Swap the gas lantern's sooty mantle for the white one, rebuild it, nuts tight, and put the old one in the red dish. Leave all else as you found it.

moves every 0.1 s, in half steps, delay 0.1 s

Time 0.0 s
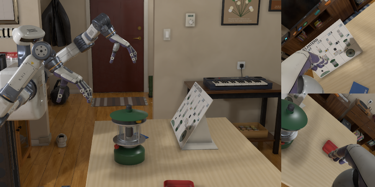C515 R433596567500600500600500508096t515488623i521606624m504606625r487607622l472604602e358610551 L476576677500600500400500492096t515512623i521394624m504394625r487393622l472396602e416559744

hold
L496500521500498500500
L489500556500496500500
L484500589500494500500
L480500607500492500500
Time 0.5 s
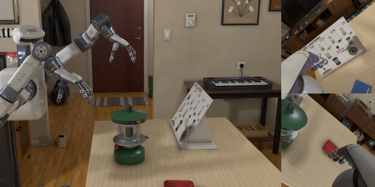C515 R433596566500600500600500508096t515488623i521606624m504606625r487607622l472604602e358610551 L474576684500600500401500490096t515512623i521394624m504394625r487393622l472396602e416559749

L478500611500490500500e484502599
L480500610501490502500e476502598
L480498610500492503500
L480498610501492502500
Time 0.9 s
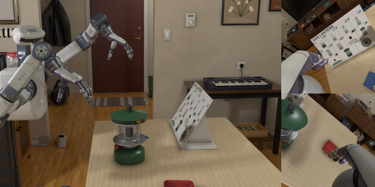C515 R433596567500600500600500508096t515488623i521606624m504606625r487607622l472604602e358610551 L470576707500600500401500483096t515512623i521394624m504394625r487393622l472396602e413560770

L478500611500492500500
L475500611500490500500e458512584
L472500610501490502500e442500583
L470500607501490502500e440502577
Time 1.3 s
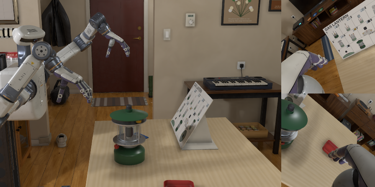C515 R433596567500600500600500508096t515488623i521606624m504606625r487607622l472604602e358610551 L465576731501600500403501477096t515512623i521394624m504394625r487393622l472396602e406564789

L466502608500490500500e442516576
L464506606501492502500e445526571
L459506605501490502500e443530567
L454506602500490500500e442532563
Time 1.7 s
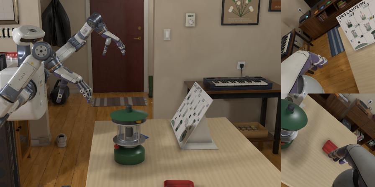C515 R433596567500600500600500508096t515488623i521606624m504606625r487607622l472604602e358610551 L457577753500600500405500470096t515512623i521394624m504394625r487393622l472396602e393567806

L450506600500490500500e439534558
L447508599501490502500e436536555
L445510596501490502500e434538549
L443510597500490500500e432540546
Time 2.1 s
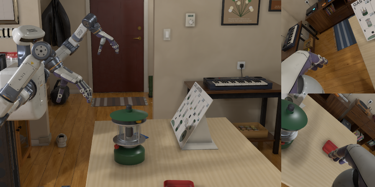C515 R433596567500600500600500508096t515488623i521606624m504606625r487607622l472604602e358610551 L446578774500600500407500463096t515512623i521394624m504394625r487393622l472396602e380574818

L442510596500488500500
L442508596501490502500
L441510594501490502500
L444508592501490502500
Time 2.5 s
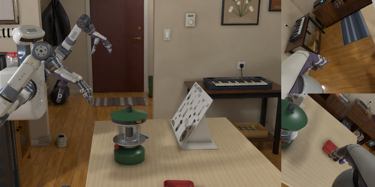C515 R433596567500600500600500508096t515488623i521606624m504606625r487607622l472604602e358610551 L434581795500600500410500456096t515512623i521394624m504394625r487393622l472396602e366583827

L453508577500492500500
L464506559500494500500
L478504534501496502500
L492500513
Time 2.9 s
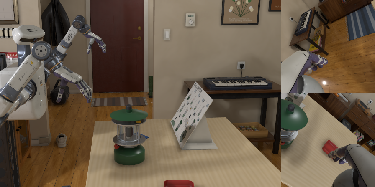C515 R433596567500600500600500508096t515488623i521606624m504606625r487607622l472604602e358610551 L425582809500600500412500452096t515512623i521394624m504394625r487393622l472396602e355592831

hold
L502500499
hold
R500496500 L498498501
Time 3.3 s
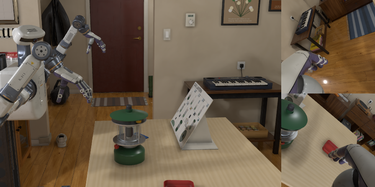C515 R433596567500600500600500508096t515488623i521606624m504606625r487607622l472604602e358610551 L424582811500600500413500451096t515512623i521394624m504394625r487393622l472396602e354592831

R500486500e500488500 L500486500e496486501
R500472500e500474500 L500472500e496470501
R500460500e498460501 L500460500e497458500
R500452500e503454500 L500452500e502454499
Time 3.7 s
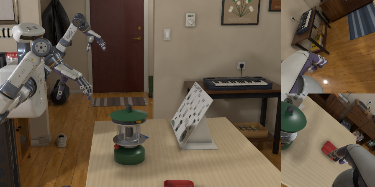C515 R433592567500600500600500508096t515488623i521606624m504606625r487607622l472604602e359607551 L424578811500600500413500451096t515512623i521394624m504394625r487393622l472396602e354589831

R500448500e506452501 L500446500e504452499
R500450500e503454500 L500450500e503454500
R500452500e500454500 L500454500e500454500
R500456500e500456500 L500456500e500456500
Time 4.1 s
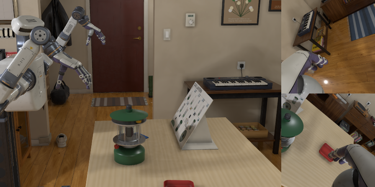C515 R433581567500600500600500508096t515488623i521606624m504606625r487607622l472604602e359597551 L424567811500600500413500451096t515512623i521394624m504394625r487393622l472396602e355579831

R500458500e500458500 L500458500e500458500
R500458500e500458500 L500458500e500458500
R500456500e500456500 L500456500e500456500
R500456500e498456501 L500456500e500456500
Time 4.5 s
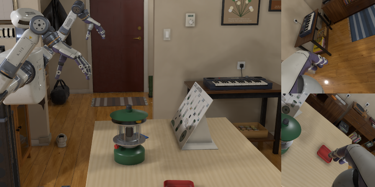C515 R433572567500600500600500508096t515488623i521606624m504606625r487607622l472604602e359588551 L424558811500600500413500451096t515512623i521394624m504394625r487393622l472396602e355570831

R500456500e498456501 L500456500e500456500
R500458500e498458501 L500458500e498458501
R500460500e497458500 L500460500e496458501
R500470500e493464500 L500470500e494464502
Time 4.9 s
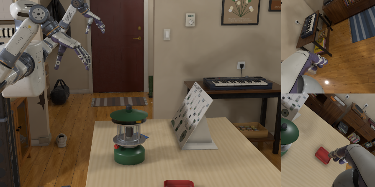C515 R433563567500600500600500508096t515488623i521606624m504606625r487607622l472604602e359578551 L424549811500600500413500451096t515512623i521394624m504394625r487393622l472396602e355561831

R500482500e493478500 L500482500e494478502
hold
R500500500
hold
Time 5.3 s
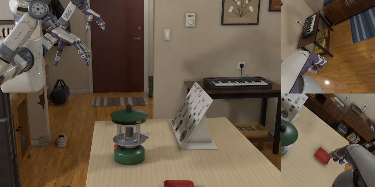C515 R433560567500600500600500508096t515488623i521606624m504606625r487607622l472604602e358573551 L423546811500600500413500451096t515512623i521394624m504394625r487393622l472396602e354555831

hold
hold
B500497501
B500488506
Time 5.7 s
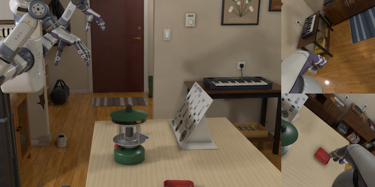C515 R433560567500600500600500508096t515488623i521606624m504606625r487607622l472604602e358573551 L424545811500600500413500451096t515512623i521394624m504394625r487393622l472396602e354555831

B500474514
B500460521
B499449525
B498441529
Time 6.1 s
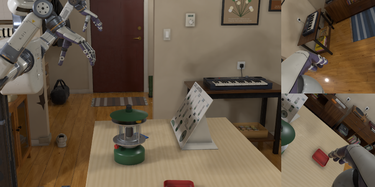C515 R440559560500600499599500513096t515488623i521606624m504606625r487607622l472604602e364573542 L419546803500600500415500447096t515512623i521394624m504394625r487393622l472396602e349555822

B497439531
B496442530
B495448527
B495458522
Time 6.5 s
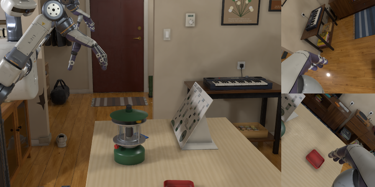C515 R452560543500600500598500521096t515488623i521606624m504606625r487607622l472604602e379573520 L410545783500600500420500440096t515512623i521394624m504394625r487393622l472396602e339555798

B495469516
L499502506 B497484509
hold
hold
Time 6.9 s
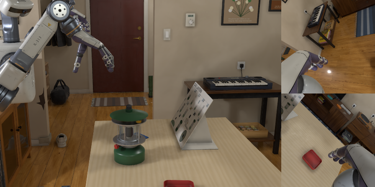C515 R458560535500600501597500526096t515488623i521606624m504606625r487607622l472604602e386573508 L405545774500600501423500436096t515512623i521394624m504394625r487393622l472396602e333555783

hold
hold
hold
hold
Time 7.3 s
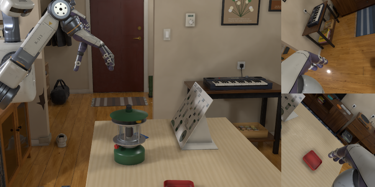C515 R457559538500600500597500525096t515488623i521606624m504606625r487607622l472604602e386573508 L405546776500600500423500436096t515512623i521394624m504394625r487393622l472396602e333555784

hold
hold
hold
hold
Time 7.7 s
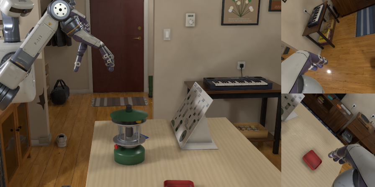C515 R458559537500600500597500525096t515488623i521606624m504606625r487607622l472604602e386573508 L405545776500600500423500436096t515512623i521394624m504394625r487393622l472396602e333555784

hold
Rr500499500
Ri501500500m501500500r500480501l501492504
Ri502500500m502500500r501448487l503463506
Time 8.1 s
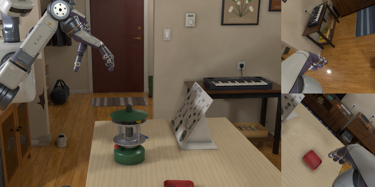C515 R458560537500600500597500525096t515488623i521606624m504606625r487607622l472604602e386573508 L405545775500600500423500436096t515512623i521394624m504394625r487393622l472396602e333555784

Rr502436457l507439486
Ri502500500r502456447l507444457
Rr502484459l505472452
Rr501498485l501496470
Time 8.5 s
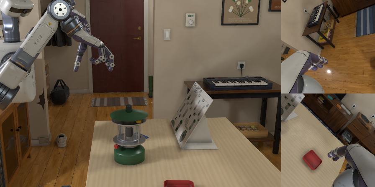C515 R457559537500600500597500525096t515488623i523605624m506606625r489540577l480539579e386573508 L405545776500600500423500436096t515512623i521394624m504394625r487393622l472396602e333555784

Rr500500498l500500493
Rr500500498l500500498
Rr500500498l500500498
R500502500l500500498
R500506497501502502500r500500498l500500499
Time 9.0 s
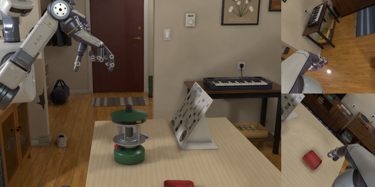C515 R458559537500600500597500525096t515488623i524605624m506606625r490540568l479539560e386573508 L405545776500600500423500436096t515512623i521394624m504394625r487393622l472396602e333555784

R500510497502506503500
R500512497504506502500
R500514497505506504500
R500518497506508505500e501514502 Le500500500
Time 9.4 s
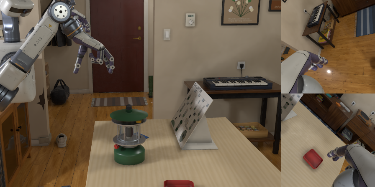C515 R458562537499600502597501522096t515488623i524605624m506606625r490540566l479539560e386574508 L405545776500600500423500436096t515512623i521394624m504394625r487393622l472396602e333555784

R500520497506510505500e504516502
R502522499506510505500e501518502
R503528500508512507500e498518501
R504528502509512506500e502520503
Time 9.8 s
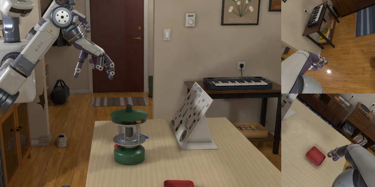C515 R458566537494600507599504515096t515488623i524605624m506606625r490540566l479539560e386577508 L405545775500600500423500436096t515512623i521394624m504394625r487393622l472396602e333555784

R505532504510512507500e502524503
R506534508510512507500e502524503
R510538513512512509500e509526506
R512538516512512509500e510528507
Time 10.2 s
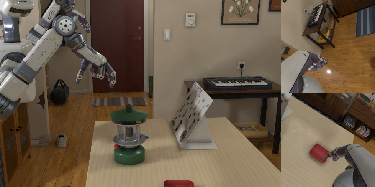C515 R459573538490598515599509507096t515488623i524605624m506606625r490540566l479539560e386582509 L405545775500600500423500436096t515512623i521394624m504394625r487393622l472396602e333556784

R513540520512512509500e514530509
R513540528512512509500e514530509
R517538532510510510500e524528512
R519538538511508512500e528528514
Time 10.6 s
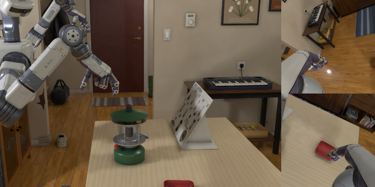C515 R461581543485596525599516499096t515488623i524605624m506606625r490540566l479539560e389588511 L405545775500600500423500436096t515512623i521394624m504394625r487393622l472396602e333555784

R520536547513508510500e529528516
R522536553510508510500e534530519
R523530558509506508500e537524520
R523526565509504508500e541520522
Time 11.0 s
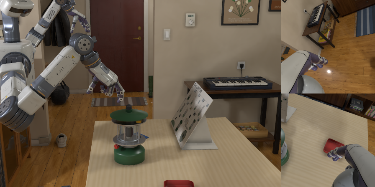C515 R465589554479592533597524495096t515488623i524605624m506606625r490540566l479539560e395594514 L405545775500600500423500436096t515512623i521394624m504394625r487393622l472396602e333555784

R523522570506504508500e545516524
R521518574503502508500e546512525
R519514578502500506500e549508529
R518510581501500504500e553504531
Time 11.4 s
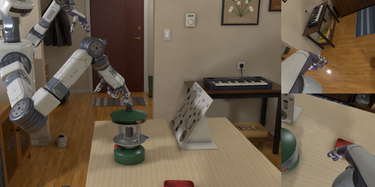C515 R470593569474590537595530494096t515488623i524605624m506606625r490540566l479539560e404597519 L405545775500600500423500436096t515512623i521394624m504394625r487393622l472396602e333555784

R517504582500500503500e553498531
R514500582497500502500e553488531
R511496582496500501500e554480532
R507494577493500500500e550478530
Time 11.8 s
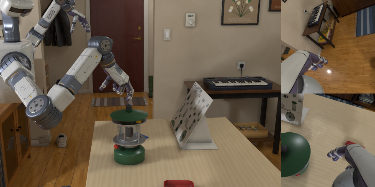C515 R473594587472589535595532494096t515488623i524605624m506606625r490540566l479539560e416596525 L405545775500600500423500436096t515512623i521394624m504394625r487393622l472396602e333555784

R505492574490500497500e547472530
R503492570489500496500e543468528
R501490564489502496500e542466529
R499488558488502494500e539460529
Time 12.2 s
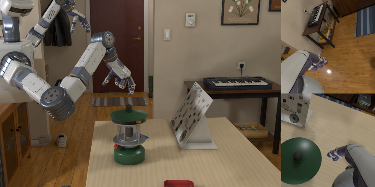C515 R474592602474592528595530491096t515488623i524605624m506606625r490540566l479539560e426591532 L405545776500600500423500436096t515512623i521394624m504394625r487393622l472396602e333555784

R499488553488502491500e532456523
R497488547488502491500e528454521
R497488540487504490500e524456519
R498488534487504490500e524452525
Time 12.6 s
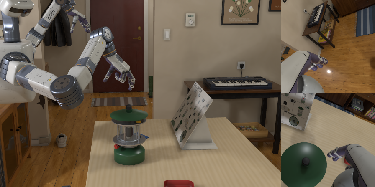C515 R474590611479595521596524488096t515488623i524605624m506606625r490540566l479539560e434582538 L405545776500600500423500436096t515512623i521394624m504394625r487393622l472396602e333555784

R500490530487506490500e519454518
R498490524487506490500e516454518
R499490518487506490500e512454519
R501490514490504490500e508458514
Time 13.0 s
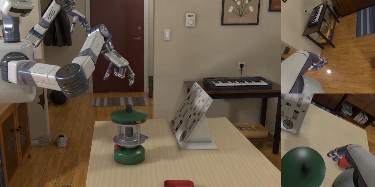C515 R474588617487598512597515482096t515488623i524605624m506606625r490540566l479539560e438572542 L405545776500600500423500436096t515512623i521394624m504394625r487393622l472396602e333555784

R501492512491504492500e506464511
R500492510491504492500e506468511
R499494506491506492500e504468512
R501494504494504492500
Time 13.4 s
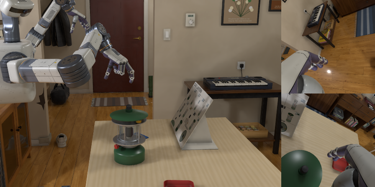C515 R474586620495600504597506477096t515488623i524605624m506606625r490540566l479539560e439564545 L405545775500600500423500436096t515512623i521394624m504394625r487393622l472396602e333555784

R501494502495504494500e500480503
R501496502495502496500
R500496500496502498500
Re500492503
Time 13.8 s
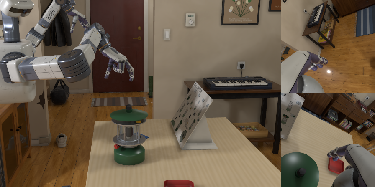C515 R474585620499600500597501475096t515488623i524605624m506606625r490540566l479539560e440559546 L405545775500600500423500436096t515512623i521394624m504394625r487393622l472396602e333555784

hold
hold
hold
R507510502502518499500t500510501i500486501m500489500e503482510
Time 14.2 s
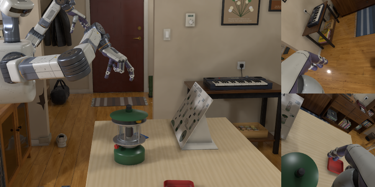C515 R474585620499600500597501474096t515488623i524605624m506606625r490540566l479539560e440558547 L405545775500600500423500436096t515512623i521394624m504394625r487393622l472396602e333555784

R512522503502540499500t500512501i500485501m500488500e508462527
R518530507500558500500t500512501i500487500m500488500e514452542
R520538507500570500500t500512500i500490500m500488500e516444558
R523540508499576498500t500511500i500495500m500489500e513436568
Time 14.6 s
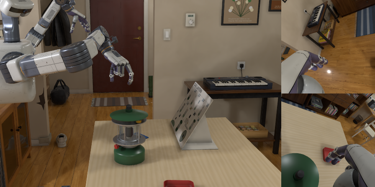C515 R477590621500600501584501445077t515500624i524590625m506594625r490540566l479539560e441552551 L405545775500600500423500436096t515512623i521394624m504394625r487393622l472396602e333555784

R522540506499578498500t500505500i500495500m500495500e511436574
R522540506500578500500t500504500m500496500e507440580
R522542506500578500500t500510500i500494500m500495499r500501499l500500499e504448582
R524540505500578500500t500502500i500499500m500498500r500501500l501500500e507466582
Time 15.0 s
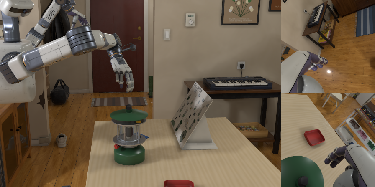C515 R482599622500600500541500409061t515508624i524584625m506585625r490540566l479539560e443539567 L405545775500600500423500436096t515512623i521394624m504394625r487393622l472396602e333555784

R524538505500576500500t500512499i499494500m500494499r500500499l500500499e514498569
R521534504500566500500t500497500i500502500m500501500r500500501l500500501e519522548
R515530504500554500500e514522539
R508518501500530500500e507510522
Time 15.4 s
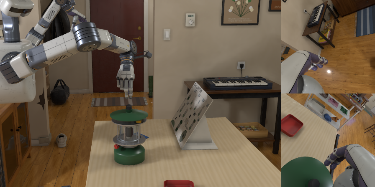C515 R486606623500600500495500400048t515517624i523580625m506580625r490540566l478539559e446537581 L405545776500600500423500436096t515512623i521394624m504394625r487393622l472396602e333555784

R503506500500510500500e500502507
hold
Rt500499500
R498502501t500505500i500495500m500496501r500500499
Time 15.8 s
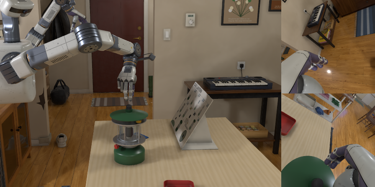C515 R487608623500600500481500402057t515511624i524583625m506583625r490540567l478539560e447539584 L405545776500600500423500436096t515512623i521394624m504394625r487393622l472396602e333555784

R494512502
R491520504i500495500m500495500
R491526504t500504500i500495500m500495500
R492528503t500504500i500495500m501495500
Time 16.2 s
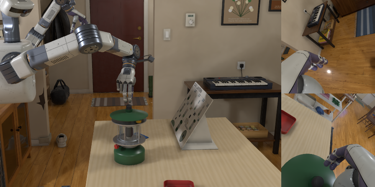C515 R486611624500600500481500402048t515515624i524578625m506579625r490540566l478539560e447539584 L405545775500600500423500436096t515512623i521394624m504394625r487393622l472396602e333555784

R496530501t500504500i500495500m501495500
R498530501t500504500i500495500m500495500
R500530500t500504500i500495500m500494500
R500526500t500504500i500495500m500495500
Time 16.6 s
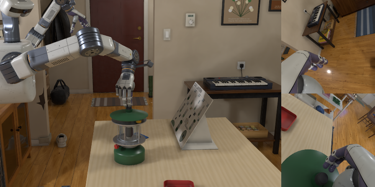C515 R485617624500600500481500402037t515520625i524572625m506572625r490540566l478539560e448542585 L405545775500600500423500436096t515512623i521394624m504394625r487393622l472396602e333555784

R500516500t500504500i500495500m500495500
Rt500505500i500495500m500494500
Rt500505500i500495500m500495500
Rt500505500i500495500m500494500
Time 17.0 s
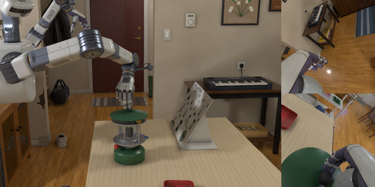C515 R485620624500600500481500402026t515525625i524566626m506566626r490540566l478539560e449544585 L405545775500600500423500436096t515512623i521394624m504394625r487393622l472396602e333555784

Rt500505500i500494500m500499500
Rt500505500i500499500
Rt500503499i500497499m500497499
Rt500510497i499494498m500493497r500500498l501500498
Rt501514495i498491497m499490496r500500497
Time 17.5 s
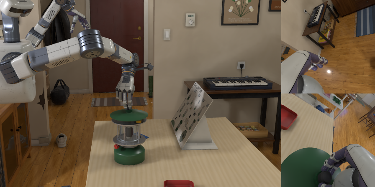C515 R485620624500600500481500402020t516529625i524563626m507564626r490540566l478539560e449544585 L405545775500600500423500436096t515512623i521394624m504394625r487393622l472396602e333555784

Ri498491497l501501497
Rt501514496r500500497l501500497
R498500501500496500500r500500497
R498498501500492500500m500492497l500500498
R500498503500488500500t501515496r500500497l500500498
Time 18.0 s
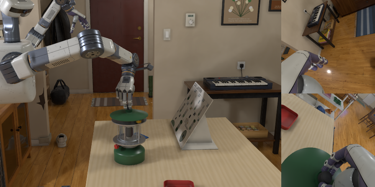C515 R485620624500600500482500402018t516530624i524562625m506563625r490540562l479539556e449544585 L405545775500600500423500436096t515512623i521394624m504394625r487393622l472396602e333555784

R500500503500486500500t500517495i499491497m500491496l500500498
R498500501500482500500t500519494i499489497m500490496r500501497l500501498
R500500500500478500500t500518494l500501498e495486494
R500500500500472500500r500501498l500501498
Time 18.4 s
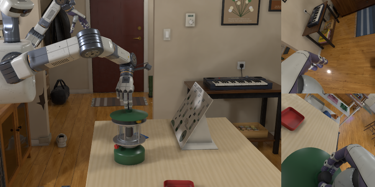C515 R485620624500600500492500400017t516530624i524562625m506562625r490540559l479539554e448544584 L405545775500600500423500436096t515512623i521394624m504394625r487393622l472396602e333555784

R500498503500468500500l500501498
R500498503500462500500r499501499
R500500500500454500500
R500500500502442499500
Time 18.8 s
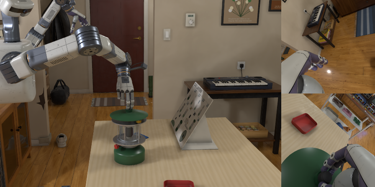C515 R485620624500600500520500402017t516530624i525562626m506563625r490542557l478541551e447541582 L405545775500600500423500436096t515512623i521394624m504394625r487393622l472396602e333555784

R498498501502430499500r500501499l500501500e485482459
R498500501500414500500e483494438
R500500500500398500500
R500500500500390500500
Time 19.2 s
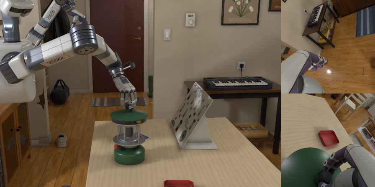C515 R485620624500600500569500428017t515530624i525562626m506563625r490542556l478542551e445539572 L405545776500600500423500436096t515512623i521394624m504394625r487393622l472396602e333555784

R498500501500388500500e466536388
R498500501500388500500
R498500501500390500500
R498500501502400499500
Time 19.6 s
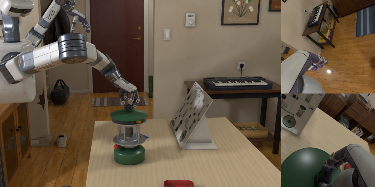C515 R485620624500600500600500501017t515530624i524561626m506563625r490543556l478542551e438544551 L405545775500600500423500436096t515512623i521394624m504394625r487393622l472396602e333555784

R498500501502416499500e465538436
R500500500500430500500
R500500500501436502500
R500500500501440502500
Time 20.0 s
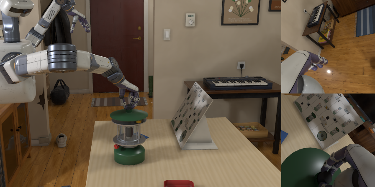C515 R485620624501600500582500557017t515530624i524561626m506563625r490543556l478542551e431551537 L405545775500600500423500436096t515512623i521394624m504394625r487393622l472396602e333555784

R500500500500440500500
R500500500500442500500
R500500500500442500500
R500500500500436500500
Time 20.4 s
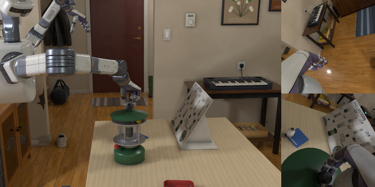C515 R485620624500600500552500586017t515530624i524561625m506562625r490543556l478542551e430554535 L405545775500600500423500436096t515512623i521394624m504394625r487393622l472396602e333555784

R500500500500430500500
R500500500500420500500e528526527
R500500500500412500500
R500500500500400500500t503519494r500501500
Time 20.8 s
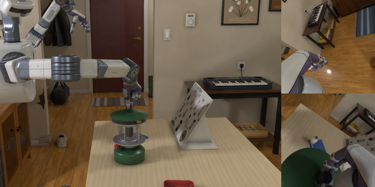C515 R485620624500600500500500600017t515530624i525561626m506562625r490543556l478542551e434560538 L405545775500600500423500436096t515512623i521394624m504394625r487393622l472396602e333555784

R500500500499392498500e552516576
R500500500499386498500
R500500500499388498500e550506597
R500500500498388501500e541494602
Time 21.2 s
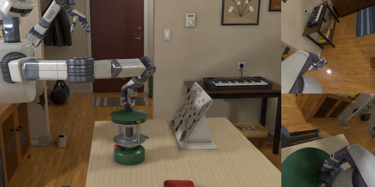C515 R485620624501600500438500578017t516530624i525561626m506562625r490543556l478542551e444564553 L405545775500600500423500436096t515512623i521394624m504394625r487393622l472396602e333555784

R500500500497388500500e532484600
R500500500497386500500
R501500502496388498500e516488578
R501500502498388497500
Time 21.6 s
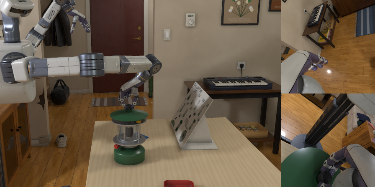C515 R485620624500600501400500498017t517530624i525561626m506562625r490543556l478542551e451563573 L405545776500600500423500436096t515512623i521394624m504394625r487393622l472396602e333556784

R500500500498394497500t499519494i497490496e503468545
R500500500497432500500
hold
hold
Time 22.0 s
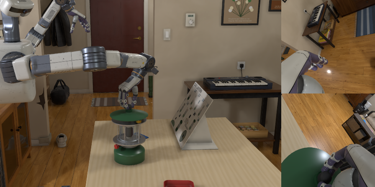C515 R485620624499600501419500441017t517530624i523562625m506561625r490543556l478542551e452559582 L405545776500600500423500436096t515512623i521394624m504394625r487393622l472396602e333555784

hold
Rt499514496i499492498m500494498
R501498502499506498500t500505499i500497499m500498499
R501498502499518498500t500499500i500501500m500501500
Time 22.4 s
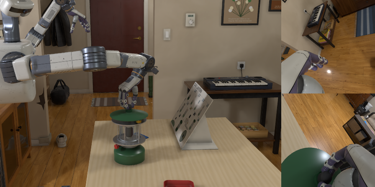C515 R485620624500600500419500441017t517530624i523562625m506562625r490543556l478542551e452559582 L405545775500600500423500436096t515512623i521394624m504394625r487393622l472396602e333555784

R500500500500554497500t500497500i500503500m500503500
R500500500502590499500t500495500i499505500m500504500e497510465
R500500497501608502500t499493500i499507500m500508500r500498503l501498502
R500500497501610502500t499496500i500507500m500506500r500499503l500499503e486504431
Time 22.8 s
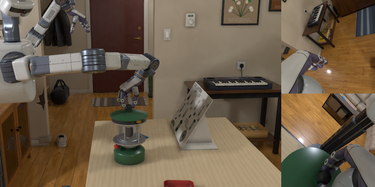C515 R485620625501600500401501484025t517526624i523566626m506566626r490543556l478542551e452561579 L405545776500600500423500436096t515512623i521394624m504394625r487393622l472396602e333555784

R500500497500612500500i500503500r500498506l501498505
R500500497502612499500t499500500r500499503l500499503e467494402
R499500498502612499500r500500502l500500502
R499500498502614499500r500500502l500500502
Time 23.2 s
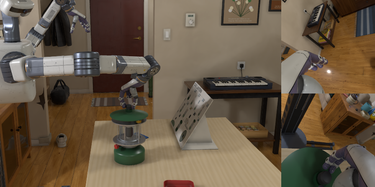C515 R485620624501600499421501561033t516523624i523571626m506571626r490541562l478540556e448561563 L405545776500600500423500436096t515512623i521394624m504394625r487393622l472396602e333555784

R499498498502614499500e445484403
R499498498503612500500r500500502
R497500500504600499500r500500502l500500502e449472435
R497500500503586498500r500500502
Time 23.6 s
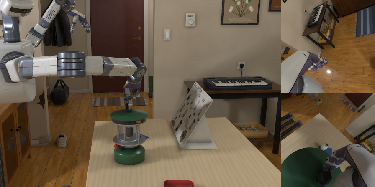C515 R485620624500600499481501598033t515523624i523571626m506571626r490541563l478540557e438558544 L405545775500600500423500436096t515512623i521394624m504394625r487393622l472396602e333555784

R498500501500572497500
R498500501500562500500r500499501l501499501e478480481
R498500501500558500500r500499501e485496484
R500500500502556499500
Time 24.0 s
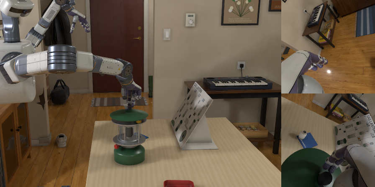C515 R485620624500600500540500592033t515523624i523571626m506571626r490541565l478539559e431552537 L405545776500600500423500436096t515512623i521394624m504394625r487393622l472396602e333555784

R500500500502552499500e495496496
R500500500500552500500
R500500500500552500500
R501498502500554500500
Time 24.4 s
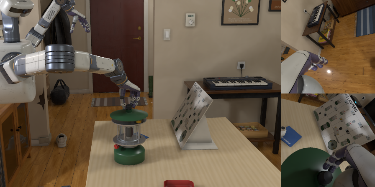C515 R484620624500600500568500573033t515523624i523571626m506571626r490540566l479539560e430552536 L405545775500600500423500436096t515512623i521394624m504394625r487393622l472396602e333555784

R500500500500560500500
R500500500500568500500
R500500503501582502500
R501500502501594502500
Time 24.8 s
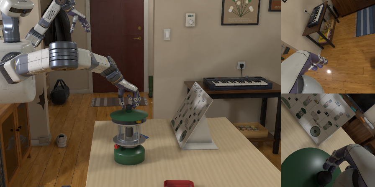C515 R485620624500600500595500531033t515523624i523571626m506571626r490540566l479539560e432550539 L405545775500600500423500436096t515512623i521394624m504394625r487393622l472396602e333555784

R501500502500606500500e549478586
R501502502498612501500
R500500503498612501500e545484604
R500502503498612501500e538492601
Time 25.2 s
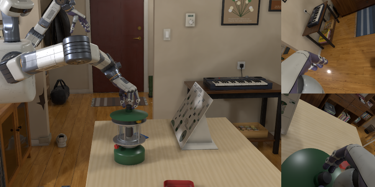C515 R485620624501600501590500456033t515523624i523571626m506571626r490540566l479539560e441546555 L405545776500600500423500436096t515512623i521394624m504394625r487393622l472396602e333555784

R500500500498614501500e530494597
R498500501500614503500
R498502501500612503500e518508574
R498502501500606503500e512502566
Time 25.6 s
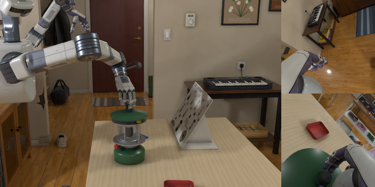C515 R485620624501600501529500404033t515523624i523571626m506571626r490540566l479539560e448546574 L405545776500600500423500436096t515512623i521394624m504394625r487393622l472396602e333555784

R500500500501576502500
R500500500501540502500e501494522
R500500500500514500500
hold
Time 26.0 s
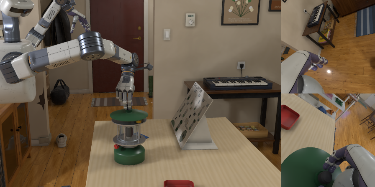C515 R485620624500600500483500401033t515523624i523571626m506571626r490540566l479539560e449546583 L405545776500600500423500436096t515512623i521394624m504394625r487393622l472396602e333555784

hold
hold
Rt500505500i500494500m500494500
R499502498501498502500
R499502498500496503500i500494500m500494500
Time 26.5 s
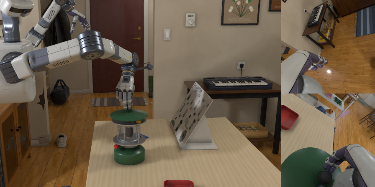C515 R485620625501600500483500402031t515523624i523570626m506570626r490540566l479539560e449546584 L405545776500600500423500436096t515512623i521394624m504394625r487393622l472396602e333555784

R500500500500494500500t499504500i500494500m500494500
R500500500500490500500t499504500i500494500m500494500
R500500500500480500500t500504500i500499500m500497500
R500500500500466500500t500504499i500497499m500498499
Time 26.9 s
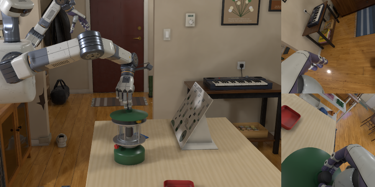C515 R485620624500600500487500401020t515528625i524563626m506563626r490540566l479539560e449545583 L405545775500600500423500436096t515512623i521394624m504394625r487393622l472396602e333555784

R501500502500436500500t501510497i499494497m500496497r500500498l500501498
R503500500500406500500t501513496i499491497m500494497r500500497l501500497e484474455
R502500499502392499500t501511497i499492498
R500498500502388499500t502512497i499492498r500500497l501500497
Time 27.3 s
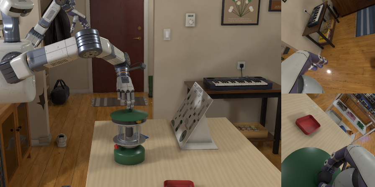C515 R485620624499600500532500405018t515530624i524563625m506562625r490540564l479539558e447542578 L405545776500600500423500436096t515512623i521394624m504394625r487393622l472396602e333555784

R501498502500388500500t502514496i499491497m499494497r500500497e469488416
R500500503500388500500l500500498e467508405
R500498503502388499500r500500497l500500498
R498498501502390499500m500494498l500500498
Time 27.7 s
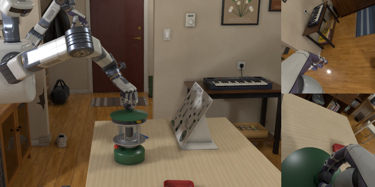C515 R485620624499600500591501458017t515530624i524563625m506561625r490540561l479539555e441541560 L405545775500600500423500436096t515512623i521394624m504394625r487393622l472396602e333555784

R498498501502394499500
R498498501502404499500t502512496m500495498r500501498l500501498e461546424
R500498503500418500500t502514495m500494497
R498498501500430500500t502514496
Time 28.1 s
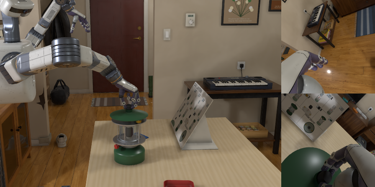C515 R485620624500600500595500533017t515530624i524563625m506562625r490540559l479540553e433548541 L405545775500600500423500436096t515512623i521394624m504394625r487393622l472396602e333555784

R498498501502436499500i498491497r499501499l500501499
R498498501503438500500t502509498i498493498m500496499r499501499
R498498501501440502500l500501499
R498498501500440500500r500501499l500501499
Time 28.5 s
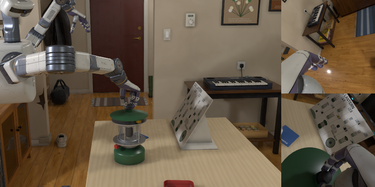C515 R485620624500600500568500573017t515530624i524563625m506561625r490541557l478541552e430553535 L405545775500600500423500436096t515512623i521394624m504394625r487393622l472396602e333555784

R498498501500436500500t502511497
R497498500500434500500t501510497r500502499
R497500500500426500500
R497500500500418500500e533524535
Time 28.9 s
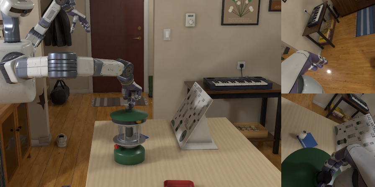C515 R485620624500600500529500596018t516529624i523563626m506561625r490542556l478542551e432558536 L405545775500600500423500436096t515512623i521394624m504394625r487393622l472396602e333555784

R497498500500406500500
R498498501500396500500e547516567
R498500501500390500500
R499498498500388500500e551506595
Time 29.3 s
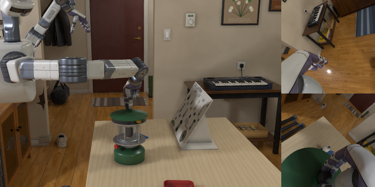C515 R485620624500600500464500593018t515530624i523563626m506561625r490543556l478542551e440563546 L405546776499600500423500436096t515512623i521394624m504394625r487393622l472396602e333555784

R499498498500388500500t501511497
R499498498499392498500t501510498e536492595
R499498498497416500500
R499498498497444500500t500511497i499492498
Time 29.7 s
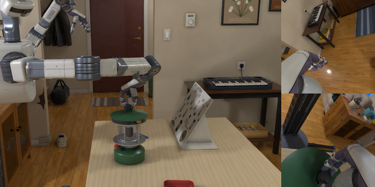C515 R485620624500600501408500539018t516529624i523563626m506561625r490543556l478542551e449564565 L405545776499600500423500436096t515512623i521394624m504394625r487393622l472396602e333555784

R499498498498460501500t500510497i499493498
R500498497500464500500m500497499e507490530
R500500500499464498500
R500498500499458498500
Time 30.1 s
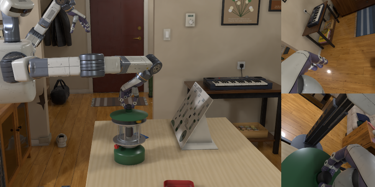C515 R485620624499600501400499505018t515529624i523563626m506561625r490543556l478542551e451563574 L405545775500600500423500436096t515512623i521394624m504394625r487393622l472396602e333555784

R500498500500432500500
R500500500500410500500e504476542
R500500500499426498500
R500498500497456500500t500511497i499492498m500496498
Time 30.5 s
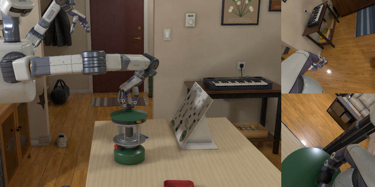C515 R485620624500600501409500459018t515530624i523563626m506562625r490543556l478542551e452561581 L405545775500600500423500436096t515512623i521394624m504394625r487393622l472396602e333555784

R502498499500482500500t500510497e500490507
R502500499500494500500
Rt500509498
Rt501511497
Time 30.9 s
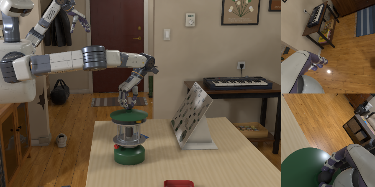C515 R485620624500600500419500441018t515530624i523563626m506562625r490543556l478542551e452558583 L405545775500600500423500436096t515512623i521394624m504394625r487393622l472396602e333555784

R500498500500502500500t501509498i500494498
R500498500500506500500t500503499i500498499m500499499
R502498499500518500500t500499500i500501500m500501500
R502500499500554500500t500497500i499503500m500503500
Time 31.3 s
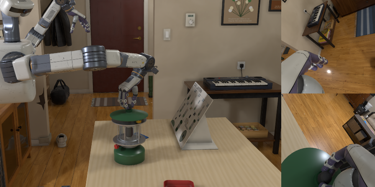C515 R485620624500600500418500442018t515529624i524563626m506562625r490543556l478542551e452558583 L405545776500600500423500436096t515512623i521394624m504394625r487393622l472396602e333555784

R500500500502590499500t500495500i499505500m500505500e498510467
R500500497500610500500t501493500i500508500m500508500r500498503l500498504
R500500497500612500500t501496500i500505500r500499503l500499503e489508431
R499502498501612502500t501499500m500503500r500498507l501498506
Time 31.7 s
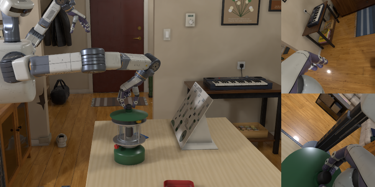C515 R485620624500600500401500484026t514525624i523567626m506566625r490543556l478542551e451560576 L405545776500600500423500436096t515512623i521394624m504394625r487393622l472396602e333555784

R497500500503612500500r500499503e467494402
R499498498502612499500i501499500r500500502l500500503
R499498498502612499500r500499503l500500502
R498498501502614499500l500500502e447482405
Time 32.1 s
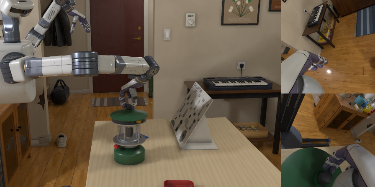C515 R485620624500600499428501569033t515523624i523571626m506571625r490541562l479540557e446560558 L405545775500600500423500436096t515512623i521394624m504394625r487393622l472396602e333556784

R497500500502612499500r500499503l501499502
R497498500502600499500r500500502
R497500502502586499500e459470455
R498500504502572499500
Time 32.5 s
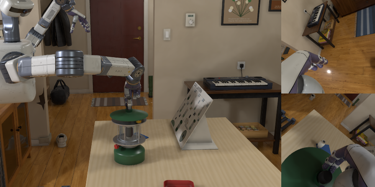C515 R485620624500600499490501600032t515523624i524570626m506570625r490540565l479539559e435556541 L405545775500600500423500436096t515512623i521394624m504394625r487393622l472396602e333555784

R498500501502564499500e476474481
R500500500502558499500e482492483
R498500501502554499500e489506486
R500500500500552500500
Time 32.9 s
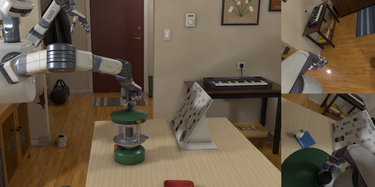C515 R485620624500600500545500589032t515523624i524570626m506570625r490540566l479539559e430551537 L405546776500600500423500436096t515512623i521394624m504394625r487393622l472396602e333556784

R500500500500552500500
R500500503500552500500
R498500501500552500500
R500500500500558500500
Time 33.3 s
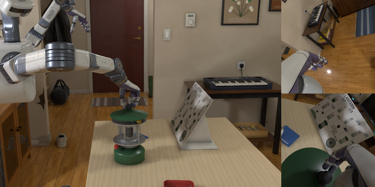C515 R485620624500600500575500566032t515523624i524570626m506570625r490540566l479539559e430550537 L405545775500600500423500436096t515512623i521394624m504394625r487393622l472396602e333555784

R500500500500568500500
R501500502500582500500
R501500502500594500500e540478567
R500500503498606501500
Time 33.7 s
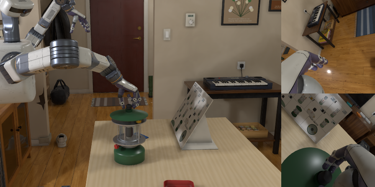C515 R485620624500600500597500523032t515523624i524570626m506570625r490540566l479539559e434548542 L405545775500600500423500436096t515512623i521394624m504394625r487393622l472396602e333555784

R501500502498612501500
R501502502498614501500e545490601
R500502500498614501500
R498500501498612501500e530494597
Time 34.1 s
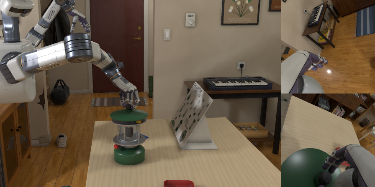C515 R485620624500600501585500447032t515523624i524570626m506570625r490540566l479539559e443545561 L405545776500600500423500436096t515512623i521394624m504394625r487393622l472396602e333555784

R498502501500614503500
R498500501500614503500e521514574
R498502501500606503500e512506563
R500500500498574501500
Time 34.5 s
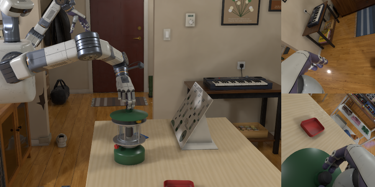C515 R485620624500600501519501402032t515523624i524570626m506570625r490540566l479539559e449546578 L405545776500600500423500436096t515512623i521394624m504394625r487393622l472396602e333555784

R500500500500538500500e502498523
R499500498501516502500
R500500500
hold
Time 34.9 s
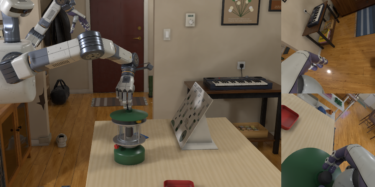C515 R485620624500600500483500401032t515523624i524570626m506570625r490540566l479539559e449546584 L405545776500600500423500436096t515512623i521394624m504394625r487393622l472396602e333555784

hold
Rt500504501i500494500m500495500
R498500501500498500500
R498498501499496498500t500504500i500493500m500495500
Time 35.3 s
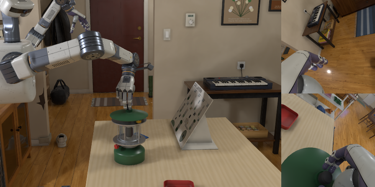C515 R485620624500600500482500402031t515524624i524569626m506570625r490540566l479539559e449546584 L405545776500600500423500436096t515512623i521394624m504394625r487393622l472396602e333555784

R500498500499492498500t500506500i500493500m500495500
R500500500500490500500t500506500i499498500m500495500
R500500500500480500500i499499499m500495500
R501500502500466500500t500502499i499495499m500499500
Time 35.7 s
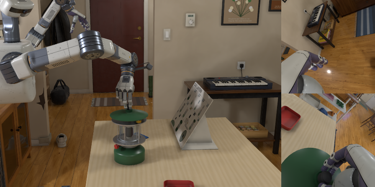C515 R485620624500600500487500401020t515529625i524564627m506563626r490540566l479539559e449545583 L405545775500600500423500436096t515512623i521394624m504394625r487393622l472396602e333555784

R501500502500436500500t500508497i499491498m500497498r500500499
R500500500500406500500t500513496i499488497m500495497r500500497l500500497e484474455
R500500500500392500500t501516495i498488496m500493496l501500497
R500500500500388500500t502516495i498488496m500493497r500500497e475480426
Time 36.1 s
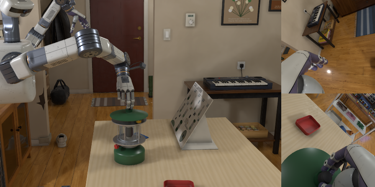C515 R485620624500600500531500405018t515530624i524563626m506562625r490540565l479539559e447542578 L405545775500600500423500436096t515512623i521394624m504394625r487393622l472396602e333555784

R501500502500388500500r500500497l501501497
R498500501500388500500t502516495
R498500501501388502500r500500497e462534389
R498500501501388502500r500501497l500500498
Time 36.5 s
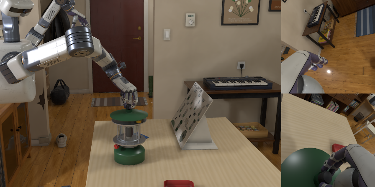C515 R485620624500600500591500458017t514530624i524562626m506562625r490540561l479540555e442540560 L405545775500600500423500436096t515512623i521394624m504394625r487393622l472396602e333555784

R498498501502396499500
R498498501502404499500e461540424
R498500501500418500500r500501498l500501498
R498500501500428500500
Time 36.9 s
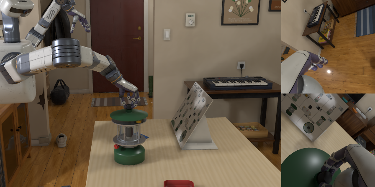C515 R485620624500600499595500532017t514530624i524562626m506562625r490541558l479540553e433549541 L405545775500600500423500436096t515512623i521394624m504394625r487393622l472396602e333555784

R498500501501436502500
R500500500501438502500t503516496r499501499l500501499
R500498500500440500500
R500498500500440500500
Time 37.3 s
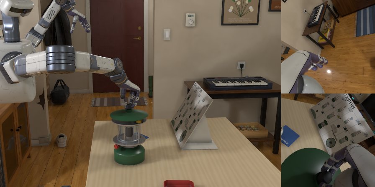C515 R485620624500600500568500573017t514530624i524562626m506562625r490542556l478541551e430553536 L405545775500600500423500436096t515512623i521394624m504394625r487393622l472396602e333555784

R498500501500436500500
R498500501500434500500
R500500500500426500500
R500500500500416500500e533526535
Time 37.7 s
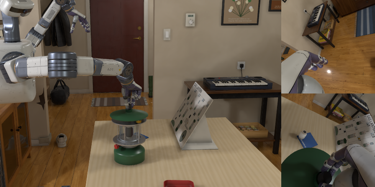C515 R485620624500600499529501596017t515530625i524562626m506561625r490542556l478542551e432558536 L405545775500600500423500436096t515512623i521394624m504394625r487393622l472396602e333555784

R500500500500406500500
R500500500500398500500e549514569
R500500500500392500500
R500500500500388500500
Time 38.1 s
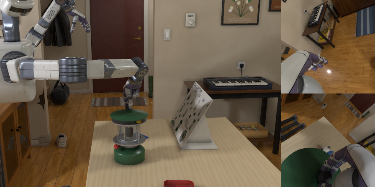C515 R485620624500600500464500593017t515530625i524562626m506561625r490542556l478542551e440563546 L405545776500600500423500436096t515512623i521394624m504394625r487393622l472396602e333555784

R500500500500386500500e545502601
R500500500498386501500e539490606
R500500500497386500500
R500500500497388500500e519486586
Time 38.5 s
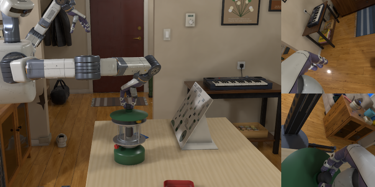C515 R485620624500600501407500537017t516530625i524562626m506561625r490542556l478542551e449564566 L405545775500600500423500436096t515512623i521394624m504394625r487393622l472396602e333555784

R500500500499386498500
R500500500499394498500t501517495m500495499r500501500e507474552
R500500500497430500500
R502500499496468498500
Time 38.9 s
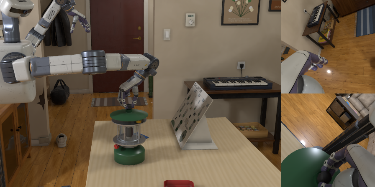C515 R485620624499600501409500459017t516530625i524563626m506561625r490542556l478542551e452561580 L405545776500600500423500436096t515512623i521394624m504394625r487393622l472396602e333555784

R502500499499486498500
R502500499499490498500e498488504
R500500500499492498500
R501500502499492498500
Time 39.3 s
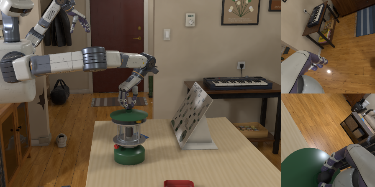C515 R485620624499600500417500445017t516530625i524563626m506561625r490543556l478542551e452559583 L405545775500600500423500436096t515512623i521394624m504394625r487393622l472396602e333555784

hold
hold
Rt500513496i499491498m500496498
R502500499500506500500t500504499i500497499m500499499
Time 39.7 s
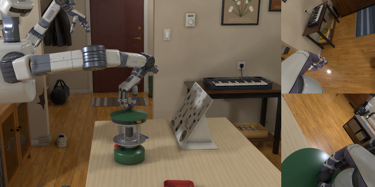C515 R485620624500600500419500441017t516530625i524563626m506561625r490543556l478542551e452558583 L405545775500600500423500436096t515512623i521394624m504394625r487393622l472396602e333555784

R502500499500518500500t500499500i500501500m500501500
R502500499500554500500t500497500i499503500m500503500
R500500500502590499500t500495500i499505500m500505500e498510467
R500502497502608499500t500492500i499509499m500509500r500498503l500499504
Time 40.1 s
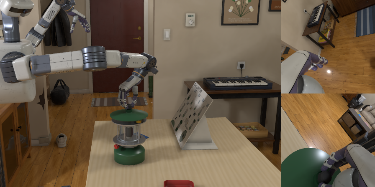C515 R485619625500600500410500457021t515528625i525565626m506563626r490543556l478542551e452559582 L405545776500600500423500436096t515512623i521394624m504394625r487393622l472396602e333555784

R500500497500612500500t500495500i499506499m500507500r500497504l500499503e487508430
R500500497501612502500t500498500i500503500m500504500r500498507l501498506
R499500498503612500500i500499500l500500503e471498404
R497500500502612499500m500499500r500500504l500500503
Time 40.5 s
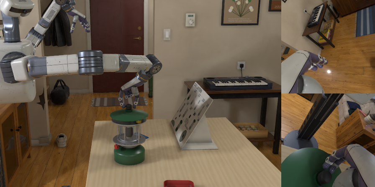C515 R485620624500600499406500535034t515522625i524572626m506571626r490540560l478540554e450561568 L405545775500600500423500436096t515512623i521394624m504394625r487393622l472396602e333555784

R497498500502614499500r500500502l500500502e452484399
R499498498502612499500r500500502
R499498498502612499500r500500502e442474416
R497500500503600500500l501500501
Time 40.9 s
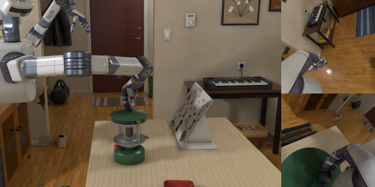C515 R485620624500600499452501588033t515523625i524571626m506571626r490540564l478540558e441558548 L405545775500600500423500436096t515512623i521394624m504394625r487393622l472396602e333555784

R497500500502588499500
R498500501502574499500
R498498501502564499500l500499501e478486477
R498500501502556499500e484498482
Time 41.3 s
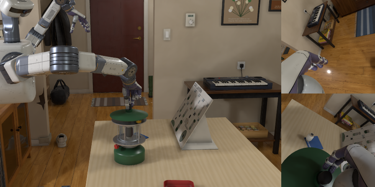C515 R485620624500600499520501598033t515523625i524570626m506570626r490540566l479540559e432552538 L405545775500600500423500436096t515512623i521394624m504394625r487393622l472396602e333555784

R498500501502552499500e489506486
R500500500500552500500
R500500500500552500500
R501500502500552500500
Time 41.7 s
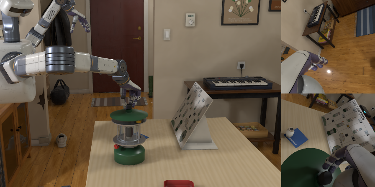C515 R485620624500600500561500579033t515523625i524570626m506570626r490540566l478539560e430552535 L405545775500600500423500436096t515512623i521394624m504394625r487393622l472396602e333555784

R500500503500552500500
R501500502500558500500
R500500500500568500500e520484530
R500500500500582500500
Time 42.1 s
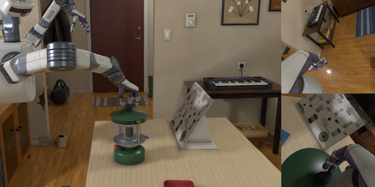C515 R485620624500600500587500549033t515523625i524570626m506570626r490540566l478539560e431550538 L405545776500600500423500436096t515512623i521394624m504394625r487393622l472396602e333555784

R500498503500594500500e539476566
R500500503500604500500
R501500502498610501500e547478600
R501502502498614501500
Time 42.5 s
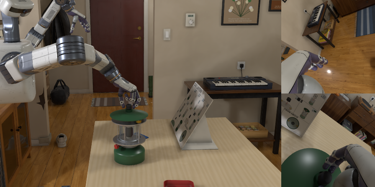C515 R485619624500600501599500486033t515523625i524570626m506570626r490540566l478539560e439546550 L405545775500600500423500436096t515512623i521394624m504394625r487393622l472396602e333555784

R501500502498614501500e540496600
R498502501498612501500e530494597
R498500501498612501500
R498500501500614503500e521518572
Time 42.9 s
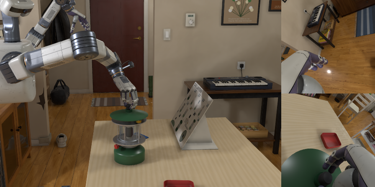C515 R485620624501600501557500418033t515523625i524570626m506570626r490540566l478539560e446544571 L405545776500600500423500436096t515512623i521394624m504394625r487393622l472396602e333555784

R498502501500608503500e512508563
R500502500500576503500
R500500500500538500500e503500520
R499500498500514500500
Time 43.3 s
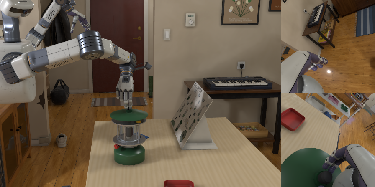C515 R485620624500600500489500401033t515523625i524570626m506570626r490540566l478539560e449546583 L405546776499600500423500436096t515512623i521394624m504394625r487393622l472396602e333555784

hold
R500500500501500502500
hold
Rt500506500i500494500m500494500
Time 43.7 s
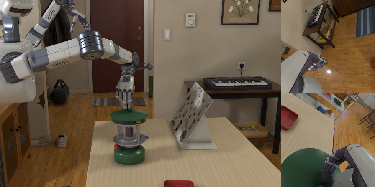C515 R485620624500600500483500401033t515523625i524570626m506570626r490540566l478539560e449546584 L405545775500600500423500436096t515512623i521394624m504394625r487393622l472396602e333555784

R500500500500498500500
R498500501500496500500t500506500i500494500m500494500
R498500501500494500500t500506500i500494500m500494500
R500500500500490500500t500505500i500499500m500494500
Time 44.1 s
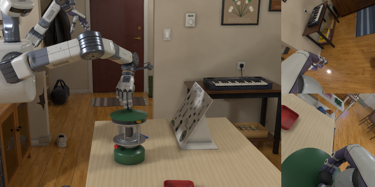C515 R485620624500600500484500401022t515528625i524565626m506565626r490540566l478539560e449546584 L405545775500600500423500436096t515512623i521394624m504394625r487393622l472396602e333555784

R500500500500480500500t500502499i500497499m500499499
R501500502500466500500t500507497i499495498m500497498r500500499l500500499
R501500502500436500500t500512496i499492498m500495497r500500497l501500497
R500500500502406499500e484472455
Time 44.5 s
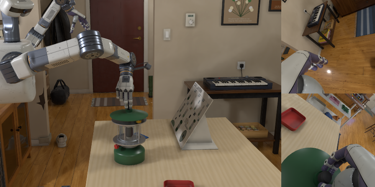C515 R485620624500600500499500400019t516530625i524564626m506563626r490540566l478539559e449545582 L405545775500600500423500436096t515512623i521394624m504394625r487393622l472396602e333555784

R500498500502390499500r500500497l501501497
R500498500500388500500t501512497m500494498r500500497l501501497
R500498500500390500500t501514496i498492497m500493497e469490416
R500500500500388500500t502515495r500500497l500500498e466510401
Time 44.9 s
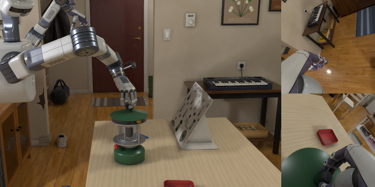C515 R485620624500600500567500426017t515531624i525563626m506563625r490540562l479540556e445540570 L405545775500600500423500436096t515512623i521394624m504394625r487393622l472396602e333555784

R500500500500388500500r500500497l500500498
R500498500502392499500l500500498
R500498500502396499500r500501497l500501498
R500498503502404499500e461544424
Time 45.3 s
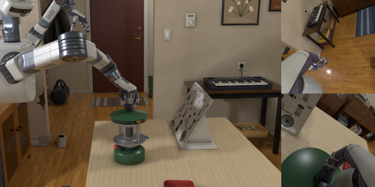C515 R485620624500600499599500487017t516531624i524563625m506563625r490540559l479540553e437544549 L405545775500600500423500436096t515512623i521394624m504394625r487393622l472396602e333555784

R500498503500418500500
R501498502501428502500
R500498503501436502500t501515496r500501499l500501499
R498498501502438499500
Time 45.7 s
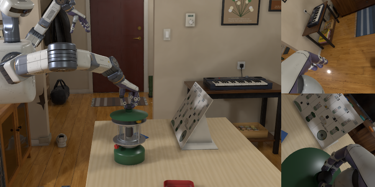C515 R485620624499600500583501556017t516531624i524563625m506562625r490541557l479541552e431551537 L405545775500600500423500436096t515512623i521394624m504394625r487393622l472396602e333555784

R498498501502438499500
R498498501500438500500r499502499
R498498501500438500500
R498498501500434500500
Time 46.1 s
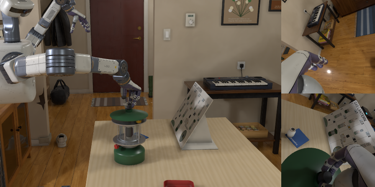C515 R485620624500600500555500583017t516531624i524563625m506562625r490542556l478542551e430555535 L405545775500600500423500436096t515512623i521394624m504394625r487393622l472396602e333555784

R498498501500426500500
R498500501500418500500e535526537
R500500500500406500500
R500498503500396500500e549516569
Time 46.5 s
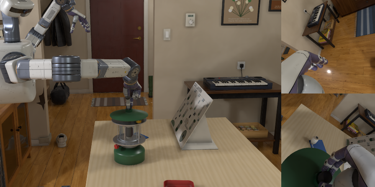C515 R485620624500600500500500600017t516531624i524563625m506562625r490543556l478542551e435561539 L405545775500600500423500436096t515512623i521394624m504394625r487393622l472396602e333555784

R500500503500390500500
R498500501500388500500e551508595
R498498501500388500500
R498498501500388500500e538492601
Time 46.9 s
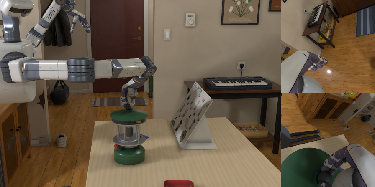C515 R485620624500600500437500578017t516531624i524563625m506562625r490543556l478542551e445565556 L405545775499600500423500436096t515512623i521394624m504394625r487393622l472396602e333555784

R498500501497386500500
R498498501496386498500e520486587
R500498500499386498500e513484570
R500498500499394498500t499516495e504466552
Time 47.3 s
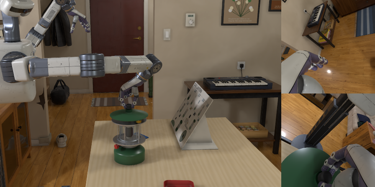C515 R485620624500600501400500496017t517530624i524563625m506562625r490543556l478542551e452563575 L405545775499600500423500436096t515512623i521394624m504394625r487393622l472396602e333555784

R500498500496424498500
R500498500496456498500e498478517
hold
R500498500499494498500
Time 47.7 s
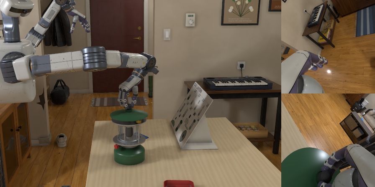C515 R485620624499600501418500443017t517531624i524564625m506562625r490543556l478542551e452559583 L405545775500600500423500436096t515512623i521394624m504394625r487393622l472396602e333555784

hold
hold
Rt498515495
hold
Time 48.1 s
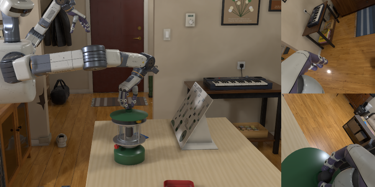C515 R485620624499600500419500441017t517531624i524564625m506562625r490543556l478542551e452558583 L405545775500600500423500436096t515512623i521394624m504394625r487393622l472396602e333555784

hold
hold
R500496500
hold
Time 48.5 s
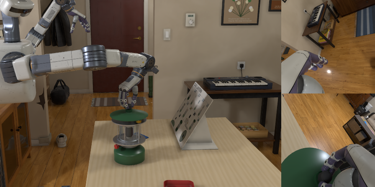C515 R485620624500600500419500441017t516531624i524564625m506562625r490543556l478542551e452558583 L405545775500600500423500436096t515512623i521394624m504394625r487393622l472396602e333555784

hold
R500498500500504500500t499507498i499496499m500496499
R500498500500508500500t501500500i500499500m500499500
R500498500500534500500t500498500i500502500m500502500
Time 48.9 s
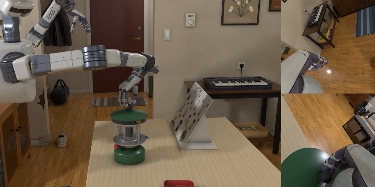C515 R485619624500600500419500442017t515531624i524564625m506563625r490543556l478542551e452558583 L405545775500600500423500436096t515512623i521394624m504394625r487393622l472396602e333555784

R500498500499574498500t500496500i500504500m500504500e498508477
R499498498500602500500t500494500i500507500m500507500r500499502l500499501
R500500497500612500500t500494500i500506500m500506500r501496504l501497503e489510436
R500502497500612500500t500496500i500503500r500499505l500499504
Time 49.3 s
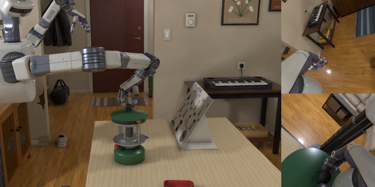C515 R485619625500600500401500484026t515527624i524568625m506567626r490543556l478542551e452560578 L405545776500600500423500436096t515512623i521394624m504394625r487393622l472396602e333555784

R499500498500612500500r500499503l500499503e476500411
R499500498503612500500r500501505l500500506e466494401
R499500498502612499500
R498500497502614499500e446484398
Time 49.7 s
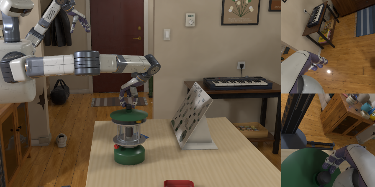C515 R485619624500600499421500561033t515523624i524571625m506571625r490541561l478540555e447560561 L405545775500600500423500436096t515512623i521394624m504394625r487393622l472396602e333555784

R498500497502614499500r500500502
R497500500502606499500e447476425
R498500501502594499500r500499501
R498500501502580499500r500499501e464466465
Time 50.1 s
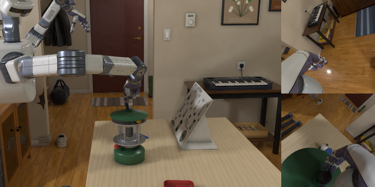C515 R485619624500600499489501599033t515523624i524571625m506571625r490541565l478539559e437556543 L405545775500600500423500436096t515512623i521394624m504394625r487393622l472396602e333555784

R498502501502568499500e471474474
R498500501502560499500e480492480
R498500501502556499500e487506482
R500500500502554499500
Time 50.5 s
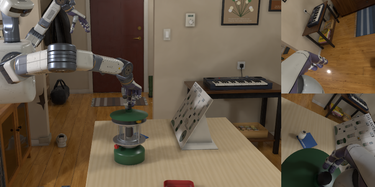C515 R485619624500600500541501591033t515523624i524571625m506571625r490540566l478539559e431551537 L405545776500600500423500436096t515512623i521394624m504394625r487393622l472396602e333555784

R500500500500550500500e498502497
R498500501500550500500
R500500500500552500500
R501498502500556500500
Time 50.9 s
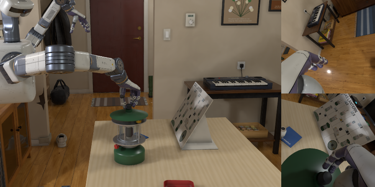C515 R485619624500600500572500570033t515523624i524571625m506571625r490540566l478539559e430552536 L405545775500600500423500436096t515512623i521394624m504394625r487393622l472396602e333555784

R501500502500564500500
R500500500500574500500
R500500503500586500500
R501500502498600501500e546478575
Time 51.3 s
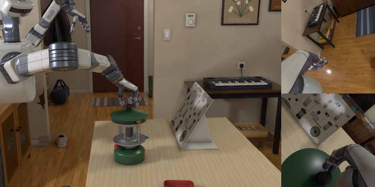C515 R485619624500600500595500531033t515523624i524571625m506571625r490540566l478539559e433550540 L405545775500600500423500436096t515512623i521394624m504394625r487393622l472396602e333555784

R500502503498608501500
R501500502498612501500e547480600
R500502503498614501500
R500500500498614501500e534488602
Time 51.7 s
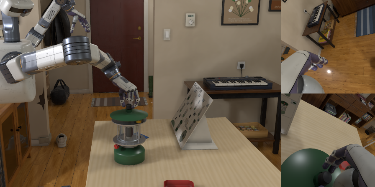C515 R485619624500600501590500457033t515523624i524571625m506571625r490540566l478539559e442546557 L405545776500600500423500436096t515512623i521394624m504394625r487393622l472396602e333555784

R498502501498614501500
R500500500500614503500e523508580
R498502501500614503500e515506571
R500500500500592503500e508498554
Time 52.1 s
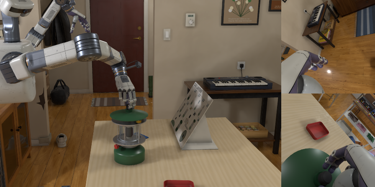C515 R485619624501600500530500404033t515523624i524571625m506571625r490540566l478539559e448546576 L405545776500600500423500436096t515512623i521394624m504394625r487393622l472396602e333555784

R498500501498554501500
R500500500500522500500e501496514
hold
hold
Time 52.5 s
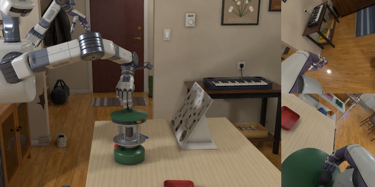C515 R485619625500600500485500401033t515523624i524571625m506571625r490540566l478539559e449546583 L405545776500600500423500436096t515512623i521394624m504394625r487393622l472396602e333555784

hold
hold
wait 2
R499502498
hold
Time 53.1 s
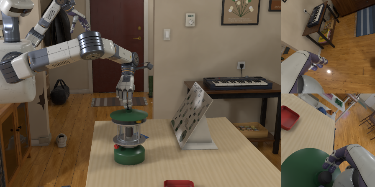C515 R485619624500600500484500401033t515523624i524571625m506571625r490540566l478539559e449546584 L405545776500600500423500436096t515512623i521394624m504394625r487393622l472396602e333555784

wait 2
Rt500505500i499494500m500495500
R500500500500498500500
R500500500500494500500t500505500i500494500m500495500
R500500500500492500500t500504500i500494500m500495500
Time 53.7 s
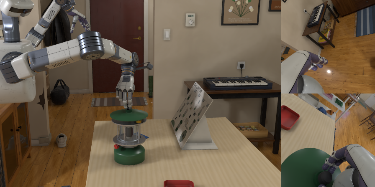C515 R485619624500600500485500401026t515526624i524567626m506567625r490540566l478539559e449546583 L405545776500600500423500436096t515512623i521394624m504394625r487393622l472396602e333555784

R500500500500486500500t500504500i500494500m500495500
R500500500500476500500t500504500i500499500m500499500
R500500500500452500500t500503499i499497499m500498499
R501500502500420500500t500509497i499495498m500496498r500500498l501500498e487476465
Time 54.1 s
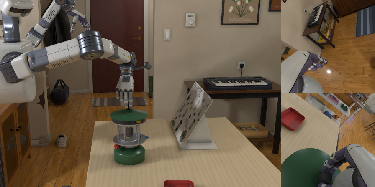C515 R485619624500600500493500400020t515529625i524563626m506564626r490540566l478539559e449545582 L405545775500600500423500436096t515512623i521394624m504394625r487393622l472396602e333555784

R500500500500396500500t500514495i499492497m500492496r500500497
R497498500500388500500t500515496l501501497e476476431
R497498500500388500500i499492498m499491497r500500497
R499498498500388500500m499492497r500500497l500500498e466494408
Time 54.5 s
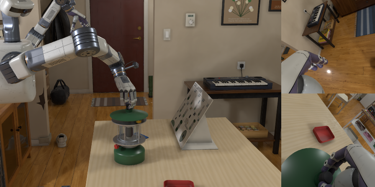C515 R485620624500600500560500420017t516530624i524562625m507563625r490540563l479540557e445541572 L405545776500600500423500436096t515512623i521394624m504394625r487393622l472396602e333555784

R499498498502388499500t499514496l500500498e463522393
R499498498503390500500r500500497l500500498
R499498498503394500500
R499498498502402499500r500501497l500501498
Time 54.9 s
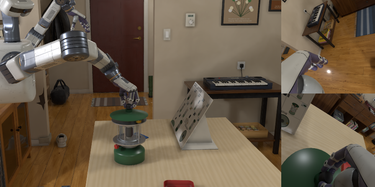C515 R485619624499600500599501490017t516531624i524562626m506563625r490540560l479540555e438544551 L405545776500600500423500436096t515512623i521394624m504394625r487393622l472396602e333555784

R499498498502412499500
R500498497502424499500e474536455
R502498499503434500500t499514496r499501498l500501498
R502500499501438502500
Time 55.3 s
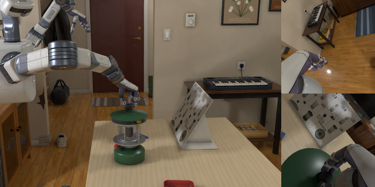C515 R484619624500600499585500552017t516531624i524562626m506563625r490541558l478541553e431550538 L405545776500600500423500436096t515512623i521394624m504394625r487393622l472396602e333555784

R502498499501440502500
R502498499500440500500t498514495r500502499
R502498499502438499500
R503498498501436502500
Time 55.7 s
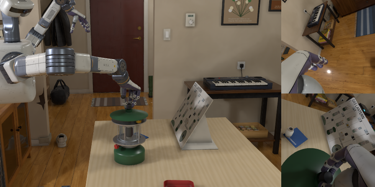C515 R484619624500600499554501584017t516531624i524561625m506563625r490542556l478542551e430555535 L405545776500600500423500436096t515512623i521394624m504394625r487393622l472396602e333555784

R503500498501430502500
R504500499500420500500e530526530
R503498500500410500500
R503498500501400502500e548516564
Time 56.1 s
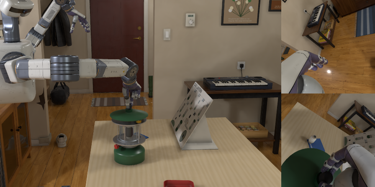C515 R484619624500600500505500600017t516531624i524561625m506563625r490543556l478542551e434561538 L405545775500600500423500436096t515512623i521394624m504394625r487393622l472396602e333555784

R503500500500392503500
R504498502498390501500
R502498503498388501500e548504601
R502500503498386501500e542494606
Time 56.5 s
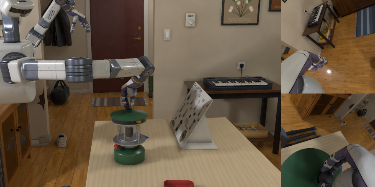C515 R485619624501600500435500576017t515531624i524561625m506563625r490543556l478542551e444564554 L405545775500600500423500436096t515512623i521394624m504394625r487393622l472396602e333555784

R502500503498386501500e536492605
R501500504498388501500
R501500504498386501500e514486579
R501500504497388500500e507468567
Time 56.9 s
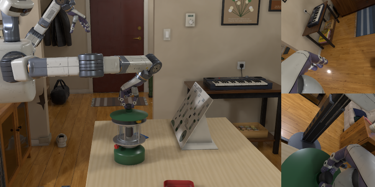C515 R485619624500600501400500504017t515531624i524561625m506564625r490543556l478542551e451564573 L405545775500600500423500436096t515512623i521394624m504394625r487393622l472396602e333555784

R498498504497408500500e503462548
R498498504497442500500
R500498503498472501500
R500498503498490501500
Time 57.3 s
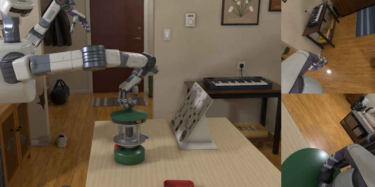C515 R485619624500600501417501444017t515531624i524561625m506564625r490543556l478542551e452558582 L405545775500600500423500436096t515512623i521394624m504394625r487393622l472396602e333555784

hold
hold
hold
R498496504
R498494504
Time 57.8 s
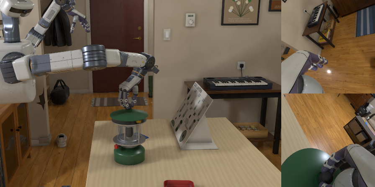C515 R485619624500600501420500440017t515531624i524561625m506564625r490543556l478542551e452558583 L405545775500600500423500436096t515512623i521394624m504394625r487393622l472396602e333555784

R498490504e498488504
R497490502
hold
R498496501
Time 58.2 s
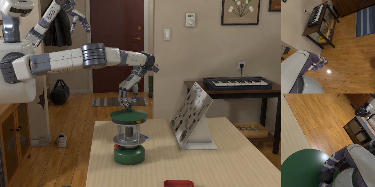C515 R485618624500600501420500440017t515531624i524561625m506564625r490543556l478542551e452556583 L405545775500600500423500436096t515512623i521394624m504394625r487393622l472396602e333555784

hold
hold
R500472503e495472506
R498448507500502500500e491448514
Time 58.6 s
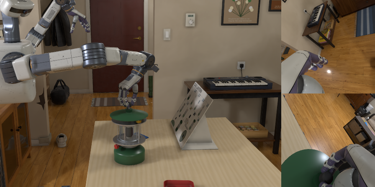C515 R485618624500600500420500440017t515531624i524561625m506564625r490543556l478542551e452556583 L405545775500600500423500436096t515512623i521394624m504394625r487393622l472396602e333555784

R488440524499516498500e490452517
R475460544498532501500t501509498i499496499m500494498e494478519
R467508562500544500500e503504520
R463558575500554500500t501510498m500493498e507526520
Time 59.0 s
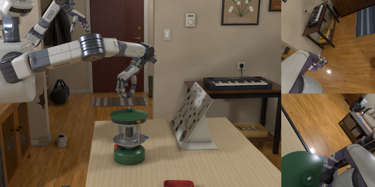C515 R482607629500600500414500450017t514530624i524561625m506564625r490543556l478542551e450548587 L405545776500600500423500436096t515512623i521394624m504394625r487393622l472396602e333555784

R460580580500558500500t501512497i499495498e512540519
R457582582501560502500t502514496i499494498m500492497e510542513
R455584583501560502500t502515496e509550508
R455584583500558500500e508560504
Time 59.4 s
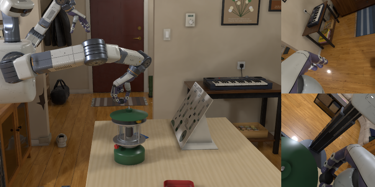C515 R474621645500600500401500488017t514530624i524561625m506564626r490543556l478542551e452554591 L405545776499600500423500436096t515512623i521394624m504394625r487393622l472396602e333555784

R457584582502558499500i499494498e508558504
R457584582502560499500e505546506
R457584582502560499500e504554505
R455584583503560500500
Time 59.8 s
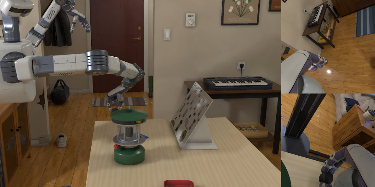C515 R465639663500600499405500530017t515530624i524561625m506564626r490543556l478542551e453565593 L405545775500600500423500436096t515512623i521394624m504394625r487393622l472396602e333555784

R457582582503560500500
R457586582502560499500
R459592575502554499500
R463598567503548498500
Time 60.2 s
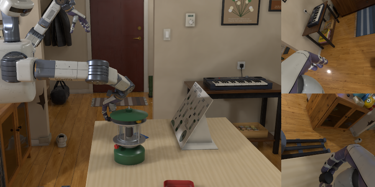C515 R456656680499600499426500568017t515530624i524561625m506564626r490543556l478542551e453576597 L405545775500600500423500436096t515512623i521394624m504394625r487393622l472396602e333555784

R474602549503536498500
R484600532502522499500
R491580514502512499500
R496552505
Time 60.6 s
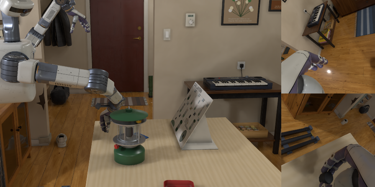C515 R450674690499600499446500584017t515530624i524561625m506564626r490543556l478542551e451588604 L405545776500600500423500436096t515512623i521394624m504394625r487393622l472396602e333555784

R500524500
Rt501510497i499496498m500493497
hold
hold
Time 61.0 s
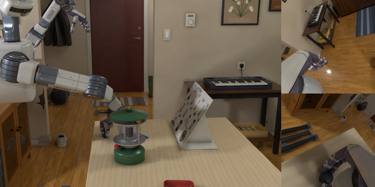C515 R449684692499600500449499586017t515530624i524561625m506564626r490543556l478542551e449594605 L405545775500600500423500436096t515512623i521394624m504394625r487393622l472396602e333555784

Rt501508498i499497499m500495498
R500498500t500503500i500499500m500498500
Rt500499500i500501500m500501500
R500492500t500497500i500503500m500503500
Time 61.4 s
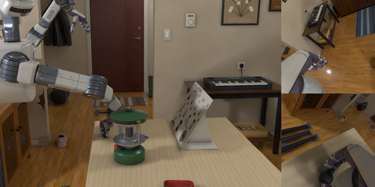C515 R449684692499600500448500586017t515530624i523561625m506564625r490543556l478542551e449594605 L405545776500600500423500436096t515512623i521394624m504394625r487393622l472396602e333555784

R500468500t500495500i500505500m500505500
R502436499500504500500t500485499i500517500m500516499r500498504l501498502e516444491
R501406502500510500500t500488500i500514501m500513500l500499503
R500388500500518500500m500509500r500498507l501498506
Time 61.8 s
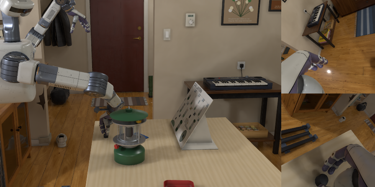C515 R449677692500600500449500586030t515523624i524568625m507570626r490543556l478542551e451588603 L405545776500600500423500436096t515512623i521394624m504394625r487393622l472396602e333555784

R504384489500524500500i500503500r500500504l500499503e511406462
R510386477500530500500r500500503e504402452
R525398454500534500500m500499500r500500502l500500502e497402440
R537416430498534501500r500500502e490412423
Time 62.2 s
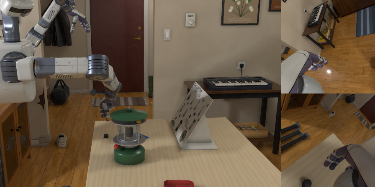C515 R450653690500600501464500593049t515515624i524578625m507579626r490541562l478540556e453567596 L405545776500600500423500436096t515512623i521394624m504394625r487393622l472396602e333555784

R545430414498532501500r500500502e483428410
R547442405498530501500r500500502l500500502e477442410
R550444403500532500500e471448407
R549446406500530500500r500499501e466454411
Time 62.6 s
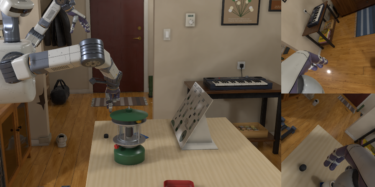C515 R459637673500600500488500599048t515515624i524578625m507578626r490541565l478540558e450551578 L405545775500600500423500436096t515512623i521394624m504394625r487393622l472396602e333555784

R548446407498530501500e463474410
R550446403498530501500l501499500e460496403
R550446403500530500500e458506407
R551446405500530500500e455508413
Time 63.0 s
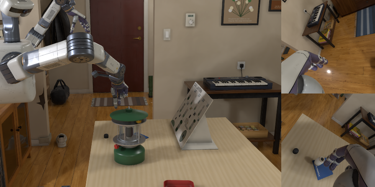C515 R470626652500600500511500599048t515515624i524578625m507578626r490540566l478539559e442546558 L405546776500600500423500436096t515512623i521394624m504394625r487393622l472396602e333556784

R551446405498530501500e455510423
R548450407497530500500
R541474422497526500500
R533500440500520500500
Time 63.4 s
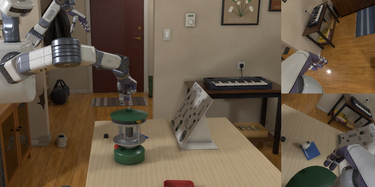C515 R480614632500600500532500595048t515515624i524578625m507578626r490540566l479539559e433547541 L405545775500600500423500436096t515512623i521394624m504394625r487393622l472396602e333555784

R518510467500510500500
hold
hold
hold
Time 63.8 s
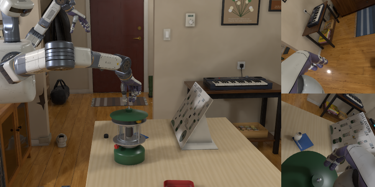C515 R485614624500600500541500591048t515515624i524578625m507578626r490540566l479539559e430549536 L405545775500600500423500436096t515512623i521394624m504394625r487393622l472396602e333555784

hold
hold
R500522500t500505500i500495500m500494500
R500544500498500501500
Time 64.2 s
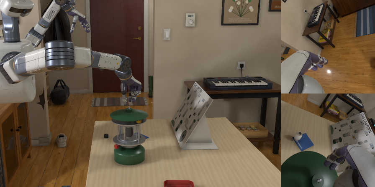C515 R485614624500600500541500591048t515515624i524578625m507578626r490540566l479539559e430549536 L405545776500600500423500436096t515512623i521394624m504394625r487393622l472396602e333555784

R500548500t500505500i500495500
R503536500500500500500t500504500i500495500m500494500e507524500
R501520502t500504500i500495500m500494500
Rt500504500i500495500m500494500
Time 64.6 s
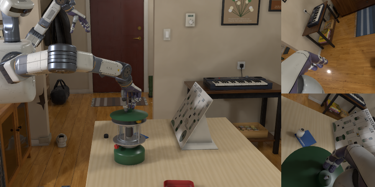C515 R485623624500600499541501591037t515520624i524572625m506572626r490540566l479539559e431553537 L405545776500600500423500436096t515512623i521394624m504394625r487393622l472396602e333555784

R499502498t500504500i500495500m500495500
Rt500505500i500495500m500494500
Rt500505500i500495500m500500499
Rt500500499i500495500m500501500
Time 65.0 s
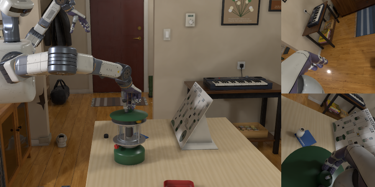C515 R485624624500600500541500591027t515524625i524566625m507566626r490540566l479539559e431554537 L405545776500600500423500436096t515512623i521394624m504394625r487393622l472396602e333555784

Rt500505499i500498499m500497499
Rt501511497i499495498m499492498r500501498l500501499
Rt502519495i498492497m499489496r500500497l501500497
Rt502520495i498491498
R500500500r500500497l501500497
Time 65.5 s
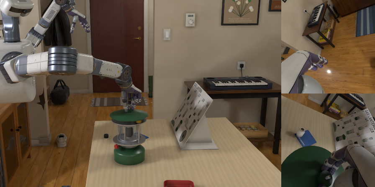C515 R485624624500600500541500591024t515526624i524564625m506565625r490541564l479539558e431554537 L405545776500600500423500436096t515512623i521394624m504394625r487393622l472396602e333555784

R500486500t501518495r500500497l500500497
R500472500i499491497
R500460500r500500497l500500498
R500460500l500501498
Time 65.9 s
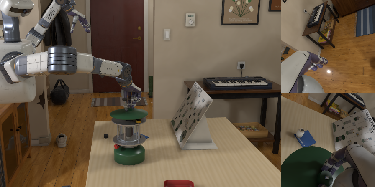C515 R485622624500600500541500591023t515526624i523564626m506565625r490540561l479539555e431553537 L405545776500600500423500436096t515512623i521394624m504394625r487393622l472396602e333555784

R500456500t501516496i499492498m500491497r500501497
R500452500t501518495i499492497m500490496l500501498
R501432502e490472500
R502414496r499501499l500501499
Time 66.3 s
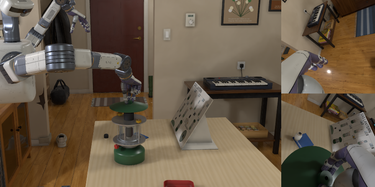C515 R485613624500600500541500591023t515526624i524564625m506565625r490540558l479540553e430551536 L405545775500600500423500436096t515512623i521394624m504394625r487393622l472396602e333555784

R498432467500502500500t500518495
R493474430500506500500
R492522406500508500500i498492498r500501499l500501499
R492556396500508500500e444544442
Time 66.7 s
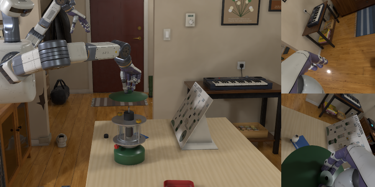C515 R484600617500600500543500590023t515526624i524564625m506565625r490541557l478541551e424549531 L405546776500600500423500436096t515512623i521394624m504394625r487393622l472396602e333555784

R494572395500508503500e442546446
R494574398498508501500e440548450
R492574399500508500500e443554457
R492572399500508500500e441552461
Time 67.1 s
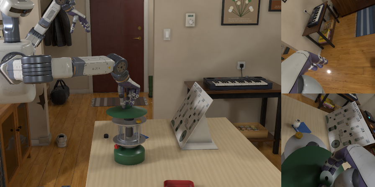C515 R483613595500600500548500588023t515526624i523564625m506565625r490542556l478542551e412559520 L405545775500600500423500436096t515512623i521394624m504394625r487393622l472396602e333555784

R494570398500510500500e444546469
R494572398498510501500
R493574400498508501500
R493580403499508498500
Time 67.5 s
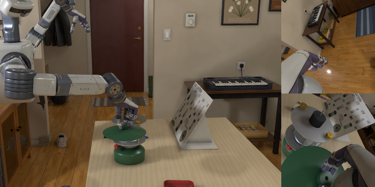C515 R482629574500600500554500584023t515526624i523564625m506565625r490542556l478542551e401569513 L405545775500600500423500436096t515512623i521394624m504394625r487393622l472396602e333556784

R493590418499508498500
R494604435500508500500
R497614462500508500500
R501620484500508500500
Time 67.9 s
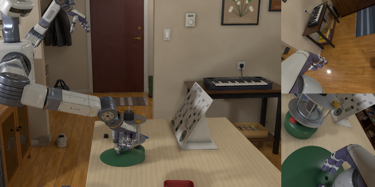C515 R481645557500600500558500581023t515526624i523564625m506565625r490542556l478542551e396572511 L405545775500600500423500436096t515512623i521394624m504394625r487393622l472396602e333555784

R500620497e550516520 Le498500501
R500608500499504498500
R498582501
R500552503
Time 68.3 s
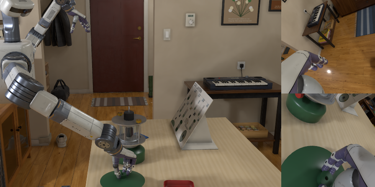C515 R480672554499600500562500578023t515526624i523564625m506565625r490542556l478542551e405575515 L405545776500600500423500436096t515512623i521394624m504394625r487393622l472396602e333555784

R500522503
hold
hold
hold
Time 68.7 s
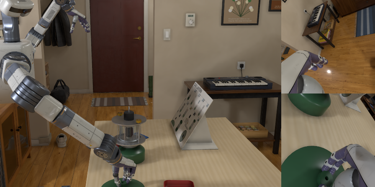C515 R480679554500600500563500578023t515526624i523564625m506565625r490542556l478542551e408578517 L405545776500600500423500436096t515512623i521394624m504394625r487393622l472396602e333555784

Rt500513496i499494498m500492497r500501500
R500500500t500505499i500498499m500497499
Rt500499500i500501500m500501500r500499500
R500494500t500497500i500503500m500503500r500499500
R498468501t500495500i500505500m500505500
R500438503t500483500i500519500m500518500r500499504l500498504
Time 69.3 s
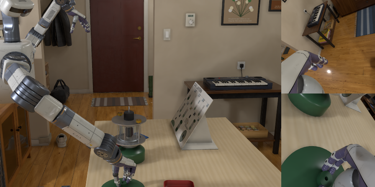C515 R480678554500600500562500578028t515524624i524566625m506567625r490542556l478542551e408578516 L405545776500600500423500436096t515512623i521394624m504394625r487393622l472396602e333555784

R501410514500504500500t500483500i500520500m500519500l500499503
R501398532500508500500t500487500r500499508l501498506
R503400555500514500500i500506500l501499503
R507408572501518502500l500500502
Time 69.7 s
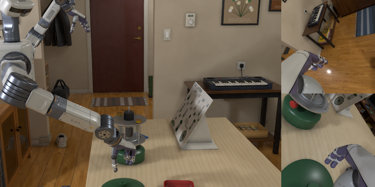C515 R480659558501600500565500576063t514507624i524586625m506586625r490540562l478540555e400573513 L405545775500600500423500436096t515512623i521394624m504394625r487393622l472396602e333555784

R507420587500522503500r500500502l500500502
R508430594498524501500r500500502
R509432598500526500500
R507432597502526499500l500500502
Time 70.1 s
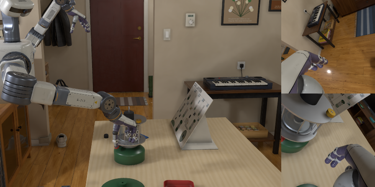C515 R482643577500600499576501564065t515506624i524586625m506587625r490540566l478539558e401572513 L405545775500600500423500436096t515512623i521394624m504394625r487393622l472396602e333555784

R509430598502526499500
R509432598501526502500
R507434597501526502500l501500501
R506432598500526500500
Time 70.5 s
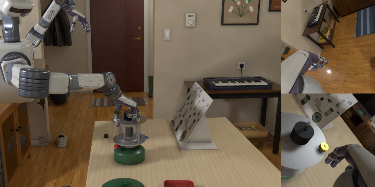C515 R483628597500600500587500549065t515506624i524586625m506587625r490540566l478540559e412568518 L405545775500600500423500436096t515512623i521394624m504394625r487393622l472396602e333555784

R507430600500526500500e578458564
R507436597500524500500
R507462582500520500500
R505490564500516500500
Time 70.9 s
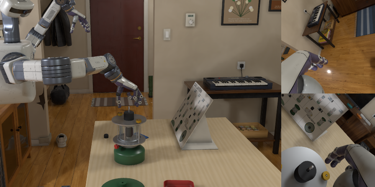C515 R484616615500600500594500534065t515506624i524586625m506587625r490540566l479539560e427561531 L405545775500600500423500436096t515512623i521394624m504394625r487393622l472396602e333556784

R501504534500510500500
R500502510
hold
hold
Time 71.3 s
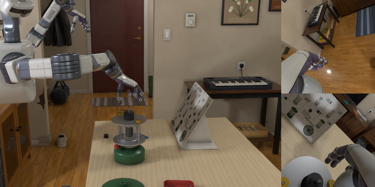C515 R485614624500600500596500527065t515506624i524586625m506587625r490540566l479539560e434559539 L405545776500600500423500436096t515512623i521394624m504394625r487393622l472396602e333556784

R499532498t500506500i500495500m500495500
R499564498501500502500
R499574496i500495500m500495500
R500558497t500504500i500495500m500495500e505520504
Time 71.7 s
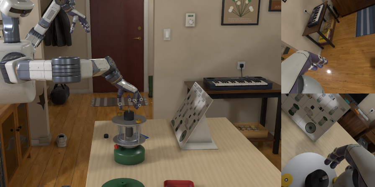C515 R484621624500600500596500527058t515510624i524583625m506583625r490540566l479539560e434562538 L405545776500600500423500436096t515512623i521394624m504394625r487393622l472396602e333556784

R499532498t500504500i500495500m500495500e504506505
R498510501t500504500i500495500m500495500
Rt500504500i500495500m500495500
Rt500504500i500495500m501495500
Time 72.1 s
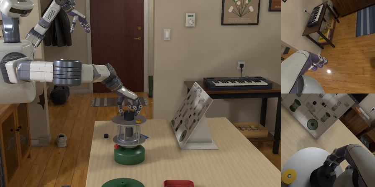C515 R484629624499600500596500527047t515515624i524577625m506577625r490540566l479539560e435564539 L405545775500600500423500436096t515512623i521394624m504394625r487393622l472396602e333556784

Rt500504500i500499500m501500500
Rt500504500i500501500
R499500498t500501500i500499500m500498500
Rt501505499i500495499m499494498r500500498l500500499
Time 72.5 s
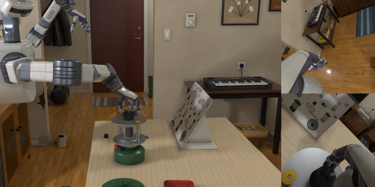C515 R485629624499600500596500527043t515518624i524576625m507577626r490540566l479539560e435564539 L405545775500600500423500436096t515512623i521394624m504394625r487393622l472396602e333556784

Rt501509498i499492499m499491498r500500497l500500497
Rt501512498i499492499
R499498498i499492499r500500497
R497484500r500500497l501500498
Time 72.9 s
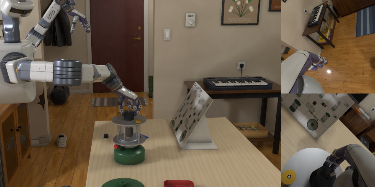C515 R485629624499600500596500527040t515519624i524574625m506574625r490540564l479540557e435564539 L405545776500600500423500436096t515512623i521394624m504394625r487393622l472396602e333556784

R498470501t500512498l501501498
R500462500r500500497l501501498
R500462500r500500497l500500498
R499464498
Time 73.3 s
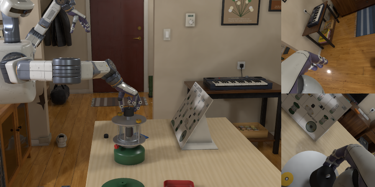C515 R485623624499600500596500527039t515519624i524574625m506574625r490540560l479540555e434563538 L405545776500600500423500436096t515512623i521394624m504394625r487393622l472396602e333556784

R500464500r500501497l500500498
R500464500
R500460500
R500450500r499501499l500501498e496474501
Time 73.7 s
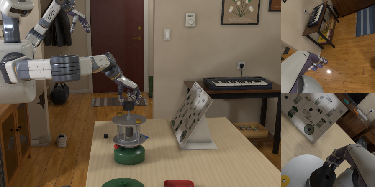C515 R485615624500600500596500527039t515519624i524573625m506574625r491541557l479540553e434560538 L405545775500600500423500436096t515512623i521394624m504394625r487393622l472396602e333556784

R501442494500502500500
R503458463500512500500
R505486426500522500500r500501499l500501499
R507522402500528500500
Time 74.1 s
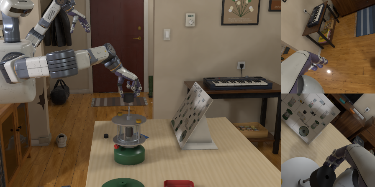C515 R485606619500600500598500521039t515519624i524573625m506574625r490542557l478541551e431556536 L405546776500600500423500436096t515512623i521394624m504394625r487393622l472396602e333556784

R508550397500530500500
R508564397500532500500e451532451
R509564398500530500500e452526459
R506564398498530501500
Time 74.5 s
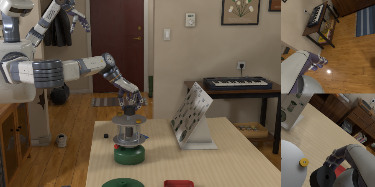C515 R487616597500600501600500499039t515519624i524573625m506574625r490542556l478542551e421562525 L405545775500600500423500436096t515512623i521394624m504394625r487393622l472396602e333555784

R506564398498532501500
R508562397500532500500
R508564397499532498500
R507564395499532498500
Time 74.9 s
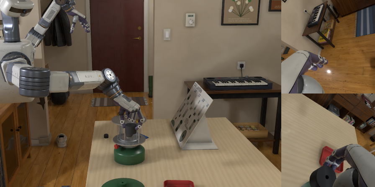C515 R489629575499600501597501476039t515519624i524573625m506574625r490542556l478542551e412568518 L405545776500600500423500436096t515512623i521394624m504394625r487393622l472396602e333555784

R506562398500530500500
R508562397500530500500
R508562400498530501500
R508564397497532500500
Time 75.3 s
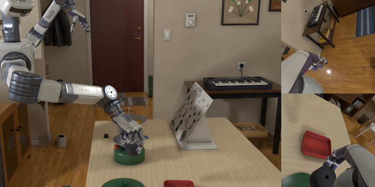C515 R490643553500600501589501455039t515519624i524573625m506574625r490542556l478542551e405571515 L405545776500600500423500436096t515512623i521394624m504394625r487393622l472396602e333555784

R508564397499532498500
R508562397499532498500
R506562398500530500500e512502503
R508564400500530500500
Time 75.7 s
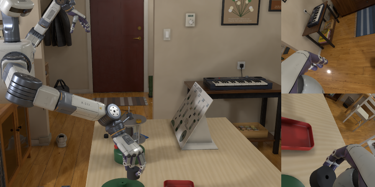C515 R492657531499600500577501436039t515519624i524573625m506574625r490542556l478542551e404573514 L405545775500600500423500436096t515512623i521394624m504394625r487393622l472396602e333555784

R508566404499530498500
R505576419497526500500
R503578440500518500500
R502566466500510500500
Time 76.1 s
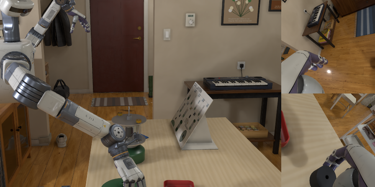C515 R493672513499600500563501422039t515519624i524573625m506574625r490542556l478542551e409576517 L405545775500600500423500436096t515512623i521394624m504394625r487393622l472396602e333555784

R500544487
R500520500e517506510
R498506501
hold
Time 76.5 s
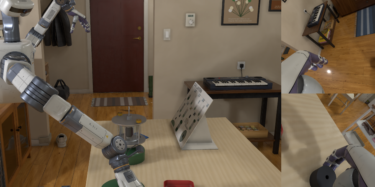C515 R494679510500600500560500420039t515519624i524573625m506574625r490542556l478542551e414579520 L405545776500600500423500436096t515512623i521394624m504394625r487393622l472396602e333555784

hold
R500502500t500509499i499495499m501496499
R500500500t500503500i500498500m500499500
Rt500499500i500501500m500501500
R500494503500502500500t500497500i500503500m499503500
R500470510500504500500t500495500i500505500m500505500
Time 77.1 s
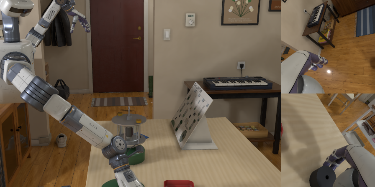C515 R494679510500600500560500420042t514518624i524574626m506575625r490542556l478542551e415579520 L405545776500600500423500436096t515512623i521394624m504394625r487393622l472396602e333555784

R502442526500508500500t500488500i500513500m500512500r500500503l500498504
R502428556500516500500t501491500i500511500m501510500r500499504l500499503
R503426585500526500500i500507500r500498507l501498506
R505432601500530500500r500499504l500499502
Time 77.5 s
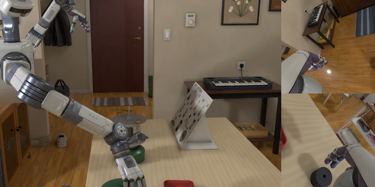C515 R494667518500600500553500415063t515508624i524586626m506586625r490542559l478541553e412576518 L405545775500600500423500436096t515512623i521394624m504394625r487393622l472396602e333555784

R506438608498532501500r500500504l501498503e546480528
R504440609500534503500r500500502l501499503
R504440609501534502500r500500502l501500504
R504440609501534502500r500500502l500500502
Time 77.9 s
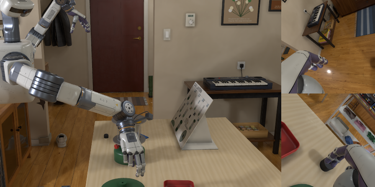C515 R494654540500600500531500405065t515507624i524586626m506587625r490541564l479539558e420572524 L405545776499600500423500436096t515512623i521394624m504394625r487393622l472396602e333555784

R504440609500534503500r500500502l500500501
R505440611500534503500e565484567
R505440614500534500500r500499501e564482572
R505440611500534500500e560482577
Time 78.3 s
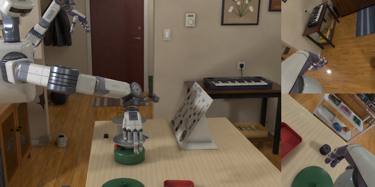C515 R495641563500600500507500400065t515507624i524586626m506587625r490541566l479539559e432570535 L405545775500600500423500436096t515512623i521394624m504394625r487393622l472396602e333555784

R504440612501534502500e557480583
R502440610501534502500e551456592
R504440609501532502500e545436601
R504438609498532501500e536424613
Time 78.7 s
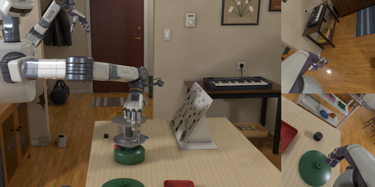C515 R495629586500600500482500402065t515507624i524586626m506587625r490540566l479539559e443564552 L405545775500600500423500436096t515512623i521394624m504394625r487393622l472396602e333555784

R504440606500532500500e528430614
R503448595500530500500e516448602
R503456578501524502500e509464586
R502474543500514500500e503478550
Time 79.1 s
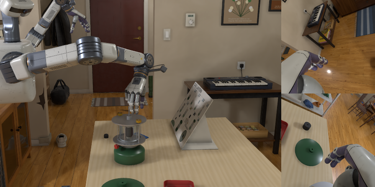C515 R496617608500600500461500408065t515507624i524586626m506587625r490540566l479539559e449550574 L405545776500600500423500436096t515512623i521394624m504394625r487393622l472396602e333555784

hold
hold
hold
hold
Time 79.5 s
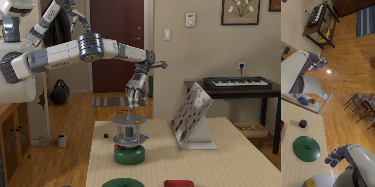C515 R496614611500600500457500410065t515507624i524586626m506587625r490540566l479539559e449547581 L405545775500600500423500436096t515512623i521394624m504394625r487393622l472396602e333555784

R500500503
hold
R500500503
hold
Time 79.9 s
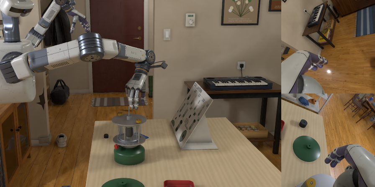C515 R496614611500600500457500410065t515507624i524586626m506587625r490540566l479539559e449547581 L405545776500600500423500436096t515512623i521394624m504394625r487393622l472396602e333555784

hold
hold
R501514502t500505500i500496500m500495500
R500528500
R500536500t500505500i500496500m500495500
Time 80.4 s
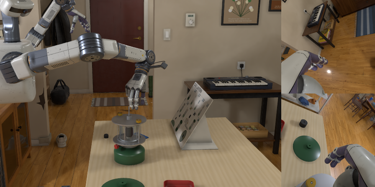C515 R496615611500600500457500410064t515507624i524586626m506587625r490540566l479539559e450548581 L405545775500600500423500436096t515512623i521394624m504394625r487393622l472396602e333555784

R502536499t500505500i500495500m500495500
R500536500i500495500m500495500
R500534500t500504500i500495500m500495500
R500534500t500504500i500495500m500495500
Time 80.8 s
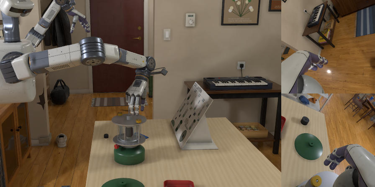C515 R496623611500600500457500410050t515514624i524580626m506579625r490540566l479539559e451552582 L405545775500600500423500436096t515512623i521394624m504394625r487393622l472396602e333555784

R500534500t500504500i500494500m500495500
R500534500t500504500i500494500m500495500
R500530500t500504500i500494500m500495500
R500518500t499504500i500494500m500495500
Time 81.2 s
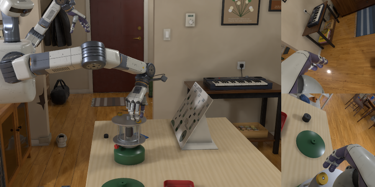C515 R496630611500600500457500410040t516518624i524573626m506573625r490540566l479539559e452556582 L405545776500600500423500436096t515512623i521394624m504394625r487393622l472396602e333555784

Rt499504500i500494500m500495500
R500500500t500504500i500494500m500495500
Rt500504500i500494500m500495500
Rt500505500i500494500m500495500
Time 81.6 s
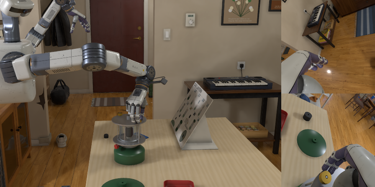C515 R496633611500600500457500410029t515523624i524566626m506567625r490540566l479539559e452557582 L405545775500600500423500436096t515512623i521394624m504394625r487393622l472396602e333555784

Rt500505500i500499500m500495500
Rt500505500m500500499
Rt500505500i499501499m500501499
Rt500502500
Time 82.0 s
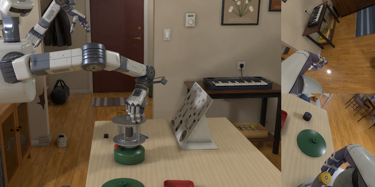C515 R496633611500600500457500410021t515528624i524564626m506564626r490540566l479539559e452557582 L405545775500600500423500436096t515512623i521394624m504394625r487393622l472396602e333555784

Rt500506498i499493498m500494498r500500499
Rt501511496i499489497m500490497r500500497l501500497
Rt501512496m500490497
Rt501514496m499491497r500500497
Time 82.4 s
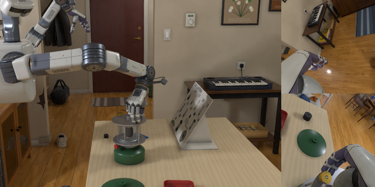C515 R496633611500600500457500410018t515530624i524562625m506563625r490540565l479539558e452557582 L405545775500600500423500436096t515512623i521394624m504394625r487393622l472396602e333555784

R501498502500496500500t501513497i498493498m499493498r500500497l501500497
R501498502500492500500r500500497
R501498502500488500500t501514496i498491498m500492497r500500497e497488500
R498500501500486500500t501516495i498490497m500491496r500500497l500500498
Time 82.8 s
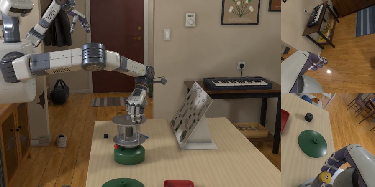C515 R496633611500600500461500408017t515530624i524562625m505563625r490540561l480539555e452557582 L405545775500600500423500436096t515512623i521394624m504394625r487393622l472396602e333555784

R498500501500482500500t501518494i498489497m500490496
R501500502501478502500t501515495i499490497m500492497r500501497l500501498
R501500502500472500500t500513496i499491497
R500498500502468499500t500514495i498490497
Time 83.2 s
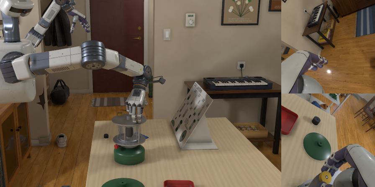C515 R496633611499600500474500403016t516531624i524562626m505563625r491540558l479539552e451555581 L405545775500600500423500436096t515512623i521394624m504394625r487393622l472396602e333555784

R500500500502462499500t500516494i498489496m500491496r499501499l500501499
R501500502500454500500t500515495i498491497m500492497
R500498503500442500500t500512497i499492498m501493498r499501499e490476477
R498498501500432500500t500514496i498492497m501492497r500502499l500501499e487484460
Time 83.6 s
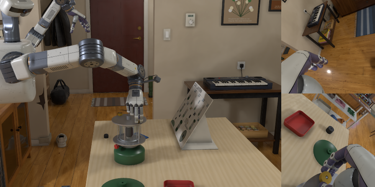C515 R496633611500600500505500400016t515531624i524561625m505562625r490541557l479541551e450552577 L405545775500600500423500436096t515512623i521394624m504394625r487393622l472396602e333555784

R498500501500414500500t501516495i498491497e483500433
R500500500500398500500t501518494i498489496m500490495e477514412
R500500500502388499500m499490496
R498500501503388500500i498490497e460514403
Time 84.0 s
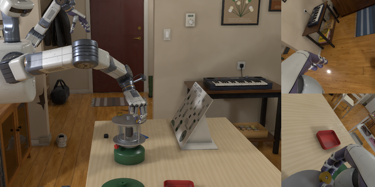C515 R496633611499600500558500418017t515530624i524561625m506563625r490543556l478541551e447552564 L405545776500600500423500436096t515512623i521394624m504394625r487393622l472396602e333555784

R498498501502388499500
R500498500502390499500
R500500500500398500500
R500500500500406500500e457530435
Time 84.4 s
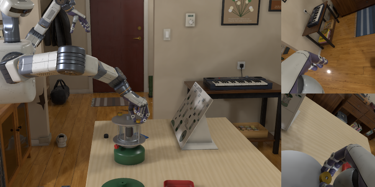C515 R496633611499600500600501495016t514530624i524561625m505562625r490543556l478541551e437554544 L405545775500600500423500436096t515512623i521394624m504394625r487393622l472396602e333555784

R500498500502424499500
R500500500502440499500
R500500500500448500500
R500500500501450502500t501512497i498493498m501494498
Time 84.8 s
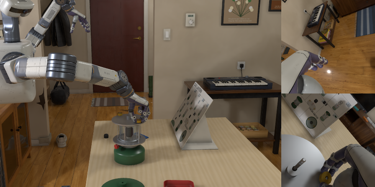C515 R496633611500600500589500546016t514530624i524561625m505562625r490543556l478541551e431559535 L405545775500600500423500436096t515512623i521394624m504394625r487393622l472396602e333555784

R500500500500452500500
R500498500502452499500
R500500500500450500500t501513496
R500500500500448500500
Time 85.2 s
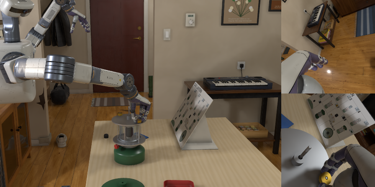C515 R496633611500600500571500571017t515529624i524561626m506562625r490543556l478541551e429560533 L405545775500600500423500436096t515512623i521394624m504394625r487393622l472396602e333555784

R500500500500444500500t501515495
R500500500500438500500t501514496i499494498
R500500500500426500500i499493498e524522525
R500500500500416500500t501516495i499492497m500492497
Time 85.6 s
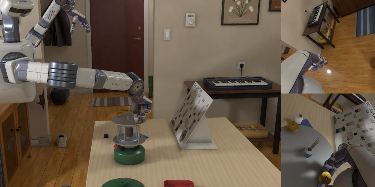C515 R496633611500600500530500595017t515530624i524561626m506562625r490543556l478541551e431566535 L405545775500600500423500436096t515512623i521394624m504394625r487393622l472396602e333555784

R500500500500404500500t501518494i498490496m499491496
R500500500500394500500t501519494e557522580
R500500500500388500500
R503500500500388500500e556508608
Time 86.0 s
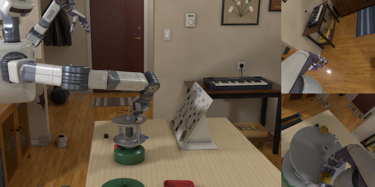C515 R496633611500600500470500595016t516530624i524561625m506562625r490543556l478541551e440570546 L405545775500600500423500436096t515512623i521394624m504394625r487393622l472396602e333555784

R501500502500386500500
R501500502499386498500e541494612
R501500502497386500500
R501498502496390498500t499518494
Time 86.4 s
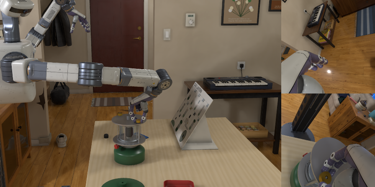C515 R496633611500600502406499534016t516530624i524562625m505562625r490543556l478541551e450572568 L405545775500600500423500436096t515512623i521394624m504394625r487393622l472396602e333555784

R501498502496396498500e512488563
R501498502499410498500
R501498502499448498500
R501498502497480500500
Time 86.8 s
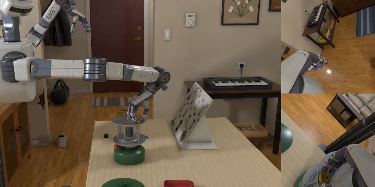C515 R496633611499600501404500472016t516530624i524562625m505562625r490543556l478541551e453570581 L405545775500600500423500436096t515512623i521394624m504394625r487393622l472396602e333555784

hold
hold
Rt499514496i499492498m501494498
R501498502498506497500t499505499i500497499m500498499
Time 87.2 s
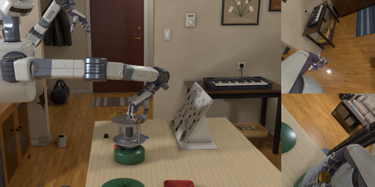C515 R496633611498600501407499463016t516530624i524562625m505562625r490543556l478541551e453570582 L405545775500600500423500436096t515512623i521394624m504394625r487393622l472396602e333555784

R501500502498518497500t500499500i500501500m500501500
R500500500499554498500t500497500i499503500m499503500e498502484 Le500502500
R500500500499590498500t500495500i499505500m500505500
R502500499499608498500t500493500i499507500m500507500r500500503l500499501
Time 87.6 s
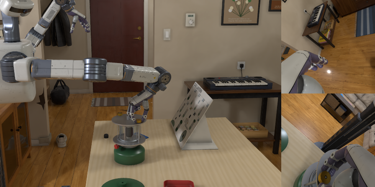C515 R496633612499600500402499480020t516528624i524564626m505563625r490543556l478541551e453570581 L405545775500600500423500436096t515512623i521394624m504394625r487393622l472396602e333555784

R502500496499614498500t500495500r500499504l500498505e480502410
R501500494500616500500t500498500i500503500m501503500r500498507l500499504
R499500496500614500500r500499504l501499506e460492385
R499500498500614500500r500501503
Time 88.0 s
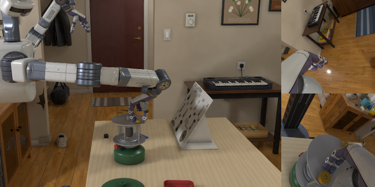C515 R496633611500600500418500557033t516522624i524571626m505570625r490542560l478540554e449571565 L405545775500600500423500436096t515512623i521394624m504394625r487393622l472396602e333555784

R500498500499614498500r500500502l501499504e443484393
R499498498500610497500l500500502
R499498498502604499500r500500502l500500502e444474422
R499500498502594499500r500499502
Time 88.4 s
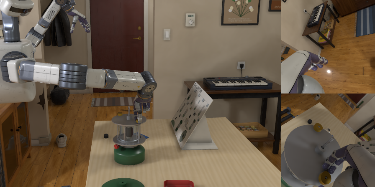C515 R496632611499600499493501600032t516523624i524570626m506570625r490541564l479539559e439568544 L405545776500600500423500436096t515512623i521394624m504394625r487393622l472396602e333555784

R500500500502582499500
R500500503500570497500
R500500503500562497500
R498498501502558499500
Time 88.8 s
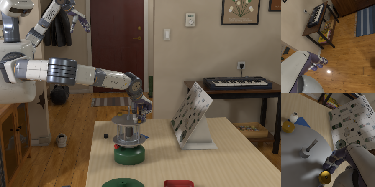C515 R496633611499600500544501590032t516523624i524570626m506570625r490540566l479539560e431563535 L405545775500600500423500436096t515512623i521394624m504394625r487393622l472396602e333555784

R497498500500558500500e494490495
R498500501500558500500
R500502500500560500500
R503500500500564500500
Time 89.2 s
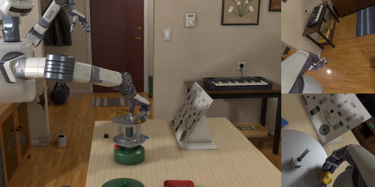C515 R496633611499600500580500560032t516523624i524570626m506570625r490540566l479539560e429559533 L405545775500600500423500436096t515512623i521394624m504394625r487393622l472396602e333555784

R501500502500572500500
R501500502500584500500
R501498502500594500500
R501500502498602501500e549496566
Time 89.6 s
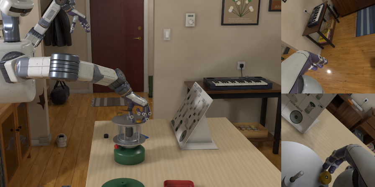C515 R496632611499600501600500508032t516523624i524570626m506570625r490540566l479539560e433559537 L405545775500600500423500436096t515512623i521394624m504394625r487393622l472396602e333555784

R501500502498608501500
R501502502498612501500e554496592
R500502503498614501500e550494600
R498502501497614502500e542498596
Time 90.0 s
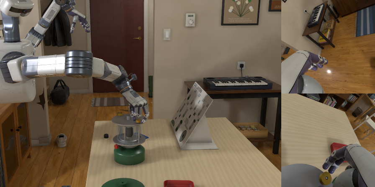C515 R497632611500600502576501436032t516523624i524570626m506570625r490540566l479539560e443559552 L405545775500600500423500436096t515512623i521394624m504394625r487393622l472396602e333555784

R498500501497614502500
R500500500500614503500e527522577
R498502501500612503500e521512574
R498502501500598503500e513498565
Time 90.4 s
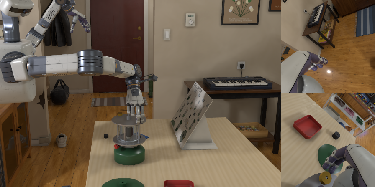C515 R496632611500600501504501400032t516523624i524570626m506570625r490540566l479539560e450561570 L405545776500600500423500436096t515512623i521394624m504394625r487393622l472396602e333555784

R498500501498580501500e507492550
R500498500500546500500e506492531
R500498500500518500500
hold
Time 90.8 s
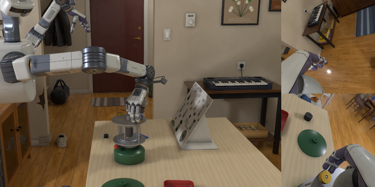C515 R496632612500600500457500410032t516523624i524570626m506570625r490540566l479539560e452560580 L405545776500600500423500436096t515512623i521394624m504394625r487393622l472396602e333555784

hold
hold
hold
R500500497
hold
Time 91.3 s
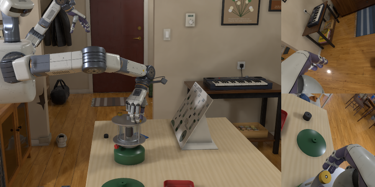C515 R496632612500600500457500410032t516523624i524570626m506570625r490540566l479539560e452560581 L405545776500600500423500436096t515512623i521394624m504394625r487393622l472396602e333555784

hold
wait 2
R500502500500498500500t499504500i500494500m500495500
hold
R500500500500494500500t500504500i500494500m500495500
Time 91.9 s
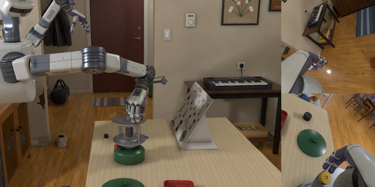C515 R496632611500600500458500409031t515523624i524570626m506569625r490540566l479539560e452560580 L405545776500600500423500436096t515512623i521394624m504394625r487393622l472396602e333555784

R500500500500492500500t500504500i500494500m500495500
R500500500500486500500t500504500i500494500m500495500
R500500500500476500500i500494500m500500499
R501500502500452500500i499498499m500498499
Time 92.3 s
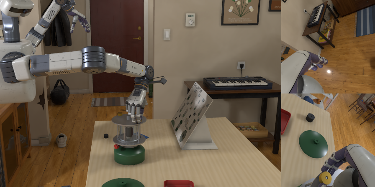C515 R496633611500600500463500407020t515528624i524562626m506564626r490540566l479539560e452559580 L405545775500600500423500436096t515512623i521394624m504394625r487393622l472396602e333555784

R501500502500420500500t500509498i499496498m500496498r500500498l500500498e489468468
R498500501500396500500t501513496i499494497m500493498r500500497l501500497
R497498500500388500500t501515495i499492497m500493497
R497498500500390500500t500514496r500500497l501501497e472476426
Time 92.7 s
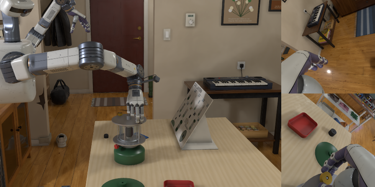C515 R497633611500600500516500401018t516529624i524561625m506563625r490540564l479539558e450554573 L405545776500600500423500436096t515512623i521394624m504394625r487393622l472396602e333555784

R499498498502388499500i498491497m499491497r500500497e465496406
R499498498502388499500t499514496m499492498l500500498
R499498498502388499500r500500497l500500498
R498500497500388500500e447526402
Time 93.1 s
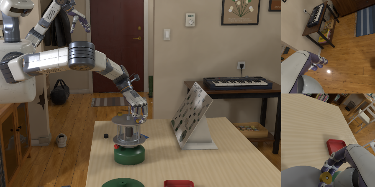C515 R497633611500600500583500444017t516530624i524561625m506562625r490540561l479540555e443553555 L405545776500600500423500436096t515512623i521394624m504394625r487393622l472396602e333555784

R498500497500388500500i499492498r500501497l500501498
R499498496502402499500
R499498496503420500500t498515496r499501498l500501498
R500500497503434500500e476520468
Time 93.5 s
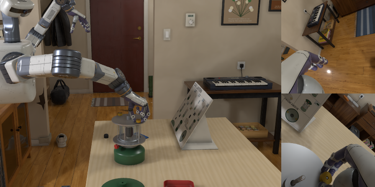C515 R496633612500600499599501511017t516530624i524561625m506562625r491541558l479540553e433557538 L405545776500600500423500436096t515512623i521394624m504394625r487393622l472396602e333555784

R502500496503442500500
R501500494501448502500r500501499l500501499
R502500496500450500500
R502500496500450500500
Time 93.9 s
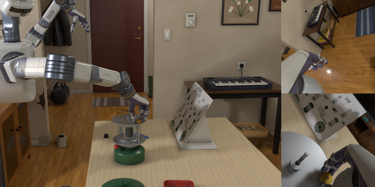C515 R496632611500600500580500560017t515530624i524561626m506563626r490541557l478541552e430560533 L405545776500600500423500436096t515512623i521394624m504394625r487393622l472396602e333555784

R504500495503448500500
R504500495501446502500
R505500496501442502500
R505500496501434502500
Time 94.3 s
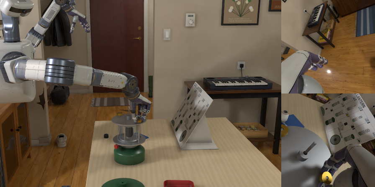C515 R496632611501600500551500586017t515530624i524561626m506563626r490542556l478542551e430563533 L405545776500600500423500436096t515512623i521394624m504394625r487393622l472396602e333555784

R505500496501424502500
R505500496501412502500e543522551
R506500498501400502500
R504500499501392502500
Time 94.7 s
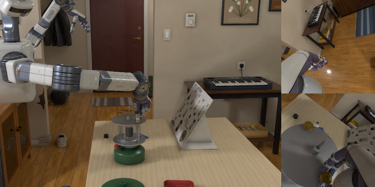C515 R496632611501600500499500600017t516530624i524561626m506563626r490542556l478542551e436569539 L405545775500600500423500436096t515512623i521394624m504394625r487393622l472396602e333555784

R504500499500388503500e562510606
R506500501498386501500
R504500502498388501500e547498617
R502500503500388503500
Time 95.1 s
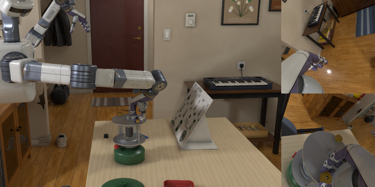C515 R496632611501600500427501568017t516530624i524561626m506563626r490542556l478542551e447571559 L405545775500600500423500436096t515512623i521394624m504394625r487393622l472396602e333555784

R502500503498386501500e525494601
R501500504498394501500
R501500504498406501500
R500500503498432501500t498514495m500491496r500501499e506488531
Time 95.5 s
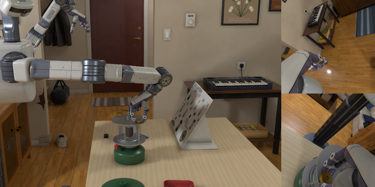C515 R497632611501600501400501495017t516530624i524561626m506563626r490542556l478542551e452570578 L405545775500600500423500436096t515512623i521394624m504394625r487393622l472396602e333555784

R500500503498468501500
R498500504498492501500
hold
hold
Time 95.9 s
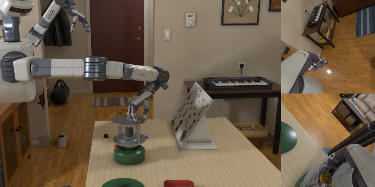C515 R497632611500600501407500464017t515530624i524560626m506562625r490543556l478542551e453569582 L405545775500600500423500436096t515512623i521394624m504394625r487393622l472396602e333555784

R500498503500504500500t499508498i499496499m500496499
R500498503500510500500t501500500i500501500m500500501
R500500503500536500500t500498500i500502500m500502500
R500500503500574500500t500496500i500504500m500504500
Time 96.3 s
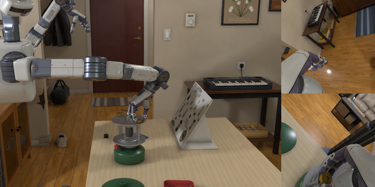C515 R497632611500600500406500465017t515529624i524561626m506563626r490543556l478542551e453569581 L405545775500600500423500436096t515512623i521394624m504394625r487393622l472396602e333555784

R500500500500602500500t499493500i500509500m500507499r500499502l500499501e492510449
R500500500501612502500i499510499r500498506l501498505
R499500498501614502500t500498500i499507499r500499504l500499503e475502404
R498500497501614502500i500502500m500501500r500497504l501498506
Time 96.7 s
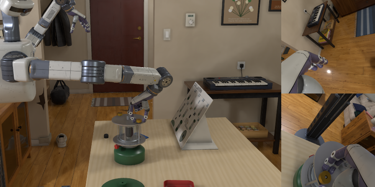C515 R497632611500600500405500530031t515523624i524569626m506570625r490542558l478541552e451571572 L405545776500600500423500436096t515512623i521394624m504394625r487393622l472396602e332555784

R499498498500614500500i500499500r500499505e454492385
R499498498502612499500i500498500
R499500498502610499500l500500502e441482401
R499500498502608499500r500500502
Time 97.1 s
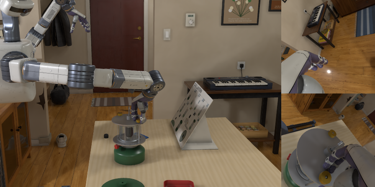C515 R497632611500600499457501590033t515523624i524571625m506571625r490540564l479539558e443570550 L405545775500600500423500436096t515512623i521394624m504394625r487393622l472396602e333555784

R498498501502598499500r500500501l500500501e447472432
R498500501503584498500
R498500501502572499500
R498500501502564499500
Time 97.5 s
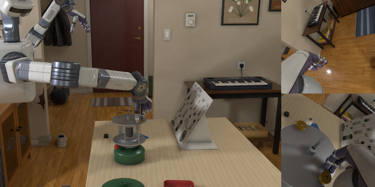C515 R496632611500600500527500596032t515523624i523571625m506571625r490540566l479539559e433565536 L405545775500600500423500436096t515512623i521394624m504394625r487393622l472396602e333555784

R498500501500558500500
R498500501500558500500
R500500500500558500500e498486501
R500500500500556500500
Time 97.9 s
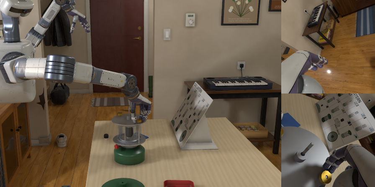C515 R496632611500600500566500575032t515523624i523571625m506571625r490540566l479539559e430559533 L405545775500600500423500436096t515512623i521394624m504394625r487393622l472396602e333555784

R500500500500558500500
R501500502500562500500
R501500502500570500500e521492524
R501500502500580500500
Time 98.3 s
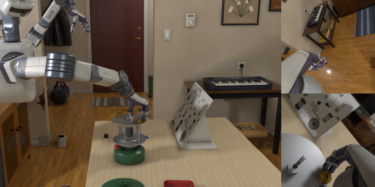C515 R496632611500600500589500547032t515523624i523571625m506571625r490540566l479539559e430558534 L405545775500600500423500436096t515512623i521394624m504394625r487393622l472396602e333555784

R501500502500592500500
R501502502500604500500e550494570
R501500502498612501500
R501500502498614501500e552494593
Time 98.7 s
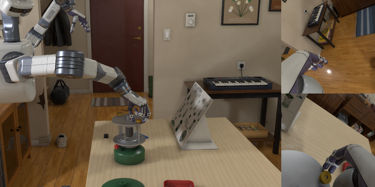C515 R496632611500600501597500477032t515523624i523571625m506571625r490540566l479539559e438557544 L405545775500600500423500436096t515512623i521394624m504394625r487393622l472396602e333555784

R500500500498614501500
R498502501498612501500e539504593
R498502501500614503500
R500500500500614503500e526516578
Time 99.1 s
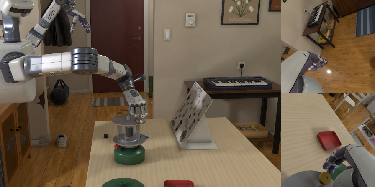C515 R496632611501600501550500413032t515523624i523571625m506571625r490540566l479539559e447557563 L405545776500600500423500436096t515512623i521394624m504394625r487393622l472396602e333555784

R498502501501610504500
R498502501500602503500e513506560
R498502501500578503500
R501496502500538500500e504494525
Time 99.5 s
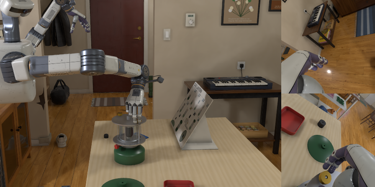C515 R496633611500600500473500404032t515523624i523571625m506571625r490540566l479539559e452561577 L405545776500600500423500436096t515512623i521394624m504394625r487393622l472396602e333555784

hold
hold
hold
R502500499500498500500t500504500i500496500m500495500
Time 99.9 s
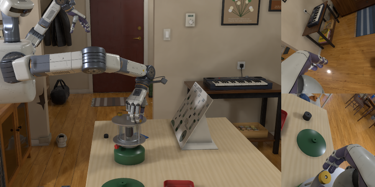C515 R496632611500600500457500410032t515523624i523571625m506571625r490540566l479539559e452560580 L405545775500600500423500436096t515512623i521394624m504394625r487393622l472396602e333555784

R502500499500496500500
R502500499500494500500t500504500i500496500m500495500
R500500500500492500500t500504500i500496500m500495500
R500500500500486500500t500504500i500496500m500495500
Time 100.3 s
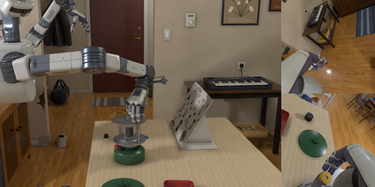C515 R497632611500600500460500408024t515527624i523566625m506566625r490540566l479539559e452560580 L405545776500600500423500436096t515512623i521394624m504394625r487393622l472396602e333555784

R500500500500476500500t500504500i500496500m500495500
R500500500500452500500t500499500i500496500m500500499
R500500500500420500500t499501500i501500500m500498499
R500500500500396500500t500507498i500498499m500495498e483468448
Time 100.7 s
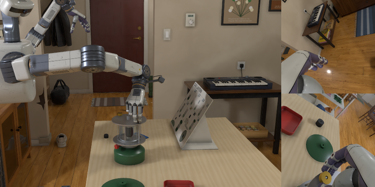C515 R497632611500600500478500402020t516528625i524563625m506563626r490540566l479539559e451558578 L405545776500600500423500436096t515512623i521394624m504394625r487393622l472396602e333555784

R500500500500388500500t500514496i499495498m500493498r500500498l500500498
R500500500502390499500t501517495i498493498m500491497r500500497l501500497e472470429
R500500500502390499500
R500500500500388500500r500500497l501501497e460508403
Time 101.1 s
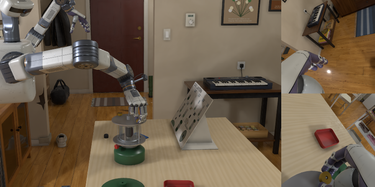C515 R497632611500600500554500416018t516530624i524563625m506562625r490540564l479539558e447552565 L405545776500600500423500436096t515512623i521394624m504394625r487393622l472396602e333555784

R500498500500388500500r500500497
R500500500502388499500i499493498l500500498
R500500500502390499500r500500497l500500498e446530411
R499498498502402499500
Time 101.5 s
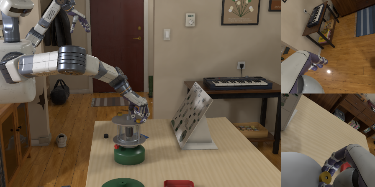C515 R496632611500600500600500492017t516530624i523563625m506562625r491540560l479540555e438554545 L405545775500600500423500436096t515512623i521394624m504394625r487393622l472396602e333555784

R500500500502420499500r500501497l500501498
R500500500500434500500
R500500500501442502500
R500500500501446502500r499501499l500501499
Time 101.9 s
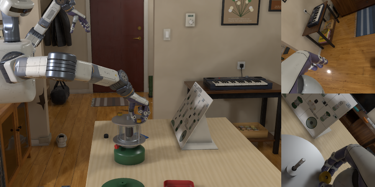C515 R496632611500600500588500547017t516530624i524563625m506562626r491540557l479540552e431558535 L405545775500600500423500436096t515512623i521394624m504394625r487393622l472396602e333555784

R500500500500446500500
R499500498500446500500
R500500497500446500500t499515496r500502499l500501499
R500500500500444500500
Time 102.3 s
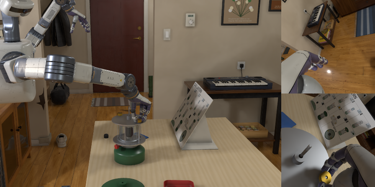C515 R496632611500600500563500577017t516530624i524563625m506562626r490541557l478541552e430560533 L405545775500600500423500436096t515512623i521394624m504394625r487393622l472396602e333555784

R500500500500440500500
R500500500500432500500e520522520
R502500499500422500500
R502500499500410500500
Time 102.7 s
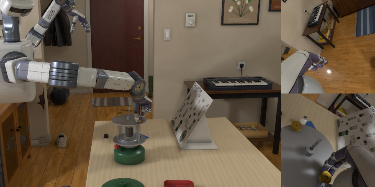C515 R496632611500600500529500596017t516530624i524563625m506562626r490543556l478542551e432565535 L405545775500600500423500436096t515512623i521394624m504394625r487393622l472396602e333555784

R500500500500398500500e551524569
R500500500500390500500
R502500499500386500500e560512605
R500500500498386501500
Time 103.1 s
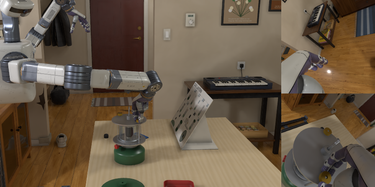C515 R497632611500600501450499587017t516530624i524563625m506562626r490543556l478542551e442570549 L405545775500600500423500436096t515512623i521394624m504394625r487393622l472396602e333555784

R500500500497386500500e544496617 Le500500500
R500500500497386500500
R500500500497388500500e521490594
R500500500497394500500
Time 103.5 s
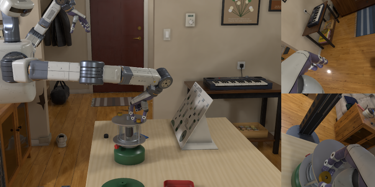C515 R497632611500600501405500532017t516530625i524563625m506562626r490543556l478542551e451571571 L405545776500600500423500436096t515512623i521394624m504394625r487393622l472396602e333555784

R501498502497406500500
R500500500497434500500
R500500500496466498500
hold
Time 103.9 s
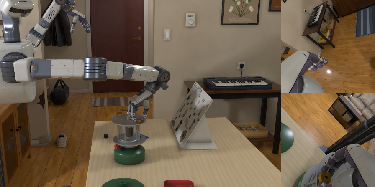C515 R496632611499600501405500469017t517530625i524563625m506562626r490543556l478542551e453569582 L405545775500600500423500436096t515512623i521394624m504394625r487393622l472396602e333555784

hold
Rt498511497i499495499m500494498
R502500499500506500500t499504499i500498499m500498499
R502500499500518500500t500499500i500501500m500501500
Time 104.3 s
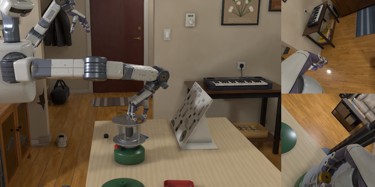C515 R496632611500600500406500465017t516530625i524563625m506562626r490543556l478542551e453569582 L405545775500600500423500436096t515512623i521394624m504394625r487393622l472396602e333555784

R502500499500554500500t500497500i500503500m500503500e499504486 Le500500500
R500500500500590500500t500495500i500505500m500505500
R500500497500610500500t500493500i499507500m500508500r500500503l501498502
R500502497500612500500t499495500i500505500r500499504l500499503e480502410
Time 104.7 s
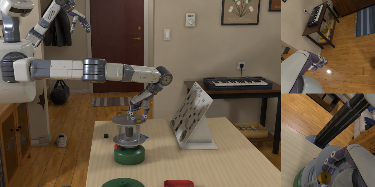C515 R497632611500600500401500511025t516526625i524567625m506566626r490543556l478542551e452570579 L405545776500600500423500436096t515512623i521394624m504394625r487393622l472396602e333555784

R500500497500612500500t499498500i500502500m500503499r500498507l500499504
R499498498502612499500l500499503e459490388 Le500500500
R499498498502612499500r500500504l501497504
R500498500502614499500r500500502l501498503e442484391
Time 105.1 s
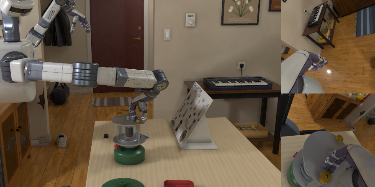C515 R497632611500600499431501573033t515523625i524571625m506571625r490541562l478541555e447570559 L405545775500600500423500436096t515512623i521394624m504394625r487393622l472396602e333555784

R498500501502610499500r500500502l501499504
R497500500502604499500l500500502e445476423
R497498500502592499500r500499501
R498498501503580498500r500499501
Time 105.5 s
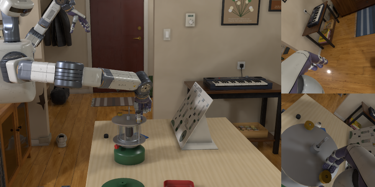C515 R497632611499600499513501599032t515523625i524570625m506571625r490541565l479538559e436566540 L405545775500600500423500436096t515512623i521394624m504394625r487393622l472396602e333555784

R500500503503568498500e476466478
R498500501502562499500l500501500e482468486
R498498501500558500500e486484488
R498500501500558500500e490498490
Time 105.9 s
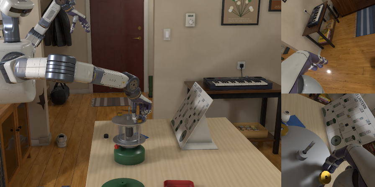C515 R496632611500600500553500585032t515523625i524570625m506571625r490540566l478539559e430560534 L405545775500600500423500436096t515512623i521394624m504394625r487393622l472396602e333555784

R500500500500558500500
R502500499500558500500
R501500502500560500500
R501500502500566500500
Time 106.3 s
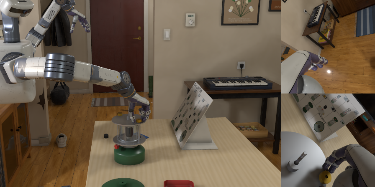C515 R496632611500600500586500551032t515523625i524570625m506571625r490540566l478539559e429559533 L405545775500600500423500436096t515512623i521394624m504394625r487393622l472396602e333556784

R501500502500574500500
R501500502500586500500
R501500502500598500500e547490563
R501500502498608501500
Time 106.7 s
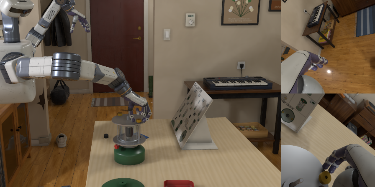C515 R496632611500600501600500505032t515523625i524570625m506571625r490540566l478539559e434559539 L405545775500600500423500436096t515512623i521394624m504394625r487393622l472396602e333556784

R501500502498612501500
R500502503498614501500e551500595
R498502501498614501500e543498595
R500500500498612501500e537502593
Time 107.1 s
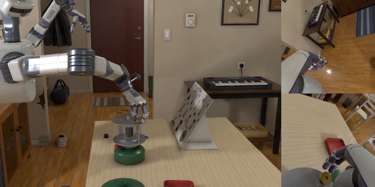C515 R497632611501600501573500432032t515523625i524570625m506571625r490540566l478539559e445558556 L405545776500600500423500436096t515512623i521394624m504394625r487393622l472396602e333555784

R498502501500614503500
R498502501500612503500e522518573
R498502501500604503500e517506570
R501500502500592503500e510500557
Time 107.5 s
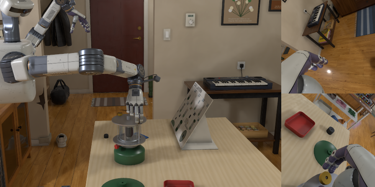C515 R497632611501600500501500400032t515523625i524570625m506571625r490540566l478539559e451560572 L405545776500600500423500436096t515512623i521394624m504394625r487393622l472396602e333555784

R500498500501556502500
hold
R499500498500502500500
hold
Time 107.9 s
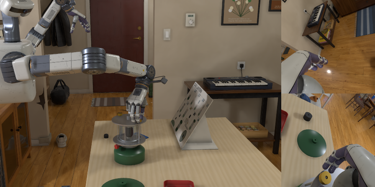C515 R497632611500600500458500409032t515523625i524570625m506571625r490540566l478539559e452561580 L405545776500600500423500436096t515512623i521394624m504394625r487393622l472396602e333555784

Rt500506500i500495500m500496500
R501502502500498500500
R500502500500496500500t500506500i500495500m500496500
R500500500500494500500t500505500i500495500m500496500
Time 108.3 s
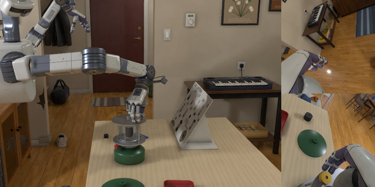C515 R497632611500600500459500409024t515528625i524566625m506567625r490540566l478539559e452561580 L405545776500600500423500436096t515512623i521394624m504394625r487393622l472396602e333555784

R500498500500490500500t500505500i500495500m500496500
R500500500500480500500t500500499i500495500m500496500e498486497
R500500500500466500500t500504498i499498499m500499499
R500500500500436500500t500511497i499497499m500497499r500501498l501500499
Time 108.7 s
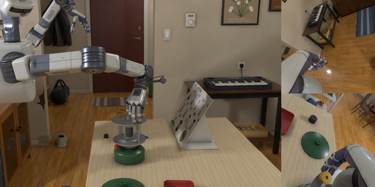C515 R497632611500600500469500405019t516529625i524562626m506564625r490540566l478539559e452559579 L405545775500600500423500436096t515512623i521394624m504394625r487393622l472396602e333555784

R500500500500406500500t501517495i499494497m500495497r500500497l501500497
R497498500500392500500t500517495i499493498m500494498e480464443
R496498498500388500500r500500497
R498498497500388500500r500500497l501500498
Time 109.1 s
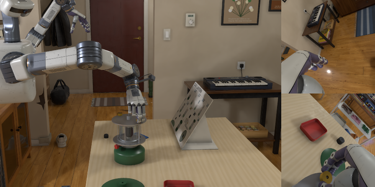C515 R497632612500600500526500403017t516531624i524562625m506564625r490540563l479539557e449554571 L405546776500600500423500436096t515512623i521394624m504394625r487393622l472396602e333555784

R498500497500388500500m500493498l501501498
R499498496502388499500r500500497l500500498e456512401
R499498496502388499500l500500498
R500500497502390499500e447532405
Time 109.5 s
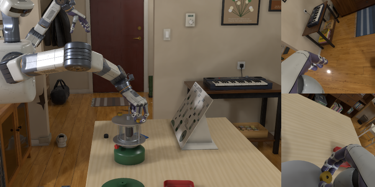C515 R496632612499600500593501463017t516532624i524562625m507564625r490540560l479540554e442552553 L405545776500600500423500436096t515512623i521394624m504394625r487393622l472396602e333556784

R500500497500394500500r500501497l500501498
R502498496502410499500
R502498496502426499500
R502500496502438499500
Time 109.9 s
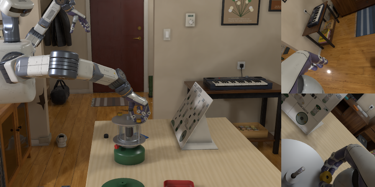C515 R496632611500600499595501532017t516532624i524562625m507564625r491541557l479540552e432557537 L405545775500600500423500436096t515512623i521394624m504394625r487393622l472396602e333555784

R503500498501442502500t499514496m499493497r499501499l500501499
R503498498501444502500e493522488
R503500498501446502500
R503500498503448500500r500502499
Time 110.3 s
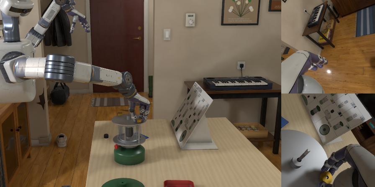C515 R496632611500600499576501565017t516531624i524562625m506564625r490541556l478541551e430560533 L405545776500600500423500436096t515512623i521394624m504394625r487393622l472396602e333555784

R503498498502446499500
R504498499502442499500
R504500499501436502500
R504500499501428502500t498515495
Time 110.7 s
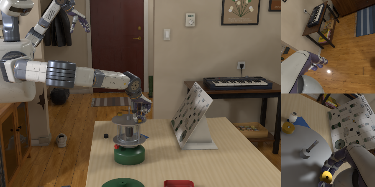C515 R496632611500600499545501589017t516531624i524562625m506564625r490543556l478542551e430565533 L405545776500600500423500436096t515512623i521394624m504394625r487393622l472396602e333555784

R504500499501418502500e537520543 Le502500499
R504500499500404500500
R504498502500392500500
R504500502500390503500e561510599
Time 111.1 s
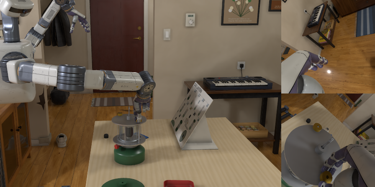C515 R496632611501600499477501597017t516532624i524563625m506564625r490543556l478542551e438570542 L405545775500600500423500436096t515512623i521394624m504394625r487393622l472396602e333555784

R504500502500388503500
R502498503498386501500e550500617
R501498504498392501500
R501498504500418503500e525494584
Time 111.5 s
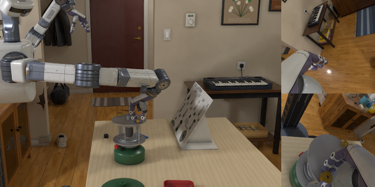C515 R497632611501600500414501550017t516532624i524563625m506565625r490543556l478542551e449572563 L405545775500600500423500436096t515512623i521394624m504394625r487393622l472396602e333555784

R500498503500444503500t497514496
R500498503498458501500
R498498504497462500500
R498498504497462500500
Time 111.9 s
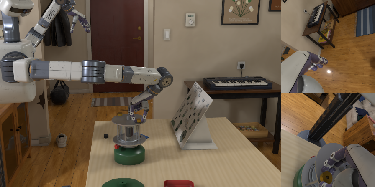C515 R497632611500600501401500511017t514531624i524562625m506564625r490543556l478542551e452571575 L405545775500600500423500436096t515512623i521394624m504394625r487393622l472396602e333555784

R499498506498460501500
R499498506498446501500
R498498504500438500500e502486523 Le500500500
R498498504500456500500
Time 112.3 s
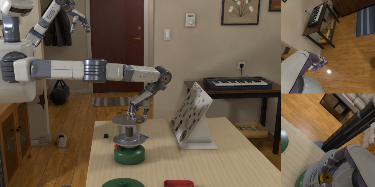C515 R497632611500600500403500477017t514531624i524562625m506564625r490543556l478542551e453570580 L405545775500600500423500436096t515512623i521394624m504394625r487393622l472396602e333555784

hold
Rt500515495
hold
Rt500511497i499496499m500495498
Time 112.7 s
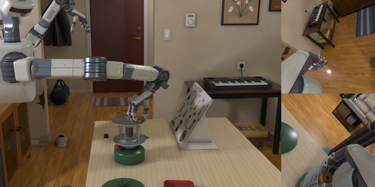C515 R497632611500600500407500464017t514531624i524562625m506564625r490543556l478542551e453569582 L405545775500600500423500436096t515512623i521394624m504394625r487393622l472396602e333555784

R498498504498506501500t500504499i500498499m500498499
R498498504498518501500t500499500i500501500m500501500
R497500502500554500500t500497500i500503500m500503500
R498500501500592500500t499495500i500505500m500505500e495512459
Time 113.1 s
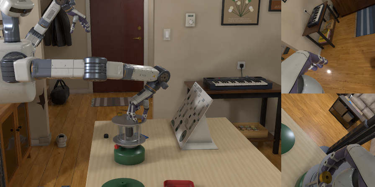C515 R497632611500600500404500473020t515530625i524563625m506566625r490543556l478542551e453569582 L405545775500600500423500436096t515512623i521394624m504394625r487393622l472396602e333555784

R499500498500610500500t500492500i499508500m500507500r500498504l500500503
R500498497500612500500t500494500m500503500l500499503e480502413
R500500497500614500500t501497500i500503500r500498507l501498506
R499498498502612499500r500500504e460494390 Le500500500
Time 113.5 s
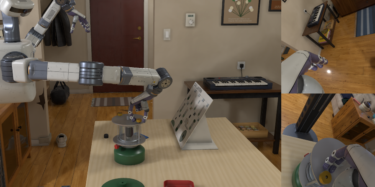C515 R497632611500600499413501548034t514522625i523571625m506571625r490541559l478541554e451571570 L405545776500600500423500436096t515512623i521394624m504394625r487393622l472396602e332555784

R499498498502614499500r500500503l500500503
R497498500502614499500t500501500r500500502l500500502e443486393
R500498500502610499500r500500502l500500502
R500498500502606499500r500500502e445478423
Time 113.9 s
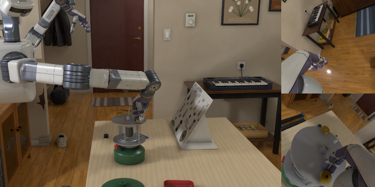C515 R497632611500600498476502597033t515523625i524571625m506570625r490541563l478540558e441570548 L405545775500600500423500436096t515512623i521394624m504394625r487393622l472396602e332555784

R498498501503592498500r500500502
R498500501503580498500l500499501e462468459
R498500501502568499500r500499501
R500498500502562499500
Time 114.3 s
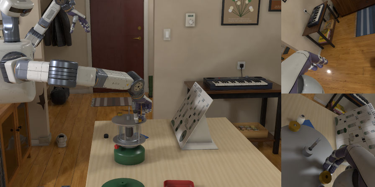C515 R496632611500600499539501592032t515523624i524570625m506570625r490541566l478539560e432564535 L405545775500600500423500436096t515512623i521394624m504394625r487393622l472396602e332555784

R498500501500558500500
R500500500500558500500e495488496
R501500502500558500500
R500502500500560500500
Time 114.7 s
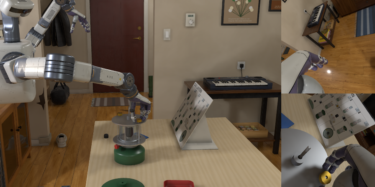C515 R496632611500600500573500568032t515523624i524570625m506570625r490540566l478539560e429559533 L405545776500600500423500436096t515512623i521394624m504394625r487393622l472396602e333555784

R500500500500564500500
R501500502500572500500
R501500502500584500500
R501500502500594500500e540492550
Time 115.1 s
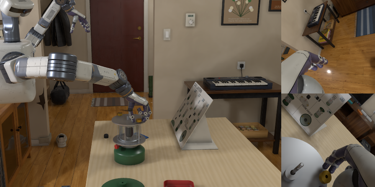C515 R496632611499600500597501525032t515523624i524570625m506570625r490540566l478539560e431559535 L405545775500600500423500436096t515512623i521394624m504394625r487393622l472396602e333555784

R501500502499604498500
R501500502499610498500e556488588
R501500502498614501500
R501498502498612501500
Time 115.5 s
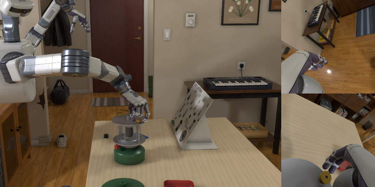C515 R496632611501600501588500452032t515523624i524570625m506570625r490540566l478539560e440557548 L405545775500600500423500436096t515512623i521394624m504394625r487393622l472396602e333555784

R500502503500612503500e542502596
R498502501500614503500
R500500500498614501500e528518581
R498502501500610503500e520516570
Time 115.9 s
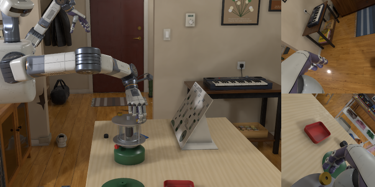C515 R497632611501600500524500403032t515523624i524570625m506570625r490540566l478539560e449558567 L405545776500600500423500436096t515512623i521394624m504394625r487393622l472396602e333555784

R498500501500594503500e514500562
R500498500500576500500
R500498500500544500500
hold
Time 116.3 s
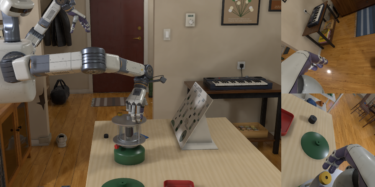C515 R497632611500600500461500408032t515523624i524570625m506570625r490540566l478539560e452560579 L405545776500600500423500436096t515512623i521394624m504394625r487393622l472396602e333555784

hold
hold
Rt500505500i500495500m500496500
R501500502500498500500
R501500502500496500500t500505500i500495500m500496500
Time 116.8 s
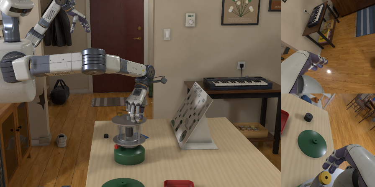C515 R496632611500600500459500409031t515524625i524570625m506570625r490540566l478539560e452561579 L405545776500600500423500436096t515512623i521394624m504394625r487393622l472396602e332555784

R501500502500494500500t500505500i500495500m500496500
R500500500500490500500t500504500i500495500m500496500
R500500500500480500500t500505500i500495500m500496500e498486497
R500500500500466500500t500503499i499498500m500499500
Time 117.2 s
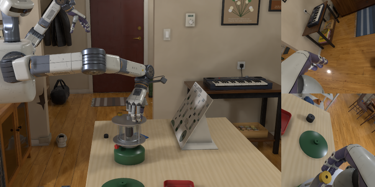C515 R497632611500600500463500407020t515529625i524564626m506565625r490540566l478539560e452561579 L405545776500600500423500436096t515512623i521394624m504394625r487393622l472396602e332555784

R500500500500436500500t500509497i499496498m500498498r500500498l501501498
R500500500500406500500t501515495i498493497m500495497r500500497
R499500498500390500500t501516495m500494497l501501497e479466438
R499498498500388500500i499492498m500493498r500500497l501500497
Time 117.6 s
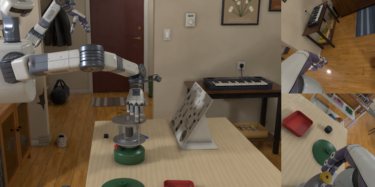C515 R497632612500600500507500400018t516531624i524563625m506564625r490540564l479539558e450557574 L405545776500600500423500436096t515512623i521394624m504394625r487393622l472396602e333555783

R499498498500390500500r500500497e469476421
R499498498502388499500t500515495r500500497l500500498
R500498497502388499500r500500497l500500498e455512399
R500500497500390500500
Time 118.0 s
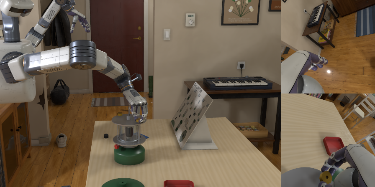C515 R496632612500600500578500438017t516531624i524562625m506564625r490540561l479540555e444552558 L405545776500600500423500436096t515512623i521394624m504394625r487393622l472396602e333555784

R500500497500390500500r500501497l500501498
R502498499503394500500
R502498499503410500500
R503498498502426499500r499501498l500501498e471520462
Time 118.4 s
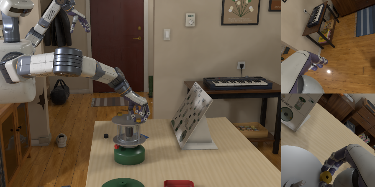C515 R496632611500600499600501503017t516531624i524563625m506564625r491540558l479540553e434556539 L405545775500600500423500436096t515512623i521394624m504394625r487393622l472396602e333555784

R503500498502438499500
R502500499503444500500
R502500499501446502500t500515496r500502499
R503500498500446500500
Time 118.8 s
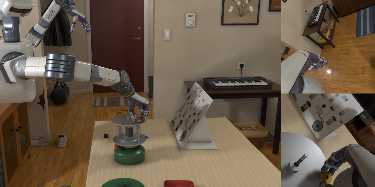C515 R496632611500600499582500557017t516531624i524562625m506564625r490541556l478541551e430559533 L405545775500600500423500436096t515512623i521394624m504394625r487393622l472396602e333555784

R504500499500446500500
R503500500500444500500
R503498500500438500500
R504500499501434502500
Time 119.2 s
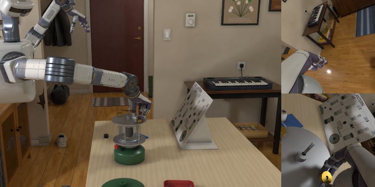C515 R496632611500600499553501585017t516530624i524562625m506563625r490543556l478541551e430562533 L405545775500600500423500436096t515512623i521394624m504394625r487393622l472396602e333555784

R503500500501426502500e527522530
R503500500500416500500
R503500500500402500500
R503500500500390500500e559518586
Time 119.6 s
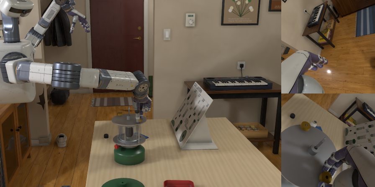C515 R496632611500600500503500600017t516531624i524562625m506563625r490543556l478541551e435568539 L405545775500600500423500436096t515512623i521394624m504394625r487393622l472396602e333555783

R504500502498388501500
R502500503498386501500
R500500503498386501500t498515495e547502617 Le500500500
R500500503498388501500
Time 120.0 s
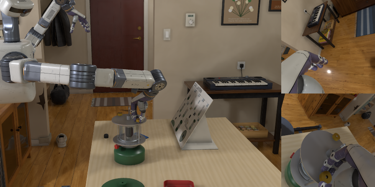C515 R497632611501600501430500572017t516531624i524563626m506564625r490543556l478541551e447571558 L405545775500600500423500436096t515512623i521394624m504394625r487393622l472396602e333555783

R500498503496388501500e528490604
R500500503496390501500
R500498503496400501500
R500498503497422502500
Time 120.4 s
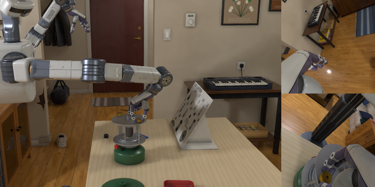C515 R497632611501600501400501499017t514531624i524562625m506564625r490543556l478541551e452570578 L405545775500600500423500436096t515512623i521394624m504394625r487393622l472396602e333555784

R500500503498454501500
R498500501497482500500
Re501492504
hold
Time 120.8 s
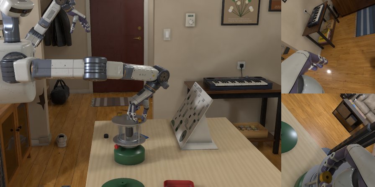C515 R497632611500600501407500463017t514531624i524562625m506564625r490543556l478541551e453569582 L405545775500600500423500436096t515512623i521394624m504394625r487393622l472396602e333555784

Rt501515495
hold
R498496501
R500494503
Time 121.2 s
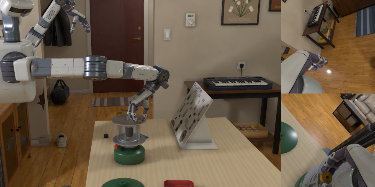C515 R497632611500600500407500463017t514531624i524562625m506564625r490543556l478541551e453568582 L405545775500600500423500436096t515512623i521394624m504394625r487393622l472396602e333555784

R500490503
R498488501
Rt502514496m500492497
R498496501
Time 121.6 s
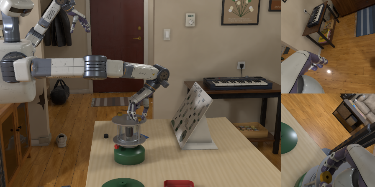C515 R497630611500600500407500463017t514531624i524562625m506564625r490543556l478541551e453567582 L405545775500600500423500436096t515512623i521394624m504394625r487393622l472396602e333555784

hold
hold
hold
hold
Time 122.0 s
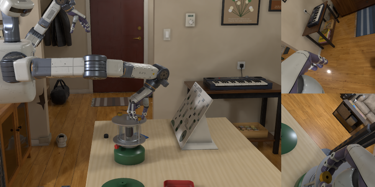C515 R497630611500600500407500463017t515531624i524562625m507564625r490543556l478541551e453567582 L405545775500600500423500436096t515512623i521394624m504394625r487393622l472396602e333555784

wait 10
R500474500e500476503
R497444502500502500500e494452499
R487420512500518500500e491438494
R474418525500538500500e489442486
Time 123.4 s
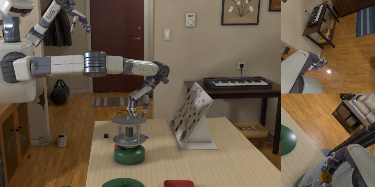C515 R497625611500600500407500463017t515531624i524562625m507564625r490543556l478541551e453562582 L406545775499600500423500436096t515512623i521394624m504394625r487393622l472396602e333555784

R459448538500562500500e487458465
R444484549500580500500e485482439
R439504555501588502500e481490427
R439506555503590500500
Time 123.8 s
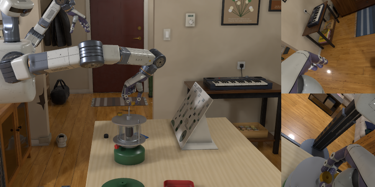C515 R488614619501600499400501503017t515531624i524562625m507564625r490543556l478541551e450554575 L405545776500600500423500436096t515512623i521394624m504394625r487393622l472396602e333555784

R437506557503592500500e473502413
R436504558503592500500
R437504557503590500500t503514496
R439504558503590500500e463478437
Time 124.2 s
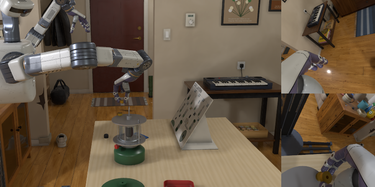C515 R475615631500600499423501564017t515531624i524562625m507564625r490543556l478541551e445553559 L405545775500600500423500436096t515512623i521394624m504394625r487393622l472396602e333555784

R439506558503590500500e464466452
R440506557502590499500e466444475
R447508549503582498500e471426502
R455510543503572498500e473402535
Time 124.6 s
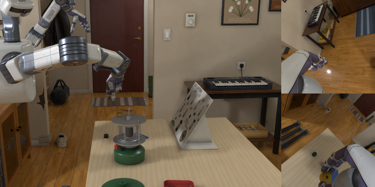C515 R462616642500600498477502597017t516531624i524562625m507564625r490543556l478541551e438545550 L405545775500600500423500436096t515512623i521394624m504394625r487393622l472396602e333555784

R463512535502560499500
R477514522502546499500
R490514510502532499500e485442554
R494514505500526500500e498482524
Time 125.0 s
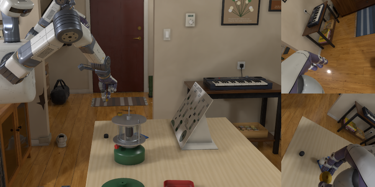C515 R455619650500600499522501598017t516531624i524562625m507564625r490543556l478541551e432523562 L405545776500600500423500436096t515512623i521394624m504394625r487393622l472396602e333555784

R492516503501526502500e505500514
R491516504500526500500e513516500
R493514508500526500500
R494524509500536500500t500514496e538578467
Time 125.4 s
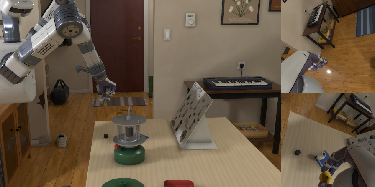C515 R453622650500600499539501592017t516531624i524562625m507564625r490543556l478541551e433522565 L405545775500600500423500436096t515512623i521394624m504394625r487393622l472396602e333555783

R496548505500558500500e554616475
R500568500502578499500e560632500
R503578500502586499500e557614540
R502580503500590497500e552592576
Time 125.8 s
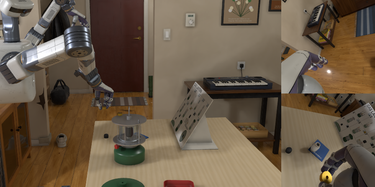C515 R452631651499600499572501570017t515531624i524562625m507564625r490543556l478541551e443543561 L405545775500600500423500436096t515512623i521394624m504394625r487393622l472396602e333555784

R498582504499590498500e545582597
R497586502499590498500e534586602
R500586500499590498500e523586598
R499588498500590500500e511592589
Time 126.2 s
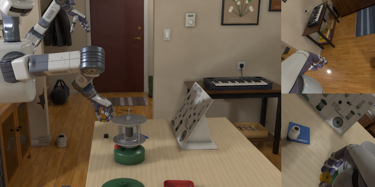C515 R452648652500600500599500512017t515531624i524562625m507564625r490543556l478541551e452562578 L405545776500600500423500436096t515512623i521394624m504394625r487393622l472396602e333555784

R500588500500590500500e502596576
R499594498498584501500e492600563
R498600501497570500500e485594554
R498598501499552498500e480586537
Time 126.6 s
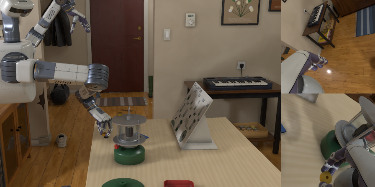C515 R452667652500600500587500450017t515531624i524562625m507564625r490543556l478541551e453582594 L405545775500600500423500436096t515512623i521394624m504394625r487393622l472396602e333555784

R500572500500528500500e481572514
R500544500e485554496
R500518497
R499506498
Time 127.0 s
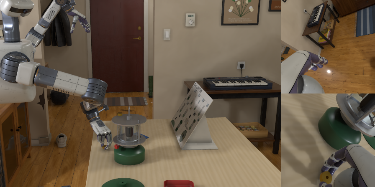C515 R452683652500600500572500430017t515531624i524562625m507564625r490543556l478541551e449598599 L405545776500600500423500436096t515512623i521394624m504394625r487393622l472396602e333555784

R500502500
hold
Rt501509498i499496499m499495498
R500500500t500502500i500499500m500499500
Rt500498500i500502500m500502500
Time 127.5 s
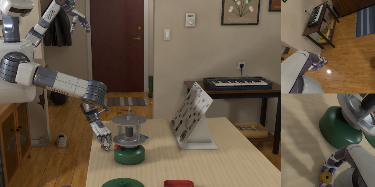C515 R452684652500600500572500430017t515531624i524562625m506564625r490543556l478541551e449598598 L405545775500600500423500436096t515512623i521394624m504394625r487393622l472396602e333555784

R500498500t500497500i500504500m501504500
R500488500t500494500i500508500m500507500r500499501l500500501
R500462500500502500500t500485500i500516500m500514500r500498504l500500503
R500434500500506500500t500488500i500513500m500511500l500499503
R501404502500514500500i500508500r500499507l501498505e514452492
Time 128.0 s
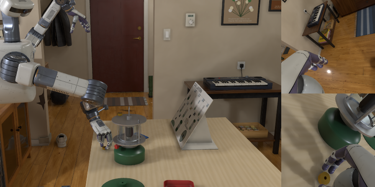C515 R452680652500600500572500430033t515523625i524571626m506572625r490542557l478541552e449597597 L405545776500600500423500436096t515512623i521394624m504394625r487393622l472396602e333555784

R500388500500520500500m500501500r500499505l500499503e515442494
R502382499500528500500r500500504l500500503e515420504
R506382495500532500500r500500502l500500502e514382512
R517384490498534501500r500500502e507360512 Le500498500
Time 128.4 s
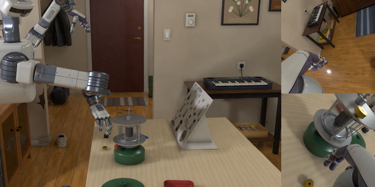C515 R452658651500600500561500421048t515515624i524579626m507578625r490540563l478540557e452584596 L405545775500600500423500436096t515512623i521394624m504394625r487393622l472396602e333555784

R530386480498536501500e495354504
R544392469498538501500r500500502l501500501e482352493
R556398461500538500500e475372486
R561406457500536500500e475408474
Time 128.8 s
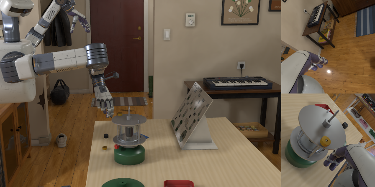C515 R458634648500600500539500408048t515515624i524579626m507578625r490540565l478540558e452554597 L405545776500600500423500436096t515512623i521394624m504394625r487393622l472396602e333555784

R561414457500534500500l500499501e476428475
R554436462500530503500e483454480
R543458471498524501500e492478486
R524482485e497494492
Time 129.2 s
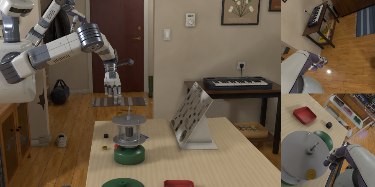C515 R470617639500600500515500401048t515515624i524579626m507578625r490541566l479539559e447538591 L405545775500600500423500436096t515512623i521394624m504394625r487393622l472396602e333555784

R509496496500504500500
hold
hold
R498524501t500505500i499494500m500495500
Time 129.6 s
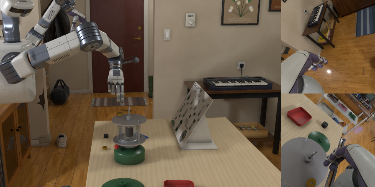C515 R474615637499600500510500400048t515515624i524579626m507578625r490541566l479539560e447538590 L405545776500600500423500436096t515512623i521394624m504394625r487393622l472396602e333555784

R498550501499500498500
R500568500t500505500i500494500m500495500
R502568499t500505500i500494500m500495500
R500558500t500504500i500494500m500495500
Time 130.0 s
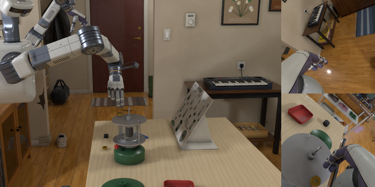C515 R473621637500600500510500400040t515519625i523573626m506574625r490541566l479539560e448542592 L405545775500600500423500436096t515512623i521394624m504394625r487393622l472396602e333555784

R500542500t500504500i500494500m500495500
R500522500t500505500i500494500m500495500
Rt500505500i500494500m500495500
R500500500t500505500i500494500m500495500
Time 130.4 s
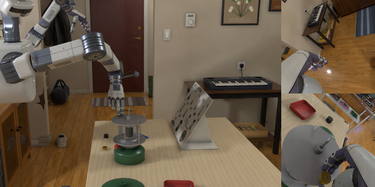C515 R473633637500600499510499400028t515524625i524566626m506567625r490541566l479539560e450548593 L405545775500600500423500436096t515512623i521394624m504394625r487393622l472396602e333555784

Rt500505500i500498500m500495500
Rt500505500i500499499m500495500
Rt500504499i499495499m500498500
Rt501511497i499491498m500496498r500500497l500501498
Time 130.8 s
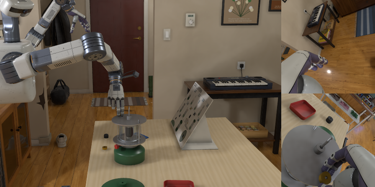C515 R473632637500600500510500400020t515528625i524564626m507563626r490541566l479539560e450548593 L405545775500600500423500436096t515512623i521394624m504394625r487393622l472396602e333555784

Rt501514495i498489497m499494496l501500497
Rt501515495m499493496r500500497l501501497
Rt501513496r500500497l501501497
Rt502513496m500495498r500500497
Rr500500497l500500498
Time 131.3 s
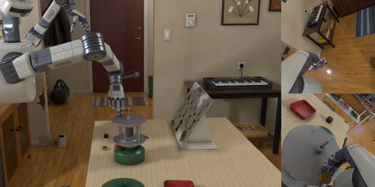C515 R474633637500600500510500400018t514530624i524562626m506562625r490541563l479540556e450548593 L405545775500600500423500436096t515512623i521394624m504394625r487393622l472396602e333555784

Rr500500497l500500498
hold
Rr500501497l500501498
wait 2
R498500501500498500500t502514496m500494498r499501498l500501498
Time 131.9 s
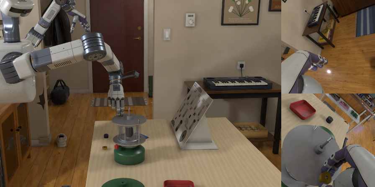C515 R473633637500600499510499400018t515529624i524562626m506562625r490541558l479541553e450548593 L405545775500600500423500436096t515512623i521394624m504394625r487393622l472396602e333555784

R498500501500494500500t502516495i499489496
R500500500500490500500t502518495i498488496m500493497e497490500
R500500500500486500500t502519494i498487496m500492497r500501499
R498500501500482500500
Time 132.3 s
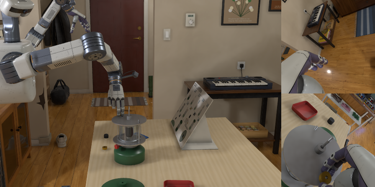C515 R473633637500600499514499401017t515530624i524562626m506562625r490542556l478542551e450547593 L405545775500600500423500436096t515512623i521394624m504394625r487393622l472396602e333555784

R500500500500480500500
R500500500500476500500
R501500502500470500500
R500500503500464500500
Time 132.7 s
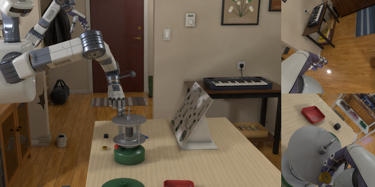C515 R473633637501600499528499404017t515530624i524562626m506562625r490543556l478542551e450546592 L405545775500600500423500436096t515512623i521394624m504394625r487393622l472396602e333555784

R500500500500458500500
R500500500501448502500
R500500500501436502500e497500452
R500500500500420500500
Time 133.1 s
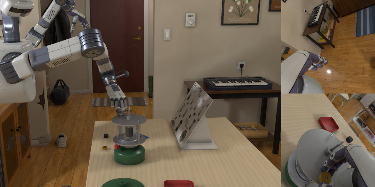C515 R473633637500600500556499417017t515530624i524562626m506562625r490543556l478542551e449544588 L405545775500600500423500436096t515512623i521394624m504394625r487393622l472396602e333555784

R500500500500404500500
R498500501500392500500e484512398
R498500501500388500500e478534380
R500500500501388502500
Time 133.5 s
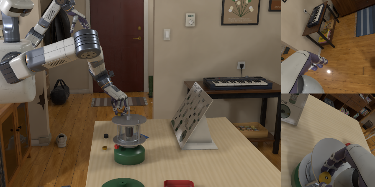C515 R473633637500600499595500470017t515530624i524562626m506562625r490543556l478542551e447544572 L405545776500600500423500436096t515512623i521394624m504394625r487393622l472396602e333555784

R499500498501388502500
R499500498502400499500e461528411
R499500498502416499500e470538433
R499500498501434502500e479530456
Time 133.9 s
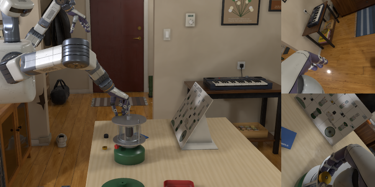C515 R473633637500600499588500548017t515530624i524562626m506562625r490543556l478542551e440550550 L405545775500600500423500436096t515512623i521394624m504394625r487393622l472396602e333555784

R500500500501450502500
R500500500500460500500e492516483
R500500500500464500500
R499500498500462503500
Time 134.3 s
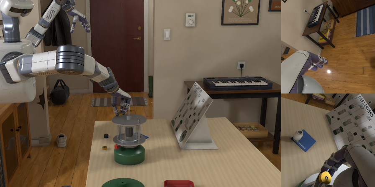C515 R473633637501600500565500576017t515530624i524562626m506562625r490543556l478542551e437555543 L405545775500600500423500436096t515512623i521394624m504394625r487393622l472396602e333555784

R500500500498462501500
R500500500500460500500
R500500500500456500500
R502500499500448500500
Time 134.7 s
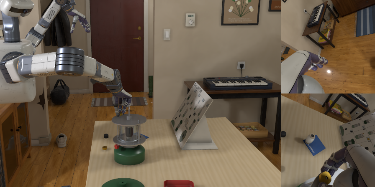C515 R473632637500600500538500592017t515530624i524562626m506562625r490543556l478542551e436556543 L405545776500600500423500436096t515512623i521394624m504394625r487393622l472396602e333555784

R500500500500438500500
R500500500500426500500
R502500499500414500500e527534537
R502500499500402500500
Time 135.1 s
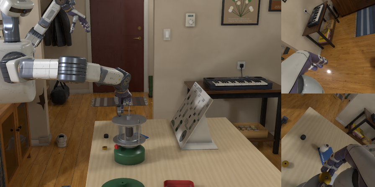C515 R473632637500600500502500600017t515530624i524562626m506562625r490543556l478542551e439564544 L405545776500600500423500436096t515512623i521394624m504394625r487393622l472396602e333555784

R500500500499394498500
R502500499497388500500e543520588
R502500499497386500500e542504603
R501500502497386500500
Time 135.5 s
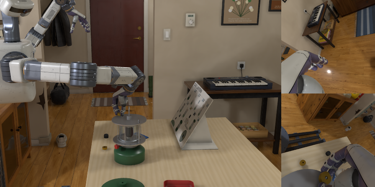C515 R473632637501600500429500570017t515530624i524562626m506562625r490543556l478542551e447569558 L405545775500600500423500436096t515512623i521394624m504394625r487393622l472396602e332555784

R501500502497386500500e526490602
R503500500497386500500
R502500499497386500500e512484583
R501500502498386497500
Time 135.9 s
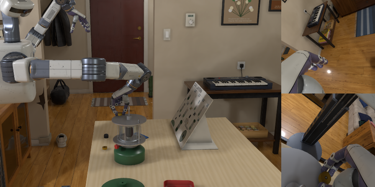C515 R473632637500600501400500505017t516530624i524562626m506561625r490543556l478542551e452569578 L405545775500600500423500436096t515512623i521394624m504394625r487393622l472396602e333555784

R501500502498388497500e503478550
R501500502498410497500
R501500502496446498500e498476521
R501500502499474498500
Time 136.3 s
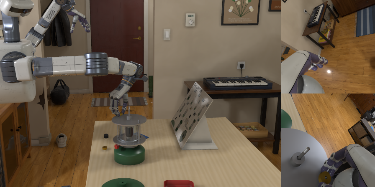C515 R473632637500600501431500428017t516530624i524562626m506561625r490543556l478542551e453565589 L405545775500600500423500436096t515512623i521394624m504394625r487393622l472396602e333555784

hold
hold
Rt500518494m499494497
R501500502498504497500t500509498i499494498m500497499
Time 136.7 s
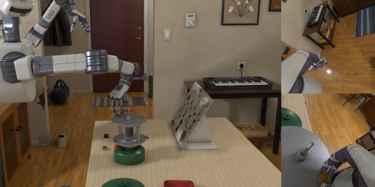C515 R473632637499600500439500420017t516530624i524562626m506561625r490543556l478542551e453563590 L405545775500600500423500436096t515512623i521394624m504394625r487393622l472396602e333555784

R501500502498510497500t500499500i500501500m500501500
R501500502500538497500t500498500i500502500m501502500
R502500499500578497500t500496500i500504500m500504500e500512477
R503500498502604499500t500493500i499509499m500508500r500499502l500499502
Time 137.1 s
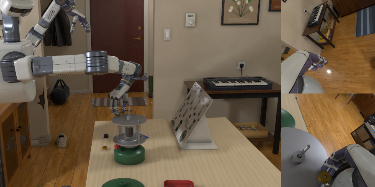C515 R473632637500600500425500434021t516528624i525564626m507563625r490543556l478542551e453564589 L405545776500600500423500436096t515512623i521394624m504394625r487393622l472396602e333555784

R503500498500612500500t499494500m500508500r500499503l500499503e494512442
R502500496500612500500t499498500i499504499m500505500r500500505l501497504
R500500497500614500500m500501500r500500505l501498505e485498416
R499502498502614499500r500499503l500499503
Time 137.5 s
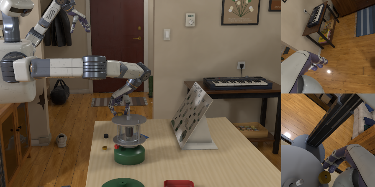C515 R474632637500600500400500498034t515522624i524572625m507571625r490542559l478540553e452567579 L405545775500600500423500436096t515512623i521394624m504394625r487393622l472396602e333555784

R500500497502614499500i500499500r500500502l500500502e471490402
R500500497502614499500r500500502l500500502
R500498497502612499500r500500502
R499500498502606499500r500500502e457474419
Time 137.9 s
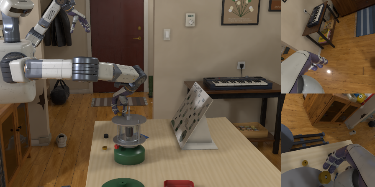C515 R474632637500600499430501572032t515523624i524571625m507570625r490542563l478539557e447565559 L405545775500600500423500436096t515512623i521394624m504394625r487393622l472396602e333555784

R497498500502596499500r500500502l501500502
R498498501502584499500
R498500501502570499500r500499501
R500500500502558499500r500499501
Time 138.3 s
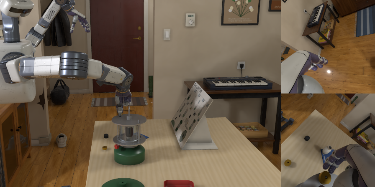C515 R474632637500600499500501600032t515523624i524571625m507570625r490541565l479539560e439559546 L405545775500600500423500436096t515512623i521394624m504394625r487393622l472396602e333555784

R497500500502550499500e488474491
R497500500502546499500e491490492
R500500500500544500500e493506488
R500500500500544500500
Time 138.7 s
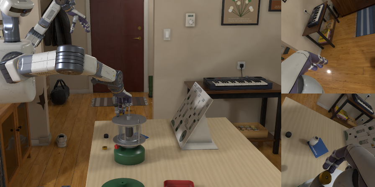C515 R473632637500600500532500595032t515523624i524571625m507570625r490540566l479539560e437554543 L405545776500600500423500436096t515512623i521394624m504394625r487393622l472396602e333555784

R500500500500544500500
R500500500500546500500
R501500502500550500500
R501500502500558500500
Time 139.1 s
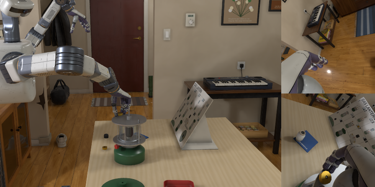C515 R473632637500600500561500579032t515523624i524571625m507570625r490540566l479539560e436555543 L405545775500600500423500436096t515512623i521394624m504394625r487393622l472396602e333555784

R501500502500570500500
R500500500500586500500
R500500503500602500500e541502569
R500500503500610500500
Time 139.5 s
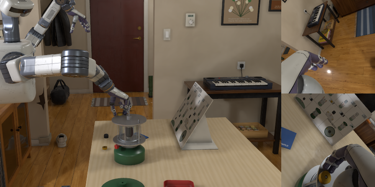C515 R473632637500600500595500531032t515523624i524571625m507570625r490540566l479539560e440558548 L405545775500600500423500436096t515512623i521394624m504394625r487393622l472396602e333555784

R500500503499612498500e545500604
R501502502497612500500e538496609
R501500502498614501500e530502604
R500500500498612501500e523510590
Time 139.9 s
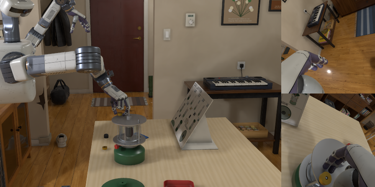C515 R474632637501600501588499452032t515523624i524571625m507570625r490540566l479539560e449558568 L405545776500600500423500436096t515512623i521394624m504394625r487393622l472396602e333555784

R497502500498612501500e515498586
R497502500500604503500e506478578
R498500501500592503500e499462568
R500498503500564503500e496466548
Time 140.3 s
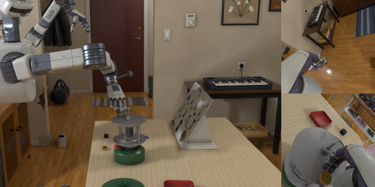C515 R473633637501600500529500404032t515523624i524571625m507570625r490540566l479539560e452557585 L405545775500600500423500436096t515512623i521394624m504394625r487393622l472396602e333555784

R501498502500528500500
hold
hold
Rt500501500m500499500
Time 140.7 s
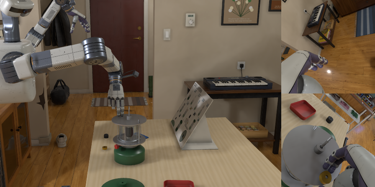C515 R473632637501600500509500400032t515523624i524571625m507570625r490540566l479539560e451552591 L405545776500600500423500436096t515512623i521394624m504394625r487393622l472396602e333555784

R499500498t500505500i500496500m500496500
R499500498500496503500
R499500498501494502500t500505500i500496500m500496500
R500500500500492500500t500504500i500496500m500496500
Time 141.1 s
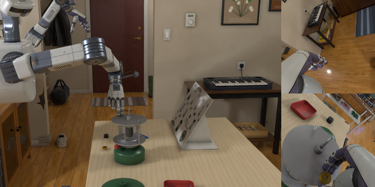C515 R473632637500600500511500401025t515527624i524567625m507567625r490540566l479539560e451552590 L405545776500600500423500436096t515512623i521394624m504394625r487393622l472396602e333555784

R500500500500484500500t500504500i500496500m500496500
R500500500500474500500t500499500i500496500m500495500
R499500498500450500500i500501500m500498500
R499500498500418500500t500507498i500498499m500498499r500500499l500500499e491474464
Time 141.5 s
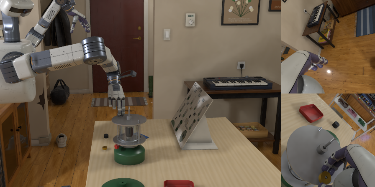C515 R473632637500600500527500404021t515528625i524564626m506563625r490540566l479539560e451552589 L405545776500600500423500436096t515512623i521394624m504394625r487393622l472396602e333555784

R500500500500396500500t501514496i499496498m500497498r500500497l500500497
R500500500500388500500t501518495i499493498m499495497e483470430
R502498499500388500500m499494497r500500497l501500497
R500498497500388500500t500515496r500500497l501501497
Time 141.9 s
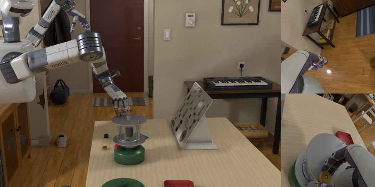C515 R473633637499600499585500448018t516530624i524563625m506563625r490540563l479539557e449546579 L405545776500600500423500436096t515512623i521394624m504394625r487393622l472396602e333555784

R500498497503388500500e470520386
R500500497503388500500t499514496r500500497l500500498e464542377
R500500497502392499500r500500497l500500498
R500500497502398499500
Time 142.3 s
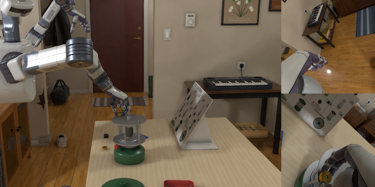C515 R473633637499600499597501526017t516531624i524564625m506564625r490540560l479540554e443549557 L405545775500600500423500436096t515512623i521394624m504394625r487393622l472396602e333555784

R502498499503416500500e469510446
R502498499503438500500i499493498m500492497r500501498l500501498e481522464
R502498499501454502500e489526476
R502500499501462502500t499511497i499494499m501494498
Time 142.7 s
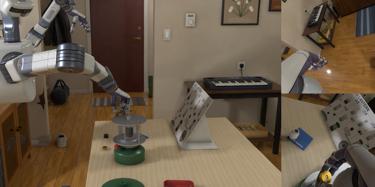C515 R473632637500600499571500570017t516531624i524564625m506564625r490541558l479540553e437553545 L405545776500600500423500436096t515512623i521394624m504394625r487393622l472396602e333555784

R502500499500462500500t498509497i499495499r499501499l500501499
R500500500500462500500m500495499
R500500500500462500500m500494498r499501499
R502500499500462500500r500502499
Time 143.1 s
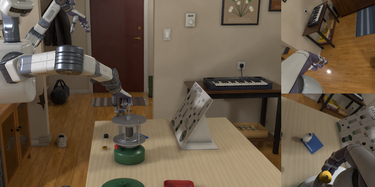C515 R473632637500600499545501589018t515530624i523563625m506564625r490542556l478541551e436554543 L405545776500600500423500436096t515512623i521394624m504394625r487393622l472396602e333555784

R502500499500458500500i500496499m500495498
R502498499500448500500t500510497m500494498
R502500499500438500500t500512497i499495499
R500500500500430500500t500510498i499496499
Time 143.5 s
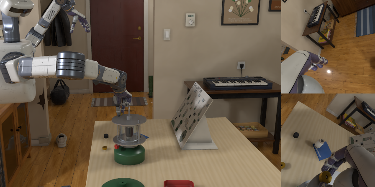C515 R473632636500600499519501598018t515530624i524563625m506564625r490543556l478541551e437559543 L405545776500600500423500436096t515512623i521394624m504394625r487393622l472396602e333555784

R500500500502432499500t500512497i499495498
R500500500501446502500t500513496i499494498m499493497e519518528
R500500500500458500500t500509497i499496499m499495498
R500498500500462500500
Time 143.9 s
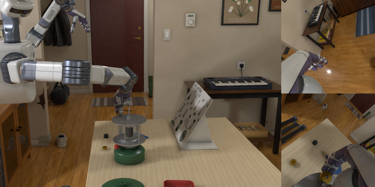C515 R473632636500600500470500595018t515531624i524563625m506564625r490543556l478541551e441566547 L405546775500600500423500436096t515512623i521394624m504394625r487393622l472396602e333556783

R500498500500464500500
R500500500500464500500
R500500500499444498500e525506546
R500500500497414500500
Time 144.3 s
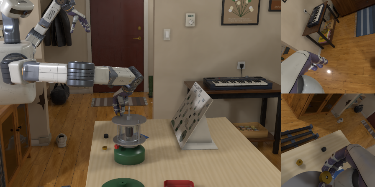C515 R473632636500600501449499586018t515530624i523563625m506564625r490543556l478541551e444568552 L405545775500600500423500436096t515512623i521394624m504394625r487393622l472396602e333556783

R501500502498394501500e537506593
R500500503500390500500e532498600 Le494498499
R498500501500408500500t500511497i500495498m500494498e522484583
R498498501497434500500t499513497i499494498
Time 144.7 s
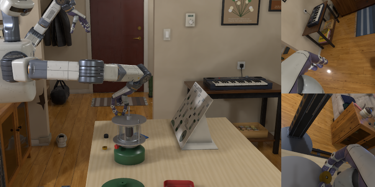C515 R474632637500600501406500533018t515530624i523563625m506564625r490543556l478541551e451569569 L405546776499600500423500436096t515512623i521394624m504394625r487393622l472396602e332555783

R500498500497454500500t499515496m500494498
R500500500500462500500
R498500501500464500500m500493497
R498500501499464498500t500513496m500494497
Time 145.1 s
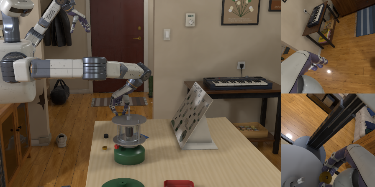C515 R474632637499600501400499490018t515530624i523563625m506563625r490543556l478541551e452568579 L405545775500600500423500436096t515512623i521394624m504394625r487393622l472396602e332555783

R498500501499444498500t500514495m500493497e502486533
R497500500499414498500
R498498501499406498500
R498498501500420500500t500515496e500484523
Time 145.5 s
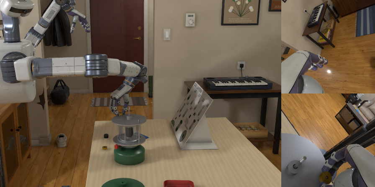C515 R474632637500600500417500445018t515530624i523562625m506563625r490543556l478541551e453566586 L405545776500600500423500436096t515512623i521394624m504394625r487393622l472396602e332555783

R499498498500448500500 Le508504501
R499498498499476498500
hold
hold
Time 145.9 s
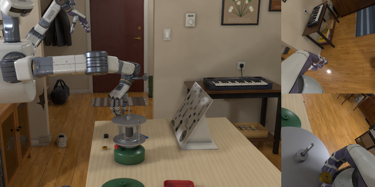C515 R474632637500600500438500422018t516530624i523563625m506563625r490543556l478541551e453564589 L405545775500600500423500436096t515512623i521394624m504394625r487393622l472396602e333556784

Rt498509497i500497499m501496498
hold
Rt499507498i500498499m500497499
R499500498500506500500t500502500i500499500m499499500
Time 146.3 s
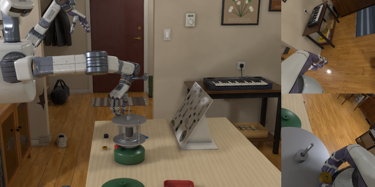C515 R474632637500600500438500422018t515530624i524562625m507563625r490543556l478541551e453564589 L405545776500600500423500436096t515512623i521394624m504394625r487393622l472396602e333555784

R499500498500520500500t501499500i500501500m499501500
R499500498500558500500t501497500i499504500m500503500
R500500500500594500500t501495500i499506500m500505500e499518468
R502500499500608500500t501495500i500507500m500505500r500499502l500499501e496514451
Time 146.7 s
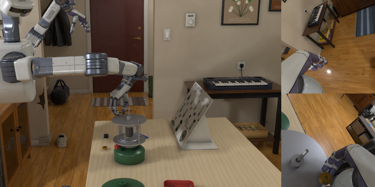C515 R473632637500600500418500443023t515527624i523565625m506565625r490543556l478541551e453566588 L405545776500600500423500436096t515512623i521394624m504394625r487393622l472396602e333555784

R502500499500612500500t500497500i501504500m500504500r500498506l500498505e491510434
R500500500502614499500r500498504l500499504e486506418
R500500500502614499500r500498506l501499506
R499498498503612500500r500499505e474492405
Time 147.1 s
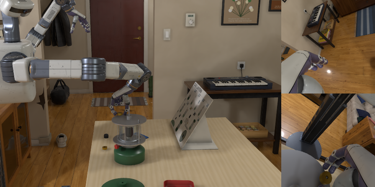C515 R474632637500600499402501520032t515523624i524570625m506570625r490541560l478540555e452568576 L405545776500600500423500436096t515512623i521394624m504394625r487393622l472396602e333556784

R499500498503614500500i500500501r500499505l501499504 Le500502500
R500498500502612499500r500500502l500500502
R500498500502610499500r500500501
R497500500502600499500r500500501
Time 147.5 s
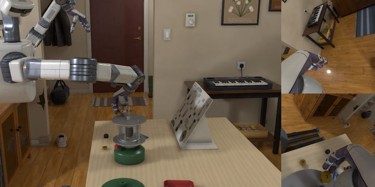C515 R474632636500600499448501586032t515523624i524570626m506570625r490540565l479539559e446565556 L405545775500600500423500436096t515512623i521394624m504394625r487393622l472396602e333555784

R498498501502588499500
R498498501502574499500e473460468
R498498501502562499500
R500498500502554499500
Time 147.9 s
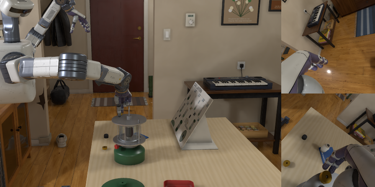C515 R473632636499600499506501600032t515523624i524570626m506570625r490540566l478539559e439560545 L405545775500600500423500436096t515512623i521394624m504394625r487393622l472396602e333556784

R500500500502552499500e489482488
R498500501500550500500e494498492
R498500501500550500500e498500497
R500500500500550500500
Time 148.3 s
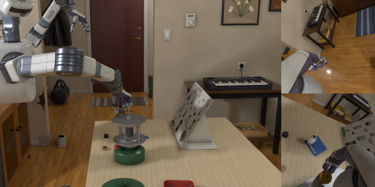C515 R473632636500600500539500592032t515523624i524570626m506570625r490540566l478539559e436555542 L405545776500600500423500436096t515512623i521394624m504394625r487393622l472396602e333555784

R500500500500552500500
R501500502500560500500
R501500502499570498500
R501500502499582498500
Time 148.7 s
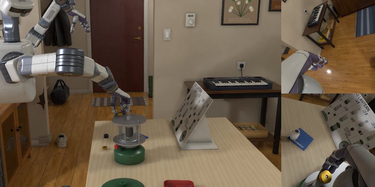C515 R473632636499600500575501566032t515523624i524570626m506570625r490540566l478539559e437556543 L405545775500600500423500436096t515512623i521394624m504394625r487393622l472396602e333555784

R501500502500594500500e536504558
R501500502500604500500
R501500502500612500500e546498595
R501502502498612501500
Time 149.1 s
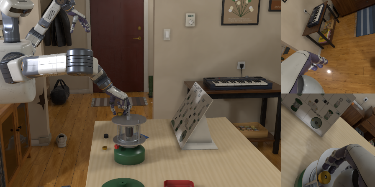C515 R473632636500600501599500512032t515523624i524570626m506570625r490540566l478539559e443558554 L405545775500600500423500436096t515512623i521394624m504394625r487393622l472396602e333556784

R498502501497612500500e536500608
R497502500497612502500e527502600
R500500500498612501500e519504588
R498502501497614502500e510484587
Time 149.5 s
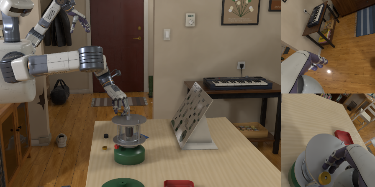C515 R473632637500600501570500429032t515523624i524570626m506570625r490540566l478539559e451558574 L405545776500600500423500436096t515512623i521394624m504394625r487393622l472396602e333555784

R498500501497606502500e503470578
R500498503498574501500e498468554
R500498500500540500500e496472531
R499500498501516502500
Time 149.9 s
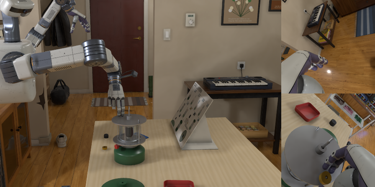C515 R473632637500600499514499401032t515523624i524570626m506570625r490540566l478539559e452554589 L405545776500600500423500436096t515512623i521394624m504394625r487393622l472396602e333555784

hold
hold
hold
Rt500505500i500494500m500496500
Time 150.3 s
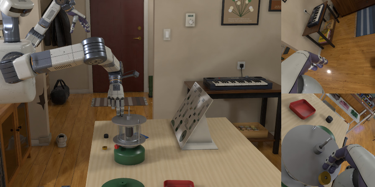C515 R473632637500600500509500400032t515523624i524570626m506570625r490540566l478539559e451552590 L405545775500600500423500436096t515512623i521394624m504394625r487393622l472396602e333555784

R501500502500498500500
R501500502500494500500i500494499m500496500
R500500500500492500500t500504500i500494499m500496500
R500500500500490500500t499504500i500494500m500496500
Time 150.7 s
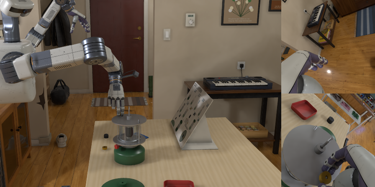C515 R473632637500600500512500401022t516528624i524564625m506566625r490540566l478539559e451552590 L405545775500600500423500436096t515512623i521394624m504394625r487393622l472396602e333555784

R500500500500480500500t499499500i500501500m500496500
R500500500500464500500m500496500
R500500500500432500500t500505499i499497499m500499500
R500498500500404500500t501512497i499493498m500497498r500500497l501500498e489470456
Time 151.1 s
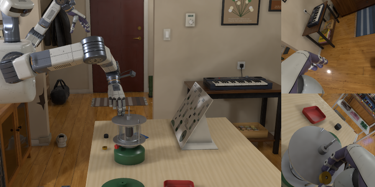C515 R473632637500600500533500405021t515527625i524564625m506563625r490540566l478539559e451551589 L405545776500600500423500436096t515512623i521394624m504394625r487393622l472396602e333555784

R499498498500392500500t501514496i499492498m500496497
R499498498502390499500t501513496i499492498m500494497r500500497l501500497e481476427
R499498498502390499500t500514496i498492498r500500497
R499498498500388500500t500515496i498491498m500494498r500500497l500500498e473510390
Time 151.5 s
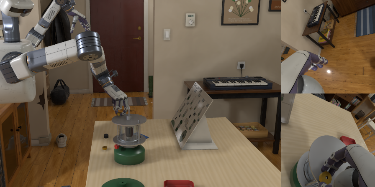C515 R473632637500600500590500456017t516530624i524562625m506563624r490540563l479539557e448546577 L405546776500600500423500436096t515512623i521394624m504394625r487393622l472396602e333555784

R499498498500388500500r500500497l500500498e468530384
R500498497501390502500t499514496r500500497l500500498e461538384
R500500497503394500500
R500500497503406500500i498490497m500493497r500501497l500501498
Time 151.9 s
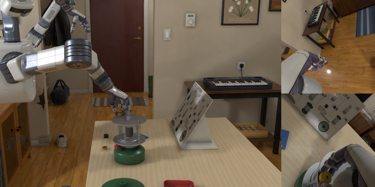C515 R473632637499600499593501536017t516531624i524562626m506563625r490540560l479539554e442550554 L405545775500600500423500436096t515512623i521394624m504394625r487393622l472396602e333555784

R502498499502428499500e476510458
R502498499502450499500e486522471
R502500499501460502500r499501499l500501498e492524479
R502500499501462502500t499509497i499493497m500496498
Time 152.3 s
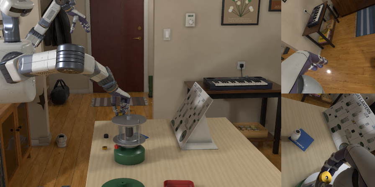C515 R473632637501600499566500575017t516531624i524562626m506563625r490541557l479540552e437553544 L405545776500600500423500436096t515512623i521394624m504394625r487393622l472396602e333555784

R502500499500462500500
R502500499500462500500t499511497i499492497m500495498r500501499l500501499
R502498499500462500500t499513496m500494498
R502498499500460500500t499514496i498491498r500502499
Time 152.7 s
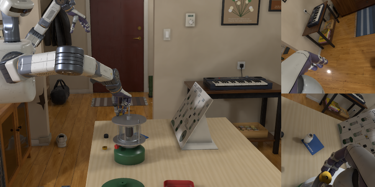C515 R473632637500600500542500591017t516530624i524562625m505563625r490542556l478542551e436555543 L405545776500600500423500436096t515512623i521394624m504394625r487393622l472396602e333555784

R502498499500452500500
R502498499500444500500i498491497
R502500499500434500500
R502500499498422501500
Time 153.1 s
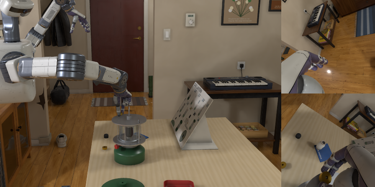C515 R473632637501600500507500600017t516530624i524562626m505563625r490543556l478542550e437560543 L405545776500600500423500436096t515512623i521394624m504394625r487393622l472396602e333555784

R503500500498406501500e534534549
R503500500500394503500
R503500500501386502500e546518588 Le496498498
R503500500500386500500
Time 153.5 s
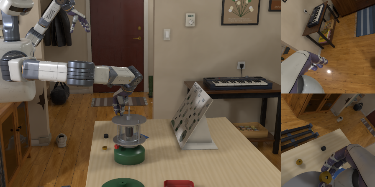C515 R473632637500600500442500581017t515531624i524562625m505563625r490543556l478542550e444568552 L405545775500600500423500436096t515512623i521394624m504394625r487393622l472396602e332555784

R501498502497386500500e538504604
R501498502497388500500e530488604
R501498502497388500500
R501498502497388500500e513488585
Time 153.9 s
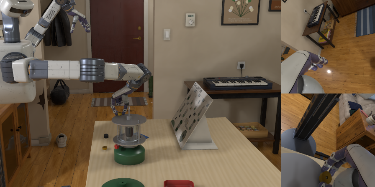C515 R474632637500600501401500513017t515531624i524562625m505563625r490543556l478542550e451568572 L405545775499600500423500436096t515512623i521394624m504394625r487393622l472396602e332555783

R501500502497386500500
R498498501497390500500e505484556
R498498501497408500500
R498498501497430500500e500472530
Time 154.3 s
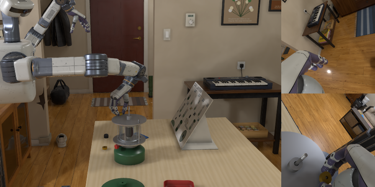C515 R474632637500600501421501438017t515530624i524562625m505562625r490543556l478542550e453566586 L405545775500600500423500436096t515512623i521394624m504394625r487393622l472396602e332555783

R498498501496462498500
hold
hold
R500498500t498513496
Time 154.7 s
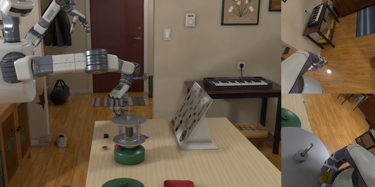C515 R474632637500600500438500422017t515530624i524562625m505562625r490543556l478542550e453563590 L405545776500600500423500436096t515512623i521394624m504394625r487393622l472396602e332555783

R500498500500502500500t499506498i499496499m500497499
R500498500500508500500t500499500i500501500m500501500
R498498501500538500500t501498500i500503500m500502500
R500500500499578498500t501496500i500504500m500504500e499514476
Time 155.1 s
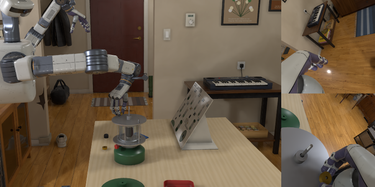C515 R474632637500600500433500425019t515529624i524563626m505564625r490543556l478542550e453563590 L405545775500600500423500436096t515512623i521394624m504394625r487393622l472396602e332555783

R502500499499604498500t500494500i500507500m500506500r500498502l500499502 Le506504501
R500500497500612500500t500494500i500506500r500499504l500499503e497510445
R500502497500612500500t500497500m501504500r500498507l501498506
R500500497502612499500l501499503e487504415
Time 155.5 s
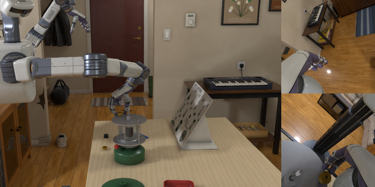C515 R474632637500600499402500479030t515524624i524569626m505569625r490542558l478541552e453566582 L405546776500600500423500436096t515512623i521394624m504394625r487393622l472396602e333555784

R499500498502614499500r500500504l501498504
R499498498502612499500r500500502l501498503e469494398
R499500498503614500500r500500502e463488400
R499498498503614500500l500500502
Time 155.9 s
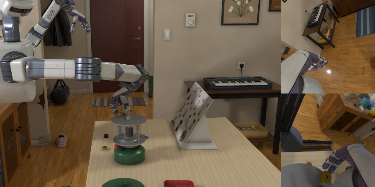C515 R474632637500600499425501566033t515523624i524571625m506570625r490541564l479538558e449566564 L405545775500600500423500436096t515512623i521394624m504394625r487393622l472396602e333555784

R499500498502606499500r500500502e456476418
R499500498502594499500r500499501
R498500501502582499500r500499501e470456463
R498500501502570499500
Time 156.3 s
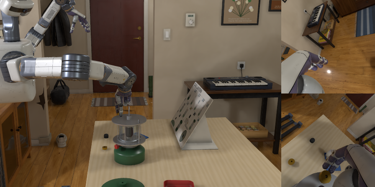C515 R474632636500600499481501598033t515523624i524571625m506570625r490541566l478539559e441561547 L405545775500600500423500436096t515512623i521394624m504394625r487393622l472396602e332555784

R498498501502556499500e482472483
R498498501500546500500e489494486
R500500500500542500500e492506486
R500500500500540500500e494506489
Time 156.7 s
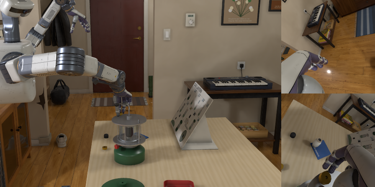C515 R473632637500600499528501596033t515523624i524571625m506570625r490540566l478539559e437555544 L405545776500600500423500436096t515512623i521394624m504394625r487393622l472396602e333555784

R500500500500540500500
R500500500500540500500
R498502501500544500500
R498502501500550500500
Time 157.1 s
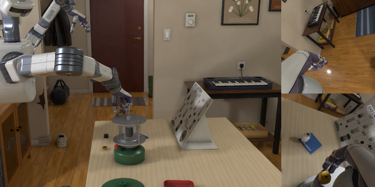C515 R473632636500600500554500584033t515523624i524571625m506570625r490540566l478539559e436555542 L405545776500600500423500436096t515512623i521394624m504394625r487393622l472396602e333555784

R500500500500560500500
R502500499500574500500
R501500502500588500500e530504547
R500500503499602498500
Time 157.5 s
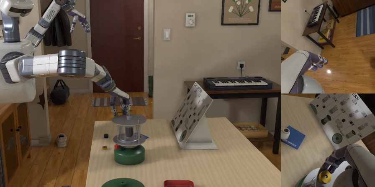C515 R473632636499600500583501556033t515523624i524571625m506570625r490540566l478539559e438557545 L405545775500600500423500436096t515512623i521394624m504394625r487393622l472396602e333555784

R501498504499610498500e547498590
R501500502500612500500
R501500502498612501500e539496606
R500502500498614501500e532496606
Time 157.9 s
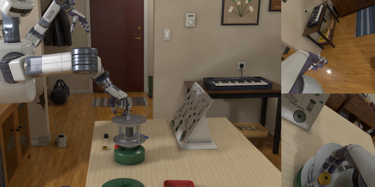C515 R474632637500600501596500473033t515523624i524571625m506570625r490540566l478539559e447558561 L405545776500600500423500436096t515512623i521394624m504394625r487393622l472396602e333555784

R500500500497614500500
R497502500497612502500e515498586
R497502500498606504500e505474581
R501498502498596501500e500468567
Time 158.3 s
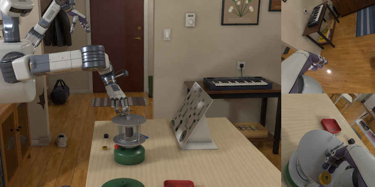C515 R473632637500600500555500417033t515523624i524571625m506570625r490540566l478539559e452558580 L405545776500600500423500436096t515512623i521394624m504394625r487393622l472396602e333555784

R500498503500566500500e498476544
hold
R499500498501506502500
hold
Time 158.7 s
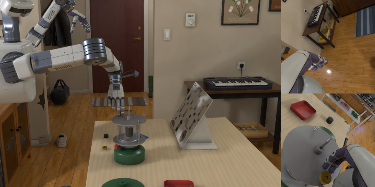C515 R473632637501600500510500401033t515523624i524571625m506570625r490540566l478539559e451553590 L405545776500600500423500436096t515512623i521394624m504394625r487393622l472396602e333555784

Ri499498500m500499500
Rt500504500i499495500m500495500
R500500500498498501500i500495500
R500500500498494501500t500504500i500495500m500495500
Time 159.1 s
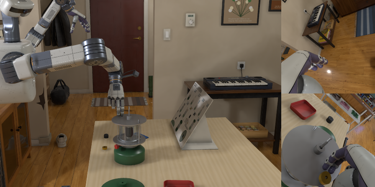C515 R473632637500600500510500401031t515523624i524569625m506569625r490540566l478539559e451553590 L405545775500600500423500436096t515512623i521394624m504394625r487393622l472396602e333555784

R500500500500492500500t500504500i500495500m500495500
R500500500500484500500i500495500m500495500
R500500500500474500500t499503500i500499500m500495500
R500500500500448500500t500501500i500498500m500499500
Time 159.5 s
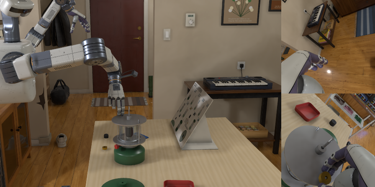C515 R473632637500600500517500401021t516528624i524564626m506563625r490540566l478539559e451553589 L405545775500600500423500436096t515512623i521394624m504394625r487393622l472396602e333555784

R500500500500416500500t500507498i499496498m500497498r500500499
R500500500502396499500t501513496i499493497m500495497r500500497l501500497e487470445
R499500498500390500500t500513496i499493498m500493497
R499498498500386500500t500514496r500500497e478476417
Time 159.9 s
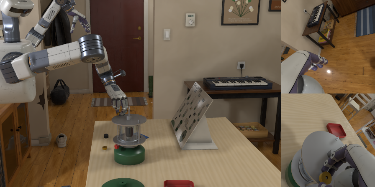C515 R473632637500600500572500431018t516529624i524562625m506563625r490540564l479539558e450549582 L405546776500600500423500436096t515512623i521394624m504394625r487393622l472396602e333555784

R499498498500386500500r500500497l501501497
R499498498501388502500e469514388
R499500498501388502500t499513496i499493498m499493497r500500497
R499500498503392500500r500500497l500500498e460536393
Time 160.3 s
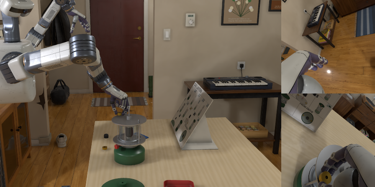C515 R473632637499600499600501496017t517530624i524562625m507563625r490540561l479540555e445547563 L405545776500600500423500436096t515512623i521394624m504394625r487393622l472396602e333555784

R499500498503398500500
R500498497503416500500e470522443
R500498497502438499500r500501498l500501499e480520463
R502500499503454500500e487520472
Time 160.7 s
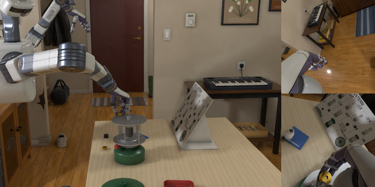C515 R473632637500600499578501563017t516530624i524562625m506563625r490540559l479540553e438552546 L405545775500600500423500436096t515512623i521394624m504394625r487393622l472396602e333555784

R500500497501460502500e492518483
R500498497501462502500t499510497i499494498m500494497r500501499l500501499
R502500499500462500500t498508498i499495498m500494498
R502500499500464500500t498510497i499494498r499501499l500501499
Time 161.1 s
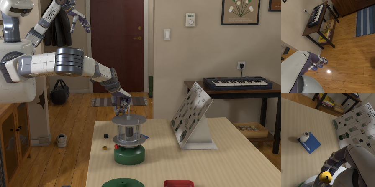C515 R473632637500600500554500584017t516530624i524562625m506563625r490541557l479541552e436555542 L405545776500600500423500436096t515512623i521394624m504394625r487393622l472396602e333555784

R502498499498462501500t499512497m500493497r499501499
R502498499501458502500t499513496i499493498
R502500499501450502500m500492497r500501499
R502500499500438500500t499514496i498492498m500491497
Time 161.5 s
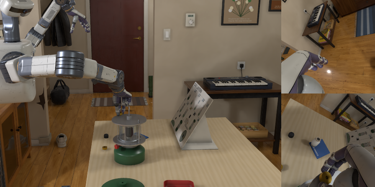C515 R473632637500600500528500596017t516530624i524562625m506563625r490542556l478542551e437558542 L405545776500600500423500436096t515512623i521394624m504394625r487393622l472396602e333555784

R502498499500428500500
R502500499498414501500
R502500499498400501500e539526563
R503500500500392503500
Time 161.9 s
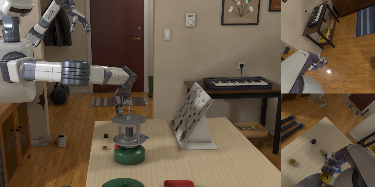C515 R473632637501600499468501595017t516530624i523562626m506563625r490543556l478542551e440566546 L405545776500600500423500436096t515512623i521394624m504394625r487393622l472396602e333555784

R503500500500388503500e543516591
R501500502498386501500
R501500502498386501500e532496603
R501500502498386501500e525488601
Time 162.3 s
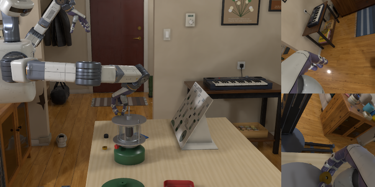C515 R473632637500600501409500541017t516530624i523561626m506563625r490543556l478542551e449570564 L405545775500600500423500436096t515512623i521394624m504394625r487393622l472396602e333555784

R501498502497388500500
R501500502497388500500e510488577
R500500503497386500500
R500498503497398500500e503478550
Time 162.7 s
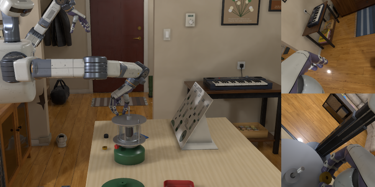C515 R474632637500600501407500462017t516530624i523561625m506562625r490543556l478542551e453568582 L405545775500600500423500436096t515512623i521394624m504394625r487393622l472396602e333555784

R500498503497420500500e499466536
R498498501497448500500
R498498501497476500500e498484511
hold
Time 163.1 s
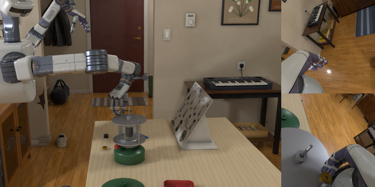C515 R474632637500600500437500422017t516530624i523561625m506562625r490543556l478542551e453563589 L405545776500600500423500436096t515512623i521394624m504394625r487393622l472396602e333555784

hold
Rt498512497i499494498m500494497
R498500501500504500500t499506499i500497499m500497499
R498500501500510500500t500499500i500501500m500501500
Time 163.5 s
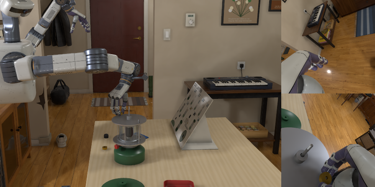C515 R474632637500600500438499422017t516529624i523561625m506562625r490543556l478542551e453562590 L405545775500600500423500436096t515512623i521394624m504394625r487393622l472396602e333555784

R498500501500538500500t500498500i500502500m500502500
R498500501500578500500t500496500i499504500m500504500e499512476
R502500499500604500500t500494500i499508500m500507500r500499502l500499502
R502500499500610500500t500494500i500508500r500499503l500499503e494508442
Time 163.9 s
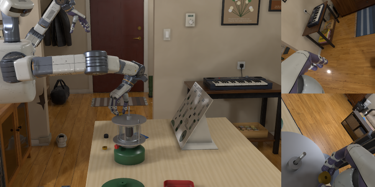C515 R473632637500600500413500451024t516526624i523565626m506566625r490543556l478542551e453564588 L405545776500600500423500436096t515512623i521394624m504394625r487393622l472396602e333555784

R500502497500612500500t499498500r500498507l501498506
R500498497500612500500i501501500r500500505l500499504e485498416
R500498497500612500500r500499503
R500498497502612499500r500500502l500500502e470490400
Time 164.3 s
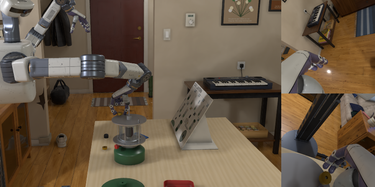C515 R474632637500600499405500530033t515523624i524571626m506571626r490541562l478540556e451565574 L405545775500600500423500436096t515512623i521394624m504394625r487393622l472396602e333555784

R499500498502612499500r500500502
R499500498502612499500r500500502e457478405
R497500500502606499500r500500502l501500502
R498498501502596499500
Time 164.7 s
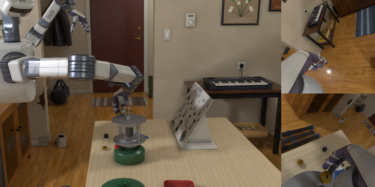C515 R474632636499600499448501585032t515523624i524571626m506571626r490541564l478540558e445563554 L405545775500600500423500436096t515512623i521394624m504394625r487393622l472396602e333555784

R498500501502582499500r500500502e470458463
R500500500500568497500l500499501e476462475
R499500498500556497500e484476485
R497500500500546500500e490488490
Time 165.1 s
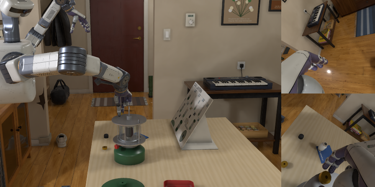C515 R473632637500600499512501599032t515523624i524571626m506571626r490541566l479539560e438555545 L405545776500600500423500436096t515512623i521394624m504394625r487393622l472396602e333555784

R500500500500540500500e494488495
R500500500500538500500e496492498
R500500500500538500500e496498495
R498500501500538500500e497512490
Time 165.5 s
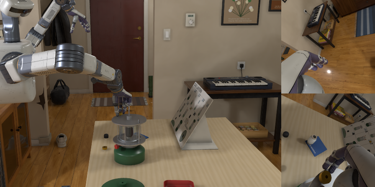C515 R473632636500600499540501591032t515523624i524571626m506571626r490541566l478539560e436553544 L405545775500600500423500436096t515512623i521394624m504394625r487393622l472396602e333555784

R498500501500542500500
R500500500500548500500
R500500500500560500500
R501500502500574500500
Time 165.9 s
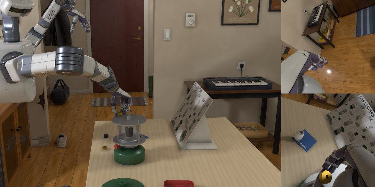C515 R473632636499600500568501573032t515523624i524571626m506571626r490541566l478539560e437555543 L405545775500600500423500436096t515512623i521394624m504394625r487393622l472396602e333555784

R501500502500590500500
R501500502499602498500e541500572
R501500502499610498500
R501498502499614498500e545498601
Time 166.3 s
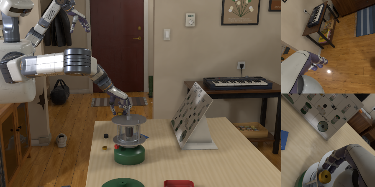C515 R473632636500600500599500515032t515523624i524571626m506571626r490541566l478539560e442557551 L405545775500600500423500436096t515512623i521394624m504394625r487393622l472396602e333555784

R500500503498612501500e539500603
R500500503498614501500e532498606
R498502501497614502500
R497502500497614502500e516500585
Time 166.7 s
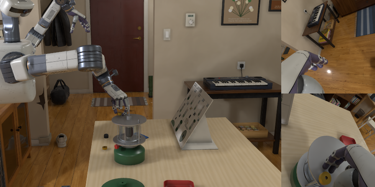C515 R473632637500600501578500438032t515523624i524571626m506571626r490541566l478539560e450557571 L405545776500600500423500436096t515512623i521394624m504394625r487393622l472396602e333555784

R497502500497606502500e507478580
R500500500498594501500e500464570
R501498502498564501500e497474547
R500498500500530500500
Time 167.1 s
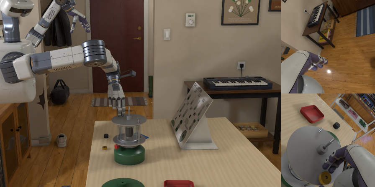C515 R473632637500600500518500402032t515523624i524571626m506571626r490541566l478539560e452554587 L405545776500600500423500436096t515512623i521394624m504394625r487393622l472396602e333555784

hold
hold
Rt500501500i500498500m500498500
R500500503498498501500t500505500i500494500m500494500
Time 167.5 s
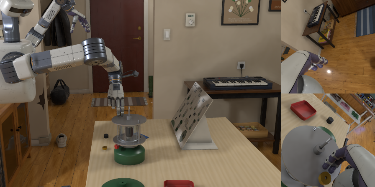C515 R473632637500600500511500401032t515523624i524571626m506571626r490541566l478539560e451553590 L405545775500600500423500436096t515512623i521394624m504394625r487393622l472396602e333555784

R500500503498496501500
R500500500501494502500t500505500i500494500m500494500
R500500500501492502500t500505500i500494500m500494500
R500500500500484500500i500494500m500494500
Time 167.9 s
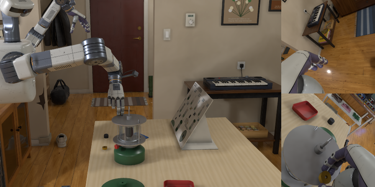C515 R473632637499600500513500401022t515528624i524565626m506565626r490541566l478539560e451553590 L405545776500600500423500436096t515512623i521394624m504394625r487393622l472396602e333555784

R500500500500474500500t500501499i499498499m500499499
R500500500502450499500t500507498i499496498m500497498r500500499l500500499
R500500500502416499500t501514496i498493497m500495497r500500497l501500497e490470463
R500498500500396500500t501516495i499491497m500493497
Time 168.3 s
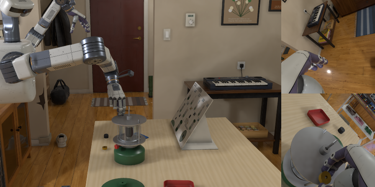C515 R473632637500600500542500409019t515529624i524563626m506562625r490541566l478539560e451551587 L405545776500600500423500436096t515512623i521394624m504394625r487393622l472396602e333555784

R500498500500388500500t501513497i499492498m500495498r500500497l501501497
R500498500500388500500t501514496i499491497m500494497r500500497l501501497e479480416
R500498500502388499500
R500498500503388500500r500500497l500500498e468514390
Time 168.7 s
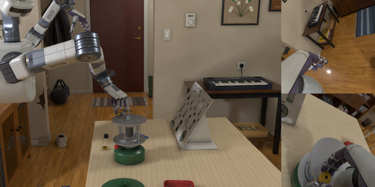C515 R473632637499600499595500468017t515530624i524563625m506562625r490541562l479540556e448546574 L405545775500600500423500436096t515512623i521394624m504394625r487393622l472396602e333555784

R500498500501388502500t501515496r500500497l500500498
R498498501500394500500e462536399
R497498500502402499500r500501497l500501498
R500498500503418500500e472522446
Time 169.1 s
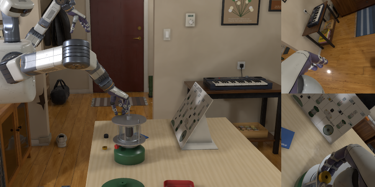C515 R473632637499600499590501545017t515530624i524563625m506562625r490540559l479540553e441550552 L405545775500600500423500436096t515512623i521394624m504394625r487393622l472396602e333555784

R500498500503440500500e482518466
R498498501503456500500t502513496r499501499l500501499e489516478
R498500501500460500500t501509497i498493498m500496498l500501499e494516485
R498500501500462500500m500496499r500501499
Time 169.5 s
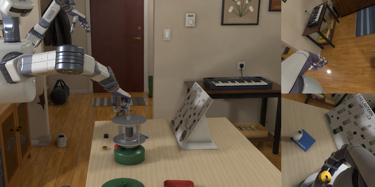C515 R473632637500600500563500578017t515530624i524563625m506562625r490542557l478541552e437554543 L405545775500600500423500436096t515512623i521394624m504394625r487393622l472396602e333555784

R498498501500462500500r500501499
R499498498500462500500
R499498498500462500500
R500498500500456500500
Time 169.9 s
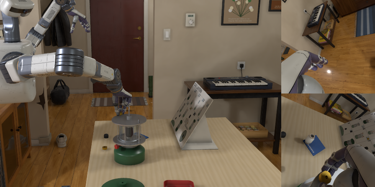C515 R473632637500600500539500592018t515530624i523563625m506562625r490543556l478542551e436556542 L405545776500600500423500436096t515512623i521394624m504394625r487393622l472396602e333555784

R500500500500446500500
R500500500501436502500
R499498498501428502500
R499500498500414500500e527534537
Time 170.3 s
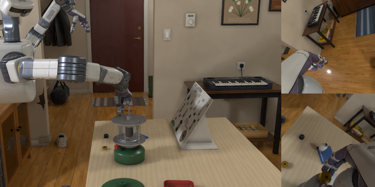C515 R474632637500600500506500600018t515530624i523563625m506562625r490543556l478542551e438562543 L405545775500600500423500436096t515512623i521394624m504394625r487393622l472396602e333555784

R499500498500398500500
R498498501500390500500i499492498m500495498e545518584
R498500501500386500500t501509498
R500498500500386500500e540508600
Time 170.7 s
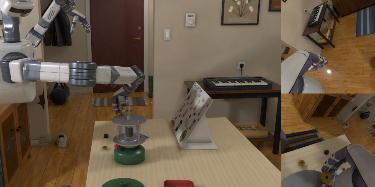C515 R473632637500600500432500574018t515530624i523563625m506562625r490543556l478542551e445569555 L405546775500600500423500436096t515512623i521394624m504394625r487393622l472396602e333555784

R499498498500388500500t501512497e533500598
R499500498499388498500t501513496i499492497e525488596
R499500498499386498500t501515496i499491497m499494498
R500498500497386500500t501513496m499495498e510488577
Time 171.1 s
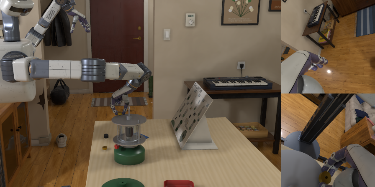C515 R473632637500600501400500500018t515530624i524563625m506562625r490543556l478542551e452569575 L405546776500600500423500436096t515512623i521394624m504394625r487393622l472396602e332555784

R500498500498388501500t501512497i499493498m500496499e505478564
R500500500500402500500t501513496i499492498m500496498
R499500498499420498500t501515496m500495498e500466533
R502500499499448498500
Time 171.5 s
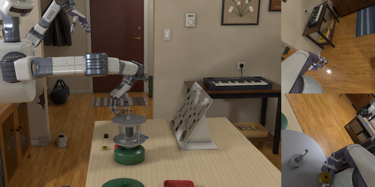C515 R473632637499600501422500437017t515530624i524563625m506562625r490543556l478542551e453566588 L405546776499600500423500436096t515512623i521394624m504394625r487393622l472396602e333555784

Ri498491497
R500500500500496500500t501512497i498492498
R500500500500500500500t501509498i498493498m500496499
Rm500497499
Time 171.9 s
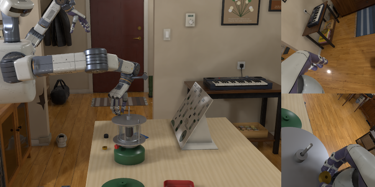C515 R473632637500600500439500421017t515530624i524563626m506562625r490543556l478542551e453562590 L405545776500600500423500436096t515512623i521394624m504394625r487393622l472396602e333555784

hold
R500498500
R500494500
R500490500
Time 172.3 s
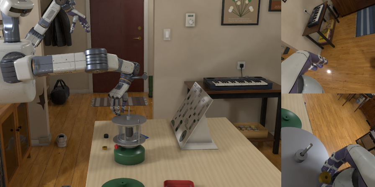C515 R473631637499600500439500421018t514529624i524563626m506562625r490543556l478542551e453562590 L405545776500600500423500436096t515512623i521394624m504394625r487393622l472396602e333555784

R500490500
hold
hold
hold
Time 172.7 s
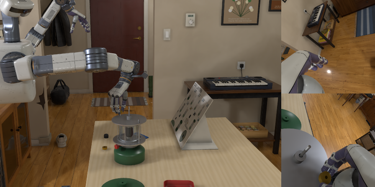C515 R473630637500600500439500421018t514529624i524563626m506562625r490543556l478542551e453561590 L405545776500600500423500436096t515512623i521394624m504394625r487393622l472396602e333555784

hold
Re500506497
Re501520492
Re502526493
R500482500
R500456500500504500500e498476497
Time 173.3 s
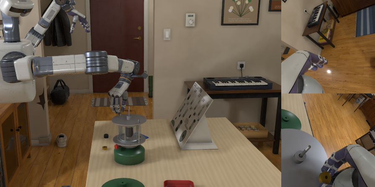C515 R473630637500600500439500421018t514529624i524563626m506562625r490543556l478542551e453565589 L405545776500600500423500436096t515512623i521394624m504394625r487393622l472396602e333555784

R498456511500528500500e498476504
R492480523500558500500e502500509
R491510532500578500500t502511497e502518503
R494530532500586500500t502513496m500496498e502526493
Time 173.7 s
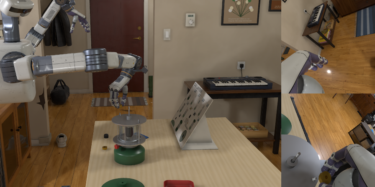C515 R473623639500600500424500435018t514529624i524563626m506562625r490543556l478542551e453562589 L405545775500600500423500436096t515512623i521394624m504394625r487393622l472396602e333555784

R494540532500588500500t502514496i499492497m500495498e502532483
R492542533500588500500t502515496i499491497e500530473
R492540533500588500500m500494498e498528464
R491540534502588499500e496524451
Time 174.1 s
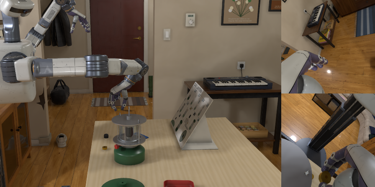C515 R471630646500600499400500492017t515530624i524563625m506562625r490543556l478542551e453568587 L405545775500600500423500436096t515512623i521394624m504394625r487393622l472396602e333555784

R491540534502588499500e493518443
R492540533502588499500e491514444
R491540532502588499500e491510447
R491540532502588499500e489506448
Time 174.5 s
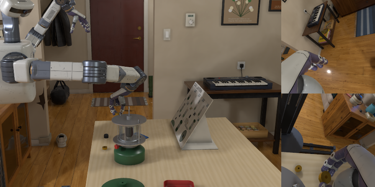C515 R469639653500600499416500554017t515530624i524563625m506562625r490543556l478542551e452572577 L405545776500600500423500436096t515512623i521394624m504394625r487393622l472396602e333555784

R490542533502588499500e489500456
R491540534503588498500e494488469
R494534532503578498500e496466488
R494530525502568499500
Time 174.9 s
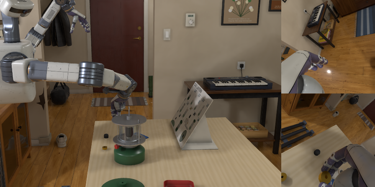C515 R468647660499600499465501594017t515530624i524563625m506562625r490543556l478542551e450571569 L405545775500600500423500436096t515512623i521394624m504394625r487393622l472396602e333555784

R494528522500560497500
R493520518500544497500
R496512511502528499500
R498508504502518499500t502513496m500495498e499452543
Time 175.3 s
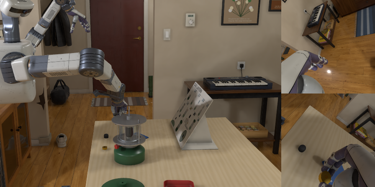C515 R467653665500600499508501600017t515530624i524563625m506562625r490543556l478542551e451560575 L405545775500600500423500436096t515512623i521394624m504394625r487393622l472396602e333555784

R500508503500514500500t501509497i499493498m500497499e497446552
R498508501500514500500e495448556
R497508500498514501500e497474532
R497506502498514501500e500500507
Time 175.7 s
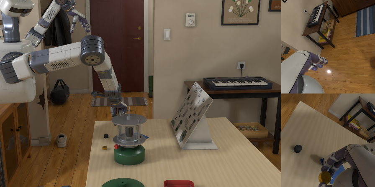C515 R466655666500600500520500598018t515529624i524563625m506562625r490543556l478542551e450550585 L405545775500600500423500436096t515512623i521394624m504394625r487393622l472396602e333555784

R499508506500516500500e505526484
R501508504502516499500
R501508502502516499500
R501508502500516500500
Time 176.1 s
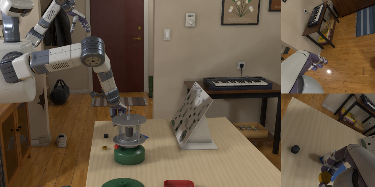C515 R466657667500600500530500595018t515529624i524563625m506562625r490543556l478542551e451554583 L405545776500600500423500436096t515512623i521394624m504394625r487393622l472396602e333555784

R501510504500522500500
R499528506500546500500
R498544504500572500500e500616483
R501554502499588498500t502511497e498610511
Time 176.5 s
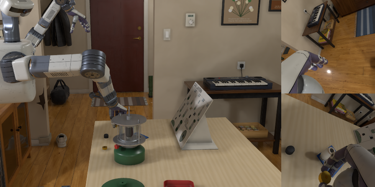C515 R466660668499600500548501587018t515529624i524563625m506562625r490543556l478542551e452567576 L405545776500600500423500436096t515512623i521394624m504394625r487393622l472396602e333555784

R501558502500586497500t502513497i498492498m500496498e496594535
R498576501500574497500t502514496m500495497e492592546
R497586502499556498500t502515496i498491497e489582548
R498572501500532500500e489558536
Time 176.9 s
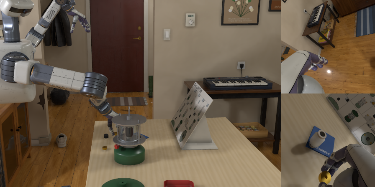C515 R466670668500600500586500550017t515530624i524563626m506562625r490543556l478542551e451588581 L405545775500600500423500436096t515512623i521394624m504394625r487393622l472396602e333555784

R500546500500512500500m499495499
R500522500
R497508500t501509498i499493498m500497500
Rt501510497m500497499
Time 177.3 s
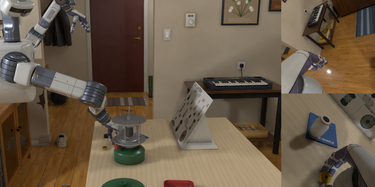C515 R466684668500600500595500532017t515530624i524563625m506561625r490543556l478542551e449597586 L405545775500600500423500436096t515512623i521394624m504394625r487393622l472396602e333555784

Rt501510498
Rt501507498i499495498m500498499
R500500500t500502500i500499500m500499500
Rt500499500i500501500m500501500
R500498500t500497500i500503500m500504500
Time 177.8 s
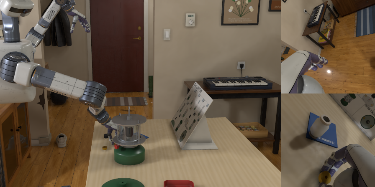C515 R466684668500600500595500532019t515529624i524563626m506562625r490543556l478542551e449596586 L405545775500600500423500436096t515512623i521394624m504394625r487393622l472396602e333555784

R500490500t500495500i500506500m500507500r500500501
R500460500500498500500t500486500i500515500m500516500r500498503l500498504
R500428500500492500500t500490500i500512500m500512500r500498506l500499503e511452482
R500398500500478500500r500499504l501498506e514424469
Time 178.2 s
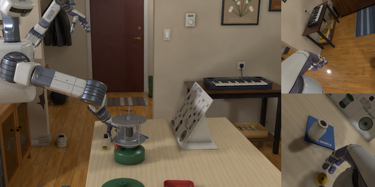C515 R466678668500600500594500533038t515520624i524573626m506573625r490541558l478540553e450595585 L405545776500600500423500436096t515512623i521394624m504394625r487393622l472396602e333555784

R500380500500462500500i499501500e511408454
R502372499500450500500r500500502l501499504e504400452
R504372495500444500500e495396444 Le500500500
R510376477500436503500r500500502l500500502e483394433
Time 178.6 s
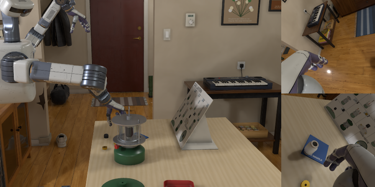C515 R466653668500600500581500559046t515516624i523577626m506577625r490541562l479539558e452577577 L405545776500600500423500436096t515512623i521394624m504394625r487393622l472396602e333555784

R516388458500434503500r500500502e471398424
R524412445501442502500r500500502e465412429
R528434437501452502500r500500502
R533446430500456500500
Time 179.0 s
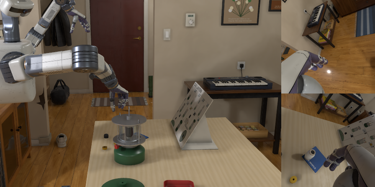C515 R469632659500600499549501587046t515516624i523577626m506577625r490541565l479539559e447556562 L405545775500600500423500436096t515512623i521394624m504394625r487393622l472396602e333555784

R535452429500456500500e471532427
R535454427501456502500e474564432
R537454413500452503500e475562444
R541446402500444500500r500499501e479534461
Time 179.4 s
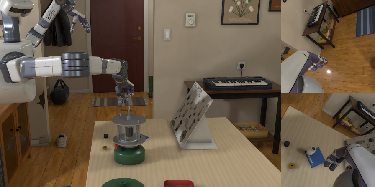C515 R477621643500600500519500598046t515516624i523577626m506577625r490541566l479539560e440559548 L405545776500600500423500436096t515512623i521394624m504394625r487393622l472396602e333555784

R538456407500446500500
R533482423500454500500
R523502448498468501500
R511506474498484501500
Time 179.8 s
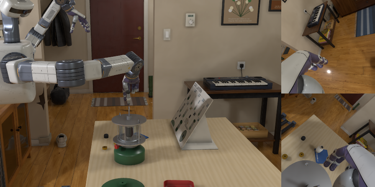C515 R484614625500600501484499599046t515516624i523577626m506577625r490540566l479539560e437565541 L405545775500600500423500436096t515512623i521394624m504394625r487393622l472396602e333556783

hold
R500500500
hold
R501514502t500505500i500495500m500495500
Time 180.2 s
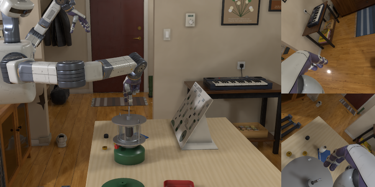C515 R485614624500600500480500598046t515516624i523577626m506577625r490540567l479539560e437566542 L405545775500600500423500436096t515512623i521394624m504394625r487393622l472396602e333556784

R503536500
R502558499t500505500i500494500
R502570499498500501500t500504500i500494500m500495500e501518502
R500566500t500504500i500494500m500495500
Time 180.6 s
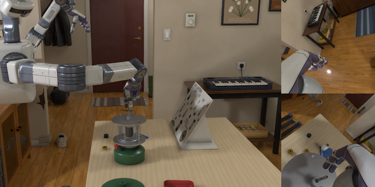C515 R485623624500600500480500598036t515521624i523571626m506572625r490540567l479539560e438569542 L405545776500600500423500436096t515512623i521394624m504394625r487393622l472396602e333556784

R500550500i500494500m500495500
R497532500t500504500i500494500m500495500
R500514500t500504500i500494500m500495500
Rt500504500i500494500m500495500
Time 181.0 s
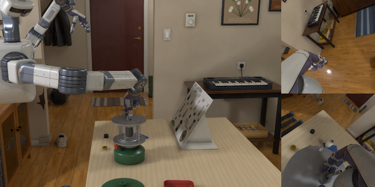C515 R485632624499600499480500598025t515525624i523564626m506566625r490540567l479539560e438572543 L405545776500600500423500436096t515512623i521394624m504394625r487393622l472396602e333555784

R500500500t500504500i500499499m500495500
Rt500504500i500500499m500495500
Rt500505500m500495500
Rt500503499i500496499m500499499r500500499
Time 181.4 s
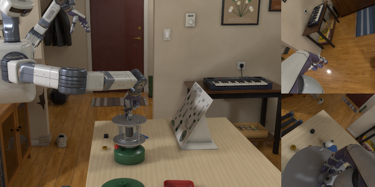C515 R485633624499600499480500598018t515529625i524563625m506561626r490540567l479539560e438572543 L405545776500600500423500436096t515512623i521394624m504394625r487393622l472396602e333555784

Rt501509497i499492498m500496497r500500497l500500498
Rl501500497
Rt501511497i499493498m500494497r500500497
Rt501511497i499493498r500500497l501501497
R500492500r500500497
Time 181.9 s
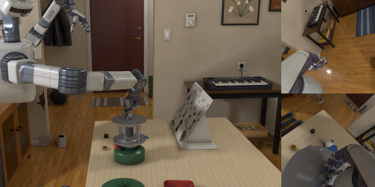C515 R485633624499600499480501598016t515530624i524561625m506561625r490540564l479539557e438572543 L405545776500600500423500436096t515512623i521394624m504394625r487393622l472396602e333555784

R500476500r500500497l500500498
R500464500t501512497i498493498r500500497l500500498
R500460500t501514496i498492498m500493498l500500498
R500458500t502516495i498491497m500493497r500501497l500501498
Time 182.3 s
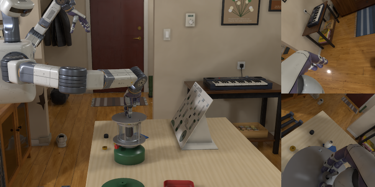C515 R485629624499600499480501598016t515530624i524561625m506561625r490540560l479540554e438571543 L405545775500600500423500436096t515512623i521394624m504394625r487393622l472396602e333555784

R500458500t502517495i498490497m500492497l500501498
R500460500
R500462500r500501499l500501499
R500456500e498476501
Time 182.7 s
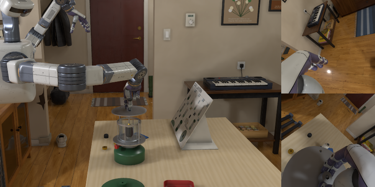C515 R485621624499600499480500598015t516531624i524561625m506561625r490540557l478541552e438569542 L405545775500600500423500436096t515512623i521394624m504394625r487393622l472396602e333555784

R500448500
R498436511t501516495r499501499
R494424529500504500500
R488450554500510500500
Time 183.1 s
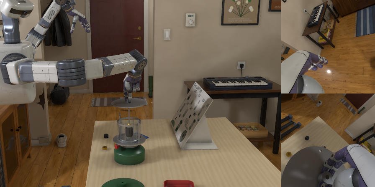C515 R485610624500600499480500598015t516531624i524561625m506560625r490541557l478541551e438564543 L405545775500600500423500436096t515512623i521394624m504394625r487393622l472396602e333556783

R481508582500514500500e520492530
R477554600500516500500e527500542
R476568605500518500500
R476570602500518500500
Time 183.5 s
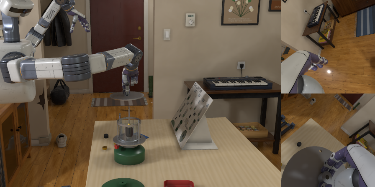C515 R481609640499600499489501599015t516531624i524561625m506560625r490542556l478542551e442561549 L405545775500600500423500436096t515512623i521394624m504394625r487393622l472396602e333555784

R476568602502518499500
R476568602502518499500e530506570
R475566604500518497500e529504578
R475568604500518497500e527506590
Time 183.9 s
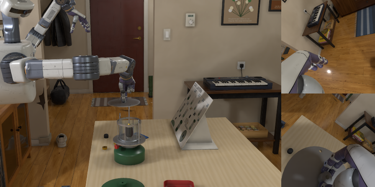C515 R477623661499600499502501600015t516531624i524561625m506560625r490542556l478542551e448564563 L405545775500600500423500436096t515512623i521394624m504394625r487393622l472396602e333555784

R476570605502518499500e523510598
R478568604502518499500e518510604
R476568602502518499500e511514609
R476568602502518499500e504522609
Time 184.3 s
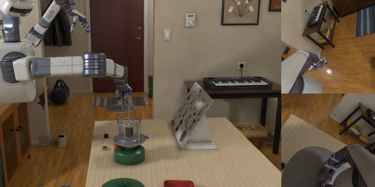C515 R472636680499600499513501599015t516531624i524561625m506560625r490542556l478542551e453565583 L405545776500600500423500436096t515512623i521394624m504394625r487393622l472396602e333555784

R476568602502518499500e496528612
R476568602502520499500
R478568604499520498500
R476572602500518497500e470570607
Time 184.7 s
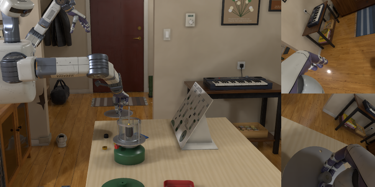C515 R467652704499600499528501596015t516531624i524561625m506560625r490542556l478542551e452571606 L405545776499600500423500436096t515512623i521394624m504394625r487393622l472396602e333555784

R478578594500516497500e460604587
R483590575502512499500e452626566
R490598550502510499500e445626551
R495588526e450602533
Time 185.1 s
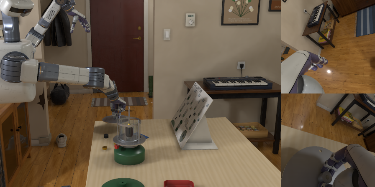C515 R462668724499600499538501592015t516531624i524561625m506560625r490542556l478542551e444591625 L405545776500600500423500436096t515512623i521394624m504394625r487393622l472396602e333555784

R497566510e462570516
R501538502500502497500e478540507
R502516499
hold
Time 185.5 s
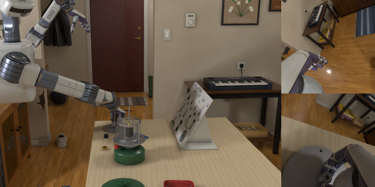C515 R461682728500600499541501591015t516530624i524561625m506560625r490542556l478542551e436606629 L405545776500600500423500436096t515512623i521394624m504394625r487393622l472396602e333555784

hold
hold
Rt500508498i499495499m500496499
R500504497t500501500i500500501m500499500e496510498
R500502497t500498500i500502500m500502500e495514496
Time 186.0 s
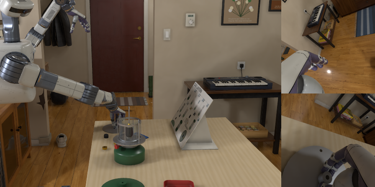C515 R461682728500600500541500591015t515530624i524561625m506560625r490542556l478542551e436607629 L405545775500600500423500436096t515512623i521394624m504394625r487393622l472396602e333555784

R500498497t500496500i500504500m500504500e497510492
R502472486t500490500i500512499m500512500r500499502l500499502
R506442471500502500500t500489500i500514499m500514500l500499504
R514424442500506500500t500493500i499512498m500510500r500499506l500499503
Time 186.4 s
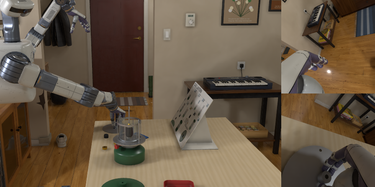C515 R461680727500600499541501591025t515526624i524567626m506565625r490542557l478541552e436608627 L405546776500600500423500436096t515512623i521394624m504394625r487393622l472396602e333555784

R518424414500510500500i500504500m500504500r500499504l501498503
R524428395498512501500i500499500l501498503e546464388
R524434392500512503500i500497501m500499500r500500502l501499503e536462391
R524436392500512503500r500500502l501499502e526462391
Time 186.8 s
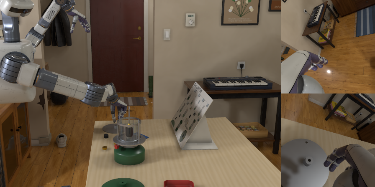C515 R465665710501600500547500588042t515519624i524577625m506575625r490540562l478539556e446601608 L405545775500600500423500436096t515512623i521394624m504394625r487393622l472396602e333555784

R523436390498514501500r500500502l500500502e517462392
R522438392498514501500r500500502e508464397
R523436390498512501500r500500502e500462396
R525436389498512501500l501501501e492460396
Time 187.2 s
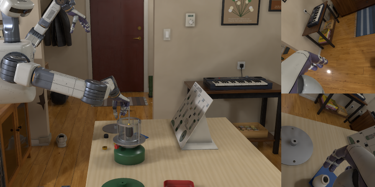C515 R469653691501600500554500584041t515519624i523575626m506574625r490540564l479538558e450594585 L405545776500600500423500436096t515512623i521394624m504394625r487393622l472396602e333555784

R525438389498512501500e486460401
R526436391498512501500e480456403
R525436389498512501500
R523436390500512503500
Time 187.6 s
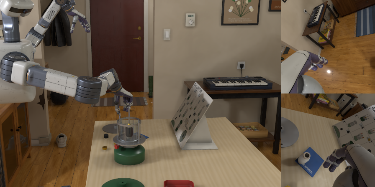C515 R475638665501600500563500578041t515519624i523575626m506574625r490540566l479539559e447585563 L405545775500600500423500436096t515512623i521394624m504394625r487393622l472396602e333555784

R523436390498512501500
R524436392500512500500
R524438392500512500500
R521446404498512501500e455466436
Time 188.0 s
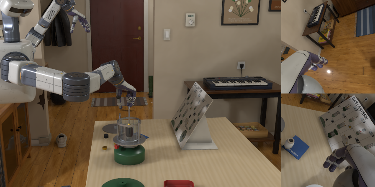C515 R480624641501600500569500572041t515519624i523575626m506574625r490540566l479539559e439578544 L405545775500600500423500436096t515512623i521394624m504394625r487393622l472396602e333555784

R518454424498510501500e465476456
R511472457e480486477
R504492485
hold
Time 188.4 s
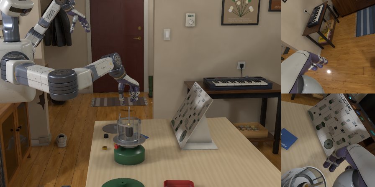C515 R484614625500600500574500567041t515519624i523575626m506574625r490540566l479539559e431573534 L405545775500600500423500436096t515512623i521394624m504394625r487393622l472396602e333555784

hold
R500500500
Rt500494501i501509500m500504500r500500501
Rt499476500i500528496m500519499r500500512l500499505
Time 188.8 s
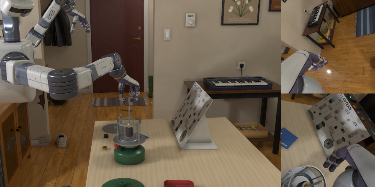C515 R484614625500600499574501567041t515519624i523575626m506574625r490540566l479539559e431573534 L405545776500600500423500436096t515512623i521394624m504394625r487393622l472396602e333555784

Rt498459493i499541490m499536494r497523541l499505528
Rt499454484i497545482m498544488r494565546l494539545
Rt498467483i497531484m498537485r495589525l491579525
Rt499482487r499571500l490579498
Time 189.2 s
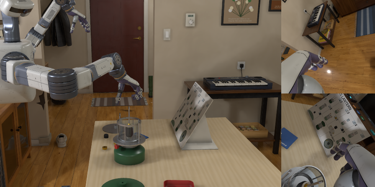C515 R484614625500600499574501567096t514475617i522620614m505614618r486576614l477556599e431573534 L405545776500600500423500436096t515512623i521394624m504394625r487393622l472396602e333555784

Rt501494493m499511492r503534489l495548482
Rt502498497i500501499m500504497r503510494
R500504500t502503503i500495505m500495504r501497504l502499501
R500524500t501504504m500495504r500496504l502499502
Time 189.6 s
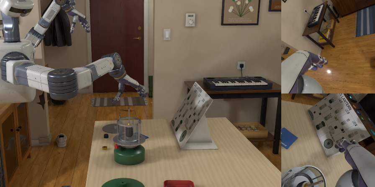C515 R484614625500600499574501567096t514464607i521630607m504630608r487629606l469621588e431573534 L405545775500600500423500436096t515512623i521394624m504394625r487393622l472396602e333555784

R500546500t500504504i500495504m500495504r500495504
R502564499t500504504i500493505m500496504r500494504l501498502
R500574497503500500500t500504503i500493505m500496504r500495504l501497503
R499576498m500495504r500495504l501497504
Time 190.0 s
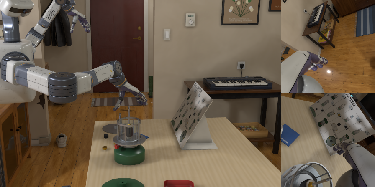C515 R484625625500600499574501567096t515469612i521622613m504623614r487623611l471619591e431576534 L405545776500600500423500436096t515512623i521394624m504394625r487393622l472396602e333555784

R500572500t500503502i500495504m500494504r500495503l500497503
R498558501t500503502i500495504m500495504r500495504l500496504
R498542501t500503502i500494504m500495504r500495503l500495504
R500522500t500504502i500493504m500495503r500496503l500495504
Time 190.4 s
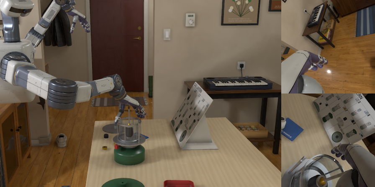C515 R484639625500600500574500567096t515473615i521616619m504617619r487617616l472614596e430582534 L405545775500600500423500436096t515512623i521394624m504394625r487393622l472396602e333555784

Rt500504502i501493504m500494503r500495503l500495503
Rt500505502i501494503m500494503r500495503l500495503
Rt500504503i500496502m500495503r500495503l500496503
Rt500504503i500499500m500495503r500495503l500495503
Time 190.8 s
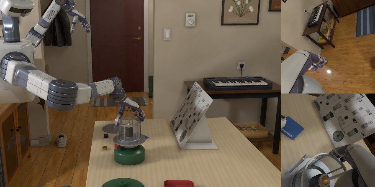C515 R484640625500600500574500567096t515479618i521609623m504610623r488611619l472607600e430583534 L405545776500600500423500436096t515512623i521394624m504394625r487393622l472396602e333555784

Rt500504502i500501499m500495501r500495502
Rt500499499m500494501r500495501l500497502
Rm500495500r500495500
Rt500505502i500498501m500499500l500499501
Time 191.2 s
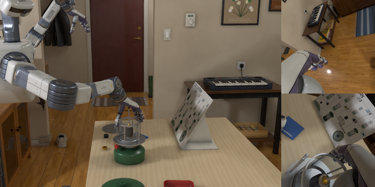C515 R484640625500600500574500567096t515481619i521609622m504606625r488606622l472603603e430583534 L405545775500600500423500436096t515512623i521394624m504394625r487393622l472396602e333555784

Rt500512505i500496502
Rt500517505i500494502
Rt500513504m500498501r500497501
Rt499510503i499494502m500495501r500495501
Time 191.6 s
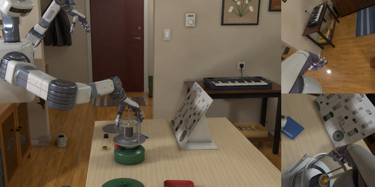C515 R484640625500600500574500567096t516485621i521609622m504608624r487605621l472602603e430583534 L405545775500600500423500436096t515512623i521394624m504394625r487393622l472396602e333555784

Rt498507502
hold
Ri500493502
hold
R500502500
R500500500
R500496500t497508501r501494501
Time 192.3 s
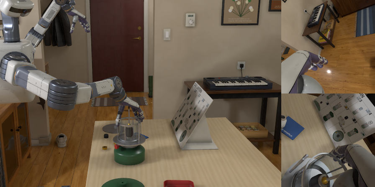C515 R484640625499600500574501567096t516484621i521608623m504607625r487605621l472602603e430583534 L405545775500600500423500436096t515512623i521394624m504394625r487393622l472396602e333555784

R500490500
R500472500e500482497
R500452500
R500442500
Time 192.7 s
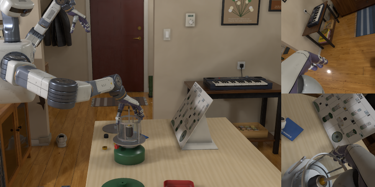C515 R484636625500600500574500567096t515484621i521608623m504607625r487605621l472602603e430582534 L405545775500600500423500436096t515512623i521394624m504394625r487393622l472396602e333555784

R500442500
R500444500
R500442500
R501442502t496506501m501494501
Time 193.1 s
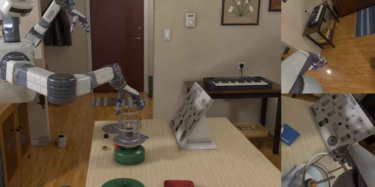C515 R484624625500600500574500567096t515484621i521608623m504607625r487605621l472602603e430577533 L405545775500600500423500436096t515512623i521394624m504394625r487393622l472396602e333555784

R501444502
R500444500
R500444500
R500442500
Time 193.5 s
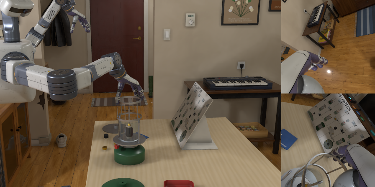C515 R484612625500600500574500567096t514484621i521608623m504607625r487605621l472602603e431574534 L405545776500600500423500436096t515512623i521394624m504394625r487393622l472396602e333555784

R500444500
R500444500e504474505
R502444496498502501500
R519450476500506500500
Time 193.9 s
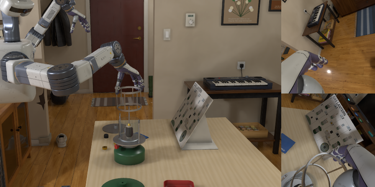C515 R484600625500600500574500567096t514484621i521608623m504607625r487605621l472602603e432569535 L405545775500600500423500436096t515512623i521394624m504394625r487393622l472396602e333555784

R540464450500512500500t498506502i499494502r501493502
R557496425500518500500
R567528410500522500500
R571546405500522500500t499508502m500496501r501496501
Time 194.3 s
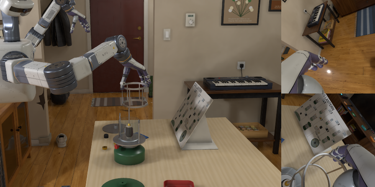C515 R491595616500600500579500561096t514482620i521607623m504606625r488604622l472602603e430567533 L405545776500600500423500436096t515512623i521394624m504394625r487393622l472396602e332555784

R572548406499522498500
R567558413499524498500e486512485
R558572424500526500500e491512492
R543592443500526500500
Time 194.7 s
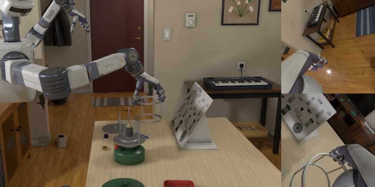C515 R506605596499600500588500547096t515483621i521607623m504607625r488604622l472602603e426571529 L405545775500600500423500436096t515512623i521394624m504394625r487393622l472396602e332555784

R527612465499526498500
R511622484499524498500
R502626496499522498500
R500624503499520498500
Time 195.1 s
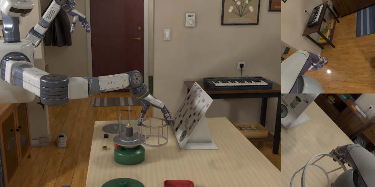C515 R513628588499600500595501530096t515483621i521607623m504607625r488604622l472602603e425577528 L405545775500600500423500436096t515512623i521394624m504394625r487393622l472396602e333555784

R498624504500520500500e513534518
R497618502500516500500
R498608501500510500500
R498580501
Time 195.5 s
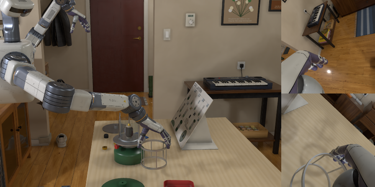C515 R513657588499600500599501515096t516483621i521607623m504607625r488604622l472602603e427585532 L405545776500600500423500436096t515512623i521394624m504394625r487393622l472396602e333555784

R500550500499502498500
R499522498
hold
R498502501500500500500
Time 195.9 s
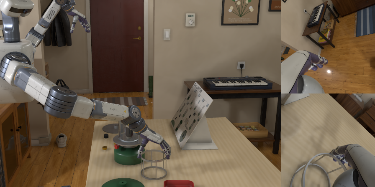C515 R513666588500600500599500514096t515483621i521608623m504607625r488604622l472602603e428590534 L405545775500600500423500436096t515512623i521394624m504394625r487393622l472396602e333555784

hold
R500502500t498505501i500495501m501496500r500496501
Rt500502500i500498500m500499500r500499500
R500500500t500499499i500501499m500501499r500501500l500501500
R500498500t500497498i500504498m500503498r500503500l500503498
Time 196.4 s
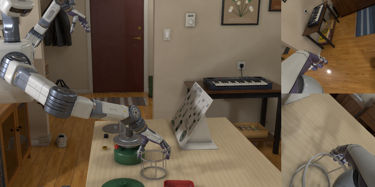C515 R513666588499600500599501514096t515483620i521607622m504607625r488605621l472602603e428590534 L405545775500600500423500436096t515512623i521394624m504394625r487393622l472396602e333555784

R500490500t500495497i500506497m500505497r500505499l500504497
R498462501t500490494i500511493m500512492r500512493l500511492
R495432506502498499500t500493496i500508495m500512493
R486406521500490500500t499496497m500508495r500509494
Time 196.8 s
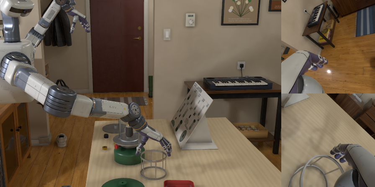C515 R512663588500600500599500514096t515478617i521614619m504613621r487610620l473604602e428589533 L405545775500600500423500436096t515512623i521394624m504394625r487393622l472396602e333555784

R471392539500482500500m500502499r500505497l500505496e492458483
R456398558500474500500t500501500i500501500l500504497e496458488
R445412573500468500500
R440422580500464503500l499504496
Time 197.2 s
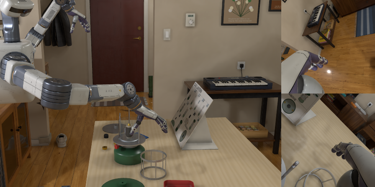C515 R505640598501600500596499528096t515474615i521619616m504620617r487620613l473612597e426581530 L405545775500600500423500436096t515512623i521394624m504394625r487393622l472396602e333555784

R439424583500462503500l499504496
R438424584501462502500
R438428584501462502500
R443434575501466502500
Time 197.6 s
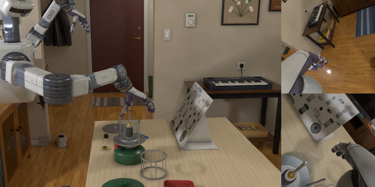C515 R492624615500600500585500553096t515475615i521620616m504620617r487620613l473613595e427577530 L405545775500600500423500436096t515512623i521394624m504394625r487393622l472396602e333555784

R454446562500472500500
R475468534500484500500
R491490512
hold
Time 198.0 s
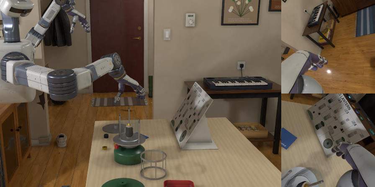C515 R484615625500600499575500567096t515475615i521620616m504620617r487620613l473614595e431574534 L405545776500600500423500436096t515512623i521394624m504394625r487393622l472396602e333555784

hold
R502524499t500502502i500494504m500495504r500495504l499492506
R500548500t500504503l499488509e496508495
R500564500501500502500i500494504m500495504r500494504
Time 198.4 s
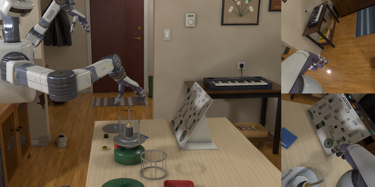C515 R484618625500600500575500567096t515475616i521617618m504618619r487618615l472609599e431574534 L405545775500600500423500436096t515512623i521394624m504394625r487393622l472396602e333555784

R502564499t500504502i500494503m500494503r500493504l500495503
R500568497i500494503m500494503r500493503
R499566498t500503501i500494503m500494503r500494503
R498556501t500503502m500495503r500495502l500498501
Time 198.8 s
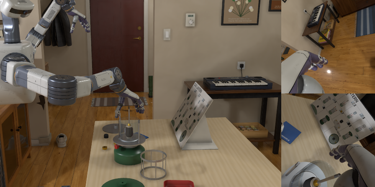C515 R484632625499600500575500567096t515480618i521610622m504611623r488610620l472601604e430578534 L405545775500600500423500436096t515512623i521394624m504394625r487393622l472396602e333556783

R500544503t500503502i500496502m500495502r500496501
R500526500t500504503i500497502m500495501r500496501l500498501
Rt500505503i500497502m500495500r500494500l500502499
Rt500505503i500497501m500495500r500494500l500502499
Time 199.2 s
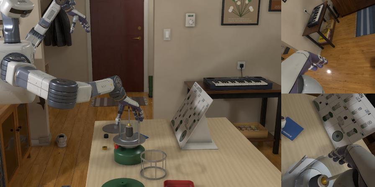C515 R484639625499600500574500567096t515484621i521606624m504605625r488605621l472599605e430582534 L405545776500600500423500436096t515512623i521394624m504394625r487393622l472396602e333556783

Rt500506502i500501499m500495500r500495500l500499501
Rt500501500m500495500r500494500
Rt500505502i499497501m500499500r500498500l500497502
Rt500514504i499492503m500497501
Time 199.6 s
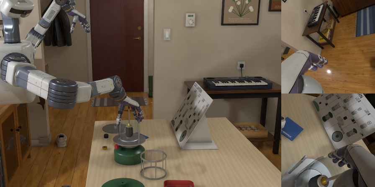C515 R484639625500600501574500567096t515486622i522605624m504601625r488598621l472598606e430582534 L405545776500600500423500436096t515512623i521394624m504394625r487393622l472396602e333556783

Rt500524505i499487503m500495500r500499500
Rt500526505i499487503m500493501r500497501
Rm500491500r500495501
Rr500494501
Ri500488503r500495501
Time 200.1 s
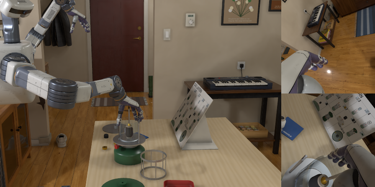C515 R484639625499600500575500567096t515489624i521602625m504602625r487599621l472598606e430582534 L405545776500600500423500436096t515512623i521394624m504394625r487393622l472396602e333556783

Rt499523504
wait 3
R500500500
R500496500
R500490500t498523504
R500466500
R500440500
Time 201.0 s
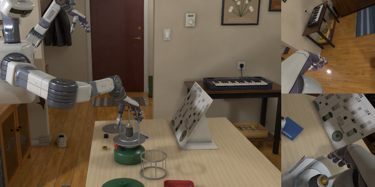C515 R484639625499600500575500567096t516489624i521603625m504602625r487598622l472598606e430582534 L405545776500600500423500436096t515512623i521394624m504394625r487393622l472396602e333556783

R501426502
R501426502e503470500
R500428500e502468499
R500430500
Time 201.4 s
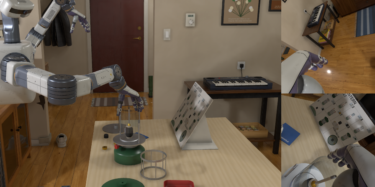C515 R484625625499600500575500567096t515489623i522602625m504602625r487599622l472598606e430577533 L405545775500600500423500436096t515512623i521394624m504394625r487393622l472396602e333555783

R500430500
R501428502
R500428500
R500430500
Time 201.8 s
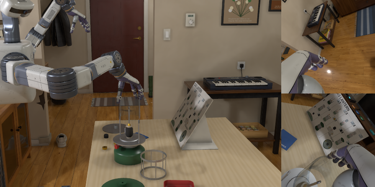C515 R484610625500600500575500567096t514489623i522602625m504602625r487599622l472598606e431572534 L405545775500600500423500436096t515512623i521394624m504394625r487393622l472396602e333556784

R503426500
R511428502500502500500
R549454506500506500500e522480526
R589488509500510500500e533490540
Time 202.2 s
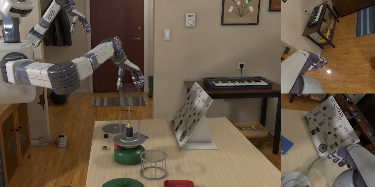C515 R485595625500600501575500566096t514489623i522602625m504602625r487599622l472598606e433567536 L405545775500600500423500436096t515512623i521394624m504394625r487393622l472396602e333555784

R614520510500512500500e539498553
R618538512499512498500
R618542512499512498500
R616546511499512498500
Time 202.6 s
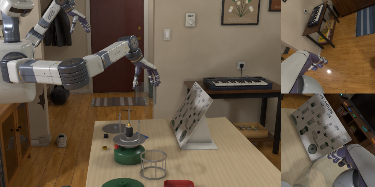C515 R503596627499600501579500561096t514489623i522602625m504602625r487598622l472598606e440567546 L405546776500600500423500436096t515512623i521394624m504394625r487393622l472396602e333555784

R606556508499514498500
R593574508499514498500t498523504i499489503m501491501r501496501
R569596506499514496500e517536547
R542614503499514496500e509540528
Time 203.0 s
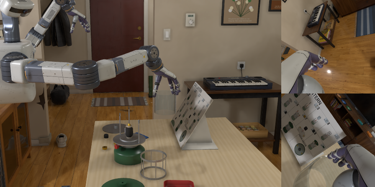C515 R529609629498600500585501553096t514489623i522603625m504602625r487599622l472598606e448571562 L405545776500600500423500436096t515512623i521394624m504394625r487393622l472396602e333555784

R517624500499514498500
R503626500499512498500
R497628500499512498500t501523504r501497500
R498624501499510498500
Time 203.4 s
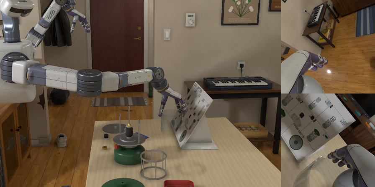C515 R534634630499600499590501544096t513489623i522603625m504601626r488599622l472598606e449581567 L405545775500600500423500436096t515512623i521394624m504394625r487393622l472396602e333555784

R498618501499508498500e496548521
R498604501500506497500e496544521
R500576500e497534520
R497550500500502500500
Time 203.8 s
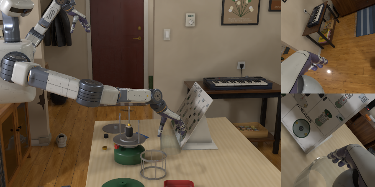C515 R534656630500600499592501539096t514488623i522602625m504601626r488598622l472598606e448592571 L405545776500600500423500436096t515512623i521394624m504394625r487393622l472396602e333555784

R500520500
hold
hold
hold
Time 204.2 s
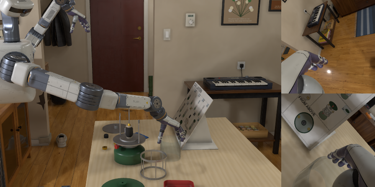C515 R534665630500600500593500538096t514488623i521602625m504601626r488598622l472598606e448595573 L405545775500600500423500436096t515512623i521394624m504394625r487393622l472396602e333555784

Rt501517504i499492502m500494500r500497500
Rt501506502i500497501m500498500r500499500
R498502501t500499500i500501500m500501500r500501500l500501500
R498496501t500498499i500504499m500504500r500504500l500503499
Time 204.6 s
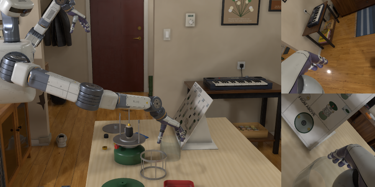C515 R534665630500600500593500538096t514486622i521602625m504601626r488598622l472598606e448595573 L405545775500600500423500436096t515512623i521394624m504394625r487393622l472396602e333555784

R497472500t500496497i500506497m500506499r500504500l500504498
R492442499501506502500t501492495i500509495m500511496r500514496l500511493
R476416495507518502500t501495497
R456406491512532503500t501498499
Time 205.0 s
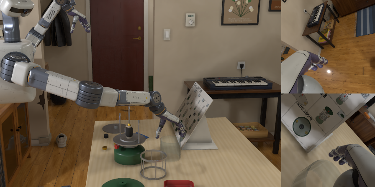C515 R533657630500600500594500535096t514481619i521609622m504610624r488607620l472605602e448592570 L405545776500600500423500436096t515512623i521394624m504394625r487393622l472396602e333555784

R435406486518546504500l500504497e479462426
R422416486524556505500l500504497e476464428
R414424485527562502500m500500499
R409426485526564501500l499504497
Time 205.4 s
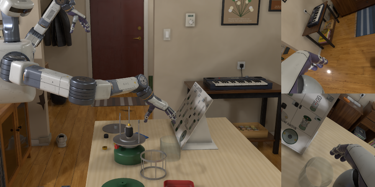C515 R519638628501599515600499500096t515481619i521612620m504613622r488613618l473608600e444585555 L405545775500600500423500436096t515512623i521394624m504394625r487393622l472396602e333555784

R406426485525564496500
R405426486525564494500
R406428488523564490500
R409434488522562489500e500486500
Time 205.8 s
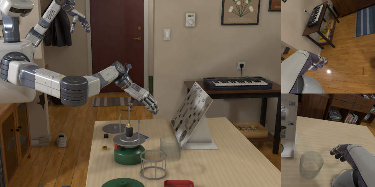C515 R500622625516594530589499455096t515481619i521613620m504613621r488613618l472609599e439582545 L405545775500600500423500436096t515512623i521394624m504394625r487393622l472396602e333555784

R421460491517554490500
R438488494513542490500
R466502498506524495500
R487502500503510500500
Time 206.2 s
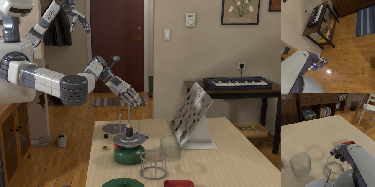C515 R485614623535588532568500427096t515481619i521613620m504613621r488613618l472609599e439582545 L405545776500600500423500436096t515512623i521394624m504394625r487393622l472396602e333555784

R498502501500502503500
hold
R500502500l499503498
Rt500501501i500499501r500499500
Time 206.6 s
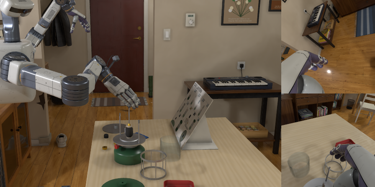C515 R485614623535588531566500425096t515481619i521613620m504613621r488613618l472609599e440582546 L405545775500600500423500436096t515512623i521394624m504394625r487393622l472396602e333555784

Rt500503502i501497503m501498502r500478503l500496502
Rt500505503i502495504m502495503r500445491l503461509
Rt500506503i502494503m502494504r502431461l507433490
Rm502495503r502451450l507437463
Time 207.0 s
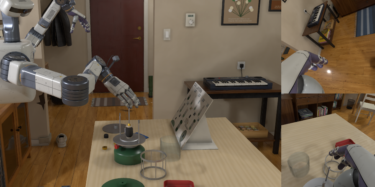C515 R485615623535588531567500425096t515484621i523609623m505610623r487575617l473589606e439582546 L405545775500600500423500436096t515512623i521394624m504394625r487393622l472396602e333555784

Rr502480461l504465457
hold
hold
Rr500500498
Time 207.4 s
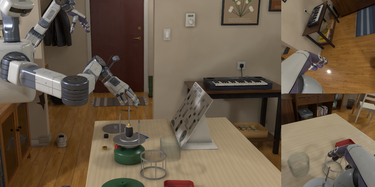C515 R485615623535588531566500425096t515487623i523606624m506607626r490540570l479538564e439582546 L405545776500600500423500436096t515512623i521394624m504394625r487393622l472396602e333555784

Rr500500498l500500498
R500506500t500505502i500490502m500495500r500500496l500501496
R501520502
R500534503i500492501
R498538501t500506501i500496500m500496500
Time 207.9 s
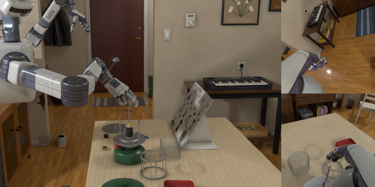C515 R485617623535588531567500425094t515491624i523598626m506602626r490540566l479539560e439583546 L405545776500600500423500436096t515512623i521394624m504394625r487393622l472396602e333555784

R500536500t500505500i500497500m500496500
R500536500t500504500i500496500m500496500
R500536500t500503500i500496500m500496500e498508501
R500536500t500504500i500496500m500496500
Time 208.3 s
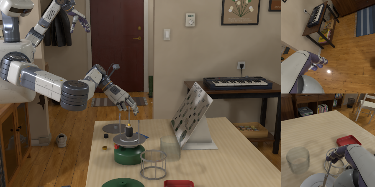C515 R485625624535588531566500425084t515497625i523593626m506598626r490540566l479539559e439587546 L405545775500600500423500436096t515512623i521394624m504394625r487393622l472396602e333555784

R500534500t500504500i500496500m500496500
R500536500t500504500i500496500m500496500
R500536500t500504500i500496500m500495500
R500536500t500504500i500496500m500495500
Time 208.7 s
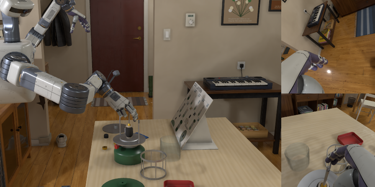C515 R485632624535588531566500425075t515501625i523589626m506594626r490540566l479539559e438589546 L405545776500600500423500436096t515512623i521394624m504394625r487393622l472396602e333555784

R499536498498500501500t500504500i500496500m500495500
R500536500t500504500i500496500m500495500
R498536501t500504500i500496500m500495500
R500536500t500504500i500496500m500495500e498508501
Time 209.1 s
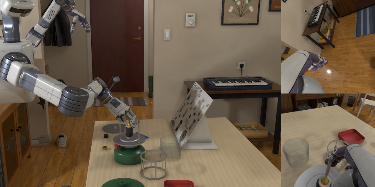C515 R485641624534589531567500425064t515506625i523583626m506587626r490540566l479539559e437593546 L405545775500600500423500436096t515512623i521394624m504394625r487393622l472396602e333555784

R500536500t500504500i500495500m500495500
R500534500t500504500i500495500m500495500
R497528500t500504500i500495500m500495500
R500514500t500504500i500495500m500495500
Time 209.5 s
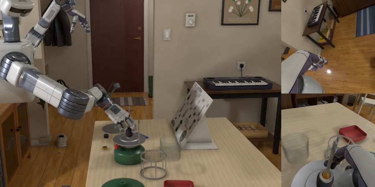C515 R485647623534589531567500425055t515510625i523579626m506582626r490540566l479539559e437595547 L405545775500600500423500436096t515512623i521394624m504394625r487393622l472396602e333555784

Rt500504500i500495500m500494500
Rt500504500i500494500m500494500
Rt500504500i501494500m500494500
Rt500505500i501494500m500494500
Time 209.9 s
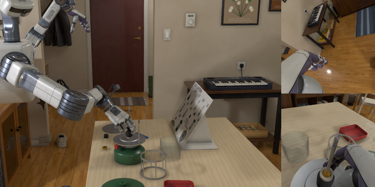C515 R485649623534589531567500425042t515515625i523571626m506574626r490540566l479539559e437596547 L405545776500600500423500436096t515512623i521394624m504394625r487393622l472396602e333555784

Rt500505500i500494500m500494500
Rt500505500i500494500m500494500
Rt500505500i500494500m500494500
Rt500506500i500499500m500494500
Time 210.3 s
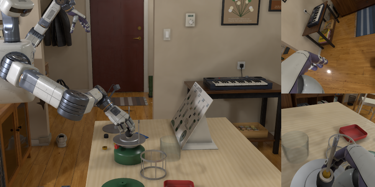C515 R485649623534589531566500425031t515520625i524565626m506567626r490540566l479539559e437596547 L405545775500600500423500436096t515512623i521394624m504394625r487393622l472396602e333555784

Rt500504499i499497499m500498499
Rt500508498i499495498m500497498r500501498l500500499
Rt501512497i499492498m500495497r500500497l501500497
R500490500
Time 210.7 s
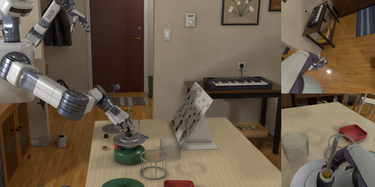C515 R485649623534589531567500425029t515521624i524565626m506566626r490540565l478540559e437596547 L405545775500600500423500436096t515512623i521394624m504394625r487393622l472396602e333555784

R500466500t501512498i499492498m500493498r500500497
R500448500r500500497l501500498
R498442501l500500498
R498442501r500500497l500500498e508472497
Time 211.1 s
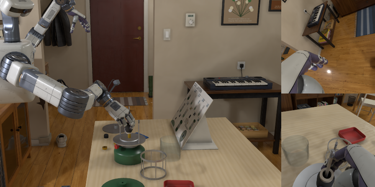C515 R485643623534589531566500425028t515522624i524564626m507566626r490540562l479540556e437594547 L405545775500600500423500436096t515512623i521394624m504394625r487393622l472396602e333555784

R500444500t502512498l500500498e508470497
R500442500e506474498
R500442500r500501497l500501498e506476501
R500442500e506476501
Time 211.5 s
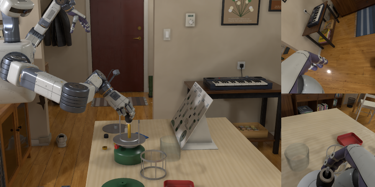C515 R485629623534589531567500425028t515522624i524564626m507565626r490540559l479540554e438589546 L405545776500600500423500436096t515512623i521394624m504394625r487393622l472396602e333555784

R500442500e506476501
R501444502r500501499l500501498e507474502
R503444500
R500442500
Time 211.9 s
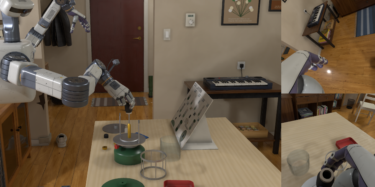C515 R485619624534589531567500425028t515522624i524564626m507565626r490541557l478541552e439584546 L405545775500600500423500436096t515512623i521394624m504394625r487393622l472396602e333555784

R500436500r500502499
R501434494500498500500
R498442481500492500500
R494478465500488500500
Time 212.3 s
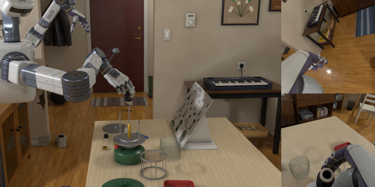C515 R485604623534589531567500426028t515522624i524564626m507565626r490543556l478541551e440578547 L405545776500600500423500436096t515512623i521394624m504394625r487393622l472396602e333555784

R490544450500482500500
R490596443500480500500e429526418
R489616438502478499500e417520415
R487616440502478499500
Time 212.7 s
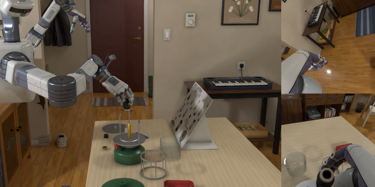C515 R483615613530589535576500436028t515522624i524564626m507565626r490543556l478541551e431580534 L405545775500600500423500436096t515512623i521394624m504394625r487393622l472396602e333555784

R487614442500478500500
R487614442500478500500
R487614442500478500500
R489618441500478500500
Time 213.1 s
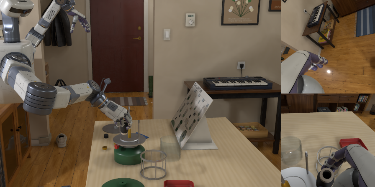C515 R480639600524589540586500449028t515522624i524564626m507565626r490543556l478541551e414583521 L405545776500600500423500436096t515512623i521394624m504394625r487393622l472396602e333555784

R490618443500480500500
R491616452500482500500
R492614466500488500500e500518503
R494600479500492500500
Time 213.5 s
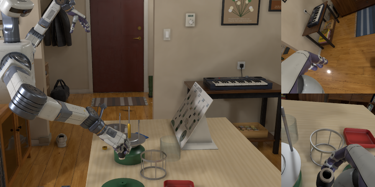C515 R478663590518589543592500461028t515522624i524564626m507565626r490543556l478541551e406584516 L405545775500600500423500436096t515512623i521394624m504394625r487393622l472396602e333555784

R498570491
R498542497
hold
R500502500
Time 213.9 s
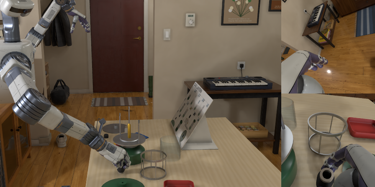C515 R477677588517589543593500464028t516521624i524564626m507565626r490543556l478541551e408589518 L405545776500600500423500436096t515512623i521394624m504394625r487393622l472396602e333555784

hold
hold
Rt501507499i499496499m500497499
R500498500t500501500i500499500m500499500
Rt500498500i500502500m500502500
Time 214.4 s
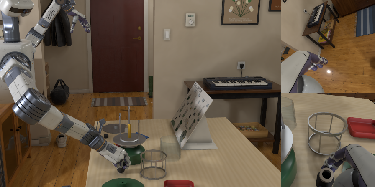C515 R477677588517589543593500464028t516521624i524564626m507565626r490543556l478541551e408589518 L405545776500600500423500436096t515512623i521394624m504394625r487393622l472396602e333555784

R500490500t500496500i500504500m500504500
R501464502t500492499i500514499m500512499r500499502l500499501
R503432500t500486499i499520499m500518499r500498504l500499503
R502402499t500492500i499515500m500514500r500499503l501498506
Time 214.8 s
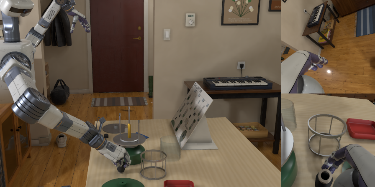C515 R477673588517589543593500464037t516517625i525569626m507570626r490543556l478541551e407587517 L405545775500600500423500436096t515512623i521394624m504394625r487393622l472396602e333555784

R500382500t500497500r500499506
R500372500i500501500m500501500l501499503
R501372502501498502500l500500502
R501372502r500500502l500500502
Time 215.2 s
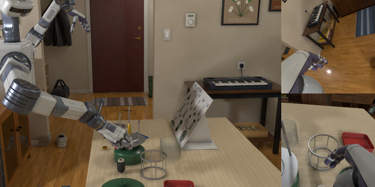C515 R478650588517589543593500463059t515509624i524584626m507584625r490541562l479539556e401578513 L405545775500600500423500436096t515512623i521394624m504394625r487393622l472396602e333555784

R501372502r500500502
R502376509500498500500l500500502
R502380523r500500502
R504412559r500499501
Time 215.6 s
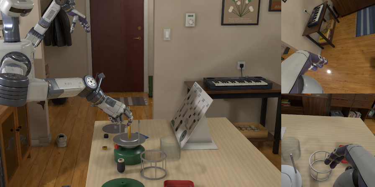C515 R478623588516589543593500464058t515510624i524583625m507583625r490541565l478539559e396572511 L405545775500600500423500436096t515512623i521394624m504394625r487393622l472396602e333555784

R506450595e593516538
R510488620500498500500e613524555
R510508627
R507522627
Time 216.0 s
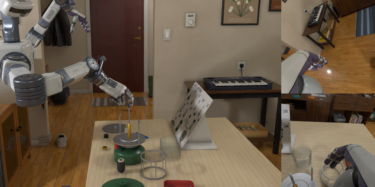C515 R478610606516589543594500465058t515510624i524583625m507583625r491540566l478539559e412575518 L405545775500600500423500436096t515512623i521394624m504394625r487393622l472396602e333556784

R506524628
R506522625
R506522625500498500500
R507522627e570524615
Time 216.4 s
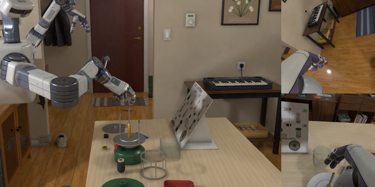C515 R480615633516589543594500465058t515510624i524583625m507583625r491540566l478539559e434582539 L405545775500600500423500436096t515512623i521394624m504394625r487393622l472396602e333556783

R506522628e561518622
R506522628502500499500e549516623
R506522625e538516621
R506522622e527514620
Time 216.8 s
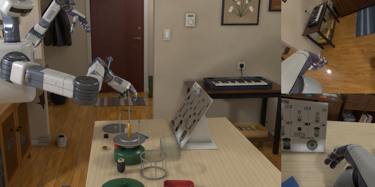C515 R481620660515589544594501466058t515510624i524583625m507583625r491540566l478539559e448586565 L405545775500600500423500436096t515512623i521394624m504394625r487393622l472396602e333555784

R507530620500498500500e516518618
R505558604e502532600
R504586579e493540575
R501610542e486552538
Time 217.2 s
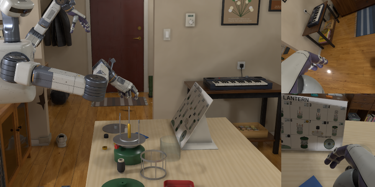C515 R482627684514589544594501467058t515510624i524583625m507583625r491540566l478539559e451591589 L405545776500600500423500436096t515512623i521394624m504394625r487393622l472396602e333555784

R501620512e481558512
R500614497e480556500
R499594496e483544500
R498556497
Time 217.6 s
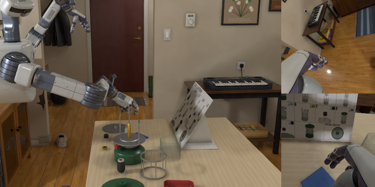C515 R482648690515589544594501467058t515510624i524583625m507583625r491540566l478539559e448602595 L405545776500600500423500436096t515512623i521394624m504394625r487393622l472396602e333555784

hold
hold
hold
R502500499
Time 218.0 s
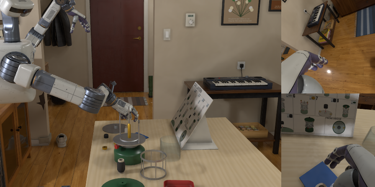C515 R482658690515589544594501467058t515510624i524583625m507583625r491540566l478539559e446605595 L405545776500600500423500436096t515512623i521394624m504394625r487393622l472396602e333555784

hold
R497512502500498500500t500506500i500495500m500495500
R492532506502496499500
R490554507i500495500m500495500
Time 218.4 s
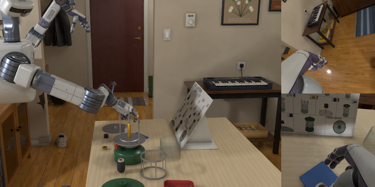C515 R482659690514589544595501468054t516512624i524581625m507581625r491540566l478539559e446605595 L405545776500600500423500436096t515512623i521394624m504394625r487393622l472396602e333555784

R494568505t499504500i500495500m500495500e486528511
R497564502t499504500i500495500m500495500
R498550501i500495500m500495500
R498530501t500504500i500495500m500495500
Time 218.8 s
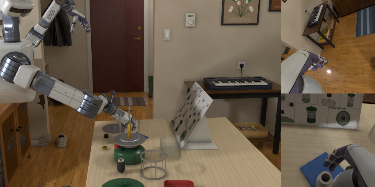C515 R481671691514588545595500469044t515517624i524576625m507576625r491540566l478539559e443611596 L405545776500600500423500436096t515512623i521394624m504394625r487393622l472396602e333555784

Rt500504500i500495500m500495500
Ri500495500m500495500
Rt500504500i500495500m500495500
Rt500504500i500495500m500495500
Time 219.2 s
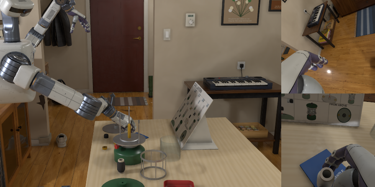C515 R480675691514588545595500469032t515522624i524569625m507569625r491540566l478539559e442613597 L405545775500600500423500436096t515512623i521394624m504394625r487393622l472396602e333555784

Rt500501500i500495500m500498500
Ri500499500
Rt500506499i499499499m500498499
Rt501511498i499497499m499496498r500500497l501500497
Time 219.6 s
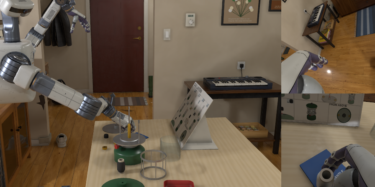C515 R480675691514588545595500469030t515521624i524566626m507567626r491540566l478539559e442613597 L405545775500600500423500436096t515512623i521394624m504394625r487393622l472396602e333555784

Rt501513498i499495499m499495498
hold
R500486497i499494499m500493498r500500497l501501498
R501458494l501501498
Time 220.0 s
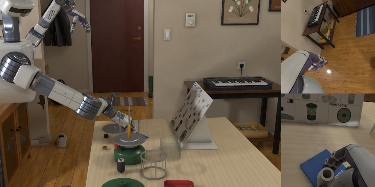C515 R480675691514588545595500469028t515524624i524566626m506567625r491540563l479539557e442613597 L405545776500600500423500436096t515512623i521394624m504394625r487393622l472396602e333555784

R501428484500502500500r500500497l500500498e519466478
R502406466500508500500m500494498r500500497l500500498e524456465
R502402446500512500500e521456452
R503408428500516500500t500512497r499501497l500501498e516458441
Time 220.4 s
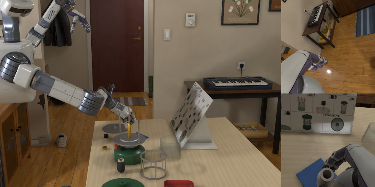C515 R481661688516588545594500466028t515523624i523566626m506566625r491540560l479540554e445607592 L405545776500600500423500436096t515512623i521394624m504394625r487393622l472396602e333555784

R503416418498518501500
R504420412498520501500
R504422412500520500500r500501499l500501498
R504422412500520500500e499460436
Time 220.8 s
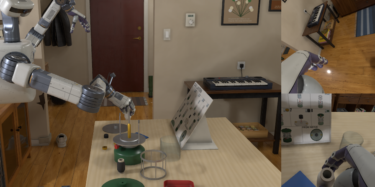C515 R482641669522588542588500453028t515524624i523566626m506567625r490540557l478541552e448599579 L405545775500600500423500436096t515512623i521394624m504394625r487393622l472396602e333555784

R506420411498520501500e498456437
R505422414498520501500r500502499e495458439
R504422412500520500500e490460440
R504422412500520500500e487458442
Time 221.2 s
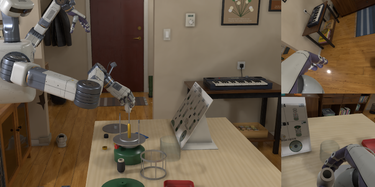C515 R483624650528588538581500441028t515523624i523566626m506567625r490542556l478542551e447591566 L405545775500600500423500436096t515512623i521394624m504394625r487393622l472396602e333555784

R504422412498520501500
R506420411498520501500
R505438419500518500500
R504468432500516500500
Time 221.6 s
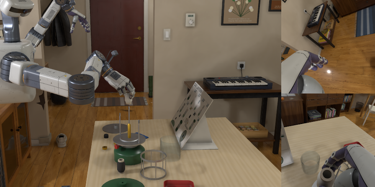C515 R484607631533588534572500430028t515524624i523566626m506567625r490543556l478542551e444583554 L405545776500600500423500436096t515512623i521394624m504394625r487393622l472396602e333555784

R504492455498510501500
R503500480
R500500497
hold
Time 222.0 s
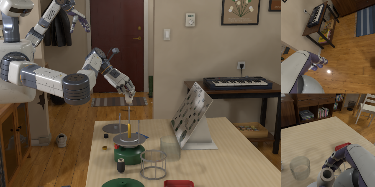C515 R485605623535588532567500426028t515524624i523566626m506567625r490543556l478542551e440581547 L405545775500600500423500436096t515512623i521394624m504394625r487393622l472396602e333555784

hold
R500524500
R502548499e495514496
R502566499e493518498
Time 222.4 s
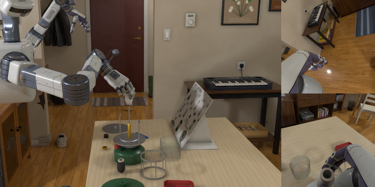C515 R485609624535588531567500426028t515524624i523566626m506567625r490543556l478542551e440582547 L405545776500600500423500436096t515512623i521394624m504394625r487393622l472396602e333555784

R502570499497500500500
R500572500
R498570501500500500500
R500558500
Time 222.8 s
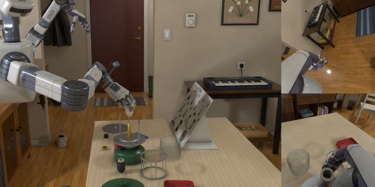C515 R485623624535589530567499426028t515524624i523566626m506567625r490543556l478542551e439587546 L405545775500600500423500436096t515512623i521394624m504394625r487393622l472396602e333555784

R500542500
R500522500
R500508500
hold
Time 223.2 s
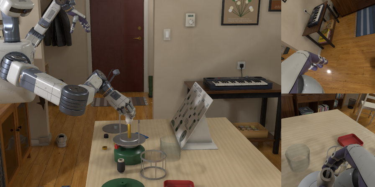C515 R485631624535589531567499426028t515524624i523566626m506567625r490543556l478542551e438591546 L405545775500600500423500436096t515512623i521394624m504394625r487393622l472396602e333555784

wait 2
R499504498
R499510498
R500512500t499511497
R500512500
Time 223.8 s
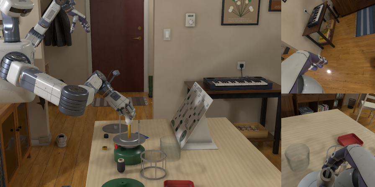C515 R485632623535589531567499426028t515524624i523566626m506567625r490543556l478542551e437592546 L405545775500600500423500436096t515512623i521394624m504394625r487393622l472396602e333555784

R500512500
R500512500
R500510500
R498510501
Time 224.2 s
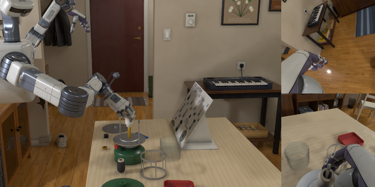C515 R485634623535589531567499426028t513523624i523565626m506567625r490543556l478542551e437593546 L405545776500600500423500436096t515512623i521394624m504394625r487393622l472396602e333555784

R500512500e501498502
R500512500t502512498i500495498
R500512500
R500512500
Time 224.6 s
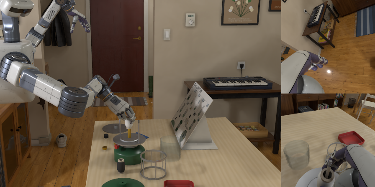C515 R485637623535589531567499426028t513523624i523565625m506567625r490543556l478542551e437593546 L405545776500600500423500436096t515512623i521394624m504394625r487393622l472396602e333555784

R500512500
R500512500
R500512500
R500510500
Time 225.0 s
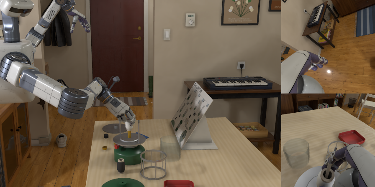C515 R485639623535589531567499426027t514523624i524565625m506567625r490543556l478542551e437594546 L405545775500600500423500436096t515512623i521394624m504394625r487393622l472396602e333555784

R500510500
R500512500
R500512500
R500512500
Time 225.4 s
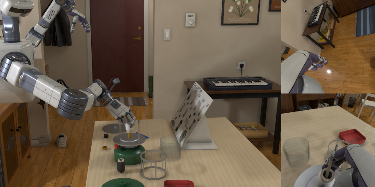C515 R485642623535589531567499426027t514523624i524565625m506567625r490543556l478542551e436596546 L405545775500600500423500436096t515512623i521394624m504394625r487393622l472396602e333555784

R500512500
R498512501
R498512501
R500512500
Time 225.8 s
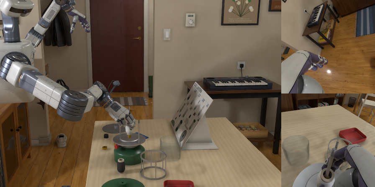C515 R485644623535589531567499426027t514523624i524565625m506567625r490543556l478542551e436597547 L405545775500600500423500436096t515512623i521394624m504394625r487393622l472396602e333555784

R500510500
R500510500
R500512500
R500512500
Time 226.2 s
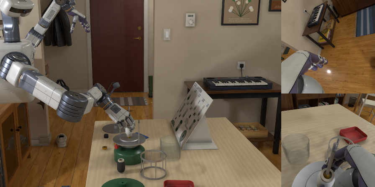C515 R485647624535589531567499426027t514523624i524565625m506567625r490543556l478542551e436598547 L405545775500600500423500436096t515512623i521394624m504394625r487393622l472396602e333555784

R500512500
hold
hold
Rt501510498i499496499m500495499
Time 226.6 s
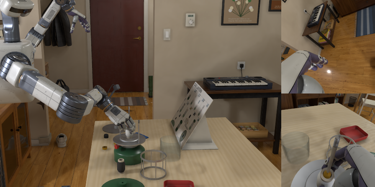C515 R485649624535589531567499426027t515523624i524565625m506566625r490543556l478542551e435599547 L405545776500600500423500436096t515512623i521394624m504394625r487393622l472396602e333555784

R500500500t500504500i500498500m500498500
R500498500t500499500i500501500m500501500
R502492499t500497500i500503500m500503500
R502468499t500496500i500505500m500505500e506480498
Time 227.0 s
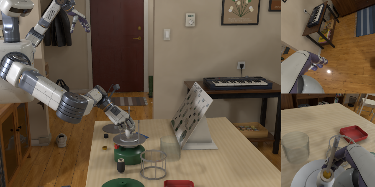C515 R485649624535589531567499426029t515522624i524566625m506567626r490543556l478542551e435599547 L405545775500600500423500436096t515512623i521394624m504394625r487393622l472396602e333555784

R500436500t500489500i500513500m500514500r500500503l500499503e509468496
R500408500t500492500m500511500r500499504e512460499
R501388502t500495500r500498507l501498506e513454498
R503380500498500501500l500499503e516448501
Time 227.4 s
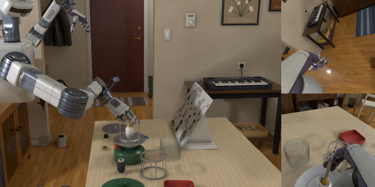C515 R485639623535589531567499426045t515516624i524575625m506576626r490543557l478541552e437593546 L405545775500600500423500436096t515512623i521394624m504394625r487393622l472396602e333555784

R511388502498494504500r499500503
R546446505490472510500r500500502l500500502
R583508508484452515500r500500502
R604550510478442517500r500499503
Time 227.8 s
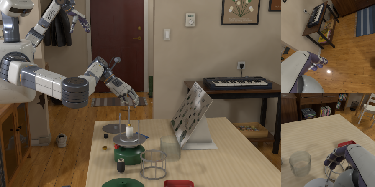C515 R489616624529591531573499432052t515513624i524580625m506580626r490541563l478540556e439584546 L405545776500600500423500436096t515512623i521394624m504394625r487393622l472396602e333555784

R606568511477440512500l500500502
R601574512476440511500e516504528
R600576513475440506500e523508545
R600574513474440502500l501500501e526512555
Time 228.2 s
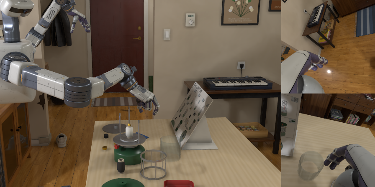C515 R509629626507597522595501469052t515513624i524580625m506580626r490540566l478539559e441584550 L405545775500600500423500436096t515512623i521394624m504394625r487393622l472396602e333555784

R597576513474440502500e526516565
R586568511476448498500e527514570
R570556510481458494500
R541532505489476496500
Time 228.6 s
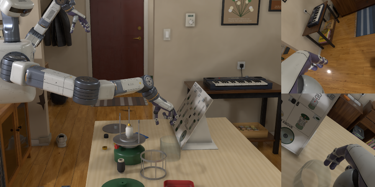C515 R529643628498600505599501510052t515513624i524580625m506581626r490540566l479539560e447586563 L405545775500600500423500436096t515512623i521394624m504394625r487393622l472396602e333555784

R514514499496490498500
hold
hold
hold
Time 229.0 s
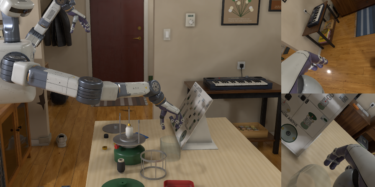C515 R534647629500600500598500521052t515513624i524580625m506581626r490540566l479539560e449588568 L405545776500600500423500436096t515512623i521394624m504394625r487393622l472396602e333555784

hold
R500504503
hold
hold
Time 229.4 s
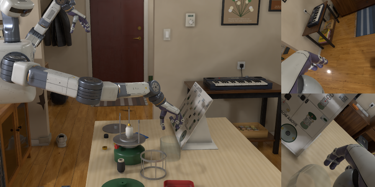C515 R534648629500600500598500521052t515513624i524580625m506581626r490540566l479539560e449588568 L405545776500600500423500436096t515512623i521394624m504394625r487393622l472396602e333555784

hold
Ri500501500
Rt500494501i500509500m500503500r500500501
Rt500478499i499525496m500517498r499501514l501498505
Rt498464492i498535490m499534492r498525542l499506528
Rt500460484i497540483m498542485r495565545l494538545
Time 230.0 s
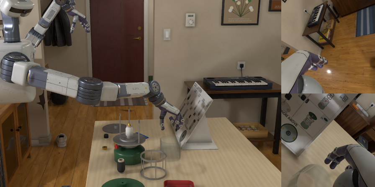C515 R534648629500600500598500521066t515506625i524589625m506585625r490540569l479539561e449588569 L405545776500600500423500436096t515512623i521394624m504394625r487393622l472396602e333555784

Rt500470483i498528485r499582526l490579525
Rt499484487m498517490l491580497
Rt501494494m499508495l494552479
Rt501498498r500515492l500515487
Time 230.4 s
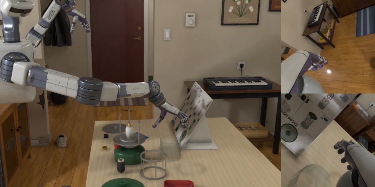C515 R534648629500600500598500521096t514465608i521629608m504626611r487616612l470607599e449588569 L405545775500600500423500436096t515512623i521394624m504394625r487393622l472396602e333555784

R500502500t502504504i500494505m500496504r500501502l503496504
R500510500m500495504r500499503l502495505
R500520500t500504504i500494505m500495504r500496504l501495505
R501524502t500505504i500494504m500495504r500494504l500495505
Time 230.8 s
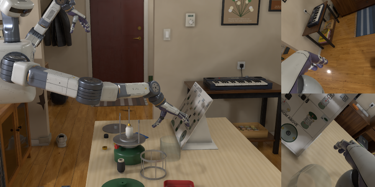C515 R534649629500600500598500521096t515467609i521626611m504626612r488625610l472618592e448588569 L405545775500600500423500436096t515512623i521394624m504394625r487393622l472396602e333555784

R501524502i500494504m500495504r500494504l500495504
R501522502i500495504m500495504l500495504
R500522500t500503502i500496503m500495504r500495503l500495503
R500524500t500503502i500496503m500495504r500495503l500495503
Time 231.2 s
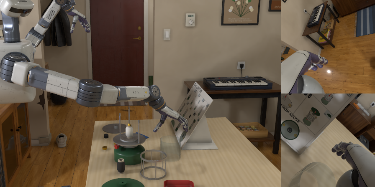C515 R534654629500600500598500521096t515472613i521619616m504620616r488619614l472611597e448591570 L405545776500600500423500436096t515512623i521394624m504394625r487393622l472396602e333555784

R500524500t500504503i500495504m500495504r500496503l500495503
R500524500t500505503i500495503m500494503r500496503l500496503
R500522500t500505502i500494503m500494503r500496503l500497503
R500524500t500505503i500493504m500494503r500495503
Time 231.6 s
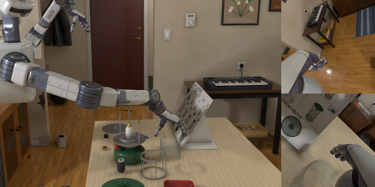C515 R534659629500600500598500521096t515476617i521614620m504614621r488614618l472605601e448593571 L405545775500600500423500436096t515512623i521394624m504394625r487393622l472396602e333555784

R500524500t500505503i500496503m500495503r500495503l500498501
R500524500i500495503m500495503r500494502l500496502
R500520500t500506503i500493502m500495501r499494501l500495502
R500514500t500505503i500494502m500495501r499495500l500495503
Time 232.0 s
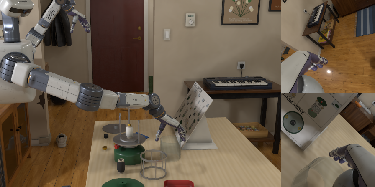C515 R534664629500600500598500521096t515482620i521608623m504608625r488608621l472600605e448596573 L405545775500600500423500436096t515512623i521394624m504394625r487393622l472396602e333555784

Rt500505503i500501500m500495500r500495500l500494502
Rt500505502i500503499m500495500r500495500l500495502
Rt500501500m500495500r500494500
Rt500507502i500498501m500499500r500499500l500508497
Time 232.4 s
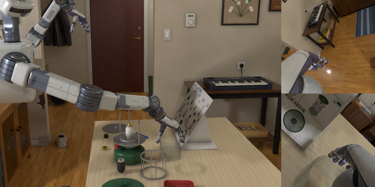C515 R534665629500600500598500521096t515486622i521606624m504603625r487602621l473593608e447597573 L405545776500600500423500436096t515512623i521394624m504394625r487393622l472396602e333555784

Rt500515504i499493502m500496501
Rt499524505i499489503m500494501
Rt500525505i499489503m500493501r500499500
Rt500525504i500489503m500490500r500496501l499500500
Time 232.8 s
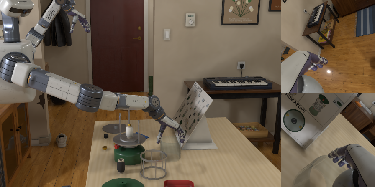C515 R534665629500600500598500521096t515488623i521605624m504602625r487599621l473598606e447597573 L405545776500600500423500436096t515512623i521394624m504394625r487393622l472396602e333555784

hold
Rt500523504
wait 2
R502502499
R502500499
R502496499
R500490500
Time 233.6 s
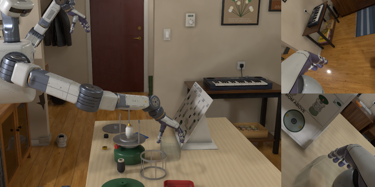C515 R534665629500600500598500521096t516490624i521604625m504602625r487599622l472597606e447597573 L405545776500600500423500436096t515512623i521394624m504394625r487393622l472396602e333555784

R500464500e504476489
R500432500500498500500
R501400502499492498500t498523504i499489503r501497500l500502499
R500384503500488500500
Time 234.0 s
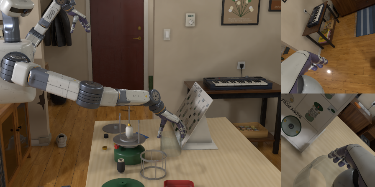C515 R534656629500600500598500522096t516490624i522604625m504603625r487599622l472597606e448592571 L405545775500600500423500436096t515512623i521394624m504394625r487393622l472396602e333555784

R500376500500486500500
R497378500498484501500e505442484
R496378501498480501500
R487380500500480500500
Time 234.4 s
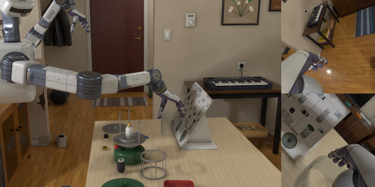C515 R534630629500600499595500533096t515489624i521605625m503602625r487599622l472597606e449582566 L405545775500600500423500436096t515512623i521394624m504394625r487393622l472396602e333555784

R463388497500480500500
R438398497500478500500
R415420493500478500500e477468440
R400438492500480500500e467472432
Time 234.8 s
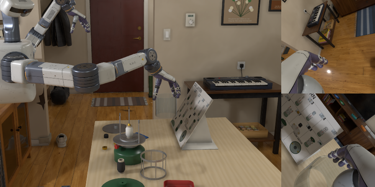C515 R525608629501600499588500547096t515489624i521605625m503602625r487599622l472597606e447573559 L405545776500600500423500436096t515512623i521394624m504394625r487393622l472396602e333555784

R391448491498482501500
R390450492500482503500
R389450495501482502500t499523504m501489501r501496501
R391458494501482502500
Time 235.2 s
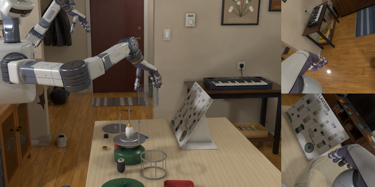C515 R505598627501600499582499557096t515489624i521605625m503602625r487599622l472597606e440568546 L405545775500600500423500436096t515512623i521394624m504394625r487393622l472396602e333556783

R406480495500484503500
R431504494500488503500
R463510497
Rt500523504i498489503r500497500e494496492
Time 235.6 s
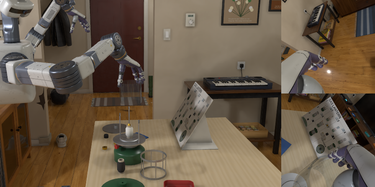C515 R484594625501600499575500567096t515489623i522604625m504602626r487599622l472597606e434568537 L405545775500600500423500436096t515512623i521394624m504394625r487393622l472396602e333556784

hold
hold
hold
hold
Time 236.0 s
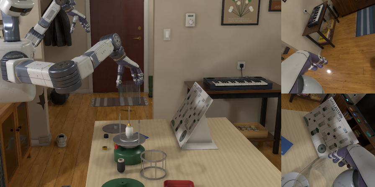C515 R484594626500600499575500567096t515489623i521604625m504602626r487599622l472597606e433567536 L405546776500600500423500436096t515512623i521394624m504394625r487393622l472396602e332555784

hold
R500496500
hold
hold
hold
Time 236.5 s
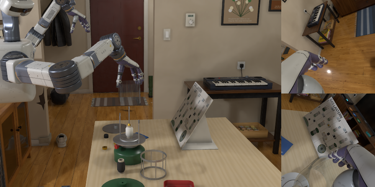C515 R484594625500600499575500567096t515489623i521604625m504602626r487599622l472597606e433567536 L405545775500600500423500436096t515512623i521394624m504394625r487393622l472396602e332555784

hold
R499526498
R497554500
R497570500t499522504m502490500r501496501
R499574498502500499500
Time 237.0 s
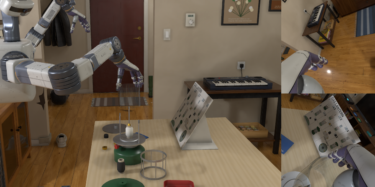C515 R484599625500600499575500567096t515489623i521604625m504602626r487599622l472597606e433569536 L405545776500600500423500436096t515512623i521394624m504394625r487393622l472396602e332555784

R499578498
R500578500r501498500
R498578501e496524498
R500578500e497520500
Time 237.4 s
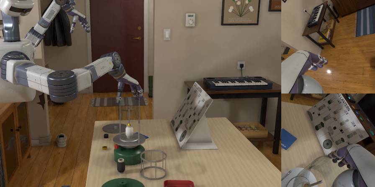C515 R484615625501600500574500567096t515489623i521604625m504602626r487598622l472597606e431576534 L405545775500600500423500436096t515512623i521394624m504394625r487393622l472396602e332555784

R500578500e496522498
R500574500
R499564498
R499548498
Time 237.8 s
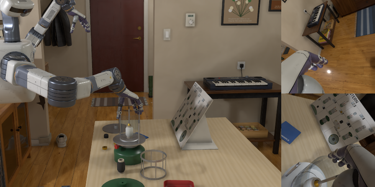C515 R484632625501600500575500567096t515489623i521604625m504602626r487599622l472597606e430581534 L405545775500600500423500436096t515512623i521394624m504394625r487393622l472396602e333555784

R498526501
hold
hold
hold
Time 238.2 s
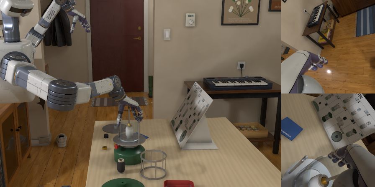C515 R484639625501600500575499567096t515489623i521604625m504602626r487599622l472597606e430583534 L405545775500600500423500436096t515512623i521394624m504394625r487393622l472396602e333555784

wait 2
Rt499511503i500495502m500495501r500498500l500501500
R500498500t499500500i500501500m500499500r500501500l500501500
R500496500t500498499i500502499m500502500r500502500l500502499
R500492500t500497498i500504498m500505499r500504500l500503498
R500470500t500493495i500512493m500514494r500516495l500511493
R504450495t502483490i500521486m500515491r500522489l499521485
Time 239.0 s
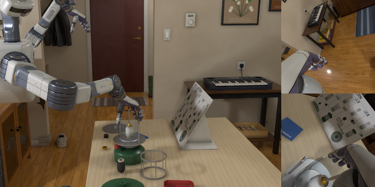C515 R484638625501600500575499567096t515486622i521604625m504604626r487601622l472598606e430583534 L405545776500600500423500436096t515512623i521394624m504394625r487393622l472396602e333555784

R520452473500504500500t499487492i500518489m500514491
R541472447500510500500t499492495i500509492m500509494
R555506429498512501500t499498498i500501498
R560536420498514501500r500501500
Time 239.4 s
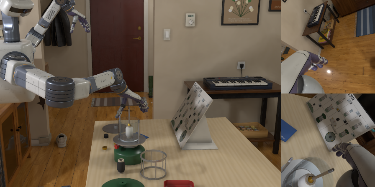C515 R488629620501600500577499564096t515471613i521623613m504621616r487622611l471618592e428580532 L405545776500600500423500436096t515512623i521394624m504394625r487393622l472396602e333555784

R562552419500516500500t501500500e485504486
R562552419500516500500
R562550419500514500500
R559552421500514500500
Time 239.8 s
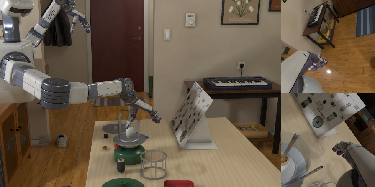C515 R501638603500600500583500556096t515471613i521622613m504623615r487623611l471619591e425581529 L405545775500600500423500436096t515512623i521394624m504394625r487393622l472396602e333555784

R553546431500512500500
R542534446499510498500
R524520469499506498500
hold
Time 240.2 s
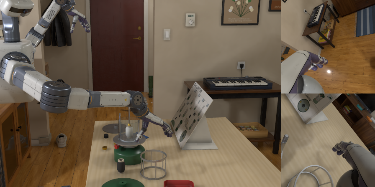C515 R512648589500600500588500548096t515471613i521622613m504623615r487623611l471619591e425584530 L405545775500600500423500436096t515512623i521394624m504394625r487393622l472396602e333555784

hold
hold
R496522501t500504503i500496504m500495504r500495504l501495505
R491548502t500505503i500496503
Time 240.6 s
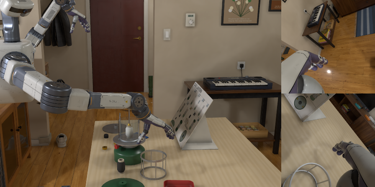C515 R513649588500600499588500547096t515471613i521622613m504623615r487623611l471619591e426584530 L405545776500600500423500436096t515512623i521394624m504394625r487393622l472396602e333555784

R491566502i500495504m500494504r500494504l500495505
R496568501i500494504m500494503r500494504l500495504e504518509
R500556500502502499500t500501501m500494503r500494503l500495504e508514511
R501540502t500502501i500494503m500495503r500495503l500496503
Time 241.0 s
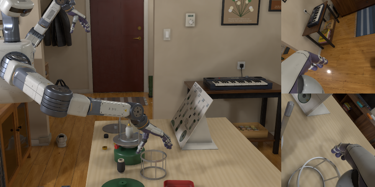C515 R512661588500600499588500547096t515476616i521617618m504616620r487616616l472612597e426588531 L405545775500600500423500436096t515512623i521394624m504394625r487393622l472396602e333555784

R500522500500500500500t500503502i500494504m500496503r500495503l500496503
Rt500504502i500494503m500496502r500496503l500493505
Rt500504502i500494503m500495502r500495503
Rt500504502i500497501m500495502r500494502
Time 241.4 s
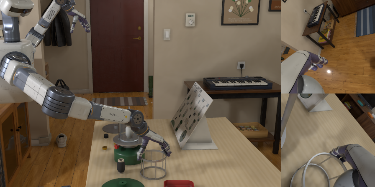C515 R512666588500600500588500547096t515479618i521611622m504611623r487611620l472607600e427590532 L405545775500600500423500436096t515512623i521394624m504394625r487393622l472396602e333555784

Rt500504502r500494501
Rt500499500m500496501r500495500
Rt500503501i500497501m499500500r500501500
Rt500507502i500495502m500499500r500499500
Rt500512503i500493502m500499500
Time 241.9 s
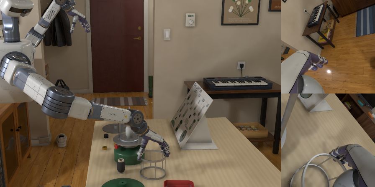C515 R512666588500600500588500547096t515481620i521609623m504606625r487604622l472602604e427590532 L405545776500600500423500436096t515512623i521394624m504394625r487393622l472396602e333555784

Rm500497500
Rt499508502r500497501
Ri499491503m500495501
Rt498506501r501496501
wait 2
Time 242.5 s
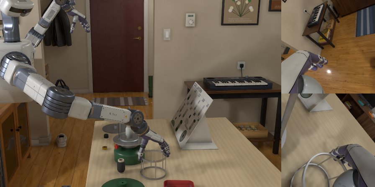C515 R512666588500600500588500547096t516485621i521609623m504608624r487606621l472602604e427590532 L405545776500600500423500436096t515512623i521394624m504394625r487393622l472396602e333555784

R500498500
R500496500
R500494500t497506502m501496501
R500476500
R500450500
R501420502500498500500i500494502
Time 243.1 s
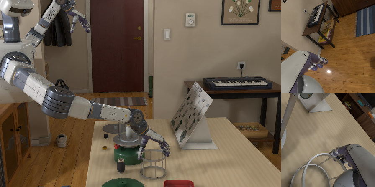C515 R512664588500600500588500547096t514483621i521607623m504607625r487605621l472602604e426589532 L405545775500600500423500436096t515512623i521394624m504394625r487393622l472396602e333555784

R500396500500496500500
R500384500500494500500
R500380500500494500500
R498382501500492500500e496464491
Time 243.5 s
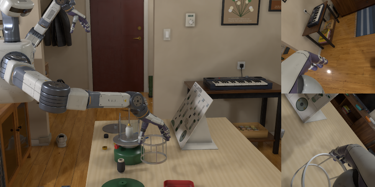C515 R512644588501600500587500549096t514484621i522608623m504607625r487605621l472602604e424583528 L405545775500600500423500436096t515512623i521394624m504394625r487393622l472396602e333555784

R498380501501490502500t500507501i499492502e498462494
R493382510501490502500e506464501
R480390527500490500500
R466404548500490500500
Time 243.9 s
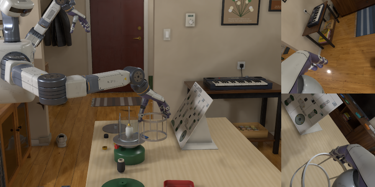C515 R511622588500600500584500554096t515484621i522608623m504608625r487606621l472602604e424575527 L405545775500600500423500436096t515512623i521394624m504394625r487393622l472396602e333555784

R451422569500490500500
R442440583498492501500t497505501i499492503m500496500r500496501
R437450587498492501500
R434454589500492500500
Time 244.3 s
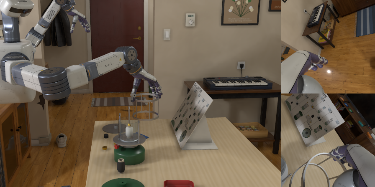C515 R501602602501600500580500560096t516485621i521608623m504608625r487606621l472602604e426571529 L405545775500600500423500436096t515512623i521394624m504394625r487393622l472396602e333555784

R434456589501490502500e524476525
R443470580501492502500
R453494565500494500500
R469512543500496500500
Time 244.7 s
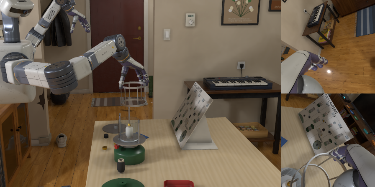C515 R488593620501600500576500565096t515484621i521608623m504607625r487605621l472602604e431567534 L405545775500600500423500436096t515512623i521394624m504394625r487393622l472396602e333555783

R486510518
R497502502501498502500
hold
hold
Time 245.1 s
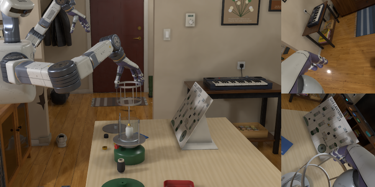C515 R484595625500600500575500566096t515484621i521608623m504607625r487605621l472602604e433567536 L405545775500600500423500436096t515512623i521394624m504394625r487393622l472396602e333555784

R500526500501500502500
R500554500
R500572500501500502500
R502574499
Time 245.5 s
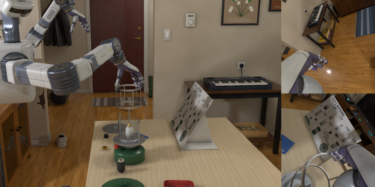C515 R484600625499600500575500567096t515484621i521608623m504607625r487605621l472602604e432569535 L405545776500600500423500436096t515512623i521394624m504394625r487393622l472396602e333555784

R499566498
R497548500
R498526501
hold
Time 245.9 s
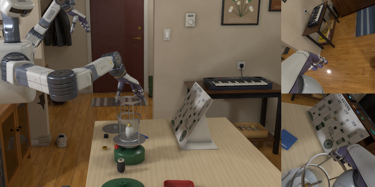C515 R484614625499600501575500567096t515484621i521608623m504607625r487605621l472602604e431575534 L405545775500600500423500436096t515512623i521394624m504394625r487393622l472396602e333555784

Rr501496501
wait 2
R500502500
R500506500498500501500
R500510500
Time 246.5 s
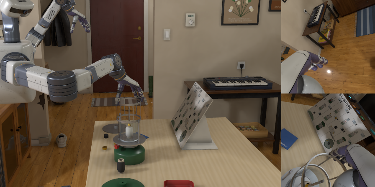C515 R484615625499600501575500567096t515484621i521608623m504607625r487605621l472602604e431575534 L405545775500600500423500436096t515512623i521394624m504394625r487393622l472396602e333555784

R500512500
R500512500
R499510498
hold
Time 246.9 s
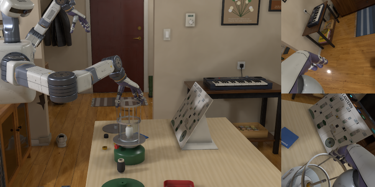C515 R484618625499600500575501567096t515484621i521608623m504607625r487605621l472602604e431576534 L405545776500600500423500436096t515512623i521394624m504394625r487393622l472396602e333555784

R500502500
hold
hold
R500522500e498498497
R500544500
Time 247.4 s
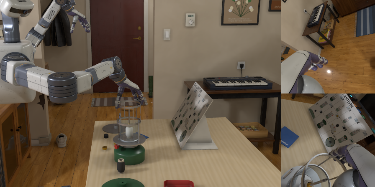C515 R484618625499600500575501567096t515484621i521608623m504607625r487605621l472602604e431576534 L405545776500600500423500436096t515512623i521394624m504394625r487393622l472396602e333555784

R500556500
R500558500
R500560500
R500558500
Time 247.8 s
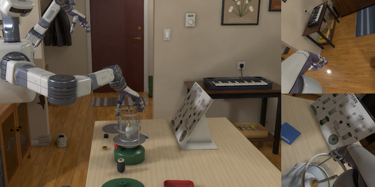C515 R484629625498600500575501567096t515484621i521608623m504607625r487605621l472602604e431579534 L405545775500600500423500436096t515512623i521394624m504394625r487393622l472396602e333555784

R501546502
R501532502
R500518500
hold
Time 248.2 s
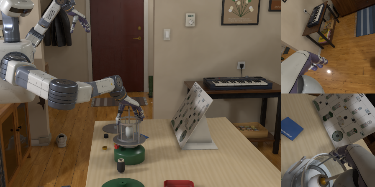C515 R484639625498600500575501567096t515484621i521608623m504607625r487605621l472602604e431583534 L405545775500600500423500436096t515512623i521394624m504394625r487393622l472396602e333555784

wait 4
R500502500
hold
hold
Rt499503501i499496502m501498501r500498501
R500500500t501500500i500499500m500499500r500499500
R500498500t500498499i500502499m500502499r500502500l500502498
R500492500t500496497i500504497m500504497r500504498l500504497
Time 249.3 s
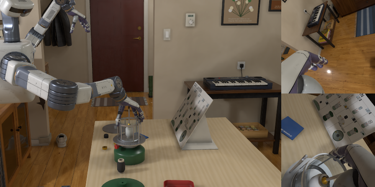C515 R484640625499600500575501567096t516483620i521609623m504607625r487605622l472602604e430583534 L405545775500600500423500436096t515512623i521394624m504394625r487393622l472396602e333555784

R500468500t498493496i500511492m500511493r501512494l500513491
R500440503t500491494i500510493m500512492
R496418518t499495497m500508495r500510494l500509493
R491420539501496502500t500498498i500502499r500505496l500504497e522470519
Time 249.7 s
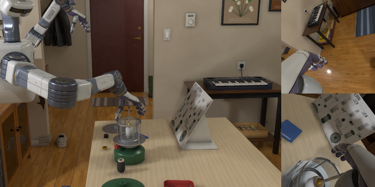C515 R484631626499600500575501567096t515474616i521619616m504618617r488616616l472614595e431581534 L405545775500600500423500436096t515512623i521394624m504394625r487393622l472396602e333555784

R485464571500492500500e538488544
R482520593500490500500e547510563
R477548607500488500500r500501500l500501499
R477552607500488500500
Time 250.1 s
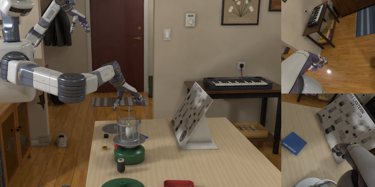C515 R480627641499600500571501571096t515474615i521620616m504620617r488620613l472616593e438579543 L405545775500600500423500436096t515512623i521394624m504394625r487393622l472396602e333555784

R477550607500488500500
R476552605502488499500
R474552606502488499500e530530590
R476552605499488498500e525528594
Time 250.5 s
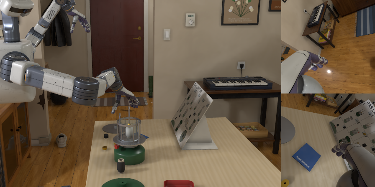C515 R475638664498600500564501577096t515474615i521620616m504620617r488621613l472617593e446586561 L405545775500600500423500436096t515512623i521394624m504394625r487393622l472396602e333555784

R479548606500490497500e517530597
R477550607502490499500e510532597
R474552606502488499500
R474552606502488499500
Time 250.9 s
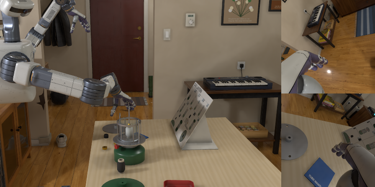C515 R470649687499600500558501582096t515474615i521620616m504620617r488621613l472617593e450592581 L405545775500600500423500436096t515512623i521394624m504394625r487393622l472396602e333555784

R478550604502488499500
R477550607502488499500
R477552607500488497500e476522608
R478550604500490497500e469518606
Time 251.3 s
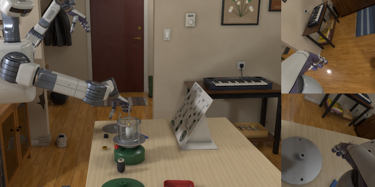C515 R465660709499600500550501587096t515474615i521620616m504620617r488621613l472617593e448599603 L405545775500600500423500436096t515512623i521394624m504394625r487393622l472396602e333555784

R481542592502490499500e465516593
R483536575502492499500
R493520540502496499500
hold
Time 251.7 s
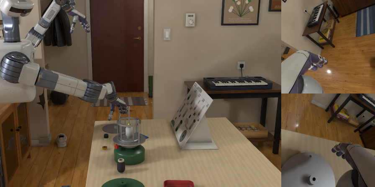C515 R461668727500600500544500590096t515474615i521620616m504620617r488621613l472617593e441602623 L405545776500600500423500436096t515512623i521394624m504394625r487393622l472396602e333555784

R504500499
R502500499
hold
Rt500501502i500498502m500500501r500498501
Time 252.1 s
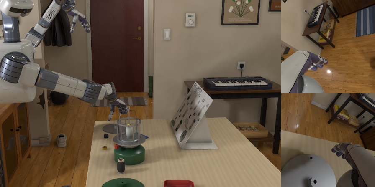C515 R461669727500600500544500590096t515474615i521620616m504620617r488621613l472617593e439603625 L405545775500600500423500436096t515512623i521394624m504394625r487393622l472396602e333555784

Rt501505504i501494505m501496503r500476505l500492506
Rt501510506i502489507m501491506r500438493l503461514
Rt502512506i502488507m502488507r502426466l506430497
Rt503509505m501490506r502446450l507432465
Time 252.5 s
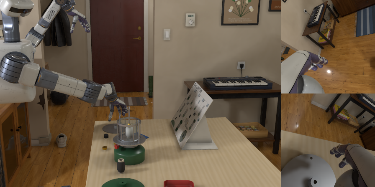C515 R461669728500600500544500590096t515480619i523612621m505614621r487577615l473594605e439603625 L405545776500600500423500436096t515512623i521394624m504394625r487393622l472396602e333555784

Rt502505503m501494503r502479462l504461456
Rt499503501r501496481l502490468
Rl500500488
Rt498506501i500495501m500495500r500499497l501500496
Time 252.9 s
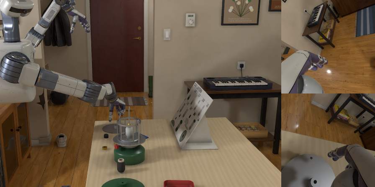C515 R461669728500600500544500590096t517487623i523606624m506606625r490540569l478539562e439603625 L405545776500600500423500436096t515512623i521394624m504394625r487393622l472396602e333555784

R500506500t499508501
R500510500t499508502i500494501m500495500r500500499
R500514500i500494500m500495500
R500514500m500495500
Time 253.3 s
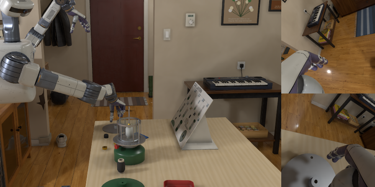C515 R461670727500600500544500590092t515494624i523601625m506602625r490540567l479539560e439604625 L405545775500600500423500436096t515512623i521394624m504394625r487393622l472396602e333555784

R500514500i501496500m500495500
R500512500i501495500m500495500
R500512500t500498499i500495500m500495500
R500512500t500494499i500495500m500495500
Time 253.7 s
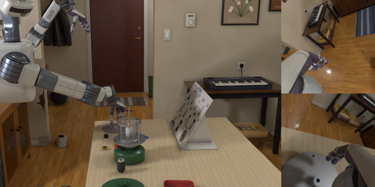C515 R461673727500600500544500590083t515497626i524594625m506596625r490540566l479539560e438605626 L405545775500600500423500436096t515512623i521394624m504394625r487393622l472396602e333555784

R500514500i500495500m500495500
R500514500i500495500m500495500
R500512500i500495500m500495500
R500512500i500495500m500495500
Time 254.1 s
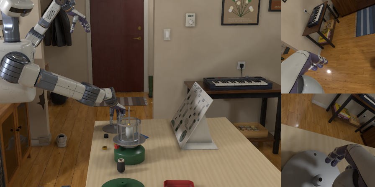C515 R461676727500600500544500590081t515492624i524587625m506589625r490540566l479539560e437607626 L405545776500600500423500436096t515512623i521394624m504394625r487393622l472396602e333555784

R500514500i500495500m500495500
R500514500i500495500m500495500
R500512500i500495500m500495500
R500512500i500495500m500495500
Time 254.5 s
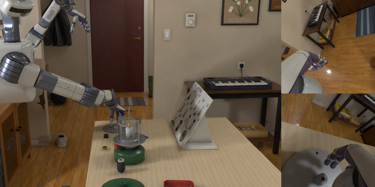C515 R461678727500600500544500590075t515491624i524581625m506583625r490540566l479539560e436608627 L405545775500600500423500436096t515512623i521394624m504394625r487393622l472396602e333555784

R500514500i500495500m500495500
R500514500i500495500m500495500
R500512500i500495500m500495500
R500512500i500495500m500495500
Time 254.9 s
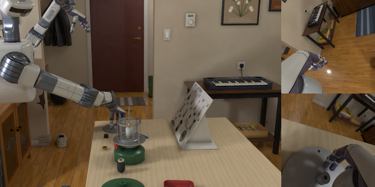C515 R461681727500600500544500590070t515491624i524576625m506578625r490540566l479539560e435609628 L405545775500600500423500436096t515512623i521394624m504394625r487393622l472396602e333555784

Ri500495500m500495500
Ri500495500m500495500
Ri500495500m500495500
Ri500495500m500495500
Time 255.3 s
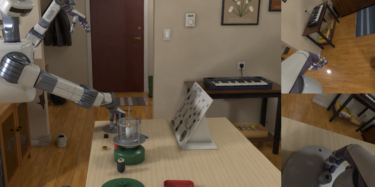C515 R461682727500600500544500590063t515491624i524569625m506571625r490540566l479539560e434610628 L405545776500600500423500436096t515512623i521394624m504394625r487393622l472396602e333555784

Ri500495500m500495500
Ri500495500m501495500
Ri500495500m501495500
Ri500497500m500495500
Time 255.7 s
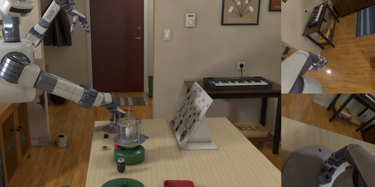C515 R461682727500600500544500590057t515491624i524563626m506565625r490540566l479539560e434610628 L405545776500600500423500436096t515512623i521394624m504394625r487393622l472396602e333555784

Ri500500499m500495500
Rm500495500
Ri500501500m500495500
Rt500504501i500498500m500499499
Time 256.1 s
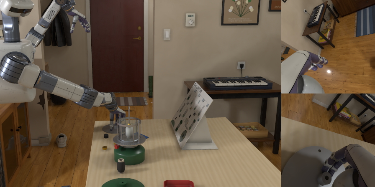C515 R461682727500600500544500590054t515491624i524563625m507559626r490540566l479539560e434610628 L405545776500600500423500436096t515512623i521394624m504394625r487393622l472396602e333555784

Rt500510502i499495499m499498498r500500498l500500498
Rt500517503i499492498m499495497r500500497l501500497
Rt501519502i498491497m499493496r500500497
Ri499493498m500494497r500500497l501501497
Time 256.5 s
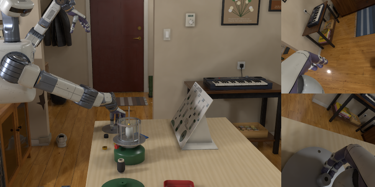C515 R461682727500600500544500590039t515503626i523558624m506556624r490540564l479539558e434610628 L405545776500600500423500436096t515512623i521394624m504394625r487393622l472396602e333555784

Rt500509500r500500497
Ri500496499m500497500r500500497l500500498
Rt500504500r500500497l500500498
Rl500500498
Rt500508498i499494499m500494499r500501497l500501498
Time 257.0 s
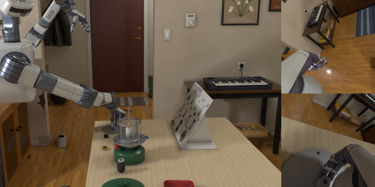C515 R461682727500600500544500590022t515514627i523553623m506551622r490540560l479540554e434610628 L405545776500600500423500436096t515512623i521394624m504394625r487393622l472396602e333555784

Rt501520494i498485498m499487499l500501498
Rm499488498r500501498l500501498
Rt501514496i498489497m500492499r500501498
Rt501511497m502496498l500501499
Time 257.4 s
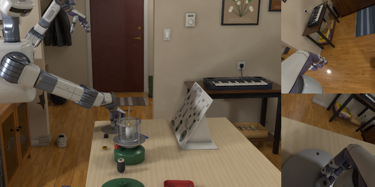C515 R461682727500600500544500590013t515518625i526548625m504544624r490541557l478541552e434610628 L405545776500600500423500436096t515512623i521394624m504394625r487393622l472396602e333555784

Rt501514497i496493497r499501499
Rr499502499
Rt501517498
hold
Rt502517497m500496498
R500498500t502518497
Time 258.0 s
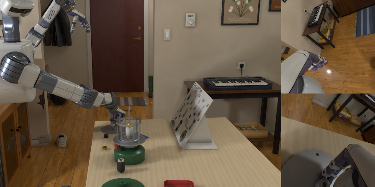C515 R461683727500600500544500590015t515515624i524546624m506544624r490543556l478542551e434610628 L405545776500600500423500436096t515512623i521394624m504394625r487393622l472396602e333555784

Ri497493497
hold
Rt501515498
hold
Rt501508499i498497499m499498499
R498496501t500501500i500501500m500501500
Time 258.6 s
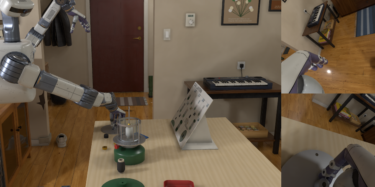C515 R461682727500600500544500590015t516515625i524546624m507544624r490543556l478542551e434610628 L405545776500600500423500436096t515512623i521394624m504394625r487393622l472396602e333555784

Rt500498500i500502501m500502500
R500494500t500496500i501504501m501505500
R499486498t500493499i501515501m502518500r500499502l500499501
R500470497t500490499i501531500m501525501r501497503l500500503
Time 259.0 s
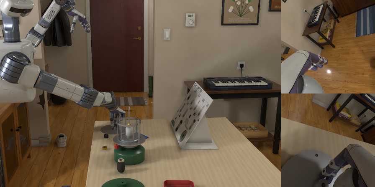C515 R461681728500600500544500590021t516511625i524548625m507547624r490543556l478542551e435610628 L405545776500600500423500436096t515512623i521394624m504394625r487393622l472396602e333555784

R500458500t499497500i500524501m501524502r500498506l500499503e518474491
R500452500t499505500i499516499m499515501r500499504l501498506
R500454500t499511501r500500503
R500464500t500512500m498502500r500500502l500500503
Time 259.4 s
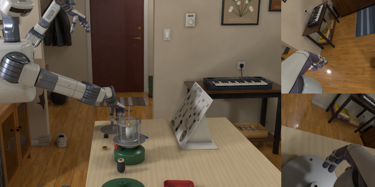C515 R461673727500600501544500590050t515509624i524574626m508573625r490540561l478540556e438605626 L405545775500600500423500436096t515512623i521394624m504394625r487393622l472396602e333555784

R500476500r500500502l500500502
Rt500505500r500500502
Rr500500502
Rr500500502l501500501
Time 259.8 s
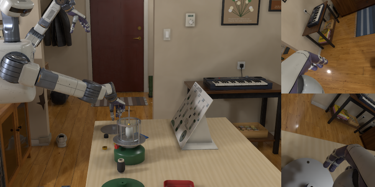C515 R461668727500600500544500590041t515519625i524575625m506574625r490540564l478539559e440603625 L405545775500600500423500436096t515512623i521394624m504394625r487393622l472396602e333555784

Rr500500502
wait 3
R500502500
hold
hold
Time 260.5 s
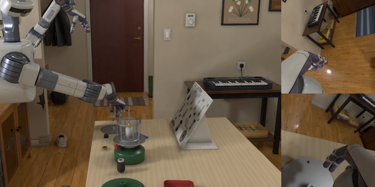C515 R461669727500600500544500590040t515519625i524575625m506574625r490540566l479539560e440603625 L405545775500600500423500436096t515512623i521394624m504394625r487393622l472396602e333555784

hold
R493514490t500503500m500499500
R488532481t500509499i499497500m500496499r500500499l500500499
R490550480499500498500t500503499i499500500m500499499r500500501l500499500
R492556489t501509498i499495500m500495499r500500498l500500499
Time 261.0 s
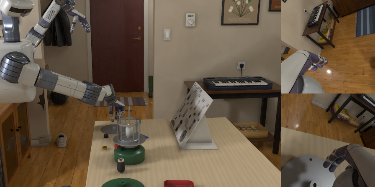C515 R460672725500600500544500590037t515522625i524574625m506573625r490540566l479539559e439605623 L405545776500600500423500436096t515512623i521394624m504394625r487393622l472396602e333555784

R496548495t500497501i500498501m500500501r500500501l500500501e478538501
R499534498t500497501
R497518500i501500500r500500501
R500506500
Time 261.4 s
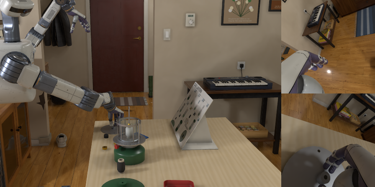C515 R459681724500600500544500590030t515525624i523571626m506571625r490540565l479539559e436612623 L405545776500600500423500436096t515512623i521394624m504394625r487393622l472396602e333555784

hold
hold
Rt500506500i500495500m500495500
hold
Rt500506500m500494500
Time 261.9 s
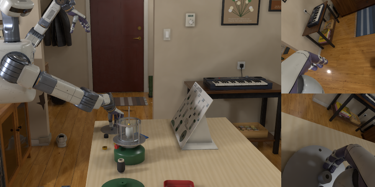C515 R459682724500600500544500590033t515523625i524570625m506571626r490540566l479539560e436612623 L405545775500600500423500436096t515512623i521394624m504394625r487393622l472396602e333555784

Rt500505500i500495500m500494500
Rt500505500i500495500m500495500
Rt500505500m500494500
Rt500500499i499500500m500494500
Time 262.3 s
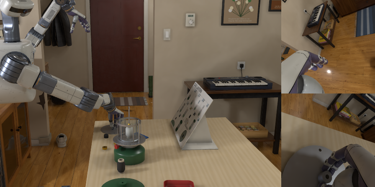C515 R459682724500600500544500590019t515530625i524564625m506563626r490540566l479539560e436612623 L405545775500600500423500436096t515512623i521394624m504394625r487393622l472396602e333555784

Rt500505499i499498500m500498499l500500499
Rt501512496i499494498m500496497r500500498l500500498
Rt501516496i499493498m500495497r500500497l501500497
Rt501514496r500500497
Rr500500497l501501497
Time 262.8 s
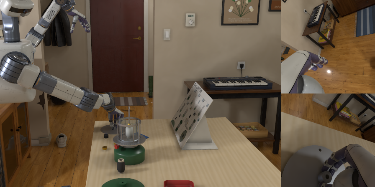C515 R459682724500600500544500590016t515531624i524563625m506561625r490540565l478539558e436612623 L405545775500600500423500436096t515512623i521394624m504394625r487393622l472396602e333555784

Ri499493498r500500497
Rr500500497l500500498
Rr500500497l500500498
hold
Rr500501497l500501498
hold
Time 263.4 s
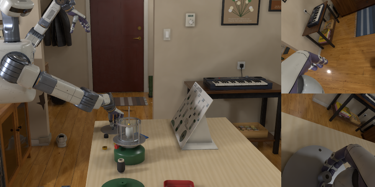C515 R459682724500600500544500590016t515531624i524563625m506561625r490541558l479540553e436612623 L405545775500600500423500436096t515512623i521394624m504394625r487393622l472396602e333555784

Rl500501498
R502496499r500501498l500501498
R506474488500496500500
R512450473500492500500
R526432448500488500500t501515496i499492498m500494497r499502499
R536424428501484502500t501517494i499491497m500493496
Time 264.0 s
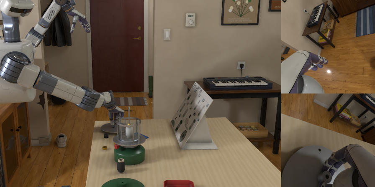C515 R460679722501600500542500591016t515531624i524563625m506561625r490542556l478542551e438610619 L405545776500600500423500436096t515512623i521394624m504394625r487393622l472396602e333555784

R544424415500482503500t502518494m499492496
R544426412498480501500i498490497
R543428413498480501500e528454417
R543428413500480500500m500492497e522454419
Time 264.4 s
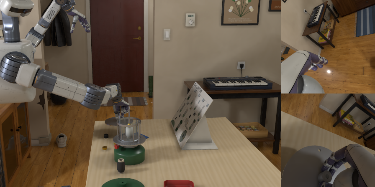C515 R468662705500600500530500595015t515532624i525563625m506561625r490543556l478542551e447602602 L405545775500600500423500436096t515512623i521394624m504394625r487393622l472396602e333555784

R544428415501480502500e514460425
R544430412500480503500e509464431
R546428411498480501500
R544428412500480500500
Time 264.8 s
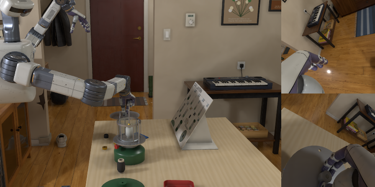C515 R478647687500600500516500599015t515532624i524563626m506561625r490543556l478542551e450594585 L405545776500600500423500436096t515512623i521394624m504394625r487393622l472396602e333555784

R544428415500480500500
R545428414498480501500
R544428412498478501500
R544430412500480503500
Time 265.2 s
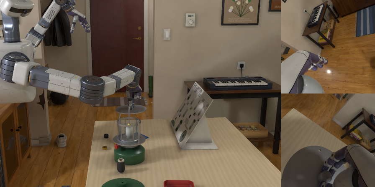C515 R486635671501600500503500600015t515532624i524563626m506561625r490543556l478542551e450588573 L405545775500600500423500436096t515512623i521394624m504394625r487393622l472396602e333555784

R543428413501480502500e498464471
R544430415500480500500
R537438425498482501500
R530450440498486501500
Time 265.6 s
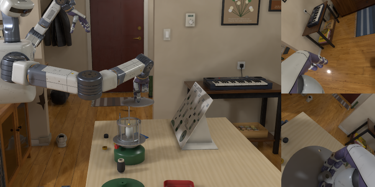C515 R496618650500600501486500599015t515532624i524563626m506561625r490543556l478542551e449581567 L405545775500600500423500436096t515512623i521394624m504394625r487393622l472396602e333555784

R518472467
hold
R500498500
hold
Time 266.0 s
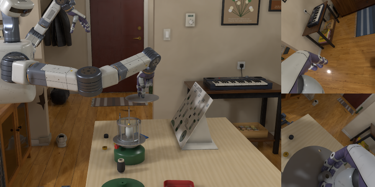C515 R500611642500600500480500598015t515532624i524563626m506561625r490543556l478542551e449578566 L405545775500600500423500436096t515512623i521394624m504394625r487393622l472396602e333555784

R498498497
R484500482
R470500463501500502500
R458498447
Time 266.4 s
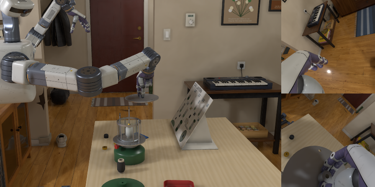C515 R500611642500600500480500598015t515532624i524563626m506561625r490543556l478542551e449578565 L405545776500600500423500436096t515512623i521394624m504394625r487393622l472396602e333555784

R451494441501498502500e467500430
R449496441502498503500e466498431
R455502446
R469514461
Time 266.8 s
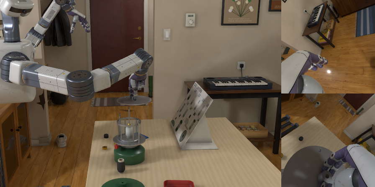C515 R491611631499600501479499598015t515532624i524563626m506561625r490543556l478542551e442579550 L405545775500600500423500436096t515512623i521394624m504394625r487393622l472396602e333555784

R484520482
R494516495
R499506498
hold
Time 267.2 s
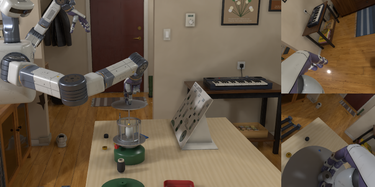C515 R485614624498600501479498598015t515532624i524563626m506561625r490543556l478542551e438581544 L405545775500600500423500436096t515512623i521394624m504394625r487393622l472396602e333555784

hold
hold
R500502500
R500508500
R498510501
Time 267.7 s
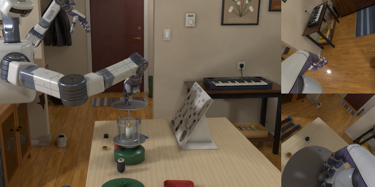C515 R485615624498600501479498598015t515532624i524563626m506561625r490543556l478542551e438581544 L405545775500600500423500436096t515512623i521394624m504394625r487393622l472396602e333556784

R498510501
R499510498
R499512498
R500510500t501517494i498489496m500493497
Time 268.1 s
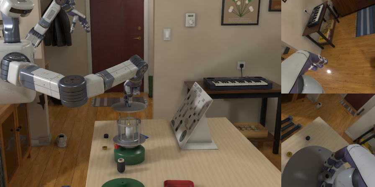C515 R485617624498600501479498598015t515532624i524563626m506561625r490543556l478542551e438582544 L405545776500600500423500436096t515512623i521394624m504394625r487393622l472396602e333556784

R500510500
R500510500
R500510500
R498510501
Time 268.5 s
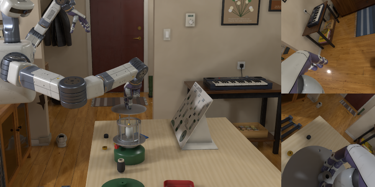C515 R485620624498600501479498598015t515532624i524562625m506561625r490543556l478542551e438583543 L405545776500600500423500436096t515512623i521394624m504394625r487393622l472396602e333556784

R498510501
R500510500
R500510500
R500510500
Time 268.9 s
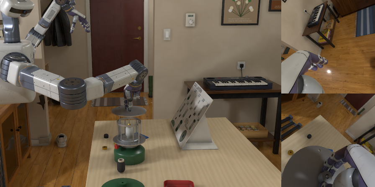C515 R485622624498600501479498598015t515532624i524562625m506561625r490543556l478542551e437584543 L405545775500600500423500436096t515512623i521394624m504394625r487393622l472396602e333556784

R500510500
R500510500
R498510501
R498510501
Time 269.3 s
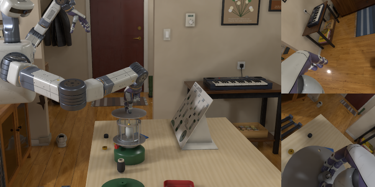C515 R485624624498600501479498598015t515532624i524562625m506561625r490543556l478542551e437585543 L405545775500600500423500436096t515512623i521394624m504394625r487393622l472396602e333556784

R500506500
hold
Rt503517494
hold
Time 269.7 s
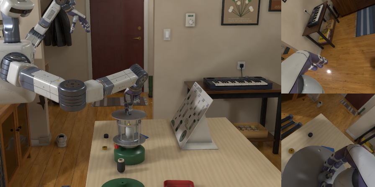C515 R485626624498600501479498598015t515532624i524562625m506561625r490543556l478542551e437586543 L405545775500600500423500436096t515512623i521394624m504394625r487393622l472396602e333556784

hold
R500502500502502499500
R500506500502506499500
R497510500500506500500
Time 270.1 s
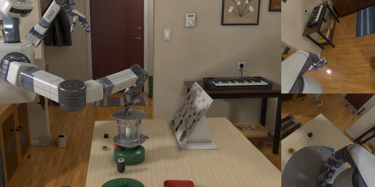C515 R485627624498600502480498598015t515532624i524563625m506561625r490543556l478542551e437586543 L405545776500600500423500436096t515512623i521394624m504394625r487393622l472396602e333556784

R498510501
R500512500
R500512500
R500512500
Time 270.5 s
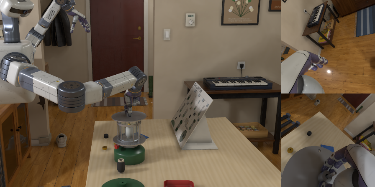C515 R485629624499600502482498598015t515532624i524563625m506561625r490543556l478542551e436587543 L405545775500600500423500436096t515512623i521394624m504394625r487393622l472396602e333556784

R500510500
R500508500
R498508501
R498508501e499496498
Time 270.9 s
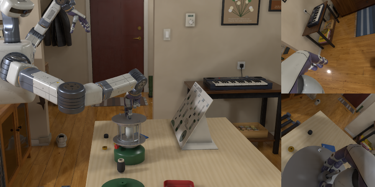C515 R485632624498600502482498598015t515532624i524563625m506561625r490543556l478542551e436588543 L405545775500600500423500436096t515512623i521394624m504394625r487393622l472396602e333556784

hold
hold
hold
hold
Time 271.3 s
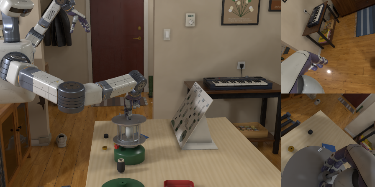C515 R485632624499600502482498598015t515532624i524562625m506561625r490543556l478542551e436588543 L405545776500600500423500436096t515512623i521394624m504394625r487393622l472396602e333555784

R502502499501496502500
R502502499502494503500
R502502499502500503500
R500502500501506502500
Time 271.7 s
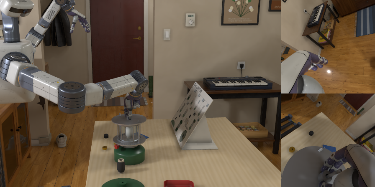C515 R485632624497600503480497598015t516532624i524563625m506561625r490543556l478542551e437588543 L405545776500600500423500436096t515512623i521394624m504394625r487393622l472396602e333555784

R498502501500502500500
R497502500500496500500
R499502498500498500500
R500502497500504500500
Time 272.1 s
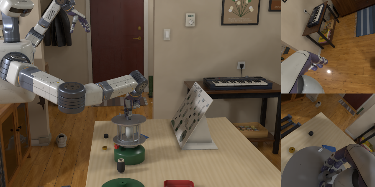C515 R485632624497600503480497598015t515532624i524563625m506561625r490543556l478542551e436588543 L405545775500600500423500436096t515512623i521394624m504394625r487393622l472396602e333555784

hold
R502502499500498500500
hold
hold
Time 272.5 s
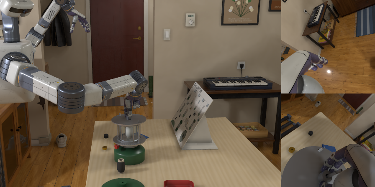C515 R485632624497600503481497598015t515532624i524563625m506561625r490543556l478542551e436588543 L405545776500600500423500436096t515512623i521394624m504394625r487393622l472396602e333555784

hold
R503502500501498502500
R504502499502498503500
R503502500502502503500
R500500503501506502500
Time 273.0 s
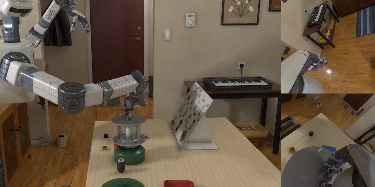C515 R485633624496600503480496598015t516532624i524563625m506561625r490543556l478542551e437588544 L405545776500600500423500436096t515512623i521394624m504394625r487393622l472396602e333555784

R498500501500502500500
R497500500500496500500
R497500500500498500500
R499500498500504500500
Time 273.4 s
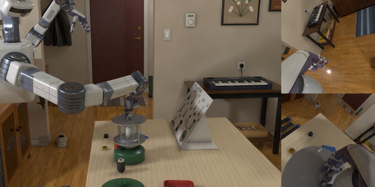C515 R485633624495600504481495598015t515532624i524563625m506561625r490543556l478542551e436589543 L405545775500600500423500436096t515512623i521394624m504394625r487393622l472396602e333555784

R502500496
R502500496500498500500
R502500499
R501500502
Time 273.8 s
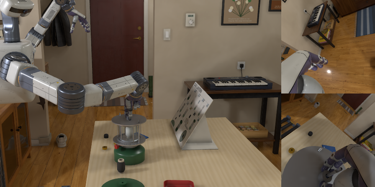C515 R485633623495600504482495598015t515532624i524563625m506561625r490543556l478542551e436589543 L405545776500600500423500436096t515512623i521394624m504394625r487393622l472396602e333555784

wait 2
Rt501508498i499494498m500497499
Rt500499500i500499500m500499500
R500498500t500498500i500502500m500502500
R500492500t500496500i500504500m500504500
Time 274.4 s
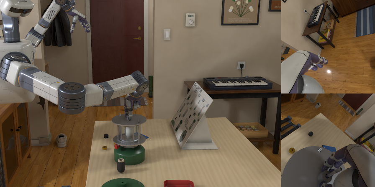C515 R485633624496600504481495598017t515531624i525563626m506561625r490543556l478542551e436589543 L405545776500600500423500436096t515512623i521394624m504394625r487393622l472396602e333555784

R500464500t500490500i500511500m500512500r500499502l500499501
R498430501t500487500i499512500m500514500r501496503l501497503
R497398502500502500500t500491500i499508500m500510500r500499505l501498505e505460496
R489394508500506500500m500504500r500499504l500499503e504456495
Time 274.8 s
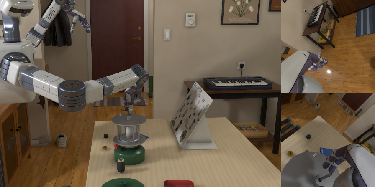C515 R485623624496600504481495598039t515520624i524574626m506574625r490541558l478540553e437586543 L405545775500600500423500436096t515512623i521394624m504394625r487393622l472396602e333555784

R463452530499520498500r500501505l500500502e494474485
R438528554497534500500r500499505l500500502
R427572562497540500500
R423584565498540497500r500500502
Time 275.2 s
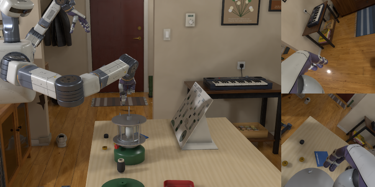C515 R476617631497600503499497600042t515518624i523576625m506576625r490540564l478539556e436581540 L405545776500600500423500436096t515512623i521394624m504394625r487393622l472396602e333555784

R425588563498540497500r500500501l501500502
R425590563499538498500r500500501
R430596560499536498500
R438602551499532498500l500500501
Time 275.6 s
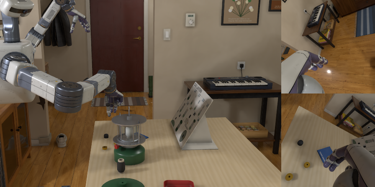C515 R462634643499600501523499597042t515518624i523576625m506576625r490540566l479539558e434587540 L405545775500600500423500436096t515512623i521394624m504394625r487393622l472396602e333555784

R457612537499524498500l500500501
R472618523500516500500
R486612511500508500500
R497594502
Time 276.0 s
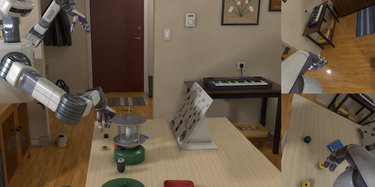C515 R452660651499600500541500591042t515518624i523576625m506576625r490540566l479539559e435600546 L405545776500600500423500436096t515512623i521394624m504394625r487393622l472396602e333555784

R502554499e495518506
hold
hold
R500500500
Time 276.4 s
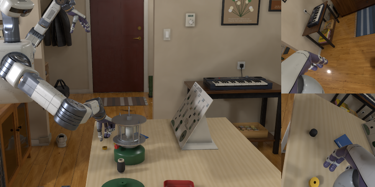C515 R452669651500600500541500591042t515518624i523576625m506576625r490540566l479539559e433606548 L405545775500600500423500436096t515512623i521394624m504394625r487393622l472396602e333555784

R502506499t500504500i500495500m500495500
R502532499
R502558499t500504500i500495500m500495500
R502566499t500504500i500495500m500495500
R502556499i500495500m500495500
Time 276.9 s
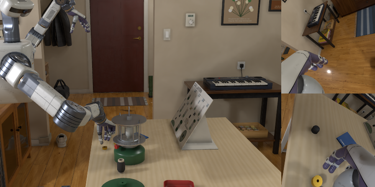C515 R452676651500600500541500591034t515521624i523571625m506571625r490540566l479539559e432608549 L405545775500600500423500436096t515512623i521394624m504394625r487393622l472396602e333555784

R500532500t500503500i500495500m500495500
R500510500t500503500i500495500m500495500
Rt500504500i500495500m500495500
Ri500495500m500495500
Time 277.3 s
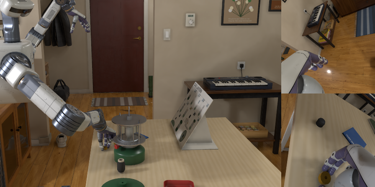C515 R452683651500600500541500591025t515525624i523565626m506565625r490540566l479539559e431612550 L405545776500600500423500436096t515512623i521394624m504394625r487393622l472396602e333555784

Rt500504500i500494500m500495500
Rt500499500i500499500m500495500
Rt500504499i500498499m500499499
Rt501510498i499496498m500497498r500500498l500500498
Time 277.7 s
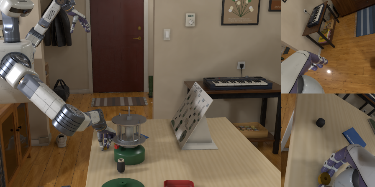C515 R452683651500600500541500591020t515526625i524561626m506560626r490540566l479539559e431612550 L405545776500600500423500436096t515512623i521394624m504394625r487393622l472396602e333555784

Rt501515497i499494498m500496498r500500497
Rt501511497i499495498m500496498l501500497
R500496500t501511497i499493498m500495498r500500497l501501497
R500468500500496500500r500500497
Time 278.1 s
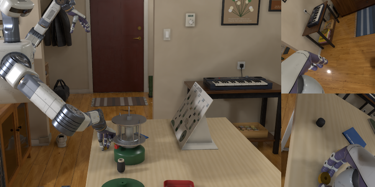C515 R452683651500600500542500591018t515528624i524561626m506560625r490540564l479539557e431612550 L405545775500600500423500436096t515512623i521394624m504394625r487393622l472396602e333555784

R500434500500488500500l500500498
R501402502500472500500t501512497m499494498r500500497l500500498
R498386501500454500500t501513497i499492498l500500498
R500378500500438500500t501514496m499493497r500501497l500501498
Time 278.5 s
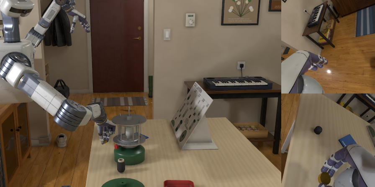C515 R452671651500600500532500595018t515528624i524561626m506560625r490540561l479540554e434605548 L405545775500600500423500436096t515512623i521394624m504394625r487393622l472396602e333555784

R502380499498428501500t501515496i498491497r500501497l500501498
R504376499498420501500m500494497
R505376496500416500500r500501498l500501499
R520386483501414502500
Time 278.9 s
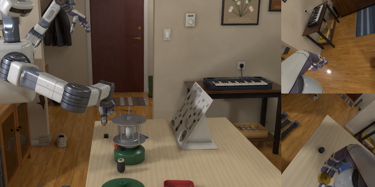C515 R453646651501600499483501599017t515528624i524561626m506559625r490541557l478541552e440588549 L405545775500600500423500436096t515512623i521394624m504394625r487393622l472396602e333555784

R538400467500410503500
R561422447500410503500r499502499e527466547
R577440433498412501500
R585452424498416501500
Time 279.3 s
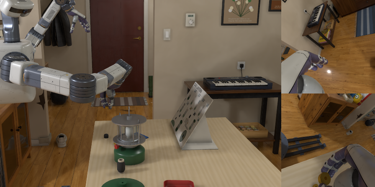C515 R460625644501600500428500569017t515528624i523561626m506559625r490542556l478541551e445581557 L405545775500600500423500436096t515512623i521394624m504394625r487393622l472396602e333555784

R586458421498418501500e525464561
R576464431498428501500e521446554 Le500500500
R561472445497442500500e515438546 Le504502499
R556476451497448500500e512428546
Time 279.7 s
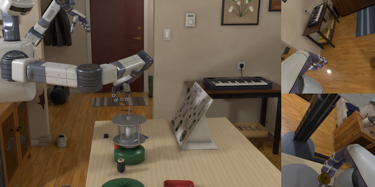C515 R477616629500600502402500519017t515528624i523561626m506559625r490543556l478542551e450573567 L405545775500600500423500436096t515512623i521394624m504394625r487393622l472396602e332555784

R556476451497448500500e504402552
R556482448497448500500e498398561
R559482446498448497500e495414566
R551500455499456498500e498460551
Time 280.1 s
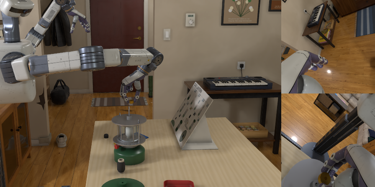C515 R489611618499600501402499481017t515528624i523561626m506559625r490543556l478542551e451555577 L405545775500600500423500436096t515512623i521394624m504394625r487393622l472396602e333555784

R534540469499470498500e506506528
R518556484497484500500
R507534492
R502508499499498498500
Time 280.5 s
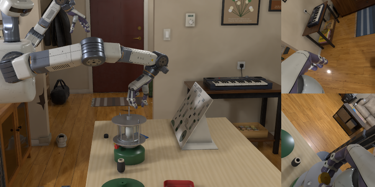C515 R496617611499600500409500459017t515528624i523561626m506559625r490543556l478542551e451553585 L405545776500600500423500436096t515512623i521394624m504394625r487393622l472396602e333555784

hold
hold
hold
R498524501499500498500
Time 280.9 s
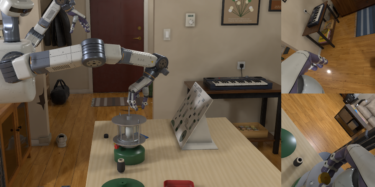C515 R496618611500600500409500458017t515528624i523561626m506559625r490543556l478542551e451553585 L405545776500600500423500436096t515512623i521394624m504394625r487393622l472396602e333555784

R497544502496500498500
R496548501
R498536501
R500522500
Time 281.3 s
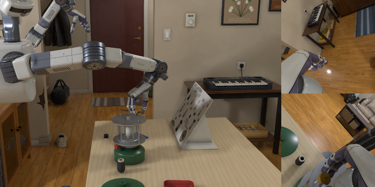C515 R496625611501600498409500458017t515528624i523561626m506559625r490543556l478542551e452556585 L405545775500600500423500436096t515512623i521394624m504394625r487393622l472396602e333555784

R500506500
hold
Rt502515496m500495498
R500500500
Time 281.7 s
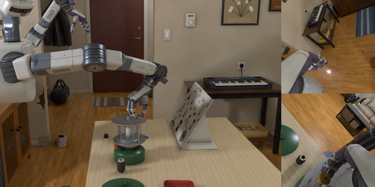C515 R496627611501600498409500458017t515528624i523561626m506559625r490543556l478542551e452558585 L405545775500600500423500436096t515512623i521394624m504394625r487393622l472396602e333555784

R500504500
R500510500
R500512500
R500512500
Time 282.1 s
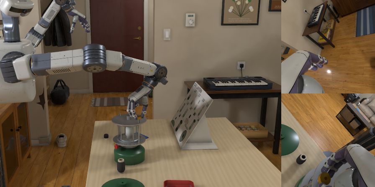C515 R496629611501600498409500458017t515528624i523561626m506559625r490543556l478542551e452559585 L405545776500600500423500436096t515512623i521394624m504394625r487393622l472396602e333555784

R500510500
R500510500
R500510500
R500508500
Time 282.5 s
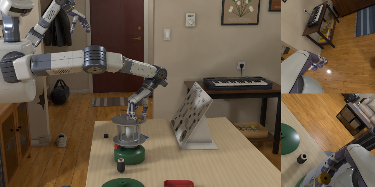C515 R496631611501600498409500458017t515528624i523561626m506559625r490543556l478542551e453560585 L405545775500600500423500436096t515512623i521394624m504394625r487393622l472396602e333555784

hold
hold
R500502500500508500500
R500500500500522500500t501517495i499491497
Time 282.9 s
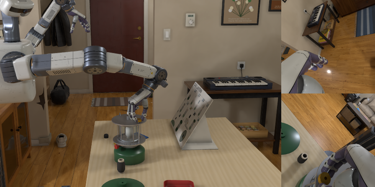C515 R496632611501600498409500459017t515528624i523561625m506559625r490543556l478542551e453561585 L405545776500600500423500436096t515512623i521394624m504394625r487393622l472396602e333555784

R500500500500546500500
R498500501500578500500e501516474
R500500503500602500500
R501502502500612500500
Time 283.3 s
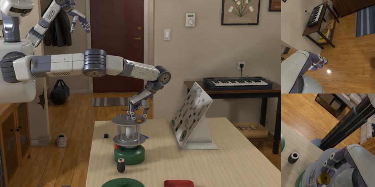C515 R496632611500600497400500500017t514528624i524560625m506559625r490543556l478542551e453563582 L405546776500600500423500436096t515512623i521394624m504394625r487393622l472396602e333555784

R501502502502614499500e480512403
R501500502502614499500
R503500500502612499500t504516495
R503500500502612499500
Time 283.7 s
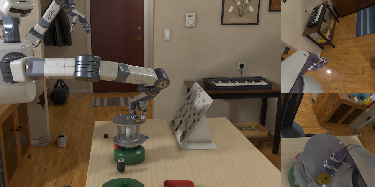C515 R496632612499600497425501566017t514528624i524560625m506560625r490543556l478542551e449565564 L405545775500600500423500436096t515512623i521394624m504394625r487393622l472396602e333555784

R503500500502612499500e446480401
R502500499502612499500
R502500499502602499500
R500500500502580499500
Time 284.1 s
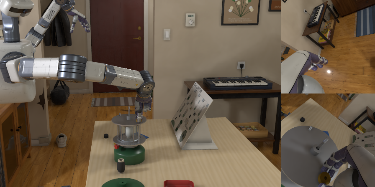C515 R497632612497600499506501600017t515528624i524561625m506560625r490543556l478542551e438561544 L405545775500600500423500436096t515512623i521394624m504394625r487393622l472396602e333555784

R500500500500558497500e473484470
R500500500500546497500e480498477
R500500500502544499500e483500480
R500500500500542500500e486500485
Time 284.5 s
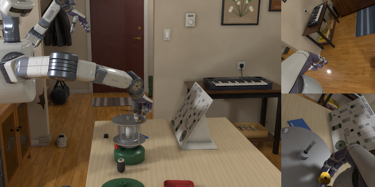C515 R497632611498600501547500588017t515528624i524561625m506560625r490543556l478542551e432559536 L405545776500600500423500436096t515512623i521394624m504394625r487393622l472396602e333555784

R500500500500542500500e493506490
R500500500500542500500e494508492
R500500500500542500500
R500500500500544500500
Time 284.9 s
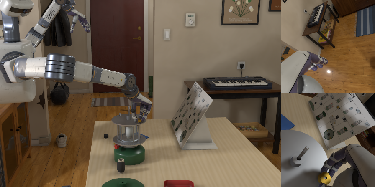C515 R497632611498600502571500570017t515528624i524561625m506560625r490543556l478542551e430559534 L405545775500600500423500436096t515512623i521394624m504394625r487393622l472396602e333555784

R500500500500546500500
R500500500498548501500
R500500500498556501500
R500500500500566500500
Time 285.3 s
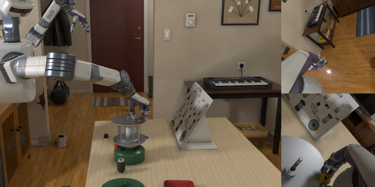C515 R497632611499600502591500542017t515528624i524561625m506560625r490543556l478542551e430558534 L405545775500600500423500436096t515512623i521394624m504394625r487393622l472396602e333555784

R500500500500578500500
R500500500500594500500e541488555
R500500500500606500500
R499500498498612501500
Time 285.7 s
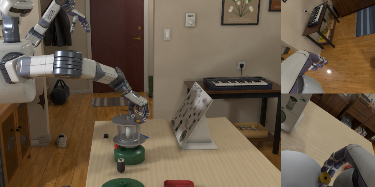C515 R497632611501600503598500483017t515528624i524561625m506560625r490543556l478542551e435557541 L405545775500600500423500436096t515512623i521394624m504394625r487393622l472396602e333555784

R499500498498612501500e551498589
R499500498498612501500
R500500500498614501500e541502595
R500500500498614501500
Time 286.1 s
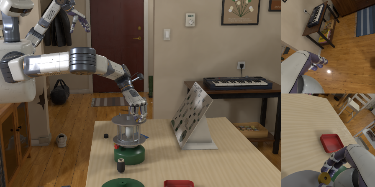C515 R496632611503600502556500417017t515528624i524560625m506559625r490543556l478542551e445557558 L405545776500600500423500436096t515512623i521394624m504394625r487393622l472396602e333555784

R498500501498616501500e526518578
R497502500500614503500t505517496i498490497e520516570
R498500501501596502500e513502558
R498500501501562502500e506492538
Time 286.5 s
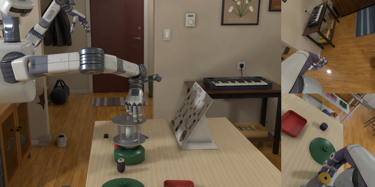C515 R496632611503600499477500403017t515528624i524560625m506559625r490543556l478542551e451560574 L405545776500600500423500436096t515512623i521394624m504394625r487393622l472396602e333555784

R500500500501532502500
hold
hold
Rt503513496i498492497m500496498
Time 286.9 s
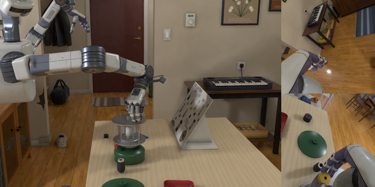C515 R496632611503600499457500410017t516528624i524561626m506560625r490543556l478542551e452559579 L405545776500600500423500436096t515512623i521394624m504394625r487393622l472396602e333555784

R503500500501494502500t501505499i499497499m500498500e501496504
R504500502502484506500t500499500i500501500m500501500e499492506
R504500502501450504500t500497500i500503500m500503500
R504502502501414502500t500495500i500504500m500505500
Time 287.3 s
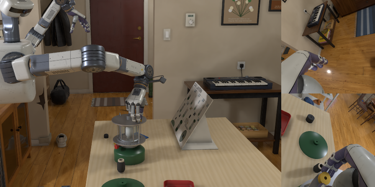C515 R496632611500600500466500406020t516527624i524563626m506561626r490543556l478542551e452558580 L405545775500600500423500436096t515512623i521394624m504394625r487393622l472396602e333555784

R501500502500392500500t500493500i500509499m500510499r500499502l500499503e483462450
R500500500500388500500t500497500m500510499r500498506
R497500500500388500500i500505500m500507500r500498504l501497504
R497500500500390500500t500501500m500501500r501497504l501499505e470500413
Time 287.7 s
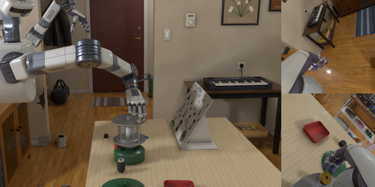C515 R497632611500600500541500409035t515522624i524571625m506571625r490541559l478541554e449552570 L405545776500600500423500436096t515512623i521394624m504394625r487393622l472396602e333555784

R500500500500388500500i500499500r500498504l501499504
R500502500500388500500m500498500l500500503
R499500498500388500500t499501500r500500502l500500502e448530397
R499500498501390502500r500501502
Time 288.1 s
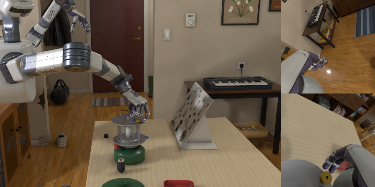C515 R496632612500600499595500468033t516522624i524571625m506571625r490539564l478539558e441552552 L405545775500600500423500436096t515512623i521394624m504394625r487393622l472396602e333555784

R500500497503404500500e452518429
R500500497502420499500
R503500498502434499500r500500501e471522462
R503500498503442500500
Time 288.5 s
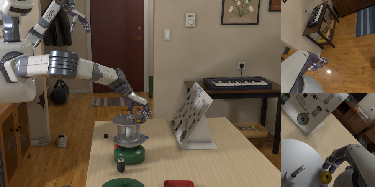C515 R496632611500600499594500534032t515523624i524571625m506571625r490540565l478539559e432557537 L405545775500600500423500436096t515512623i521394624m504394625r487393622l472396602e333555784

R502502496501446502500
R502500499500448500500
R502500499500448500500
R502500499500446500500
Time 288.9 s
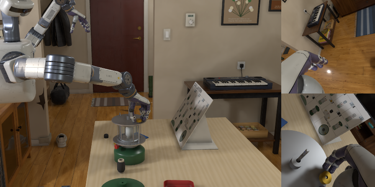C515 R496632611500600499574500568032t515523624i524571625m506571625r490540566l478539559e429560533 L405545775500600500423500436096t515512623i521394624m504394625r487393622l472396602e332555784

R500500500500444500500
R500500500500442500500
R500500500501434502500
R500502500501426502500e526522528
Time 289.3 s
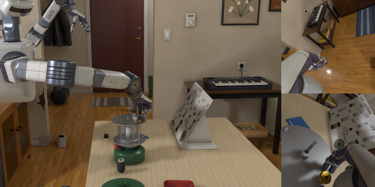C515 R496632611500600499540501591032t515523624i524571625m506571625r490540566l478539559e430564534 L405545775500600500423500436096t515512623i521394624m504394625r487393622l472396602e333555784

R501502502500412500500
R503500500500402500500
R501500502500394500500
R501500502500390500500e559512596
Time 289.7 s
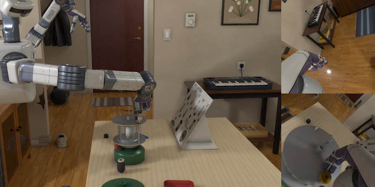C515 R497632611500600500476500597032t515523624i524571625m506571625r490540566l478539559e438569542 L405545775500600500423500436096t515512623i521394624m504394625r487393622l472396602e333555784

R500500503498388501500
R501500502497386500500e549498616
R500502500497386500500
R500498500497386500500e527492600
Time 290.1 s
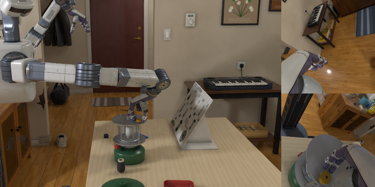C515 R497632611500600501419500558032t515523624i524571625m506571625r490540566l478539559e449571563 L405545775500600500423500436096t515512623i521394624m504394625r487393622l472396602e333555784

R500500500496386501500
R500500500494392499500e508482561
R499500498497418500500
R500498497497448500500
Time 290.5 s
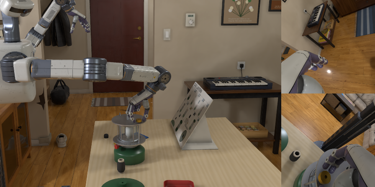C515 R496632612500600501404500473032t515523624i524571625m506571625r490540566l478539559e453570580 L405546776500600500423500436096t515512623i521394624m504394625r487393622l472396602e333555784

R503498498497476500500
hold
hold
hold
Rt500504500i500496500m500496500
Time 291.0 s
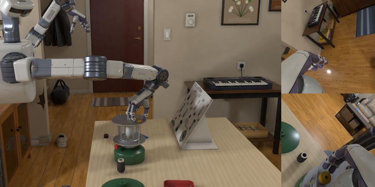C515 R497632611500600500409500458032t515523624i524571625m506571625r490540566l478539559e453568582 L405545775500600500423500436096t515512623i521394624m504394625r487393622l472396602e333555783

Rt500505500
R500502500500504500500i500495500m500496500
R502502499500506500500t500504500i500495500m500496500
R500502500500510500500t500504500i500495500m500496500
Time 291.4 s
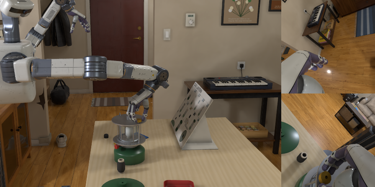C515 R497632611500600500408500460023t515528624i524566625m506566625r490540566l478539559e453568583 L405545775500600500423500436096t515512623i521394624m504394625r487393622l472396602e333555784

R500500500500518500500t500504500i500495500m500496500
R500500500502530499500t500499500i499500500m500495500
R500500500502560499500t501502499i499498499m500499499e497506480
R502500499500592500500t502509497i499495498m500497498r500501499l501500499
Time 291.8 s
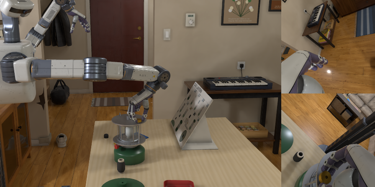C515 R497632611500600500404500472020t514529625i524564626m506564626r490540566l478539559e453570582 L405545776500600500423500436096t515512623i521394624m504394625r487393622l472396602e333555784

R502502499500608500500t502516496i499492498m500495497r500500497l501500497
R500502497502614499500t502516496i499492498m500492497e478502407 Le500502500
R499500498502614499500r500500497
R499500498502614499500r500500497l501500498e459492388 Le500500500
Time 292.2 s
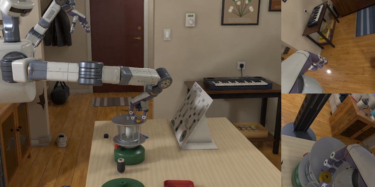C515 R497632611500600499415501552017t514531624i524563625m506564625r490540563l479539557e450571569 L405545775500600500423500436096t515512623i521394624m504394625r487393622l472396602e333555784

R500500500502612499500l501500498
R500500500502610499500r500500497l500500498e444488397
R500500500504584499500r500500497l500500498
R500500500503554498500
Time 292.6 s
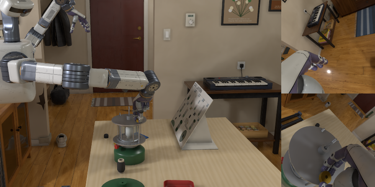C515 R497632611500600499478501597017t514531624i525563625m506563625r490540560l479539555e441569547 L405545775500600500423500436096t515512623i521394624m504394625r487393622l472396602e333555784

R500500500502538499500r500501498l500501498
R500500500500534500500t502509497i498495498m500495498r500501498l500501498e484488479
R500500500500532500500
R500500500502534499500r499501499l500501499
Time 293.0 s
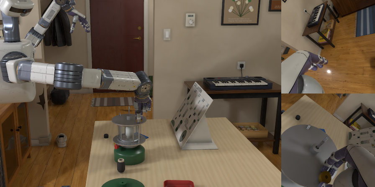C515 R497632611500600500506500600017t515531624i524563625m506563625r491541558l479540552e436567539 L405545776500600500423500436096t515512623i521394624m504394625r487393622l472396602e333555784

R500500500500544497500i499495499l500501499
R500500500499556498500e480474480
R500500500500562500500r500502499l500501499
R500500500500560500500
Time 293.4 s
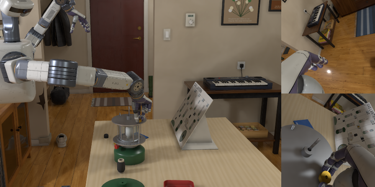C515 R496632611501600500540500592018t515530624i524563625m506563625r490541557l478541551e432564535 L405545775500600500423500436096t515512623i521394624m504394625r487393622l472396602e333555784

R500500500500556500500
R500500500501558502500e497486500
R500500500501558502500e499502498
R500500500500558500500
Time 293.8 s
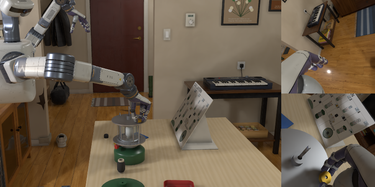C515 R496632611500600500574500567018t515530624i524563625m506563625r490543556l478542551e429559533 L405545776500600500423500436096t515512623i521394624m504394625r487393622l472396602e333555784

R500500500499560498500t502512497i499494498m500494498
R501500502500566500500t502511498
R501500502500576500500
R501500502500586500500t503512497
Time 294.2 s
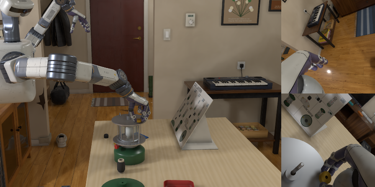C515 R496632611500600500596500528017t514530624i524562625m506563625r490543556l478542551e431559535 L405545776500600500423500436096t515512623i521394624m504394625r487393622l472396602e333555784

R501502502500598500500t503514496i498494498m500493497
R501500502500608500500t503515495i498493498e553494578
R501500502500614500500
R501500502498614501500e551498595
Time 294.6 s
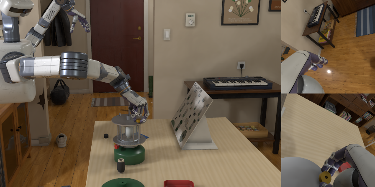C515 R496632611500600501590500457017t515530624i524562625m506563625r490543556l478542551e439559546 L405545775500600500423500436096t515512623i521394624m504394625r487393622l472396602e333555784

R503500500498614501500e543496595
R503500500498612501500
R501500502498614501500e529518583
R500502500500612503500e522510576
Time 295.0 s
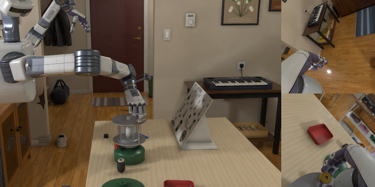C515 R496632611501600500530500405017t514530624i524562625m506563625r490543556l478542551e448560565 L405545776500600500423500436096t515512623i521394624m504394625r487393622l472396602e333555784

R500502500501602502500e516496568
R500500500501590502500e510490557
R500500500501558502500
hold
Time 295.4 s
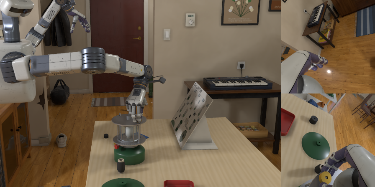C515 R497632611501600499462500408017t514530624i524562625m506563625r490543556l478542551e452560579 L405545776500600500423500436096t515512623i521394624m504394625r487393622l472396602e333555784

Rt504512497i499495499m500494498
Rt504510498i499496499m500495498
Rt503508498i499497499m500496498
R503500500500496500500t500503499i500498499m500498499
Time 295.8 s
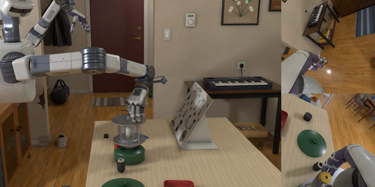C515 R496632611500600500458500409018t515530624i524562625m506563625r490543556l478542551e452561580 L405545776500600500423500436096t515512623i521394624m504394625r487393622l472396602e333555784

R503500500500486500500t499499500i500501500m500501500
R500500500500450500500t499497500i500503500m500503500e494478482
R502500499500412500500t499495500i500505500m500505500
R500500500500392500500t500494500i500507500m500506500r500498503l500499501e482464446
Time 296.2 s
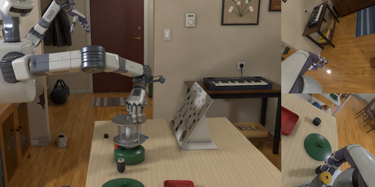C515 R497632611500600500482500402022t514528624i524564625m506565625r490543556l478542551e452559579 L405545776500600500423500436096t515512623i521394624m504394625r487393622l472396602e333555784

R497500500500390500500r500498506l501498505
R497498500500388500500t501498500m500502500r500500505l500498504e473468430
R500500500500388500500r500499503l501498506
R500500500500388500500r500500502e462506406
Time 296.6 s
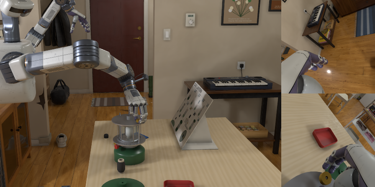C515 R497632611500600500550500414033t514523624i524570625m506571625r490541561l478540554e447552566 L405545776500600500423500436096t515512623i521394624m504394625r487393622l472396602e333555784

R499500498500388500500r500500502l501500504
R499500498503388500500r500500502l500500502
R499500498503390500500r500500502e445532406
R500500497502404499500r500500502l500500501
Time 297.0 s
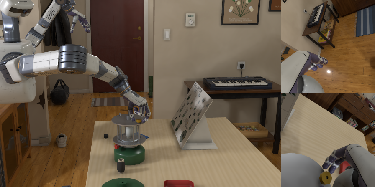C515 R496632611499600500599501488033t515523624i524571625m506570625r490541564l479539559e438554546 L405545775500600500423500436096t515512623i521394624m504394625r487393622l472396602e333555784

R502500496502418499500r500500502
R503500498500432500500
R502500499500442500500r500499501
R502500499501446502500e488516484
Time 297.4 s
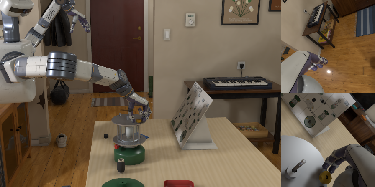C515 R496632611500600499590500545033t515523624i524571625m506570625r490541566l479539560e431558535 L405545775500600500423500436096t515512623i521394624m504394625r487393622l472396602e332555784

R502500499503448500500
R503502498502448499500
R503500498500446500500
R500500500500444500500
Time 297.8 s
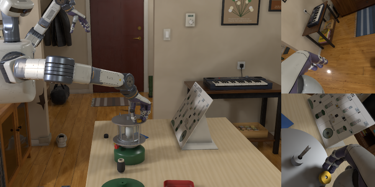C515 R496632611500600500566500575033t515523624i524571625m506570625r490540566l479539560e429561533 L405545775500600500423500436096t515512623i521394624m504394625r487393622l472396602e333555784

R500500503500440500500
R500500500500434500500
R502500499500426500500
R502502499500414500500e539522546
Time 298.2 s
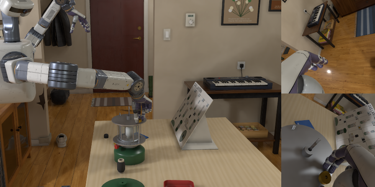C515 R496632611500600500527500596033t515523624i524571625m506570625r490540566l479539560e432566535 L405545776500600500423500436096t515512623i521394624m504394625r487393622l472396602e333555784

R501502502500402500500
R501500502500394500500
R500500503498388501500e560512600
R501500502498386501500
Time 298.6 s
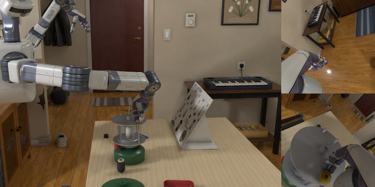C515 R497632611501600501457500590033t515523624i524571625m506570625r490540566l479539560e441571547 L405545775500600500423500436096t515512623i521394624m504394625r487393622l472396602e333555784

R501500502497386500500e549496616
R500502500497388500500
R500498500497388500500e527492600
R500500500497388500500
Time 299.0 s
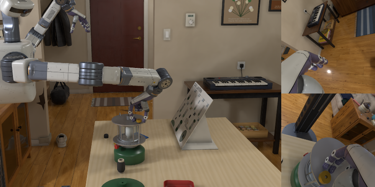C515 R497632611500600502404500530033t515523624i524571625m506570625r490540566l479539560e451572569 L405545776500600500423500436096t515512623i521394624m504394625r487393622l472396602e333555784

R502498499496390498500e509480558
R500500497496418498500
R500498497496450498500
R502500496497478500500
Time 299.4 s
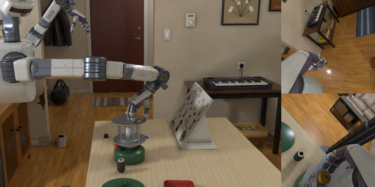C515 R496632612500600501406500467033t515523624i524571625m506570625r490540566l479539560e453569581 L405545776500600500423500436096t515512623i521394624m504394625r487393622l472396602e333555784

R503500498497492500500
R502500499
hold
Rt500504500i500495500m500496500
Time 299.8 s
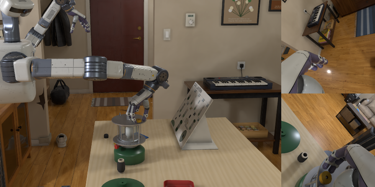C515 R497632611500600500409500458033t515523624i524571625m506570625r490540566l479539560e453569582 L405545775500600500423500436096t515512623i521394624m504394625r487393622l472396602e333555784

R500500500500502500500
R500500500500504500500t500504500i500495500m500496500
R501500502500506500500t500504500i499495500m500495500
R503500500500510500500i500495500
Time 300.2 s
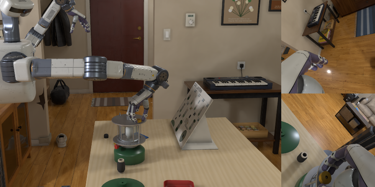C515 R497632611500600500409500459024t515527624i524566625m506566625r490540566l479539560e453569582 L405545775500600500423500436096t515512623i521394624m504394625r487393622l472396602e333555784

R500500500500518500500t500503500i500495500m500495500
R500500500500532500500t500504501i500500499m500501500
R502500499500562500500t500501500i499497499m500499499
R502502499502592499500t501507498i499495498m500496498r500500499l500500499e493508458 Le500500500
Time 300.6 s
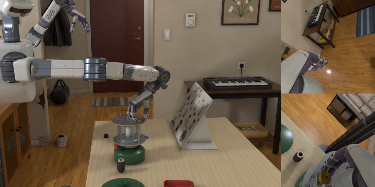C515 R497632611500600500404500472020t515529625i525563626m506564626r490540566l479539560e453570582 L405545775500600500423500436096t515512623i521394624m504394625r487393622l472396602e333555784

R500502500502608499500t502512496i498491498m500492497r500500497l501500497
R500500500502610499500t502513496i498490498
R500500500502612499500t503514496r500500497e470498396
R500500500502614499500i498490497r500500497l501500497
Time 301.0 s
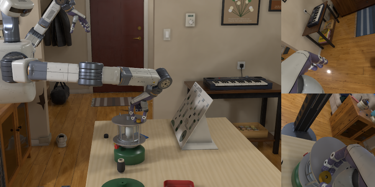C515 R497632611500600499414501552018t514530624i524563626m507563625r490540563l479539557e450572569 L405545775500600500423500436096t515512623i521394624m504394625r487393622l472396602e333555784

R500500500502614499500e449486388 Le497498500
R500500500502612499500r500500497
R500498500502608499500r500500497l500500498
R500500500503604498500e443476423
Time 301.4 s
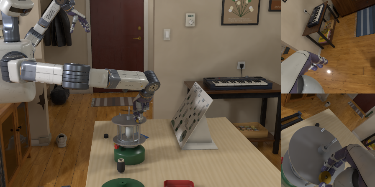C515 R497632611500600499479501598017t515530624i524563626m507562625r490540560l480539554e441569547 L405545775500600500423500436096t515512623i521394624m504394625r487393622l472396602e332555783

R500498500503590498500
R500498500502574499500t502513496i499491497m499496499r500501498l500501498
R500500500500566500500t503515495
R500500500502560499500t502510497i499493498m500498499
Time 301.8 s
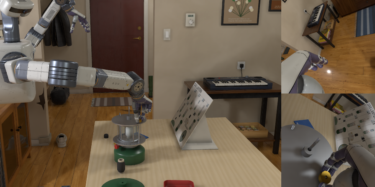C515 R497632611500600500540501592017t515530624i524562626m506562625r491540558l479540552e432564535 L405545775500600500423500436096t515512623i521394624m504394625r487393622l472396602e332555783

R500500500500558500500r499501499l500501499
R500500500500558500500
R500500503500558500500r499501499e500484503
R498500501500558500500
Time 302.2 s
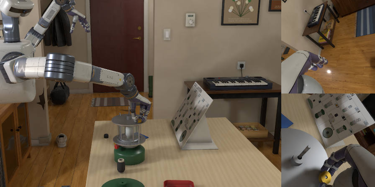C515 R496632611500600500574500567018t514530624i525563626m506563625r490541557l478541551e430559533 L405545775500600500423500436096t515512623i521394624m504394625r487393622l472396602e332555783

R500500500500564500500t503511497m500497499r500502499l500501500
R501500502500572500500t504513497i498492498m500496499
R501498502500584500500t504511497
R501500502500594500500t504513497e540492550
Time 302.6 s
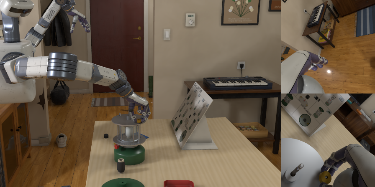C515 R496632611500600500597500525018t514530624i524562626m506563625r490543556l478542551e431558535 L405545775500600500423500436096t515512623i521394624m504394625r487393622l472396602e332555783

R501500502500604500500t504514496i498491497m499496499
R502500503498610501500t504515495e555494584
R502500503498612501500
R501500502498614501500t504516495e548502594
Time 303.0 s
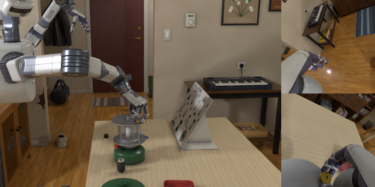C515 R496632611500600501587500451017t514529624i524562626m506562625r490543556l478542551e440557548 L405545775500600500423500436096t515512623i521394624m504394625r487393622l472396602e332555783

R501500502498614501500e539498593
R503500500498614501500
R503500500498612501500e527518580
R501500502500612503500e520520570
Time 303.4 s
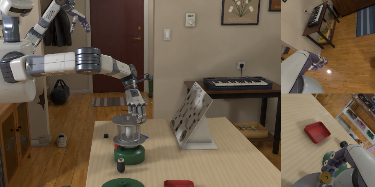C515 R496632611501600500524500403017t514530624i524562626m505562625r490543556l478542551e449559567 L405545776500600500423500436096t515512623i521394624m504394625r487393622l472396602e332555783

R501500502501600502500e513504560
R503500500501580502500
R503498500501548502500e505504526
hold
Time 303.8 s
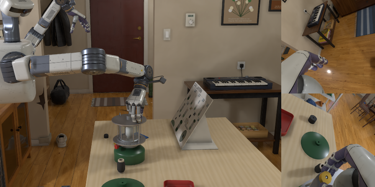C515 R497632611501600499465500406017t514530624i524562626m505562625r490543556l478542551e452561579 L405545776500600500423500436096t515512623i521394624m504394625r487393622l472396602e332555783

hold
hold
R500500500501498502500t503508498i499495499m500497499
R500500500501492502500t500501500i500499500m500499500
R502498499501470502500t500498500i500502500m500502500
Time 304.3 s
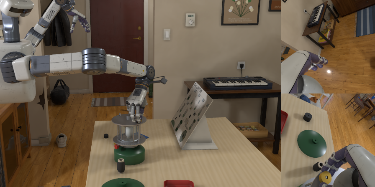C515 R497632611500600499458499409018t514530624i524563626m505563625r490543556l478542551e452561580 L405545776500600500423500436096t515512623i521394624m504394625r487393622l472396602e332555783

R502500499500430500500t500496500i500504500m500504500
R500500500500400500500t500494500i500508500m500508500r500499502l500499501e487466455
R498500501501390502500t501494500i500507500m501507500r500498504l501498503
R498500501501390502500t501497500i500504499r500499503l501498506e475466434
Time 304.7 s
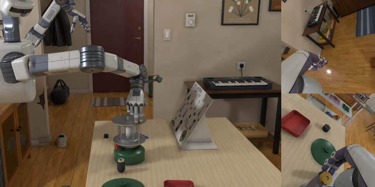C515 R497632611501600499502499400026t514526624i524567626m505567625r490543556l478542551e451557575 L405545776500600500423500436096t515512623i521394624m504394625r487393622l472396602e332555783

R497500500500390500500i500500499m501501499r500499506l500499504
R499500498500388500500m500499500
R499500498500390500500r500500504l500500502e458508404
R499500498500388500500r500500502
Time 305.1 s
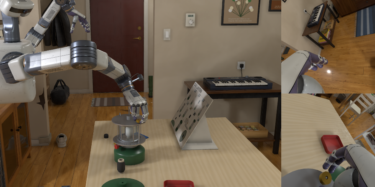C515 R497632611500600499574500433033t515523624i524571625m506571625r490541562l478540556e445552559 L405545776500600500423500436096t515512623i521394624m504394625r487393622l472396602e332555783

R499500498500388500500r500500502
R502500499503396500500l500500502
R502500499503412500500r500500502e457530435
R502500499503428500500r500499501
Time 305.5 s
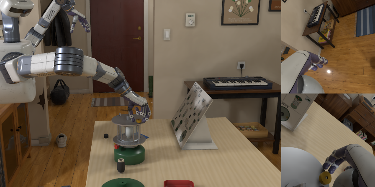C515 R496632611500600499600500507032t515523624i524570625m506570626r490541565l478540558e435556540 L405545775500600500423500436096t515512623i521394624m504394625r487393622l472396602e332555783

R502502499501438502500l501499501
R503502498500444500500
R500500497500446500500
R500500497501446502500
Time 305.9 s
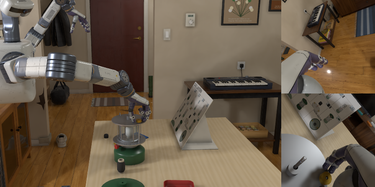C515 R496632611500600499585500553032t515523624i524570625m506570626r490540566l479539560e430559534 L405545775500600500423500436096t515512623i521394624m504394625r487393622l472396602e332555783

R502500499501446502500
R502500499502444499500
R502500499502440499500
R502500499500434500500e515524514
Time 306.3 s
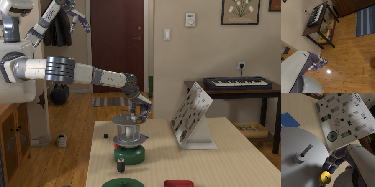C515 R496632611500600500558500581032t515523624i524570625m506570626r490540566l479539560e430562533 L405545775500600500423500436096t515512623i521394624m504394625r487393622l472396602e332555783

R501500502500428500500
R501500502500418500500
R500502500500406500500e543522555
R501502502500398500500
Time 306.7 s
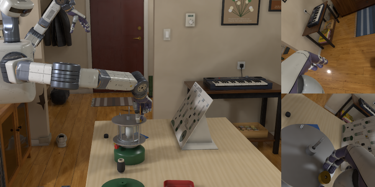C515 R497632611500600500518500598032t515523624i524570625m506570626r490540566l479539560e435568538 L405545775500600500423500436096t515512623i521394624m504394625r487393622l472396602e332555783

R501500502500392500500
R500500503498388501500e556510605
R500500503497388500500
R501500502497388500500e542496613
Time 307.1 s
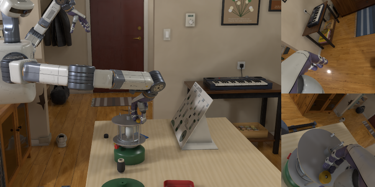C515 R497632611500600501437499578032t515523624i524570625m506570626r490540566l479539560e446571556 L405545775500600500423500436096t515512623i521394624m504394625r487393622l472396602e332555783

R500502500496388501500
R502498499494388499500e519486593
R500500500496386498500
R502498499497402500500
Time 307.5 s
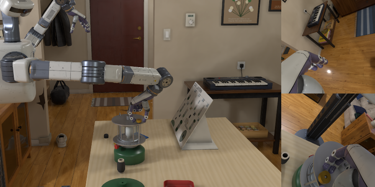C515 R497633612500600501400500508032t515523624i524570625m506570626r490540566l479539560e452571577 L405545776500600500423500436096t515512623i521394624m504394625r487393622l472396602e332555783

R500500497497436500500
R500500497496470498500
hold
hold
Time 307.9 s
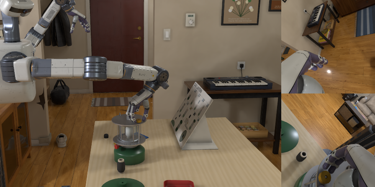C515 R496632611500600500409500459032t515523624i524570625m506570626r490540566l479539560e453569582 L405545776500600500423500436096t515512623i521394624m504394625r487393622l472396602e332555783

R502498499
R502498499500500500500
hold
hold
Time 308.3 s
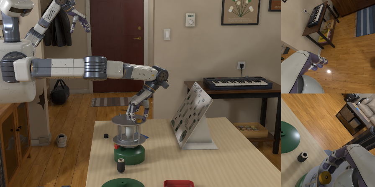C515 R497632611500600500409500458032t515523624i524570625m506570626r490540566l479539560e453568582 L405545776500600500423500436096t515512623i521394624m504394625r487393622l472396602e332555783

Rt500504500i500496500m500495499
R500502500500502500500
R498502501500506500500t500504500i500496500m500495500
R498500501500508500500t500504500i500496500m500496500
R500500500500514500500i500496500m500496500
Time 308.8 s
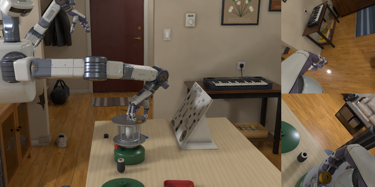C515 R497632611500600500408500460024t515527624i524567625m506566625r490540566l479539560e453569582 L405545776500600500423500436096t515512623i521394624m504394625r487393622l472396602e332555783

R502500499500522500500t500503500i500496500m500495500e500500500
R500500500500544500500t500499500i499500500m501500500
R500500500500578500500t501506499i499498500m500498499r500500499l500500499
R502502499500602500500t502512497i499496498m500495497r500500497l500500497e491510444
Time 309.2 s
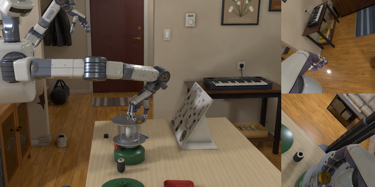C515 R497632611500600500403500478020t514528624i524564625m506563626r490540566l479539560e453569581 L405545776500600500423500436096t515512623i521394624m504394625r487393622l472396602e332555783

R502502496500612500500t503516496i499493498m499492497l501500497
R502500499502612499500r500500497e475498399
R499500498502612499500i499492498m500492497r500500497l501501497
R499500498502612499500t502513496i499491498m500492497e452488386 Le500502500
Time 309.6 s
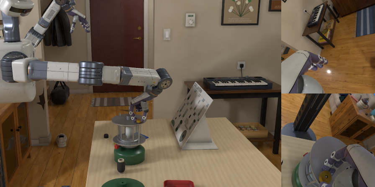C515 R497632611500600499415501552017t515531624i524564625m506563625r490540563l479539557e450571567 L405545776500600500423500436096t515512623i521394624m504394625r487393622l472396602e332555783

R499500498502612499500r500500497
R499500498502612499500r500500497l500500498e440480400
R499500498502608499500
R498500501503598498500r500501497l500500498
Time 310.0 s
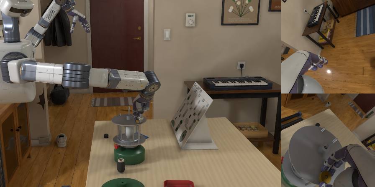C515 R497632611500600498479501598017t514531624i524563625m506562625r490540560l479540554e440568545 L405545775500600500423500436096t515512623i521394624m504394625r487393622l472396602e332555783

R498500501503580498500e463474457
R498500501502568499500
R498500501500562500500t503514496i498493498r499501499l500501499
R498500501500558500500t503509498i499495499m500496499e487478490
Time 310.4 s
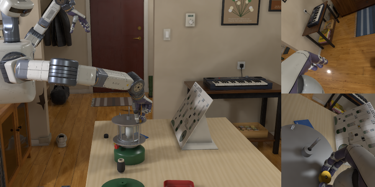C515 R497633611500600500540500592017t514530624i524563625m506562625r490541557l479540552e432562535 L405545775500600500423500436096t515512623i521394624m504394625r487393622l472396602e332555783

R498500501500558500500r500501499e491492492
R498500501499558498500t503511497i499494498m500495498r500502499l500501499
R498500501499558498500t503513496m500494497e500498500
R500500503500560500500t503515496i498493497m500493497
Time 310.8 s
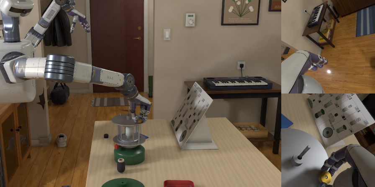C515 R496632611500600500574500567017t514530624i524563626m506562625r490542556l478541551e430559533 L405545775500600500423500436096t515512623i521394624m504394625r487393622l472396602e332555783

R498500501500568500500
R500500503500578500500
R500500503500588500500t503514496e536492545
R501500502498600501500
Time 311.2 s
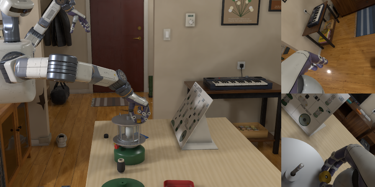C515 R496633611500600500597500524017t514531624i524563625m506562625r490543556l478542551e432560536 L405545775500600500423500436096t515512623i521394624m504394625r487393622l472396602e332555783

R502500503497608500500
R502500503497612500500e555494591
R501500502498614501500
R501500502498614501500e545500597
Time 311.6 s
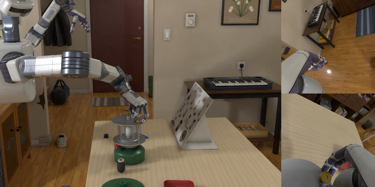C515 R496633611500600501587500451017t514530624i524563625m506562625r490543556l478542551e442558551 L405545775500600500423500436096t515512623i521394624m504394625r487393622l472396602e332555783

R501500502498614501500
R501498502498614501500e531516584
R501500502498614501500e524514579
R501500502498604501500e518500574
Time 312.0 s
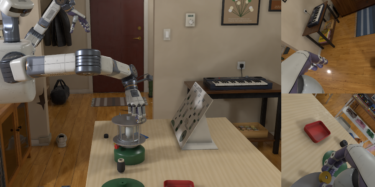C515 R496633611501600501533500406017t514530624i524563625m506562625r490543556l478542551e450560568 L405545776500600500423500436096t515512623i521394624m504394625r487393622l472396602e332555783

R501500502500588503500t505514495e510496557
R501498502500562503500e505494541
R503498500501532502500
hold
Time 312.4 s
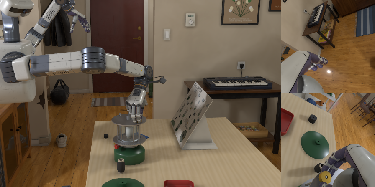C515 R496633611501600500461500408017t514531624i524563625m506562625r490543556l478542551e452560580 L405545776500600500423500436096t515512623i521394624m504394625r487393622l472396602e332555783

hold
Rt504511498i499494499m500494498
Rt501504499i500498499m500498499
R500496500t500499500i500501500m500501500
R500490500t500497500i500503500m500503500
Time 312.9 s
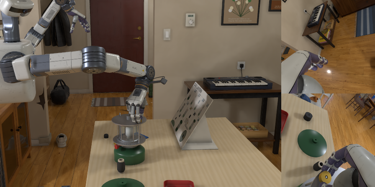C515 R497633611501600500458500409018t514530624i524564625m506563625r490543556l478542551e452560581 L405545776500600500423500436096t515512623i521394624m504394625r487393622l472396602e332555783

R501462502t500495500i500505500m500505500
R500430503t501489500i500511500m500512499r500499502l500499501e492452503
R496400505500498500500t501491500i500509500m500511500r500498506l501498505e488430507
R489394516498492501500m500507500r500499505l500499504e481424512
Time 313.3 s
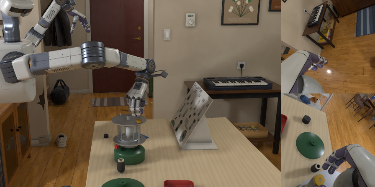C515 R497622611501600500458500409034t515522624i524572625m506571625r490542557l478541551e451555580 L405545775500600500423500436096t515512623i521394624m504394625r487393622l472396602e332555783

R471434552500470503500r500499503l501499506e483436528
R453486587498450501500r500498504e490458540
R444522606500440500500l501499504e497482547
R444534609500438500500l500500502e501494552
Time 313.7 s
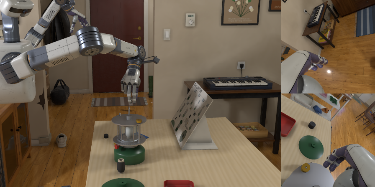C515 R490612624501600499482500402042t515519624i524575625m506576625r490540563l479539558e448542585 L405545775500600500423500436096t515512623i521394624m504394625r487393622l472396602e332555783

R441540609501438502500r500500502e501502559
R440540607501438502500l500500501e503514558
R442540606500438500500r500501501
R443544605500436500500r500501501
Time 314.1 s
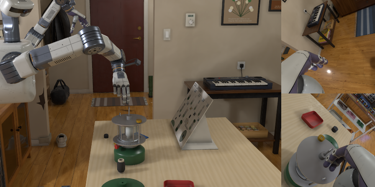C515 R477620647500600500528500404042t515518624i524575625m506576625r490539565l478539559e448542597 L405545776500600500423500436096t515512623i521394624m504394625r487393622l472396602e332555783

R447560597501434502500
R455578581501432502500
R471602554500432500500e514570519
R486618525502438499500e523600490
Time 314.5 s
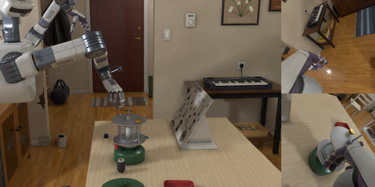C515 R466634666500600499570499429042t515518624i524575625m506576625r490540566l479539560e448548610 L405545776500600500423500436096t515512623i521394624m504394625r487393622l472396602e332555783

R498628507503446500500e523626468
R502626499503456500500e515628464 Le500500500
R500614497502472499500e502614473
R500596497502484499500e494600479 Le506506501
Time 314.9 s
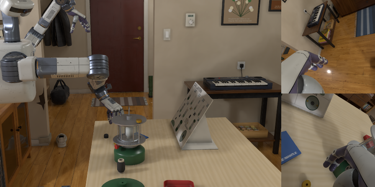C515 R465657668499600500590500456042t515518624i524575625m506576625r490540566l479539560e452571606 L405545775500600500423500436096t515512623i521394624m504394625r487393622l472396602e332555783

R502556496e495562486
R504522495e498524491
Re500502497
R500500497
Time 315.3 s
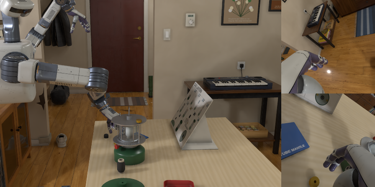C515 R466670668500600500593500463042t515518624i524575625m506576625r490540566l479539560e451585604 L405545776500600500423500436096t515512623i521394624m504394625r487393622l472396602e333556784

hold
hold
R500532500t500504500i500496500m500495500
R500560500
R499568498i500496500m500495500
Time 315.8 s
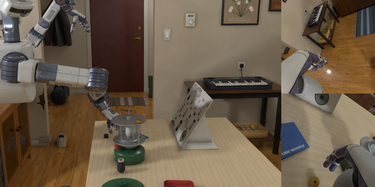C515 R466672668500600500593500463041t515519624i524575625m506575625r490540566l479539560e451586604 L405545775500600500423500436096t515512623i521394624m504394625r487393622l472396602e333556784

R502554499t500503500i500496500m500495500
R500532500499500498500i500496500m500495500
Rt500503500i500496500m500495500
Rt500503500i500496500m500495500
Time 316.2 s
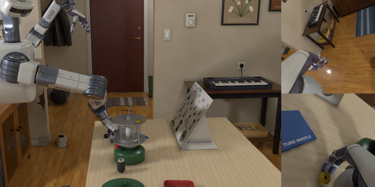C515 R466683668500600500593500463030t515523624i524569625m506568625r490540566l479539560e449594606 L405545775500600500423500436096t515512623i521394624m504394625r487393622l472396602e333556784

Rt500503500i500496500m500495500
Rt500503500i500496500m500495500
Rt500503500i500496500m500495500
Rt500503500i500496500m500495500
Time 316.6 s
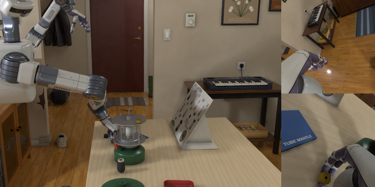C515 R465683668500600500593499463022t515526624i524564625m506562625r490540566l479539560e449594606 L405545775500600500423500436096t515512623i521394624m504394625r487393622l472396602e333556784

Rt500499500i500496500m500500499
Rt500502500i499500500m500498499
Rt500508498i499498499m500496498r500500499l500500499
Rt501512497i499497498m500495498r500500497l501500497e497512490
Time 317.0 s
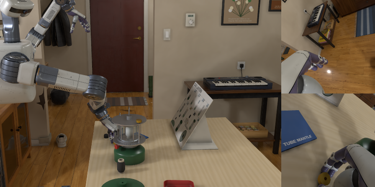C515 R465683668500600500593499463020t515525624i524561626m506560625r490540566l479539560e449594606 L405545775500600500423500436096t515512623i521394624m504394625r487393622l472396602e333556784

Re493532480
Ri499495499m500495498r500500497e486552471
Rt500510498m500494498r500500497l501500497e482560469
Re477562470
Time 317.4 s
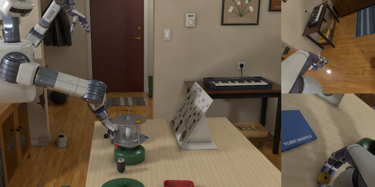C515 R465683668500600500593500463018t516528624i524562625m506560625r490540563l479539557e447600603 L405545776500600500423500436096t515512623i521394624m504394625r487393622l472396602e333555784

Rr500500497e474560475
Rt500512497i499494498r500500497l500500498e469560478
R500492500500498500500t501513496m499493497l500500498e474548479
R499464498500492500500t501514496r500501497l500500498e494512479
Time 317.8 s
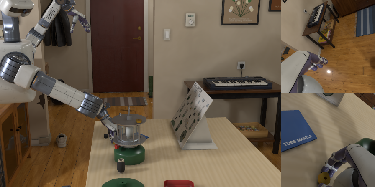C515 R465683668500600499593500463018t515528624i523562625m507559625r491540560l479539554e442613597 L405545775500600500423500436096t515512623i521394624m504394625r487393622l472396602e333555784

R500434500502478499500l500501498
R503420500502450499500
R500424500500426500500i499493498r499501499
R500436500498414501500e525434424
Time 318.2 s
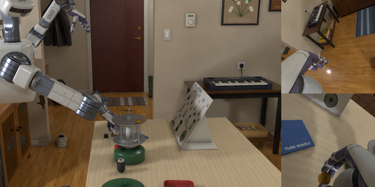C515 R466672668500600500598500480017t515528624i523562625m506559625r491541557l479540552e444611590 L405545776500600500423500436096t515512623i521394624m504394625r487393622l472396602e333555784

R499450498498412501500r499502499l500501499e518434424
R499456498501412502500e509436426
R500456497501412502500e505436429
R504458492501410502500e501436434
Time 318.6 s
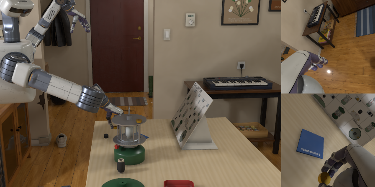C515 R465661668501600499594500535017t515528624i523562625m506559625r490542556l478541551e448597575 L405545775500600500423500436096t515512623i521394624m504394625r487393622l472396602e333555784

R503462488501414502500e499436446
R505468484501424502500e500432460
R506470481501430502500e502428476
R506474481501436502500e500448483
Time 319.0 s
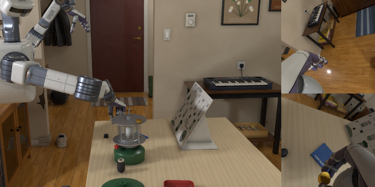C515 R466652665501600499549501587017t515528624i523562625m506559625r490542556l478541551e448583564 L405545775500600500423500436096t515512623i521394624m504394625r487393622l472396602e333555784

R508474481501438502500
R508478481501440502500
R509474478501434502500e494532492
R506472475500424503500
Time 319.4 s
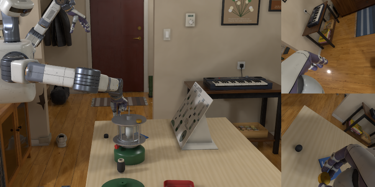C515 R467646661501600500505500600017t515528624i523562625m506559625r490542556l478541551e448576561 L405545776500600500423500436096t515512623i521394624m504394625r487393622l472396602e333555784

R507468472498414501500
R508466474500412500500
R507466472500410500500e517498550
R507466472498410501500e519488558
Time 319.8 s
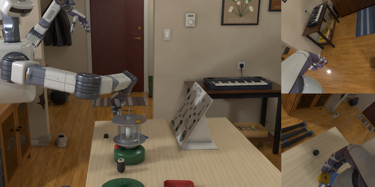C515 R469640656501600500449500586017t515528624i523562625m506559625r490542556l478541551e448582564 L405545775500600500423500436096t515512623i521394624m504394625r487393622l472396602e333555784

R508466471498410501500e519484566
R508466471498412501500t500513497r500501500e517476567
R508466471497410500500e514464562
R508468471497410500500e510464557
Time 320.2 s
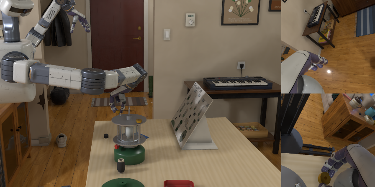C515 R470633650500600501408499538017t515528624i523562625m506559625r490543556l478541551e452579576 L405545775500600500423500436096t515512623i521394624m504394625r487393622l472396602e333555784

R508466471497410500500e509458556
R508464471496410498500e504432549
R508466471496410498500e497412540
R507466470496412498500e494416532
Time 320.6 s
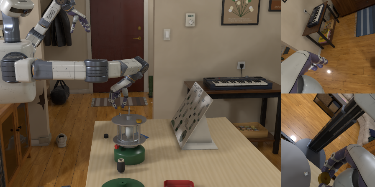C515 R472626645499600501402499482017t515528624i523561625m506559625r490543556l478541551e453569586 L405545776500600500423500436096t515512623i521394624m504394625r487393622l472396602e333555784

R508466471497418500500e492432519
R506472475497428500500e490442510
R507480482499448498500e492458503
R504490492499476498500e497480502
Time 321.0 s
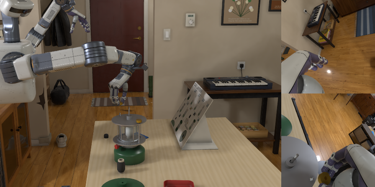C515 R473619638499600500435500424017t515528624i523561625m506559625r490543556l478541551e452554590 L405545776500600500423500436096t515512623i521394624m504394625r487393622l472396602e333556784

hold
hold
hold
R497522500500500503500
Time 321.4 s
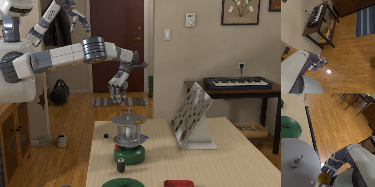C515 R474618637500600500443500418017t515528624i523561625m506559625r490543556l478541551e451551590 L405545775500600500423500436096t515512623i521394624m504394625r487393622l472396602e333555784

R495544496
R495550496500500503500
R499538498
R500520500
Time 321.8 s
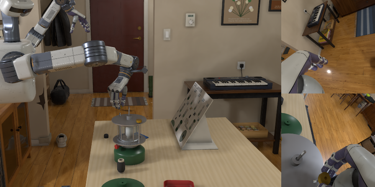C515 R473625636498600499443499418017t515528624i523561625m506559625r490543556l478541551e452556591 L405545776500600500423500436096t515512623i521394624m504394625r487393622l472396602e333555784

hold
R500500500
hold
hold
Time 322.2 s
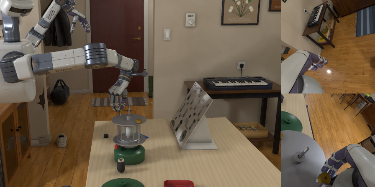C515 R473627637498600499443498418017t515528624i523561625m506559625r490543556l478541551e452557591 L405545776500600500423500436096t515512623i521394624m504394625r487393622l472396602e333555784

R500504500e500498503
R500510500e500498507
R500512500
R500510500
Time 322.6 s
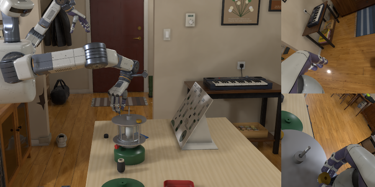C515 R473629636498600499443498418017t515528624i523561625m506559625r490543556l478541551e452557591 L405545775500600500423500436096t515512623i521394624m504394625r487393622l472396602e333556784

R500512500
R500512500
R500512500
hold
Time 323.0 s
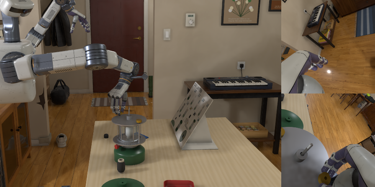C515 R473631636498600499443498418017t515528624i523561625m506559625r490543556l478541551e452558592 L405545775500600500423500436096t515512623i521394624m504394625r487393622l472396602e333555784

hold
R500500500
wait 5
R500500500500508500500t502514496i500494498m500492497
R500500500500522500500
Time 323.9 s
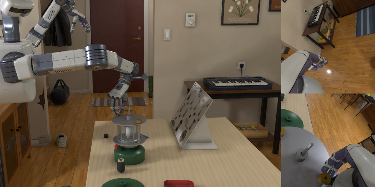C515 R473632636498600499443499418017t515528624i523561625m506559625r490543556l478541551e453559592 L405545775500600500423500436096t515512623i521394624m504394625r487393622l472396602e333555784

R500500500500550500500
R500502503500582500500e500514477
R501502502500604500500
R500500500500610500500e497510442
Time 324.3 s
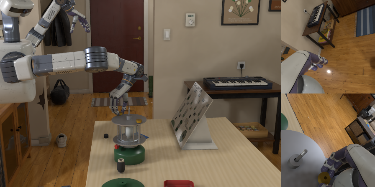C515 R473632637498600500418499443017t515528624i525561625m506559625r490543556l478541551e453561589 L405545776500600500423500436096t515512623i521394624m504394625r487393622l472396602e333556784

R500500500500612500500
R500500500502612499500e487504412
R500500500502612499500e478494404
R500500500502614499500
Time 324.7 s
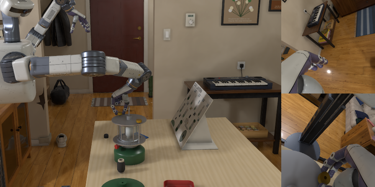C515 R473632637499600500402499520017t515528624i525561625m506559625r490543556l478541551e451563575 L405545776500600500423500436096t515512623i521394624m504394625r487393622l472396602e333555784

R501500502503596500500e469488416
R500500500503568500500
R500500500502546499500
R498500501502538499500
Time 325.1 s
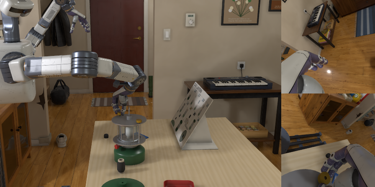C515 R473632637500600501437499577017t515528624i525561625m506559625r490543556l478541551e446560558 L405545775500600500423500436096t515512623i521394624m504394625r487393622l472396602e333556784

R498500501500536500500
R498500501500536500500e486484478
R500500500500548500500t503515496e480490467
R500500500500568500500
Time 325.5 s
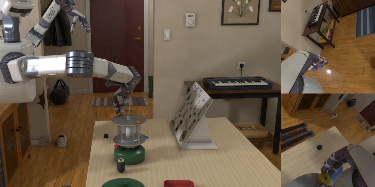C515 R474632637500600502460499592017t515528624i524561625m506559625r490543556l478541551e443559552 L405545775500600500423500436096t515512623i521394624m504394625r487393622l472396602e333555784

R500500500500576497500
R500500500500568497500e479470478
R500500500500556500500e486478488
R500500500500546500500e491482494
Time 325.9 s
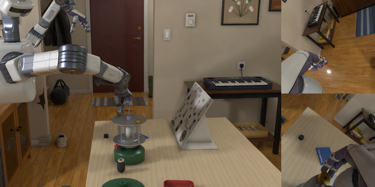C515 R474632637502600501509499600017t515528624i524561625m506558625r490543556l478541551e438553546 L405545775500600500423500436096t515512623i521394624m504394625r487393622l472396602e333556784

R500500500500540500500e494480499
R498500501500538500500e497486502
R498502501500538500500i498494498e500496503
R498502501500538500500e499510496
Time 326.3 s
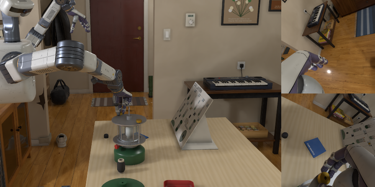C515 R474632637501600501539499592017t515528624i524561625m506559625r490543556l478541551e436550545 L405545775500600500423500436096t515512623i521394624m504394625r487393622l472396602e333555784

R498500501499544498500m500492496e502528493
R500502500497556500500
R500502500498570501500
R500500500500582500500
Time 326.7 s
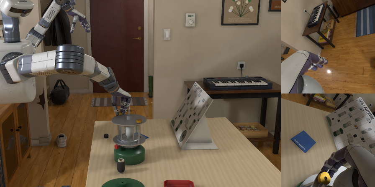C515 R474632637501600500567499574017t515528624i524561625m506559625r490543556l478541551e437554544 L405545775500600500423500436096t515512623i521394624m504394625r487393622l472396602e333555784

R500500500499596498500
R501500502499606498500e545502581
R501500502499612498500
R501500502497614500500e544502607
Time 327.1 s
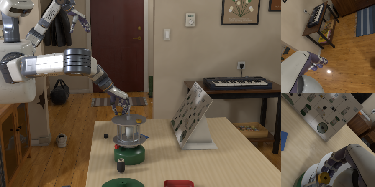C515 R474632636501600500599499517017t515528624i524561625m507559625r490543556l478541551e443556553 L405545775500600500423500436096t515512623i521394624m504394625r487393622l472396602e333555784

R501500502497612500500e536498613
R501500502497612500500
R498500501497614500500e521506594
R498500501497614502500e511482592
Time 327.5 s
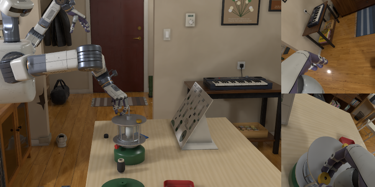C515 R474632636501600499580499440017t515528624i524561625m507559625r490543556l478541551e450557573 L405545775500600500423500436096t515512623i521394624m504394625r487393622l472396602e333555784

R501500502497602502500e503466580
R501500502498582501500e499474558
R501500502498552501500
R501500502498524501500
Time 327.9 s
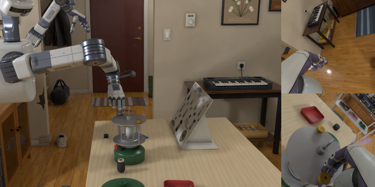C515 R473632636500600499526499403017t515528624i524561625m507559625r490543556l478541551e451553589 L405545776500600500423500436096t515512623i521394624m504394625r487393622l472396602e333555784

hold
hold
hold
R501500502500496500500t502508498i500497499m499496498
R502500503502490499500t499500500i500499500m500499500
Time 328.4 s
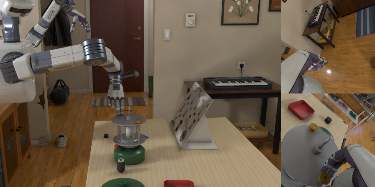C515 R473632636499600498509498400017t515528624i524561625m507559625r490543556l478541551e452553590 L405545775500600500423500436096t515512623i521394624m504394625r487393622l472396602e333555784

R504500505503466500500t500498500i500502500m500502500
R502500503503426500500t500495500i500504500m501504500e492474473
R502500503500396500500t500493500i500507500m500510500r500499502l500499501
R501500502500388500500t500496500i500507500m500511499r500500504l500498505
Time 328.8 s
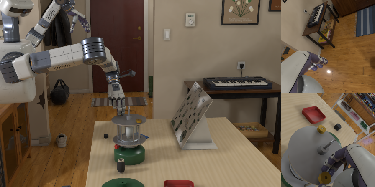C515 R473632637500600500536500407022t515526624i524564625m506562625r490543556l478541551e451551587 L405545775500600500423500436096t515512623i521394624m504394625r487393622l472396602e333555784

R500500500498388501500t500499500i500505500m500509499r500499504e483476428
R499500498500388500500i500502500m500503500r500497504
R499498498500386500500m500499500r500497504
R499500498500388500500r500499504l501500502e468516390
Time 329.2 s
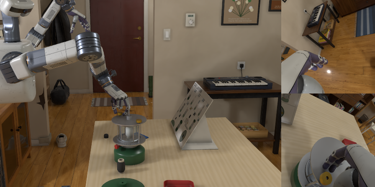C515 R474632637500600500592500462034t515522624i524571625m507573625r490542560l478539555e448546573 L405545776500600500423500436096t515512623i521394624m504394625r487393622l472396602e333555784

R499500498500390500500m500498500r500500504e462534386
R500500497500394500500r500500502e460536395
R502500496502404499500r500500502l500500502e463532420
R503500498502422499500e473526443
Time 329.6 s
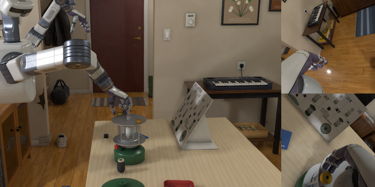C515 R473632637500600499595501531033t515523624i524571625m506571625r490540565l479539557e441551551 L405545775500600500423500436096t515512623i521394624m504394625r487393622l472396602e333556784

R502500499501440502500l500500502
R504500499501454502500
R503500500501460502500e494510489
R502500499500462500500
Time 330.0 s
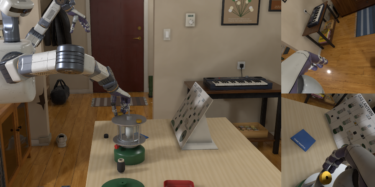C515 R473632637500600499566501575033t515523624i524571625m506570625r490540566l478539559e437553544 L405545775500600500423500436096t515512623i521394624m504394625r487393622l472396602e333555784

R500502497500462500500
R502500499500462500500
R500500500500458500500
R500500500500450500500
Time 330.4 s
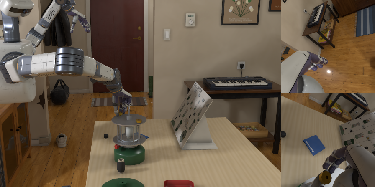C515 R473632637500600499539501592033t515523624i524571625m506570625r490540566l478539559e436556543 L405545775500600500423500436096t515512623i521394624m504394625r487393622l472396602e333555784

R502502499500440500500
R502502499500430500500
R500500500500418500500
R501500502501406502500e535530554
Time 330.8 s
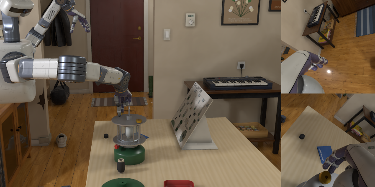C515 R474632636500600499498501600033t515523624i524571625m506570625r490540566l478539559e438563544 L405545775500600500423500436096t515512623i521394624m504394625r487393622l472396602e333555784

R501500502501398502500
R500500503500392500500
R500500503499388498500e543508598
R500502500497386500500
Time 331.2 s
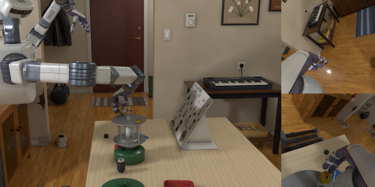C515 R473632637500600500432500574033t515523624i524571625m506570625r490540566l478539559e446569557 L405545776500600500423500436096t515512623i521394624m504394625r487393622l472396602e334556784

R500500500497386500500e529490603
R500502500497386500500
R503500500497388500500e512484583
R503500500497388500500
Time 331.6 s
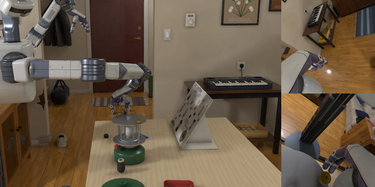C515 R473632637500600501400500500033t515523624i524571625m506570625r490540566l478539559e452569577 L405545776500600500423500436096t515512623i521394624m504394625r487393622l472396602e333555784

R503498500498392497500e505480556
R500500500498396497500e499462543
R502500499498420497500e498458531
R502498499499460498500
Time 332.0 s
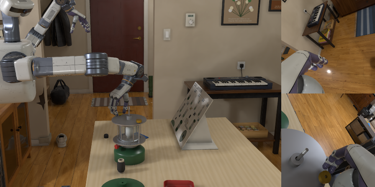C515 R473632637499600501423500436033t515523624i524571625m506570625r490540566l478539559e453564589 L405545776500600500423500436096t515512623i521394624m504394625r487393622l472396602e333555784

hold
hold
hold
hold
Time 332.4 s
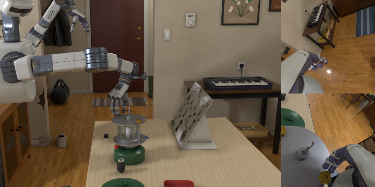C515 R473632637500600500443500418033t515523624i524571625m506570625r490540566l478539559e453561590 L405545775500600500423500436096t515512623i521394624m504394625r487393622l472396602e333555784

Rt500504500i500495500m500496500
hold
R502500499499504498500t500504500i500495500m500496500
R502502499499508498500t500504500i500495500m500496500
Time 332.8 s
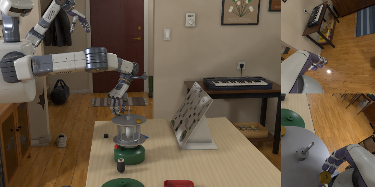C515 R473632637500600500443500418026t515526624i524567625m506567625r490540566l478539559e453561591 L405545776500600500423500436096t515512623i521394624m504394625r487393622l472396602e333555784

R500502500500510500500i500495500m500496500
R500500500500518500500t500503500i500495500m500496500
R500500500500534500500t500499500i499499500m500499500
R500500500500564500500t501506499i499497499m500498499r500500499l501500499e501512484
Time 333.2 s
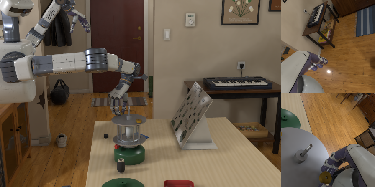C515 R474632637501600499434500425020t515528624i524563626m507564626r490540566l478539559e453562590 L405545775500600500423500436096t515512623i521394624m504394625r487393622l472396602e333555784

R500500500500594500500t501512497i499495498m499495498r500500497l501500497
R502500499502608499500t501513497i499494498e499510451
R502500499503612500500t501509498r500500497
R500500500502612499500t501510497i499494498m500493497r500500497l501500498e487502420
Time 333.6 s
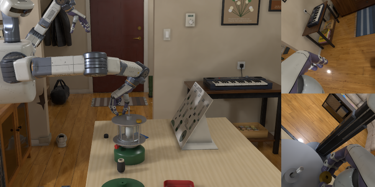C515 R474632637501600499401501483018t515531624i524563625m506564625r490540563l479539557e453565584 L405545775500600500423500436096t515512623i521394624m504394625r487393622l472396602e333556784

R500500500502612499500t501511497i499493498m500492497l501501498
R500500500502612499500t501513496i499492498m500491497r500500497l500500498e474492405
R500500500503612500500r500500497l500500498
R500500500502614499500t502514496i498492498l500500498e461482407
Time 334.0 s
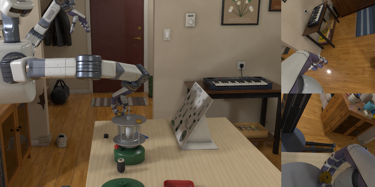C515 R473632637500600499420501560017t515531624i524562625m506564625r490540561l479540555e449565566 L405545775500600500423500436096t515512623i521394624m504394625r487393622l472396602e333556784

R502500499502612499500r500501497l500501498
R502500499502602499500
R500500500502588499500e469458458
R501500502502570499500t501514496r500501499l500501499
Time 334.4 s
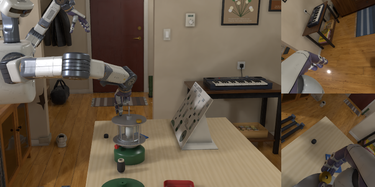C515 R473632637500600499477501597017t515531624i524562626m506564625r490541558l479540552e441560548 L405545775500600500423500436096t515512623i521394624m504394625r487393622l472396602e333556784

R502500499502554499500e485472486
R502500499500546500500t501512497i499494498m500493497l500501499e488488487
R502500499500540500500t500509497i499495498m500494497r499501499e492490493
R502500499500538500500t500510497i499494498e495490496
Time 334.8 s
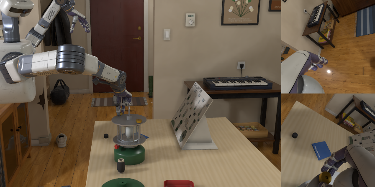C515 R473632637500600500524500597017t515530624i524562625m506563625r490542557l478541551e437554544 L405545776500600500423500436096t515512623i521394624m504394625r487393622l472396602e333556784

R500500500500538500500i499495499m500494498r499501499e497494500
R500500500500540500500i499494498r500501499e499504498
R500500500499538498500i499495499e498514491
R502500499499538498500
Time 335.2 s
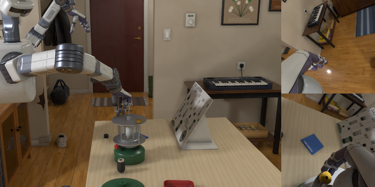C515 R473632637500600500547500588018t515530624i524562625m506564625r490542556l478542551e436553544 L405545776500600500423500436096t515512623i521394624m504394625r487393622l472396602e333556784

R502500499500542500500t502510498
R502500499500556500500
R500500500500570500500
R500500500500588500500e528504541
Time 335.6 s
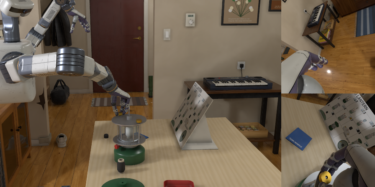C515 R473632637500600499577500564018t515530624i524562626m506564626r490543556l478542551e437556544 L405545776500600500423500436096t515512623i521394624m504394625r487393622l472396602e333555784

R501500502500602500500t501511497i498494498m500493497
R501502502499608498500t501513496i498493497m500492496e546500585
R503500500499612498500t501514495i498492497
R500500500500614500500m499492497e538498601
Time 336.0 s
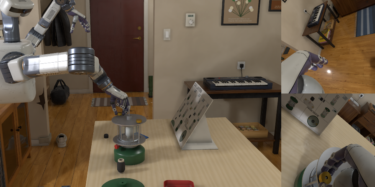C515 R473632637500600500600500496017t515530624i524561625m507563625r490543556l478542551e444557556 L405545775500600500423500436096t515512623i521394624m504394625r487393622l472396602e333555784

R500500500500614500500t501515495i499494498e530496604
R500500500498614501500t502515496
R500500500498614501500e516504585
R500500500498614501500e507476582
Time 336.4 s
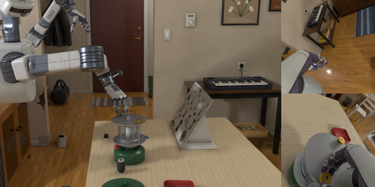C515 R474632637500600500565500424017t514530624i524561625m506563625r490543556l478542551e451558576 L405545776500600500423500436096t515512623i521394624m504394625r487393622l472396602e333555784

R500500500498604501500e499464573
R500498500500568500500e498476544
hold
hold
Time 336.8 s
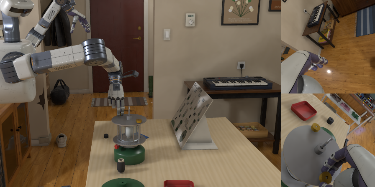C515 R474632637501600499511499401017t515530624i524562625m506563625r490543556l478542551e452553590 L405545776500600500423500436096t515512623i521394624m504394625r487393622l472396602e333555784

R500500500
hold
hold
R500500500500498500500t501507498i499496499m500496498
R500500500500492500500t500499500i500499500m500499500
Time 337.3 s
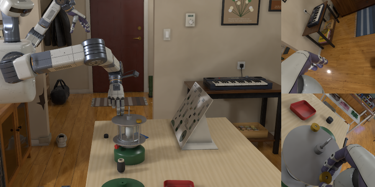C515 R474632637500600500510500401017t515530624i524562625m506563625r490543556l478542551e452553590 L405545776500600500423500436096t515512623i521394624m504394625r487393622l472396602e333555784

R500498500501466502500t500498500i500502500m500502500
R500500500501426502500t500496500i500504500m500504500e492474473
R500500500500400500500t500494500i500508500m500507500r500499502l500499501
R497498500499390498500t500494500r500497503l501497503
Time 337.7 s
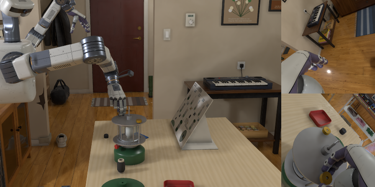C515 R474632637500600500545500411023t515527624i524564625m506566625r490543556l478542551e451551587 L405545776500600500423500436096t515512623i521394624m504394625r487393622l472396602e333555784

R499498498500388500500t500497500m500503500r500498506l501498505e482476426
R499500498500388500500r500499504l500499503
R499500498500388500500r500500503l500500502
R499500498501388502500r500500502l500500502e468520387
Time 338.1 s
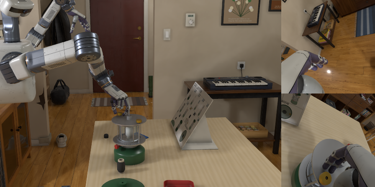C515 R473632637500600499596500472033t515523624i524570625m506571625r490540561l478539555e447546573 L405545775500600500423500436096t515512623i521394624m504394625r487393622l472396602e333556784

R499500498501390502500r500500502e462534386
R500500497503394500500r500500502e459534398
R503502498502406499500r500500502l501500502e465534423
R504500499502424499500r500500502e474526445
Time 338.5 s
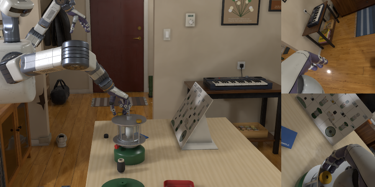C515 R473632637500600499587501549033t515523624i524570625m506571625r490540563l478539557e440551551 L405545775500600500423500436096t515512623i521394624m504394625r487393622l472396602e333556784

R503500500503442500500r500500502
R503500500501454502500r500500502l500500501e490516480
R502500499501460502500l500500501
R500502497501462502500
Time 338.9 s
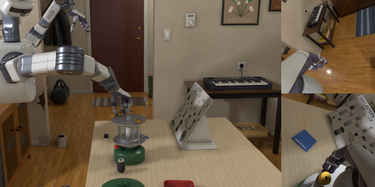C515 R473632637500600499563501577033t515523624i524570625m506571625r490540565l479539559e437555543 L405545776500600500423500436096t515512623i521394624m504394625r487393622l472396602e333555784

R502500499500462500500
R500500500500462500500
R500500500500458500500
R500500500500450500500
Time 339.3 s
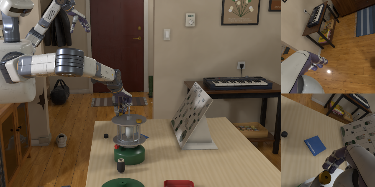C515 R473632637500600499536501593033t515523624i524570625m506571625r490540566l479539560e436556542 L405545775500600500423500436096t515512623i521394624m504394625r487393622l472396602e333555784

R502500499500440500500
R502500499500430500500
R501502502501418502500e526534535
R500502503501406502500
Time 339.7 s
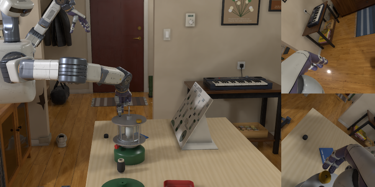C515 R474632636500600499491501600033t515523624i524570625m506571625r490540566l479539560e439563544 L405545775500600500423500436096t515512623i521394624m504394625r487393622l472396602e333555784

R501500502500396500500
R501500502500390500500e542520583
R501500502500388500500
R500500500500386500500e536502603
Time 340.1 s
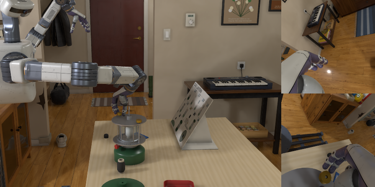C515 R474632637500600500425500566033t515523624i524570625m506571625r490540566l479539560e446569557 L405545775500600500423500436096t515512623i521394624m504394625r487393622l472396602e333555784

R500502500497386500500e528492601
R501500502496388498500e521486594
R501500502497388500500e512486583
R499502498497388500500
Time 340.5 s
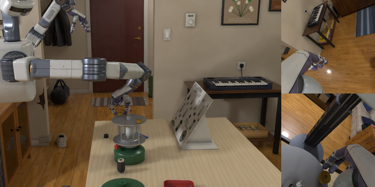C515 R474632637500600501400500490033t515523624i524570625m506571625r490540566l479539560e452569577 L405545776500600500423500436096t515512623i521394624m504394625r487393622l472396602e333555784

R502500499498390497500e505482556
R503498500498396497500e498458541
R502498499496420498500e497458530
R502498499497460500500
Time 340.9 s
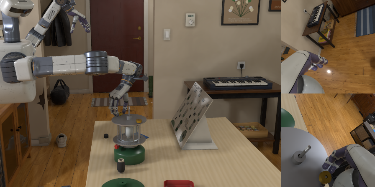C515 R473632637499600501429500429033t515523624i524570625m506571625r490540566l479539560e453564589 L405545775500600500423500436096t515512623i521394624m504394625r487393622l472396602e333556784

hold
R502502499
hold
hold
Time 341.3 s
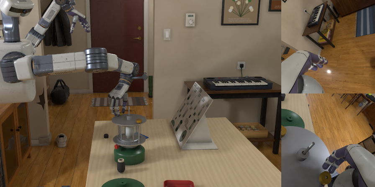C515 R474632637499600500443499418033t515523624i524570625m506571625r490540566l479539560e453562591 L405545775500600500423500436096t515512623i521394624m504394625r487393622l472396602e333555784

Rt500504500i500495500m501495500
hold
R500500500502504499500t500504500i500495500m500495500
R500500500502506499500t500504500i500494500m500494500
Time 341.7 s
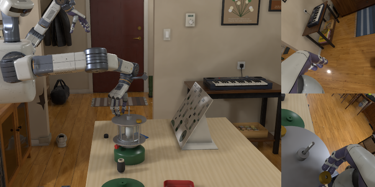C515 R474632637500600499443499418027t515525624i524567626m507567625r490540566l479539560e453562591 L405545776500600500423500436096t515512623i521394624m504394625r487393622l472396602e333555784

R500500500500510500500i500495500
R500500500500520500500t500503501i500494500m500500499
R500500500500534500500t500499500i499498499m500498499
R501500502500564500500t501505499i499496499m499495498r500500499l500500499e498508481
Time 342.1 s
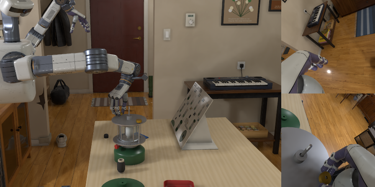C515 R473632637500600500433500425020t515528625i525562626m507565626r490540566l479539560e453562590 L405545775500600500423500436096t515512623i521394624m504394625r487393622l472396602e333555784

R501500502500594500500t501510497i498495498m499492498r500500497l500500497
R500500500502608499500t501509497m500494498l501500497e498514447
R502500499502612499500t501509498i499493498m500493498r500500497e492508429
R502500499502612499500i499493498r500500497l501501497e487502420
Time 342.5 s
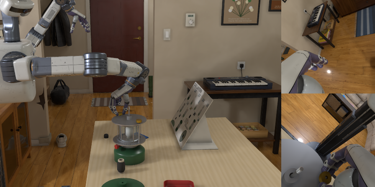C515 R473632637501600500401501483018t515530624i524562626m506563625r490540564l479539557e453565583 L405545775500600500423500436096t515512623i521394624m504394625r487393622l472396602e333555784

R500500500501612502500t501511497i499492497m500493497
R502500499503612500500t501513496m500492497r500500497e474492405
R502500499502612499500t501514496r500500497l500500498
R502500499502612499500i498492498l500500498
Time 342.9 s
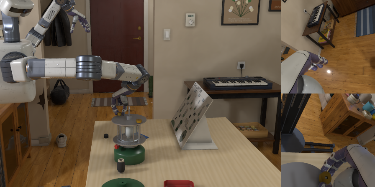C515 R473632637500600499420500561017t515530624i525562625m506563625r490540560l479540554e449565566 L405545775500600500423500436096t515512623i521394624m504394625r487393622l472396602e333555784

R500500500500490500500t501513496r500501497l500500498e503502508
Re520502547
hold
Ri498491497r499501499l500501499
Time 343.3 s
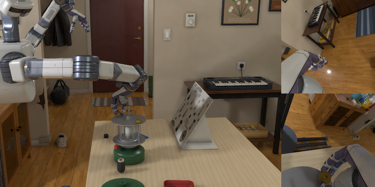C515 R473632637500600499425500566017t516530624i525562626m506562625r490541557l479540552e448564561 L405545776500600500423500436096t515512623i521394624m504394625r487393622l472396602e333555784

hold
Rt499514496m500492497
R503500498500502500500t499516495i498489496m500491496r500501499l500501499
R505500496502506499500t499517495
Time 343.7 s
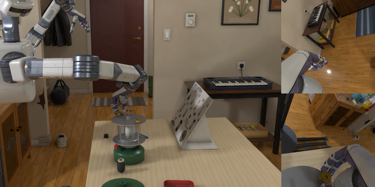C515 R473632637500600500425500566017t516530624i525562626m506562625r490542557l478541551e448564561 L405545775500600500423500436096t515512623i521394624m504394625r487393622l472396602e333555784

R506500495500508497500r500501499
R505500496500510497500i497489496m499490496
R505500496499516498500
R505500496499520498500
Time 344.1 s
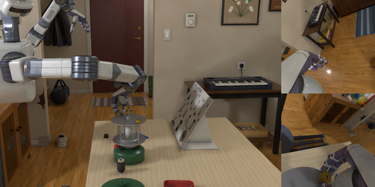C515 R473632637500600500431500572016t514531624i525562626m506563626r490543556l478542551e447564559 L405545776500600500423500436096t515512623i521394624m504394625r487393622l472396602e333555784

R505500496499524498500
R503502498500530500500t503515495m500489495
R502502496502536499500e484486472
R504500495500542497500
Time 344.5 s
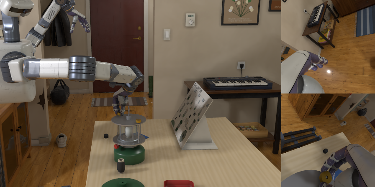C515 R473632637500600500444500583016t513531624i525562625m506563626r490543556l478542551e445564555 L405545776500600500423500436096t515512623i521394624m504394625r487393622l472396602e333555784

R504500495499554498500
R504500495499564498500
R504500495499568498500e475468466
R504502495500566497500
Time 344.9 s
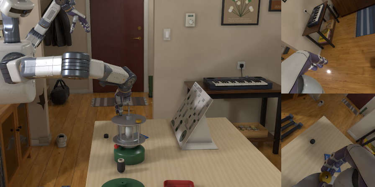C515 R473632637500600500486500599016t514531624i525562625m506563625r490543556l478542551e441560548 L405545776500600500423500436096t515512623i521394624m504394625r487393622l472396602e333556784

R502502496500556497500e484468485
R502502496500544500500e488476491
R504502495500538500500e492482496
R504502495499538498500e492488493
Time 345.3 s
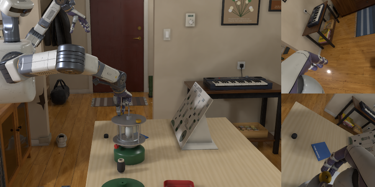C515 R473632637500600501524499597016t515531624i525562625m506563625r490543556l478542551e437554544 L405546776500600500423500436096t515512623i521394624m504394625r487393622l472396602e333555784

R502500493499538498500e495494496
R501502494497538500500e498500497
R502502496497536500500e498512491
R504502495499538498500
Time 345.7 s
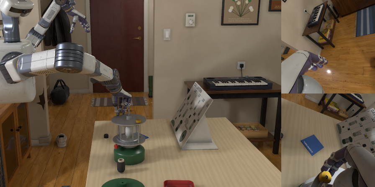C515 R473632637500600501547499588016t515531624i525562625m506563625r490543556l478542551e436552544 L405545776500600500423500436096t515512623i521394624m504394625r487393622l472396602e333556784

R504502495498548497500
R504500495496560498500
R504502495497576500500
R504502495499590498500e529510543
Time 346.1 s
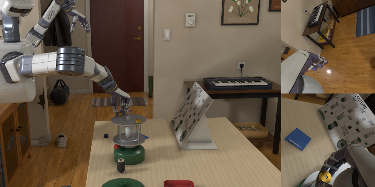C515 R473632637500600500574500567016t515531624i525562625m506562625r490543556l478542551e437555544 L405545776500600500423500436096t515512623i521394624m504394625r487393622l472396602e333555784

R505500496499604498500
R503500498499610498500e546498588
R503502498499612498500
R503500498497612500500i497489496m500492497e538498604
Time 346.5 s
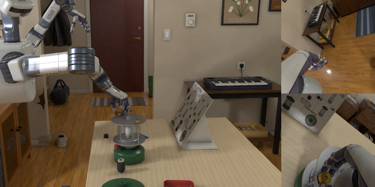C515 R473632637500600501600500492016t516530624i524561625m506561625r490543556l478542551e445557557 L405545776500600500423500436096t515512623i521394624m504394625r487393622l472396602e333555784

R503500498498612501500t500518494m500493497e530498600
R502500496500612500500
R502500496498612501500e514500579
R502500496498612501500e507478582
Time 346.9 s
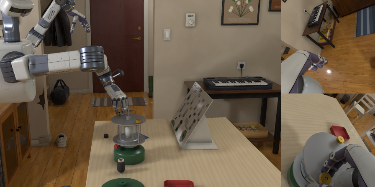C515 R473632637501600501562501422016t514529624i523560625m506560624r490543556l478542551e451558576 L405545776500600500423500436096t515512623i521394624m504394625r487393622l472396602e333555784

R502500499497588500500i499492497e500470560
R502500499500556500500e497476537
R500500497500528500500
Rt505519495
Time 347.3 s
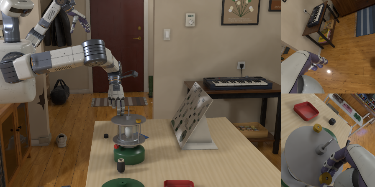C515 R474632637501600500512500401016t512529624i524559625m506561625r490543556l478542551e452554589 L405545776500600500423500436096t515512623i521394624m504394625r487393622l472396602e333556784

hold
hold
R500500500500500500500
hold
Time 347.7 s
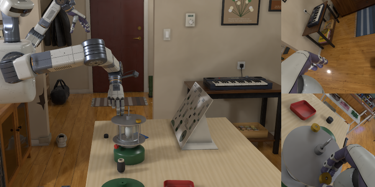C515 R473632637501600500510500400016t513529624i524559625m506561625r490543556l478542551e452554590 L405545776500600500423500436096t515512623i521394624m504394625r487393622l472396602e333555784

hold
hold
R500500500
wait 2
Ri497491497
Rt503515496i498492498m500493498
R502500499500494500500t501506499i499497499m500497499
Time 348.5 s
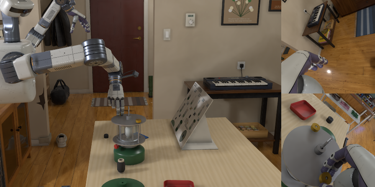C515 R473632637501600500510500400016t514529624i524560625m506561625r490543556l478542551e452554590 L405545776500600500423500436096t515512623i521394624m504394625r487393622l472396602e333556784

R503500498500484500500t500499500i501500500m500501500
R502500496500450500500t500497500i500503500m500503500
R503500498500414500500t500496500i500505500m500505500
R500500497500394500500t501495500i500509500m500508500r500498503l500499501e488470447
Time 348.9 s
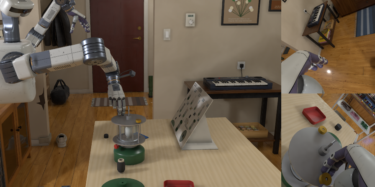C515 R474632637501600500535500406022t514526624i524562625m505563625r490543556l478542551e451552588 L405545776500600500423500436096t515512623i521394624m504394625r487393622l472396602e333556784

R499500498500388500500t501495500i500507500m501506500r500498506l501498505
R499500498500386500500r500499505l500498504e479474421
R499500498500388500500t501500500r500500503l501499506
R497500500500388500500t500502500r500500502l500499504e471514394
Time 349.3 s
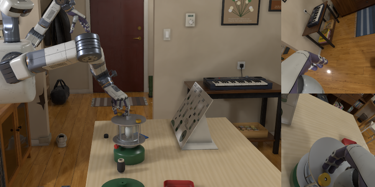C515 R474632636500600500592500461034t515521624i524570625m506570625r490541561l478540555e448547575 L405545775500600500423500436096t515512623i521394624m504394625r487393622l472396602e333556784

R499500498500388500500r500500502l501499504
R499502498500390500500i499501500r500500502l500500502e460534393
R499500498502396499500r500500502
R502500499502412499500r500500502l500500501e468530434
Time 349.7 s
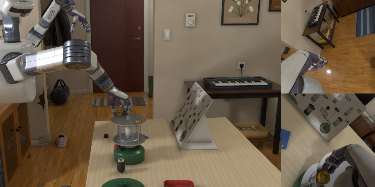C515 R473633636500600499592500539032t515523624i524570625m506570625r490541563l478539559e441550553 L405545775500600500423500436096t515512623i521394624m504394625r487393622l472396602e333556784

R503498500502430499500r500500502
R503500500501446502500e486514475
R501500502501456502500e491516482
R500500500501462502500
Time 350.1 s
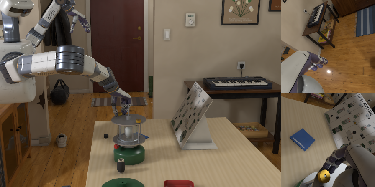C515 R474632636500600499563500578032t515523624i523571625m506570625r490541565l478539560e437554544 L405545776500600500423500436096t515512623i521394624m504394625r487393622l472396602e333556784

R502500499502462499500
R502500499502462499500
R500500500500462500500
R500500500500454500500
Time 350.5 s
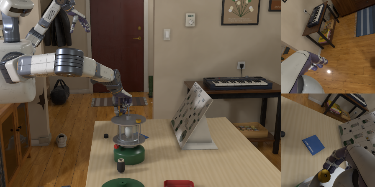C515 R474632636501600500539499592032t515523624i523571625m506570625r490541565l478539560e436556542 L405545775500600500423500436096t515512623i521394624m504394625r487393622l472396602e333555784

R500500500500446500500
R502500499500436500500
R502500499500426500500
R500502500500412500500e530534540
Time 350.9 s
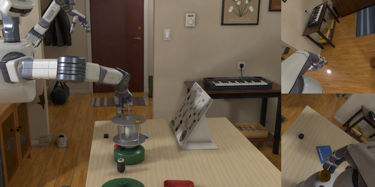C515 R474632636501600500499500600032t515523624i523571625m506570625r490541565l478539560e438562543 L405545775500600500423500436096t515512623i521394624m504394625r487393622l472396602e333555784

R500502503499402498500
R501500504499394498500e543520578
R501500502498388501500
R501500502498386501500e540506600 Le499500498
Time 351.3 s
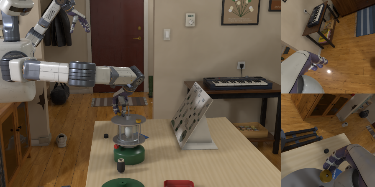C515 R474632636501600501433500574032t515523624i523571625m506570625r490541565l478539560e445569554 L405545775500600500423500436096t515512623i521394624m504394625r487393622l472396602e332555784

R500502500497386500500
R502500499498386497500e527488600
R500498500496388498500e519480593 Le508504501
R501498502496388498500
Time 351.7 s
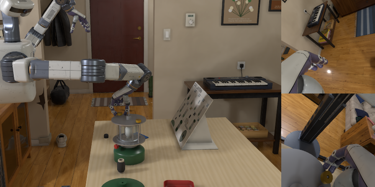C515 R474632636500600502400500502032t515523624i523571625m506570625r490541565l478539560e452569574 L405545775500600500423500436096t515512623i521394624m504394625r487393622l472396602e332555783

R501500502496386498500e505484564
R503500500498392497500
R502500499498402497500e499462536
R500500497497434500500e498460527
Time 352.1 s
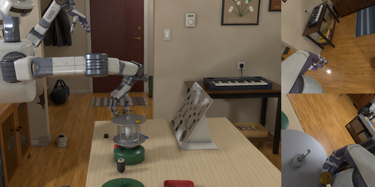C515 R474632637500600501422501437032t515523624i523571625m506570625r490541565l478539560e453566587 L405545776500600500423500436096t515512623i521394624m504394625r487393622l472396602e333556784

hold
R502500499499496498500
hold
hold
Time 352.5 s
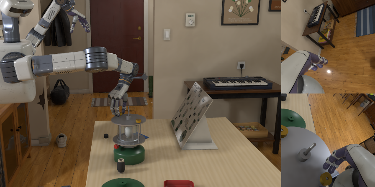C515 R474632637501600500444500417032t515523624i523571625m506570625r490541565l478539560e453561590 L405545776500600500423500436096t515512623i521394624m504394625r487393622l472396602e333556784

R500500503
R498500504
hold
hold
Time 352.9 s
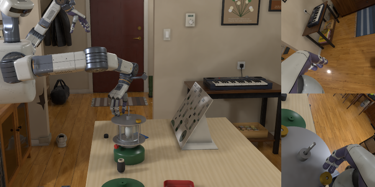C515 R474632637501600500444500417032t515523624i523571625m506570625r490541565l478539560e453561591 L405545776500600500423500436096t515512623i521394624m504394625r487393622l472396602e333556784

hold
Rt500505500i500496500m500495500
R500500503501502502500
R500500503500504503500t500505500i500496500m500495500
R500500500498506501500t500505500i500496500m500495500
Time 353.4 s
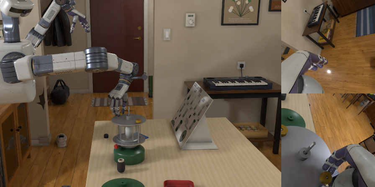C515 R474632637500600500443500418025t515527624i523567625m506566625r490541565l478539560e453561591 L405545775500600500423500436096t515512623i521394624m504394625r487393622l472396602e333556784

R500500500500510500500t500504500i500496500m499500500
R500500500500520500500t500504500i500496500m500501500
R500500500500534500500t500501499i501500500m500498499
R500502500500564500500t501506498i500497499m500495498r500500499l501500499e500508483
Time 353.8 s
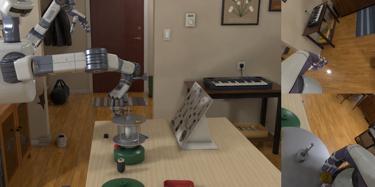C515 R473632637500600500434500425021t514530625i524565626m506566626r490541565l478539560e453562591 L405545775500600500423500436096t515512623i521394624m504394625r487393622l472396602e333556784

R502502499500594500500t502511497i499495499m500492498r500500497l501500497
R502500499500608500500t502512497i499494498
R500500497502612499500t503512497m500494498r500500497e494508432
R500500497502614499500t503513496i499493498m500494498r500500497l501501497
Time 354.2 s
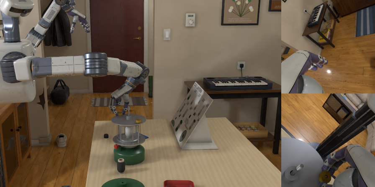C515 R473632638500600499404500472018t514531624i524565625m506563625r490541563l479539557e453565585 L405545776500600500423500436096t515512623i521394624m504394625r487393622l472396602e333556784

R500500497500614500500t503514496e481496407
R500500497501614502500r500500497
R499500498502614499500m499494498r500501497l500500498e465490396
R499500498502612499500e459484401
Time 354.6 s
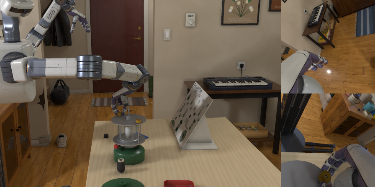C515 R474633637500600499420500560017t514531624i524564625m507563625r490541560l479540554e450565567 L405545776500600500423500436096t515512623i521394624m504394625r487393622l472396602e333556784

R499500498502610499500r500501497l500500498e457470415
R500500500502604499500
R498500501502592499500
R498500501502572499500t503514496i498493498r499501499l500501499
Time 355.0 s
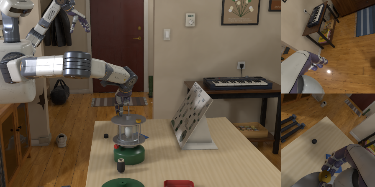C515 R474633637500600499485501599017t515531624i524564625m506562625r490542557l479540552e442560549 L405545775500600500423500436096t515512623i521394624m504394625r487393622l472396602e333556784

R498500501502556499500t503513496m500495498e484470485
R498500501502546499500t503514496e488478491
R498500501500540500500r500501499l500501499e493482498
R500500503500538500500e496482501
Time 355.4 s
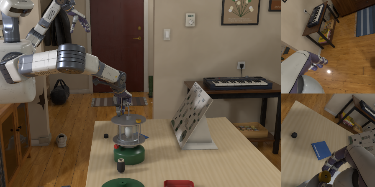C515 R473633637500600500525500597017t515531624i523564625m506562625r490542556l478541551e437553545 L405545775500600500423500436096t515512623i521394624m504394625r487393622l472396602e333556784

R500500503500538500500e497490500
R500500503500538500500e499500498
R500500503500538500500e500514493
R500500503500538500500e501524492
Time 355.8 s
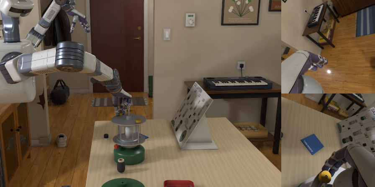C515 R473633637499600500550500587017t515531624i523564625m506562625r490543556l478542551e437551545 L405545775500600500423500436096t515512623i521394624m504394625r487393622l472396602e333556784

R500500503500542500500e504530495
R500500503499554498500
R501500502499570498500
R501500504500588500500
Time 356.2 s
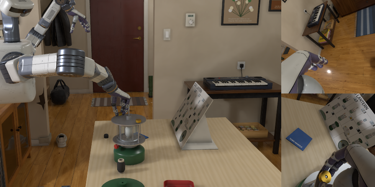C515 R473633637500600500577500564017t515531624i523564625m506562625r490543556l478542551e437556544 L405545775500600500423500436096t515512623i521394624m504394625r487393622l472396602e333556784

R501500504498602501500e541504569
R502500503497608500500
R502500503497612500500e546500605
R502500503497612500500e540502607
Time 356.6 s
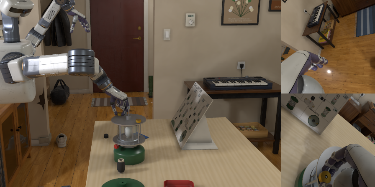C515 R473633637499600501600501496017t514531624i523564625m506562625r490543556l478542551e445558556 L405545775500600500423500436096t515512623i521394624m504394625r487393622l472396602e333556784

R504500502497614500500e532500603
R504500502497614500500
R504500502496614501500e516494595
R503500500497614502500e507470590
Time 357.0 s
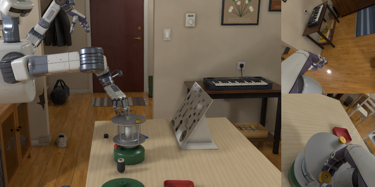C515 R473633637500600501573501432017t514531624i523564625m506562625r490543556l478542551e451559575 L405545776500600500423500436096t515512623i521394624m504394625r487393622l472396602e333556784

R503500500498606501500e501466574
R503500500498568501500
R504500499498528501500
R503500498
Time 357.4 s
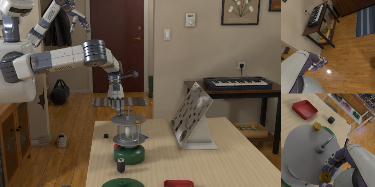C515 R473633638500600500511500401017t514531624i523564625m506562625r490543556l478542551e452554590 L405545776500600500423500436096t515512623i521394624m504394625r487393622l472396602e333556784

hold
hold
R502500499500500500500
hold
hold
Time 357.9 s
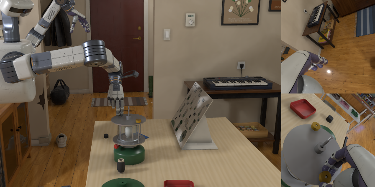C515 R473633638501600501509501400017t514531624i523564625m506562625r490543556l478542551e452555590 L405545776500600500423500436096t515512623i521394624m504394625r487393622l472396602e333556784

hold
Rt503512496m500496498
R502500499498494501500t501505499i500497499m500498499
R503500498498486501500t500499500i500501500m500501500
R503500498498454501500t500497500i500503500m500503500
R502500499500416503500t500496500i500505500m500505500e492472466
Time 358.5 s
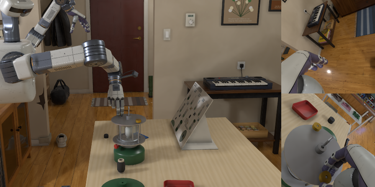C515 R473633638501600500514500401019t514530624i523564625m506563625r490543556l478542551e452554590 L405545776500600500423500436096t515512623i521394624m504394625r487393622l472396602e333556784

R499500498498394501500t501494500i500506500m500507500r500499504l500499503
R499498498500388500500t501494500i500504500r500499503
R499498498500388500500t501497500m501503500r500498507l501498506e481478422
R499498498500388500500r500499504l501499503
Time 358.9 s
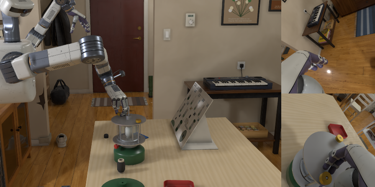C515 R474633637500600500574500433031t514524624i523570625m506570625r490542558l478541553e450549580 L405545776500600500423500436096t515512623i521394624m504394625r487393622l472396602e333556784

R497500500500388500500i501500500e470492403
R499502498501388502500r500500502l500500502e465518389
R500500497501392502500r500500502
R500500497503396500500r500500502
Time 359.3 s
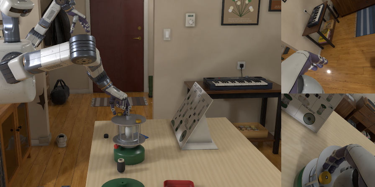C515 R473633637499600499600501508032t515523624i524570625m507570625r490541562l478540556e444548560 L405545776500600500423500436096t515512623i521394624m504394625r487393622l472396602e333556784

R502498499502410499500r500500502l500500502e468518434
R503500500502428499500e479530451
R503500500503444500500
R503500500503456500500r500499501l501500501e490516480
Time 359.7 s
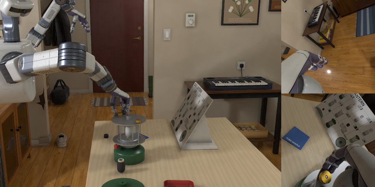C515 R473632637500600499573501568032t515523624i524570625m507570625r490541565l478539559e438553546 L405545775500600500423500436096t515512623i521394624m504394625r487393622l472396602e333556784

R503500498501462502500e494520485
R500502497501464502500
R502500499500462500500
R500500500500460500500
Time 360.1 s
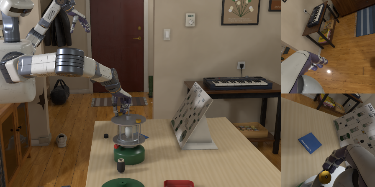C515 R473633637499600500550500587032t515523624i524570625m507570625r490540566l479539560e436556542 L405545775500600500423500436096t515512623i521394624m504394625r487393622l472396602e333556784

R501500502500456500500
R502500499500448500500
R502502499500438500500
R500502500500428500500
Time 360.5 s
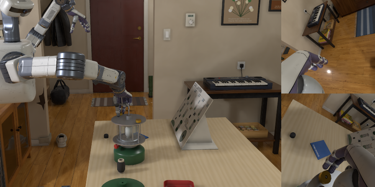C515 R473632637500600500519501598032t515523624i524570625m507570625r490540566l479539560e437560543 L405545776500600500423500436096t515512623i521394624m504394625r487393622l472396602e333556784

R500500503500414500500e527536537
R501500502500402500500
R501500502500394500500e541520575 Le499498498
R501502502500390500500
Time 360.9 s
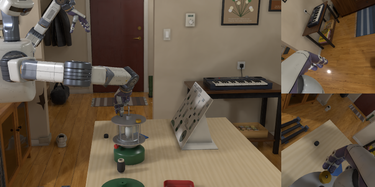C515 R474632637500600499460500592032t515523624i524570625m507570625r490540566l479539560e443568550 L405545775500600500423500436096t515512623i521394624m504394625r487393622l472396602e333555784

R501500502500390500500e538508594
R500500500500388500500e534496602
R500500500499386498500e528484604
R500500500497386500500
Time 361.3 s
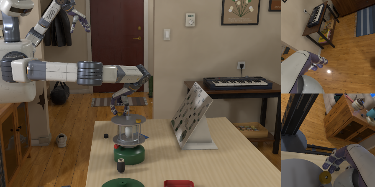C515 R473633637500600501406499535032t515523624i524570625m507570625r490540566l479539560e450570569 L405545775500600500423500436096t515512623i521394624m504394625r487393622l472396602e333555784

R501498502496388498500e512486583
R502500499498388497500
R502500499498390497500e503478550
R502502499498398497500e500464540
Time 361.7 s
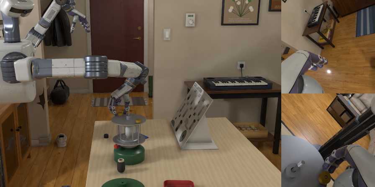C515 R473632638499600501410500455032t515523624i524570625m507570625r490540566l479539560e453568586 L405545776500600500423500436096t515512623i521394624m504394625r487393622l472396602e333555784

R503498500498430497500e498460527
hold
R502500499499494498500
hold
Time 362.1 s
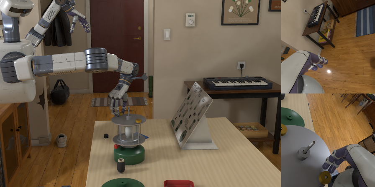C515 R473632638500600500443500418032t515523624i524570625m507570625r490540566l479539560e453562591 L405546776500600500423500436096t515512623i521394624m504394625r487393622l472396602e333555784

R500500497500500500500t500504500i500497500m500497500
R500500500500502500500t500505500i500496500m500496500
R500500500500504500500i500496500m500496500
R500500500498506501500t500504500i500496500m500496500
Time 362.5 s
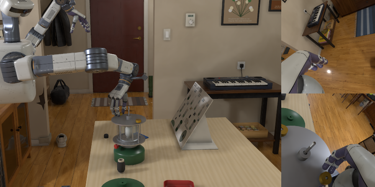C515 R474632637500600500443500418027t515526624i524568625m507568625r490540566l479539560e453562591 L405545775500600500423500436096t515512623i521394624m504394625r487393622l472396602e333555784

R502500499498510501500t500504500i500496500m500496500
R500502500500518500500t500501500i500496500m500496500
R500502500500528500500t500499500i500495500m500498500
R500500500500558500500t501503499i499499500m500499500e500508487
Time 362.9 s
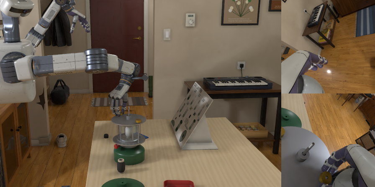C515 R474633637500600500437499423021t514528625i524564625m507564625r490540566l479539560e453563591 L405545776500600500423500436096t515512623i521394624m504394625r487393622l472396602e333555784

R502500499502590499500t502512497i499497499m500497499r500500498l500500498
R502500499502606499500t502517496i499496498m499494498r500500497e499510451
R502502499500612500500i499494498m499492497l501500497
R500500500500612500500t502515495i499493497m499491496r500500497
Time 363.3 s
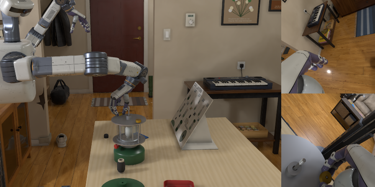C515 R474633637500600500408500460019t515530624i524563625m507565626r490540565l479539559e453565585 L405545776500600500423500436096t515512623i521394624m504394625r487393622l472396602e333555784

R499500498500612500500t501516495i498491498m500490496r500500497l501500497e482500409
R499500498500612500500t501515495i499492498
R500500500502612499500t501516495r500500497l500500498e466490398
R500500500502614499500t501517494i499492497r500500497l500500498e460484400
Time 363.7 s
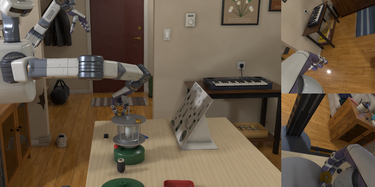C515 R474633637500600499412500548017t515531624i524563625m506564625r490540561l479539555e450566567 L405545775500600500423500436096t515512623i521394624m504394625r487393622l472396602e333555784

R502500499502612499500m499490496l500500498 Le504506502
R502500499502604499500r500501498l500501498e459468428
R503500500502590499500
R503500500502572499500
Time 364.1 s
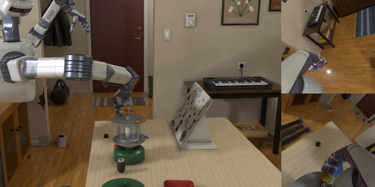C515 R473633637500600499474501597017t515532624i524562625m506564625r490540558l479540553e442561549 L405545775500600500423500436096t515512623i521394624m504394625r487393622l472396602e333556784

R503500500502558499500t501515495i498493498m500491496r500501499l500501499
R503500500500546500500t501517495i498492498m500490496e488478491
R503500500499540498500r499501499l500501499e492484496
R503500500499538498500r499501499l500501499e494490495
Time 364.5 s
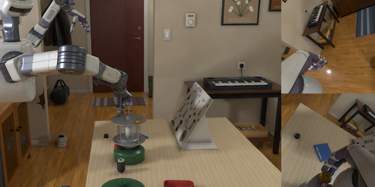C515 R473633637499600500519500598017t515531624i524562625m506564625r490541557l478541552e438554545 L405545775500600500423500436096t515512623i521394624m504394625r487393622l472396602e333556784

R502500499500540500500e496492498
R502500499500538500500e498502497
R502500499498538501500t500516495i499493497m500491496r500502499e499512496
R502500499498538501500t500514496i499494498m500492497
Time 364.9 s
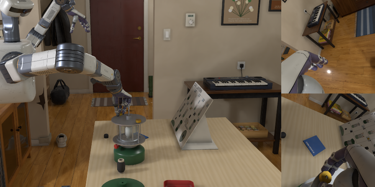C515 R473633637500600500545500589017t515531624i524562625m506564625r490542556l478542551e437553544 L405545776500600500423500436096t515512623i521394624m504394625r487393622l472396602e333556784

R502500499500540500500t500511496i499495498m500493497
R502500499499548498500t500511497
R503500500499556498500
R503500500500560500500
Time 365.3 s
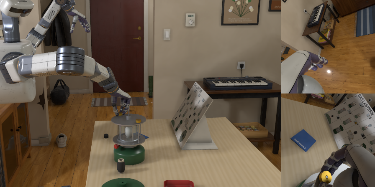C515 R473633637499600500570501572017t515531624i524563625m507564625r490543555l478542551e437555544 L405545776500600500423500436096t515512623i521394624m504394625r487393622l472396602e334556784

R502500499500562500500t500513496
R502500499500564500500e524500539
R502500499500564500500t501514496m499492497
R502500499500562500500t501516495i498494498m499491496
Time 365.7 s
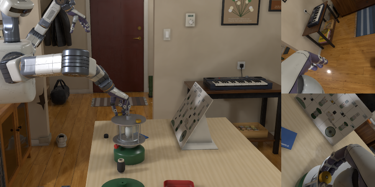C515 R473633637499600500594501534017t514530624i524562625m507564625r490543555l478542551e441557550 L405545776500600500423500436096t515512623i521394624m504394625r487393622l472396602e334556784

R502500499499562498500t501518494i498493498m499490496e526498555
R502500499499562498500
R502500499498562501500
R502500499498562501500e520504557
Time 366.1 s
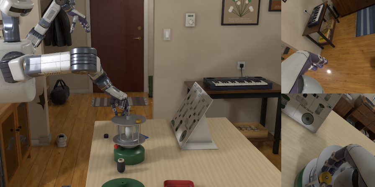C515 R473633638500600500599500490017t514530624i524562625m506563625r490543555l478542551e447557561 L405545776500600500423500436096t515512623i521394624m504394625r487393622l472396602e333556784

R502500499498562501500e517494560
R500500497500562500500e513492555
R500500497500562500500
R500500497498550501500
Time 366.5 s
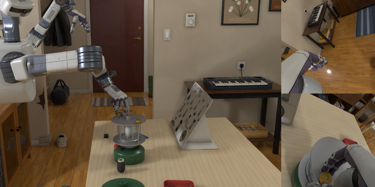C515 R473633638500600500585500447017t514530624i523562625m506563625r490543555l478542551e450557572 L405545776500600500423500436096t515512623i521394624m504394625r487393622l472396602e334556784

R500500497498532501500
R500500497498522501500
R500500497500520500500
R500500497500520500500
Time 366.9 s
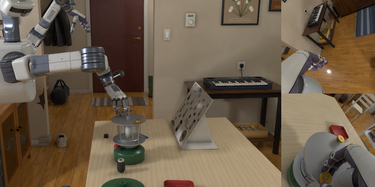C515 R473633638500600500567500426017t513530624i523561625m506563625r490543555l478542551e452559578 L405545776500600500423500436096t515512623i521394624m504394625r487393622l472396602e333556784

R500500497501522502500e501496512
R499500498500534503500e501482524
R499500498498550501500e500474537
R499500498500558500500e499476543
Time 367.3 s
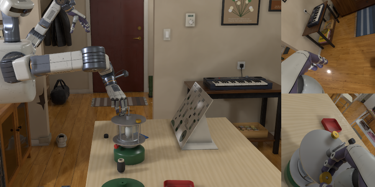C515 R473633638500600500552500414017t513530624i523561625m506563625r490543555l478542551e452558582 L405545776500600500423500436096t515512623i521394624m504394625r487393622l472396602e333556784

R499500498500560500500e498474544
R499498498500546500500
R499498498500528500500t503516495i499495498m500492496e499492516
R499500498501512502500t503514496m500492497
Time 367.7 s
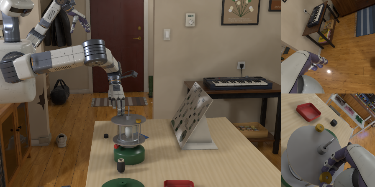C515 R474633638500600500515500401017t513531624i523561625m506563625r490543555l478542551e452554590 L405545776500600500423500436096t515512623i521394624m504394625r487393622l472396602e333556784

Rt503516495m500491496
Rt503518494i499493498
Rt502514496i499496499m500493497
Rt501510497i499497499m500494497
R500498500500496500500t501504499i500499499m500497499
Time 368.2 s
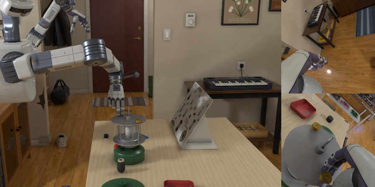C515 R473633637500600500510500400017t514531624i524562625m506564625r490543555l478542551e452554591 L405545776500600500423500436096t515512623i521394624m504394625r487393622l472396602e333556784

R500498500500488500500t500499500i500501500m500501500
R500498500500454500500t500497500i500502500m500502500
R502500499500416500500t500496500i500504500m500504500e492472466
R499500498500394500500t500494500i500506500m500505500r500498504l501498502
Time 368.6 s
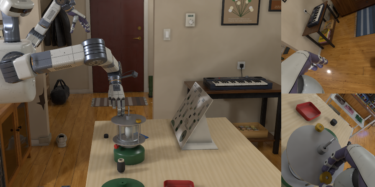C515 R474633637500600500524500403021t514528624i524563625m506565625r490543555l478542551e451553589 L405545776500600500423500436096t515512623i521394624m504394625r487393622l472396602e333556784

R499500498500388500500t501495500l500499503
R499500498500386500500r500498507l501498506e481476422
R499500498502388499500t501499500i500502500r500500504l500499503
R497500500503388500500r500500503e471506394
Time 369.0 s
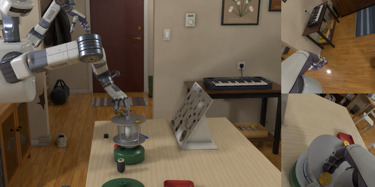C515 R474633637499600499586500450032t515523624i524569625m506570625r490541560l478541554e449547576 L405545776500600500423500436096t515512623i521394624m504394625r487393622l472396602e333556784

R499500498501388502500t500501500r500500502l501499503
R500500497502392499500r500500502l501499503e462536389
R502500499502398499500r500500502
R502500499503410500500r500500502l500500502e467532430
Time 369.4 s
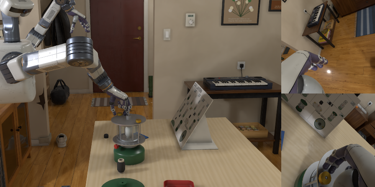C515 R473633637499600499596501527032t515523624i524570625m506570625r490541564l479539558e442550555 L405545775500600500423500436096t515512623i521394624m504394625r487393622l472396602e333556784

R503498500503426500500
R503500500503442500500r500499501e485516474
R503500500501456502500r500499501e492518483
R502500499501462502500
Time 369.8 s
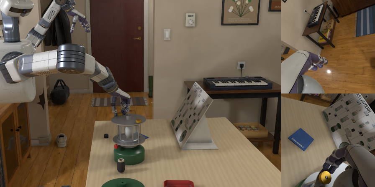C515 R473633637500600499566501575032t515523624i524570625m506570625r490541566l479539560e437554545 L405545775500600500423500436096t515512623i521394624m504394625r487393622l472396602e333556784

R502500499502462499500
R502500499502470499500
R500500500500482500500
R500500500500492500500
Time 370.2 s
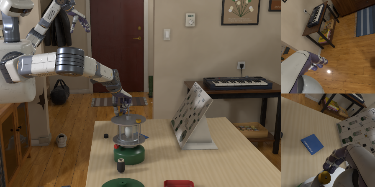C515 R473633637500600500545500589032t515523624i524570625m506570625r490540566l479539560e437555543 L405545775500600500423500436096t515512623i521394624m504394625r487393622l472396602e333556784

hold
hold
Rt500501500i500500501m500498500
Rt500504500i500497500m500496500
R499500498500502500500i500497500m500496500
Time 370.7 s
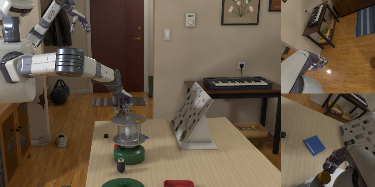C515 R473633637500600500542500591032t515523624i524570625m506570625r490540566l479539560e437556543 L405545775500600500423500436096t515512623i521394624m504394625r487393622l472396602e333556784

Rt500504500i500495500m500496500
R499500498500504500500t500503500m500496500
R500500500500506500500t500503500i500496500m500496500
R500500500500506500500t500503500i500496500m500496500
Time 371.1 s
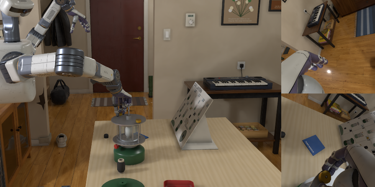C515 R473633637500600500544500590022t515528624i524566625m506565625r490540566l479539560e436556542 L405545775500600500423500436096t515512623i521394624m504394625r487393622l472396602e333556784

R500500500500508500500t500499500i500495500m500501500
R500500500500512500500t500504499i500499500m500498499
R500500500500518500500t501512497i499496499m500494498r500500497l500500498
R500500500500520500500t502517495i499494497m500492497l501500497
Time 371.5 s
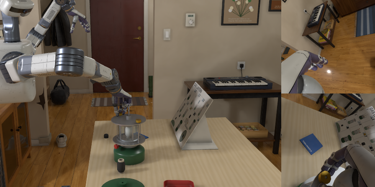C515 R473633637500600500551500586020t515528624i524564626m506564625r490540566l479539560e436556543 L405545776500600500423500436096t515512623i521394624m504394625r487393622l472396602e333556784

R500500500498526501500t502513497i499495498m500494498r500500497
R500500500498530501500t502513496i499494498m500492497r500500497l501501497e504498505
R500500500500536500500r500500497
R500500500500544500500l500500498
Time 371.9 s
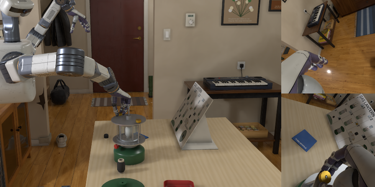C515 R473633637499600500567501575018t514530624i524563625m506563625r490540562l479539556e437556543 L405545776500600500423500436096t515512623i521394624m504394625r487393622l472396602e333556784

R500500500500552500500r500500497l500500498
R500500500500562500500e520502530
R500500500500564500500r500501497l500501498
R500500500500564500500
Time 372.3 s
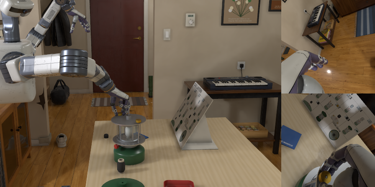C515 R473633637499600500590500543018t514530624i524563625m506563625r490540559l479540554e439557547 L405545775500600500423500436096t515512623i521394624m504394625r487393622l472396602e333556784

R500500500500562500500
R500500500500564500500t504514496r500501498l500501498e527496557
R500500500498562501500
R501500502497562500500i498493498m499492497
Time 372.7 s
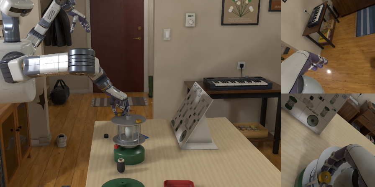C515 R473633637500600501600500504018t514530624i524563625m506563625r490541557l479541552e445558556 L405545775500600500423500436096t515512623i521394624m504394625r487393622l472396602e333556784

R501500502497562500500t505516496m499492497r499501499l500501499
R500500500500562500500t505517495i498492498m500491497r499502499e519504558
R500500500500562500500t506519494i498491497m500491496
R502500499500562500500
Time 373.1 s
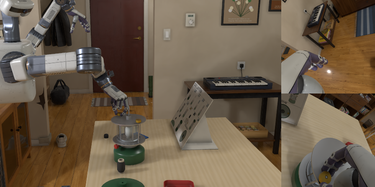C515 R473633637500600500589500455017t513531624i524562625m506562625r490543556l478542551e449558568 L405545776500600500423500436096t515512623i521394624m504394625r487393622l472396602e333556784

R502500499498562501500
R500500500498562501500e509502546
R500500500500550500500e504484539
R499500498500478500500e497502480
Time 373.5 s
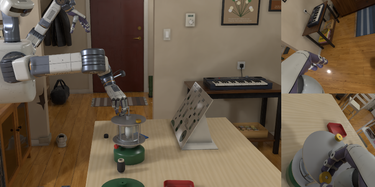C515 R473633637500600500561500421016t512531624i524562625m506563625r490543555l478542550e452561578 L405546776499600500423500436096t515512623i521394624m504394625r487393622l472396602e333556784

Rt509519494m500490496
hold
hold
R501500502
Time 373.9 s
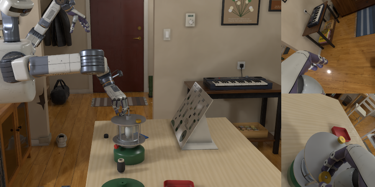C515 R473633637500600500572500431016t516530624i524562625m506562625r490543555l478542550e451561576 L405545775500600500423500436096t515512623i521394624m504394625r487393622l472396602e333556784

Rt502510498i499496499m500496499
R500498500t500499500i500499500m500499500
Rt500498500i500502500m500502500
R501496502t500496500i500504500m500504500
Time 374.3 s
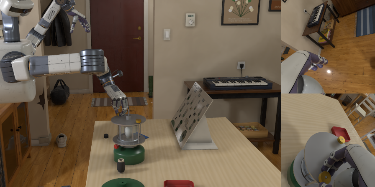C515 R473633637500600500572500431019t515529624i525563625m506563625r490543555l478542550e451561576 L405545775500600500423500436096t515512623i521394624m504394625r487393622l472396602e333556784

R501478502t501490500i500511500m500512500r500499502l500499501
R500448500t500485500i499516500m500517499r501496504l501497503e494468492
R500420497500492500500t500489500i499511500m500512500r500499505l500498504e486434491
R504400495500478500500t499495500r500499504l501498506e476422475
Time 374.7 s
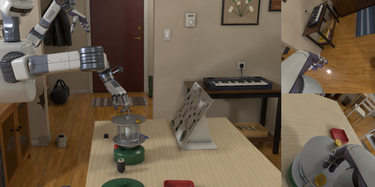C515 R473625637500600500572500431043t515518624i524576625m506576625r490541558l478540552e451558575 L405545776500600500423500436096t515512623i521394624m504394625r487393622l472396602e333556784

R507414492500456500500r500500506e473442450
R512458486500432500500m500499500l501500504
R516490481500414500500r500499504
R518504477500410500500r500500502l500500502
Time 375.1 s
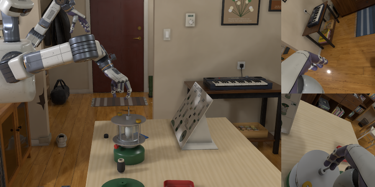C515 R475612635500600500593500463048t515515624i523578625m506579625r490540564l479539558e446547565 L405545776500600500423500436096t515512623i521394624m504394625r487393622l472396602e333556784

R519502478500410500500
R516504481500410500500
R515504484500410500500
R516504481503412500500
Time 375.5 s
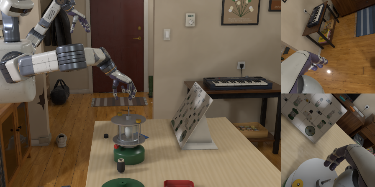C515 R478612631500600499596501528048t515515624i523578625m506578625r490540566l478539559e438552546 L405545775500600500423500436096t515512623i521394624m504394625r487393622l472396602e333556784

R517502482503414500500
R517502482503420500500e477518470
R515504484503424500500e489514486
R515504484500424500500e499520496
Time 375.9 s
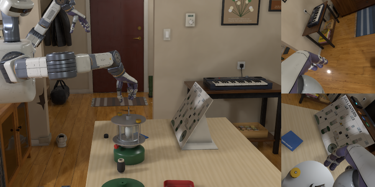C515 R482612627500600499563501578048t515515624i523578625m506578625r490540566l478539559e431557535 L405545775500600500423500436096t515512623i521394624m504394625r487393622l472396602e333556784

R516502485500424500500e511540504
R516504485500420500500e524552519
R517504482500414500500e531540532
R516504481500410500500e536520545
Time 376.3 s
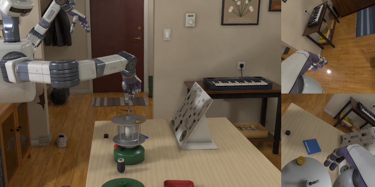C515 R485613624500600499511501599048t515515624i523578625m506578625r490540566l478539559e433564536 L405545775500600500423500436096t515512623i521394624m504394625r487393622l472396602e333556784

R517502482500408500500e545514561
R517502482500408500500e548510571
R517502482500408500500e546504578
R516504481498410501500e543494585
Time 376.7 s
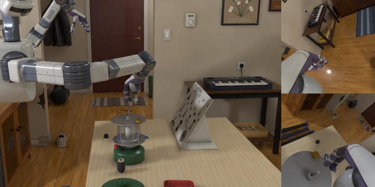C515 R488613620500600501448500585048t515515624i523578625m506578625r490540566l478539559e441568548 L405545776500600500423500436096t515512623i521394624m504394625r487393622l472396602e333556784

R517504482497408500500e540490590
R517502482497412500500e532488586
R515502484497416500500e523490578
R515500484496422498500e519466573
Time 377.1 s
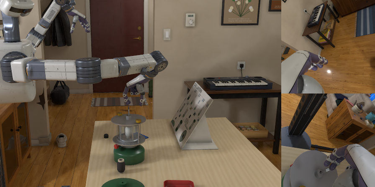C515 R492614616500600501407499536048t515515624i523578625m506578625r490540566l478539559e449567565 L405545776500600500423500436096t515512623i521394624m504394625r487393622l472396602e333556784

R514502485496426498500e511440569
R512500483496428498500e504432562
R512498483497432500500e501446554
R514498485499436498500e497462537
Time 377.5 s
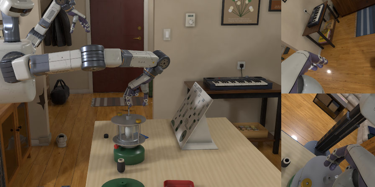C515 R495614613500600500401500483048t515515624i523578625m506578625r490540566l478539559e451557579 L405545776500600500423500436096t515512623i521394624m504394625r487393622l472396602e333556784

R510500490500454500500e498480521
R504502495500478500500
hold
hold
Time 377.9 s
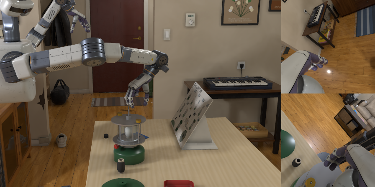C515 R496614611500600500409500458048t515515624i523578625m506578625r490540566l478539559e451552584 L405545776500600500423500436096t515512623i521394624m504394625r487393622l472396602e333556784

R500524500t500502500i500498500m500498500
R502548499t500505500i500495500m500495500
R502566499
R503568500t500505500i500496500m500495500e506532508
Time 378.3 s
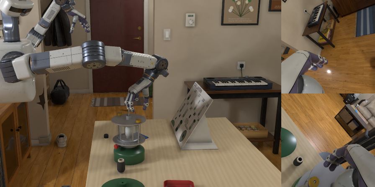C515 R496621611500600500409500458042t515518624i523575625m506575625r490540566l478539559e452555584 L405545776500600500423500436096t515512623i521394624m504394625r487393622l472396602e333556784

R500560500t500504500i500496500m500495500
R500542500t500504500i500496500m500495500
R500522500499500498500t500504500i500496500m500495500
Rt500504500i500496500m500495500
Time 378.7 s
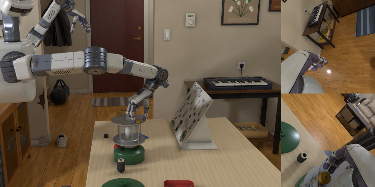C515 R496632611500600500409500458032t515523624i523570625m506569625r490540566l478539559e453561585 L405545776500600500423500436096t515512623i521394624m504394625r487393622l472396602e333556784

Rt500504500i500496500m500495500
Rt500505500i500496500m500495500
Rt500505500i500496500m500500499
Rt500505500i500496500m500501500
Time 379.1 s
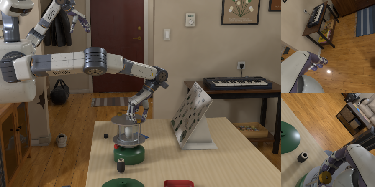C515 R496632611500600500409500458022t515528625i523565625m506565626r490540566l478539559e453562585 L405545775500600500423500436096t515512623i521394624m504394625r487393622l472396602e333556784

Rt500505500i500496500
Rt500501500i501500500m500499500
Rt501507498i500497499m500495498r500500499l501500499
Rt501513496i499494498m500493497r500500497l501500497
R500500500500502500500t501514495i498493498m500493497
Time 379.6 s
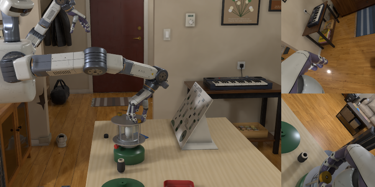C515 R496632611500600500409500458019t515531625i524564625m506566625r490540565l479539559e453562585 L405545775500600500423500436096t515512623i521394624m504394625r487393622l472396602e333556784

R500500500500516500500r500500497
R497500500501534502500t501513496i499493498m500493498r500500497l501500497
R497500500501566502500e496510478
R498500501500590500500r500500497
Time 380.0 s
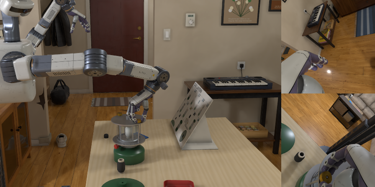C515 R496632611500600500405500469017t515531624i524563625m507565625r490540562l479539556e453563584 L405545776500600500423500436096t515512623i521394624m504394625r487393622l472396602e333556784

R500500500500580500500t502516495m499492497r500500497l500500498
R500500500502554499500t502514496m499493498l500500498
R498500501502540499500t503514496r500501497l500501498
R500500503500536500500
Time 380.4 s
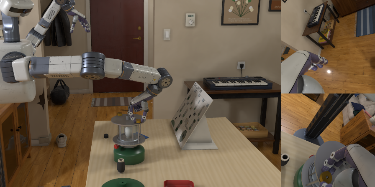C515 R496633611500600500402500522017t514531624i524562625m506565625r491540559l479539553e452565577 L405545775500600500423500436096t515512623i521394624m504394625r487393622l472396602e333556784

R501500502500536500500l500501499
R500500500500542500500r499501499l500501499
R500500500502568499500t502516495i498493498e477506425
R500500500502596499500t502515496r499501499l500501499
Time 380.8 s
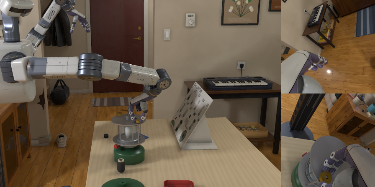C515 R496633611500600499416500554017t515531624i524562625m506564625r490541557l479541551e450565569 L405545776500600500423500436096t515512623i521394624m504394625r487393622l472396602e333556784

R500500500502608499500r500502499
R500500500502608499500t502514496i498493498l500501500e445480399
R501500502502592499500
R501500502502576499500
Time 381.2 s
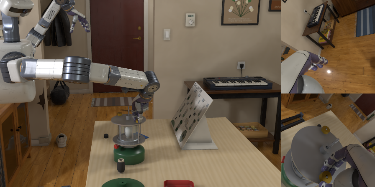C515 R496632611500600499475501597017t515532624i524563625m506564625r490543556l478542551e442564548 L405545775500600500423500436096t515512623i521394624m504394625r487393622l472396602e333556784

R503500500500566500500
R503500500500562500500
R503500500502556499500
R503500500502550499500e482496479
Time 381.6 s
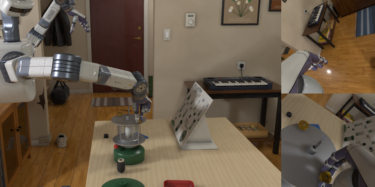C515 R496633611500600499522501597017t515531624i524563625m506564625r490543556l478542551e434560539 L405545775500600500423500436096t515512623i521394624m504394625r487393622l472396602e333556784

R503500500500546500500t502516495i499492497e483502480
R503500500500542500500t502517494i498491497m500492497e485502484
R503500500500542500500t503519494i498490497e488500487
R503500500500542500500t503519493e490498490
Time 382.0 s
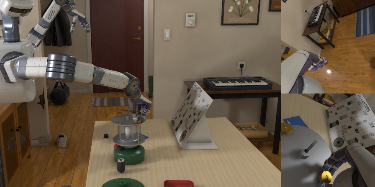C515 R496633611500600500552500585016t515532624i524562625m506564625r490543556l478542551e431559534 L405545775500600500423500436096t515512623i521394624m504394625r487393622l472396602e333556784

R503500500500542500500e496506495
R503500500500542500500
R504500499499544498500
R504500499499542498500
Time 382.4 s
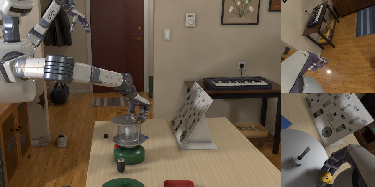C515 R496633611500600501575500566016t514532624i524562625m506564625r490543556l478542551e429560533 L405545775500600500423500436096t515512623i521394624m504394625r487393622l472396602e333556784

R504500499498534501500
R503500498498526501500
R503500498498520501500
R503500498500518500500
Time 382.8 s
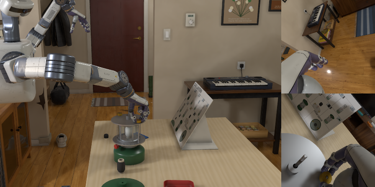C515 R496633611500600500588500547016t514531624i524562625m506564625r490543556l478542551e430559534 L405545776500600500423500436096t515512623i521394624m504394625r487393622l472396602e333556784

R503500498500518500500
R503500498497520500500
R503500498497522500500
R503500498498522501500
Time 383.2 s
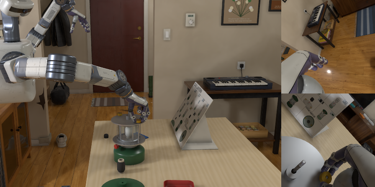C515 R496633611500600500594500535016t514531624i524562625m506564625r490543556l478542551e431560534 L405545776500600500423500436096t515512623i521394624m504394625r487393622l472396602e333556784

R503500498498522501500
R503500498498522501500
R503500498500522500500t505520494
R503500498498524501500
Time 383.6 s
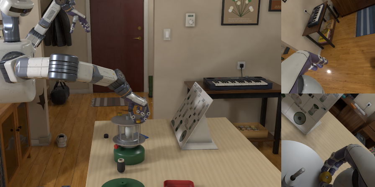C515 R496633611500600501598500520016t514531624i524562625m506564625r490543556l478542551e432560536 L405545776500600500423500436096t515512623i521394624m504394625r487393622l472396602e333556784

R503500498497538500500e520492527
R503500498497550500500
R503500498498546501500
R503500498498532501500
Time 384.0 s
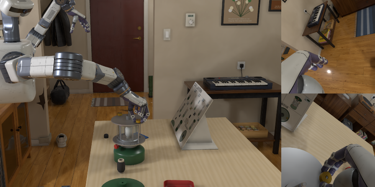C515 R496633612501600500600500493016t514531624i524562625m506564625r490543556l478542551e435559540 L405545776500600500423500436096t515512623i521394624m504394625r487393622l472396602e333556784

R502500496498524501500
R500500497498522501500
R500500497498522501500
R502500499498524501500
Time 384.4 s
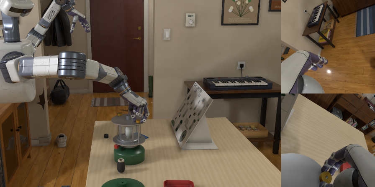C515 R496633612500600500597500476016t514531624i524562625m506564625r490543556l478542551e438559544 L405545776500600500423500436096t515512623i521394624m504394625r487393622l472396602e333556784

R502500499500538500500e520492533
R502500499500550500500
R502500499497544500500
R500500500498532501500t506520493
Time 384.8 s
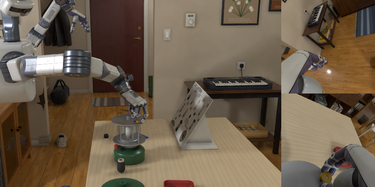C515 R496633611500600500586500449016t514531624i524562625m506564625r490543556l478542551e442558550 L405545776500600500423500436096t515512623i521394624m504394625r487393622l472396602e333556784

R499500498500522500500
R500500497500520500500
R500500497498522501500
R500500500498522501500
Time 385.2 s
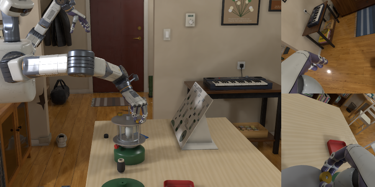C515 R496633611500600500576500436016t515531624i524562625m506564625r490543556l478542551e444559554 L405545775500600500423500436096t515512623i521394624m504394625r487393622l472396602e333556784

R500500500500520500500
R500500500500520500500
R500500500500520500500e508496521
R500500500500522500500
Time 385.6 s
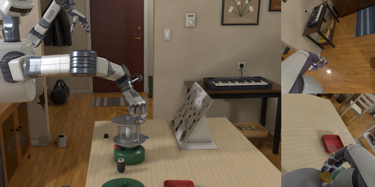C515 R496633611500600500566500425016t515532624i524562625m506564625r490543556l478542551e446560558 L405545775500600500423500436096t515512623i521394624m504394625r487393622l472396602e333556784

R500500500500522500500i498490496
R500500500500520500500e506494518
R500500500500520500500
R500500500500522500500
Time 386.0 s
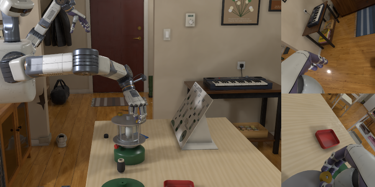C515 R496633611500600500554500416016t515532624i524562625m506564625r490543556l478542551e447559562 L405545775500600500423500436096t515512623i521394624m504394625r487393622l472396602e333556784

R500500500500522500500
R500500500500520500500
R500500500500498500500t508519493m500491496
hold
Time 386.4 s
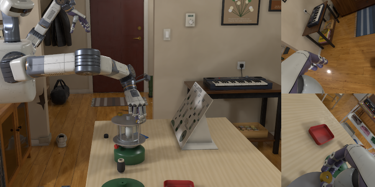C515 R496633612500600500542500409016t513532624i524562625m506565625r490543556l478542551e448559565 L405545776500600500423500436096t515512623i521394624m504394625r487393622l472396602e333556784

hold
hold
hold
R500498500t507515495i498491497m500493497
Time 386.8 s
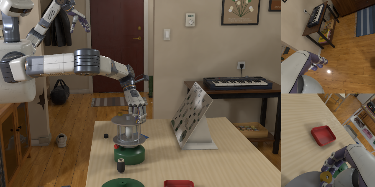C515 R496633611500600500546500411016t514532624i524562625m506565625r490543556l478542551e448559564 L405545775500600500423500436096t515512623i521394624m504394625r487393622l472396602e333556784

Rt503506499i499497499m500497499
R500496500t500499500i500501500m500501500
R500490500t500497500i500503500m500503500
R500464500t500495500i500505500m500505500
R500442493500498500500t501484500i500516500m500515500r500499502l500500502
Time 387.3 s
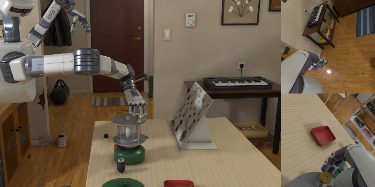C515 R496631611500600500546500411021t514529624i525564625m506567625r490543556l478542551e448559564 L405545775500600500423500436096t515512623i521394624m504394625r487393622l472396602e333556784

R497452460500494500500t501477500i500523500m500520500r500498506l500499504e478472457
R495482419500490500500t501481500i499518500m500516500r500499504e464486425
R497516395500486500500t500490500i499509500m500508500r500497505l501498506e455506409
R496540388500484500500t500497500r500498504e450518410
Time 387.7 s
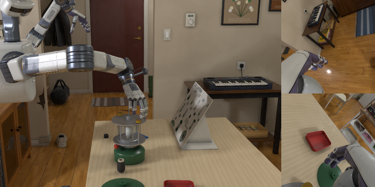C515 R496624600501600500551500414063t515508624i524586625m506586625r490541560l478541555e444555555 L405546776500600500423500436096t515512623i521394624m504394625r487393622l472396602e333556784

R496552388500484500500
R496552391500484500500r500500502
R496552391500484500500r500501502l500500501
R496550391500484500500
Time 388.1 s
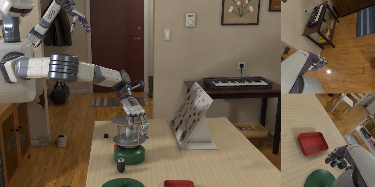C515 R495634577500600500561500421065t515507624i524586625m506587626r490539564l479540559e432560536 L405545775500600500423500436096t515512623i521394624m504394625r487393622l472396602e333556784

R495552389500484500500
R495552389500484500500
R496552388499484498500
R496552388499484498500
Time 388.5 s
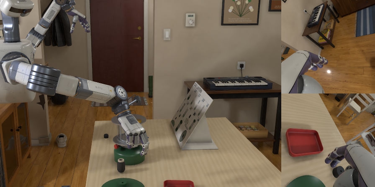C515 R495644556500600500569501428065t515507624i524586625m506587626r490540566l479540559e418567522 L405545775500600500423500436096t515512623i521394624m504394625r487393622l472396602e333556784

R495552389500484500500
R495552389500484500500
R496552388500484500500
R497550392500486497500
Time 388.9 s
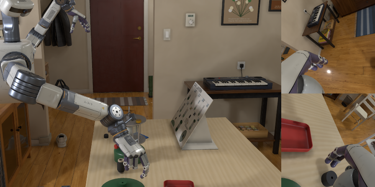C515 R494657529499600500578501438065t515507624i524586625m506587626r490540566l479540559e406571515 L405545776500600500423500436096t515512623i521394624m504394625r487393622l472396602e333556784

R497544402500488497500
R497536420499488498500
R500520453
hold
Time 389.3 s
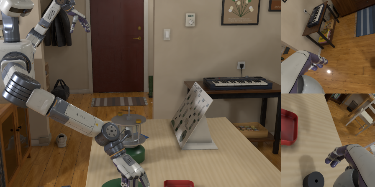C515 R493665510500600500584500445065t515507624i524586625m506587626r490540566l479540559e402573513 L405545775500600500423500436096t515512623i521394624m504394625r487393622l472396602e333556784

hold
hold
hold
R501532502t500505500i500494500m500495500
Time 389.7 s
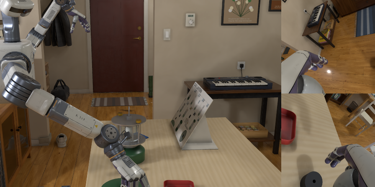C515 R493665510500600500584500445065t515507624i524586625m506587626r490540566l479540559e402573513 L405545776500600500423500436096t515512623i521394624m504394625r487393622l472396602e333556784

R502562506501498502500
R502570506m500495500
R502556503t500504500i500495500m500495500
R500532500t500504500i500495500m500495500
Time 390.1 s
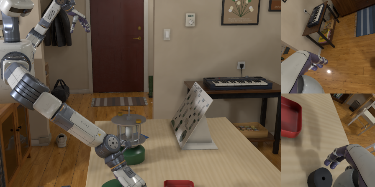C515 R494677511499600500584501446055t515511624i524581625m506582626r490540566l479540559e408576516 L405545775500600500423500436096t515512623i521394624m504394625r487393622l472396602e333556784

R497510500t500504500i500495500m500495500
Rt500504500i500495500m500494500
Rt500504500i500495500m500494500
Rt500504500i500495500m500494500
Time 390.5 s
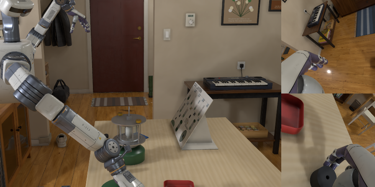C515 R493679511499600500584500446044t515516624i524575625m506575626r490540566l479540559e410577517 L405545775500600500423500436096t515512623i521394624m504394625r487393622l472396602e334556784

Rt501500500i500498500m500494500
Rt501503500m500498499
Rt501509499i500498500m500497499r500500499l500500499
Rt500514498i499496499m500497498r500500497l501500497
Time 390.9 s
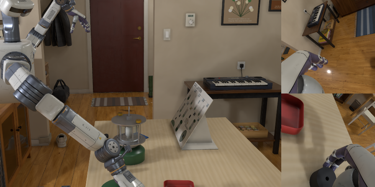C515 R493679511499600500584501446041t515516625i524573625m506572626r490540566l479540559e410577517 L405545775500600500423500436096t515512623i521394624m504394625r487393622l472396602e333556784

Rt500510498
R501496502t500510498i499494499m500494498r500500497
R500474517500496500500m500493498r500500497l500500498
R497448537500492500500t500510499l500500498
R495430566499486498500t500511499r500500497l500500498
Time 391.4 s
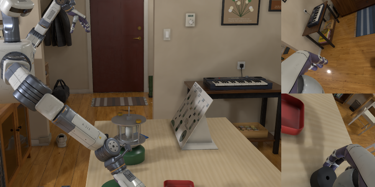C515 R493678512499600500585501447039t515518624i524572625m506572625r490540562l479540556e409576517 L405545775500600500423500436096t515512623i521394624m504394625r487393622l472396602e333556784

R493428590500482500500t500512499i500494499r500500497l500501498
R495428604500478500500t501514498m500493498l500501498
R494432609500476500500t501515498i499493499r500501498l500501498
R494434609501476502500l500501498
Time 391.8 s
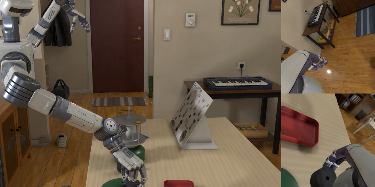C515 R492664526500600500590500456039t515517625i524572625m506572625r490540559l479540554e402573513 L405545775500600500423500436096t515512623i521394624m504394625r487393622l472396602e333556784

R493434608501476502500r499501499
R493432608501476502500r499501499
R493434608500478500500
R494432609502478499500
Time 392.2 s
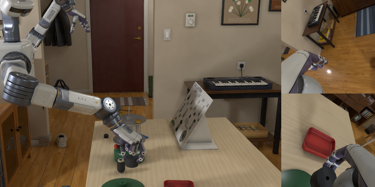C515 R490648552500600500597500474039t515518625i524572626m506572625r490541557l478541552e402572513 L405545775500600500423500436096t515512623i521394624m504394625r487393622l472396602e334556784

R494432609501476502500r500501499
R493434608501476502500e540482523
R493434608500476500500e546478525
R494434606500478500500e550474530
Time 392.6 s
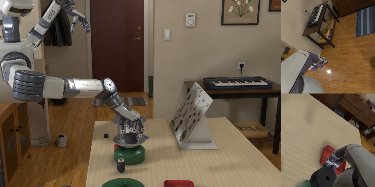C515 R489634575500600500600500491039t515518625i524572626m506572625r490542556l478542551e409570516 L405545775500600500423500436096t515512623i521394624m504394625r487393622l472396602e333556784

R493432608501478502500
R493432608501478502500
R494432609500476500500
R494434606500476500500e555464551
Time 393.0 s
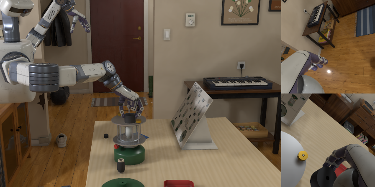C515 R487620598500600500600500507039t515518625i524572626m506572625r490542556l478542551e420564524 L405545775500600500423500436096t515512623i521394624m504394625r487393622l472396602e333556784

R493438605500478500500e552460553
R493462590500480500500e546470555
R495490571500484500500
R499502538
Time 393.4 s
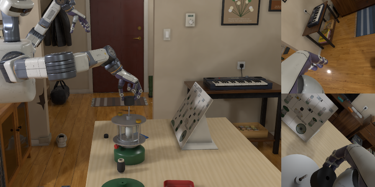C515 R486608617500600500598500522039t515518625i524572626m506572625r490542556l478542551e431557536 L405545775500600500423500436096t515512623i521394624m504394625r487393622l472396602e333556784

hold
hold
hold
R499524498504500502500
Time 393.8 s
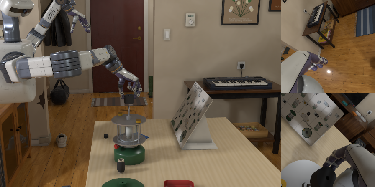C515 R485608624500600500596500527039t515518625i524572626m506572625r490542556l478542551e434557539 L405545775500600500423500436096t515512623i521394624m504394625r487393622l472396602e334556784

R499548498508500504500
R499556498
R500544497
R499524498
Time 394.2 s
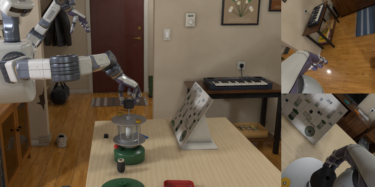C515 R485614624498600503596501527039t515518625i524572626m506572625r490542556l478542551e433561537 L405545776500600500423500436096t515512623i521394624m504394625r487393622l472396602e333556784

hold
hold
hold
R500500500
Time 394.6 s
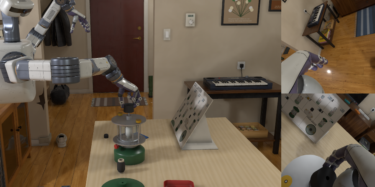C515 R485619624498600503596501527039t515518625i524572626m506572625r490542556l478542551e433562537 L405545775500600500423500436096t515512623i521394624m504394625r487393622l472396602e333556784

R500504500
R500510503
R500512503
R501512502
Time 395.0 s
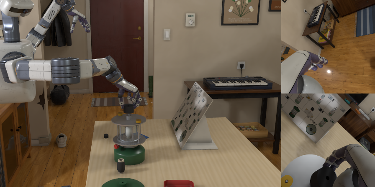C515 R485620624498600503596501527039t515518625i524572626m506572625r490542556l478542551e434562537 L405545775500600500423500436096t515512623i521394624m504394625r487393622l472396602e333556784

R500512500
R500512500
R499510498
R500510500
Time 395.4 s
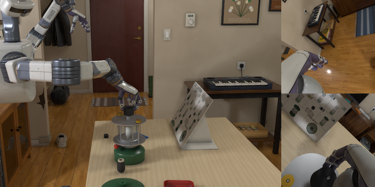C515 R485623624498600503596501527039t515518625i524572626m506572625r490542556l478542551e434563538 L405545775500600500423500436096t515512623i521394624m504394625r487393622l472396602e333556784

R500512500e501498502
R500512500
R500500500
hold
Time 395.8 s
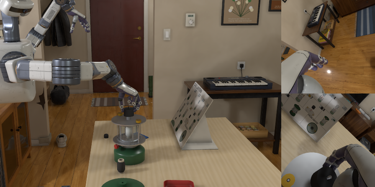C515 R485624624499600503596500527039t515518625i524571626m506572625r490542556l478542551e434563538 L405545775500600500423500436096t515512623i521394624m504394625r487393622l472396602e333556784

hold
hold
hold
hold
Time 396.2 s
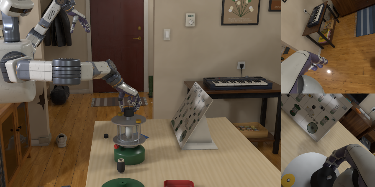C515 R485624625498600503596501527039t515518625i524572626m506572625r490542556l478542551e434563538 L405545775500600500423500436096t515512623i521394624m504394625r487393622l472396602e333556784

Rm500494499r500501499
R500504500
R500508497501500502500
R500514497
R500500500500500500500
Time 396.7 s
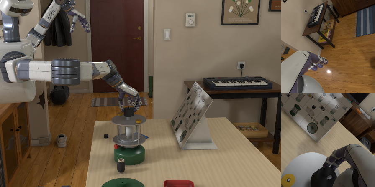C515 R485624624498600504596501527039t515518625i524572626m506572626r490543556l478542551e434563538 L405545776500600500423500436096t515512623i521394624m504394625r487393622l472396602e333556784

hold
R501492502
hold
hold
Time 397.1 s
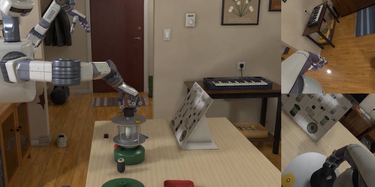C515 R485624624498600504596501527039t515518625i524572626m506572626r490543556l478542551e434564538 L405545775500600500423500436096t515512623i521394624m504394625r487393622l472396602e333556784

hold
R500500500501500502500
R502500499
R502500499
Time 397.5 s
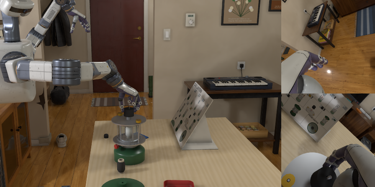C515 R485624625498600504596501527039t515518625i524572626m506572626r490543556l478542551e434564538 L405545775500600500423500436096t515512623i521394624m504394625r487393622l472396602e333556784

R500502500
hold
R498502501
R497502502
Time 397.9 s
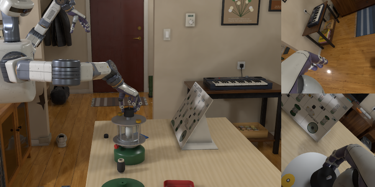C515 R485625624498600504596501527039t515518625i524572626m506572626r490543556l478542551e434564538 L405545775500600500423500436096t515512623i521394624m504394625r487393622l472396602e333556784

R497502500
R499502498
R499502498
R500502497
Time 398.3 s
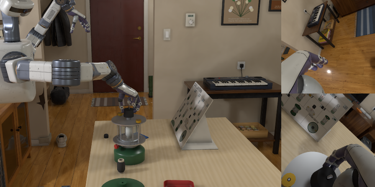C515 R485625624498600504596501527039t514518625i524572626m506572626r490543556l478542551e434564538 L405545775500600500423500436096t515512623i521394624m504394625r487393622l472396602e333556784

hold
R502502499
R503502500
R502502503
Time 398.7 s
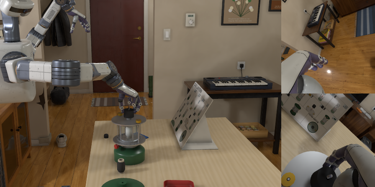C515 R485625624498600504596501527039t514518625i524572626m506572626r490543556l478542551e434564537 L405545776500600500423500436096t515512623i521394624m504394625r487393622l472396602e333556784

hold
R498500501
R497500500
hold
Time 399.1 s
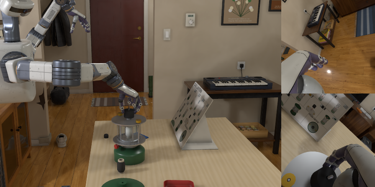C515 R485626624498600504596501527039t514518625i524572626m506572626r490543556l478542551e434564538 L405545776500600500423500436096t515512623i521394624m504394625r487393622l472396602e333556784

hold
hold
R500502500497500500500
R500506500
R500508500
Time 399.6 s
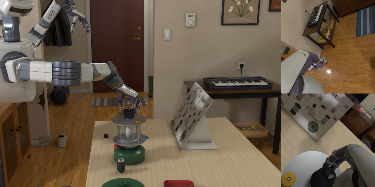C515 R485626624498600504596501527039t514518625i524572626m506572626r490543556l478542551e434564538 L405545775500600500423500436096t515512623i521394624m504394625r487393622l472396602e333556784

R500510500499500498500
R500512500
R500510500
hold
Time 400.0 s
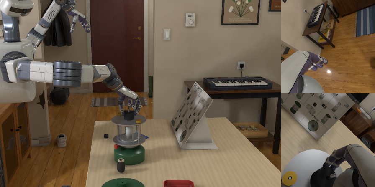C515 R485628624499600502596501527039t514518625i524572626m506572626r490543556l478542551e435565538 L405545775500600500423500436096t515512623i521394624m504394625r487393622l472396602e333556784

hold
Rt501510499i500494499m500495499
R500498500t500503500i500498500m500498500
Rt500499500i500501500m500501500
R500492500t500497500i499504500m500503500
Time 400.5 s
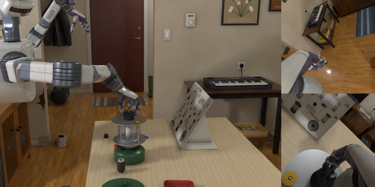C515 R485629624499600502596501527040t514517625i524572626m506573626r490543556l478542551e435565538 L405545775500600500423500436096t515512623i521394624m504394625r487393622l472396602e333556784

R499464498t500495500i499505500m500505500
R498442491500502500500t501487499i500515499m500515499r500498504l500499502
R498458457500510500500t501491499i500512499m500512499r500499504l500498505
R495494419498520501500r500498507l500499504e453500447
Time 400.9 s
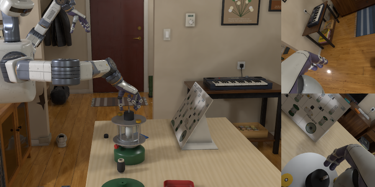C515 R485621623499600503597500526058t515509625i524582626m506582626r490542557l478541552e434563537 L405545776500600500423500436096t515512623i521394624m504394625r487393622l472396602e333556784

R492532396498524501500t501500500i500502500r500499505e442514439
R493554390499526498500t500501500r500500504l501499503e439526441
R492568389499526498500m500499500r500500502e436530448
R492568392497526500500r500500502l501499503e438524454
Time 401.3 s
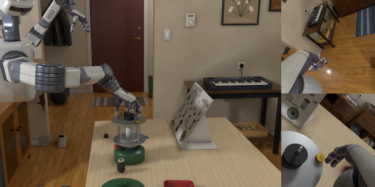C515 R484628601500600502600500508065t515507624i524587625m506587625r490541564l478539557e423566526 L405545775500600500423500436096t515512623i521394624m504394625r487393622l472396602e333555784

R493566393498526501500r500500502e442522459
R493564393498528501500r500500502
R493566390497526500500l500500501
R492566392499526498500
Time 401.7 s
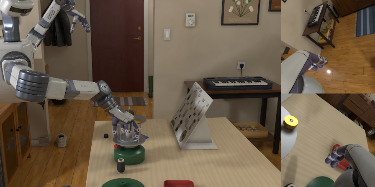C515 R482642578499600501599501488065t515507624i524587625m506586625r490541566l479539559e410571517 L405545776500600500423500436096t515512623i521394624m504394625r487393622l472396602e333556784

R493572393499526498500
R494576405498524501500
R496580431498516501500
R497574460499510498500
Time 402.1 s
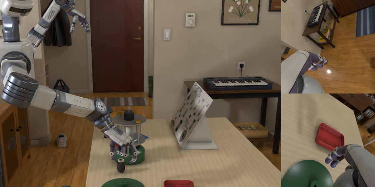C515 R481655559499600501596501473065t515507624i524587625m506586625r490541566l479539560e401573513 L405545775500600500423500436096t515512623i521394624m504394625r487393622l472396602e333556784

R500548483
R499518496
hold
hold
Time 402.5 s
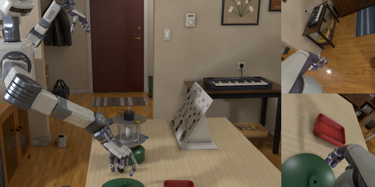C515 R481666553500600500595500468065t515507624i524587625m506586625r490541566l479539560e403575514 L405545775500600500423500436096t515512623i521394624m504394625r487393622l472396602e333556784

hold
hold
R502514499t500506500i500495500m500495500
R499526498
R499532498t500506500i500495500m500495500
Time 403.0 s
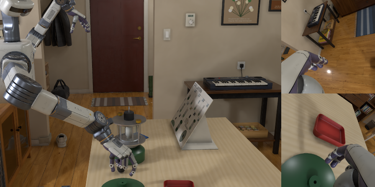C515 R481666553500600500595500468064t515507624i524587625m506586625r490541566l479539560e403575514 L405545775500600500423500436096t515512623i521394624m504394625r487393622l472396602e333556784

R498532501t500505500i500495500m500495500
R500534500500502500500t500504500i500495500m500495500e524506512
R500534500t500504500i500495500m500495500
R501530502t500504500i500495500m501495500
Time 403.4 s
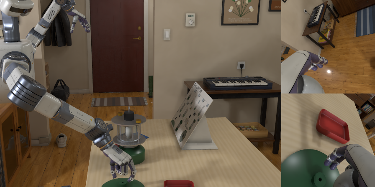C515 R480673553500600500595500468051t515514624i524580625m506580625r490541566l479539560e407577516 L405545775500600500423500436096t515512623i521394624m504394625r487393622l472396602e333556784

R497528500t500504500i500495500m501495500
R500516500i500495500m500495500
Rt500503500i500495500m500495500
Rt500503500i500495500m500495500
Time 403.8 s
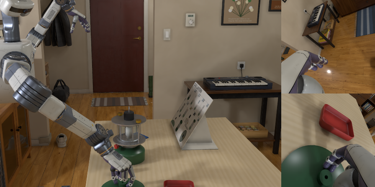C515 R480679553500600500595500468039t515519624i524573625m507573625r490541566l479539560e410578517 L405545775500600500423500436096t515512623i521394624m504394625r487393622l472396602e333556784

Rt500503500i500495500m500495500
Rt500504500i500495500m500495500
Ri500495500m500495500
Rt500504500i500495500m500495500
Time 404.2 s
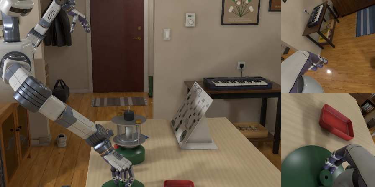C515 R480679553500600500595500468030t515522624i524567625m506567625r490541566l479539560e410578517 L405545776500600500423500436096t515512623i521394624m504394625r487393622l472396602e333556784

Rt500504500i500495500m500501500
Rt500506499i500498499m500498499r500500499
Rt501513497i499495498m500494497r500500497l500500498
Rt501519495i499492497m499491496l501500497
Rt501515496i499493498m499493497r500500497
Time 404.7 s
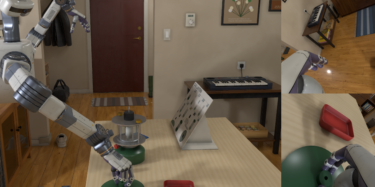C515 R480679553500600500595500468026t515524624i524565626m506565625r490541566l479539560e410578517 L405545776500600500423500436096t515512623i521394624m504394625r487393622l472396602e333556784

R500496500t501516496i499491498m499492498r500500497l501501497
R499472506500496500500r500500497
R500444513500492500500t501516496r500500497l500500498
R498416527500484500500t501518495i498491497m500491496r500500497l500500498
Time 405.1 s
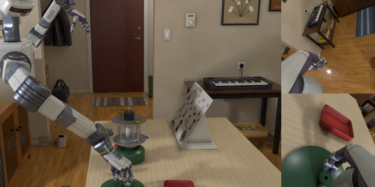C515 R480677554500600500595500469024t515525624i524564625m506564625r490541561l479540555e409577517 L405545775500600500423500436096t515512623i521394624m504394625r487393622l472396602e333556784

R496398538500478500500l500500498
R496392545500474500500r500501497l500501498
R496394545501474502500i499491497m500492497l500501498
R497394547501472502500
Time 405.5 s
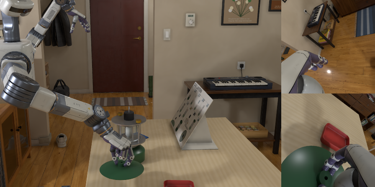C515 R480657561500600500599500483023t515525624i523564625m506563625r490541559l479540553e401573513 L405545775500600500423500436096t515512623i521394624m504394625r487393622l472396602e333556784

R497394547500472500500r499501498l500501499
R497396547500472500500
R496394548500472500500
R496394548500472500500
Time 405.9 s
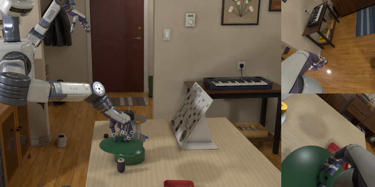C515 R479635571500600500600500503023t515525624i524564625m506563625r490542556l478541551e397571511 L405545775500600500423500436096t515512623i521394624m504394625r487393622l472396602e333556784

R497396547501474502500
R497408542501476502500
R497424532500480500500
R499458518500488500500
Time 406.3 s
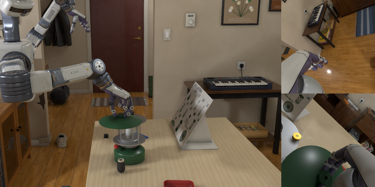C515 R478613580500600500598500522023t515525624i524564625m506563625r490542556l478541551e399569512 L405545776500600500423500436096t515512623i521394624m504394625r487393622l472396602e333556784

R500484507
hold
hold
R505500526
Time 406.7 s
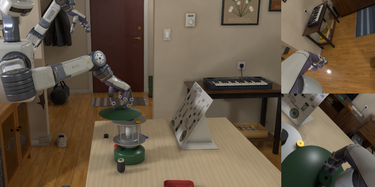C515 R478608583500600500596500527023t515525624i524564625m506563625r490542556l478541551e401569513 L405545775500600500423500436096t515512623i521394624m504394625r487393622l472396602e333556784

R509500553
R515500574
R517498580
R516498585
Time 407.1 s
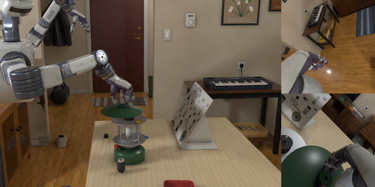C515 R479608590500600500596500527023t515525624i524564625m506563625r490542556l478541551e409567516 L405545775500600500423500436096t515512623i521394624m504394625r487393622l472396602e333556784

R515498584499500498500
R514498582e568486554
R515498584e565484557
R516508578e559488559
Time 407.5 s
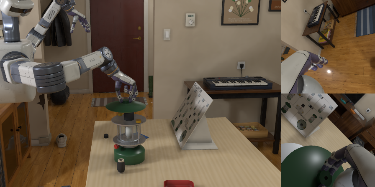C515 R483608610500600499596500527023t515525624i524564625m506563625r490542556l478541551e424565527 L405545775500600500423500436096t515512623i521394624m504394625r487393622l472396602e333556784

R513520570
R508530544
R502534516
R500524500
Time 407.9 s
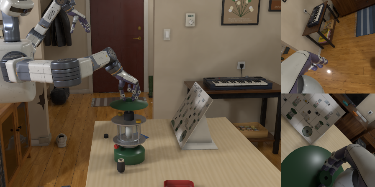C515 R485611623500600499596500527023t515525624i524564625m506563625r490542556l478541551e434564538 L405546776500600500423500436096t515512623i521394624m504394625r487393622l472396602e333556784

R498508497
R499500498
Rt502518495i498490497r500501500
hold
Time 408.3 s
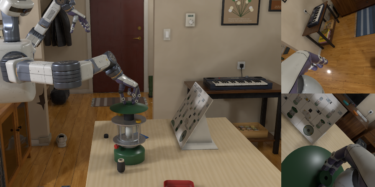C515 R485615624500600500596500527023t515525624i524564625m506563625r490542556l478541551e434566538 L405545775500600500423500436096t515512623i521394624m504394625r487393622l472396602e333556784

R500504500
R500508500
R500512500
R498512501
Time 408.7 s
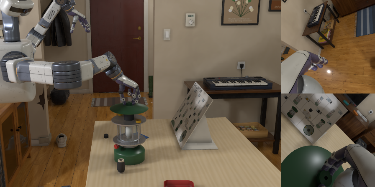C515 R485616624500600499596500527023t516525624i524564625m506563625r490543556l478541551e434566538 L405545775500600500423500436096t515512623i521394624m504394625r487393622l472396602e333556784

R498512501
R500510500499500498500
R500510500
R500510500
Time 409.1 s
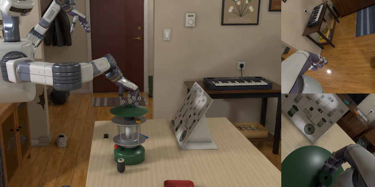C515 R485618624500600499596500527023t516525624i524564625m506563625r490543556l478541551e435567538 L405545776500600500423500436096t515512623i521394624m504394625r487393622l472396602e333556784

R500510500
R500510500
R500510500
R500510500
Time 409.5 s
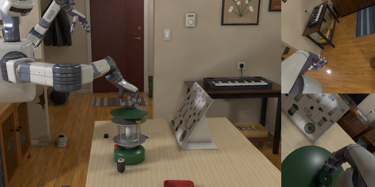C515 R485621624501600499596500527023t516525624i524564625m506563625r490543556l478541551e435568538 L405545775500600500423500436096t515512623i521394624m504394625r487393622l472396602e333556784

R500512500
R498512501
hold
R500502500
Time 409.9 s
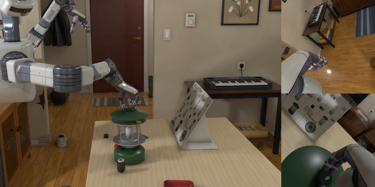C515 R485623624501600499596500527023t516525624i524564625m506563625r490543556l478541551e435569538 L405545775500600500423500436096t515512623i521394624m504394625r487393622l472396602e333556784

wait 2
Rt501511497i499494498m500495498
Rt500502500i500499500m500499500
R500498500t500498500i500502500m500502500
R500492500t500496500i500504500m500504500
R500466500t500493500i500510500m500511500r500499501l500499501
R495442506500498500500t500489500i500513500m500514500r500499504l500499504e501468504
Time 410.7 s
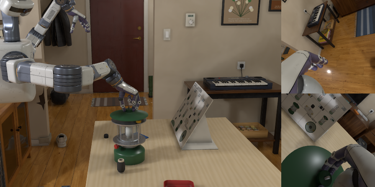C515 R485623624501600499596500527028t516523624i524566625m506565625r490543556l478541551e435569538 L405545776500600500423500436096t515512623i521394624m504394625r487393622l472396602e333556784

R480456537500490500500t500494500i500510500m500511500l500499503
R464490572500482500500m500505500r500499507l501499506
R454530592500478503500
R452554596500476503500r500499505l501499504
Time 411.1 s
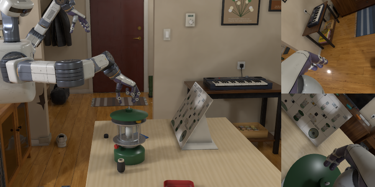C515 R481616631501600499594499534049t515514624i524578625m506579625r490541561l478540555e438565542 L405545775500600500423500436096t515512623i521394624m504394625r487393622l472396602e333556784

R452566596500474500500r500500502e540528567
R450564597502474499500l500500501e537528573
R449564595503476500500r500500501e533530575
R451564594501476502500
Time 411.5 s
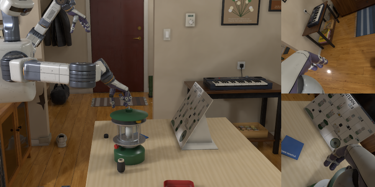C515 R471628652501600499586500550049t515515624i524578625m506579625r490541565l479539559e446570557 L405545775500600500423500436096t515512623i521394624m504394625r487393622l472396602e333555784

R452564596500474500500
R452564596500474500500
R451566594501476502500e513542588
R451568591503476500500e506542585
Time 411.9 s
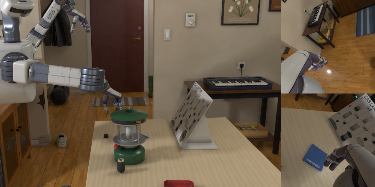C515 R460642672500600499576501565049t516515624i524578625m506579625r490540566l478539559e451579574 L405545776500600500423500436096t515512623i521394624m504394625r487393622l472396602e334556784

R457580582502478499500e499552578
R465594566502484499500e492560566
R478594541502490499500
R490584517500494500500
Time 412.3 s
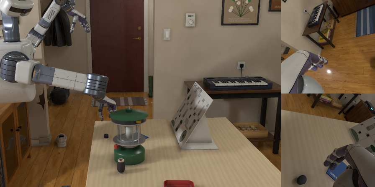C515 R451658689500600499565501576049t516515624i524578625m506579625r490540566l478539559e451589591 L405545776500600500423500436096t515512623i521394624m504394625r487393622l472396602e333556784

R498552504
R500518500
hold
hold
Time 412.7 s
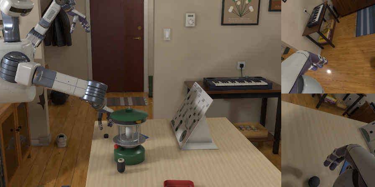C515 R450670692500600499563501578049t516515624i524578625m506579625r490540566l478539559e449597595 L405545775500600500423500436096t515512623i521394624m504394625r487393622l472396602e333556784

R502530499503500500500t499505500i500495500m500495500
R503560498
R502568499i500495500m500495500e486536508
R500554500t500504500i500495500m500495500
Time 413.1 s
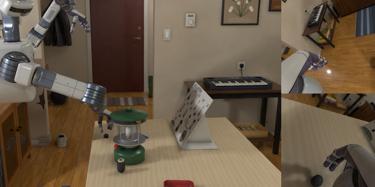C515 R450676692500600500563500578042t515518624i524575625m506575625r490540566l478539559e448601594 L405545776500600500423500436096t515512623i521394624m504394625r487393622l472396602e333556784

R500532500t500504500i500495500m500495500
Ri500495500m500495500
Rt500504500i500495500m500495500
Rt500504500i500495500m500495500
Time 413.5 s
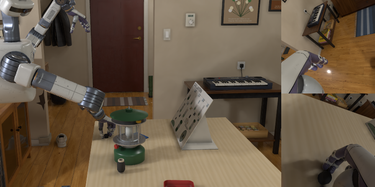C515 R450683692500600500563500578032t515522624i524569625m506569625r490540566l478539559e446604595 L405545776500600500423500436096t515512623i521394624m504394625r487393622l472396602e333556784

Rt500504500i500495500m500495500
Rt500504500i500495500m500495500
Rt500504500i500495500m500495500
Rt500504500i500495500m500494500
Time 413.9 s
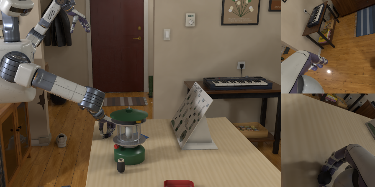C515 R450683692500600500563500578023t515526624i524564625m506564626r490540566l478539559e446604595 L405545775500600500423500436096t515512623i521394624m504394625r487393622l472396602e333556784

Rt500501500i500499500m500499500
Rt501506499i499497499m500498499r500500499
Rt501512497i499495498m500496497r500500497l501500497
Rt502516495i499493497m500494496
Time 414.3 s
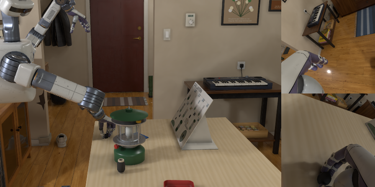C515 R450683692500600500563500578019t515527625i524562626m506561626r490540566l478539559e446604595 L405545775500600500423500436096t515512623i521394624m504394625r487393622l472396602e333556784

R500496500t501515496m500494497r500500497
R500470500500498500500t501515496i499491498m500493498r500500497l501500497
R500438500500490500500i498491498
R500408500500470500500r500500497e528420484
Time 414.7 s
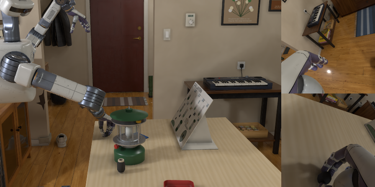C515 R450679692500600500562500579017t515529624i524562626m507561625r490540562l479539556e447603595 L405545776500600500423500436096t515512623i521394624m504394625r487393622l472396602e333556784

R500394497500450500500m499493497r500500497l500500498e531392482
R506404491498442501500
R508424481498438501500
R512438476500440500500r500501498l500501498
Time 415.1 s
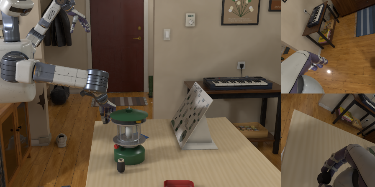C515 R450660690500600500531500595017t515528624i524561626m506560625r490540559l479539553e452584591 L405545775500600500423500436096t515512623i521394624m504394625r487393622l472396602e333556784

R519450468501446502500
R521460464501452502500
R523464463500454500500r500501499l500501499e496520451
R524462455500446500500e492560446
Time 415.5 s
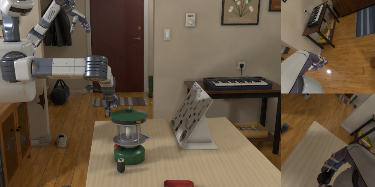C515 R454649684501600500493500600017t515528624i524561626m506560625r490541557l479540551e453569586 L405545776500600500423500436096t515512623i521394624m504394625r487393622l472396602e333556784

R530458440498436501500e490562453
R536452428500426503500r499501499l500501500e492536473
R540450423500420503500e496510488
R542444419500414500500e503490508
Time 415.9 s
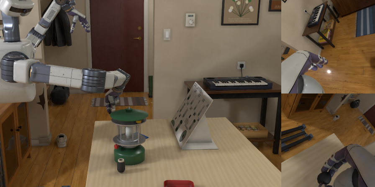C515 R460640671500600500448500585017t515528624i524561626m506560625r490542556l478541551e452579576 L405545775500600500423500436096t515512623i521394624m504394625r487393622l472396602e333556784

R542442419500412500500
R542442419498412501500
R543446418497414500500e509462536
R542444416496414498500e508450531
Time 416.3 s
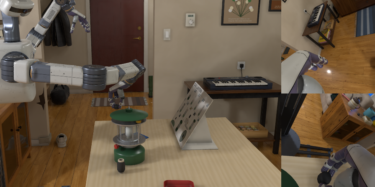C515 R469628654500600502407499538017t515528624i524561626m506560625r490542556l478542551e452577578 L405545776500600500423500436096t515512623i521394624m504394625r487393622l472396602e333556784

R541444417496414498500e506442531
R543444418494414499500e499428526
R545442417496414498500e496410521
R541450422497418500500e486400515
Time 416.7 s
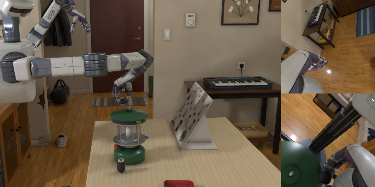C515 R478616637500600501403500477017t515528624i524561626m506560625r490542556l478542551e453565583 L405545776500600500423500436096t515512623i521394624m504394625r487393622l472396602e334556784

R533478433497432500500e488430507
R526500451496452498500e494466502
R515508474496474498500e499492498
hold
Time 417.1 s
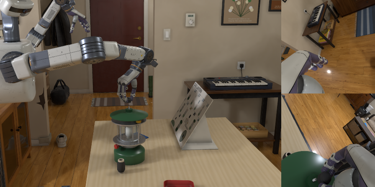C515 R484612624500600501422500438017t515528624i524561626m506560625r490542556l478542551e451551584 L405545776500600500423500436096t515512623i521394624m504394625r487393622l472396602e333556784

hold
R500500500
R499500498497500500500
R500506500494500499500
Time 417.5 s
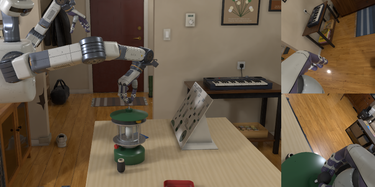C515 R485612624500600500423500436017t515528624i524561626m506560625r490542556l478542551e451551584 L405545776500600500423500436096t515512623i521394624m504394625r487393622l472396602e333556784

R500510500492500499500
R498512501e502500513
R498512501e502498509
R498512501500500500500
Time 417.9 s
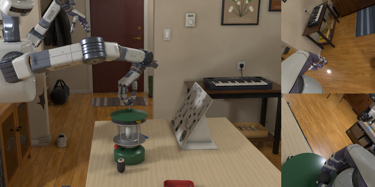C515 R484615624500600496423498436017t515528624i524561626m506560625r490542556l478542551e451551585 L405545776500600500423500436096t515512623i521394624m504394625r487393622l472396602e333556784

R500512500t500515496i499491497m500494498r500501500
R500512500
R500510500
R500512500
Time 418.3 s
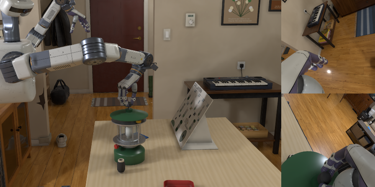C515 R484617624500600496423498436017t514528624i524561626m506560626r490543556l478542551e451552586 L405545775500600500423500436096t515512623i521394624m504394625r487393622l472396602e333556784

R500512500
R500512500
hold
hold
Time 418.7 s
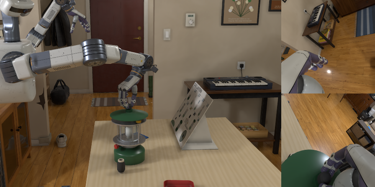C515 R484619624500600496423498436017t514528624i524561626m506560626r490543556l478542551e451553586 L405545776500600500423500436096t515512623i521394624m504394625r487393622l472396602e333556784

R500500500
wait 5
R500500500500508500500t502516496i498491497m500493497
R500500500500524500500
R500500500500550500500
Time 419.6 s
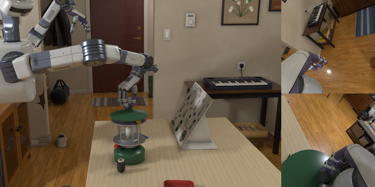C515 R484619624500600496422498438017t514528624i524561626m506560626r490543556l478542551e451553586 L405545776500600500423500436096t515512623i521394624m504394625r487393622l472396602e333556784

R500502500500582500500e500514477
R500502500500604500500
R502500499500612500500t503517495m499493497e493512438
R502500499502612499500e486502421
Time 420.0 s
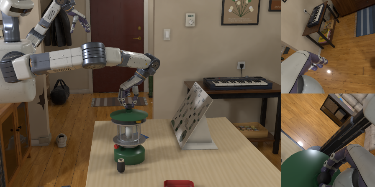C515 R484619624498600496401498487017t514528624i524561626m507560626r490543556l478542551e452556581 L405545776500600500423500436096t515512623i521394624m504394625r487393622l472396602e333556784

R502502499502612499500
R502502499502612499500
R502500499502612499500
R500500497502612499500
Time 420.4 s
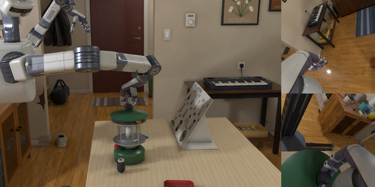C515 R485619624496600498423499564017t514528624i524561626m506560625r490543556l478542551e447557563 L405545776500600500423500436096t515512623i521394624m504394625r487393622l472396602e333556784

R500500497503614498500
R500502497503608498500
R500502497502598499500
R500500497502580499500e462478459
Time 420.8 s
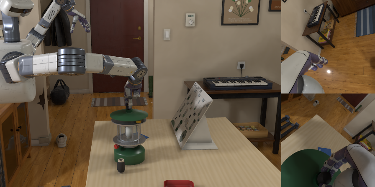C515 R485619624497600501484498599017t514529624i524561626m506560625r490543556l478542551e436555543 L405545776500600500423500436096t515512623i521394624m504394625r487393622l472396602e333556784

R499500498500560497500e473490470
R499500498500548497500e482500479
R499500498500544497500e488506484
R499500498500544500500
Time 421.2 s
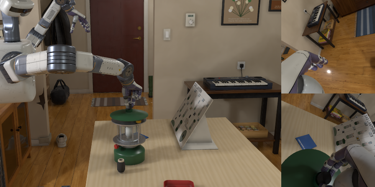C515 R485619624499600503540498591017t514529624i524561626m506560626r490543556l478542551e430552536 L405545776500600500423500436096t515512623i521394624m504394625r487393622l472396602e333556784

R499500498500544500500e494504492
R500500500500544500500
R499500498500544500500
R499500498500546500500t504516496i498490497
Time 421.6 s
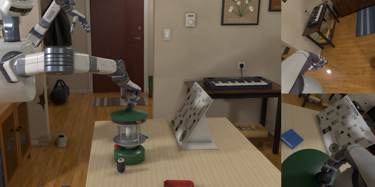C515 R485619624500600504567498574017t514529624i524561626m506560626r490543556l478542551e429553534 L405545776500600500423500436096t515512623i521394624m504394625r487393622l472396602e333556784

R499502498500552500500
R499500498500560500500
R499500498500570500500i498489496
R498502501500584500500t501515496e535484551
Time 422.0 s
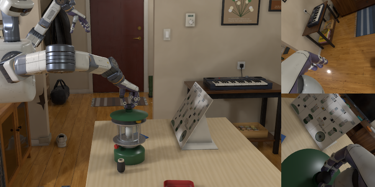C515 R485619624501600503590497544017t516529624i524562626m506560626r490543556l478542551e431552536 L405545776500600500423500436096t515512623i521394624m504394625r487393622l472396602e333556784

R498502501500600500500
R498500501500608500500e553478591
R498500501500612500500
R498502501498614501500e547488607
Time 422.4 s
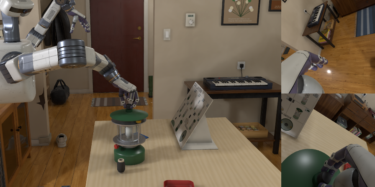C515 R485619623503600502597497477017t515529625i524561626m506560625r490543556l478542551e439548550 L405545775500600500423500436096t515512623i521394624m504394625r487393622l472396602e333556784

R498502501498614501500e539490606
R498500501498614501500e531498594
R498502501498614501500e521496589
R498502501500606500500e513492578
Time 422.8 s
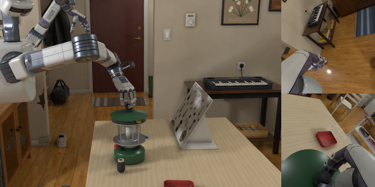C515 R485619623504600500558497419017t515528625i524561626m506560625r490543556l478542551e447547571 L405545776500600500423500436096t515512623i521394624m504394625r487393622l472396602e333556784

R498500501500594500500e507490562
R500500500500566500500
R500500500500532500500
hold
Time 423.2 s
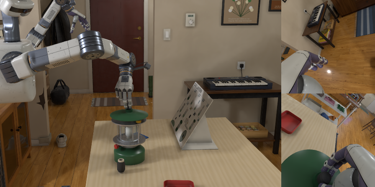C515 R484619624503600496485497401017t515528625i524561625m506560625r490543556l478542551e449546584 L405545776500600500423500436096t515512623i521394624m504394625r487393622l472396602e333556784

hold
hold
R500500500502496503500t501508498i499495499m500497499
R503500500506492505500t500499500i500499500m500499500
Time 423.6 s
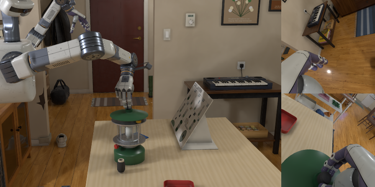C515 R484619624503600496482497402017t515528625i524561625m506560625r490543556l478542551e450546584 L405545776500600500423500436096t515512623i521394624m504394625r487393622l472396602e333556784

R503500500505466504500t500498500i500502500m500502500e495488486
R503500500502426503500t500496500i500504500m500504500
R501500502501398502500t500493499i500509499m500511499r500499502l500499501
R501500502500390500500t500495500i500509499m500511499r500500504l500500503e480474443
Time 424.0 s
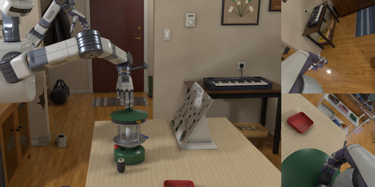C515 R485619624500600500519500402023t515525625i524565626m506563626r490543556l478542551e448544580 L405545775500600500423500436096t515512623i521394624m504394625r487393622l472396602e333556784

R500500500500388500500t500498500i500505499m500509499r500499504l500499503
R499500498500388500500t500501500i500501500m500502500l501498506e469486416
R499500498500388500500r500497504
R499500498500388500500m500498501r500498504l500500503e462530389
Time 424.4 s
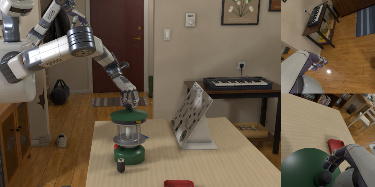C515 R485620624500600500579500438035t515522624i524571625m506573625r490542560l478541555e444540566 L405545776500600500423500436096t515512623i521394624m504394625r487393622l472396602e333556784

R499500498500390500500r500499504l500500502
R500500497501396502500r500500502
R502500499503406500500r500500502
R502500499503418500500l501500501e467534442
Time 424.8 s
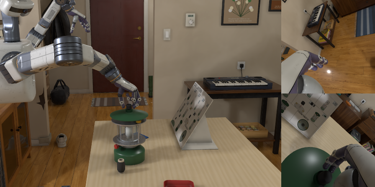C515 R484619624500600499597501523033t515523624i524571625m506571626r490540565l478540559e435546545 L405545775500600500423500436096t515512623i521394624m504394625r487393622l472396602e333556784

R502500499502428499500
R502500499500434500500l501500501
R502502499501438502500
R502502499501440502500
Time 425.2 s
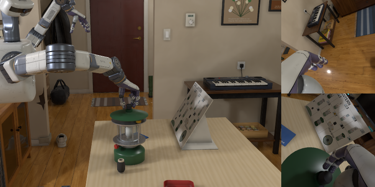C515 R484619624501600499573501568033t515523624i524571625m506571626r490540566l479539560e430551536 L405545775500600500423500436096t515512623i521394624m504394625r487393622l472396602e333556784

R502500499501438502500
R502500499500438500500
R502500499500434500500
R500500500500428500500
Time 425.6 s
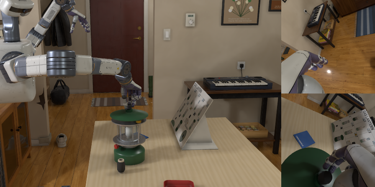C515 R485619624500600499542501591033t515523624i524571625m506571626r490540566l479539560e431556535 L405545775500600500423500436096t515512623i521394624m504394625r487393622l472396602e333556784

R500500500500418500500
R501502502500408500500e543522551
R501502502500400500500
R501500502498394501500e555514584
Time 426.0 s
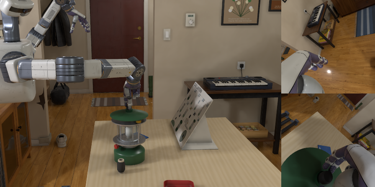C515 R485619623501600499485501599033t515523624i524571625m506571626r490540566l479539560e437562542 L405545775500600500423500436096t515512623i521394624m504394625r487393622l472396602e333556784

R501500502498390501500
R501500502498386501500e549504603
R500502500498386501500e540492605
R500500500497388500500e531486599
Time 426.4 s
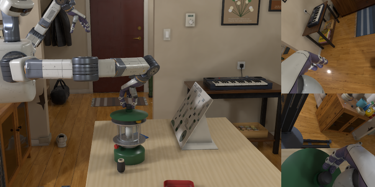C515 R485619624500600500419500558033t515523624i524571625m506571626r490540566l479539560e447565560 L405545775500600500423500436096t515512623i521394624m504394625r487393622l472396602e333556784

R500500500497388500500
R500498500496386498500e515486574
R502500499496392498500e508470561
R502498499496406498500e501462542
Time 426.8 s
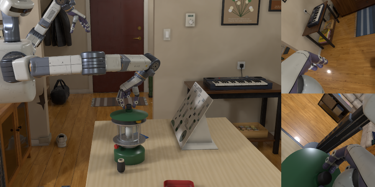C515 R485620624500600501402500480033t515523624i524571625m506571626r490540566l479539560e452563577 L405545776500600500423500436096t515512623i521394624m504394625r487393622l472396602e333556784

R502500499497432500500
R500500500497468500500
hold
R502500499
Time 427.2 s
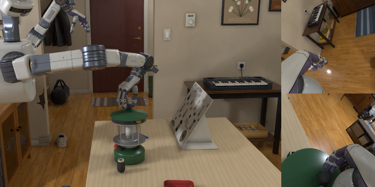C515 R485619624500600500423500436033t515523624i524571625m506571626r490540566l479539560e452558583 L405545776500600500423500436096t515512623i521394624m504394625r487393622l472396602e333556784

hold
hold
Rt500504500i500496500m500494499
R500500500500502500500
R502500499502504499500t500504500i500496500
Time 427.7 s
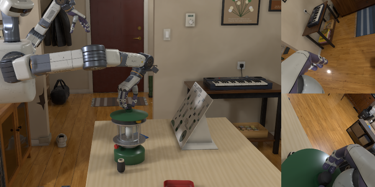C515 R485619624500600499423500436029t515524624i524569625m506568625r490540566l479539560e452558583 L405545776500600500423500436096t515512623i521394624m504394625r487393622l472396602e333556784

R502500499503508500500t500504500i500496500m500496500
R500500500501510502500i500496500m500496500
R500500500500518500500t500504500i500496500m500496500
R500500500499534498500t500499500i500496500m500501500e500498497
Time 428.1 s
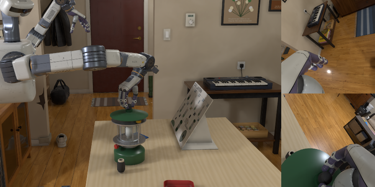C515 R485619624500600500419500441021t515528624i524564625m506563625r490540566l479539560e452558583 L405545775500600500423500436096t515512623i521394624m504394625r487393622l472396602e333556784

R500500500500566500500t500501500i499500500m500499500
R502500499500594500500t501507498i499498499m500496498r500500499l500500499
R502502499502608499500t501512497i499496498m500494498r500500497l500500497e490510440
R502502499502610499500t501507498i500497499m500496498
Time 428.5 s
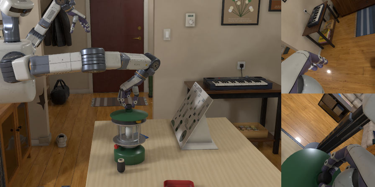C515 R485619624500600499400500490019t515529624i523564625m506564625r490540566l479539559e452560579 L405545776500600500423500436096t515512623i521394624m504394625r487393622l472396602e333556784

R502500499503612500500t500506498i500496499m500495498r500500497e477500412
R500500500503614500500t501508498i499495499m500494498r500500497l501501498
R500500500502612499500t501509498i499494499m500493498l501501498e456490398
R500500500500490500500t501511497i499494498r500500497l501501498
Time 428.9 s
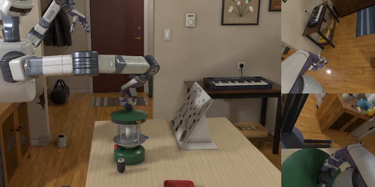C515 R485620624500600499425501566018t515530624i524563625m506563625r490540562l479540556e447560561 L405545776500600500423500436096t515512623i521394624m504394625r487393622l472396602e333556784

Rr500500497l500500498
Rl500500498
Rr500501497l500500498
hold
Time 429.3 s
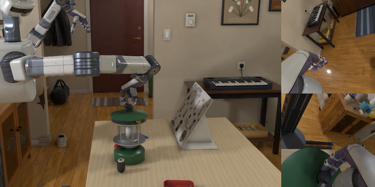C515 R485620624500600499417500555017t516530624i524563625m506562625r490540559l479540553e448561562 L406546776499600500423500436096t515512623i521394624m504394625r487393622l472396602e333556784

Rt500510498l500501498
R502500499500502500500t501513496i498493498m500493497r500501499
R500500497502506499500t501515496i498492498m500492497
R500500497502510499500t501516495i498491497m500491496r500501499
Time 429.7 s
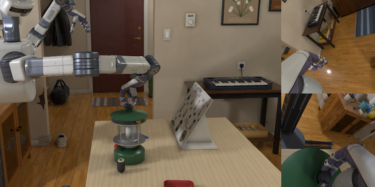C515 R485619624500600500417500556017t515531624i524563625m506563625r490541557l478541552e448561562 L405545776500600500423500436096t515512623i521394624m504394625r487393622l472396602e333556784

R500500497500514500500t501517495i498490497r499501499e494490489
R500500497500518500500
R502500499500522500500t503517495r499501499
R500500500500526500500 L500500500
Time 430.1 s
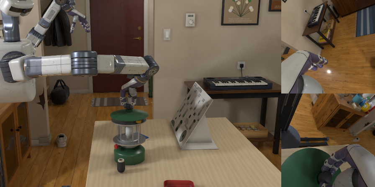C515 R485619624500600500424500565017t514531624i524563625m506563625r490542556l478542551e446560559 L405545776500600500423500436096t515512623i521394624m504394625r487393622l472396602e333556784

R500500497500530500500
R500500497500536500500
R500500497500544500500
R499500498502540499500
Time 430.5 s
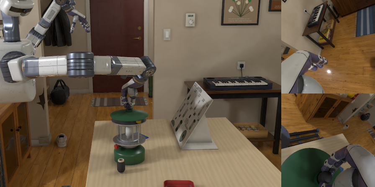C515 R485619624500600500442500581017t515531624i524563625m506563625r489542556l478542551e444560554 L405545776500600500423500436096t515512623i521394624m504394625r487393622l472396602e333556784

R499500498502530499500e482488473
R500500500500526500500
R500500500500524500500
R500500500500524500500
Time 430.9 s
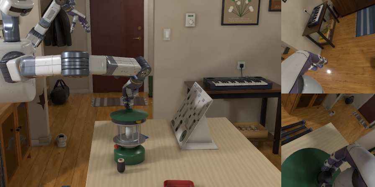C515 R485620624500600500462500592017t515531624i524563625m506563625r489542556l478542551e440558548 L405545776500600500423500436096t515512623i521394624m504394625r487393622l472396602e333556784

R500500500500526500500
R500500497500546500500
R500500497500574500500e463474457
R499500498500582500500t502514495i498491497r500501500
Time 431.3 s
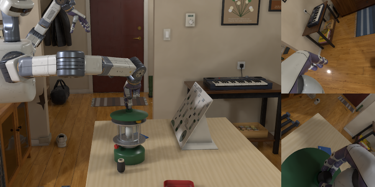C515 R485620624500600500490500599017t515531624i524563625m506563625r489542556l478542551e437557543 L405545776500600500423500436096t515512623i521394624m504394625r487393622l472396602e333556784

R499500498502574499500t502516495i498490497m499490496
R500500497500566500500e477482480
R502500499500560500500e486496485
R502500499500558500500e490504487
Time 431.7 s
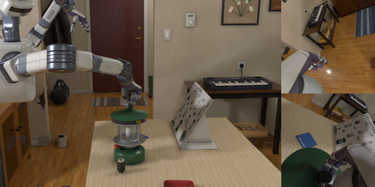C515 R485620624500600500542500591016t515531624i524563625m506563625r490543556l478542551e431551537 L405545776500600500423500436096t515512623i521394624m504394625r487393622l472396602e333556784

R500500500500558500500t501512496i498492497m500493497
R500500500500558500500t501511497i499493498m500494498
R500500500500558500500
R502500499500562500500t501511497
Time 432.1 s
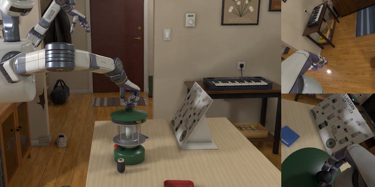C515 R485620624500600500571500570017t516531624i524563625m505562625r490543556l478542551e430550536 L405545776500600500423500436096t515512623i521394624m504394625r487393622l472396602e333556784

R502500499500568500500
R500500500500580500500
R500500500500592500500
R503500500500602500500t501513496i498492497m501493497e546478578
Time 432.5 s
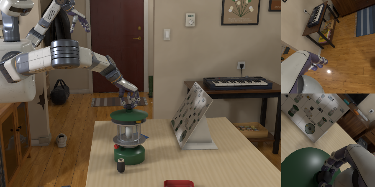C515 R485620624500600500598500519017t516531624i524563625m505562625r490543556l478542551e433548541 L405545776500600500423500436096t515512623i521394624m504394625r487393622l472396602e333556784

R503500500500608500500t501515495i498491497m500492496
R502500499500612500500t501518494i498491497e545484601
R502500499500614500500
R502500499498612501500e532494596
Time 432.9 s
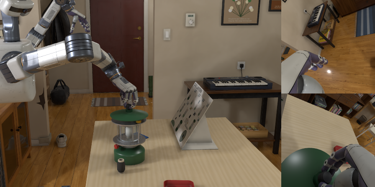C515 R485620624501600501583500444017t515530624i524562625m506561625r490543556l478542551e443545559 L405545776500600500423500436096t515512623i521394624m504394625r487393622l472396602e333556784

R502500499500614503500
R502500499501614502500e522512573
R502500499501612502500e515506566
R502500499501584502500e507496550
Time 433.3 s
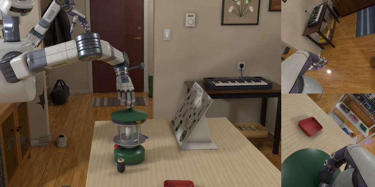C515 R485620624501600500516500401016t514530624i524562625m505562625r490543556l478542551e449546576 L405545776500600500423500436096t515512623i521394624m504394625r487393622l472396602e333556784

R502500499501550502500
R500500497501524502500
hold
hold
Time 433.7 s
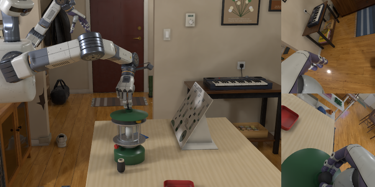C515 R485620624501600500482500402016t514530624i524562625m505562625r490543556l478542551e450547583 L405545776500600500423500436096t515512623i521394624m504394625r487393622l472396602e333556784

Rt504515495i498493498m500493497
R500500500500496500500t502506498i499497499m500497499
R500500500500486500500t500499500i500501500m500501500
R502500499500454500500t499497500i500503500m500503500
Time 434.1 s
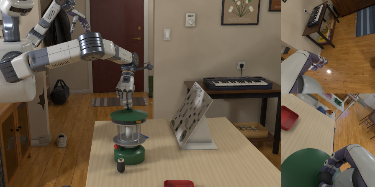C515 R485620624501600500483500401017t514530624i524562625m505562625r490543556l478542551e450547583 L405545776500600500423500436096t515512623i521394624m504394625r487393622l472396602e333556784

R500500497500416500500t499496500i500504500m500505500e487476462
R499500498500394500500t500495500i500506500m500507500r500498503l500499501
R497500500500388500500t500495500m501506500r500497504l501498505e477474435
R500500500500386500500t501497500i500504500r500498506l500499504
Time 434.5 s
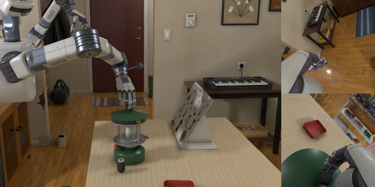C515 R485620624500600500544500410028t514525624i524567625m505568625r490542557l478541552e447543576 L405545776500600500423500436096t515512623i521394624m504394625r487393622l472396602e333556784

R500500500500388500500t501499501l500499503e468490414
R498500501500388500500l500500502
R497500500500388500500r500500502e460534390
R499500498500392500500r500500502l501500502
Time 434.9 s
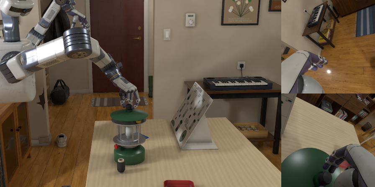C515 R485620624500600499596500472033t515523625i524570625m506571625r490541562l478540556e441541559 L405545776500600500423500436096t515512623i521394624m504394625r487393622l472396602e333556784

R502500496503398500500r500500502
R502500499503408500500r500500502l500500502
R502500499502420499500r500500502l500500502e469532448
R503500500502432499500
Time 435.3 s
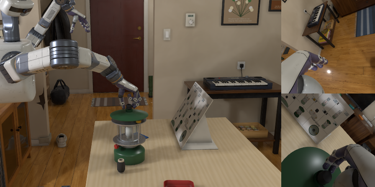C515 R485620624500600499591500542033t515523625i524570625m506571625r490541565l478540558e433548540 L405545775500600500423500436096t515512623i521394624m504394625r487393622l472396602e333556784

R503500500503438500500
R502500499501440502500
R502500499500438500500
R502498499500438500500
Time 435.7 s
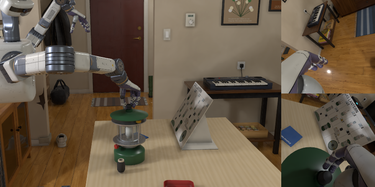C515 R485620624500600500567500574033t515523625i524570625m506571625r490541566l478540559e430553535 L405545776500600500423500436096t515512623i521394624m504394625r487393622l472396602e333556784

R502500499500438500500
R500502500500434500500
R500502500500426500500
R500500500500414500500e536526538
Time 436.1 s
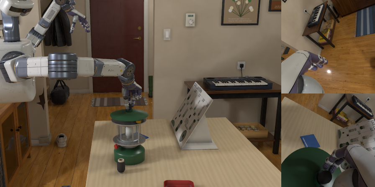C515 R485620624501600500527500596033t515523625i524570625m506571625r490541566l478540559e432558536 L405545775500600500423500436096t515512623i521394624m504394625r487393622l472396602e333556784

R501500502500406500500
R501500502500398500500e550516570
R501502502500390500500
R501500502499386498500e553506598
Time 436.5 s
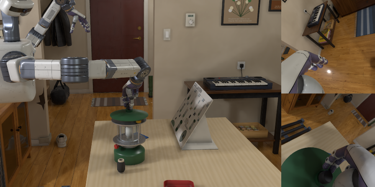C515 R485620623501600501453500588033t515523625i524570625m506571625r490541566l478540559e440563546 L405545775500600500423500436096t515512623i521394624m504394625r487393622l472396602e333556784

R501502502497388500500
R500500500497388500500e536486603
R498500501497386500500
R500498500496388498500
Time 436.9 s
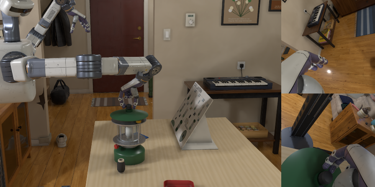C515 R485620624500600502406500535033t515523625i524570625m506571625r490541566l478540559e449564566 L405545775499600500423500436096t515512623i521394624m504394625r487393622l472396602e333556784

R500500500496388498500e514488569
R502500499496396498500e505474551
R502498499496408498500e501468534
R502500499496442498500
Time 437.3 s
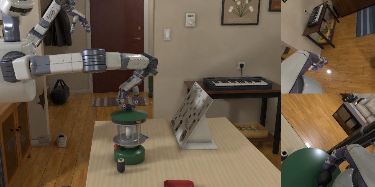C515 R485620624500600502413500451033t515523625i524570625m506571625r490541566l478540559e452561580 L405545776500600500423500436096t515512623i521394624m504394625r487393622l472396602e333556784

hold
R502500499499496498500
R502500499
Rt500505500i500498501m500498501
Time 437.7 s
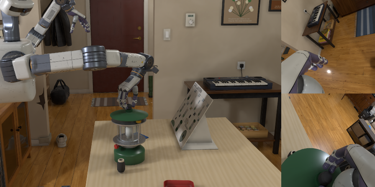C515 R485620624500600500423501436033t515523625i524570625m506571625r490541566l478540559e452558582 L405545775500600500423500436096t515512623i521394624m504394625r487393622l472396602e333556784

R500500500500502500500t500507500i500497501m500496501
R500500500500504500500i500496500
R500500500500506500500t500506500i500494500m500494500
R500500500500508500500t500505500i500494500m500494500
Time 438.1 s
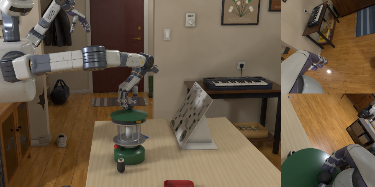C515 R485620624500600500422501437023t515529625i524567625m506567626r490541566l478540559e452558582 L405545776500600500423500436096t515512623i521394624m504394625r487393622l472396602e333556784

R500500500500518500500t500500499i500495500m500494499
R500500500500530500500t500504499i500498500m500498499e500502497
R502502499500558500500t501510497i499497499m500496498r500500499l501500499
R502500499500588500500t502517496i499494498m500495498r500500497l501500497e496510468
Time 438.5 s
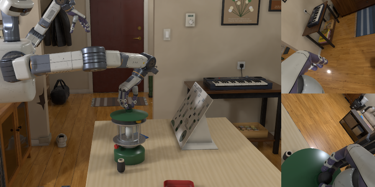C515 R485620624501600500412501452020t514529625i524564626m506564626r490541566l478540559e452559582 L405545775500600500423500436096t515512623i521394624m504394625r487393622l472396602e333556784

R502500499500606500500t503519494i498492497m500492497
R499500498502612499500t503517495r500500497e486504428
R499500498503612500500i498491497m499491496r500500497l501500498
R499500498503612500500l501501498e468496404
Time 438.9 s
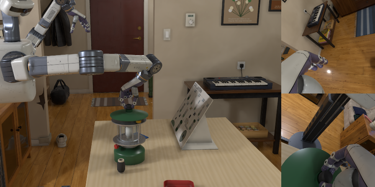C515 R485620624501600499404501527017t514532624i524564625m507564626r490540562l479540556e451561572 L405545775500600500423500436096t515512623i521394624m504394625r487393622l472396602e333556784

R500500500502612499500r500500497l500501498
R500500500502612499500m500492497r500501497l500500498e453490400
R500500500502612499500
R500500500502612499500r500501497l500501498e443476417
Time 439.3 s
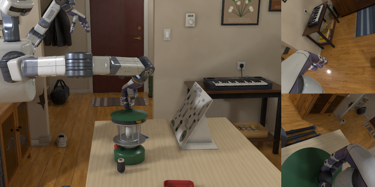C515 R485620624500600499453501588017t515532624i524564625m506564625r490541559l479540554e443560552 L405545775500600500423500436096t515512623i521394624m504394625r487393622l472396602e333556784

R500500500502602499500
R500500500502588499500e459462458
R501500502502574499500r500501499l500501498
R501500502502564499500t501515496m500493498e479488478
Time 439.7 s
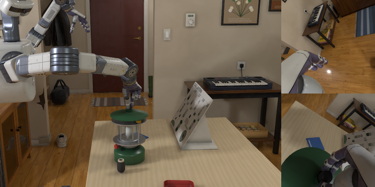C515 R485620624500600499522501598017t515532624i524564625m506564625r490542557l478541552e433554539 L405545775500600500423500436096t515512623i521394624m504394625r487393622l472396602e333556784

R503500500502556499500t501513496i499492498m500494498r500501499e485500484
R503500500502554499500t501512496i499493498m500495498e491498492
R503500500500552500500e496502495
R503500500500552500500
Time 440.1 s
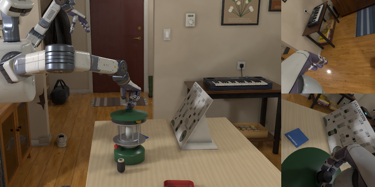C515 R485620624500600500559500581017t515531624i525564625m506563625r490543556l478542550e430552536 L405545775500600500423500436096t515512623i521394624m504394625r487393622l472396602e333556784

R502500499500552500500t501514496i498493498
R502500499500552500500t501513496i498494498
R503500500500560500500t501513497
R503500500500568500500i498493498
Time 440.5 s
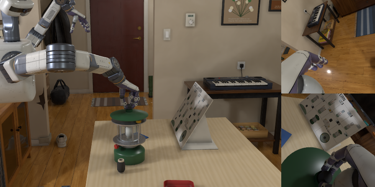C515 R485620624500600500585500553017t515531624i524564625m506563625r490543556l478542550e430551536 L405545776500600500423500436096t515512623i521394624m504394625r487393622l472396602e333556784

R502500499500580500500t501515496i499492498m500495498e530480547
R502500499500592500500t501517495i499491498m500494498
R503500500500582500500i498491497
R503500500500558500500t501517495
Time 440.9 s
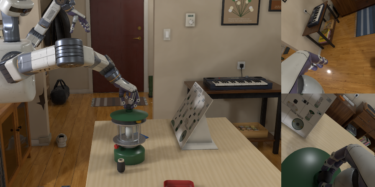C515 R485620624501600501600500496017t515531625i525563626m506563625r490543556l478542550e436548545 L405545776500600500423500436096t515512623i521394624m504394625r487393622l472396602e333556784

R502500499498542501500i498492497e520488540
R502500496498538501500
R502500499498538501500
R502500499500540500500
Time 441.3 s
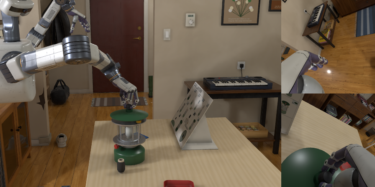C515 R485620624501600500594499465017t514531625i524563625m506563625r490543556l478542550e441546554 L405545776500600500423500436096t515512623i521394624m504394625r487393622l472396602e333556784

R503500498500562500500e522494556
R503500498501592502500t503518495e527490580
R502500499501608502500e527496587
R502500499498612501500
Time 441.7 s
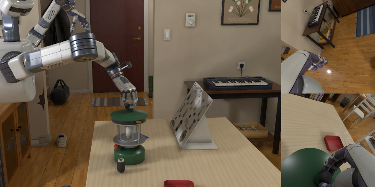C515 R485620624501600501571500430017t514531625i524563625m506563625r490543556l478542550e446545566 L405545775500600500423500436096t515512623i521394624m504394625r487393622l472396602e333556784

R502500499498590501500
R500500497501560502500e511512534
R500500497501542502500t505518494m500493497e502496523
R500500497501538502500e500488527
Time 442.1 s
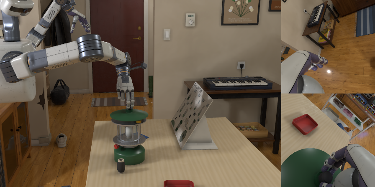C515 R485620624501600500516500401017t513531625i524563625m506563625r490543556l478542550e449548578 L405545776500600500423500436096t515512623i521394624m504394625r487393622l472396602e333556784

R500500497501538502500
R500500497501538502500e500494517
R500500497501528502500e499488518
R500500497500514500500
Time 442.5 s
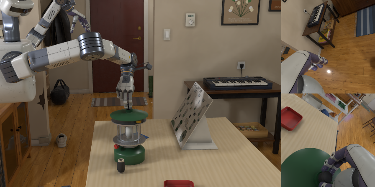C515 R485620624501600500486500401017t515531625i524563625m506563625r490543556l478542550e449546582 L405545776500600500423500436096t515512623i521394624m504394625r487393622l472396602e333556784

hold
hold
hold
R500500497501498502500t502511497i499495499m500496499e498490504
R500500497501494502500t500502500i500499500m500499500e498492501
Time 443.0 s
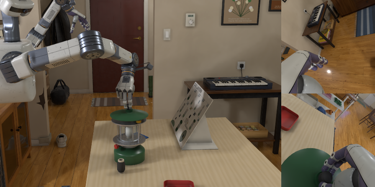C515 R485620624501600500483500402017t515531625i524563625m506563625r490543556l478542550e449545584 L405545776500600500423500436096t515512623i521394624m504394625r487393622l472396602e333556784

R500500497501474502500t500498500i500502500m500502500e497490492
R500500497501434502500t500497500i500504500m500504500
R500500497501402502500t500492500i500508500m500508500r500499501l500499501
R497502500498390501500t500493499i500506500m500507500r500497503l501497503e480474443
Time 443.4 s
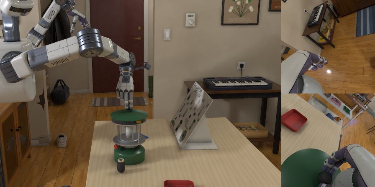C515 R485620624501600500506500400022t515528625i524565625m506565625r490543556l478542550e448542582 L405545776500600500423500436096t515512623i521394624m504394625r487393622l472396602e333556784

R497500500500388500500t500494499m500504500r500498506l500499504
R498500501500388500500t500499499l501498504
R498500501500388500500t500501500r500500503l501499505e471518397
R499502498500388500500t500502500r500500502l501499504
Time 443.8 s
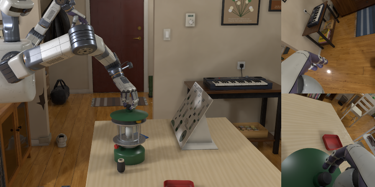C515 R485620624500600500576500435035t515521624i524570625m506571625r490540561l478540554e444539567 L405545776500600500423500436096t515512623i521394624m504394625r487393622l472396602e333556784

R499502498500390500500r500500502l500500504e459544388
R499500498500394500500r500500502l500500502
R502500499501402502500r500500502
R502498499503416500500r500500502
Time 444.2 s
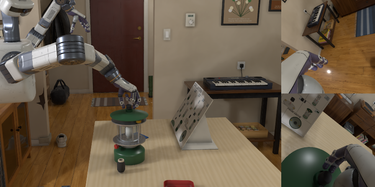C515 R485620624500600499600500501033t515523624i524571625m506571625r490540563l479539559e436546545 L405545775500600500423500436096t515512623i521394624m504394625r487393622l472396602e333556784

R502500499503428500500
R503500500503436500500
R503500500503440500500r500500501e490524480
R502500499500440500500
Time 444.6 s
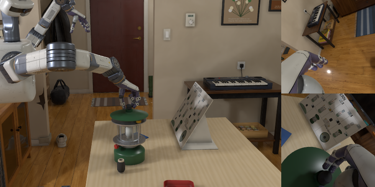C515 R485620624500600499579500562033t515523624i524571625m506571625r490540565l479539559e430551537 L405545776500600500423500436096t515512623i521394624m504394625r487393622l472396602e333556784

R500502497500440500500
R502500499500440500500
R502500499500436500500
R500500500500428500500
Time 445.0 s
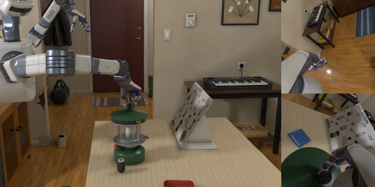C515 R485620624500600500546500589033t515523624i524571625m506571625r490540566l479539559e430556535 L405545775500600500423500436096t515512623i521394624m504394625r487393622l472396602e333556784

R500502500500420500500
R501502502500412500500
R501500502500402500500e549518563
R501500502500392500500
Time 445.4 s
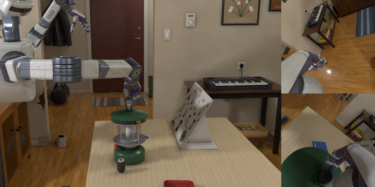C515 R485620623501600500491500600033t515523624i524571625m506571625r490540566l479539559e436562540 L405545775500600500423500436096t515512623i521394624m504394625r487393622l472396602e333556784

R501500502500388500500e555510594
R501502502497386500500
R501500502497386500500e544494607
R500500500497388500500e532482600
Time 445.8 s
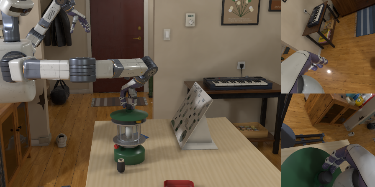C515 R485620624501600501429500570033t515523624i524571625m506571625r490540566l479539559e447565558 L405545775500600500423500436096t515512623i521394624m504394625r487393622l472396602e333556784

R500500500496388498500
R500500500496388498500
R501498502496390498500e509478563
R502498499496402498500e505464546
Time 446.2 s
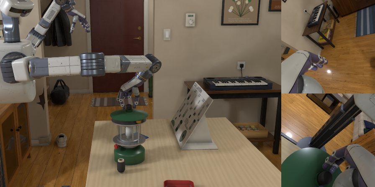C515 R485620624500600502401500486033t515523624i524571625m506571625r490540566l479539559e452563576 L405545776500600500423500436096t515512623i521394624m504394625r487393622l472396602e334556784

R502498499496422498500
R500498497497458500500
hold
R502500499
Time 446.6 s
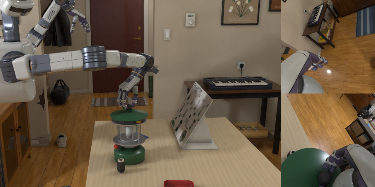C515 R485620624500600500423500436033t515523624i524571625m506571625r490540566l479539559e452559582 L405545776500600500423500436096t515512623i521394624m504394625r487393622l472396602e333556784

hold
Rt500505500i500495500m500495500
R501500502500502500500
R501502502500504500500i500495500m500495500
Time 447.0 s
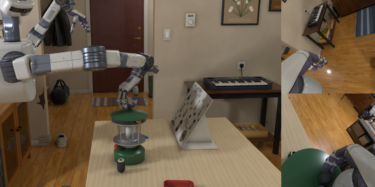C515 R485620624500600500423500436031t515523624i524570625m506570625r490540566l479539559e452559582 L405545775500600500423500436096t515512623i521394624m504394625r487393622l472396602e333556784

R500502500500508500500t500504500i500495500m500495500
R500500500500512500500t500504500i500495500m500495500e500498500
R500500500500522500500i500497500m500495500
R500500500500542500500t500501499m500498499
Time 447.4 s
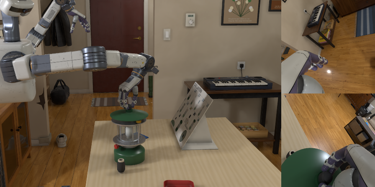C515 R485620624500600500420500440021t515528624i524564626m506565626r490540566l479539559e452559583 L405545776500600500423500436096t515512623i521394624m504394625r487393622l472396602e333556784

R502502499500574500500t501507498i499496499m500496498r500500498l500500499e498510477
R502502499502600499500t502513496i498493498m500494497r500500497l501500497
R502500499502610499500t503515496i498492497m500493497e489508436
R500500497502614499500t503515496i498491497m500492497r500500497
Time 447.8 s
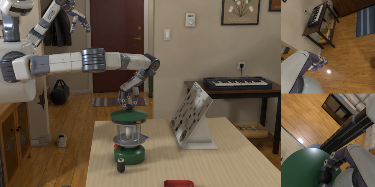C515 R485620624501600500401501485018t514530624i524563626m506563625r490540565l479539558e452561578 L405545776500600500423500436096t515512623i521394624m504394625r487393622l472396602e333556784

R500500497500612500500r500500497l501500497e473496410
R500500497502614499500
R500500497502614499500r500500497e456492398
R500500497503614500500r500500497l500500498
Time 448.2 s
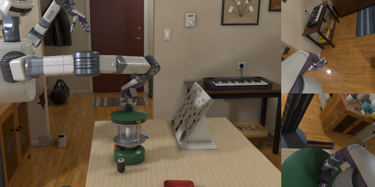C515 R485620624500600499416501554017t514531624i524563625m506563625r490540562l480539555e447561560 L405545775500600500423500436096t515512623i521394624m504394625r487393622l472396602e333556784

R500500497502612499500e443478410
R499500498503608498500
R500500500503596498500r499501498l500501499
R500500500502582499500e465464466
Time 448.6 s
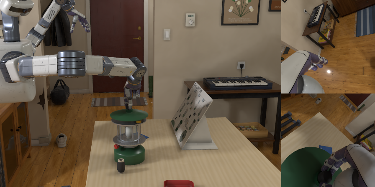C515 R485620624500600499491501600017t515531624i524563625m506562625r491540558l479539553e436557542 L405545775500600500423500436096t515512623i521394624m504394625r487393622l472396602e333556784

R500500500502570499500e474470479
R500498500502560499500r500501499l500501499e481490482
R500498500502554499500e488498487
R500500500500552500500e493502490
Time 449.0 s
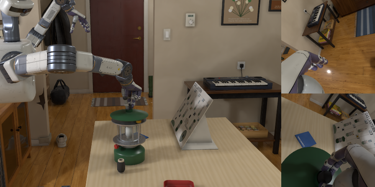C515 R485620624500600500538500592017t515531624i524563625m506562625r490540557l479540552e431552536 L405545776500600500423500436096t515512623i521394624m504394625r487393622l472396602e333556784

R500498500500552500500r500502499l500501499
R500500500500552500500
R501500502500552500500
R501500502500556500500
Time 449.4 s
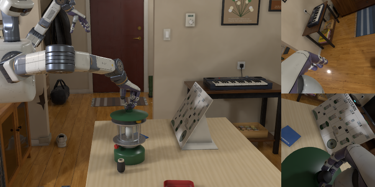C515 R485620624500600500573500568017t515531624i524563625m506562625r490542556l478541551e430552536 L405545776500600500423500436096t515512623i521394624m504394625r487393622l472396602e333556784

R501500502500564500500
R501500502500574500500
R501500502500588500500e536482555
R501500502500600500500
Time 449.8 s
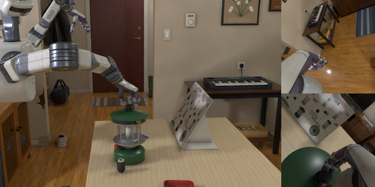C515 R485620624500600500596500529017t515530624i524563625m506562625r490543556l478542550e434550540 L405545775500600500423500436096t515512623i521394624m504394625r487393622l472396602e333556784

R501500502500608500500e548478591
R503500500498612501500
R503500500498614501500e543492605
R503500500498612501500m500495498e534492599
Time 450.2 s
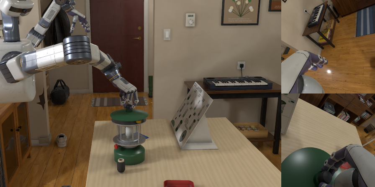C515 R485620624500600501589500455017t515530624i524563625m506561625r490543556l478542550e443547558 L405545775500600500423500436096t515512623i521394624m504394625r487393622l472396602e333556784

R503500500498614501500
R503500500498614501500e523510580
R503500500500614500500e514500572
R502500499500598500500e505488561
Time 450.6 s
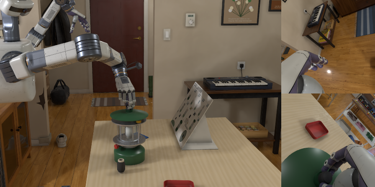C515 R485620624501600500528500404017t513530624i524562625m506562625r490543556l478542550e449547576 L405545776500600500423500436096t515512623i521394624m504394625r487393622l472396602e333556784

R502500499501558502500
R502498499501522502500t505516496e499492516
R502500499
hold
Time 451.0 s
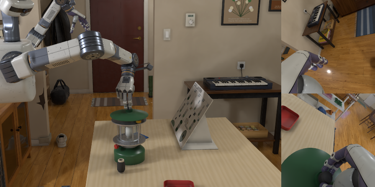C515 R485620624501600500483500402017t513530624i524562625m506562625r490543556l478542550e449545584 L405545776500600500423500436096t515512623i521394624m504394625r487393622l472396602e333556784

hold
hold
R502500499501498502500t503509498i499495499m500496499
R502500499501492502500t501502500i500499500m500499500
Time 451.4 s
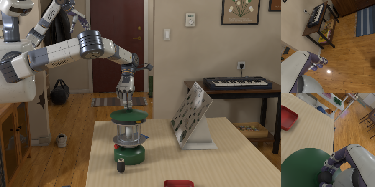C515 R485620624501600500482500402017t514530624i524562625m506562625r490543556l478542550e449545584 L405545776500600500423500436096t515512623i521394624m504394625r487393622l472396602e333556784

R502500499501472502500t500498500i500502500m500502500
R502500499500434500500t500496500i500504500m500504500
R502500499498404501500t500494500i500507500m500508500r500499501l500499501e485470459
R500500500498390501500t501494500i500506500m500508500r500497503l500499503
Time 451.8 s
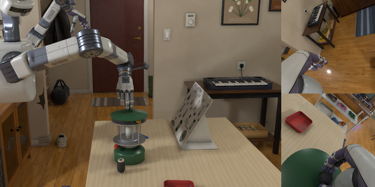C515 R485620624501600500515500401024t514527625i524566626m506565626r490543556l478542550e448543581 L405545776500600500423500436096t515512623i521394624m504394625r487393622l472396602e333556784

R498500501500388500500t501497500m500505500r500498506l501498506e476476431
R497502500501388502500m500501500r500499504e473498410
R497500500500388503500r500500503l500499503e470518393
R499500498500388500500r500500502l500500502
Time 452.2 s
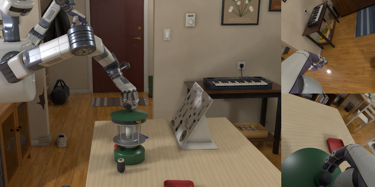C515 R485620624500600500583500444033t515523625i524570626m506571626r490540561l479539556e444539567 L405545776500600500423500436096t515512623i521394624m504394625r487393622l472396602e333556784

R499500498502390499500e459540391
R499502498500396500500r500500502l501500502
R500502497500402500500r500500502
R502500499503414500500r500500502l500500502
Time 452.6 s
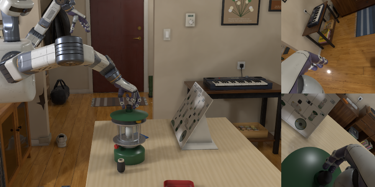C515 R485620624500600499598500519033t515523625i524571626m506571626r490540563l479539558e436546546 L405545775500600500423500436096t515512623i521394624m504394625r487393622l472396602e333556784

R502500499503428500500r500500502
R504500499503436500500l500500501
R504500499501440502500
R502498499500442500500
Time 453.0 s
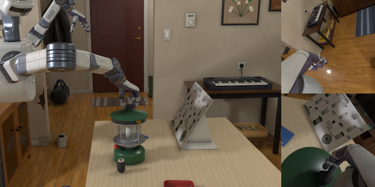C515 R485620624500600500575500566033t515523625i524571626m506571626r490540565l478539559e431550537 L405545775500600500423500436096t515512623i521394624m504394625r487393622l472396602e333556784

R502500499500442500500
R502500499500440500500
R502500499500436500500
R500500500500430500500e519526516
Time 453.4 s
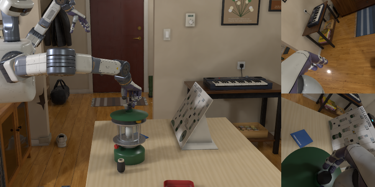C515 R485620624501600499541500591033t515523625i524571626m506571626r490540566l479539559e431554536 L405545775500600500423500436096t515512623i521394624m504394625r487393622l472396602e333556784

R500502500500420500500
R501500502500410500500
R501502502500402503500e548526561
R501500502498392501500
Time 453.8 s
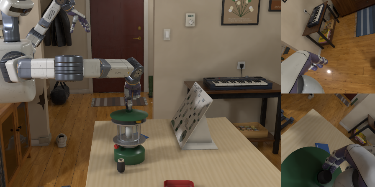C515 R485620624501600500482501598033t515523625i524571626m506571626r490540566l479539559e436561541 L405545775500600500423500436096t515512623i521394624m504394625r487393622l472396602e333556784

R501500502500388500500e553510591
R500502500500388500500
R498502501497386500500e542498603
R498500501497386500500e535488604
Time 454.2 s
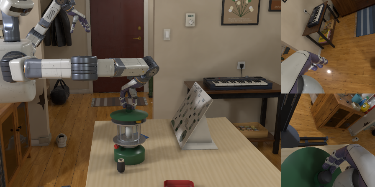C515 R485620624501600501423500564033t515523625i524571626m506571626r490540566l479539559e446564558 L405545776500600500423500436096t515512623i521394624m504394625r487393622l472396602e333556784

R501498502497388500500
R502500499496388498500e516486578
R502502499496390498500
R502498499496398498500e503474545
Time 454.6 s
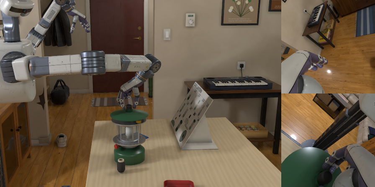C515 R485620624500600502403500477033t515523625i524571626m506571626r490540566l479539559e452562577 L405545776500600500423500436096t515512623i521394624m504394625r487393622l472396602e333556784

R502498499496422498500
R502498499496456498500
hold
hold
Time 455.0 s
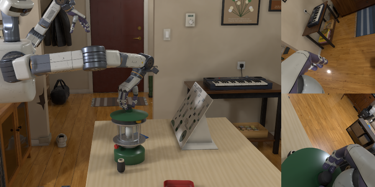C515 R485620624500600500423500436033t515523625i524571626m506571626r490540566l479539559e452559583 L405545776500600500423500436096t515512623i521394624m504394625r487393622l472396602e333556784

hold
hold
R498498501500502500500t500506500i500494500m500494500
hold
R500500500500504500500i500494500m500494500
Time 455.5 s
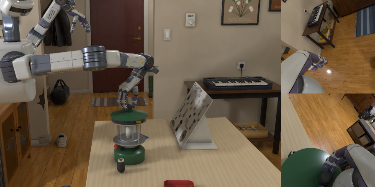C515 R485620624500600500423500436031t515524625i524570626m506570626r490540566l479539559e452559583 L405545776500600500423500436096t515512623i521394624m504394625r487393622l472396602e333556784

R502500499500508500500t500505500i500494500m500494500
R500500500500514500500t500505500i500494500m500494500
R500500500500522500500t501502499i500498499m500498499
R500502500500542500500t502509497i499495498m500495497r500500499l500500499e498502491
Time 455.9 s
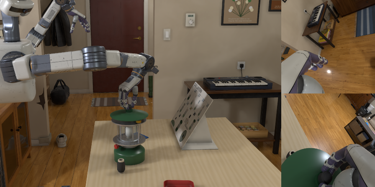C515 R485620624500600500419500441020t514529625i524563626m506563626r490540566l479539559e452559583 L405545775500600500423500436096t515512623i521394624m504394625r487393622l472396602e333556784

R502502499502574499500t503517494i498492497m500492496r500500497l501500497
R502500499502600499500t503521493i498490497m500491496e495508456
R502500499503610500500t503519494r500500497
R502500499501612502500i498489497m499490496r500500497l501500498
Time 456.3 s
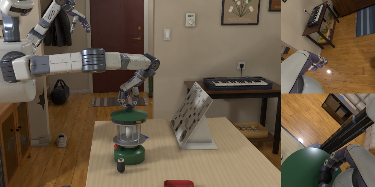C515 R485620624501600500401501486017t514530624i524563625m507563625r490540563l479539557e452560578 L405545776500600500423500436096t515512623i521394624m504394625r487393622l472396602e333556784

R499500498500612500500l500500498e473502408
R499500498502612499500r500500497l500500498e466492401
R500500500502614499500t503519494r500500497l500500498
R500500500502614499500e449488401
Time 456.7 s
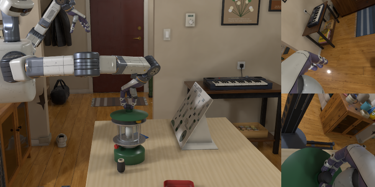C515 R485620624500600499422501562017t515530624i524563626m506562625r491540560l479539555e447561560 L405545775500600500423500436096t515512623i521394624m504394625r487393622l472396602e333556784

R500500497502614499500m500491496r500501498l500501498
R499500498503608498500e443470423
R500500500503594498500
R500500500502582499500r499501499l500501499
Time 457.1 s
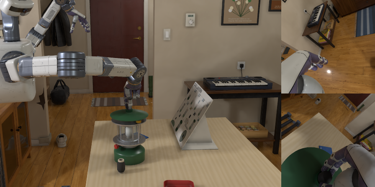C515 R485620624499600499482501598017t515531624i524563626m506562625r491540558l479540553e436557542 L405545775500600500423500436096t515512623i521394624m504394625r487393622l472396602e333556784

R500500500500568500500e475476476
R500500500500560500500e482488483
R500500500502554499500r500501499l500501499e489496488
R500500500500554497500e492502489
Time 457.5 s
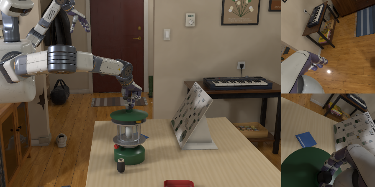C515 R485620624500600500542500591017t515530624i524563626m506562625r490541557l478541552e431552536 L405545776500600500423500436096t515512623i521394624m504394625r487393622l472396602e333556784

R500500500500552500500
R500500500500552500500
R501500502498552501500
R501500502500554500500
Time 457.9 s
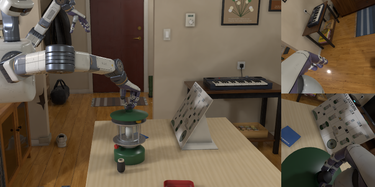C515 R485620624500600500573500568017t515530624i524563626m506562625r490542556l478542551e430552536 L405545775500600500423500436096t515512623i521394624m504394625r487393622l472396602e333556784

R501500502500558500500
R500500500500562500500
R501500502500562500500
R501500502500562500500e527482547
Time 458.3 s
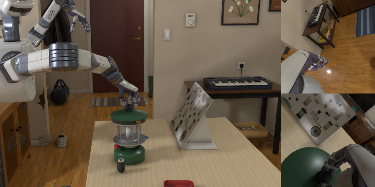C515 R485620624500600500592500538017t515530624i524563626m506562625r490542556l478542551e433550540 L405545775500600500423500436096t515512623i521394624m504394625r487393622l472396602e333556784

R501500502500562500500
R501500502498562501500
R501500502498562501500
R501500502500562500500e527488557
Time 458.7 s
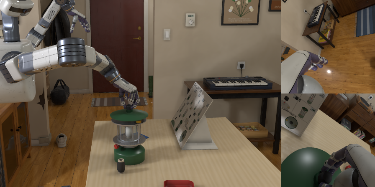C515 R485620624500600500599500488017t514530624i524562626m506562625r490542556l478542551e439548549 L405545775500600500423500436096t515512623i521394624m504394625r487393622l472396602e333556784

R501500502500564500500
R501500502498564501500
R501500502500562503500
R501500502501562502500e517492552
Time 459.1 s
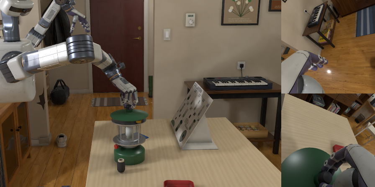C515 R485620624501600500584499445017t513530624i524562626m506562625r490542556l478542551e444546561 L405545775500600500423500436096t515512623i521394624m504394625r487393622l472396602e333556784

R502500499500564500500
R500498500498556501500e512496546
R500500500500542503500t507520494r500501500
R500500500501528502500
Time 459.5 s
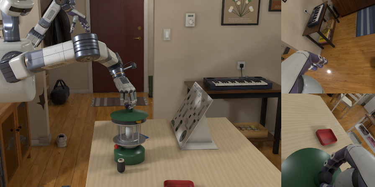C515 R485620624501600500553499415017t512530624i524562626m507563625r490542556l478542551e447546571 L405545776500600500423500436096t515512623i521394624m504394625r487393622l472396602e333556784

R500500500500522500500
R500500500500520500500
R500500500500522500500
R500500500501522502500t509520493
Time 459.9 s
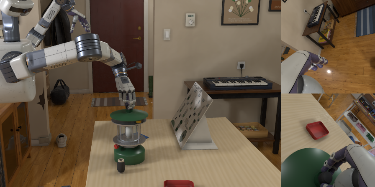C515 R485620624501600500537500407017t512530624i524561626m507563625r490543556l478542551e448547574 L405545775500600500423500436096t515512623i521394624m504394625r487393622l472396602e333556784

R500500500501522502500
R500500500500494500500
hold
Rt510520494
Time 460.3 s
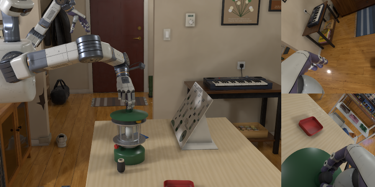C515 R485620624500600500529500404017t512530624i524561626m507563625r490543556l478542551e449548576 L405545776500600500423500436096t515512623i521394624m504394625r487393622l472396602e333556784

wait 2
Rt505512497i499494498m499494498
R500498500t501502500i500499500m500499500
R500496500t500498500i500502500m500502500
R500490500t500497500i500504500m500504500
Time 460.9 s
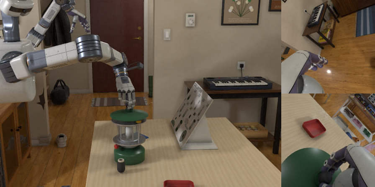C515 R485620624501600500533500405018t513529624i524562626m506563626r490543556l478542551e449548575 L405545775500600500423500436096t515512623i521394624m504394625r487393622l472396602e333556784

R500466500t501493499i500509499m500508499r500499501l500499501
R499440496500496500500t501480499i501522499m500519499r500498504l500500503e485456496
R493434478499478498500t501483500i500518500m500516500l500499504e470438470
R488450454500454500500t501489500r500498507l501497504e460450430
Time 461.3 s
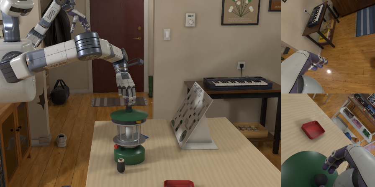C515 R485614624501600500533500406036t514521624i524572625m507572625r490542557l478541552e447543574 L405545776500600500423500436096t515512623i521394624m504394625r487393622l472396602e333556784

R483492430500434500500i499502500r500499505l501498505e457494385
R481530414500420500500r500500504l500500503e448532359
R480550410498414501500r500500502l500500503e433548353
R480554413498414501500r500500502e415570349
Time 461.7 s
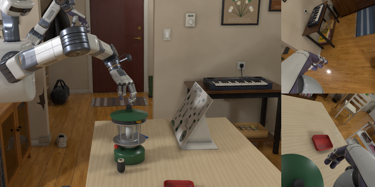C515 R482610611501600500571499429058t515510624i524583625m506583625r490540564l479539558e438540553 L405545776500600500423500436096t515512623i521394624m504394625r487393622l472396602e333556784

R478556424500414500500e400592360
R480564430500414500500e387600375
R487578445500414500500e396594408
R493596460500416500500
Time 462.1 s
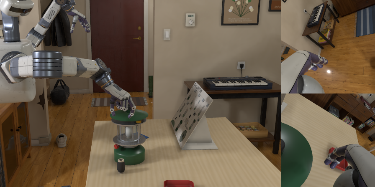C515 R478623594500600500599500485058t515510624i524583625m506583625r490540566l478539559e418558523 L405545775500600500423500436096t515512623i521394624m504394625r487393622l472396602e333556784

R499612478500424500500
R502616493502438499500
R502610499502460499500e514524505
R500590500500480500500e518526511 Le503504500
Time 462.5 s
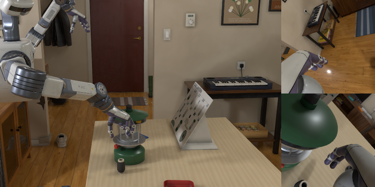C515 R477644589500600500592500539058t515510624i524583625m506583625r490540566l478539559e408568516 L405545775500600500423500436096t515512623i521394624m504394625r487393622l472396602e333555784

R500554500e513520508
hold
R500502500502500499500
R500500500
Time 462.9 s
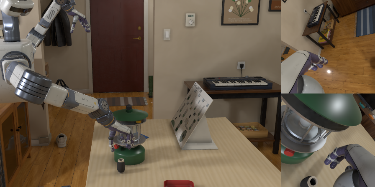C515 R477657589500600499588500547058t515510624i524583625m506583625r490540566l478539559e411572517 L405545775500600500423500436096t515512623i521394624m504394625r487393622l472396602e333556784

hold
R501504502t500506500i500495500m500495500
R501524502
R501546504500500503500i500495500m500495500
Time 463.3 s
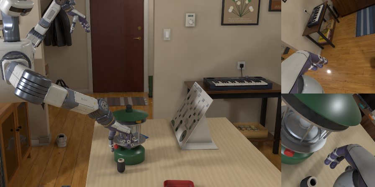C515 R477657589501600500588499548056t515511624i524582625m506582625r490540566l478539559e411572517 L405545776500600500423500436096t515512623i521394624m504394625r487393622l472396602e333556784

R501564504t500504500i500495500m500495500
R501568502t500504500i500495500m500495500
R500558500i500495500m500495500
R500540500t500503500i500495500m500495500
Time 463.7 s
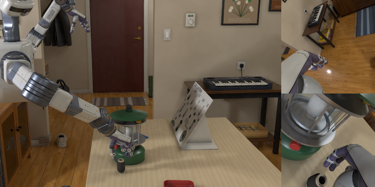C515 R477669590499600500588501548043t515517624i524575625m506575625r490540566l478539559e416576521 L405545776500600500423500436096t515512623i521394624m504394625r487393622l472396602e333556784

R500520500t500503500i500495500m500495500
Rt500503500i500495500m500495500
R500500500t500504500i500495500m500495500
Ri500495500m500495500
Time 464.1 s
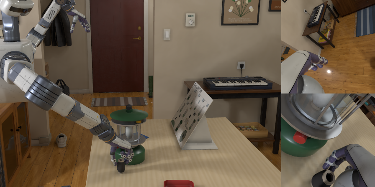C515 R477674590499600500588501548035t515520624i524570625m506570625r490540566l478539559e417578522 L405545775500600500423500436096t515512623i521394624m504394625r487393622l472396602e333556784

Rt500499500i500495500m500499500
Rt500501500i500499500m500499499
Rt501506499i500499499m500497498r500500499
Rt501512498i499498499m500495498r500500497l501500497
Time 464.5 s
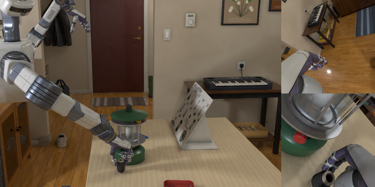C515 R477674590500600500588501548031t515520624i524565626m506567626r490540566l478539559e417578522 L405545775500600500423500436096t515512623i521394624m504394625r487393622l472396602e333556784

Rt501510499m500496499
Ri499497499r500500497
R503496498i500496499m500495499r500500497l501501498
R516480488500504500500l501501498
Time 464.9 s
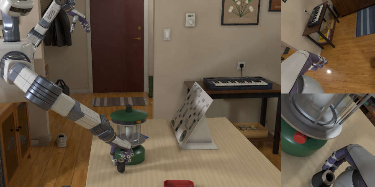C515 R477674589500600500588501548029t515523624i523566625m506567625r490540563l479539556e417578522 L405545776500600500423500436096t515512623i521394624m504394625r487393622l472396602e333556784

R534464472500512500500t500508498r500500497l500500498
R560460450500524500500t500509498i499496499r500500497l500500498
R580468433500532500500l500500498e508484504
R591474425500534500500r500501498l500501498e514486509
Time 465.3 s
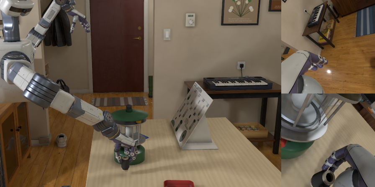C515 R484668584500600500592501540029t515523624i524566625m507567626r491540560l479540554e416576521 L405545776500600500423500436096t515512623i521394624m504394625r487393622l472396602e333556784

R594476425500534500500t501510498m499494498r499501498l500501498e520486513
R594478425500536500500t501511498i499495499e527492520
R594478425499536498500r499501499l500501499e530494523
R593478423499536498500e537498530
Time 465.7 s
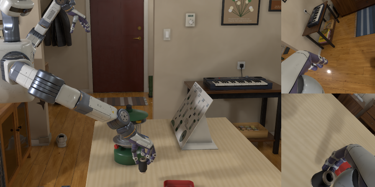C515 R504663568499600501599501515028t515523624i524566625m506567625r490541557l479541552e420573524 L405545775500600500423500436096t515512623i521394624m504394625r487393622l472396602e334556784

R593478423499536498500r500502499e542500536
R594478425499534498500e545500544
R591480427497534500500e548510551
R581482435497532500500e548518554
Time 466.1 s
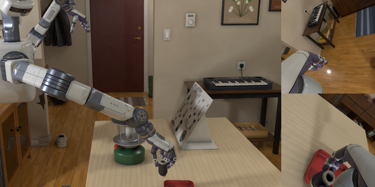C515 R523659552500600501599500489028t515523624i523566625m506567625r490542556l478541551e429573532 L405545775500600500423500436096t515512623i521394624m504394625r487393622l472396602e334556784

R567486445500526500500e542520553
R539492469499514498500e525514534
hold
R499500498
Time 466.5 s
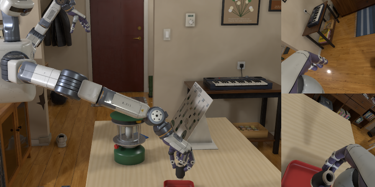C515 R537655541500600501596501472028t515523624i523566625m506567625r490543556l478541551e437576541 L405545776500600500423500436096t515512623i521394624m504394625r487393622l472396602e333556784

hold
hold
hold
R499522496
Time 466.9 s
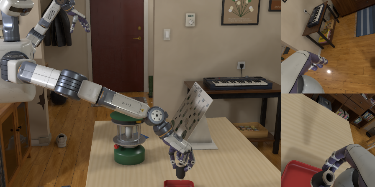C515 R537655541500600500596500472028t515523624i523566625m506567625r490543556l478541551e437576541 L405545775500600500423500436096t515512623i521394624m504394625r487393622l472396602e333556784

R498542491
R498558491
R499562496t500511498
R500554500
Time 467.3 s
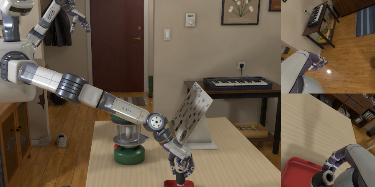C515 R537662539500600500596500472028t515523624i523566625m506567625r490543556l478541551e438581543 L405545776500600500423500436096t515512623i521394624m504394625r487393622l472396602e333556784

R500536500
R500518500
R500504500500502500500
R500500500
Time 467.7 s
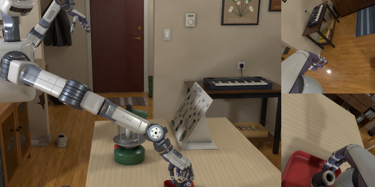C515 R537671539500600500596500472028t515523624i523566625m506567625r490543556l478541551e439587547 L405545776500600500423500436096t515512623i521394624m504394625r487393622l472396602e333556784

hold
hold
R500506500
R500510500
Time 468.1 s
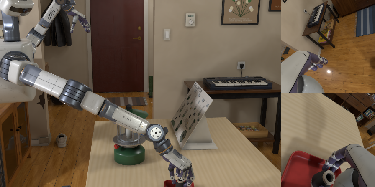C515 R537671539500600500596500471028t515523624i523566625m506567625r490543556l478541551e439587547 L405545775500600500423500436096t515512623i521394624m504394625r487393622l472396602e333556784

R500512500
R500510500
R500508500500498500500
hold
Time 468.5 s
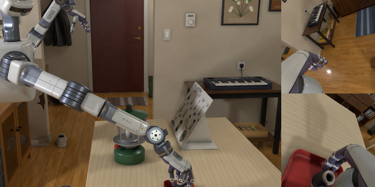C515 R537673539500600500596500471028t515523624i523566625m506566625r490543556l478541551e439588548 L405545776500600500423500436096t515512623i521394624m504394625r487393622l472396602e333556784

R500500500500500500500
hold
hold
hold
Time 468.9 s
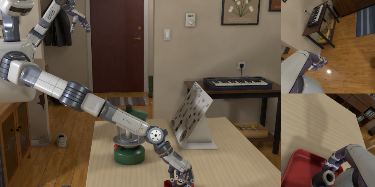C515 R537673540500600500596500471028t514523624i523566625m506566625r490543556l478541551e439589548 L405545775500600500423500436096t515512623i521394624m504394625r487393622l472396602e333556784

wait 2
Rt500506499i500498500m500496499
R500498500t500501500i500499500m500499500
R500496500t500498500i500502500m500502500
R500492497t500496500i500504500m500504500
R499472496t500491500i500512500m500511500r500499502l500499501
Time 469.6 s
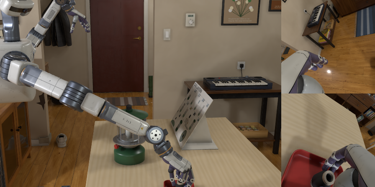C515 R537673540500600500596500471030t514521625i524566626m506567626r490543556l478541551e439588548 L405545776500600500423500436096t515512623i521394624m504394625r487393622l472396602e333556784

R501446492t500481500i500522500m500522500
R501420484t501485500m500519500r500498506l500498505
R500406477t501491500r500499504
R501398472
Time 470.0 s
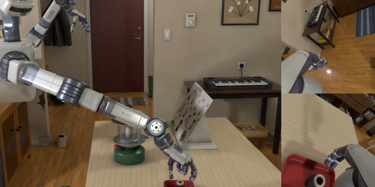C515 R537665538500600500596500471058t514509625i524583626m506583626r490542558l478541552e437582543 L405545775500600500423500436096t515512623i521394624m504394625r487393622l472396602e333556784

R503396470r500500502l501500502e486450475
R502396469r500500502l501500502
R503398470r500500502
R501410474m500499500r500500502l500500502
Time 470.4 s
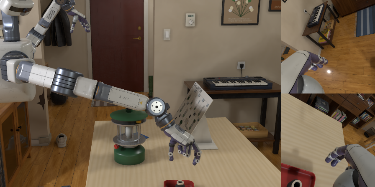C515 R538644532500600500596500471071t515504625i524590625m506590626r490541562l478539557e434572537 L405545775500600500423500436096t515512623i521394624m504394625r487393622l472396602e333556784

R502428479r500500502l500500502
R500460487r500500502
R501488494
hold
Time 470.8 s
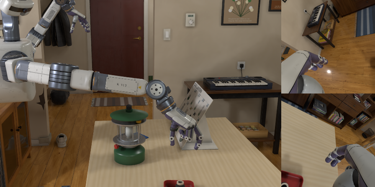C515 R538626527500600500596500471070t515504625i524590625m506589626r490541565l478539559e432567535 L405545776500600500423500436096t515512623i521394624m504394625r487393622l472396602e333556784

hold
hold
hold
hold
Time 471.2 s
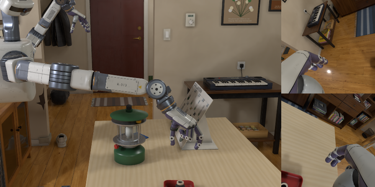C515 R538626527500600500596500471070t515504625i524590625m506589626r490541566l478539560e432567535 L405545776500600500423500436096t515512623i521394624m504394625r487393622l472396602e333556784

hold
hold
hold
hold
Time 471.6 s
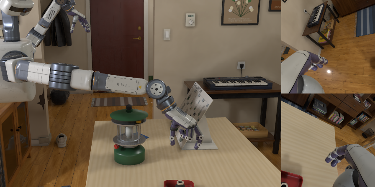C515 R538626527500600500596500471070t515504625i524590625m506589626r490541566l478539560e432567535 L405545776500600500423500436096t515512623i521394624m504394625r487393622l472396602e333556784

hold
hold
hold
hold
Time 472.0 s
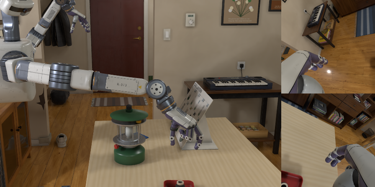C515 R538626527500600500596500471070t515504625i524590625m506589626r490541566l478539560e432567535 L405545775500600500423500436096t515512623i521394624m504394625r487393622l472396602e333556784

done
